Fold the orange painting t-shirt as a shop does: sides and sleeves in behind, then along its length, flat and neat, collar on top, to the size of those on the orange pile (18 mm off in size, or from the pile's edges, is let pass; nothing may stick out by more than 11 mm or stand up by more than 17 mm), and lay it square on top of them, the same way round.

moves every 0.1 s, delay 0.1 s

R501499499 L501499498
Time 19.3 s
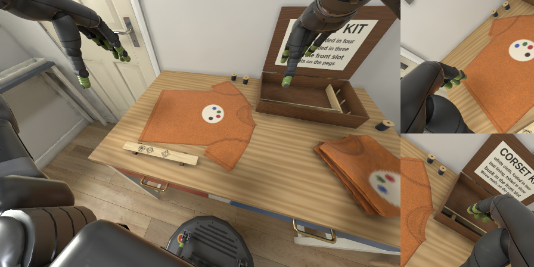C552 R551544333500600500536500593096t515488623i521606624m504606625r487607622l472604602e599534270 L446533325500600500464500407096t515512623i521394624m504394625r487393622l472396602e383541299 E521543

E491500
E467500
R500499498 E433499
E400499
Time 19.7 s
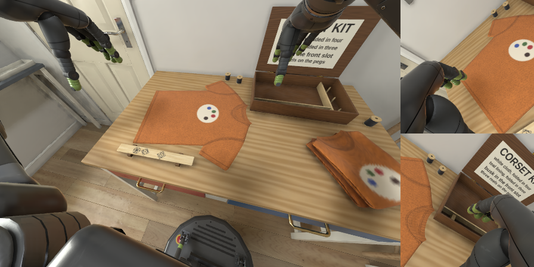C552 R544544337500600500530500596096t515488623i521606624m504606625r487607622l472604602e596534277 L439533321500600500470500404096t515512623i521394624m504394625r487393622l472396602e379541290 E517543

E375499
E365499
E370499
E391499
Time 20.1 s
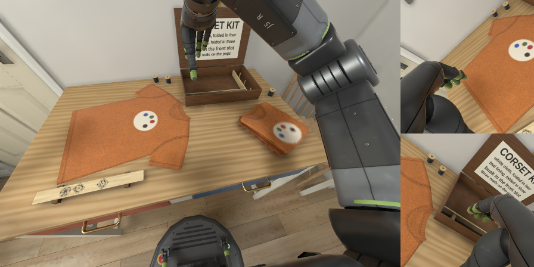C552 R486544345500600500480500598096t515488623i521606624m504606625r487607622l472604602e561534318 L403533281500600500521500402096t515512623i521394624m504394625r487393622l472396602e365541224 E488543

E424499
hold
hold
hold
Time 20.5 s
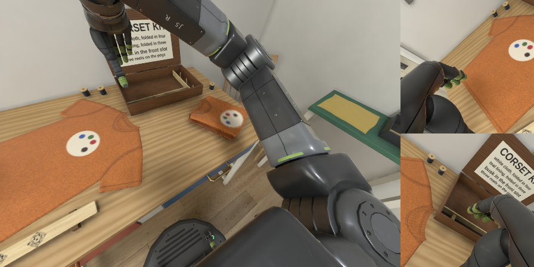C551 R451545335500600500450500586096t515488623i521606624m504606625r487607622l472604602e530534333 L392534248500600500550500414096t515512623i521394624m504394625r487393622l472396602e374541182 E469543

hold
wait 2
L501498500
B501501505
B504505518
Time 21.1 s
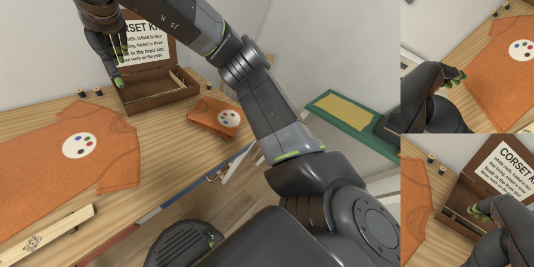C550 R450545334500600500449500586096t515488623i521606624m504606625r487607622l472604602e529534333 L391534247500600500551500414096t515512623i521394624m504394625r487393622l472396602e374542181 E469543

B507510536
B510514551
B512515559
B512515558
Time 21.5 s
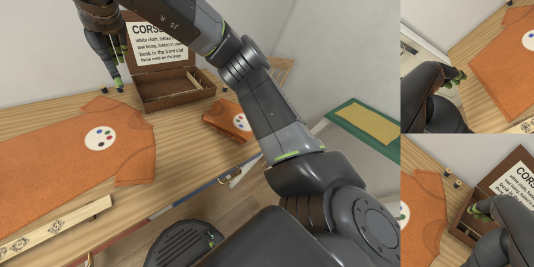C550 R450545334500600500449500586096t515488623i521606624m504606625r487607622l472604602e533534333 L391533247500600500551500414096t515512623i521394624m504394625r487393622l472396602e374542184 E469543

B509513548
B506509532
B503503514
hold
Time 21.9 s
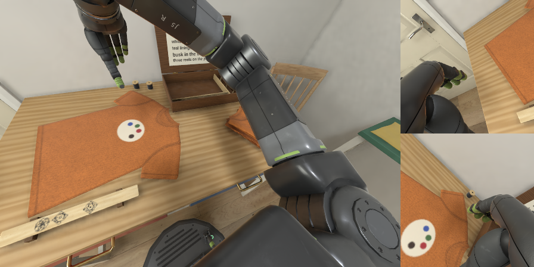C550 R450545334501600500449500586096t515488623i521606624m504606625r487607622l472604602e531534333 L392534247501600500551500414096t515512623i521394624m504394625r487393622l472396602e375541182 E469543

hold
hold
hold
L499500498
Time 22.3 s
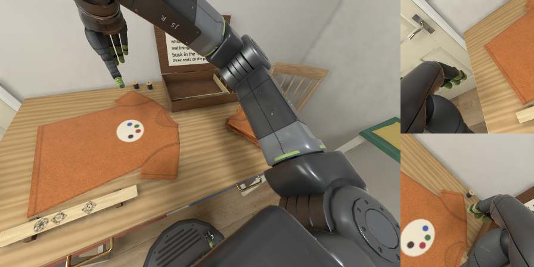C551 R450545334500600500449500586096t515488623i521606624m504606625r487607622l472604602e529534333 L391533247500600500551500414096t515512623i521394624m504394625r487393622l472396602e374541181 E469543

hold
hold
hold
hold
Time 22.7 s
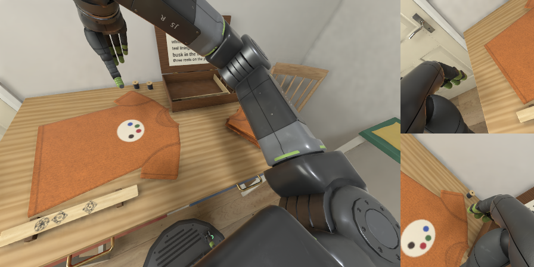C550 R450545334500600500449500586096t515488623i521606624m504606625r487607622l472604602e529534333 L392534247500600500551500414096t515512623i521394624m504394625r487393622l472396602e374542181 E469543

hold
E503500
E521502
E551505
E582508
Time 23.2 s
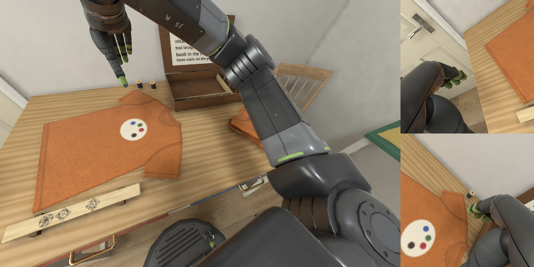C551 R454545336500600500453500588096t515488623i521606624m504606625r487607622l472604602e534534332 L392533251500600500548500412096t515512623i521394624m504394625r487393622l472396602e372541186 E471543

E600509
E598509
E576506
hold
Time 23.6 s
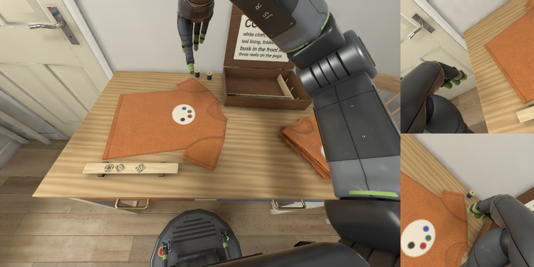C554 R499544346500600500490500600096t515488623i521606624m504606625r487607622l472604602e570533311 L408532291500600500510500401096t515512623i521394624m504394625r487393622l472396602e365540239 E494545

hold
hold
hold
hold
hold
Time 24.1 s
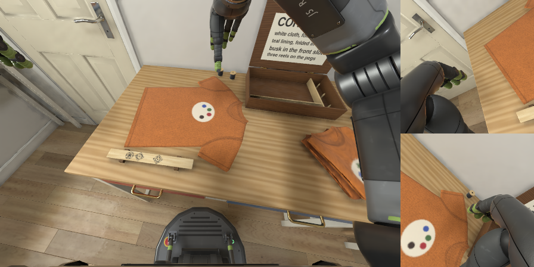C555 R511544345500600500501500600096t515488623i521606624m504606625r487607622l472604602e578533304 L415532301500600500499500400096t515512623i521394624m504394625r487393622l472396602e367540253 E500546

hold
R504504502t500504501i500495501m500495500r500495500l500497502e505498498 L503505506t500495501i500505501m500505500r500505500l500503502
R506510506t500510501i500490501m500489500r500489500l500492504e510496496 L505512514t500490501i500510501m500511500r500511500l500508504e499501496
R509514509t500511501i500488501m500488500r500488500l500491504e514497495 L506517521t500489501i500512501m500512500r500512500l500509504e500504497
R510516511t500513500i500488500m500488500r500488500l501492504e513497495 L507519524t500487500i500512500m500512500r500512500l501508504e500504501
R511518512t500512500i500489500m500488500r500488500l501494503e513503496 L507522527t500488500i500511500m500512500r500512500l501506503
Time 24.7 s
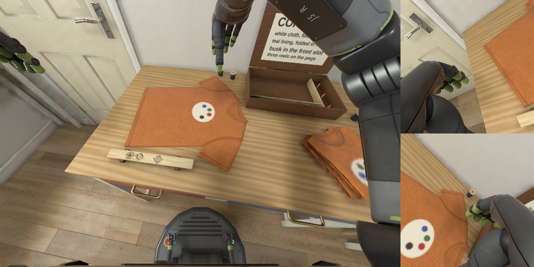C555 R512547348500600500501500600084t515497624i521595626m504596625r488596622l472597606e581532302 L417536306500600500499500400083t515503624i521405626m504404625r488403622l472403606e366541253 E500546

R512520513t500512500i500489500m500488500r500488500l500490502 L508524529t500488500i500511500m500512500r500512500l500510502
R512522513t500505500i500498500m500499500r500494500 L508526531t500495500i500502500m500501500r500506500
R513522514t501516499i500493500m500497500r500496500l500493500 L508527533t501484499i500507500m500503500r500504500l500507500
R513523516t500503500i500497500m500497500l500498500 L509528535t500497500i500503500m500503500l500502500
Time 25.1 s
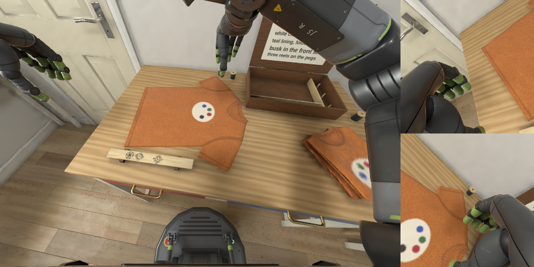C555 R517555353500600500501500600058t515510624i521583626m504584625r488583622l472585609e586534301 L419546317500600499499499400058t515489624i521417626m504416625r488417622l472415609e367543256 E500546

R513525516t500507499i500494499l500499500 L509530536t500492499i500506499m500505499l500501500
R514526516t499495500i500501500 L510531537t499505500i500499500m500502500
R514526517i500501500 L510532538i500499500
R515526517 L510531538
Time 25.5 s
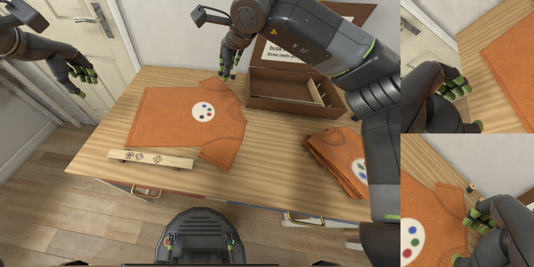C555 R521565359500600499501501600047t515518624i521578625m504581625r488581622l472583609e589540301 L422558332500600499499499400046t515482624i521422625m504419625r488419622l472417609e370547262 E500546

R515527518 L510532539
R515527517 L510532539
R514527517 L510532539
R514526517 L509531538
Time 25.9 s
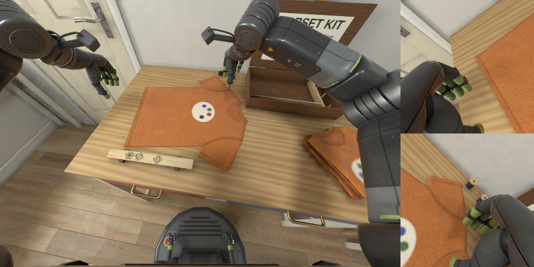C555 R527576367500600499501501600052t515513624i521580625m504581625r488581622l472583609e592546300 L426571347500600499499499400052t515486624i521420625m504419625r488419622l472417609e374552271 E500546

R514525516 L509529536
R514524515 L509529535
R513523515 L509528534
R512522515 L508527533
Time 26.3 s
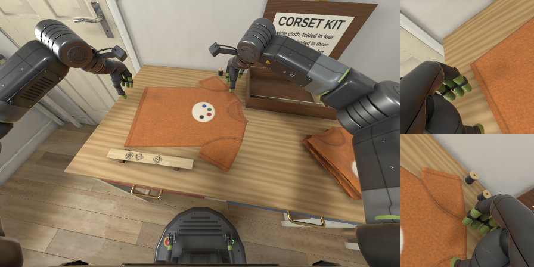C555 R532586373500600499501501600052t515513624i521580625m504581625r488581622l472583609e593551299 L429584362500600499499499400052t515486624i521420625m504419625r488419622l472417609e381558279 E500546

R511521514 L508524531501499500500
R510519512501499500500 L507522528
R509517510 L507520526
R508514509 L505517522
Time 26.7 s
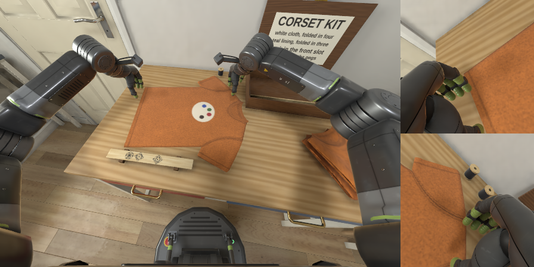C555 R536596379500600500500500600052t515513624i521580625m504581625r488581622l472583609e593555299 L432594375500600499500499400052t515486624i521420625m504419625r488419622l472417609e388562286 E500546

R507513508 L505515519
R505507505 L503508511
L502503504
R501499499
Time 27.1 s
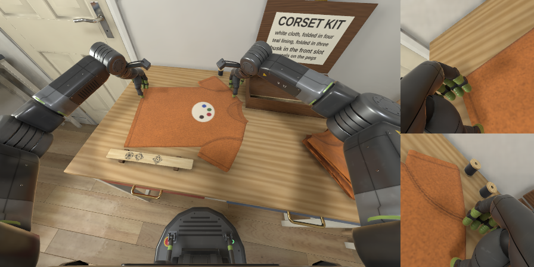C555 R539601383500600500500500600052t515513624i521580625m504581625r488581622l472583609e592558299 L434601382500600499500499400052t515486624i521420625m504419625r488419622l472417609e394565290 E500546

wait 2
R500499499
hold
R500498498 L500497499
R500497498
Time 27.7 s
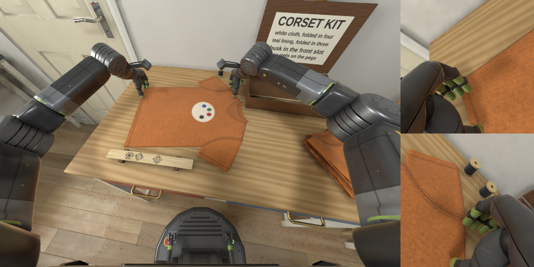C555 R539601383500600500500500600052t515513624i521580625m504581625r488581622l472583609e592558299 L434601383500600500500500400052t515486624i521420625m504419625r488419622l472417609e394565291 E500546

hold
hold
hold
R500501499 L501500499
R500504499 L501503499
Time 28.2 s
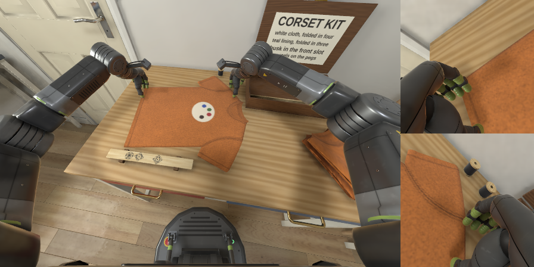C555 R539601383500600500500500600052t515513624i521580625m504581625r488581622l472583609e592558299 L434601383500600500500500400052t515486624i521420625m504419625r488419622l472417609e394565291 E500546

R500507499 L501506499
R500507499 L500507499
R499508499 L500507499
R499508499 L500508498
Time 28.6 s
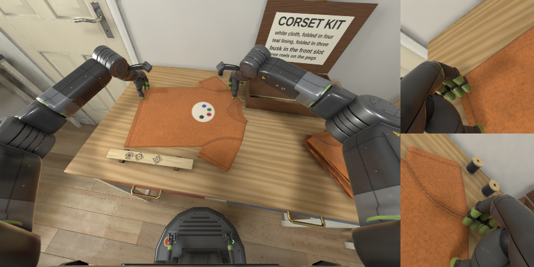C555 R539603383500600500500500600052t515513624i521580625m504581625r488581622l472583609e592559299 L434603383500600500500500400052t515486624i521420625m504419625r488419622l472417609e394566290 E500546

R499508499 L500508498
R500507499 L501508499e501500500
R500506499 L501506499
R500505500 L500504499
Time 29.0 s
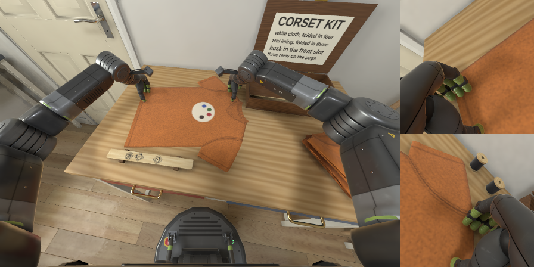C555 R538607383500600500500500600052t515513624i521580625m504581625r488581622l472583609e592560299 L434607383500600500500500400052t515486624i521420625m504419625r488419622l472417609e394567290 E500546

L500502499
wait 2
R500500499i500501500
Rt501500500
Rt500505500i500495500m500495500r500495500l500494500 L500500499t500495500i500505500m500505500r500505500l500506500
R500501499502500500500 L501501499502500500500
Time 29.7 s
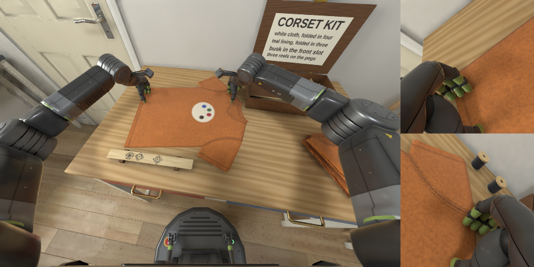C555 R538608383500600500500500600052t515513624i521580625m504581625r488581622l472583609e591561299 L434608383500600500500500400052t515487624i521420625m504419625r488419622l472417609e394567290 E500546

R500502499t500505500i500495500m500495500r500495500l500494500 Lt500495500i500505500m500505500r500505500l500506500
R501502498t500504500i500495500m500495500r500495500l500494500 L500501498t500496500i500505500m500505500r500505500l500506500
R501502499t501504500i500495500m500495500r500495500l500494500 Li500505500m500505500r500505500l500506500
Rt501504500i500495500m500495500r500495500l500495500 Lt500496500i500505500m500505500r500505500l500505500
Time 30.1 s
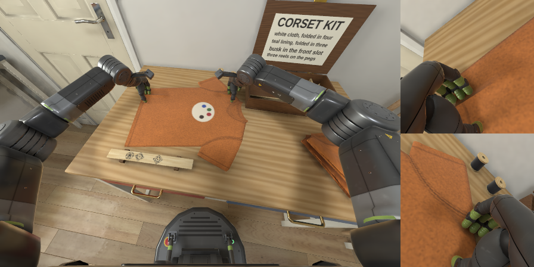C555 R538608383500600502500498600043t514516624i521574625m504574625r488575622l472575609e592562299 L434608383500600502500502400042t515482624i521426625m504425625r488425622l472425609e394568290 E500546

Rt501505500i500495500m500495500r500495500l500495500 Lt500496500i500505500m500505500r500505500l500505500
Ri500495500m500495500r500495500l500495500 Lt500495500i500505500m500505500r500505500l500505500
Rt500505500i500495500m500495500r500495500l500495500 Lt500495500i500505500m500505500r500505500l500505500
Rt500506500i500495500m500495500r500495500l500495500 Lt500495500i500506500m500505500r500505500l500505500
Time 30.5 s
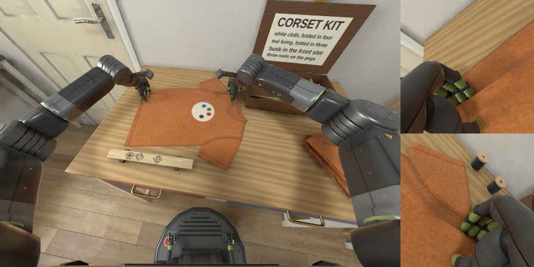C555 R538608383500600502500498600035t515518624i521568626m504568625r488568622l472568609e592562299 L434608383500600502500502400033t515480624i521432626m504432625r488432622l472432609e394568290 E500546

Ri500494500m500495500r500495500l500495500 Lt501495500i500506500m500505500r500505500l501505500
Rt500506500i500494500m500495500r500495500l501495500 Lt501494500i500506500m500505500r500505500l501505500
Rt501507500i500494500m500495500r500495500l501495500 Lt500494500i500506500m500505500r500505500l500505500
Rt501507500i500494500m500495500r500495500l500495500 Lt500494500i500506500m500505500r500505500l500505500
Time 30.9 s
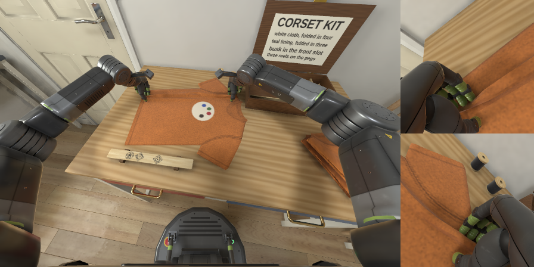C555 R538608383500600502500498600025t514521625i521562626m504562625r488562622l472562609e592561299 L434608383500600502500502400022t515475625i521439626m504438625r488438622l473438609e394568290 E500546

Rt501508500i500494500m500495500r500495500l500495500 Lt500494500i500507500m500505500r500505500l500505500
Rt500508500i500493500m500495500r500494500l500495500 Lt500493500i500507500m500505500r500505500l500505500
Rt500508500i500493500m500495500r500494500l500495500 Lt500493500i500508499m500505500r500505500l500505500
Rt500508499i500492498m500494499r500494500l500495500 Lt500493500i500508498m500505500r500505500l500505500
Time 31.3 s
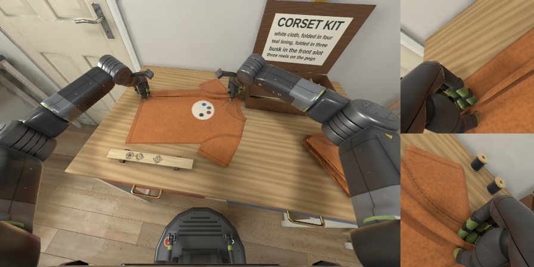C555 R538608383500600502500498600012t515528625i521555626m504555626r488555622l472555609e592561299 L434608383501600502500502400009t515469625i521445627m504444625r488444622l472445609e394568290 E500546

Rt500509499m500494499r500494500l500495500 Lt500492499m500505500r500506500l500505500
Rt500504499m500495500 Lt500496499m500505500r500506500
Rt501511497i500496498m500499499 Lt501494498i499503499m500502499
Rt503525492i498488495m500495497 Lt502481494i499509497m500504498
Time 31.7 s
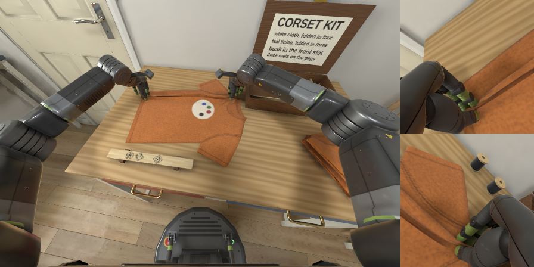C555 R538608383500600502500498600003t514531625i521548625m504550626r487548622l472549609e592561299 L434608383501600502500502400002t514467626i522450626m504449626r487451622l472450609e394568290 E500546

Rt504537485i497483492m501492495 Lt504468487i498516493m500507496
Rt505539482i498481490m501491495 Lt505460481i497521490m501509495
hold
Rm500490495
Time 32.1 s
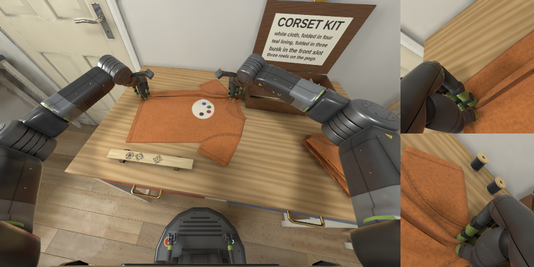C555 R538608383500600502500498600000t515534625i521548625m505550625r487548622l472549609e592561299 L434608383501600502500502400000t514464625i521450626m504449625r488453622l472451609e394568290 E500546

Lm500510495
R501501499 L500501499
R501496499499500500500t505537482 L500496499499500501500
R501490498498500500500 L500490498498500501500t505462481
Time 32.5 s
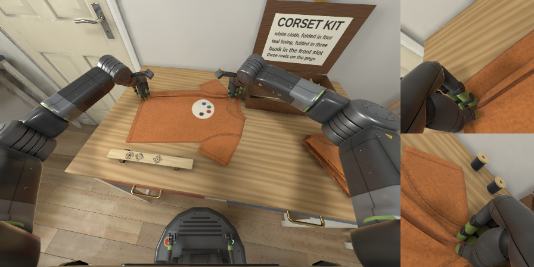C555 R538608383500600502500498600000t515534625i522549625m502549625r487548622l472549609e592562299 L434608383501600502500502400000t515463625i522450626m504449626r488453622l472451609e394568290 E500546

R500485495 L500485495
R500482491 L500482492
R501481487 L500481487m501510494
R501480485 L501480485
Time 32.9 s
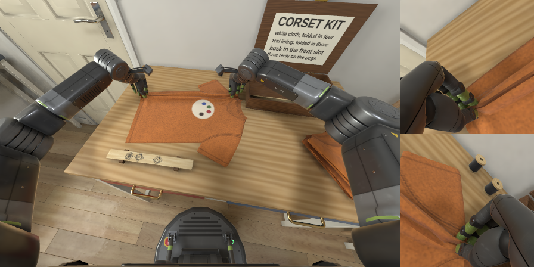C555 R538604381500600500500500600000t515534625i522549625m502549625r487547622l472549609e593559298 L434604381500600500500500400000t515463625i522450626m504449626r488453622l472451609e393566289 E500546

R501479483 L501479483
R501478481 L500478481
R500477479 L500477479
R500477477 L500476477
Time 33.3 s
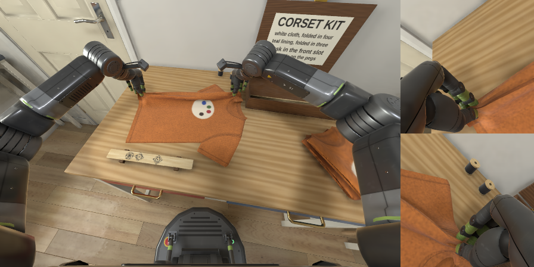C555 R538596375500600500500500600000t515534625i522549625m502549625r487547622l472549609e597556296 L434596375500600500500500400000t515463625i522450626m506449625r488453622l472451609e389563287 E500546

R500475476 L501475476
R501475476 L501475476t505462480i496522489m499511494
R501475476 L500474476
R501475475 L501475475
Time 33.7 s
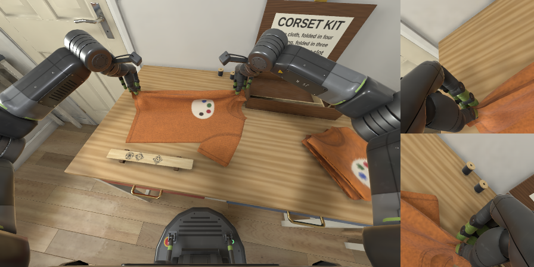C555 R538587366500600501500499600000t515534625i522549625m502549625r487547622l472549609e601552294 L434587366500600500500500400000t515463625i522450626m506449625r488453622l472451609e385560283 E500546

R500475475 L500475476e491488492
R500476476 L501476476
R501477477 L500477477
R501478478 L501478478
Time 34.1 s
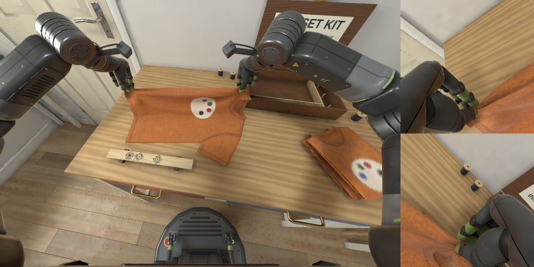C555 R538577357500600501500499600000t515534625i522549625m502549625r487547622l472549609e605547292 L434577357500600500500500400000t515463625i522450626m507449625r488453622l472451609e381556280 E500546

R501479479 L500479479
R500481481 L501480480
R500482482 L500481482
R500483484 L501483484
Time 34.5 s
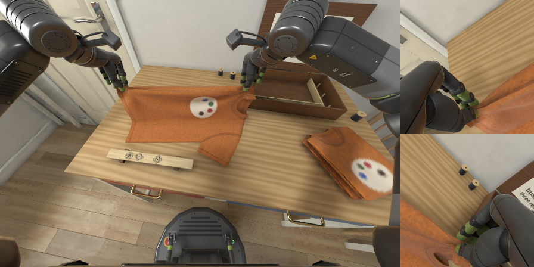C555 R538569349500600500500500600000t515534625i522549625m502549625r487547622l472549609e607544290 L434569349500600500500500400000t515463625i522450626m507449625r488453622l472451609e379553277 E500546

R501485486 L500486487
R501489489 L500489489
R501494493 L500493493
hold
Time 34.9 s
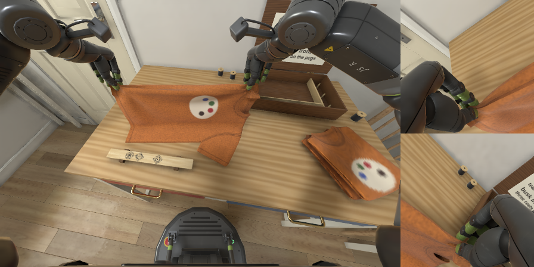C555 R538564344500600500500500600000t515534625i522549625m502549625r487547622l472549609e607541289 L434564344500600500500500400000t515463625i522450626m507449625r488453622l472451609e378551276 E500546

hold
hold
hold
hold
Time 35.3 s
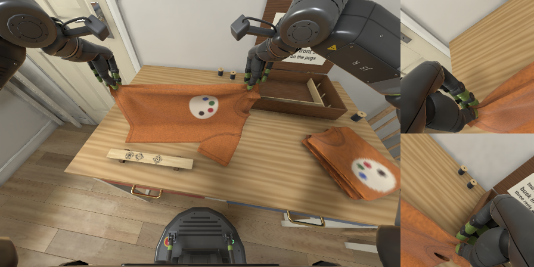C555 R538564343500600500500500600000t515534625i522549625m502549625r487547622l472549609e608541289 L434563343500600500500500400000t515463625i522450626m507449625r488453622l472451609e377550276 E500546

hold
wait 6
R500494493 L501494493
R500489487 L501489487
R501488485 L500488485
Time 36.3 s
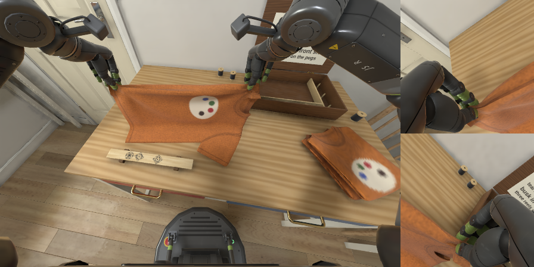C555 R538563342500600500500500600000t515534625i522549625m502549625r487547622l472549609e608541289 L434562341500600500500500400000t515463625i522450626m507449625r488453622l472451609e377550276 E500546

R501491488 L500491488
R501497494 L500497494
R501501500 L501501500
R501507506 L500507506
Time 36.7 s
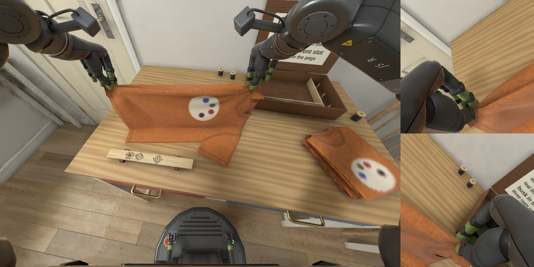C555 R538560338500600500500500600000t515534625i522549625m502549625r487547622l472549609e608539288 L434560338500600500500500400000t515463625i522450626m507449625r488453622l472451609e376549275 E500546

R500511510 L501511510
R500515512 L500514513
R500515513 L500514513
R501514513 L500514513
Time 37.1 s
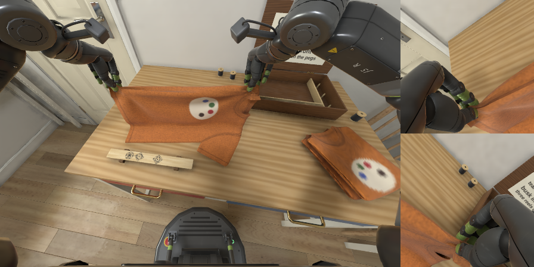C555 R538565343500600500500500600000t515534625i522549625m502549625r487547622l472549609e608541289 L434565343500600500500500400000t515463625i522450626m507449625r488453622l472451609e377551275 E500546

R500513513 L501513512
R500513512 L500513512e502503502
R500513512 L500513512
R501513513 L500513513
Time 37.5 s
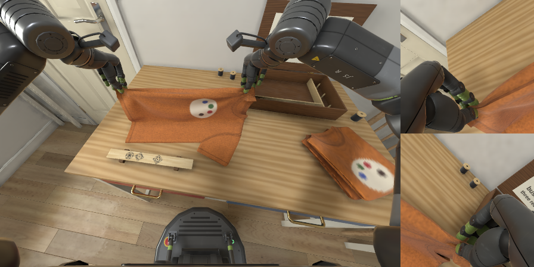C555 R538571348500600500500500600000t515534625i522549625m502549625r487547622l472549609e607544290 L434571348500600500500500400000t515463625i522450626m507449625r488453622l472451609e378553277 E500546

R500514513 L500514513
R500514513 L500513513
R500514513 L500513513
R500513514 L500513513
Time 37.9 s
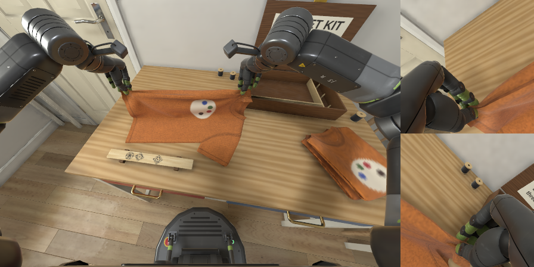C555 R538577354500600500500500600000t515534625i522549625m502549625r487547622l472549609e606547291 L434577353500600500500500400000t515463625i522450626m507449625r488453622l472451609e379555278 E500546

R500513514 L499513514
R500514514 L499513514
R500514514 L500514514
R499513514 L500513515
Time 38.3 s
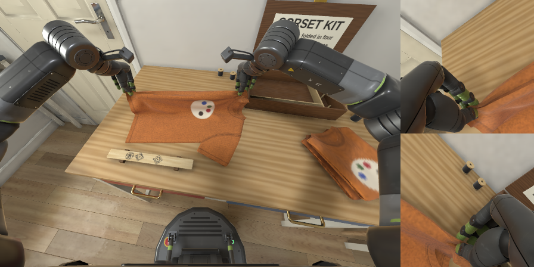C555 R538583360500600500500500600000t515534625i522549625m502549625r487547622l472549609e604550292 L433583359500600500500500400000t515463625i522450626m507449625r488453622l472451609e381558280 E500546

R499512514 L500512515
R500512514 L499512514
R500512515 L499512514
R500512515 L499512515
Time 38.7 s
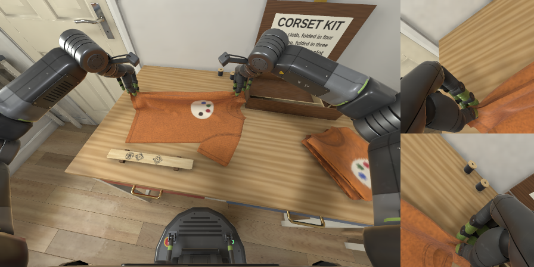C555 R537588366500600500500500600000t515534625i522549625m502549625r487547622l472549609e601552294 L433588365500600500500500400000t515463625i522450626m507449625r488453622l472451609e384560282 E500546

R500512515 L499511515
R499511515 L500511515500500500500
R499510515500500500500 L500511515
R499510515499500500500 L499511515499500500500
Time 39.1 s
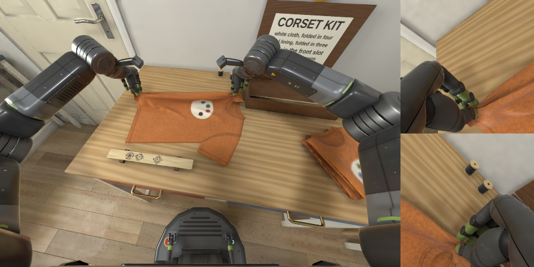C555 R537593372500600500500500600000t515534625i522549625m502549625r487547622l472549609e598554296 L433593372500600499500499400000t515463625i522450626m507449625r488453622l472451609e387562285 E500546

R499510515 L499510515499500500500
R499510515498500500500 L499509515498500500500e511499511
R499509515498500500500t505538482 L499508515498500500500
R500509515497500500500 L499508515498500500500
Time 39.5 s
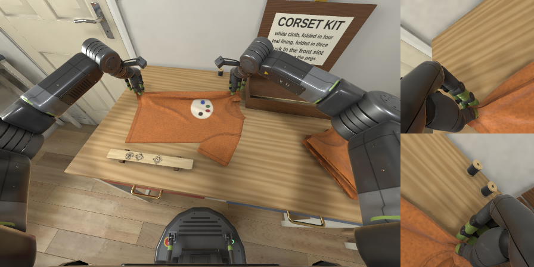C555 R537597378500600497500503600000t515534625i522549625m502549625r487547622l472549609e594556298 L432597378500600497500497400000t515463625i522450626m507449625r488453622l472451609e391563288 E500546

R499508515497500501500 L499508515498500500500
R499508514497500500500m503490495 L499507515497500500500
R499508514497500500500 L499507515497500500500
R499507514497500500500 L499507514497500500500
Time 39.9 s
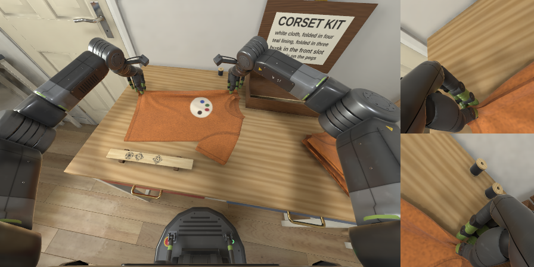C555 R536601384500600492500508600000t515535625i522550625m502550625r487548622l472549609e587556301 L432601384500600492500492400000t515463625i522450626m507449625r488453622l472451609e396563292 E500546

R499506514497500500500 L499507513497500500500
R499506514498500500500 L499506513497500500500
R499506513498500500500 L499505513497500500500
R499506512497501500500 L499505512498500501500
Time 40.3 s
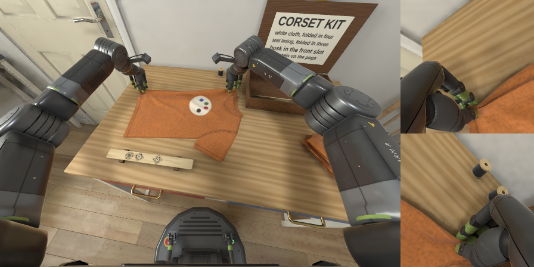C555 R536604390500599488500512599000t515535625i522550625m502550625r487548622l472549609e580557304 L431604390500599488500488401000t515463625i522450626m507449626r488453622l472451609e403562297 E500546

R499504510 L500504511498500501500
R500502506499500500500 L500502506
hold
hold
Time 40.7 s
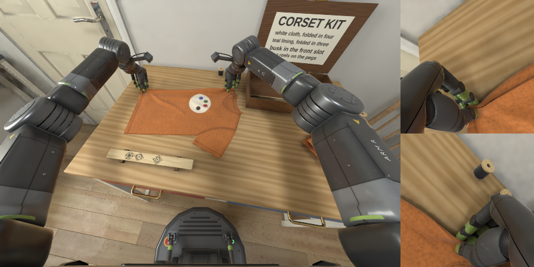C555 R535606393500599485500515599000t515535625i522550625m502550625r487548622l472549609e572557306 L431606393500599485500485401000t515463625i522450626m507449626r488453622l472451609e410561301 E500546

hold
hold
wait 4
R501499499t504533485i497483492m502493496r500502500l499503501 L500499500t504467484i497518491m498508495r500497500l499497501
R501499500t502513494i499501499m501508499r499510501l497513502 L500499501t501489495i499497500m498494499r499486502l497487502
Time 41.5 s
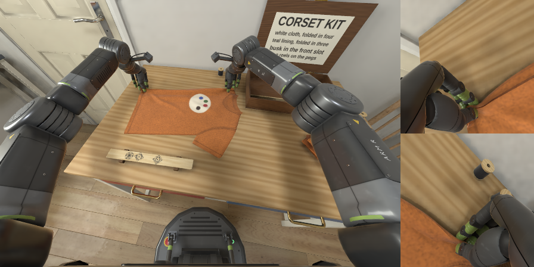C555 R535606394500599485500515599000t515535625i522550625m502550625r487548622l472549609e572557306 L431606393500599485500485401000t515463625i522450626m507449626r488453622l472451609e410561301 E500546

R501499502t500488500i500523502m500525502r499525501l498525501 L501499502t500516500i500478500m498477500r498471501l498475501
R501498502t500477500i500526500m501526501r499527500l501526500 L501498502t501525500i500473499m499474500r499471500l501474500
R500498502t500473501i499523499m501519499r501519499 L501498502t500529500i499476498r501481498l502483499
R500498502t500486500i499513498m501510498r501509499l502510499 L501498502t500514500i499488499m500490500r502492498l501490499
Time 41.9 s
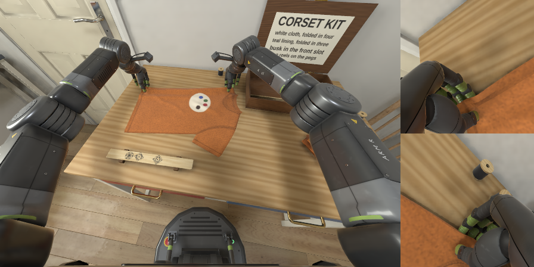C555 R536606394500599485500515599028t515526624i522568627m503571627r486570623l470572611e571556306 L431606394500599485500485401028t515473625i522431626m504430625r486427623l470428611e411561301 E500546

R500498502r501505499l501505499 L500498502r501497499l502495499
R501497503t500501500i500502500m500502500l501503499 L500497502
R500496502 L501495503t500499500
R500494502501500500500r500501500 L501494502501500500500i500501500
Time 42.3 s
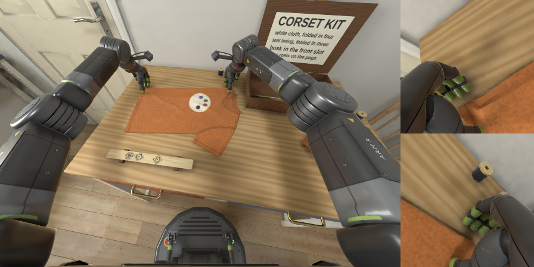C555 R536606396500599485500515599053t515512624i521580625m504581625r488580622l472582610e569556307 L431606396500599485500485401053t515488625i521419625m504420625r488419621l472418610e413560302 E500546

R500491501502500500500 L501491501502500500500
R501487501503500500500 L500488500503500500500
R501483499504500500500 L500483499504500500500
R501480497505500500500 L500480497504500500500
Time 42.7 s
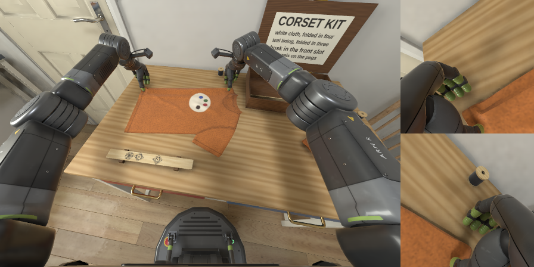C555 R535603397500599487500513599052t515513624i521580625m504580625r488581622l472583609e568555307 L431603397500599487500487401052t515487624i521420625m504420625r487419621l473418610e414559302 E500546

R501479492505500500500 L501478493504500500500
R501479487504500500500 L501478487505500500500
R501482477504500500500 L501481477505500500500e471499485
R500485468504500500500 L500485468504500500500
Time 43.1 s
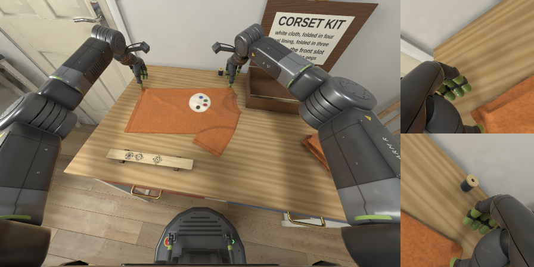C555 R535596395500600493500507600052t515513624i521580625m504580625r488581622l472583609e575552305 L431595395500600493500493400052t515487624i521420625m504420625r487419621l473418610e407558300 E500546

R501489460504500500500e537505486 L500489461504500500500
R501493456503500500500 L501493456503500500500
R501496455502500501500 L501496455502500499500
R501498455 L501498455
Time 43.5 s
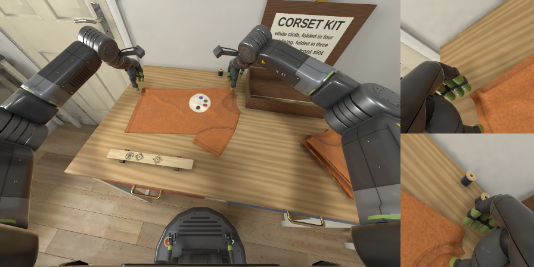C555 R536591382500600500500500600052t515513624i521580625m504580625r488581622l472583609e590553300 L431591382499600500500500400052t515487624i521420625m504420625r487419621l473418610e393560291 E500546

R501500460 L501499460
R500500466 L501500466499500500500
R500500480 L501499479
hold
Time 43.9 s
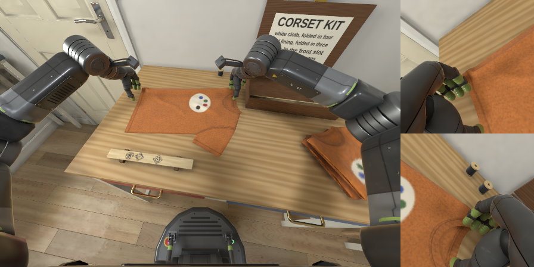C555 R535591367500600501500499600052t515513624i521580625m504580625r488581622l472583609e600554295 L431591367500600501500501400052t515487624i521420625m504420625r487419621l473418610e383561281 E500546

R501500498
hold
hold
R500499495 L500499496
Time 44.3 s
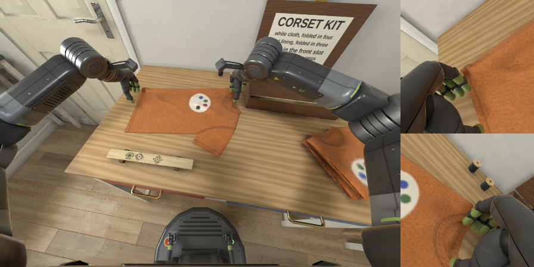C555 R535591364500600500500500600052t515513624i521580625m504580625r488581622l472583609e601554294 L431591364500600500500500400052t515487624i521420625m504420625r487419621l473418610e382561280 E500546

R500499492 L499500493
R499501488501500500500 L499502489501500500500
R499502486 L499502487e492498491
R498505484 L498504484
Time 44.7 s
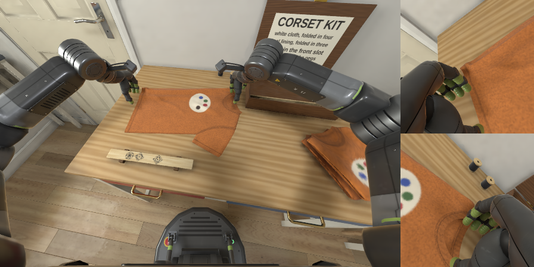C555 R535592362500600500500500600052t515513624i521580625m504580625r488581622l472583609e602554294 L431592362500600500500500400052t515487624i521420625m504420625r487419621l473418610e381562279 E500546

R499506483 L498506484
R499508482501500500500 L499508483501500500500
R499509482 L499509483
R499511483 L499511484
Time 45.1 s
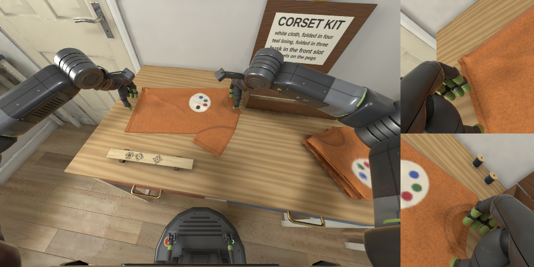C555 R535594356500600502500498600052t515513624i521580625m504580625r488581622l472583609e604556292 L430594356500600501500501400052t515487624i521420625m504420625r487419621l473418610e377561274 E500546

R499512485 L500512486
R500513486 L501513487
R500515487 L500514488
R501515490 L500515490
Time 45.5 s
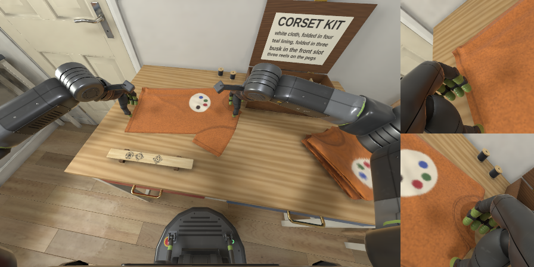C555 R534599350500600502500498600052t515513624i521580625m504580625r488581622l472583609e606558290 L430599351500600502500502400052t515487624i521420625m504420625r487419621l473418610e374563269 E500546

R500516492 L500515493
R501514496 L501513496
R501512498 L501511498
R501510499 L501509499
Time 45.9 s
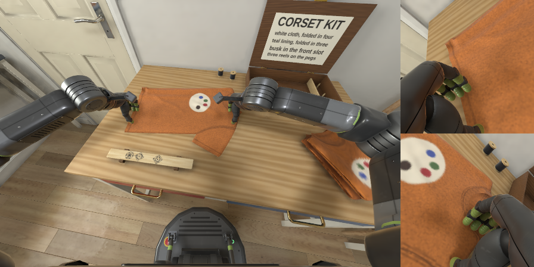C555 R534605347500600502500498600052t515513624i521580625m504580625r488581622l472583609e607561289 L430605348500600502500502400052t515487624i521420625m504420625r487419621l473418610e373565267 E500546

R500507499 L500507499
R500503499
L500501499
hold
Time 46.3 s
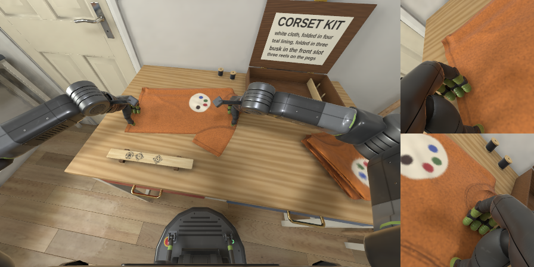C555 R534608347500600502500498600052t515513624i521580625m504580625r488581622l472583609e607563289 L430608348500600502500502400052t515487624i521420625m504420625r487419621l473418610e373566267 E500546

hold
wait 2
R500502501t500503500i500497500m500498500r500497500l500498500 L500501501t500497500i500503500m500503500r500503500l500501500
R500502502t500505500i500495500m500495500r500495500l500496500 L500501502t500495500i500505500m500505500r500505500l500503500
R501502503i500495500r500495500l500496500 L500501503m500505500r500505500
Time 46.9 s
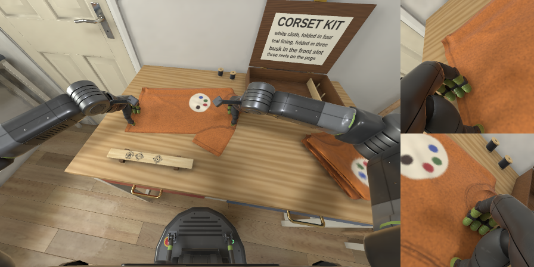C555 R534608348499600502500498600051t515513624i521579625m504579625r488579622l472581609e607563289 L429608349500600502500502400050t515487624i521421625m504421625r487421621l473418610e373566267 E500546

R501502503i500495500m500495500r500495500l500496500 L501501503t500495500i500504500m500505500r500505500l500503500
R501502504t500505500i500495500m500496500r500495500l500496500 L501501503t500495500i500504500m500505500r500505500l500503500
R501502504i500495500m500496500r500495500l500496500 L501501503i500504500m500505500r500505500l500503500
R501502503t500505500i500495500m500496500r500495500l500496500 L500501503t500495500i500504500m500505500r500505500l500503500
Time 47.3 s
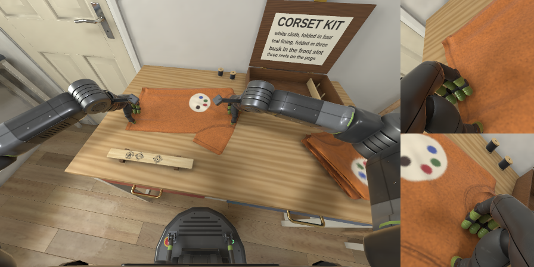C555 R534608349499600501500499600042t515515624i521572625m504573625r488572622l472576609e606563290 L430608350500600502500502400041t515483624i521427625m504428625r488427621l473422610e374566268 E500546

R501502503t500505500i500495500m500496500r500495500l500495500 L500501503t500495500i500504500m500505500r500505500l500503500
R501502503t500506500i500495500m500496501r500495500l500495500 L500501503t500495500i500504500m500505500r500505500l500503500
R501502504t500506500i500495500m500496501r500495500l500495500 L501501503t500495500i500504500m500505500r500505500l500504500
R500502504t500506500i500495500m500495500r500495500l500495500 L500501503t500494500i500504500m500505500r500505500l500504500
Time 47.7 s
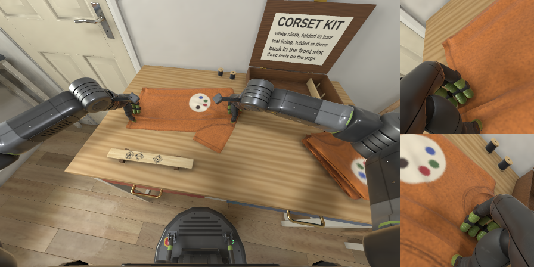C555 R534608350499600501500499600035t515518625i521567626m504568625r488566622l472570609e606563290 L430608352500600502500502400032t515479625i521432625m504433625r488434621l473426610e375566269 E500546

R500502503t500507500i500494500m500495500r500495500l500495500 L500501503t501494500i500504500m500505500r500505500l500504500
R501502503t501507500i500494500m500495500r500495500l500494500 L500501504t501494500i500504501m500505500r500505500l500505500
R501502503t501508500i500494500m500495500r500495500l500494500 L501501504t500494500i500504501m500505500r500505500l500505500
R501502504t501508500i500494500m500495500r500495500l500494500 L501501503t500493500i500505500m500505500r500505500l500506500
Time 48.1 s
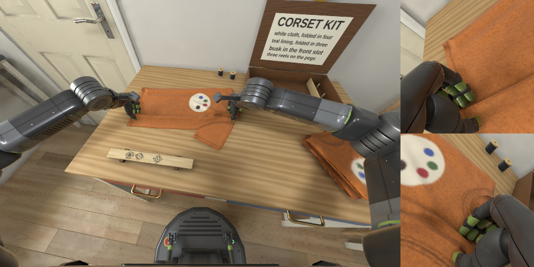C555 R534608352499600502500498600023t515523625i521560626m504561625r488560622l472563609e605563290 L429608353500600502500502400021t515474625i521438626m504440625r488440622l472432610e375566270 E500546

R500502504t500508500i500494500m500495500r500494500l500494500 L500501503t500493500i500506500m500505500r500505500l500506500
R500502503t500508499i500493499m500495500r500494500l501494500 L500501503t500493500i501506500m500505500r500505500l500506500
R501503503t500509499i500493499m500495500r500494500l501494500 L500501503t500493500i500506500m500505500r500505500l500506500
Rt500508499i500494499m500495500r500494500l500494500 Lt500492499i500507499m500505499r500505500l500506500
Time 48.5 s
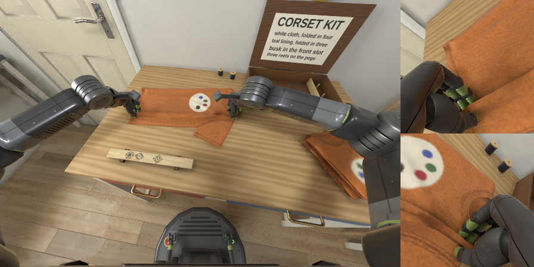C555 R534608353499600502500498600009t515530625i521553626m504555625r488553622l472555610e605563291 L430608355500600502500502400008t515468625i521445626m504446626r487446622l472439610e376567271 E500546

Rt500507500i500495499m500495500r500495500l500494500 Lt500496499i500507499m500506500r500505500l500506500
Rt500501500m500495500 Li500506499m500505500r500505500l500506500
Rt501509498i499495499m500498499 Lt500495499i500503499m500501500l500507499
R501503499t502524492i498488495m500494497 Lt501481495i499508497m500503498
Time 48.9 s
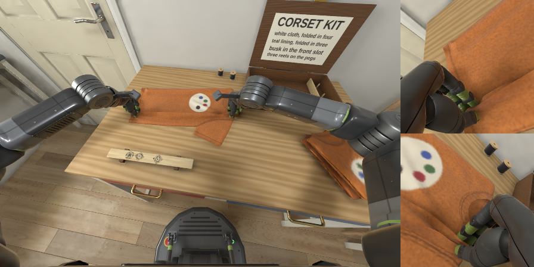C555 R534608354499600502500498600003t515532625i521550625m504550626r487547622l472549610e605563291 L430608355500600502500502400002t515467625i521449626m504450626r487452622l472447610e376567271 E500546

Rt504536485i498482492m501491495 Lt503468488i498514494m500506496
Rt505539481i498479490m501490494 Lt505461480i498520490m501510494
L500502500t505462480i499522489
Rm501489494
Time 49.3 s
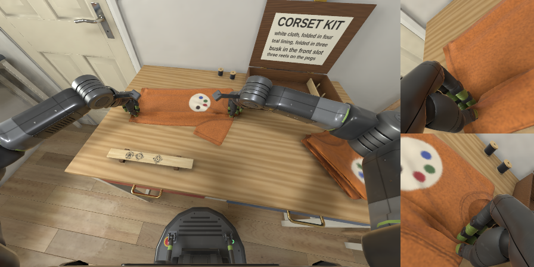C555 R534608354499600502500498600000t514534625i521549625m504550626r487547622l472548610e605563291 L430608355500600502500502400000t514463625i519448626m504449626r487453622l472451609e376567271 E500546

hold
Rt505538481 Li498522490
Lt504463481
R501500499 L501499500
R501494501499500499500 L501493501498500500500
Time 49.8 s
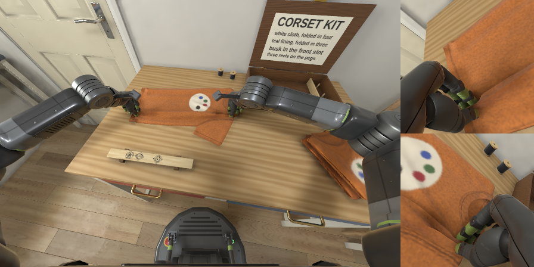C555 R534608354499600502500498600000t515535625i521549625m506551626r487547622l472548610e605563291 L429608355500600502500502400000t516463625i522447626m505449626r487453622l472451609e376567271 E500546

R501488503498500500500 L501488503
R500484505 L500483505t504463481
R500483507 L500483507e504492508
R500483510 L501482510
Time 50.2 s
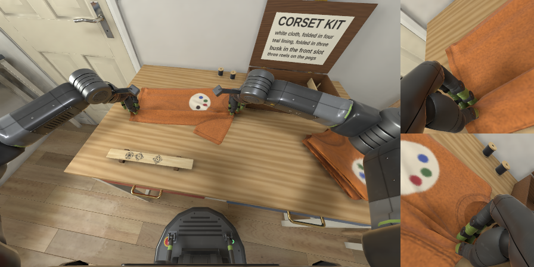C555 R534605355499600500500500600000t515535625i521549625m506551626r487547622l472548610e604561291 L430605356500600500500500400000t516463625i522447626m505449626r487453622l472451609e377566272 E500546

R501482514 L501483513
R500483516 L500482516
R501481518 L500480518
R500480517 L501480518
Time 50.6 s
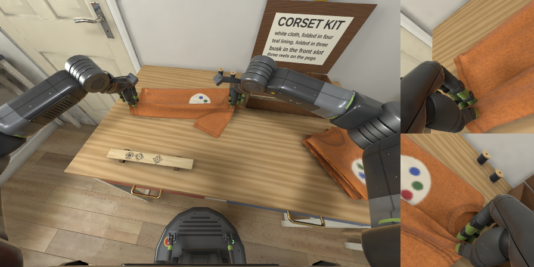C555 R534598360499600500500500600000t515535625i521549625m506551626r487547622l472548610e602557293 L429598361500600500500500400000t516463625i522447626m505449626r487453622l472451609e379563276 E500546

R501478518 L501478518
R500478519 L500478519
R500478520 L500478519
R500478520 L500478521
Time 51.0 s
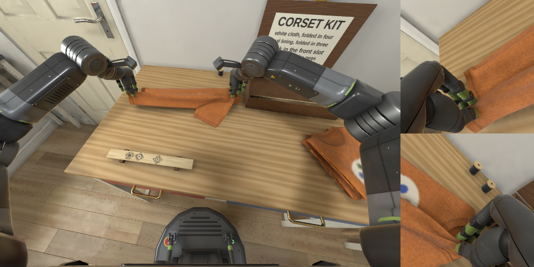C555 R534591368499600500500500600000t515535625i521549625m506551626r487547622l472548610e598554296 L430590369500600500500500400000t516463625i522447626m505449626r487453622l472451609e384560282 E500546

R501478520 L501478520
R501478520 L501477521
R501478521 L501477520
R500478521 L500478520
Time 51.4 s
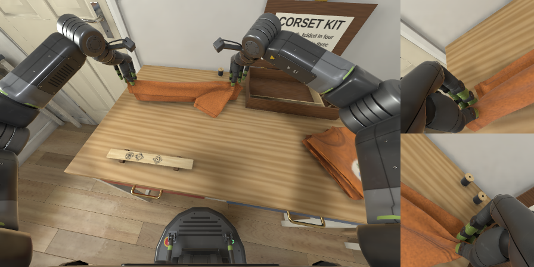C555 R534582376500600500500500600000t515535625i521549625m506551626r487547622l472548610e593549299 L430582377500600500500500400000t516463625i522447626m505449626r487453622l472451609e390557288 E500546

R500478520 L500478520
R500479519 L500479520
R500480519 L501479519
R501481519 L501481518
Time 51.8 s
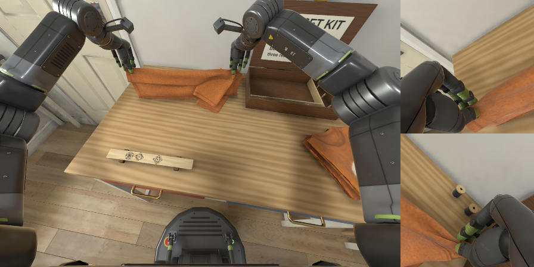C555 R534574384499600500500500600000t515535625i521549625m506551626r487547622l472548610e586544302 L430574386500600500500500400000t516463625i522447626m505449626r487453622l472451609e397552294 E500546

R501482517 L501482517
R501483515 L500483516
R500484514 L500483515
R501485513 L500486513
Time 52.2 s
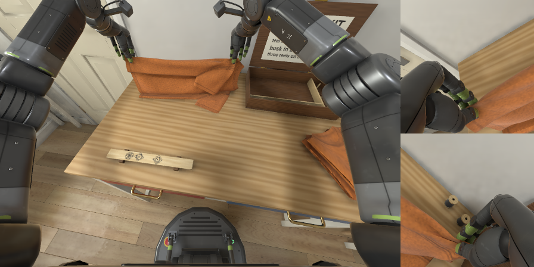C555 R534567392499600500500500600000t515535625i521549625m506551626r487547622l472548610e578540304 L430567393501600500500500400000t516463625i522447626m505449626r487453622l472451609e405546299 E500546

R501487512 L501487512
R501489510 L501488510
R500491507 L501491507
hold
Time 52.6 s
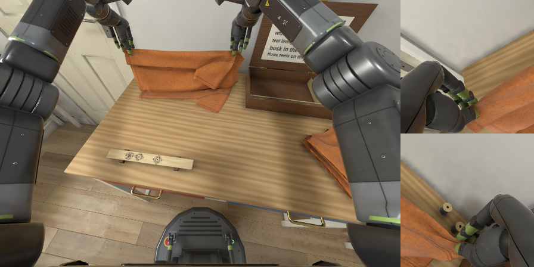C555 R534563397499600500500500600000t515535625i521549625m506551626r487547622l472548610e571536305 L430562398501600500500500400000t516463625i522447626m505449626r487453622l472451609e412541302 E500546

hold
R501499499
hold
hold
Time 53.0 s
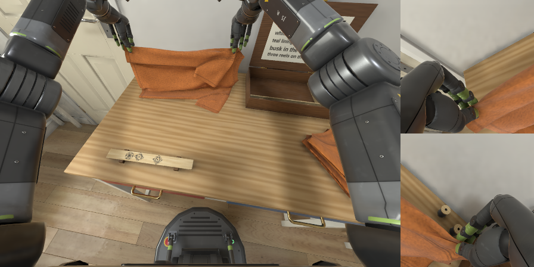C555 R534561398499600500500500600000t515535625i521549625m506551626r487547622l472548610e569535306 L430561399500600500500500400000t516463625i522447626m505449626r487453622l472451609e414540303 E500546

hold
hold
hold
L501498497
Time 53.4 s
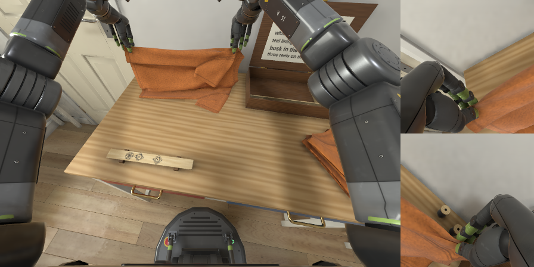C555 R534562398499600500500500600000t515535625i521549625m506551626r487547622l472548610e569535306 L430562399500600500500500400000t516463625i522447626m505449626r487453622l472451609e414540303 E500546

hold
hold
hold
hold
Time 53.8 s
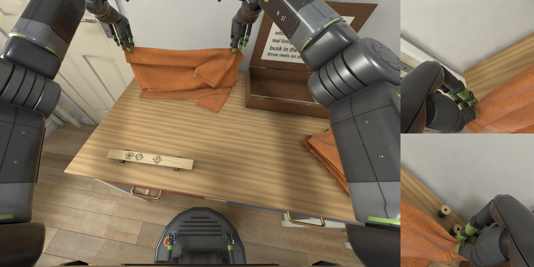C555 R534562398499600500500500600000t515535625i521549625m506551626r487547622l472548610e569535306 L430561399500600500500500400000t516463625i522447626m505449626r487453622l472451609e413540302 E500546

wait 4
L501499498
R500503497 L501503498
R500507496 L500507497
R501510496 L500510496
R501511496 L500510495e493505498
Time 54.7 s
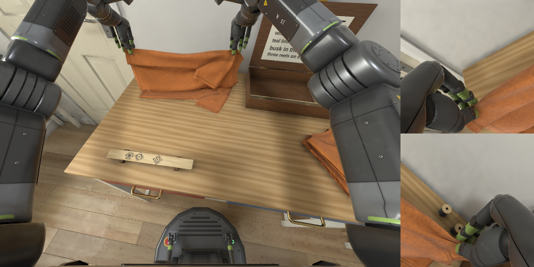C555 R534564398500600500500500600000t515535625i521549625m506551626r487547622l472548610e570536306 L430564399500600500500500400000t516463625i522447626m505449626r487453622l472451609e413541302 E500546

R501511494 L501511494
R501511493 L501511493
R501512492 L501512492
R501513491 L500512490
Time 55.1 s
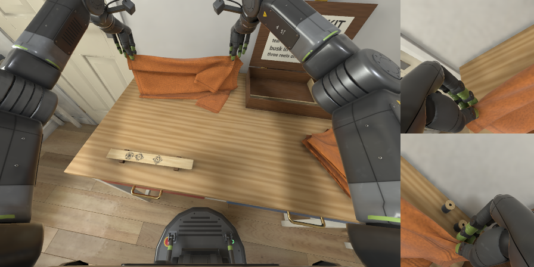C555 R534568396500600500500500600000t515535625i521549625m506551626r487547622l472548610e574539305 L430568397500600500500500400000t516463625i522447626m505449626r487453622l472451609e409544301 E500546

R500512489501500500500 L500512489
R501513487 L500512487501500500500
R501513485501500500500 L501513485502500500500
R501513484502500500500 L501513484
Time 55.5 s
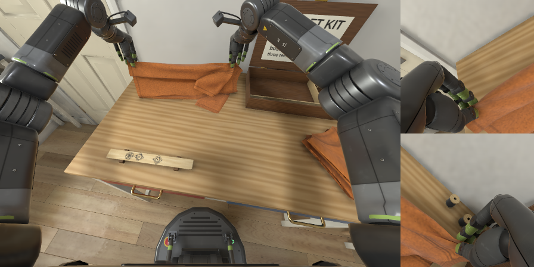C555 R534574392500600501500499600000t515535625i521549625m506551626r487547622l472548610e579543304 L430574393500600501500501400000t516463625i522447626m505449626r487453622l472451609e403549298 E500546

R501513482502500500500 L500513483502500500500
R501513481502500500500 L501512482502500500500
R501513481502500500500 L501513480502500500500
R500514480502500500500 L501513480502500500500
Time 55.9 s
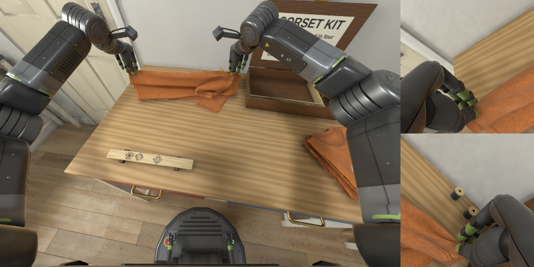C555 R534580386500600505500495600000t515535625i521549625m506551626r487547622l472548610e587547302 L430579386500600504500504400000t516463625i522447626m505449626r487453622l472451609e396554293 E500546

R500513480503500500500 L500513479503500500500
R501513479503500500500 L501513480503501500500
R501513479503500500500 L500513479503501500500
R501513480503500500500 L501513480503500500500e485506484
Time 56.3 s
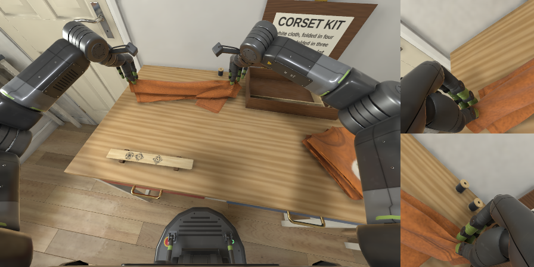C555 R534585378500600509500491600000t515535625i521549625m506551626r487547622l472548610e594550299 L430585379500600509500509400000t516463625i522447626m505449626r487453622l472451609e389559287 E500546

R501514481503500500500 L500513481503500500500
R501514481503499500500 L501514481503500500500
R500513482503499500500 L501514482503500500500
R500513482504500500500 L501513482504500499500
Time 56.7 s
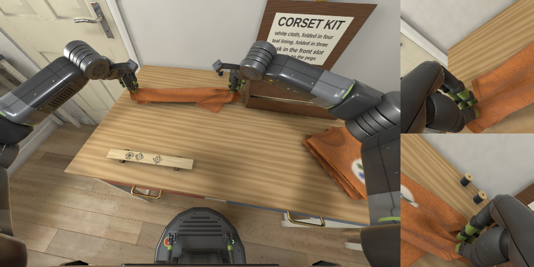C555 R534591371500599513500487599000t515535625i521549625m506551626r487547622l472548610e599554295 L430591372500599513500513401000t516463625i522447626m505449626r487453622l472451609e383562281 E500546

R500513482504500501500 L500512482504500499500
R501513482504500500500 L500512482505500500500
R501512483505500500500 L501512483505500500500
R501512484505500500500 L501512483504500500500
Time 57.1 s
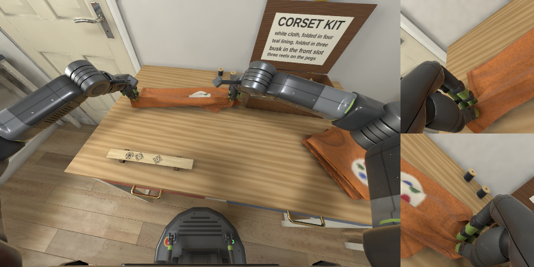C555 R534596365500598519500481598000t515535625i521549625m506551626r487547622l472548610e603557292 L430596366500598519500519402000t516463625i522447626m505449626r487453622l472451609e378564274 E500546

R501511484504500500500 L500510484504500500500
R501510484504500500500 L500510485504500500500
R501509485504500500500 L501509485503500500500
R500508486503500500500 L501508486503500500500
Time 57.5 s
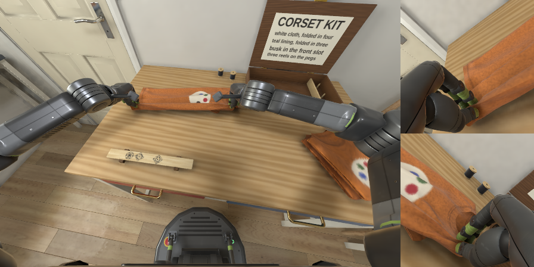C555 R534601359500597525500475597000t515535625i521549625m506551626r487547622l472548610e606561289 L430601360500597525500525403000t516463625i522447626m505449626r487453622l472451609e374566268 E500546

R500508487502500500500 L501507487
R500507488502500500500 L500507487502500500500
R501506489502500500500 L501505488502500500500
R501504490 L500504490502500500500
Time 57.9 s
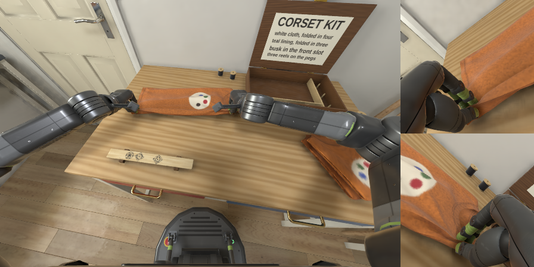C555 R534604355500596528500472596000t515535625i521550625m506551626r487547622l472548610e608564288 L430604355500596528500528404000t516462625i522447626m505449626r487453622l472451609e372567264 E500546

R501502493501500500500 L500502494
hold
hold
hold
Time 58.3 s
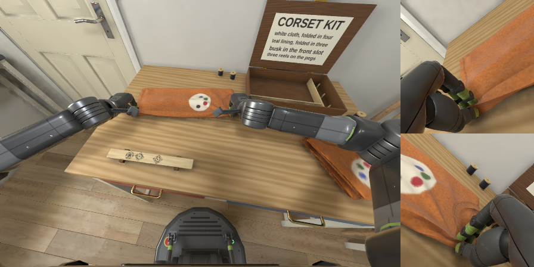C555 R534605353500596529500471596000t515535625i521550625m506551626r487547622l472548610e609565287 L430605354500596529500529404000t516462625i522447626m505449626r487453622l472451609e371568261 E500546

hold
hold
hold
L500499500
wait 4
R501499498 L500499498
R501500496 L500499496
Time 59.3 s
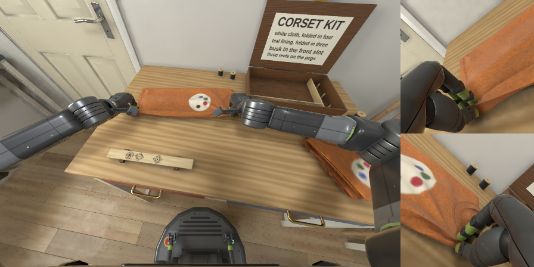C555 R534605353500596529500471596000t515535625i521550625m506551626r487547622l472548610e609565287 L429605354500596529500529404000t516462625i522447626m505449626r487453622l472451609e371568262 E500546

R501500495 L500499495
R501500494 L500499494
R501500494 L500500494
R501500494 L500500494
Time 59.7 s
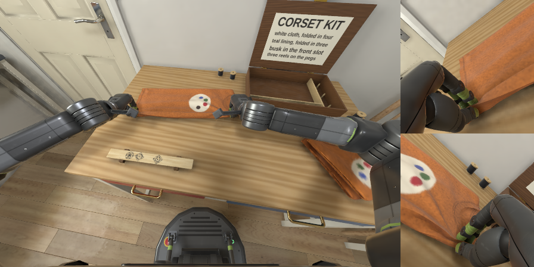C555 R534606351500596529500471596000t515535625i521550625m506551626r487547622l472548610e609565286 L429605352500596529500529404000t516462625i522447626m505449626r487453622l472451609e371568261 E500546

R501500495 L501500495
R501499496
L500499498
hold
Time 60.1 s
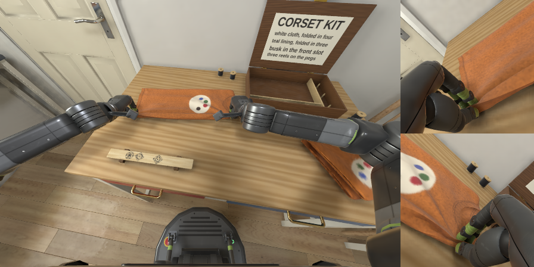C555 R534606349500596529500471596000t515535625i521550625m506551626r487547622l472548610e610565286 L429606351500596529500529404000t516462625i522447626m505449626r487453622l472451609e370567260 E500546

R500499499
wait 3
Rt504536483l500501500 Lt504464482r500499500l500499501
Rt502523491i499492497m498499498r499509501l498507501 Lt502478491i498510496m499501498r499491501l498492502
Rt500495500i500515502m498513500r499522502l497521502 Lt499507499i499487500m498485500r498477502l498477503
Rt500477500i500531501m498533501r500530500l500533500 Lt499526500i499475500m499470499r498468502l500468500
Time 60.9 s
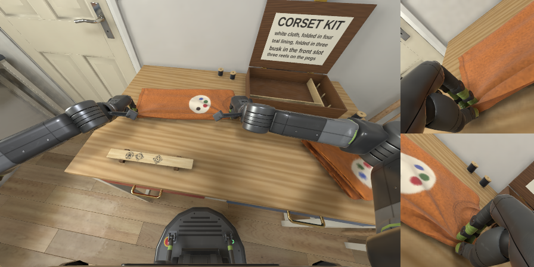C555 R534606349500596529500471596001t515536625i521551626m505553626r487552623l471553610e610565286 L429606351500596529500529404001t515462624i521446627m505446626r487448622l471446610e370567259 E500546

Rt500470500i499532499m500529500r500528499l501527499 Lt500532500i500471498m500472499r500473499
Rt500477499i499520498m500517498r501516498 Lm500483499r502485498
Rt500491499i500508498m500505498r501508499l502507498 Lt500509500i500491499m500494500r502493498l502493498
hold
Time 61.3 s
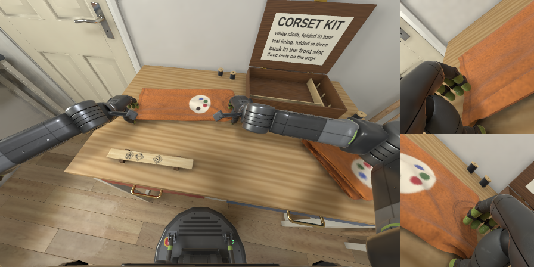C555 R534606349500596529500471596058t515510624i521583626m504583625r487583622l471584610e610565286 L429606351500596529500529404059t515491624i521417625m504417625r487417622l471417610e370567259 E500546

L501499499
Rl500501500 Ll500499500
hold
L501499498t500500499
R501499497 L501499497
R501499496 L500499496
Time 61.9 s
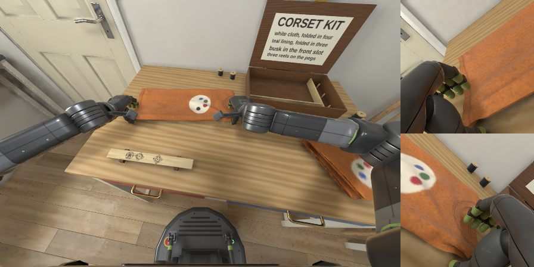C555 R534606349500596529500471596060t515509624i521584625m504584625r488585622l472587609e610565286 L429606351500596529500529404060t515491625i521415625m504416625r487415622l472413609e370567260 E500546

R500498495499500500500 L500498496499500501500
R500497496498500500500 L500496496
R500496496498500500500 L501495496498500500500
R501495496497500500500 L501494495497500500500
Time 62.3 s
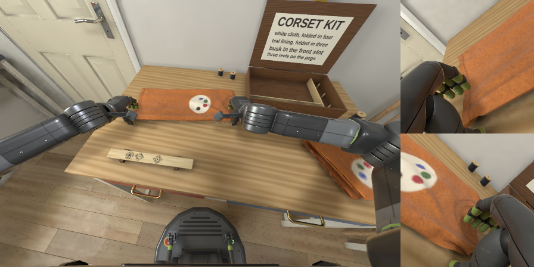C555 R534605348500596528500472596060t515509624i521584625m504584625r488585622l472587609e610565286 L429605349500596528500528404060t515491624i521415625m504416625r487415622l472413609e370567259 E500546

R501493495496500500500 L501493495496500500500
R501489495495500500500 L500489495495500500500
R501486495494500500500 L500485495494500500500e500490505
R502481495494500500500 L499480496494500500500
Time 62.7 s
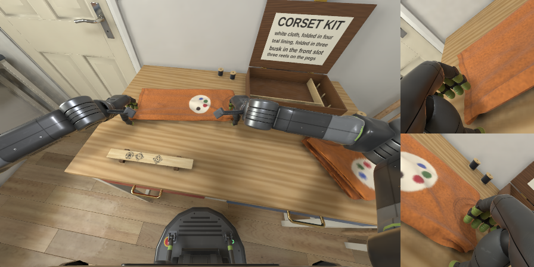C555 R534603346500597523500477597060t515509624i521584625m504584625r488585622l472587609e610563286 L429603347500597523500523403060t515491624i521415625m504416625r487415622l472413609e370566260 E500546

R503475496493500500500 L497475497493500500500
R506469498493500500500 L495469497493500500500
R508463499493500500500 L493464498492500500500
R511460499493500500500 L491460499493500500500
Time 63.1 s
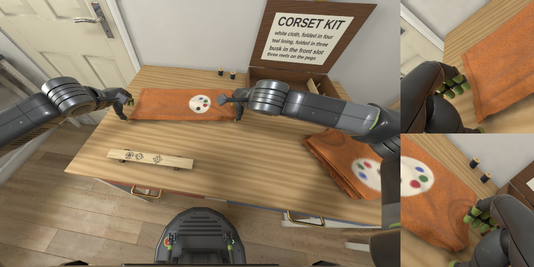C555 R535594345500599514500486599060t515509624i521584625m504584625r488585622l472587609e610557287 L428594346500599514500514401060t515491624i521415625m504416625r487415622l472413609e370561262 E500546

R513459500493500500500 L490459500493500500500
R513461501492500500500 L489461500493500500500
R511466500493500500500 L490466501493500500500
R507474500495500500500 L493473500495500500500
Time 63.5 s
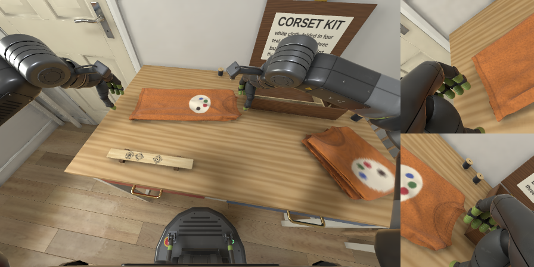C555 R540579345500600504500496600060t515509624i521584625m504584625r488585622l472587609e611549286 L424579346500600504500504400060t515491624i521415625m504416625r487415622l472413609e371556265 E500546

R504481499 L497480499
R502489499 L499489499
L500495499
hold
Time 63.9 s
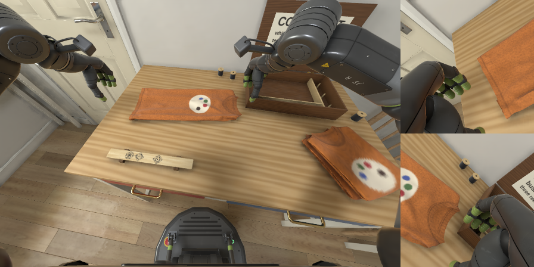C555 R542571344500600500500500600060t515509624i521584625m504584625r488585622l472587609e611545287 L422571346500600500500500400060t515491624i521415625m504416625r487415622l472413609e372554268 E500546

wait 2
R497501500501500500500t500504500i500496500m500497500r500498500l500497500 L502501500501500500500t500496501i500503500m500503500r500503500l500503500
R492503500t500506500i500495500m500495500r500495500l500494500 L505504500t500494501i500505500m500505500r500505500l500505500
R485506501502500500500t500502500i500499500m501500500 L507509501502500500500i500505500r500505500
R481508501502500500500t500508500i500496500m500498500l500498500 L509511501503500500500t500493500m500502500l500502500
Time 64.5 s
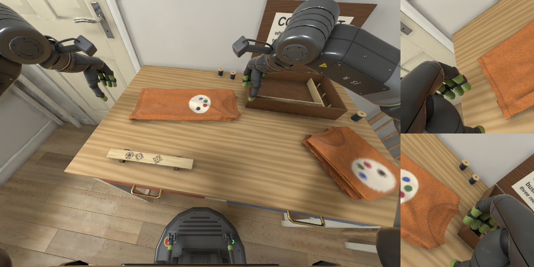C555 R540572345500600500500500600054t515512624i521581625m504581625r488583622l472583609e610545287 L422572346500600500500500400055t515488625i521418625m504418625r487418622l472416609e372554268 E500546

R477511502503500500500t500502500i500498500m500498500 L511514501503500500500t500499500m500501500e500503500
R475513502503500500500t500505500i500496500m500498500 L512516501503500500500
R473516502504500500500t500498500i500500501m500499500 L513518501504500500500
R472518502504500501500 L513521501504500500500
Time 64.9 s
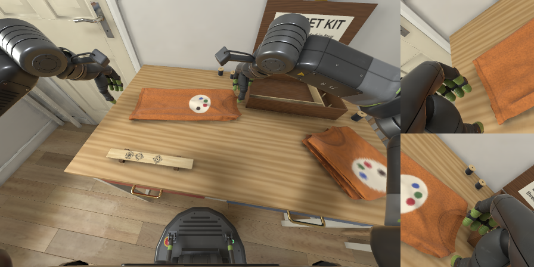C555 R532576346500600504500496600047t515516624i521578625m504579625r488580622l472581609e604547292 L426577347500600504500504400048t515484625i521421625m504421625r488420622l472418609e372555268 E500546

R471520501504500501500i500501500 L513522501504500500500
R472521501504500500500 L513523501504500500500
R472523500504500500500 L513523500504500500500
R473523500504500500500 L512524499504500500500
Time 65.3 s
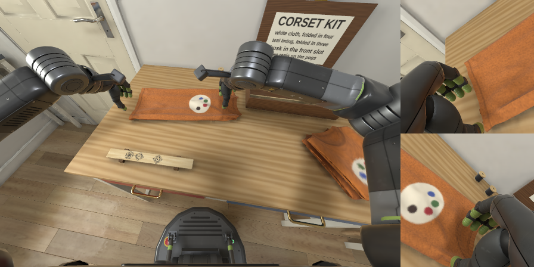C555 R520584347500600509500491600049t515515624i521578625m504579625r488580622l472581609e596550297 L431586348500600509500509400049t515485625i521421625m504421625r488421622l472418609e373559268 E500546

R474524499505500500500 L511523499504500500500
R476524498505500500500 L510523499504500500500
R479524498504500501500 L507522499503500500500
R482523498503500501500 L505521498502500500500
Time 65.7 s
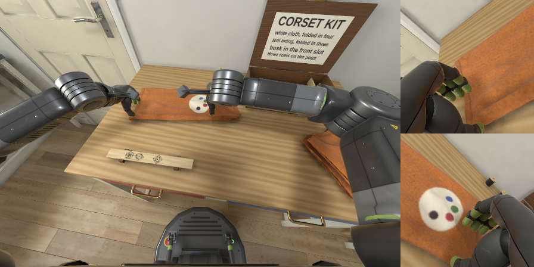C555 R509594347500599515500485599049t515515624i521579625m504579625r488580622l472581609e588556301 L435596348500599515500515401049t515485625i521421625m504421625r488421622l472418609e374564268 E500546

R489522499502500500500 L503518499
R496520499 L502515499
R500516499 L501512499501500501500
R501512499 L501509499
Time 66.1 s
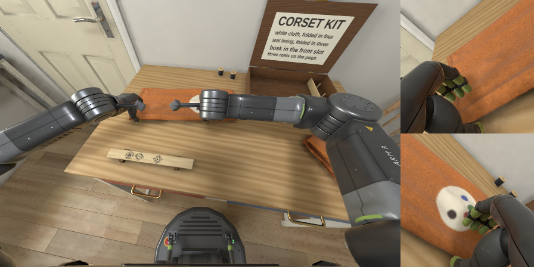C555 R504603347500598517500483598049t515515624i521579625m504579625r488580622l472581609e583561303 L437604348500599516500516401049t515485625i521421625m504421625r488421622l472418609e374567267 E500546

R501507499
hold
hold
hold
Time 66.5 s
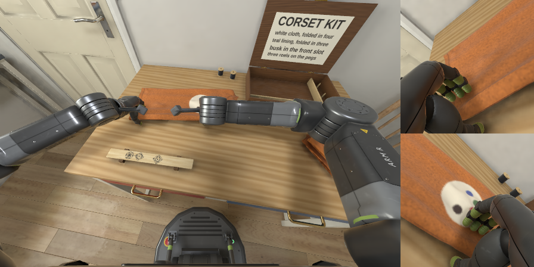C555 R504607347500598518500482598049t515515624i521579625m504579625r488580622l472581609e583563302 L437607348500599517500517401049t515485624i521421625m504421625r488421622l472418609e374568266 E500546

hold
Lt500501499
R501498500
hold
hold
Lt500500501
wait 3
R501499500t500505500i500495500m500495500r500495500l500495500 L501499500t500495500i500505500m500505500r500505500l500506500
R501500501501500500500 L501500502
R501500502t500505500i500495500m500495500r500495500l500495500 L501500503501500500500t500495500i500505500m500505500r500505500l500505500e500497501
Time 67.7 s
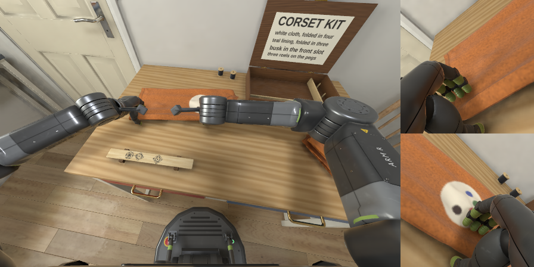C555 R504607348500598518500482598047t515516624i521577625m504578625r488579622l472580609e583562302 L437607348500599517500517401048t515485625i521422625m504422625r488422622l472420609e374568267 E500546

R501499501502500501500t500504500i500495500m500495500r500494500l500495500 L501499502t500495500i500505500m500505500r500505500l500505500
R500498501502500501500t500503500i500496500m500495500r500494500l500495500 L500499502502500500500t500495500i500505500m500505500r500505500l500505500
R501499501502500500500t500503500i500496500m500495500r500494500l500495500 L501499502503500500500t500495500i500505500m500505500r500505500l500505500
R501499501503500500500t500504500i500496500m500495500r500494500l500495500 L501499502504500500500t500495500i500505500m500505500r500505500l500505500
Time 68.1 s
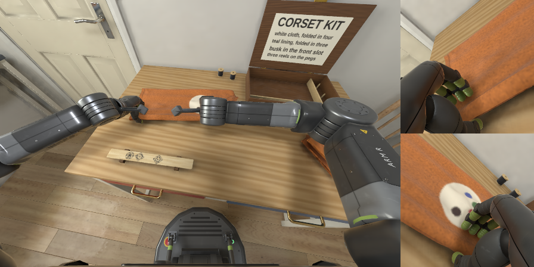C555 R504607349500598520500480598035t515521624i521571625m504571625r488571622l472573609e583563302 L437607350500598518500518402034t515478625i521429625m504429625r488429622l472427609e374568267 E500546

R501499501504500500500t500504500i500496500m500495500r500494500l500495500 L501499502504500500500t500494500i500505500m500505500r500505500l500505500
R501499501504500500500t500504500i500496500m500495500r500494500l500495500 L500499502504500500500t500494500i500505500m500505500r500505500l500505500
R501499501505500500500t500504500i500496500m500495500r500494500l500495500 L501499502505500500500t500494500i500505500m500505500r500505500l501505500
R500499500505500500500t500504500i500495500m500495500r500494500l500495500 L501499501505500500500t500494500i500505500m500505500r500505500l501505500
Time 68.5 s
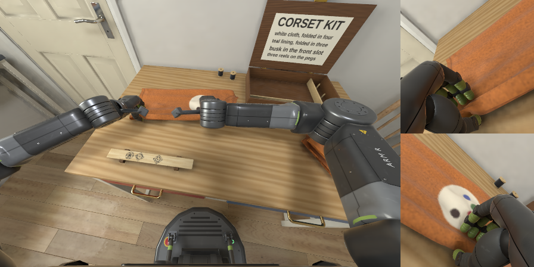C555 R504607350500597524500476597025t515525624i521566625m504565625r488564622l472567609e583563302 L437607351500597523500523403022t515472625i521435625m504435625r488435622l472434609e374568266 E500546

R500499500505500500500t500504500i500495500m500495500r500494500l500495500 L501499501506500500500t500494500i500505500m500505500r500505500l500505500
R500499501506500500500t500505500i500495500m500495500r500494499l501495500 L501499502506500500500t500494500i500506500m500506500r500505500l500505500
R501500501507500500500t500505500i500495500m500495500r500494499l501495500 L500499502507500500500t500494500i500506500m500506500r500505500l500505500
R501500500507500500500t499505500i500495500m500495500r500494500l500495500 L500499502507500500500t500494500i500506500m500506500r500506500l500505500
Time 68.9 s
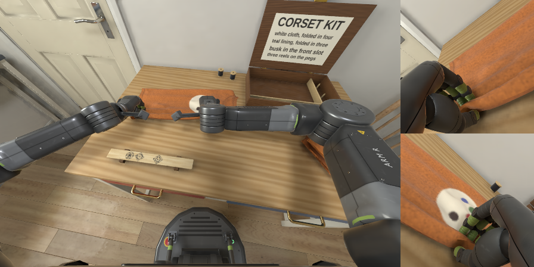C555 R504607351500595531500469595014t516530624i521560625m504558625r488556622l472560609e583564302 L437607352500595530500530405008t515465625i521442626m504442626r488441622l472440609e374570265 E500546

R501500500507500500500t499505500i500495500m500495500l500495500 L501499501508500500500t500493499i500506499m500506499r500506500l500505500
R501500500506500500500t500505500i500495500m500495500r500495500l500495500e499497501 L501499501507500500500t500492499i500507499m500506499r500506500l500505500
R501500500505500501500t500506500i500494500m500494500l500495500e499489503 L501499500505500500500t499493499i500507498m500506499r500506500l500505500
Rt500506500i500494499m500494500l500495500 Lt499495498i500507498m500504499l500505500
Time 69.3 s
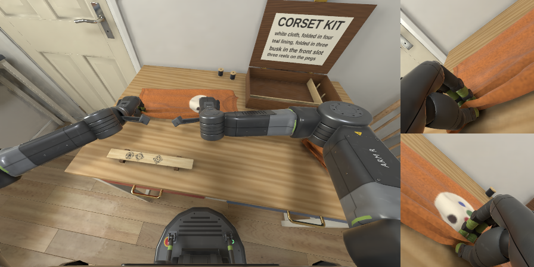C555 R504607351500592539500461592003t515535625i521555626m504553626r488550622l472554609e583565302 L437607353500592539500539408001t516462626i521446626m504448626r487449622l472446609e373571263 E500546

R501499500501500500500t500508499i500493498m500495499 Lt501481493i499511496m500505497
Rt501512497i499492498m500496498r500499500 Lt503468486i498517493m501508495
Rt502525490i498485494m501492495 Lt504459479i498522490m501511494
Rt504537482i497479490m501488493
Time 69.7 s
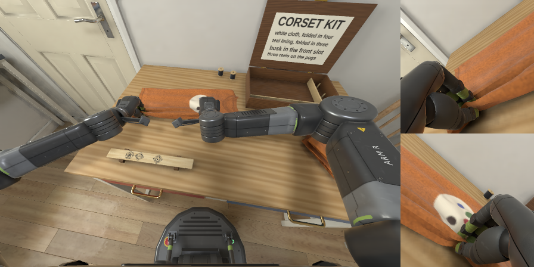C555 R504607352500591542500458591001t515536626i522553626m504550627r488547622l472549609e583562303 L437607353500591541500541409000t515462626i520447626m504450626r487453622l472451609e373572263 E500546

Rt505540479i498478489m501487493 L501499499501500501500
hold
Rt505539480 Lt504461480
Li499524489
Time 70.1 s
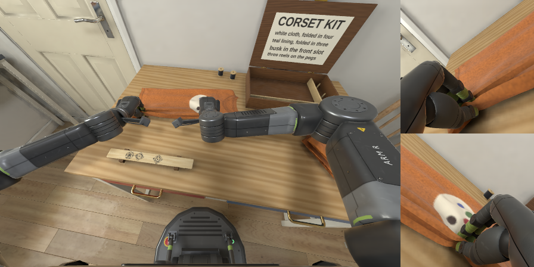C555 R504607352500591542500458591000t515537625i521552626m506550627r488547622l472549609e583562303 L437607353500591542500542409000t516460625i520446627m502451625r487453622l472451609e373572263 E500546

R501499499499500500500t504534483i498481491m499490494r499503500l499503501
R501498499496500500500t501513494i500499499m498506499r499511501l497513502 Lt504461480
R501497499494500500500t500487499i500521501m498521499r499530502l498526501
R501496498493500500500t499476500i499528500m498523500r500527500l501525499
R501496497493500500500t499471500i499523498m499517499r501518499
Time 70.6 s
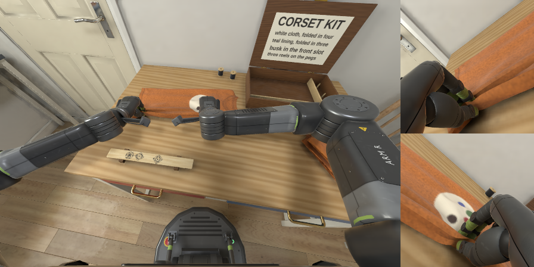C555 R504607351500593538500462593005t516539623i522557627m505559626r486560623l469562611e583561303 L437607353500591542500542409000t516460625i520446627m502451625r487453622l472451609e373572263 E500546

R501496496492500501500t500485500m500512499r501508498l502509499
R501497495492500500500t500493499i500502499m500506499l501505499
R501496495493500500500t500497500
R500494495494500500500t500500501m500501500
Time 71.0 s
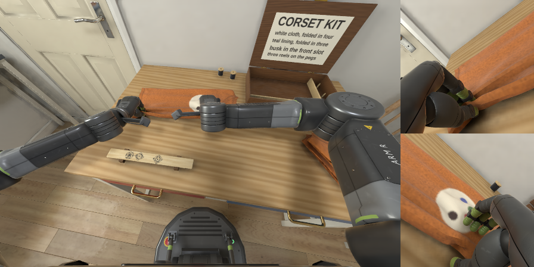C555 R504606350500596527500473596051t515513624i521580625m504579625r487580622l472581610e584559303 L437607353500591542500542409000t516460626i520446627m502451625r487453622l472451609e373572263 E500546

R500492495494500500500t500502500
R502489495494500500500t500502500
R504486496495500500500
R511484496496500500500
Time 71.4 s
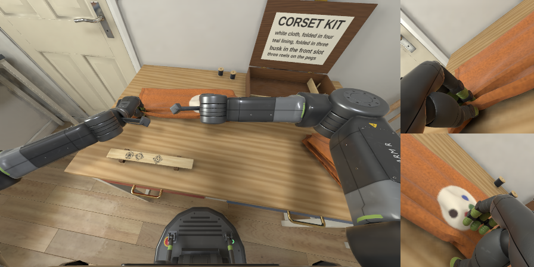C555 R504603348500598519500481598051t515514624i521579625m504579625r487580621l472582609e583557303 L437607353500591542500542409000t516460626i520446627m502451625r487453622l472451609e373572263 E500546

R518485497497500500500
R528487499497500500500
R535491500497500500500
R540494500497500500500
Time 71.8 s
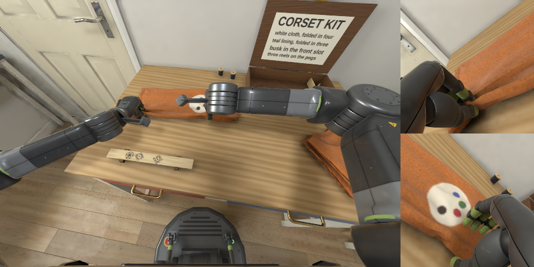C555 R511598347500599514500486599051t515514624i521579625m504580625r487580621l472582609e589553301 L437607353500591542500542409000t516460626i520446627m502451625r487453622l472451609e373572263 E500546

R540498500497500500500
R536502500
R529506499
R519506499499500500500
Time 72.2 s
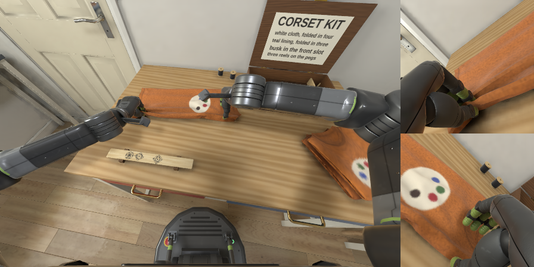C555 R525597347500599511500489599051t515514624i521579625m504580625r487580621l472582609e602552294 L437607353500591542500542409000t516460626i520446627m502451625r487453622l472451609e373572263 E500546

R510503499
hold
hold
hold
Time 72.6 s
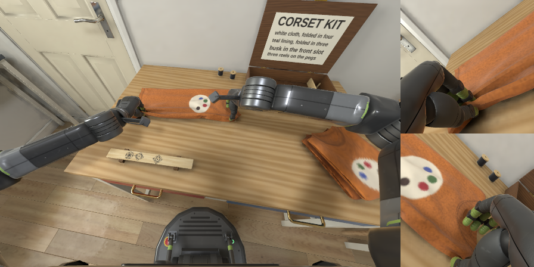C555 R531599347500600510500490600051t515514624i521579625m504580625r487580621l472582609e606553291 L437607353500591542500542409000t516460626i520446627m502451625r487453622l472451609e373572263 E500546

hold
R501502499
R501505499
R502509498
R502510498
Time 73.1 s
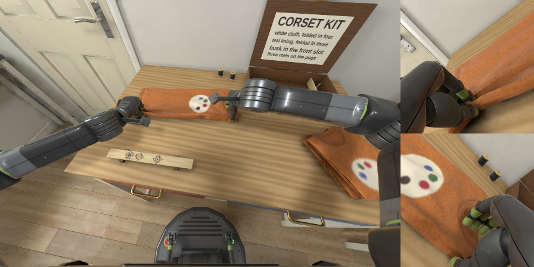C555 R531600347500600510500490600051t515514624i521579625m504580625r487580621l472582609e606554291 L437607353500591542500542409000t516460626i520446627m502451625r487453622l472451609e373572263 E500546

R502511498
R502510498
R503509498
R502508498
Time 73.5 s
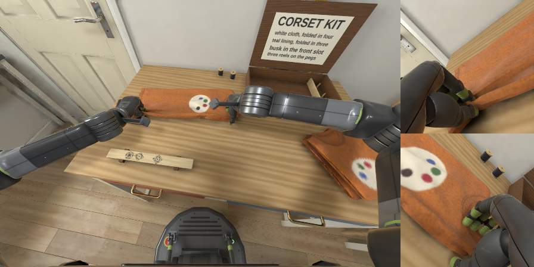C555 R531605346500600510500490600051t515514624i521579625m504580625r487580621l472582609e606556290 L437607353500591542500542409000t516460626i520446627m502451625r487453622l472451609e373572263 E500546

hold
R501501499
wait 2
R500499500501500500500t500505500i500495500m500496500r500495500l500494500
R500499501502500500500
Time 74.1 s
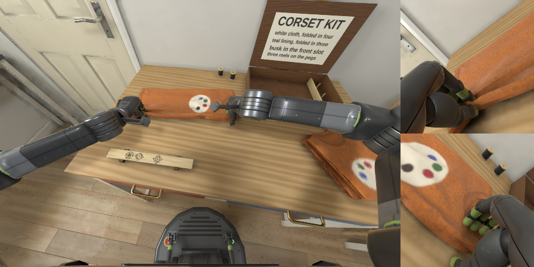C555 R532607346500600510500490600051t515514624i521579625m504580625r487580621l472582609e607557290 L437607353500591542500542409000t516460626i520446627m502451625r487453622l472451609e373572263 E500546

R500499501503500500500t500505500i500495500m500496500r500495500l500494500
R500499501503500500500t500504500i500496500m500496500r500495500l500494500
R501500501503500500500t500504500i500496500m500496500r500495500l500494500
R501500501503500500500t500504500i500496500m500496500r500495500l500494500
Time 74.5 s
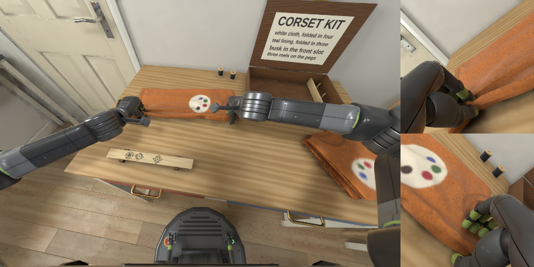C555 R532607347500599513500487599039t515519624i521573625m504574625r487574622l472574609e607557290 L437607353500591542500542409000t516460626i520446627m502451625r487453622l472451609e373572263 E500546

R501499501t500504500i500496500m500496500r500495500l500495500
R500499501502500500500t500504500i500496500m500496500r500495500l501495500
R500499501503500500500t500504500i500496500m500496500r500495500l501495500
R500500501503500501500t500504500i500496500m500496500r500495500l500495500
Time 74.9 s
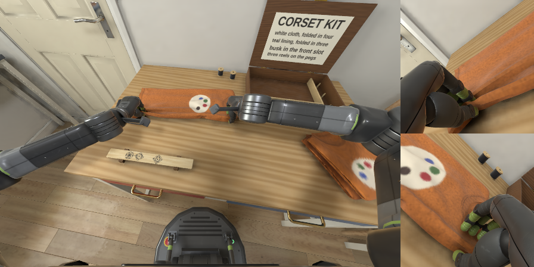C555 R532607348500599516500484599030t515524624i521568625m504569625r487567622l472567609e607558289 L437607353500591542500542409000t516460626i520446627m502451625r487453622l472451609e373572263 E500546

R501500501503500501500t500504500i500496500m500496500r500495500l500496500
R501500501503500500500t500504500i500496500m500496500r500495500l500496500
R500499501503500500500t500505500i500495500m500496500r500495500l500495500
R500499502503500500500t500505500i500495500m500496500r500495500
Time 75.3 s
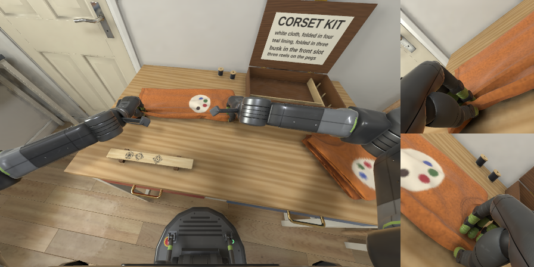C555 R532607349500598520500480598020t515529624i521563625m504564625r487561622l472561609e607559289 L437607353500591542500542409000t516460626i520446627m502451625r487453622l472451609e373572263 E500546

Rt500505500i500495500m500496500r500495500l500495500
R501500501502500500500t500505500i500495500m500496500r500495500l500495500
R501499501502500500500t500505500i500495500m500496500r500495500l500495500
R500499501502500500500t500505500i500494500m500496500r500495500l500495500
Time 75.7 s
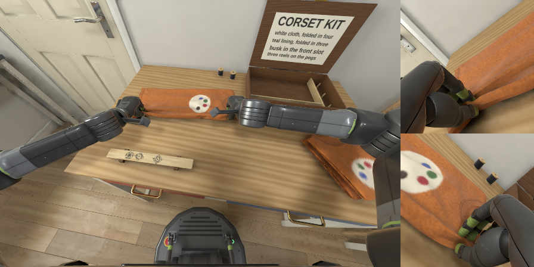C555 R532607350500597523500477597009t515534625i521557626m504559625r487555622l472555609e607559289 L437607353500591542500542409000t516460626i520446627m502451625r487453622l472451609e373572263 E500546

R500499500t500506499i500494499m500495500r500494500l501496500
Rt500507499i500493499m500495500
Ri500493498m500495500
Rt500502499i500493498m500494499
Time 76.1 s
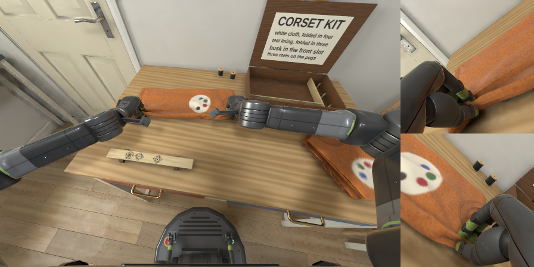C555 R532607350500597525500475597002t515537625i521554626m504554626r487548622l473549609e607560289 L437607353500591542500542409000t516460626i520446627m502451625r487453622l472451609e373572263 E500546

Ri500497499m500494499
Rt500506499i499497499m500498499
Rt501520494i498491496m500496497
Rt503532487i498484493m500493495
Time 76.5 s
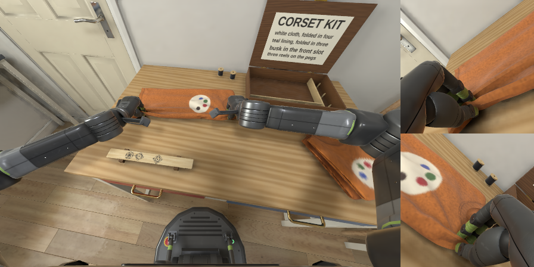C555 R532607350500597525500475597002t516535625i522552626m504551626r487547622l473549609e607560289 L437607353500591542500542409000t516460626i520446627m502451625r487453622l472451609e373572263 E500546

Rt504539480i498478490m501489494
R501500499
hold
R500500499
hold
Ri497477489
Rt504538480
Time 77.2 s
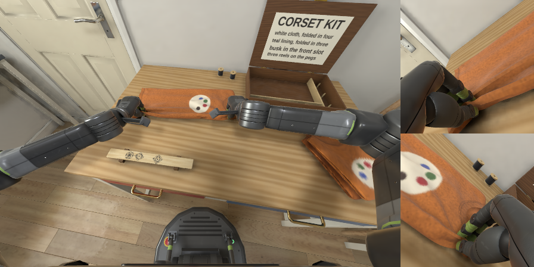C555 R532607350500597525500475597000t516538625i522553626m505553626r487547622l473549609e607560289 L437607353500591542500542409000t516460626i520446627m502451625r487453622l472451609e373572263 E500546

R501497500 L500496500499500500500
R501491501 L500492502
R501486503499500500500 L499487504498500500500
R501484506 L500485506497500500500
R500483509499500500500 L500483509496500500500
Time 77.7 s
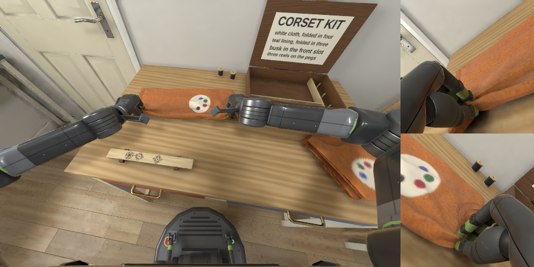C555 R532605351500597524500476597000t516538625i523553626m505553626r487547622l473549609e607558289 L436605354500592540500540408000t516460626i520446627m502451625r487453622l472451609e373571264 E500546

R500483512499500500500 L501484512496500500500
R500482516499500500500 L500483515496500500500
R501482517499500500500 L501481517496500500500
R501480518499500500500 L500480518496500500500
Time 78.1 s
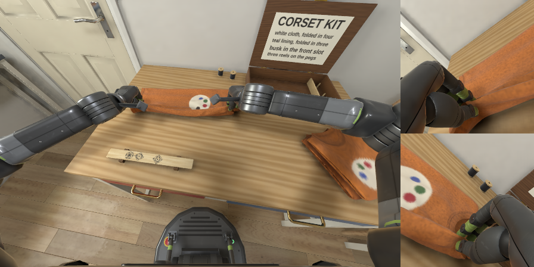C555 R532599355500597522500478597000t516538625i523553626m505553626r487547622l473549609e606555291 L436599359500594535500535406000t516460626i520446627m502451625r487453622l472451609e375569268 E500546

R501479518499500500500 L500479518497500500500e509489517
R500479519499500500500 L500479519497500500500
R500478520499500500500 L500478520497500500500
R500477521 L501478520497500500500
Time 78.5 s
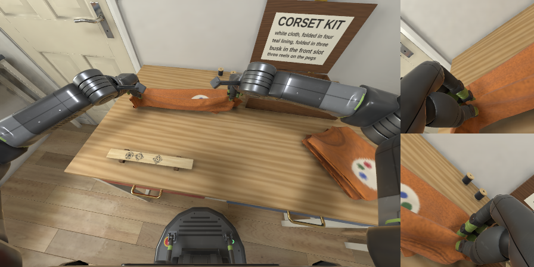C555 R532592363500598521500479598000t516538625i523553626m505553626r487547622l473549609e603551293 L436592366500595530500530405000t516460626i520446627m502451625r487453622l472451609e378565274 E500546

R501477521499500500500 L500477521497500500500
R500477521 L501477521497500500500
R501477522 L500477521497500500500
R500478522499500501500 L500478521498500500500
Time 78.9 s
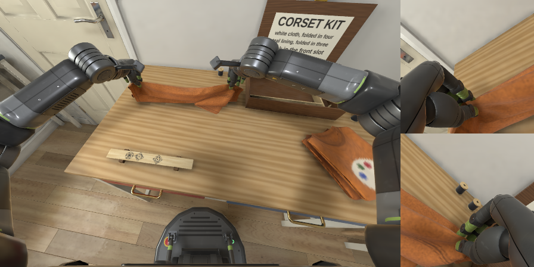C555 R532583371500598519500481598000t516538625i523553626m505553626r487547622l473549609e599547295 L436583375500597526500526403000t516460625i520446627m502451625r487453622l472451609e383562282 E500546

R501479521 L500478521498500500500
R500479521499500500500 L501479521497500500500
R501480521 L501479521497500500500
R500481521 L501480521498500500500
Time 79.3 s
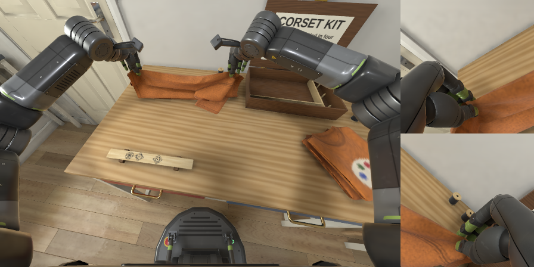C555 R532575380500598517500483598000t516538625i523553626m505553626r487547622l473549609e594543298 L436576383500598522500522402000t516460625i520446627m502451625r487453622l472451609e390557288 E500546

R500482520500500500500 L500482520498500501500
R500482519499500500500 L500483518498500501500
R501484517 L500484517
R501485516 L500485516499499500500
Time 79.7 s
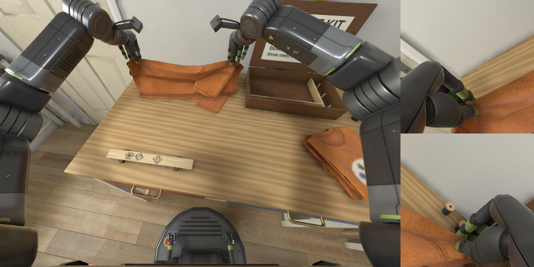C555 R532568389500599516500484599000t516538625i523553626m505553626r487547622l473549609e587539301 L436569391500598518500518402000t516460625i520446627m502451625r487453622l472451609e397552295 E500546

R501486514 L501487514498499500500
R500488512500500500500 L501488512
R500490510 L501490511499500500500
R500493507 L500492507
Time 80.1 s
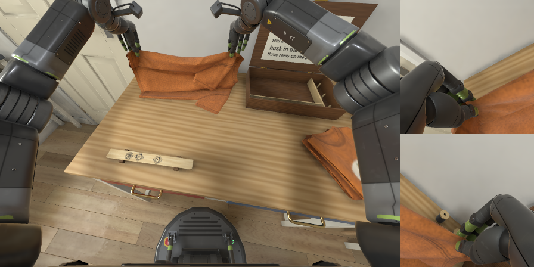C555 R532563395500599515500485599000t516538625i523553626m505553626r487547622l473549609e581537303 L436564397500599515500515401000t516460626i520446627m502451625r487453622l472451609e404548299 E500546

L500495503
R501498500
hold
hold
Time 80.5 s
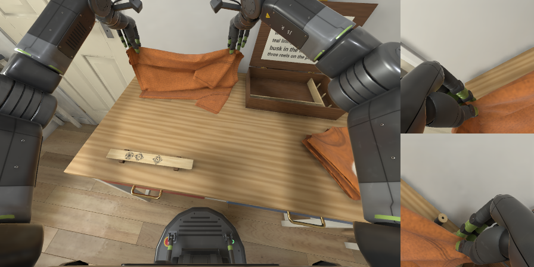C555 R532562397500599515500485599000t516538625i523553626m505553626r487547622l473549609e579536303 L436562400500599515500515401000t516460626i520446627m502451625r487453622l472451609e407546300 E500546

hold
hold
hold
hold
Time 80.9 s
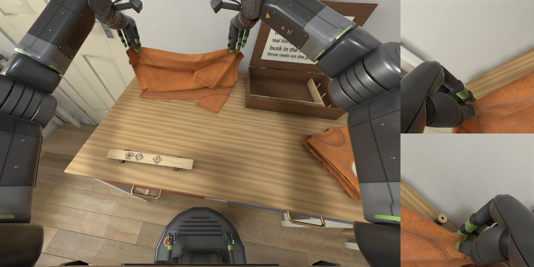C555 R532562397500599515500485599000t516538625i523553626m505553626r487547622l473549609e579536303 L436562400500599515500515401000t516460626i520446627m502451625r487453622l472451609e407547300 E500546

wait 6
R501498503501500500500 L499497505
R502497508502500500500 L499495511502500500500
R502498511503500500500 L499495513503500500500
R502498510503500500500 L500496510503500500500
R501499505503500500500 L500498505503500501500
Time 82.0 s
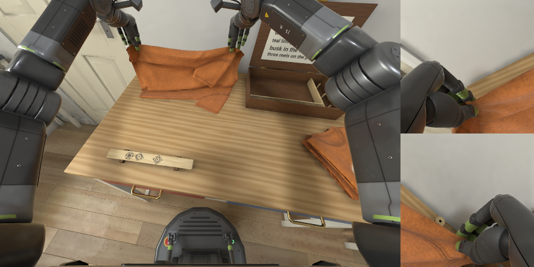C555 R532562400500598517500483598000t516538625i523553626m505553626r487547622l473549609e577536304 L436561403500599517500517401000t516460626i520446627m502451625r487453622l472451609e410545301 E500546

R500499499503500500500 L501499500504500501500e497500499
R500503493503500500500 L501503494503500500500
R501505488503500500500 L500505488503500500500
R501509484502500500500 L500509484503500500500
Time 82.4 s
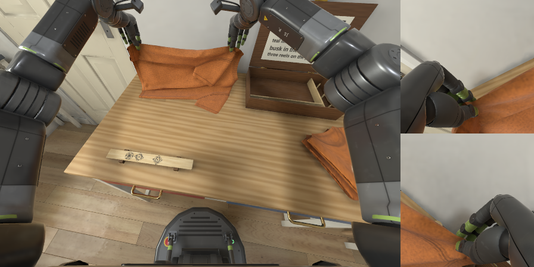C555 R532562401500598521500479598000t516538625i523553626m505553626r487547622l473549609e578537304 L436562405500598521500521402000t516460626i520446627m502451625r487453622l472451609e409546301 E500546

R501511482502500501500 L500511482
R500511482502500501500 L501511482502500500500
R501511484503500500500 L501510484502500500500
R501511484503500500500 L501510484503500500500
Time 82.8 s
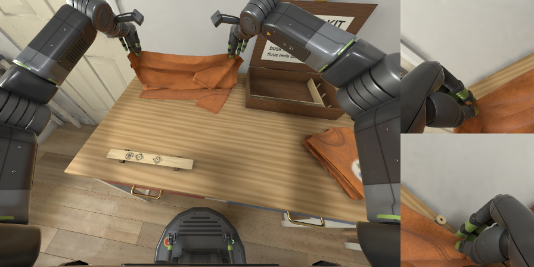C555 R532566395500597525500475597000t516538625i523553626m505553626r487547622l473549609e586539301 L436566399500597525500525403000t516460626i520446627m502451625r487453622l472451609e401551297 E500546

R501511484503500500500 L500511484503500500500
R500511484503500500500 L500512484503500500500
R500512484 L500512485503500500500
R501513484502500500500 L501512485
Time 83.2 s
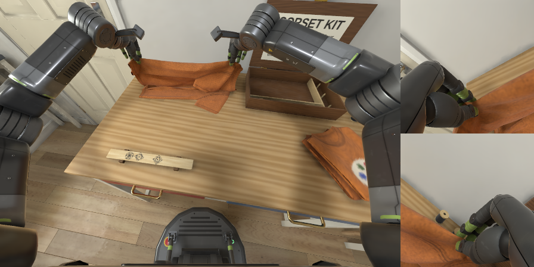C555 R532571390500596529500471596000t516538625i523553626m505553626r487547622l473549609e592542299 L436571393499596529500529404000t516460625i520446627m502451625r487453622l472451609e394556292 E500546

R501513484503500500500 L501512484503501499500
R501513484503499500500 L501513484503501500500
R500513485503499500500 L500513484503500500500
R501514485503500500500 L500514485503500500500
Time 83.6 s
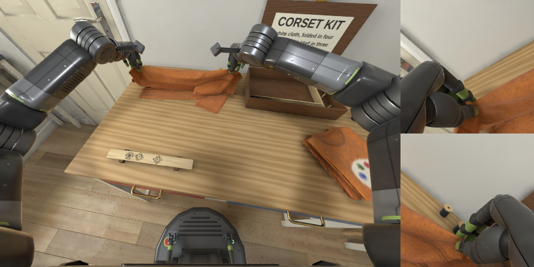C555 R532576384500595533500467595000t516538625i523553626m505553626r487547622l473549609e596546297 L436576387500595533500533405000t516460625i520446627m502451625r487453622l472451609e389560288 E500546

R501515485504500500500 L501515485503500500500
R501516485503500500500 L501515486504500500500e490507488
R500515485503500500500 L501515485503500500500
R500514485503500500500 L500515485503500500500
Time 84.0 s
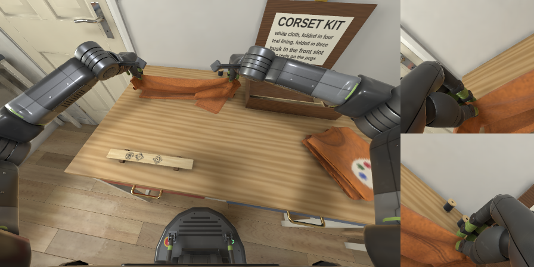C555 R532583379500593537500463593000t516538625i523553626m505553626r487547622l473549609e600550295 L436582382500593537500537407000t516460625i520446627m502451625r487453622l472451609e385563283 E500546

R500514485503500500500 L500514485502500500500
R501513485 L500513485502500500500
R501513485501500500500 L501511485
R501511484 L501511484
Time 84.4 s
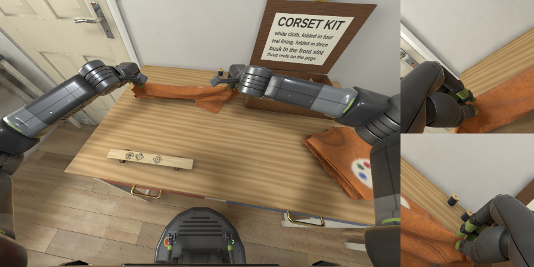C555 R532588373500592540500460592000t516538625i523553626m505553626r487547622l473549609e603553293 L436588377500592540500540408000t516460625i520446627m502451625r487453622l472451609e381566278 E500546

R500511483 L500510484
R500509483 L500509483
R501509483 L500509483
R501509483 L501508483
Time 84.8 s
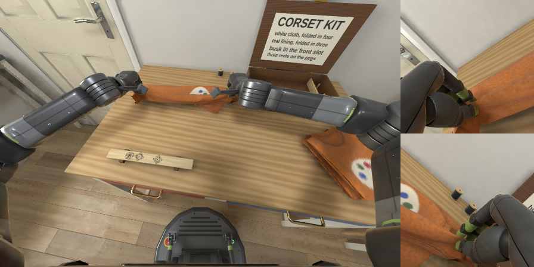C555 R532593367500591541500459591000t516538625i523553626m505553626r487547622l473549609e605556291 L436593371500591541500541409000t516460625i520445627m502451625r487453622l472451609e379568274 E500546

R501509484 L501509484
R500509486 L501509486
R500509487 L500510487
R501510487 L500509488
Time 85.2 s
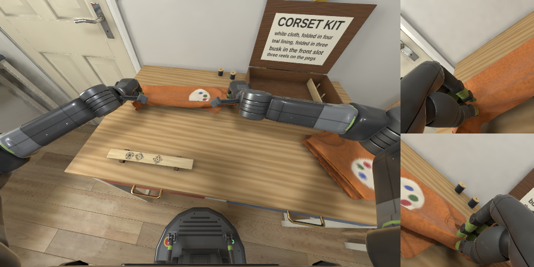C555 R532597361500591541500459591000t516538625i523553626m505553626r487547622l473549609e607558290 L436597365500591541500541409000t516460625i520445627m502451625r487453622l472451609e376570270 E500546

R501509488 L500509488
R501510489 L501509489
R500510490e501503499 L501510490
R500510491e501498500 L501510491
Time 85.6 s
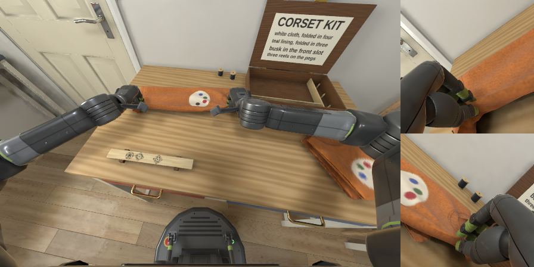C555 R532601357500591541500459591000t516538625i523553626m505553626r487547622l473549609e608561288 L436601361500591541500541409000t516460625i520445627m502451625r487453622l472451609e375571267 E500546

R500508493e500493501 L500509492
R500508493e498484504 L500508493
R500508494e496477506 L500508494
R501505496e496482505
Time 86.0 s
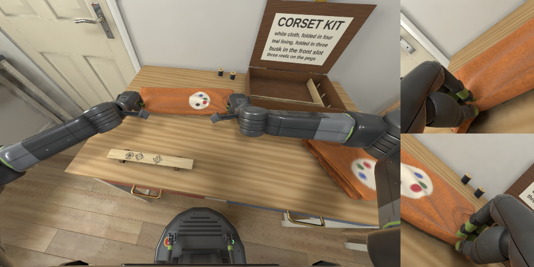C555 R532605354500591541500459591000t516538625i523553626m505553626r487547622l473549609e608558289 L436605358500591540500540409000t516460625i520445627m502451625r487453622l472451609e374572265 E500546

hold
L501499499
hold
hold
R500499498 L501499498
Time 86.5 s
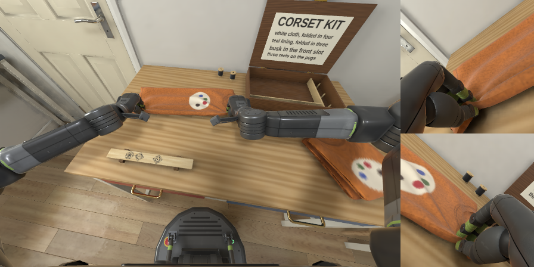C555 R532607353500591541500459591000t516538625i523553626m505553626r487547622l473549609e607553290 L436606357500591540500540409000t516460625i520445627m502451625r487453622l472451609e374572264 E500546

R500499496 L501499496
R500499495e499495501 L501500494
R500499495e499494501 L500499494
R500498496e499494501 L500499495
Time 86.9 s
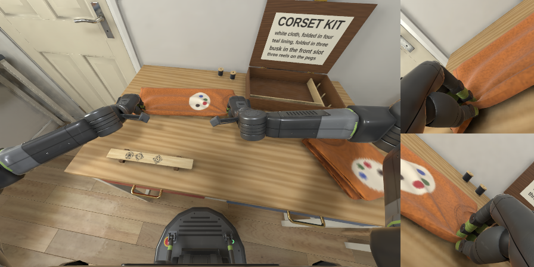C555 R532607352500591541500459591000t516538625i523553626m505553626r487547622l473549609e607553290 L436607356500591540500540409000t516460625i520445627m502451625r487453622l472451609e374572264 E500546

R500499496e499497501 L500499496
R500499497e500498501 L501499496e499497500
Re500499500
hold
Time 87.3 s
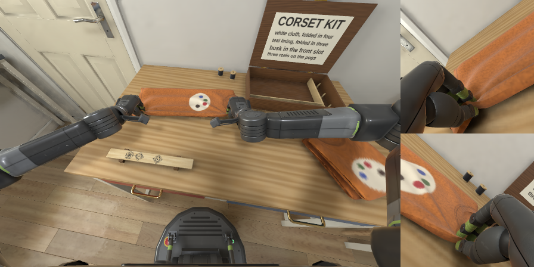C555 R532606351500591541500459591000t516538625i523553626m505553626r487547622l473549609e607551290 L436606354500591540500540409000t516460625i520445627m502451625r487453622l472451609e373572263 E500546

hold
hold
hold
R501498498499500500500t504537481i496478490l499500500 L501498498499500500500i499524489m502509495l500499500
R500498497497500500500t502523489i497490495m500499497r499509502l497508502 L501497497497500500500t502477489i500512495m501499498r499491501l498492502
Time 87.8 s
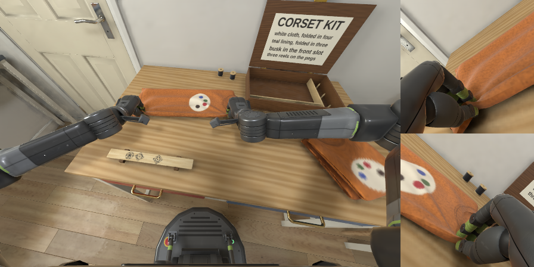C555 R532607351500591541500459591000t516538625i523553626m505553626r487547622l473549609e607551290 L436607354500591540500540409000t516460625i520445627m502451625r487453622l472451609e373571263 E500546

R500497496495500500500t499494498i499515501m499518500r498523502l497524503 L500496497495500500500t500507499i501489501m501479502r499477502l497478503
R501497496493500500500t499472500i499529500m499531501r498532501l500534500 L500496496494500500500t499529500i500473499m501468501r498469501l500466500
R501497495493500500500t499466501i500525499m500526500r500526499 L500497495493500500500t499535500m501471500r500472499l502473498
R501497493493500500500t500476500i500518498r502514498 L501497493492500500500t499526499m502484499r501485498
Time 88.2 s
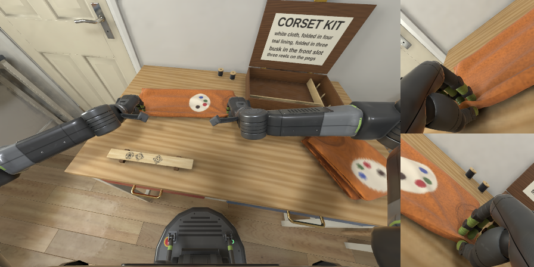C555 R532606350500594535500465594021t515532624i521567627m504570626r485569624l469572612e607550290 L436606353500594535500535406018t516467625i521435627m503432627r486431624l469430612e373570264 E500546

R500497492493500500500t500489499r502507498l502506499 L501497492492500500500i500492499m501494499r502493498l502494498
R501497492493500500500t500494499 L501496492493500500500
R501495492493500500500t500498500m500501500 L500495492493500500500t500500501
R501494491492500500500t500501500 L500493491493500500500t500499501
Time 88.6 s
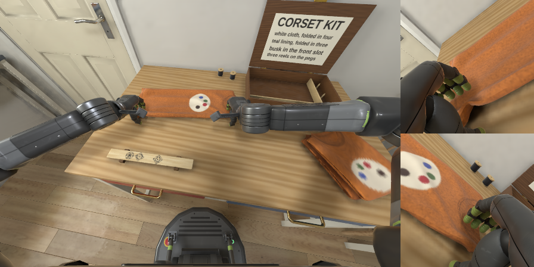C555 R532606347500597526500474597061t515508624i521585625m504584625r487584622l472587610e607547290 L436606350500597525500525403061t515492624i521416626m504416625r488416621l472414609e373568265 E500546

R500491492492500500500i500499500 L500491492493500500500
R500487493493500500500 L500488492493500500500t500499500
R500483493494500500500 L501483494493500500500
R501478494494500500500 L501478495494500500500
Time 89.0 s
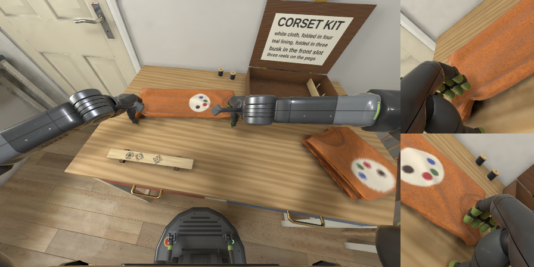C555 R532603344500599515500485599060t515509624i521584625m504584625r487585622l473587610e607544289 L436603347500599516500516401061t515491625i521415626m504416625r488415621l473413609e373566266 E500546

R501472496493500500500 L501471496494500500500
R500466498493500500500 L500466497493500500500
R500462499494500500500e498476497 L501462499494500500500
R500462499495500500500 L501462499495500500500e506483514
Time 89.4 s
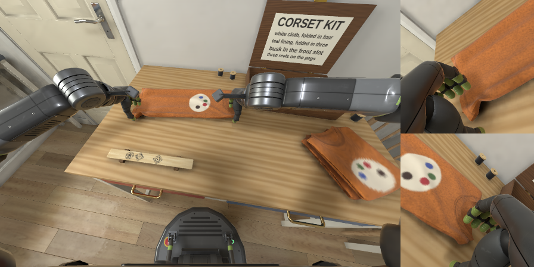C555 R532593342500600507500493600060t515509624i521584625m504584625r487585622l473587610e608538288 L436593345500600507500507400060t515491625i521415626m504416625r488415621l473413609e374562269 E500546

R500465499496500500500 L501465500496500501500
R500472499497500500500 L501471499496500500500
R501483499 L501482499
R501492500
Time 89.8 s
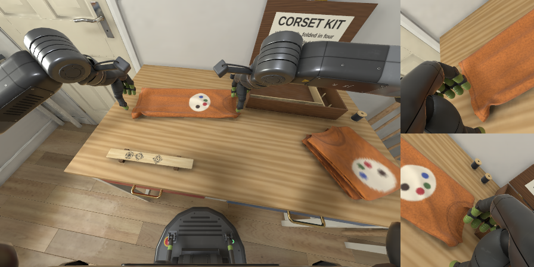C555 R532579341500600501500499600060t515509624i521584625m504584625r487585622l473587610e607530287 L436579345500600501500501400060t515491625i521415626m504416625r488415621l473413609e376556274 E500546

hold
hold
hold
R493504499500500501500 L500503499
R485508500 L500508499
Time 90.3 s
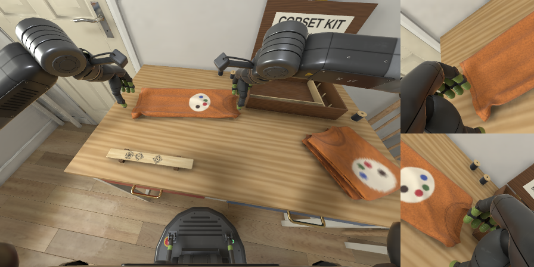C555 R532578341500600500500500600060t515509624i521584625m504584625r487585622l473587610e606529287 L436578345500600500500500400060t515491625i521415626m504416625r488415621l473413609e377555274 E500546

R478512501500500501500 L500512499500500499500
R474514501500500502500 L500514499500500498500
R471516500 L500516499500500498500
R469517500500500502500 L500517499500500498500
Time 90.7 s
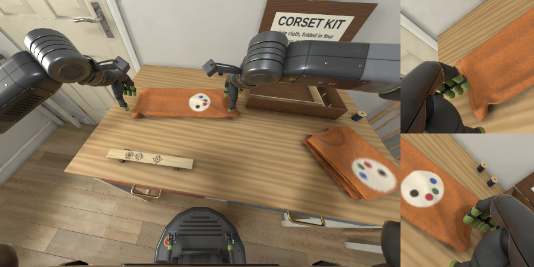C555 R524582342498600500500500600060t515509624i521584625m504584625r487585622l473587610e601530292 L436582345502600500500500400060t515491625i521415626m504416625r488415621l473413609e376557273 E500546

R467518501500500503500 L501517499501500498500
R466519501 L501518499501500497500
R467518501501500503500 L501518499
R468517501 L501518498500500498500
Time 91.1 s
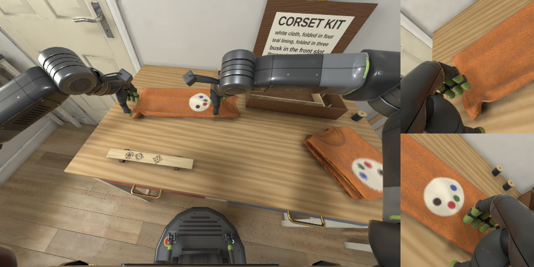C555 R511590343495600500500500600060t515509624i521584625m504584625r487585622l473587610e591534299 L436589345505600500500500400060t515491625i521415626m504416625r488415621l473413609e375560271 E500546

R471516501500500502500 L501516498500500498500
R473515500500500502500 L501514498500500498500
R476513500500500502500 L501512499500500498500
R481511500501500502500e481506506 L501511499
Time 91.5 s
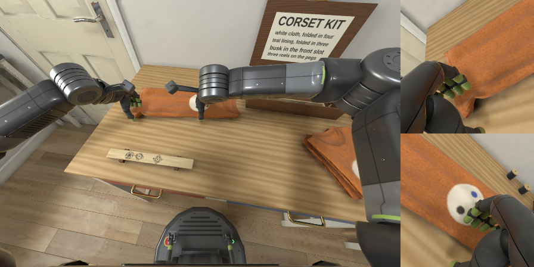C555 R499597344493600500500500600060t515509624i521584625m504584625r487585622l473587610e581538304 L436596344508600500500500400060t515491625i521415626m504416625r488415621l473413609e374563268 E500546

R489512500e490504503 L501512499500500499500
R496513498500500501500e495507502 L501513498
R500513497e499508501 L501514497
R501513497 L501513496
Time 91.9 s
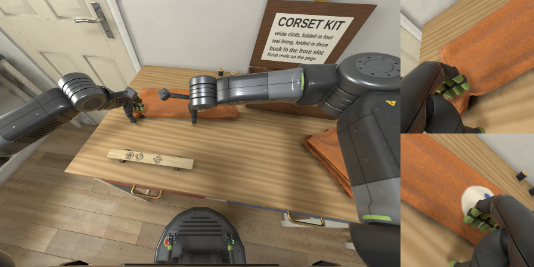C555 R493602344491600500500500600060t515509624i521584625m504584625r487585622l473587610e576541305 L437602345509600500500500400060t515491625i521415626m504416625r488415621l473413609e374565267 E500546

R501510497 L501509497
R501508497 L501508498
R501505498 L501505499
R501503499 L501502499
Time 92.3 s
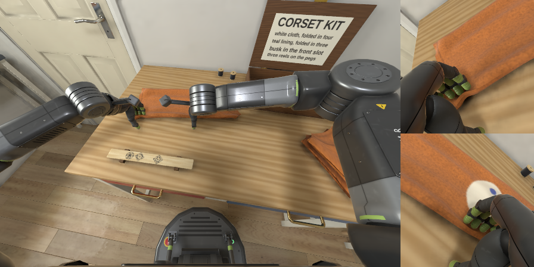C555 R493607343491600500500500600060t515509624i521584625m504584625r487585622l473587610e575543306 L437607344509600500500500400060t515491625i521415626m504416625r488415621l473413609e373566266 E500546

hold
hold
hold
R501495499 L500495499
R502489499 L501489499
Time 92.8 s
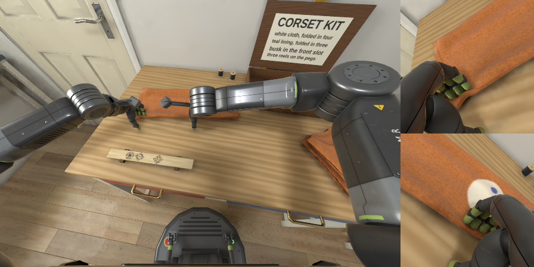C555 R493608343491600500500500600060t515509624i521584625m504584625r487585621l473587610e575544306 L437607344509600500500500400060t515491625i521415626m504416625r488415621l473413609e373567266 E500546

R504483499m499500500 L504483500
R508481499 L509481499
R518484497 L519483497
R528489495 L528488495
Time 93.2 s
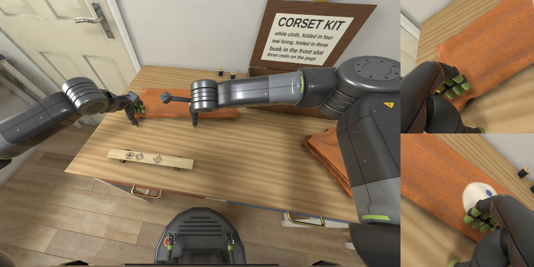C555 R495603343491600500500500600060t515509624i521584625m504585625r487585621l473587610e577541305 L438603344509600500500500400060t515491625i521415626m504416625r488415621l473413609e374565267 E500546

R534496496m501500500 L534495496e515502522
R533502497 L533503496
R524509498 L524509498
R514514497 L514514497
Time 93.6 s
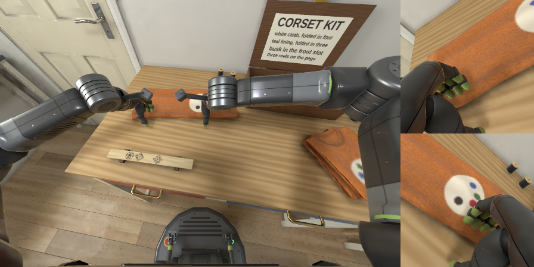C555 R506601342491600500500500600060t515509624i521584625m504585625r487585621l473587610e588540301 L449601342509600500500500400060t515491625i521415626m504416625r488415621l473413609e379566275 E500546

R506514497 L506514497
R501512497 L502512497
R500509498 L501509497
R500505498 L500505499
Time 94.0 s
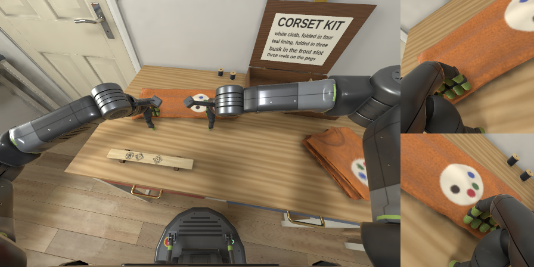C555 R510606341491600500500500600060t515509624i521584625m504585625r487585621l473587610e591543300 L453606342509600500500500400060t515491625i521415626m504416625r488415621l473413609e381569276 E500546

R501502499
hold
hold
hold
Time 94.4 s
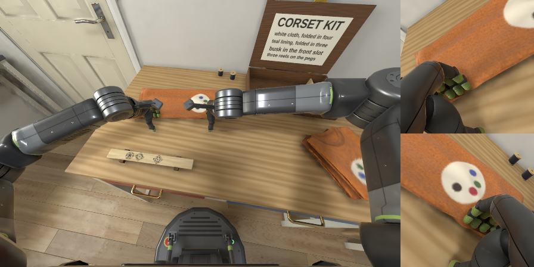C555 R510608341491600500500500600060t515509624i521584625m504585625r487585621l473587610e591544300 L453608342509600500500500400060t515491625i521415626m504416625r488415621l473413609e381570276 E500546

R501494499m499500500 L501494499
R501488499 L501488499
R504483499 L505482499
R509482499 L510481499
R521484499 L522484499
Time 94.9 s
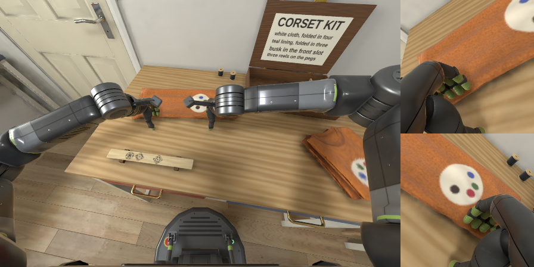C555 R510605341491600500500500600060t515509624i521584625m504585625r487585621l473587610e591542300 L453604341509600500500500400060t515491625i521415626m504416625r488415621l473413609e381569277 E500546

R532489499 L533489499
R538496500 L539496500e527502528
R537503500 L539503501
R528510500 L529509501
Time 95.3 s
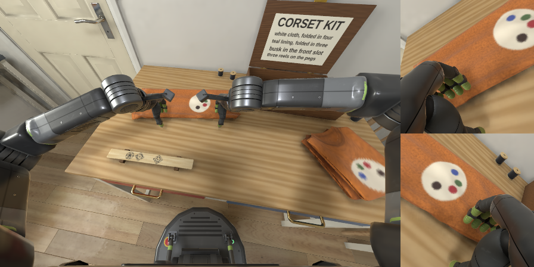C555 R520600341491600500500500600060t515509624i521584625m503585625r487585621l473587610e601540294 L464600341509600500500500400060t515491625i521415626m504416625r488415621l473413609e389569285 E500546

R516513499 L517512499
R506514497 L506514497
R501512497e500503500 L501513497
R500509497 L500509498
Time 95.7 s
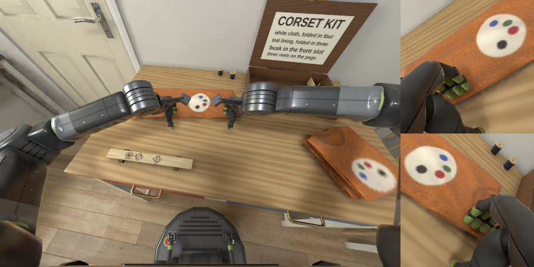C555 R528605340491600500500500600060t515509624i521584625m503585625r487585621l473587610e607543289 L472604341509600500500500400060t515491625i521415626m504416625r488415621l473413609e394571289 E500546

R500505499 L500505498
hold
Rm501500500 L500500499
hold
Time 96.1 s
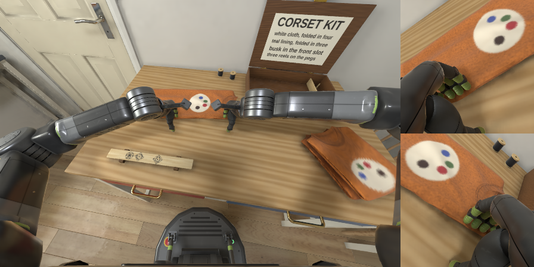C555 R528608340491600500500500600060t515509624i521584625m503584625r487585621l473587610e607544290 L472608341509600500500500400060t515491625i521415626m504416625r488415621l473413609e394573289 E500546

Ri500501500
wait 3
R500495499 L500495499
R500491499 L500491499
R500486499 L500486499
R500484499 L499484500
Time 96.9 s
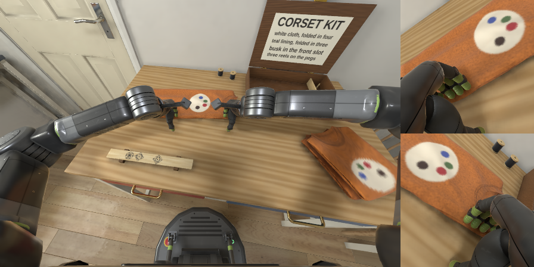C555 R528606340491600500500500600060t515509624i521584625m504584625r487585621l473587610e607543290 L472606341509600500500500400060t515491625i521415626m504416625r488415621l473413609e394572289 E500546

R500485503 L494485503500500501500
R500487506500500499500 L488487506
R499487509500500498500 L483487509500500501500
R499485511500500498500 L480486511500500502500
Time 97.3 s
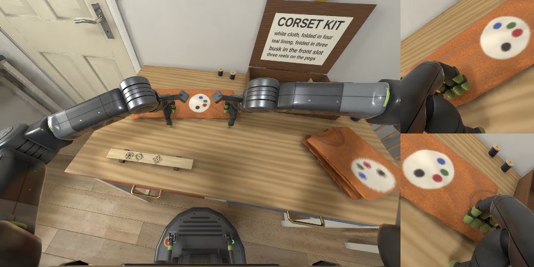C555 R528601342491600500500500600061t515509624i521585625m504585625r487585621l473587610e606541290 L470601342508600500500500400060t515491625i521415626m504416625r488415621l473413609e394570289 E500546

R499483513501500498500 L478483512500500502500
R499483514500500498500 L476482513500500502500
R499482515500500498500 L475482513500500502500
R499481515500500498500 L474481514500500502500
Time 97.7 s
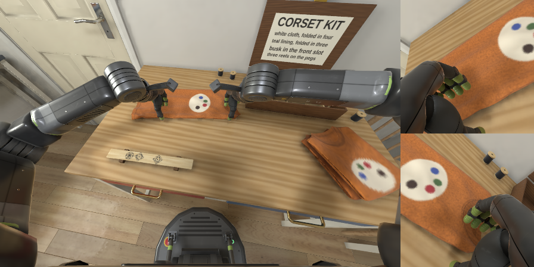C555 R528595347494600500500500600061t515509624i521585625m504585625r487585621l473587610e604537291 L462595347506600500500500400060t515491625i521415626m504416625r488415621l473413609e390566287 E500546

R499482514501500498500 L474481514501500502500e492486496
R499482514501500498500 L475482514501500503500
R499482514500500498500 L476483513
R500483513500500498500 L479484512500500502500
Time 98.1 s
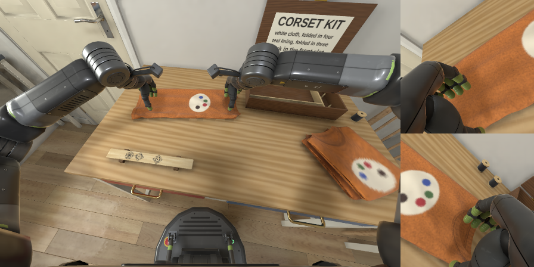C555 R528588353497600500500500600061t515509624i521585625m504585625r487585621l473587610e601534292 L451588353503600500500500400060t515491625i521415626m504416625r488415621l473413609e387561285 E500546

R500487510500500498500 L482486509500500502500
R500489508 L485488508
R500492504 L491492504
R501496501
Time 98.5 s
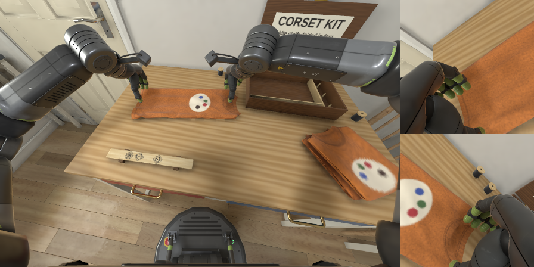C555 R528583357499600500500500600061t515509624i521585625m504585625r487585621l473587610e598531294 L444583357500600500500500400060t515491625i521415626m504416625r488415621l473413609e385558284 E500546

hold
hold
hold
B500501499
B500506493
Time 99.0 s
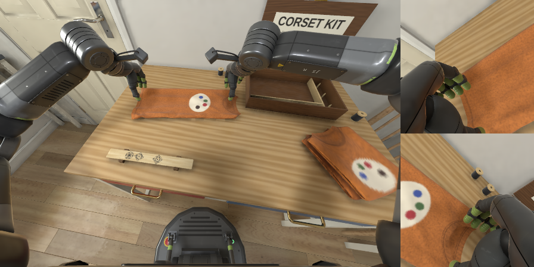C555 R528582358499600500500500600061t515509624i521585625m504585625r487585621l473587610e598531294 L443582358500600500500500400060t515491625i521415626m504416625r488415621l473413609e385558284 E500546

R500499499 L500499499 B500516480
R498499499500500499500 B501529465
B502540452
B503549442
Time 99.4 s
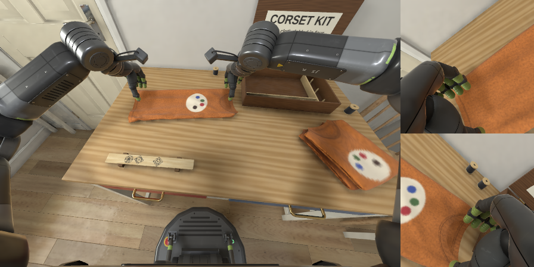C555 R527583358499600500500500600061t515509624i521585625m504585625r487585621l473587610e597531296 L442582358500600500500500400060t515491625i521415626m504416625r488415621l473413609e384558282 E500546

B504556434
R501499500 B505560428
B505561426
B505560427
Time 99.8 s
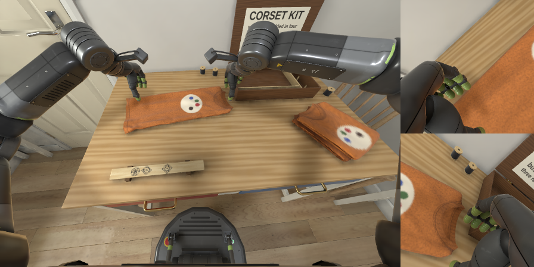C555 R528582358500600500500500600061t515509624i521585625m504585625r487585621l473587610e599531297 L443582358500600500500500400060t515491625i521415626m504416625r488415621l473413609e387558281 E500546

B505558430
B504553436
B503545446
B502535457
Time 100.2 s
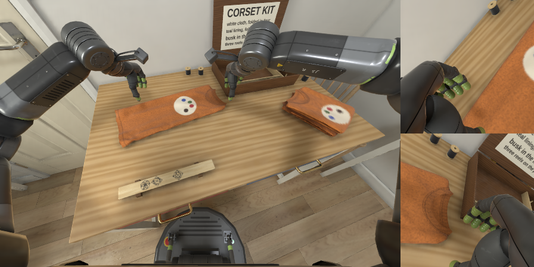C555 R528582358500600500500500600061t515509624i521585625m504585625r487585621l473587610e599531296 L443582358500600500500500400060t515491625i521415626m504416625r488415621l473413609e387558282 E500546

B501523472
L504498499 B500512486
hold
hold
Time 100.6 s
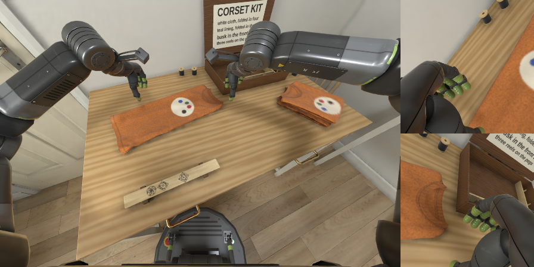C555 R529582358500600500500500600061t515509624i521585625m504585625r487585621l473587610e599531294 L444582358500600500500500400060t515491625i521415626m504416625r488415621l473413609e386558284 E500546

hold
hold
R495500498500502500500 L500500500500503499500
R491501496501504501500 L502501501500506499500
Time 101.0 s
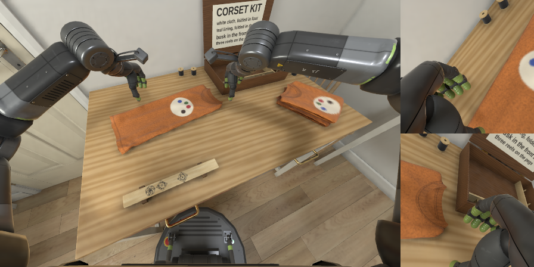C555 R528582358500600500500500600061t515509624i521585625m504585625r487585621l473587610e598531294 L443582358500600500500500400060t515491625i521415626m504416625r488415621l473413609e385558284 E500546

R488503494501506501500 L503502503500508499500
R486503493501507501500 L504503503499510499500
R484503493501507502500 L504503503499511498500
R483503493501507502500 L504503503499511498500
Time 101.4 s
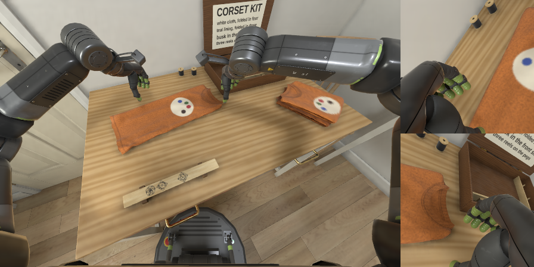C555 R523584356499600501509499600061t515509624i521585625m504585625r487585621l473587610e594531296 L444584359502600499488499401060t515491625i521415626m504416625r488415621l473413609e385559284 E500546

R481504492502508502500 L504503504500512498500
R480504491502509502500 L505504505500513498500
R479505491501510502500 L505505505499514497500
R479504491501510502500 L505505505499515497500
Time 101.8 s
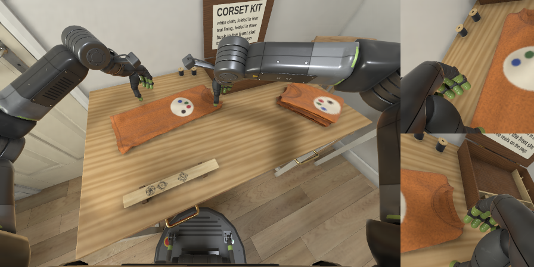C555 R515586353496600504520497598061t515509624i521585625m504585625r487585621l473587610e588531299 L446586361504600497471499404060t515491625i521415626m504416625r488415621l473413609e385560284 E500546

R478505491501510502500 L505504505499515497500
R478505491502510502500 L505504505499515498500
R477505490502510502500 L505505505499515498500
R477505490502510502500 L506506505499516498500
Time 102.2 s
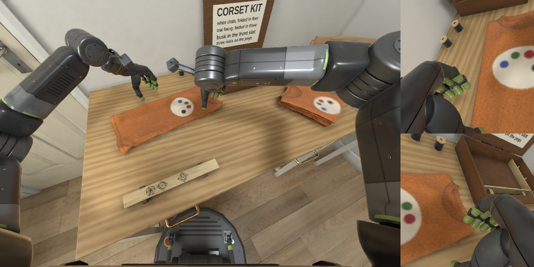C555 R506588350494600506533496594061t515509624i521585625m504585625r487585621l473587610e578532303 L448588363507600494452498413060t515491625i521415626m504416625r488415621l473413609e387562285 E500546

R476505490501511502500 L506505505499516497500
R476505490501511502500 L506504505499516497500
R476505490502510502500 L505505505499516497500
R477505490502510503500 L506505505499515498500
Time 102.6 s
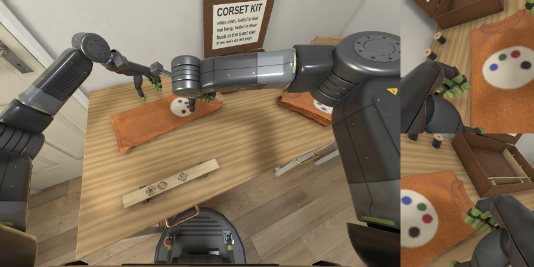C555 R496590347492599509547496588061t515509624i521585625m504585625r487585621l473587610e567533306 L450590366509599491434499425060t515491625i521415626m504416625r488415621l473413609e391564288 E500546

R478505491502510503500 L506505505499515498500
R479505491501510502500 L506504505500515498500
R479505491501510502500 L505505505499514498500
R480505491501509502500 L505504504499513498500
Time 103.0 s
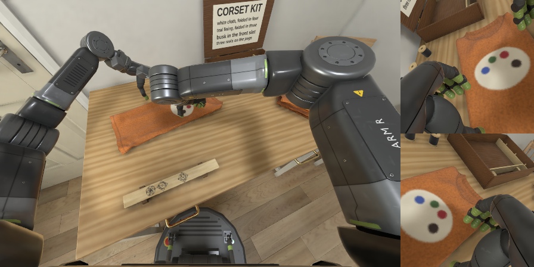C555 R487593344491599512559496581061t515509624i521585625m504585625r487585621l473587610e556535307 L452593368510599488420501441060t515491625i521415626m504416625r488415621l473413609e397565292 E500546

R481504492502509502500e474512500 L505504504499513498500
R482503493502508502500e477517500 L505503504500512498500
R483503493501508502500e478517499 L505503504499512498500
R485503493501507501500 L504503503499510499500
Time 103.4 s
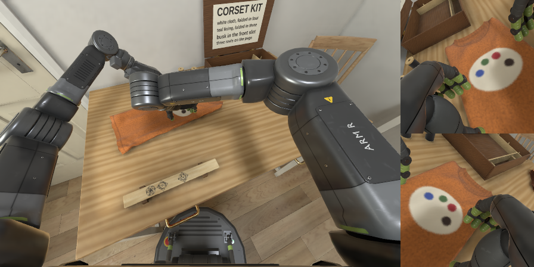C555 R479595341490598515568496573061t515509624i521585625m504585625r487585621l473587610e546539307 L453595370511598485411503455060t515491625i521415626m504416625r488415621l473413609e403565297 E500546

R487503493501506501500 L504502502500509499500
R489502494501505501500 L503502502500507499500
R494501496 L503500501500505499500
hold
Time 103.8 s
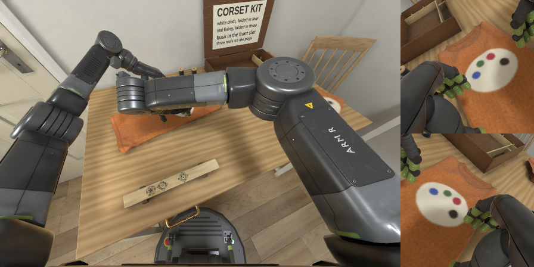C555 R474596339490598517574496567061t515509624i521585625m504585625r487585621l473587610e538543306 L454597371511598482406504466060t515491625i521415626m504416625r488415621l473413609e410564300 E500546

hold
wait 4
R501498500 L501499498
hold
hold
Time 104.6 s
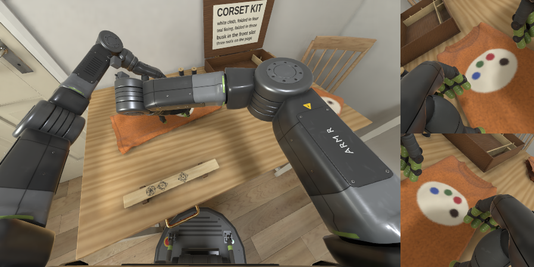C555 R474596339490598517574496567061t515509624i521585625m504585625r487585621l473587610e538543306 L455597371511598482406504467060t515491625i521415626m504416625r488415621l473413609e411563301 E500546

hold
R501501499 L501501499
R501504499 L501504499
R501507499 L501507499
R501508500 L501508499
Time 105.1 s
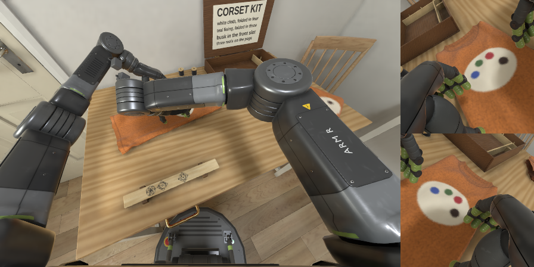C555 R474598339490598517574496567061t515509624i521585625m504585625r487585621l473587610e537543306 L455598371511598482406504467060t515491625i521415626m504416625r488415621l473413609e411564301 E500546

R500509500 L500508499
R500510499 L500509499
R500510499 L500510500
R501510500 L501510500
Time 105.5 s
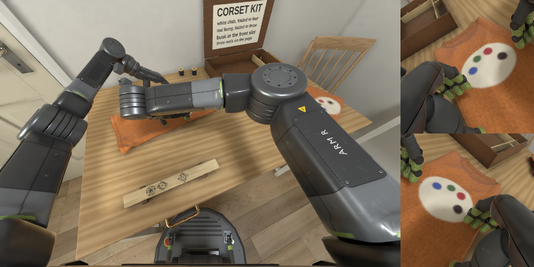C555 R473602339490598517574496567061t515509624i521585625m504585625r487585621l473587610e537545306 L454602371511598482406504467060t515491625i521415626m504416625r488415621l473413609e411566300 E500546

R501510500 L501509499
R500509499 L500508499
R500507499e499510500 L500507499
R501506499e500512500 L500506499
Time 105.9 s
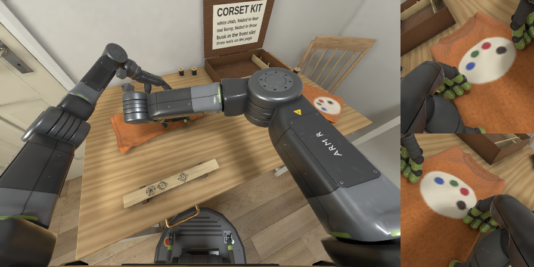C555 R473606340490598517574496567061t515509624i521585625m504585625r487585621l473587610e537548306 L454606372511598482406504467060t515491625i521415626m504416625r488415621l473413609e412568300 E500546

L501504499
hold
hold
R500500500m499500500 Lt501500499
Rt500500501
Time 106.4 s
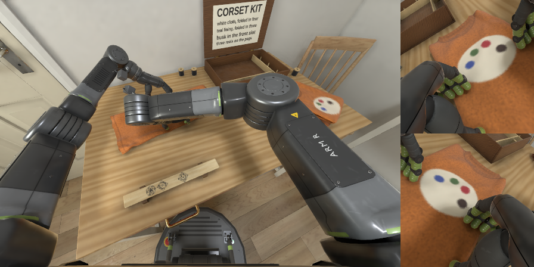C555 R473607340490598517574496567060t515509624i521585625m504584625r487585621l473587610e537550306 L454607372510598482406504467060t515491625i521415626m504416625r488415621l473413609e412568300 E500546

hold
R501499499
Ri500499500r500499500l500501500 Lt500498501r500501500l500501500
R501501499t500503499i500495500m500495500r500495500l500496500 L500502498t500493501i500504500m500505500r500505500l500506500
R501502499l500497500 L500504498t500494501l500506500
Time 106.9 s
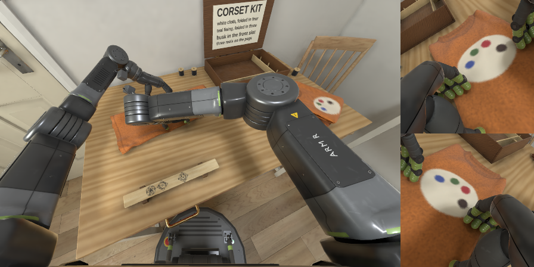C555 R473607340490598517574496567060t515510625i521584625m504584625r487585621l473588610e537550306 L454607372510598482406504467060t515491624i521415626m504416625r488416621l473414609e412568300 E500546

R501503499t500504500i500495500m500495500r500495500l500497499 Lt500495500i500504500m500505500r500505500l500506500
Rt500505500i500495500m500495500r500495500l500498499 L501505499t500496500i500505500m500505500r500505500l500506500
Rt500505500i500495500r500495500l500496500 Li500505500m500505500r500505500l500506500
Ri500495500m500496500r500495500l500495500 Lt500495500i500505500m500505500r500505500l500506500
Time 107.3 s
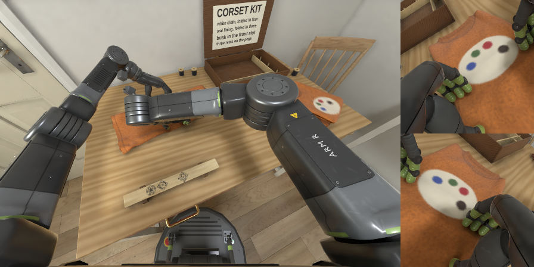C555 R473608340490598517574496567051t516512624i521577625m504579625r487578621l473582609e536551307 L454607372510598483406504467052t515488625i521422626m504422625r488422621l473423609e412568301 E500546

R500502500501500499500t499505500i500495500m500496500r500495500l500495500 L501504499500500499500i500505500m500505500r500505500l500506500
Ri500495500m500496500r500495500l500495500 Li500506500m500505500r500505500l500505500
Rt499505500i500495500m500496500r500495500l500495500 Lt499494500i500506500m500505500r500504500l500505500
Rt500505500i500495500m500496501r500495500l500495500 L501504498501500499500i500506500m500505500r500504500l500505500
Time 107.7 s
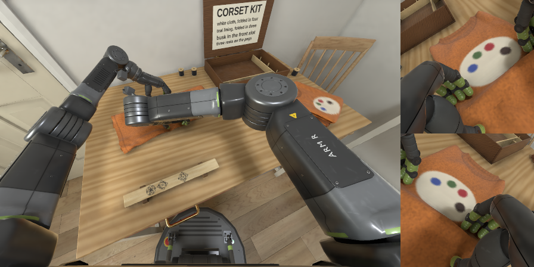C555 R473608340490598518574495567043t515515624i521571625m504575625r487572622l473576609e536551307 L454607372511598483406505467045t516487625i521428626m504427625r488428621l472430609e412568301 E500546

R501502499501500499500t500505500i500495500m500496501r500495500l500495500 L501504498501500498500t499494500i500506500m500505500r500504500l500505500
Rt500505500i500495500m500496500r500495500l500495500 Lt499493500i500506500m500505500r500504500l500505500e495502498
R501502499501500498500t499505500i500495500m500495500r500495500l500495500 L500505499500500498500i500506500m500505500r500504500l500505500
Rt499506500i500495500m500495500r500495500l500495500e497507499 Lt500492500i500506500m500505500r500504500l500504500
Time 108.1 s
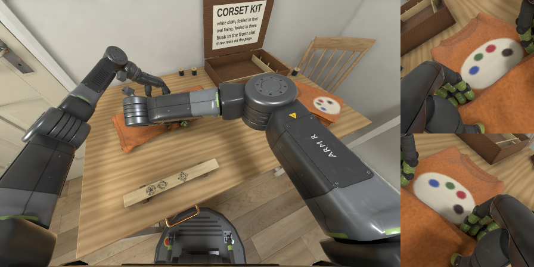C555 R473607340491598519574494567034t516519624i521565625m504570625r487566622l473569609e536550306 L454607372512598484406506467036t516485625i521436626m504432625r488433621l472437609e411568300 E500546

R501502500501500498500t499506500i500495500m500496500r500495500l500495500 L501505499501500498500t499492500i500506500m500505500r500504500l500505500
Rt499506500i500494500m500495500r500495500l500495500e497510499 L502505498501500498500t499492500i500506500m500505500r500504500l500505500
R501503499501500498500t499506500i500494500m500495500r500495500l500495500 L501505498501500498500t499491500i500507500m500505500r500504500l500505500
R501503499501501498500t499507500i500494500m500495500r500495500l500495500 L501505499501500498500t499491500i500507500m500506500r500504500l500505500
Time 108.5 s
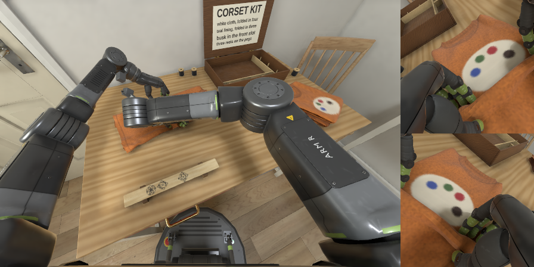C555 R473608340493598520574492567024t516523625i521559626m504565625r487560622l472563609e535552306 L454607372514598485406508468025t516480625i521443626m504438626r488438621l472443609e411568300 E500546

R501503499501500497500t499507500i500493500m500495500r500494500l500495500 L501506499501500497500t499490499i500508499m500506500r500504500l501505500
R501503500501500497500t499508499i500493499m500495500r500494500l500495500 L501506499501500497500t499496499i500508498m500506499r500504500l501505500
Rt499508499i500492498m500495500r500494500l500495500 Lm500507499r500505500l500505500
R502503500t498506499m500495500r500494500l500495500 Lm500506499r500505500l500503500
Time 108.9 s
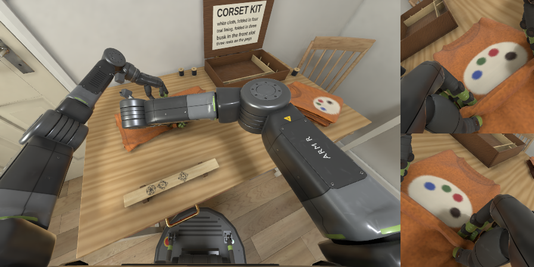C555 R473607340495598521573489567013t517528625i521552626m504559625r487553622l472557609e534553306 L454607373516598486406511468014t517475625i521450626m504443626r488443621l473449609e410569300 E500546

Rt498502500m500495500r500494499l500495500 Lm500506500r500505500
Rm500494499l501495500 Lm500506499r500505500
Rm500494499 Lm500504499r500505500
Rt498503499i499496499m500494500 Lt500480496i499508497m500505497r500504500
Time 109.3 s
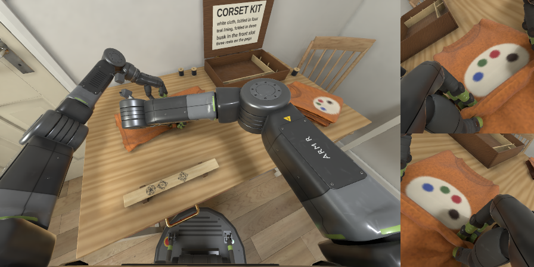C555 R473607340495598521574489567009t517528625i522550626m504554626r487547622l472550609e534553306 L454607373517598486406512468012t517477625i521452625m504448626r488450622l472451609e410569300 E500546

Rm500495500l500499500 Lt501467490i498514493m500508495
Rt498507499i499498499m500499499 Lt503460484i497519490m501510494
Rt500521494i499492497m500496497 Lt502463484m501511495
Rt501533488i498486494m500493496 Lt502464484
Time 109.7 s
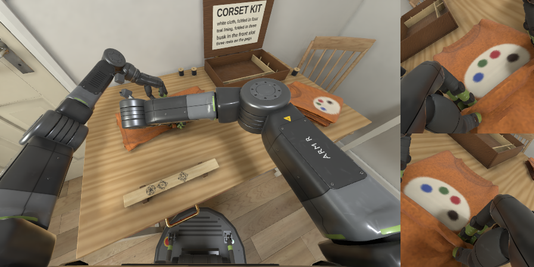C555 R473607340496598521574489567006t517529625i521548625m504552626r487547621l472549609e534553306 L454607372517598486406512468005t518470624i522452625m505449625r488453622l472451609e410570299 E500546

Rt503539482i498482491m501490495
Rt502538482m501490495 Lt502464484m501511494
Rt502538482i496481490m501490495 Lm501512494
Ri497479490
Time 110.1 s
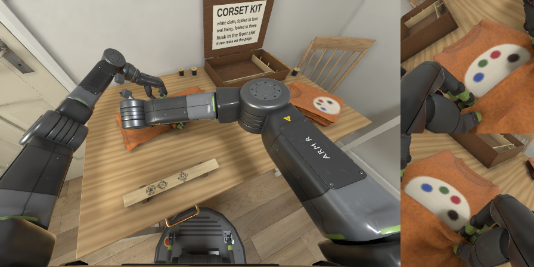C555 R473607340496598521574489567002t518534624i521550625m505550625r487547621l472549609e534553306 L454607372517598486406512468004t518470624i522452625m506449625r488453622l472451609e410570299 E500546

L500505498t502464484
hold
Rt502537482m500490495
R501498499 L500500498
R501492498 L500495499
R501488498 L500490499
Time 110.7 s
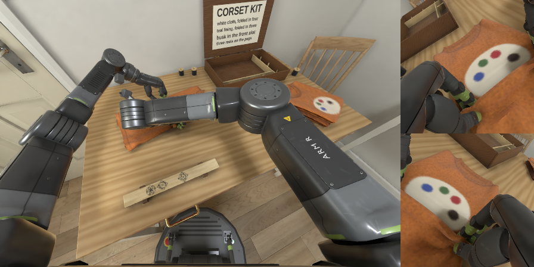C555 R473607340496598521574489567001t518534625i522550625m505550625r487547621l472549609e534553306 L454607372517598486406512468004t518469624i522452625m507449626r488453622l472451609e409570299 E500546

R501486498 L500487499
R502486498500500501500 L501485498500499501500t502464484
R502486498 L501485498
R501484499 L501484499500500501500
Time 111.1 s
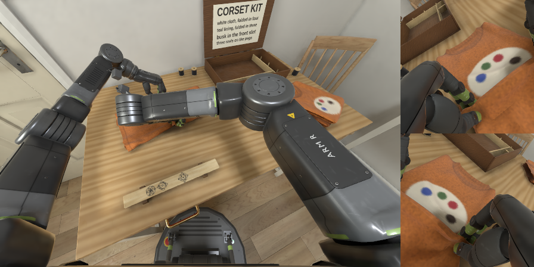C555 R473603339496598521573489567001t518534625i522550625m505550625r487547621l472549609e534550305 L454603372517598486406511467004t518469624i522451625m507450626r488453622l472451609e409568299 E500546

R501483500500500501500 L501484500t502463484
R501483500499500501500 L501482499499500501500m498512494
R501482499499500501500 L501482499499500501500
R501481499 L501481499t502463483
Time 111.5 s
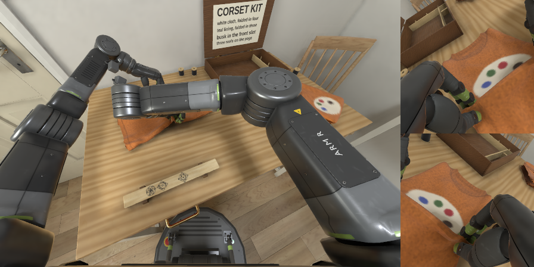C555 R473597340494598520574490567001t518534625i522550625m505550625r487547621l472549609e535547306 L454597372516598485406510467004t518469625i522451625m507450626r488453622l472451609e409565299 E500546

R501480499500500501500e500483499 L501480499500500501500
R501479499e501480498 L501479499
R501478499499500501500e501480498 L501478498499500501500
R501478499499500501500e501479497 L501477499499500501500
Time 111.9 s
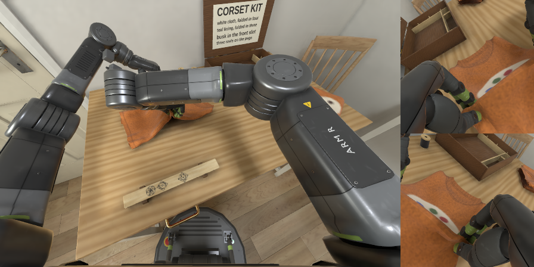C555 R473589340493598520574491567001t518534625i522550625m505550625r487547621l472549609e536540305 L454589372515598485406509467003t518469625i522451625m507450626r488453622l472451609e409561300 E500546

R501478499e501479496 L501478499499500502500
R501477499500500501500 L501477499
R501477498e501483496 L502477498
R502477499499500501500e501479495 L502477498
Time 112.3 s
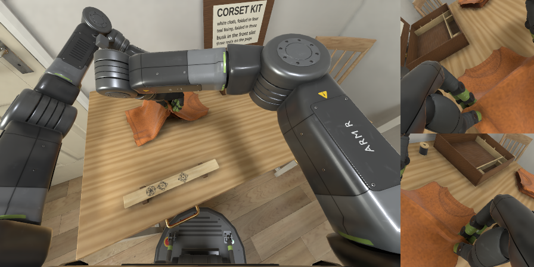C555 R473581340492598519574493567001t518534625i522550625m505550625r487547621l472549609e536533304 L454581372513598484406507467003t518469625i522451625m507450626r488453622l472451609e411556302 E500546

R502476500499500501500 L501476499499500501500
R502476499 L501475499
R501476498500500501500e500484495 L501476499
R501476499500500501500e500479492 L501476499500500501500
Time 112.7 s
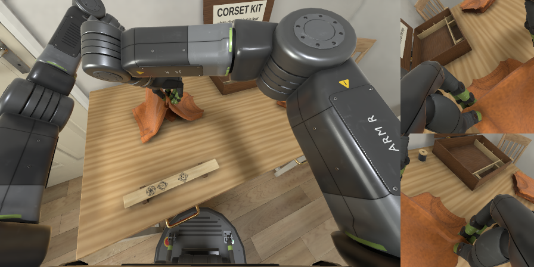C555 R473572340491598518574494567001t518534625i522550625m505549625r487547621l472549609e537525302 L454572372512598483406506467003t518469625i522451625m507450626r488453622l472451609e413550303 E500546

R501476499500500501500e501480492 L501477499500500502500
R501476499499500501500e500486494 L501476498
R502477498499500501500e499486494 L502477498499501501500
R502478499e500482491 L502477498499500501500
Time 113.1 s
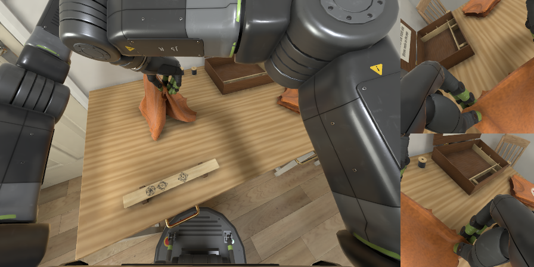C555 R473562339490598518574495567001t518534625i522550625m505549625r487547621l472549609e537517299 L454563372511598483406504467003t518469625i522451625m507450626r488453622l472451609e416543304 E500546

R502478498500500501500e500482491 L502477497
R502478497 L501479496500500501500
R501478496500500501500 L501479496500500501500
R502481495499500501500 L503480496
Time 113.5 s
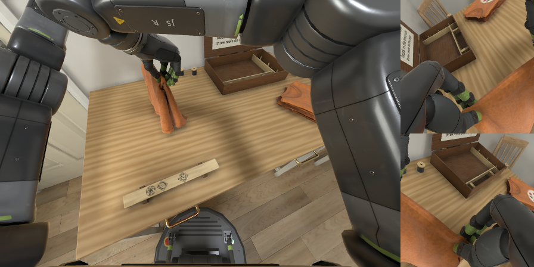C555 R473554339489598517574497567001t518534625i522550625m505549625r487547621l472549609e537511296 L454555371510598482406503467003t518469625i522451625m507450626r488453622l472451609e420537304 E500546

R503481495e501490494 L503481495499500501500
R503482495499500501500e500484490 L502482494
R502483494500500501500e500485490 L502483493500500502500
R502485493500500501500 L502485492
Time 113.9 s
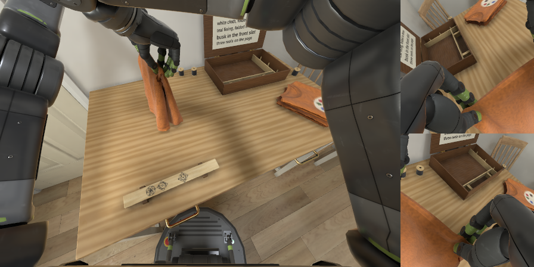C555 R474547338488598516574498567001t518534625i522550625m505549625r487547621l472549609e537506293 L454548370509598481406502467003t518469625i522451625m507450626r488453622l472451609e423531304 E500546

R502486493 L502486492500500501500
R502487493 L501487492
R502488493500500501500e500491494 L502488492
R502489493e500489492 L502489492499500501500
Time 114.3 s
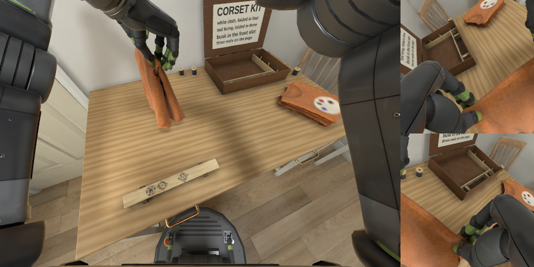C555 R474542335487598516574499567001t518534625i522550625m505549625r487547621l472549609e538503291 L455542368508598481406501467003t518469625i522451625m507450626r488453622l472451609e423529303 E500546

R502490493e499489492 L502491493
R501494495e499494495 L502494495
R501497497 L501497497
R501499499499500500500
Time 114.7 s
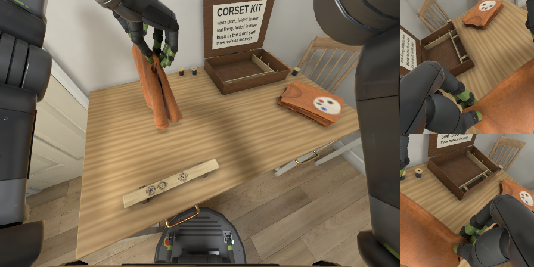C555 R474539334486598516574499567001t518534625i522550625m505549625r487547621l472549609e538499288 L455539366507598480406500467003t518469625i522451625m507450626r488453622l472451609e422528303 E500546

hold
hold
hold
hold
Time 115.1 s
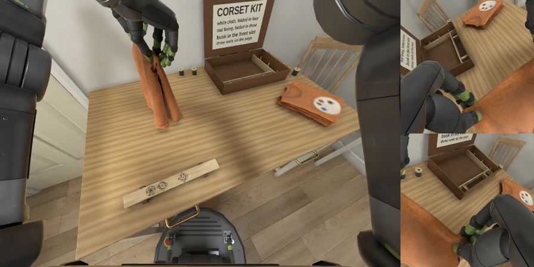C555 R474539333486598515574500567001t518534625i522550625m505549625r487547621l472549609e538499288 L455539366507598480406500467003t518469625i522451625m507450626r488453622l472451609e422527303 E500546

R501499498 L502499497
R502499498
hold
hold
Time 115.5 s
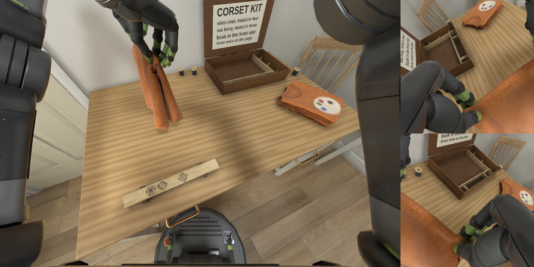C555 R474539333486598515574500567001t518534625i522550625m505549625r487547621l472549609e538499288 L455539366507598480406500467003t518469625i522451625m507450626r488453622l472451609e422528303 E500546

hold
hold
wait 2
E495500
E475500
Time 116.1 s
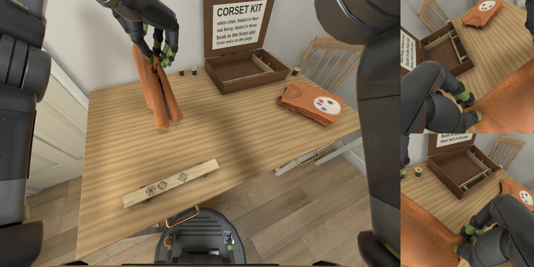C555 R474539333486598515574500567001t518534625i522550625m505549625r487547621l472549609e538499288 L455539366507598480406500467003t518469625i522451625m507450626r488453622l472451609e422528303 E500546

R501499498 E444500
E410500
E382500
E366500
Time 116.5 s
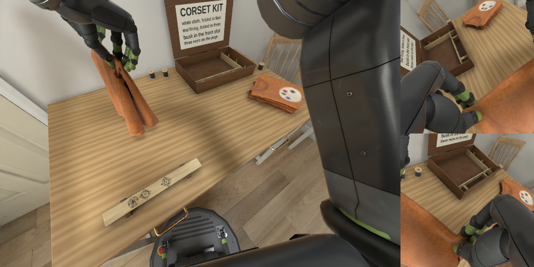C555 R450539324483598511556500583001t518534625i522550625m505549625r487547621l472549609e523499296 L423539351512598482417500445003t518469625i522451625m507450626r488453622l472451609e406528282 E486546

E365500
E379500
E407500
E444500
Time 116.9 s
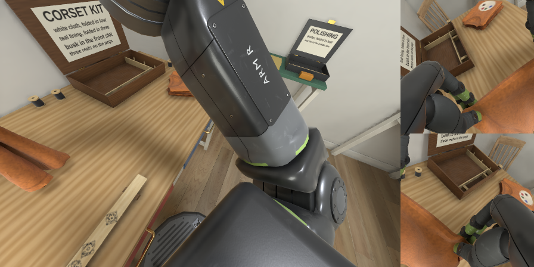C551 R408540284480598501503500600001t518534625i522550625m505549625r487547621l472549609e485500299 L372540293519598491458500409003t518469625i522451625m507450626r488453622l472451609e394529225 E454546

hold
hold
hold
hold
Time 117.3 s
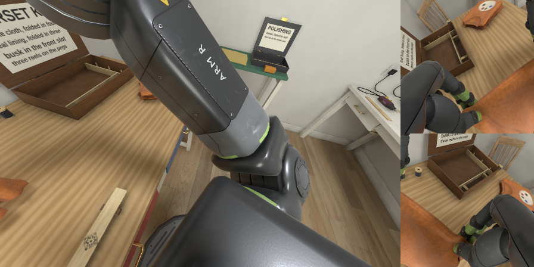C550 R402540271480598498490500599001t518534625i522550625m505549625r487547621l472549609e476500296 L364540275520598494471500404003t518469625i522451625m507450626r488453622l472451609e395529211 E446546

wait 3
B500497501
B499492504
B498486507
Ri497478489 B498480509
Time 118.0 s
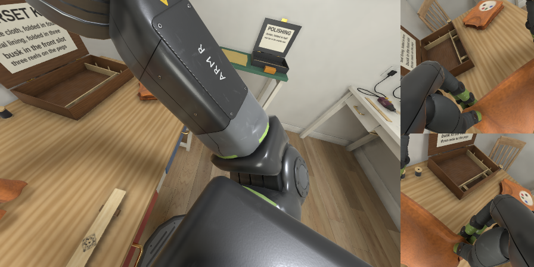C550 R402540271480598498489500599001t518534625i522550625m505549625r487547621l472549609e476500296 L365541275521598494471500404003t518469625i522451625m507450626r488453622l472451609e396529211 E446546

B498474512
B497469515
B496464517
B496459519
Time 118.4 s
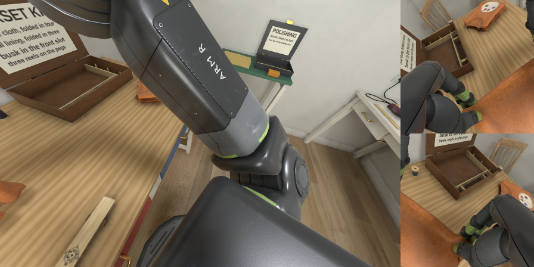C550 R402540271480598498489500599001t518534625i521550625m505549625r487547621l472549609e475500295 L365541275520598494471500404003t518469625i522451625m507450626r488453622l472451609e394529210 E446546

B496454522
B496450524
B495445526
B495441528
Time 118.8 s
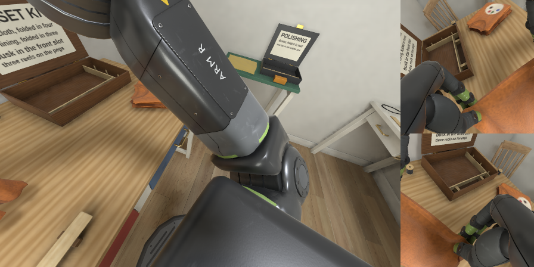C550 R402540271480598498490500599001t518534625i521550625m505549625r487547621l472549609e475500295 L365541275520598494471500404003t518469625i522451625m507450626r488453622l472451609e394529210 E446546

B495438530
B495435531
B495432532
B494429534
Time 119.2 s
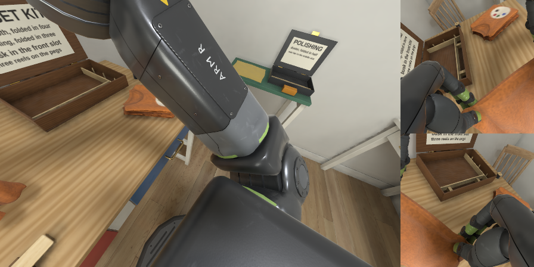C550 R402540271480598498489500599001t519534625i521550625m505549625r487547621l472549609e474500294 L364541275520598494471500404003t518469625i522451625m507450626r488453622l472451609e393529210 E446546

B494427535
B494426535
B495426535
B495426535
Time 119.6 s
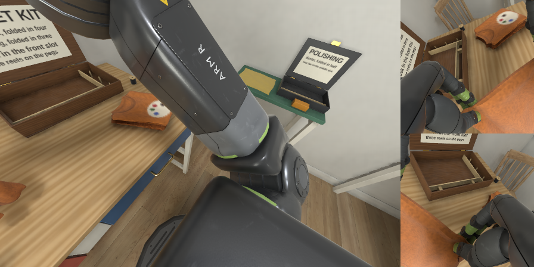C550 R402540271480598498490500599001t519534625i521550626m505549625r487547621l472549609e474500294 L364540275520598494471500404003t517469625i522451625m507450626r488453622l472451609e392529210 E446546

B494425535
B494425536
Lm498513493 B494427535
Lt503463483 B495428534
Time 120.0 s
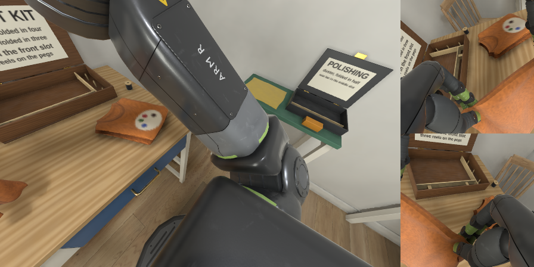C550 R402540271480598498490500599000t519534624i521550626m505549625r487547621l472549609e474500294 L364540274520598494471500404004t517469625i522451625m507450626r488453622l472451609e392529210 E446546

B495431533
Lt503462483 B495433532
B494436530
B495438529
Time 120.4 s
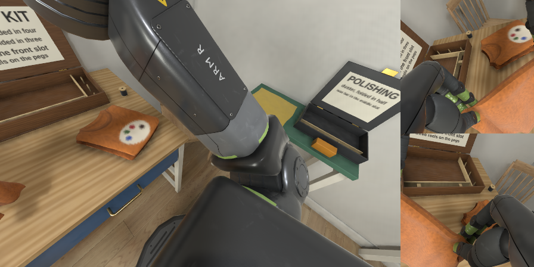C550 R402540271480598498490500599000t519534624i521550626m505549624r487547621l472549609e474500294 L364541274520598494471500404003t516469625i522451625m502451626r488453622l472451609e393529209 E446546

B495442528
B495447526
B495450524
B496454522
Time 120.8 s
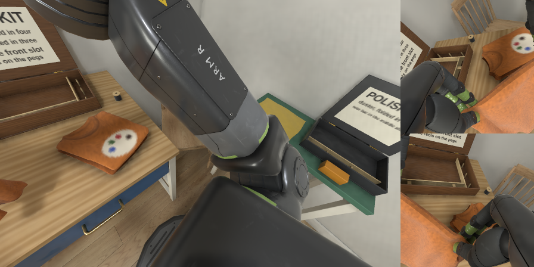C550 R402540271480598498490500599000t519534624i521550626m505549624r487547621l472549609e474500294 L364540274520598494471500404003t515469625i522451625m502451626r488453622l472451609e393529210 E446546

B497459519
B497465516
B497470514
B498475512
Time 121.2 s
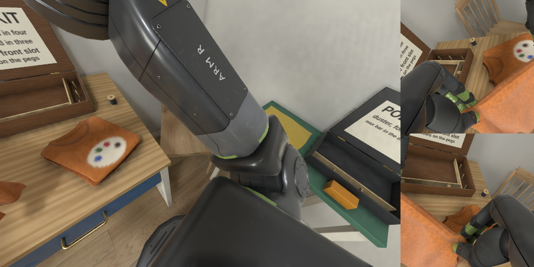C550 R402540271480598498490500599000t520534624i521550626m505549624r487547621l472549609e474500294 L364540274520598494471500404003t515469625i522451625m502450626r488453622l472451609e394529210 E446546

B498481509
B498488506
B499493503
hold
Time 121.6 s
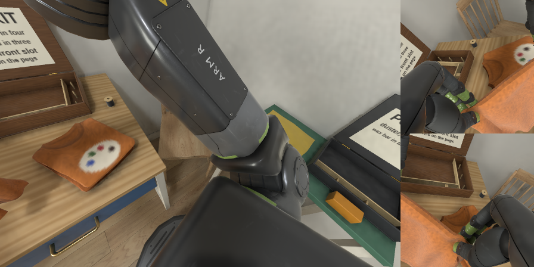C550 R402540271480598498490500599000t520534624i521550626m505549624r487547621l472549609e475500295 L364540274520598494471500404003t515469625i522451625m502450626r488453622l472451609e395529210 E446546

hold
hold
hold
hold
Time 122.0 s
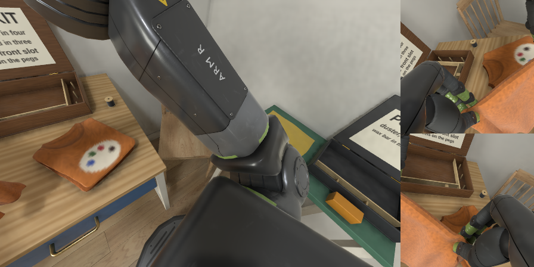C550 R402540271480598498490500599000t520534624i521550626m505549624r487547621l472549609e476500296 L364541274520598494471500404003t515469625i522451625m502450626r488453622l472451609e396529211 E446546

hold
hold
R501499500
E513500
E539500
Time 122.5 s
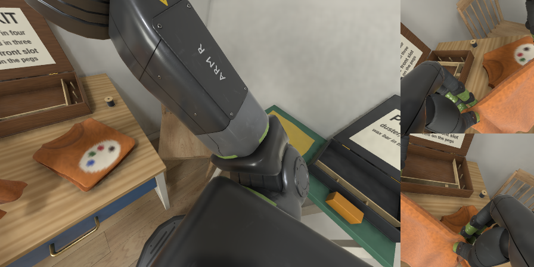C550 R402540271480598498490500599000t520534624i521550626m505549624r487547621l472549609e476500296 L364540274520598494471500404003t515469625i522451625m502450626r488453622l472451609e395529211 E446546

E574500
E605500
E625500
E629501
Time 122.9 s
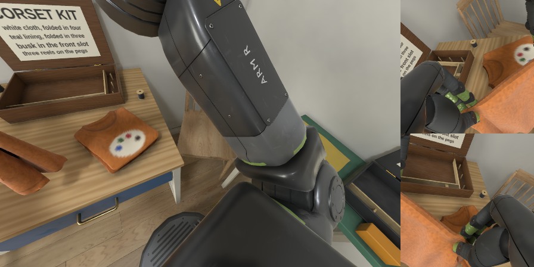C552 R415540294480598503514500599000t520534624i521550626m505549624r487547621l472549609e492499300 L379540306518598489448500414003t515469625i522451625m502450626r488453622l472451609e394529237 E460546

E616501
E589500
E553500
hold
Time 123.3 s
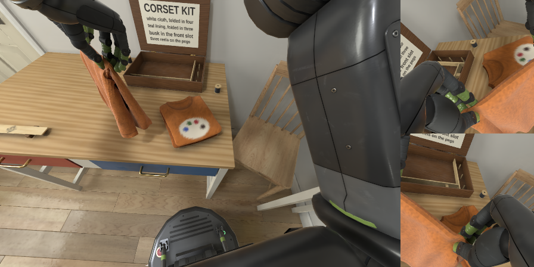C555 R456539327484598512561500580000t520534624i521550626m505549624r487547621l472549609e527499294 L431539355511598482413500450003t515469625i522451625m502450626r488453622l472451609e410528287 E489546

hold
hold
hold
hold
hold
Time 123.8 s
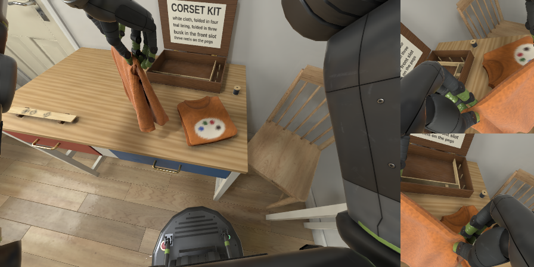C555 R464539330485598514567500574000t520534624i521550626m505549624r487547621l472549609e532499292 L442539361509598481409500458003t515469625i522451625m502450626r488453622l472451609e415528295 E494546

hold
R504499500500498500500 L502498498500498500500
R508498501501497500500 L504498498501497500500
R511498503501495500500 L505497498501495500500
R512497504500494500500 L506497498501494500500
R513497504500493500500 L506497498500493500500
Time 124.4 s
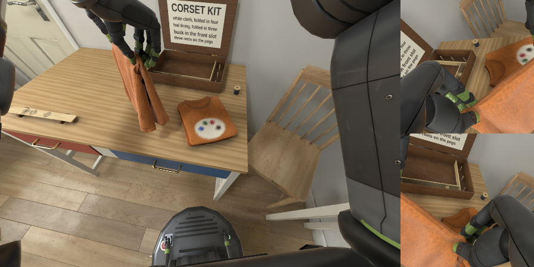C555 R466539331485598514564499576000t520534624i521550626m505549624r487547621l472549609e535498293 L443539360510598482411500454003t515469625i522451625m502450626r488453622l472451609e413529294 E494546

R514497505500492500500 L506498499500492499500
R515497506501492500500 L507497499501492499500
R516497507501491500500 L507497498501491499500
R518497508501490500500 L508496497501490499500
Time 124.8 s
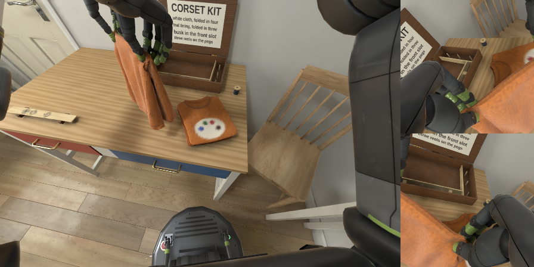C555 R471538333483598512556499583000t520534624i521550626m505549624r487547621l472549609e543498295 L445538360512598483416501446003t515469625i522451625m502450626r488453622l472451609e409532293 E494546

R518497508500490499500 L509497497501490499500
R519497509501490499500 L510496498501489500500
R519496510501489499500 L510497498501489500500
R520497510501488500500 L510497498501488499500
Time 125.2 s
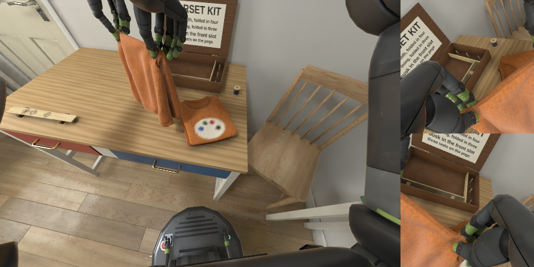C555 R477537337483598511545498589000t520534624i521550625m505549624r487547621l472549609e552499296 L448537360515598486424502435003t514468625i522451625m502450626r488453622l472451609e405535292 E494546

R520497510501488500500 L511497498501488499500
R520497511501488500500 L512496497501488499500
R520497512501488499500 L512496497501488499500
R520497512502488499500 L513497497502488499500
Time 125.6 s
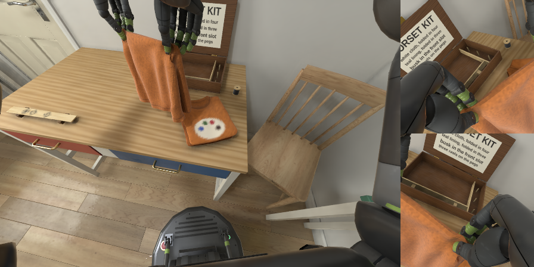C555 R484537341482598509530497595000t520534624i521550625m505549624r487547621l472549609e563501298 L452537360518598490436504423003t513468625i522451625m501450627r488453622l472451609e402537290 E494546

R520497512502488499500 L513498497502488500500
R520498513502488500500 L513498497501488500500e497498498
R520498513502488500500 L514498497501488499500e497497497
R519498513502488500500 L514498497502488499500
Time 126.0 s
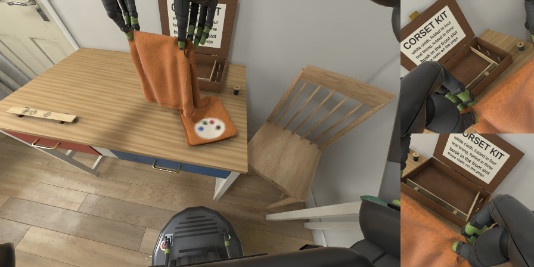C555 R492536347481598508513494599000t520535624i521550625m505548624r487547621l472549609e574505298 L457536359520598495449506414003t513468625i522451625m501450627r488453622l472451609e400537289 E494546

R518498512502488500500 L515498497502489499500
R518500514502488500500 L514499498502488500500
R518499516502489500500 L515499500502488500500
R518499517502489500500 L515498501503488500500
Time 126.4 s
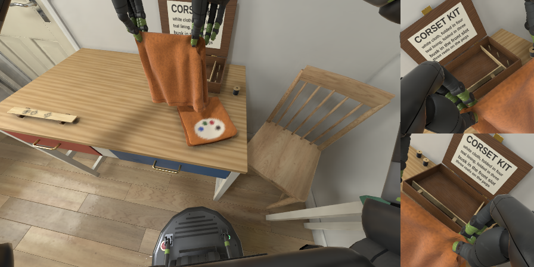C555 R499536353480598508497491600000t521535624i521550625m505548624r487547621l472549609e583510299 L462536359521598501464508407003t512468624i522451625m501449627r488453622l472451609e399537289 E494546

R517499517502488500500 L516498502503489500500
R516499518503489500500 L515499502503489500500
R515499519503489500500 L514499503502489500500
R514499519503490500500 L513499504502490500500
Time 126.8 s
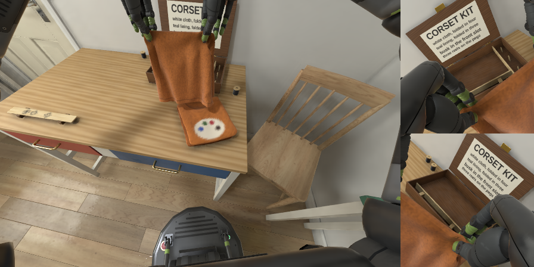C555 R505536360479598507481489598000t521535624i521550625m505548624r487547621l472549609e588515299 L468536360520598508479512403003t512468624i522451625m501449627r488453622l472451609e402535290 E494546

R512499518503490500500 L513499505502490500500
R511499518503491500500 L512499506503491500500
R509499517502492501500 L510499506503491500500
R507500516502493501500 L508499506502492501500
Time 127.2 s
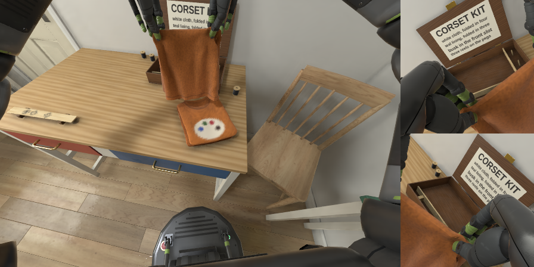C555 R510536368479597508468485594000t521535624i521550626m505548624r487547621l472549609e591519299 L473536363519597513492515401003t512468624i522451625m501449627r488453622l472451609e406533292 E494546

R506499515502493500500 L507500505502493501500
R505500513502494500500 L506500505502494500500
R503500512501495500500 L505500505501495500500
R502501511501495501500 L503500506501496500500
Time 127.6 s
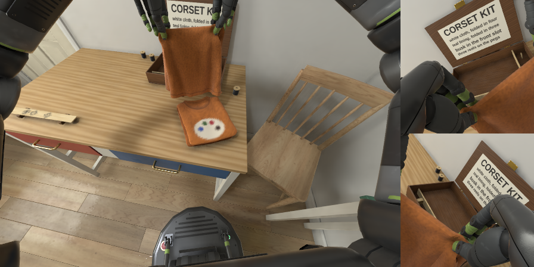C555 R513537374477597508460483590000t521535624i521550626m505548624r487547621l472549609e590523301 L476537366517597518502518402003t511468624i522451625m501449627r488453622l472451609e410532294 E494546

R501502511501496500500 L503501506501496501500
R501503511501497500500 L501503506501496500500
R500502510501497500500 L501503506501497500500
R500502509 L500503506501498500500
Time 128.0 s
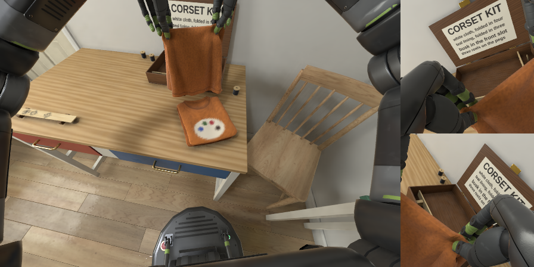C555 R513538379476597508455482587000t521535624i521550626m505548624r487547621l472549609e588525303 L477538369515597519507518402002t511467624i522451625m501449627r488453622l472451609e413532295 E494546

R499503508501498500500 L500503505501498500500
R499502506 L500502504e501498500
R499501504501498500500 L499501503e502498501
R500500502 L499499501500499500500
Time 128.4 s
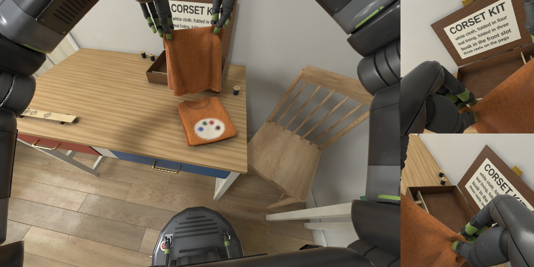C555 R513539382476597508452481586000t521535624i521550626m505548624r487547621l472549609e586526304 L478539371515597521510519402002t511467624i522451625m501449627r488453622l472451609e414532296 E494546

hold
R500499499
L499499499
hold
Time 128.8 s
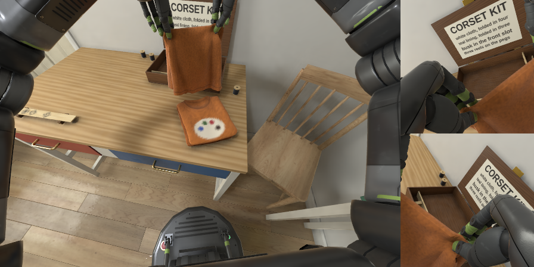C555 R513539383476597508451481585000t521535624i521550626m505548624r487547621l472549609e586526304 L478539372515597521511519402002t511467624i522451625m501449627r488453622l472451609e414531296 E494546

hold
hold
R498498499 L498499499
L497499499
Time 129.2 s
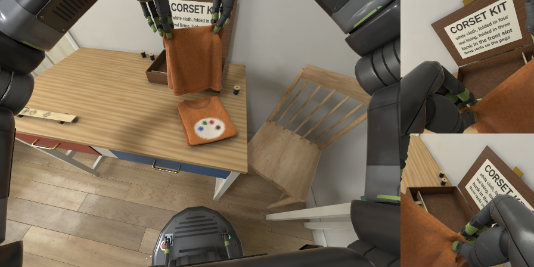C555 R513539383476597508451481585000t521535624i521550626m505548624r487547621l472549609e586526304 L478539372515597521511519402002t511467624i522451625m501449627r488453622l472451609e414531296 E494546

hold
hold
hold
hold
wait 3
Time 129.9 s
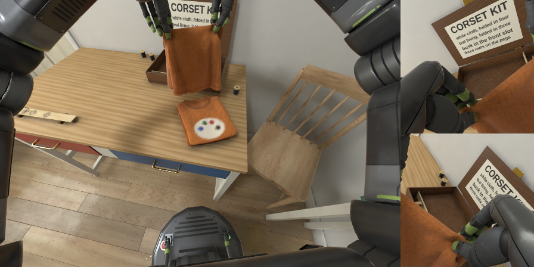C555 R513539383476597508451481585000t521535624i521550626m505548624r487547621l472549609e585526304 L477539372515597521511519402002t511467624i522451625m501449627r488453622l472451609e414531295 E494546

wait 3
R500500499
R500503499 L499503498
R499507498501500500500 L499507498501500500500
R499510498 L499510499
R500511498501500501500e505505500 L500510499501500501500
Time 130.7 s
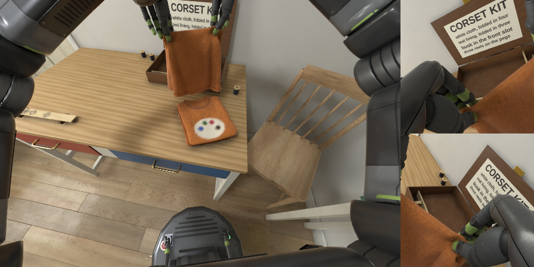C555 R513541383476597509451480585000t521535624i521550626m505548624r487547621l472549609e586527304 L477541372515597521511520403002t512467624i522451625m501449627r488453622l472451609e413532295 E494546

R500510499501500501500e505505499 L500511498501500501500
R501510498e506506498 L500512497502500500500
R501511495502500500500e508507498 L500511495502500500500
R501512491502500501500e511508497 L501512492502500500500
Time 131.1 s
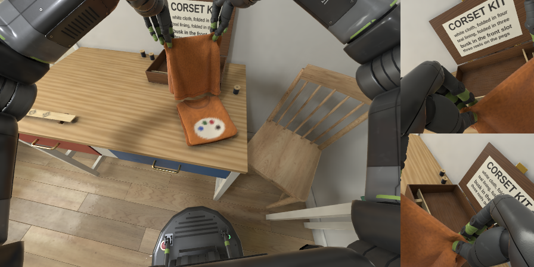C555 R513546383475596510452479585000t521535624i521550626m505548624r487547621l472549609e588529304 L477546371514596523510522403002t512467624i522451625m501449627r488453622l472451609e412535295 E494546

R503512490502500501500e513506495 L502512490502500501500
R504510488502500501500e514505494 L503510488
R505510486502500500500e514506494 L504509486501500501500
R504509484502500500500 L504509485501500500500
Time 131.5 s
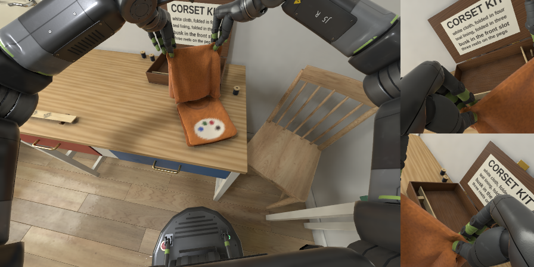C555 R514551380474596513452476584000t521535624i521550626m505548624r487547621l472549609e594531302 L478551368513596525510524403002t512467624i522451625m501449627r488453622l472451609e409538295 E494546

R504508484 L505508484502500500500
R505509482502500501500 L504509482502500501500
R505510482 L504509482502500501500
R505510483502500501500 L505510483502500501500
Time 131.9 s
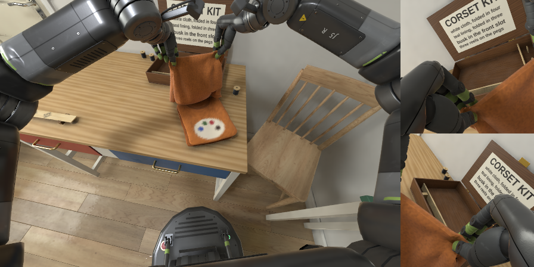C555 R516555374473595515452473584000t521535624i521550626m505548624r487547621l472549609e600534299 L480555362512595528510527404002t512467624i522451625m501449627r488453622l472451609e407540294 E494546

R505511483 L505511483
R505511483502499500500 L505512483502500500500
R505512483502499500500 L504512483502500500500
R505513483502500500500 L504513483e498504499
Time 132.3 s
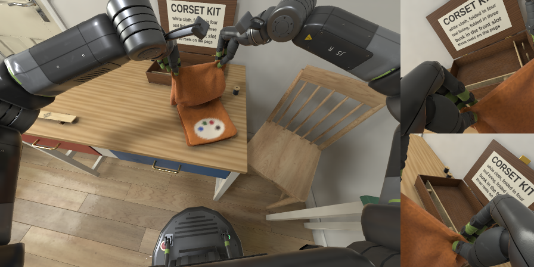C555 R518560367473595518452471583000t521535624i521550626m505548624r487547621l472549609e606536295 L482560356512594531510530405002t512467624i522451625m501449627r488453622l472451609e406543294 E494546

R505513483501500501500 L504513483501500501500
R505512483502500501500 L505512483502500501500
R505513483 L505513483502500501500
R504513483502500500500 L504513483502500501500
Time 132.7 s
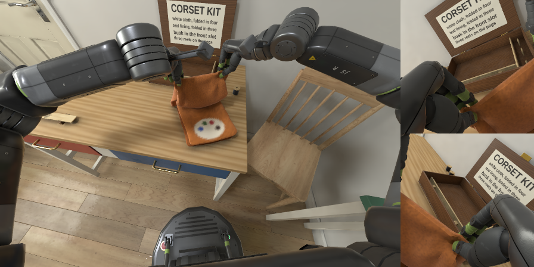C555 R520566361472594520453468582000t521535624i521550626m505548624r487547621l472549609e611539291 L484566350511594533509532406002t512467624i522451625m501449627r488453622l472451609e405545294 E494546

R504514483502500501500 L504514483502500501500
R504513483502500501500 L504514483502500501500
R505514483502500501500 L505514483502500500500
R505513484503499500500 L505514483502500500500
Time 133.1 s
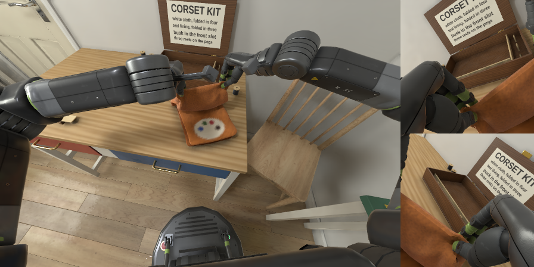C555 R522571355471593522453466581000t521535624i521550626m505548624r487547621l472549609e616543287 L486571344510593535509535407002t512467624i522451625m501449627r488453622l472451609e406548294 E494546

R504514484503499500500 L504514483502500501500e503505502
R504514484502500501500e509506489 L504514484502500501500
R504514484502500501500 L504513484503500501500
R505513484502500501500 L504513484503500501500
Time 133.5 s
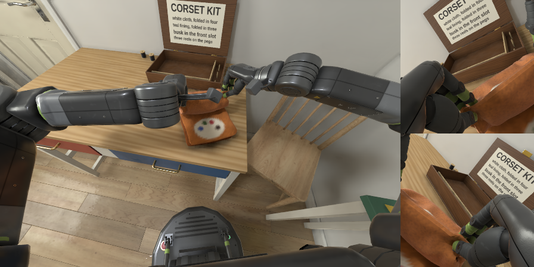C555 R524577349470592526453462580000t521535624i521550626m505548624r487547621l472549609e620546282 L488577338509592538509537408002t512467624i522451625m501449627r488453622l472451609e407551295 E494546

R505513484502500500500 L504514484502500501500
R504513485503500500500 L504513485502500500500
R504512485503500501500 L504512485502500501500
R504511485502500501500 L504511484502500501500
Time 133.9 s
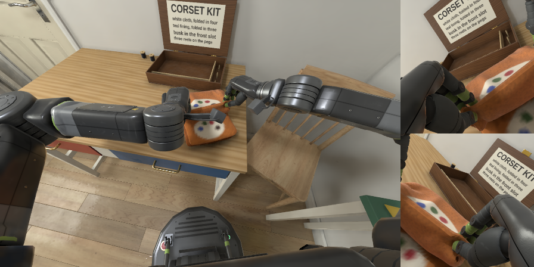C555 R526583344469591529454459579000t521535624i521550626m505548624r487547621l472549609e623549277 L490583332508591541508541409002t512467624i522451625m501449627r488453622l472451609e409555296 E494546

R504511485502500501500 L504511484503500501500
R504510485502500500500 L503511485
R503510485502500500500 L503510485502500501500e509505503
R503509486503500500500 L503509486502500501500e509504504
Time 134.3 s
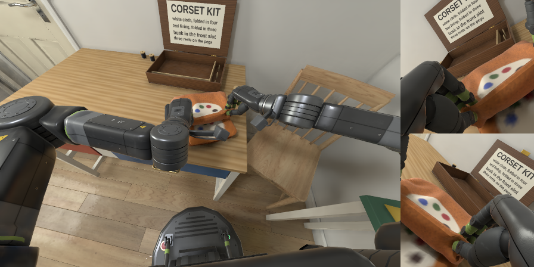C555 R527588338468589531454456578000t521535624i521550626m505548624r487547621l472549609e626552273 L491588327507589544508544410002t512467624i522451625m501449627r488453622l472451609e412558297 E494546

R503509487 L503508486503500501500e510505504
R504508487502500501500 L503508487e509507503
R504508487 L503508487502500500500e509507502
R503507487502500501500 L503508488
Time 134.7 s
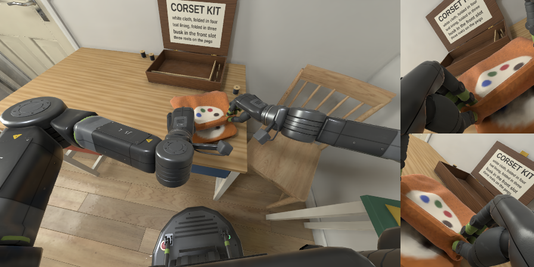C555 R529591333467588534455454576000t521535624i521550626m505548624r487547621l472549609e628554268 L493591322506588547508546412002t512467624i522451625m501449627r488453622l472451609e415560298 E494546

R502506489 L503507488501500501500
R502506489 L502506489
R502506490501500500500 L502506490501500500500
R502505491 L502505491501500500500
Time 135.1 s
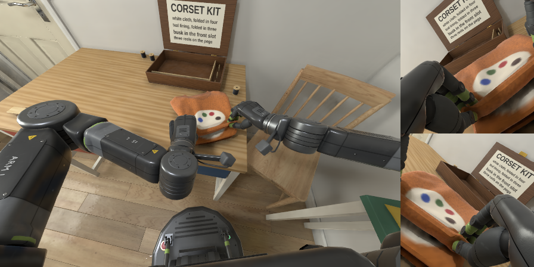C555 R530594329467587535455452576000t521535624i521550626m505548624r487547621l472549609e630555264 L494594318505587548507548412002t512467624i522451625m501449627r488453622l472451609e419563299 E494546

R501502494
L500501496
hold
hold
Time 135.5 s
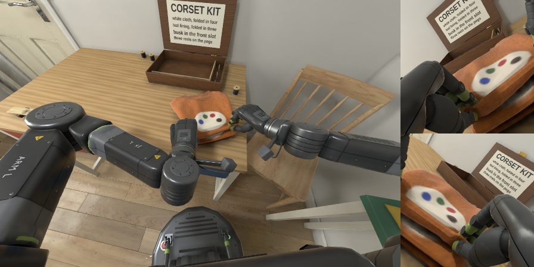C555 R531595327467587536455452575000t521535624i521550626m505548624r487547621l472549609e631556262 L495595316505587549507549413002t512467624i522451625m501449627r488453622l472451609e421564299 E494546

L499500499
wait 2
R500501498 L500501498
R500502496 L500503496
R501503495 L501504495e504496502
R501503495e501506495 L500504495e505490503
R501503496e501508495 L500504496e504490503
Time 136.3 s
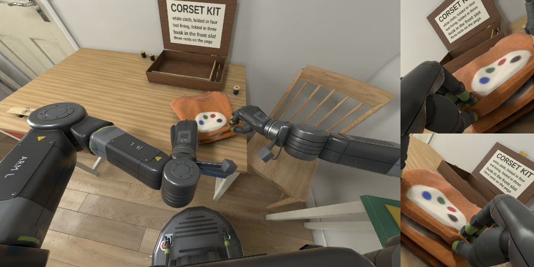C555 R531596327467587536455451575000t521535624i521550626m505548624r487547621l472549609e631556262 L495596315505587549507549413002t512467624i522451625m501448627r488453622l472451609e422564300 E494546

R500503497 L500504496e503495502
Le502498501
hold
hold
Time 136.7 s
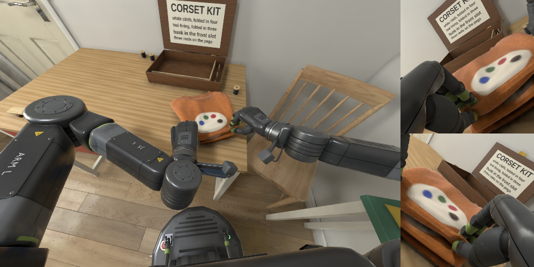C555 R531596326466587537455451575000t521535624i521551626m505548624r487547621l472549609e631558260 L495596315505586550508550414003t512466624i522450625m501448627r488453622l472451609e423560301 E494546

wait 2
R499501498498500499500t498531485i498482491m499495497r500503501l499503500 L500503497497500499500t506468486i497517492m504512494r499497501l499497501
R499500498496500498500t496512495i500502500m499510501r499512502l497511502 L500503497496500499500t504487495i499499499m503498498r499489501l497489502
R500499497495500498500t494488500i500520500m499525502r499528502l498524501 L500502496494500499500t503511500i500479501m502480499r499473501l498477501
R500498496495499498500t494476501i500526499m500527501r499528500l500525500 L500501496494501498500t503521501i499475500m501479498r499472500l501473499
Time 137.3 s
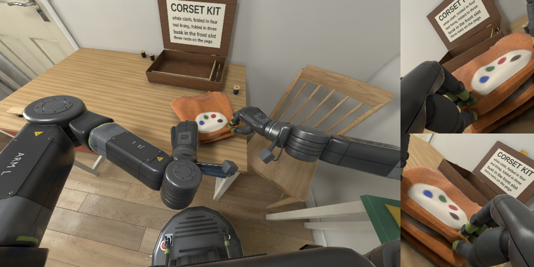C555 R531596326467588535455453576001t521537624i521554626m504552625r487551622l471553610e631558261 L495596314506587548508548413004t512465624i522448626m503445628r487449622l471447610e423561300 E494546

R500497496495500498500t496473501i499524497m500519499r501519499 L501498496494501498500t502525501i498478499m501483498r501481499l502481499
R500496496495500498500t499486500i500513499m500509499r501509498l501510499 L500496496494500498500t500514500i499485498m501485497r501491499l502490499
R500496495494500498500t500497500i500503500r501503499l502506499 L500495495494500498500t500504500i500495499m500494499l501495499
R501495495494500498500 L500495495494500498500t500499500m500499501
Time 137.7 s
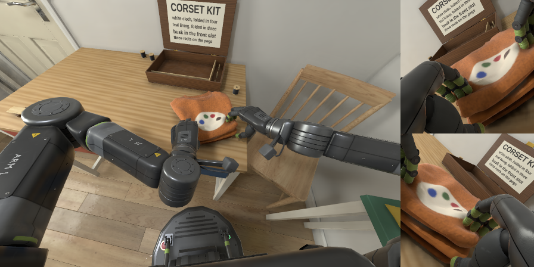C555 R532596324469591528454460579051t515513624i521580625m504578625r487579622l471578610e631556262 L496596313508591541508540409051t515487624i520421625m504422625r487422622l472421610e421561300 E494546

R500494495495500498500 L501494495495500498500t500498500m500502501e499494500
R500492495495500498500i500499500 L501493495495500498500i500501500e499489501
R500489496495500498500 L501490496495500498500e498486501
R500487497494500498500 L500487497494500498500e497485501
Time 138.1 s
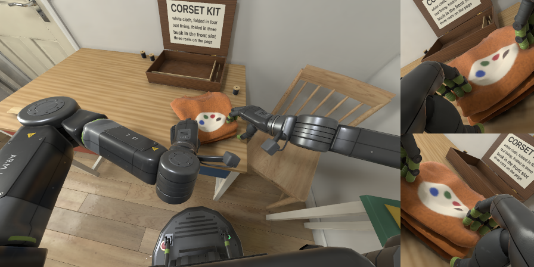C555 R532595322472594521453467582051t515514625i521580625m504579625r487580622l473582609e631555262 L496594311510593534509533406051t515486624i521420625m504420625r487420622l472418609e421560300 E494546

R499483499494500498500 L499483499494500498500e496478501
R499479500494500498500 L499479500494500498500e494471500
R498475504494500498500 L497475504494500498500e491466497
R497470507494500498500 L496471507494500498500e487463494
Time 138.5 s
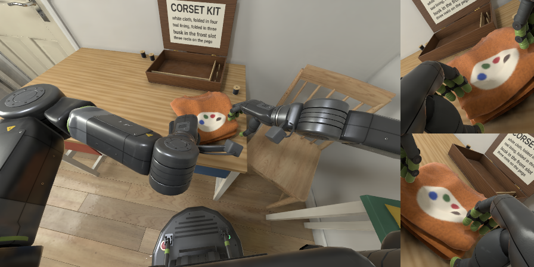C555 R533589322474596514452475584050t515514625i521579625m504579625r487580622l473582609e630552264 L497589310512596526510525404050t515486624i521420625m504420625r487420622l472418609e419552300 E494546

R494469513493500498500 L494469513493500497500e481460490
R492468518493500498500 L493467518493500497500e481465488
R490470524493499497500 L491469524493500497500e481477488
R490472528494499497500 L490473528494500498500e483490491
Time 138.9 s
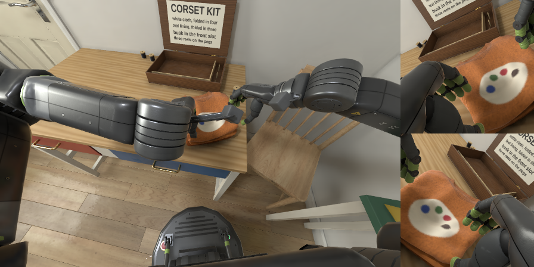C555 R531577327476597505452484586050t515514625i521579625m504579625r487580622l473582609e626548273 L495577315516597517511516402050t515486624i521420625m504420625r487420622l472418609e413537297 E494546

R489478531494500498500 L488478532494500498500
R488483533495501498500 L487482534495500498500
R489488530496500499500 L489488531496500498500
R490492524498500499500 L490493524
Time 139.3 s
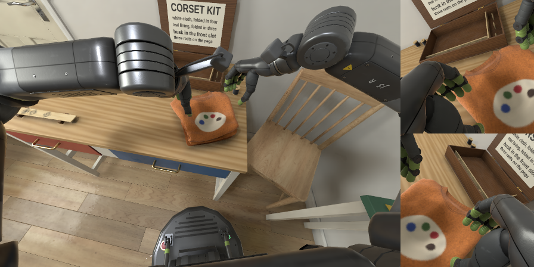C555 R527568338480598496451493587050t515514625i521579625m504579625r487580622l473582609e617544285 L491568327518598509511507401050t515486624i521420625m504420625r487420622l472418609e407534293 E494546

R494495514 L494496513
hold
hold
R500499499 L500499499
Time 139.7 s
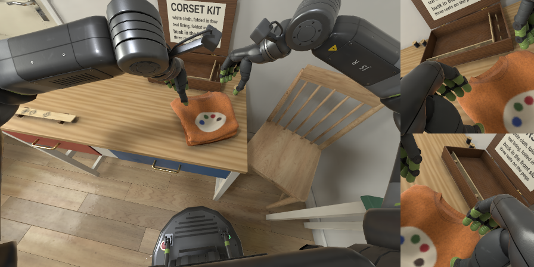C555 R525566345480598494451496587050t515514625i521579625m504579625r487580622l473582609e613543290 L489566333519598507511505401050t515486624i521420625m504420625r487420622l472418609e406535292 E494546

hold
Ri500501500
Rt500494501i501508502m500505501r500494498l500499500
Rt500485500i502517501m501513501r501474487l502483498
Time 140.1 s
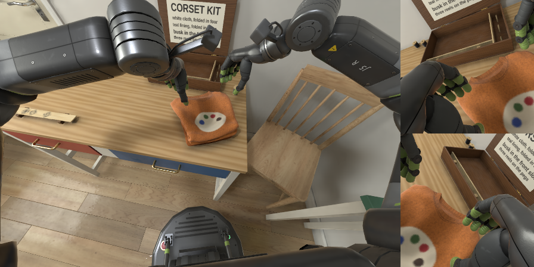C555 R525566345480598494451495587050t515514625i521579625m504579625r487580622l473582609e613543290 L489566334519598507511505401050t515486624i521420625m504420625r487420622l472418609e405535293 E494546

Rt500478499i502519500m502521501r502463468l506462483
Rt500480497i502517497m502521499r502470454l506460461
Rt500488498r501488462l503478456
Rr501498479
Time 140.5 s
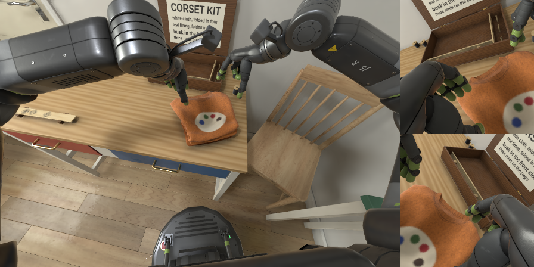C555 R525566345480598494451495587094t515493624i523602626m505600626r489542588l478543590e613543290 L489566334519598507511505401050t515486624i521420625m504420625r487420622l472418609e405535293 E494546

Rl500501491
Rl501500498
Rr500500498l501500498
Lt500501500i500499500
Lt499506501i501492502m500496501r500506498l500502500
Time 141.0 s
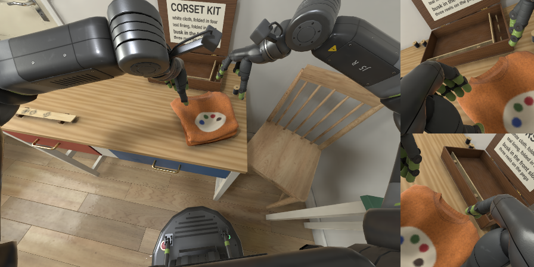C555 R525566345480598494451495587096t515488623i524601626m506606625r490540566l479539561e613543290 L489566334519598507511505401050t515486624i521420625m504420625r487420622l472418609e405535293 E494546

Rl500500499 Lt499516501i502483501m501487501r501523488l503517498
Lt500522499i502481500m502479501r502536468l506538483
Lt501519498i502483498m502479500r502531455l507540461
Lm501486499r502515460l504522456
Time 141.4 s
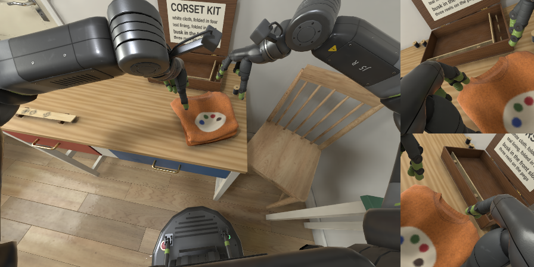C555 R525566345480598494451495587096t515488623i524601626m506606625r490540566l479539560e613543290 L489566334519598507511505401088t515504625i523400626m505403627r489452598l476449599e405535293 E494546

Lt500505499r501503478l501505473
Ll499498491
Lr500500498l500499497
R499500501499500500500t500505501i500497499m500494500 L499500501499500500500t500494502i500505501m500506500r500500498l500500497
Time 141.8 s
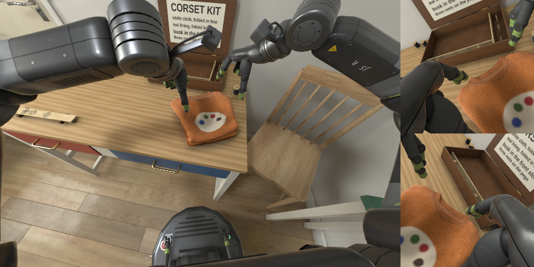C555 R525566345480598494451495587096t515488623i524601626m506606625r490540566l479539560e613543290 L489566334519598507511505401096t515513623i523396625m506393626r490460567l478461563e405535293 E494546

R498502504498500499500t500511501i500492499m500488500 L498503505497500499500t500489502i500511501m500511500
R497504507497500499500t500512501i500490500m500488500 L497506508496499498500t500487501i500509500m500511500
R496506510496500499500t500513500i500489500m501488500 L496507511495499498500t500489500i500505499m500511500
R496507512495500498500t500512500i500487500m501488500 L495508513494499497500i500506499m500511500
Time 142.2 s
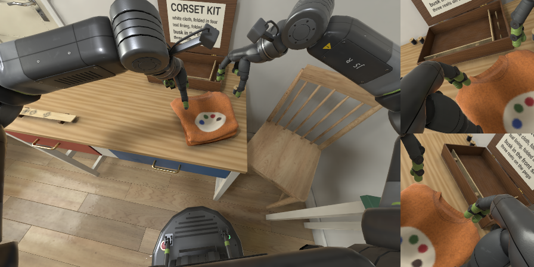C555 R525568347481598491451498587079t515499624i524592625m506594625r490540566l479539560e611543291 L489568336520598503512501401080t515502625i523408626m506405626r490460566l478461560e405537293 E494546

R496508513495500498500t500513500i500489500m500488500 L495509514494499497500i500509499m500512499
R495508513495500498500t500513500i500489500m500488500 L495511515493499497500t500498498i500510499m500512499
R495509514494499498500t500511500i500489500m500488500 L495511516493499497500t500492500i500511500m500511500e501507501
R495509515494499498500t500509500i500495500m500495500 L495512517493499496500t500489500i500505500m500505500e501506501
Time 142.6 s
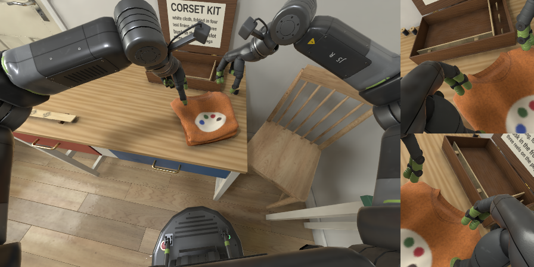C555 R523571352484597484451506587047t515515624i524577626m506578625r490540566l479539560e607544295 L487572342524597494513491401061t515495624i523418625m506420625r490460566l478461560e405540293 E494546

R495509516494500497500t500502500i500496500m500495500 L494512518492499496500t500489500i500505500m500504500e502508502
R495510516494500497500t500502500 L494513518492499496500t500499500i500502500
R495510517493500497500t500502500i500497500 L495512519492499497500t500489498i500509499m500508498r500499499l501499498
R495510517493500498500t501509499i500495499m500496499r500501498l500501498 L495512518492499497500t500497500i500502500m500501500r500499500l501500500
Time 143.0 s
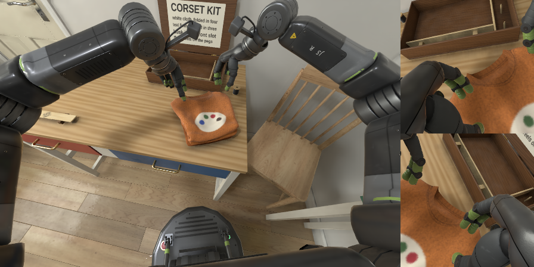C555 R522575359487596475450516585036t515521624i524572626m506572625r490540566l479539560e600544300 L486577349529594484513479403045t515485625i523424625m506426625r490460566l478461560e406543294 E494546

R495510517494500498500t500501500i500499500m500499500r500501500l500501500 L495513518492499496500t500491499i500504500m500503500l500500499
R495510516494500498500i500502500m500501500r500500501 L494512518492499496500t500501501i500497501m500497502r500500501l500500501
R495510515494499498500l500500501 L495512517493499497500m500498501
R495509515494499497500 L495512516493499497500
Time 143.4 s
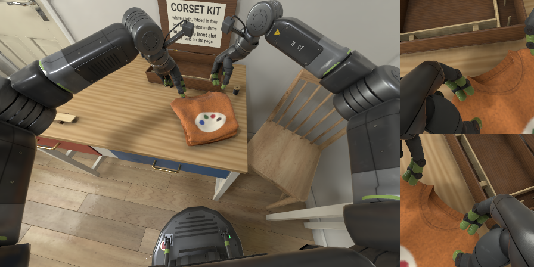C555 R520580365490593466451525583033t515523624i524571625m506571625r490540566l479540560e591545305 L484583356534590473513468406037t515479624i523427626m506427625r490460566l479461560e410547296 E494546

R496509514494500497500 L495511516493499497500
R496508513495500498500 L495510514493499497500
R496507512496500498500 L496509513494499497500
R497506511496500498500 L497508512495499497500
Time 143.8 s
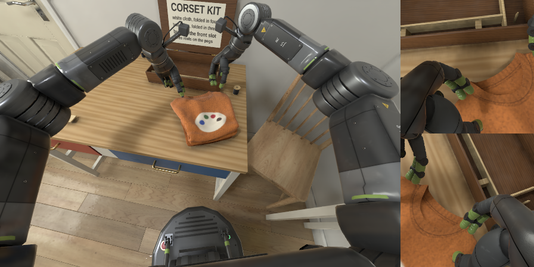C555 R519584371493590458451533580034t515522624i524572625m507571625r490540566l478539560e582545309 L482587362538586465513458410040t515480625i523426626m506426626r490460566l479461560e414550298 E494546

R497505509496500498500 L497507511496499498500
R498504506 L497505507497499499500
R498501502
R500499500500500500500 L500500499
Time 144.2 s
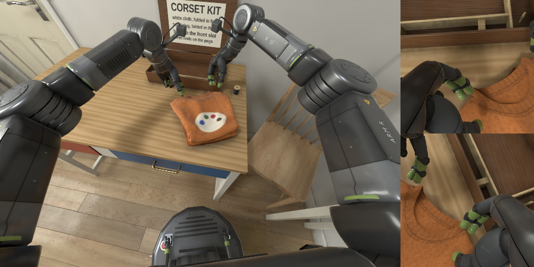C555 R518586374495588454452538579034t515522624i524572625m507571625r490540566l478540560e573545311 L482590366540583461513453413040t515480625i523426626m506426626r490460566l479461560e419551299 E494546

hold
hold
L499502499
L498506499
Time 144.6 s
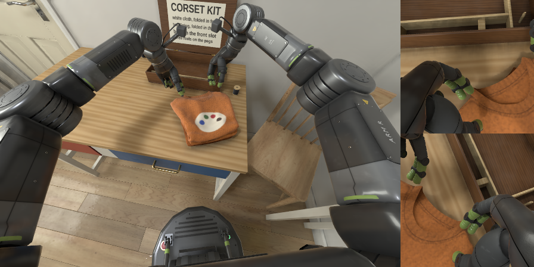C555 R518586375494588453452538579034t515522624i524572625m507571625r490540566l478540560e573545312 L482590366540583461513453413040t515480625i523426626m506426626r490460566l479461560e419551299 E494546

L498509499
L497511499
L497512499
L497512499
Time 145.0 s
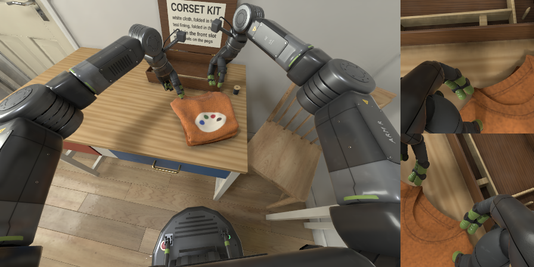C555 R518586375494588453452538579034t515522624i524572625m507571625r490540566l478539560e573545312 L481594366540583461513453413040t515480625i523426626m506426626r490460566l479461560e418553299 E494546

L498510499
L499508499e501501500
hold
hold
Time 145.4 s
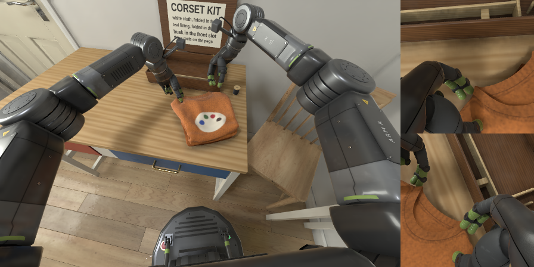C555 R518586375494588454452538579034t515522624i524572625m507571625r490540566l478540560e573545312 L480599366540583461513453413040t515481625i523426626m506426626r490460566l479461560e418556299 E494546

L499499499
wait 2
L500499498t499493500i500506500m500505500
L500498497
L500497496t500493500i500506500m500505500
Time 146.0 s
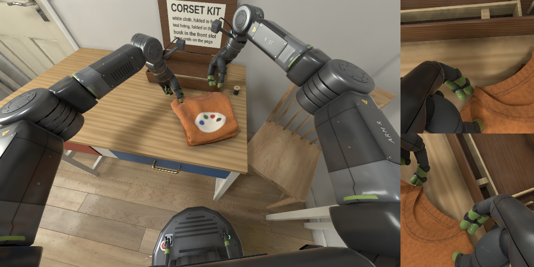C555 R518586375494588453452538579034t515522624i524572625m507571625r490540566l478540560e572545312 L480599366540583461513453413038t515480625i523427626m506427626r490460566l479461560e417555299 E494546

L500497496t500494500i500507500m500506500
L501497495t500494499i500503499
L501497495t500494499m500506499
L501497495t500495500m500506500
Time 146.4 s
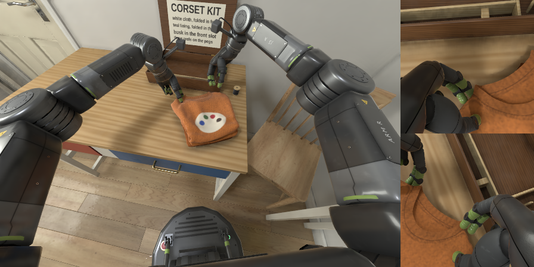C555 R518586375494588453452538579034t515522624i524572625m507571625r490540566l478539560e573545312 L480598365540583461513453413023t515472625i524433626m506435626r490460566l479461560e417555298 E494546

L500497496
L500497496t500496500i501500500m500505500
L501497496t500495500m500505500
L501497496t499494500m500505500
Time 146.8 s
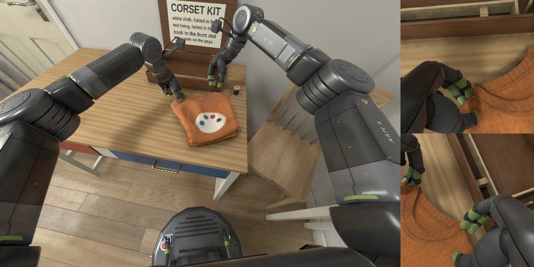C555 R518586375494588453452538579034t515522624i524572625m507571625r490540566l478539560e573545312 L480597364540583461513453413016t516467625i524432625m506441626r490460566l479461560e416555298 E494546

L501497496t499495500i499500500m500505500
L500497496t500494500m500506500
L500497496t500493500m500506500
L500498497t500493499m500506499
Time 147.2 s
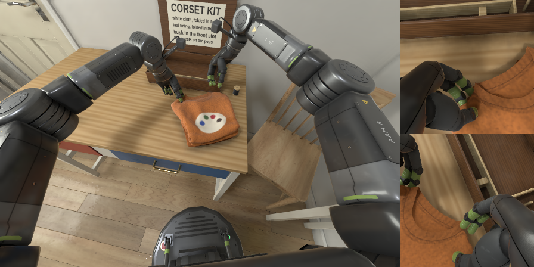C555 R518586375494588454452538579034t515522624i524572625m507571625r490540566l478539560e572545312 L481597363540583461513453413007t515461625i524431625m506447626r490460566l479461560e415555298 E494546

L500498498t500492499
Lt501484494i500507499m499509495r500500499l500500499
Lt503470487i499515496m498517491r500500497l500500497
Lt504460479i498519494m497523486l501500497
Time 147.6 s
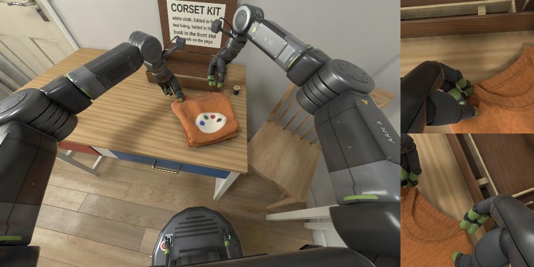C555 R518586375494588453452538579034t515522624i524572625m507571625r490540566l478540560e572545312 L481596362540583461513453413004t516459626i523433625m506447628r490460566l479461560e415555298 E494546

Lt502464481r500500497
Lr500500497l501499497
Lm497521488
Lr500500497l500500498
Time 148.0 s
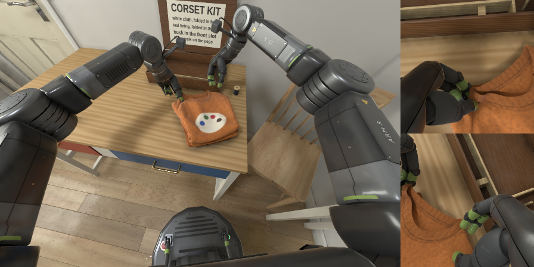C555 R518586375494588454452538579034t515522624i524572625m507571625r490540566l478540560e572545312 L481596362540583461513453413000t520452624i524438624m507450627r490460562l479461556e415555298 E494546

Lt500467482r500500497l500500498
Li498514495l500500498
Lr500499498l500499498
Ll500499498
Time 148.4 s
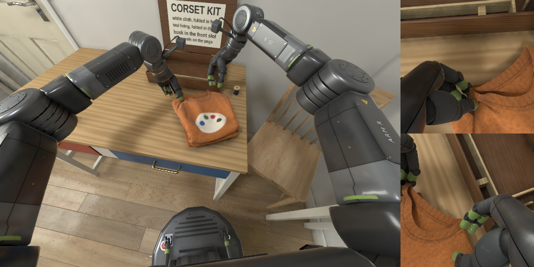C555 R518586375494588454452538579034t515522624i524572625m507571625r490540566l478540560e572545312 L481596362540583461513453413000t520451624i524438624m506453626r490460558l479460553e415555298 E494546

Lr499499498
Lm498516489r499499499l500499499
hold
Lr500498499
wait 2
R499502499
R499506499
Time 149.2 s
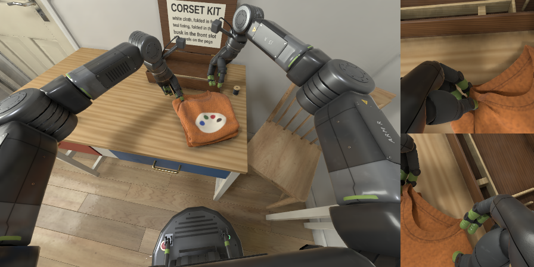C555 R518586375494588454452538579034t515522624i524572625m507571625r490540566l478540560e572545312 L481596362540583461513453413000t520451624i524438624m506454626r490457556l478458551e415555298 E494546

R498510499
R498512499
R498514499
R498515500
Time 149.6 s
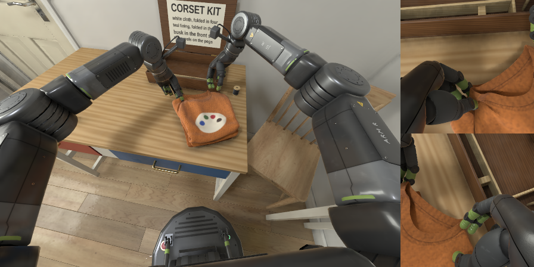C555 R517591375494588453452538579034t515522624i524572625m507571625r490540566l478540560e572547312 L481596362540583461513453413000t520451624i524438624m506454626r490457556l478458551e415555298 E494546

R498515500
R498515500
R499513499
R499511500
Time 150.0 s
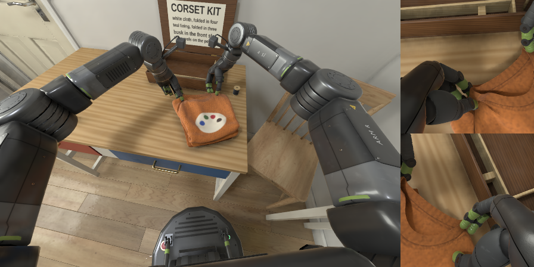C555 R517597375495588453452538579034t515522624i524572625m507571625r490540566l478540560e572550312 L481596362540583461513453413000t520451624i524438624m506454626r490457556l478458551e415555298 E494546

R499507499
hold
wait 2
R501500497t500502500m500499500
R501500496t500506500i500497500m500495500
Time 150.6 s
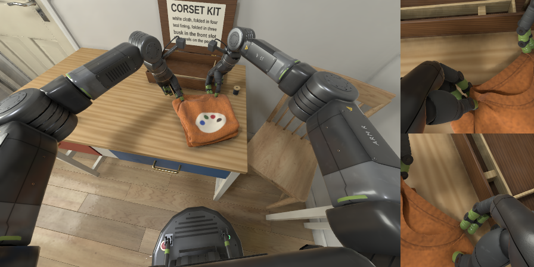C555 R516599376494589454452538579034t515522624i523571625m507571625r490540566l478539560e571552312 L481596362540583461513453413000t520451624i524438624m506454626r490457556l478458551e415555298 E494546

R502499495
R502499494t500505500i500496500m500495500
R502499494t500505500i500502500m500495500
R501498495t500505500m500495500
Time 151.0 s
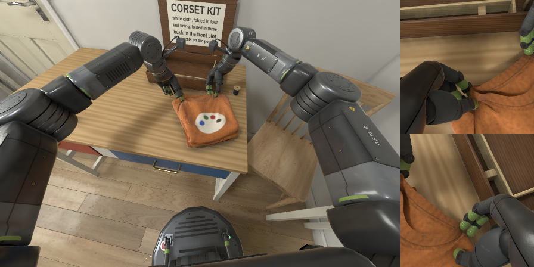C555 R517599375494588454452538579026t515527625i524569625m506566625r490540566l478540560e573552312 L481596362540583461513453413000t520451624i524438624m506454626r490457556l478458551e415555298 E494546

R501497496t500505500m500495500
R501497496t500505500m500495500
R502497496t500505500i500501500m500495500
R502497495t499505499m500495500
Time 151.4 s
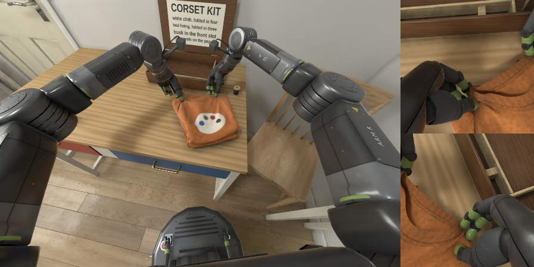C555 R517599374494588454452538579020t516532625i523573625m506560625r490540566l478540560e574552311 L481596362540583461513453413000t520451624i524438624m506454626r490457556l478458551e415555298 E494546

R502497495t499506499m500495500
Rm500494500
R500498497t500504500m500494499
Rt500504500m500493499
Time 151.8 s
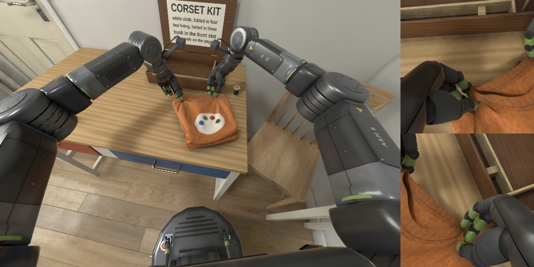C555 R518598373494588454452538579012t515537624i523573625m507556626r490540566l478539560e576552311 L481596362540583461513453413000t520451624i524438624m506454626r490457556l478458551e415555298 E494546

Rt500504500m500493499
Rt500505500m499493499
Rt500508499m499498498
Rt501511497i500497500m499493497
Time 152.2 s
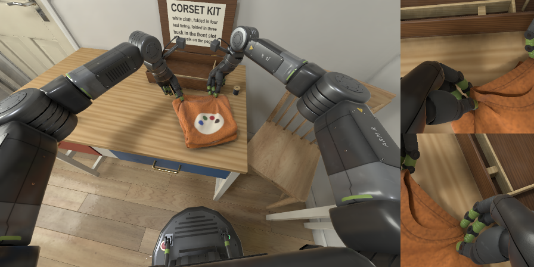C555 R518598373494588454452538579010t515538626i523573625m507552627r490540566l478540560e576552311 L481596362540583461513453413000t520451624i524438624m506454626r490457556l478458551e415555298 E494546

Rt502523490i499490498m498487493r500500498l501500498
R500499499t504533482i499484496m498481489r500500497
Rt503532482i499486496m499481488r500500497l501500497
Rt502517490m500491494r500500497
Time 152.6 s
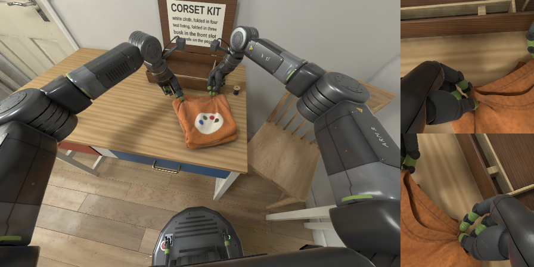C555 R518598372494588453452538579000t517557618i523565624m504542622r490540564l479540558e576552311 L481596362540583461513453413000t520451624i524438624m506454626r490457556l478458551e415555298 E494546

Rt502513492r500500497l500500498
Ri498490497r500500497l500500498
Rt497485508i500501502m501509507r500500504l500499503
Rt497486508i500500502
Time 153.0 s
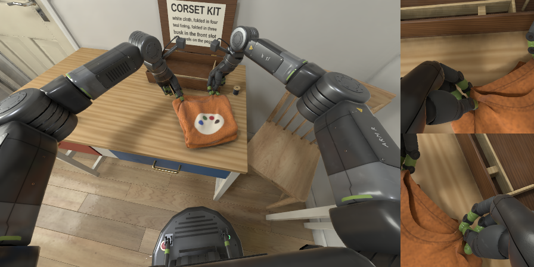C555 R518598373494588453452538579000t518561617i524565624m505537619r490540561l479540556e576552311 L481596362540583461513453413000t520451624i524438624m506454626r490457556l478458551e415555298 E494546

Rt497477506i500494501m501522505r500501504
R500497499t498479502i500498500m501526504
R499496499t498473500i500506500m501524502r500500501
R499495500t498474499i500511500m500515500
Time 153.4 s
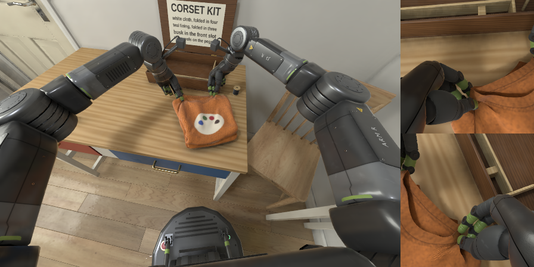C555 R518598373494588454452538579003t517542624i524563626m506557625r490540565l479539559e576552311 L481596362540583461513453413000t520451624i524438624m506454626r490457556l478458551e415555298 E494546

R498494501i500508500
R498493501t499492500
R498493501t500500501
R498493501t500503501
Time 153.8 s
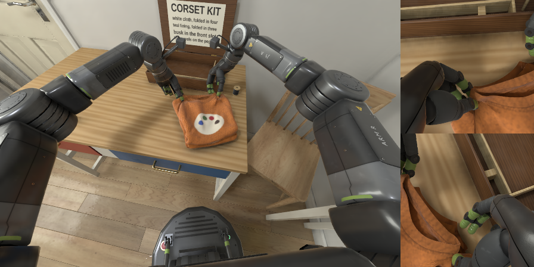C555 R518596373494588453452538579040t515518623i524573626m506572625r491540566l479539559e575551311 L481596362540583461513453413000t520451624i524438624m506454626r490457556l478458551e415555298 E494546

R498493501t500503501
R499493501
R499494500t500501500
R499495500
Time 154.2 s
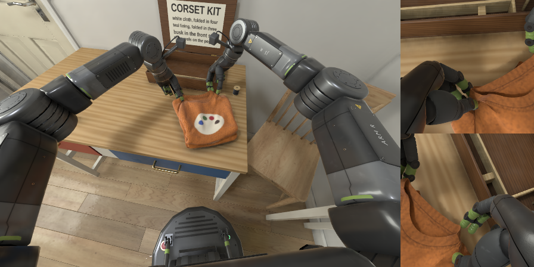C555 R517594374494588454452538579037t515520624i524573626m506572625r491540566l479539559e573549312 L481596362540583461513453413000t520451624i524438624m506454626r490457556l478458551e415555298 E494546

R499496500
hold
hold
hold
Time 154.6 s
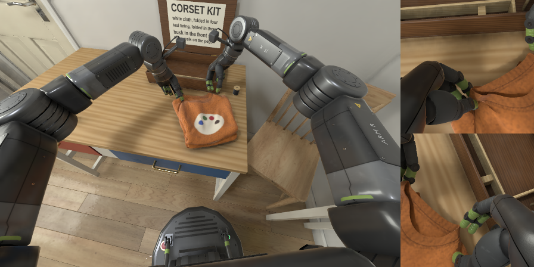C555 R517592375494588453452538579036t515521624i524573626m506572625r491540566l479539559e572549312 L481596362540583461513453413000t520451624i524438624m506454626r490457556l478458551e415555298 E494546

hold
R500501498502501500500
R500503497503501501500
R500506497504502501500
R500507497504502501500
R500508497505502501500
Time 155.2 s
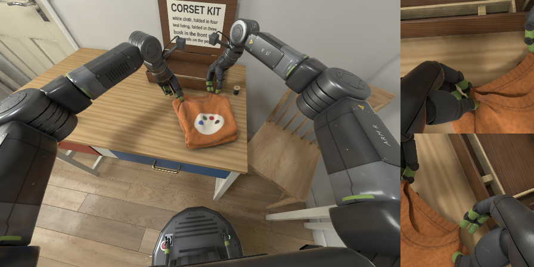C555 R517594374493590457452535581036t515521624i524573626m506572625r491540566l479539559e575550311 L481596362540583461513453413000t520451624i524438624m506454626r490457556l478458551e415555298 E494546

R500508496505502501500
R501508496505503501500
R500507496505503501500
R500506497505502501500
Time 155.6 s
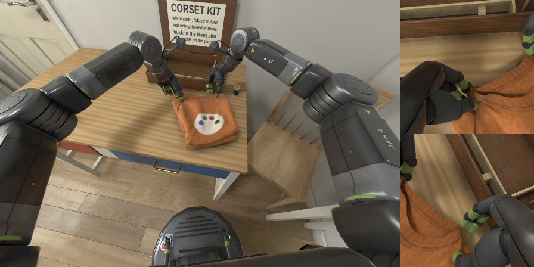C555 R517597374491592463455529584036t515521624i524573626m506572625r491540566l479539559e581552309 L481596362540583461513453413000t520451624i524438624m506454625r490457556l478458551e415555298 E494546

R500505497504501500500
hold
Rt500501500
hold
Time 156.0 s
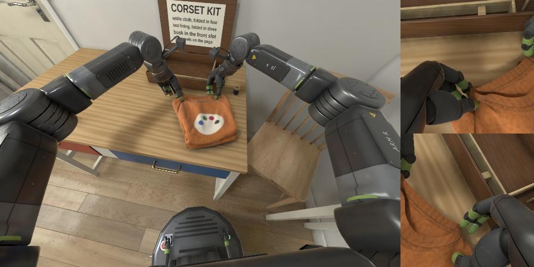C555 R517599373490594468456525586037t515521624i524573626m506572625r491540566l479539559e584553308 L481596362540583461513453413000t520451624i524438624m506454625r490457556l478458551e415555298 E494546

hold
Rt500501500
Rt500505500i500494500m500495500
hold
Ri500494500m500495500
R500502498t500505500i500494500m500495500
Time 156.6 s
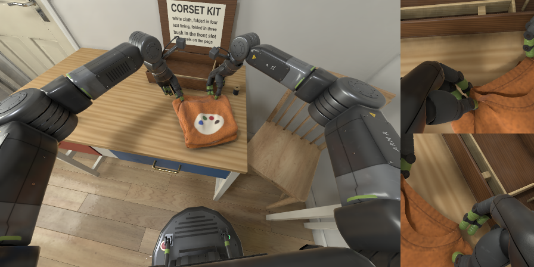C555 R517599374490594468456525586032t515521624i524568626m506568625r491540566l479539559e584553309 L481596362540583461513453413000t520451624i524438624m506454625r490457556l478458551e415555298 E494546

R501501497t500505500i500494500m500495500
Rt500506500i500494500m500495500
R501501496t500507500i500493500m500495500
R501501496t499507500i499492499m500495500
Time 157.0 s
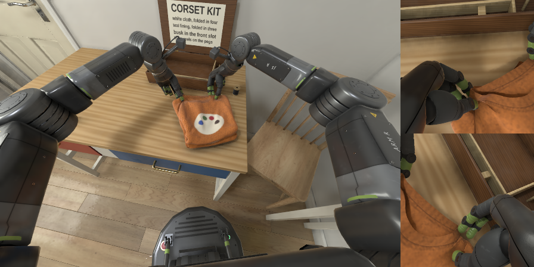C555 R517599373490594468456525586025t516523625i524564626m506562625r491540566l479539559e584553308 L481596362540583461513453413000t520451624i524438624m506454625r490457556l478458551e415555298 E494546

R501501495500500500500t499507500i499496499m500495500
R501500495t499507500m500495500
R501499495t499508499m500495500
Rt499509499m500494500
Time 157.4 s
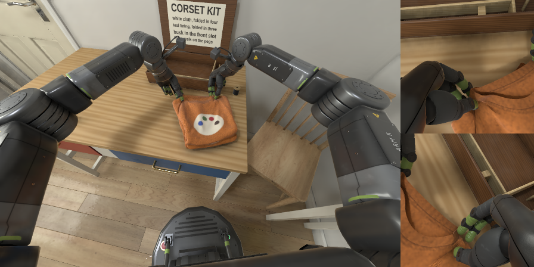C555 R517599372489594468457525587014t516530625i524562626m506556626r491540566l479539559e586553308 L481596362540583461513453413000t520451624i524438624m506454625r490457556l478458551e415555298 E494546

R501500496t500509499m500494500
R501500496m500493499
R501499496t500508499
Rt500509497i499492498m500495497
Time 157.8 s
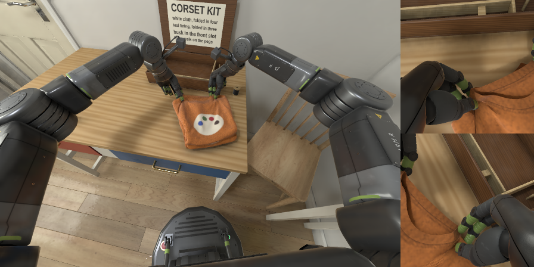C555 R518599372489594468457524587006t516536625i524563627m506551627r491540566l479539559e586553307 L481596362540583461513453413000t520451624i524438624m506454625r490457556l478458551e415555298 E494546

R500500497t501523491i498485495m499488493r500501498l500501498
Rt503534483i497479492m498482489r500500497l501500497
Rt504536481i497481492m496481488l501500497
Rt503536481r500500497l501500497
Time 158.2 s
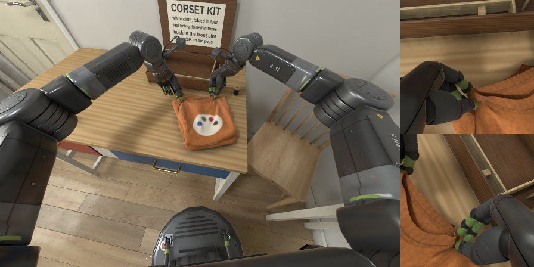C555 R518599371489594468457525587000t517538625i524556625m509551626r491540564l479539558e587553307 L481596362540583461513453413000t520451624i524438624m506454625r490457556l478458551e415555298 E494546

Rr500500497
Rl500500498
Rr499500497l500500498
Rt498513495i496491496m499497497
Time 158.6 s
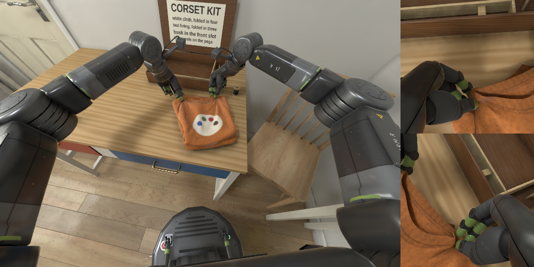C555 R518598371489594468457525587000t517539625i525555625m506550626r491540561l479539554e587553307 L481596362540583461513453413000t520451624i524438624m506454625r490457556l478458551e415555298 E494546

Rt497505498m498501498
hold
Ri498491496m499497497
Ri499492496m500496496
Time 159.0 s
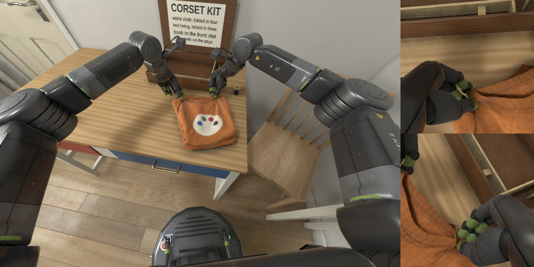C555 R518599371489594468456525587000t514538624i521553624m505553626r490540559l479539553e587553307 L481596362540583461513453413000t520451624i524438624m506454625r490457556l478458551e415555298 E494546

Rm500495496
Rm500495496
Rm500495496
Rm501495496
Rm501496496
hold
Rm500496497
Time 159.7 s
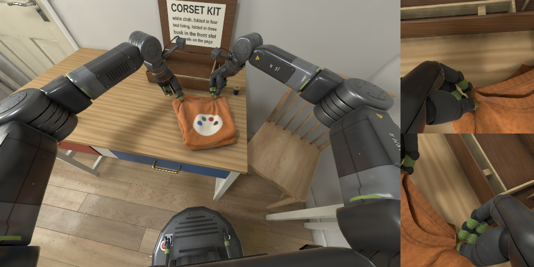C555 R518599371489594468456525587000t514537625i521552623m505550621r490540559l479539553e587553307 L481596362540583461513453413000t520451624i524438624m506454625r490457556l478458551e415555298 E494546

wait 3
R500497498 L500497498502501500500
R500495498501499500500 L500495497503501501500
R500492498 L500492495505501502500
R499490497502499501500 L501491494506501502500
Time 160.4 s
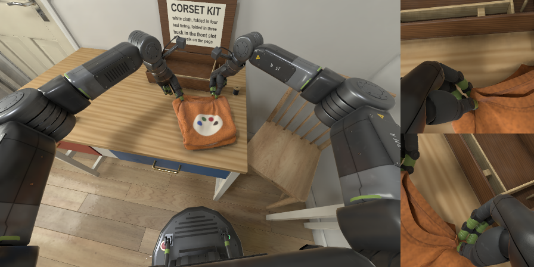C555 R518598371490594468456524586000t514537625i521551622m505550620r490540559l479539553e587553307 L481595362539584463512455412000t520451624i524438624m506454625r490457556l478458551e414554297 E494546

R499489497 L501491495507502502500
R499489497 L501491495506502502500
R499489498501499501500 L500490495507502503500
R499489498502499501500e501493500 L501490494507501503500
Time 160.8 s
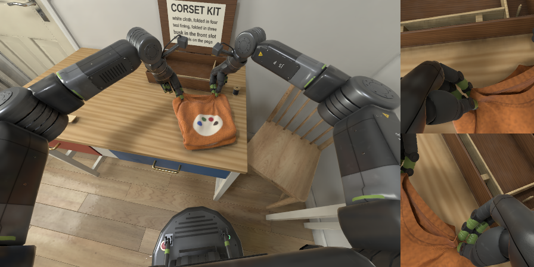C555 R518594370489595469455523586000t513537625i521550622m505550620r490540559l479539553e588551307 L481592360536588470512463408000t521451624i524437624m506454625r490457556l478458551e411553296 E494546

R499489498 L501491494507501502500
R499489497501499500500 L501491495506502502500
R499491497501499501500 L500492496505502502500
R499493498 L500493497504501502500
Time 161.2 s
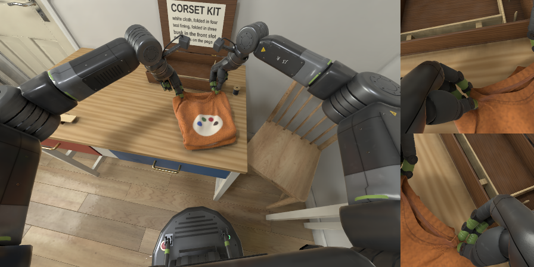C555 R517590370489595471454521586000t513537625i521550622m505550620r490540559l479539553e589549307 L481589359532592477511472404000t521451624i524437624m506454625r490457556l478458551e408551295 E494546

R500495499 L500496497503500501500
hold
hold
hold
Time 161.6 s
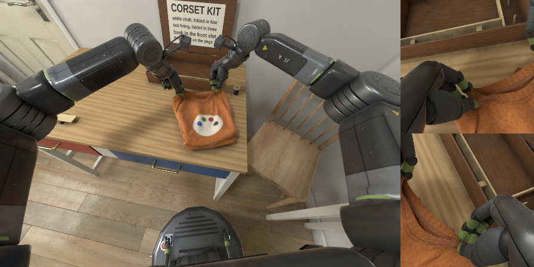C555 R517589370488595472453520586000t513537625i521550622m505550620r490540559l479539553e589548306 L481588359531593480511476404000t521450624i524437624m506454625r490457556l478458551e408550295 E494546

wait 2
R501497495502500500500 L501497494504500501500
R501494491503500500500 L502495490507500502500
R503492488505500501500 L503492486509500503500
R503491487506500502500 L504491485508500503500
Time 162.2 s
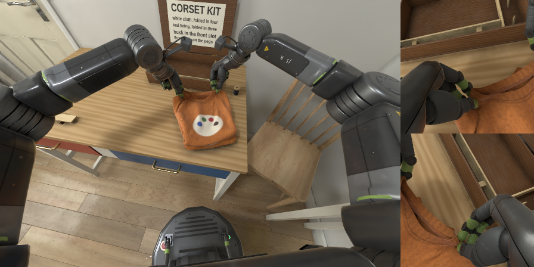C555 R518588368488596473453518587000t513537625i521550622m505550620r490540559l479539553e591548305 L482588357529594484511480403000t521450624i524437625m506454625r490457556l478458551e406550294 E494546

R505491485507500503500 L505491484508500502500e494493497
R505491483507500503500 L505492484507500502500
R506492482508500503500 L506493483507501502500
R505493481508500502500 L506494481507500503500
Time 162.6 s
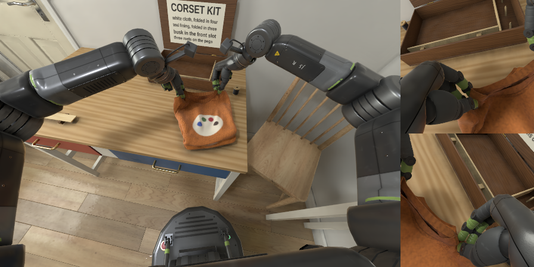C555 R519585363485597482453509588000t513537625i521550622m505550620r490540559l479539553e599548301 L483585352526596495511492401000t521450624i524437625m506454625r490457556l478458551e403548293 E494546

R506496480507500502500 L506495480507500502500
R506497479506500502500 L506496478507500502500
R507498478505500502500 L506498478506500502500
R506497477506500502500 L507498477505500502500
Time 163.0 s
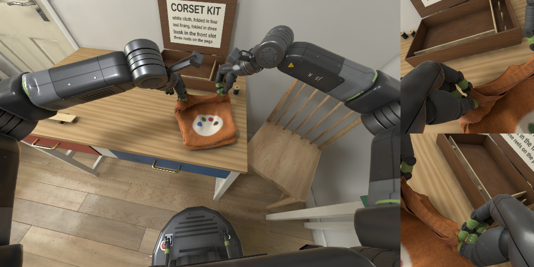C555 R522584356482598492453498588000t513537625i521550622m505550620r490540559l479539553e607549295 L486583345523597504511502401000t521450624i524437625m506455625r490457556l478458551e402547292 E494546

R507498477506500502500 L507498477505500502500
R507498477505499502500 L507498477505500502500e504496502
R507498476504499502500 L507499476505500502500e504495502
R507498476504500501500 L507498477504500502500
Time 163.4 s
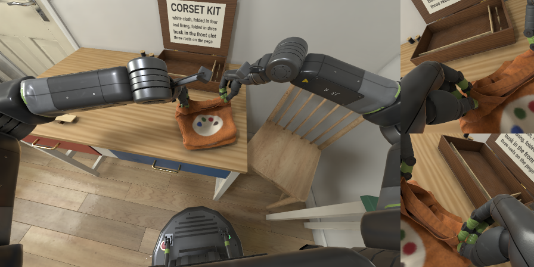C555 R524583348479598500453490588000t513537625i521550622m505550620r490540559l479539553e614550288 L488582336521597512511510401000t521450624i524437625m506455625r490457556l478458551e403546293 E494546

R507499477503500501500 L507498477503501501500
R506500477502500501500 L507499477503500501500
R506499478502500501500 L506500478503500501500
R506499478502500501500 L506500478
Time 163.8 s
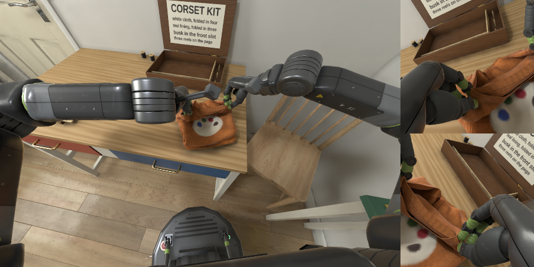C555 R527583340478597505453485587000t513537625i521550622m505550620r490540559l479539553e620551282 L491582328519597517511515402000t521450624i524437625m506455625r490457556l478458551e405545294 E494546

R506499480502500500500 L506499479502500501500
R505499480502500500500 L506499480
R505499481 L505499482e509495504
R504500482501500500500 L504500482501500500500
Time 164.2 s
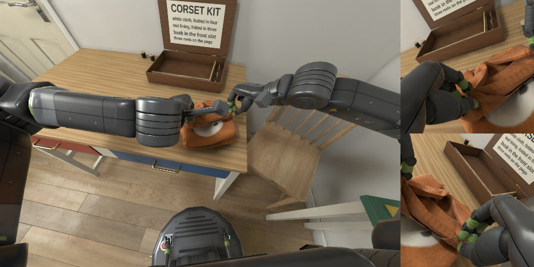C555 R530583332477597508453482587000t513537625i521550622m505550620r490540559l479539553e624551276 L494583320518596520511518402000t521450624i524437625m506455625r490457556l478458551e409545296 E494546

R504500484 L504500483
R503500485 L504500484
R504499487 L503500487e509495503
R503499488 L503500489e506492503
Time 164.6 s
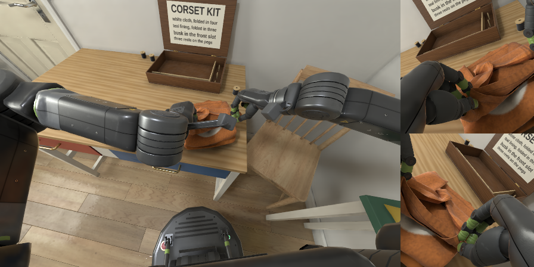C555 R531584326477597509454481587000t513537625i521550622m505550620r490540559l479539553e627551271 L495583314518596521511519402000t521450624i524437625m506455625r490457556l478458551e413544298 E494546

R502499492 L501499493e505492501
L500499496
R499499499
hold
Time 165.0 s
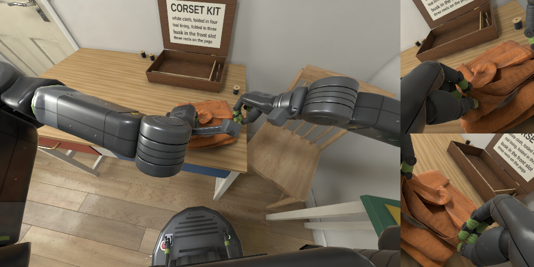C555 R532583323477597509454481587000t513537625i521550622m505550620r490540559l479539553e628551268 L496583311518596521511519402000t521450624i524437625m506455625r490457556l478458551e414541298 E494546

hold
R499499499501500501500
L499498499501500500500
hold
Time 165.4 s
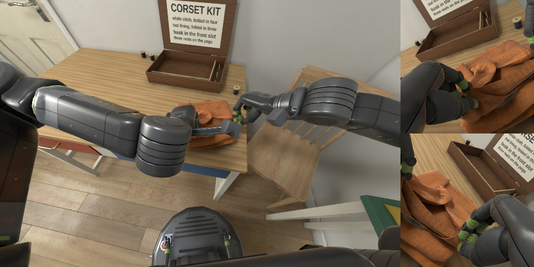C555 R532584323476597509454480586000t513537625i521550622m505550620r490540559l479539553e628551268 L496583311518596521511519402000t521450624i524437625m506455625r490457556l478458551e415542298 E494546

R499497499 L499498499
R499492499 L499493499
R499486500501500500500 L499487500501500501500
R499482501502500500500 L499482500502500501500e499481498
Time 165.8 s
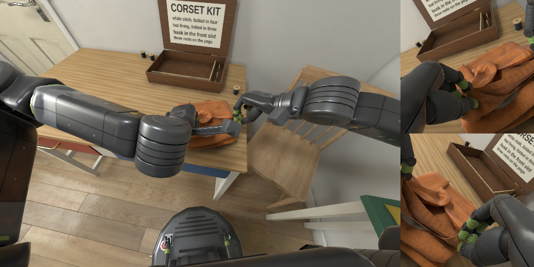C555 R532582323476597509454480586000t513537625i521550622m505550620r490540559l479539553e628551268 L496581311517596521511520403000t521450624i524437625m506455625r490457556l478458551e415541298 E494546

R499480501502500500500 L499480501503500501500e501471495
R499477501503500501500 L499477501e500472494
R498476501503500501500 L498476501502500501500
R498475501503500501500 L498474501503500501500
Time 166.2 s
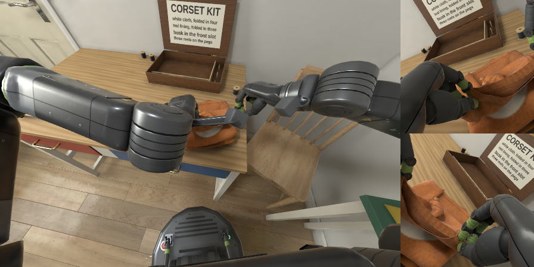C555 R532574324475596513454477586000t513537625i521550622m505550620r490540559l479539553e628549269 L496574312516596524511523403000t521450624i524437625m506455625r490457556l478458551e415532297 E494546

R498473502503500501500e497490503 L498473502504500501500
R498471502503500501500 L498472503504500501500e498476492
R498471502503500501500 L498471503503500501500e497470487
R498470503504500501500 L498470503503500501500e495472488
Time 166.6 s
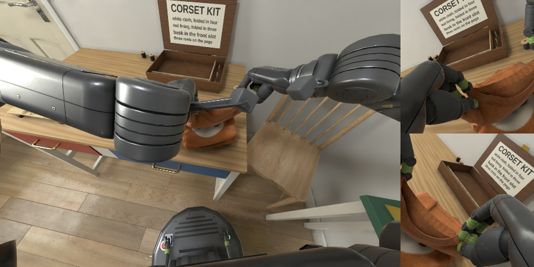C555 R532564325474595516454473585000t513537625i521550622m505550620r490540559l479539553e627545270 L496563314515595529510527404000t521450624i524437625m506455625r490457556l478458551e414525294 E494546

R498469503504500501500 L498469503504500501500
R497468503504499501500 L498468503504500501500
R497467504504500501500 L497467504504500501500
R497466505505500501500 L497466504505500501500
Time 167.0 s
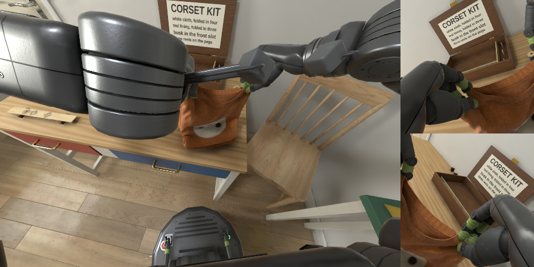C555 R531552327472594521454468583000t513537625i521550622m505550620r490540559l479539553e626542272 L495551316513593533510532406000t521450624i524437625m506455624r490457556l478458551e413516291 E494546

R497466505505500502500 L497466504505500501500
R497466505505500502500 L497466505505500501500
R497466505505500501500 L497466506505500502500e498486491
R497465506505500501500e493487507 L496466507505500502500e499484489
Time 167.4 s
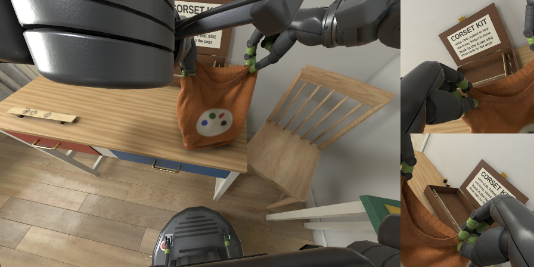C555 R530539330470592527455462581000t513537625i521550622m505550620r490540559l479539553e624539275 L494538318512591539509538408000t521450624i524437625m506456624r490457556l478458551e413511287 E494546

R496465507505500502500e493487507 L496465507506500502500
R496464507505500502500e492487506 L496464507506500501500
R496465507506500502500 L497465507506500501500
R496465508506500502500 L496466507505500501500
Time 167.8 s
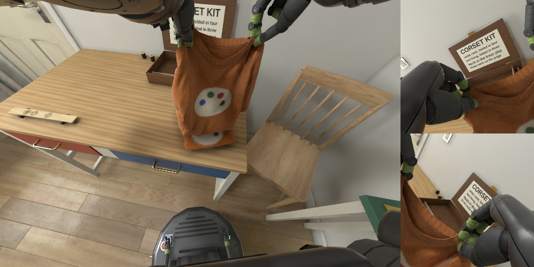C555 R529526333468589533456456578000t513537625i521550622m505550620r490540559l479539553e621534278 L493525322510589545508545411000t521450624i524437625m506456624r490457556l478458551e412505284 E494546

R496466508505500501500 L496467508505500502500
R496467508505500501500 L496466508506500502500
R496467507505500502500 L496467508506500501500
R496467507505500502500 L496467507505500501500
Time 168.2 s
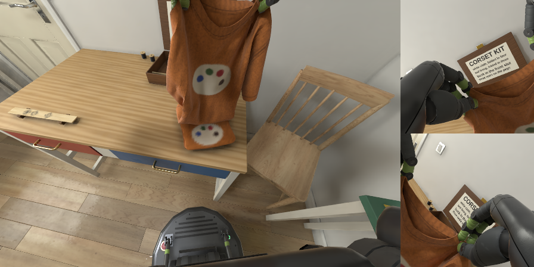C555 R528513337467586539457449575000t513537625i521550622m505550620r490540559l479539553e617530282 L492512326507585552507551414000t521450624i524437625m506456624r490457556l478458551e412502281 E494546

R496467508505500502500 L496468507505500501500
R496469508505500501500 L496469508505500501500
R496470508505501501500 L496470508505500501500e502492493
R496471508505501501500e490487504 L496471508505500502500e503491492
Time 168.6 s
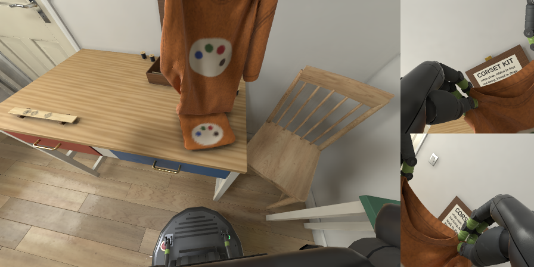C555 R527500341465583544458444571000t513537625i521550622m505550620r490540559l479539553e613525285 L491500330506582557506556418000t521450624i524437625m506456624r490457556l478458551e413499279 E494546

R495471508505500502500e491488503 L496471507505500502500
R496472507505500502500 L495473507505500501500
R496475507504500501500 L496474507504500501500
R496476507504500501500 L496476508504500501500
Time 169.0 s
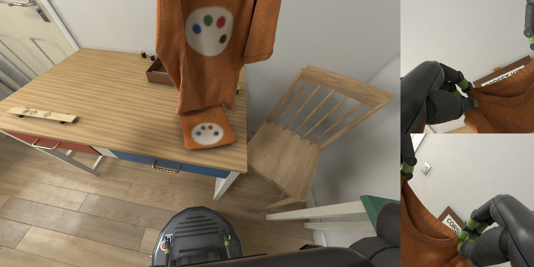C555 R526489344463579549459439568000t513537625i521550622m505550620r490540559l479539553e609520287 L489489333504579561505561421000t521449624i524437625m506456624r490457556l478458551e415495276 E494546

R496477507504500501500 L496477507504500501500e506499502
R497478506504500501500 L496479506504500501500
R497480506503500501500 L497480506503500500500
R497481505503500501500 L497482505503500500500
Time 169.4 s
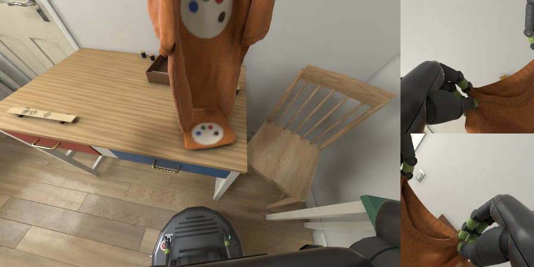C555 R525480348462576553460435565000t513537625i521550622m505550620r490540559l479539553e604516288 L488480336503576565504565424000t521449624i524437625m506456624r490457556l478458551e417494276 E494546

R497484504503500501500 L497484504503500501500
R497489502 L498490502
hold
hold
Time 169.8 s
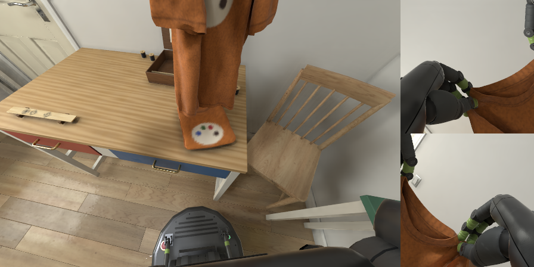C555 R524475350462574555461433563000t513537625i521550622m505550620r490540559l479539553e602514289 L488475338502574567503567426000t521449624i524437625m506456624r490457556l478458551e418493276 E494546

L498499498
hold
hold
hold
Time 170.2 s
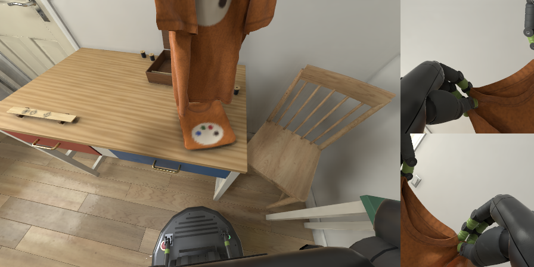C555 R524475350462574555461433563000t513537625i521550622m505550620r490540559l479539553e601514289 L488475338502574567503567426000t521449624i524437625m506456624r490457556l478458551e418493275 E494546

hold
hold
hold
hold
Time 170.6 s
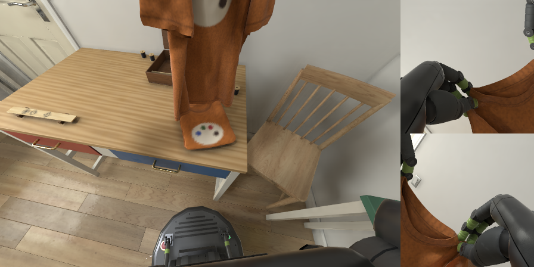C555 R524475350461574555461433563000t513537625i521550622m505550620r490540559l479539553e601514289 L488475338502574567503567426000t521449624i524437625m506456624r490457556l478458551e418493275 E494546

hold
hold
hold
hold
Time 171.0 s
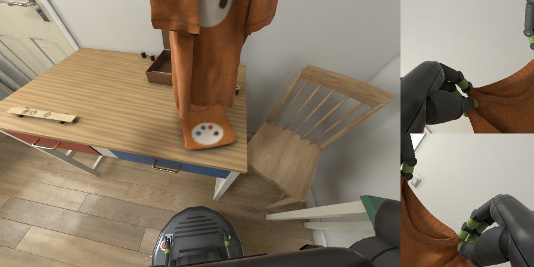C555 R524475350462574555461433563000t513537625i521550622m505550620r490540559l479539553e601514289 L488475338502574567503567426000t521449624i524437625m506456624r490457556l478458551e418493275 E494546

hold
hold
hold
hold
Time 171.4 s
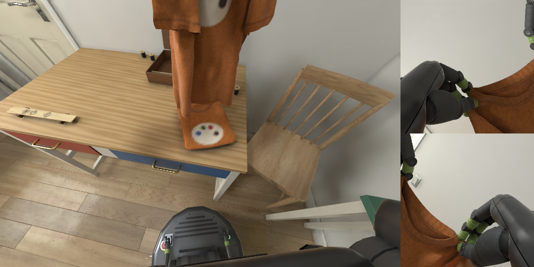C555 R524475350462574555461433563000t513537625i521550622m505550620r490540559l479539553e601514289 L488475338502574567503567426000t521449624i524437625m506456624r490457556l478458551e418493275 E494546

hold
hold
hold
hold
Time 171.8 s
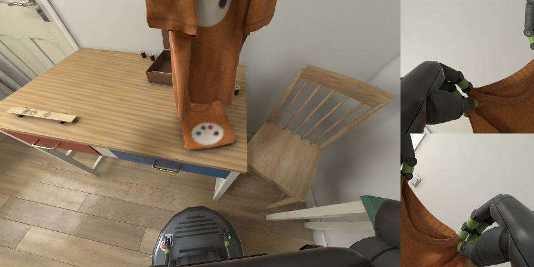C555 R524475350461574555461433563000t513537625i521550622m505550620r490540559l479539553e601514289 L488475338502574567503567426000t521449624i524437625m506456624r490457556l478458551e418493275 E494546

hold
hold
hold
hold
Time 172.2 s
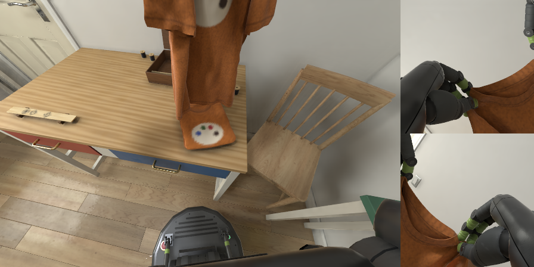C555 R524475350462574555461433563000t513537625i521550622m505550620r490540559l479539553e601514289 L488475338502574567503567426000t521449624i524437625m506456624r490457556l478458551e418493275 E494546

hold
hold
hold
hold
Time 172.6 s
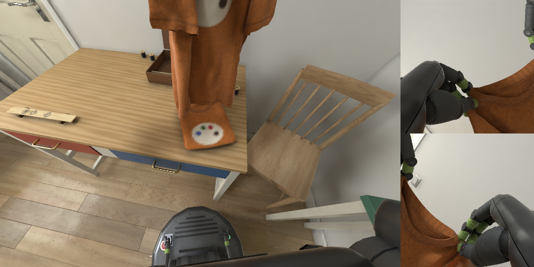C555 R524475350462574555461433563000t513537625i521550622m505550620r490540559l479539553e601514289 L488475338502574567503567426000t521449624i524437625m506456624r490457556l478458551e418493275 E494546

hold
hold
hold
hold
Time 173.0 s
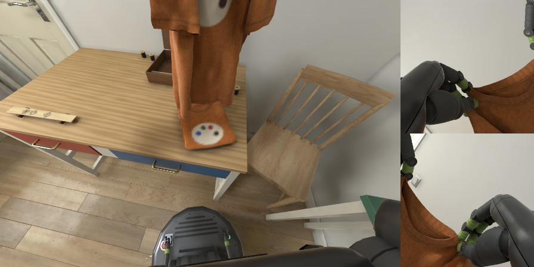C555 R524475350462574555461433563000t513537625i521550622m505550620r490540559l479539553e601514289 L488475338502574567503567426000t521449624i524437625m506456624r490457556l478458551e418493275 E494546

hold
hold
hold
hold
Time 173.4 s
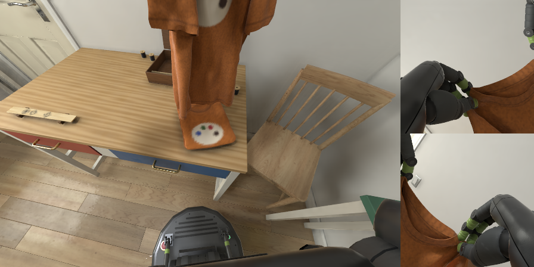C555 R524475350461574555461433563000t513537625i521550622m505550620r490540559l479539553e601514289 L488475338502574567503567426000t521449624i524437625m506456624r490457556l478458551e418493275 E494546

hold
hold
hold
hold
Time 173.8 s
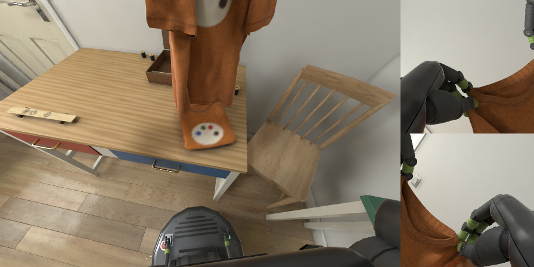C555 R524475350461574555461433563000t513537625i521550622m505550620r490540559l479539553e601514289 L488475338502574567503567426000t521449624i524437625m506456624r490457556l478458551e418493275 E494546

hold
hold
B502502501
B506509505
B511518510
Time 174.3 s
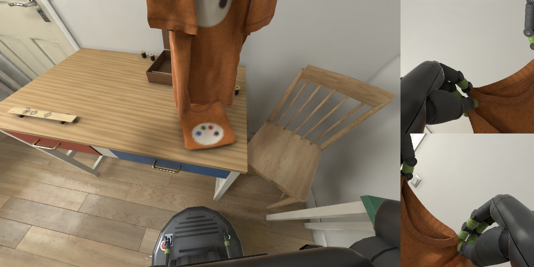C555 R524475350461574555461433563000t513537625i521550622m505550620r490540559l479539553e601514289 L488475338502574567503567426000t521449624i524437625m506456624r490457556l478458551e418493276 E494546

B517527514
B522535519
B526542523
B529547526
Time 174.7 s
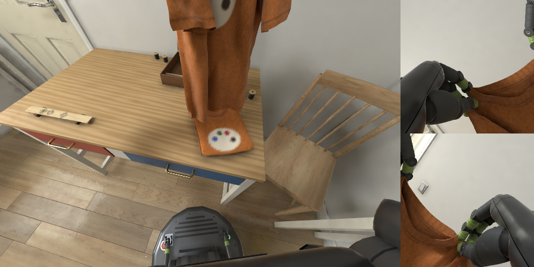C555 R523475350461574555461433563000t513537625i521550622m505550620r490540559l479539553e603513288 L487475338502574567503567426000t521449624i524437625m506456624r490457556l478458551e419493275 E494546

L502498498 B533553528
B534556529
B536559531
B536559532
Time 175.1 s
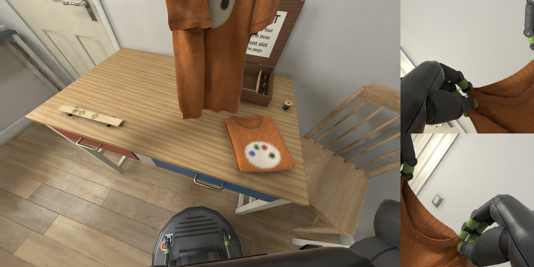C555 R523475350461574555461433563000t513537625i521550622m505550620r490540559l479539553e605514286 L487475338502574567503567426000t521449624i524437625m506457624r490457556l478458551e421493275 E494546

B535557531
B534555530
Lm499508494 B531550527
Lm499508495 B528546525
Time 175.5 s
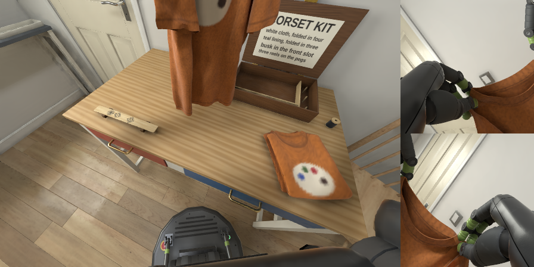C555 R524475349462574555460433563000t513537625i521550622m505550620r490540559l479539553e606514286 L488475338503574567503567426000t521449624i524437625m505461621r490457556l478458551e422493274 E494546

B524540521
B520532517
B516524513
B510515508
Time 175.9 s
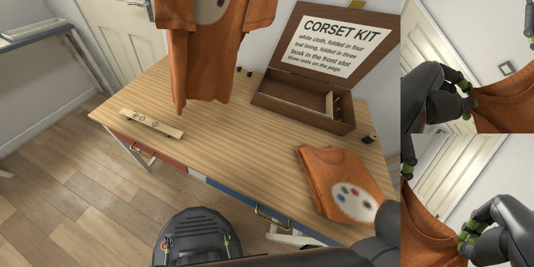C555 R524475349462574555460433563000t513537625i521550622m505550620r490540559l479539553e604514287 L488475338503574567503567426000t521449623i524436625m505463620r490457556l478458551e421493275 E494546

Lm499505496
Lm500502499
Lm500501499
hold
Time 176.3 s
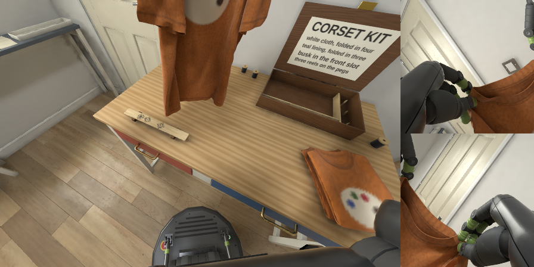C555 R524475349462574555461433563000t513537625i521550622m505550620r490540559l479539553e602514289 L488475338502574567503567426000t520448623i524435625m504467617r490457556l478458551e418493275 E494546

hold
hold
R498499499
hold
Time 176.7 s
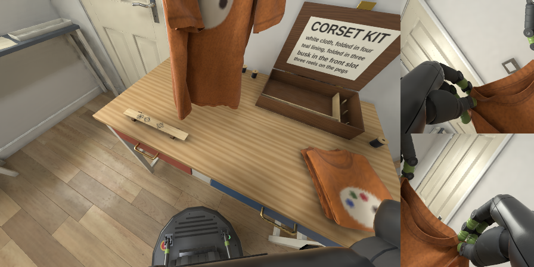C555 R524475350462574555461433563000t513537625i521550622m505550620r490540559l479539553e602514289 L488475338502574567503567426000t520447623i524435625m504467617r490457556l478458551e418493275 E494546

hold
R499499498 L499499499
hold
E500496
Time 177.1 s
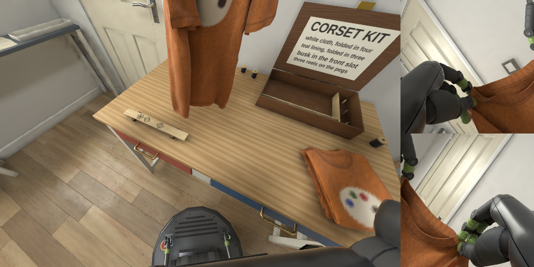C555 R524475350461574555461433563000t513537625i521550622m505550620r490540559l479539553e601514289 L488475338502574567503567426000t520447623i524435625m504467617r490457556l478458551e418493276 E494546

E500479
E500457
E500442
E500449
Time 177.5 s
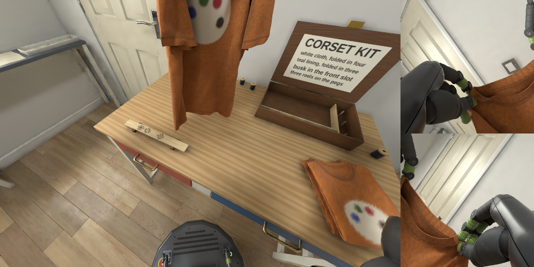C549 R524477348461574555461433563000t513537625i521550622m505550620r490540559l479539553e601516288 L488477337502574567503567426000t520447623i524435625m504467617r490457556l478458551e418495274 E494540

L499499498
hold
hold
hold
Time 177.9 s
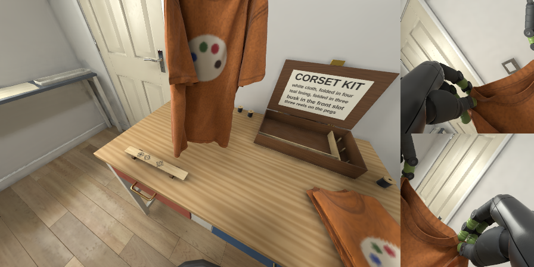C541 R523480347461574555461433563000t513537625i521550622m505550620r490540559l479539553e601518286 L488479335502574567503567426000t520447623i524435625m504467617r490457556l478458551e418498272 E494532

hold
hold
hold
hold
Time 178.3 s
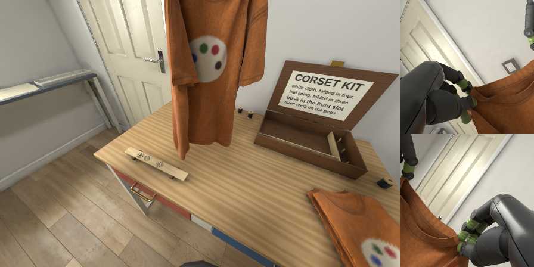C541 R523480346461574555461433563000t513537625i521550622m505550620r490540559l479539553e601518286 L488480335502574567503567426000t520447623i524435625m504467617r490457556l478458551e418498272 E494532

hold
hold
hold
hold
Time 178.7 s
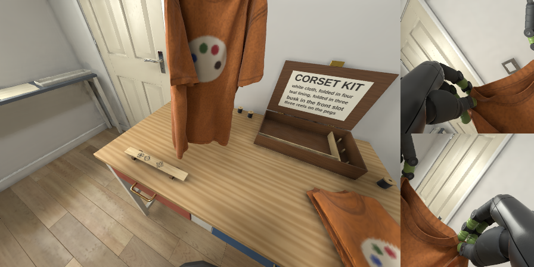C541 R523480346461574555461433563000t513537625i521550622m505550620r490540559l479539553e601518286 L488480335502574567503567426000t520447623i524435625m504467617r490457556l478458551e418498272 E494532

hold
hold
hold
hold
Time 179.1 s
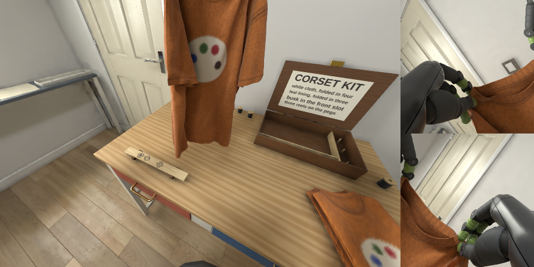C541 R523480346461574555461433563000t513537625i521550622m505550620r490540559l479539553e601518286 L488480335502574567503567426000t520447623i524435625m504467617r490457556l478458551e418498272 E494532

hold
hold
hold
hold
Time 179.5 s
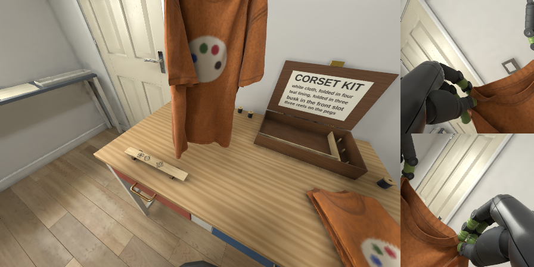C541 R523480346461574555461433563000t513537625i521550622m505550620r490540559l479539553e601518286 L488480335502574567503567426000t520447623i524435625m504467617r490457556l478458551e418498272 E494532

hold
hold
hold
hold
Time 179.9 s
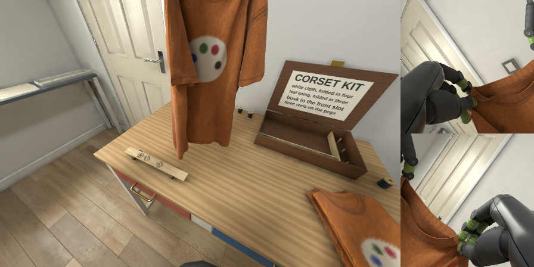C541 R523480346461574555461433563000t513537625i521550622m505550620r490540559l479539553e601518286 L488480335502574567503567426000t520447623i524435625m504467617r490457556l478458551e418498272 E494532

hold
hold
hold
hold
hold
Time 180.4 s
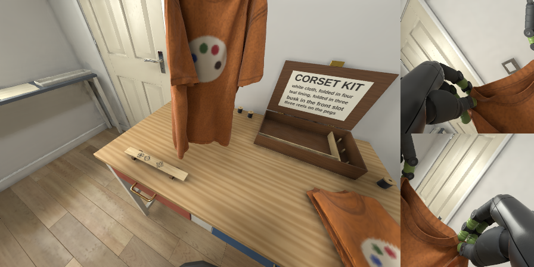C541 R523480346461574555461433563000t513537625i521550622m505550620r490540559l479539553e601518286 L488480335502574567503567426000t520447623i524435625m504467617r490457556l478458551e418498272 E494532

hold
hold
hold
hold
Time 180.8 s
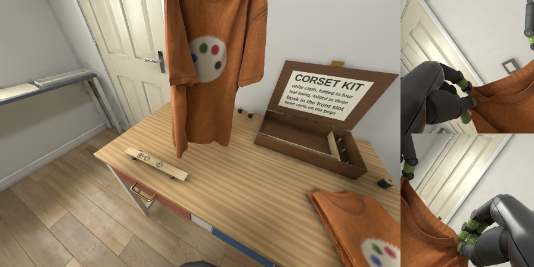C541 R523480346461574555461433563000t513537625i521550622m505550620r490540559l479539553e601518286 L488480335502574567503567426000t520447623i524435625m504467617r490457556l478458551e418498272 E494532

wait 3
L500499498
R502498497 L502499496
R505498495 L506499493
R508498492 L509498491
R509499491 L510498490499500499500
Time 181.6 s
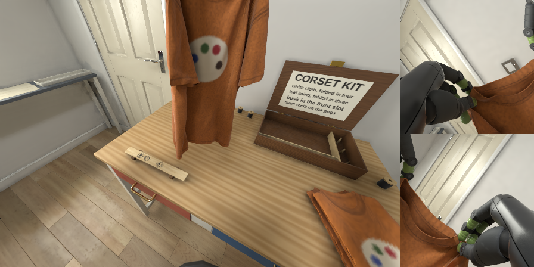C541 R525480346461574555461433563000t513537625i521550622m505550620r490540559l479539553e602519286 L489480334502574567503567426000t520447623i524435625m504467617r490457556l478458551e419497272 E494532

R511499490 L510499490
R511499490499499499500 L511500489
R512499489 L512500489
R512499489 L513500488500499500500
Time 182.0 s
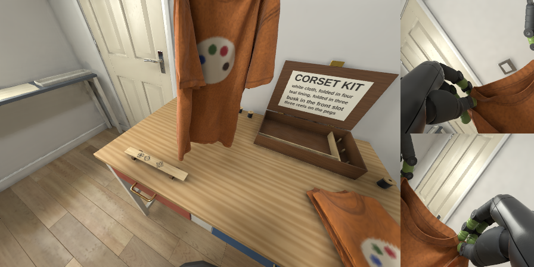C541 R529480343461575554460433563000t513537625i521550622m505550620r490540559l479539553e605520284 L493480331503575566504566425000t520447623i524435625m504467617r490457556l478458551e422496272 E494532

R514500488 L514500488499499500500
R514500488499500500500 L515500487
R516500488 L515500487
R515500487 L515500487
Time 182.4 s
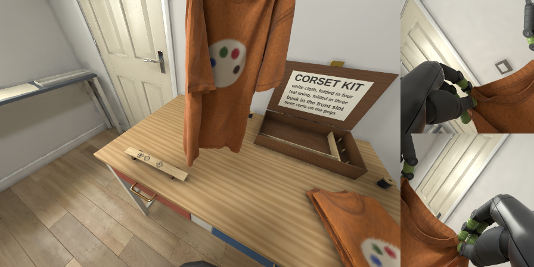C541 R535481339461575554460434563000t513537625i521550622m505550620r490540559l479539553e609521281 L499480327502575566504566425000t520447623i524435625m504467617r490457556l478458551e427494271 E494532

R516501487499499499500 L516501487499499499500
R517501487 L517501486e516493495
R519502486 L519502485e518492494
R520504485499499500500 L520504484499499500500
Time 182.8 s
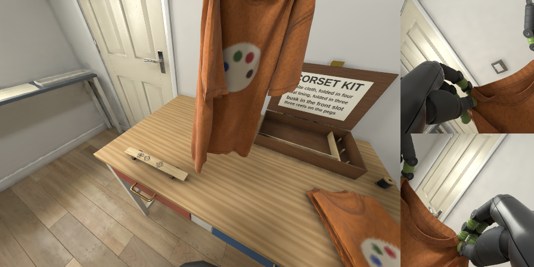C541 R541481334461576552459435564000t513537625i521550622m505550620r490540559l479539553e613524278 L506481322502576565506565424000t520447623i524435625m504467617r490457556l478458551e433491270 E494532

R521506485 L522506483
R522508485499499499500 L523508483
R520510486499499499500 L520510485499499500500
R516512488 L516512488
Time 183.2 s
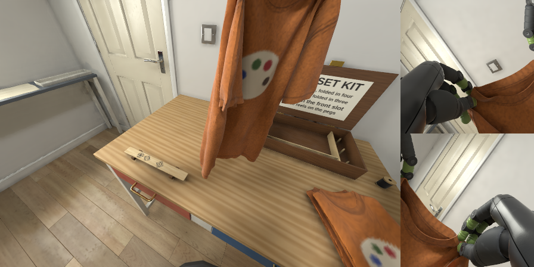C541 R550484329461576551458436564000t513537625i521550622m505550620r490540559l479539553e619528273 L515483316502577564506564423000t520447623i524435625m504467617r490457556l478458551e440489269 E494532

R509514493499499500500 L509515492499499499500
R503517499 L503518497
R497521504 L498521503e496501501
R494524507500499499500 L495524507500499500500e492499498
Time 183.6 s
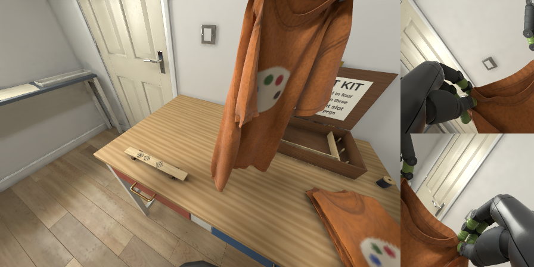C541 R555490326460577550457436564000t513537625i521550622m505550620r490540559l479539553e623533269 L519490313501577563507563423000t520447623i524435625m504467617r490457556l478458551e444490270 E494532

R494525509 L494525508e493501501
R494524509500499500500 L494524508e494505507
R494522511 L494521510
R492520513500499500500 L493520512500499500500
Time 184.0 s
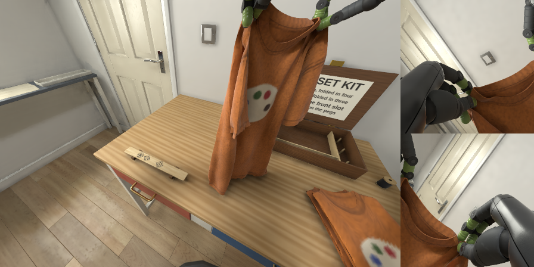C541 R553500330460577550456437564000t513537625i521550622m505550620r490540559l479539553e626538266 L518500316501577564508563423000t520447623i524435625m504467617r490457556l478458551e441491271 E494532

R491518516 L491519514
R491517517501499500500 L490518516501499500500
R490516517 L490516516
R491516517 L491516516501499501500
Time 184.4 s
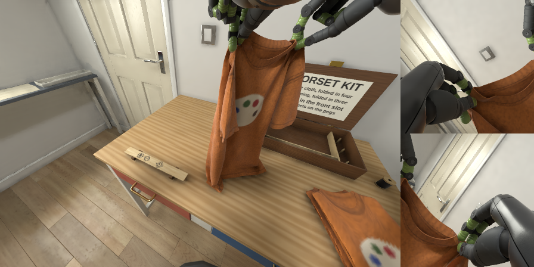C541 R550508336460577549456436563000t513537625i521550622m505549620r490540559l479539553e626542267 L515508322500577564509564423000t520447623i524435625m504467617r490457556l478458551e438495275 E494532

R491515516501499501500 L491515516
R491515516 L491515516501499500500
R491515515e499503503 L491515515e494507505
R491515515501500500500 L492515514
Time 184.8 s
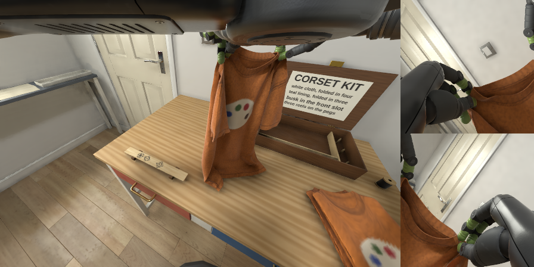C541 R547515343459576550456435562000t513537625i521550622m505549620r490540559l479539553e626544269 L512514329499576565509564424000t520447623i524435625m504467617r490457556l478458551e435499278 E494532

R492513514 L492513512501500500500
R492513513501499500500 L493513512501499500500
R492512513 L493513512
R493511512501500500500 L493512512501499501500
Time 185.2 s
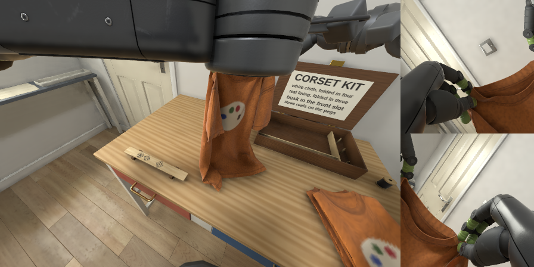C541 R544521349458576550455435561000t513537625i521550622m505549620r490540559l479539553e625545271 L509520335499576565510565425000t520447623i524435625m504467617r490457556l478458551e433501280 E494532

R493511512501500500500 L493511511
R493510511 L493510510
R493510510501499501500 L493509510501500500500
R494509509 L494509509
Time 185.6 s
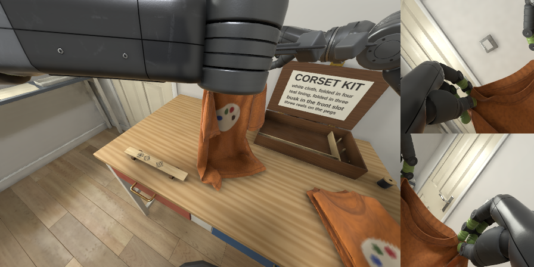C541 R542526354458575550455434561000t513537625i521550622m505549620r490540559l479539553e623547273 L507525340497575566510566425000t520447623i524435625m504467617r490457556l478458551e431504282 E494532

R495508509 L494508509
R495506508501500500500 L495507508
R495506507 L495506507501499500500e498509506
R495505506 L496505505
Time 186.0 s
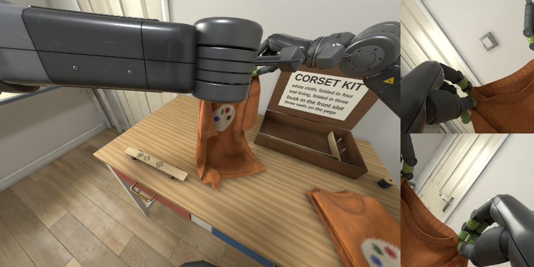C541 R540529358457574551455433560000t513537625i521550622m505549620r490540559l479539553e622548275 L505529344497575566510566426000t520447623i524435625m504467617r490457556l478458551e429507284 E494532

R497502503
L498500500
hold
hold
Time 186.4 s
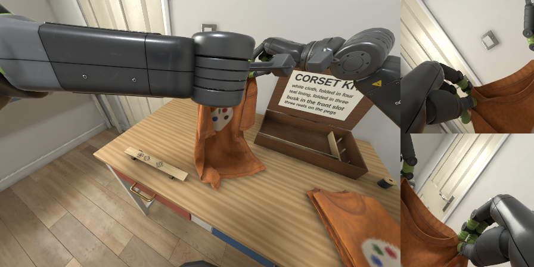C541 R539531360457574551455433559000t513537625i521550622m505549620r490540559l479539553e622549276 L504530345497574567510567426000t520447623i524435625m504467617r490457556l478458551e429509285 E494532

R499499499
hold
hold
hold
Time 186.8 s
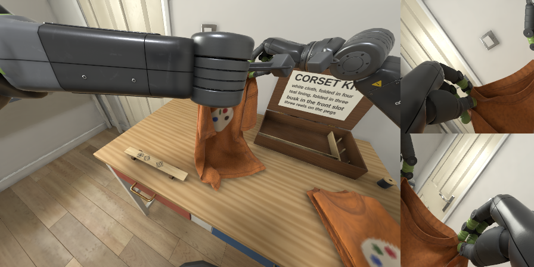C541 R539531360457574551455433559000t513537625i521550622m505549620r490540559l479539553e622549276 L504530345497574567510567426000t520447623i524435625m504467617r490457556l478458551e429509285 E494532

hold
hold
hold
hold
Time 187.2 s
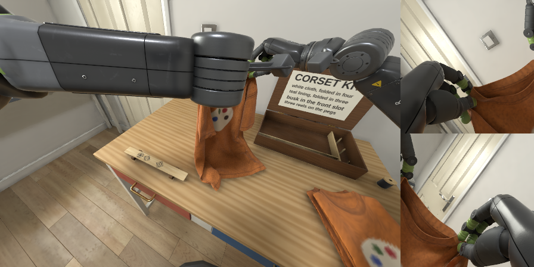C541 R539531360457574551455433559000t513537625i521550622m505549620r490540559l479539553e622549276 L504530345497574567510567426000t520447623i524435625m504467617r490457556l478458551e429509285 E494532

hold
hold
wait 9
B501501500
B507508498
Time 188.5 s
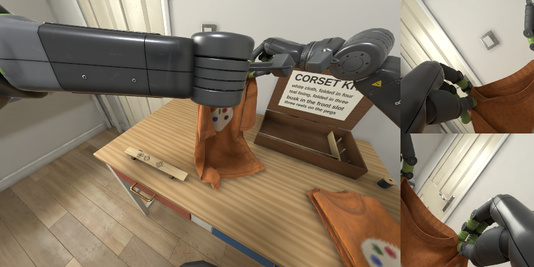C541 R539531360457574551455433559000t513537625i521550622m505549620r490540559l479539553e622549276 L504530345497574567510567426000t520447623i524435625m504467617r490457556l478458551e429509285 E494532

B516519494
B527530490
B534538487
B536541487
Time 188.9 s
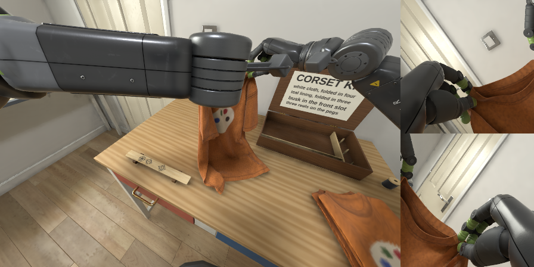C541 R538531361457574551455433559000t513537625i521550622m505550620r490540559l479539553e619549278 L503530346496574567510567427000t520447623i524435625m504467617r490457556l478458551e427509287 E494532

B534539488
B528532490
B519522492
hold
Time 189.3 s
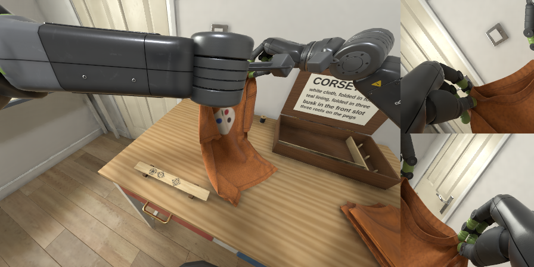C541 R539531360457575551455434560000t513537625i521550622m505550620r490540559l479539553e623549275 L505531345497575567510567426000t520447623i524435625m504467617r490457556l478458551e431509284 E494532

hold
hold
hold
hold
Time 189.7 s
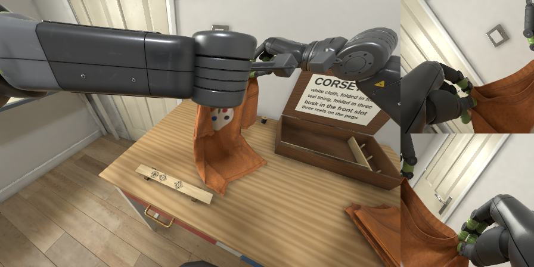C541 R539530360457574552455433559000t513537625i521550622m505549620r490540559l479539553e622549276 L505530345497574567510567427000t520447623i524435625m504467617r490457556l478458551e429509285 E494532

hold
hold
hold
hold
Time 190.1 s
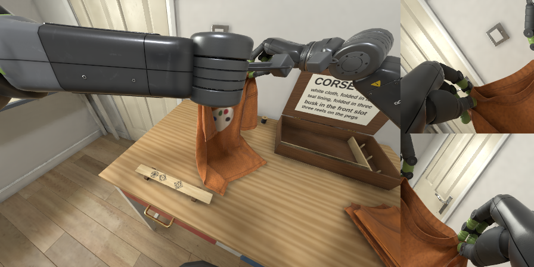C541 R539531360457574551455433559000t513537625i521550622m505549620r490540559l479539553e622549276 L504531345497574567510567426000t520447623i524435625m504467617r490457556l478458551e429509285 E494532

hold
hold
hold
hold
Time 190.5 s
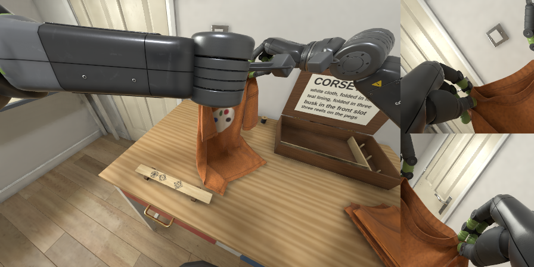C541 R539531360457574551455433559000t513537625i521550622m505550620r490540559l479539553e622549276 L504530345496574567510567426000t520447623i524435625m504467617r490457556l478458551e429509285 E494532

hold
hold
hold
hold
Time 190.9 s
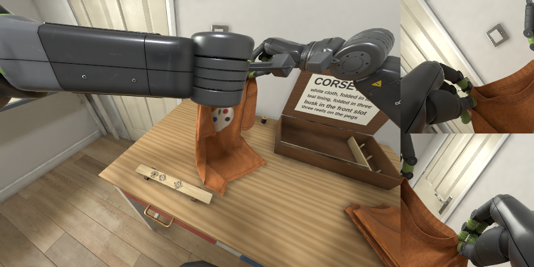C541 R539531360457574551455433559000t513537625i521550622m505550620r490540559l479539553e622549276 L504530345496574567510567426000t520447623i524435625m504467617r490457556l478458551e429509285 E494532

hold
hold
hold
hold
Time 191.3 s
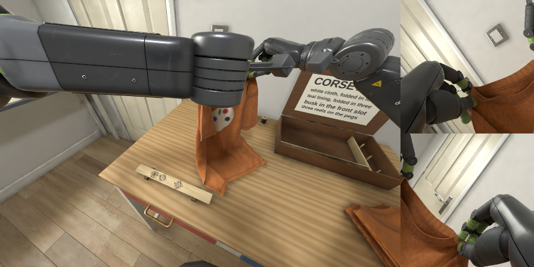C541 R539531360457574551455433559000t513537625i521550622m505550620r490540559l479539553e622549276 L504530345497574567510567426000t520447623i524435625m504467617r490457556l478458551e429509285 E494532

hold
hold
hold
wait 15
R495502505 L495502505
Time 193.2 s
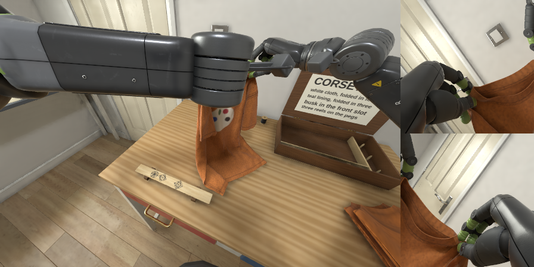C541 R539531360457574551455433559000t513537625i521550622m505550620r490540559l479539553e622549276 L504530345497574567510567426000t520447623i524435625m504467617r490457556l478458551e429509285 E494532

R491505512501500500500 L492505513
R488509518 L488509519
R487510521 L486511521501501500500
R485511522501500501500 L485512523
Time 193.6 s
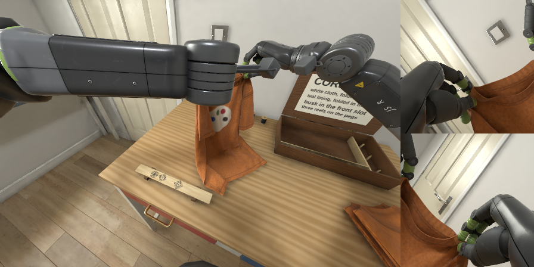C541 R536534366457574552455433559000t513537625i521550622m505550620r490540559l479539553e619550279 L501533351497574567510567426000t520447623i524435625m504467617r490457556l478458551e427511286 E494532

R485512523 L484513524e490510503
R484515525 L483514525502500500500
R483517526502501500500 L483516526
R482518526 L482518527
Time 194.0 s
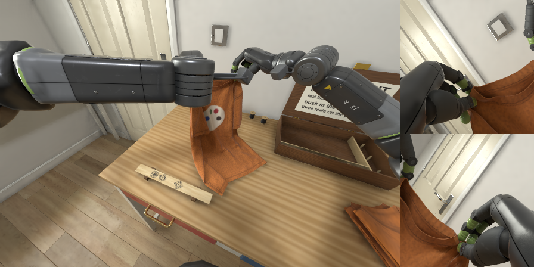C541 R530539376456573552456432558000t513537625i521550622m505550620r490540559l479539553e614552286 L496539361497573568509568427000t520447623i524435625m504467617r490457556l478458551e423516288 E494532

R481519527 L480520528501501501500
R480521527501501501500 L480521527e490516504
R480524527 L480522527e492517505
R480526526502501501500e485507510 L480523527502500500500e493518504
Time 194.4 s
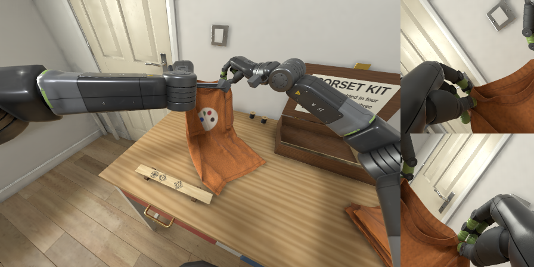C541 R523548387456572553457431558000t513537625i521550622m505550620r490540559l479539553e606555292 L488548373497573569508569428000t520447623i524435625m504467617r490457556l478458551e419523290 E494532

R481527526502501500500e477512515 L480525527e493520504
R481528525e474514515 L480526526501501500500e493520505
R480528524501501500500e474510514 L480524525501501500500e494520504
R481530522e477501513 L481527523501501500500e495521504
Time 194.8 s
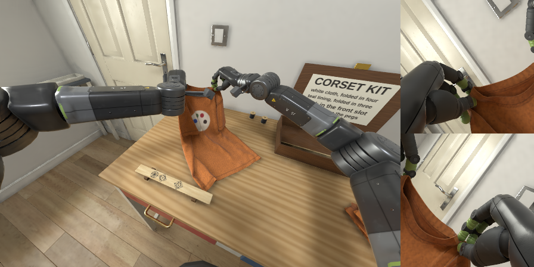C541 R516559398456571555457430557000t513537625i521550622m505550620r490540559l479539553e597559298 L481558384497572570507570429000t520447623i524435625m504467617r490457556l478458551e416530291 E494532

R483529521501501500500e477495512 L482527522501501500500e497521505
R485528519e477492511 L484526520e499520504
R486528517500501500500e476493511 L485525519e500519504
R488525514e476489509 L488523515500501500500e502517503
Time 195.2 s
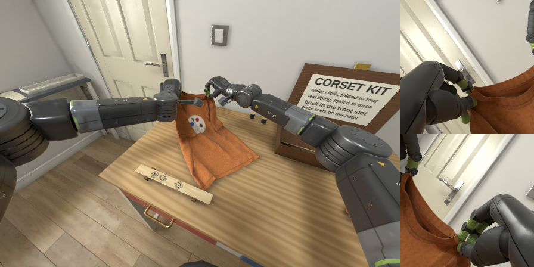C541 R509572406457571555458430557000t513537625i521550622m505550620r490540559l479539553e589558303 L475569393498571570506570429000t520447623i524435625m504467617r490457556l478458551e415538293 E494532

R490522512500502500500e477480509 L490520513e501515503
R492518511e475476508 L491517511e502515502
R492520509e473487508 L491519510e503515503
R491521508e473500507 L491520510501501500500e503515503
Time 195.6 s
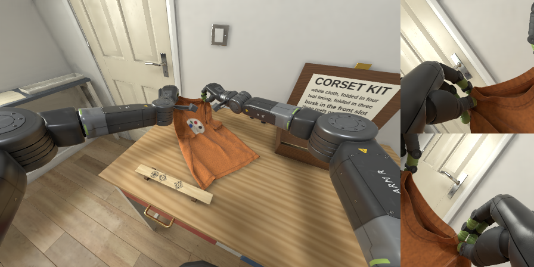C541 R506581412458571556459430558000t513537625i521550622m505550620r490540559l479539553e580551306 L471577398498572570506570429000t520447623i524435625m504467617r490457556l478458551e415543294 E494532

R492521508e475507506 L492519510
R494517507e478508505 L494515508
R497510503501501500500e487505503 L497508504
R499503499e494503501
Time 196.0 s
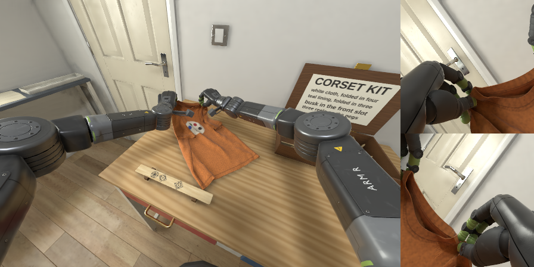C541 R503589415458571556459430558000t513537625i521550622m505550620r490540559l479539553e571552309 L468584402499571570505570429000t520447623i524435625m504467617r490457556l478458551e416548294 E494532

Re498501500
hold
hold
hold
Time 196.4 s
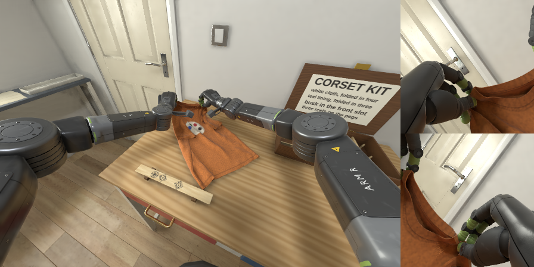C541 R503589416458571557460429558000t513537625i521550622m505550620r490540559l479539553e570553309 L468585402499571570505570429000t520447623i524435625m504467617r490457556l478458551e416549295 E494532

L499498499
hold
L499497498
R499498496
hold
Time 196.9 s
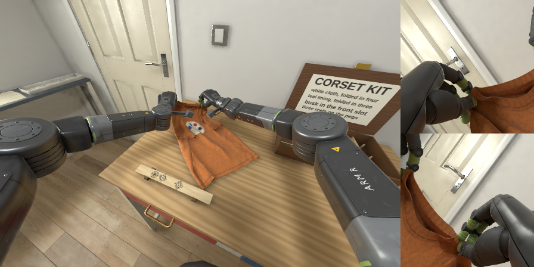C541 R503589416458571557459429558000t513537625i521550622m505550620r490540559l479539553e570553309 L468585402499571570505570429000t520447623i524435625m504467617r490457556l478458551e416549295 E494532

R500499497 L500498499
hold
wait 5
R499499498 L500500499
R498503500 L499505501
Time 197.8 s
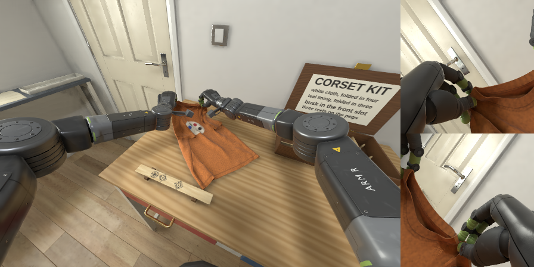C541 R503589415458571557459429558000t513537625i521550622m505550620r490540559l479539553e571553309 L468584402499571570505570429000t520447623i524435625m504467617r490457556l478458551e416549295 E494532

R497509501 L497511503
R496514503499501499500 L495516505499501499500
R496517504 L495520506
R496518503499501499500 L496522505
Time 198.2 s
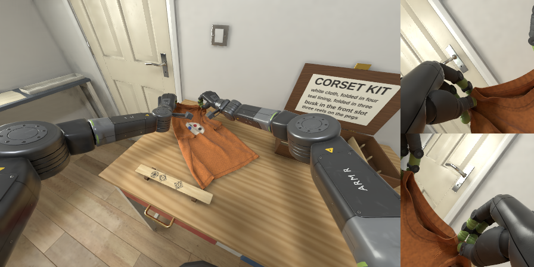C541 R502593417458571557459430558000t513537625i521550622m505550620r490540559l479539553e567554310 L467589404499571570505570429000t520447623i524435625m504467617r490457556l478458551e417552295 E494532

R497520501499500500500 L497524503499500500500e507514502
R498519501498500500500 L498524502498500499500e508513502
R499518500498500499500e484515500 L498523501498500499500e508513502
R499514499498500499500 L499521500498500499500
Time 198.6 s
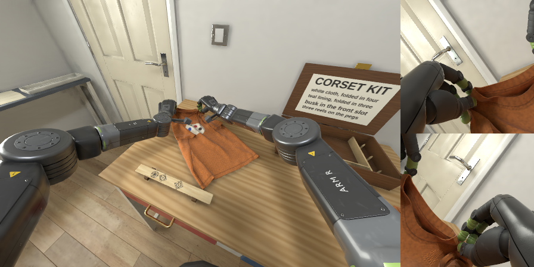C541 R501601418459573555459431560000t513537625i521550622m505550620r490540559l479539553e561558310 L466598406500573569505569427000t520447623i524435625m504467617r490457556l478458551e419557296 E494532

R500513498 L499517499
R499507498499500500500 L500509499499500500500
L500503499
hold
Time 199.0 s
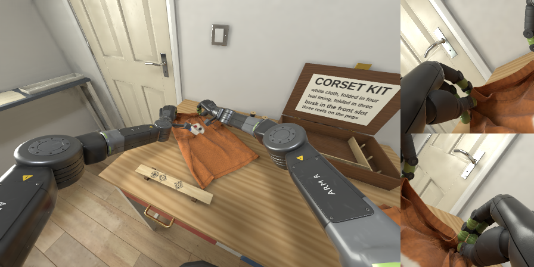C541 R501606419459574554459433561000t513537625i521550622m505550620r490540559l479539553e557562310 L465606406501574567506567426000t520447623i524435625m504467617r490457556l478458551e420561296 E494532

hold
R501499497
hold
hold
L501499499
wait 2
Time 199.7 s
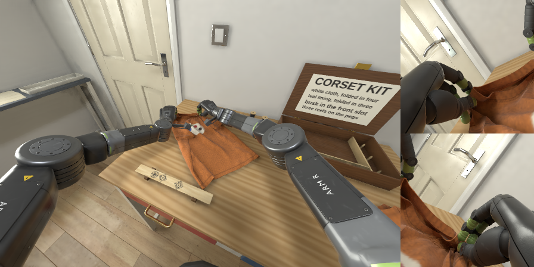C541 R501606419460574553459433562000t513537625i521550622m505550620r490540559l479539553e557562310 L466606406501574567506567426000t520447623i524435625m504467617r490457556l478458551e420562296 E494532

hold
Rt502496500i503511504m502511506r500500506l500500504 Lt500472484m499500500
Rt503490499i504519504m503520506l500500505 Lt498486492i498510497m501490504r500501502l500501501
Rt503482499i504527503m503526504r500501504 Lt496516502i499496500m502471509r500501503l500501503
Rt501482500i501519500m501519500r500500502 Lt495533503i499487501m503460509r500502508l501503506
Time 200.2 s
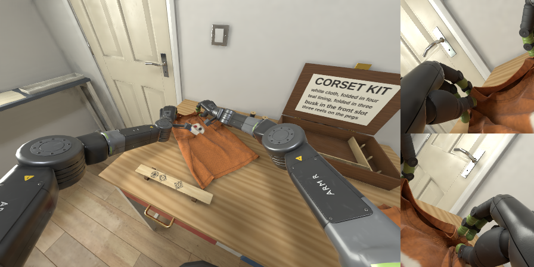C541 R501606419460574553459433562018t515531624i524564626m507564626r490540564l479539557e557562310 L466606406501574567506567426000t520447622i524434625m504465617r490458557l478459552e420562296 E494532

Rt499486500i499511499m499511499r500500502l500500502 Lt494540502i500486500m501457507r500501505l501502507
Ri499504500 Lt495533499i500490500m500472501
Rt499495500 Lt499513499m500490500r500500502
Lt500503499m500499500
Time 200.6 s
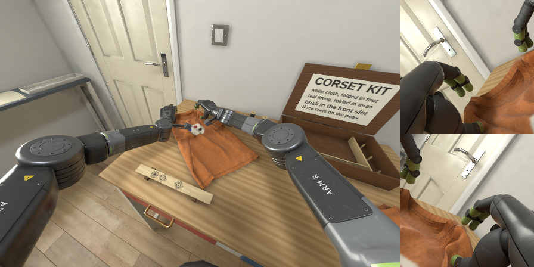C541 R501606419460574553459433562048t515516624i524579625m506579625r490540566l478539559e557562310 L466606406501574567506567426051t515486624i524421625m506419625r490459563l479461559e420562296 E494532

Lt500499500r500500502
R500498497 L500498499m500502500
R500497497t500498501 L500497499t500500501r500501501
R500496497 L500496499r500501501
R500496497 L500495499
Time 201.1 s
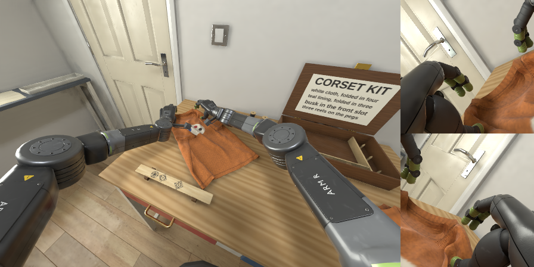C541 R501606419460574553459433562051t515514624i524580626m506579625r490540566l478539559e557562310 L466605406501574567505567426051t515486624i524420625m506421625r490459565l479461559e420561296 E494532

R500495497 L500495498
R500493498 L500494498
R501492498 L500493499
R500491497t500501500 L500491499
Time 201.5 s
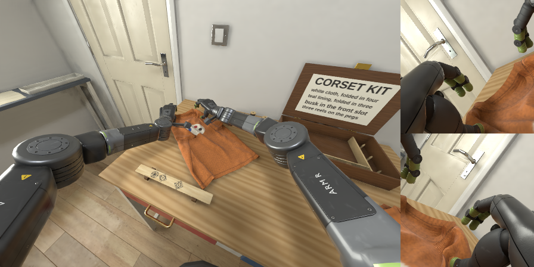C541 R501604419460574553459433562051t515513625i524580626m506579625r490540566l478539559e557561310 L466604406501574567506567426051t515486625i524420625m506421625r490460566l479461559e420561296 E494532

R500489497 L500489499
R500486497 L500486499
R500482497 L499482499
R500478497 L499478499e499486500
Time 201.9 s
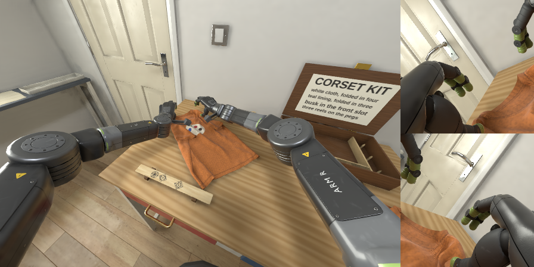C541 R501600419460574553459433562051t515514625i524580626m506579625r490540566l478539559e559558310 L466600406501574567506567426051t515486625i524420625m506421625r490460566l479461559e419559296 E494532

R500475497 L500475498e500483500
R501474497 L500474498e500484500
R501473497 L500473499e500485500
R500475497e503487500 L500475499
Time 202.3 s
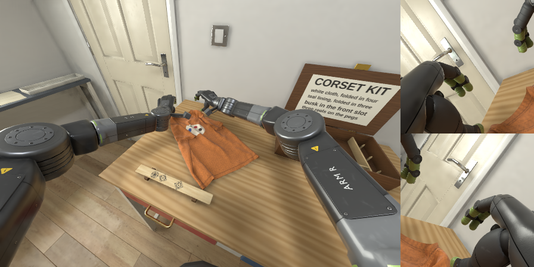C541 R501591419460574554459433562051t515514625i524580626m506579625r490540566l478539559e561552310 L465591406501574567506567426051t515486625i524420625m506421625r490460566l479461559e418553296 E494532

R499478498 L501478499
R500483498 L500484499
L500490499
R500496497
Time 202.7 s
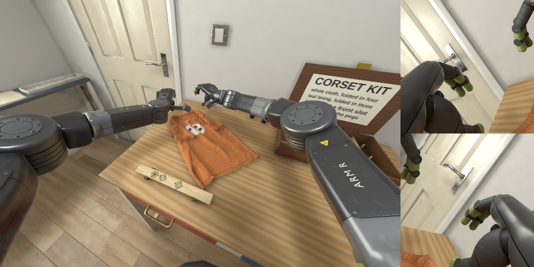C541 R501583419460574554459433562051t515514625i524580626m506579625r490540566l478539559e562546310 L466583406501574567505567426051t515486625i524420625m506421625r490460566l479461559e418547295 E494532

hold
hold
hold
B501503497
B503511488
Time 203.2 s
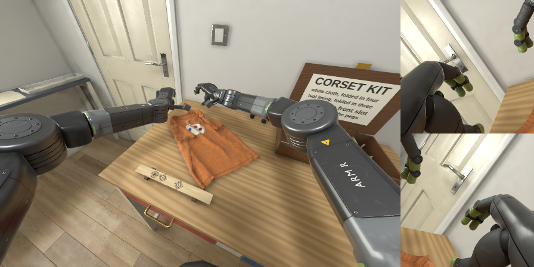C541 R501583419460574553459433562051t515514625i524580626m506579625r490540566l478539559e562546310 L466583406501574567505567426051t515486625i524420625m506421625r490460566l479461559e418547295 E494532

B507522476
B511533463
B514543453
B517551444
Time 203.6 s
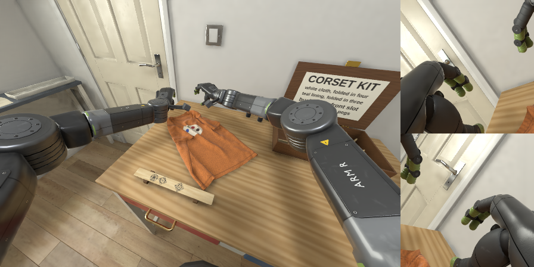C541 R500583419459574554459433562051t515514625i524580626m506579625r490540566l478539559e561546310 L465583406501574567505567426051t515486625i524420625m506421625r490460566l479461559e416547295 E494532

B520557436
B522561431
B522562431
B522562431
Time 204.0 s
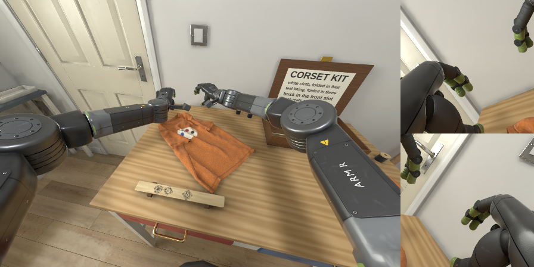C541 R501583419460574554459433562051t515514625i524580626m506579625r490540566l478539559e562546310 L466583406501574567506567426051t515486625i524420625m506421625r490460566l479461559e418547295 E494532

B521557435
B519553440
B515545449
B512537459
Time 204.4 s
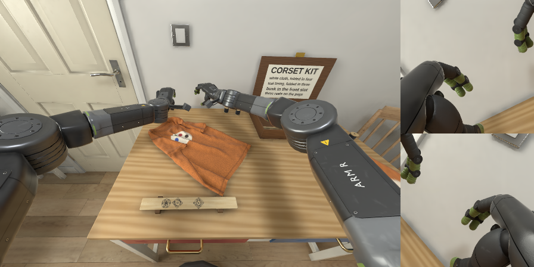C541 R501583419460574553459433562051t515514625i524580626m506579625r490540566l478539559e563546310 L466583406501574567506567426051t515486625i524420625m506421625r490460566l479461559e419547295 E494532

B509527470
B505515483
hold
hold
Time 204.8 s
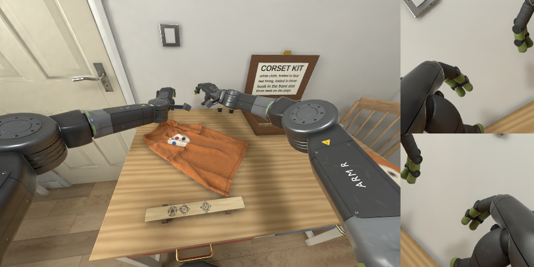C541 R501583419460574553459433562051t515514625i524580626m506579625r490540566l478539559e564546309 L466583406501574567506567426051t515486625i524420625m506421625r490460566l479461559e419547295 E494532

hold
hold
hold
hold
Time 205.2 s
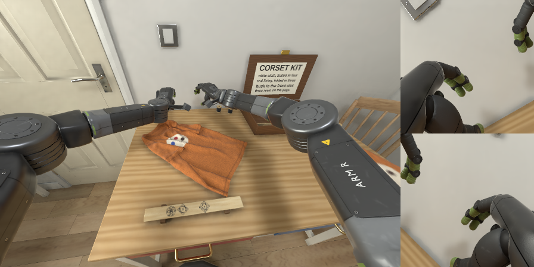C541 R501583419459574554459433562051t515514625i524580626m506579625r490540566l478539559e562546310 L466583406501574567505567426051t515486625i524420625m506421625r490460566l479461559e417547295 E494532

hold
hold
hold
Lt500502500i500497501m500499500r500500501
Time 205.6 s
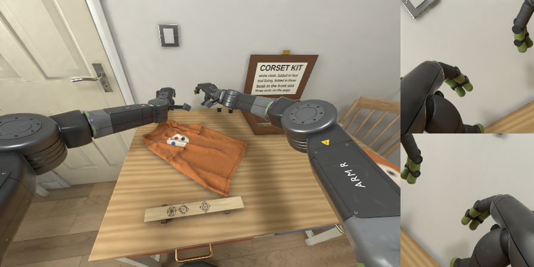C541 R501583419460574553459433562051t515514625i524580626m506579625r490540566l478539559e562546310 L466583406501574567505567426051t515486625i524420625m506421625r490460566l479461559e417547295 E494532

Lt500509501i499489502m499492501r500502510l500500502
Lt500519500i498484501m499483501r498492536l501500523
Lt500522498i498479498m498478500r497464553l498479545
Lt500516497m498481499r495437542l491445542
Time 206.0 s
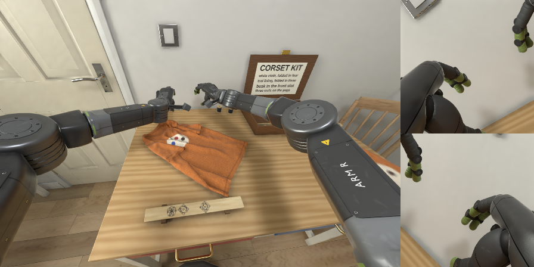C541 R501583419460574553459433562051t515514625i524580626m506579625r490540566l478539559e562546310 L466583406501574567506567426078t515500626i522406627m506408626r490459592l480463575e418547295 E494532

Lr498448518l492441520
Lr501473501l495458497
Lm500499500r502487498l500484494
Ll501492496
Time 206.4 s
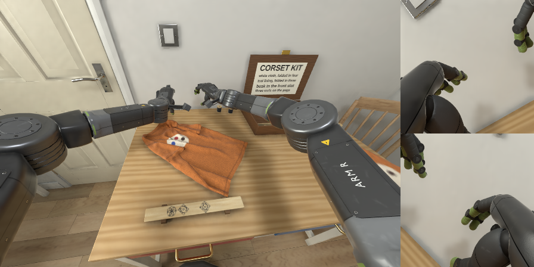C541 R501583419460574553459433562051t515514625i524580626m506579625r490540566l478539559e562546310 L466583406501574567505567426096t515511623i521395625m504394625r487400623l471400605e418547295 E494532

hold
hold
Rt500499500i500503501m500501501
Rt500491500i499510501m500507501r500499509l500500502
Rt500482500i498517500m499516501r499507535l502497519
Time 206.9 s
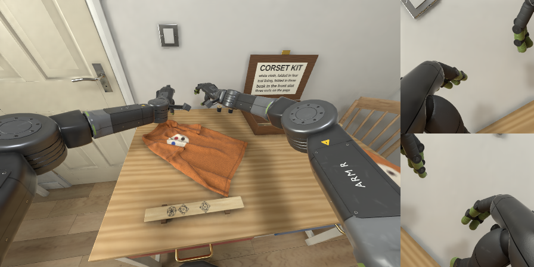C541 R501583419460574553459433562053t515513625i524582626m506580626r490540567l478539560e562546310 L466583406501574567505567426096t515512623i521395625m504393625r488393622l472396603e418547295 E494532

Rt500478498i497518499m498522500r497538553l498517543
Rt500483498i498515498m498519499r498563542l493553543
Ri499509498r499558517l490563521
Rt500496499r500525502l495541501
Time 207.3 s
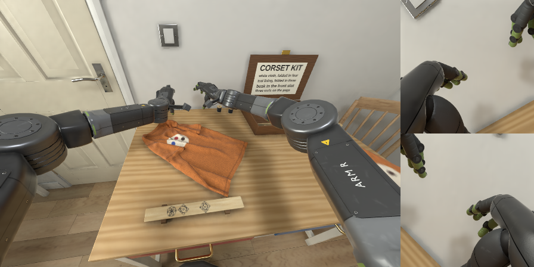C541 R501583419460574553459433562096t515490623i521604625m504604626r488587623l474572610e562546310 L466583406501574567506567426096t515512623i521395625m504393625r488393622l472396603e418547295 E494532

Rr500511498l500517495
Rl502506497
Rl501505497
hold
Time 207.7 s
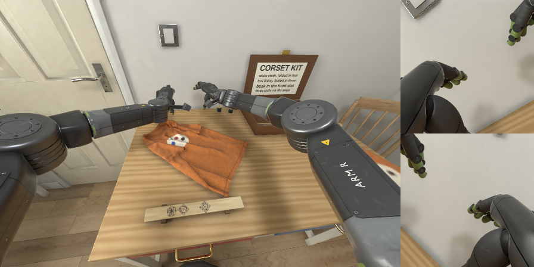C541 R501583419460574553459433562096t515488623i521606624m504606625r488606621l473601604e562546310 L466583406501574567506567426096t515512623i521395625m504393625r488393622l472396603e418547295 E494532

hold
R505501492498504500500t500507502i500498501m500498500r500497500l500498501 L503500497498501500500t500494502i500502501m500502500r500501500l500501501
R510504486495507500500t500512501i500493501m500493500r500492500l500493503 L506501495496503501500t500487502i500507501m500508500r500507500l500506503
R514504480493509499500t500516501i500489501m500488500r500487500l500490505 L509501493495504502500t500484501i500512501m500512500r500512500l500509505
R515503479492509499500t500512500i500487500m500488500r500487500l500488503 L510501492495505502500t500488500i500512500m500512500r500511499
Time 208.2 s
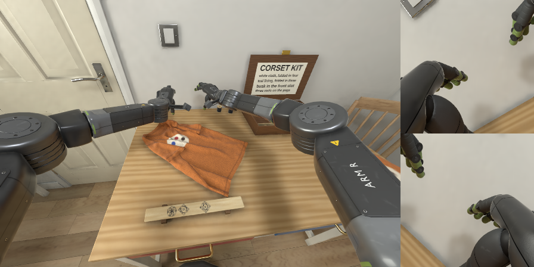C541 R503584417462576553462435566094t515494624i521603625m504603625r488603621l473598606e569547309 L467583405502576565504565424093t515506624i521399626m504396625r488396622l472398604e418546295 E494532

R518501477492511499500t500511500i500488500m500488500r500487500l500495502 L511503492494505501500t500491500i500510500m500512500r500511499l500506503
R519501475491513499500t500505500i500488500m500488500r500489500l500496500 L511503492493505501500t500495500i500503500m500510500r500510500l500508503
R522503473490515499500t500505500i500495500m500495500r500494500l500497500 L512503491492506502500i500503500m500505500r500506500l500507502
R523504472489516499500t500503500i500496500m500495500r500497500 L514503490492507502500i500503500m500503500r500504500
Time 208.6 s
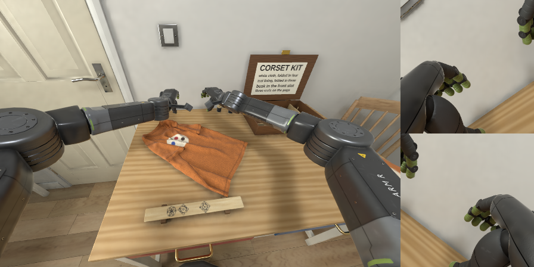C541 R510586408471582549472444578063t515509624i521586625m504587625r488586621l473588609e582556306 L471585403504581558498558419065t515492625i521412626m504412625r488411621l472408608e418544295 E494532

R525505471488516499500t500505500m500499500 L515504490492507502500
R525506470487517499500t500499500i500499500 L515505489491507503500t500498500i500499500
R526507469487517499500t500503500i500498500m500499500 L515505489491507503500t500501500i500499500e512487501
R526507469487517499500t500499500i500499500m500498500 L515504489491507502500t500499500i500500499m500501500e511490501
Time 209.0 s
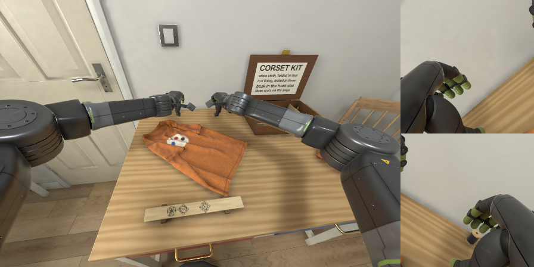C541 R520588397482589541490456589056t515512624i521582625m504584625r488583621l473585609e591556302 L477587399506587548488549413061t515491625i521414626m504415625r488415621l472413609e420540295 E494532

R527507469486517498500 L515504489491507502500t500494500i500504500m500502500e509498502
R526506470486518498500t500499500 L515504489490508502500t500501500i499500500m500501500e508503503
R525507470486517498500 L515505489490508502500t500502500i500501500e510501503
R525507471487517499500 L515505490491507502500m500499500
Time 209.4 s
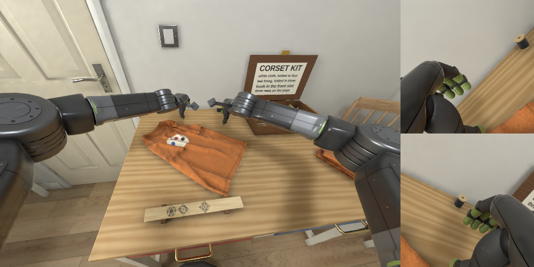C541 R531591385492595529512472595055t515512624i521582625m504582625r488583621l473585609e596553299 L483590395507593536478537410057t515488625i521416626m504416626r488415621l472413609e424538296 E494532

R524506472488516499500 L514503490492506502500
R523506473488515499500 L514504490492506502500
R520505476489514499500e504493497 L511504491493506502500
R518505478489513499500 L511504492493506502500
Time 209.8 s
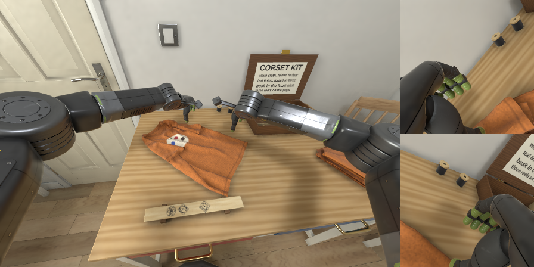C541 R541594374497599515533487594055t515512624i521582625m504582625r488583621l473585609e600552297 L489592390507597524469525408060t515491625i521416625m504416625r488415621l472413609e427537296 E494532

R517504480491511499500 L509503493494505502500
R515504482492510499500 L508503493495504501500
R510502488495507499500 L506501495497502501500
hold
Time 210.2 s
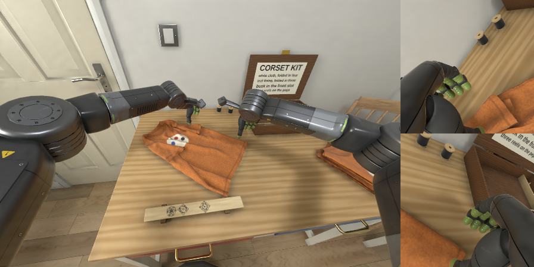C541 R549596365500600503547498588055t515512624i521582625m504582625r488583621l473585609e602550295 L493594388506599515461516409060t515491625i521416625m504416625r488415621l472413609e431540298 E494532

R500499498
hold
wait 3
R499498500 L499499498
L498499498
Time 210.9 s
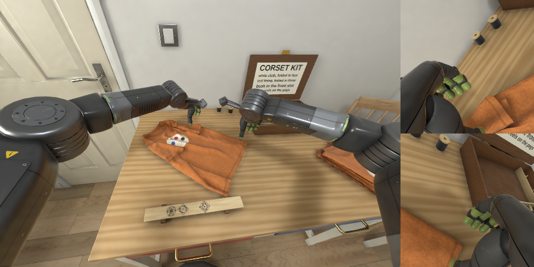C541 R550597364500600501550499587055t515512624i521582625m504582625r488583621l473585609e602550295 L494594387506599514461515409060t515491625i521416625m504416625r488415621l472413609e432540298 E494532

hold
R499499499
hold
hold
R500502499t500504500i500496500m500496500r500496500l500496500 L500502496500499499500t500497500i500504500m500504500r500504500l500504500
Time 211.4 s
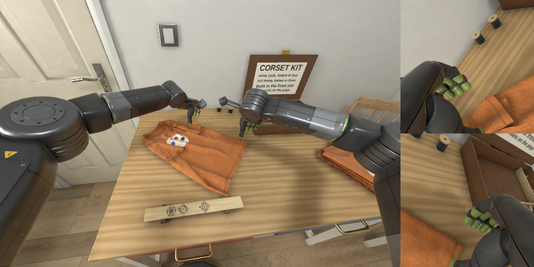C541 R550597364500600501550499587055t515512624i521582625m504582625r488583621l473585609e602550296 L493594387506599514461515409060t515491625i521416625m504416625r488415621l472413609e431540298 E494532

R501506499t500505500i500495500m500495500r500495500l500495500 L500506494500498499500t500491500i500510500m500510500r500510500l500509500
R501510499i500495500m500495500r500495500l500496500 L500509492500497500500t500489500i500512500m500512500r500512500l500511500
R502511498500501500500t500504500i500496500m500496500r500495500l500496500 L500511491501496500500t500489500i500510500m500511500r500511500l500510500
R502512498i500498500m500499500 L501512491501495500500t500497500m500506500r500505500l500504500e502496500
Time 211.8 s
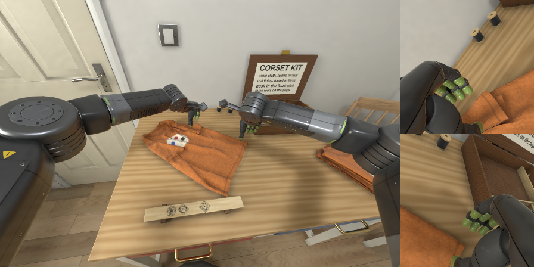C541 R550600364500600501550499587045t515516625i521576625m504576625r488578621l473580609e602551295 L494597385506599514464515408040t515482625i521427625m504426626r488426621l472423609e430540297 E494532

R502513498t501512498i500494499m500497499 L501513491501494500500t500497500r500503500l500503500
R502513498t500501500i500499500m500499500 L502513491500495500500i500501500
R502512499t500499500 L501512490500495499500t501492498i500504499m500502499
R501510499 L500511491501496499500t500498500i500501500m500501500
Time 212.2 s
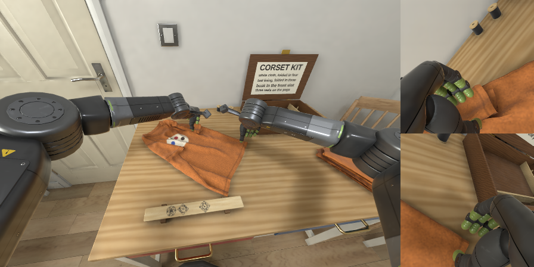C541 R551605364500600500550500586036t515522624i521573625m504574625r488575621l473577609e603553295 L495602382505599515470516406032t515478625i521431625m504430626r488430621l472427609e431538297 E494532

R501509499500501500500 L499509493501496500500i500499500m500499500
R500507498 L500508496m500499500e501510502
R500506499 L500507498i500499500e499514502
R499506499 L499509499
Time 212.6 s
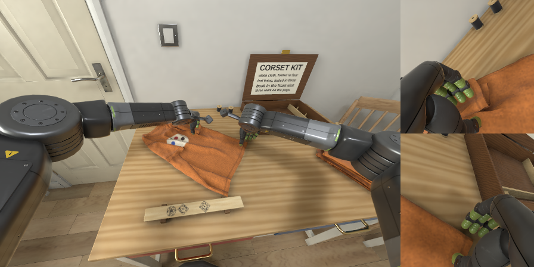C541 R552609364500600500551500586039t515520624i521574625m504574625r488575621l473577609e603555295 L495607380504599516475517405031t515476625i521431625m504431625r488430621l472428609e430539297 E494532

R499507499 L499509499
R499507499 L499509498
R499506499 L500507498
L499504499
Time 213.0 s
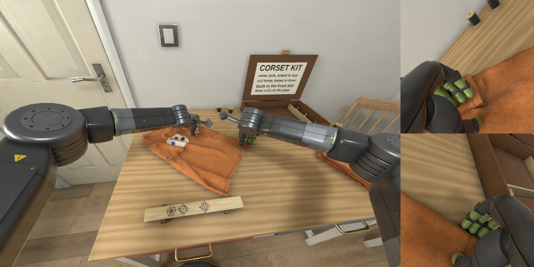C541 R552612364500600500551500586040t515519624i521574625m504574625r488575621l473577609e603557295 L495611380504599516475517405031t515476625i521431625m504431625r488430621l472428609e430543298 E494532

hold
hold
L500500499
hold
Rt500504500i500495500m500495500r500495500l500496500 L500500500499500500500t500506499i500495500m500494500r500494500l501495500
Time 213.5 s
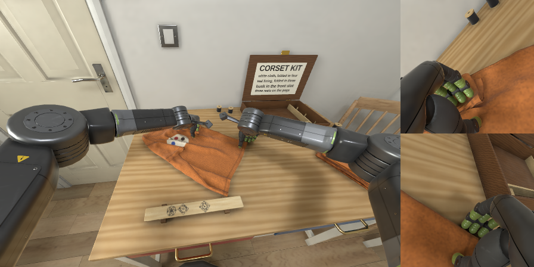C541 R552612365500600500551500586039t515520624i521574625m504574625r488575621l473577609e603557295 L495611381504599516475517405030t515476625i521431625m504431625r488430621l472428609e430544299 E494532

L500500503498500501500t501513499i500489500m500489500r500489500l501489500
Ri500495500m500495500r500495500l500496500 L501500504497500501500t501521499i500484500m500485500r500484500l500485500
R500502499500500499500t501504500i500495500m500495500r500495500l500495500 L501500504497500501500t501527499i500483500m500483500r500485500l500484498
Ri500495500m500495500 L500500503t501530497i500483500m500483500r500484500l500486496
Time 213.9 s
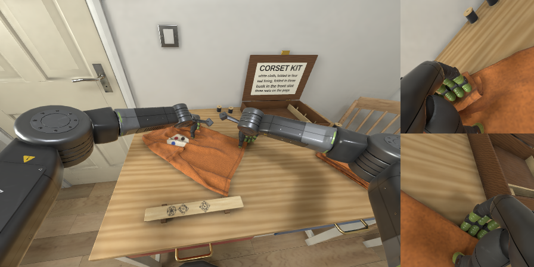C541 R552612364499600500551500586033t514521624i521568625m504569625r488569621l473573609e603557295 L495611382503599513474513404057t515489624i521417625m504417625r488417622l472413610e432545299 E494532

Rt501504500i500495500m500495500r500495500l500495500 L500500502498500500500t501530494i500486500m500483500r500483500l501490496
Rt500505500i500495500m500495500r500495500l500495500 L500501502t501526492i500486499m500485500r500484500l500492496
Ri500495500m500495500l500495500 L500500503499500500500l499492496
Rt501506500i500494500m500495500r500495500l500495500 L500499503t500506497l499494497
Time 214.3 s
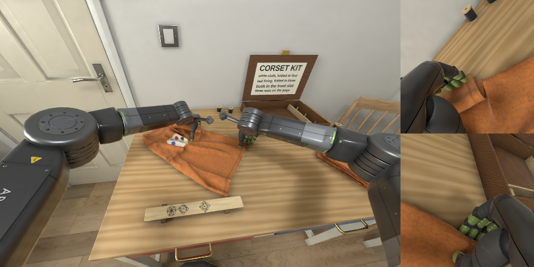C541 R552612364500600500551500586025t514523624i521562626m504562625r488563621l473566609e603557295 L495612383503599510474511404096t516524618i521396625m504396625r488395622l473401605e434546299 E494532

Rt501506500i500494500m500495500r500495500l500495500 L501498503499500500500t499493503
Rt501507500i500494500m499495500r500495500l500495500 L501498503499500500500t499487506
Rt500507500i500494500m499495500r500495500l500495500 L501498503498500501500t499487506
Rt500508500i500494500m500494500r500495500l500495500 L500499503498500501500
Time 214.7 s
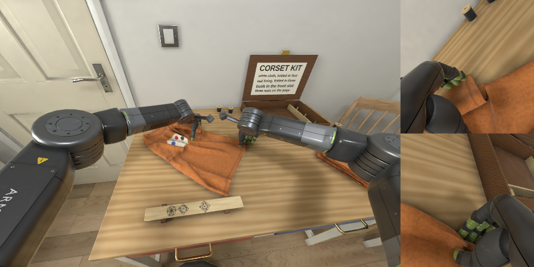C541 R552612364500600500551500586014t515527625i521555626m504556626r488557621l472560609e603557295 L496612385503600509474509404096t515518621i521395625m504394625r488393622l472395602e436547300 E494532

Rt500508500i500493499m500494500r500495500l500495500 L500499503498500501500t500496502
Ri500494498m500494499r500495500l500494500 L500500503498500500500
Rt501510498m500498499r500494500l500493500 L500500503498500500500
Rt503524492i499490496m501494497 L500500503498500500500
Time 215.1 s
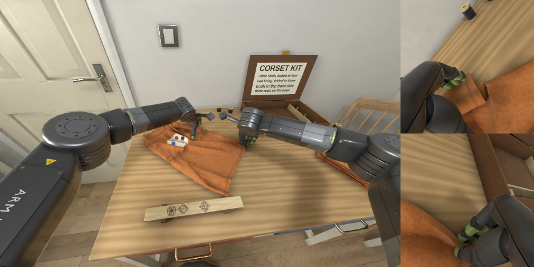C541 R552612365500600500551500586002t514531626i521546624m504549625r488551622l472553610e603557295 L496612386502600505474506404096t515513623i521395625m504394625r488393622l472395602e439549300 E494532

Rt504537484i498485492m501491495 L501499503498500501500
Rt505540481i497483491m501490495 L501499503
L500499503499500500500
Ri497481490 L500500503499500500500
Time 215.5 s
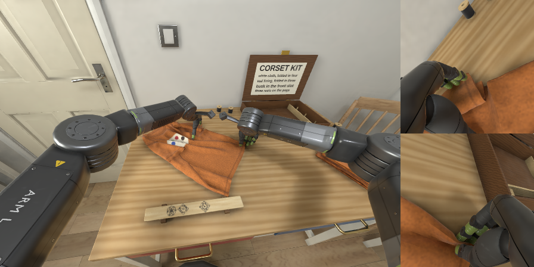C541 R552612364500600500551500586000t515533625i522547625m504548625r488547622l472549609e603557295 L496612387501600503474503403096t515512623i521395625m504394625r488393622l472395602e443551300 E494532

L501500503
Rm501490495 L501499503e509509501
L500499503499500500500e508510500
L500499502e508509500
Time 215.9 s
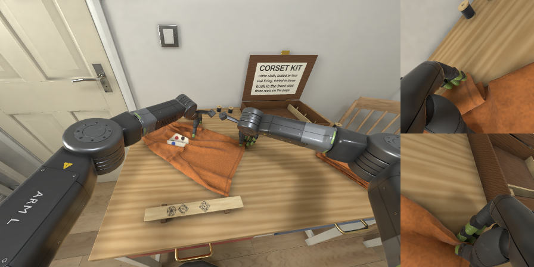C541 R552612364500600500551500586000t515533625i521548625m508548625r488547622l472549609e603557295 L497612389501600502474502403096t515512623i521395625m504394625r488393622l472395602e445553300 E494532

L500500502e507507499
Le505505499
hold
hold
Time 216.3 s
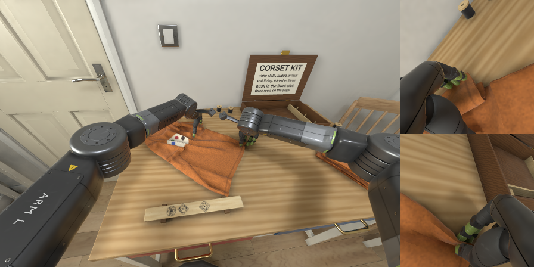C541 R552612364500600500551500586000t515533625i521548625m508548625r488547622l472549609e603557295 L497612390501600501474501403096t515512623i521395625m504394625r488393622l472395602e448556300 E494532

hold
hold
R500501499 L499494498501501500500t500495501i500503501m500503500r500502500l500502501
R500500499 L500488498502503500500t500489501i500508501m500508500r500508500l501506503
R500499499 L500482498503505499500t500485501i500512501m500512500r500511500l501508504e488498500
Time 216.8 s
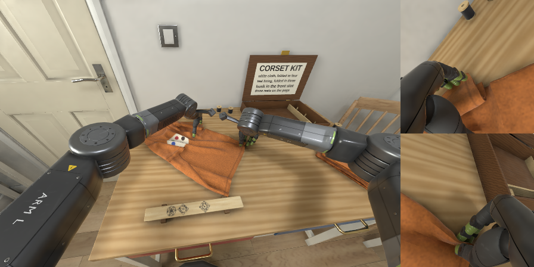C541 R552612364500600500551500586000t515533625i521548625m508548625r488547622l472549609e603557295 L497612390501600502473502404096t515509624i521397625m504396625r488395622l472397603e447555300 E494532

R500497498 L500480498504506499500t499488500m500512500r500511500l500506503e486499500
R500496498 L500481498504505498500t499490500i500504498m500512500r500511500l500505503e487498500
R499495499 L500483498504505499500t500488500i500506499m500512500r500511500l500506503e491495500
R499496499 L499489497t500486500i500510499m500512500r500511500l500509503
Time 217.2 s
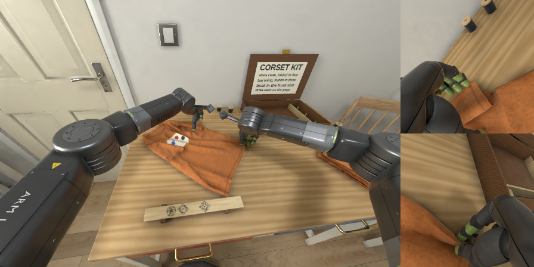C541 R552611364500600500551500586000t515533625i521548625m508548625r488547622l472549609e603556295 L498604389502600506466507406068t515493624i521409626m504411625r488410622l472405607e442553300 E494532

Lt500488500i500511500m500512500r500512500l500512502
Lt500497500i500512500m500510500r500512500l500512500
Lt500498500i500506500m500505500r500505500l500510499
Lt500498500i500505500m500503500r500504500l500503500
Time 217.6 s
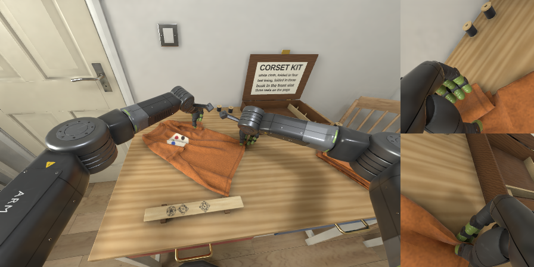C541 R552611364500600500551500586000t515533625i521548625m508548625r488547622l472549609e603556295 L498603389502600508465508407042t515482625i521423625m504426625r488425622l472421609e440552300 E494532

Li500504500l500503500
Lt501490498i500507499m500504499
L499499499t500499500i500502500m500501500
R497499499500499500500 L497499499m500499500 B500500498
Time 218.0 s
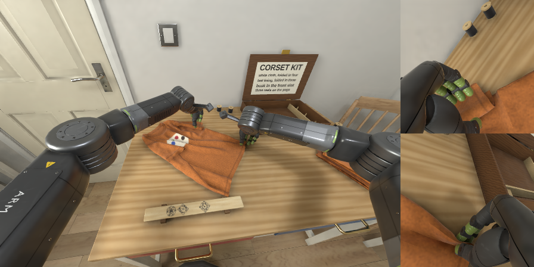C541 R552611364500600500551500586000t515533625i521548625m508548625r488547622l472549609e603556295 L498603389502600508465508407031t515475624i521430625m504429625r488427622l472425609e440552300 E494532

R493499500 L493499498500499499500 B501500495
R489499501500498500500 L488499497500498499500i500499500m500499500 B502500492
R486499502500498500500 L483499496500497500500 B502500489
R483499502500497500500 L480499495500497500500 B502500485
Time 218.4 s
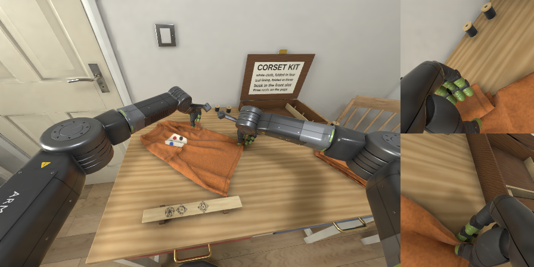C541 R549611364500600500549500587000t515533625i521548625m508548625r488547622l472549609e601556296 L495603389503600508466508406036t515478624i521428625m504427625r488427622l472425609e437552299 E494532

R480498501500496500500 L476498494500496500500 B503500482
R478498501500496500500 L474498493500496500500 B503500481
R475499502500495500500 L472499493500495500500 B503500480
R474499502500495500500 L471499492500495500500 B503500478
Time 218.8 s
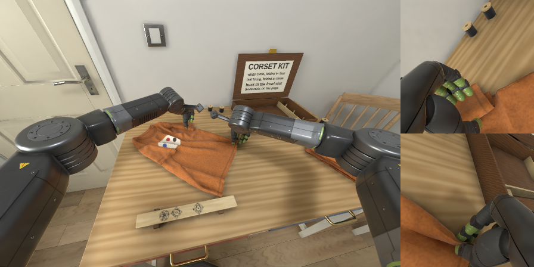C541 R541611365500600500545500589000t515533625i521548625m508548625r488547622l472549609e597556299 L486603387502600508471508405036t515478624i521428625m504427625r488427622l472425609e428551298 E494532

R473498501501495500500 L470498491500495500500e476495493 B504500477
R474498500501495500500 L470499491500496500500e476495492 B504500477
R475499500500495500500 L471499491500496500500 B504501479
R476500500500496500500 L474500490499496500500 B503501480
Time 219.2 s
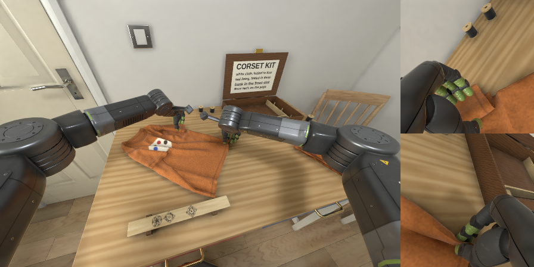C541 R531611366500600500539500592000t515533625i521548625m508548625r488547622l472549609e590556303 L474603384502600508477509403036t515478624i521428625m504427625r488427622l472425609e418550295 E494532

R477499499500496500500 L475498491499496500500 B503500481
R481498499500497500500 L479499491500496500500 B503500484
R485499499500497500500 L483498493500497500500 B502500487
R487499499 L487499494500498500500 B501500489
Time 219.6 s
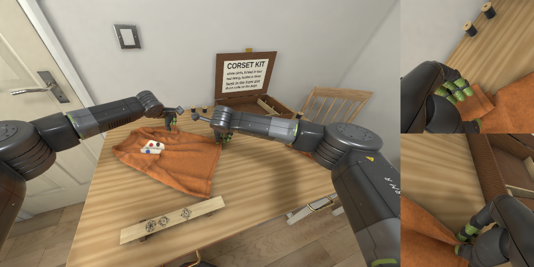C541 R523611367500600500534500594000t515533625i521548625m508548625r488547622l472549609e585557305 L465603381501600508483508402036t515478624i521428625m504427625r488427622l472425609e410549292 E494532

R491499498501498500500 L491498496500498500500 B501500493
L496499497 B501500496
R498499499
hold
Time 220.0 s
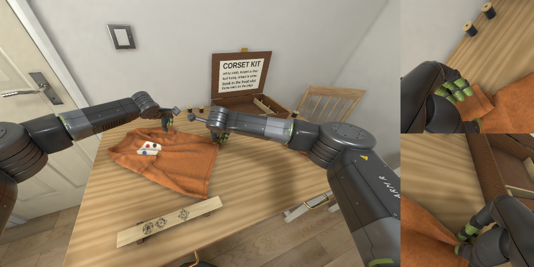C541 R520611367501600501532499595000t515533625i521548625m508548625r488547622l472549609e583557306 L462603380501600508485508401036t515478624i521428625m504427625r488427622l472425609e407549291 E494532

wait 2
L500499500t500499500r500501500l500501500
L501501505499500500500t500495500i500505500m500505500r500505500l500505500
L501502511498499500500
L502504516498499500500t500499500i499500500m500499500
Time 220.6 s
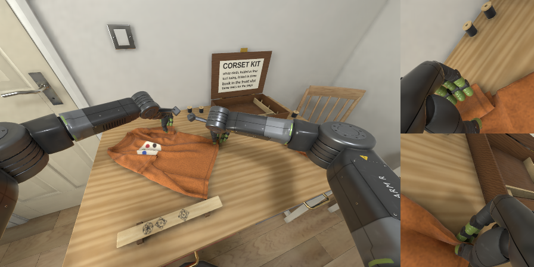C541 R520611367500600501532499595000t515533625i521548625m508548625r488547622l472549609e583557306 L462603381501600507485508401033t515477624i521429625m504429625r488429622l472427609e408550291 E494532

L502505519497499501500t501493499i500502500m500501500
L502506521497499501500t500499500i500501500
L502505521497499501500t500496499i500503500
L501505519498499500500t500502500i500501500
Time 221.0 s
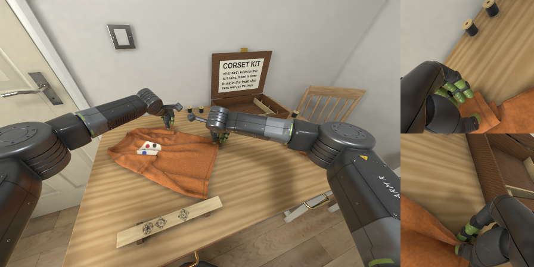C541 R520611367500600501532499595000t515533625i521548625m508548625r488547622l472549609e583557306 L463606388500600503486503401025t515471624i521432625m504431625r488432622l472430609e417552295 E494532

L501504514498499500500m500501500
L500504508i500499500
L501506502
L499508499
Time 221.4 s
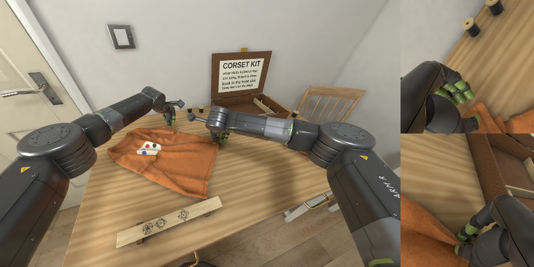C541 R520611366500600501532499595000t515533625i521548625m508548625r488547622l472549609e583557306 L463608394500600500488500401025t515473624i521433625m504433625r488432622l472430609e428555298 E494532

L500509498
L500509498
L500508498
hold
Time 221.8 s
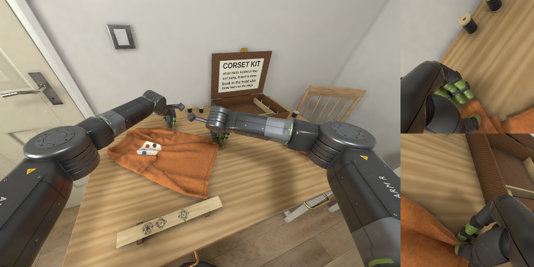C541 R520611366500600501532499595000t515533625i521548625m508548625r488547622l472549609e583557306 L463612395500600500488500401026t515473624i521432625m504433625r488432622l472430609e428557298 E494532

hold
L500503499t500501501
hold
hold
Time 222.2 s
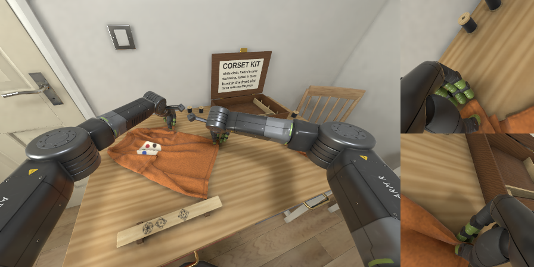C541 R520611367500600501532499595000t515533625i521548625m508548625r488547622l472549609e582557306 L463612395500600500488500401026t515473624i521432625m504433625r488432622l472430609e428557299 E494532

hold
L499503499498500501500t500495500i500505500m500505500r500505500l500505500
L499503499495500501500
Lt500494500i500505500m500505500r500506500l500505500
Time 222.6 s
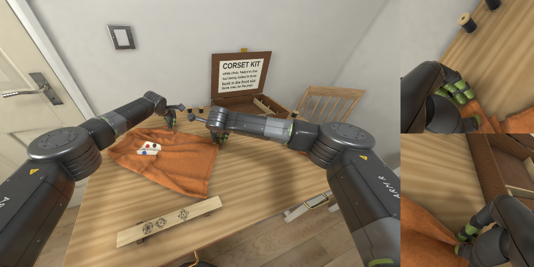C541 R520611367500600501532499595000t515533625i521548625m508548625r488547622l472549609e582557306 L463612395500600499488499401024t515473625i521433625m504434625r488433622l472431609e430557299 E494532

L500503499t500494500i500505500m500505500r500506500l500505500
Lt501494500i500505500m500505500r500505500l500505500
Lt501493499i500505500m500505500r500506500l500505500
Lt501492499i500505500m500505500r500506500l501505500
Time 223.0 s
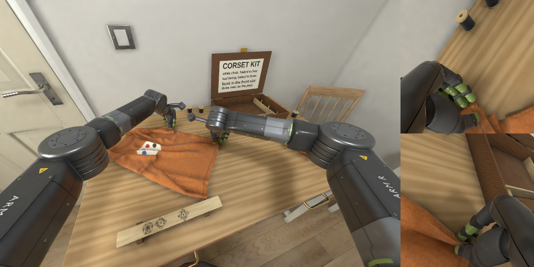C541 R520611367500600501532499595000t515533625i521548625m508548625r488547622l472549609e582557306 L463612395499600495488495401013t514469625i521440626m504441625r488441622l472438609e433558299 E494532

Li500506500m500505500r500506500l501505500
Lt500494500i500506500m500505500r500506500l500505500
Lt500499500i500506500m500505500r500506500l500505500
Li500507499m500506500l500505500
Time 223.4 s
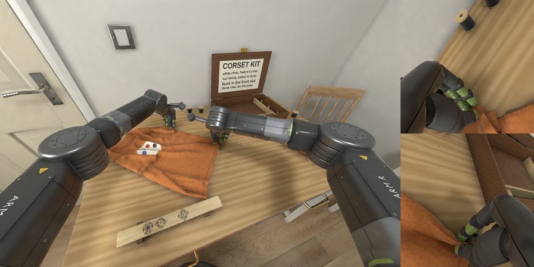C541 R520611367500600501532499595000t515533625i521548625m508548625r488547622l472549609e582557306 L463612395499600495488495401002t514464625i521446626m504447626r488448622l472444609e433558299 E494532

Lt501497499i500505499m500504500r500503499l500505500
Lt502482495i499508497m500503498
L499502498t504469487i498515493m501506495
L499497497t505460480i498520490m501509493
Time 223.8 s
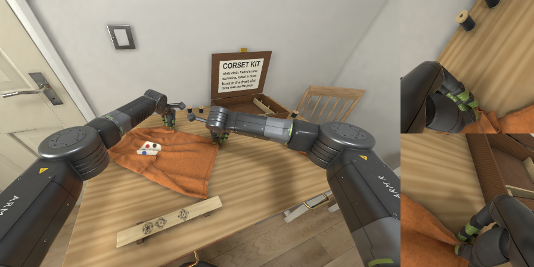C541 R520611367500600501532499595000t515533625i521548625m508548625r488547622l472549609e582557306 L463612395499600496488496401000t514464625i521450625m504450626r488453621l472450609e433558299 E494532

L499491497m501510494
L500483497i496517491
L500478496m500511495
L500483496
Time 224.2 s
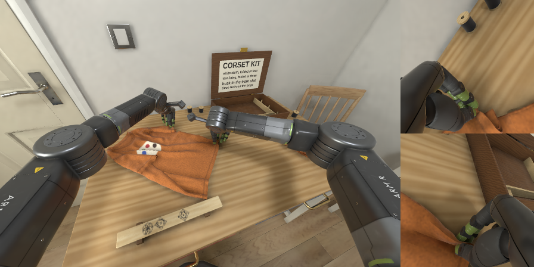C541 R520611366500600500532499595000t515533625i521548625m508548625r488547622l472549609e583557305 L463610394499600495488495401000t513460624i521452625m506448625r488453621l472451609e432556299 E494532

hold
hold
Lt507466482
hold
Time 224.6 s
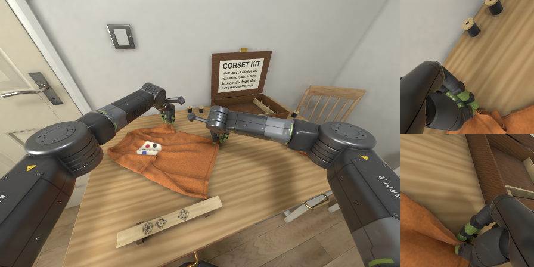C541 R520611367500600501532499595000t515533625i521548625m508548625r488547622l472549609e583557306 L463606394499600496488495401000t512458624i522452625m503448626r488453621l472451609e431554299 E494532

hold
L500498498
hold
L501499498
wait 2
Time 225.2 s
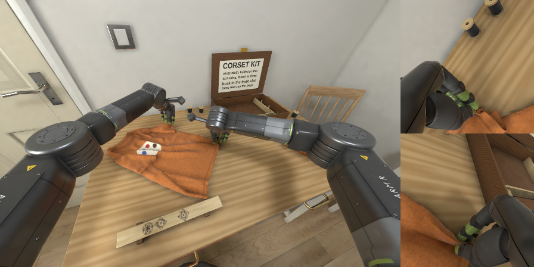C541 R520611366500600501532499595000t515533625i521548625m508548625r488547622l472549609e583557306 L463606394499600496488495401000t512457623i522453624m503447626r488453621l472451609e431554299 E494532

hold
R498495501501499500500 L496492497501500499500e494494499
R497490502502498500500 L493485495503499498500
R496486503503497499500 L490477493504498498500
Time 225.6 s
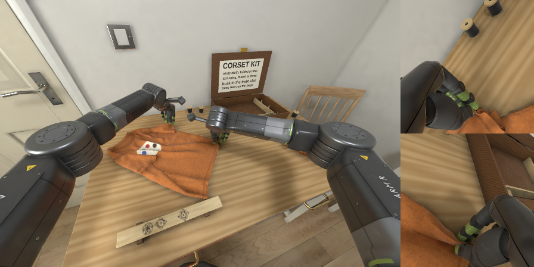C541 R520611367500600501532499595000t515533625i521548625m508548625r488547622l472549609e582557306 L463605394500600496487496401000t512457623i522453624m503447626r488453621l472451609e430553298 E494532

R496483504504496499500 L490475492505497497500
R495482505504496499500 L489472492505497497500
R495481506505496499500 L487471491506497497500
R495480507505496499500 L487468491506497497500
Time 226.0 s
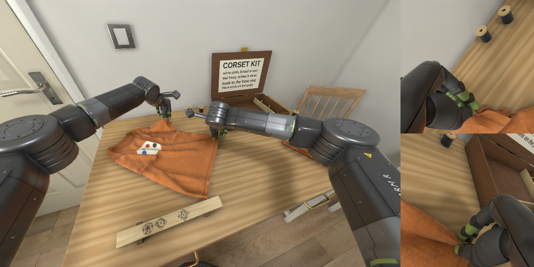C541 R518605369501600505527494596000t515533625i521548625m508548625r488547622l472549609e582554306 L460596392503600502491503400000t512457623i522453624m503447626r488453621l472451609e419548296 E494532

R495479507505495499500 L486467490507497496500
R494478507505495500500 L486464490507497496500e477485488
R494478506505495500500 L485465490507496496500e479485488
R495477506506495499500 L486464491507496496500e481486487
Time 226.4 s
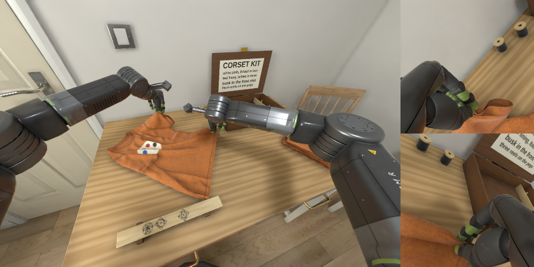C541 R516597372502599512521488597000t516533625i521548625m508548625r488547622l472549609e582551306 L454583389508599512495512401000t512457623i522453624m503447626r488453621l472451609e408543291 E494532

R495478507506495499500 L485465490507496496500
R495478507506495499500 L486465490507497497500
R495478507505495499500 L486467490506497497500
R495479506505496499500 L487468491506497497500
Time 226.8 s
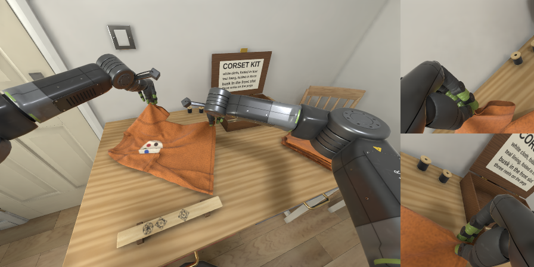C541 R514589376502598520514480597000t516533625i521548625m508548625r488547622l472549609e581548306 L449570386512597522501522402000t512456623i522453624m503447626r488453621l472451609e400538285 E494532

R495480506505496500500 L488468492506497497500
R495482505504496500500 L489471492506497497500
R496483505504496500500 L490474492505497497500e490492489
R497485504503497499500 L491477493505498497500
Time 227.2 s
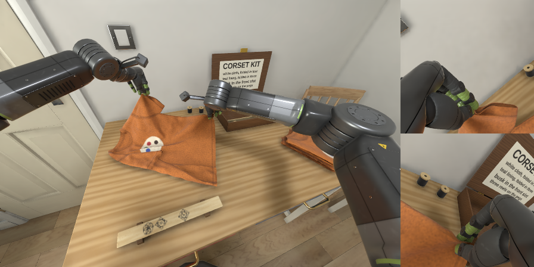C541 R512582379502597526508474596000t516533625i521548625m508548625r488547622l472549609e581545306 L444558383514594530506530405000t512456623i522453624m503447626r488453621l472451609e395535281 E494532

R498487503503497499500 L493481494504499498500
R499492502 L496488497
hold
L501499499
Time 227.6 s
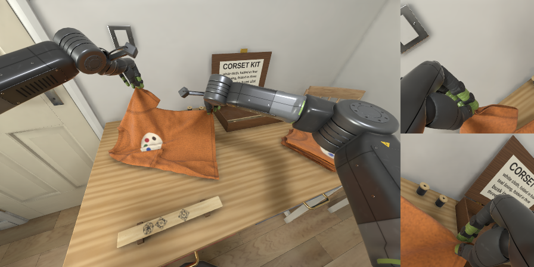C541 R511577381502596529504471595000t516533625i521548625m508548625r488547622l472549609e580543306 L441551382517592536509534407000t512456623i522453624m503447626r488453621l472451609e392533278 E494532

hold
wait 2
L501498499
R502499499
hold
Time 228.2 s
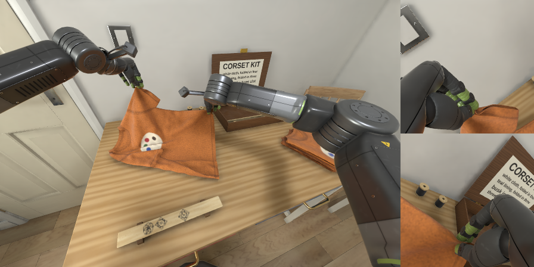C541 R511577381502596529504471595000t516533625i521548625m508548625r488547622l472549609e580543306 L441551382517592535509534406000t512456623i522453624m503447626r488453621l472451609e392533277 E494532

hold
L501499499
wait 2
R498493500501499500500 L498492498501499500500
R496486501503498501500 L494485497503498500500
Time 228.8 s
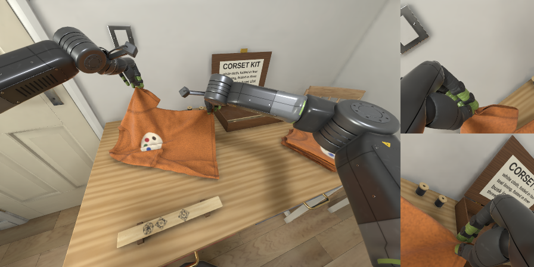C541 R511577381502596529504471595000t516533625i521548625m508548625r488547622l472549609e581543306 L441551382517592535509534407000t512456623i522453624m503447626r488453621l472451609e392533278 E494532

R493480502504498501500 L490478495504498500500
R492478502504498501500 L489476494504499500500
R491476503504497500500 L488474494504499500500
R491474504504497500500 L487472494504498500500
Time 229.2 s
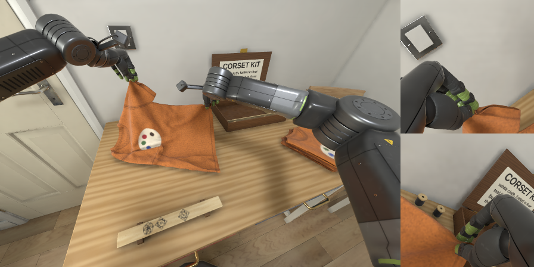C541 R508570382500594534502466594000t516534625i521548625m508548625r488547622l472549609e579541306 L437543381516590540511539408000t512456623i522453624m503447626r488453621l472451609e390532275 E494532

R490473504504497501500 L486471493505498501500e496490492
R489470504505496501500 L485468493505498501500
R489468504506496501500 L484467492505498500500
R489468505506496501500 L484465492505498500500
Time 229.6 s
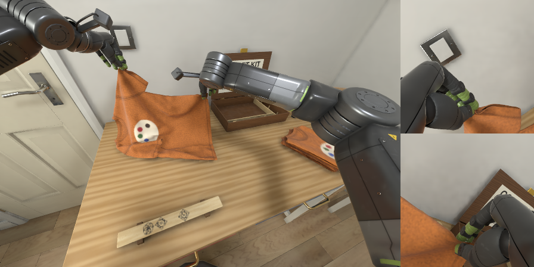C541 R504559384497592539497461592000t516534625i521548625m508548625r488547622l472549609e577537306 L431532379514588546513544411000t512456623i522453624m503447626r488453621l472451609e388528272 E494532

R488467506506496501500 L483464493506498500500
R488467506506496501500 L483463493506498501500
R488466505506496501500 L483464492506498500500e498490492
R488466505506496501500 L483463492506498500500
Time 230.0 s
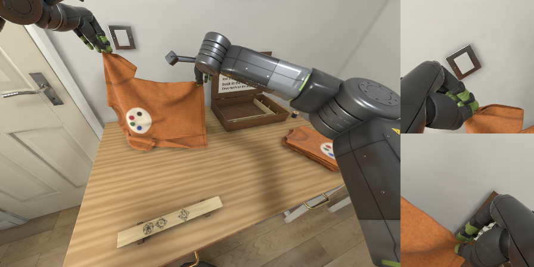C541 R499547387494589546493454588000t516534625i521548625m508548625r488547622l472549609e573532306 L424518377513584553515551415000t512456623i522453624m503447627r488453621l472451609e387526269 E494532

R488465505506496501500 L482463492506497500500
R488465505506496501500 L483463492506497501500
R488466505506496501500 L483462492506497501500
R489467505506495501500 L484463492506498501500
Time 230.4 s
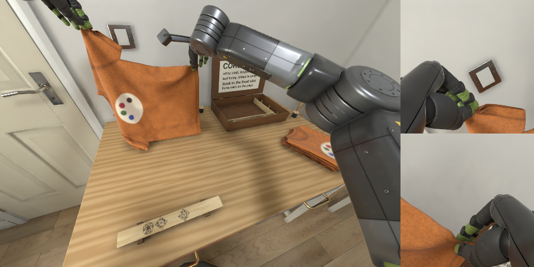C541 R493533390491585552489447584000t516534625i521548625m508548625r488547622l472549609e568528305 L417503374511579560518558420000t512456623i522453624m503447627r488453621l472451609e386521266 E494532

R489467505506496501500 L484464492506498500500
R489467505506496501500 L484465492506498500500e502490495
R489469504506496501500 L485467493506498500500e503489495
R490470504506496501500 L486468493506498501500
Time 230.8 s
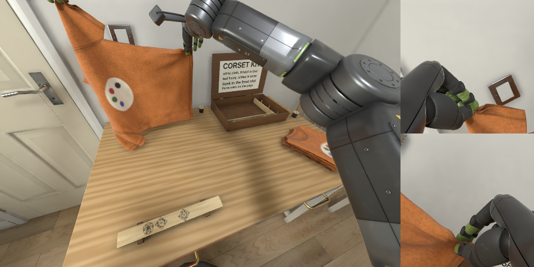C541 R488521393487581558484441579000t516534625i521548625m508548625r488547622l472549609e562524305 L410490372509575566520564426000t512456623i522453624m503447627r488453621l472451609e387518264 E494532

R491471504505497501500 L487469494505498501500
R492473505505497501500 L488470494505498500500
R492475504505497501500 L489473494505498500500
R493477503504497500500 L489475494505498500500
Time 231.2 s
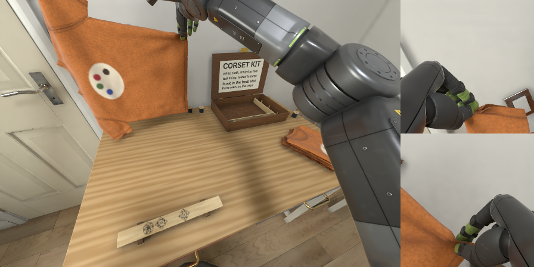C541 R484509395483576562482435574000t516534625i521548625m508549625r488547622l472549609e557520303 L404478370507570571522568430000t512456623i522453624m503447627r488453621l472451609e388514263 E494532

R494480502504498500500 L491477494
R495482502503498501500 L492480495503499500500
R498489501502499501500 L497488497
hold
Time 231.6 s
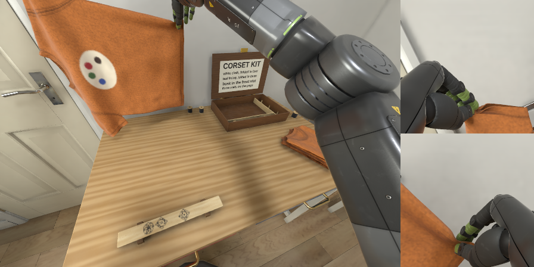C541 R481502397481574565480432571000t516534625i521548625m508549625r488547622l472549609e551518302 L400470369506567574523571434000t512456623i522453624m503447627r488453621l472451609e390512263 E494532

R502499499501500500500
hold
hold
hold
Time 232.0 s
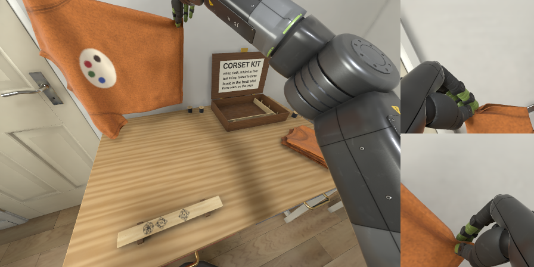C541 R481502397481573566480432570000t516534625i521548625m508549625r488547622l472549609e551517302 L400470369506566575523572434000t512456623i522453624m503447627r488453621l472451609e391511263 E494532

hold
hold
hold
hold
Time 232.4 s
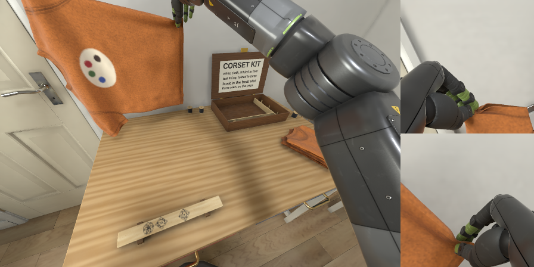C541 R481502397481573566480432570000t516534625i521548625m508549625r488547622l472549609e551517302 L400470369506566575523572434000t512456623i522453624m503447627r488453621l472451609e390511263 E494532

hold
hold
hold
hold
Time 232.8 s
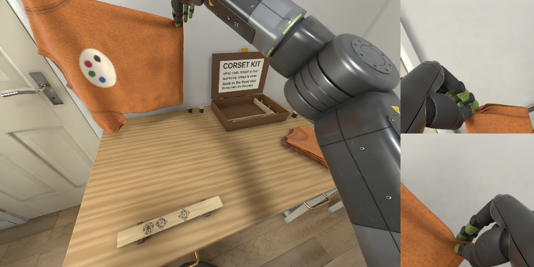C541 R481502397481573566480432570000t516534625i521548625m508549625r488547622l472549609e551517302 L400470369506566575523572434000t512456623i522453624m503447627r488453621l472451609e390511263 E494532

hold
hold
L501498498
hold
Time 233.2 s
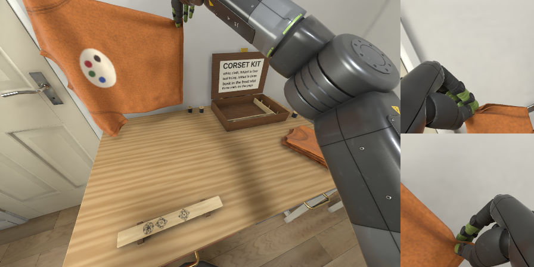C541 R481502397481573566480432570000t516534625i521548625m508549625r488547622l472549609e551517302 L400470369506566575523572434000t512456623i522453624m503447627r488453621l472451609e390511263 E494532

hold
hold
hold
hold
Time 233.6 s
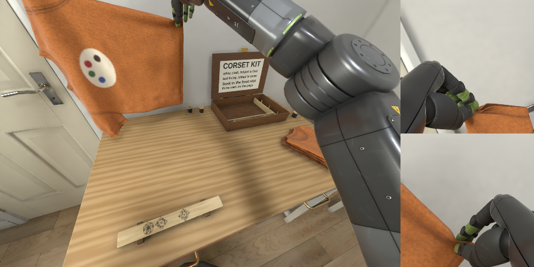C541 R481502397481573566480432570000t516534625i521548625m508549625r488547622l472549609e551517302 L399470368506566575523572434000t512456623i522453624m503447627r488453621l472451609e390511263 E494532

hold
hold
hold
hold
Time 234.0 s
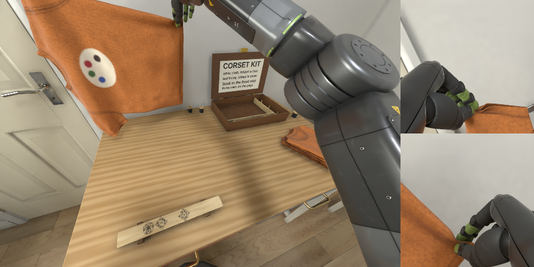C541 R481502397481573566480432570000t516534625i521548625m508549625r488547622l472549609e551517302 L399470368506566575523572434000t512456623i522453624m503447627r488453621l472451609e390511263 E494532

hold
hold
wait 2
R500499503503500501500 L500499505502500501500
R499499508505500501500 L498499511504500502500
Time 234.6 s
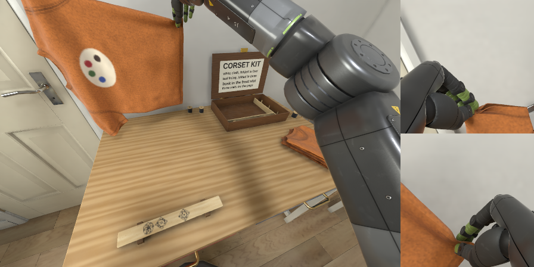C541 R481502397481573566480432570000t516534625i521548625m508549625r488547622l472549609e551517302 L399470368506566575523572434000t512456623i522453624m503447627r488453621l472451609e390511263 E494532

R498500511506500502500 L497500515504500502500
R499500511505500501500 L498500515504500502500
R499500510504500501500 L499499513504500501500
R500500508504500501500 L499499511504499501500
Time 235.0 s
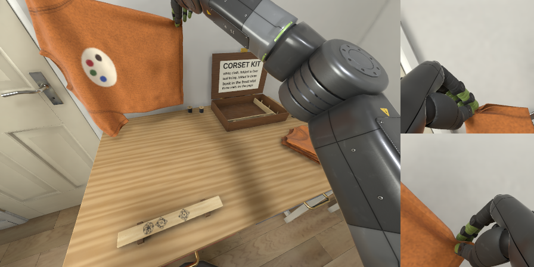C541 R480502401479568570481427565000t516534625i521549625m508549625r488547622l472549609e549519303 L398470374505563577521575438000t512456623i522453624m503447627r488453621l472451609e392512265 E494532

R499500507 L498499509504499501500
R500500506503500501500 L499500509503500501500
R500501506 L499501509502500501500
R501503505502500501500 L500503508502500501500
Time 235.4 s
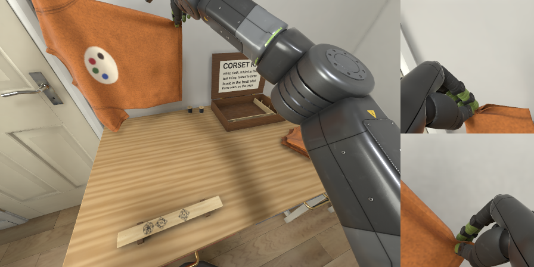C541 R479502405479565573481424562000t516534625i521549625m508549625r488547622l472549609e546520303 L397470379503559580521578441000t512456623i522453624m503447627r488453621l472451609e394514268 E494532

R501504505502500501500 L500504507e502501503
R501505503 L500505506
R501506501 L500505502501500500500
R502507499 L502507499
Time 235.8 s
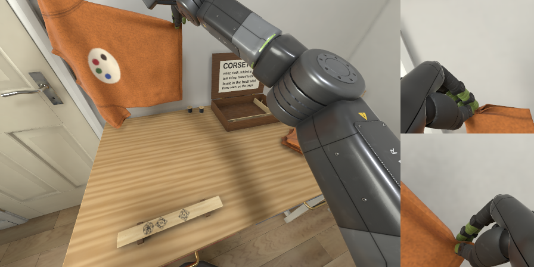C541 R479504407478563574482423561000t516534625i521549625m508549625r488547622l472549609e545522303 L396472382503558581520579442000t512456623i522453624m503447627r488453621l472451609e394514269 E494532

R504508497 L504508494500500500500
R505509493499500500500 L506509490498500500500
R506510491497500499500 L508510486497500499500
R507511489496500499500 L508510483497500499500
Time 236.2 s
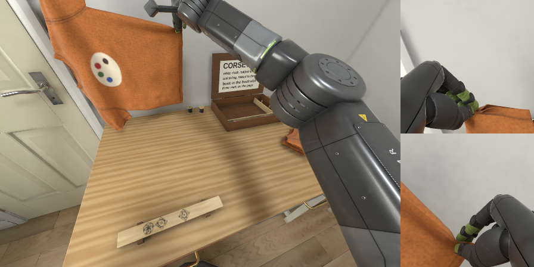C541 R479507407478563574482423561000t516534625i521549625m508549625r488547622l472549609e548524304 L397476381503559581520579442000t512456623i522453624m503447627r488453621l472451609e391516267 E494532

R506513487496500499500 L507511482497500499500
R506515485496500499500 L507513481496500499500
R507516482495500498500 L509515479495500498500
R508517479494500498500 L510517477494500498500
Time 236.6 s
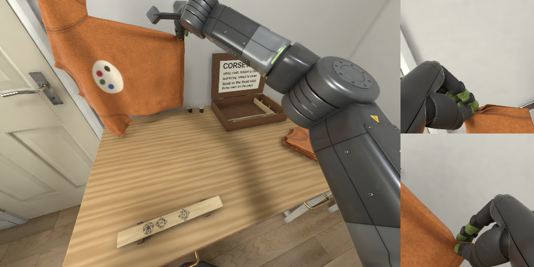C541 R481513402479567571481426565000t516534625i521549625m508549625r488547622l472549609e555525305 L399481375504562578522576439000t512456623i522453624m503447627r488453621l472451609e385519263 E494532

R509518477494500498500 L510517476493501498500
R509519477493500498500 L509518476493501498500e488505484
R509519478493500498500 L509518476494500498500
R509520478494500498500 L509520476494500498500
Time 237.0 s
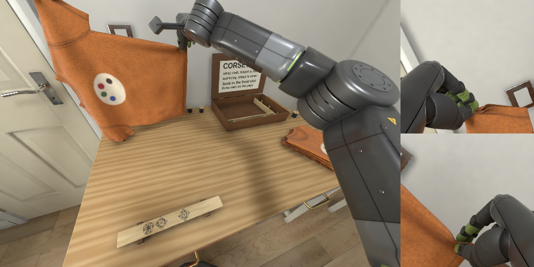C541 R484521394481573565479432570000t516534625i521548625m508549625r488547622l472549609e563526305 L403489366506568573524570433000t512456623i522453624m503447627r488453621l472451609e380522257 E494532

R510521476494500498500 L509521476494500498500
R510522475494500498500 L510522476493500498500
R510523475493500498500 L510522475493500498500
R510524475493500498500 L510522475493501498500
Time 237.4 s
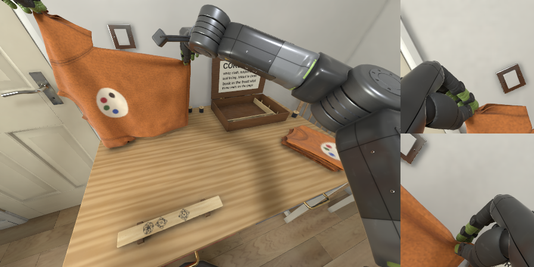C541 R487530385483579559478438576000t516534625i521548625m508549625r488547622l472549609e571527305 L406498357508573568526564428000t512456623i522453624m503447627r488453621l472451609e375525251 E494532

R510525474492499498500e515508499 L510524473493500497500
R510525473492499498500e514508499 L510525473492500497500
R511526472491500498500e515508498 L511526472491500497500
R511527472491500497500 L511526472491501498500m502513493
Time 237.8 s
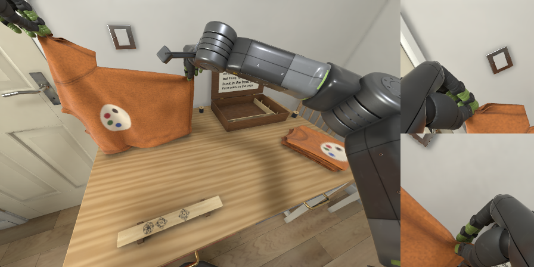C541 R491540375485585551476447581000t516534625i521548625m508549625r488547622l472549609e578530304 L409508346511579560528556422000t512456623i522453624m503447627r488453621l472451609e372529246 E494532

R511527472491500497500 L511527472492501498500
R511527472492500497500 L511528472492500497500
R511528472491500497500 L511528472491500497500
R511529472491500497500 L511528471491500497500
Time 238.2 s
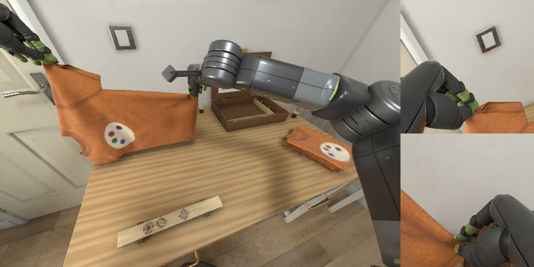C541 R495552364488590541474457587000t516534625i521548625m508549625r488547622l472549609e583533303 L413520335514585551529546416000t512456623i522453624m503447627r488453621l472451609e368533240 E494532

R511529472491500498500 L511528471491500497500
R510528473491500498500 L511527473491500497500
R510526474492500497500 L510525475491500497500
R509525476492500497500 L509524476492500498500e497505488
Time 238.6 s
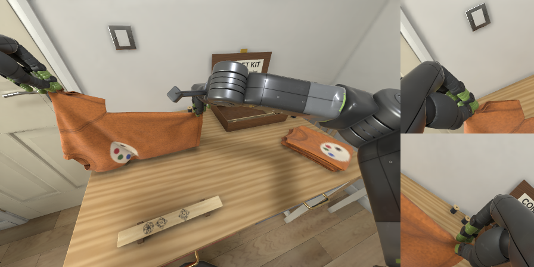C541 R499564353491595530473468591000t516534625i521548625m508548625r488547622l472549609e588536302 L417532324517589541531535412000t512456623i522453624m503447627r488453621l472451609e366537236 E494532

R508523478493500498500 L508522478493500498500
R508522480493500498500 L508521479493500498500
R508520480493500498500 L508520480493501498500
R507519481494500498500 L508520481494501498500
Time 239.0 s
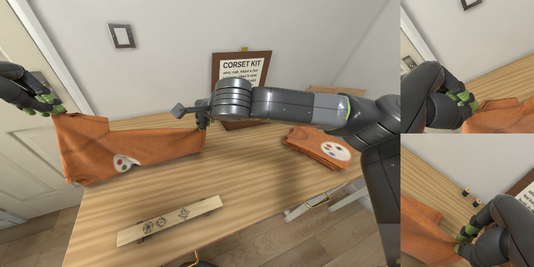C541 R502573343494598521473478594000t516534625i521548625m508548625r488547622l472549609e591539301 L420541315520593532533525409000t512455623i522453625m503447627r488453621l472451609e365538231 E494532

R507518483494500498500 L507518483494500498500
R506516485494500499500 L506516485495500498500
R504510491 L504509490497500499500
R502504496
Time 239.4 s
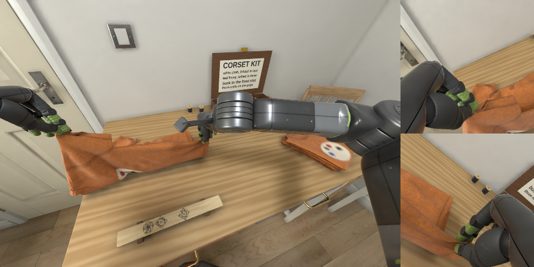C541 R504581336496599513472487595000t516534625i521548625m508548625r488547622l472549609e593541301 L423549308523594525533517407000t512455623i522453625m503447627r488453621l472451609e364541228 E494532

hold
hold
hold
hold
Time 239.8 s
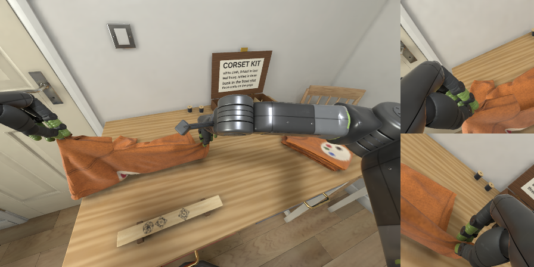C541 R504582335496599511472488595000t516534625i521548625m508548625r488547622l472549609e593542301 L423550307523594524533515407000t512455623i522453625m503447627r488453621l472451609e364542227 E494532

hold
hold
hold
hold
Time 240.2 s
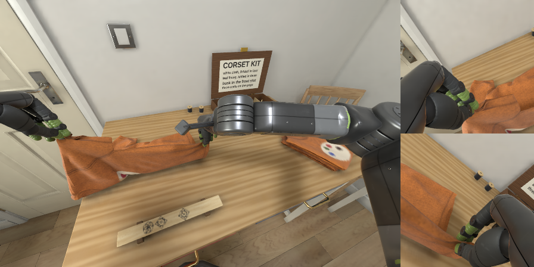C541 R504582335496599511472488595000t516534625i521548625m508548625r488547622l472549609e593542301 L423550307523594524533515407000t512455623i522453625m503447627r488453621l472451609e364542227 E494532

hold
hold
hold
hold
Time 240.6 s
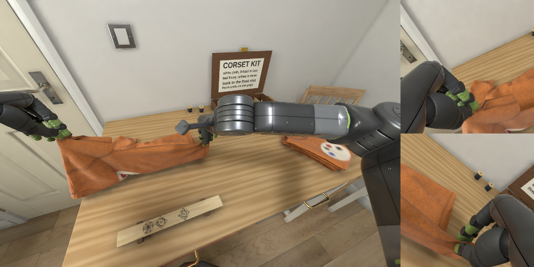C541 R504582335496599511472488595000t516534625i521548625m508548625r488547622l472549609e593542301 L423550307523594524533515407000t512455623i522453625m503447627r488453621l472451609e364542227 E494532

hold
R505507491498500499500 L503506490495500498500
R508515484496500498500 L504513481490500497500
R509519481494500498500 L505517477489500496500
R508517483494500498500 L505516478489500496500
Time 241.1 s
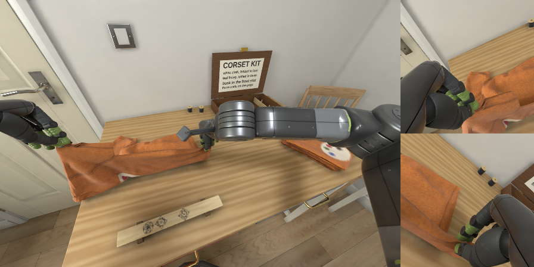C541 R506586331498600508472492596000t516534625i521548625m508548625r488547622l472549609e594543301 L424553302526595516533507406000t512455623i522453625m503447627r488453621l472451609e364542226 E494532

R507517484494500498500 L504516481490500497500
R506516486495500498500 L503515484490500497500
R506515488495500499500 L502515486491499497500
R505513490495500499500 L502514487492498497500
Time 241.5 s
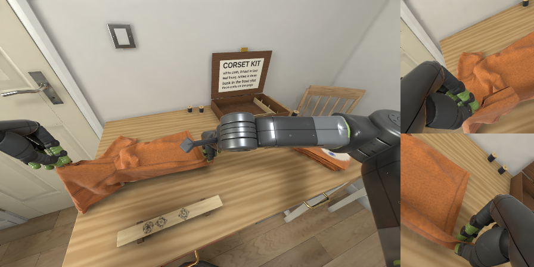C541 R508593326500600500472500596000t516534625i521548625m508548625r488547622l472549609e595546300 L425560295531595503533493406000t512455623i522453625m503447627r488453621l472451609e363544224 E494532

R505512491495500499500 L502513489493498498500
R504511492495500499500e501501499 L502513491494497498500
R503509495496500499500 L501512495494497498500
R502507498496500499500 L500511499494497498500
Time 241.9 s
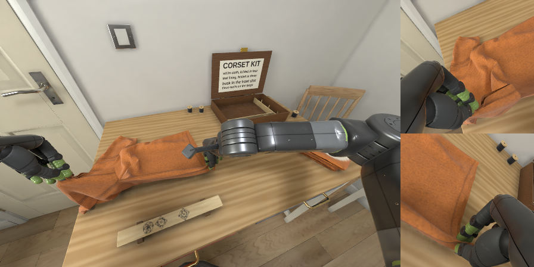C541 R510598322501600493472507596000t516534625i521548625m508548625r488547622l472549609e596548300 L426566291534594496536483408000t512455623i522453625m503446627r488453621l472451609e363546222 E494532

R501507499496500499500 L498511505495497498500
R500506501497500499500 L496510511495496498500
R500505502497500499500 L495510515496496498500
R499504503497500499500 L494509518496496498500
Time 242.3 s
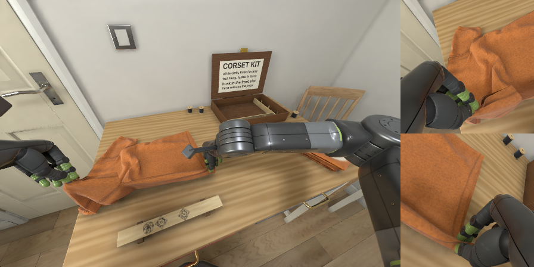C541 R510601322503599489472512595000t516534625i521548625m508548625r488547622l472549609e595549301 L424571294537592490539475412000t512455623i522453625m503446627r488453621l472451609e363547224 E494532

R499504503497500499500 L494511518496497499500
R499503504497500499500 L493513518496496499500
R499503505497500499500 L493516518497496499500
R499504506496500499500 L493519519497496498500
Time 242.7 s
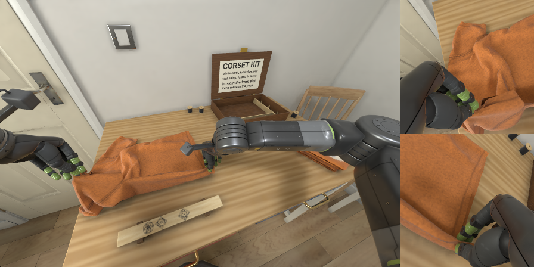C541 R509603324505599484473516595000t516534625i521548625m508548625r488547622l472549609e594549301 L422576301540591487543469415000t512455623i522453625m503446627r488453621l472451609e363546228 E494532

R498504506496500499500 L493520520497496498500e501499510
R498504507496500499500 L493522521498495499500e501498511
R498503507496500499500 L493522520498495499500e501500510
R498504507496500499500 L494522518498496499500e502501512
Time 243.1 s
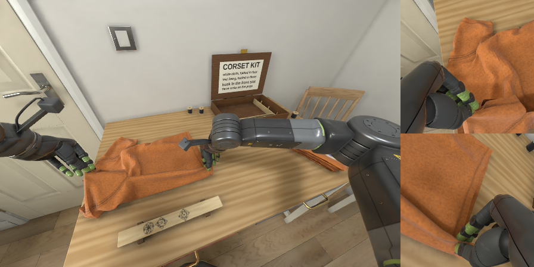C541 R508605327506598479473522594000t516534625i521548625m508548625r488547622l472549609e592550303 L419585310543589486547465419000t512455623i522453624m503446627r488453621l472451609e364546232 E494532

R498503506 L494520517499496499500
R498502505498500499500 L495519515499496499500
R499503504498500499500 L495519514499496499500
R499503504498500500500 L496518513499497500500
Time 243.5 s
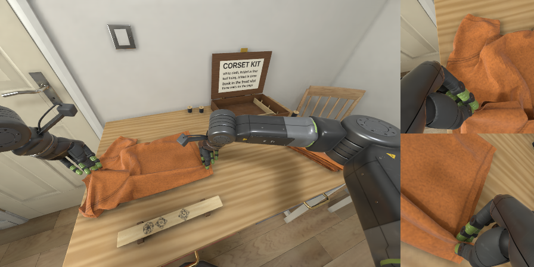C541 R507606329507596475473526593000t516534625i521548625m508548625r488547622l472549609e589551304 L416593316545588485550461423000t512455623i522453624m503446627r488453621l472451609e365547236 E494532

R500503504498500500500 L496518513499497500500
R499502504 L497518512499497499500
R499501504499500500500 L496519511499497499500
R499501503 L497517509500498500500
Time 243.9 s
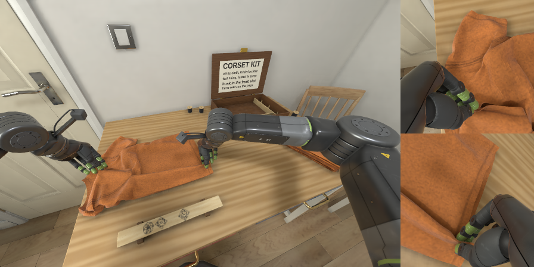C541 R506608331508596472473529592000t516534625i521548625m508548625r488547622l472549609e588552304 L414601322547587485553459425000t512455623i522453625m503446627r488453621l472451609e366548240 E494532

L498510506500498500500
R501500500500500500500 L500503502
R501499499
hold
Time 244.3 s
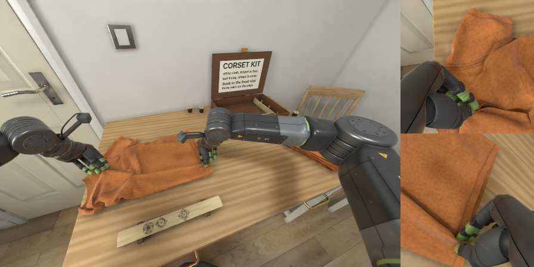C541 R506608331508596472473529592000t516534625i521548625m508548625r488547622l472549609e587552305 L413605324547587486554459427000t512455623i522453624m503446627r488453621l472451609e366549242 E494532

hold
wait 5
R501498498 L502488495500501500500
R502496498 L504478491500502500500
R503494497501500500500 L505471487501503500500
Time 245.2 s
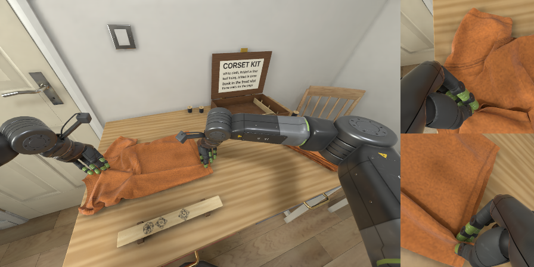C541 R506608331508596472473529592000t516534625i521548625m508548625r488547622l472549609e587552305 L414604323547587486554459426000t512455623i522453624m503446627r488453621l472451609e366549242 E494532

R503494497 L506472486500503501500
R502495496502500501500 L507472484500503500500
R502495495502500501500 L507473483500503500500
R503494494502500501500 L507472481500504500500e497492490
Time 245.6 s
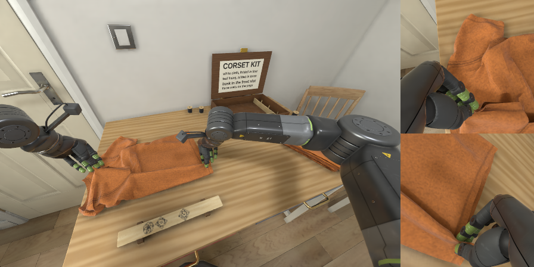C541 R507606331508596473473528592000t516534625i521548625m508548625r488547622l472549609e588551304 L415594318546587485551460424000t512455623i522453624m503446627r488453621l472451609e365547239 E494532

R504493493503500501500 L508471478499504500500
R504493492503500501500 L510471475498504499500
R504493492503500501500 L510472473498504499500
R504493492503500501500 L510475473498504499500
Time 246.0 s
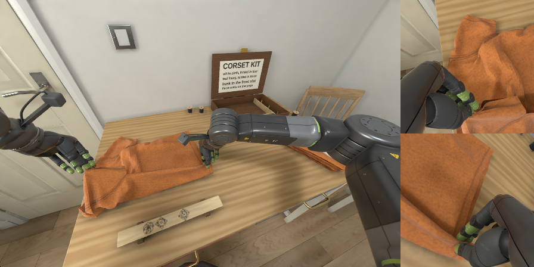C541 R508604328506597477473524593000t516534625i521548625m508548625r488547622l472549609e590550303 L418583310546587482547459422000t512455623i522453624m503446627r488453621l472451609e364545234 E494532

R504494491504500501500 L510480472498504499500
R504495491503500501500 L510486473498504499500
R504495492503500501500 L510490473498504499500
R504495492 L510493473498504499500
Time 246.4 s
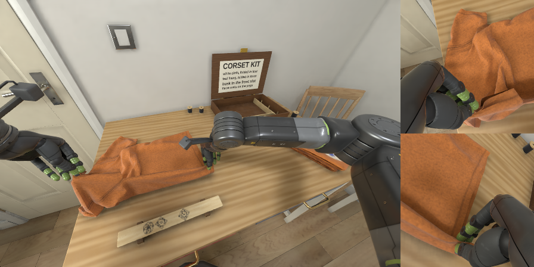C541 R509602325505598481473519594000t516534625i521548625m508548625r488547622l472549609e593549302 L422575299546586478543457421000t512455623i522453624m503446627r488453621l472451609e364545230 E494532

R504495492502500500500 L510495473497504499500
R504496492502500500500 L510496474497503499500
R504497493502500501500 L509496475497502499500
R504499494502500501500 L509499477497501499500
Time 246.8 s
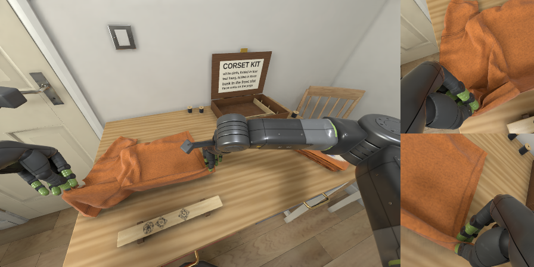C541 R510601323505599484472516595000t516534625i521548625m508548625r488547622l472549609e594548301 L425573289546585473539454420000t512454623i522453625m503446627r488453621l472451609e363546226 E494532

R503499494 L508502477497501498500
R502500494502500500500 L508506479497501498500
R502499495 L507508479496500498500
R502499495 L507511480496500498500
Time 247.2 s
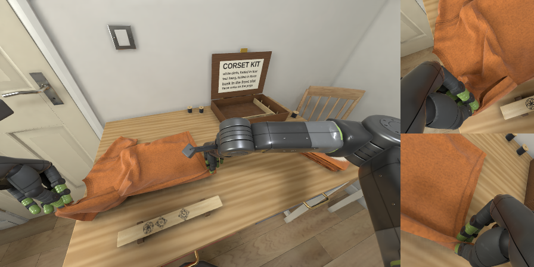C541 R511601321504599487472514595000t516534625i521548625m508548625r488547622l472549609e595549301 L428574280547583470537450421000t512454623i522453625m503446627r488453621l472451609e363548221 E494532

R503499496501500501500 L506512482496500498500
L505508489
L503503495
hold
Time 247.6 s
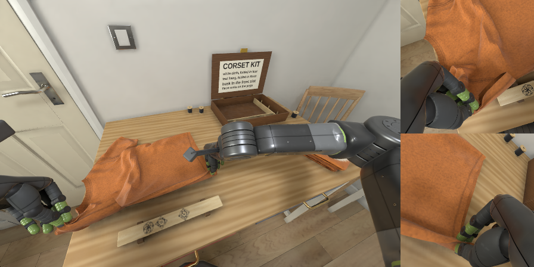C541 R511601320503599488472512595000t516534625i521548625m508548625r488547622l472549609e597549300 L430579274549580466535446424000t511454623i522453625m503446627r488453621l472451609e362551217 E494532

hold
L500499499
hold
L503497499
L507495500501500501500
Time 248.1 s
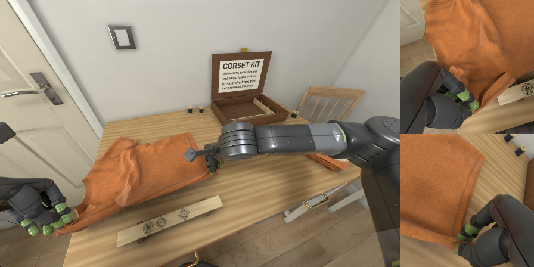C541 R511601320503599488472512595000t516534625i521548625m508548625r488547622l472549609e597549300 L430579273549580466535445424000t511454623i522453625m503446627r488453621l472451609e362551217 E494532

L511492502
L513491502502500501500
L515489503502500501500
L516488502503500501500
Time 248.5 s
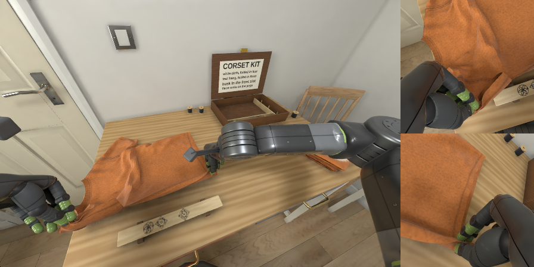C541 R511601320503599488472512595000t516534625i521548625m508548625r488547622l472549609e597549300 L434577274548581467536447423000t511454623i522453625m503446627r488453621l472451609e363548221 E494532

L517488503503500501500
L516489502503500501500e503486514
L514490502502500501500e505484514
L512490502502500501500
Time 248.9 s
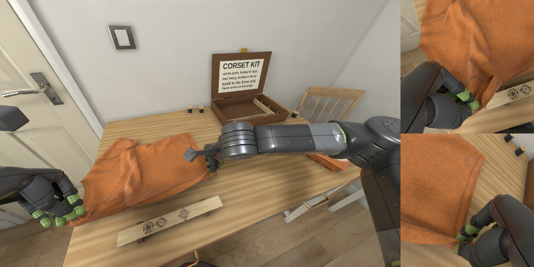C541 R511601320503599488472512595000t516534625i521548625m508548625r488547622l472549609e596549300 L439573275547583470537450421000t511454623i522453625m503446627r488453621l472451609e363544228 E494532

L509493501
hold
L502498499
hold
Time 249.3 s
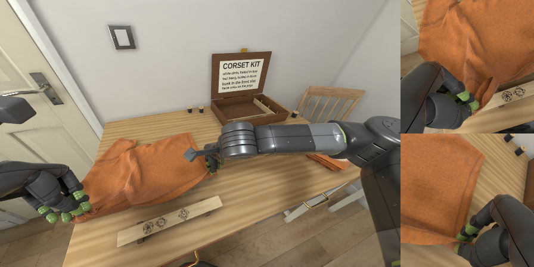C541 R511601320503599488472512595000t516534625i521548625m508548625r488547622l472549609e596549300 L443570276546584471537452421000t511454623i522453625m503446627r488453621l472451609e364540231 E494532

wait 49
L498497506502500501500
R500498500 L495495514503500502500
R500498501499500499500 L493495519504500502500
R500498502 L493496520504499502500
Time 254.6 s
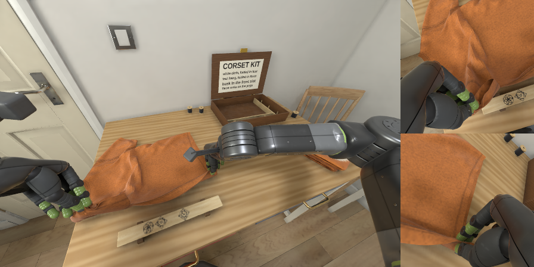C541 R511601320503599488472512595000t516534625i521548625m508548625r488547622l472549609e596549300 L442570279546585473538454420000t511454623i522453625m503446627r488453621l472451609e365540232 E494532

R500499503499500500500 L492497521
R499499503499500500500 L492498521503499501500
R499499503498500500500 L491499522503499501500
R499499503 L491500523502498501500
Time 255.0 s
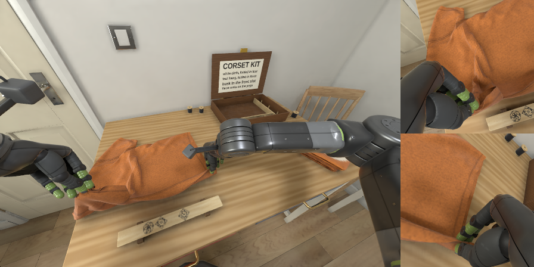C541 R511601321504599487472514595000t516534625i521548625m508548625r488547622l472549609e596549300 L438569288544586476539458418000t511454623i522453625m503446627r488453621l472451609e365540234 E494532

R499500504498500500500 L491503524501498501500
R498502506498500499500 L490507526501497501500
R498503507498500499500 L490510526502497501500
R498503507498500499500 L489512527502496501500
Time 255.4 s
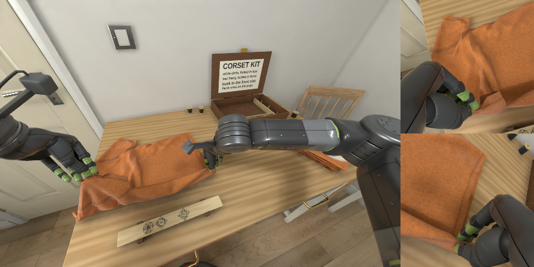C541 R510601323504599484472517595000t516534625i521548625m508548625r488547622l472549609e594549301 L434570298544587479542460419000t511454623i522453625m503446627r488453621l472451609e366540237 E494532

R498502506498500499500 L490513526501497501500
R497502506498500500500 L490515525501496500500e503500508
R497503507497500500500 L490518524501496500500
R498504507497500499500 L490520523501496500500
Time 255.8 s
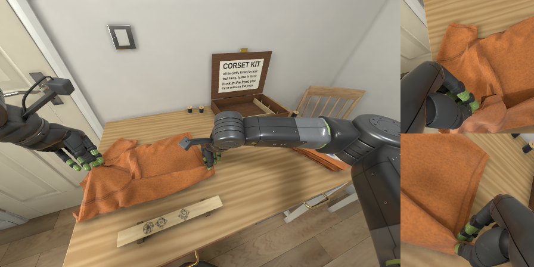C541 R509602326506598481473520594000t516534625i521548625m508548625r488547622l472549609e592549302 L430576309544588482546461420000t511454623i522453624m503446627r488453621l472451609e367541241 E494532

R498504507497500499500 L491524522500497501500
R498505506497500499500 L491525521500496500500
R498505505 L493525518
R499504505498500500500 L494524514501497500500
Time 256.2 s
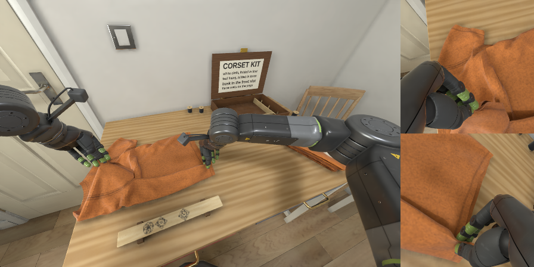C541 R508604328507597476473525593000t516534625i521548625m508548625r488547622l472549609e590550303 L426586318545588484549461422000t511454623i522453624m503446627r488453621l472451609e367543244 E494532

R499504504 L495523512501497501500
R499504504498500500500 L495523511500497500500
R499504503498500499500 L496523510499497500500
R499504503 L497523508
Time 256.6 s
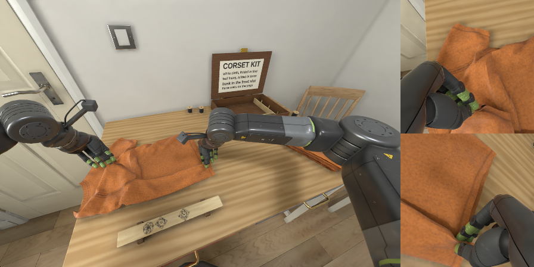C541 R507607330507596474473527592000t516534625i521548625m508548625r488547622l472549609e588551304 L423595324546588486552461424000t511454623i522453624m503446627r488453621l472451609e368546247 E494532

R499504502 L498522506500498500500e501503504
R500504502499500500500 L499521504500498499500
L499513502
hold
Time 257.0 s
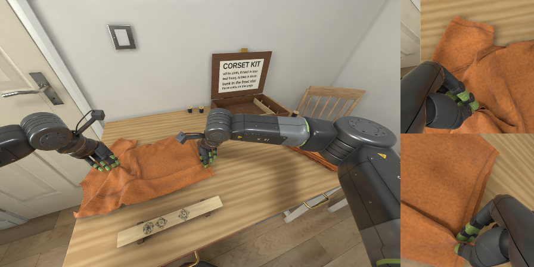C541 R506608331508596472473529592000t516534625i521548625m508548625r488547622l472549609e587552305 L422605327547587486554460426000t512454623i522453624m503446627r488453621l472451609e368547249 E494532

hold
hold
L503491494
L504484488500502500500
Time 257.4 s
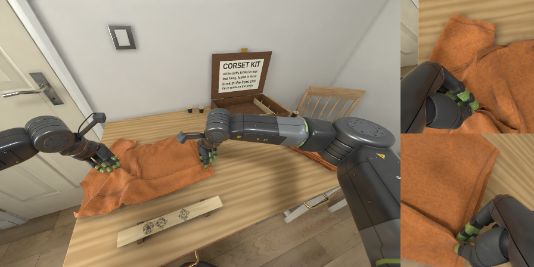C541 R506609332508596472473530592000t516534625i521548625m508548625r488547622l472549609e587553305 L422606327547587486554459426000t511454623i522453624m503446627r488453621l472451609e368548249 E494532

L506479483500503500500
L506479481500503500500
L507478480500503500500
L507478478500503500500
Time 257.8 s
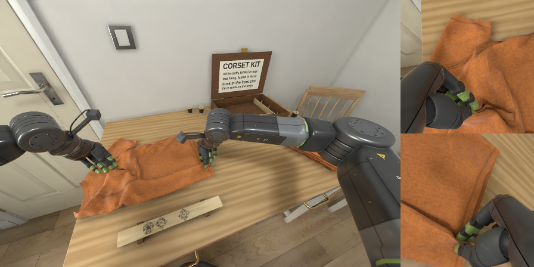C541 R506609332508596472473530592000t516534625i521548625m508548625r488547622l472549609e587553305 L423600321547587485552459425000t511454623i522453624m503446627r488453621l472451609e367547245 E494532

L508476475499504500500
L509473473499504500500
L510473470499504500500
L511473467499504500500
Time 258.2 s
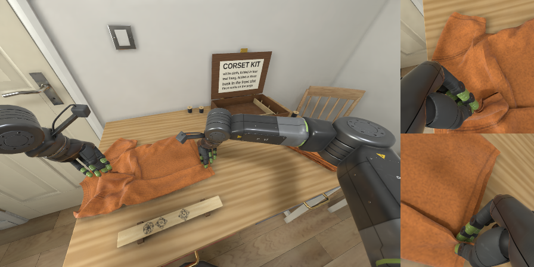C541 R506609332508596472473530592000t516534625i521548625m508548625r488547622l472549609e587553305 L426591312546587483548459423000t511454623i522453624m503446627r488453621l472451609e366546240 E494532

L512479466498505499500
L512484466498505499500
L512489465497505498500
L512492465497505498500
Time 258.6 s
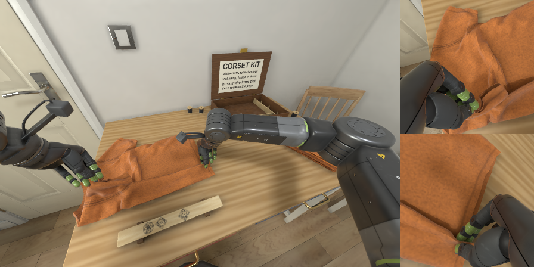C541 R506609332508596472473530592000t516534625i521548625m508548625r488547622l472549609e587553305 L430583299545587479544458421000t511454623i522453624m503446627r488453621l472451609e364545234 E494532

L512495466496505498500
L511496469496504498500
L511500472496502498500
L510503474496501498500
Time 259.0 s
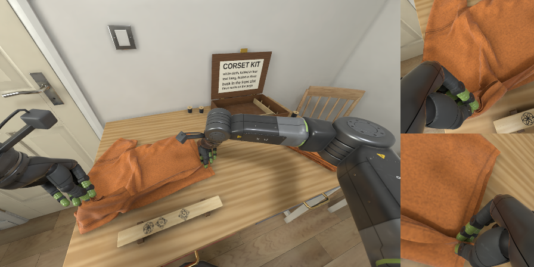C541 R506609332508596472473530592000t516534625i521548625m508548625r488547622l472549609e587553305 L434581286546584472538453420000t511454623i522453624m503446627r488453621l472451609e363547228 E494532

L509506477495500498500
L508508479495500498500
L506508484496500499500
L504505489497501499500
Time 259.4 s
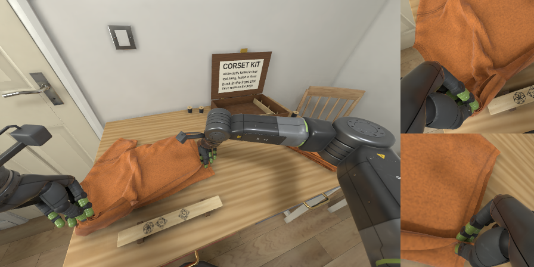C541 R506609332508596472473530592000t516534625i521548625m508548625r488547622l472549609e587553305 L438583276548581467536448423000t511454623i522453624m503446627r488453621l472451609e363548225 E494532

L502501496499500500500
L499497503501500501500
L497494510504500502500
L495493515505499502500
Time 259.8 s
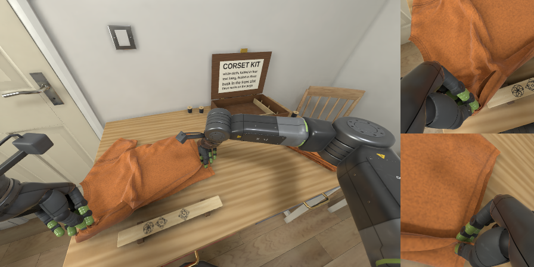C541 R506609332508596472473530592000t516534625i521548625m508548625r488547622l472549609e587553305 L438584274549581466536446424000t511454623i522453624m503446627r488453621l472451609e363549224 E494532

L494493517506499502500
Re500499500 L492494519505498503500e501494504
L491497522505498503500
L490499525505497503500
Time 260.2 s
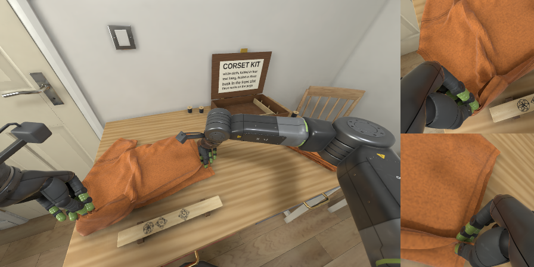C541 R506609332508596472473530592000t516534625i521548625m508548625r488547622l472549609e587553305 L435582281547584472538452421000t511454623i522453624m503446627r488453621l472451609e363548225 E494532

L489502528504497502500
L488503530503496502500
L488505530502496501500
L489506528502496501500
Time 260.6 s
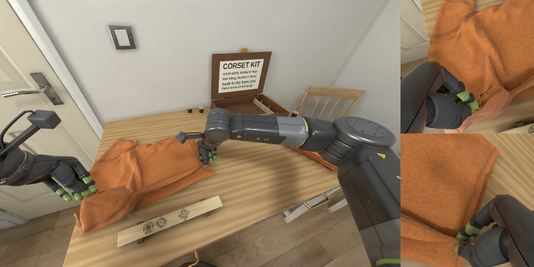C541 R506609332508596472473529592000t516534625i521548625m508548625r488547622l472549609e587552305 L430583293545587478543458420000t511454623i522453624m503446627r488453621l472451609e363546229 E494532

L489510526501496501500
L489513524501496501500
L490517523501496500500
L491518521501497500500
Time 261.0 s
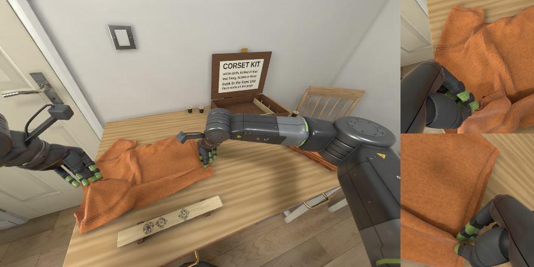C541 R506609332508596472473529592000t516534625i521548625m508548625r488547622l472549609e587552305 L426587304545587482547459422000t511454623i522453624m503446627r488453621l472451609e364546234 E494532

L493518519501497500500
L494517517500497500500
L494516514500497500500e502498508
L495516513500497501500e501500507
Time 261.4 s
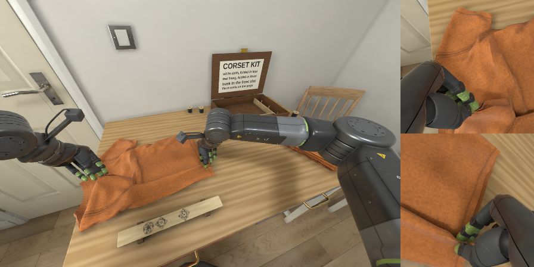C541 R506609332508596472473529592000t516534625i521548625m508548625r488547622l472549609e587552305 L422595312547587484550459424000t511454623i522453624m503446627r488453621l472451609e365548237 E494532

L496516512501497501500e502500508
L496517511
L496516509501498500500t506474485i498513493
L498516507
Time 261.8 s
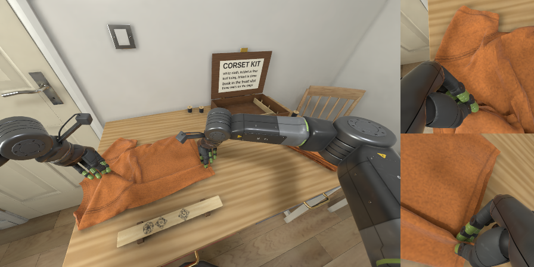C541 R506609332508596472473529592000t516534625i521548625m508548625r488547622l472549609e587552305 L420602317547587485553459426000t513450621i521457623m503445627r488453621l472451609e366547240 E494532

L499510503
Lt507475486
hold
hold
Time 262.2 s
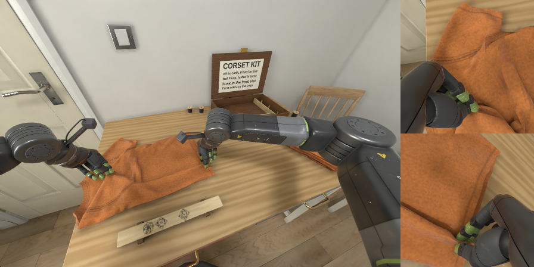C541 R506609332508596472473530592000t516534625i521548625m508548625r488547622l472549609e587552305 L419606319547587486554459426000t512450621i521456623m502445627r488453621l472451609e366549241 E494532

hold
R501500500499500500500 L500499502
R501500500498500499500 L499500505
R500501500498500499500 L499501507
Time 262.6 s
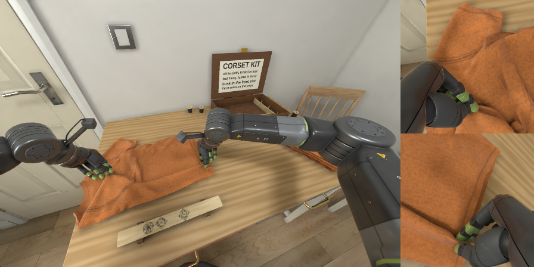C541 R506609332508595471473530591000t516534625i521548625m508548625r488547622l472549609e587552305 L419606320547587486554459426000t512450621i521456623m502445627r488453621l472451609e366549241 E494532

R500500500498500499500 L498501507
R501501500498500500500 L499500507
R501500500498500500500 L499499506
L500499503
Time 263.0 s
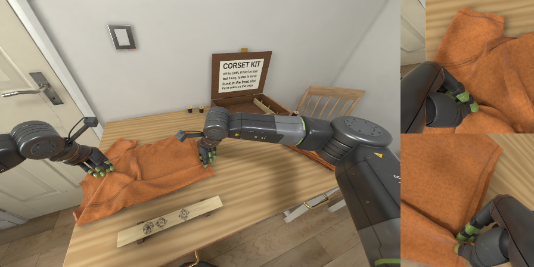C541 R506609332509594468474533591000t516534625i521548625m508548625r488547622l472549609e586552305 L418607323547587486554459426000t512450621i521456623m502445627r488453621l472451609e367549243 E494532

hold
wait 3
R501498499t503532487i498486494m497493497r499505502l498505501 Lt506482491i499508497m502510495r499495502l498496501
R501497499t500503500i501514503m497513502r497524505l495520503 L501498500t503512504i502481505m501486501r497476506l495479503
R500496501t499470501i501540503m499542503r497545504l497543499 L500496500t500548505i503452505m501462501r498455504l497456498
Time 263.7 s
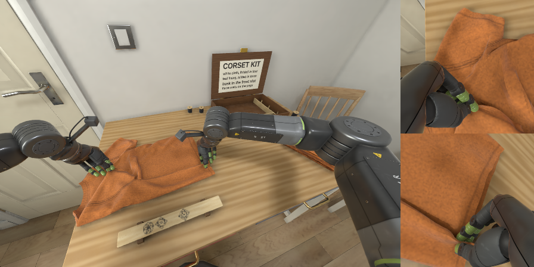C541 R506609332509594467474534590000t516534625i522549625m507549626r487548622l472550610e586553305 L418607323547587486554459426000t512450621i521456623m502445628r488452622l472450609e367549244 E494532

R500496502t499456499i500553499m498551500r500549498l502546492 L500495501t499559503i501446502m501458499r499451498l502455493
R500495503t500459498i499544496m498539498 L500494501t503551497i499459496m501470497r502467495l504470491
R500494503t500477496i499525495m498520497r503515496l503514494 L501494501t503525495i497480495m501483496r503480495l503487494
R499494503m499516497r502506498l501506497 L501494501t503509498m501491498r502485495l502495497
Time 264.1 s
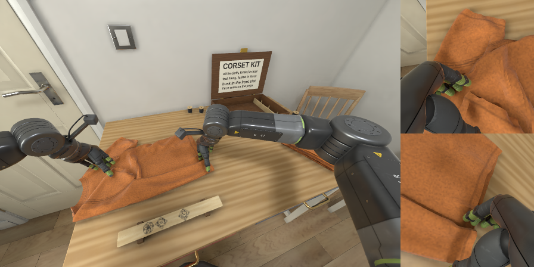C541 R506608333509594468474534590083t515497625i522595627m504596627r486600624l471599605e585552306 L417606324547587486554460426085t513503625i523404627m503403627r486403624l470402605e367548244 E494532

R499492503m500512496 L500492502m500495499l501497498
R500489503m500505498r500502499 L500489501i500497499r500499500
R500486503500500500500m500497500 L500486501r499503502
R500485502m500495502 L501485500r499504502
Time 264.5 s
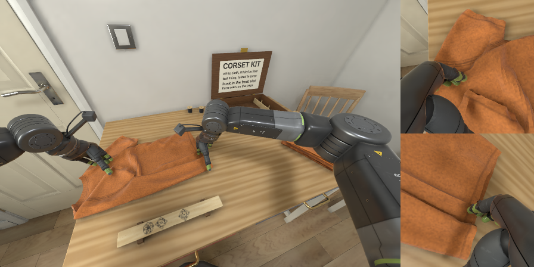C541 R505605334509594467474534590096t515488623i521606624m504611624r488606622l472603603e584551306 L417603325547587486554459426096t515512623i521396625m504394625r488389620l472396602e367548244 E494532

R500486502 L501485500
R499490501501499500500 L500489497501501502500r500501500
R497494500503499501500 L498494493502502505500
R496497499504498502500 L497497489503504507500
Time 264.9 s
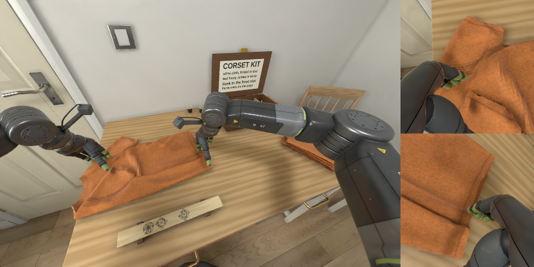C541 R505600335510594468473534590096t515488623i521606624m504607625r487607621l472603603e583548306 L417598325546588487554460426096t515512623i521395624m504394625r487393622l472396602e367547244 E494532

R496498500505498502500 L496497486503504508500
R496499500506498502500 L496497485504505508500
R495499499506498502500 L495497484504506509500
R495498499506498503500 L495498482504506510500
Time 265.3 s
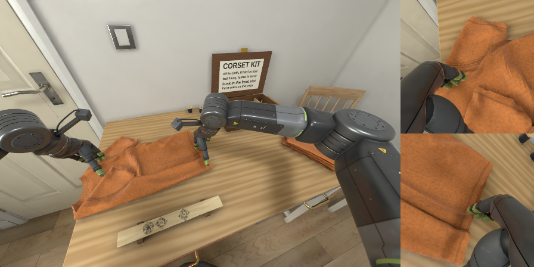C541 R503600336508596474470527592096t515488623i521606624m504606625r487607621l472603603e584548306 L415598320536592488553469421096t516512623i521395624m504394625r487393622l472396602e366547240 E494532

R495498499507498503500 L495497482505506511500
R495498499507498503500 L495498482505506511500
R494499499507498502500 L494497482505506510500
R495499500507498502500 L495498482504506510500
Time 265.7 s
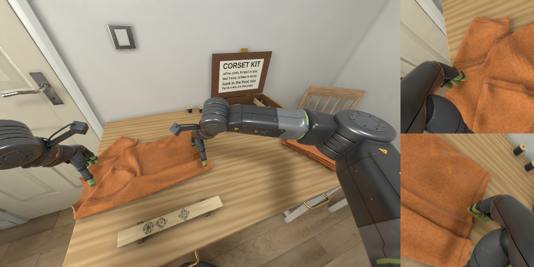C541 R500600336505598483467518593096t515488623i521606624m504606625r487607621l472603603e584549306 L412597314522597492550482415096t515512623i521395624m504394625r487393622l472396602e364548234 E494532

R495499499507498502500 L495498482504506510500
R496498500506498503500 L496498484504506509500
R496498500505498502500 L496498485504505508500
R496499500504499502500 L497498487503505508500
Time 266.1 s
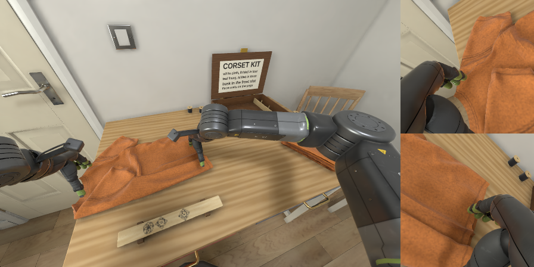C541 R498600337503600492464509593096t515488623i521606624m504606625r487607621l472603603e584549306 L409597307509600497545493411096t515512623i521395624m504394625r487393622l472396602e363550227 E494532

R497499499504499502500 L497498489502504506500
L499498493501502504500
hold
hold
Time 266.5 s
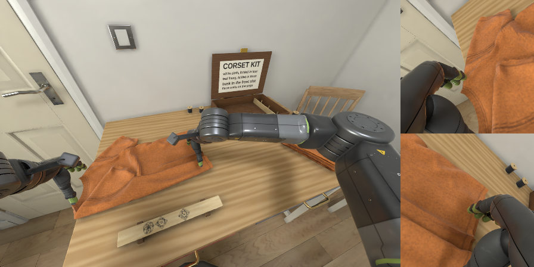C541 R496599337501600497462503593096t515488623i521606624m504606625r487607621l472603603e585550306 L407597304500600500540500409096t515512623i521395624m504394625r487393622l472396602e363551223 E494532

hold
hold
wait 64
R499504502t500508502i500497501m500497500r500496500l500497502 L499506502500502500500
R496509505i500495502m500495500r500494500l500496502 L497514506500505500500
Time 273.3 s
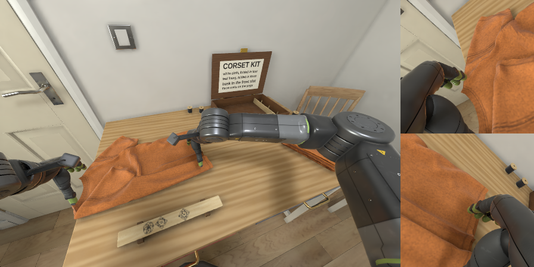C541 R496600337501600497462503593096t515488623i521606624m504606625r487607621l472603603e585550306 L407597304500600500540500408096t515512623i521395624m504394625r487393622l472396602e363551223 E494532

R494514507501501500500r500494500l500496502 L495521508499507500500
R494515508i500496500m500495500r500495500 L494522510499507500500
R495514508501501500500m500495500 L495522509500506500500
R496512507500501500500 L496518507500505500500
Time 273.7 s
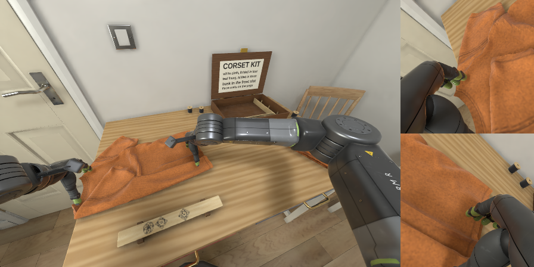C541 R494605340501600498463502593088t515496625i521597627m504600625r488599621l472596606e582552307 L405606307500600499532499405096t515512623i521395624m504394625r487393622l472396602e363553223 E494532

R498509504t500499500l500502499 L498512504500504500500
R499507501i500504498 L500507501
R501507499i500505498 L501506499
R501507499t500505501i500506499m500499500 L501506499
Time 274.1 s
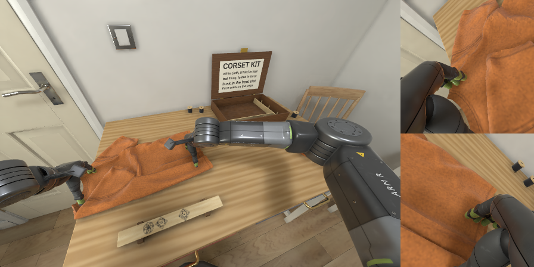C541 R493609342501600498464503593086t515495625i521595627m504597625r488598621l473596606e580555307 L404611309500600498528498404096t515512623i521395624m504394625r487393622l472396602e363553223 E494532

R501507499t500501500i500507498m501500500 L501505500
R501506500i500502499m500501500 L501504500
Ri500498500m500500499r500499500l500501500
R501501499t500506501i500497501m500497500r500496500l500498501
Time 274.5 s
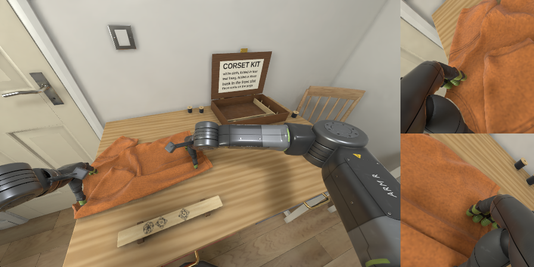C541 R493612342501600498464502593087t515496625i521600626m504597625r488598621l473597606e580557308 L404613309500600499528499404096t515512623i521395624m504394625r487393622l472396602e363554223 E494532

Rt500514501i500495501m500495500r500496500 L500502499m501499500
Rt500515501i500494501r500497500
Rr500498500
Rt500504500i500497500m500497500r500497500l500498501 Lm500499501
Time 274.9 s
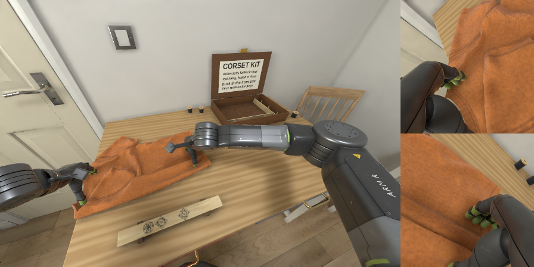C541 R492612342501600498464502593071t515508626i521595627m504593625r488594621l473595607e580557308 L404613309500600500528500404096t516512623i521395624m504394625r487393622l472396602e362554224 E494532

Rt500499499i500499499r500497500l500497501 L501501499
R502501500t500496499i500501499m500500501r500499500l500499501
R504501499t500490500i500506500m500506501r500505501l500504498
R506500498t500483499i500510499m500513500r500509501l499510496
R508500498t500483498i500509498m500514500r500513500l500508496e506497498 Lm500498500
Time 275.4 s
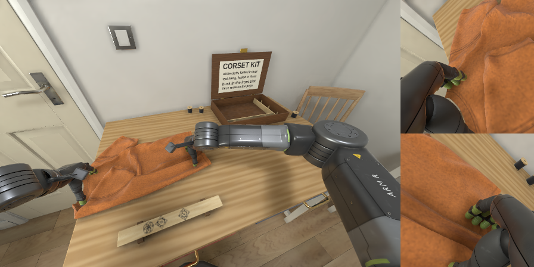C541 R493612342501600498464502593074t515505625i521596626m504592626r488593622l473593608e580557308 L404613309500600500528500404096t516512623i521395624m504394625r487393622l472396602e362554223 E494532

R508501499t500487497i500506498m500512499r500510499e507497498
R508500498t500492497m499508499l499506497
R509500498t500498499m499505499l499506497
R509500500l499506497
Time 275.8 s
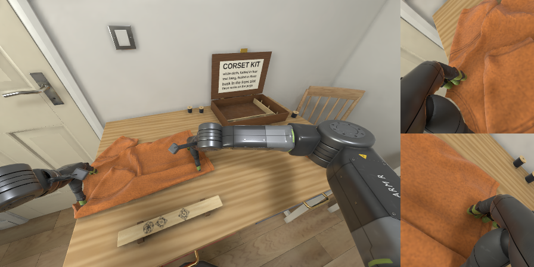C541 R495612342501600498464502593096t516487623i521604625m505608625r488606621l473599605e582556307 L404613309500600500528500404096t516512623i521395624m504393625r487393622l472396602e362554223 E494532

R508499501t499502501
R507499501m499499501
R507499501 Lm500500501
R506500502m500498501
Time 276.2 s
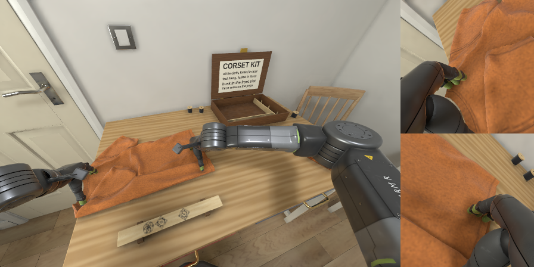C541 R498612342501600498464502593096t515487623i521605625m504610625r488606621l472605602e585556306 L404613309500600500528500404096t516512623i521395624m504393625r487393622l472396602e362554223 E494532

R506500502m500497500
R505500501
R504500500m499497500
hold
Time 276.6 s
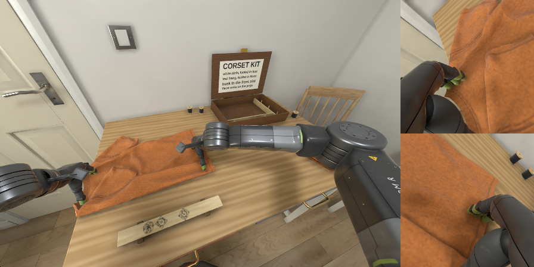C541 R500612342501600498464502593096t515488623i521605625m505608625r488606621l472605602e587556305 L404613309500600500528500404096t516512623i521395624m504393626r487393622l472396602e362554223 E494532

Rm499498501
Rm499498501
Lm500500499
Rm499497501
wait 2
R502501500500501500500 Lm499501501
R502502500
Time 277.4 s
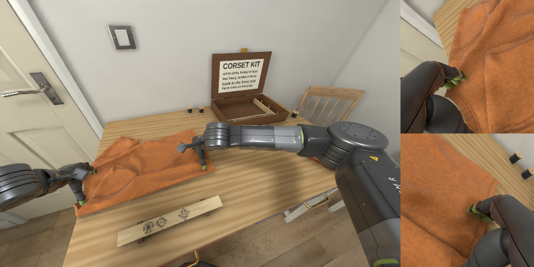C541 R500612342501600498464502593096t515488623i521605625m504606625r488606621l472605602e587556305 L404613309500600500528500404096t516512623i521395624m504393624r487393622l472396602e363554223 E494532

R503502500m498498500
R504502500 Lm500501501
R505502501
R506502501
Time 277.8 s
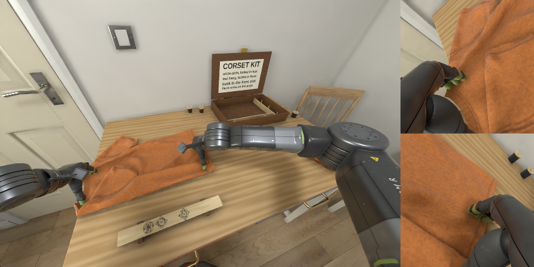C541 R501612343501600499464501593096t515488623i521605625m504606625r488606621l472605602e587556305 L404613309500600500528500404096t516512623i521395624m504393625r487393622l472396602e363554223 E494532

R507502501
R507502501
R507502501m499499501
R506501501
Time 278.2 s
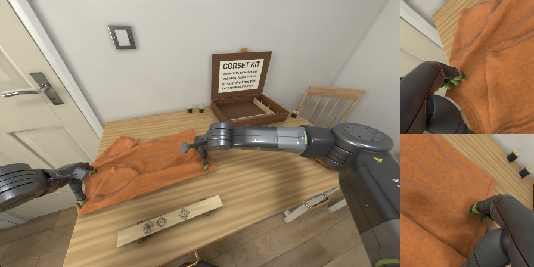C541 R502612343500600499464501593096t515488623i521605625m504606625r488606621l472605602e589556304 L404613309500600500528500404096t516512623i521395624m504393625r487393622l472396602e363554223 E494532

Lm499502501
hold
Rt501500500
Lm500502501
hold
Rm498499500
Rt499501500
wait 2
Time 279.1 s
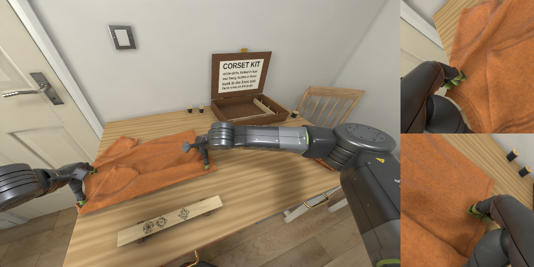C541 R503612344500600499464501593096t515488623i521605625m504606625r488606621l472605602e590556304 L404613309500600500528500404096t516512623i521395624m504394626r487393622l472396602e362554223 E494532

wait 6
Lm499502500
Rt500501500
hold
Rt500502500m498500501
Rt500502500
Rt500503501 Lm500502501
R502502500
Rt500502500
hold
hold
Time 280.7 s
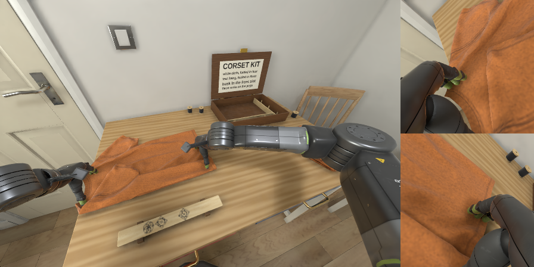C541 R503612344500600499464501593096t515492623i521605625m504606626r488606621l472605602e590556304 L404613310500600500528500404096t516512623i521395624m504393625r487393622l472396602e362554223 E494532

hold
hold
hold
Rt501500500
hold
Rm499499500
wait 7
Rt500501500
hold
Lm499503501
hold
Rt499500500
hold
hold
hold
Rm498499500
hold
hold
hold
Lm500502501
Lm500502500
hold
Rt500500501
Rm499499501
hold
hold
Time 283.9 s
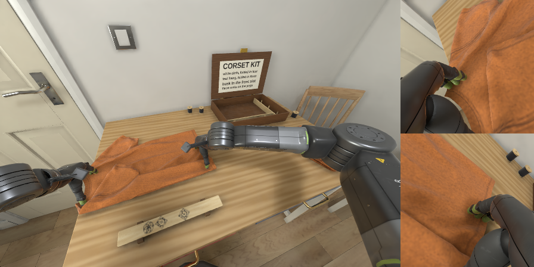C541 R503612344500600499464501593096t515491623i521605625m504606625r488606621l472605602e590556304 L404613309500600500528500404096t516512623i521395624m504394625r487393622l472396602e363554223 E494532

Lm500503501
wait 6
Lm500502502
hold
hold
hold
hold
Lm499502500
R502500500t500509502i500495501m500495500r500495500l500497502 L501500498t499496501i500504501m500505499r500504500l500503502
R502495500t500513501i500489501m500490500r500489500l500493504 L501496498t499491501i500510501m500510499r500510500l501507504
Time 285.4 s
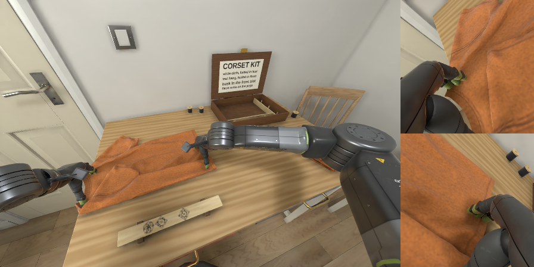C541 R503612344500600499464501593096t516492624i521604625m504607625r488606621l472605602e590556304 L404612309500600500528500404096t516512623i521395624m504394626r487393622l472396602e362554223 E494532

R502489500t499514500i500489500m500488500r500487500l500491505 L501489499t499489501i500511501m500512500r500512500l501508504
R501481499t499510500i500493499m500488500r500487500l501491504 L501480499t500487500i500509499m500512500r500512500
R500477501t499509499i500492499m500488500r500487500l501490504 L501476502t500488500i500509499m500512500r500512500l500505502
R498480506t500512500i500489500m500488500r500488500l500491502 L501478510t500488500i500510500m500512500r500512500l500508503e500491511
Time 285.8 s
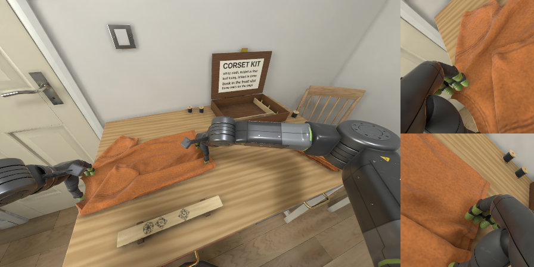C541 R504608343501600498465502593070t515507625i521591625m504592625r488590621l472594608e590554303 L404608309500600499528499404074t515497624i521409626m504408625r487408622l473404606e363553223 E494532

R496487512t500507500i500488500m500488500r500488500l500489501 L501484519t500488500i500512500m500512500r500512500l500513503
R494492517t500504500i500489500m500488500r500495500l500489500 L502489527499499500500t501490500i500505500m500502500r500505500l500510502
R493495520t500502500i500495500m500495500r500495500l500496500 L502493531t500501500i501500500m500501500r500501500l500503500
R492496522500500500500t500502500i500496500m500496500l500496500 L502494534t500499500i500503500m500503500r500502500l500503500
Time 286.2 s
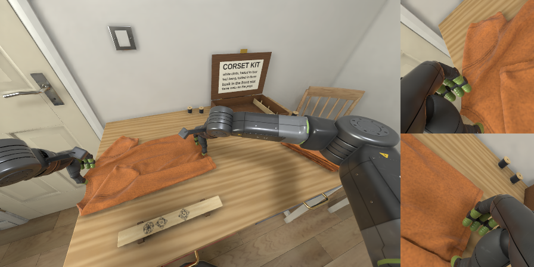C541 R502603349501600498465502593046t515516624i521577625m504577625r488578621l473579609e587551305 L404603318501600498529498404050t515484624i521420625m504419625r487420622l472417609e363551229 E494532

R492497523500501500500t500499500i500499500m499500500 L502496536500499500500t500492499i500507500r500503500l500504500
R491497524t501509498i500494499m500496499 L502497538t499500500i500501500m500501500r500501500l500501500e510491535
R491498525500501500500t500501500i500499500m500499500 L502498540500499500500t500498500i500502500m500501500r500501500l500502500e512492536
R490499526t500505500i500497500m500498500 L502498541500499500500t500502500i500499500e514492536
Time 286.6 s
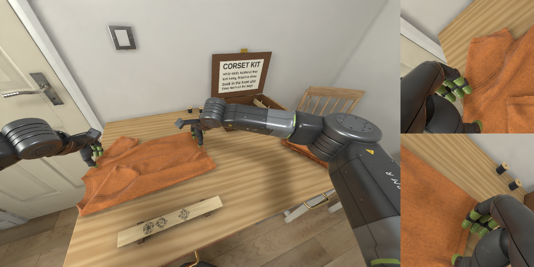C541 R498602358501600497465503594037t515521624i521572625m504574625r488575621l473577609e581551307 L404601332501600497530497405045t515482624i521423626m504422625r487422622l472419609e366547242 E494532

R490499526t500498501i500502501m500501501 L503499542500499500500e515495535
R490499526500500500500i500502500 L502500541500499500500e517497535
R491500526499501500500m500501500 L502501540500499500500e519498535
R491499525 L502500538
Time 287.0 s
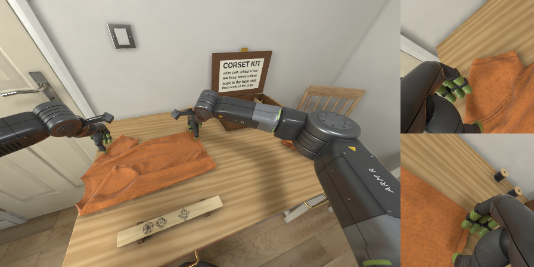C541 R494602369502600496466504594039t515520624i521574626m504574626r488575621l473577609e573551309 L405601348501600496531495405045t515483624i521423626m504423625r488422622l472421609e372544256 E494532

R492499523 L502500537501499500500
R493501521 L502501533500499500500
R493501519 L502501530
R494501516500501500500 L502501526500499500500
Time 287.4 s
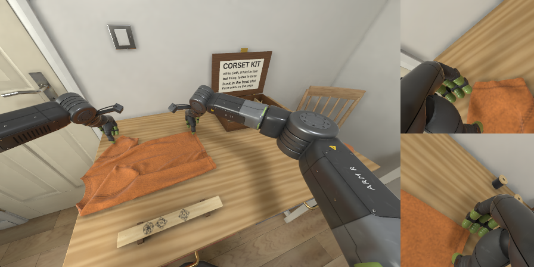C541 R490603378501600495466505594040t515520625i521575625m504575625r488575621l473577609e564552310 L406602363502600495532495405045t515483624i521423626m504423625r488422622l472421609e380545268 E494532

R496500512 L501501520
R498499506 L501500510
hold
hold
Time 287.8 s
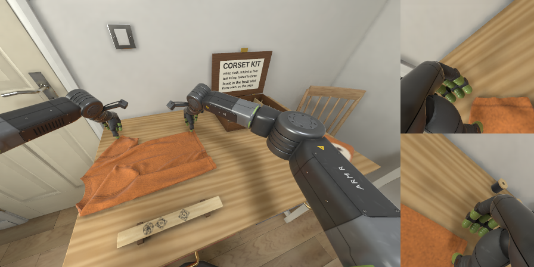C541 R489603382502600495467505594040t515520625i521575625m504575625r488575621l473577609e557553310 L406603369502600495533494406045t515483624i521423626m504423625r488422622l472421609e385546274 E494532

hold
hold
hold
R502506500 L500505501
R502513500 L500512502
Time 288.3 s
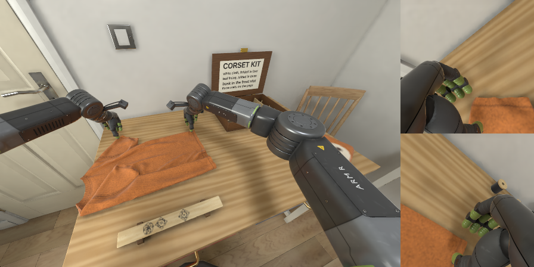C541 R489603383502600495467505594040t515520625i521575625m504575625r488575621l473577609e557553311 L406603370502600495533495406045t515483624i521423626m504423625r488422622l472421609e385546274 E494532

R503518500 L500517503e505506506
R502517500 L500516503
R502513500 L500512502
R501508499 L500509500
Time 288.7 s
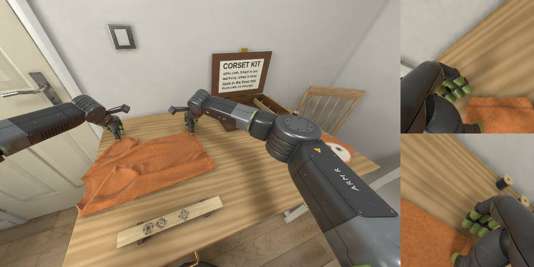C541 R489610383502600495467505594040t515520625i521575625m504575625r488575621l473577609e557556310 L405609371502600495533495406045t515483624i521423626m504423625r488422622l472421609e386548275 E494532

R501506498 L500507499
R501506498 L501506499
R502504499
hold
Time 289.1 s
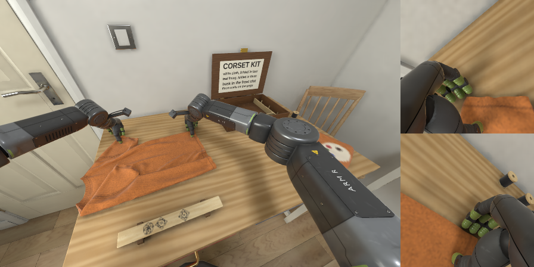C541 R489613383502600495467505594040t515520625i521574625m504575625r488575621l473577609e557558311 L405613372502600496533495406045t515483624i521423625m504423625r488422622l472421609e386550276 E494532

hold
Rt500505500i500496500m500495500r500495500l500496500 Lt500495500i500505500m500505500r500505500l500505500
hold
Rt500505500i500496500m500495500r500495500l500496500 Li500505500m500505500r500505500l500505500
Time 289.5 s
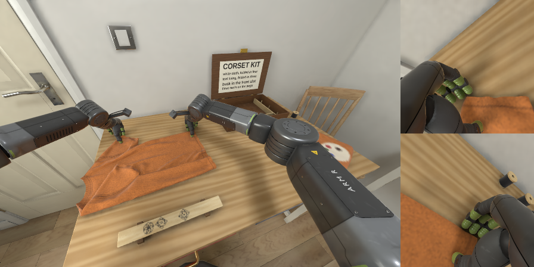C541 R489613384501600496467504594036t515522625i521574625m504572625r488572621l472575609e557558311 L405613372502600496533496406041t515481624i521424625m504425625r488425622l472424609e387550276 E494532

Rt500505500i500495500m500495500r500495500l500495500 Lt500496500i500505500m500505500r500505500l500505500
Rt500505500m500495500r500495500l500495500 Li500505500m500505500r500505500l500505500
Rt500505500i500495500m500495500r500495500l500495500 Lt500497500i500506500m500505500r500505500l500505500
Rt500505500i500495500m500495500r500495500l500495500 Lt500496500i500506500m500505500r500505500l500505500
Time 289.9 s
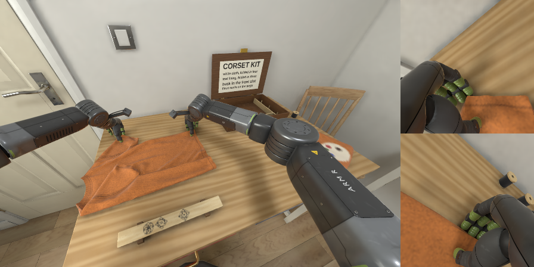C541 R489613384501600496467504594026t515528625i521571626m504566625r488566621l472569609e557558311 L405613372502600496533496406032t515476624i521427626m504432625r488431622l472430609e387550276 E494532

Rt499505500i500494500m500495500r500495500l500495500 Lt500496500i500507500m500505500r500505500l500505500
Rt499505500i500494500m500495500r500495500l500494500 Lt500496500i500507499m500505500r500505500l500505500
Rt500505500i500493500m500495500r500495500l500494500 Lt500496500i500508499m500505500r500505500l500506500
Rt500506500i500493500m500495500r500495500l500494500 Lt500496500i500507499m500505500r500505500l500506500
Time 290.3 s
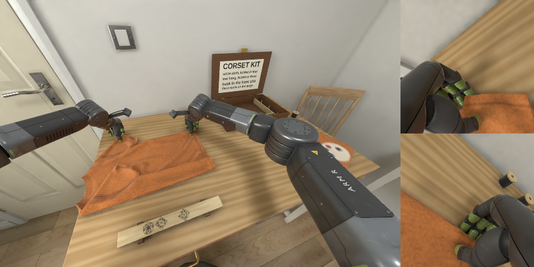C541 R489613384501600496467504594016t515533625i521567626m504560625r488560622l472562609e557558311 L405613372502600496533496406022t515472624i521433626m504438625r488438622l472436609e387550276 E494532

Rt500506499i500492499m500495500r500495500l500494500 Lt500496500i500505500m500505500r500505500l501506500
R501503498t500506499i500492499m500495500r500495500l500494500 Lt500495500i500505500m500505500r500505500l501506500
Rt500506500i500492500m500495500r500495500l501494500 Lt500495500i500505500m500505500r500506500l500506500
Rt500505500i500495500m500495500r500495500l501494500 L501502498t500495500i500506500m500505500r500506500l500506500
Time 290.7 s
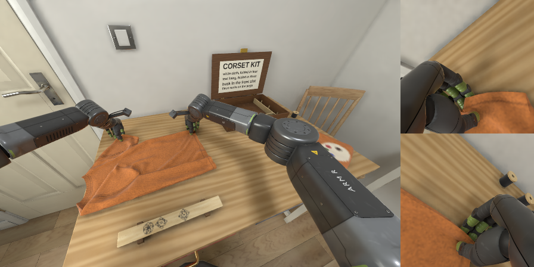C541 R489613383501600496467505594003t515538625i521558626m504553626r488554622l472554610e557558311 L405613372502600496533496406011t515468625i521439626m504444625r487444622l473444609e387550276 E494532

Rt500500499i500494500m500494500r500495500 Lt500495500i500505500m500505500r500506500l500506500
Ri500493499m500494499r500496500 Lt500494500i500506500m500505500r500506500
Rt500500499i500492499 Lt500494500i500507500m500506500
Rt501508498i500495498m501497498 Lt500493499i500507499
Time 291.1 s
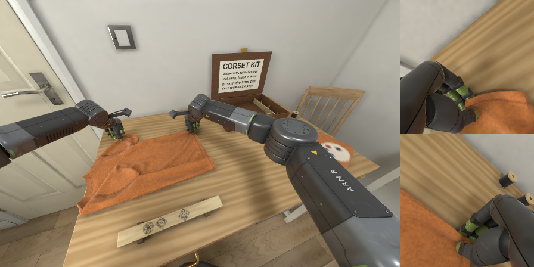C541 R489613384501600496467505594000t515536625i521552626m504549626r488548622l473549610e557558311 L405613372502600496533496406001t515463625i521444626m504450626r487452622l472451610e387550276 E494532

Rt502522492i499490495m501494496 Lt500492499i500508498
Rt504534485i498484492m501491495 Lt501489497i500507498m500504498
Rt505538481i498482491m501489494 Lt502476491i499513495m500507496
R502501498 L500501498t504464482i498520491m501511493
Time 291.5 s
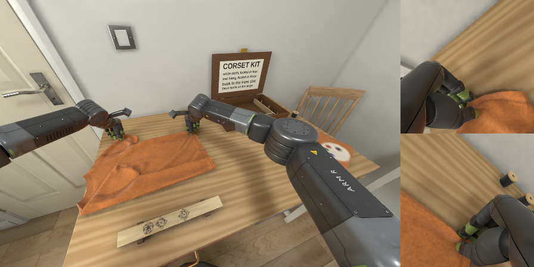C541 R489613383501600495467505594000t515538625i521551626m503548625r488547622l473549610e556558311 L405613372502600496533495406000t515462626i522448626m504451627r487453622l472451610e387550276 E494532

R504498499 L498498497t505461480i497522490m501512493
R506494498 L496493497t505463480
R506490498i499479490 L496487497
R504489497 L498486497
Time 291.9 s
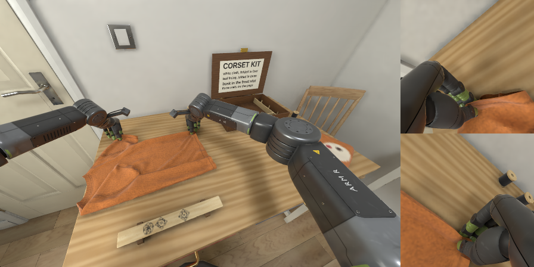C541 R490612383502600495467505594000t515540624i520552626m504549626r488547622l473549610e558557310 L404611371502600495533495406000t516460625i521449626m507451626r487453622l472451610e386550275 E494532

R502492497 L499491498m498512493
L500496499
hold
hold
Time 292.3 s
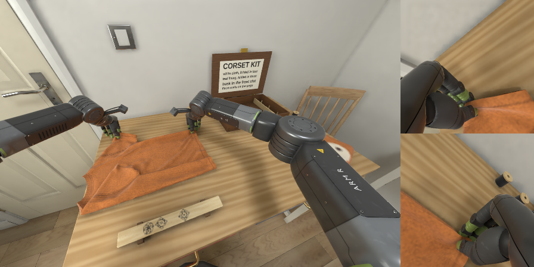C541 R491610382502600495467505594000t515540624i521552626m504549626r488547622l473549610e559556311 L403609371502600495533495406000t515460625i521448626m505451626r487453622l472451610e385549275 E494532

hold
hold
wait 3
R502497498501500501500 L503491493502500501500
R503495496503500501500 L505484488504500502500
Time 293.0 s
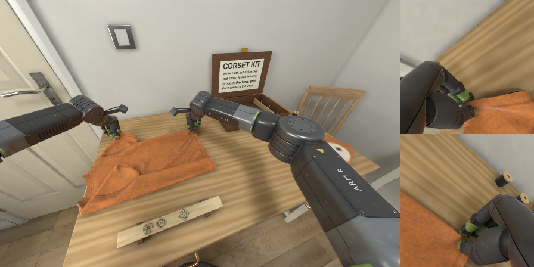C541 R491610382502600495467505594000t515540624i521552626m504549626r488547622l473549610e559556310 L403609371502600495533495406000t515459625i521449626m505451626r487453622l472451610e385549274 E494532

R504494494504500501500 L506479483505500502500
R503494492504500501500 L507480482504500502500e490491487
R504495493504500502500 L508480482504500501500e490491486
R504495493505500502500 L508481481504500501500e491492487
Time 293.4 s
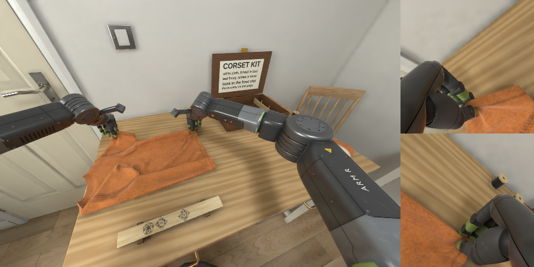C541 R491607381500600500467500594000t515540624i521552626m504549626r488547622l473549610e563555310 L405601365499600502533502406000t515459625i521449626m505451626r487453622l472451610e381546269 E494532

R504495492505500502500 L508482480504500501500e490494485
R503494491505500502500 L509482479504500502500
R504495491505500502500 L510483477505500502500
R505495490506500502500 L510482476505500502500
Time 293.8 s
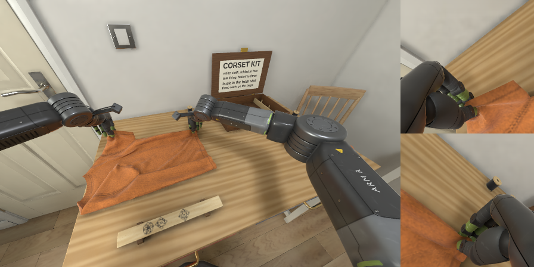C541 R492606378497600507467492594000t515540624i521552626m504549626r488547622l473549610e569555309 L408594357497600508533508406000t515459625i521449626m505451626r487453622l472451610e377542263 E494532

R505495489507500502500 L510482475505500502500
R505495488507500503500 L511482474505500502500
R505496488506500503500 L512485472504500502500
R506497489506500502500 L512487472504500501500
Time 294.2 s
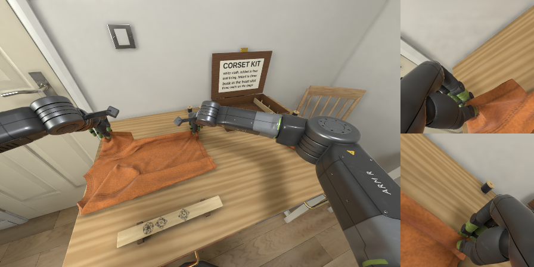C541 R494604374494598517468482593000t515540624i521552626m504549626r488547622l473549610e575555308 L412588348495599515533516407000t515459625i521449626m505451626r487453622l472451610e373542256 E494532

R505497489506500502500 L512492473503500501500e494498487
R505499489506500502500 L511496474503500501500e495499488
R505500489506500502500 L511501474502500501500e496501490
R505501489506500502500 L511505474502500501500e496503491
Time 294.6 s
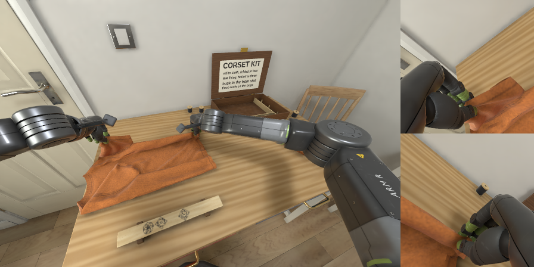C541 R495603371491597525469474591000t515540624i521552626m504549626r488547622l473549610e581556307 L416585338493598520532521408000t515459625i521449626m505451626r487453622l472451610e370542250 E494532

R505502489506500502500 L512509474502500501500
R505503489505500502500 L511510475502500501500
R504502491505500502500 L511510477
R504502492504500502500 L510511478
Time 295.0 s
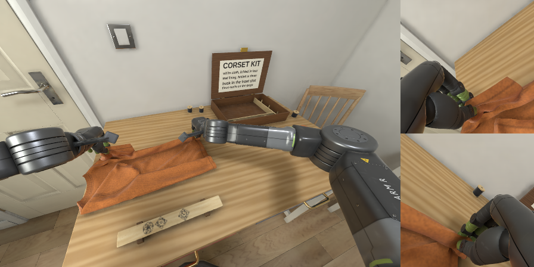C541 R497604367489594532469466589000t515540624i521552626m504549626r488547622l473549610e585559305 L420589328492597523532524409000t515458624i521449626m505451626r487453622l472451610e368543246 E494532

R503503492504500501500 L509511480
R503502493503500501500 L508512481500500500500
R503503494503500501500 L508513482
R503502494503500502500 L508514482
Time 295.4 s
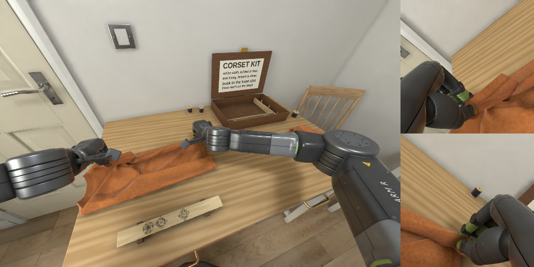C541 R498605365487592537470461587000t515540624i521552626m504549626r488547622l473549610e588561304 L423594320492597523532525409000t515458624i521449626m505451626r487453622l472451610e367545245 E494532

R503503494503500501500 L508515484
R503502495502499501500 L507516484
R503503496502500501500 L506517486e502504503
R502503497 L505517489
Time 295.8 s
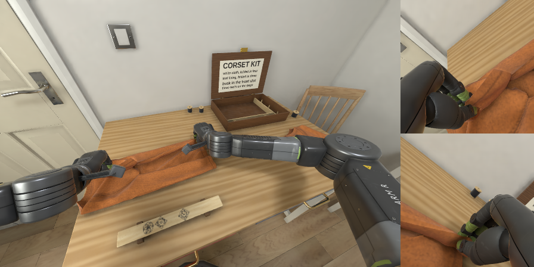C541 R499607363486591540470458586000t515540624i521552626m504549626r488547622l473549610e589564303 L425600314492597523532525409000t515458624i521450626m505451626r487453622l472451610e367548245 E494532

R501502497501500500500 L504511494
L502505497
hold
hold
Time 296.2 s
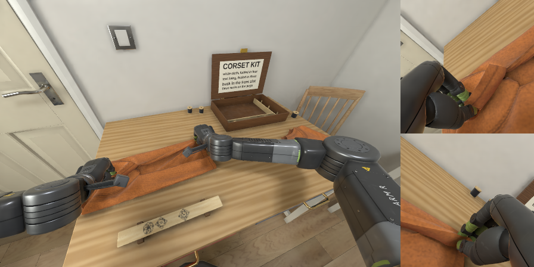C541 R499608363486590541470457585000t515540624i521552626m504549626r488547622l473549610e590565303 L426605312492597523532525409000t515458624i521450626m505451626r487453622l472451610e367550246 E494532

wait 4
Rt504534482i498480490m501489494 L501500499t505466482i498520491
R501498499t503521490i499491496m500498497r499508501l498506501 Lt503479490i499509496m500502497r499492501l498493501
Rt500495499i500511500m500514500r499520502l497519502 L501500499t501506498i500488500m499486500r499478501l497482502
Rt500475501i500522500m500528500r499531501l499526500 Lt500525500i500476501m499472500r499468501l500470500
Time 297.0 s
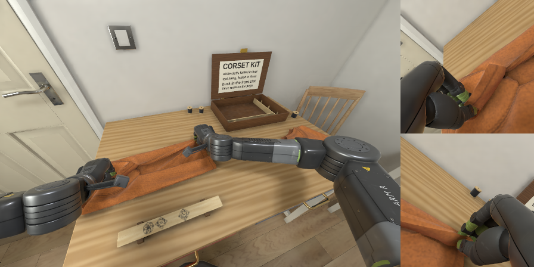C541 R499608363486590541470457585000t515541624i521554626m503551626r487552622l472553610e590565303 L427605312492597523532524409000t515458624i521449626m505450626r487448623l471447610e367550246 E494532

Rt499471501i500524499m501526500r500522500l501521499 Lt500530501i499472499m500473501r500479500
Rt500478500i500518499r501509498 Lt500523501i500480499m500484499r502492498
R501498499t500492499i500507499m500506499r501504498l502508499 Lt500509500i500492499m500494499r501496498l501495499
R501497499t500499500m500502500l501505499 Lt500501500l501498499
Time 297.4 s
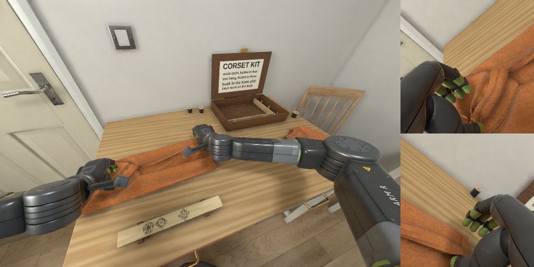C541 R499608363486590541470457585050t515514624i521579625m504578625r487576622l472577610e590565303 L426605312492597523532524408049t515486624i521421625m504422626r487424622l472420610e367550246 E494532

R501495499 L501498499
R501494498 L501496500
R501492497 L501493499499500500500
R502491496 L501491498497500499500
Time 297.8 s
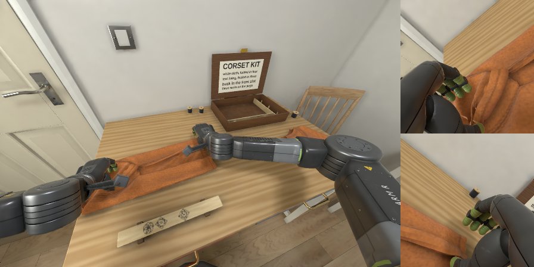C541 R499606362486590541470457585051t515514624i521579625m504580625r487580621l472582609e590564303 L427605312492597523532524408050t515486625i521420625m504421625r487420621l473419609e367550246 E494532

R502489497 L501489498496500499500
R502487497 L500487499496500499500
R501483497 L500483500496500499500
R502481497 L500480501496500498500
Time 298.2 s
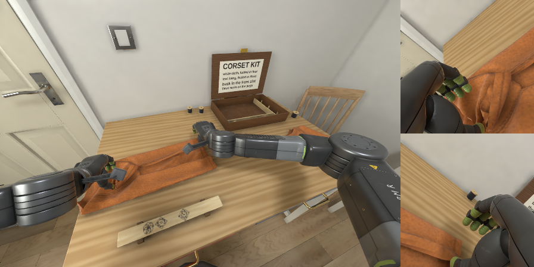C541 R499602361486590541470457585051t515514624i521579625m504580625r487580621l472582609e591562303 L426600312494598518532519407050t515486625i521420625m504421625r487420621l473418609e367548245 E494532

R502483498498503500500e498485502 L500481504496503499500
R502485499495505499500e494484504 L500483509496505499500
R501484499492507499500 L499483514496507499500
R502483499491509498500 L498480517496509499500
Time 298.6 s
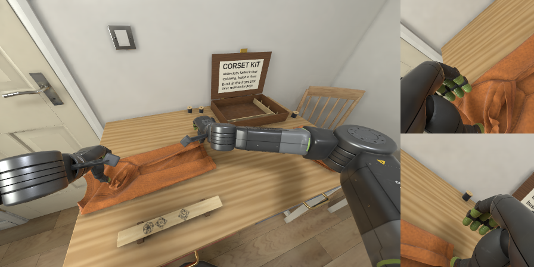C541 R500596361488592538474461588050t515514624i521579625m504579625r487580621l472582609e590557303 L426594314496599513529513405050t515486625i521420625m504421625r487420621l473418609e367545244 E494532

R502481499490510498500 L498477519495510499500
R502481498490510498500 L499476519495511499500e503488505
R503481499490510498500 L499477519495511499500
R503481499491510498500 L499478518496510499500
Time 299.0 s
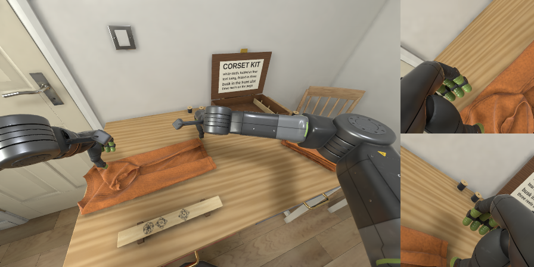C541 R501590360494596526485473595050t515514624i521579625m504579625r487580621l472582609e586551305 L426586322499600506515506401050t515486625i521420625m504421625r487420621l473418609e368542245 E494532

R503485499491509498500 L499481515496508499500
R501486499493507498500 L500484512497507500500
R502491499496504499500 L500489507498504500500
hold
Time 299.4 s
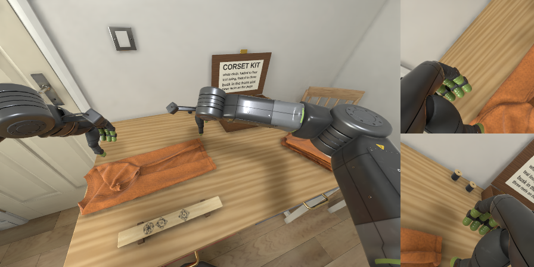C541 R501584360499599515496485599050t515514624i521579625m504579625r487580621l472582609e580546307 L425579328500600500504500400050t515486625i521420625m504421625r487420621l473418609e369539247 E494532

hold
hold
hold
hold
L505506500497497499500
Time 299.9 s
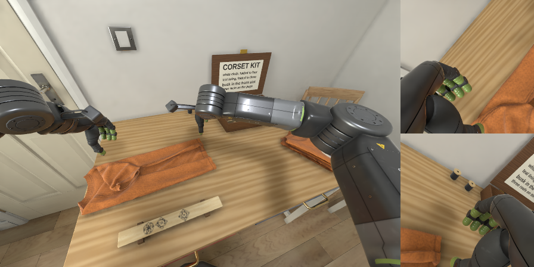C541 R501584360499599515496485599050t515514624i521579625m504579625r487580621l472582609e580545307 L425579328500600500504500400050t515486625i521420625m504421625r487420621l473418609e369539248 E494532

L510513501494495497500
L514520502492492496500
L516523502491491496500e510497521
L518526501489490495500
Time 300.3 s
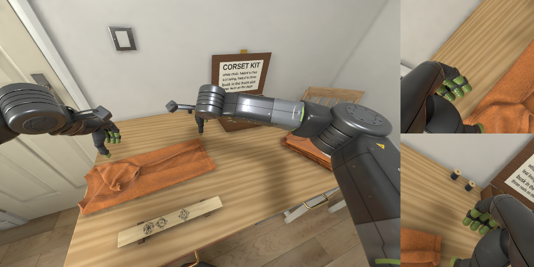C541 R501584360499599515496485599050t515514624i521579625m504579625r487580621l472582609e580545307 L428584328504600493510493401050t515486625i521420625m504421625r487420621l473418609e371539252 E494532

L518526502489489495500
L518527501489489495500
L517526501490490495500
L515523501491491495500
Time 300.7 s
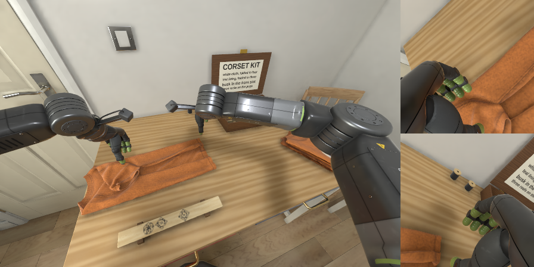C541 R501584360499599515496485599050t515514624i521579625m504579625r487580621l472582609e580545307 L435594329512597480523477405050t515486625i521420625m504421625r487420621l473418609e376539261 E494532

L512519501492493497500
L509517497495495498500
L506516493
L505513488e499502499
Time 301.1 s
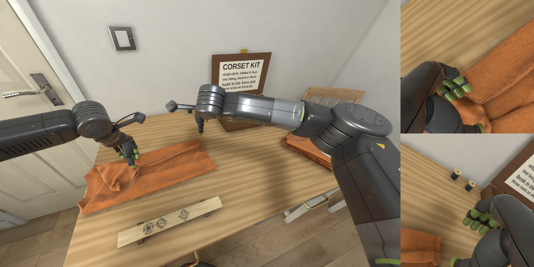C541 R501584360499599515496485599050t515514624i521579625m504579625r487580621l472582609e580545307 L440603328520594471531466411050t515486625i521420625m504421625r487420621l473418609e379542267 E494532

L505509485
L506505481
L506502479
L505500477
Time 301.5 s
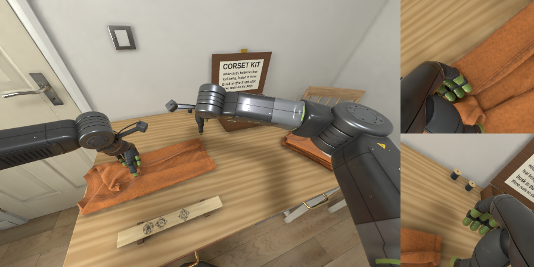C541 R501584359499599515496485599050t515514624i521579625m504579625r487580621l472582609e580545307 L442607323520594471531466411050t515486625i521420625m504421625r487420621l473418609e378543265 E494532

L505499476
L504498476
L504498476
L503499477
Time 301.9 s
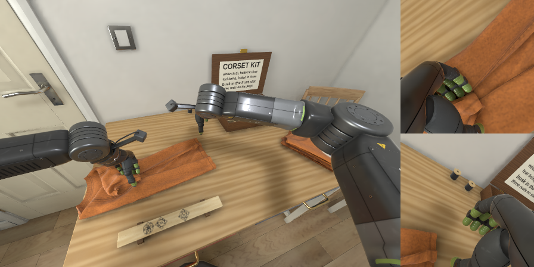C541 R501584360499599515496485599050t515514624i521579625m504579625r487580621l472582609e580545307 L443608314520594471531466411050t515486625i521420625m504420625r487420621l473418609e376543262 E494532

L501499478
L500499479
L499497482
L500492486e496494492
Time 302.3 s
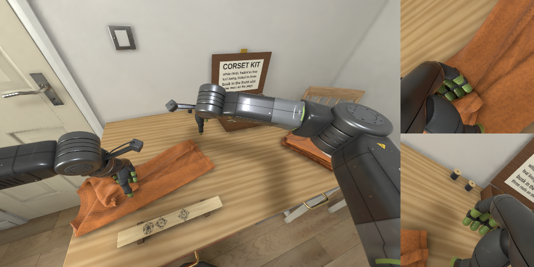C541 R501584360499599515496485599050t515514624i521579625m504579625r487580621l472582609e580545307 L444607306520594471531466411050t515486625i521420625m504420625r487420621l473418609e373544258 E494532

L499486490
L497478498
L492472507
L484471520
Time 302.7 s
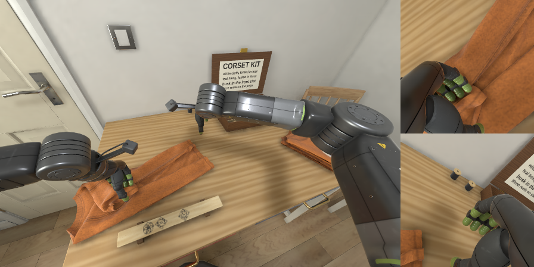C541 R501583359499599515496485599050t515514624i521579625m504579625r487580621l472582609e580545307 L443603302520594471531466411050t515486625i521420625m504420625r487420621l473418609e372541255 E494532

L476475530
L472481536
L471487537
L476493533
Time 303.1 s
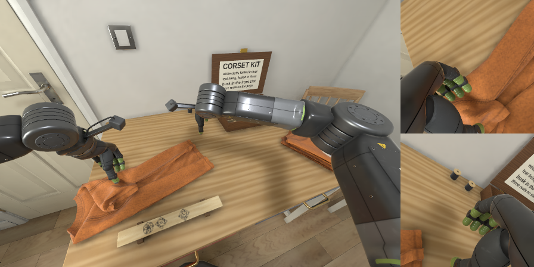C541 R501583360499599515496485599050t515514624i521579625m504579625r487580621l472582609e580545307 L434593313520593471531465411050t515486625i521420625m504420625r487420621l473418609e372540253 E494532

L482497526e503498506
L490499514
L497498505
hold
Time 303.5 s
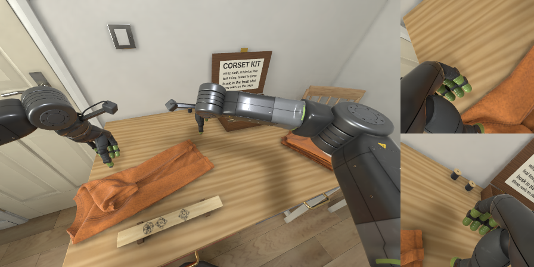C541 R501583359499599515496485599050t515514624i521579625m504579625r487580621l472582609e580545306 L427591323520593470531465412050t515486625i521420625m504420625r487420621l473418609e373539255 E494532

hold
L501499499
hold
hold
L501499500
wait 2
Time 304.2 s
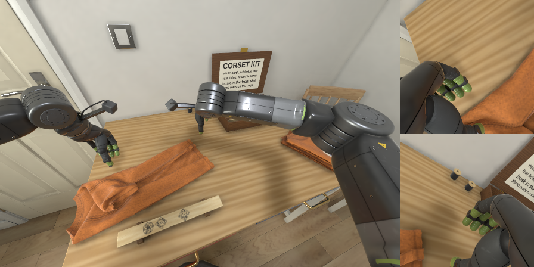C541 R501583359499599515496485599050t515514624i521579625m504579625r487580621l472582609e580545306 L426591323520593471531466411050t515486625i521420625m504420625r487420621l473418609e373539255 E494532

L501499499
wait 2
L500500490501504501500t500505500i500495500m500495500r500495500l500495500
L498501481501507502500t500510500i500490500m500490500r500490500l500491500
L496501472501510503500
L495501467501511503500
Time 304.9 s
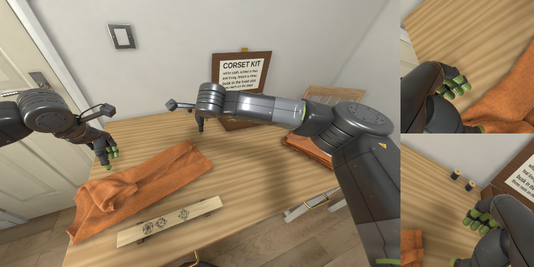C541 R501583359499599515496485599050t515514624i521579625m504579625r487580621l472582609e580544306 L426592320518594471527467410060t515490625i521415626m504416625r487415621l472413609e371540252 E494532

L494502463501513503500l500499500
L494502462501513503500
L494502463501513503500
L495502465501512503500
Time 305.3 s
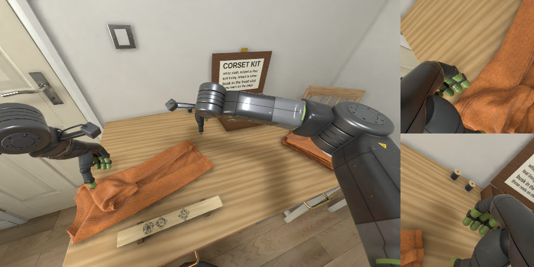C541 R501583359499599515496485599050t515514624i521579625m504579625r487580621l472582609e580545307 L423593307509595470513469406070t515496625i521411625m504411625r487410621l472409609e366543241 E494532

L495502469500511503500
L496502474500509502500
L498500485500505501500
L500500493
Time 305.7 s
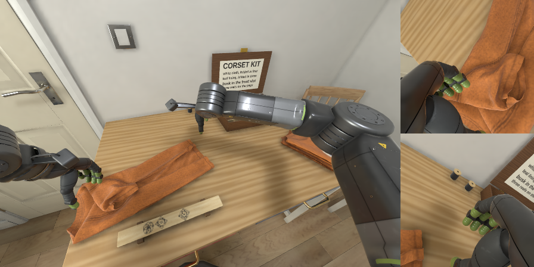C541 R501583359499599515496485599050t515514624i521579625m504579625r487580621l472582609e580545307 L420594295501596471500471404070t515496625i521411625m504411625r487410621l472409609e364547230 E494532

hold
hold
hold
L503501501502496501500
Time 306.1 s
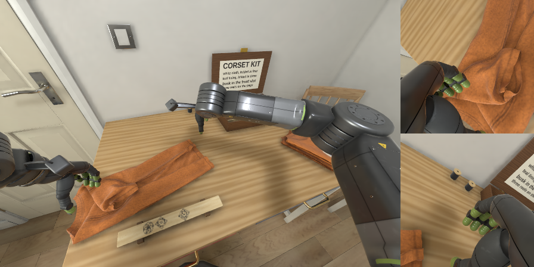C541 R502583359499599515496485599050t515514624i521579625m504579625r487580621l472582609e580545307 L420595293500596471499471404070t515496625i521411625m504411625r487410621l472409609e363548229 E494532

L506503503505492501500
L508506505507488502500
L509507506508486502500e501496510
L510509507509484502500e503495514
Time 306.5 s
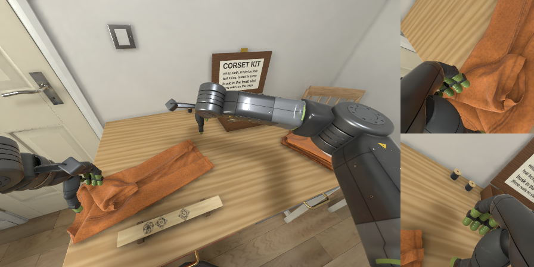C541 R502583359499599515496485599050t515514624i521579625m504579625r487580621l472582609e580545307 L422597295501597477511477403070t515496625i521411625m504411625r487410621l472409609e364548230 E494532

L510509507510483502500e505495518
L511509507509484503500
L510509506509485503500
L509508506508486502500
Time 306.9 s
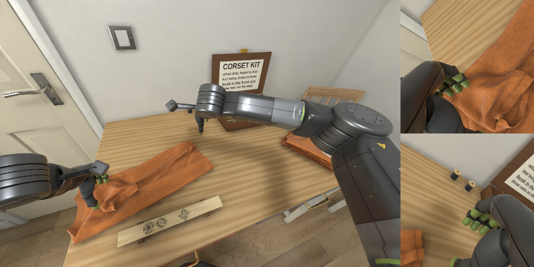C541 R501584360499599515496485599050t515514624i521579625m504579625r487580621l472582609e580545307 L426601299502599490532490406070t515496625i521411625m504411625r487410621l472409609e365546237 E494532

L507506504507488501500
L505505502
L503506500
L501508499
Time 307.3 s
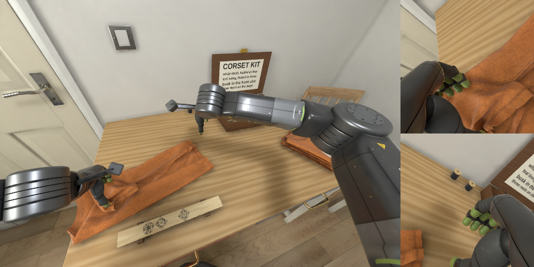C541 R501584360499599515496485599050t515514624i521579625m504579625r487580621l472582609e580545307 L428604301502600498545497411070t515496625i521411625m504411625r487410621l472409609e367546245 E494532

L501510499
L500510499
L501509500
L501509499
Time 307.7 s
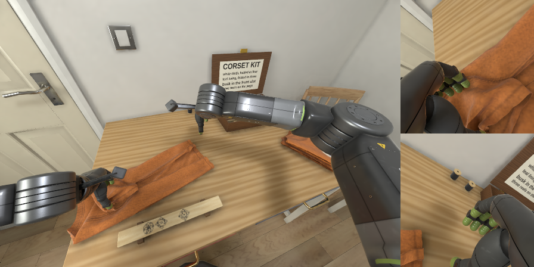C541 R501584360499599515496485599050t515514624i521579625m504579625r487580621l472582609e580545307 L428608301502600497544497410070t515496625i521411625m504411625r487410621l472409609e367548246 E494532

L501507499
L501504499
hold
hold
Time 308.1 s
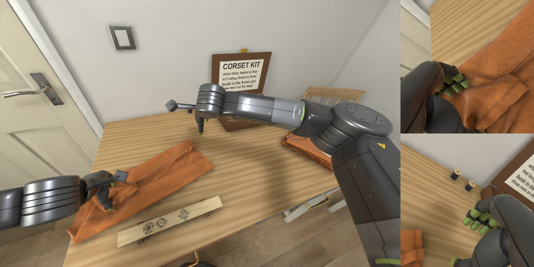C541 R501584360499599515496485599050t515514624i521579625m504579625r487580621l472582609e580545307 L428611301501600497544497410070t515496625i521411625m504411625r487410621l472409609e367549246 E494532

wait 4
L501500499
L501501499
hold
hold
hold
L500500501t500506500i500494500m501494500r500494500l500494498
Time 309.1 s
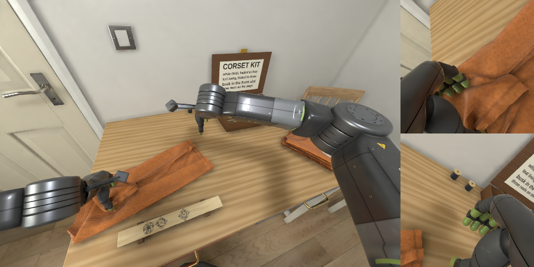C541 R501584360499599515496485599050t515514624i521579625m504579625r487580621l472582609e580545307 L428611301501600498544497410070t515496625i521410625m504410625r487410621l472409609e367549246 E494532

L499500503t500512500i500487500m501486500r500489500l500490496
L498500504t500513499i500483498m501481499r500490500l500490495
L498500503501499500500i500487497m500483499r500493500l500492496
L499500502i500493497m500489499r500495500
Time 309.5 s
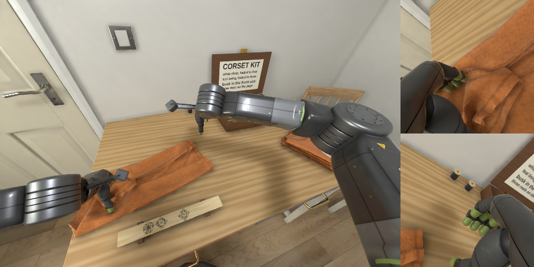C541 R501584360499599515496485599050t515514624i521579625m504579625r487580621l472582609e580545307 L427612302501600498544497410096t515508624i521395624m505395625r487399621l472400604e367550246 E494532

L499499502i500498499
L499499503t500501500i500503501m499498500
L499499503i500502501m499500500
L499499502i500501501m499502500
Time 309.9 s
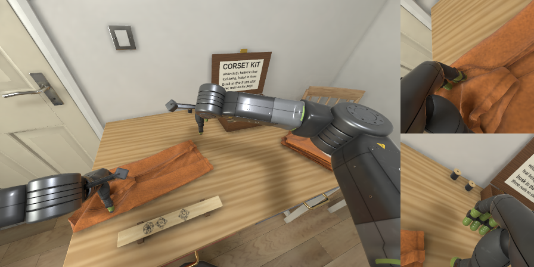C541 R501584360499599515496485599050t515514624i521579625m504579625r487580621l472582609e580545307 L426612303501600499545498411096t515510624i521396625m504389625r487395622l472396603e367550246 E494532

L500499502m500503500e501496502
L500499501m500504500
Lm500504500
hold
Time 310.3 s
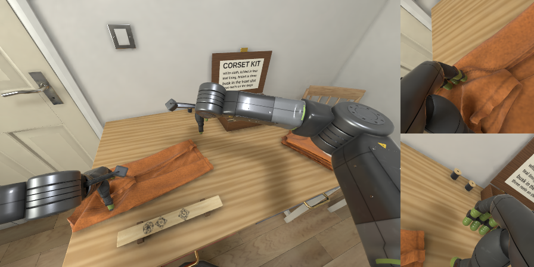C541 R501583359499599515496485599050t515514624i521579625m504579625r487580621l472582609e580545307 L426611304501600499545498411096t515510624i521396625m504392624r487395622l472397603e367548246 E494532

Lm500503501
Lm500503501
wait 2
Lm500502501
L501497499t500492501i500508501m500507500r500506500l500504502
L501494499t500487501i500514501m500512500r500511500l500508504
L501488499t500487500i500513500m500512500r500512500l500508504
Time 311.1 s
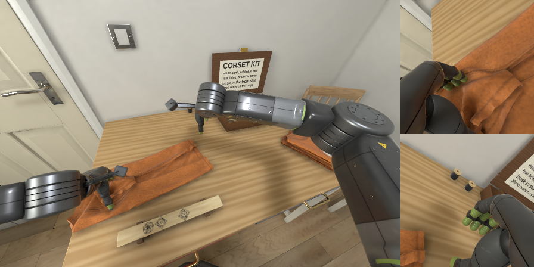C541 R501583359499599515496485599050t515514624i521579625m504579625r487580621l472582609e580545307 L426611304501600499545498411091t515506625i521401626m504399625r487399622l472399604e367548246 E494532

L501482500t500490499i500510499m500512500r500512500l500506503
L501479503500503501500t500489500i500511500m500512500r500512500l500508503
L502481509500507501500i500506500m500512500r500511500l500511502
L503481516501511500500t500494500i500506500m500505500r500505500l500508501
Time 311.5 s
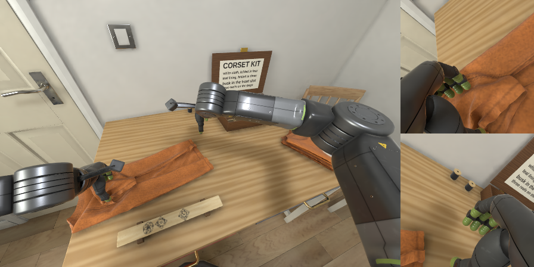C541 R501583359499599515496485599050t515514624i521579625m504579625r487580621l472582609e580545307 L426604305501600498543498410060t515491624i521417625m504415625r487415622l472410609e367546245 E494532

L504480521501514500500t500499500i500501500m500499500r500505500l500506500
L505477524501516500500t501487499i500507500m500502500r500501500
L505475526501518500500t500499500i500501500
L505475527501518500500t500494500i500504500
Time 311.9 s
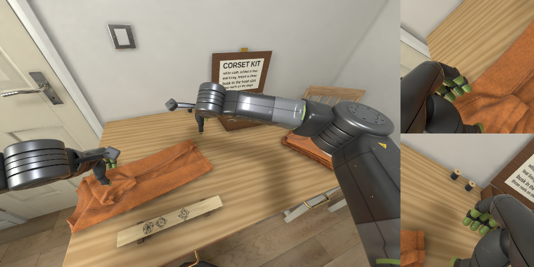C541 R501583359499599515496485599050t515514624i521579625m504579625r487580621l472582609e580544307 L428597313501600499525499403046t516482624i521423625m504419625r487420622l472418609e367544245 E494532

L505476526501518500500t499505500i500498500e502489505
L505478523501516500500i500498500
L504480519501514500500
L503486513501509500500
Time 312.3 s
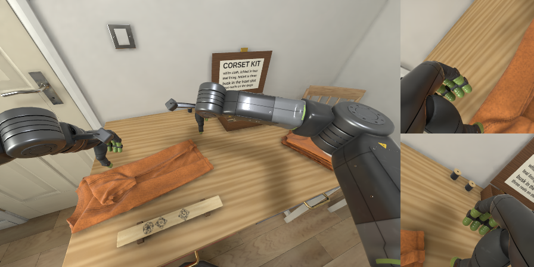C541 R501583359499599515496485599050t515514624i521579625m504579625r487580621l472582609e580544307 L429588323500600499501499400049t515485624i521421625m504421625r487420622l472418609e369541247 E494532

L502492506
L501497501
hold
hold
B498502498
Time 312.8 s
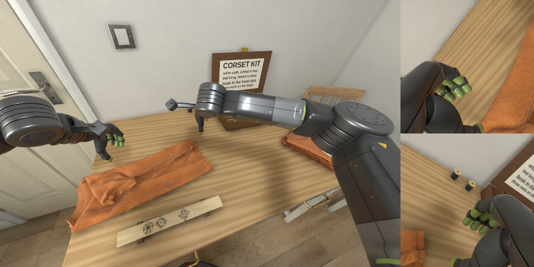C541 R501583359499599515496485599050t515514624i521579625m504579625r487580621l472582609e580544307 L429585326501600500496500400050t515486624i521421625m504421625r487420622l472418609e369540248 E494532

B493509494
B486519487
B478529480
B472537475
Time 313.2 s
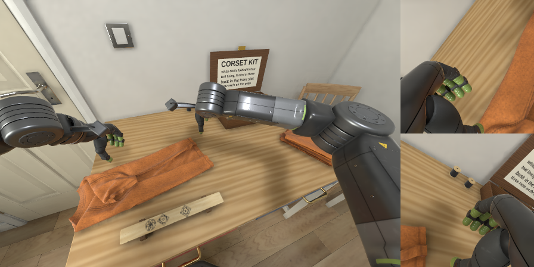C541 R501583359499599515496485599050t515514624i521579625m504579625r487580621l472582609e579544307 L429585325500600500496500400050t515486624i521421625m504421625r487420622l472418609e369540247 E494532

B467545470
L499499499500501500500 B465550467
B462553465
L499500500 B462552465
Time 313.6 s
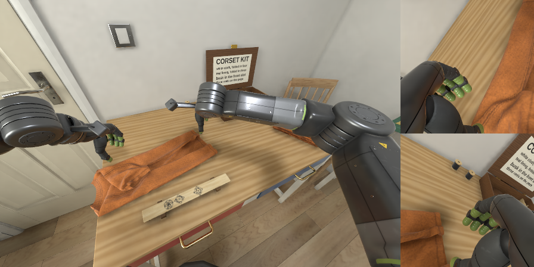C541 R501583359499599515496485599050t515514624i521579625m504579625r487580621l472582609e581544310 L429585326500600500495500400050t515486624i521421625m504421625r487420622l472418609e371540248 E494532

B463551466
B466547468
B471541473
B475534477
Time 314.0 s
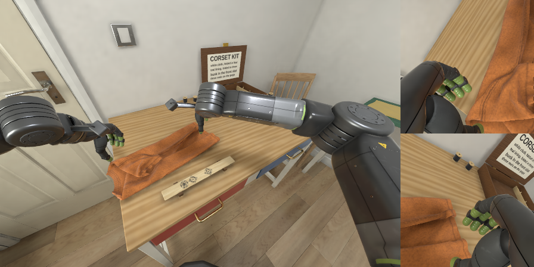C541 R502583360499599515496485599050t515514624i521579625m504579625r487580621l472582609e581545310 L430585326501600500495500400050t515486624i521421625m504421625r487420622l472418609e371540249 E494532

B482524483
B489514490
B495507495
B498508494
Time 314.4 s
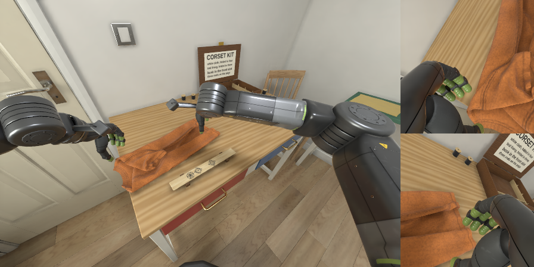C541 R502583360499599515496485599050t515514624i521579625m504579625r487580621l472582609e581545308 L430585327500600500495500400050t515486624i521421625m504421625r487420622l472418609e371540249 E494532

B498516487
B495527477
B493538469
B492547462
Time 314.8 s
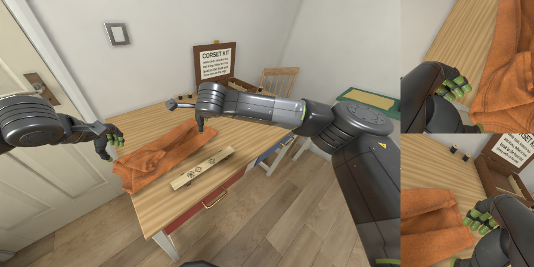C541 R501583359499599515496485599050t515514624i521579625m504579625r487580621l472582609e580544307 L429585326500600500495500400050t515486624i521421625m504421625r487420622l472418609e370540246 E494532

B491554457
B491558453
B491561450
B491561449
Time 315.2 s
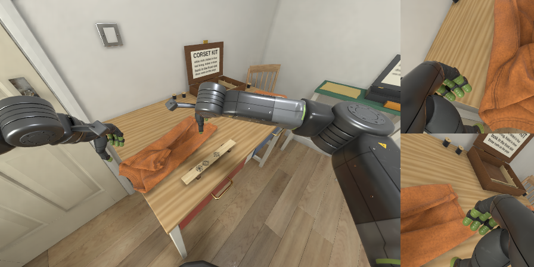C541 R501583359499599515496485599050t515514624i521579625m504579625r487580621l472582609e581545309 L429585326500600500495500400050t515486624i521421625m504421625r487420622l472418609e372540247 E494532

B491560450
B491558453
B492553457
B492547462
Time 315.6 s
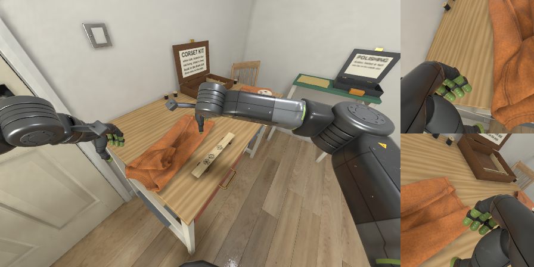C541 R502583359499599515496485599050t515514624i521579625m504579625r487580621l472582609e581545309 L429586326500600500495500400050t515486624i521421625m504421625r487420622l472418609e372540247 E494532

B494537469
B495528477
B497517485
B499508493
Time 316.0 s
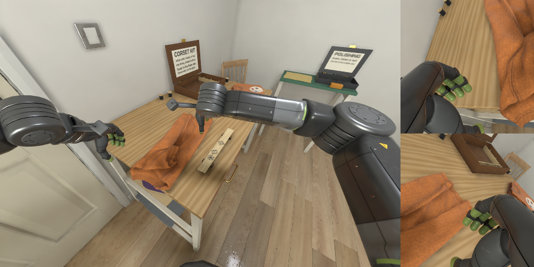C541 R502583359499599515496485599050t515514624i521579625m504579625r487580621l472582609e582545307 L430586326500600500495500400050t515486624i521421625m504421625r487420622l472418609e371540248 E494532

B502509493
B506520485
B511534473
B515545465
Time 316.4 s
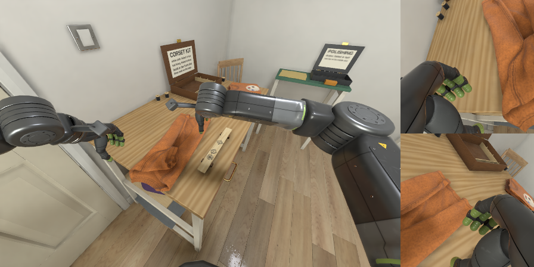C541 R501583360499599515496485599050t515514624i521579625m504579625r487580621l472582609e578545307 L429585326500600500495500400050t515486624i521421625m504421625r487420622l472418609e368540247 E494532

B517551459
B518553458
B518550460
B515543465
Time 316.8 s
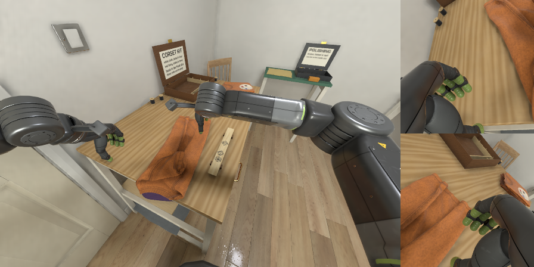C541 R502583359500599515496485599050t515514624i521579625m504579625r487580621l472582609e582545307 L429586326501600500495500400050t515486624i521421625m504421625r487420622l472418609e372540246 E494532

B511533473
B506520484
hold
B500500499
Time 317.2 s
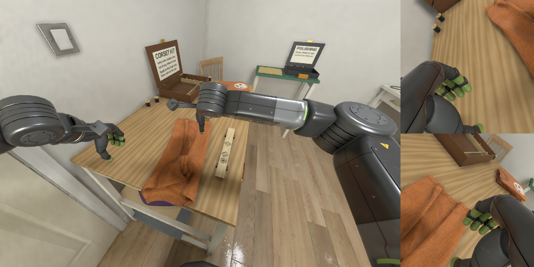C541 R503583359500599515496485599050t515514624i521579625m504579625r487580621l472582609e582544306 L430586326501600500495500400050t515486624i521421625m504421625r487420622l472418609e371539248 E494532

B500500499
B501502498
B501504498
B501505497
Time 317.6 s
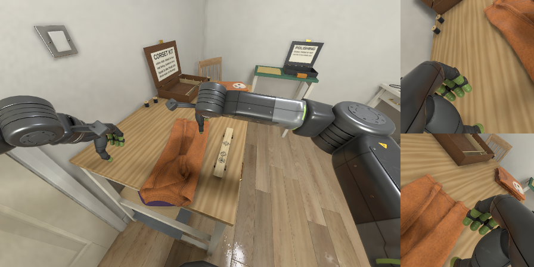C541 R501583359499599515496485599050t515514624i521579625m504579625r487580621l472582609e580544307 L429585326500600500495500400050t515486624i521421625m504421625r487420622l472418609e369540248 E494532

B502506496
B502506495
B502506495
B502507494
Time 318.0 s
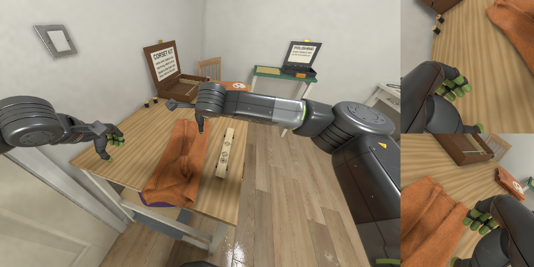C541 R501583359499599515496485599050t515514624i521579625m504579625r487580621l472582609e580544307 L429585326500600500495500400050t515486624i521421625m504421625r487420622l472418609e370540247 E494532

B503508494
B503509493
B503509493
B502509492
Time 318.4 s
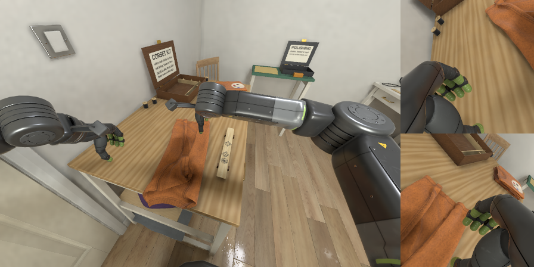C541 R501583359499599515496485599050t515514624i521579625m504579625r487580621l472582609e580544307 L429585326500600500495500400050t515486624i521421625m504421625r487420622l472418609e370540247 E494532

B503510492
B503510492
B503510492
B503510492
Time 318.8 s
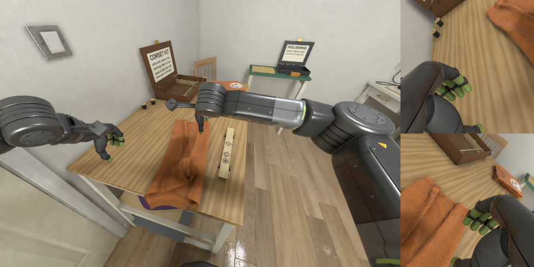C541 R501583359499599515496485599050t515514624i521579625m504579625r487580621l472582609e580544307 L429585326500600500495500400050t515486624i521421625m504421625r487420622l472418609e370540247 E494532

B503511492
B503511492
B503510492
B504510492
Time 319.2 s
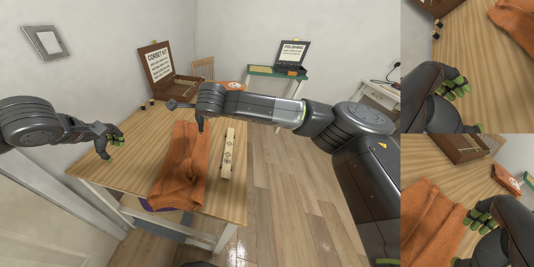C541 R501583359499599515496485599050t515514624i521579625m504579625r487580621l472582609e580544307 L429585326500600500495500400050t515486624i521421625m504421625r487420622l472418609e370540247 E494532

B503510492
B503510492
B503509493
B503508493
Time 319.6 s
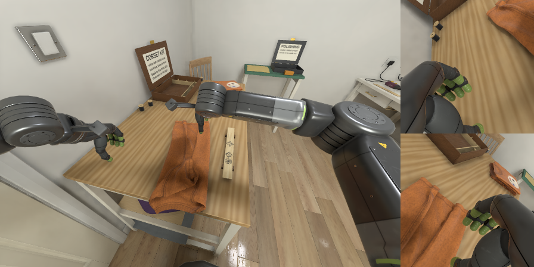C541 R502583359499599515496485599050t515514624i521579625m504579625r487580621l472582609e580544307 L429585326500600500495500400050t515486624i521421625m504421625r487420622l472418609e370540247 E494532

B502508493
B502507494
B502507495
B502506496
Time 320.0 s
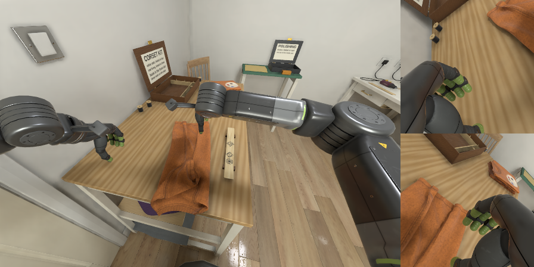C541 R502583359499599515496485599050t515514624i521579625m504579625r487580621l472582609e580544307 L429585326500600500495500400050t515486624i521421625m504421625r487420622l472418609e370540248 E494532

B502505496
B502504496
B501504497
R501499499 B500503498
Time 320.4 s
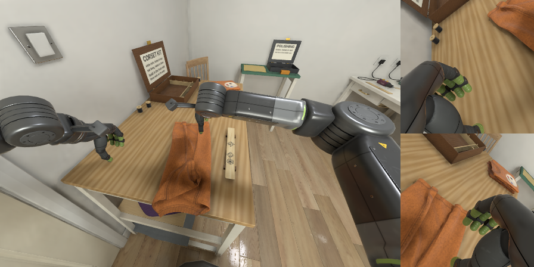C541 R502583359499599515496485599050t515514624i521579625m504579625r487580621l472582609e580544307 L429585326500600500495500400050t515486624i521421625m504421625r487420622l472418609e370540248 E494532

hold
B500501499
hold
hold
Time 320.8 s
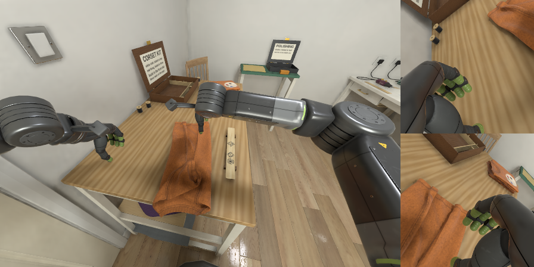C541 R501583359499599515496485599050t515514624i521579625m504579625r487580621l472582609e580544307 L429585326500600500495500400050t515486624i521421625m504421625r487420622l472418609e369540248 E494532

hold
hold
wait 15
B500498500
B500488499
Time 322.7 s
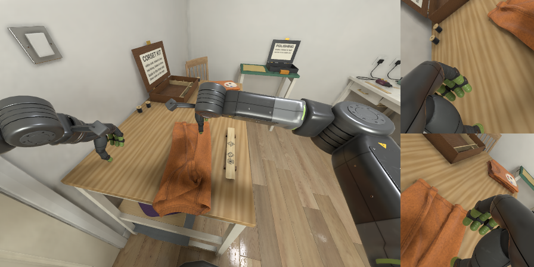C541 R501583359499599515496485599050t515514624i521579625m504579625r487580621l472582609e580544307 L429585326500600500495500400050t515486624i521421625m504421625r487420622l472418609e369540248 E494532

B500472497
B500458495
B500450494
B501451494
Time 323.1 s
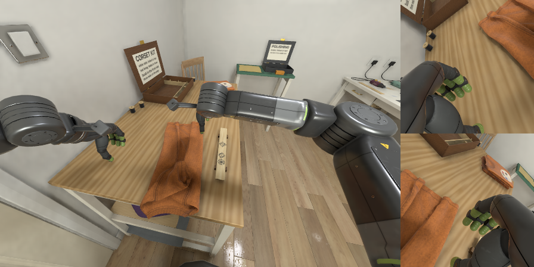C541 R503583359500599515496485599050t515514624i521579625m504579625r487580621l472582609e579545306 L431585326500600500495500400050t515486624i521421625m504421625r487420622l472418609e368539248 E494532

B501460496
B500476498
hold
hold
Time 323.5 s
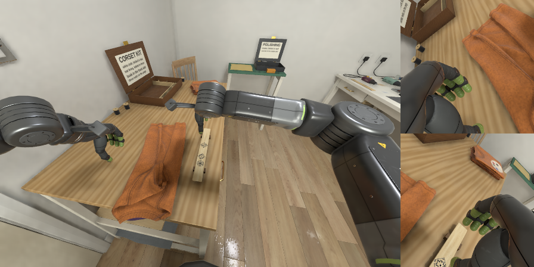C541 R500583359499599515496485599050t515514624i521579625m504579625r487580621l472582609e577544306 L428585326500600500495500400050t515486624i521421625m504421625r487420622l472418609e367540247 E494532

hold
hold
hold
hold
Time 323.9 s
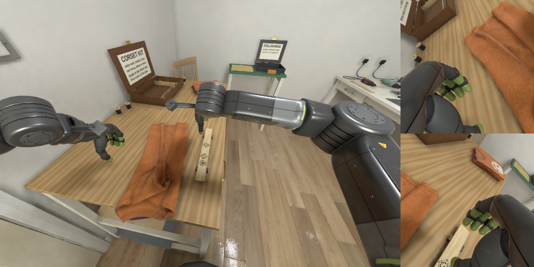C541 R502583359499599515496485599050t515514624i521579625m504579625r487580621l472582609e580544307 L430586326501600500495500400050t515486624i521421625m504421625r487420622l472418609e370540248 E494532

hold
hold
hold
hold
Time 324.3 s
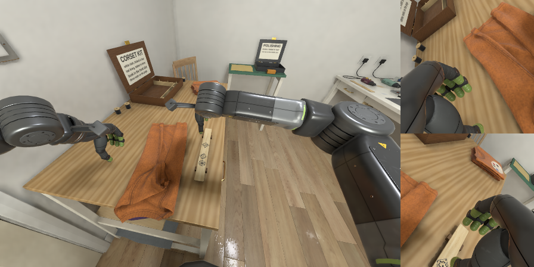C541 R501583359499599515496485599050t515514624i521579625m504579625r487580621l472582609e580544307 L429585326500600500495500400050t515486624i521421625m504421625r487420622l472418609e369540248 E494532

hold
R498502504499499501500t500505500i500495500m500495500r500495500l500495500 L503501509500501499500t500495500i500505500m500505500r500505500l500505500
R495505509499498502500 L504504519t501491500i500504500m500502500
R491508515498498502500i500499500m500499500 L506507528500501498500t500498500i500501500m500501500r500502500l500501500
R490509518498498503500t501512498i500495499m500498499 L506508532500502497500t500496500i500503500m500502500r500501500l500501500
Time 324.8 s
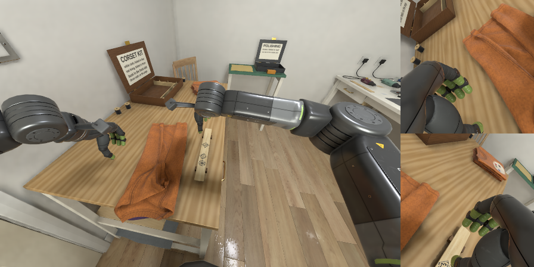C541 R500584361498599514495486599043t515517624i521576625m504576625r487576621l472578609e579545307 L430586330501600500494500400043t515482624i521424625m504424625r487424622l472422609e370540251 E494532

R489510519497497503500t500502500i500499500m500499500 L507508536500502496500t501487498i500509499m500506499r500501500
R489510520497496504500t500507499i500495500m500496500 L507509539500502496500t500498500i500502500m500501500e515501527
R487511521497496504500t499495501i500501501m500500501 L508509543500502497500t500504500i500498500m500499500e519502531
R487512523497497504500 L508510544500503497500t499508501e521504532
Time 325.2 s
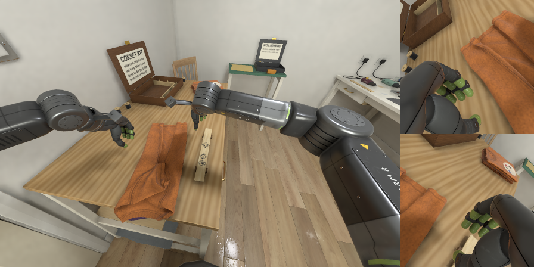C541 R495588368494599510491490599035t515524624i521573625m504574625r487575621l472577609e574548308 L433590344506600499492499400029t516473623i521430625m504427625r487425622l472423609e375540260 E494532

R485513524497497504500m500501500 L509511546501503496500e522507531
R485514524497496504500 L508512546501502496500
R485512524498496504500 L508511546501502496500
R486513523498496504500 L509511546500502496500m500501500
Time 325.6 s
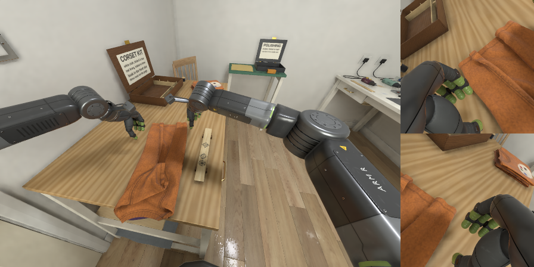C541 R489594378489599504487494599039t515520625i521574626m504574625r487575621l472577609e567552310 L436595361511599498488499401040t515481624i521426625m504425625r487425622l472423609e384543272 E494532

R487512523497497504500 L508510544500502496500
R488511522497497504500 L508510541500502496500
R488510520498497503500 L507509538501502497500
R489509517499497503500 L507508535501502497500
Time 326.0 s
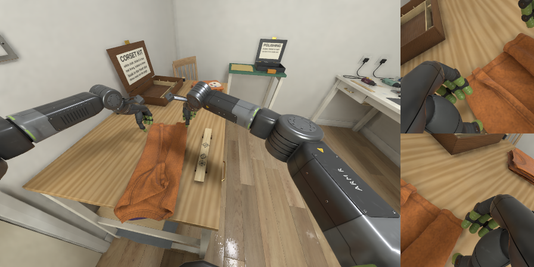C541 R483599387484599499482498598039t515520625i521574626m504574625r487575621l472577609e556556310 L439600379516599496485499401040t515481624i521426625m504426625r487425622l472423609e396549284 E494532

R491508515499498503500 L506506531501502498500
R493507512499498502500 L505505525501501498500
R496503507499499501500 L504503514
hold
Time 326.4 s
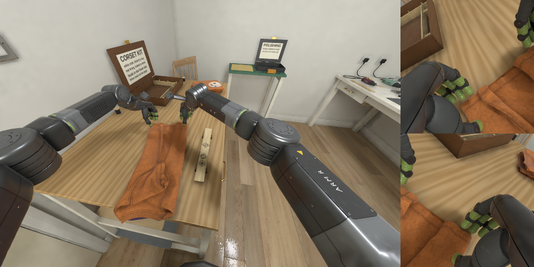C541 R479603393480598496479500598039t515520625i521574626m504574625r487575621l472577609e544558309 L441603392520598496482500402040t515481624i521426625m504426625r487425622l472423609e412554293 E494532

hold
L500498498500500500500
L500498498
hold
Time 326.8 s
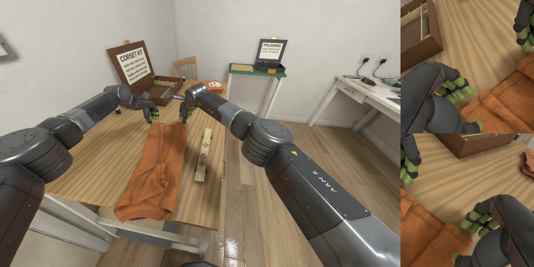C541 R478603394480598495478500598039t515520625i521574626m504574625r487575621l472577609e541558309 L441603394520598496482500402040t515481624i521426625m504426625r487425622l472423609e415555294 E494532

hold
L501498498 B502500499
B507500498
B511500496
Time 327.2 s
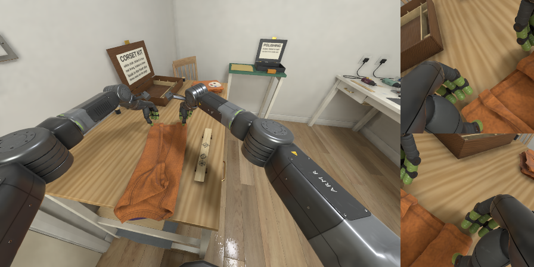C541 R478603394480598495478500598039t515520625i521574626m504574625r487575621l472577609e541558309 L441603394521598496482500402040t515481624i521426625m504426625r487425622l472423609e415555294 E494532

B508500497
hold
hold
hold
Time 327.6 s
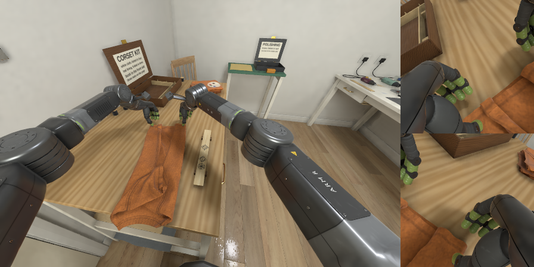C541 R479604394480598495479501598039t515520625i521574626m504574625r487575621l472577609e541558308 L441604393521598496482499402040t515481624i521426625m504426625r487425622l472423609e415555293 E494532

hold
hold
hold
hold
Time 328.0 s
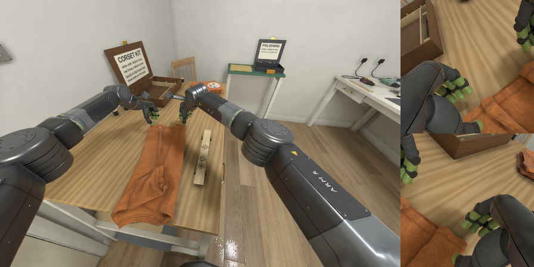C541 R479603394480598495479500598039t515520625i521574626m504574625r487575621l472577609e541558309 L441603394521598496482500402040t515481624i521426625m504426625r487425622l472423609e415555294 E494532

hold
hold
hold
R499504498499500500500 L499504497499500500500
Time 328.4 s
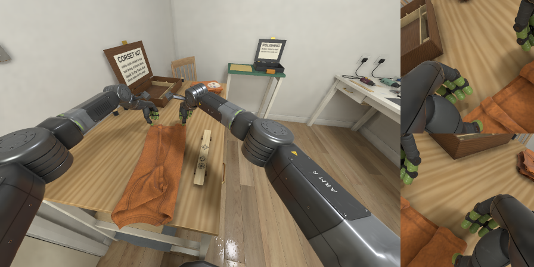C541 R478603394480598495478500598039t515520625i521574626m504574625r487575621l472577609e541558309 L441603394521598496482500402040t515481624i521426625m504426625r487425622l472423609e415555294 E494532

R497509497497499500500 L498510496497500500500
R496513496496499500500 L497513496496499500500
R497513496497499501500 L497512496497499500500
R499511496 L498511497498500500500
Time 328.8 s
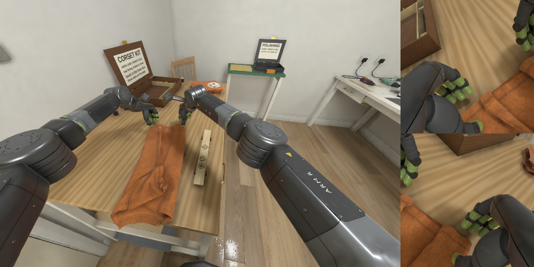C541 R477606394480598492478503597039t515520625i521574626m504574625r487575621l472577609e537559308 L440607393521598493482497402040t515481624i521426625m504426625r487425622l472423609e417557295 E494532

R501509497 L499509497
R501507498 L501507498
R501507498 L501506498
R501504498 L501504498
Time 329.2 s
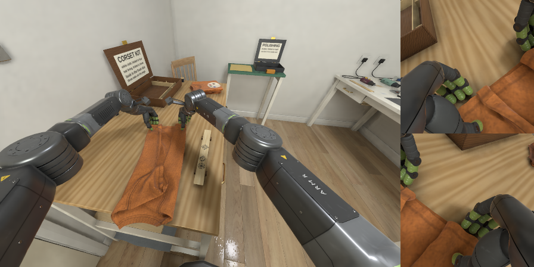C541 R477611394479597491477505597039t515520625i521574626m504574625r487575621l472577609e535561307 L439611392521597491482495402040t515481624i521426625m504426625r487425622l472423609e418559295 E494532

hold
Lm500499500
hold
Rm500501501r500501501
R502502497501500499500t500506500i500494500m500496501r500496501l500494500 L501502497501500501500t500494500i500504500m500504501r500504500l500505500
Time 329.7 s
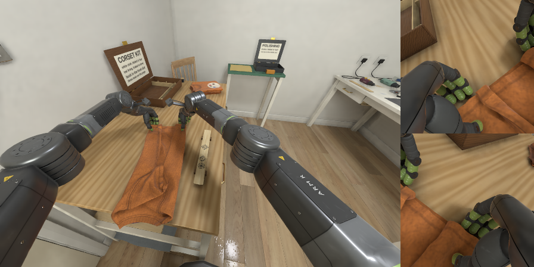C541 R476612394479597491477504597039t515519625i521574626m504574625r487574621l472577609e534561308 L439612393521597492482496402040t515481624i521426625m504426625r487426621l472423609e419560296 E494532

R502502496503500500500 L501502496503500501500
R502503494503500500500t500506500i500494500m500495500r500495500l500495500 L501503494504500500500i500504500m500504500r500505500l500505500
R502503493t500505500i500494500m500494500r500494500l500495500 L501503493t500495500i500504500m500505500r500504500l500505500
R501502493t500505500i500494500m500494500r500494500l500495500 L501502494t500495500i500504500m500505500r500504500l500505500
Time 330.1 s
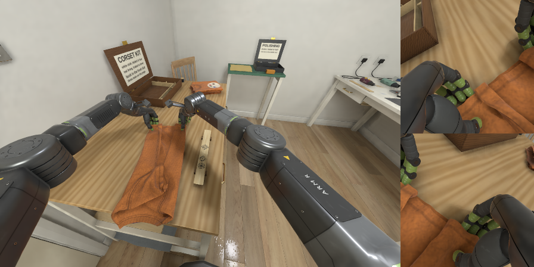C541 R477612394480598495477500597030t515524625i521568626m504570626r488571622l472571609e539562309 L439612393520598496483499402032t515476625i521430625m504429625r487430621l472428609e413560294 E494532

R501502494t500505500i500494500m500495500r500494500l500495500 L501502495t500496500i500504500m500505500r500504500l501505500
R501502495t500504500i500494500m500494500r500494500l500495500 L502502495t500496500i500504500m500505500r500504500l501506500
R501502495t500504500i500494500m500495500r500494500l500495500 L502502495t500496500i500504500m500505500r500504500l500505500
R501502495t500505500i500493500m500495500r500494500l500495500 L501502495i500505500m500505500r500504500l500505500
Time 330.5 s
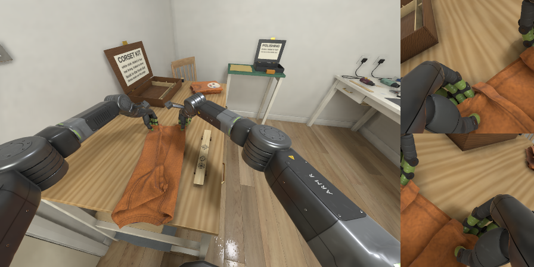C541 R477612392480598495477500597017t515530625i521561626m504563626r488563622l472565609e542562309 L439612391520598496483500402021t514471624i521435625m504435625r487435621l473434609e410560293 E494532

R501502495t501505500i500493500m500494500r500494499l501495500 L501502495t501496500i500505500m500505500r500504500l500505500
R501502495t501505500i500493499m500494500r500494499l501495500 Li500505500m500506500r500504500l500505500
R501502495t501505500i500492499m500494500r500494500l500495500 L502502496t501497500i500505500m500506499r500504500l500505500
Rt500506499m500494499l500495500 L501502495t500496500i500505500m500506499r500504500l500506500
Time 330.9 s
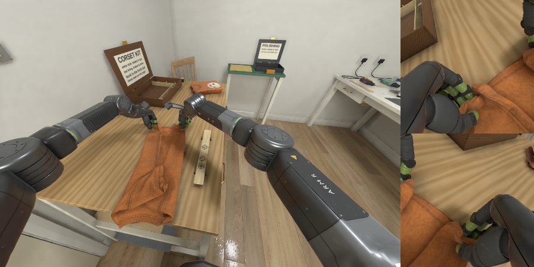C541 R477612391480598495477500597005t515535625i521553626m504557626r487555621l473558609e544563310 L439612390520598496483500402011t515466624i521440625m504441626r487440621l472441609e408560292 E494532

R502503495500500500500t500507499i499494498m500493499r500495500l500495500 L501502494i500506500m500506499r500505500l500506500
R502503495t500503499i499497499m500493499r500495500l500495500 L501502495t500496500i500506499r500505500l500506500
R502503495m500493499l500495500 L501503496t500495500i500507499m500506499r500505500l500505500
Rt500506498i500497499m500497498 Lt500494500i500507499m500507499r500505500
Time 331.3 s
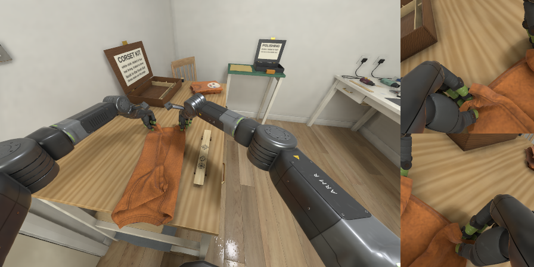C541 R477611390479598496477499597002t515535626i521550626m504554627r487549622l472552609e546563310 L439611389521598497483500402004t515464625i521445626m504445626r487445621l472448610e407559291 E494532

Rt502519494i499491496m500495496 L501503497t500499500i500507499m500502499r500505500
R502501497t503532487i498484493m501491495 L501501497t501490497m500505498r500505500
R502496497t505540481i497480490m501488494 L500498496t502475491i498514495m501509496
R503490497t505539481 L499491496t504464483i497520491m501513494
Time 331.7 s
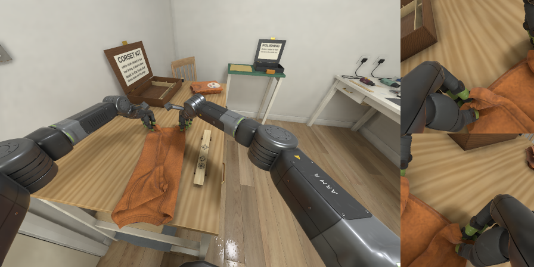C541 R477612389480598495477500597001t515535625i521549625m504553626r487547622l472549609e547563310 L440611388521598497483500402003t515464625i522448626m504445627r487452622l472452610e406559290 E494532

R503484496 L499484495t505461480i497522489m501513493
R503483495t503530486i498482492m500490495 L499483495t504468486i498518492m501511495
Rt502521491i498486494m500493496 L500489496t502477491i498514494m501508496e500493500
Rt502518493i499487495m500495497 L501496498t502482493i498513495m501506497
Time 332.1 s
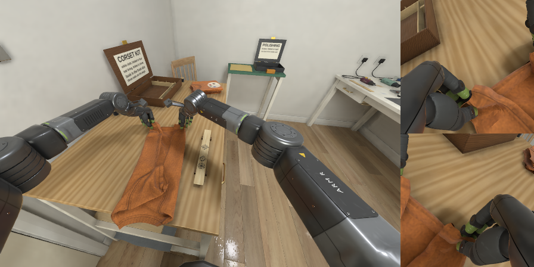C541 R477607388480598495477500597000t515538625i521552626m504552626r487547622l472549609e549560310 L439607387520598496483500402000t515460625i522447626m504448626r487453622l472452610e404557289 E494532

R501499499
hold
Rm501494497
hold
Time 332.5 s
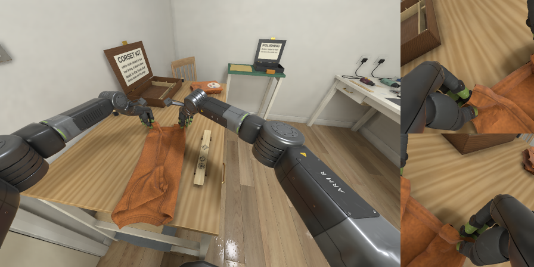C541 R477607388480598495477500597000t515538625i523551626m504553626r487547622l472549609e549560310 L439607387520598496482500402000t515460625i522447626m504448626r487453622l472452610e404556289 E494532

R501498498 L501497498
R501492497501500500500 L501491497501500500500
R501485495 L501484495
R501478492502500500500 L500478492502500500500
R501476489503500500500 L500476490503500500500
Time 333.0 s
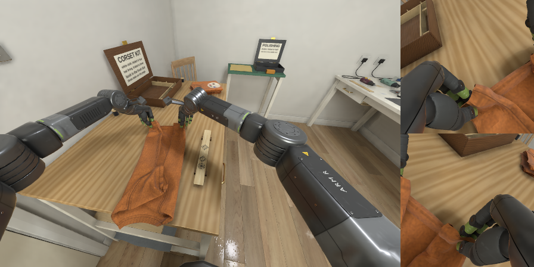C541 R477604387480598496477499597000t515538625i523551626m504553626r487547622l472549609e551559310 L439604386521598497482501402000t515460625i522447626m504448626r487453622l472452610e403555288 E494532

R501475488503500500500 L501475488503500500500
R501475486503500500500 L501474486503500500500
R501474484503500500500 L501474484503500500500
R501473482504500501500 L501473482504500500500e483484485
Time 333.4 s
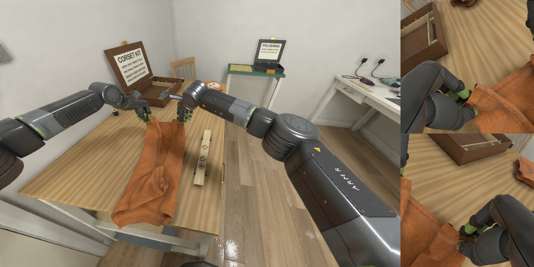C541 R477595383480598500477496597000t515538625i523551626m504553626r487547622l472549609e556554310 L439595382521598501483504402000t515460625i522447626m504448626r487453622l472452610e397550284 E494532

R502475481504500501500 L501475480504500500500e483486485
R502478480504500500500 L501478479504500500500
R501481479504500500500 L501481479504500500500
R500483479504500500500 L501482479504500500500
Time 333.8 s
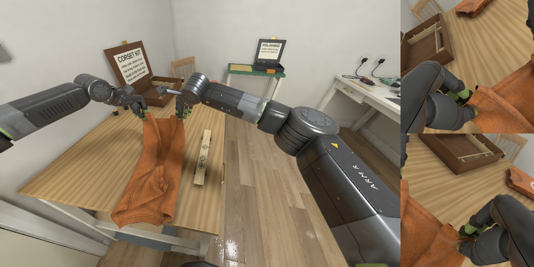C541 R477585376479598505477490597000t515538625i523551626m504553626r487547622l472549609e562549310 L439585375520598506483510402000t515460625i522447627m504448626r487453622l472452610e389545278 E494532

R501486480503500500500 L501485480503500501500
R501488482503500500500 L501488482503500501500
R502493488 L501493489
L501497495
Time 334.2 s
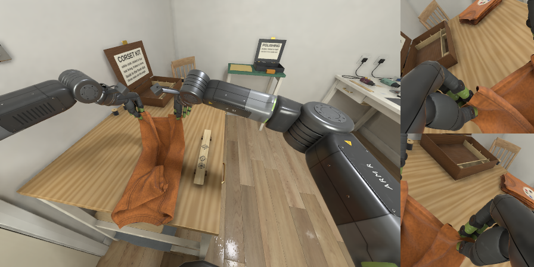C541 R477579369479597511478485596000t515538625i523551626m504553626r487547622l472549609e566546310 L439579368520597512483515403000t515460625i522447627m504448626r487453622l472452610e384543272 E494532

hold
R501499500
hold
hold
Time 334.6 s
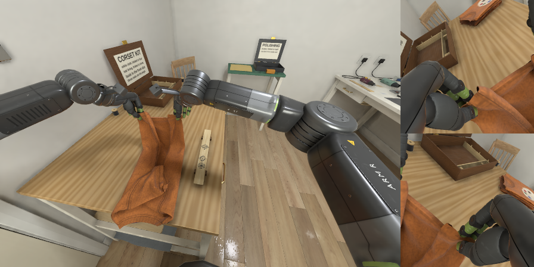C541 R477579368479597511478484596000t515538625i523551626m504553626r487547622l472549609e567546309 L439579367520597512483515403000t515460625i522447627m504448626r487453622l472452610e383543271 E494532

hold
B496500500
B486501500
B473502500
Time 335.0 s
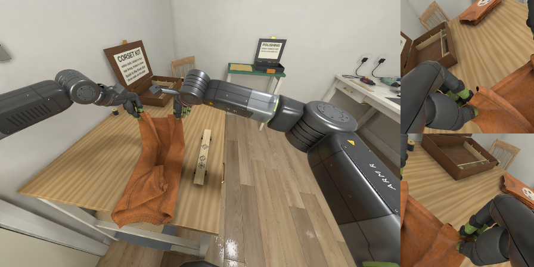C541 R477579368479597511478485596000t515538625i523551626m504553626r487547622l472549609e567546309 L439579367520597512483515403000t515460625i522447627m504448626r487453622l472452610e383542271 E494532

B460504501
B450505501
B443505501
B439505500
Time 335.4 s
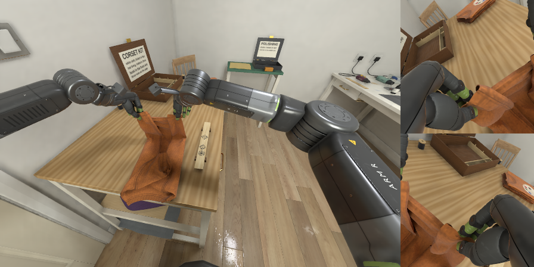C541 R477578367479597511478484596000t515538625i523551626m504553626r487547622l472549609e567546312 L439578366520597512483516403000t515460625i522447627m504448626r487453622l472452610e383542273 E494532

B436505501
B439505501
B444505501
B453505500
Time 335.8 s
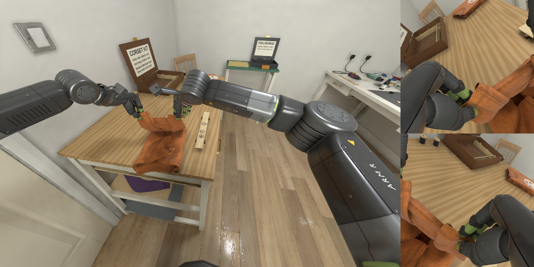C541 R477578368479597511477484596000t515538625i523551626m504553626r487547622l472549609e567546313 L439578367520597512483516403000t515460625i522447627m504448626r487453622l472452610e383543274 E494532

B463504500
B475502500
hold
hold
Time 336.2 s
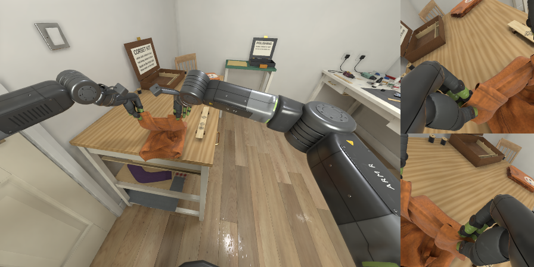C541 R477579369479597511477484596000t515538625i523551626m504553626r487547622l472549609e567546311 L439579368520597512483516403000t515460625i522447627m504448626r487453622l472452610e383543273 E494532

hold
hold
hold
hold
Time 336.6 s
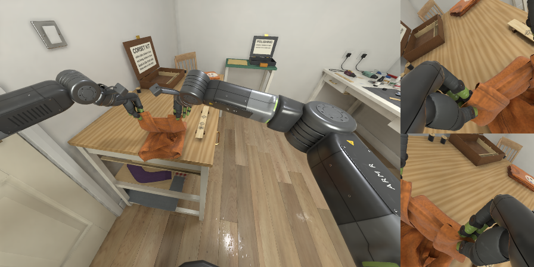C541 R477579368479597511478485596000t515538625i523551626m504553626r487547622l472549609e567546309 L439579367520597512483515403000t515460625i522447627m504448626r487453622l472452610e383543270 E494532

hold
hold
hold
hold
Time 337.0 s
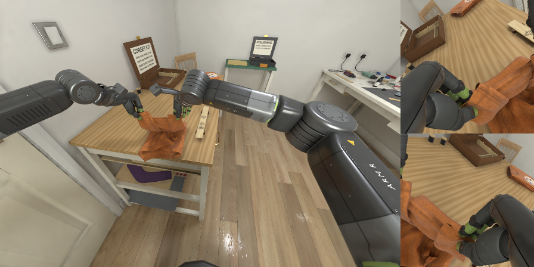C541 R477579368479597511478484596000t515538625i523551626m504553626r487547622l472549609e567546309 L439579367520597512483515403000t515460625i522447627m504448626r487453622l472452610e383543271 E494532

hold
R501502494503500500500 L501502494503500500500
R501507490505500500500 L501507490505500500500
R501511486507500500500 L501511486507501500500
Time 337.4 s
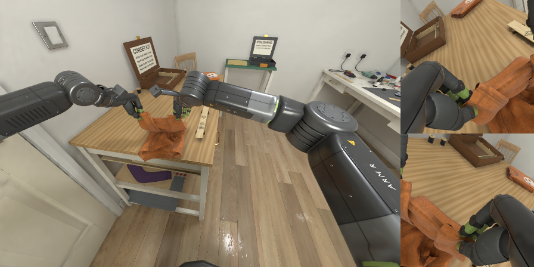C541 R477580367479597513477482596000t515538625i523551626m504553626r487547622l472549609e567546309 L439580366520597514483518403000t515460625i522447627m504448626r487453622l472452610e382543270 E494532

R501512484508500501500 L500512485508500500500
R501514484509500501500 L500514484509500500500
R501516484509500500500 L501515484509500500500
R500517483510500500500 L501517483510500500500
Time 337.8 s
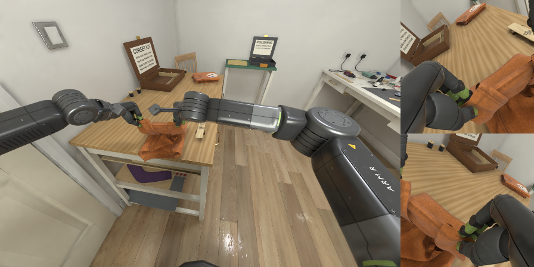C541 R477585362479595524478472593000t515539625i523551626m504553626r487547622l472549609e571549309 L438585361520595525482528406000t515460625i522447627m504448626r487453622l472452610e377547264 E494532

R500517483510500500500 L501517483511500500500
R501518483510500500500 L501518483511500501500
R502519484510500500500 L502518484510500501500
R501519485510500501500 L501519486510500500500
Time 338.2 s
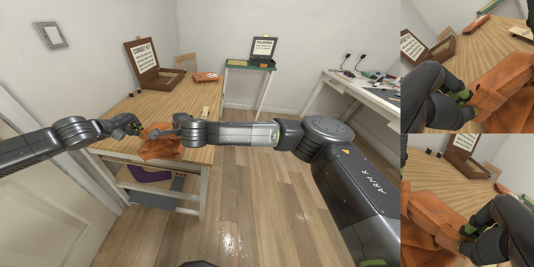C541 R477592356479591537478459588000t515539625i523551626m504553626r487547622l472549609e572555309 L438592355519590538482541411000t515460625i522447627m504448626r487453622l472452610e373553257 E494532

R500518486510500501500e497502501 L501518487509501500500
R498517487508500501500e485464503 L501517488508501500500
R498516489507500500500e468430501 L501515489507500500500
R499515490506500500500t502520493e453421495 L500514491507500500500
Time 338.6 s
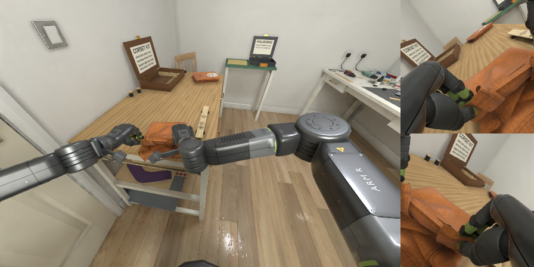C541 R476599351478585548478448583000t515539624i523551626m504553626r487547622l472549609e571553309 L439599351520585548482552416000t515460625i522447627m504448626r487453622l472452610e370561251 E494532

R503513493505500500500t502523491i496485494m501493497e447433489 L500513492506500500500
R505508497503501500500t503526489i496484493m501492496e462460490 L500509495
R505502500t504529486i497481491m501490495
Rt504528487m500490495
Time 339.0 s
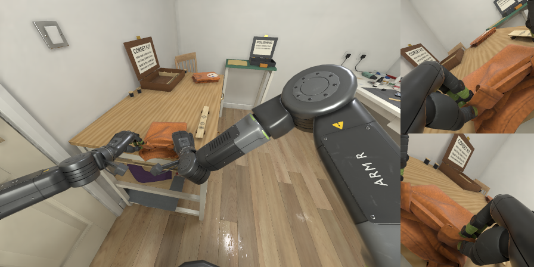C541 R477604350478582553478443579000t514539624i521552626m504553626r487547622l472549609e554528307 L439604349520582554482557420000t515460625i522447627m504448626r487453622l472452610e370567248 E494532

Rt503520492i498485494m500493496
Rt502517494i498487495m500493497
hold
hold
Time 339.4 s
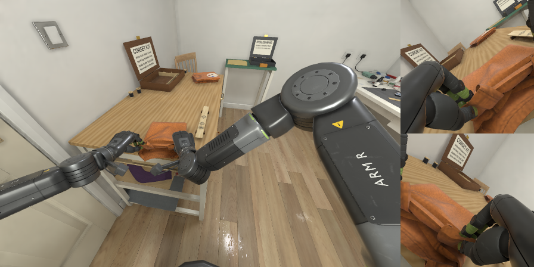C541 R477604350478582553479443579000t513539624i520552626m504553626r487547622l472549609e553527306 L438604349520582554482557420000t515460625i522447627m504448626r487453622l472452610e369567248 E494532

R500499500
L500498499
hold
hold
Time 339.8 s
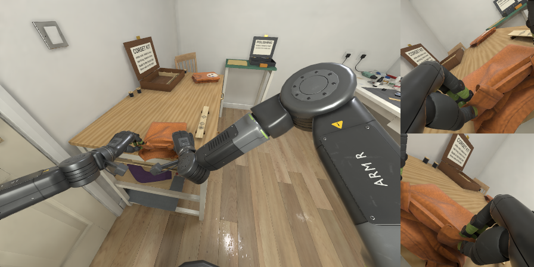C541 R477604350478582553479443579000t513539625i520552626m504553626r487547622l472549609e553527306 L438604349520582554482557420000t515460625i522447627m504448626r487453622l472452610e369567248 E494532

L501499499
hold
R501499498 L501499498501500501500
R502499496501500500500e495498499 L501500496
R502500494502500500500e490494497 L501500494502500500500e499500496
R501501493503500500500e484491496 L501500493502500500500
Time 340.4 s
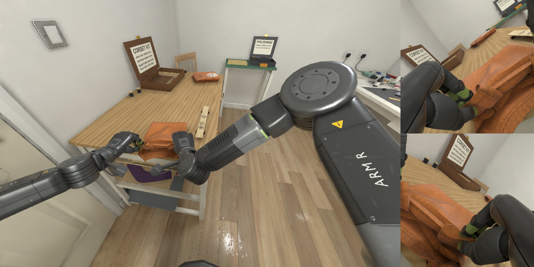C541 R477604349478582553479443579000t513539625i520552626m504553626r487547622l472549609e552527306 L438604348519582554482557420000t515460625i522447627m504448626r487453622l472452610e369567247 E494532

R501500493e483491495 L500499492503500500500
R502502492502500500500e486493496 L500502492
R502500495e489493496 L500501495
R502499497e495496498 L501499497501500500500
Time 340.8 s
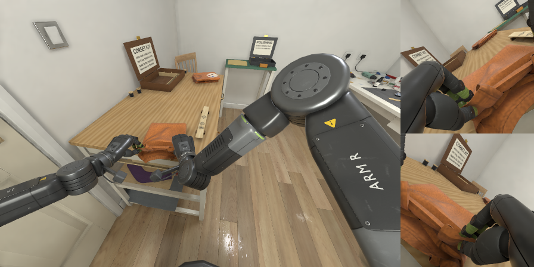C541 R477605347478580556478440577000t513539625i520552626m504553626r487547622l472549609e547524305 L438605346519580557482560422000t515460625i522447627m504448626r487453622l472452610e369568245 E494532

hold
hold
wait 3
Ri500487495
Rt503511496i501493497m501498498r500505500l499505501 Lt501488496i498507497m500502498r500495501l499495500
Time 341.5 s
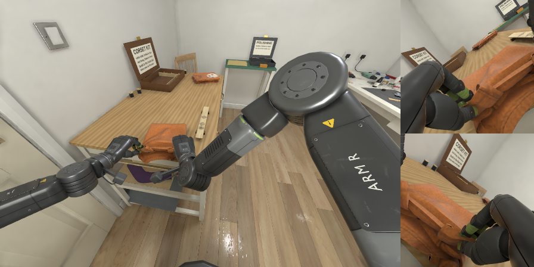C541 R477605347478580556478440577000t513539625i520552626m504553626r487547622l472549609e546523304 L438605345520580557482560422000t515460625i522447627m504448626r487453622l472452610e368569245 E494532

R501499499t502497499i501506500m500508499r500510500l498512501 Lt500503499i499495499m500491499r500490500l499487501
Rt501486500i500510499m500514499r499520500l499519501 Lt500514500i499487500m500483501r499480501l499479501
Rt500484500i499516500m500514499r500515500l501517499 Lt500517500i500485499m500485499r500485500l501483500
Ri499514500 Li500488499r501492499l502491499
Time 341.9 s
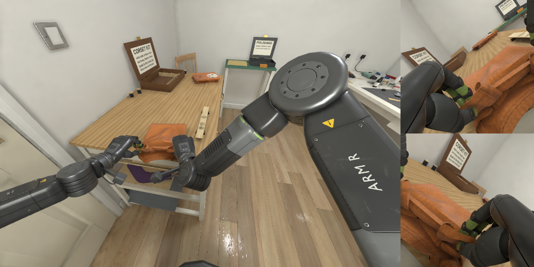C541 R477605347478580556478440577008t515536624i521557626m504561625r487558622l470560610e545523304 L438605346519580557482560422008t515464624i521441626m504439626r487443622l471439611e368569245 E494532

Rt500495500i500507500r501505500l501505499 Lt500505500i500495499m500497499r501494499l501496499
Rm500501500 Li500499500
hold
hold
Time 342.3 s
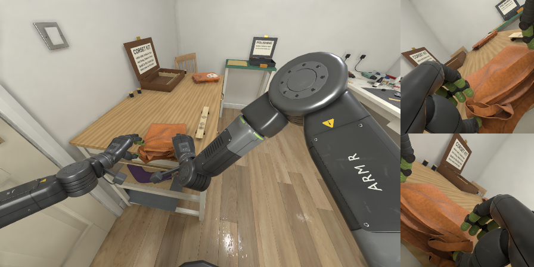C541 R477605347478580556478440577031t515524624i521569626m504570625r488569622l472571609e545523304 L438605346519580557482560422031t515476624i521430625m504430625r488431621l472429609e368569245 E494532

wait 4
L502499500
hold
hold
hold
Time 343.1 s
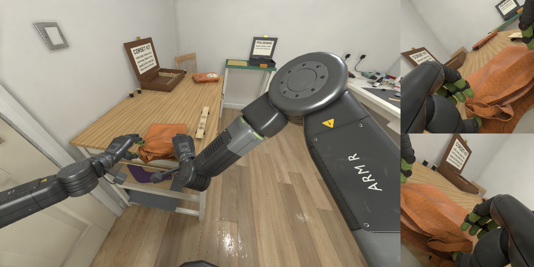C541 R477605347478580556478440577031t515524624i521569626m504570625r488570622l472571609e545523304 L438605346519580557482560422031t515476625i521431625m504430625r488430621l472428609e369569245 E494532

hold
R501498493t500498500i500502500m500502500r500503500l501503500 L501497493t500502500i500498500m500498500r500498500l501498500
R502497487499500500500t500493500i500508500m500507500r500508500l501508500e506504502 L501497487499500500500t500507500i500493500m500493500r500493500l501492500
R502497483t500487500i500513500m500513500r500512500l501510500e511508504 L500497484t500513500i500487500m500487500r500488500l501488500
R504500484498500500500t500484500i500516500m500516500r500516500l500513500e513512506 L500499484498500501500t500516500i500484500m500484500r500486500l500484499
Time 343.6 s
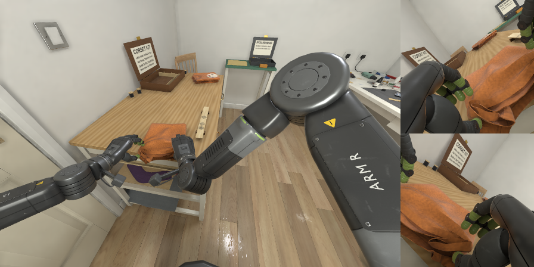C541 R477605344478580555478441577040t515520624i521574626m504575625r488575622l473577609e546523304 L438605343520580557482560422039t515480625i521426625m504426625r488425621l473423610e368568243 E494532

R503501487t500487500i500512500m500512500r500513500e510511505 L500501486t500513500i500487500m500487500r500487500l500488499
R503502490499500500500l500505500e505507503 L499502489498500500500i500493500m500493500
R502503493499500500500e502505502 L500503492
R501504495499500500500m500501500l500503499 L500503495
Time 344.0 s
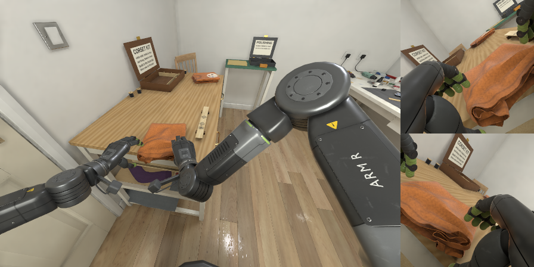C541 R478606339478581554478442578069t515505624i521588626m504589625r488590622l473589609e550527306 L438606338519581555482558420069t515495625i521411626m504411625r488411622l473409609e366567240 E494532

R502505496498500500500 L500505496499500500500
R502505497 L500505497498500500500
R502504497498500500500 L500505497
R501504497 L500503497499500500500
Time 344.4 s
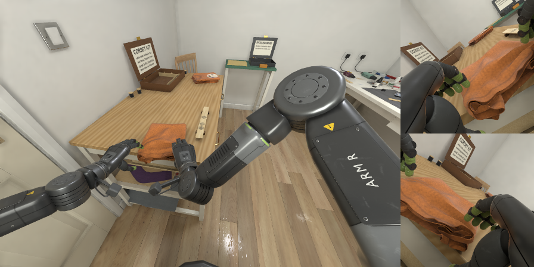C541 R479608338478582552478444580070t515504624i521589626m504589625r488590622l473589609e550529307 L437608337519582553482556419070t515496625i521411626m504411625r488410621l473409609e366567239 E494532

L500502498499500500500
hold
L501499499
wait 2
R501501504e496498499 L501500504
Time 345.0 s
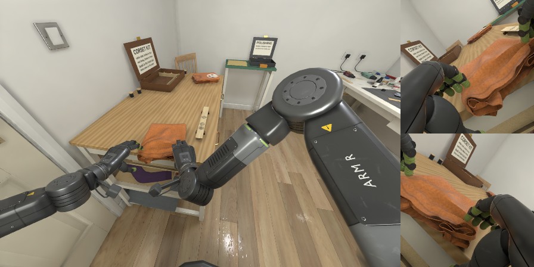C541 R479609337479583551478445580070t515504624i521589626m504589625r488590622l473589609e550530307 L437609336520583552482556419070t515496625i521411626m504411625r488410621l473409609e366567239 E494532

R501503508e493496498 L501503508
R500508507e486495497 L502507507
R500510502e484495497 L502510503
R500510499e483498497 L502510500
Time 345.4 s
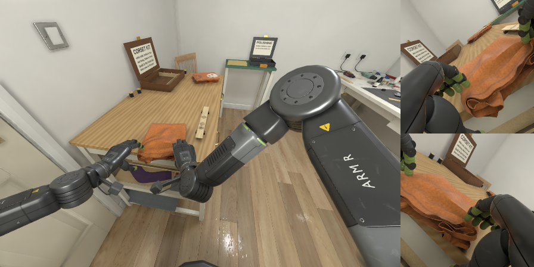C541 R478611340478583552478444580070t515504624i521589626m504589625r488590622l473589609e548528306 L437610338520583552482555419070t515496625i521411626m504411625r488410621l473409609e367568240 E494532

R501507499e489498498 L501507499
R500503498500501500500e492502499 L500503499500501500500
R500501496500503500500e498507502 L500500499500502500500
R499500493500504500500e499510503 L499500499500503501500
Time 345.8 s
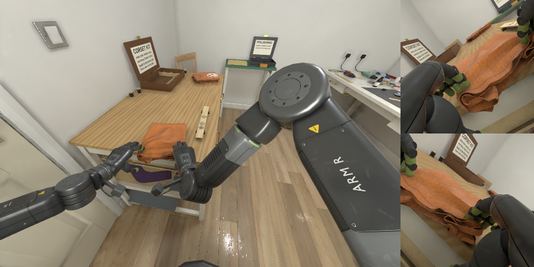C541 R478614339479583552478445580070t515504624i521589626m504589625r488590622l473589609e543527305 L438614338520583552482556419070t515496625i521411626m504411625r488410621l473409609e367570241 E494532

R499500493500504500500e501512504 L498499499500504501500
R498498492500504500500e500510503 L498498499500505500500
R498499491500505500500e498511503 L498499499500505500500
R498498491500505500500e496511502 L498498499500505500500
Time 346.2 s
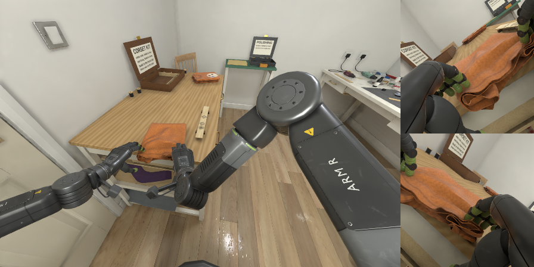C541 R477614337482583552483445582070t515504624i521589626m504590625r488590622l473589609e543531307 L437614338522583551477555420070t515496625i521411626m504411625r488410621l473409609e367569240 E494532

R497500491500505500500e497512503 L498499499500505500500
R497499492500505500500e495513502 L498498499500505500500
R497499492500505500500e495515502 L498498499500505500500
R497499493500505501500e496514502 L498499499500505500500
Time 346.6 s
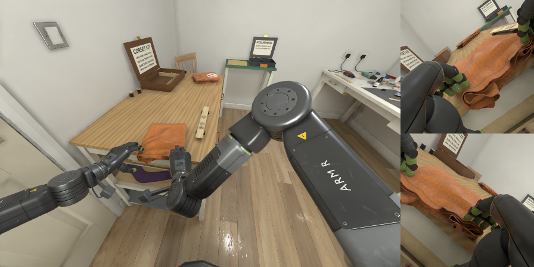C541 R476614334485583553488445583070t515504624i521589626m504590625r488590622l473589609e542536308 L436614338526583549472555422070t515496625i521411626m504411625r488410621l473409609e366567239 E494532

R498499493500504500500e498514502 L498499499500504500500
R498499494501504500500e498513502 L499498500501504500500
R499499495501503500500e499512502 L499498500501503500500
R499499497 L500499499500502500500
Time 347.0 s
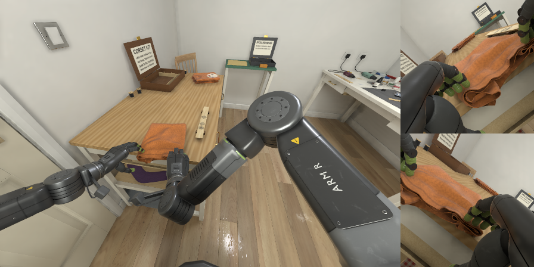C541 R475614332489583554494445583070t515504624i521589626m504589625r488590622l473589609e541541309 L435614338529583548467555424070t515496625i521411626m504411625r488410621l473409609e366566238 E494532

L501499499
hold
hold
hold
R501494499e504500501 L501493499
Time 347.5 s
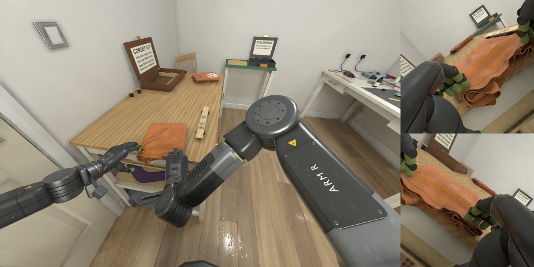C541 R475614331489583555495444583070t515504624i521589626m504589625r488590622l473589609e540543309 L435614338530583547466555424070t515496625i521411626m504411625r488410621l473409609e366566238 E494532

R502488500e507499501 L501488500
R505485505500498500500e513494501 L503485502500498500500
R507487510500496500500e518490501 L506487504500496500500
R508491514500493500500 L508490503500493500500
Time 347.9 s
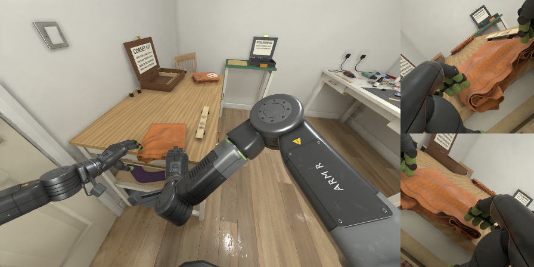C541 R475611331489583555494444583070t515504624i521589626m504589625r488590622l473589609e543542309 L435611338529583548467555424070t515496625i521411626m504411625r488410621l473409609e366564238 E494532

R508494514500490501500 L507494500500490500500
R506498514500489501500e517481498 L506499498500489500500
R505503513500490500500e503476495 L504503498500490501500
R503508510500493500500e486472492 L503508498500492500500
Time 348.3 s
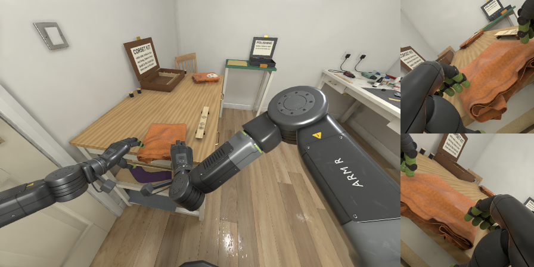C541 R477609337482583553485444582070t515504624i521589626m504589625r488590622l473589609e551537309 L437609339523583550476555420070t515496625i521411626m504411625r488410621l473409609e366565240 E494532

R503513505500495500500e474474490 L503512499500495500500
R502513502e472482491 L502513499
R502511500e478492494 L501511499
R502508500e486499497 L501509499
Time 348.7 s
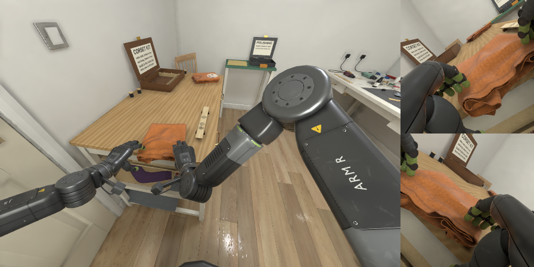C541 R478614340478583551478444580070t515504624i521589626m504589625r488590622l473589609e544528306 L437613339519583552482555419070t515496625i521411626m504411625r488410621l473409609e368569242 E494532

R501505499e490500498 L502505500
R500502498500501500500e495504500 L501503499500501500500
R499501495500502500500e499506502 L500500499500502500500
R499500493500504500500e500508503 L498499499500503500500
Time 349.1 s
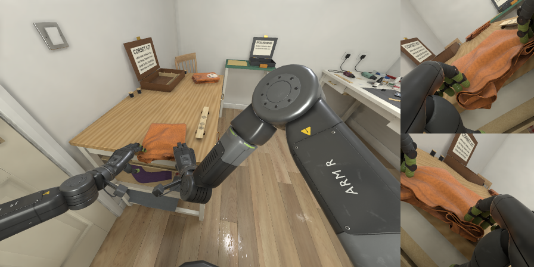C541 R478616340478583552479444580070t515504624i521589626m504590625r488590622l473589609e540528305 L438616339520583552482555419070t515496625i521411626m504410625r488410621l473409609e368570242 E494532

R499500492500504500500e500509503 L498499499500504500500
R498499492500504500500m500498500e500510503 L498499499500505501500
R498499492500505500500e499511503 L498499499500505501500m501502500
R498500491500505500500e498512503 L498499499500505500500
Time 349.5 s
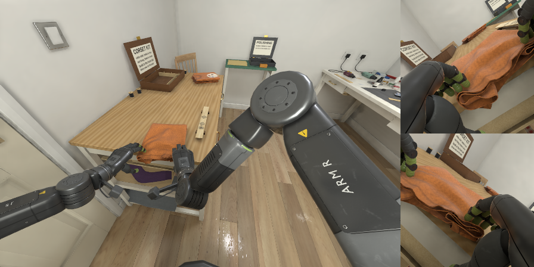C541 R477616338481583553483444581071t515504624i521589626m504590625r488590622l473589609e540531306 L437616339522583551477555420070t515496625i521411626m504410625r488410621l473409609e367569241 E494532

R497499491500505500500e498512503 L497499499500505500500
R497499491500505500500i499500499e498512503 L497499499500505500500
R497499492500505500500e496513502 L498499499500505500500
R497499493500505500500m501498500e497513502 L499499500500505500500
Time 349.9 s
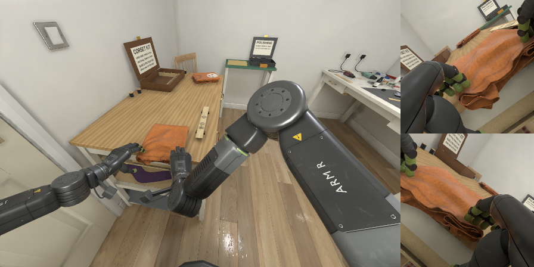C541 R476616335485583554489444582071t515504624i521589625m504590625r488590622l473589609e539535307 L436616339525583550472555422070t515496625i521411626m505410625r488410621l473409609e367568239 E494532

R497499493500505500500e497514502 L499498500500505500500m499502500
R498500494500504500500i501500501e498513502 L499499499500504500500
R499499495500503500500e500511502 L499499499500503500500
hold
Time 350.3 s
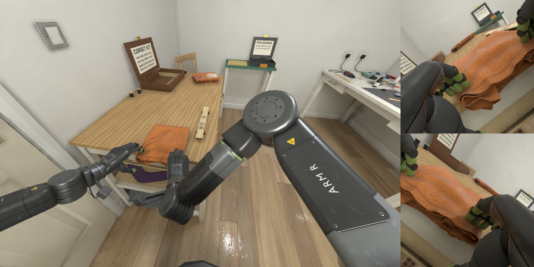C541 R475616332489583555494444583071t515504624i521590625m505589625r488590622l473589609e538540308 L435616339529583548467555424070t515496625i521411626m504411625r488410621l473409609e366567239 E494532

Rm499498500
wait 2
Rm500499500
hold
R500499498 L500499499
R500499497m499500500e501507501 L500499497
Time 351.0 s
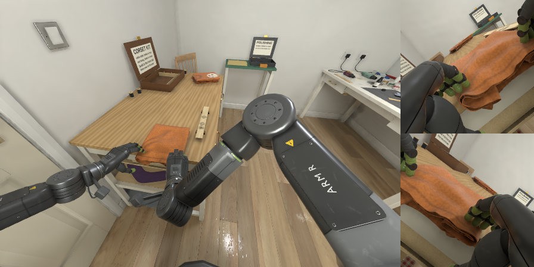C541 R475616332489583555495444583070t515504624i521590626m504589625r488590622l473589609e539542308 L435616339529583548466556424070t515496625i521411626m504411625r488410621l473409609e366567239 E494532

R500500496m499500500e504510502 L500499496
R501500496m500501500e504512502 L501499495
R501499497m501500500e502508501
Re502505501
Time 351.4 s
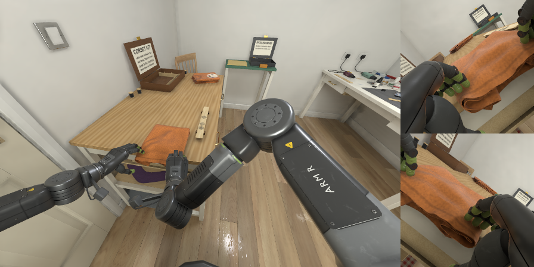C541 R475616330490583555495444583071t515504624i521590626m504590625r488590622l473589609e540545309 L434616338529583548466556424070t515496625i521411626m504411625r488410621l473409609e366567238 E494532

Lm501501500
R501499499
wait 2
L501499499
R500496498502500500500t500494500i500506500m500506500r500506500l499507497 L501497498502500500500t500506500i500494500m500494500r500494500l499494498
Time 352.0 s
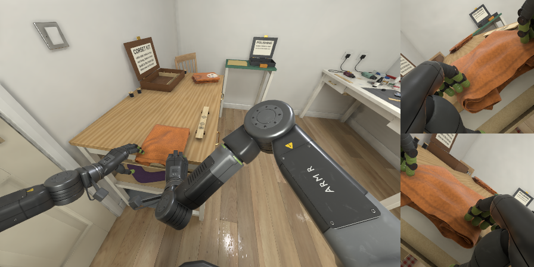C541 R475616330489583555495444583071t515504624i521590626m504590625r488590622l473590609e540546309 L434616338529583548466556424070t515496625i521411626m504411625r488410621l473409609e366567238 E494532

R500492496505500500500t500489500i500510500m500513500r500511500l499510496e497504500 L502493496505500499500t500511500i500490500m500487500r500490500l500492497
R500491496509500499500e495509500 L503492495508500498500i500491500m500486500r500491500l500492497
R501497498511500498500m500505500l500507497e491512499 L504495498511500498500m500493500r500495500l500495498
R501502501513500497500e480506495 L505500501514500498500m499500500r500498500e507536486
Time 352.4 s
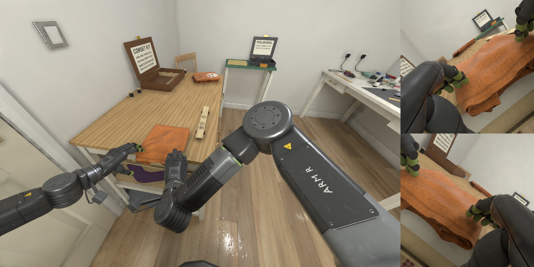C541 R474614329490580560494440580091t515494624i521599626m504601626r488600622l472598606e539547309 L435614337531580552467560427090t515505625i521401626m504399626r488401622l473402606e366570235 E494532

R500505503514500497500m500499500e471500492 L506504503515501497500e512546485
R500505506515500498500e467497490 L506505505515501497500m500502500e520559482
R502506508514500498500e471499490 L506506507514500498500e534574478
R503505510512500498500e477501491 L504505509512499498500e548580478
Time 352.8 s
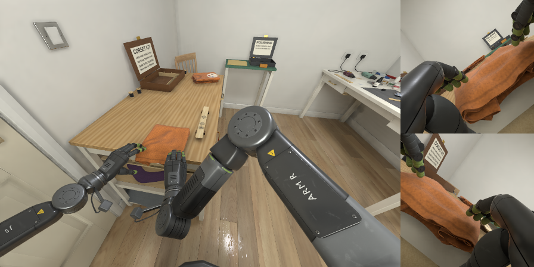C541 R474615331493567573492426567092t515493624i521600626m504601625r488601622l472600604e530548307 L437615338534567566468574441092t515507625i521400626m504399625r488399622l472400605e370587229 E494532

R503502513508500499500e486499494 L502504512508498499500e544561489
R503500516504501499500e493498497 L503501515e531536502
R503498517e499496499 L504498517e514513513
R503497515e502495500 L504496515501500500500e504502515
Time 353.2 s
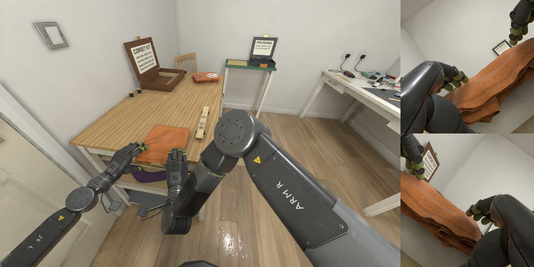C541 R475617337494558581490419557092t515493624i521600626m504601625r488601622l472600604e524548304 L438617344534558573471581449092t515507625i521400626m504400625r488399622l472400605e385610225 E494532

R502496511500500500500 L504494511e498496513
R502495506 L502494507e496494510
R502496502 Le497496505
L501497500
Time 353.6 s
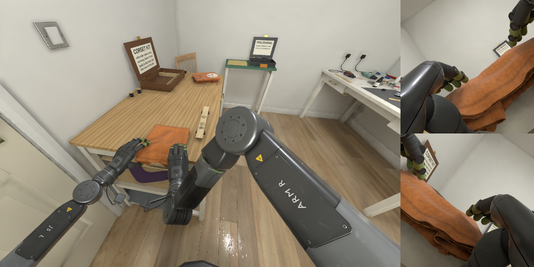C541 R476616342495558581490419557092t515493624i521600626m504601625r488601622l472600604e525546304 L439616348535558574471581450092t515507625i521400626m504400625r488399622l472400605e386610230 E494532

hold
hold
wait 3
L502498499
hold
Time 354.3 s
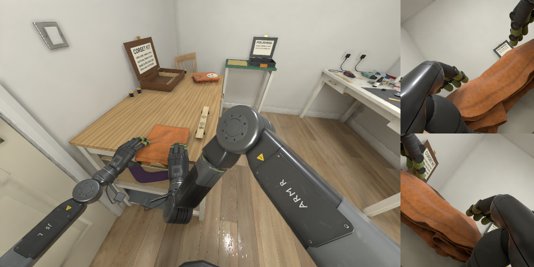C541 R476615342494558581490419557092t515493624i521600626m504601625r488601622l472600604e525545304 L439615349534558574471581450092t515507625i521400626m504400625r488399622l472400605e385609230 E494532

hold
hold
R501496498t500504500i500497500m500497500r500498500l500497501 L500496498t500497500i500503500m500503500r500503500l500501500
R501494496t500509500i500492500m500491500r500492500l500493503 L500494497t500492500i500508500m500509500r500509500l500505502
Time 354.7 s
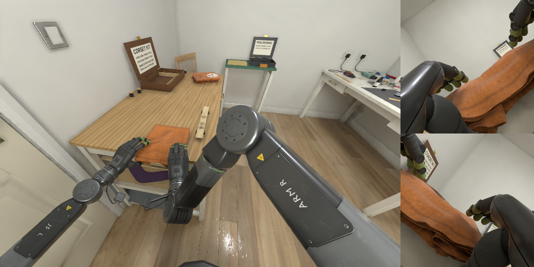C541 R476615342494558581490419557092t515493624i521600626m504601625r488601622l472600605e525545304 L439615349535558574471581450092t515507625i521400626m504400625r488399622l472400605e385608230 E494532

R501492496t500512500i500489500m500488500r500489500l500492503 L500491496t500489500i500511500m500512500r500512500l500506503
R501492496t500511500i500490500m500488500r500489500l500494503e504497501 L500491496t500490500i500510500m500512500r500512500l500506503
R500492497t500511500i500490500m500488500r500489500l500491502e505498502 L500492496t500490500i500510500m500512500r500512500l500509503
R500493496t500512500i500490500m500488500r500489500l500487501 L501492497499500500500t500490500i500510500m500512500r500512500l500510502
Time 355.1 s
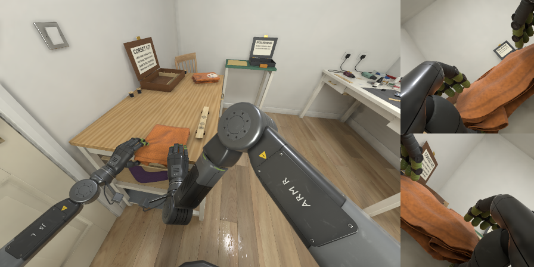C541 R476613341494558581490419557065t515507625i521587626m504587625r488588622l472592608e526544305 L439613348534558574471581450066t515495625i521413626m504414625r488413622l472407608e381605231 E494532

R501494497499500501500t500511500i500490500m500488500r500489500l500487500 L501494497t500491500i500510500m500512500r500512500l500511501
R501493498t500510500i500488500m500488500r500488500l500489500 L500493498t500491500i500511500m500511500r500511500l500511500
R501494498t500509500i500494500m500495500r500495500l500495500 L501494497t500491500i500506500m500505500r500505500l500510500
R501494498t500502500i500494500m500496500r500494500l500495500e503499501 L501493498t500491500i500506500m500504500r500503500l500503500
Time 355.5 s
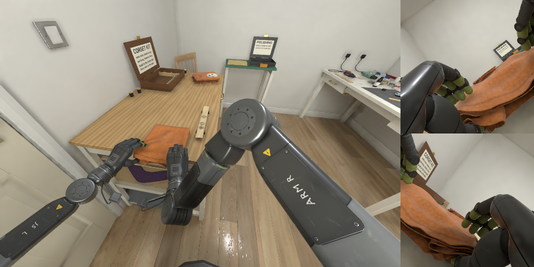C541 R476610340494559581491419558038t515520625i521573626m504572626r488574622l472575609e527542305 L439610346534559573471581449041t515483625i521426626m504428626r488428622l472422610e377599231 E494532

R501494498t500503500e504499501 L501494498t501493499i500507499m500504499r500507500l500505500
R501495499t500503499i500495499m500497499r500492500l500493500e503499501 L501494499t500499500i500503500m500501500r500501500l500501500
R500495499t500502500i500499500m500499500r500499500l500499500e503498501 L501495499499500501500t500499500l500503500
R500497498t500501500l500501500 L501496498m500499500
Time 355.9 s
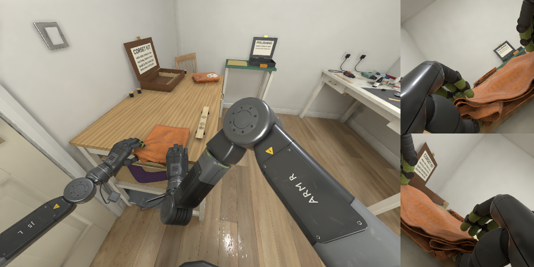C541 R476609339494559581491419558029t515524624i521568625m504569625r488567622l472569609e528542305 L439609346534559573471581449030t515476625i521432626m504431625r488432622l472427610e376596232 E494532

R501497498499500500500m500501500 Li500499500
hold
hold
hold
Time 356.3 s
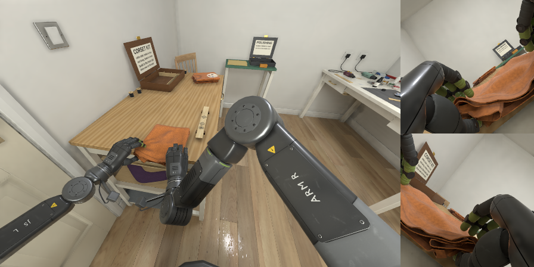C541 R476608339494560580491420559030t515524624i521569626m504570625r488570622l472571609e529541305 L439608346534560573470580448030t515476625i521431626m504431625r488430622l472428610e374593233 E494532

L501499499
R501499499 L501499499499500500500
hold
L501498499
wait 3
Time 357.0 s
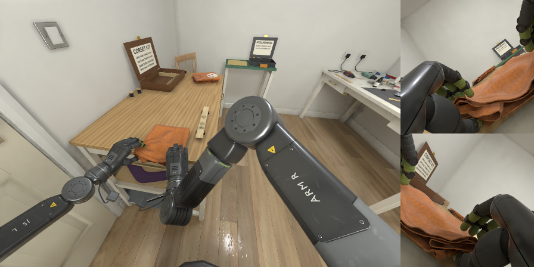C541 R476608339494560580491420559030t515524624i521569626m504570625r488570622l472571609e529541305 L439608346534560572470580448030t515476625i521431626m504431625r488430622l472428610e374592233 E494532

hold
R501499499t500506500i500493499m500495500r500494500l500495500 Lt500494500i500506500m500505500r500505500l500505500
R500499498 L501499499
Rt500505500i500494500m500495500r500494499l500495500 Lt500494500i500506500m500505500r500505500l500506500
Rt500505500i500496500m500495500r500494499l500495500 Lt500495500i500506500m500505500r500505500l500506500
Rt500504500i500496500m500495500r500495500l500495500 L502498499t500495500i500506500m500505500r500505500l501506500
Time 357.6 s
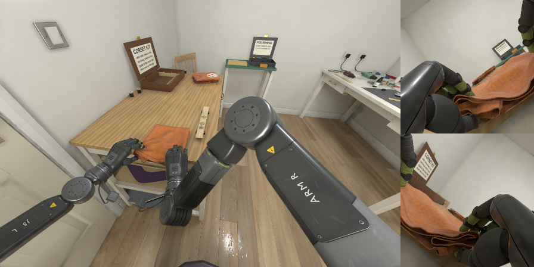C541 R475608339494560580491420559018t515530625i521562625m504564625r488563622l472566609e529542305 L438609346534560572470580448019t515470625i521437626m504436625r488435622l472434610e374592233 E494532

R502500500t500505500i500495500m500495500r500496500l500495500 Lt500494500i500507500m500505500r500505500l501507499
Rt500505500i500495500m500495500r500495500l500495500 L502499500t500494500i500507500m500505500r500505500l500506499
R501500501t500505500i500495500m500495500r500495500l501495500 L501500500t500493499i500508499m500505500r500505500l500506500
R501500500t500506500i500494500m500495500r500495500l501495500 L501501500t500492499i500509499m500506500r500506500l500504500
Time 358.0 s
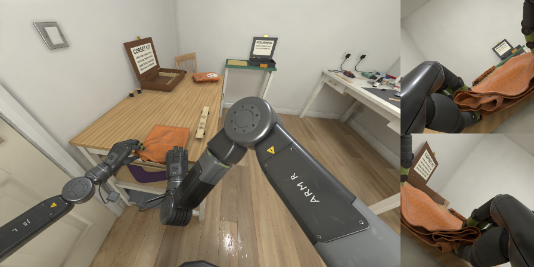C541 R476609339494560580491420559008t515534625i521557626m504558626r488557622l472559609e529542305 L439609346534560572470580448009t515466625i521443627m504441626r488442622l472443609e374592233 E494532

R501501500t500507500i500494500m500495500r500495500l500495500 Lt500496499i500509498m500506499r500506500l500505500
R501501499t500508499i500492499m500494500r500495500l500495500 L501500499i499504499m500507499r500506500l500505500
R501501499t500505499i499491498m500493499r500495500l500495500 L501500499m500508499r500506500l500505500
R501500498t500505498i499495498m500492498r500496500l500495500
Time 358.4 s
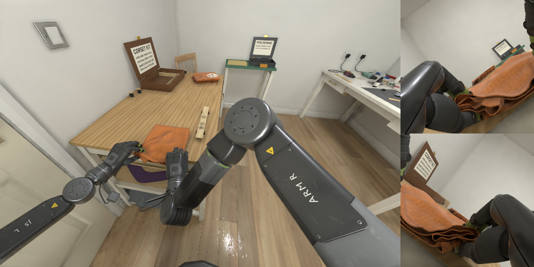C541 R476610339494560580491420559005t515535626i522554627m504555627r488550622l472553609e529542305 L439609346534560572470580448007t515468626i521447626m504445627r488449622l472449609e374593233 E494532

R501500498t500515496i499492497m500495497 L501500498t500491498i500505499m500503498
Rt502530490i498487495m500493496 Lt501477493i499511496m500506496
Rt504542482i498481492m501490494 Lt503465486i498518492m501509494
Rt505544478i498479490m501488493 Lt505458479i498523489m501512493
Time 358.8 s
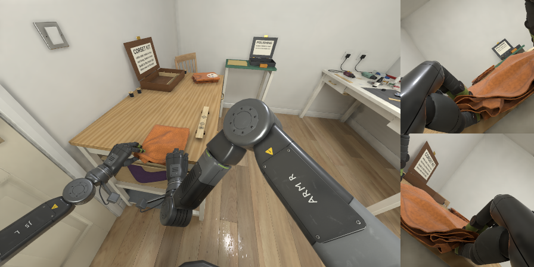C541 R476610339494560580491420559003t514534626i520552626m503553627r488548622l472549609e528543305 L438610345534560572470580448005t515467626i521448626m503447627r488452622l472451609e374594232 E494532

Lt505459480
Li496523489
hold
Rt505542479i498476489
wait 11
R500494500499500501500 L502493501
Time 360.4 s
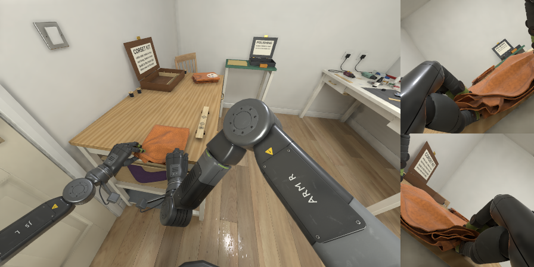C541 R476610339494560580491420559002t515536626i521553626m502553626r488548622l472549609e528543305 L439610345534560572470580448004t515466626i522448626m503447626r488452622l472451609e374594232 E494532

R500488501498500501500e508493502 L502487502499500500500
R501482503e513490503 L502482502498500501500
R502481503498500500500e515490503 L501481503498500501500
R502479504498500500500e515488502 L501479504498500501500
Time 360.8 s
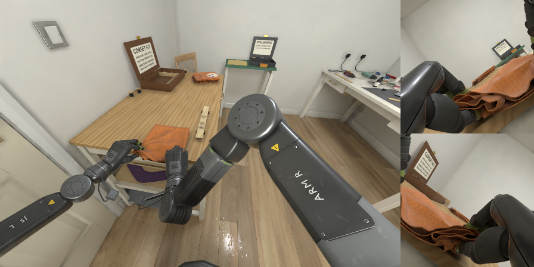C541 R475606339494561579491421561002t515536626i521553626m502553626r488548622l472549609e531540306 L439606346534561571470579447004t515466625i522448626m503447626r488452622l472451609e372587235 E494532

R502478504497500501500e519490503 L502478504497500500500
R502476505497500501500e520492503 L502475505497500500500
R502475506497500501500e522492503 L502475506497500501500
R502474508497500501500e519489501 L503474507496500501500
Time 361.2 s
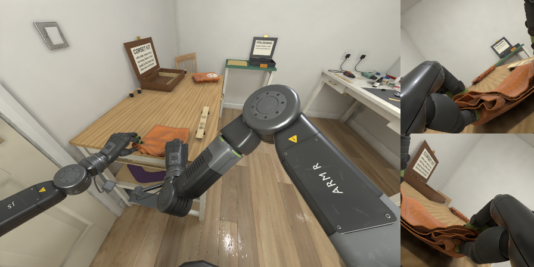C541 R476599341493564576492423564002t515536626i521553626m502553626r488548622l472549609e538536307 L439598348534564569470577444004t515466626i522448626m503447626r488452622l472451609e369577240 E494532

R503473509496500501500 L503473508496500501500
R503473510496499501500 L503472510496500501500
R503471511495499501500 L503471511495500501500
R504471512495500501500 L503470512495500501500
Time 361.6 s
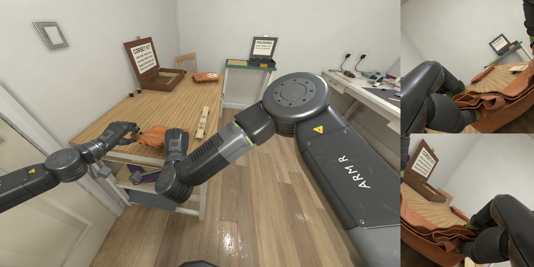C541 R476589345493568573492427567002t515536626i521553626m502553626r488548622l472549609e546530307 L440589351533568566469574440004t515466626i522448626m503447626r488452622l472451609e368564245 E494532

R504471512495500501500 L503470513494500502500
R504470512494500501500 L504469513494500502500
R504469513494500501500 L504467512494500502500m502512494
R504468513493500502500 L504467511493500501500
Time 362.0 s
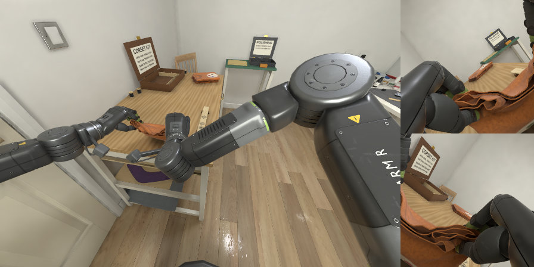C541 R477578350492573568493432573002t515536626i521553626m502553626r488548622l472549609e553523305 L441578357532573560468568434004t515466626i522448626m503447626r488452622l472451609e370548251 E494532

R503467513493499502500 L503466512493499501500
R504467512493499502500 L504467511493499501500
R505468510493499501500 L504467509493498502500
R507468506494498501500 L506467505494498502500
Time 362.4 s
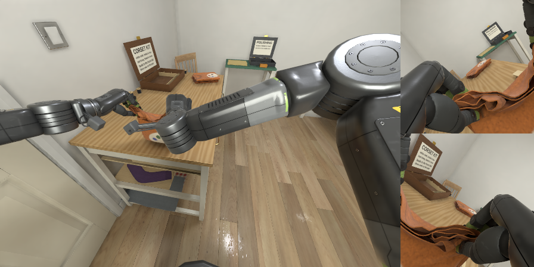C541 R478566355490579560494439579002t515536626i521553626m502553626r488548622l472549609e560517302 L442566361531579553467561428004t515466626i522448626m503447626r488452622l472451609e376528255 E494532

R508468504495497501500 L506467501495497502500
R508475502497497501500 L507474498496497501500
R507481501498498501500 L507480498498497501500e516478497
R507486501498498500500 L507486498498498500500e508490499
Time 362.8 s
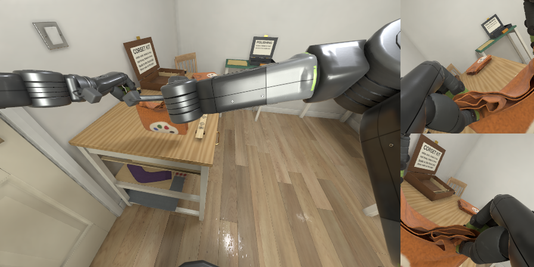C541 R480555357487583554492444583002t515536626i521553626m502553626r488548622l472549609e566512299 L443555362528583548468555423004t515466626i522448626m503447626r488452622l472451609e387507254 E494532

R507486502498498500500 L506487498498498500500e507492499
R509484502498497500500 L509483498498497500500e507491499
R514480502498496501500e520502497 L513480496498495501500e505494499
R517478503498494501500 L518478495498495501500e504496501
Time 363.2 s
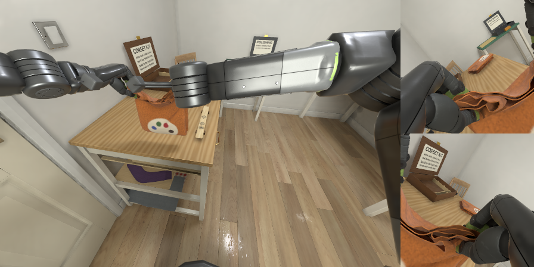C541 R483550358485584551489447584002t515536626i521553626m502553626r488548622l472549609e571510297 L446549362526584547471553420004t515466626i522448626m503447626r488452622l472451609e390503253 E494532

R520482504498494500500 L519482495498494501500e503500504
R520484504498494500500 L520485496498494500500e504501507
R521486503498495500500 L521488496498494500500e504502509
R522488502499495500500 L522488495498495500500e505502510
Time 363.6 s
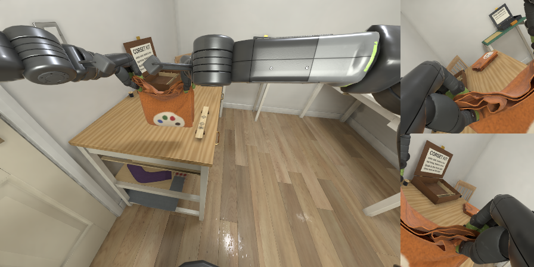C541 R489542359481586548483449584002t515536626i521553626m502553626r488547622l472549609e580511294 L452542360522586547477551417004t515466626i522448626m503447626r488452622l472451609e391502254 E494532

R523491502499495500500 L523489495499495500500e506502511
R523492502499495500500 L523491495499496500500e507502512
R522493502499495500500 L523493496500496500500e508503513
R521495501499496500500 L521496496500496500500e508504514
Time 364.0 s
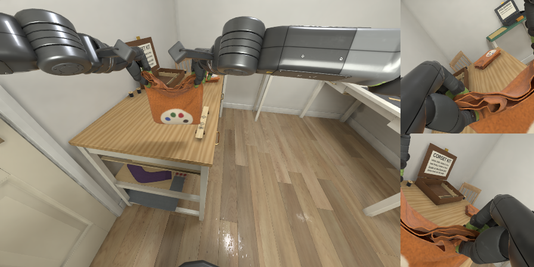C541 R498539360478587545477451584002t515536626i521553626m502553626r488547622l472549609e589513291 L460539359519587546483549415004t515466626i522448626m503447626r488452622l472451609e393503258 E494532

R520497501499496500500 L519497496500496500500e507504513
R516497501500497500500 L516497496500497500500
R509498500 L510498497
hold
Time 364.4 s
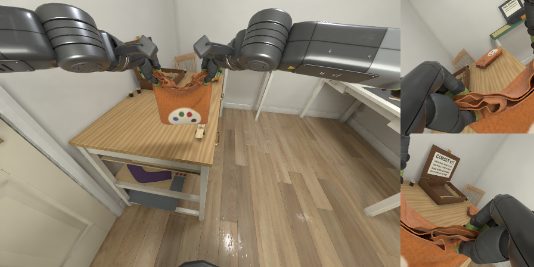C541 R505538361475587543473451583002t515536626i521553626m502553626r488547622l472549609e596515288 L468538358516587547487549414004t515466626i522448626m503447626r488452622l472451609e396504262 E494532

hold
hold
hold
hold
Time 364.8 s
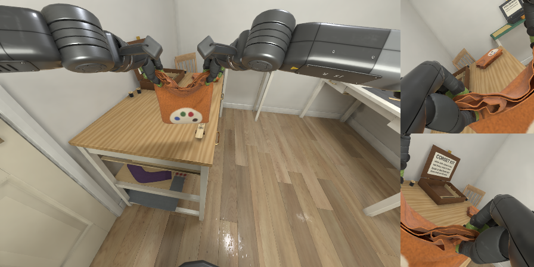C541 R506538361475587543472451583002t515536626i521553626m502553626r488547622l472549609e597515288 L469538358516587547488549414004t515466626i522448626m503447626r488452622l472451609e397504263 E494532

hold
L499498498
hold
hold
L500499499
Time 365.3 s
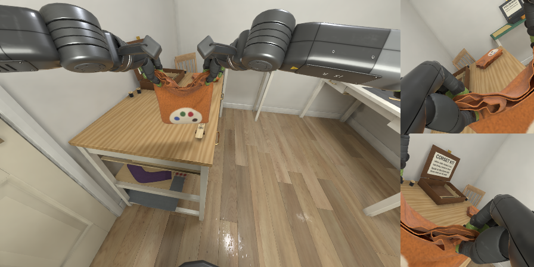C541 R506538361475587543473451583002t515536626i521553626m502553626r488547622l472549609e597515288 L468537358516587547487549414004t515466626i522448626m503447626r488452622l472451609e397504263 E494532

hold
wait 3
B501498502
B504492505
B508485510
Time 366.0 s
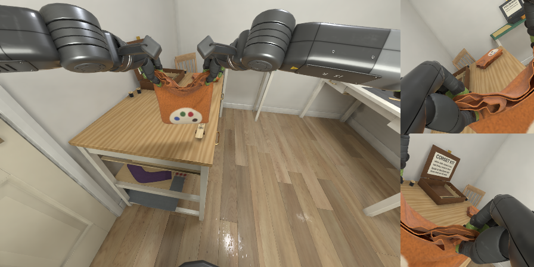C541 R506538361475587543473451583002t515536626i521553626m502553626r488547622l472549609e597515288 L468537358516587547487549414004t515466626i522448626m503447626r488452622l472451609e397504263 E494532

B512479515
B515473519
B518466523
B521461527
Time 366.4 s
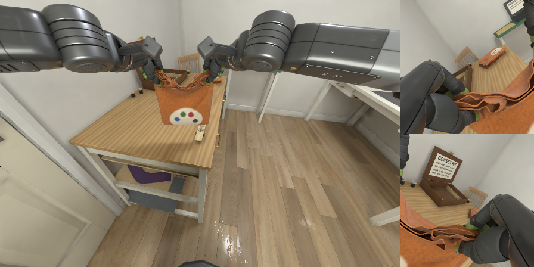C541 R506538362476587543473451583002t515536626i521553626m502553626r488547622l472549609e597515288 L469538358516587547487549414004t514466626i522448626m503447626r488452622l472451609e397504263 E494532

B524457530
B527452533
B530447537
Rm503488494 B532444539
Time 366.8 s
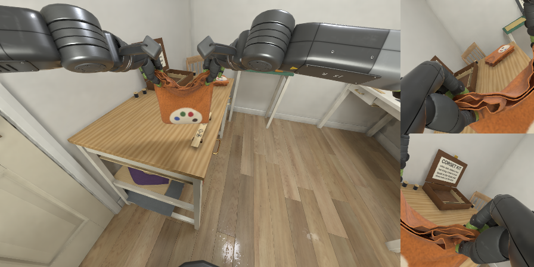C541 R506538362476587543472451583002t515536626i521553626m502553626r488547622l472549609e597515288 L468537358516587547488549414004t514466625i522448626m502447626r488452622l472451609e397504263 E494532

B534441541
B535440542
Rt504542479 B535439543
B536437545
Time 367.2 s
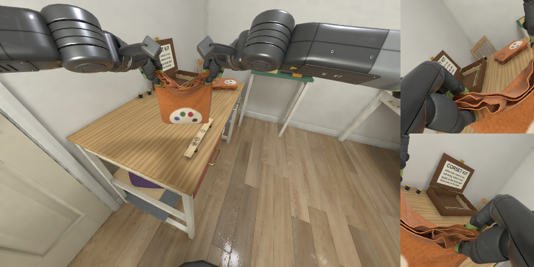C541 R506538362475587543473451583002t516536626i521553626m505553626r488547622l472549609e596515288 L468538358516587547487549414004t514466625i522448626m502447626r488452622l472451609e396504263 E494532

B537436545
B537436545
B535439543
B534441542
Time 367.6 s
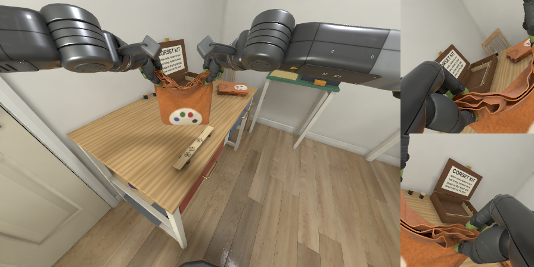C541 R506538362475587543473451583002t516536626i521553626m505553626r488547622l472549609e596515288 L468537358516587547487549414004t514466625i522448626m502447626r488452622l472451609e396504263 E494532

B533443540
B531445538
B529449536
B526453533
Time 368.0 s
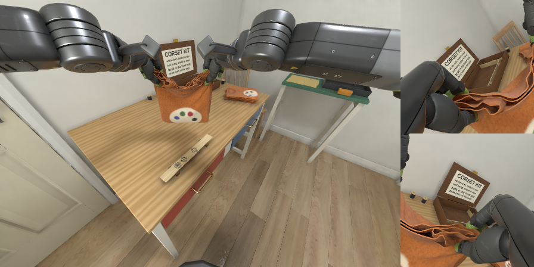C541 R506538361475587543473451583002t516536626i521553626m505553626r488547622l472549609e597515288 L468537358516587547487549414004t513466625i522448626m502447626r488452622l472451609e397504263 E494532

B523458529
B520464525
B517470521
B513475517
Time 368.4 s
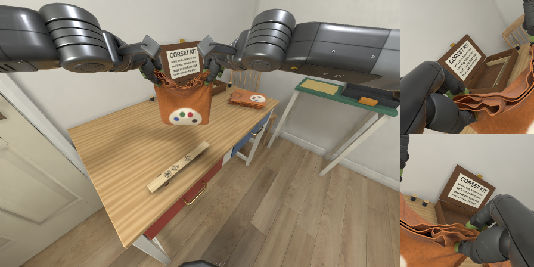C541 R506538361475587543473451583002t517536626i521553626m505553626r488547622l472549609e596515287 L468537357516587547487549414004t513466625i522448626m502447626r488452622l472451609e396504262 E494532

B510481513
Lt507460480 B507488508
B503495503
B501497502
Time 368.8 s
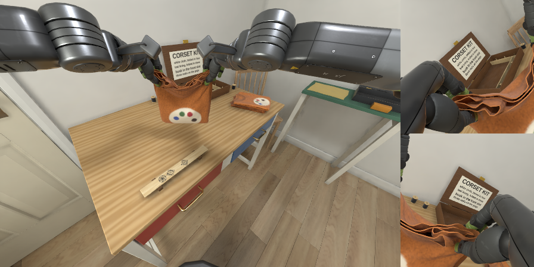C541 R505538361475587543473451583002t517536626i521553626m505553626r488547622l472549609e596515287 L468537357516587547487549414004t513466625i522449626m502447626r488452622l472451609e396504262 E494532

B500495503
B501491505
B503487507
B504482510
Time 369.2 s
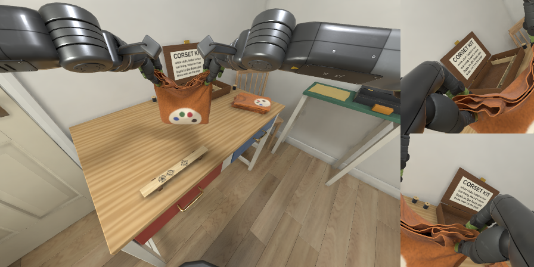C541 R506537361476587543472451583002t517536626i521553626m505553626r488547622l472549609e598515288 L468537358516587547488549414004t513466625i522449626m502447626r488452622l472451609e397504263 E494532

B505477512
B505473514
B506470516
B507466518
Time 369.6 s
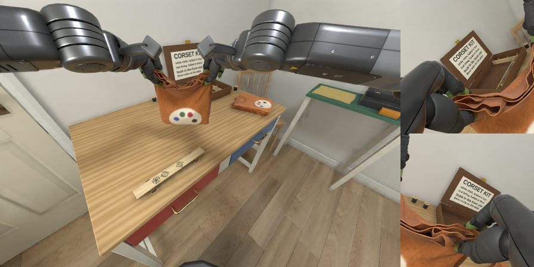C541 R506538361476587543473451583002t517536626i521553626m505553626r488547622l472549609e597515288 L468538358516587547487549414004t513466625i522449626m502447626r488452622l472451609e397504263 E494532

B508462521
B509459523
B510455524
B510452526
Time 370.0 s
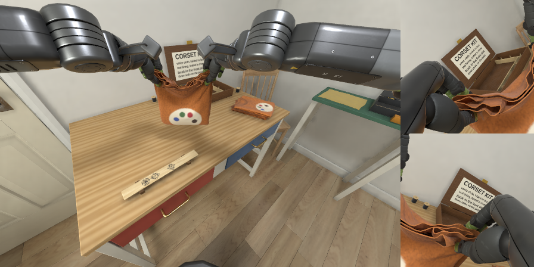C541 R506538361476587543473451583002t517536626i521553626m505553626r488547622l472549609e597515288 L468538358516587547487549414004t512466625i522449626m502447626r487452622l472451609e397504263 E494532

B511448528
B512446529
B513443531
B513440532
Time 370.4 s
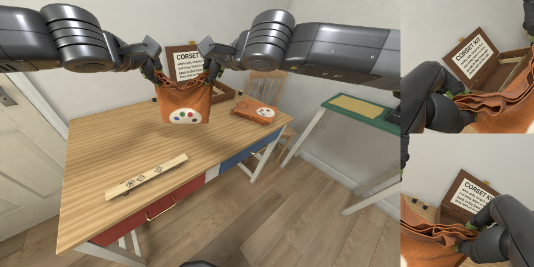C541 R506538361476587543473451583002t517536626i521553626m505553626r488547622l472549609e597515288 L468537358516587547487549414003t512466625i522449626m502446626r487452622l472451609e397504263 E494532

B514438533
Lr500501499 B514436535
B515435536
B515432537
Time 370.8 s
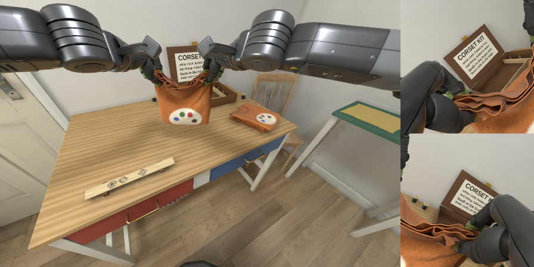C541 R506538361475587543473451583002t517536626i521553626m505553626r488547622l472549609e597515288 L468538358516587547487549414003t512466625i522449626m502446626r487452622l472451609e397504263 E494532

B516430537
B516430538
B516429538
B516428539
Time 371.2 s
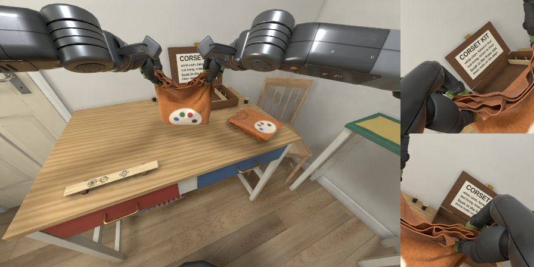C541 R506538361475587543473451583002t517536626i521553626m505552626r488547622l472549609e597515288 L468537358516587547487549414003t511466625i522449626m502446626r487452622l472451609e397504263 E494532

B517427540
B517427540
B517427539
B517426540
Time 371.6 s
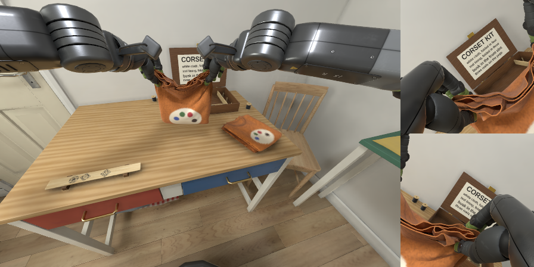C541 R506538361475587543473451583002t517536626i521553626m505552626r488547622l472549609e597515288 L468537358516587547487549414003t511466625i522449626m502446626r487452622l472451609e397504263 E494532

B517427540
B516429539
B516429538
B515431537
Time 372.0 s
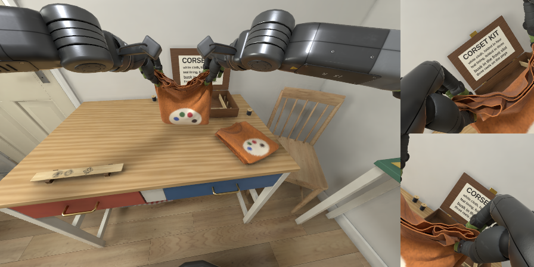C541 R506538361475587543473451583002t518536626i521553626m505552626r488547622l472549609e597515288 L468538358516587547487549414003t511466625i522449626m502446626r487452622l472451609e396504263 E494532

B515432537
B515433536
B515436534
B514439533
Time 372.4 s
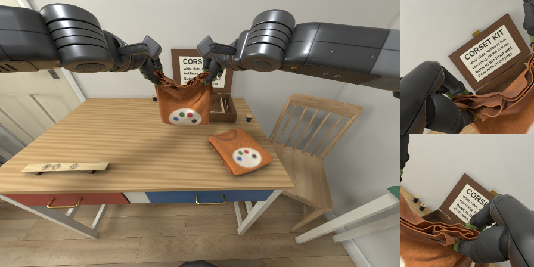C541 R506538361475587543473451583001t518536626i521553626m505552626r488547622l472549609e597515288 L468537358516587547487549414003t510466625i522449626m502446626r487452622l472451609e396504263 E494532

B513441532
B512442532
B512446530
B511449528
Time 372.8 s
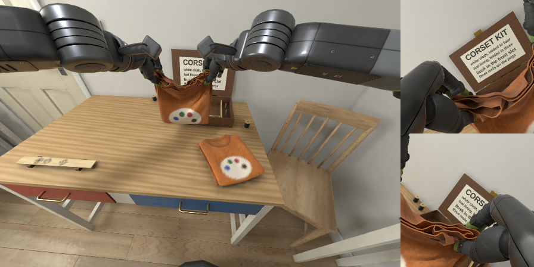C541 R506538361475587543473451583001t518536626i521553626m505552626r488547622l472549609e597515288 L468538358516587547487549414003t510466625i522450626m502446626r487452622l472451609e397504263 E494532

B511451526
B510455523
B509459522
B507463520
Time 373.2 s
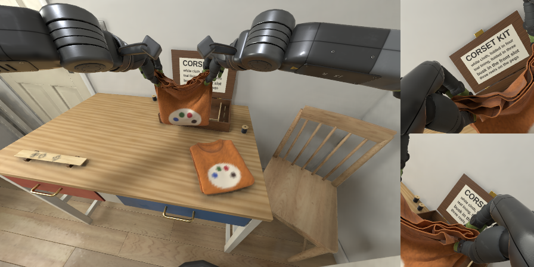C541 R506538361475587543473451583001t518536626i521553626m505552626r488547622l472549609e596515288 L468537358516587547487549414003t510466625i522450626m502446626r487452622l472451609e396504263 E494532

B507466519
B506470516
B505474514
B504478512
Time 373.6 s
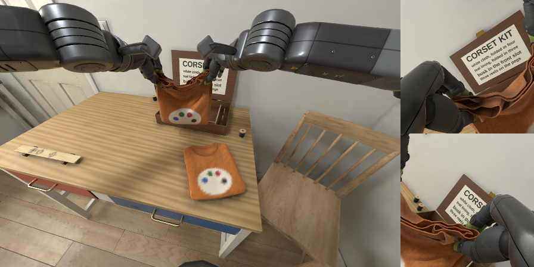C541 R506538361475587543473451583001t518536626i521553626m505552626r488547622l472549609e597515288 L468537358516587547487549414003t510466625i522450626m502446626r487452622l472451609e396504263 E494532

B504482510
B503486507
B502491505
hold
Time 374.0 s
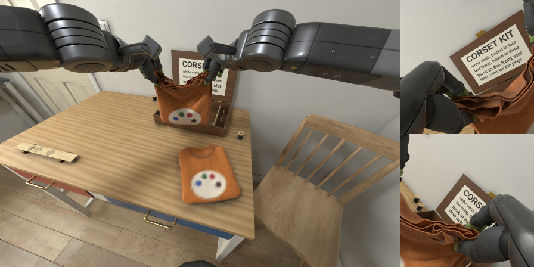C541 R506538361475587543473451583001t518536626i521553626m505552626r488547622l472549609e596515288 L468537358516587547487549414003t510466625i522450626m502446626r487452622l472451609e396504262 E494532

hold
hold
hold
hold
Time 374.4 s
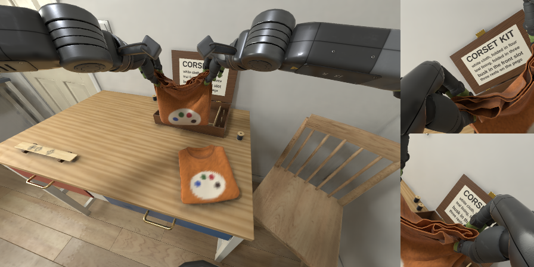C541 R506538361475587543473451583001t518536626i521553626m505552626r488547622l472549609e597515288 L468537358516587547487549414003t510466625i522450626m502446626r487452622l472451609e397504263 E494532

hold
hold
hold
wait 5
R502500493498499500500 L502500493498499500500
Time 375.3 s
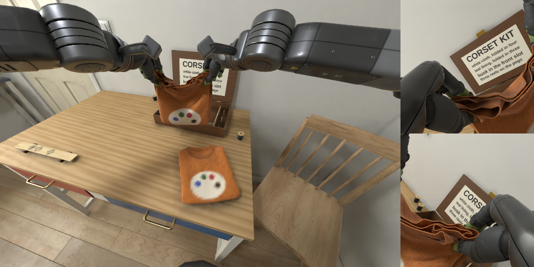C541 R506538361475587543473451583001t518536626i521553626m505552626r488547622l472549609e597515288 L468538358516587547487549414003t510466625i522450626m502446626r487452622l472451609e397504263 E494532

R505501485496499499500 L505502485496499499500
R510502476494499499500 L510503475494499499500
R513504468492499499500 L513505467492499499500
R516506461490499499500 L516507460489499499500
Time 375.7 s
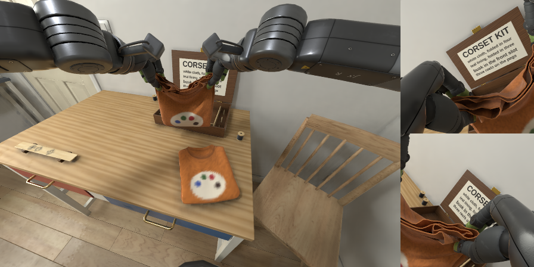C541 R508539355476589538471456585001t518536626i521553626m505552626r488547622l472549609e600515286 L471539351517589542489544411003t510466625i522450626m502446626r487452622l472451609e397503261 E494532

R518507455488499498500 L518509454488499499500e501495495
R519510452487499498500 L520511450487499499500t510460481e502496497
R519512451487498498500 L520512449487499499500e504493496
R520513450487498498500 L520514449487499499500e506492496
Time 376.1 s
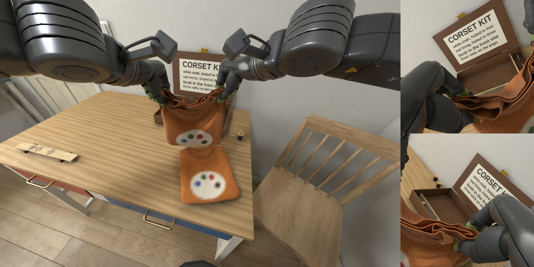C541 R515543337477594523470470591001t518536626i521553626m505552626r488547622l472549609e607516279 L478543333518594528491529405003t510466625i522450626m502446626r487452622l472451609e397501259 E494532

R520512450487498498500 L521514449487498499500e504497502
R519512452487499498500 L520514451488498499500
R518512454488499498500e519508480 L518513453489499499500
R516513458490499498500e517508481 L516514457490499498500
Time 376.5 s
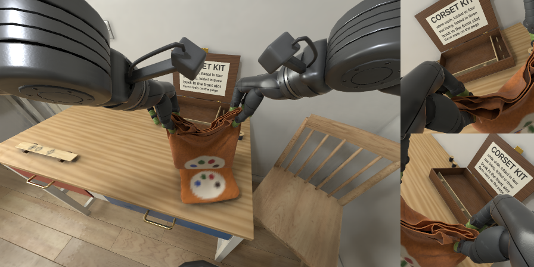C541 R523548318478597507468486594001t518536626i521553626m505552626r488547622l472549609e616519271 L486549313519597512494514401003t509466625i522450625m502446626r487452622l472451609e399499259 E494532

R514513462492499498500e515509483 L514514461491500499500e508498505
R511512468493499499500e512509487 L511513467493500499500e505504511
R508510475494499499500 L508510474495500499500e504504509
R504509481 L505510481496500499500
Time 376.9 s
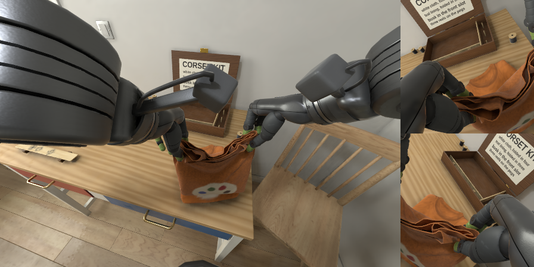C541 R528554304480598497466496594001t518536626i521553626m505552626r488547622l472549609e622523265 L491555298520598502494504400003t509466625i522450625m502446626r487452622l472451609e402498261 E494532

R502509485497500499500 L502510486497500500500
R500507490 L500508490
R500505495 L499505494499500500500
R499505502498500500500 L499505502498500500500
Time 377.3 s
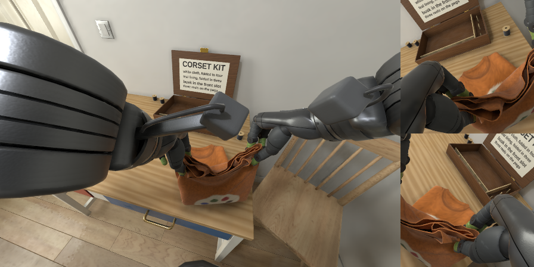C541 R530557298480598493466500594001t518536626i521553626m505552626r488547622l472549609e624525262 L492559293520598499494501400003t509466625i522450625m502446626r487452622l472451609e403498262 E494532

R498507509497500500500 L498507509497500499500
R496507517496500499500 L497507516496500499500
R495506522495499499500 L495506521495500499500
R495505527494499499500e490495514 L495505526494500499500
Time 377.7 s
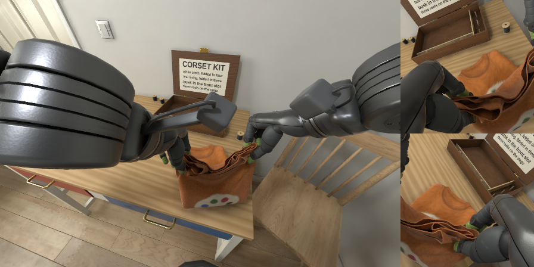C541 R529560302481598489466504594001t518536626i521553626m505552626r488547622l472549609e623525265 L492561297521598495495496400003t509466625i522451625m502446626r487452622l472451609e402500264 E494532

R495506530493500499500 L495506529493500499500
R495508532492501498500 L495508531492500499500
R494511533491500498500 L494511532491500498500e500517515
R494515533490500499500 L494514533490500498500t510459481m502514494e502517516
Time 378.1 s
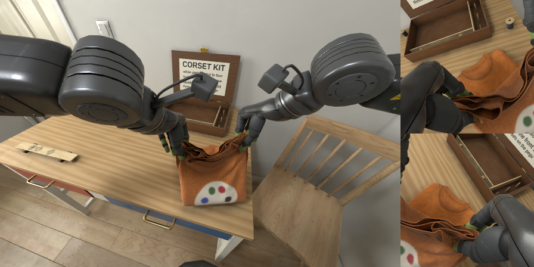C541 R527563314483596479466514593001t518536626i521553626m505552626r488547622l472549609e618524271 L490564308522596485494486401003t509466625i522451625m502446626r487452622l472451609e401506270 E494532

R494518533490500499500 L494517532490500498500
R494520532489500498500 L494520531489500498500
R495523531489500498500 L494522529489500498500t510457480i497521490
R495525529489500498500 L495524528489500498500
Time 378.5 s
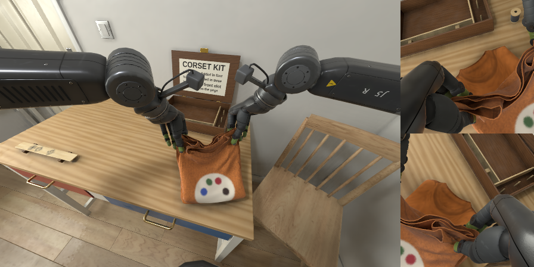C541 R525571327485592464466529590001t518536626i521553626m505552625r488547622l472549609e611525281 L488572321525592471494471404003t509467625i522451625m501447626r487452622l472451609e402514276 E494532

R495527526489500498500 L496526525489500499500
R496528523490500498500 L496527522489500499500m504513494
R497528520490501499500e480511520 L496527519490500499500e511521515
R497528516490501499500e481511517 L497527516490499498500e511519514
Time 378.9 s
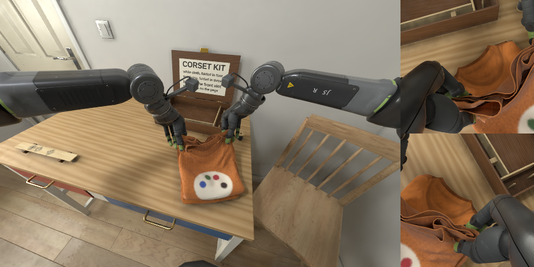C541 R524582337487586451467543584001t518536626i521553626m505551625r488547622l472549609e602529291 L487582330526586457493457410003t509467625i521452625m501447626r487452622l472451609e405524284 E494532

R497527513491500499500 L498527513491499498500m503514493
R497527510491500498500 L498526511491500498500
R498524509492500498500 L498524509492500499500
R499521506493500499500 L499520506493500499500
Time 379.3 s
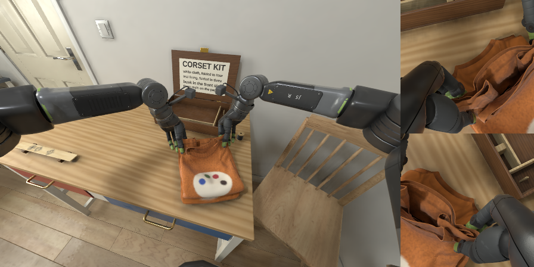C541 R523592342488579440469555578001t518536626i521553626m505551625r488547622l472549609e595534297 L486593335528579446492446416003t509467626i521452625m502447626r487452622l472451609e409532289 E494532

R499517504494500499500 L499517503494500499500
R499513502495500499500 L499512502495500499500
R499509501497500499500 L499509501496500500500
R500505500498500500500 L499505500
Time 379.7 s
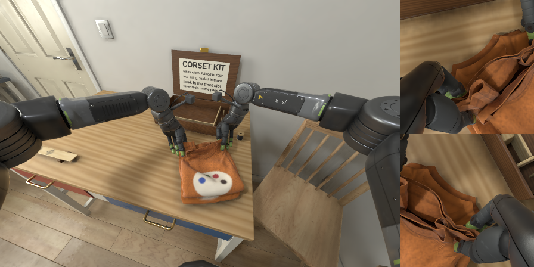C541 R523599343489574434469561573001t518536626i521553626m505551625r488547622l472549609e591539301 L486599337529574440491439421003t509467626i521452625m502447626r487452622l472451609e412538292 E494532

hold
L499502498500500500500
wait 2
L500501498
hold
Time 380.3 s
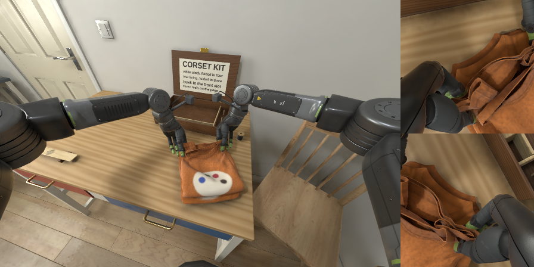C541 R523600344489573433469562572001t518536626i521553626m505551625r488547622l472549609e590540301 L486600337529573439491438422003t509467626i521452625m502448626r487452622l472451609e413539292 E494532

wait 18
L499501499
R498497499 L497499501
R495495500 L495497503
R493494500 L493496504
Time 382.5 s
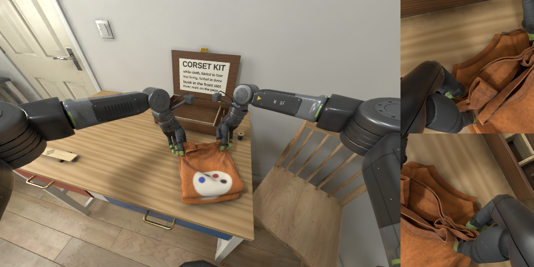C541 R523600344489573433469562572001t518536626i521553626m505551625r488547622l472549609e590540301 L486599337529573438491438422003t509468626i521452625m502448626r487452622l472451609e413539292 E494532

R493495500 L492496504
R494497499 L492497504
R494499500 L493499503
R495501500 L495501502
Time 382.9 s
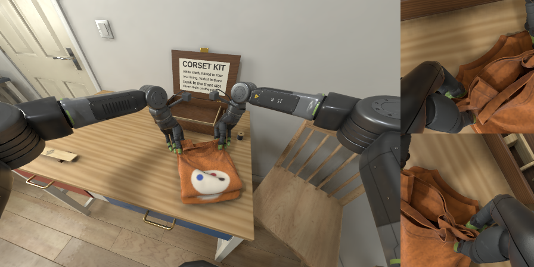C541 R520598344489573433469562572001t518536626i521553626m505551625r488547622l472549609e588539302 L483598339529573439491438422003t509467626i521452625m502447627r487452622l472451609e412539292 E494532

R497502500 L497502501
hold
hold
R500500499 L499500499
hold
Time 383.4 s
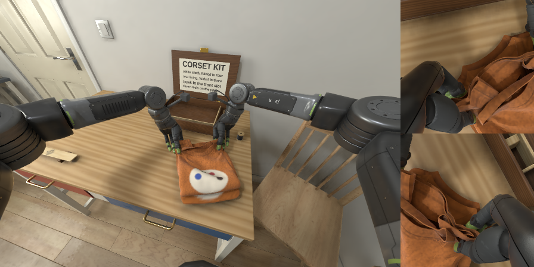C541 R519599344489573433469562572001t518536626i521553626m505551625r488547622l472549609e587540303 L482599340529573439491438422003t509467626i521452625m502447627r487452622l472451609e412540292 E494532

hold
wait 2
R501499500 L502500498
R503500500 L504500497
R505500501 L506500496
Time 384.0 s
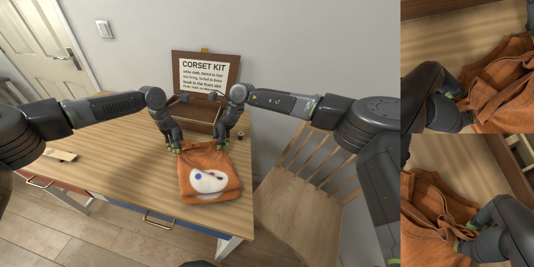C541 R520599345489573433469562572001t518536626i521553626m505551625r488547622l472549609e587540303 L483599340529573439492438422003t509467626i521452625m502447627r487452622l472451609e412540292 E494532

R506501500499500500500 L506501495
R505500500 L507501494499500500500
R504501500498500499500 L506501495498500499500
L504501496
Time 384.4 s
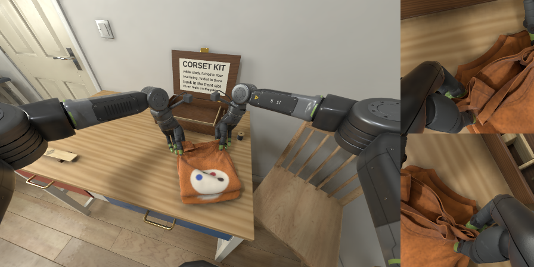C541 R522600345489573432469562572001t518536626i521553626m505551625r488547622l472549609e588540302 L485600339529573438492438422003t509467626i521452625m502447626r487452622l472451609e413540292 E494532

hold
L501501497
hold
hold
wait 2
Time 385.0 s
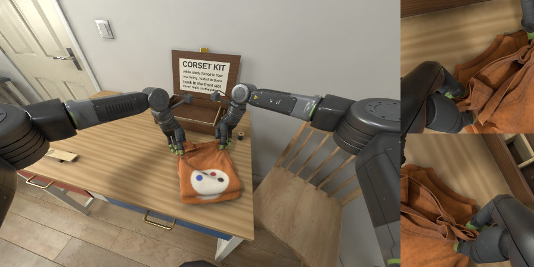C541 R522600345489572431470563571001t518536626i521553626m505552625r488547622l472549609e588541303 L485600338530572437491437423003t509467626i521452625m502447626r487452622l472451609e413541293 E494532

R501497498t502540480i498478490m499490495l500501500 L500499497t511458481i498518491m503512494r501500500l500499500
R501495497t500525489i499491497m499499498r499508501l499506501 L500497495t509473490i499504498m502503497r499493501l499493501e500495499
R502495496t498501497i500508500m500511500r499518501l498516501 L500496494t507496497i500486502m501489500r499482501l499482501
R501495495t498486498i500518499m501516500r499522500l500523500 L500496494t506511499i500477501m501486499r500479500l500480501
R501496495t498483499i500517498m501514499r501514500l501517499 L500496495t505515500m501487499l501487500
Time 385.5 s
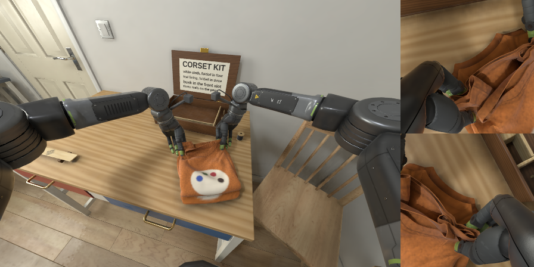C541 R523599345490572431470563571004t517537625i521556627m504556625r487555623l471556610e588540302 L485599337530572437491437423005t510465625i521446626m503443626r487444623l471443610e413539292 E494532

R501496497t498484500i500514498m500511500r500508499 L499496496t502516500i500485498m501486499r500491499l501493499
R501497499t499494500i500504499m500509500r501507499l501504499 L499497499500500500500t500505500i500495499m500489499r500493499l501495499
R500496501t500499500m500507500r500507499 L499497501i500500499m500492499
R499496504t500502500r500503500 L499497503i500502500m500494500r500499500
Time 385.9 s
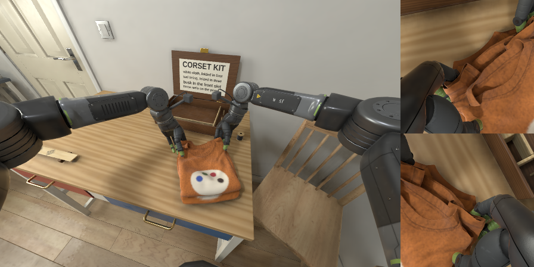C541 R523598344490572431470564571037t515520624i521573625m504571625r487570621l472573609e589540302 L485598336530572438491437423038t515480624i521426625m505428624r487428621l472428610e412538292 E494532

R499497507i500499501m499503501r500500501 L498497506t500499500m500497500l500499500
R498498510502500500500m500498501 L497498510501500500500t500499500
R498499512503500501500m500497500r500499500 L497499513502500500500m499501501
R497500515504500501500m500496500e490500504 L497500515504500501500m499503501
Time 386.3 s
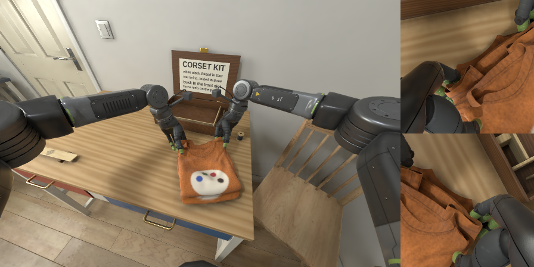C541 R523597347489572432470563571037t515522624i521572626m504576625r488573622l472574609e587540303 L484597339530572438491437423038t515479624i521428625m504423624r487427621l473426609e413539292 E494532

R497500516505500501500m500498500 L497500516506500501500m500505501
R497500517507500501500 L497500517507500501500
R497499517508500501500 L497499518508500501500
R497499518509500501500 L497499518509500501500t500496500i500501500r500505500l500504500
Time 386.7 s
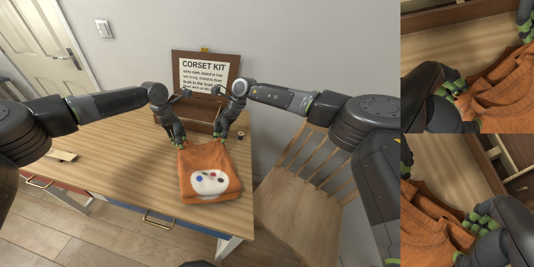C541 R522598353488576437469558575035t515522624i521572626m504572625r487573621l472574609e584539303 L483598346529577443492442419036t515478624i521428625m504427625r487427621l473426609e415539293 E494532

R497497518509500501500 L497497517509500501500t500492499i500503500
R497494516508500501500 L497494516508500501500t500501500i500500501r500499500l500499500
R497490514507500501500 L498490514507500501500i500499500e506494501
R499484511505500501500 L498484511505500501500e506491500
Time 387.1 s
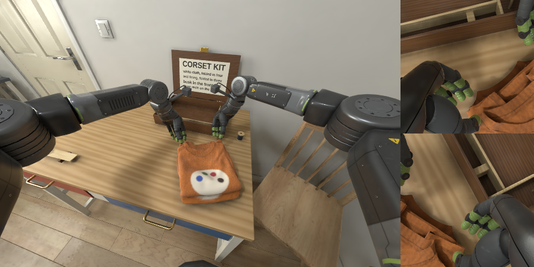C541 R521597361487583446468548581035t515522624i521572626m504572625r488571621l473574609e583539304 L482597353528583452492452413030t515474624i521430625m504428625r487431621l472429609e417539294 E494532

R499479507503500501500 L499478507503500501500e505489498
R500473500502500500500 L500473500503500500500
R500471493502500500500 L501471493502500500500
R501474488 L500474488
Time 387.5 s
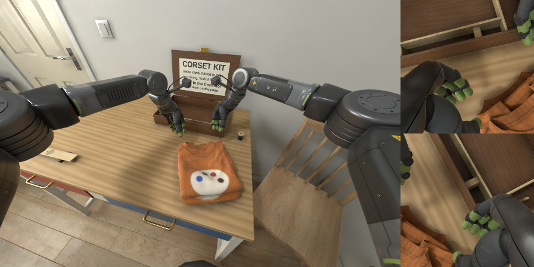C541 R520590364487586450467544584035t515522624i521572626m504572625r487572621l472574609e581536304 L482590357527586456493457410035t515478624i521428625m504428625r487427621l472426609e418535293 E494532

R501479487 L501479487
R501488491 L501488491
R500495496
hold
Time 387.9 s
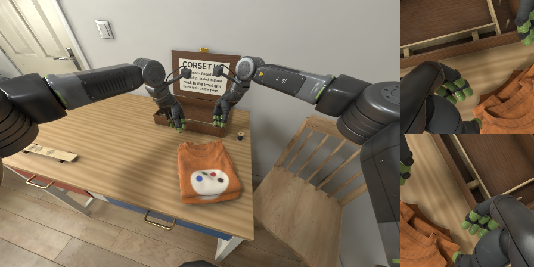C541 R521582361487586451467543584035t515522624i521572626m504572625r487572621l472574609e585533302 L482582353527586457493457410035t515478624i521428625m504428625r487427621l472426609e416530291 E494532

hold
hold
hold
hold
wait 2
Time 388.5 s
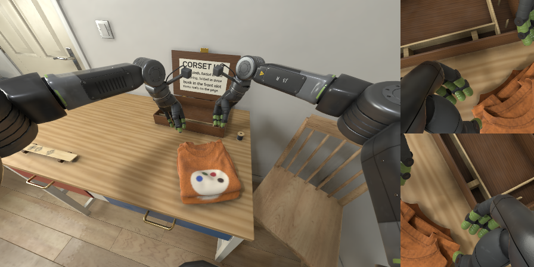C541 R521582361487586451467543584035t515522624i521572626m504572625r487572621l472574609e585532302 L482582353527586457493457410035t515478624i521428625m504428625r487427621l472426609e416530291 E494532

R499502489499500500500t500494500i500505500m500506500r500506500l500506500 L495501494499500500500t500506500i500494500m500495500r500494500l500494500
R498506480497500499500t500491500i500508500m500509500r500508500 L492505490497500500500t500508500i500491500m500492500r500492500l500492500
R499511480495500499500m500507500r500507500l500505500 L493511489495500499500t500507500i500493500l500493500
R499515487493500499500l500504500e498505502 L498516490493500499500
R501519491492500499500 L500519491493500499500
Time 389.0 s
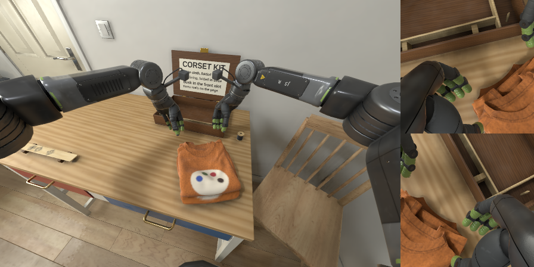C541 R520584355487585448467546583050t515515624i521579626m504580625r487580621l472580609e587533301 L480584350527585454493454411049t515485624i521421625m504421625r487420621l472419610e413532291 E494532

R501518490493500499500 L501518490493500499500e502507503
R502516488495500499500 L501516488494500499500e499507501
R502513486497500499500 L502512486e496507500
R502511487 L502511487e495506499
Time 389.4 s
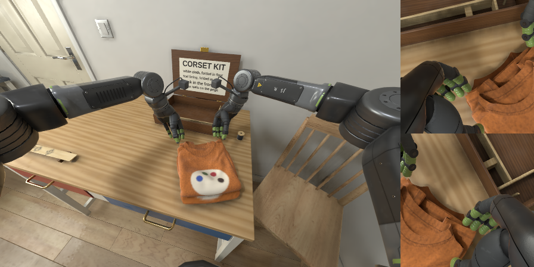C541 R521591351488579440468554578052t515513624i521580626m504580625r487581621l472583609e587535301 L481591346528579446492446416051t515486624i521420625m504420625r487420621l472418610e413534291 E494532

R501509488499500500500 L501509488499500500500e496503499
R500506491 L501506491
R501504492 L501504493
hold
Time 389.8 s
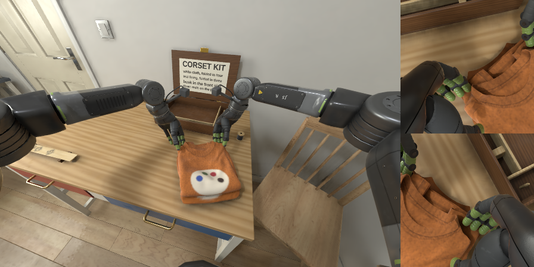C541 R522595347488578439468555577052t515513624i521580626m504580625r487581621l472583609e590537301 L481595342528578445492444417051t515486624i521420625m504420625r487420621l472418610e411536291 E494532

R500499497 L499499497
hold
hold
L500499499
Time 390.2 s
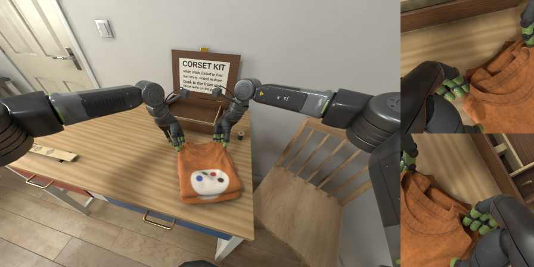C541 R522596346488578439468555577052t515513624i521580626m504580625r487581621l472583609e591537300 L482596341528578445492444417051t515486624i521420625m504420625r487420621l472418610e410536290 E494532

hold
Rm500501500
hold
R499500496 L500500497
R499501494 L501501495
R500501492 L501501492
R501501490 L501500491
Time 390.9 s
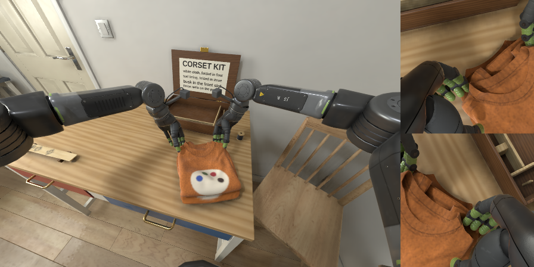C541 R522596345488578439468555577052t515513624i521580626m504580625r487581621l472583609e591537300 L482596340528578445492444417051t515486624i521420625m504420625r487420621l472418610e410536290 E494532

R502500488 L501500490
R502500488 L501499489
R502500489m499500500 L501499489
R501500489 L501499490
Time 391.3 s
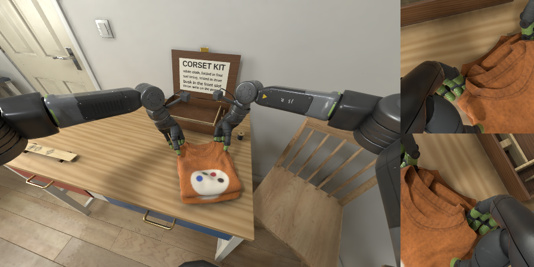C541 R522596342488579439468555577052t515513624i521580626m504580625r487581621l472583609e594536299 L482596337528578445492444417051t515486624i521420625m504420625r487420621l472418610e408536289 E494532

R501500490 L501499491
R501500491 L501499493
R501500493 L501499494m499499500
R501500495 L500498496
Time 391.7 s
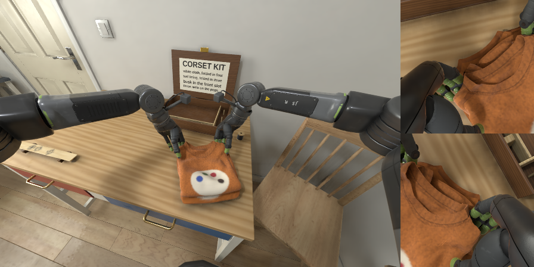C541 R523596339488579439468555577052t515513624i521580626m504580625r487581621l472583609e596536297 L483596334528578445492445417051t515486624i521420625m504420625r487420621l472418610e407535288 E494532

Rm500501501 L500498497
hold
Rr500501501
Lm501500500
R500500498m500501500
hold
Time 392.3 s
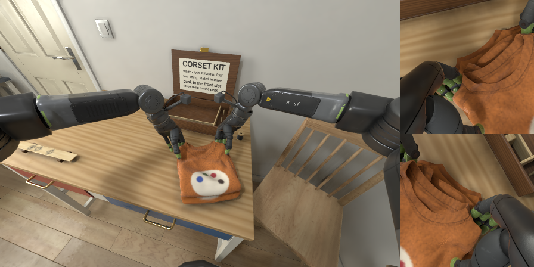C541 R523596338488579439468555577052t515513624i521580626m504580625r488581622l472583609e596536297 L483596333528578445492444417052t515486624i521420625m504419625r487420621l472418610e407535288 E494532

hold
R499498500t500506500i500494499m500494500r500494500l500494500 L500497501t500494500i500506500m500506500r500505500l500504500
R499496501t500511500i500489499m500489500r500489499 L500495502t500489500i500511500m500511500r500511500l500510500
R498493502t501508500i500496500m500498500r500494499l500494500 L500493503t500495500i500502500m500501500r500505500l500505500
R499492502t500499500m500499500 L500492502t501484497i500507499m500503499r501505500l500505500
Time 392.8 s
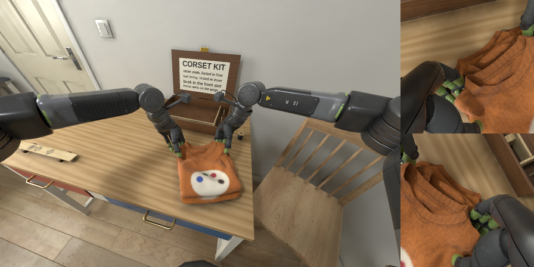C541 R523595338488578439468555577037t515520624i521572625m504573625r488573622l472577609e596536297 L483595334528578444492444417037t515479624i521427625m504427625r487427621l472424610e407535288 E494532

R499492501t500502500i500497500m500496500r500497500l500495500 L500493501t500498500i500504500m500504500
R499494499t500506499m500497499r500495500l500494500 L500494499t500495499i500504500m500504500r500504500l500504500
R499496497t502521496i500489498m500495499 L500496498t501485496i500509498m500507499r500505500l500505500
R499497496t500502500i500499500m500498500r500499500l500499500 L500497497t500501500i500501500m500501500r500501500l500502500
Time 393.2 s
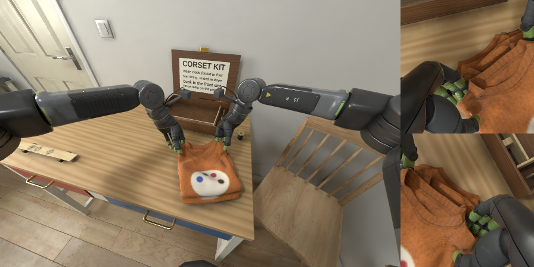C541 R522593339488578439468556577030t515525624i521569625m504571625r488569621l472571609e595535297 L483593334528578445492444417027t515472623i521431625m504429625r488431621l472428610e407534288 E494532

R500498496t500504499i500497499m500497500r500496500l500496500 L500498496t500495499i500504499m500503499r500504500l500504500
R500498497t499491502i500504501m500500501r500501500l500501500e500497499 L500499496t499511503i500496502m500499501r500498500l500498500
Rl500502500e499498500 Li500497501
hold
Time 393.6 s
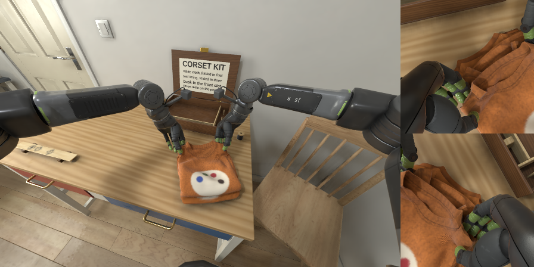C541 R522593338488578439468555577026t515528623i521568625m504569625r488568621l472570609e596535297 L484593333528578445492444417024t515471624i521433625m504431625r488432621l472430610e407534288 E494532

hold
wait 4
R499500500t500501500i500499500m500498500r500499500l500499500 L500499500t500498500i500501500m500502500r500501500l501501500
R499501501t500505500i500495500m500494500r500496500l500495500 L500500501t500494500i500505500m500505500r500505500l501505500
R498501502r500496500 L500501502t500494500i500505500m500506500
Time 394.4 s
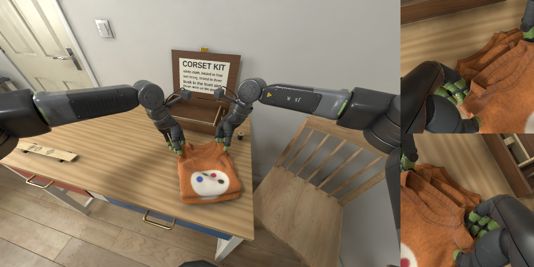C541 R522593338488578439468555577030t515525624i521569625m504569626r488569621l472572609e596534297 L484593333528578445492444417029t515475625i521431625m504431626r488431621l472429610e407534288 E494532

R498501502t500505500i500495500m500494499r500496500l500495500 L500502502t500494500i500505500m500506500r500505500l500505500
R498501501t500504500i500495500m500494499r500496500l500495500 L500501502t500495500i500505500m500506500r500505500l500505500
R499501501t500504500i500495500m500494500r500496500l500495500 L500501502t500495500i500505500m500506500r500505500l500506500e503499501
R499501502t500504500i500495500m500495500r500496500l500495500 L500501502t500495500i500506500m500506500r500505500l500506500
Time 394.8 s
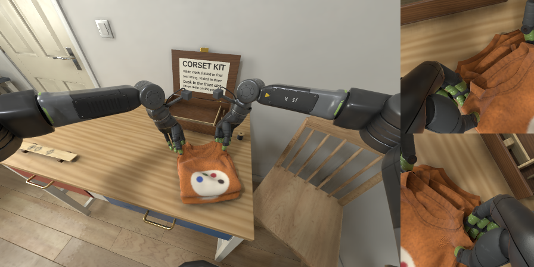C541 R522594339488578439468556577017t515530624i521563625m504562625r488564621l472565609e595535298 L484594335528578445492444417015t515468625i521438626m504439626r488437622l473435610e408534289 E494532

R498501502t500504500i500495500m500495500r500496500l500495500 L500501502t500495500i500506500m500506500r500505500l500506500
R498501502t500504500i500495500m500495500r500496500l500495500 L500501502t500495500i500506500m500506500r500505500l500506499
R499501501t500504500i500494500m500495500r500496500l500495500 L500501502t500494499i500506499m500506499r500505500l500506499
R499500500t500505500i500494500m500494500r500496500l500495500 Lt500493499i500507499m500507499r500505500l500506500
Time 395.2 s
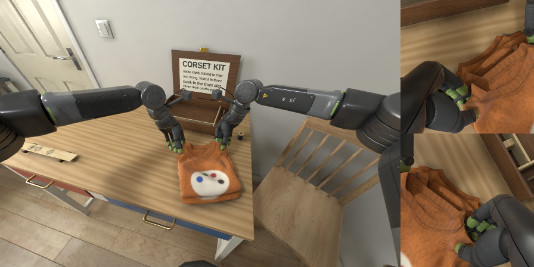C541 R521595340488578439468556577006t515535624i521557626m504556626r488559621l472559609e594535298 L484594336528578445492444417003t515463625i521444626m504446626r488444622l472443609e409534289 E494532

Rt500505500i500494500m500494500r500496500l500495500 Lt500492499i500507499m500507499r500505500
Rt500506499i500493498m500493499r500496500l500495500 Lt500496499i500507498r500505500l500504500
R500499499t500508499r500495500l500495500 Lt501488497i499507498m500504498r500505500
Rt501513497i499493498r500493500 Lt502473490i498513495m501508496
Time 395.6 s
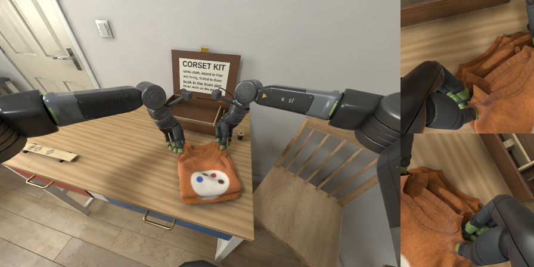C541 R521595340488578439468555577001t515535626i521551626m503551627r488554621l472552609e593535298 L484595336528578445492444417000t515464626i522448626m504450627r488450622l472449609e409534289 E494532

Rt503528490i498487495m501492496 Lt504461481i498519491m501511493
Rt505540481i497481491m502488493 Lt505459479i498522490m501512493
Rt506542479i498478489m502487492
Rm502487493
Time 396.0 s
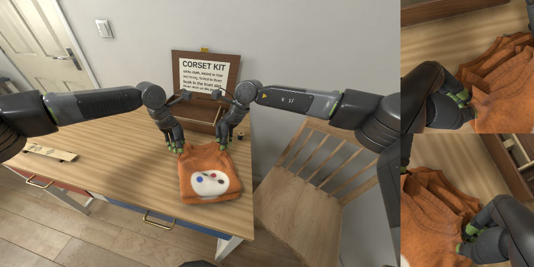C541 R521595341488578439468555577000t514536626i520550626m503550627r487547621l472549609e593535299 L484595336528578445492444417000t514461625i520448626m502451626r488453622l472451609e409534289 E494532

Li498523489
L499500499
hold
Lt505461480
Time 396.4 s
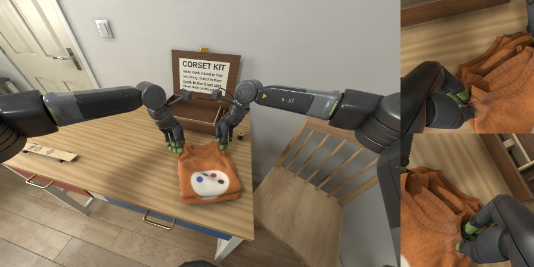C541 R521595341488578439468555577000t515538626i522550626m507551627r488547621l472549609e593535298 L484595336528578445492444417000t515460625i521447626m502451626r488453622l472451609e409534289 E494532

hold
hold
R500498501 L500498501
R499498503499500500500 L500497502
R499497505 L500497504499500499500
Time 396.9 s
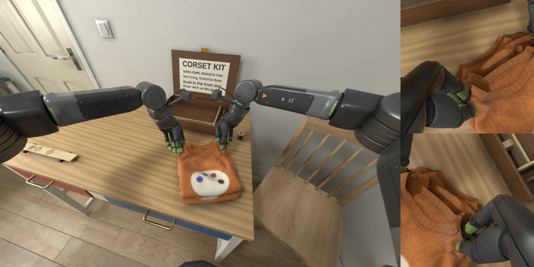C541 R521595341488578439468556577000t515538626i522550626m507551627r488547621l472549609e593535299 L484595337528578445492444417000t515460625i522447626m502451626r488453622l472451609e409535290 E494532

R499497506498500500500 L499497505498500499500
R499497507498500500500 L499497506497500499500
R499497507497500499500 L499497507497500500500
R500498508 L499498507
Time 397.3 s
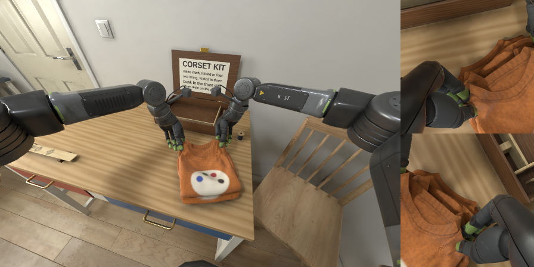C541 R521594344488576436469558575000t515538626i522550626m507551627r488547621l472549609e591536300 L484594339529576442491442419000t515460625i522447626m502451626r488453622l472451609e411536290 E494532

R499499508498500499500 L499499506498500500500
R500499507498500500500 L499500506498500499500
R499499505498500500500 L500500505498500500500
R500499503 L500499502499500500500
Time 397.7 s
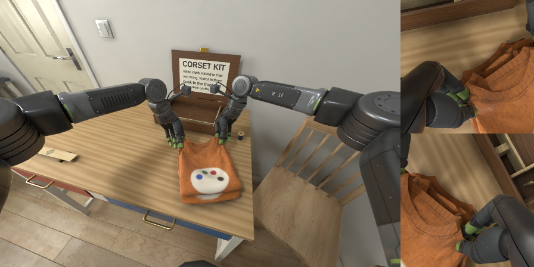C541 R521594347489574434469560573000t515538626i522550626m507551627r488547621l472549609e587537302 L483594342529574440491440421000t515460625i522447626m502451626r488453622l472451609e414537292 E494532

L500498500
hold
hold
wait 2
R499499501 L499499501
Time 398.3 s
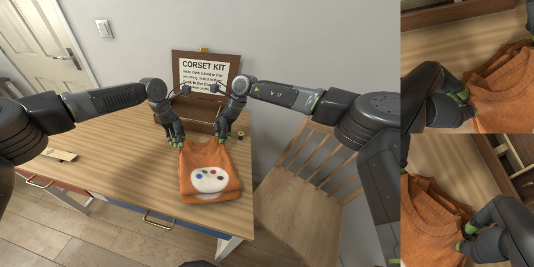C541 R521594348489574434469561573000t515538626i522550626m507551627r488547621l472549609e586537302 L483594342529574439491439421000t515460625i522447626m502451626r488453622l472451609e414537292 E494532

R499498502 L499499502
R499498503 L499499503
R499499504 L499499504
R499499505 L499498505
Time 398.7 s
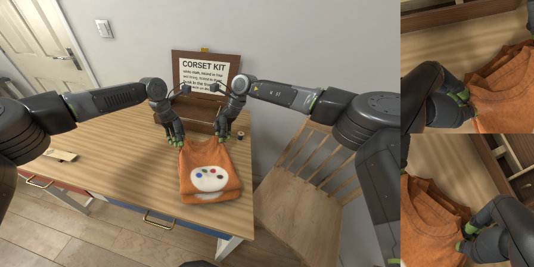C541 R521594349489574434469561573000t515538626i522550626m507551627r488547621l472549609e585537303 L483594344529574440491439421000t515460625i522447626m502451626r488453622l472451609e415538293 E494532

R499499504 L499499504
R499499502 L499499502
hold
hold
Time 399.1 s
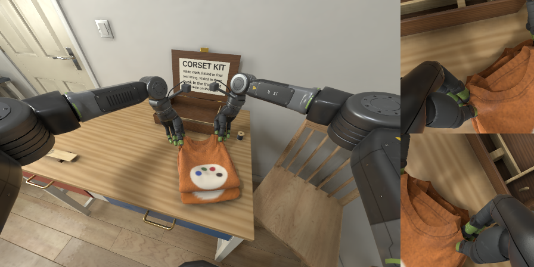C541 R521594351489574434469561573000t515538626i522550626m507551627r488547621l472549609e584538304 L483594345529574439491439421000t515460625i522447626m502451626r488453622l472451609e416538293 E494532

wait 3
R500499501
R499499503
R498499505
R498498506
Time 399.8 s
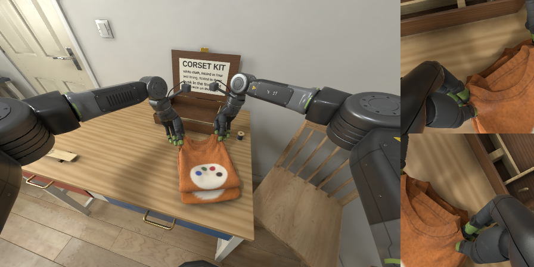C541 R520594351489574434469561573000t515538626i522550626m507551627r488547621l472549609e583538304 L483594345529574439491439421000t515460625i522447626m502451626r488453622l472451609e416538293 E494532

R499498506
R499498505
hold
hold
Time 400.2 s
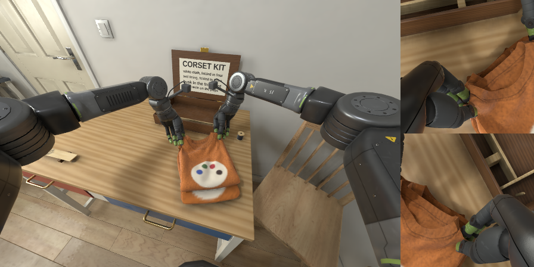C541 R520594354489574434469561573000t515538626i522550626m507551627r488547621l472549609e580539305 L483594345529574440491439421000t515460625i522447626m502451626r488453622l472451609e416538293 E494532

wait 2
R500499499
hold
L500499501
L499499504
L499499507
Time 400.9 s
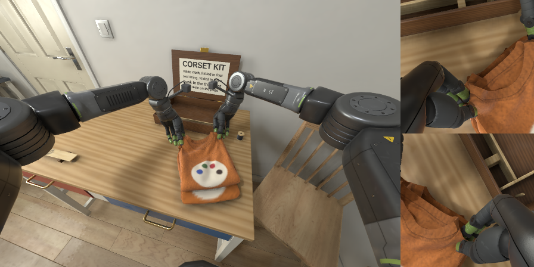C541 R520594354489574434469561573000t515538626i522550626m507551627r488547621l472549609e580539305 L483594346529574440491439421000t515460625i522447626m502451626r488453622l472451609e417538293 E494532

L498499508
L499499507
L499498504
L499498502
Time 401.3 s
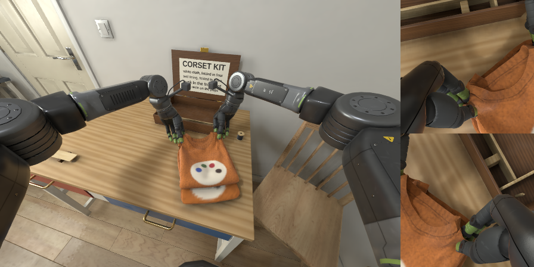C541 R520594354489574434469561573000t515538626i522550626m507551627r488547621l472549609e580539305 L483594349529574439491439421000t515460625i522447626m502451626r488453622l472451609e419539294 E494532

hold
hold
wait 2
L500504498502500500500
L500508497504500501500e496499498
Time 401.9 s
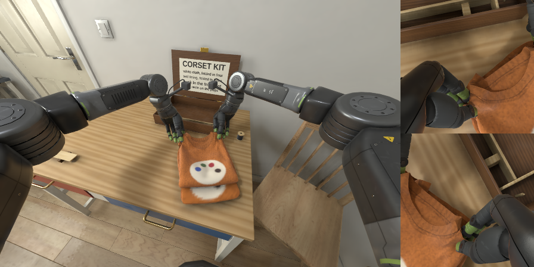C541 R520594354489574434469561573000t515538626i522550626m507551627r488547621l472549609e580539305 L482594350529574439491439421000t515460625i522447626m502451626r488453622l472451609e420540295 E494532

L499511496505500501500e494499498
L500510495505500501500
L500509495505500500500
L500507495505500500500
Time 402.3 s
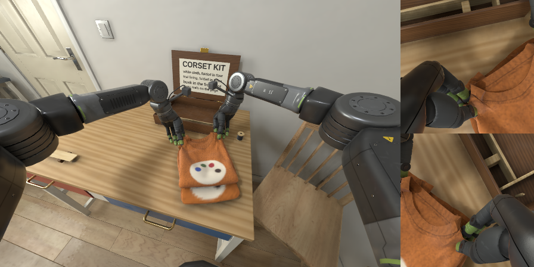C541 R520594354489574434469561573000t515538626i522550626m507551627r488547621l472549609e580539305 L482598349528578444492443418000t515460625i522447627m502451626r488453622l472451609e417539294 E494532

L500505496504500500500
L501503496502500501500
hold
L500502498
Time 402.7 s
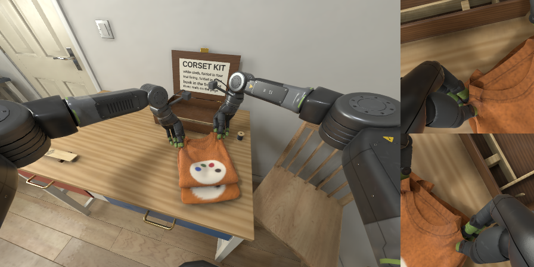C541 R520594354489574434469561573000t515538626i522550626m507551627r488547621l472549609e580539305 L483600348528581448492448415000t515459625i522446627m502451626r488453622l472451609e415539293 E494532

L500503498500500500500
hold
hold
hold
R500499501 L500502498
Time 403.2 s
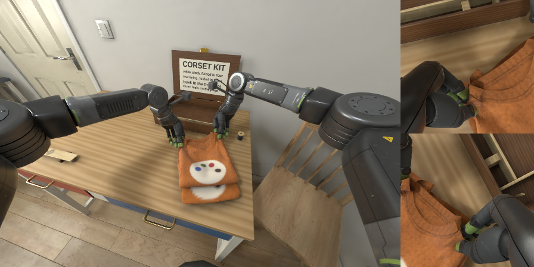C541 R520594354489574434469561573000t515538626i522550626m507551627r488547621l472549609e580539305 L483600348528581448492448415000t515459625i522446627m502451626r488453622l472451609e415539293 E494532

R499499503
R498499505
R498498507
R498498507
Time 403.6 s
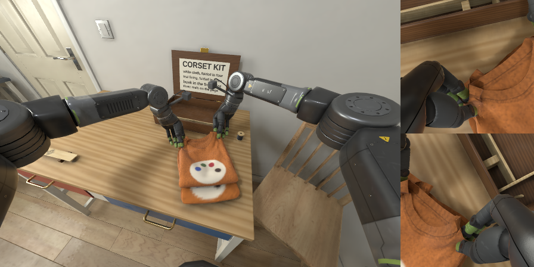C541 R520594356489574434469561573000t515538626i522550626m507551627r488547621l472549609e578540306 L483600348528581448492448415000t515459625i522446627m502451626r488453622l472451609e414539293 E494532

R498499506
R498499505
R498499504
hold
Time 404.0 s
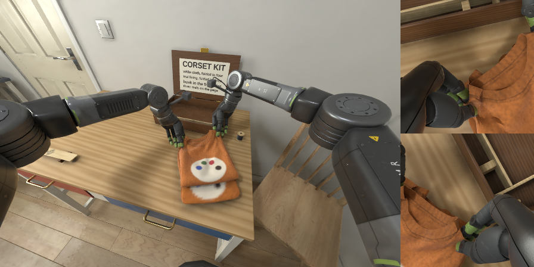C541 R519594359489574434469561573000t515538626i522550626m507551627r488547621l472549609e575540307 L483600348528581448492448415000t515459625i522446627m502451626r488453622l472451609e415539293 E494532

hold
hold
hold
R501503498502500500500
R501507496503500500500
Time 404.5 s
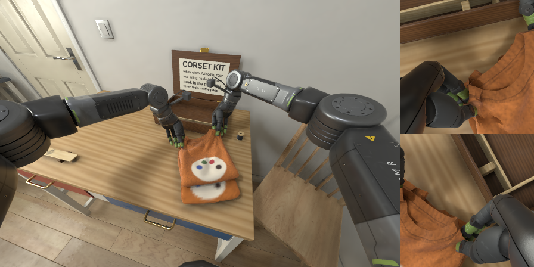C541 R519594359489574434469561573000t515538626i522550626m507551627r488547621l472549609e574541307 L483600348528581448492448415000t515459625i522446627m502451626r488453622l472451609e415539293 E494532

R502510494505500501500e513499497
R502511492506500501500
R502508492506500501500
R501506493504500501500
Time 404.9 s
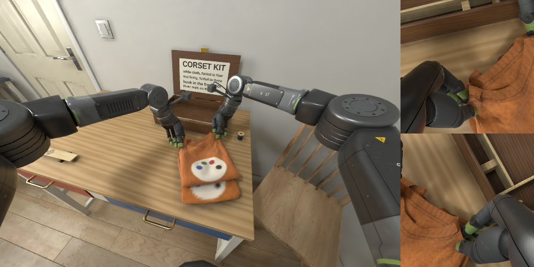C541 R519598358489578438469556576000t515538626i522550626m507551627r488547621l472549609e579540306 L483600348528581448492448415000t515459625i522446627m502451626r488453622l472451609e415539293 E494532

R501504494503500501500
R501503495
R500501497501500500500
hold
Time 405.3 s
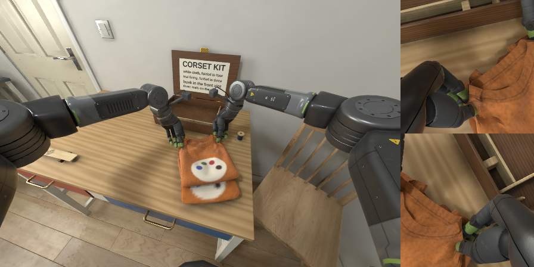C541 R520600356488580442468552579000t515538626i522550626m507551627r488547621l472549609e584540304 L483600348528581448492448415000t515459625i522446627m502451626r488453622l472451609e414539293 E494532

hold
L500498499498500500500
L500493500495500500500
L499490503493500499500
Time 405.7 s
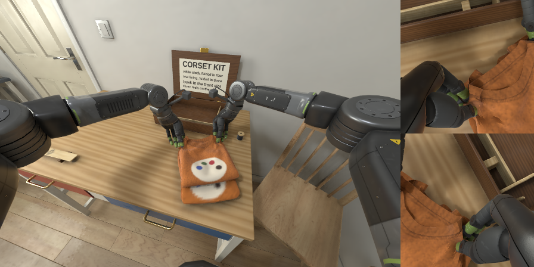C541 R520600356488581442468552579000t515538626i522550626m507551627r488547621l472549609e584540304 L482599348528580447492447416000t515459625i522446627m502451626r488453622l472451609e415539293 E494532

L499487507493500499500
L499488510495500499500
L499490511496500499500
L499494510
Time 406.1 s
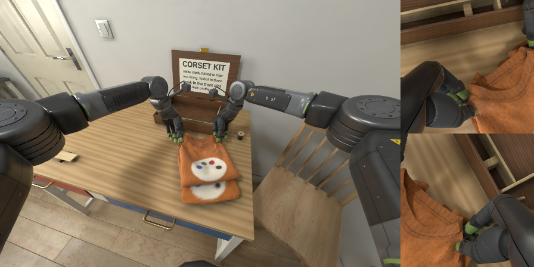C541 R520600356488581442468552579000t515538626i522550626m507551627r488547621l472549609e584540304 L482595351529575441492440420000t515459625i522446627m502451626r488453622l472451609e420540295 E494532

L499497508
L499498506
L499498504
hold
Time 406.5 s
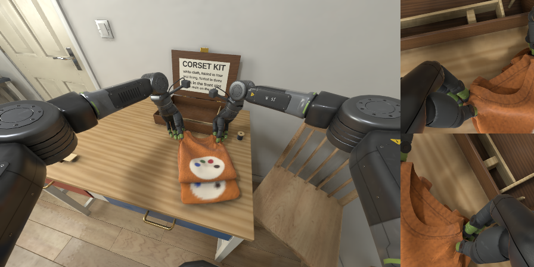C541 R520600356488581442468552579000t515538626i522550626m507551627r488547621l472549609e584540304 L482594355530574439491439421000t515459625i522446627m502451626r488453622l472451609e424541296 E494532

hold
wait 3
R500496499498500499500
R499492501495500499500
R498488504494500499500
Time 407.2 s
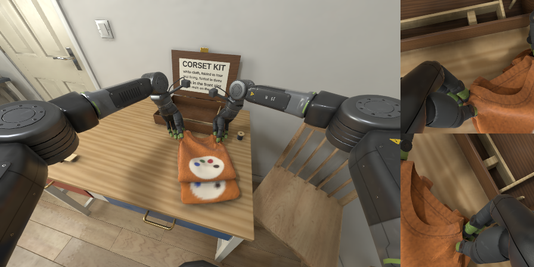C541 R520599356488580441469554578000t515538626i522550626m507551627r488547621l472549609e583540304 L482594355530574439492439421000t515459625i522446627m502451626r488453622l472451609e425541297 E494532

R499487506493500499500
R499487507495500499500
R500490507496500499500
R500494504
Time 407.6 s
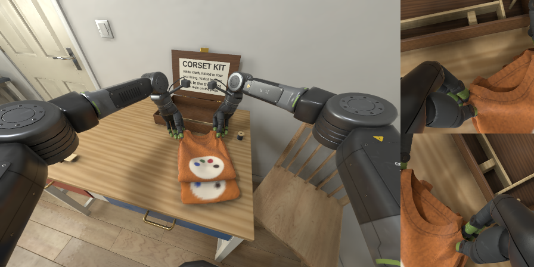C541 R519595358489575435469560574000t515538626i522550626m507551627r488547621l472549609e577540306 L482594355530574440492439421000t515459625i522446627m502451626r488453622l472451609e425541296 E494532

R500497501
hold
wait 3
R500496499501500500500 L500496498501500500500
R500492498502500501500 L500492497502500500500
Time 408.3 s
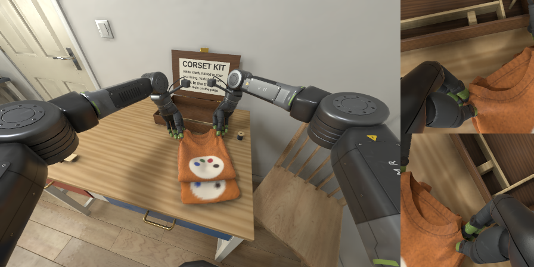C541 R520594359489574434469561573000t515538626i522550626m507551627r488547621l472549609e574540307 L482594355530574440492439421000t515459625i522446627m502451626r488453622l472451609e425541296 E494532

R500487496503500501500 L500487496503500501500
R500484495503500501500 L500485495503500501500
R500483495503500500500 L500483495503500500500e497487497
R500483496503500500500 L500482495504501500500e496486496
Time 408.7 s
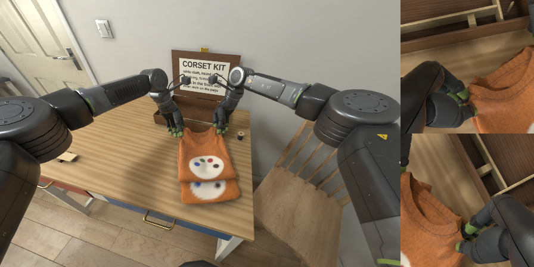C541 R520590359489576436469558575000t515538626i522550626m507551627r488547621l472549609e577537306 L482590354529576442492441419000t515459625i522446627m502451626r488453622l472451609e423538295 E494532

R500483496504500501500 L500483496504500501500
R500483495504500501500 L500484496503500501500
R500486496 L500486496502500500500
R500490497502500500500 L500490497502500500500
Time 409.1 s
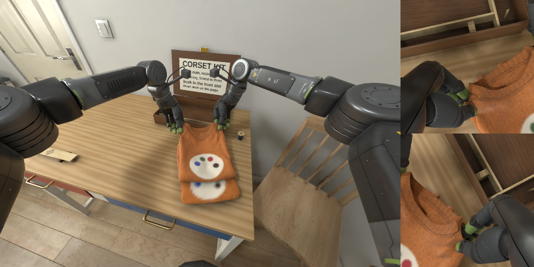C541 R520584358488579440468554578000t515538626i522550626m507551627r488547621l472549609e580534304 L482584353528579446492445417000t515459625i522446627m502451626r488453622l472451609e421533294 E494532

R500494498 L500494498
hold
hold
hold
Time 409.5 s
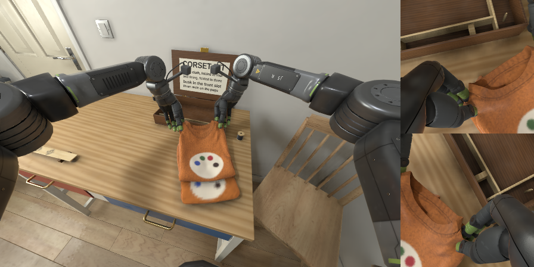C541 R520581357488580441468553579000t515538626i522550626m507551627r488547621l472549609e581532303 L482582353528580447492447416000t515459625i522446627m502451626r488453622l472451609e420532293 E494532

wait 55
R499498499
R499497501 L499497500
R499495502 L499496502
R499494504 L499494504
R498494504 L499494505
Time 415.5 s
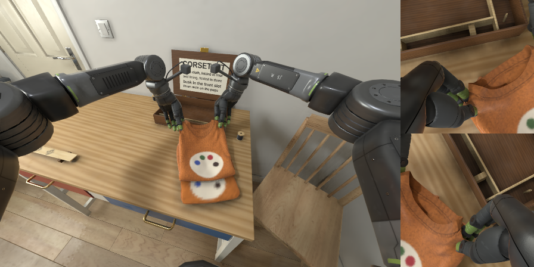C541 R520581358488580441468553579000t515538626i522550626m507550627r488547621l472549609e580532303 L482581353528580447493447416000t515459625i522446627m502451626r488453622l472451609e421532293 E494532

R499494504 L499494504
R499495502 L499496502
L499497500
R499498499
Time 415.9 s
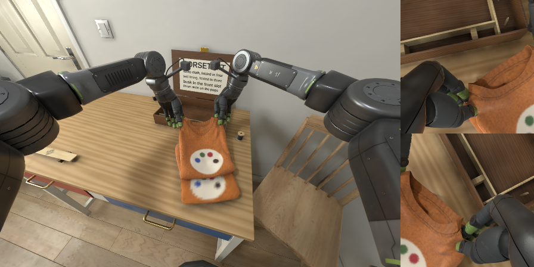C541 R520579360488580441468553579000t515538626i522550626m507550627r488547621l472549609e578532304 L482579355528580447492447416000t515459625i522446627m502451626r488453622l472451609e423532294 E494532

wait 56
R500499499
R498503501 L498503500
R497507503499500500500 L497507501499500500500
R495513504498500500500 L495513502
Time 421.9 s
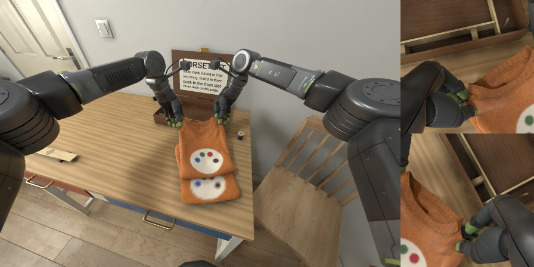C541 R519579360488580441468553579000t515537626i522550626m507550627r488547621l472549609e578532304 L482579356528580447492447416000t515459625i522446627m502451626r488453622l472451609e423532294 E494532

R494516505497500499500 L495516502498500499500
R493518506497500499500 L494518502497500499500
R494518506 L494518502497500499500
R495517504498500500500 L495518501497500500500
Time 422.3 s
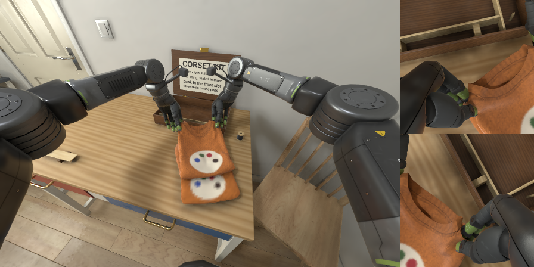C541 R517586362488578438469556577000t515537626i522550626m507550627r488547621l472549609e572536307 L480586357529578445492444417000t515459625i522446627m502451626r488453622l472451609e423536295 E494532

R496515503498500500500 L497516500498500500500
R497512502498500500500 L499512500498500500500
R499509501498500499500 L499509500
R500505499 L500505499499500500500
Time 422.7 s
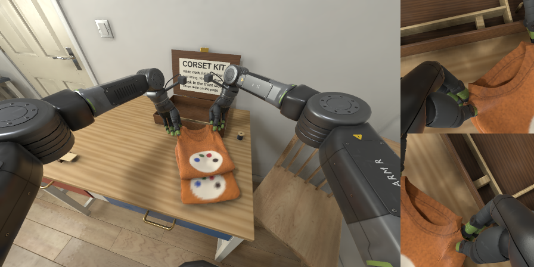C541 R516592364488576436469558575000t515537626i522550626m507550627r488547621l472549609e568541308 L479592357529576442492442419000t515459625i522446627m502451626r488453622l472451609e424540296 E494532

hold
hold
hold
hold
hold
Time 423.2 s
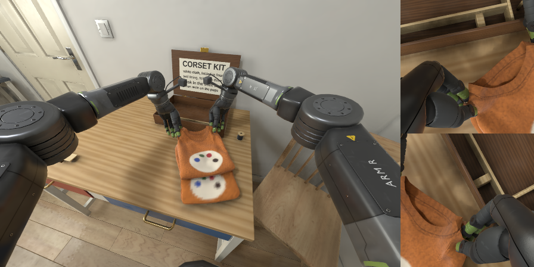C541 R516594365489575435469560574000t515537626i522550626m507550627r488547621l472549609e566542309 L479594358529576441492441420000t515459625i522446627m502451626r488453622l472451609e425542296 E494532

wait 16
L499498499
R500497497t504533484i498484492m498490494r500504501l499503501 L499496497t504469485i498519492m503508496r499496501l499497501
R501495496t501511494i499502499m498504498r499514502l498514502e500495499 L499494496t501492495i499501498m502493499r497482503l498487502
R502493495t500487499i500518501m498520499r499524501l499525501 L499494494t500518500i501484500m500479500r499476502l499476501
R502494494t501478499i501521500m498523499r500524499l501525499 L500494494t500524500i502481500m501479500r501480499l501478500e499495499
R501494494502500501500t500475500i501523499m498519499r501515499l502516498 L500495494502500500500t499527500i501482499m501484499e495495498
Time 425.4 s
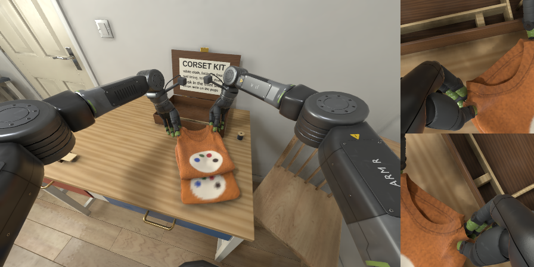C541 R516592364489575435469560574003t515539623i520556626m505557626r487560623l470563611e568540308 L478592357529576441492441420003t516460624i520442626m503443625r485437624l470438611e423541296 E494532

R501494495504500501500t500487500i500512499m499510499r501508499l502507499 L500495495503500500500t500513499i500489498m501489499r501492498l502492499e494494497
R502494496505500501500t500497500m500504500 L498495496505500501500t500504500i500496499m500494500l501495499
R502495497506500501500l500501500 L498494497507500501500t500499500
R503494498508500501500 L497493498509500501500
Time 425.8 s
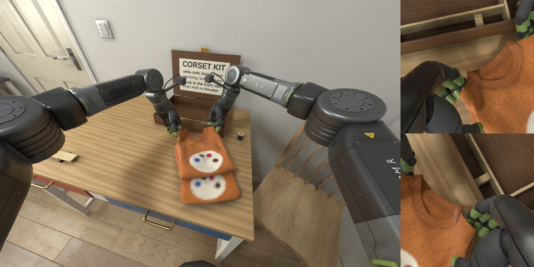C541 R517591363488578438469556577046t515516624i521577625m504577625r488577622l473579610e572538307 L478591355529578444492444418046t515484624i521423625m504424625r487424622l472422610e420538294 E494532

R503491499510500501500 L497491498510500501500
R503487499511500502500 L497487498510500501500
R503483499512500502500 L497484498511500502500
R502480500511500502500 L497480499512500502500
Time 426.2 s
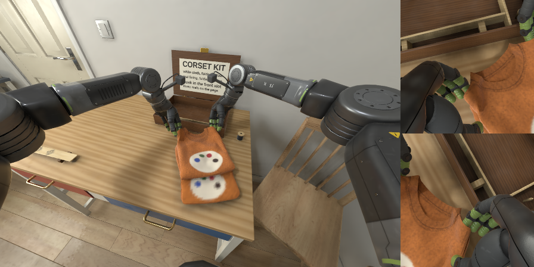C541 R518588363487585448468546583045t515517624i521577625m504577625r488577622l472579609e580535304 L477588355527585454493454411045t515483624i521423625m504423625r487423622l472420609e415534292 E494532

R501477500511500502500 L498478500512500502500
R500476501511500502500 L498476501511500501500e494483492
R500475501512500502500 L499475501511500501500e495483491
R500476499511500501500 L499475499511500502500
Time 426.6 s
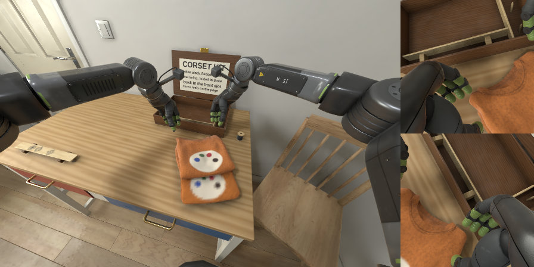C541 R518580364485591462467531589045t515517624i521577625m504577625r488577622l472579609e586530301 L476581356525591468494469405045t515483624i521423625m504423625r487423622l472420609e410528288 E494532

R500477497510500501500 L500477497510500502500
R499480496510500501500 L502480496510500502500
R499484494509500502500 L502485495509500501500
R499491495 L501491496
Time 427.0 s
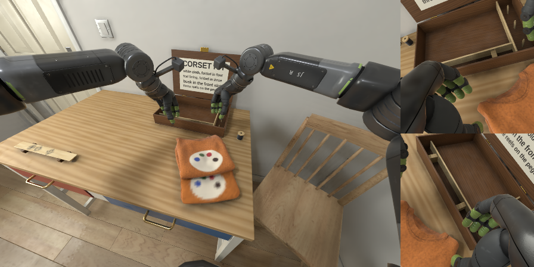C541 R518571364483596476466517593045t515517624i521577625m504577625r488577622l472579609e591526297 L476572356523596482494483402045t515483624i521423625m504423625r487423622l472420609e408522284 E494532

L500496497
hold
hold
hold
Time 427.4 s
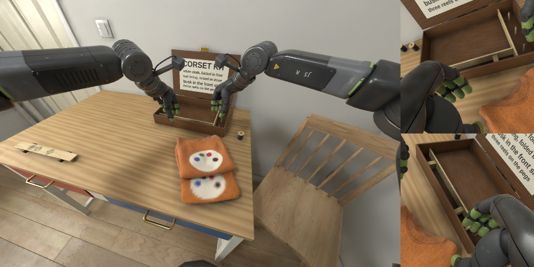C541 R518570363482596480466513593045t515517624i521577625m504577625r488577622l472579609e592525296 L477570356523596486495487401045t515483624i521423625m504423625r487423622l472420609e407520283 E494532

B496500500
B484500500
B468500500
B455500499
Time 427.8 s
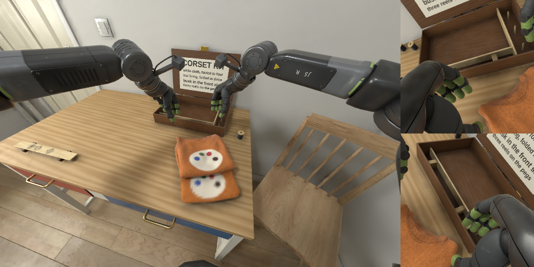C542 R518570363482596479466514593045t515517624i521577625m504577625r488577622l472579609e593525293 L477570355523596486494487401045t515483624i521423625m504423625r487423622l472420609e407520281 E494532

B449500499
B450500499
B458500500
B473500500
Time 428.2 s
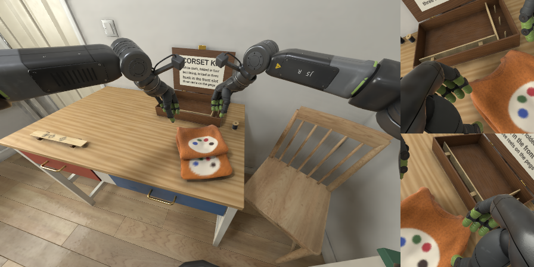C541 R518569363482596481466512593045t515517624i521577625m504577625r488577622l472579609e593525296 L477569356523597487494488401045t515483624i521423625m504423625r487423622l472420609e406520283 E494532

hold
hold
hold
hold
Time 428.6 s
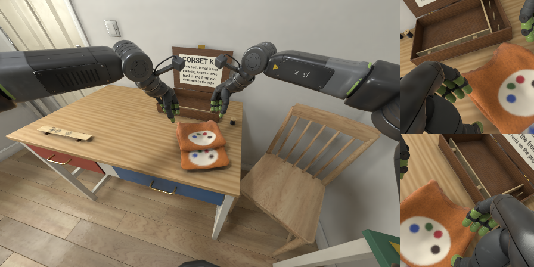C541 R518570364482596480466513593045t515517624i521577625m504577625r488577622l472579609e592525297 L477570357523596486495487401045t515483624i521423625m504423625r487423622l472420609e407521284 E494532

R501495495501500500500
hold
hold
hold
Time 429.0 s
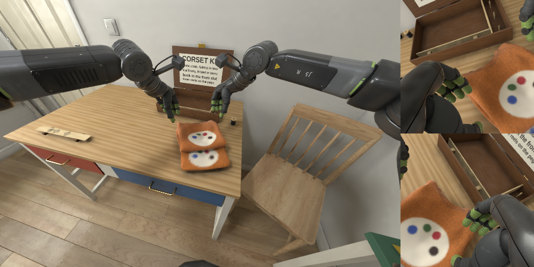C541 R518569363482596480466513593045t515517624i521577625m504577625r488577622l472579609e593525295 L477569356523596486494487401045t515483624i521423625m504423625r487423622l472420609e407520283 E494532

R499500500
hold
hold
R501504493501498500500 L504504493501501500500
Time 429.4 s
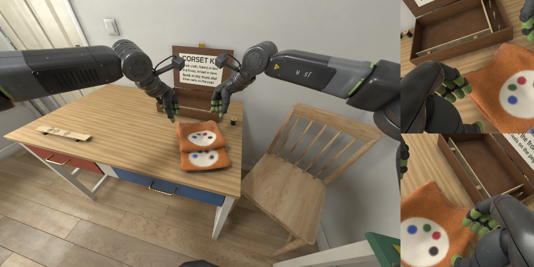C541 R518570363482596480466513593045t515517624i521577625m504577625r488577622l472579609e593525295 L477570356523596486494487401045t515483624i521423625m504423625r487423622l472420609e407520283 E494532

R502511488502497500500 L508511488502502501500
R504517483502495500500 L511517483502503501500
R505519480503494500500 L513518481503503501500
R505521478503493499500 L515521478503504501500
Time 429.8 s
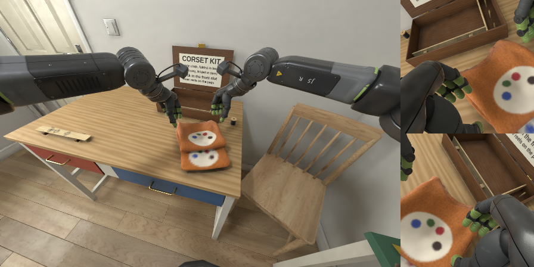C541 R519573360483597481463511592045t515517624i521577625m504577625r488577622l472579609e596527294 L479574352521597487492489401045t515483624i521423625m504423625r487423622l472420609e406521282 E494532

R505522477503493499500 L516522478503504501500
R505522478503494500500 L516522478503504501500e504499502
R505521479503494500500 L515521479503504501500e505498502
R504517482503495500500 L513517481503503501500e504501503
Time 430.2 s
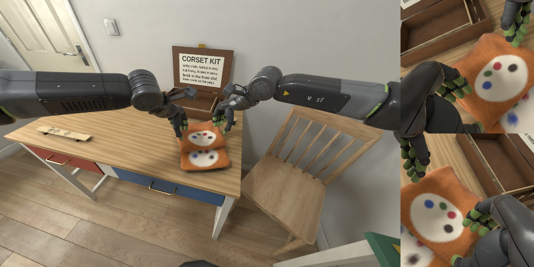C541 R521583352485598484454507589045t515517624i521577625m504577625r488577622l472579609e603531291 L485583344519598490487493401045t515483624i521423625m504423625r487423622l472420609e406521283 E494532

R503515484502495500500 L510514484502502501500e504504504
R501508490 L506508490e504502503
L502504496500501500500
hold
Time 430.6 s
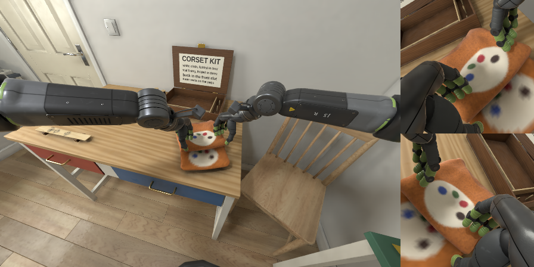C541 R523589346486598486449505586045t515517624i521577625m504577625r488577622l472579609e608533288 L490588338518598493484495401045t515483624i521423625m504423625r487423622l472420609e407521284 E494532

hold
hold
R499502499 L499502499
R499506499 L499505499
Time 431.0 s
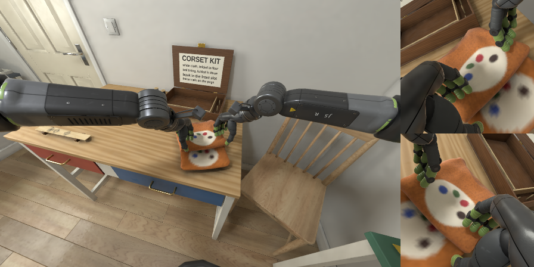C541 R523588346486598486449505586045t515517624i521577625m504577625r488577622l472579609e608533288 L490589338518598493484495401045t515483624i521423625m504423625r487423622l472420609e407521284 E494532

R499509499 L499509499
R500510499 L499510499
R500512499501500499500e498501502 L499512499
R500513499 L500512498
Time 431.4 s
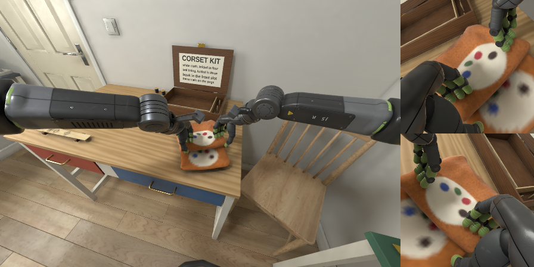C541 R522592346486598486449505586045t515517624i521577625m504577625r488577622l472579609e608535288 L490592338518598492484495401045t515483624i521423625m504423625r487423622l472420609e407523284 E494532

R499512499 L500512498
R500512499 L499511499
R500510499 L499510500
R500507499 L499508499
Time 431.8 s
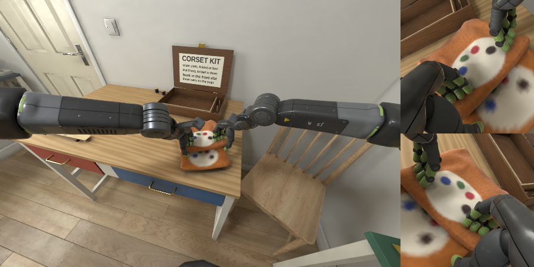C541 R523597346487598487449505586045t515517624i521577625m504577625r488577622l472579609e607536289 L490597338518598492484495401045t515483624i521423625m504423625r487423622l472420609e407526286 E494532

R499504499
L499502499
R500502499
R500502499499500500500r500501500
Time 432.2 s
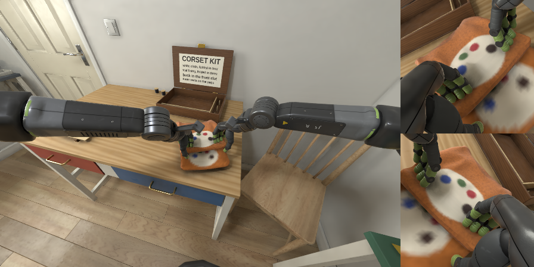C541 R522599346486598487449504586045t515517624i521577625m504576625r488577621l472579609e607537290 L490599339518598493483496401045t515483624i521423625m504423625r487423621l472420609e407527287 E494532

Lm500499500r500499500
Rm499501501r499501500
hold
Rm499502501r499501501
R500501498 L500500498m500499501
R500500498m500502501 L500499498r501499501
R500499496 L499499496
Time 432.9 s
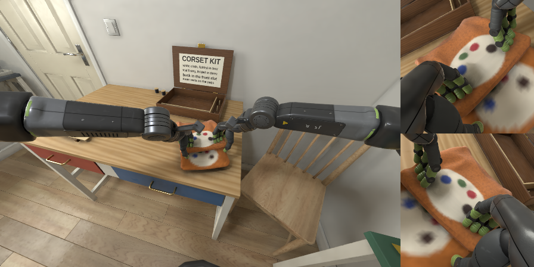C541 R522599346486598487449504586045t515517624i521577625m503576625r487578622l472579609e607537290 L490599339518598493483496401045t515483624i521423625m504423625r487423621l472420609e408527287 E494532

R500500493499501500500 L499499494500501500500
R500500490m500502501r500499500 L499500492
R500500488499502500500 L499500491499502500500r500501500e499497498
R500500487 L499500490m500501500
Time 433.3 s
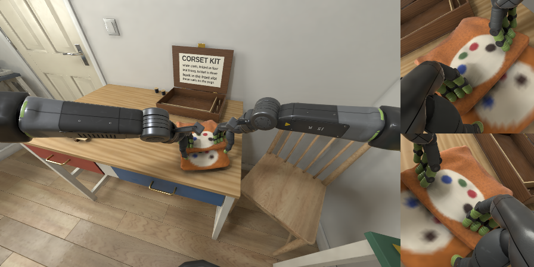C541 R523598344486598487450504586047t515517624i521577625m503579626r487578622l472579609e608537288 L490599337518598493483496402046t515483624i521423625m504421626r488421622l472420609e407527286 E494532

R499501488m501498500r501499499 L499500490m500502500r499502499
R499501491500501499500m501497500 L499501492500501500500
Rm501497500r501499499
R500500497m500497500r500499500 Lm499502499
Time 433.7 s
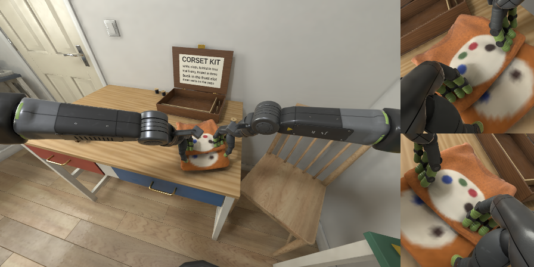C541 R522599341486598488451504587046t515517624i521577625m504578626r488578621l472579609e609537288 L489599335517598493481496402046t515483624i521423625m504422626r487422621l472420609e406526285 E494532

R500500498499500500500 Lr500501500
Lm500502499
Lm500502500
hold
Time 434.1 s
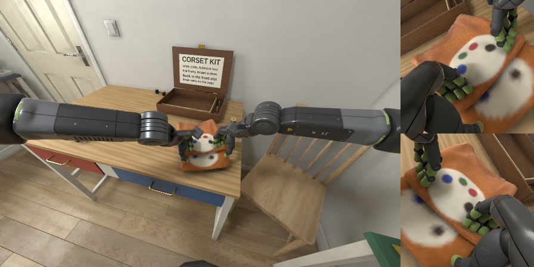C541 R523599341486598487451504587045t515517624i521577625m504576626r488577621l472579609e609536287 L489599334517598493481496402045t515483624i521423625m504424625r487422621l472420609e406526285 E494532

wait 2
Rm500500499
Lm500500501
Rr499499501
R499499499
R499500501502500500500 L500500500501500500500m501500500r500502501
R499500503504499501500r500499500 L500500502503499500500
R500501505505499501500 L500501503505499501500
R500501507506499501500 L500502505507499501500
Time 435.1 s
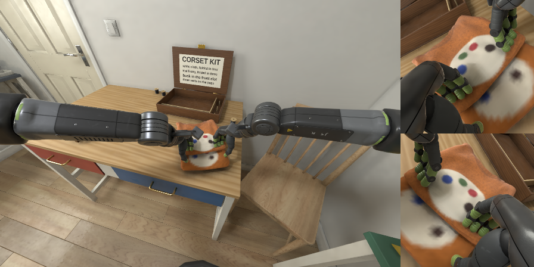C541 R522599341486598490451502587045t515517624i521577625m504576625r487576622l472579609e610537288 L489599335517598494481498402045t515483624i521423625m504424625r487423622l472420609e406526285 E494532

R500502508508499501500m500501501 L500503506508498502500m500499500r500499500
R500502507508499501500r500501500 L500502506508498501500
R500502506507499502500m499502501r500502500 L500501505507499501500m499498500
R500501505506499501500 L500501504506499501500m499497500r500498500
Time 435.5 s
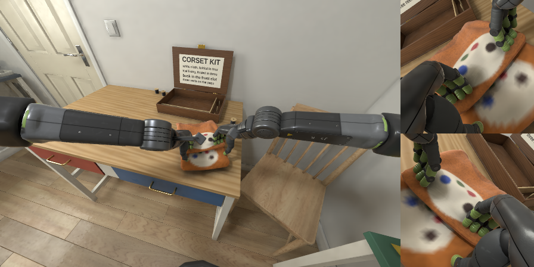C541 R522600345484599499449493586045t515517624i521577625m504576625r487576622l472579609e610539287 L490600338515599505483507402044t515483624i521423625m505425625r488425622l472420609e407528287 E494532

hold
R499500501r500502499 L500500501502500500500r500498499
Lm500498501
Rm500502500 Lm500498501
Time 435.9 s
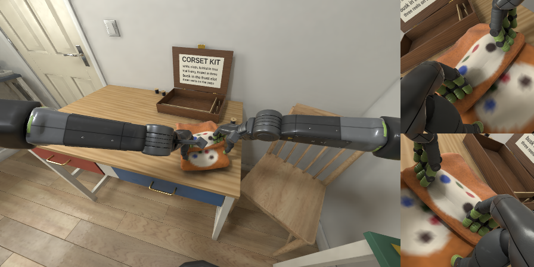C541 R523601346483599504449488585045t515517624i521577625m504576625r487577621l472579609e611540287 L490601339514598510484512402045t515483624i521423625m504424625r488423622l472420609e407529287 E494532

Lr500499500
Rr500501501
Lr500500501
Li500501500
R499500501503500501500t500505500i500495500m500496500r500495500l500496500 L499500501502500501500t500495500i500505500m500504500r500505500l500504500e504498501
R498501503506500502500m500495500e501503500 L499501504506500501500m500505500r500505500e505500501
R497501504508500502500i500495500m500495500r500495500l500496500 L500502505508500502500i500505500m500505500r500505500l500504500e503504503
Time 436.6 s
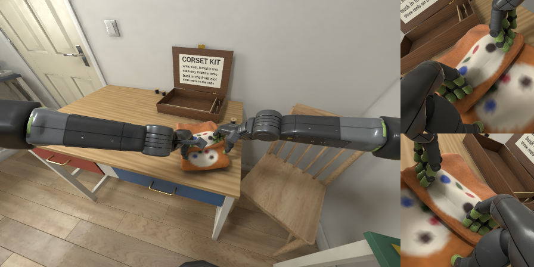C541 R522601347483598505449487585043t515518624i521576625m504576625r488577622l472578609e611540287 L490600339514598511483514402043t515482624i521425625m504424625r488424622l472421609e408528287 E494532

R497501504508500501500t500503500i500496500m500496500r500495500l500496500 L500501505508500501500t500496500i500505500m500504500r500505500l500504500e502506503
R497501504508500501500t500503500i500496500m500496500r500495500l500496500 L500501504507500501500i500505500m500504500r500505500l500504500
R497501504507500501500t500503500i500496500m500496500r500495500l500495500 L500501503507500501500t500497500i500505500m500504500r500505500l500504500
R498501503507500502500t499503500i500496500m500496500r500496500l500495500 L500501503507500502500t500497500i500505500m500504501r500505500l500505500
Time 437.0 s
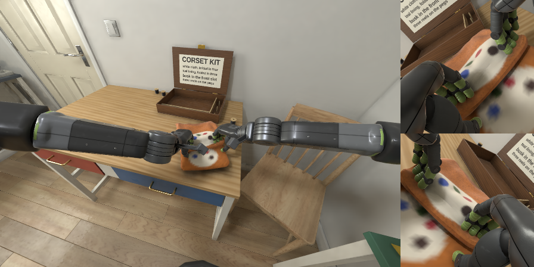C541 R521601349481597515449477583031t516523624i521569625m504569625r488569621l472573609e612542287 L490601342512597521483523404030t515476624i521432625m504431625r488431622l472427609e409530288 E494532

R498501502507500502500t499503500i500496500m500496500r500496500l500495500 L500500502508500502500t500496500i500505500m500504501r500505500l500505500
R498500501507500501500t500503500i500496500m500496500r500496500l500495500 L500500502507500501500i500505500m500504500r500505500l500505500
R498499501506500501500t500503500i500496500m500496500r500496500l500494500 L500499501506500500500t500496500i500505500m500505500r500505500l500506500
R498499501504500501500t500503500i500496500m500496500r500496500l500494500 L500499501t500496500i500505500m500505500r500505500l500506500
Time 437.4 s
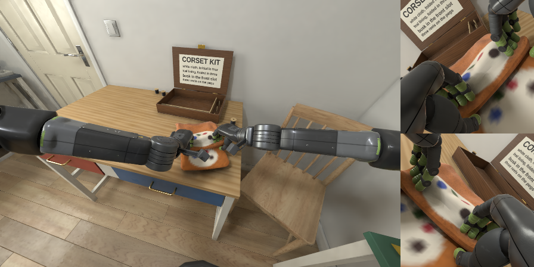C541 R521601351479595524450468580022t515527624i521564625m504563625r488564621l472566609e613546286 L490601344510595531482532407020t515472624i521438625m504437625r488437622l472433609e409532289 E494532

R498498501t500503500i500496500m500497500r500496500l500494500 L500498501502500500500t500496500i500505500m500504500r500505500l500506500
R498498500501500500500t500503501i500496500m500497501r500496500 Lt499496500i500503500m500504500
R498497500t500503501i500496500m500497501r500496500 L499498500t499496500
Rt500504500i500496500m500497500 L499498500t500495500l501501500
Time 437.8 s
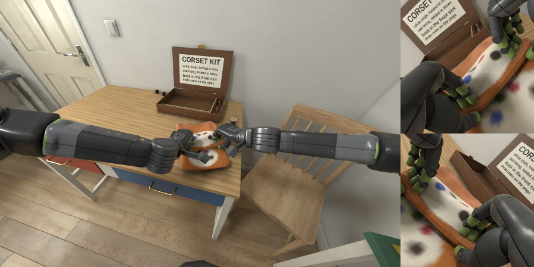C541 R520601351478594527450465579014t515531624i521559625m504559625r488559621l472559609e613547286 L490601344510593534482535408010t515468624i521443626m504443625r488443622l472440610e409533290 E494532

R499497499t500506500m500498500 L499497499t500495500
Rt500505498r500495500l500495500 Lt500495498i500505498m500502499r500506500l500506500
Rt500510497i500495498m500497499r500494500l500494500 Lt501490497i500508498m500504499r500508500l500508500
Rt501514495i500492497m500495498 Lt501489496i500508497m500505498
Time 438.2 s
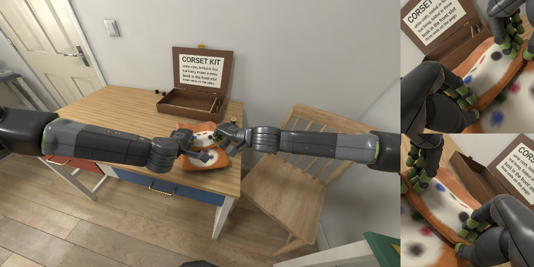C541 R520600351478594528450465579006t516535624i521556625m504557625r488556621l472557610e613547286 L490600344510593534482535408005t516464624i521445625m504444625r488445622l472443610e409533289 E494532

Rt501511497r500497500 Li499507498
Rt500510497l500499500 Lt500491497i499506498
Rt500508497i499495498 Lt500493498i499505499m500503499
Rt500507498r500499500l500499500 Lt500494498
R499497498t500505499i499496499m500498500 L500498498t500495499i500504499l500501500
R499495496t500504499i500496499m500499500 L501496496t500496499r500502499
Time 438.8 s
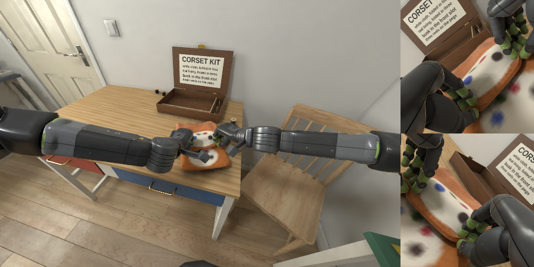C541 R520600351478594528450465579000t516540623i521555625m504554624r488550622l472552610e613547286 L490600344510593534482535408003t516463624i521447626m504445625r487450622l473449610e409533289 E494532

R499494493t500503499r500499500 L501495494t500497499i500503499m500502500
R500494491500501500500t500502499l500499500 L500495492
R500495488500502500500t499501500i500497500r500499500 L499495490500501500500t500497500r500502500
R499496486500502500500t499500500i500498500 L499495489500502500500t500498500i500502500e497495497
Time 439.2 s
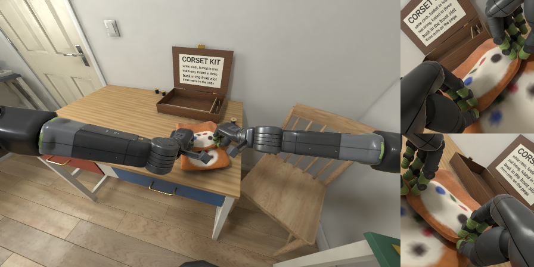C541 R520599349479594528450465579000t516540623i521555625m504554625r487550622l472551609e614547285 L491599342510594534482535408003t516464624i521447626m504446626r487451622l472450610e409532289 E494532

R499498486500502500500 L499497488500502500500l500501500e496495497
R499498486500502500500r500499500l500499500 L499498489500502500500t500497499e498498498
R499498487e501498498 L499499490500502500500e497498498
R500499489500501500500t500500501m500499500 L499499491500502500500i500502499e497499498
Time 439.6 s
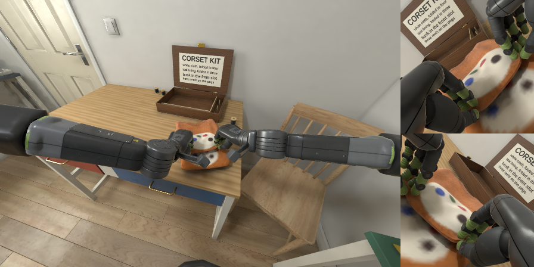C541 R520597344479594528453465581000t515539624i521554626m504554625r487549622l472551610e615547283 L490597338511594534480535409003t516465625i521447626m504446626r487453622l472451610e408529287 E494532

R500499493500501500500
hold
Rt500501499i500499500m500499500r500499500l500499500
Rt500502499
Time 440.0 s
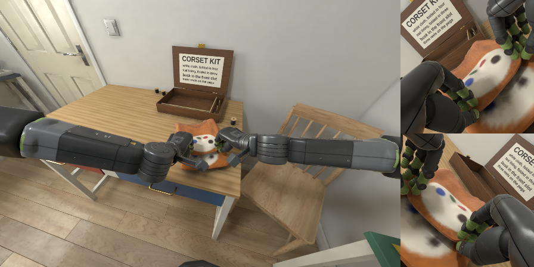C541 R520598341479594529454465581000t515538625i521553625m504553625r487548622l472550609e616547283 L490598336512594533478535409003t516465625i521448626m504446626r487453622l472451610e407530287 E494532

hold
R499499496 L499499497
R499499493500501499500t500501500 L499499495500501500500
R500500489 L499500493
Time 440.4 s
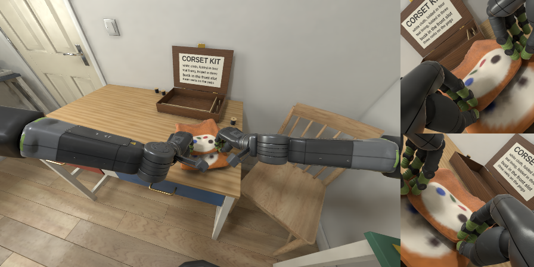C541 R520598341479594528454465581000t515538624i521553626m504553625r487548622l472549609e616547283 L490598336512594533478535409003t516465625i521447626m504446626r487453622l472451610e407530287 E494532

R499500486500502500500 L499500491500502500500
R500500484 L499500488
R500499483 L500500487
R501499484 L501500486
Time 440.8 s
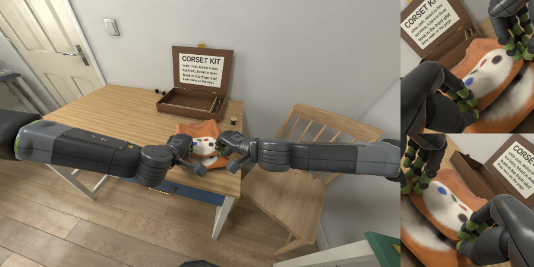C541 R520598336480594529455465582000t515538625i521553626m504553625r487548622l472549609e617548282 L490598333512594533476535409003t516465625i521448626m504446626r487453622l472451610e406530287 E494532

R501500485 L501500487
R501500487 L501500487
R500500489 L501499489e501497500
R500499492 L500499492
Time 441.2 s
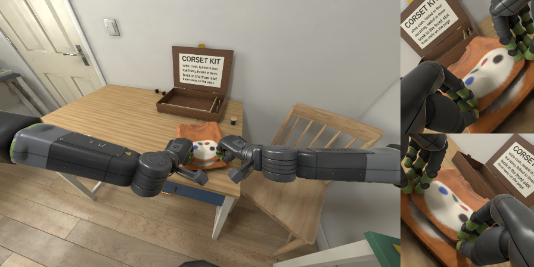C541 R521598331480594529456465582000t515538625i521553626m504553625r487548622l472549609e618549281 L491598328512594533476535409003t516465625i521448626m504446626r487453622l472451610e406530287 E494532

hold
hold
hold
hold
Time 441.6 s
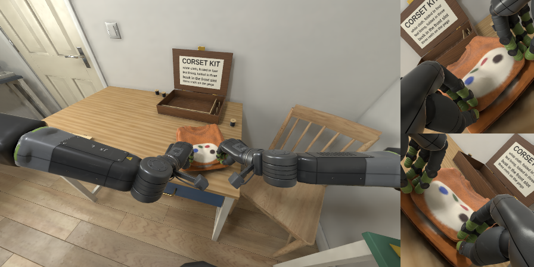C541 R521600330480594529455465583000t515538625i521553626m504553625r487547622l472549609e618550281 L491600327512594533476535409003t516465625i521448626m504446626r487453622l472451610e406531288 E494532

hold
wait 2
R499499498 L500500497
R500500497 L500500495
R500501495 L501501494
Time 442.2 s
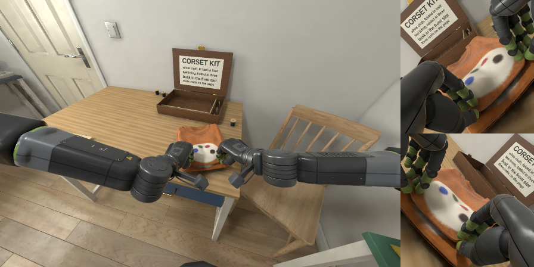C541 R521600330480594529455465583000t515538625i521553626m504553625r487547622l472549609e618550281 L491600327512594533476535409003t516465625i521448626m504446626r487453622l472451610e406531288 E494532

R500501495 L500501494
hold
R500500498
hold
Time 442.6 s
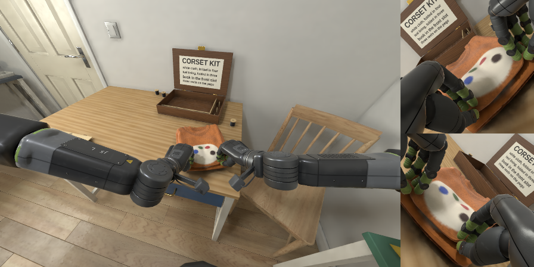C541 R521600329480594529455465582000t515538625i521553626m504553625r487547622l472549609e619550280 L491601325512594533476535409003t516465625i521448626m504446626r487453622l472451610e407532288 E494532

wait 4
R500499498499501500500t500499500i500501500m500501500r500502500l499502500 L499499498499500500500t499499500i500499500m500499500r500498500l499498500
R500499497498501499500t500491500i500510501m500510501r499511501l498512501 L499500497498500500500t499507500i500490501m500490500r499489501l497488501
R500499496497500499500t500482500i500520500m500518500r499522502l499524501 L499499496496500499500t500515500i500483501m500483500r499478502l499477501
R501498496495500499500t500481500i500523500m501521500r500522500l501525500 L498498496495500499500t500517500i499482500m500480500r500478500l501476500
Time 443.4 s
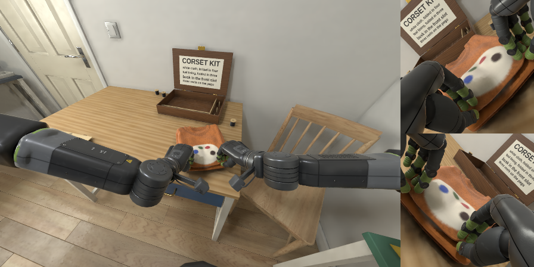C541 R521601328481594528456467583005t515536625i521556626m503556625r487551622l471553610e619550280 L491601325512594532476534409007t515466625i521445626m504444626r487449622l471447610e406532288 E494532

R501497497494500499500i500514499m501513500r501514499 L498497497494500499500i500485499r501486499l502484499
R501496498493500499500m500507500r501508498l502508499 L499497497493500499500i500491499r501492498l502492499
R501495498493500499500r500506499 L498495497493500499500r501494499l501495499
R501493498493500499500l500502499e499495500 L498493497493500499500e497489494
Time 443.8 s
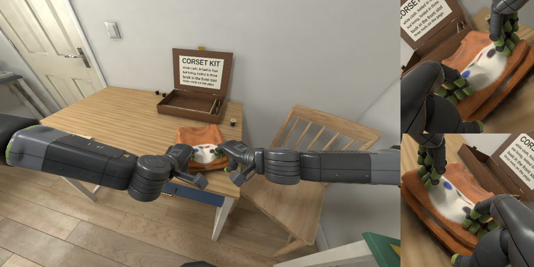C541 R522600327482596520455474586043t515518625i521577625m504575626r487573622l472577610e619548280 L491601324513596524477527406043t515482625i521425626m504424626r487427622l472423610e405530287 E494532

R501490497492500499500r500503500e499487499 L498490497492500499500e498485492
R501486497492500499500 L498486497492500499500r500499500
R500480499492500499500 L498480499492500499500
R500477502492500499500 L497477501492500499500
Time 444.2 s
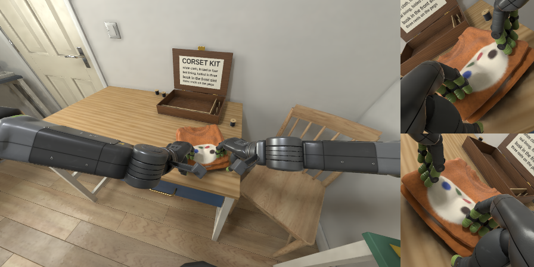C541 R523597326483598510455483588045t515517625i521577625m504577625r487577622l472579609e618543280 L490597322514598514477517404045t515483625i521423626m504424626r488423621l473420609e404525284 E494532

R500477510492501499500 L496477510492499499500
R500480520493502500500 L494479518493497498500
R500479530493503500500 L492479527494496498500
R500476536493503500500 L490476533494495498500e503492497
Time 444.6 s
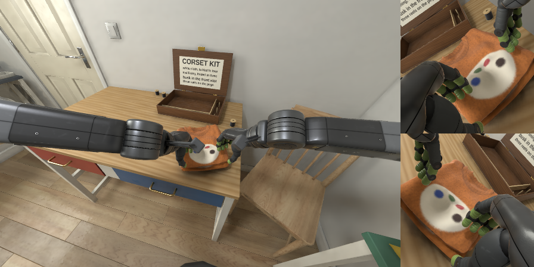C541 R523589330484599500456493590045t515517625i521577625m504577625r487577622l472579609e616538281 L489589326516599503479507403045t515483625i521423626m504424626r488423621l473420609e402520281 E494532

R500474539493504500500 L488474536493494498500
R500473540492504500500e478487516 L488473537492493497500
R500473540492505500500e476487517 L488474536492493497500
R500474539493504500500e475489517 L489475534493494498500
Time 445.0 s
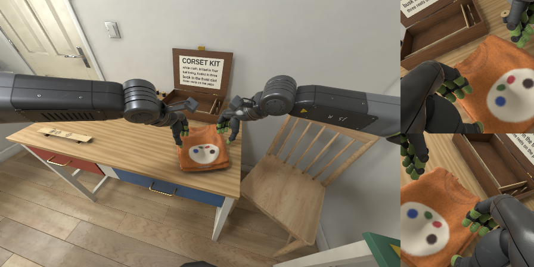C541 R523580344483598490461503592045t515517625i521577625m504577625r487577622l472579609e610534287 L485580339519598495487497401045t515483625i521423626m504424626r488423621l473420609e403518280 E494532

R500478534494504500500e477494516 L490478530494495498500
R500481527495503500500e479493513 L492481524495496498500
R500487515e486497509 L495487514
R500495505e494500504 L498495504499499500500
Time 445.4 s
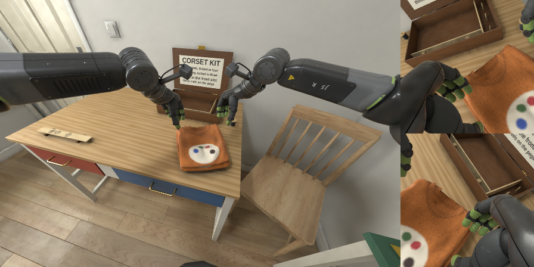C541 R524571358482597481466512593045t515517625i521577625m504577625r487577622l472579609e601530292 L481571351523597487493488401045t515483625i521423626m504424626r488423621l473420609e407519282 E494532

Re499501501
hold
hold
hold
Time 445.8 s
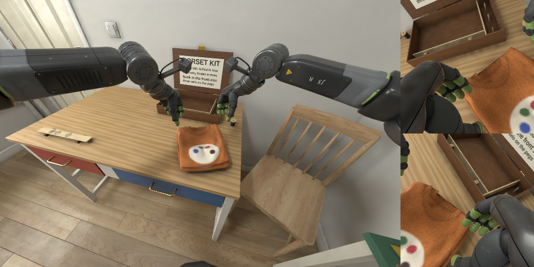C541 R524570360482597481466512593045t515517625i521577625m504577625r487577622l472579609e599529293 L481570353523596487494488401045t515483625i521423626m504424626r488423621l473420609e408519283 E494532

hold
hold
R499499499 L499499500
hold
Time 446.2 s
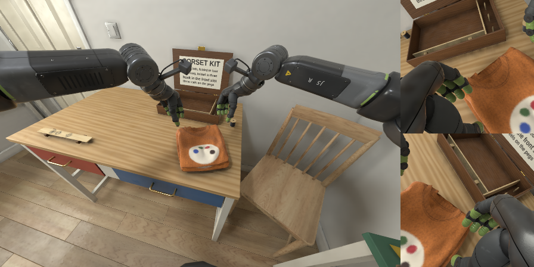C541 R524570360482597481466512593045t515517625i521577625m504577625r487577622l472579609e599529293 L481570353523596487494487401045t515483625i521423626m504424626r488423621l473420609e408519283 E494532

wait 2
R504507501500503502500 L494507500501497498500
R509516504501506505500 L489516502503494496500
R514525507502509507500 L483525504504491494500
R516528509503511508500 L481528506505489493500
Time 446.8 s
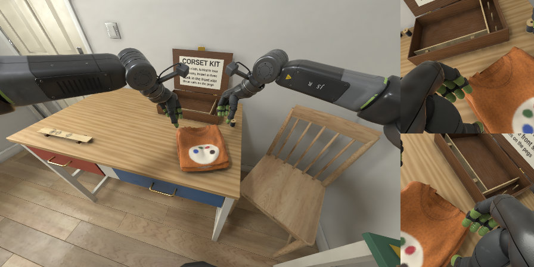C541 R525573361479596482469511594045t515517625i521577625m504577625r487577622l472579609e601531293 L479573354526596489498489401045t515483625i521423626m504424626r488423621l473420609e406520283 E494532

R516530508502512509500 L479530506505488492500
R516529508502512509500 L480530505505489492500e483515495
R514526507502510507500 L482527504504490493500e487512496
R512523506502508506500 L485523503503492495500
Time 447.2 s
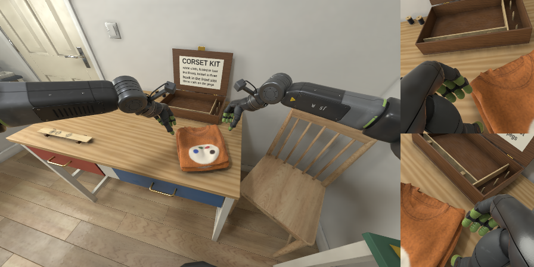C541 R531585364466593489483506598045t515517625i521577625m504577625r487577622l472579609e608539289 L472585357536593500512495401045t515483625i521423626m504424626r488423621l473420609e398526280 E494532

R507520504502505504500 L491519503502495497500
R502519502 L496519502
R498520501 L500520503
R498521502 L500522503
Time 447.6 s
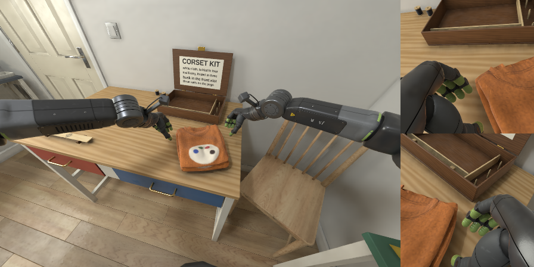C541 R534594367460591494490503599045t515517625i521577625m504577625r487577622l472579609e611543288 L468594359541591505519497402045t515483625i521423626m504424626r488423621l473420609e396531280 E494532

R498521502 L500521502
R499518501e496504505 L500518501e504508505
R499510500 L500510500
hold
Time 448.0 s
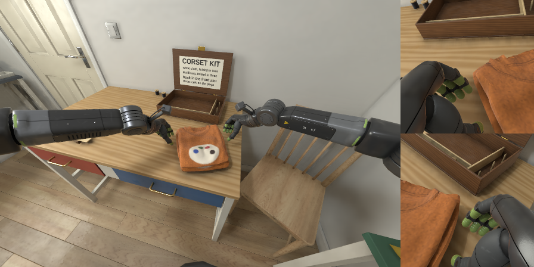C541 R533602368460591493490503599045t515517625i521577625m504577625r487577622l472579609e610546289 L469602360541591505519497402045t515483625i521423626m504424626r488423621l473420609e397535282 E494532

L500498499
hold
hold
hold
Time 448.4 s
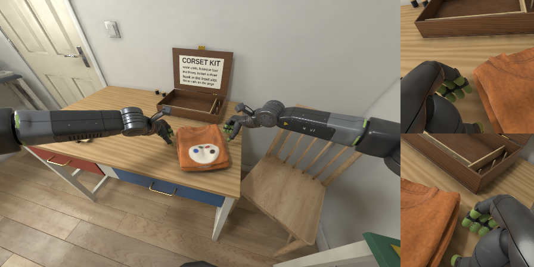C541 R533603368460591494490503599045t515517625i521577625m504577625r487577622l472579609e609546290 L469603360540591505519497402045t515483625i521423626m504424626r488423621l473420609e397535283 E494532

R499500500t500504500i500497500m500497500r500497500l500496500 L500501500
R499500501t500506500i500492500m500495500r500492500l500494500 L501503499
R498500501t500506500i500495500m500495500r500495500l500494500 L502504499
R497499500t500505500i500495500m500495500r500495500l500494500 L502503499
R496499499t500505500i500496500m500495500r500496500 L502501500
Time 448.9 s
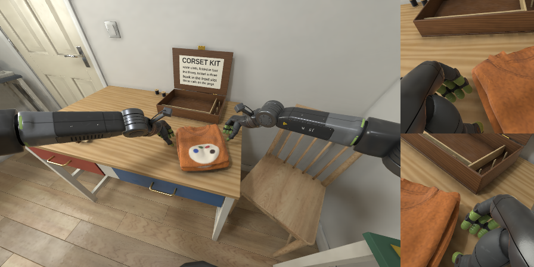C541 R533603368460591494490503599035t515522625i521571625m504572625r487571622l472574609e609546290 L469604360540591505519497402045t515483625i521423626m504424626r488423621l473420609e397535283 E494532

R496499499t500504499i500497500m500499500 L503499500
R495499499t500502500m500498500l500499500 L505497500
R494498499t500504499i500498499 L505497499
R493496498t501508498i500496499m500497499 L506495500
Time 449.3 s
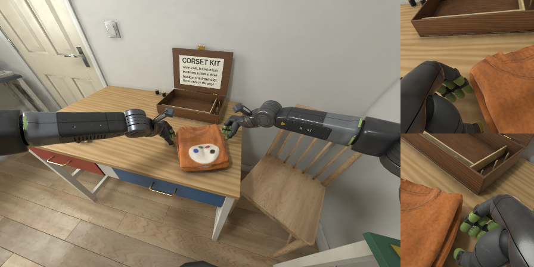C541 R532604368460591494490503599026t515527624i521567625m504569626r487568622l472570609e608546291 L470604360540591505519497402045t515483625i521423626m504424626r488423621l473420609e398536284 E494532

R493495498t500499500i500500501m500499500 L506494500
R493494498t500497501i500501501 L507493500
R494495498 L506494500
L504495500
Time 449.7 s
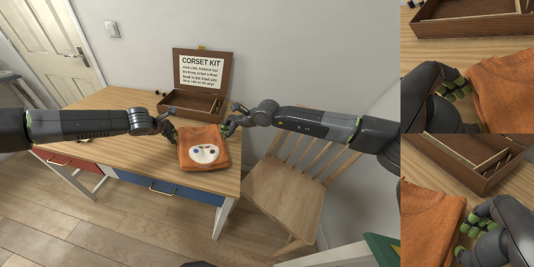C541 R529602368460591494490503599023t515528624i521566626m504567625r487567622l472570609e607545292 L473603361540591505519497402045t515483625i521423626m504424626r488423621l473420609e400535285 E494532

R498498499
hold
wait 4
L499499498
hold
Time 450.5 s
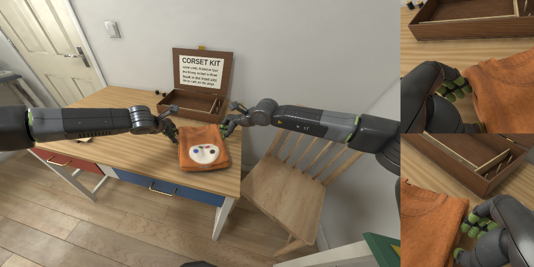C541 R528602368460591494490503599025t515527625i521566626m504567625r487567622l472570609e606545292 L474602361540591505519497402045t515483625i521423626m504424626r488423621l473420609e401535285 E494532

hold
L500498499
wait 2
R502499499 L498499499
R504499499 L495499498
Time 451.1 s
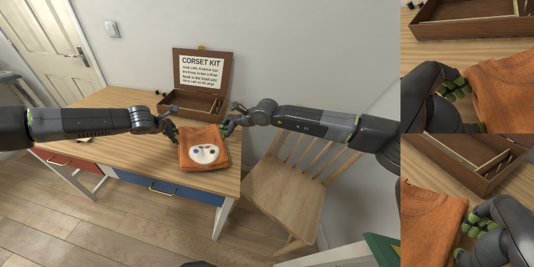C541 R528602368460591494490503599025t515527625i521566626m504567625r487567622l472570609e606545292 L474602361540591505519497402045t515483625i521423626m504424626r488423621l473420609e401535285 E494532

R506499500 L492499498
R508498500 L491499497
R509498500 L490499497
R508499500 L490499497e494498495
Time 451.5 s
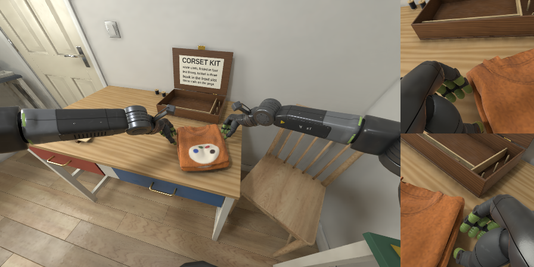C541 R531602368460591494490503599025t515527625i521566626m504567625r487567622l472570609e608545291 L471602360540591505519497402045t515483625i521423626m504424626r488423621l473420609e399535284 E494532

R505499500
hold
hold
hold
hold
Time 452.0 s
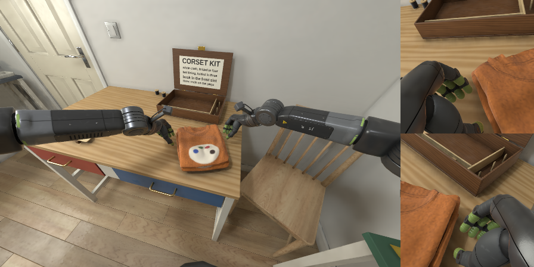C541 R533602369460591494490503599025t515527625i521566626m504567625r487567622l472570609e609546290 L469602360540591505519497402045t515483625i521423626m504424626r488423621l473420609e397535283 E494532

R499500494 L499500502
R498501489 L500501505
R498501487 L501502506
R497500488 L502502505
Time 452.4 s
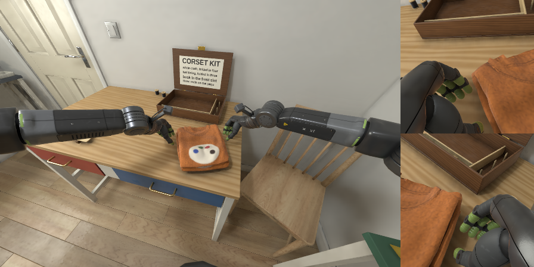C541 R533603366460591494490503600025t515527625i521566626m504567625r487567622l472570609e610546290 L469603362540591505519497402045t515483625i521423626m504424626r488423621l473420609e398535283 E494532

R495500492 L504501503
R493500495 L506499501
R492499497 L507498500
R492499498 L507498500
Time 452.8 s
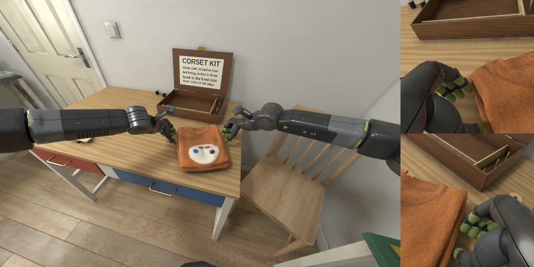C541 R531603364460591494490503600025t515527625i521566626m504567625r487567622l472570609e610546289 L471603363540591505519497402045t515483625i521423626m504424626r488423621l473420609e400536285 E494532

R492498498 L506498500
R493497498 L506498500
R494497498 L505498500
R495497498 L504498499
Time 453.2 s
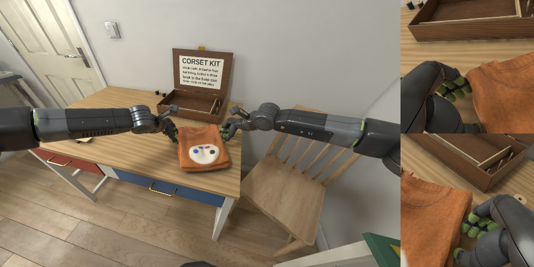C541 R528603364460591494490503599025t515527625i521566626m504567625r487567622l472570609e609546290 L474603363540591505519497402045t515483625i521423626m504424626r488423621l473420609e402536286 E494532

L502498499
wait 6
R499499499
hold
hold
hold
hold
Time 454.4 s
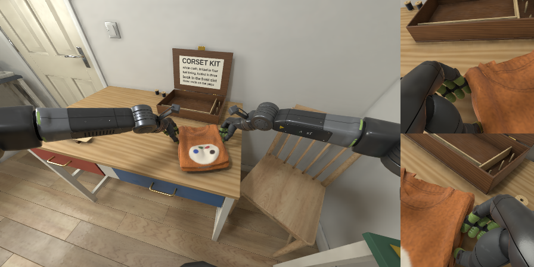C541 R527603363460591494490503599025t515527625i521566626m504567625r487567622l472570609e608545291 L475603364540591505519497402045t515483625i521423626m504424626r488423621l473420609e402536286 E494532

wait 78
R502499499 L497499499
R505498500 L494499498
R508498500 L491498497
R510497501 L490497497e495497496
R512497501 L489497497
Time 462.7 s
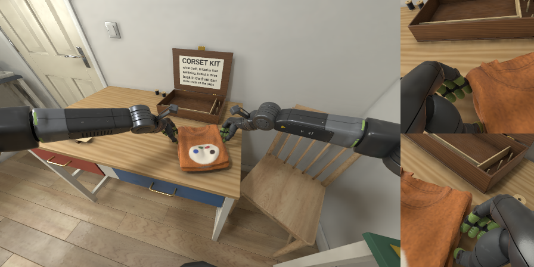C541 R529603364460591494490503599025t515527625i521566626m504567625r487567622l472570609e609546290 L473603363540591505519497402045t515483625i521423626m504424626r488423621l473420609e401536286 E494532

R513497501 L488497498
R509497500 L491498498
hold
hold
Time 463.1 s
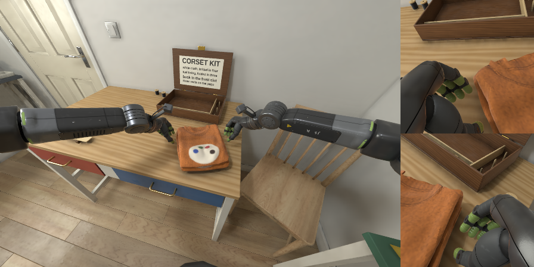C541 R534602364460591494490503599025t515527625i521566626m504567625r487567622l472570609e612546288 L469602363540591505519497402045t515483625i521423626m504424626r488423621l473420609e398535284 E494532

hold
L501500498
R499499499 L503501498
L506502497
L507502497
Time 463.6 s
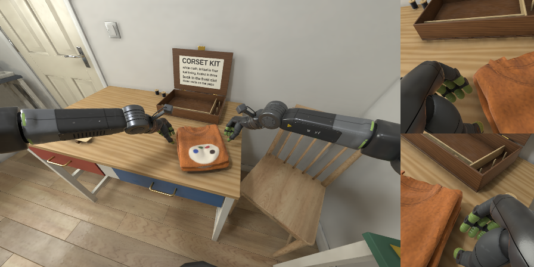C541 R533602364460591494490503599025t515527625i521566626m504567625r487567622l472570609e612546288 L469602362540591505519497402045t515483625i521423626m504424626r488423621l473420609e398535284 E494532

L508502497
L508501499
L508500500
L507499500
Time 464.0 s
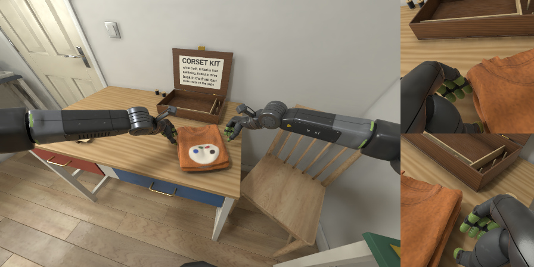C541 R533602364460591494490503599025t515527625i521566626m504567625r487567622l472570609e611546288 L473603362540591505519497402045t515483625i521423626m504424626r488423621l473420609e400536285 E494532

L506498500
L505497500
hold
hold
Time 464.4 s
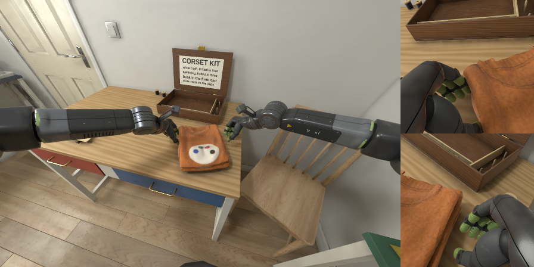C541 R533602364460591494490503599025t515527625i521566626m504567625r487567622l472570609e611546288 L475603362540591505519497402045t515483625i521423626m504424626r488423621l473420609e402536286 E494532

L500499499
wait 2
Rt500495500i500505500m500505500r500505500l500504500 L497498498
Rt500490500i500510500m500510500r500510500l500509500 L493498498
R500497499 L490497498e495497496
R500495499l500505500 L488496497e494496495
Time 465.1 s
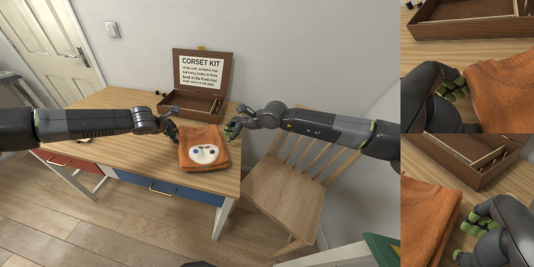C541 R533602364460591494490503599034t515522625i521571626m504572626r487572622l472574609e611546288 L474603362540591505519497402045t515483625i521423626m504424626r488423621l473420609e401536286 E494532

R502490498 L487493495
R502486495 L487489493
R502479489 L492477490
R500473483e506486491 L497467487
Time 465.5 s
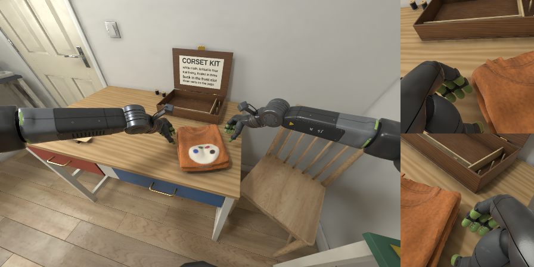C541 R534599364460591494490503600044t515517625i521576626m504577626r487577622l472579609e612545287 L470601361540591505519497402045t515483625i521423626m504424626r488423621l473420609e398534283 E494532

R498473482499498498500e504486493 L504466484499502502500
R495476483499495496500 L508473482498504503500
R493478483498493495500 L512477480497507504500
R491473483498492494500 L514474478497509505500
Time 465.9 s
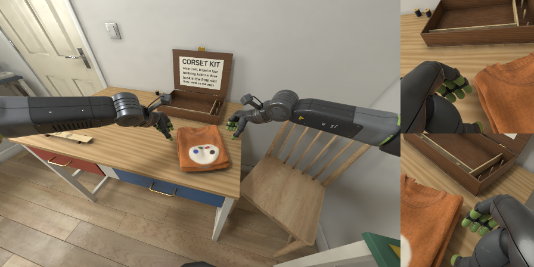C541 R534590358462592492488503599044t515517625i521576626m504577626r487577622l472579609e614541285 L470590356539592503517496402045t515483625i521423626m504424626r488423621l473420609e396528280 E494532

R490469480498491493500 L516469474496509506500e508478495
R489467478498490493500 L517468472496509506500e510477495
R490469478498490493500 L517469473496509506500
R491471480498491493500 L516471475496509506500
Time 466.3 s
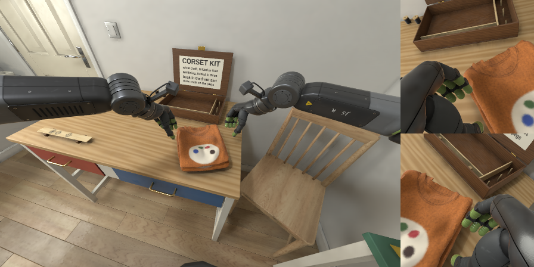C541 R531579350472595486477507597044t515517625i521576626m504577626r487577622l472579609e613535284 L476578346532595495506493400045t515483625i521423626m504424626r488423621l473420609e398520277 E494532

R492474483498492494500 L514474478497508505500
R493478486498494495500e492484501 L511479481497507504500
R495487491e495491501 L506487488
R497494496500498499500e497496501 L502494495499502501500
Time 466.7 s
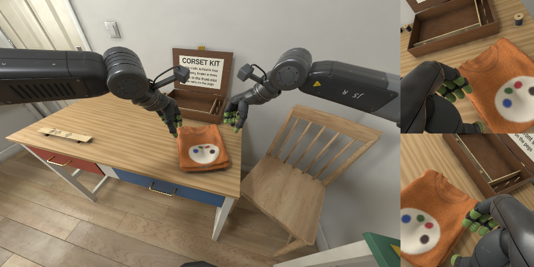C541 R528569343481596481467512594044t515517625i521576626m504577626r487577622l472579609e610529285 L482569337524596488496488401045t515483625i521423626m504424626r488423621l473420609e401514276 E494532

hold
hold
R500499499 L500499499
R498503497 L501503497500501500500
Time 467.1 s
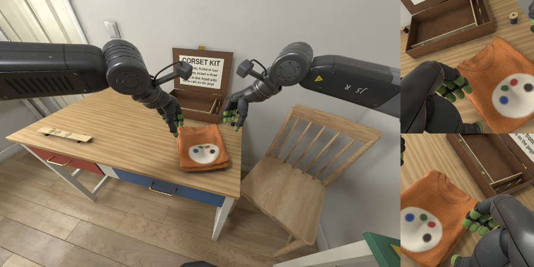C541 R527567342482596480466513593044t515517625i521576626m504577626r487577622l472579609e609528284 L482567336523596486494487401045t515483625i521423626m504424626r488423621l473420609e402513276 E494532

R495512493500497500500 L504512496500503501500
R492522491500495499500 L506522495500505501500e504506507
R490528489501493499500 L508529494500507501500
R489532487501492498500 L509532492500508501500
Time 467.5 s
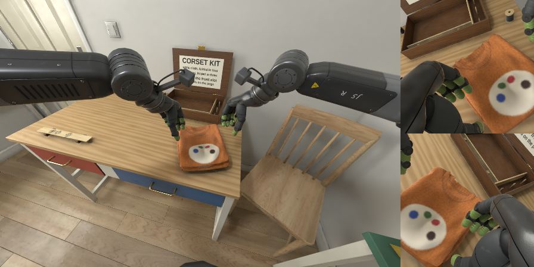C541 R526572341483597480463513592044t515517625i521576626m504577626r487577622l472579609e610530285 L484572335521597486491487401045t515483625i521423626m504424626r488423621l473420609e403515277 E494532

R489533486501492498500 L510533492501508501500
R489530487500493499500 L509530492501507501500
R490526489500494499500 L508526493500506501500e504509508
R493523492500495499500 L505523495500504501500e505507507
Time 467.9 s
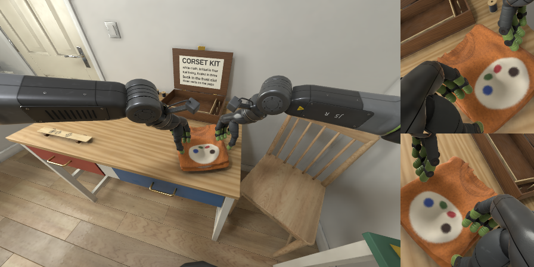C541 R522585336488597479454513588044t515517625i521576626m504577626r487577622l472579609e609534287 L487585332518597484481487403045t515483625i521423626m504424626r488423621l473420609e404520281 E494532

R496521496 L502521497
R499519498 L500519498500501500500
R500516499 L500517499
R500513499e500503501 L499514499
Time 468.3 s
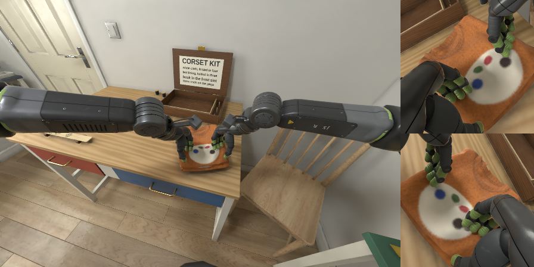C541 R520594334489597479450513585044t515517625i521576626m504577626r487577622l472579609e609538289 L489594331517597483477487404045t515483625i521423626m504424626r488423621l473420609e405523284 E494532

R500510499 L499510499
R499507499 L499507499
R500506499 L500505499
L500503499
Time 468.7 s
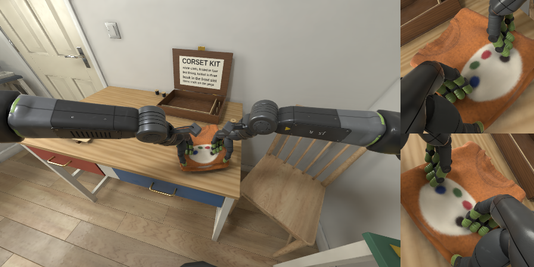C541 R520599334489597479450513585044t515517625i521576626m504577625r487577622l472579609e609539289 L489599331517597483476487404045t515483625i521423626m504424626r488423621l473420609e405525285 E494532

R500502499 Lm500499500
R500501499500500500500 L499501499
hold
Rm500501500 Lr499499501
hold
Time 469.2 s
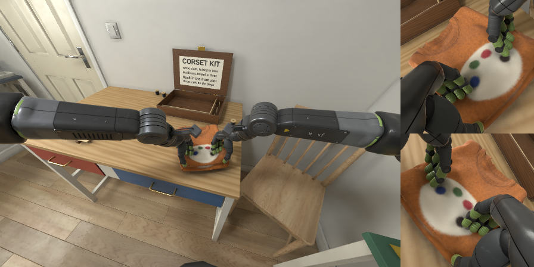C541 R520600335489597479450513585044t515517625i521576626m504576625r488577621l472579609e609540289 L489600331517597483477487404045t515483625i521423626m504424625r488423621l473420609e405526285 E494532

Lm501499500
hold
R500500499
R500497499m500502501 L499497499m500499500
R500494499 L500494499
R499489499 L500489499m500499500r500499500
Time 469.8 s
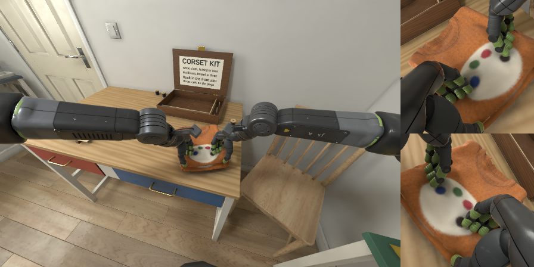C541 R520600335489597479450513585045t515517625i521576626m504577625r488577621l472579609e609539289 L489600331517597483477487404045t515483625i521423626m505423625r487423622l473420609e405526285 E494532

R499483499 L500483499
R499475499m500500499 L499475499e498487493
R500471499m500499500 L498471500m500501500
R502471504500502501500m500499500 L496471503500498500500
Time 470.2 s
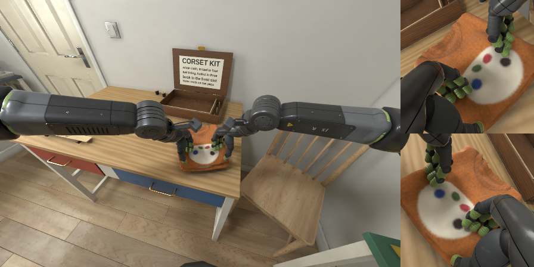C541 R520594334489597479450513585045t515517625i521576626m504578626r488577621l472579609e609537288 L489594331517597483477487404046t515483625i521423626m504422625r487422622l473420609e405523283 E494532

R506474510500504501500 L493473507500496499500
R508473516500506501500e498489498 L490473512500493499500r500501500e498497497
R509469520500508501500 L488470514500492498500e498490493
R510467521499508501500 L487467515500492498500
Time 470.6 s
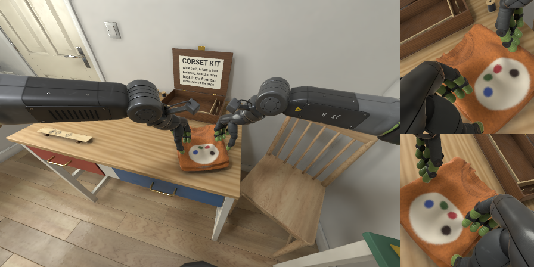C541 R522583338487597479454512588045t515517625i521576626m504577626r488577621l472579609e609534287 L487583334518597484481487403045t515483625i521423626m504423625r487422622l473420609e404520281 E494532

R510468520499508501500 L486467514500492499500
R509470518500507501500 L488471513500493499500
R507476515500506501500 L490476510500494499500
R504486508 L494486506
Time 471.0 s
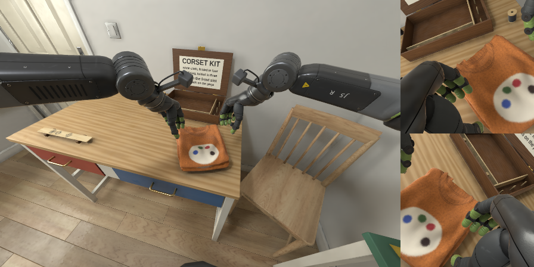C541 R526571347483597480463513592045t515517625i521576626m504577626r488577621l472579609e607530287 L482571340522597486492487401045t515483625i521423626m504423625r487423622l473420609e403516278 E494532

L497493502
R500497499
hold
hold
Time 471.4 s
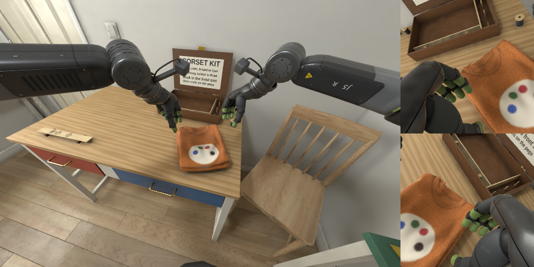C541 R527568349482596480466513593045t515517625i521576626m504577626r488577621l472579609e607529287 L481568342523596486495487401045t515483625i521423626m504423625r487423622l473420609e403515278 E494532

hold
R503495496t500498500i500503500m500502500r500502500l500503500 L497495495t500502500i500498500m500498500r500497500l500498500
R507490493t500492500i500508500m500508500r500508500l500507500 L494490491501500500500t500508500i500492500m500492500r500492500l500493500
R511485490501500500500t500487500i500513500m500513500r500513500l500512499 L492485487t500513500i500487500m500487500r500487500l500489499
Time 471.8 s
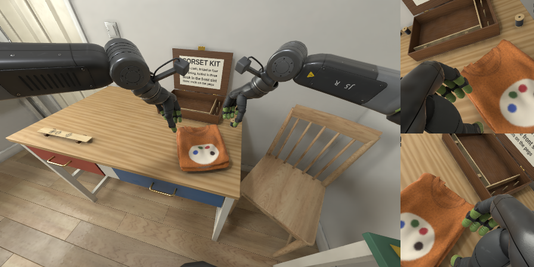C541 R528567348482596480466513593047t515516625i521578626m504578626r488579621l472581609e607529287 L480567341523596486495487401047t515484625i521422626m504422625r487421622l472419609e403515277 E494532

R512483488t500485500i500515500m500514500r500515500l500512498 L490483484501500500500t500515500i500485500m500485500r500486500l500488498
R514481487501500500500 L489481483e489492485
R515481487l500504499 L488480483501500500500l500496499
R516480487501500500500r500501500e511496486 L487480483
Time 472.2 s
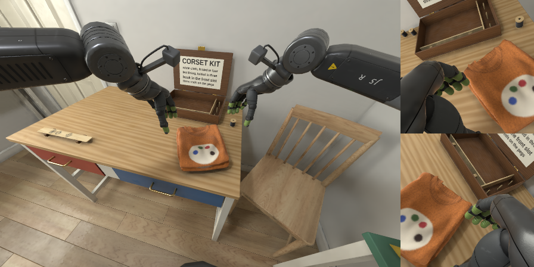C541 R533560344482597482466511593078t515500625i521594626m504593626r487595622l472594607e611528283 L476560335523597488495489401079t515500625i521406626m504406625r487406622l472405607e398512272 E494532

R516480487e510495486 L488480482
R515480487501500500500 L489481483501500500500
R514482488 L489482484
R512484490 L490484486
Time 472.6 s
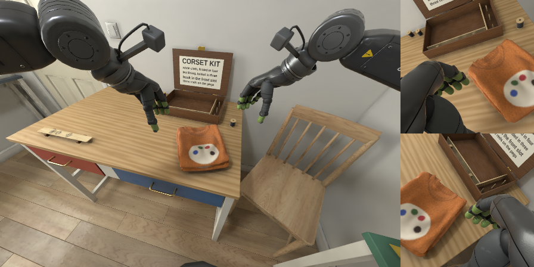C541 R540553339482597483466510593080t515499625i521594626m504594626r487595622l472595607e615527277 L472553329523597489495490401080t515501625i521406626m504406625r487406622l472406607e394510266 E494532

R509487491 L492486489
R505491494 L495492493
hold
hold
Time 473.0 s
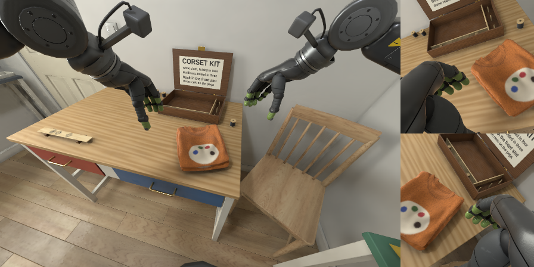C541 R543549337482597483466510593080t515499625i521594626m504594626r487595622l472595607e617526275 L469549326523597489495490401080t515501625i521406626m504406625r487406622l472406607e391509262 E494532

hold
hold
hold
hold
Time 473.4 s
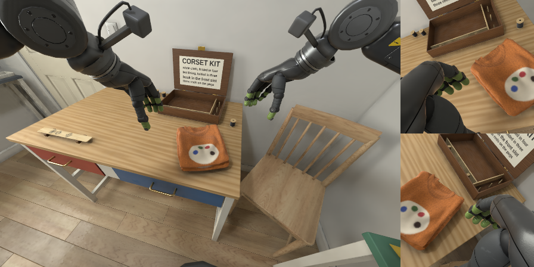C541 R543549337482597483466510593080t515499625i521594626m504594626r487595622l472595607e617526275 L469549326523597489495490401080t515501625i521406626m504406625r487406622l472406607e391509262 E494532

hold
hold
hold
hold
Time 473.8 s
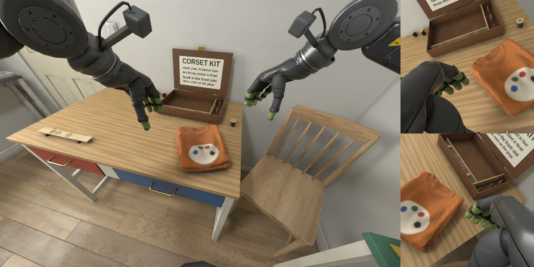C541 R543549337482597483466510593080t515499625i521594626m504594626r487595622l472595607e617526275 L469549326523597489495490401080t515501625i521406626m504406625r487406622l472406607e391509262 E494532

done
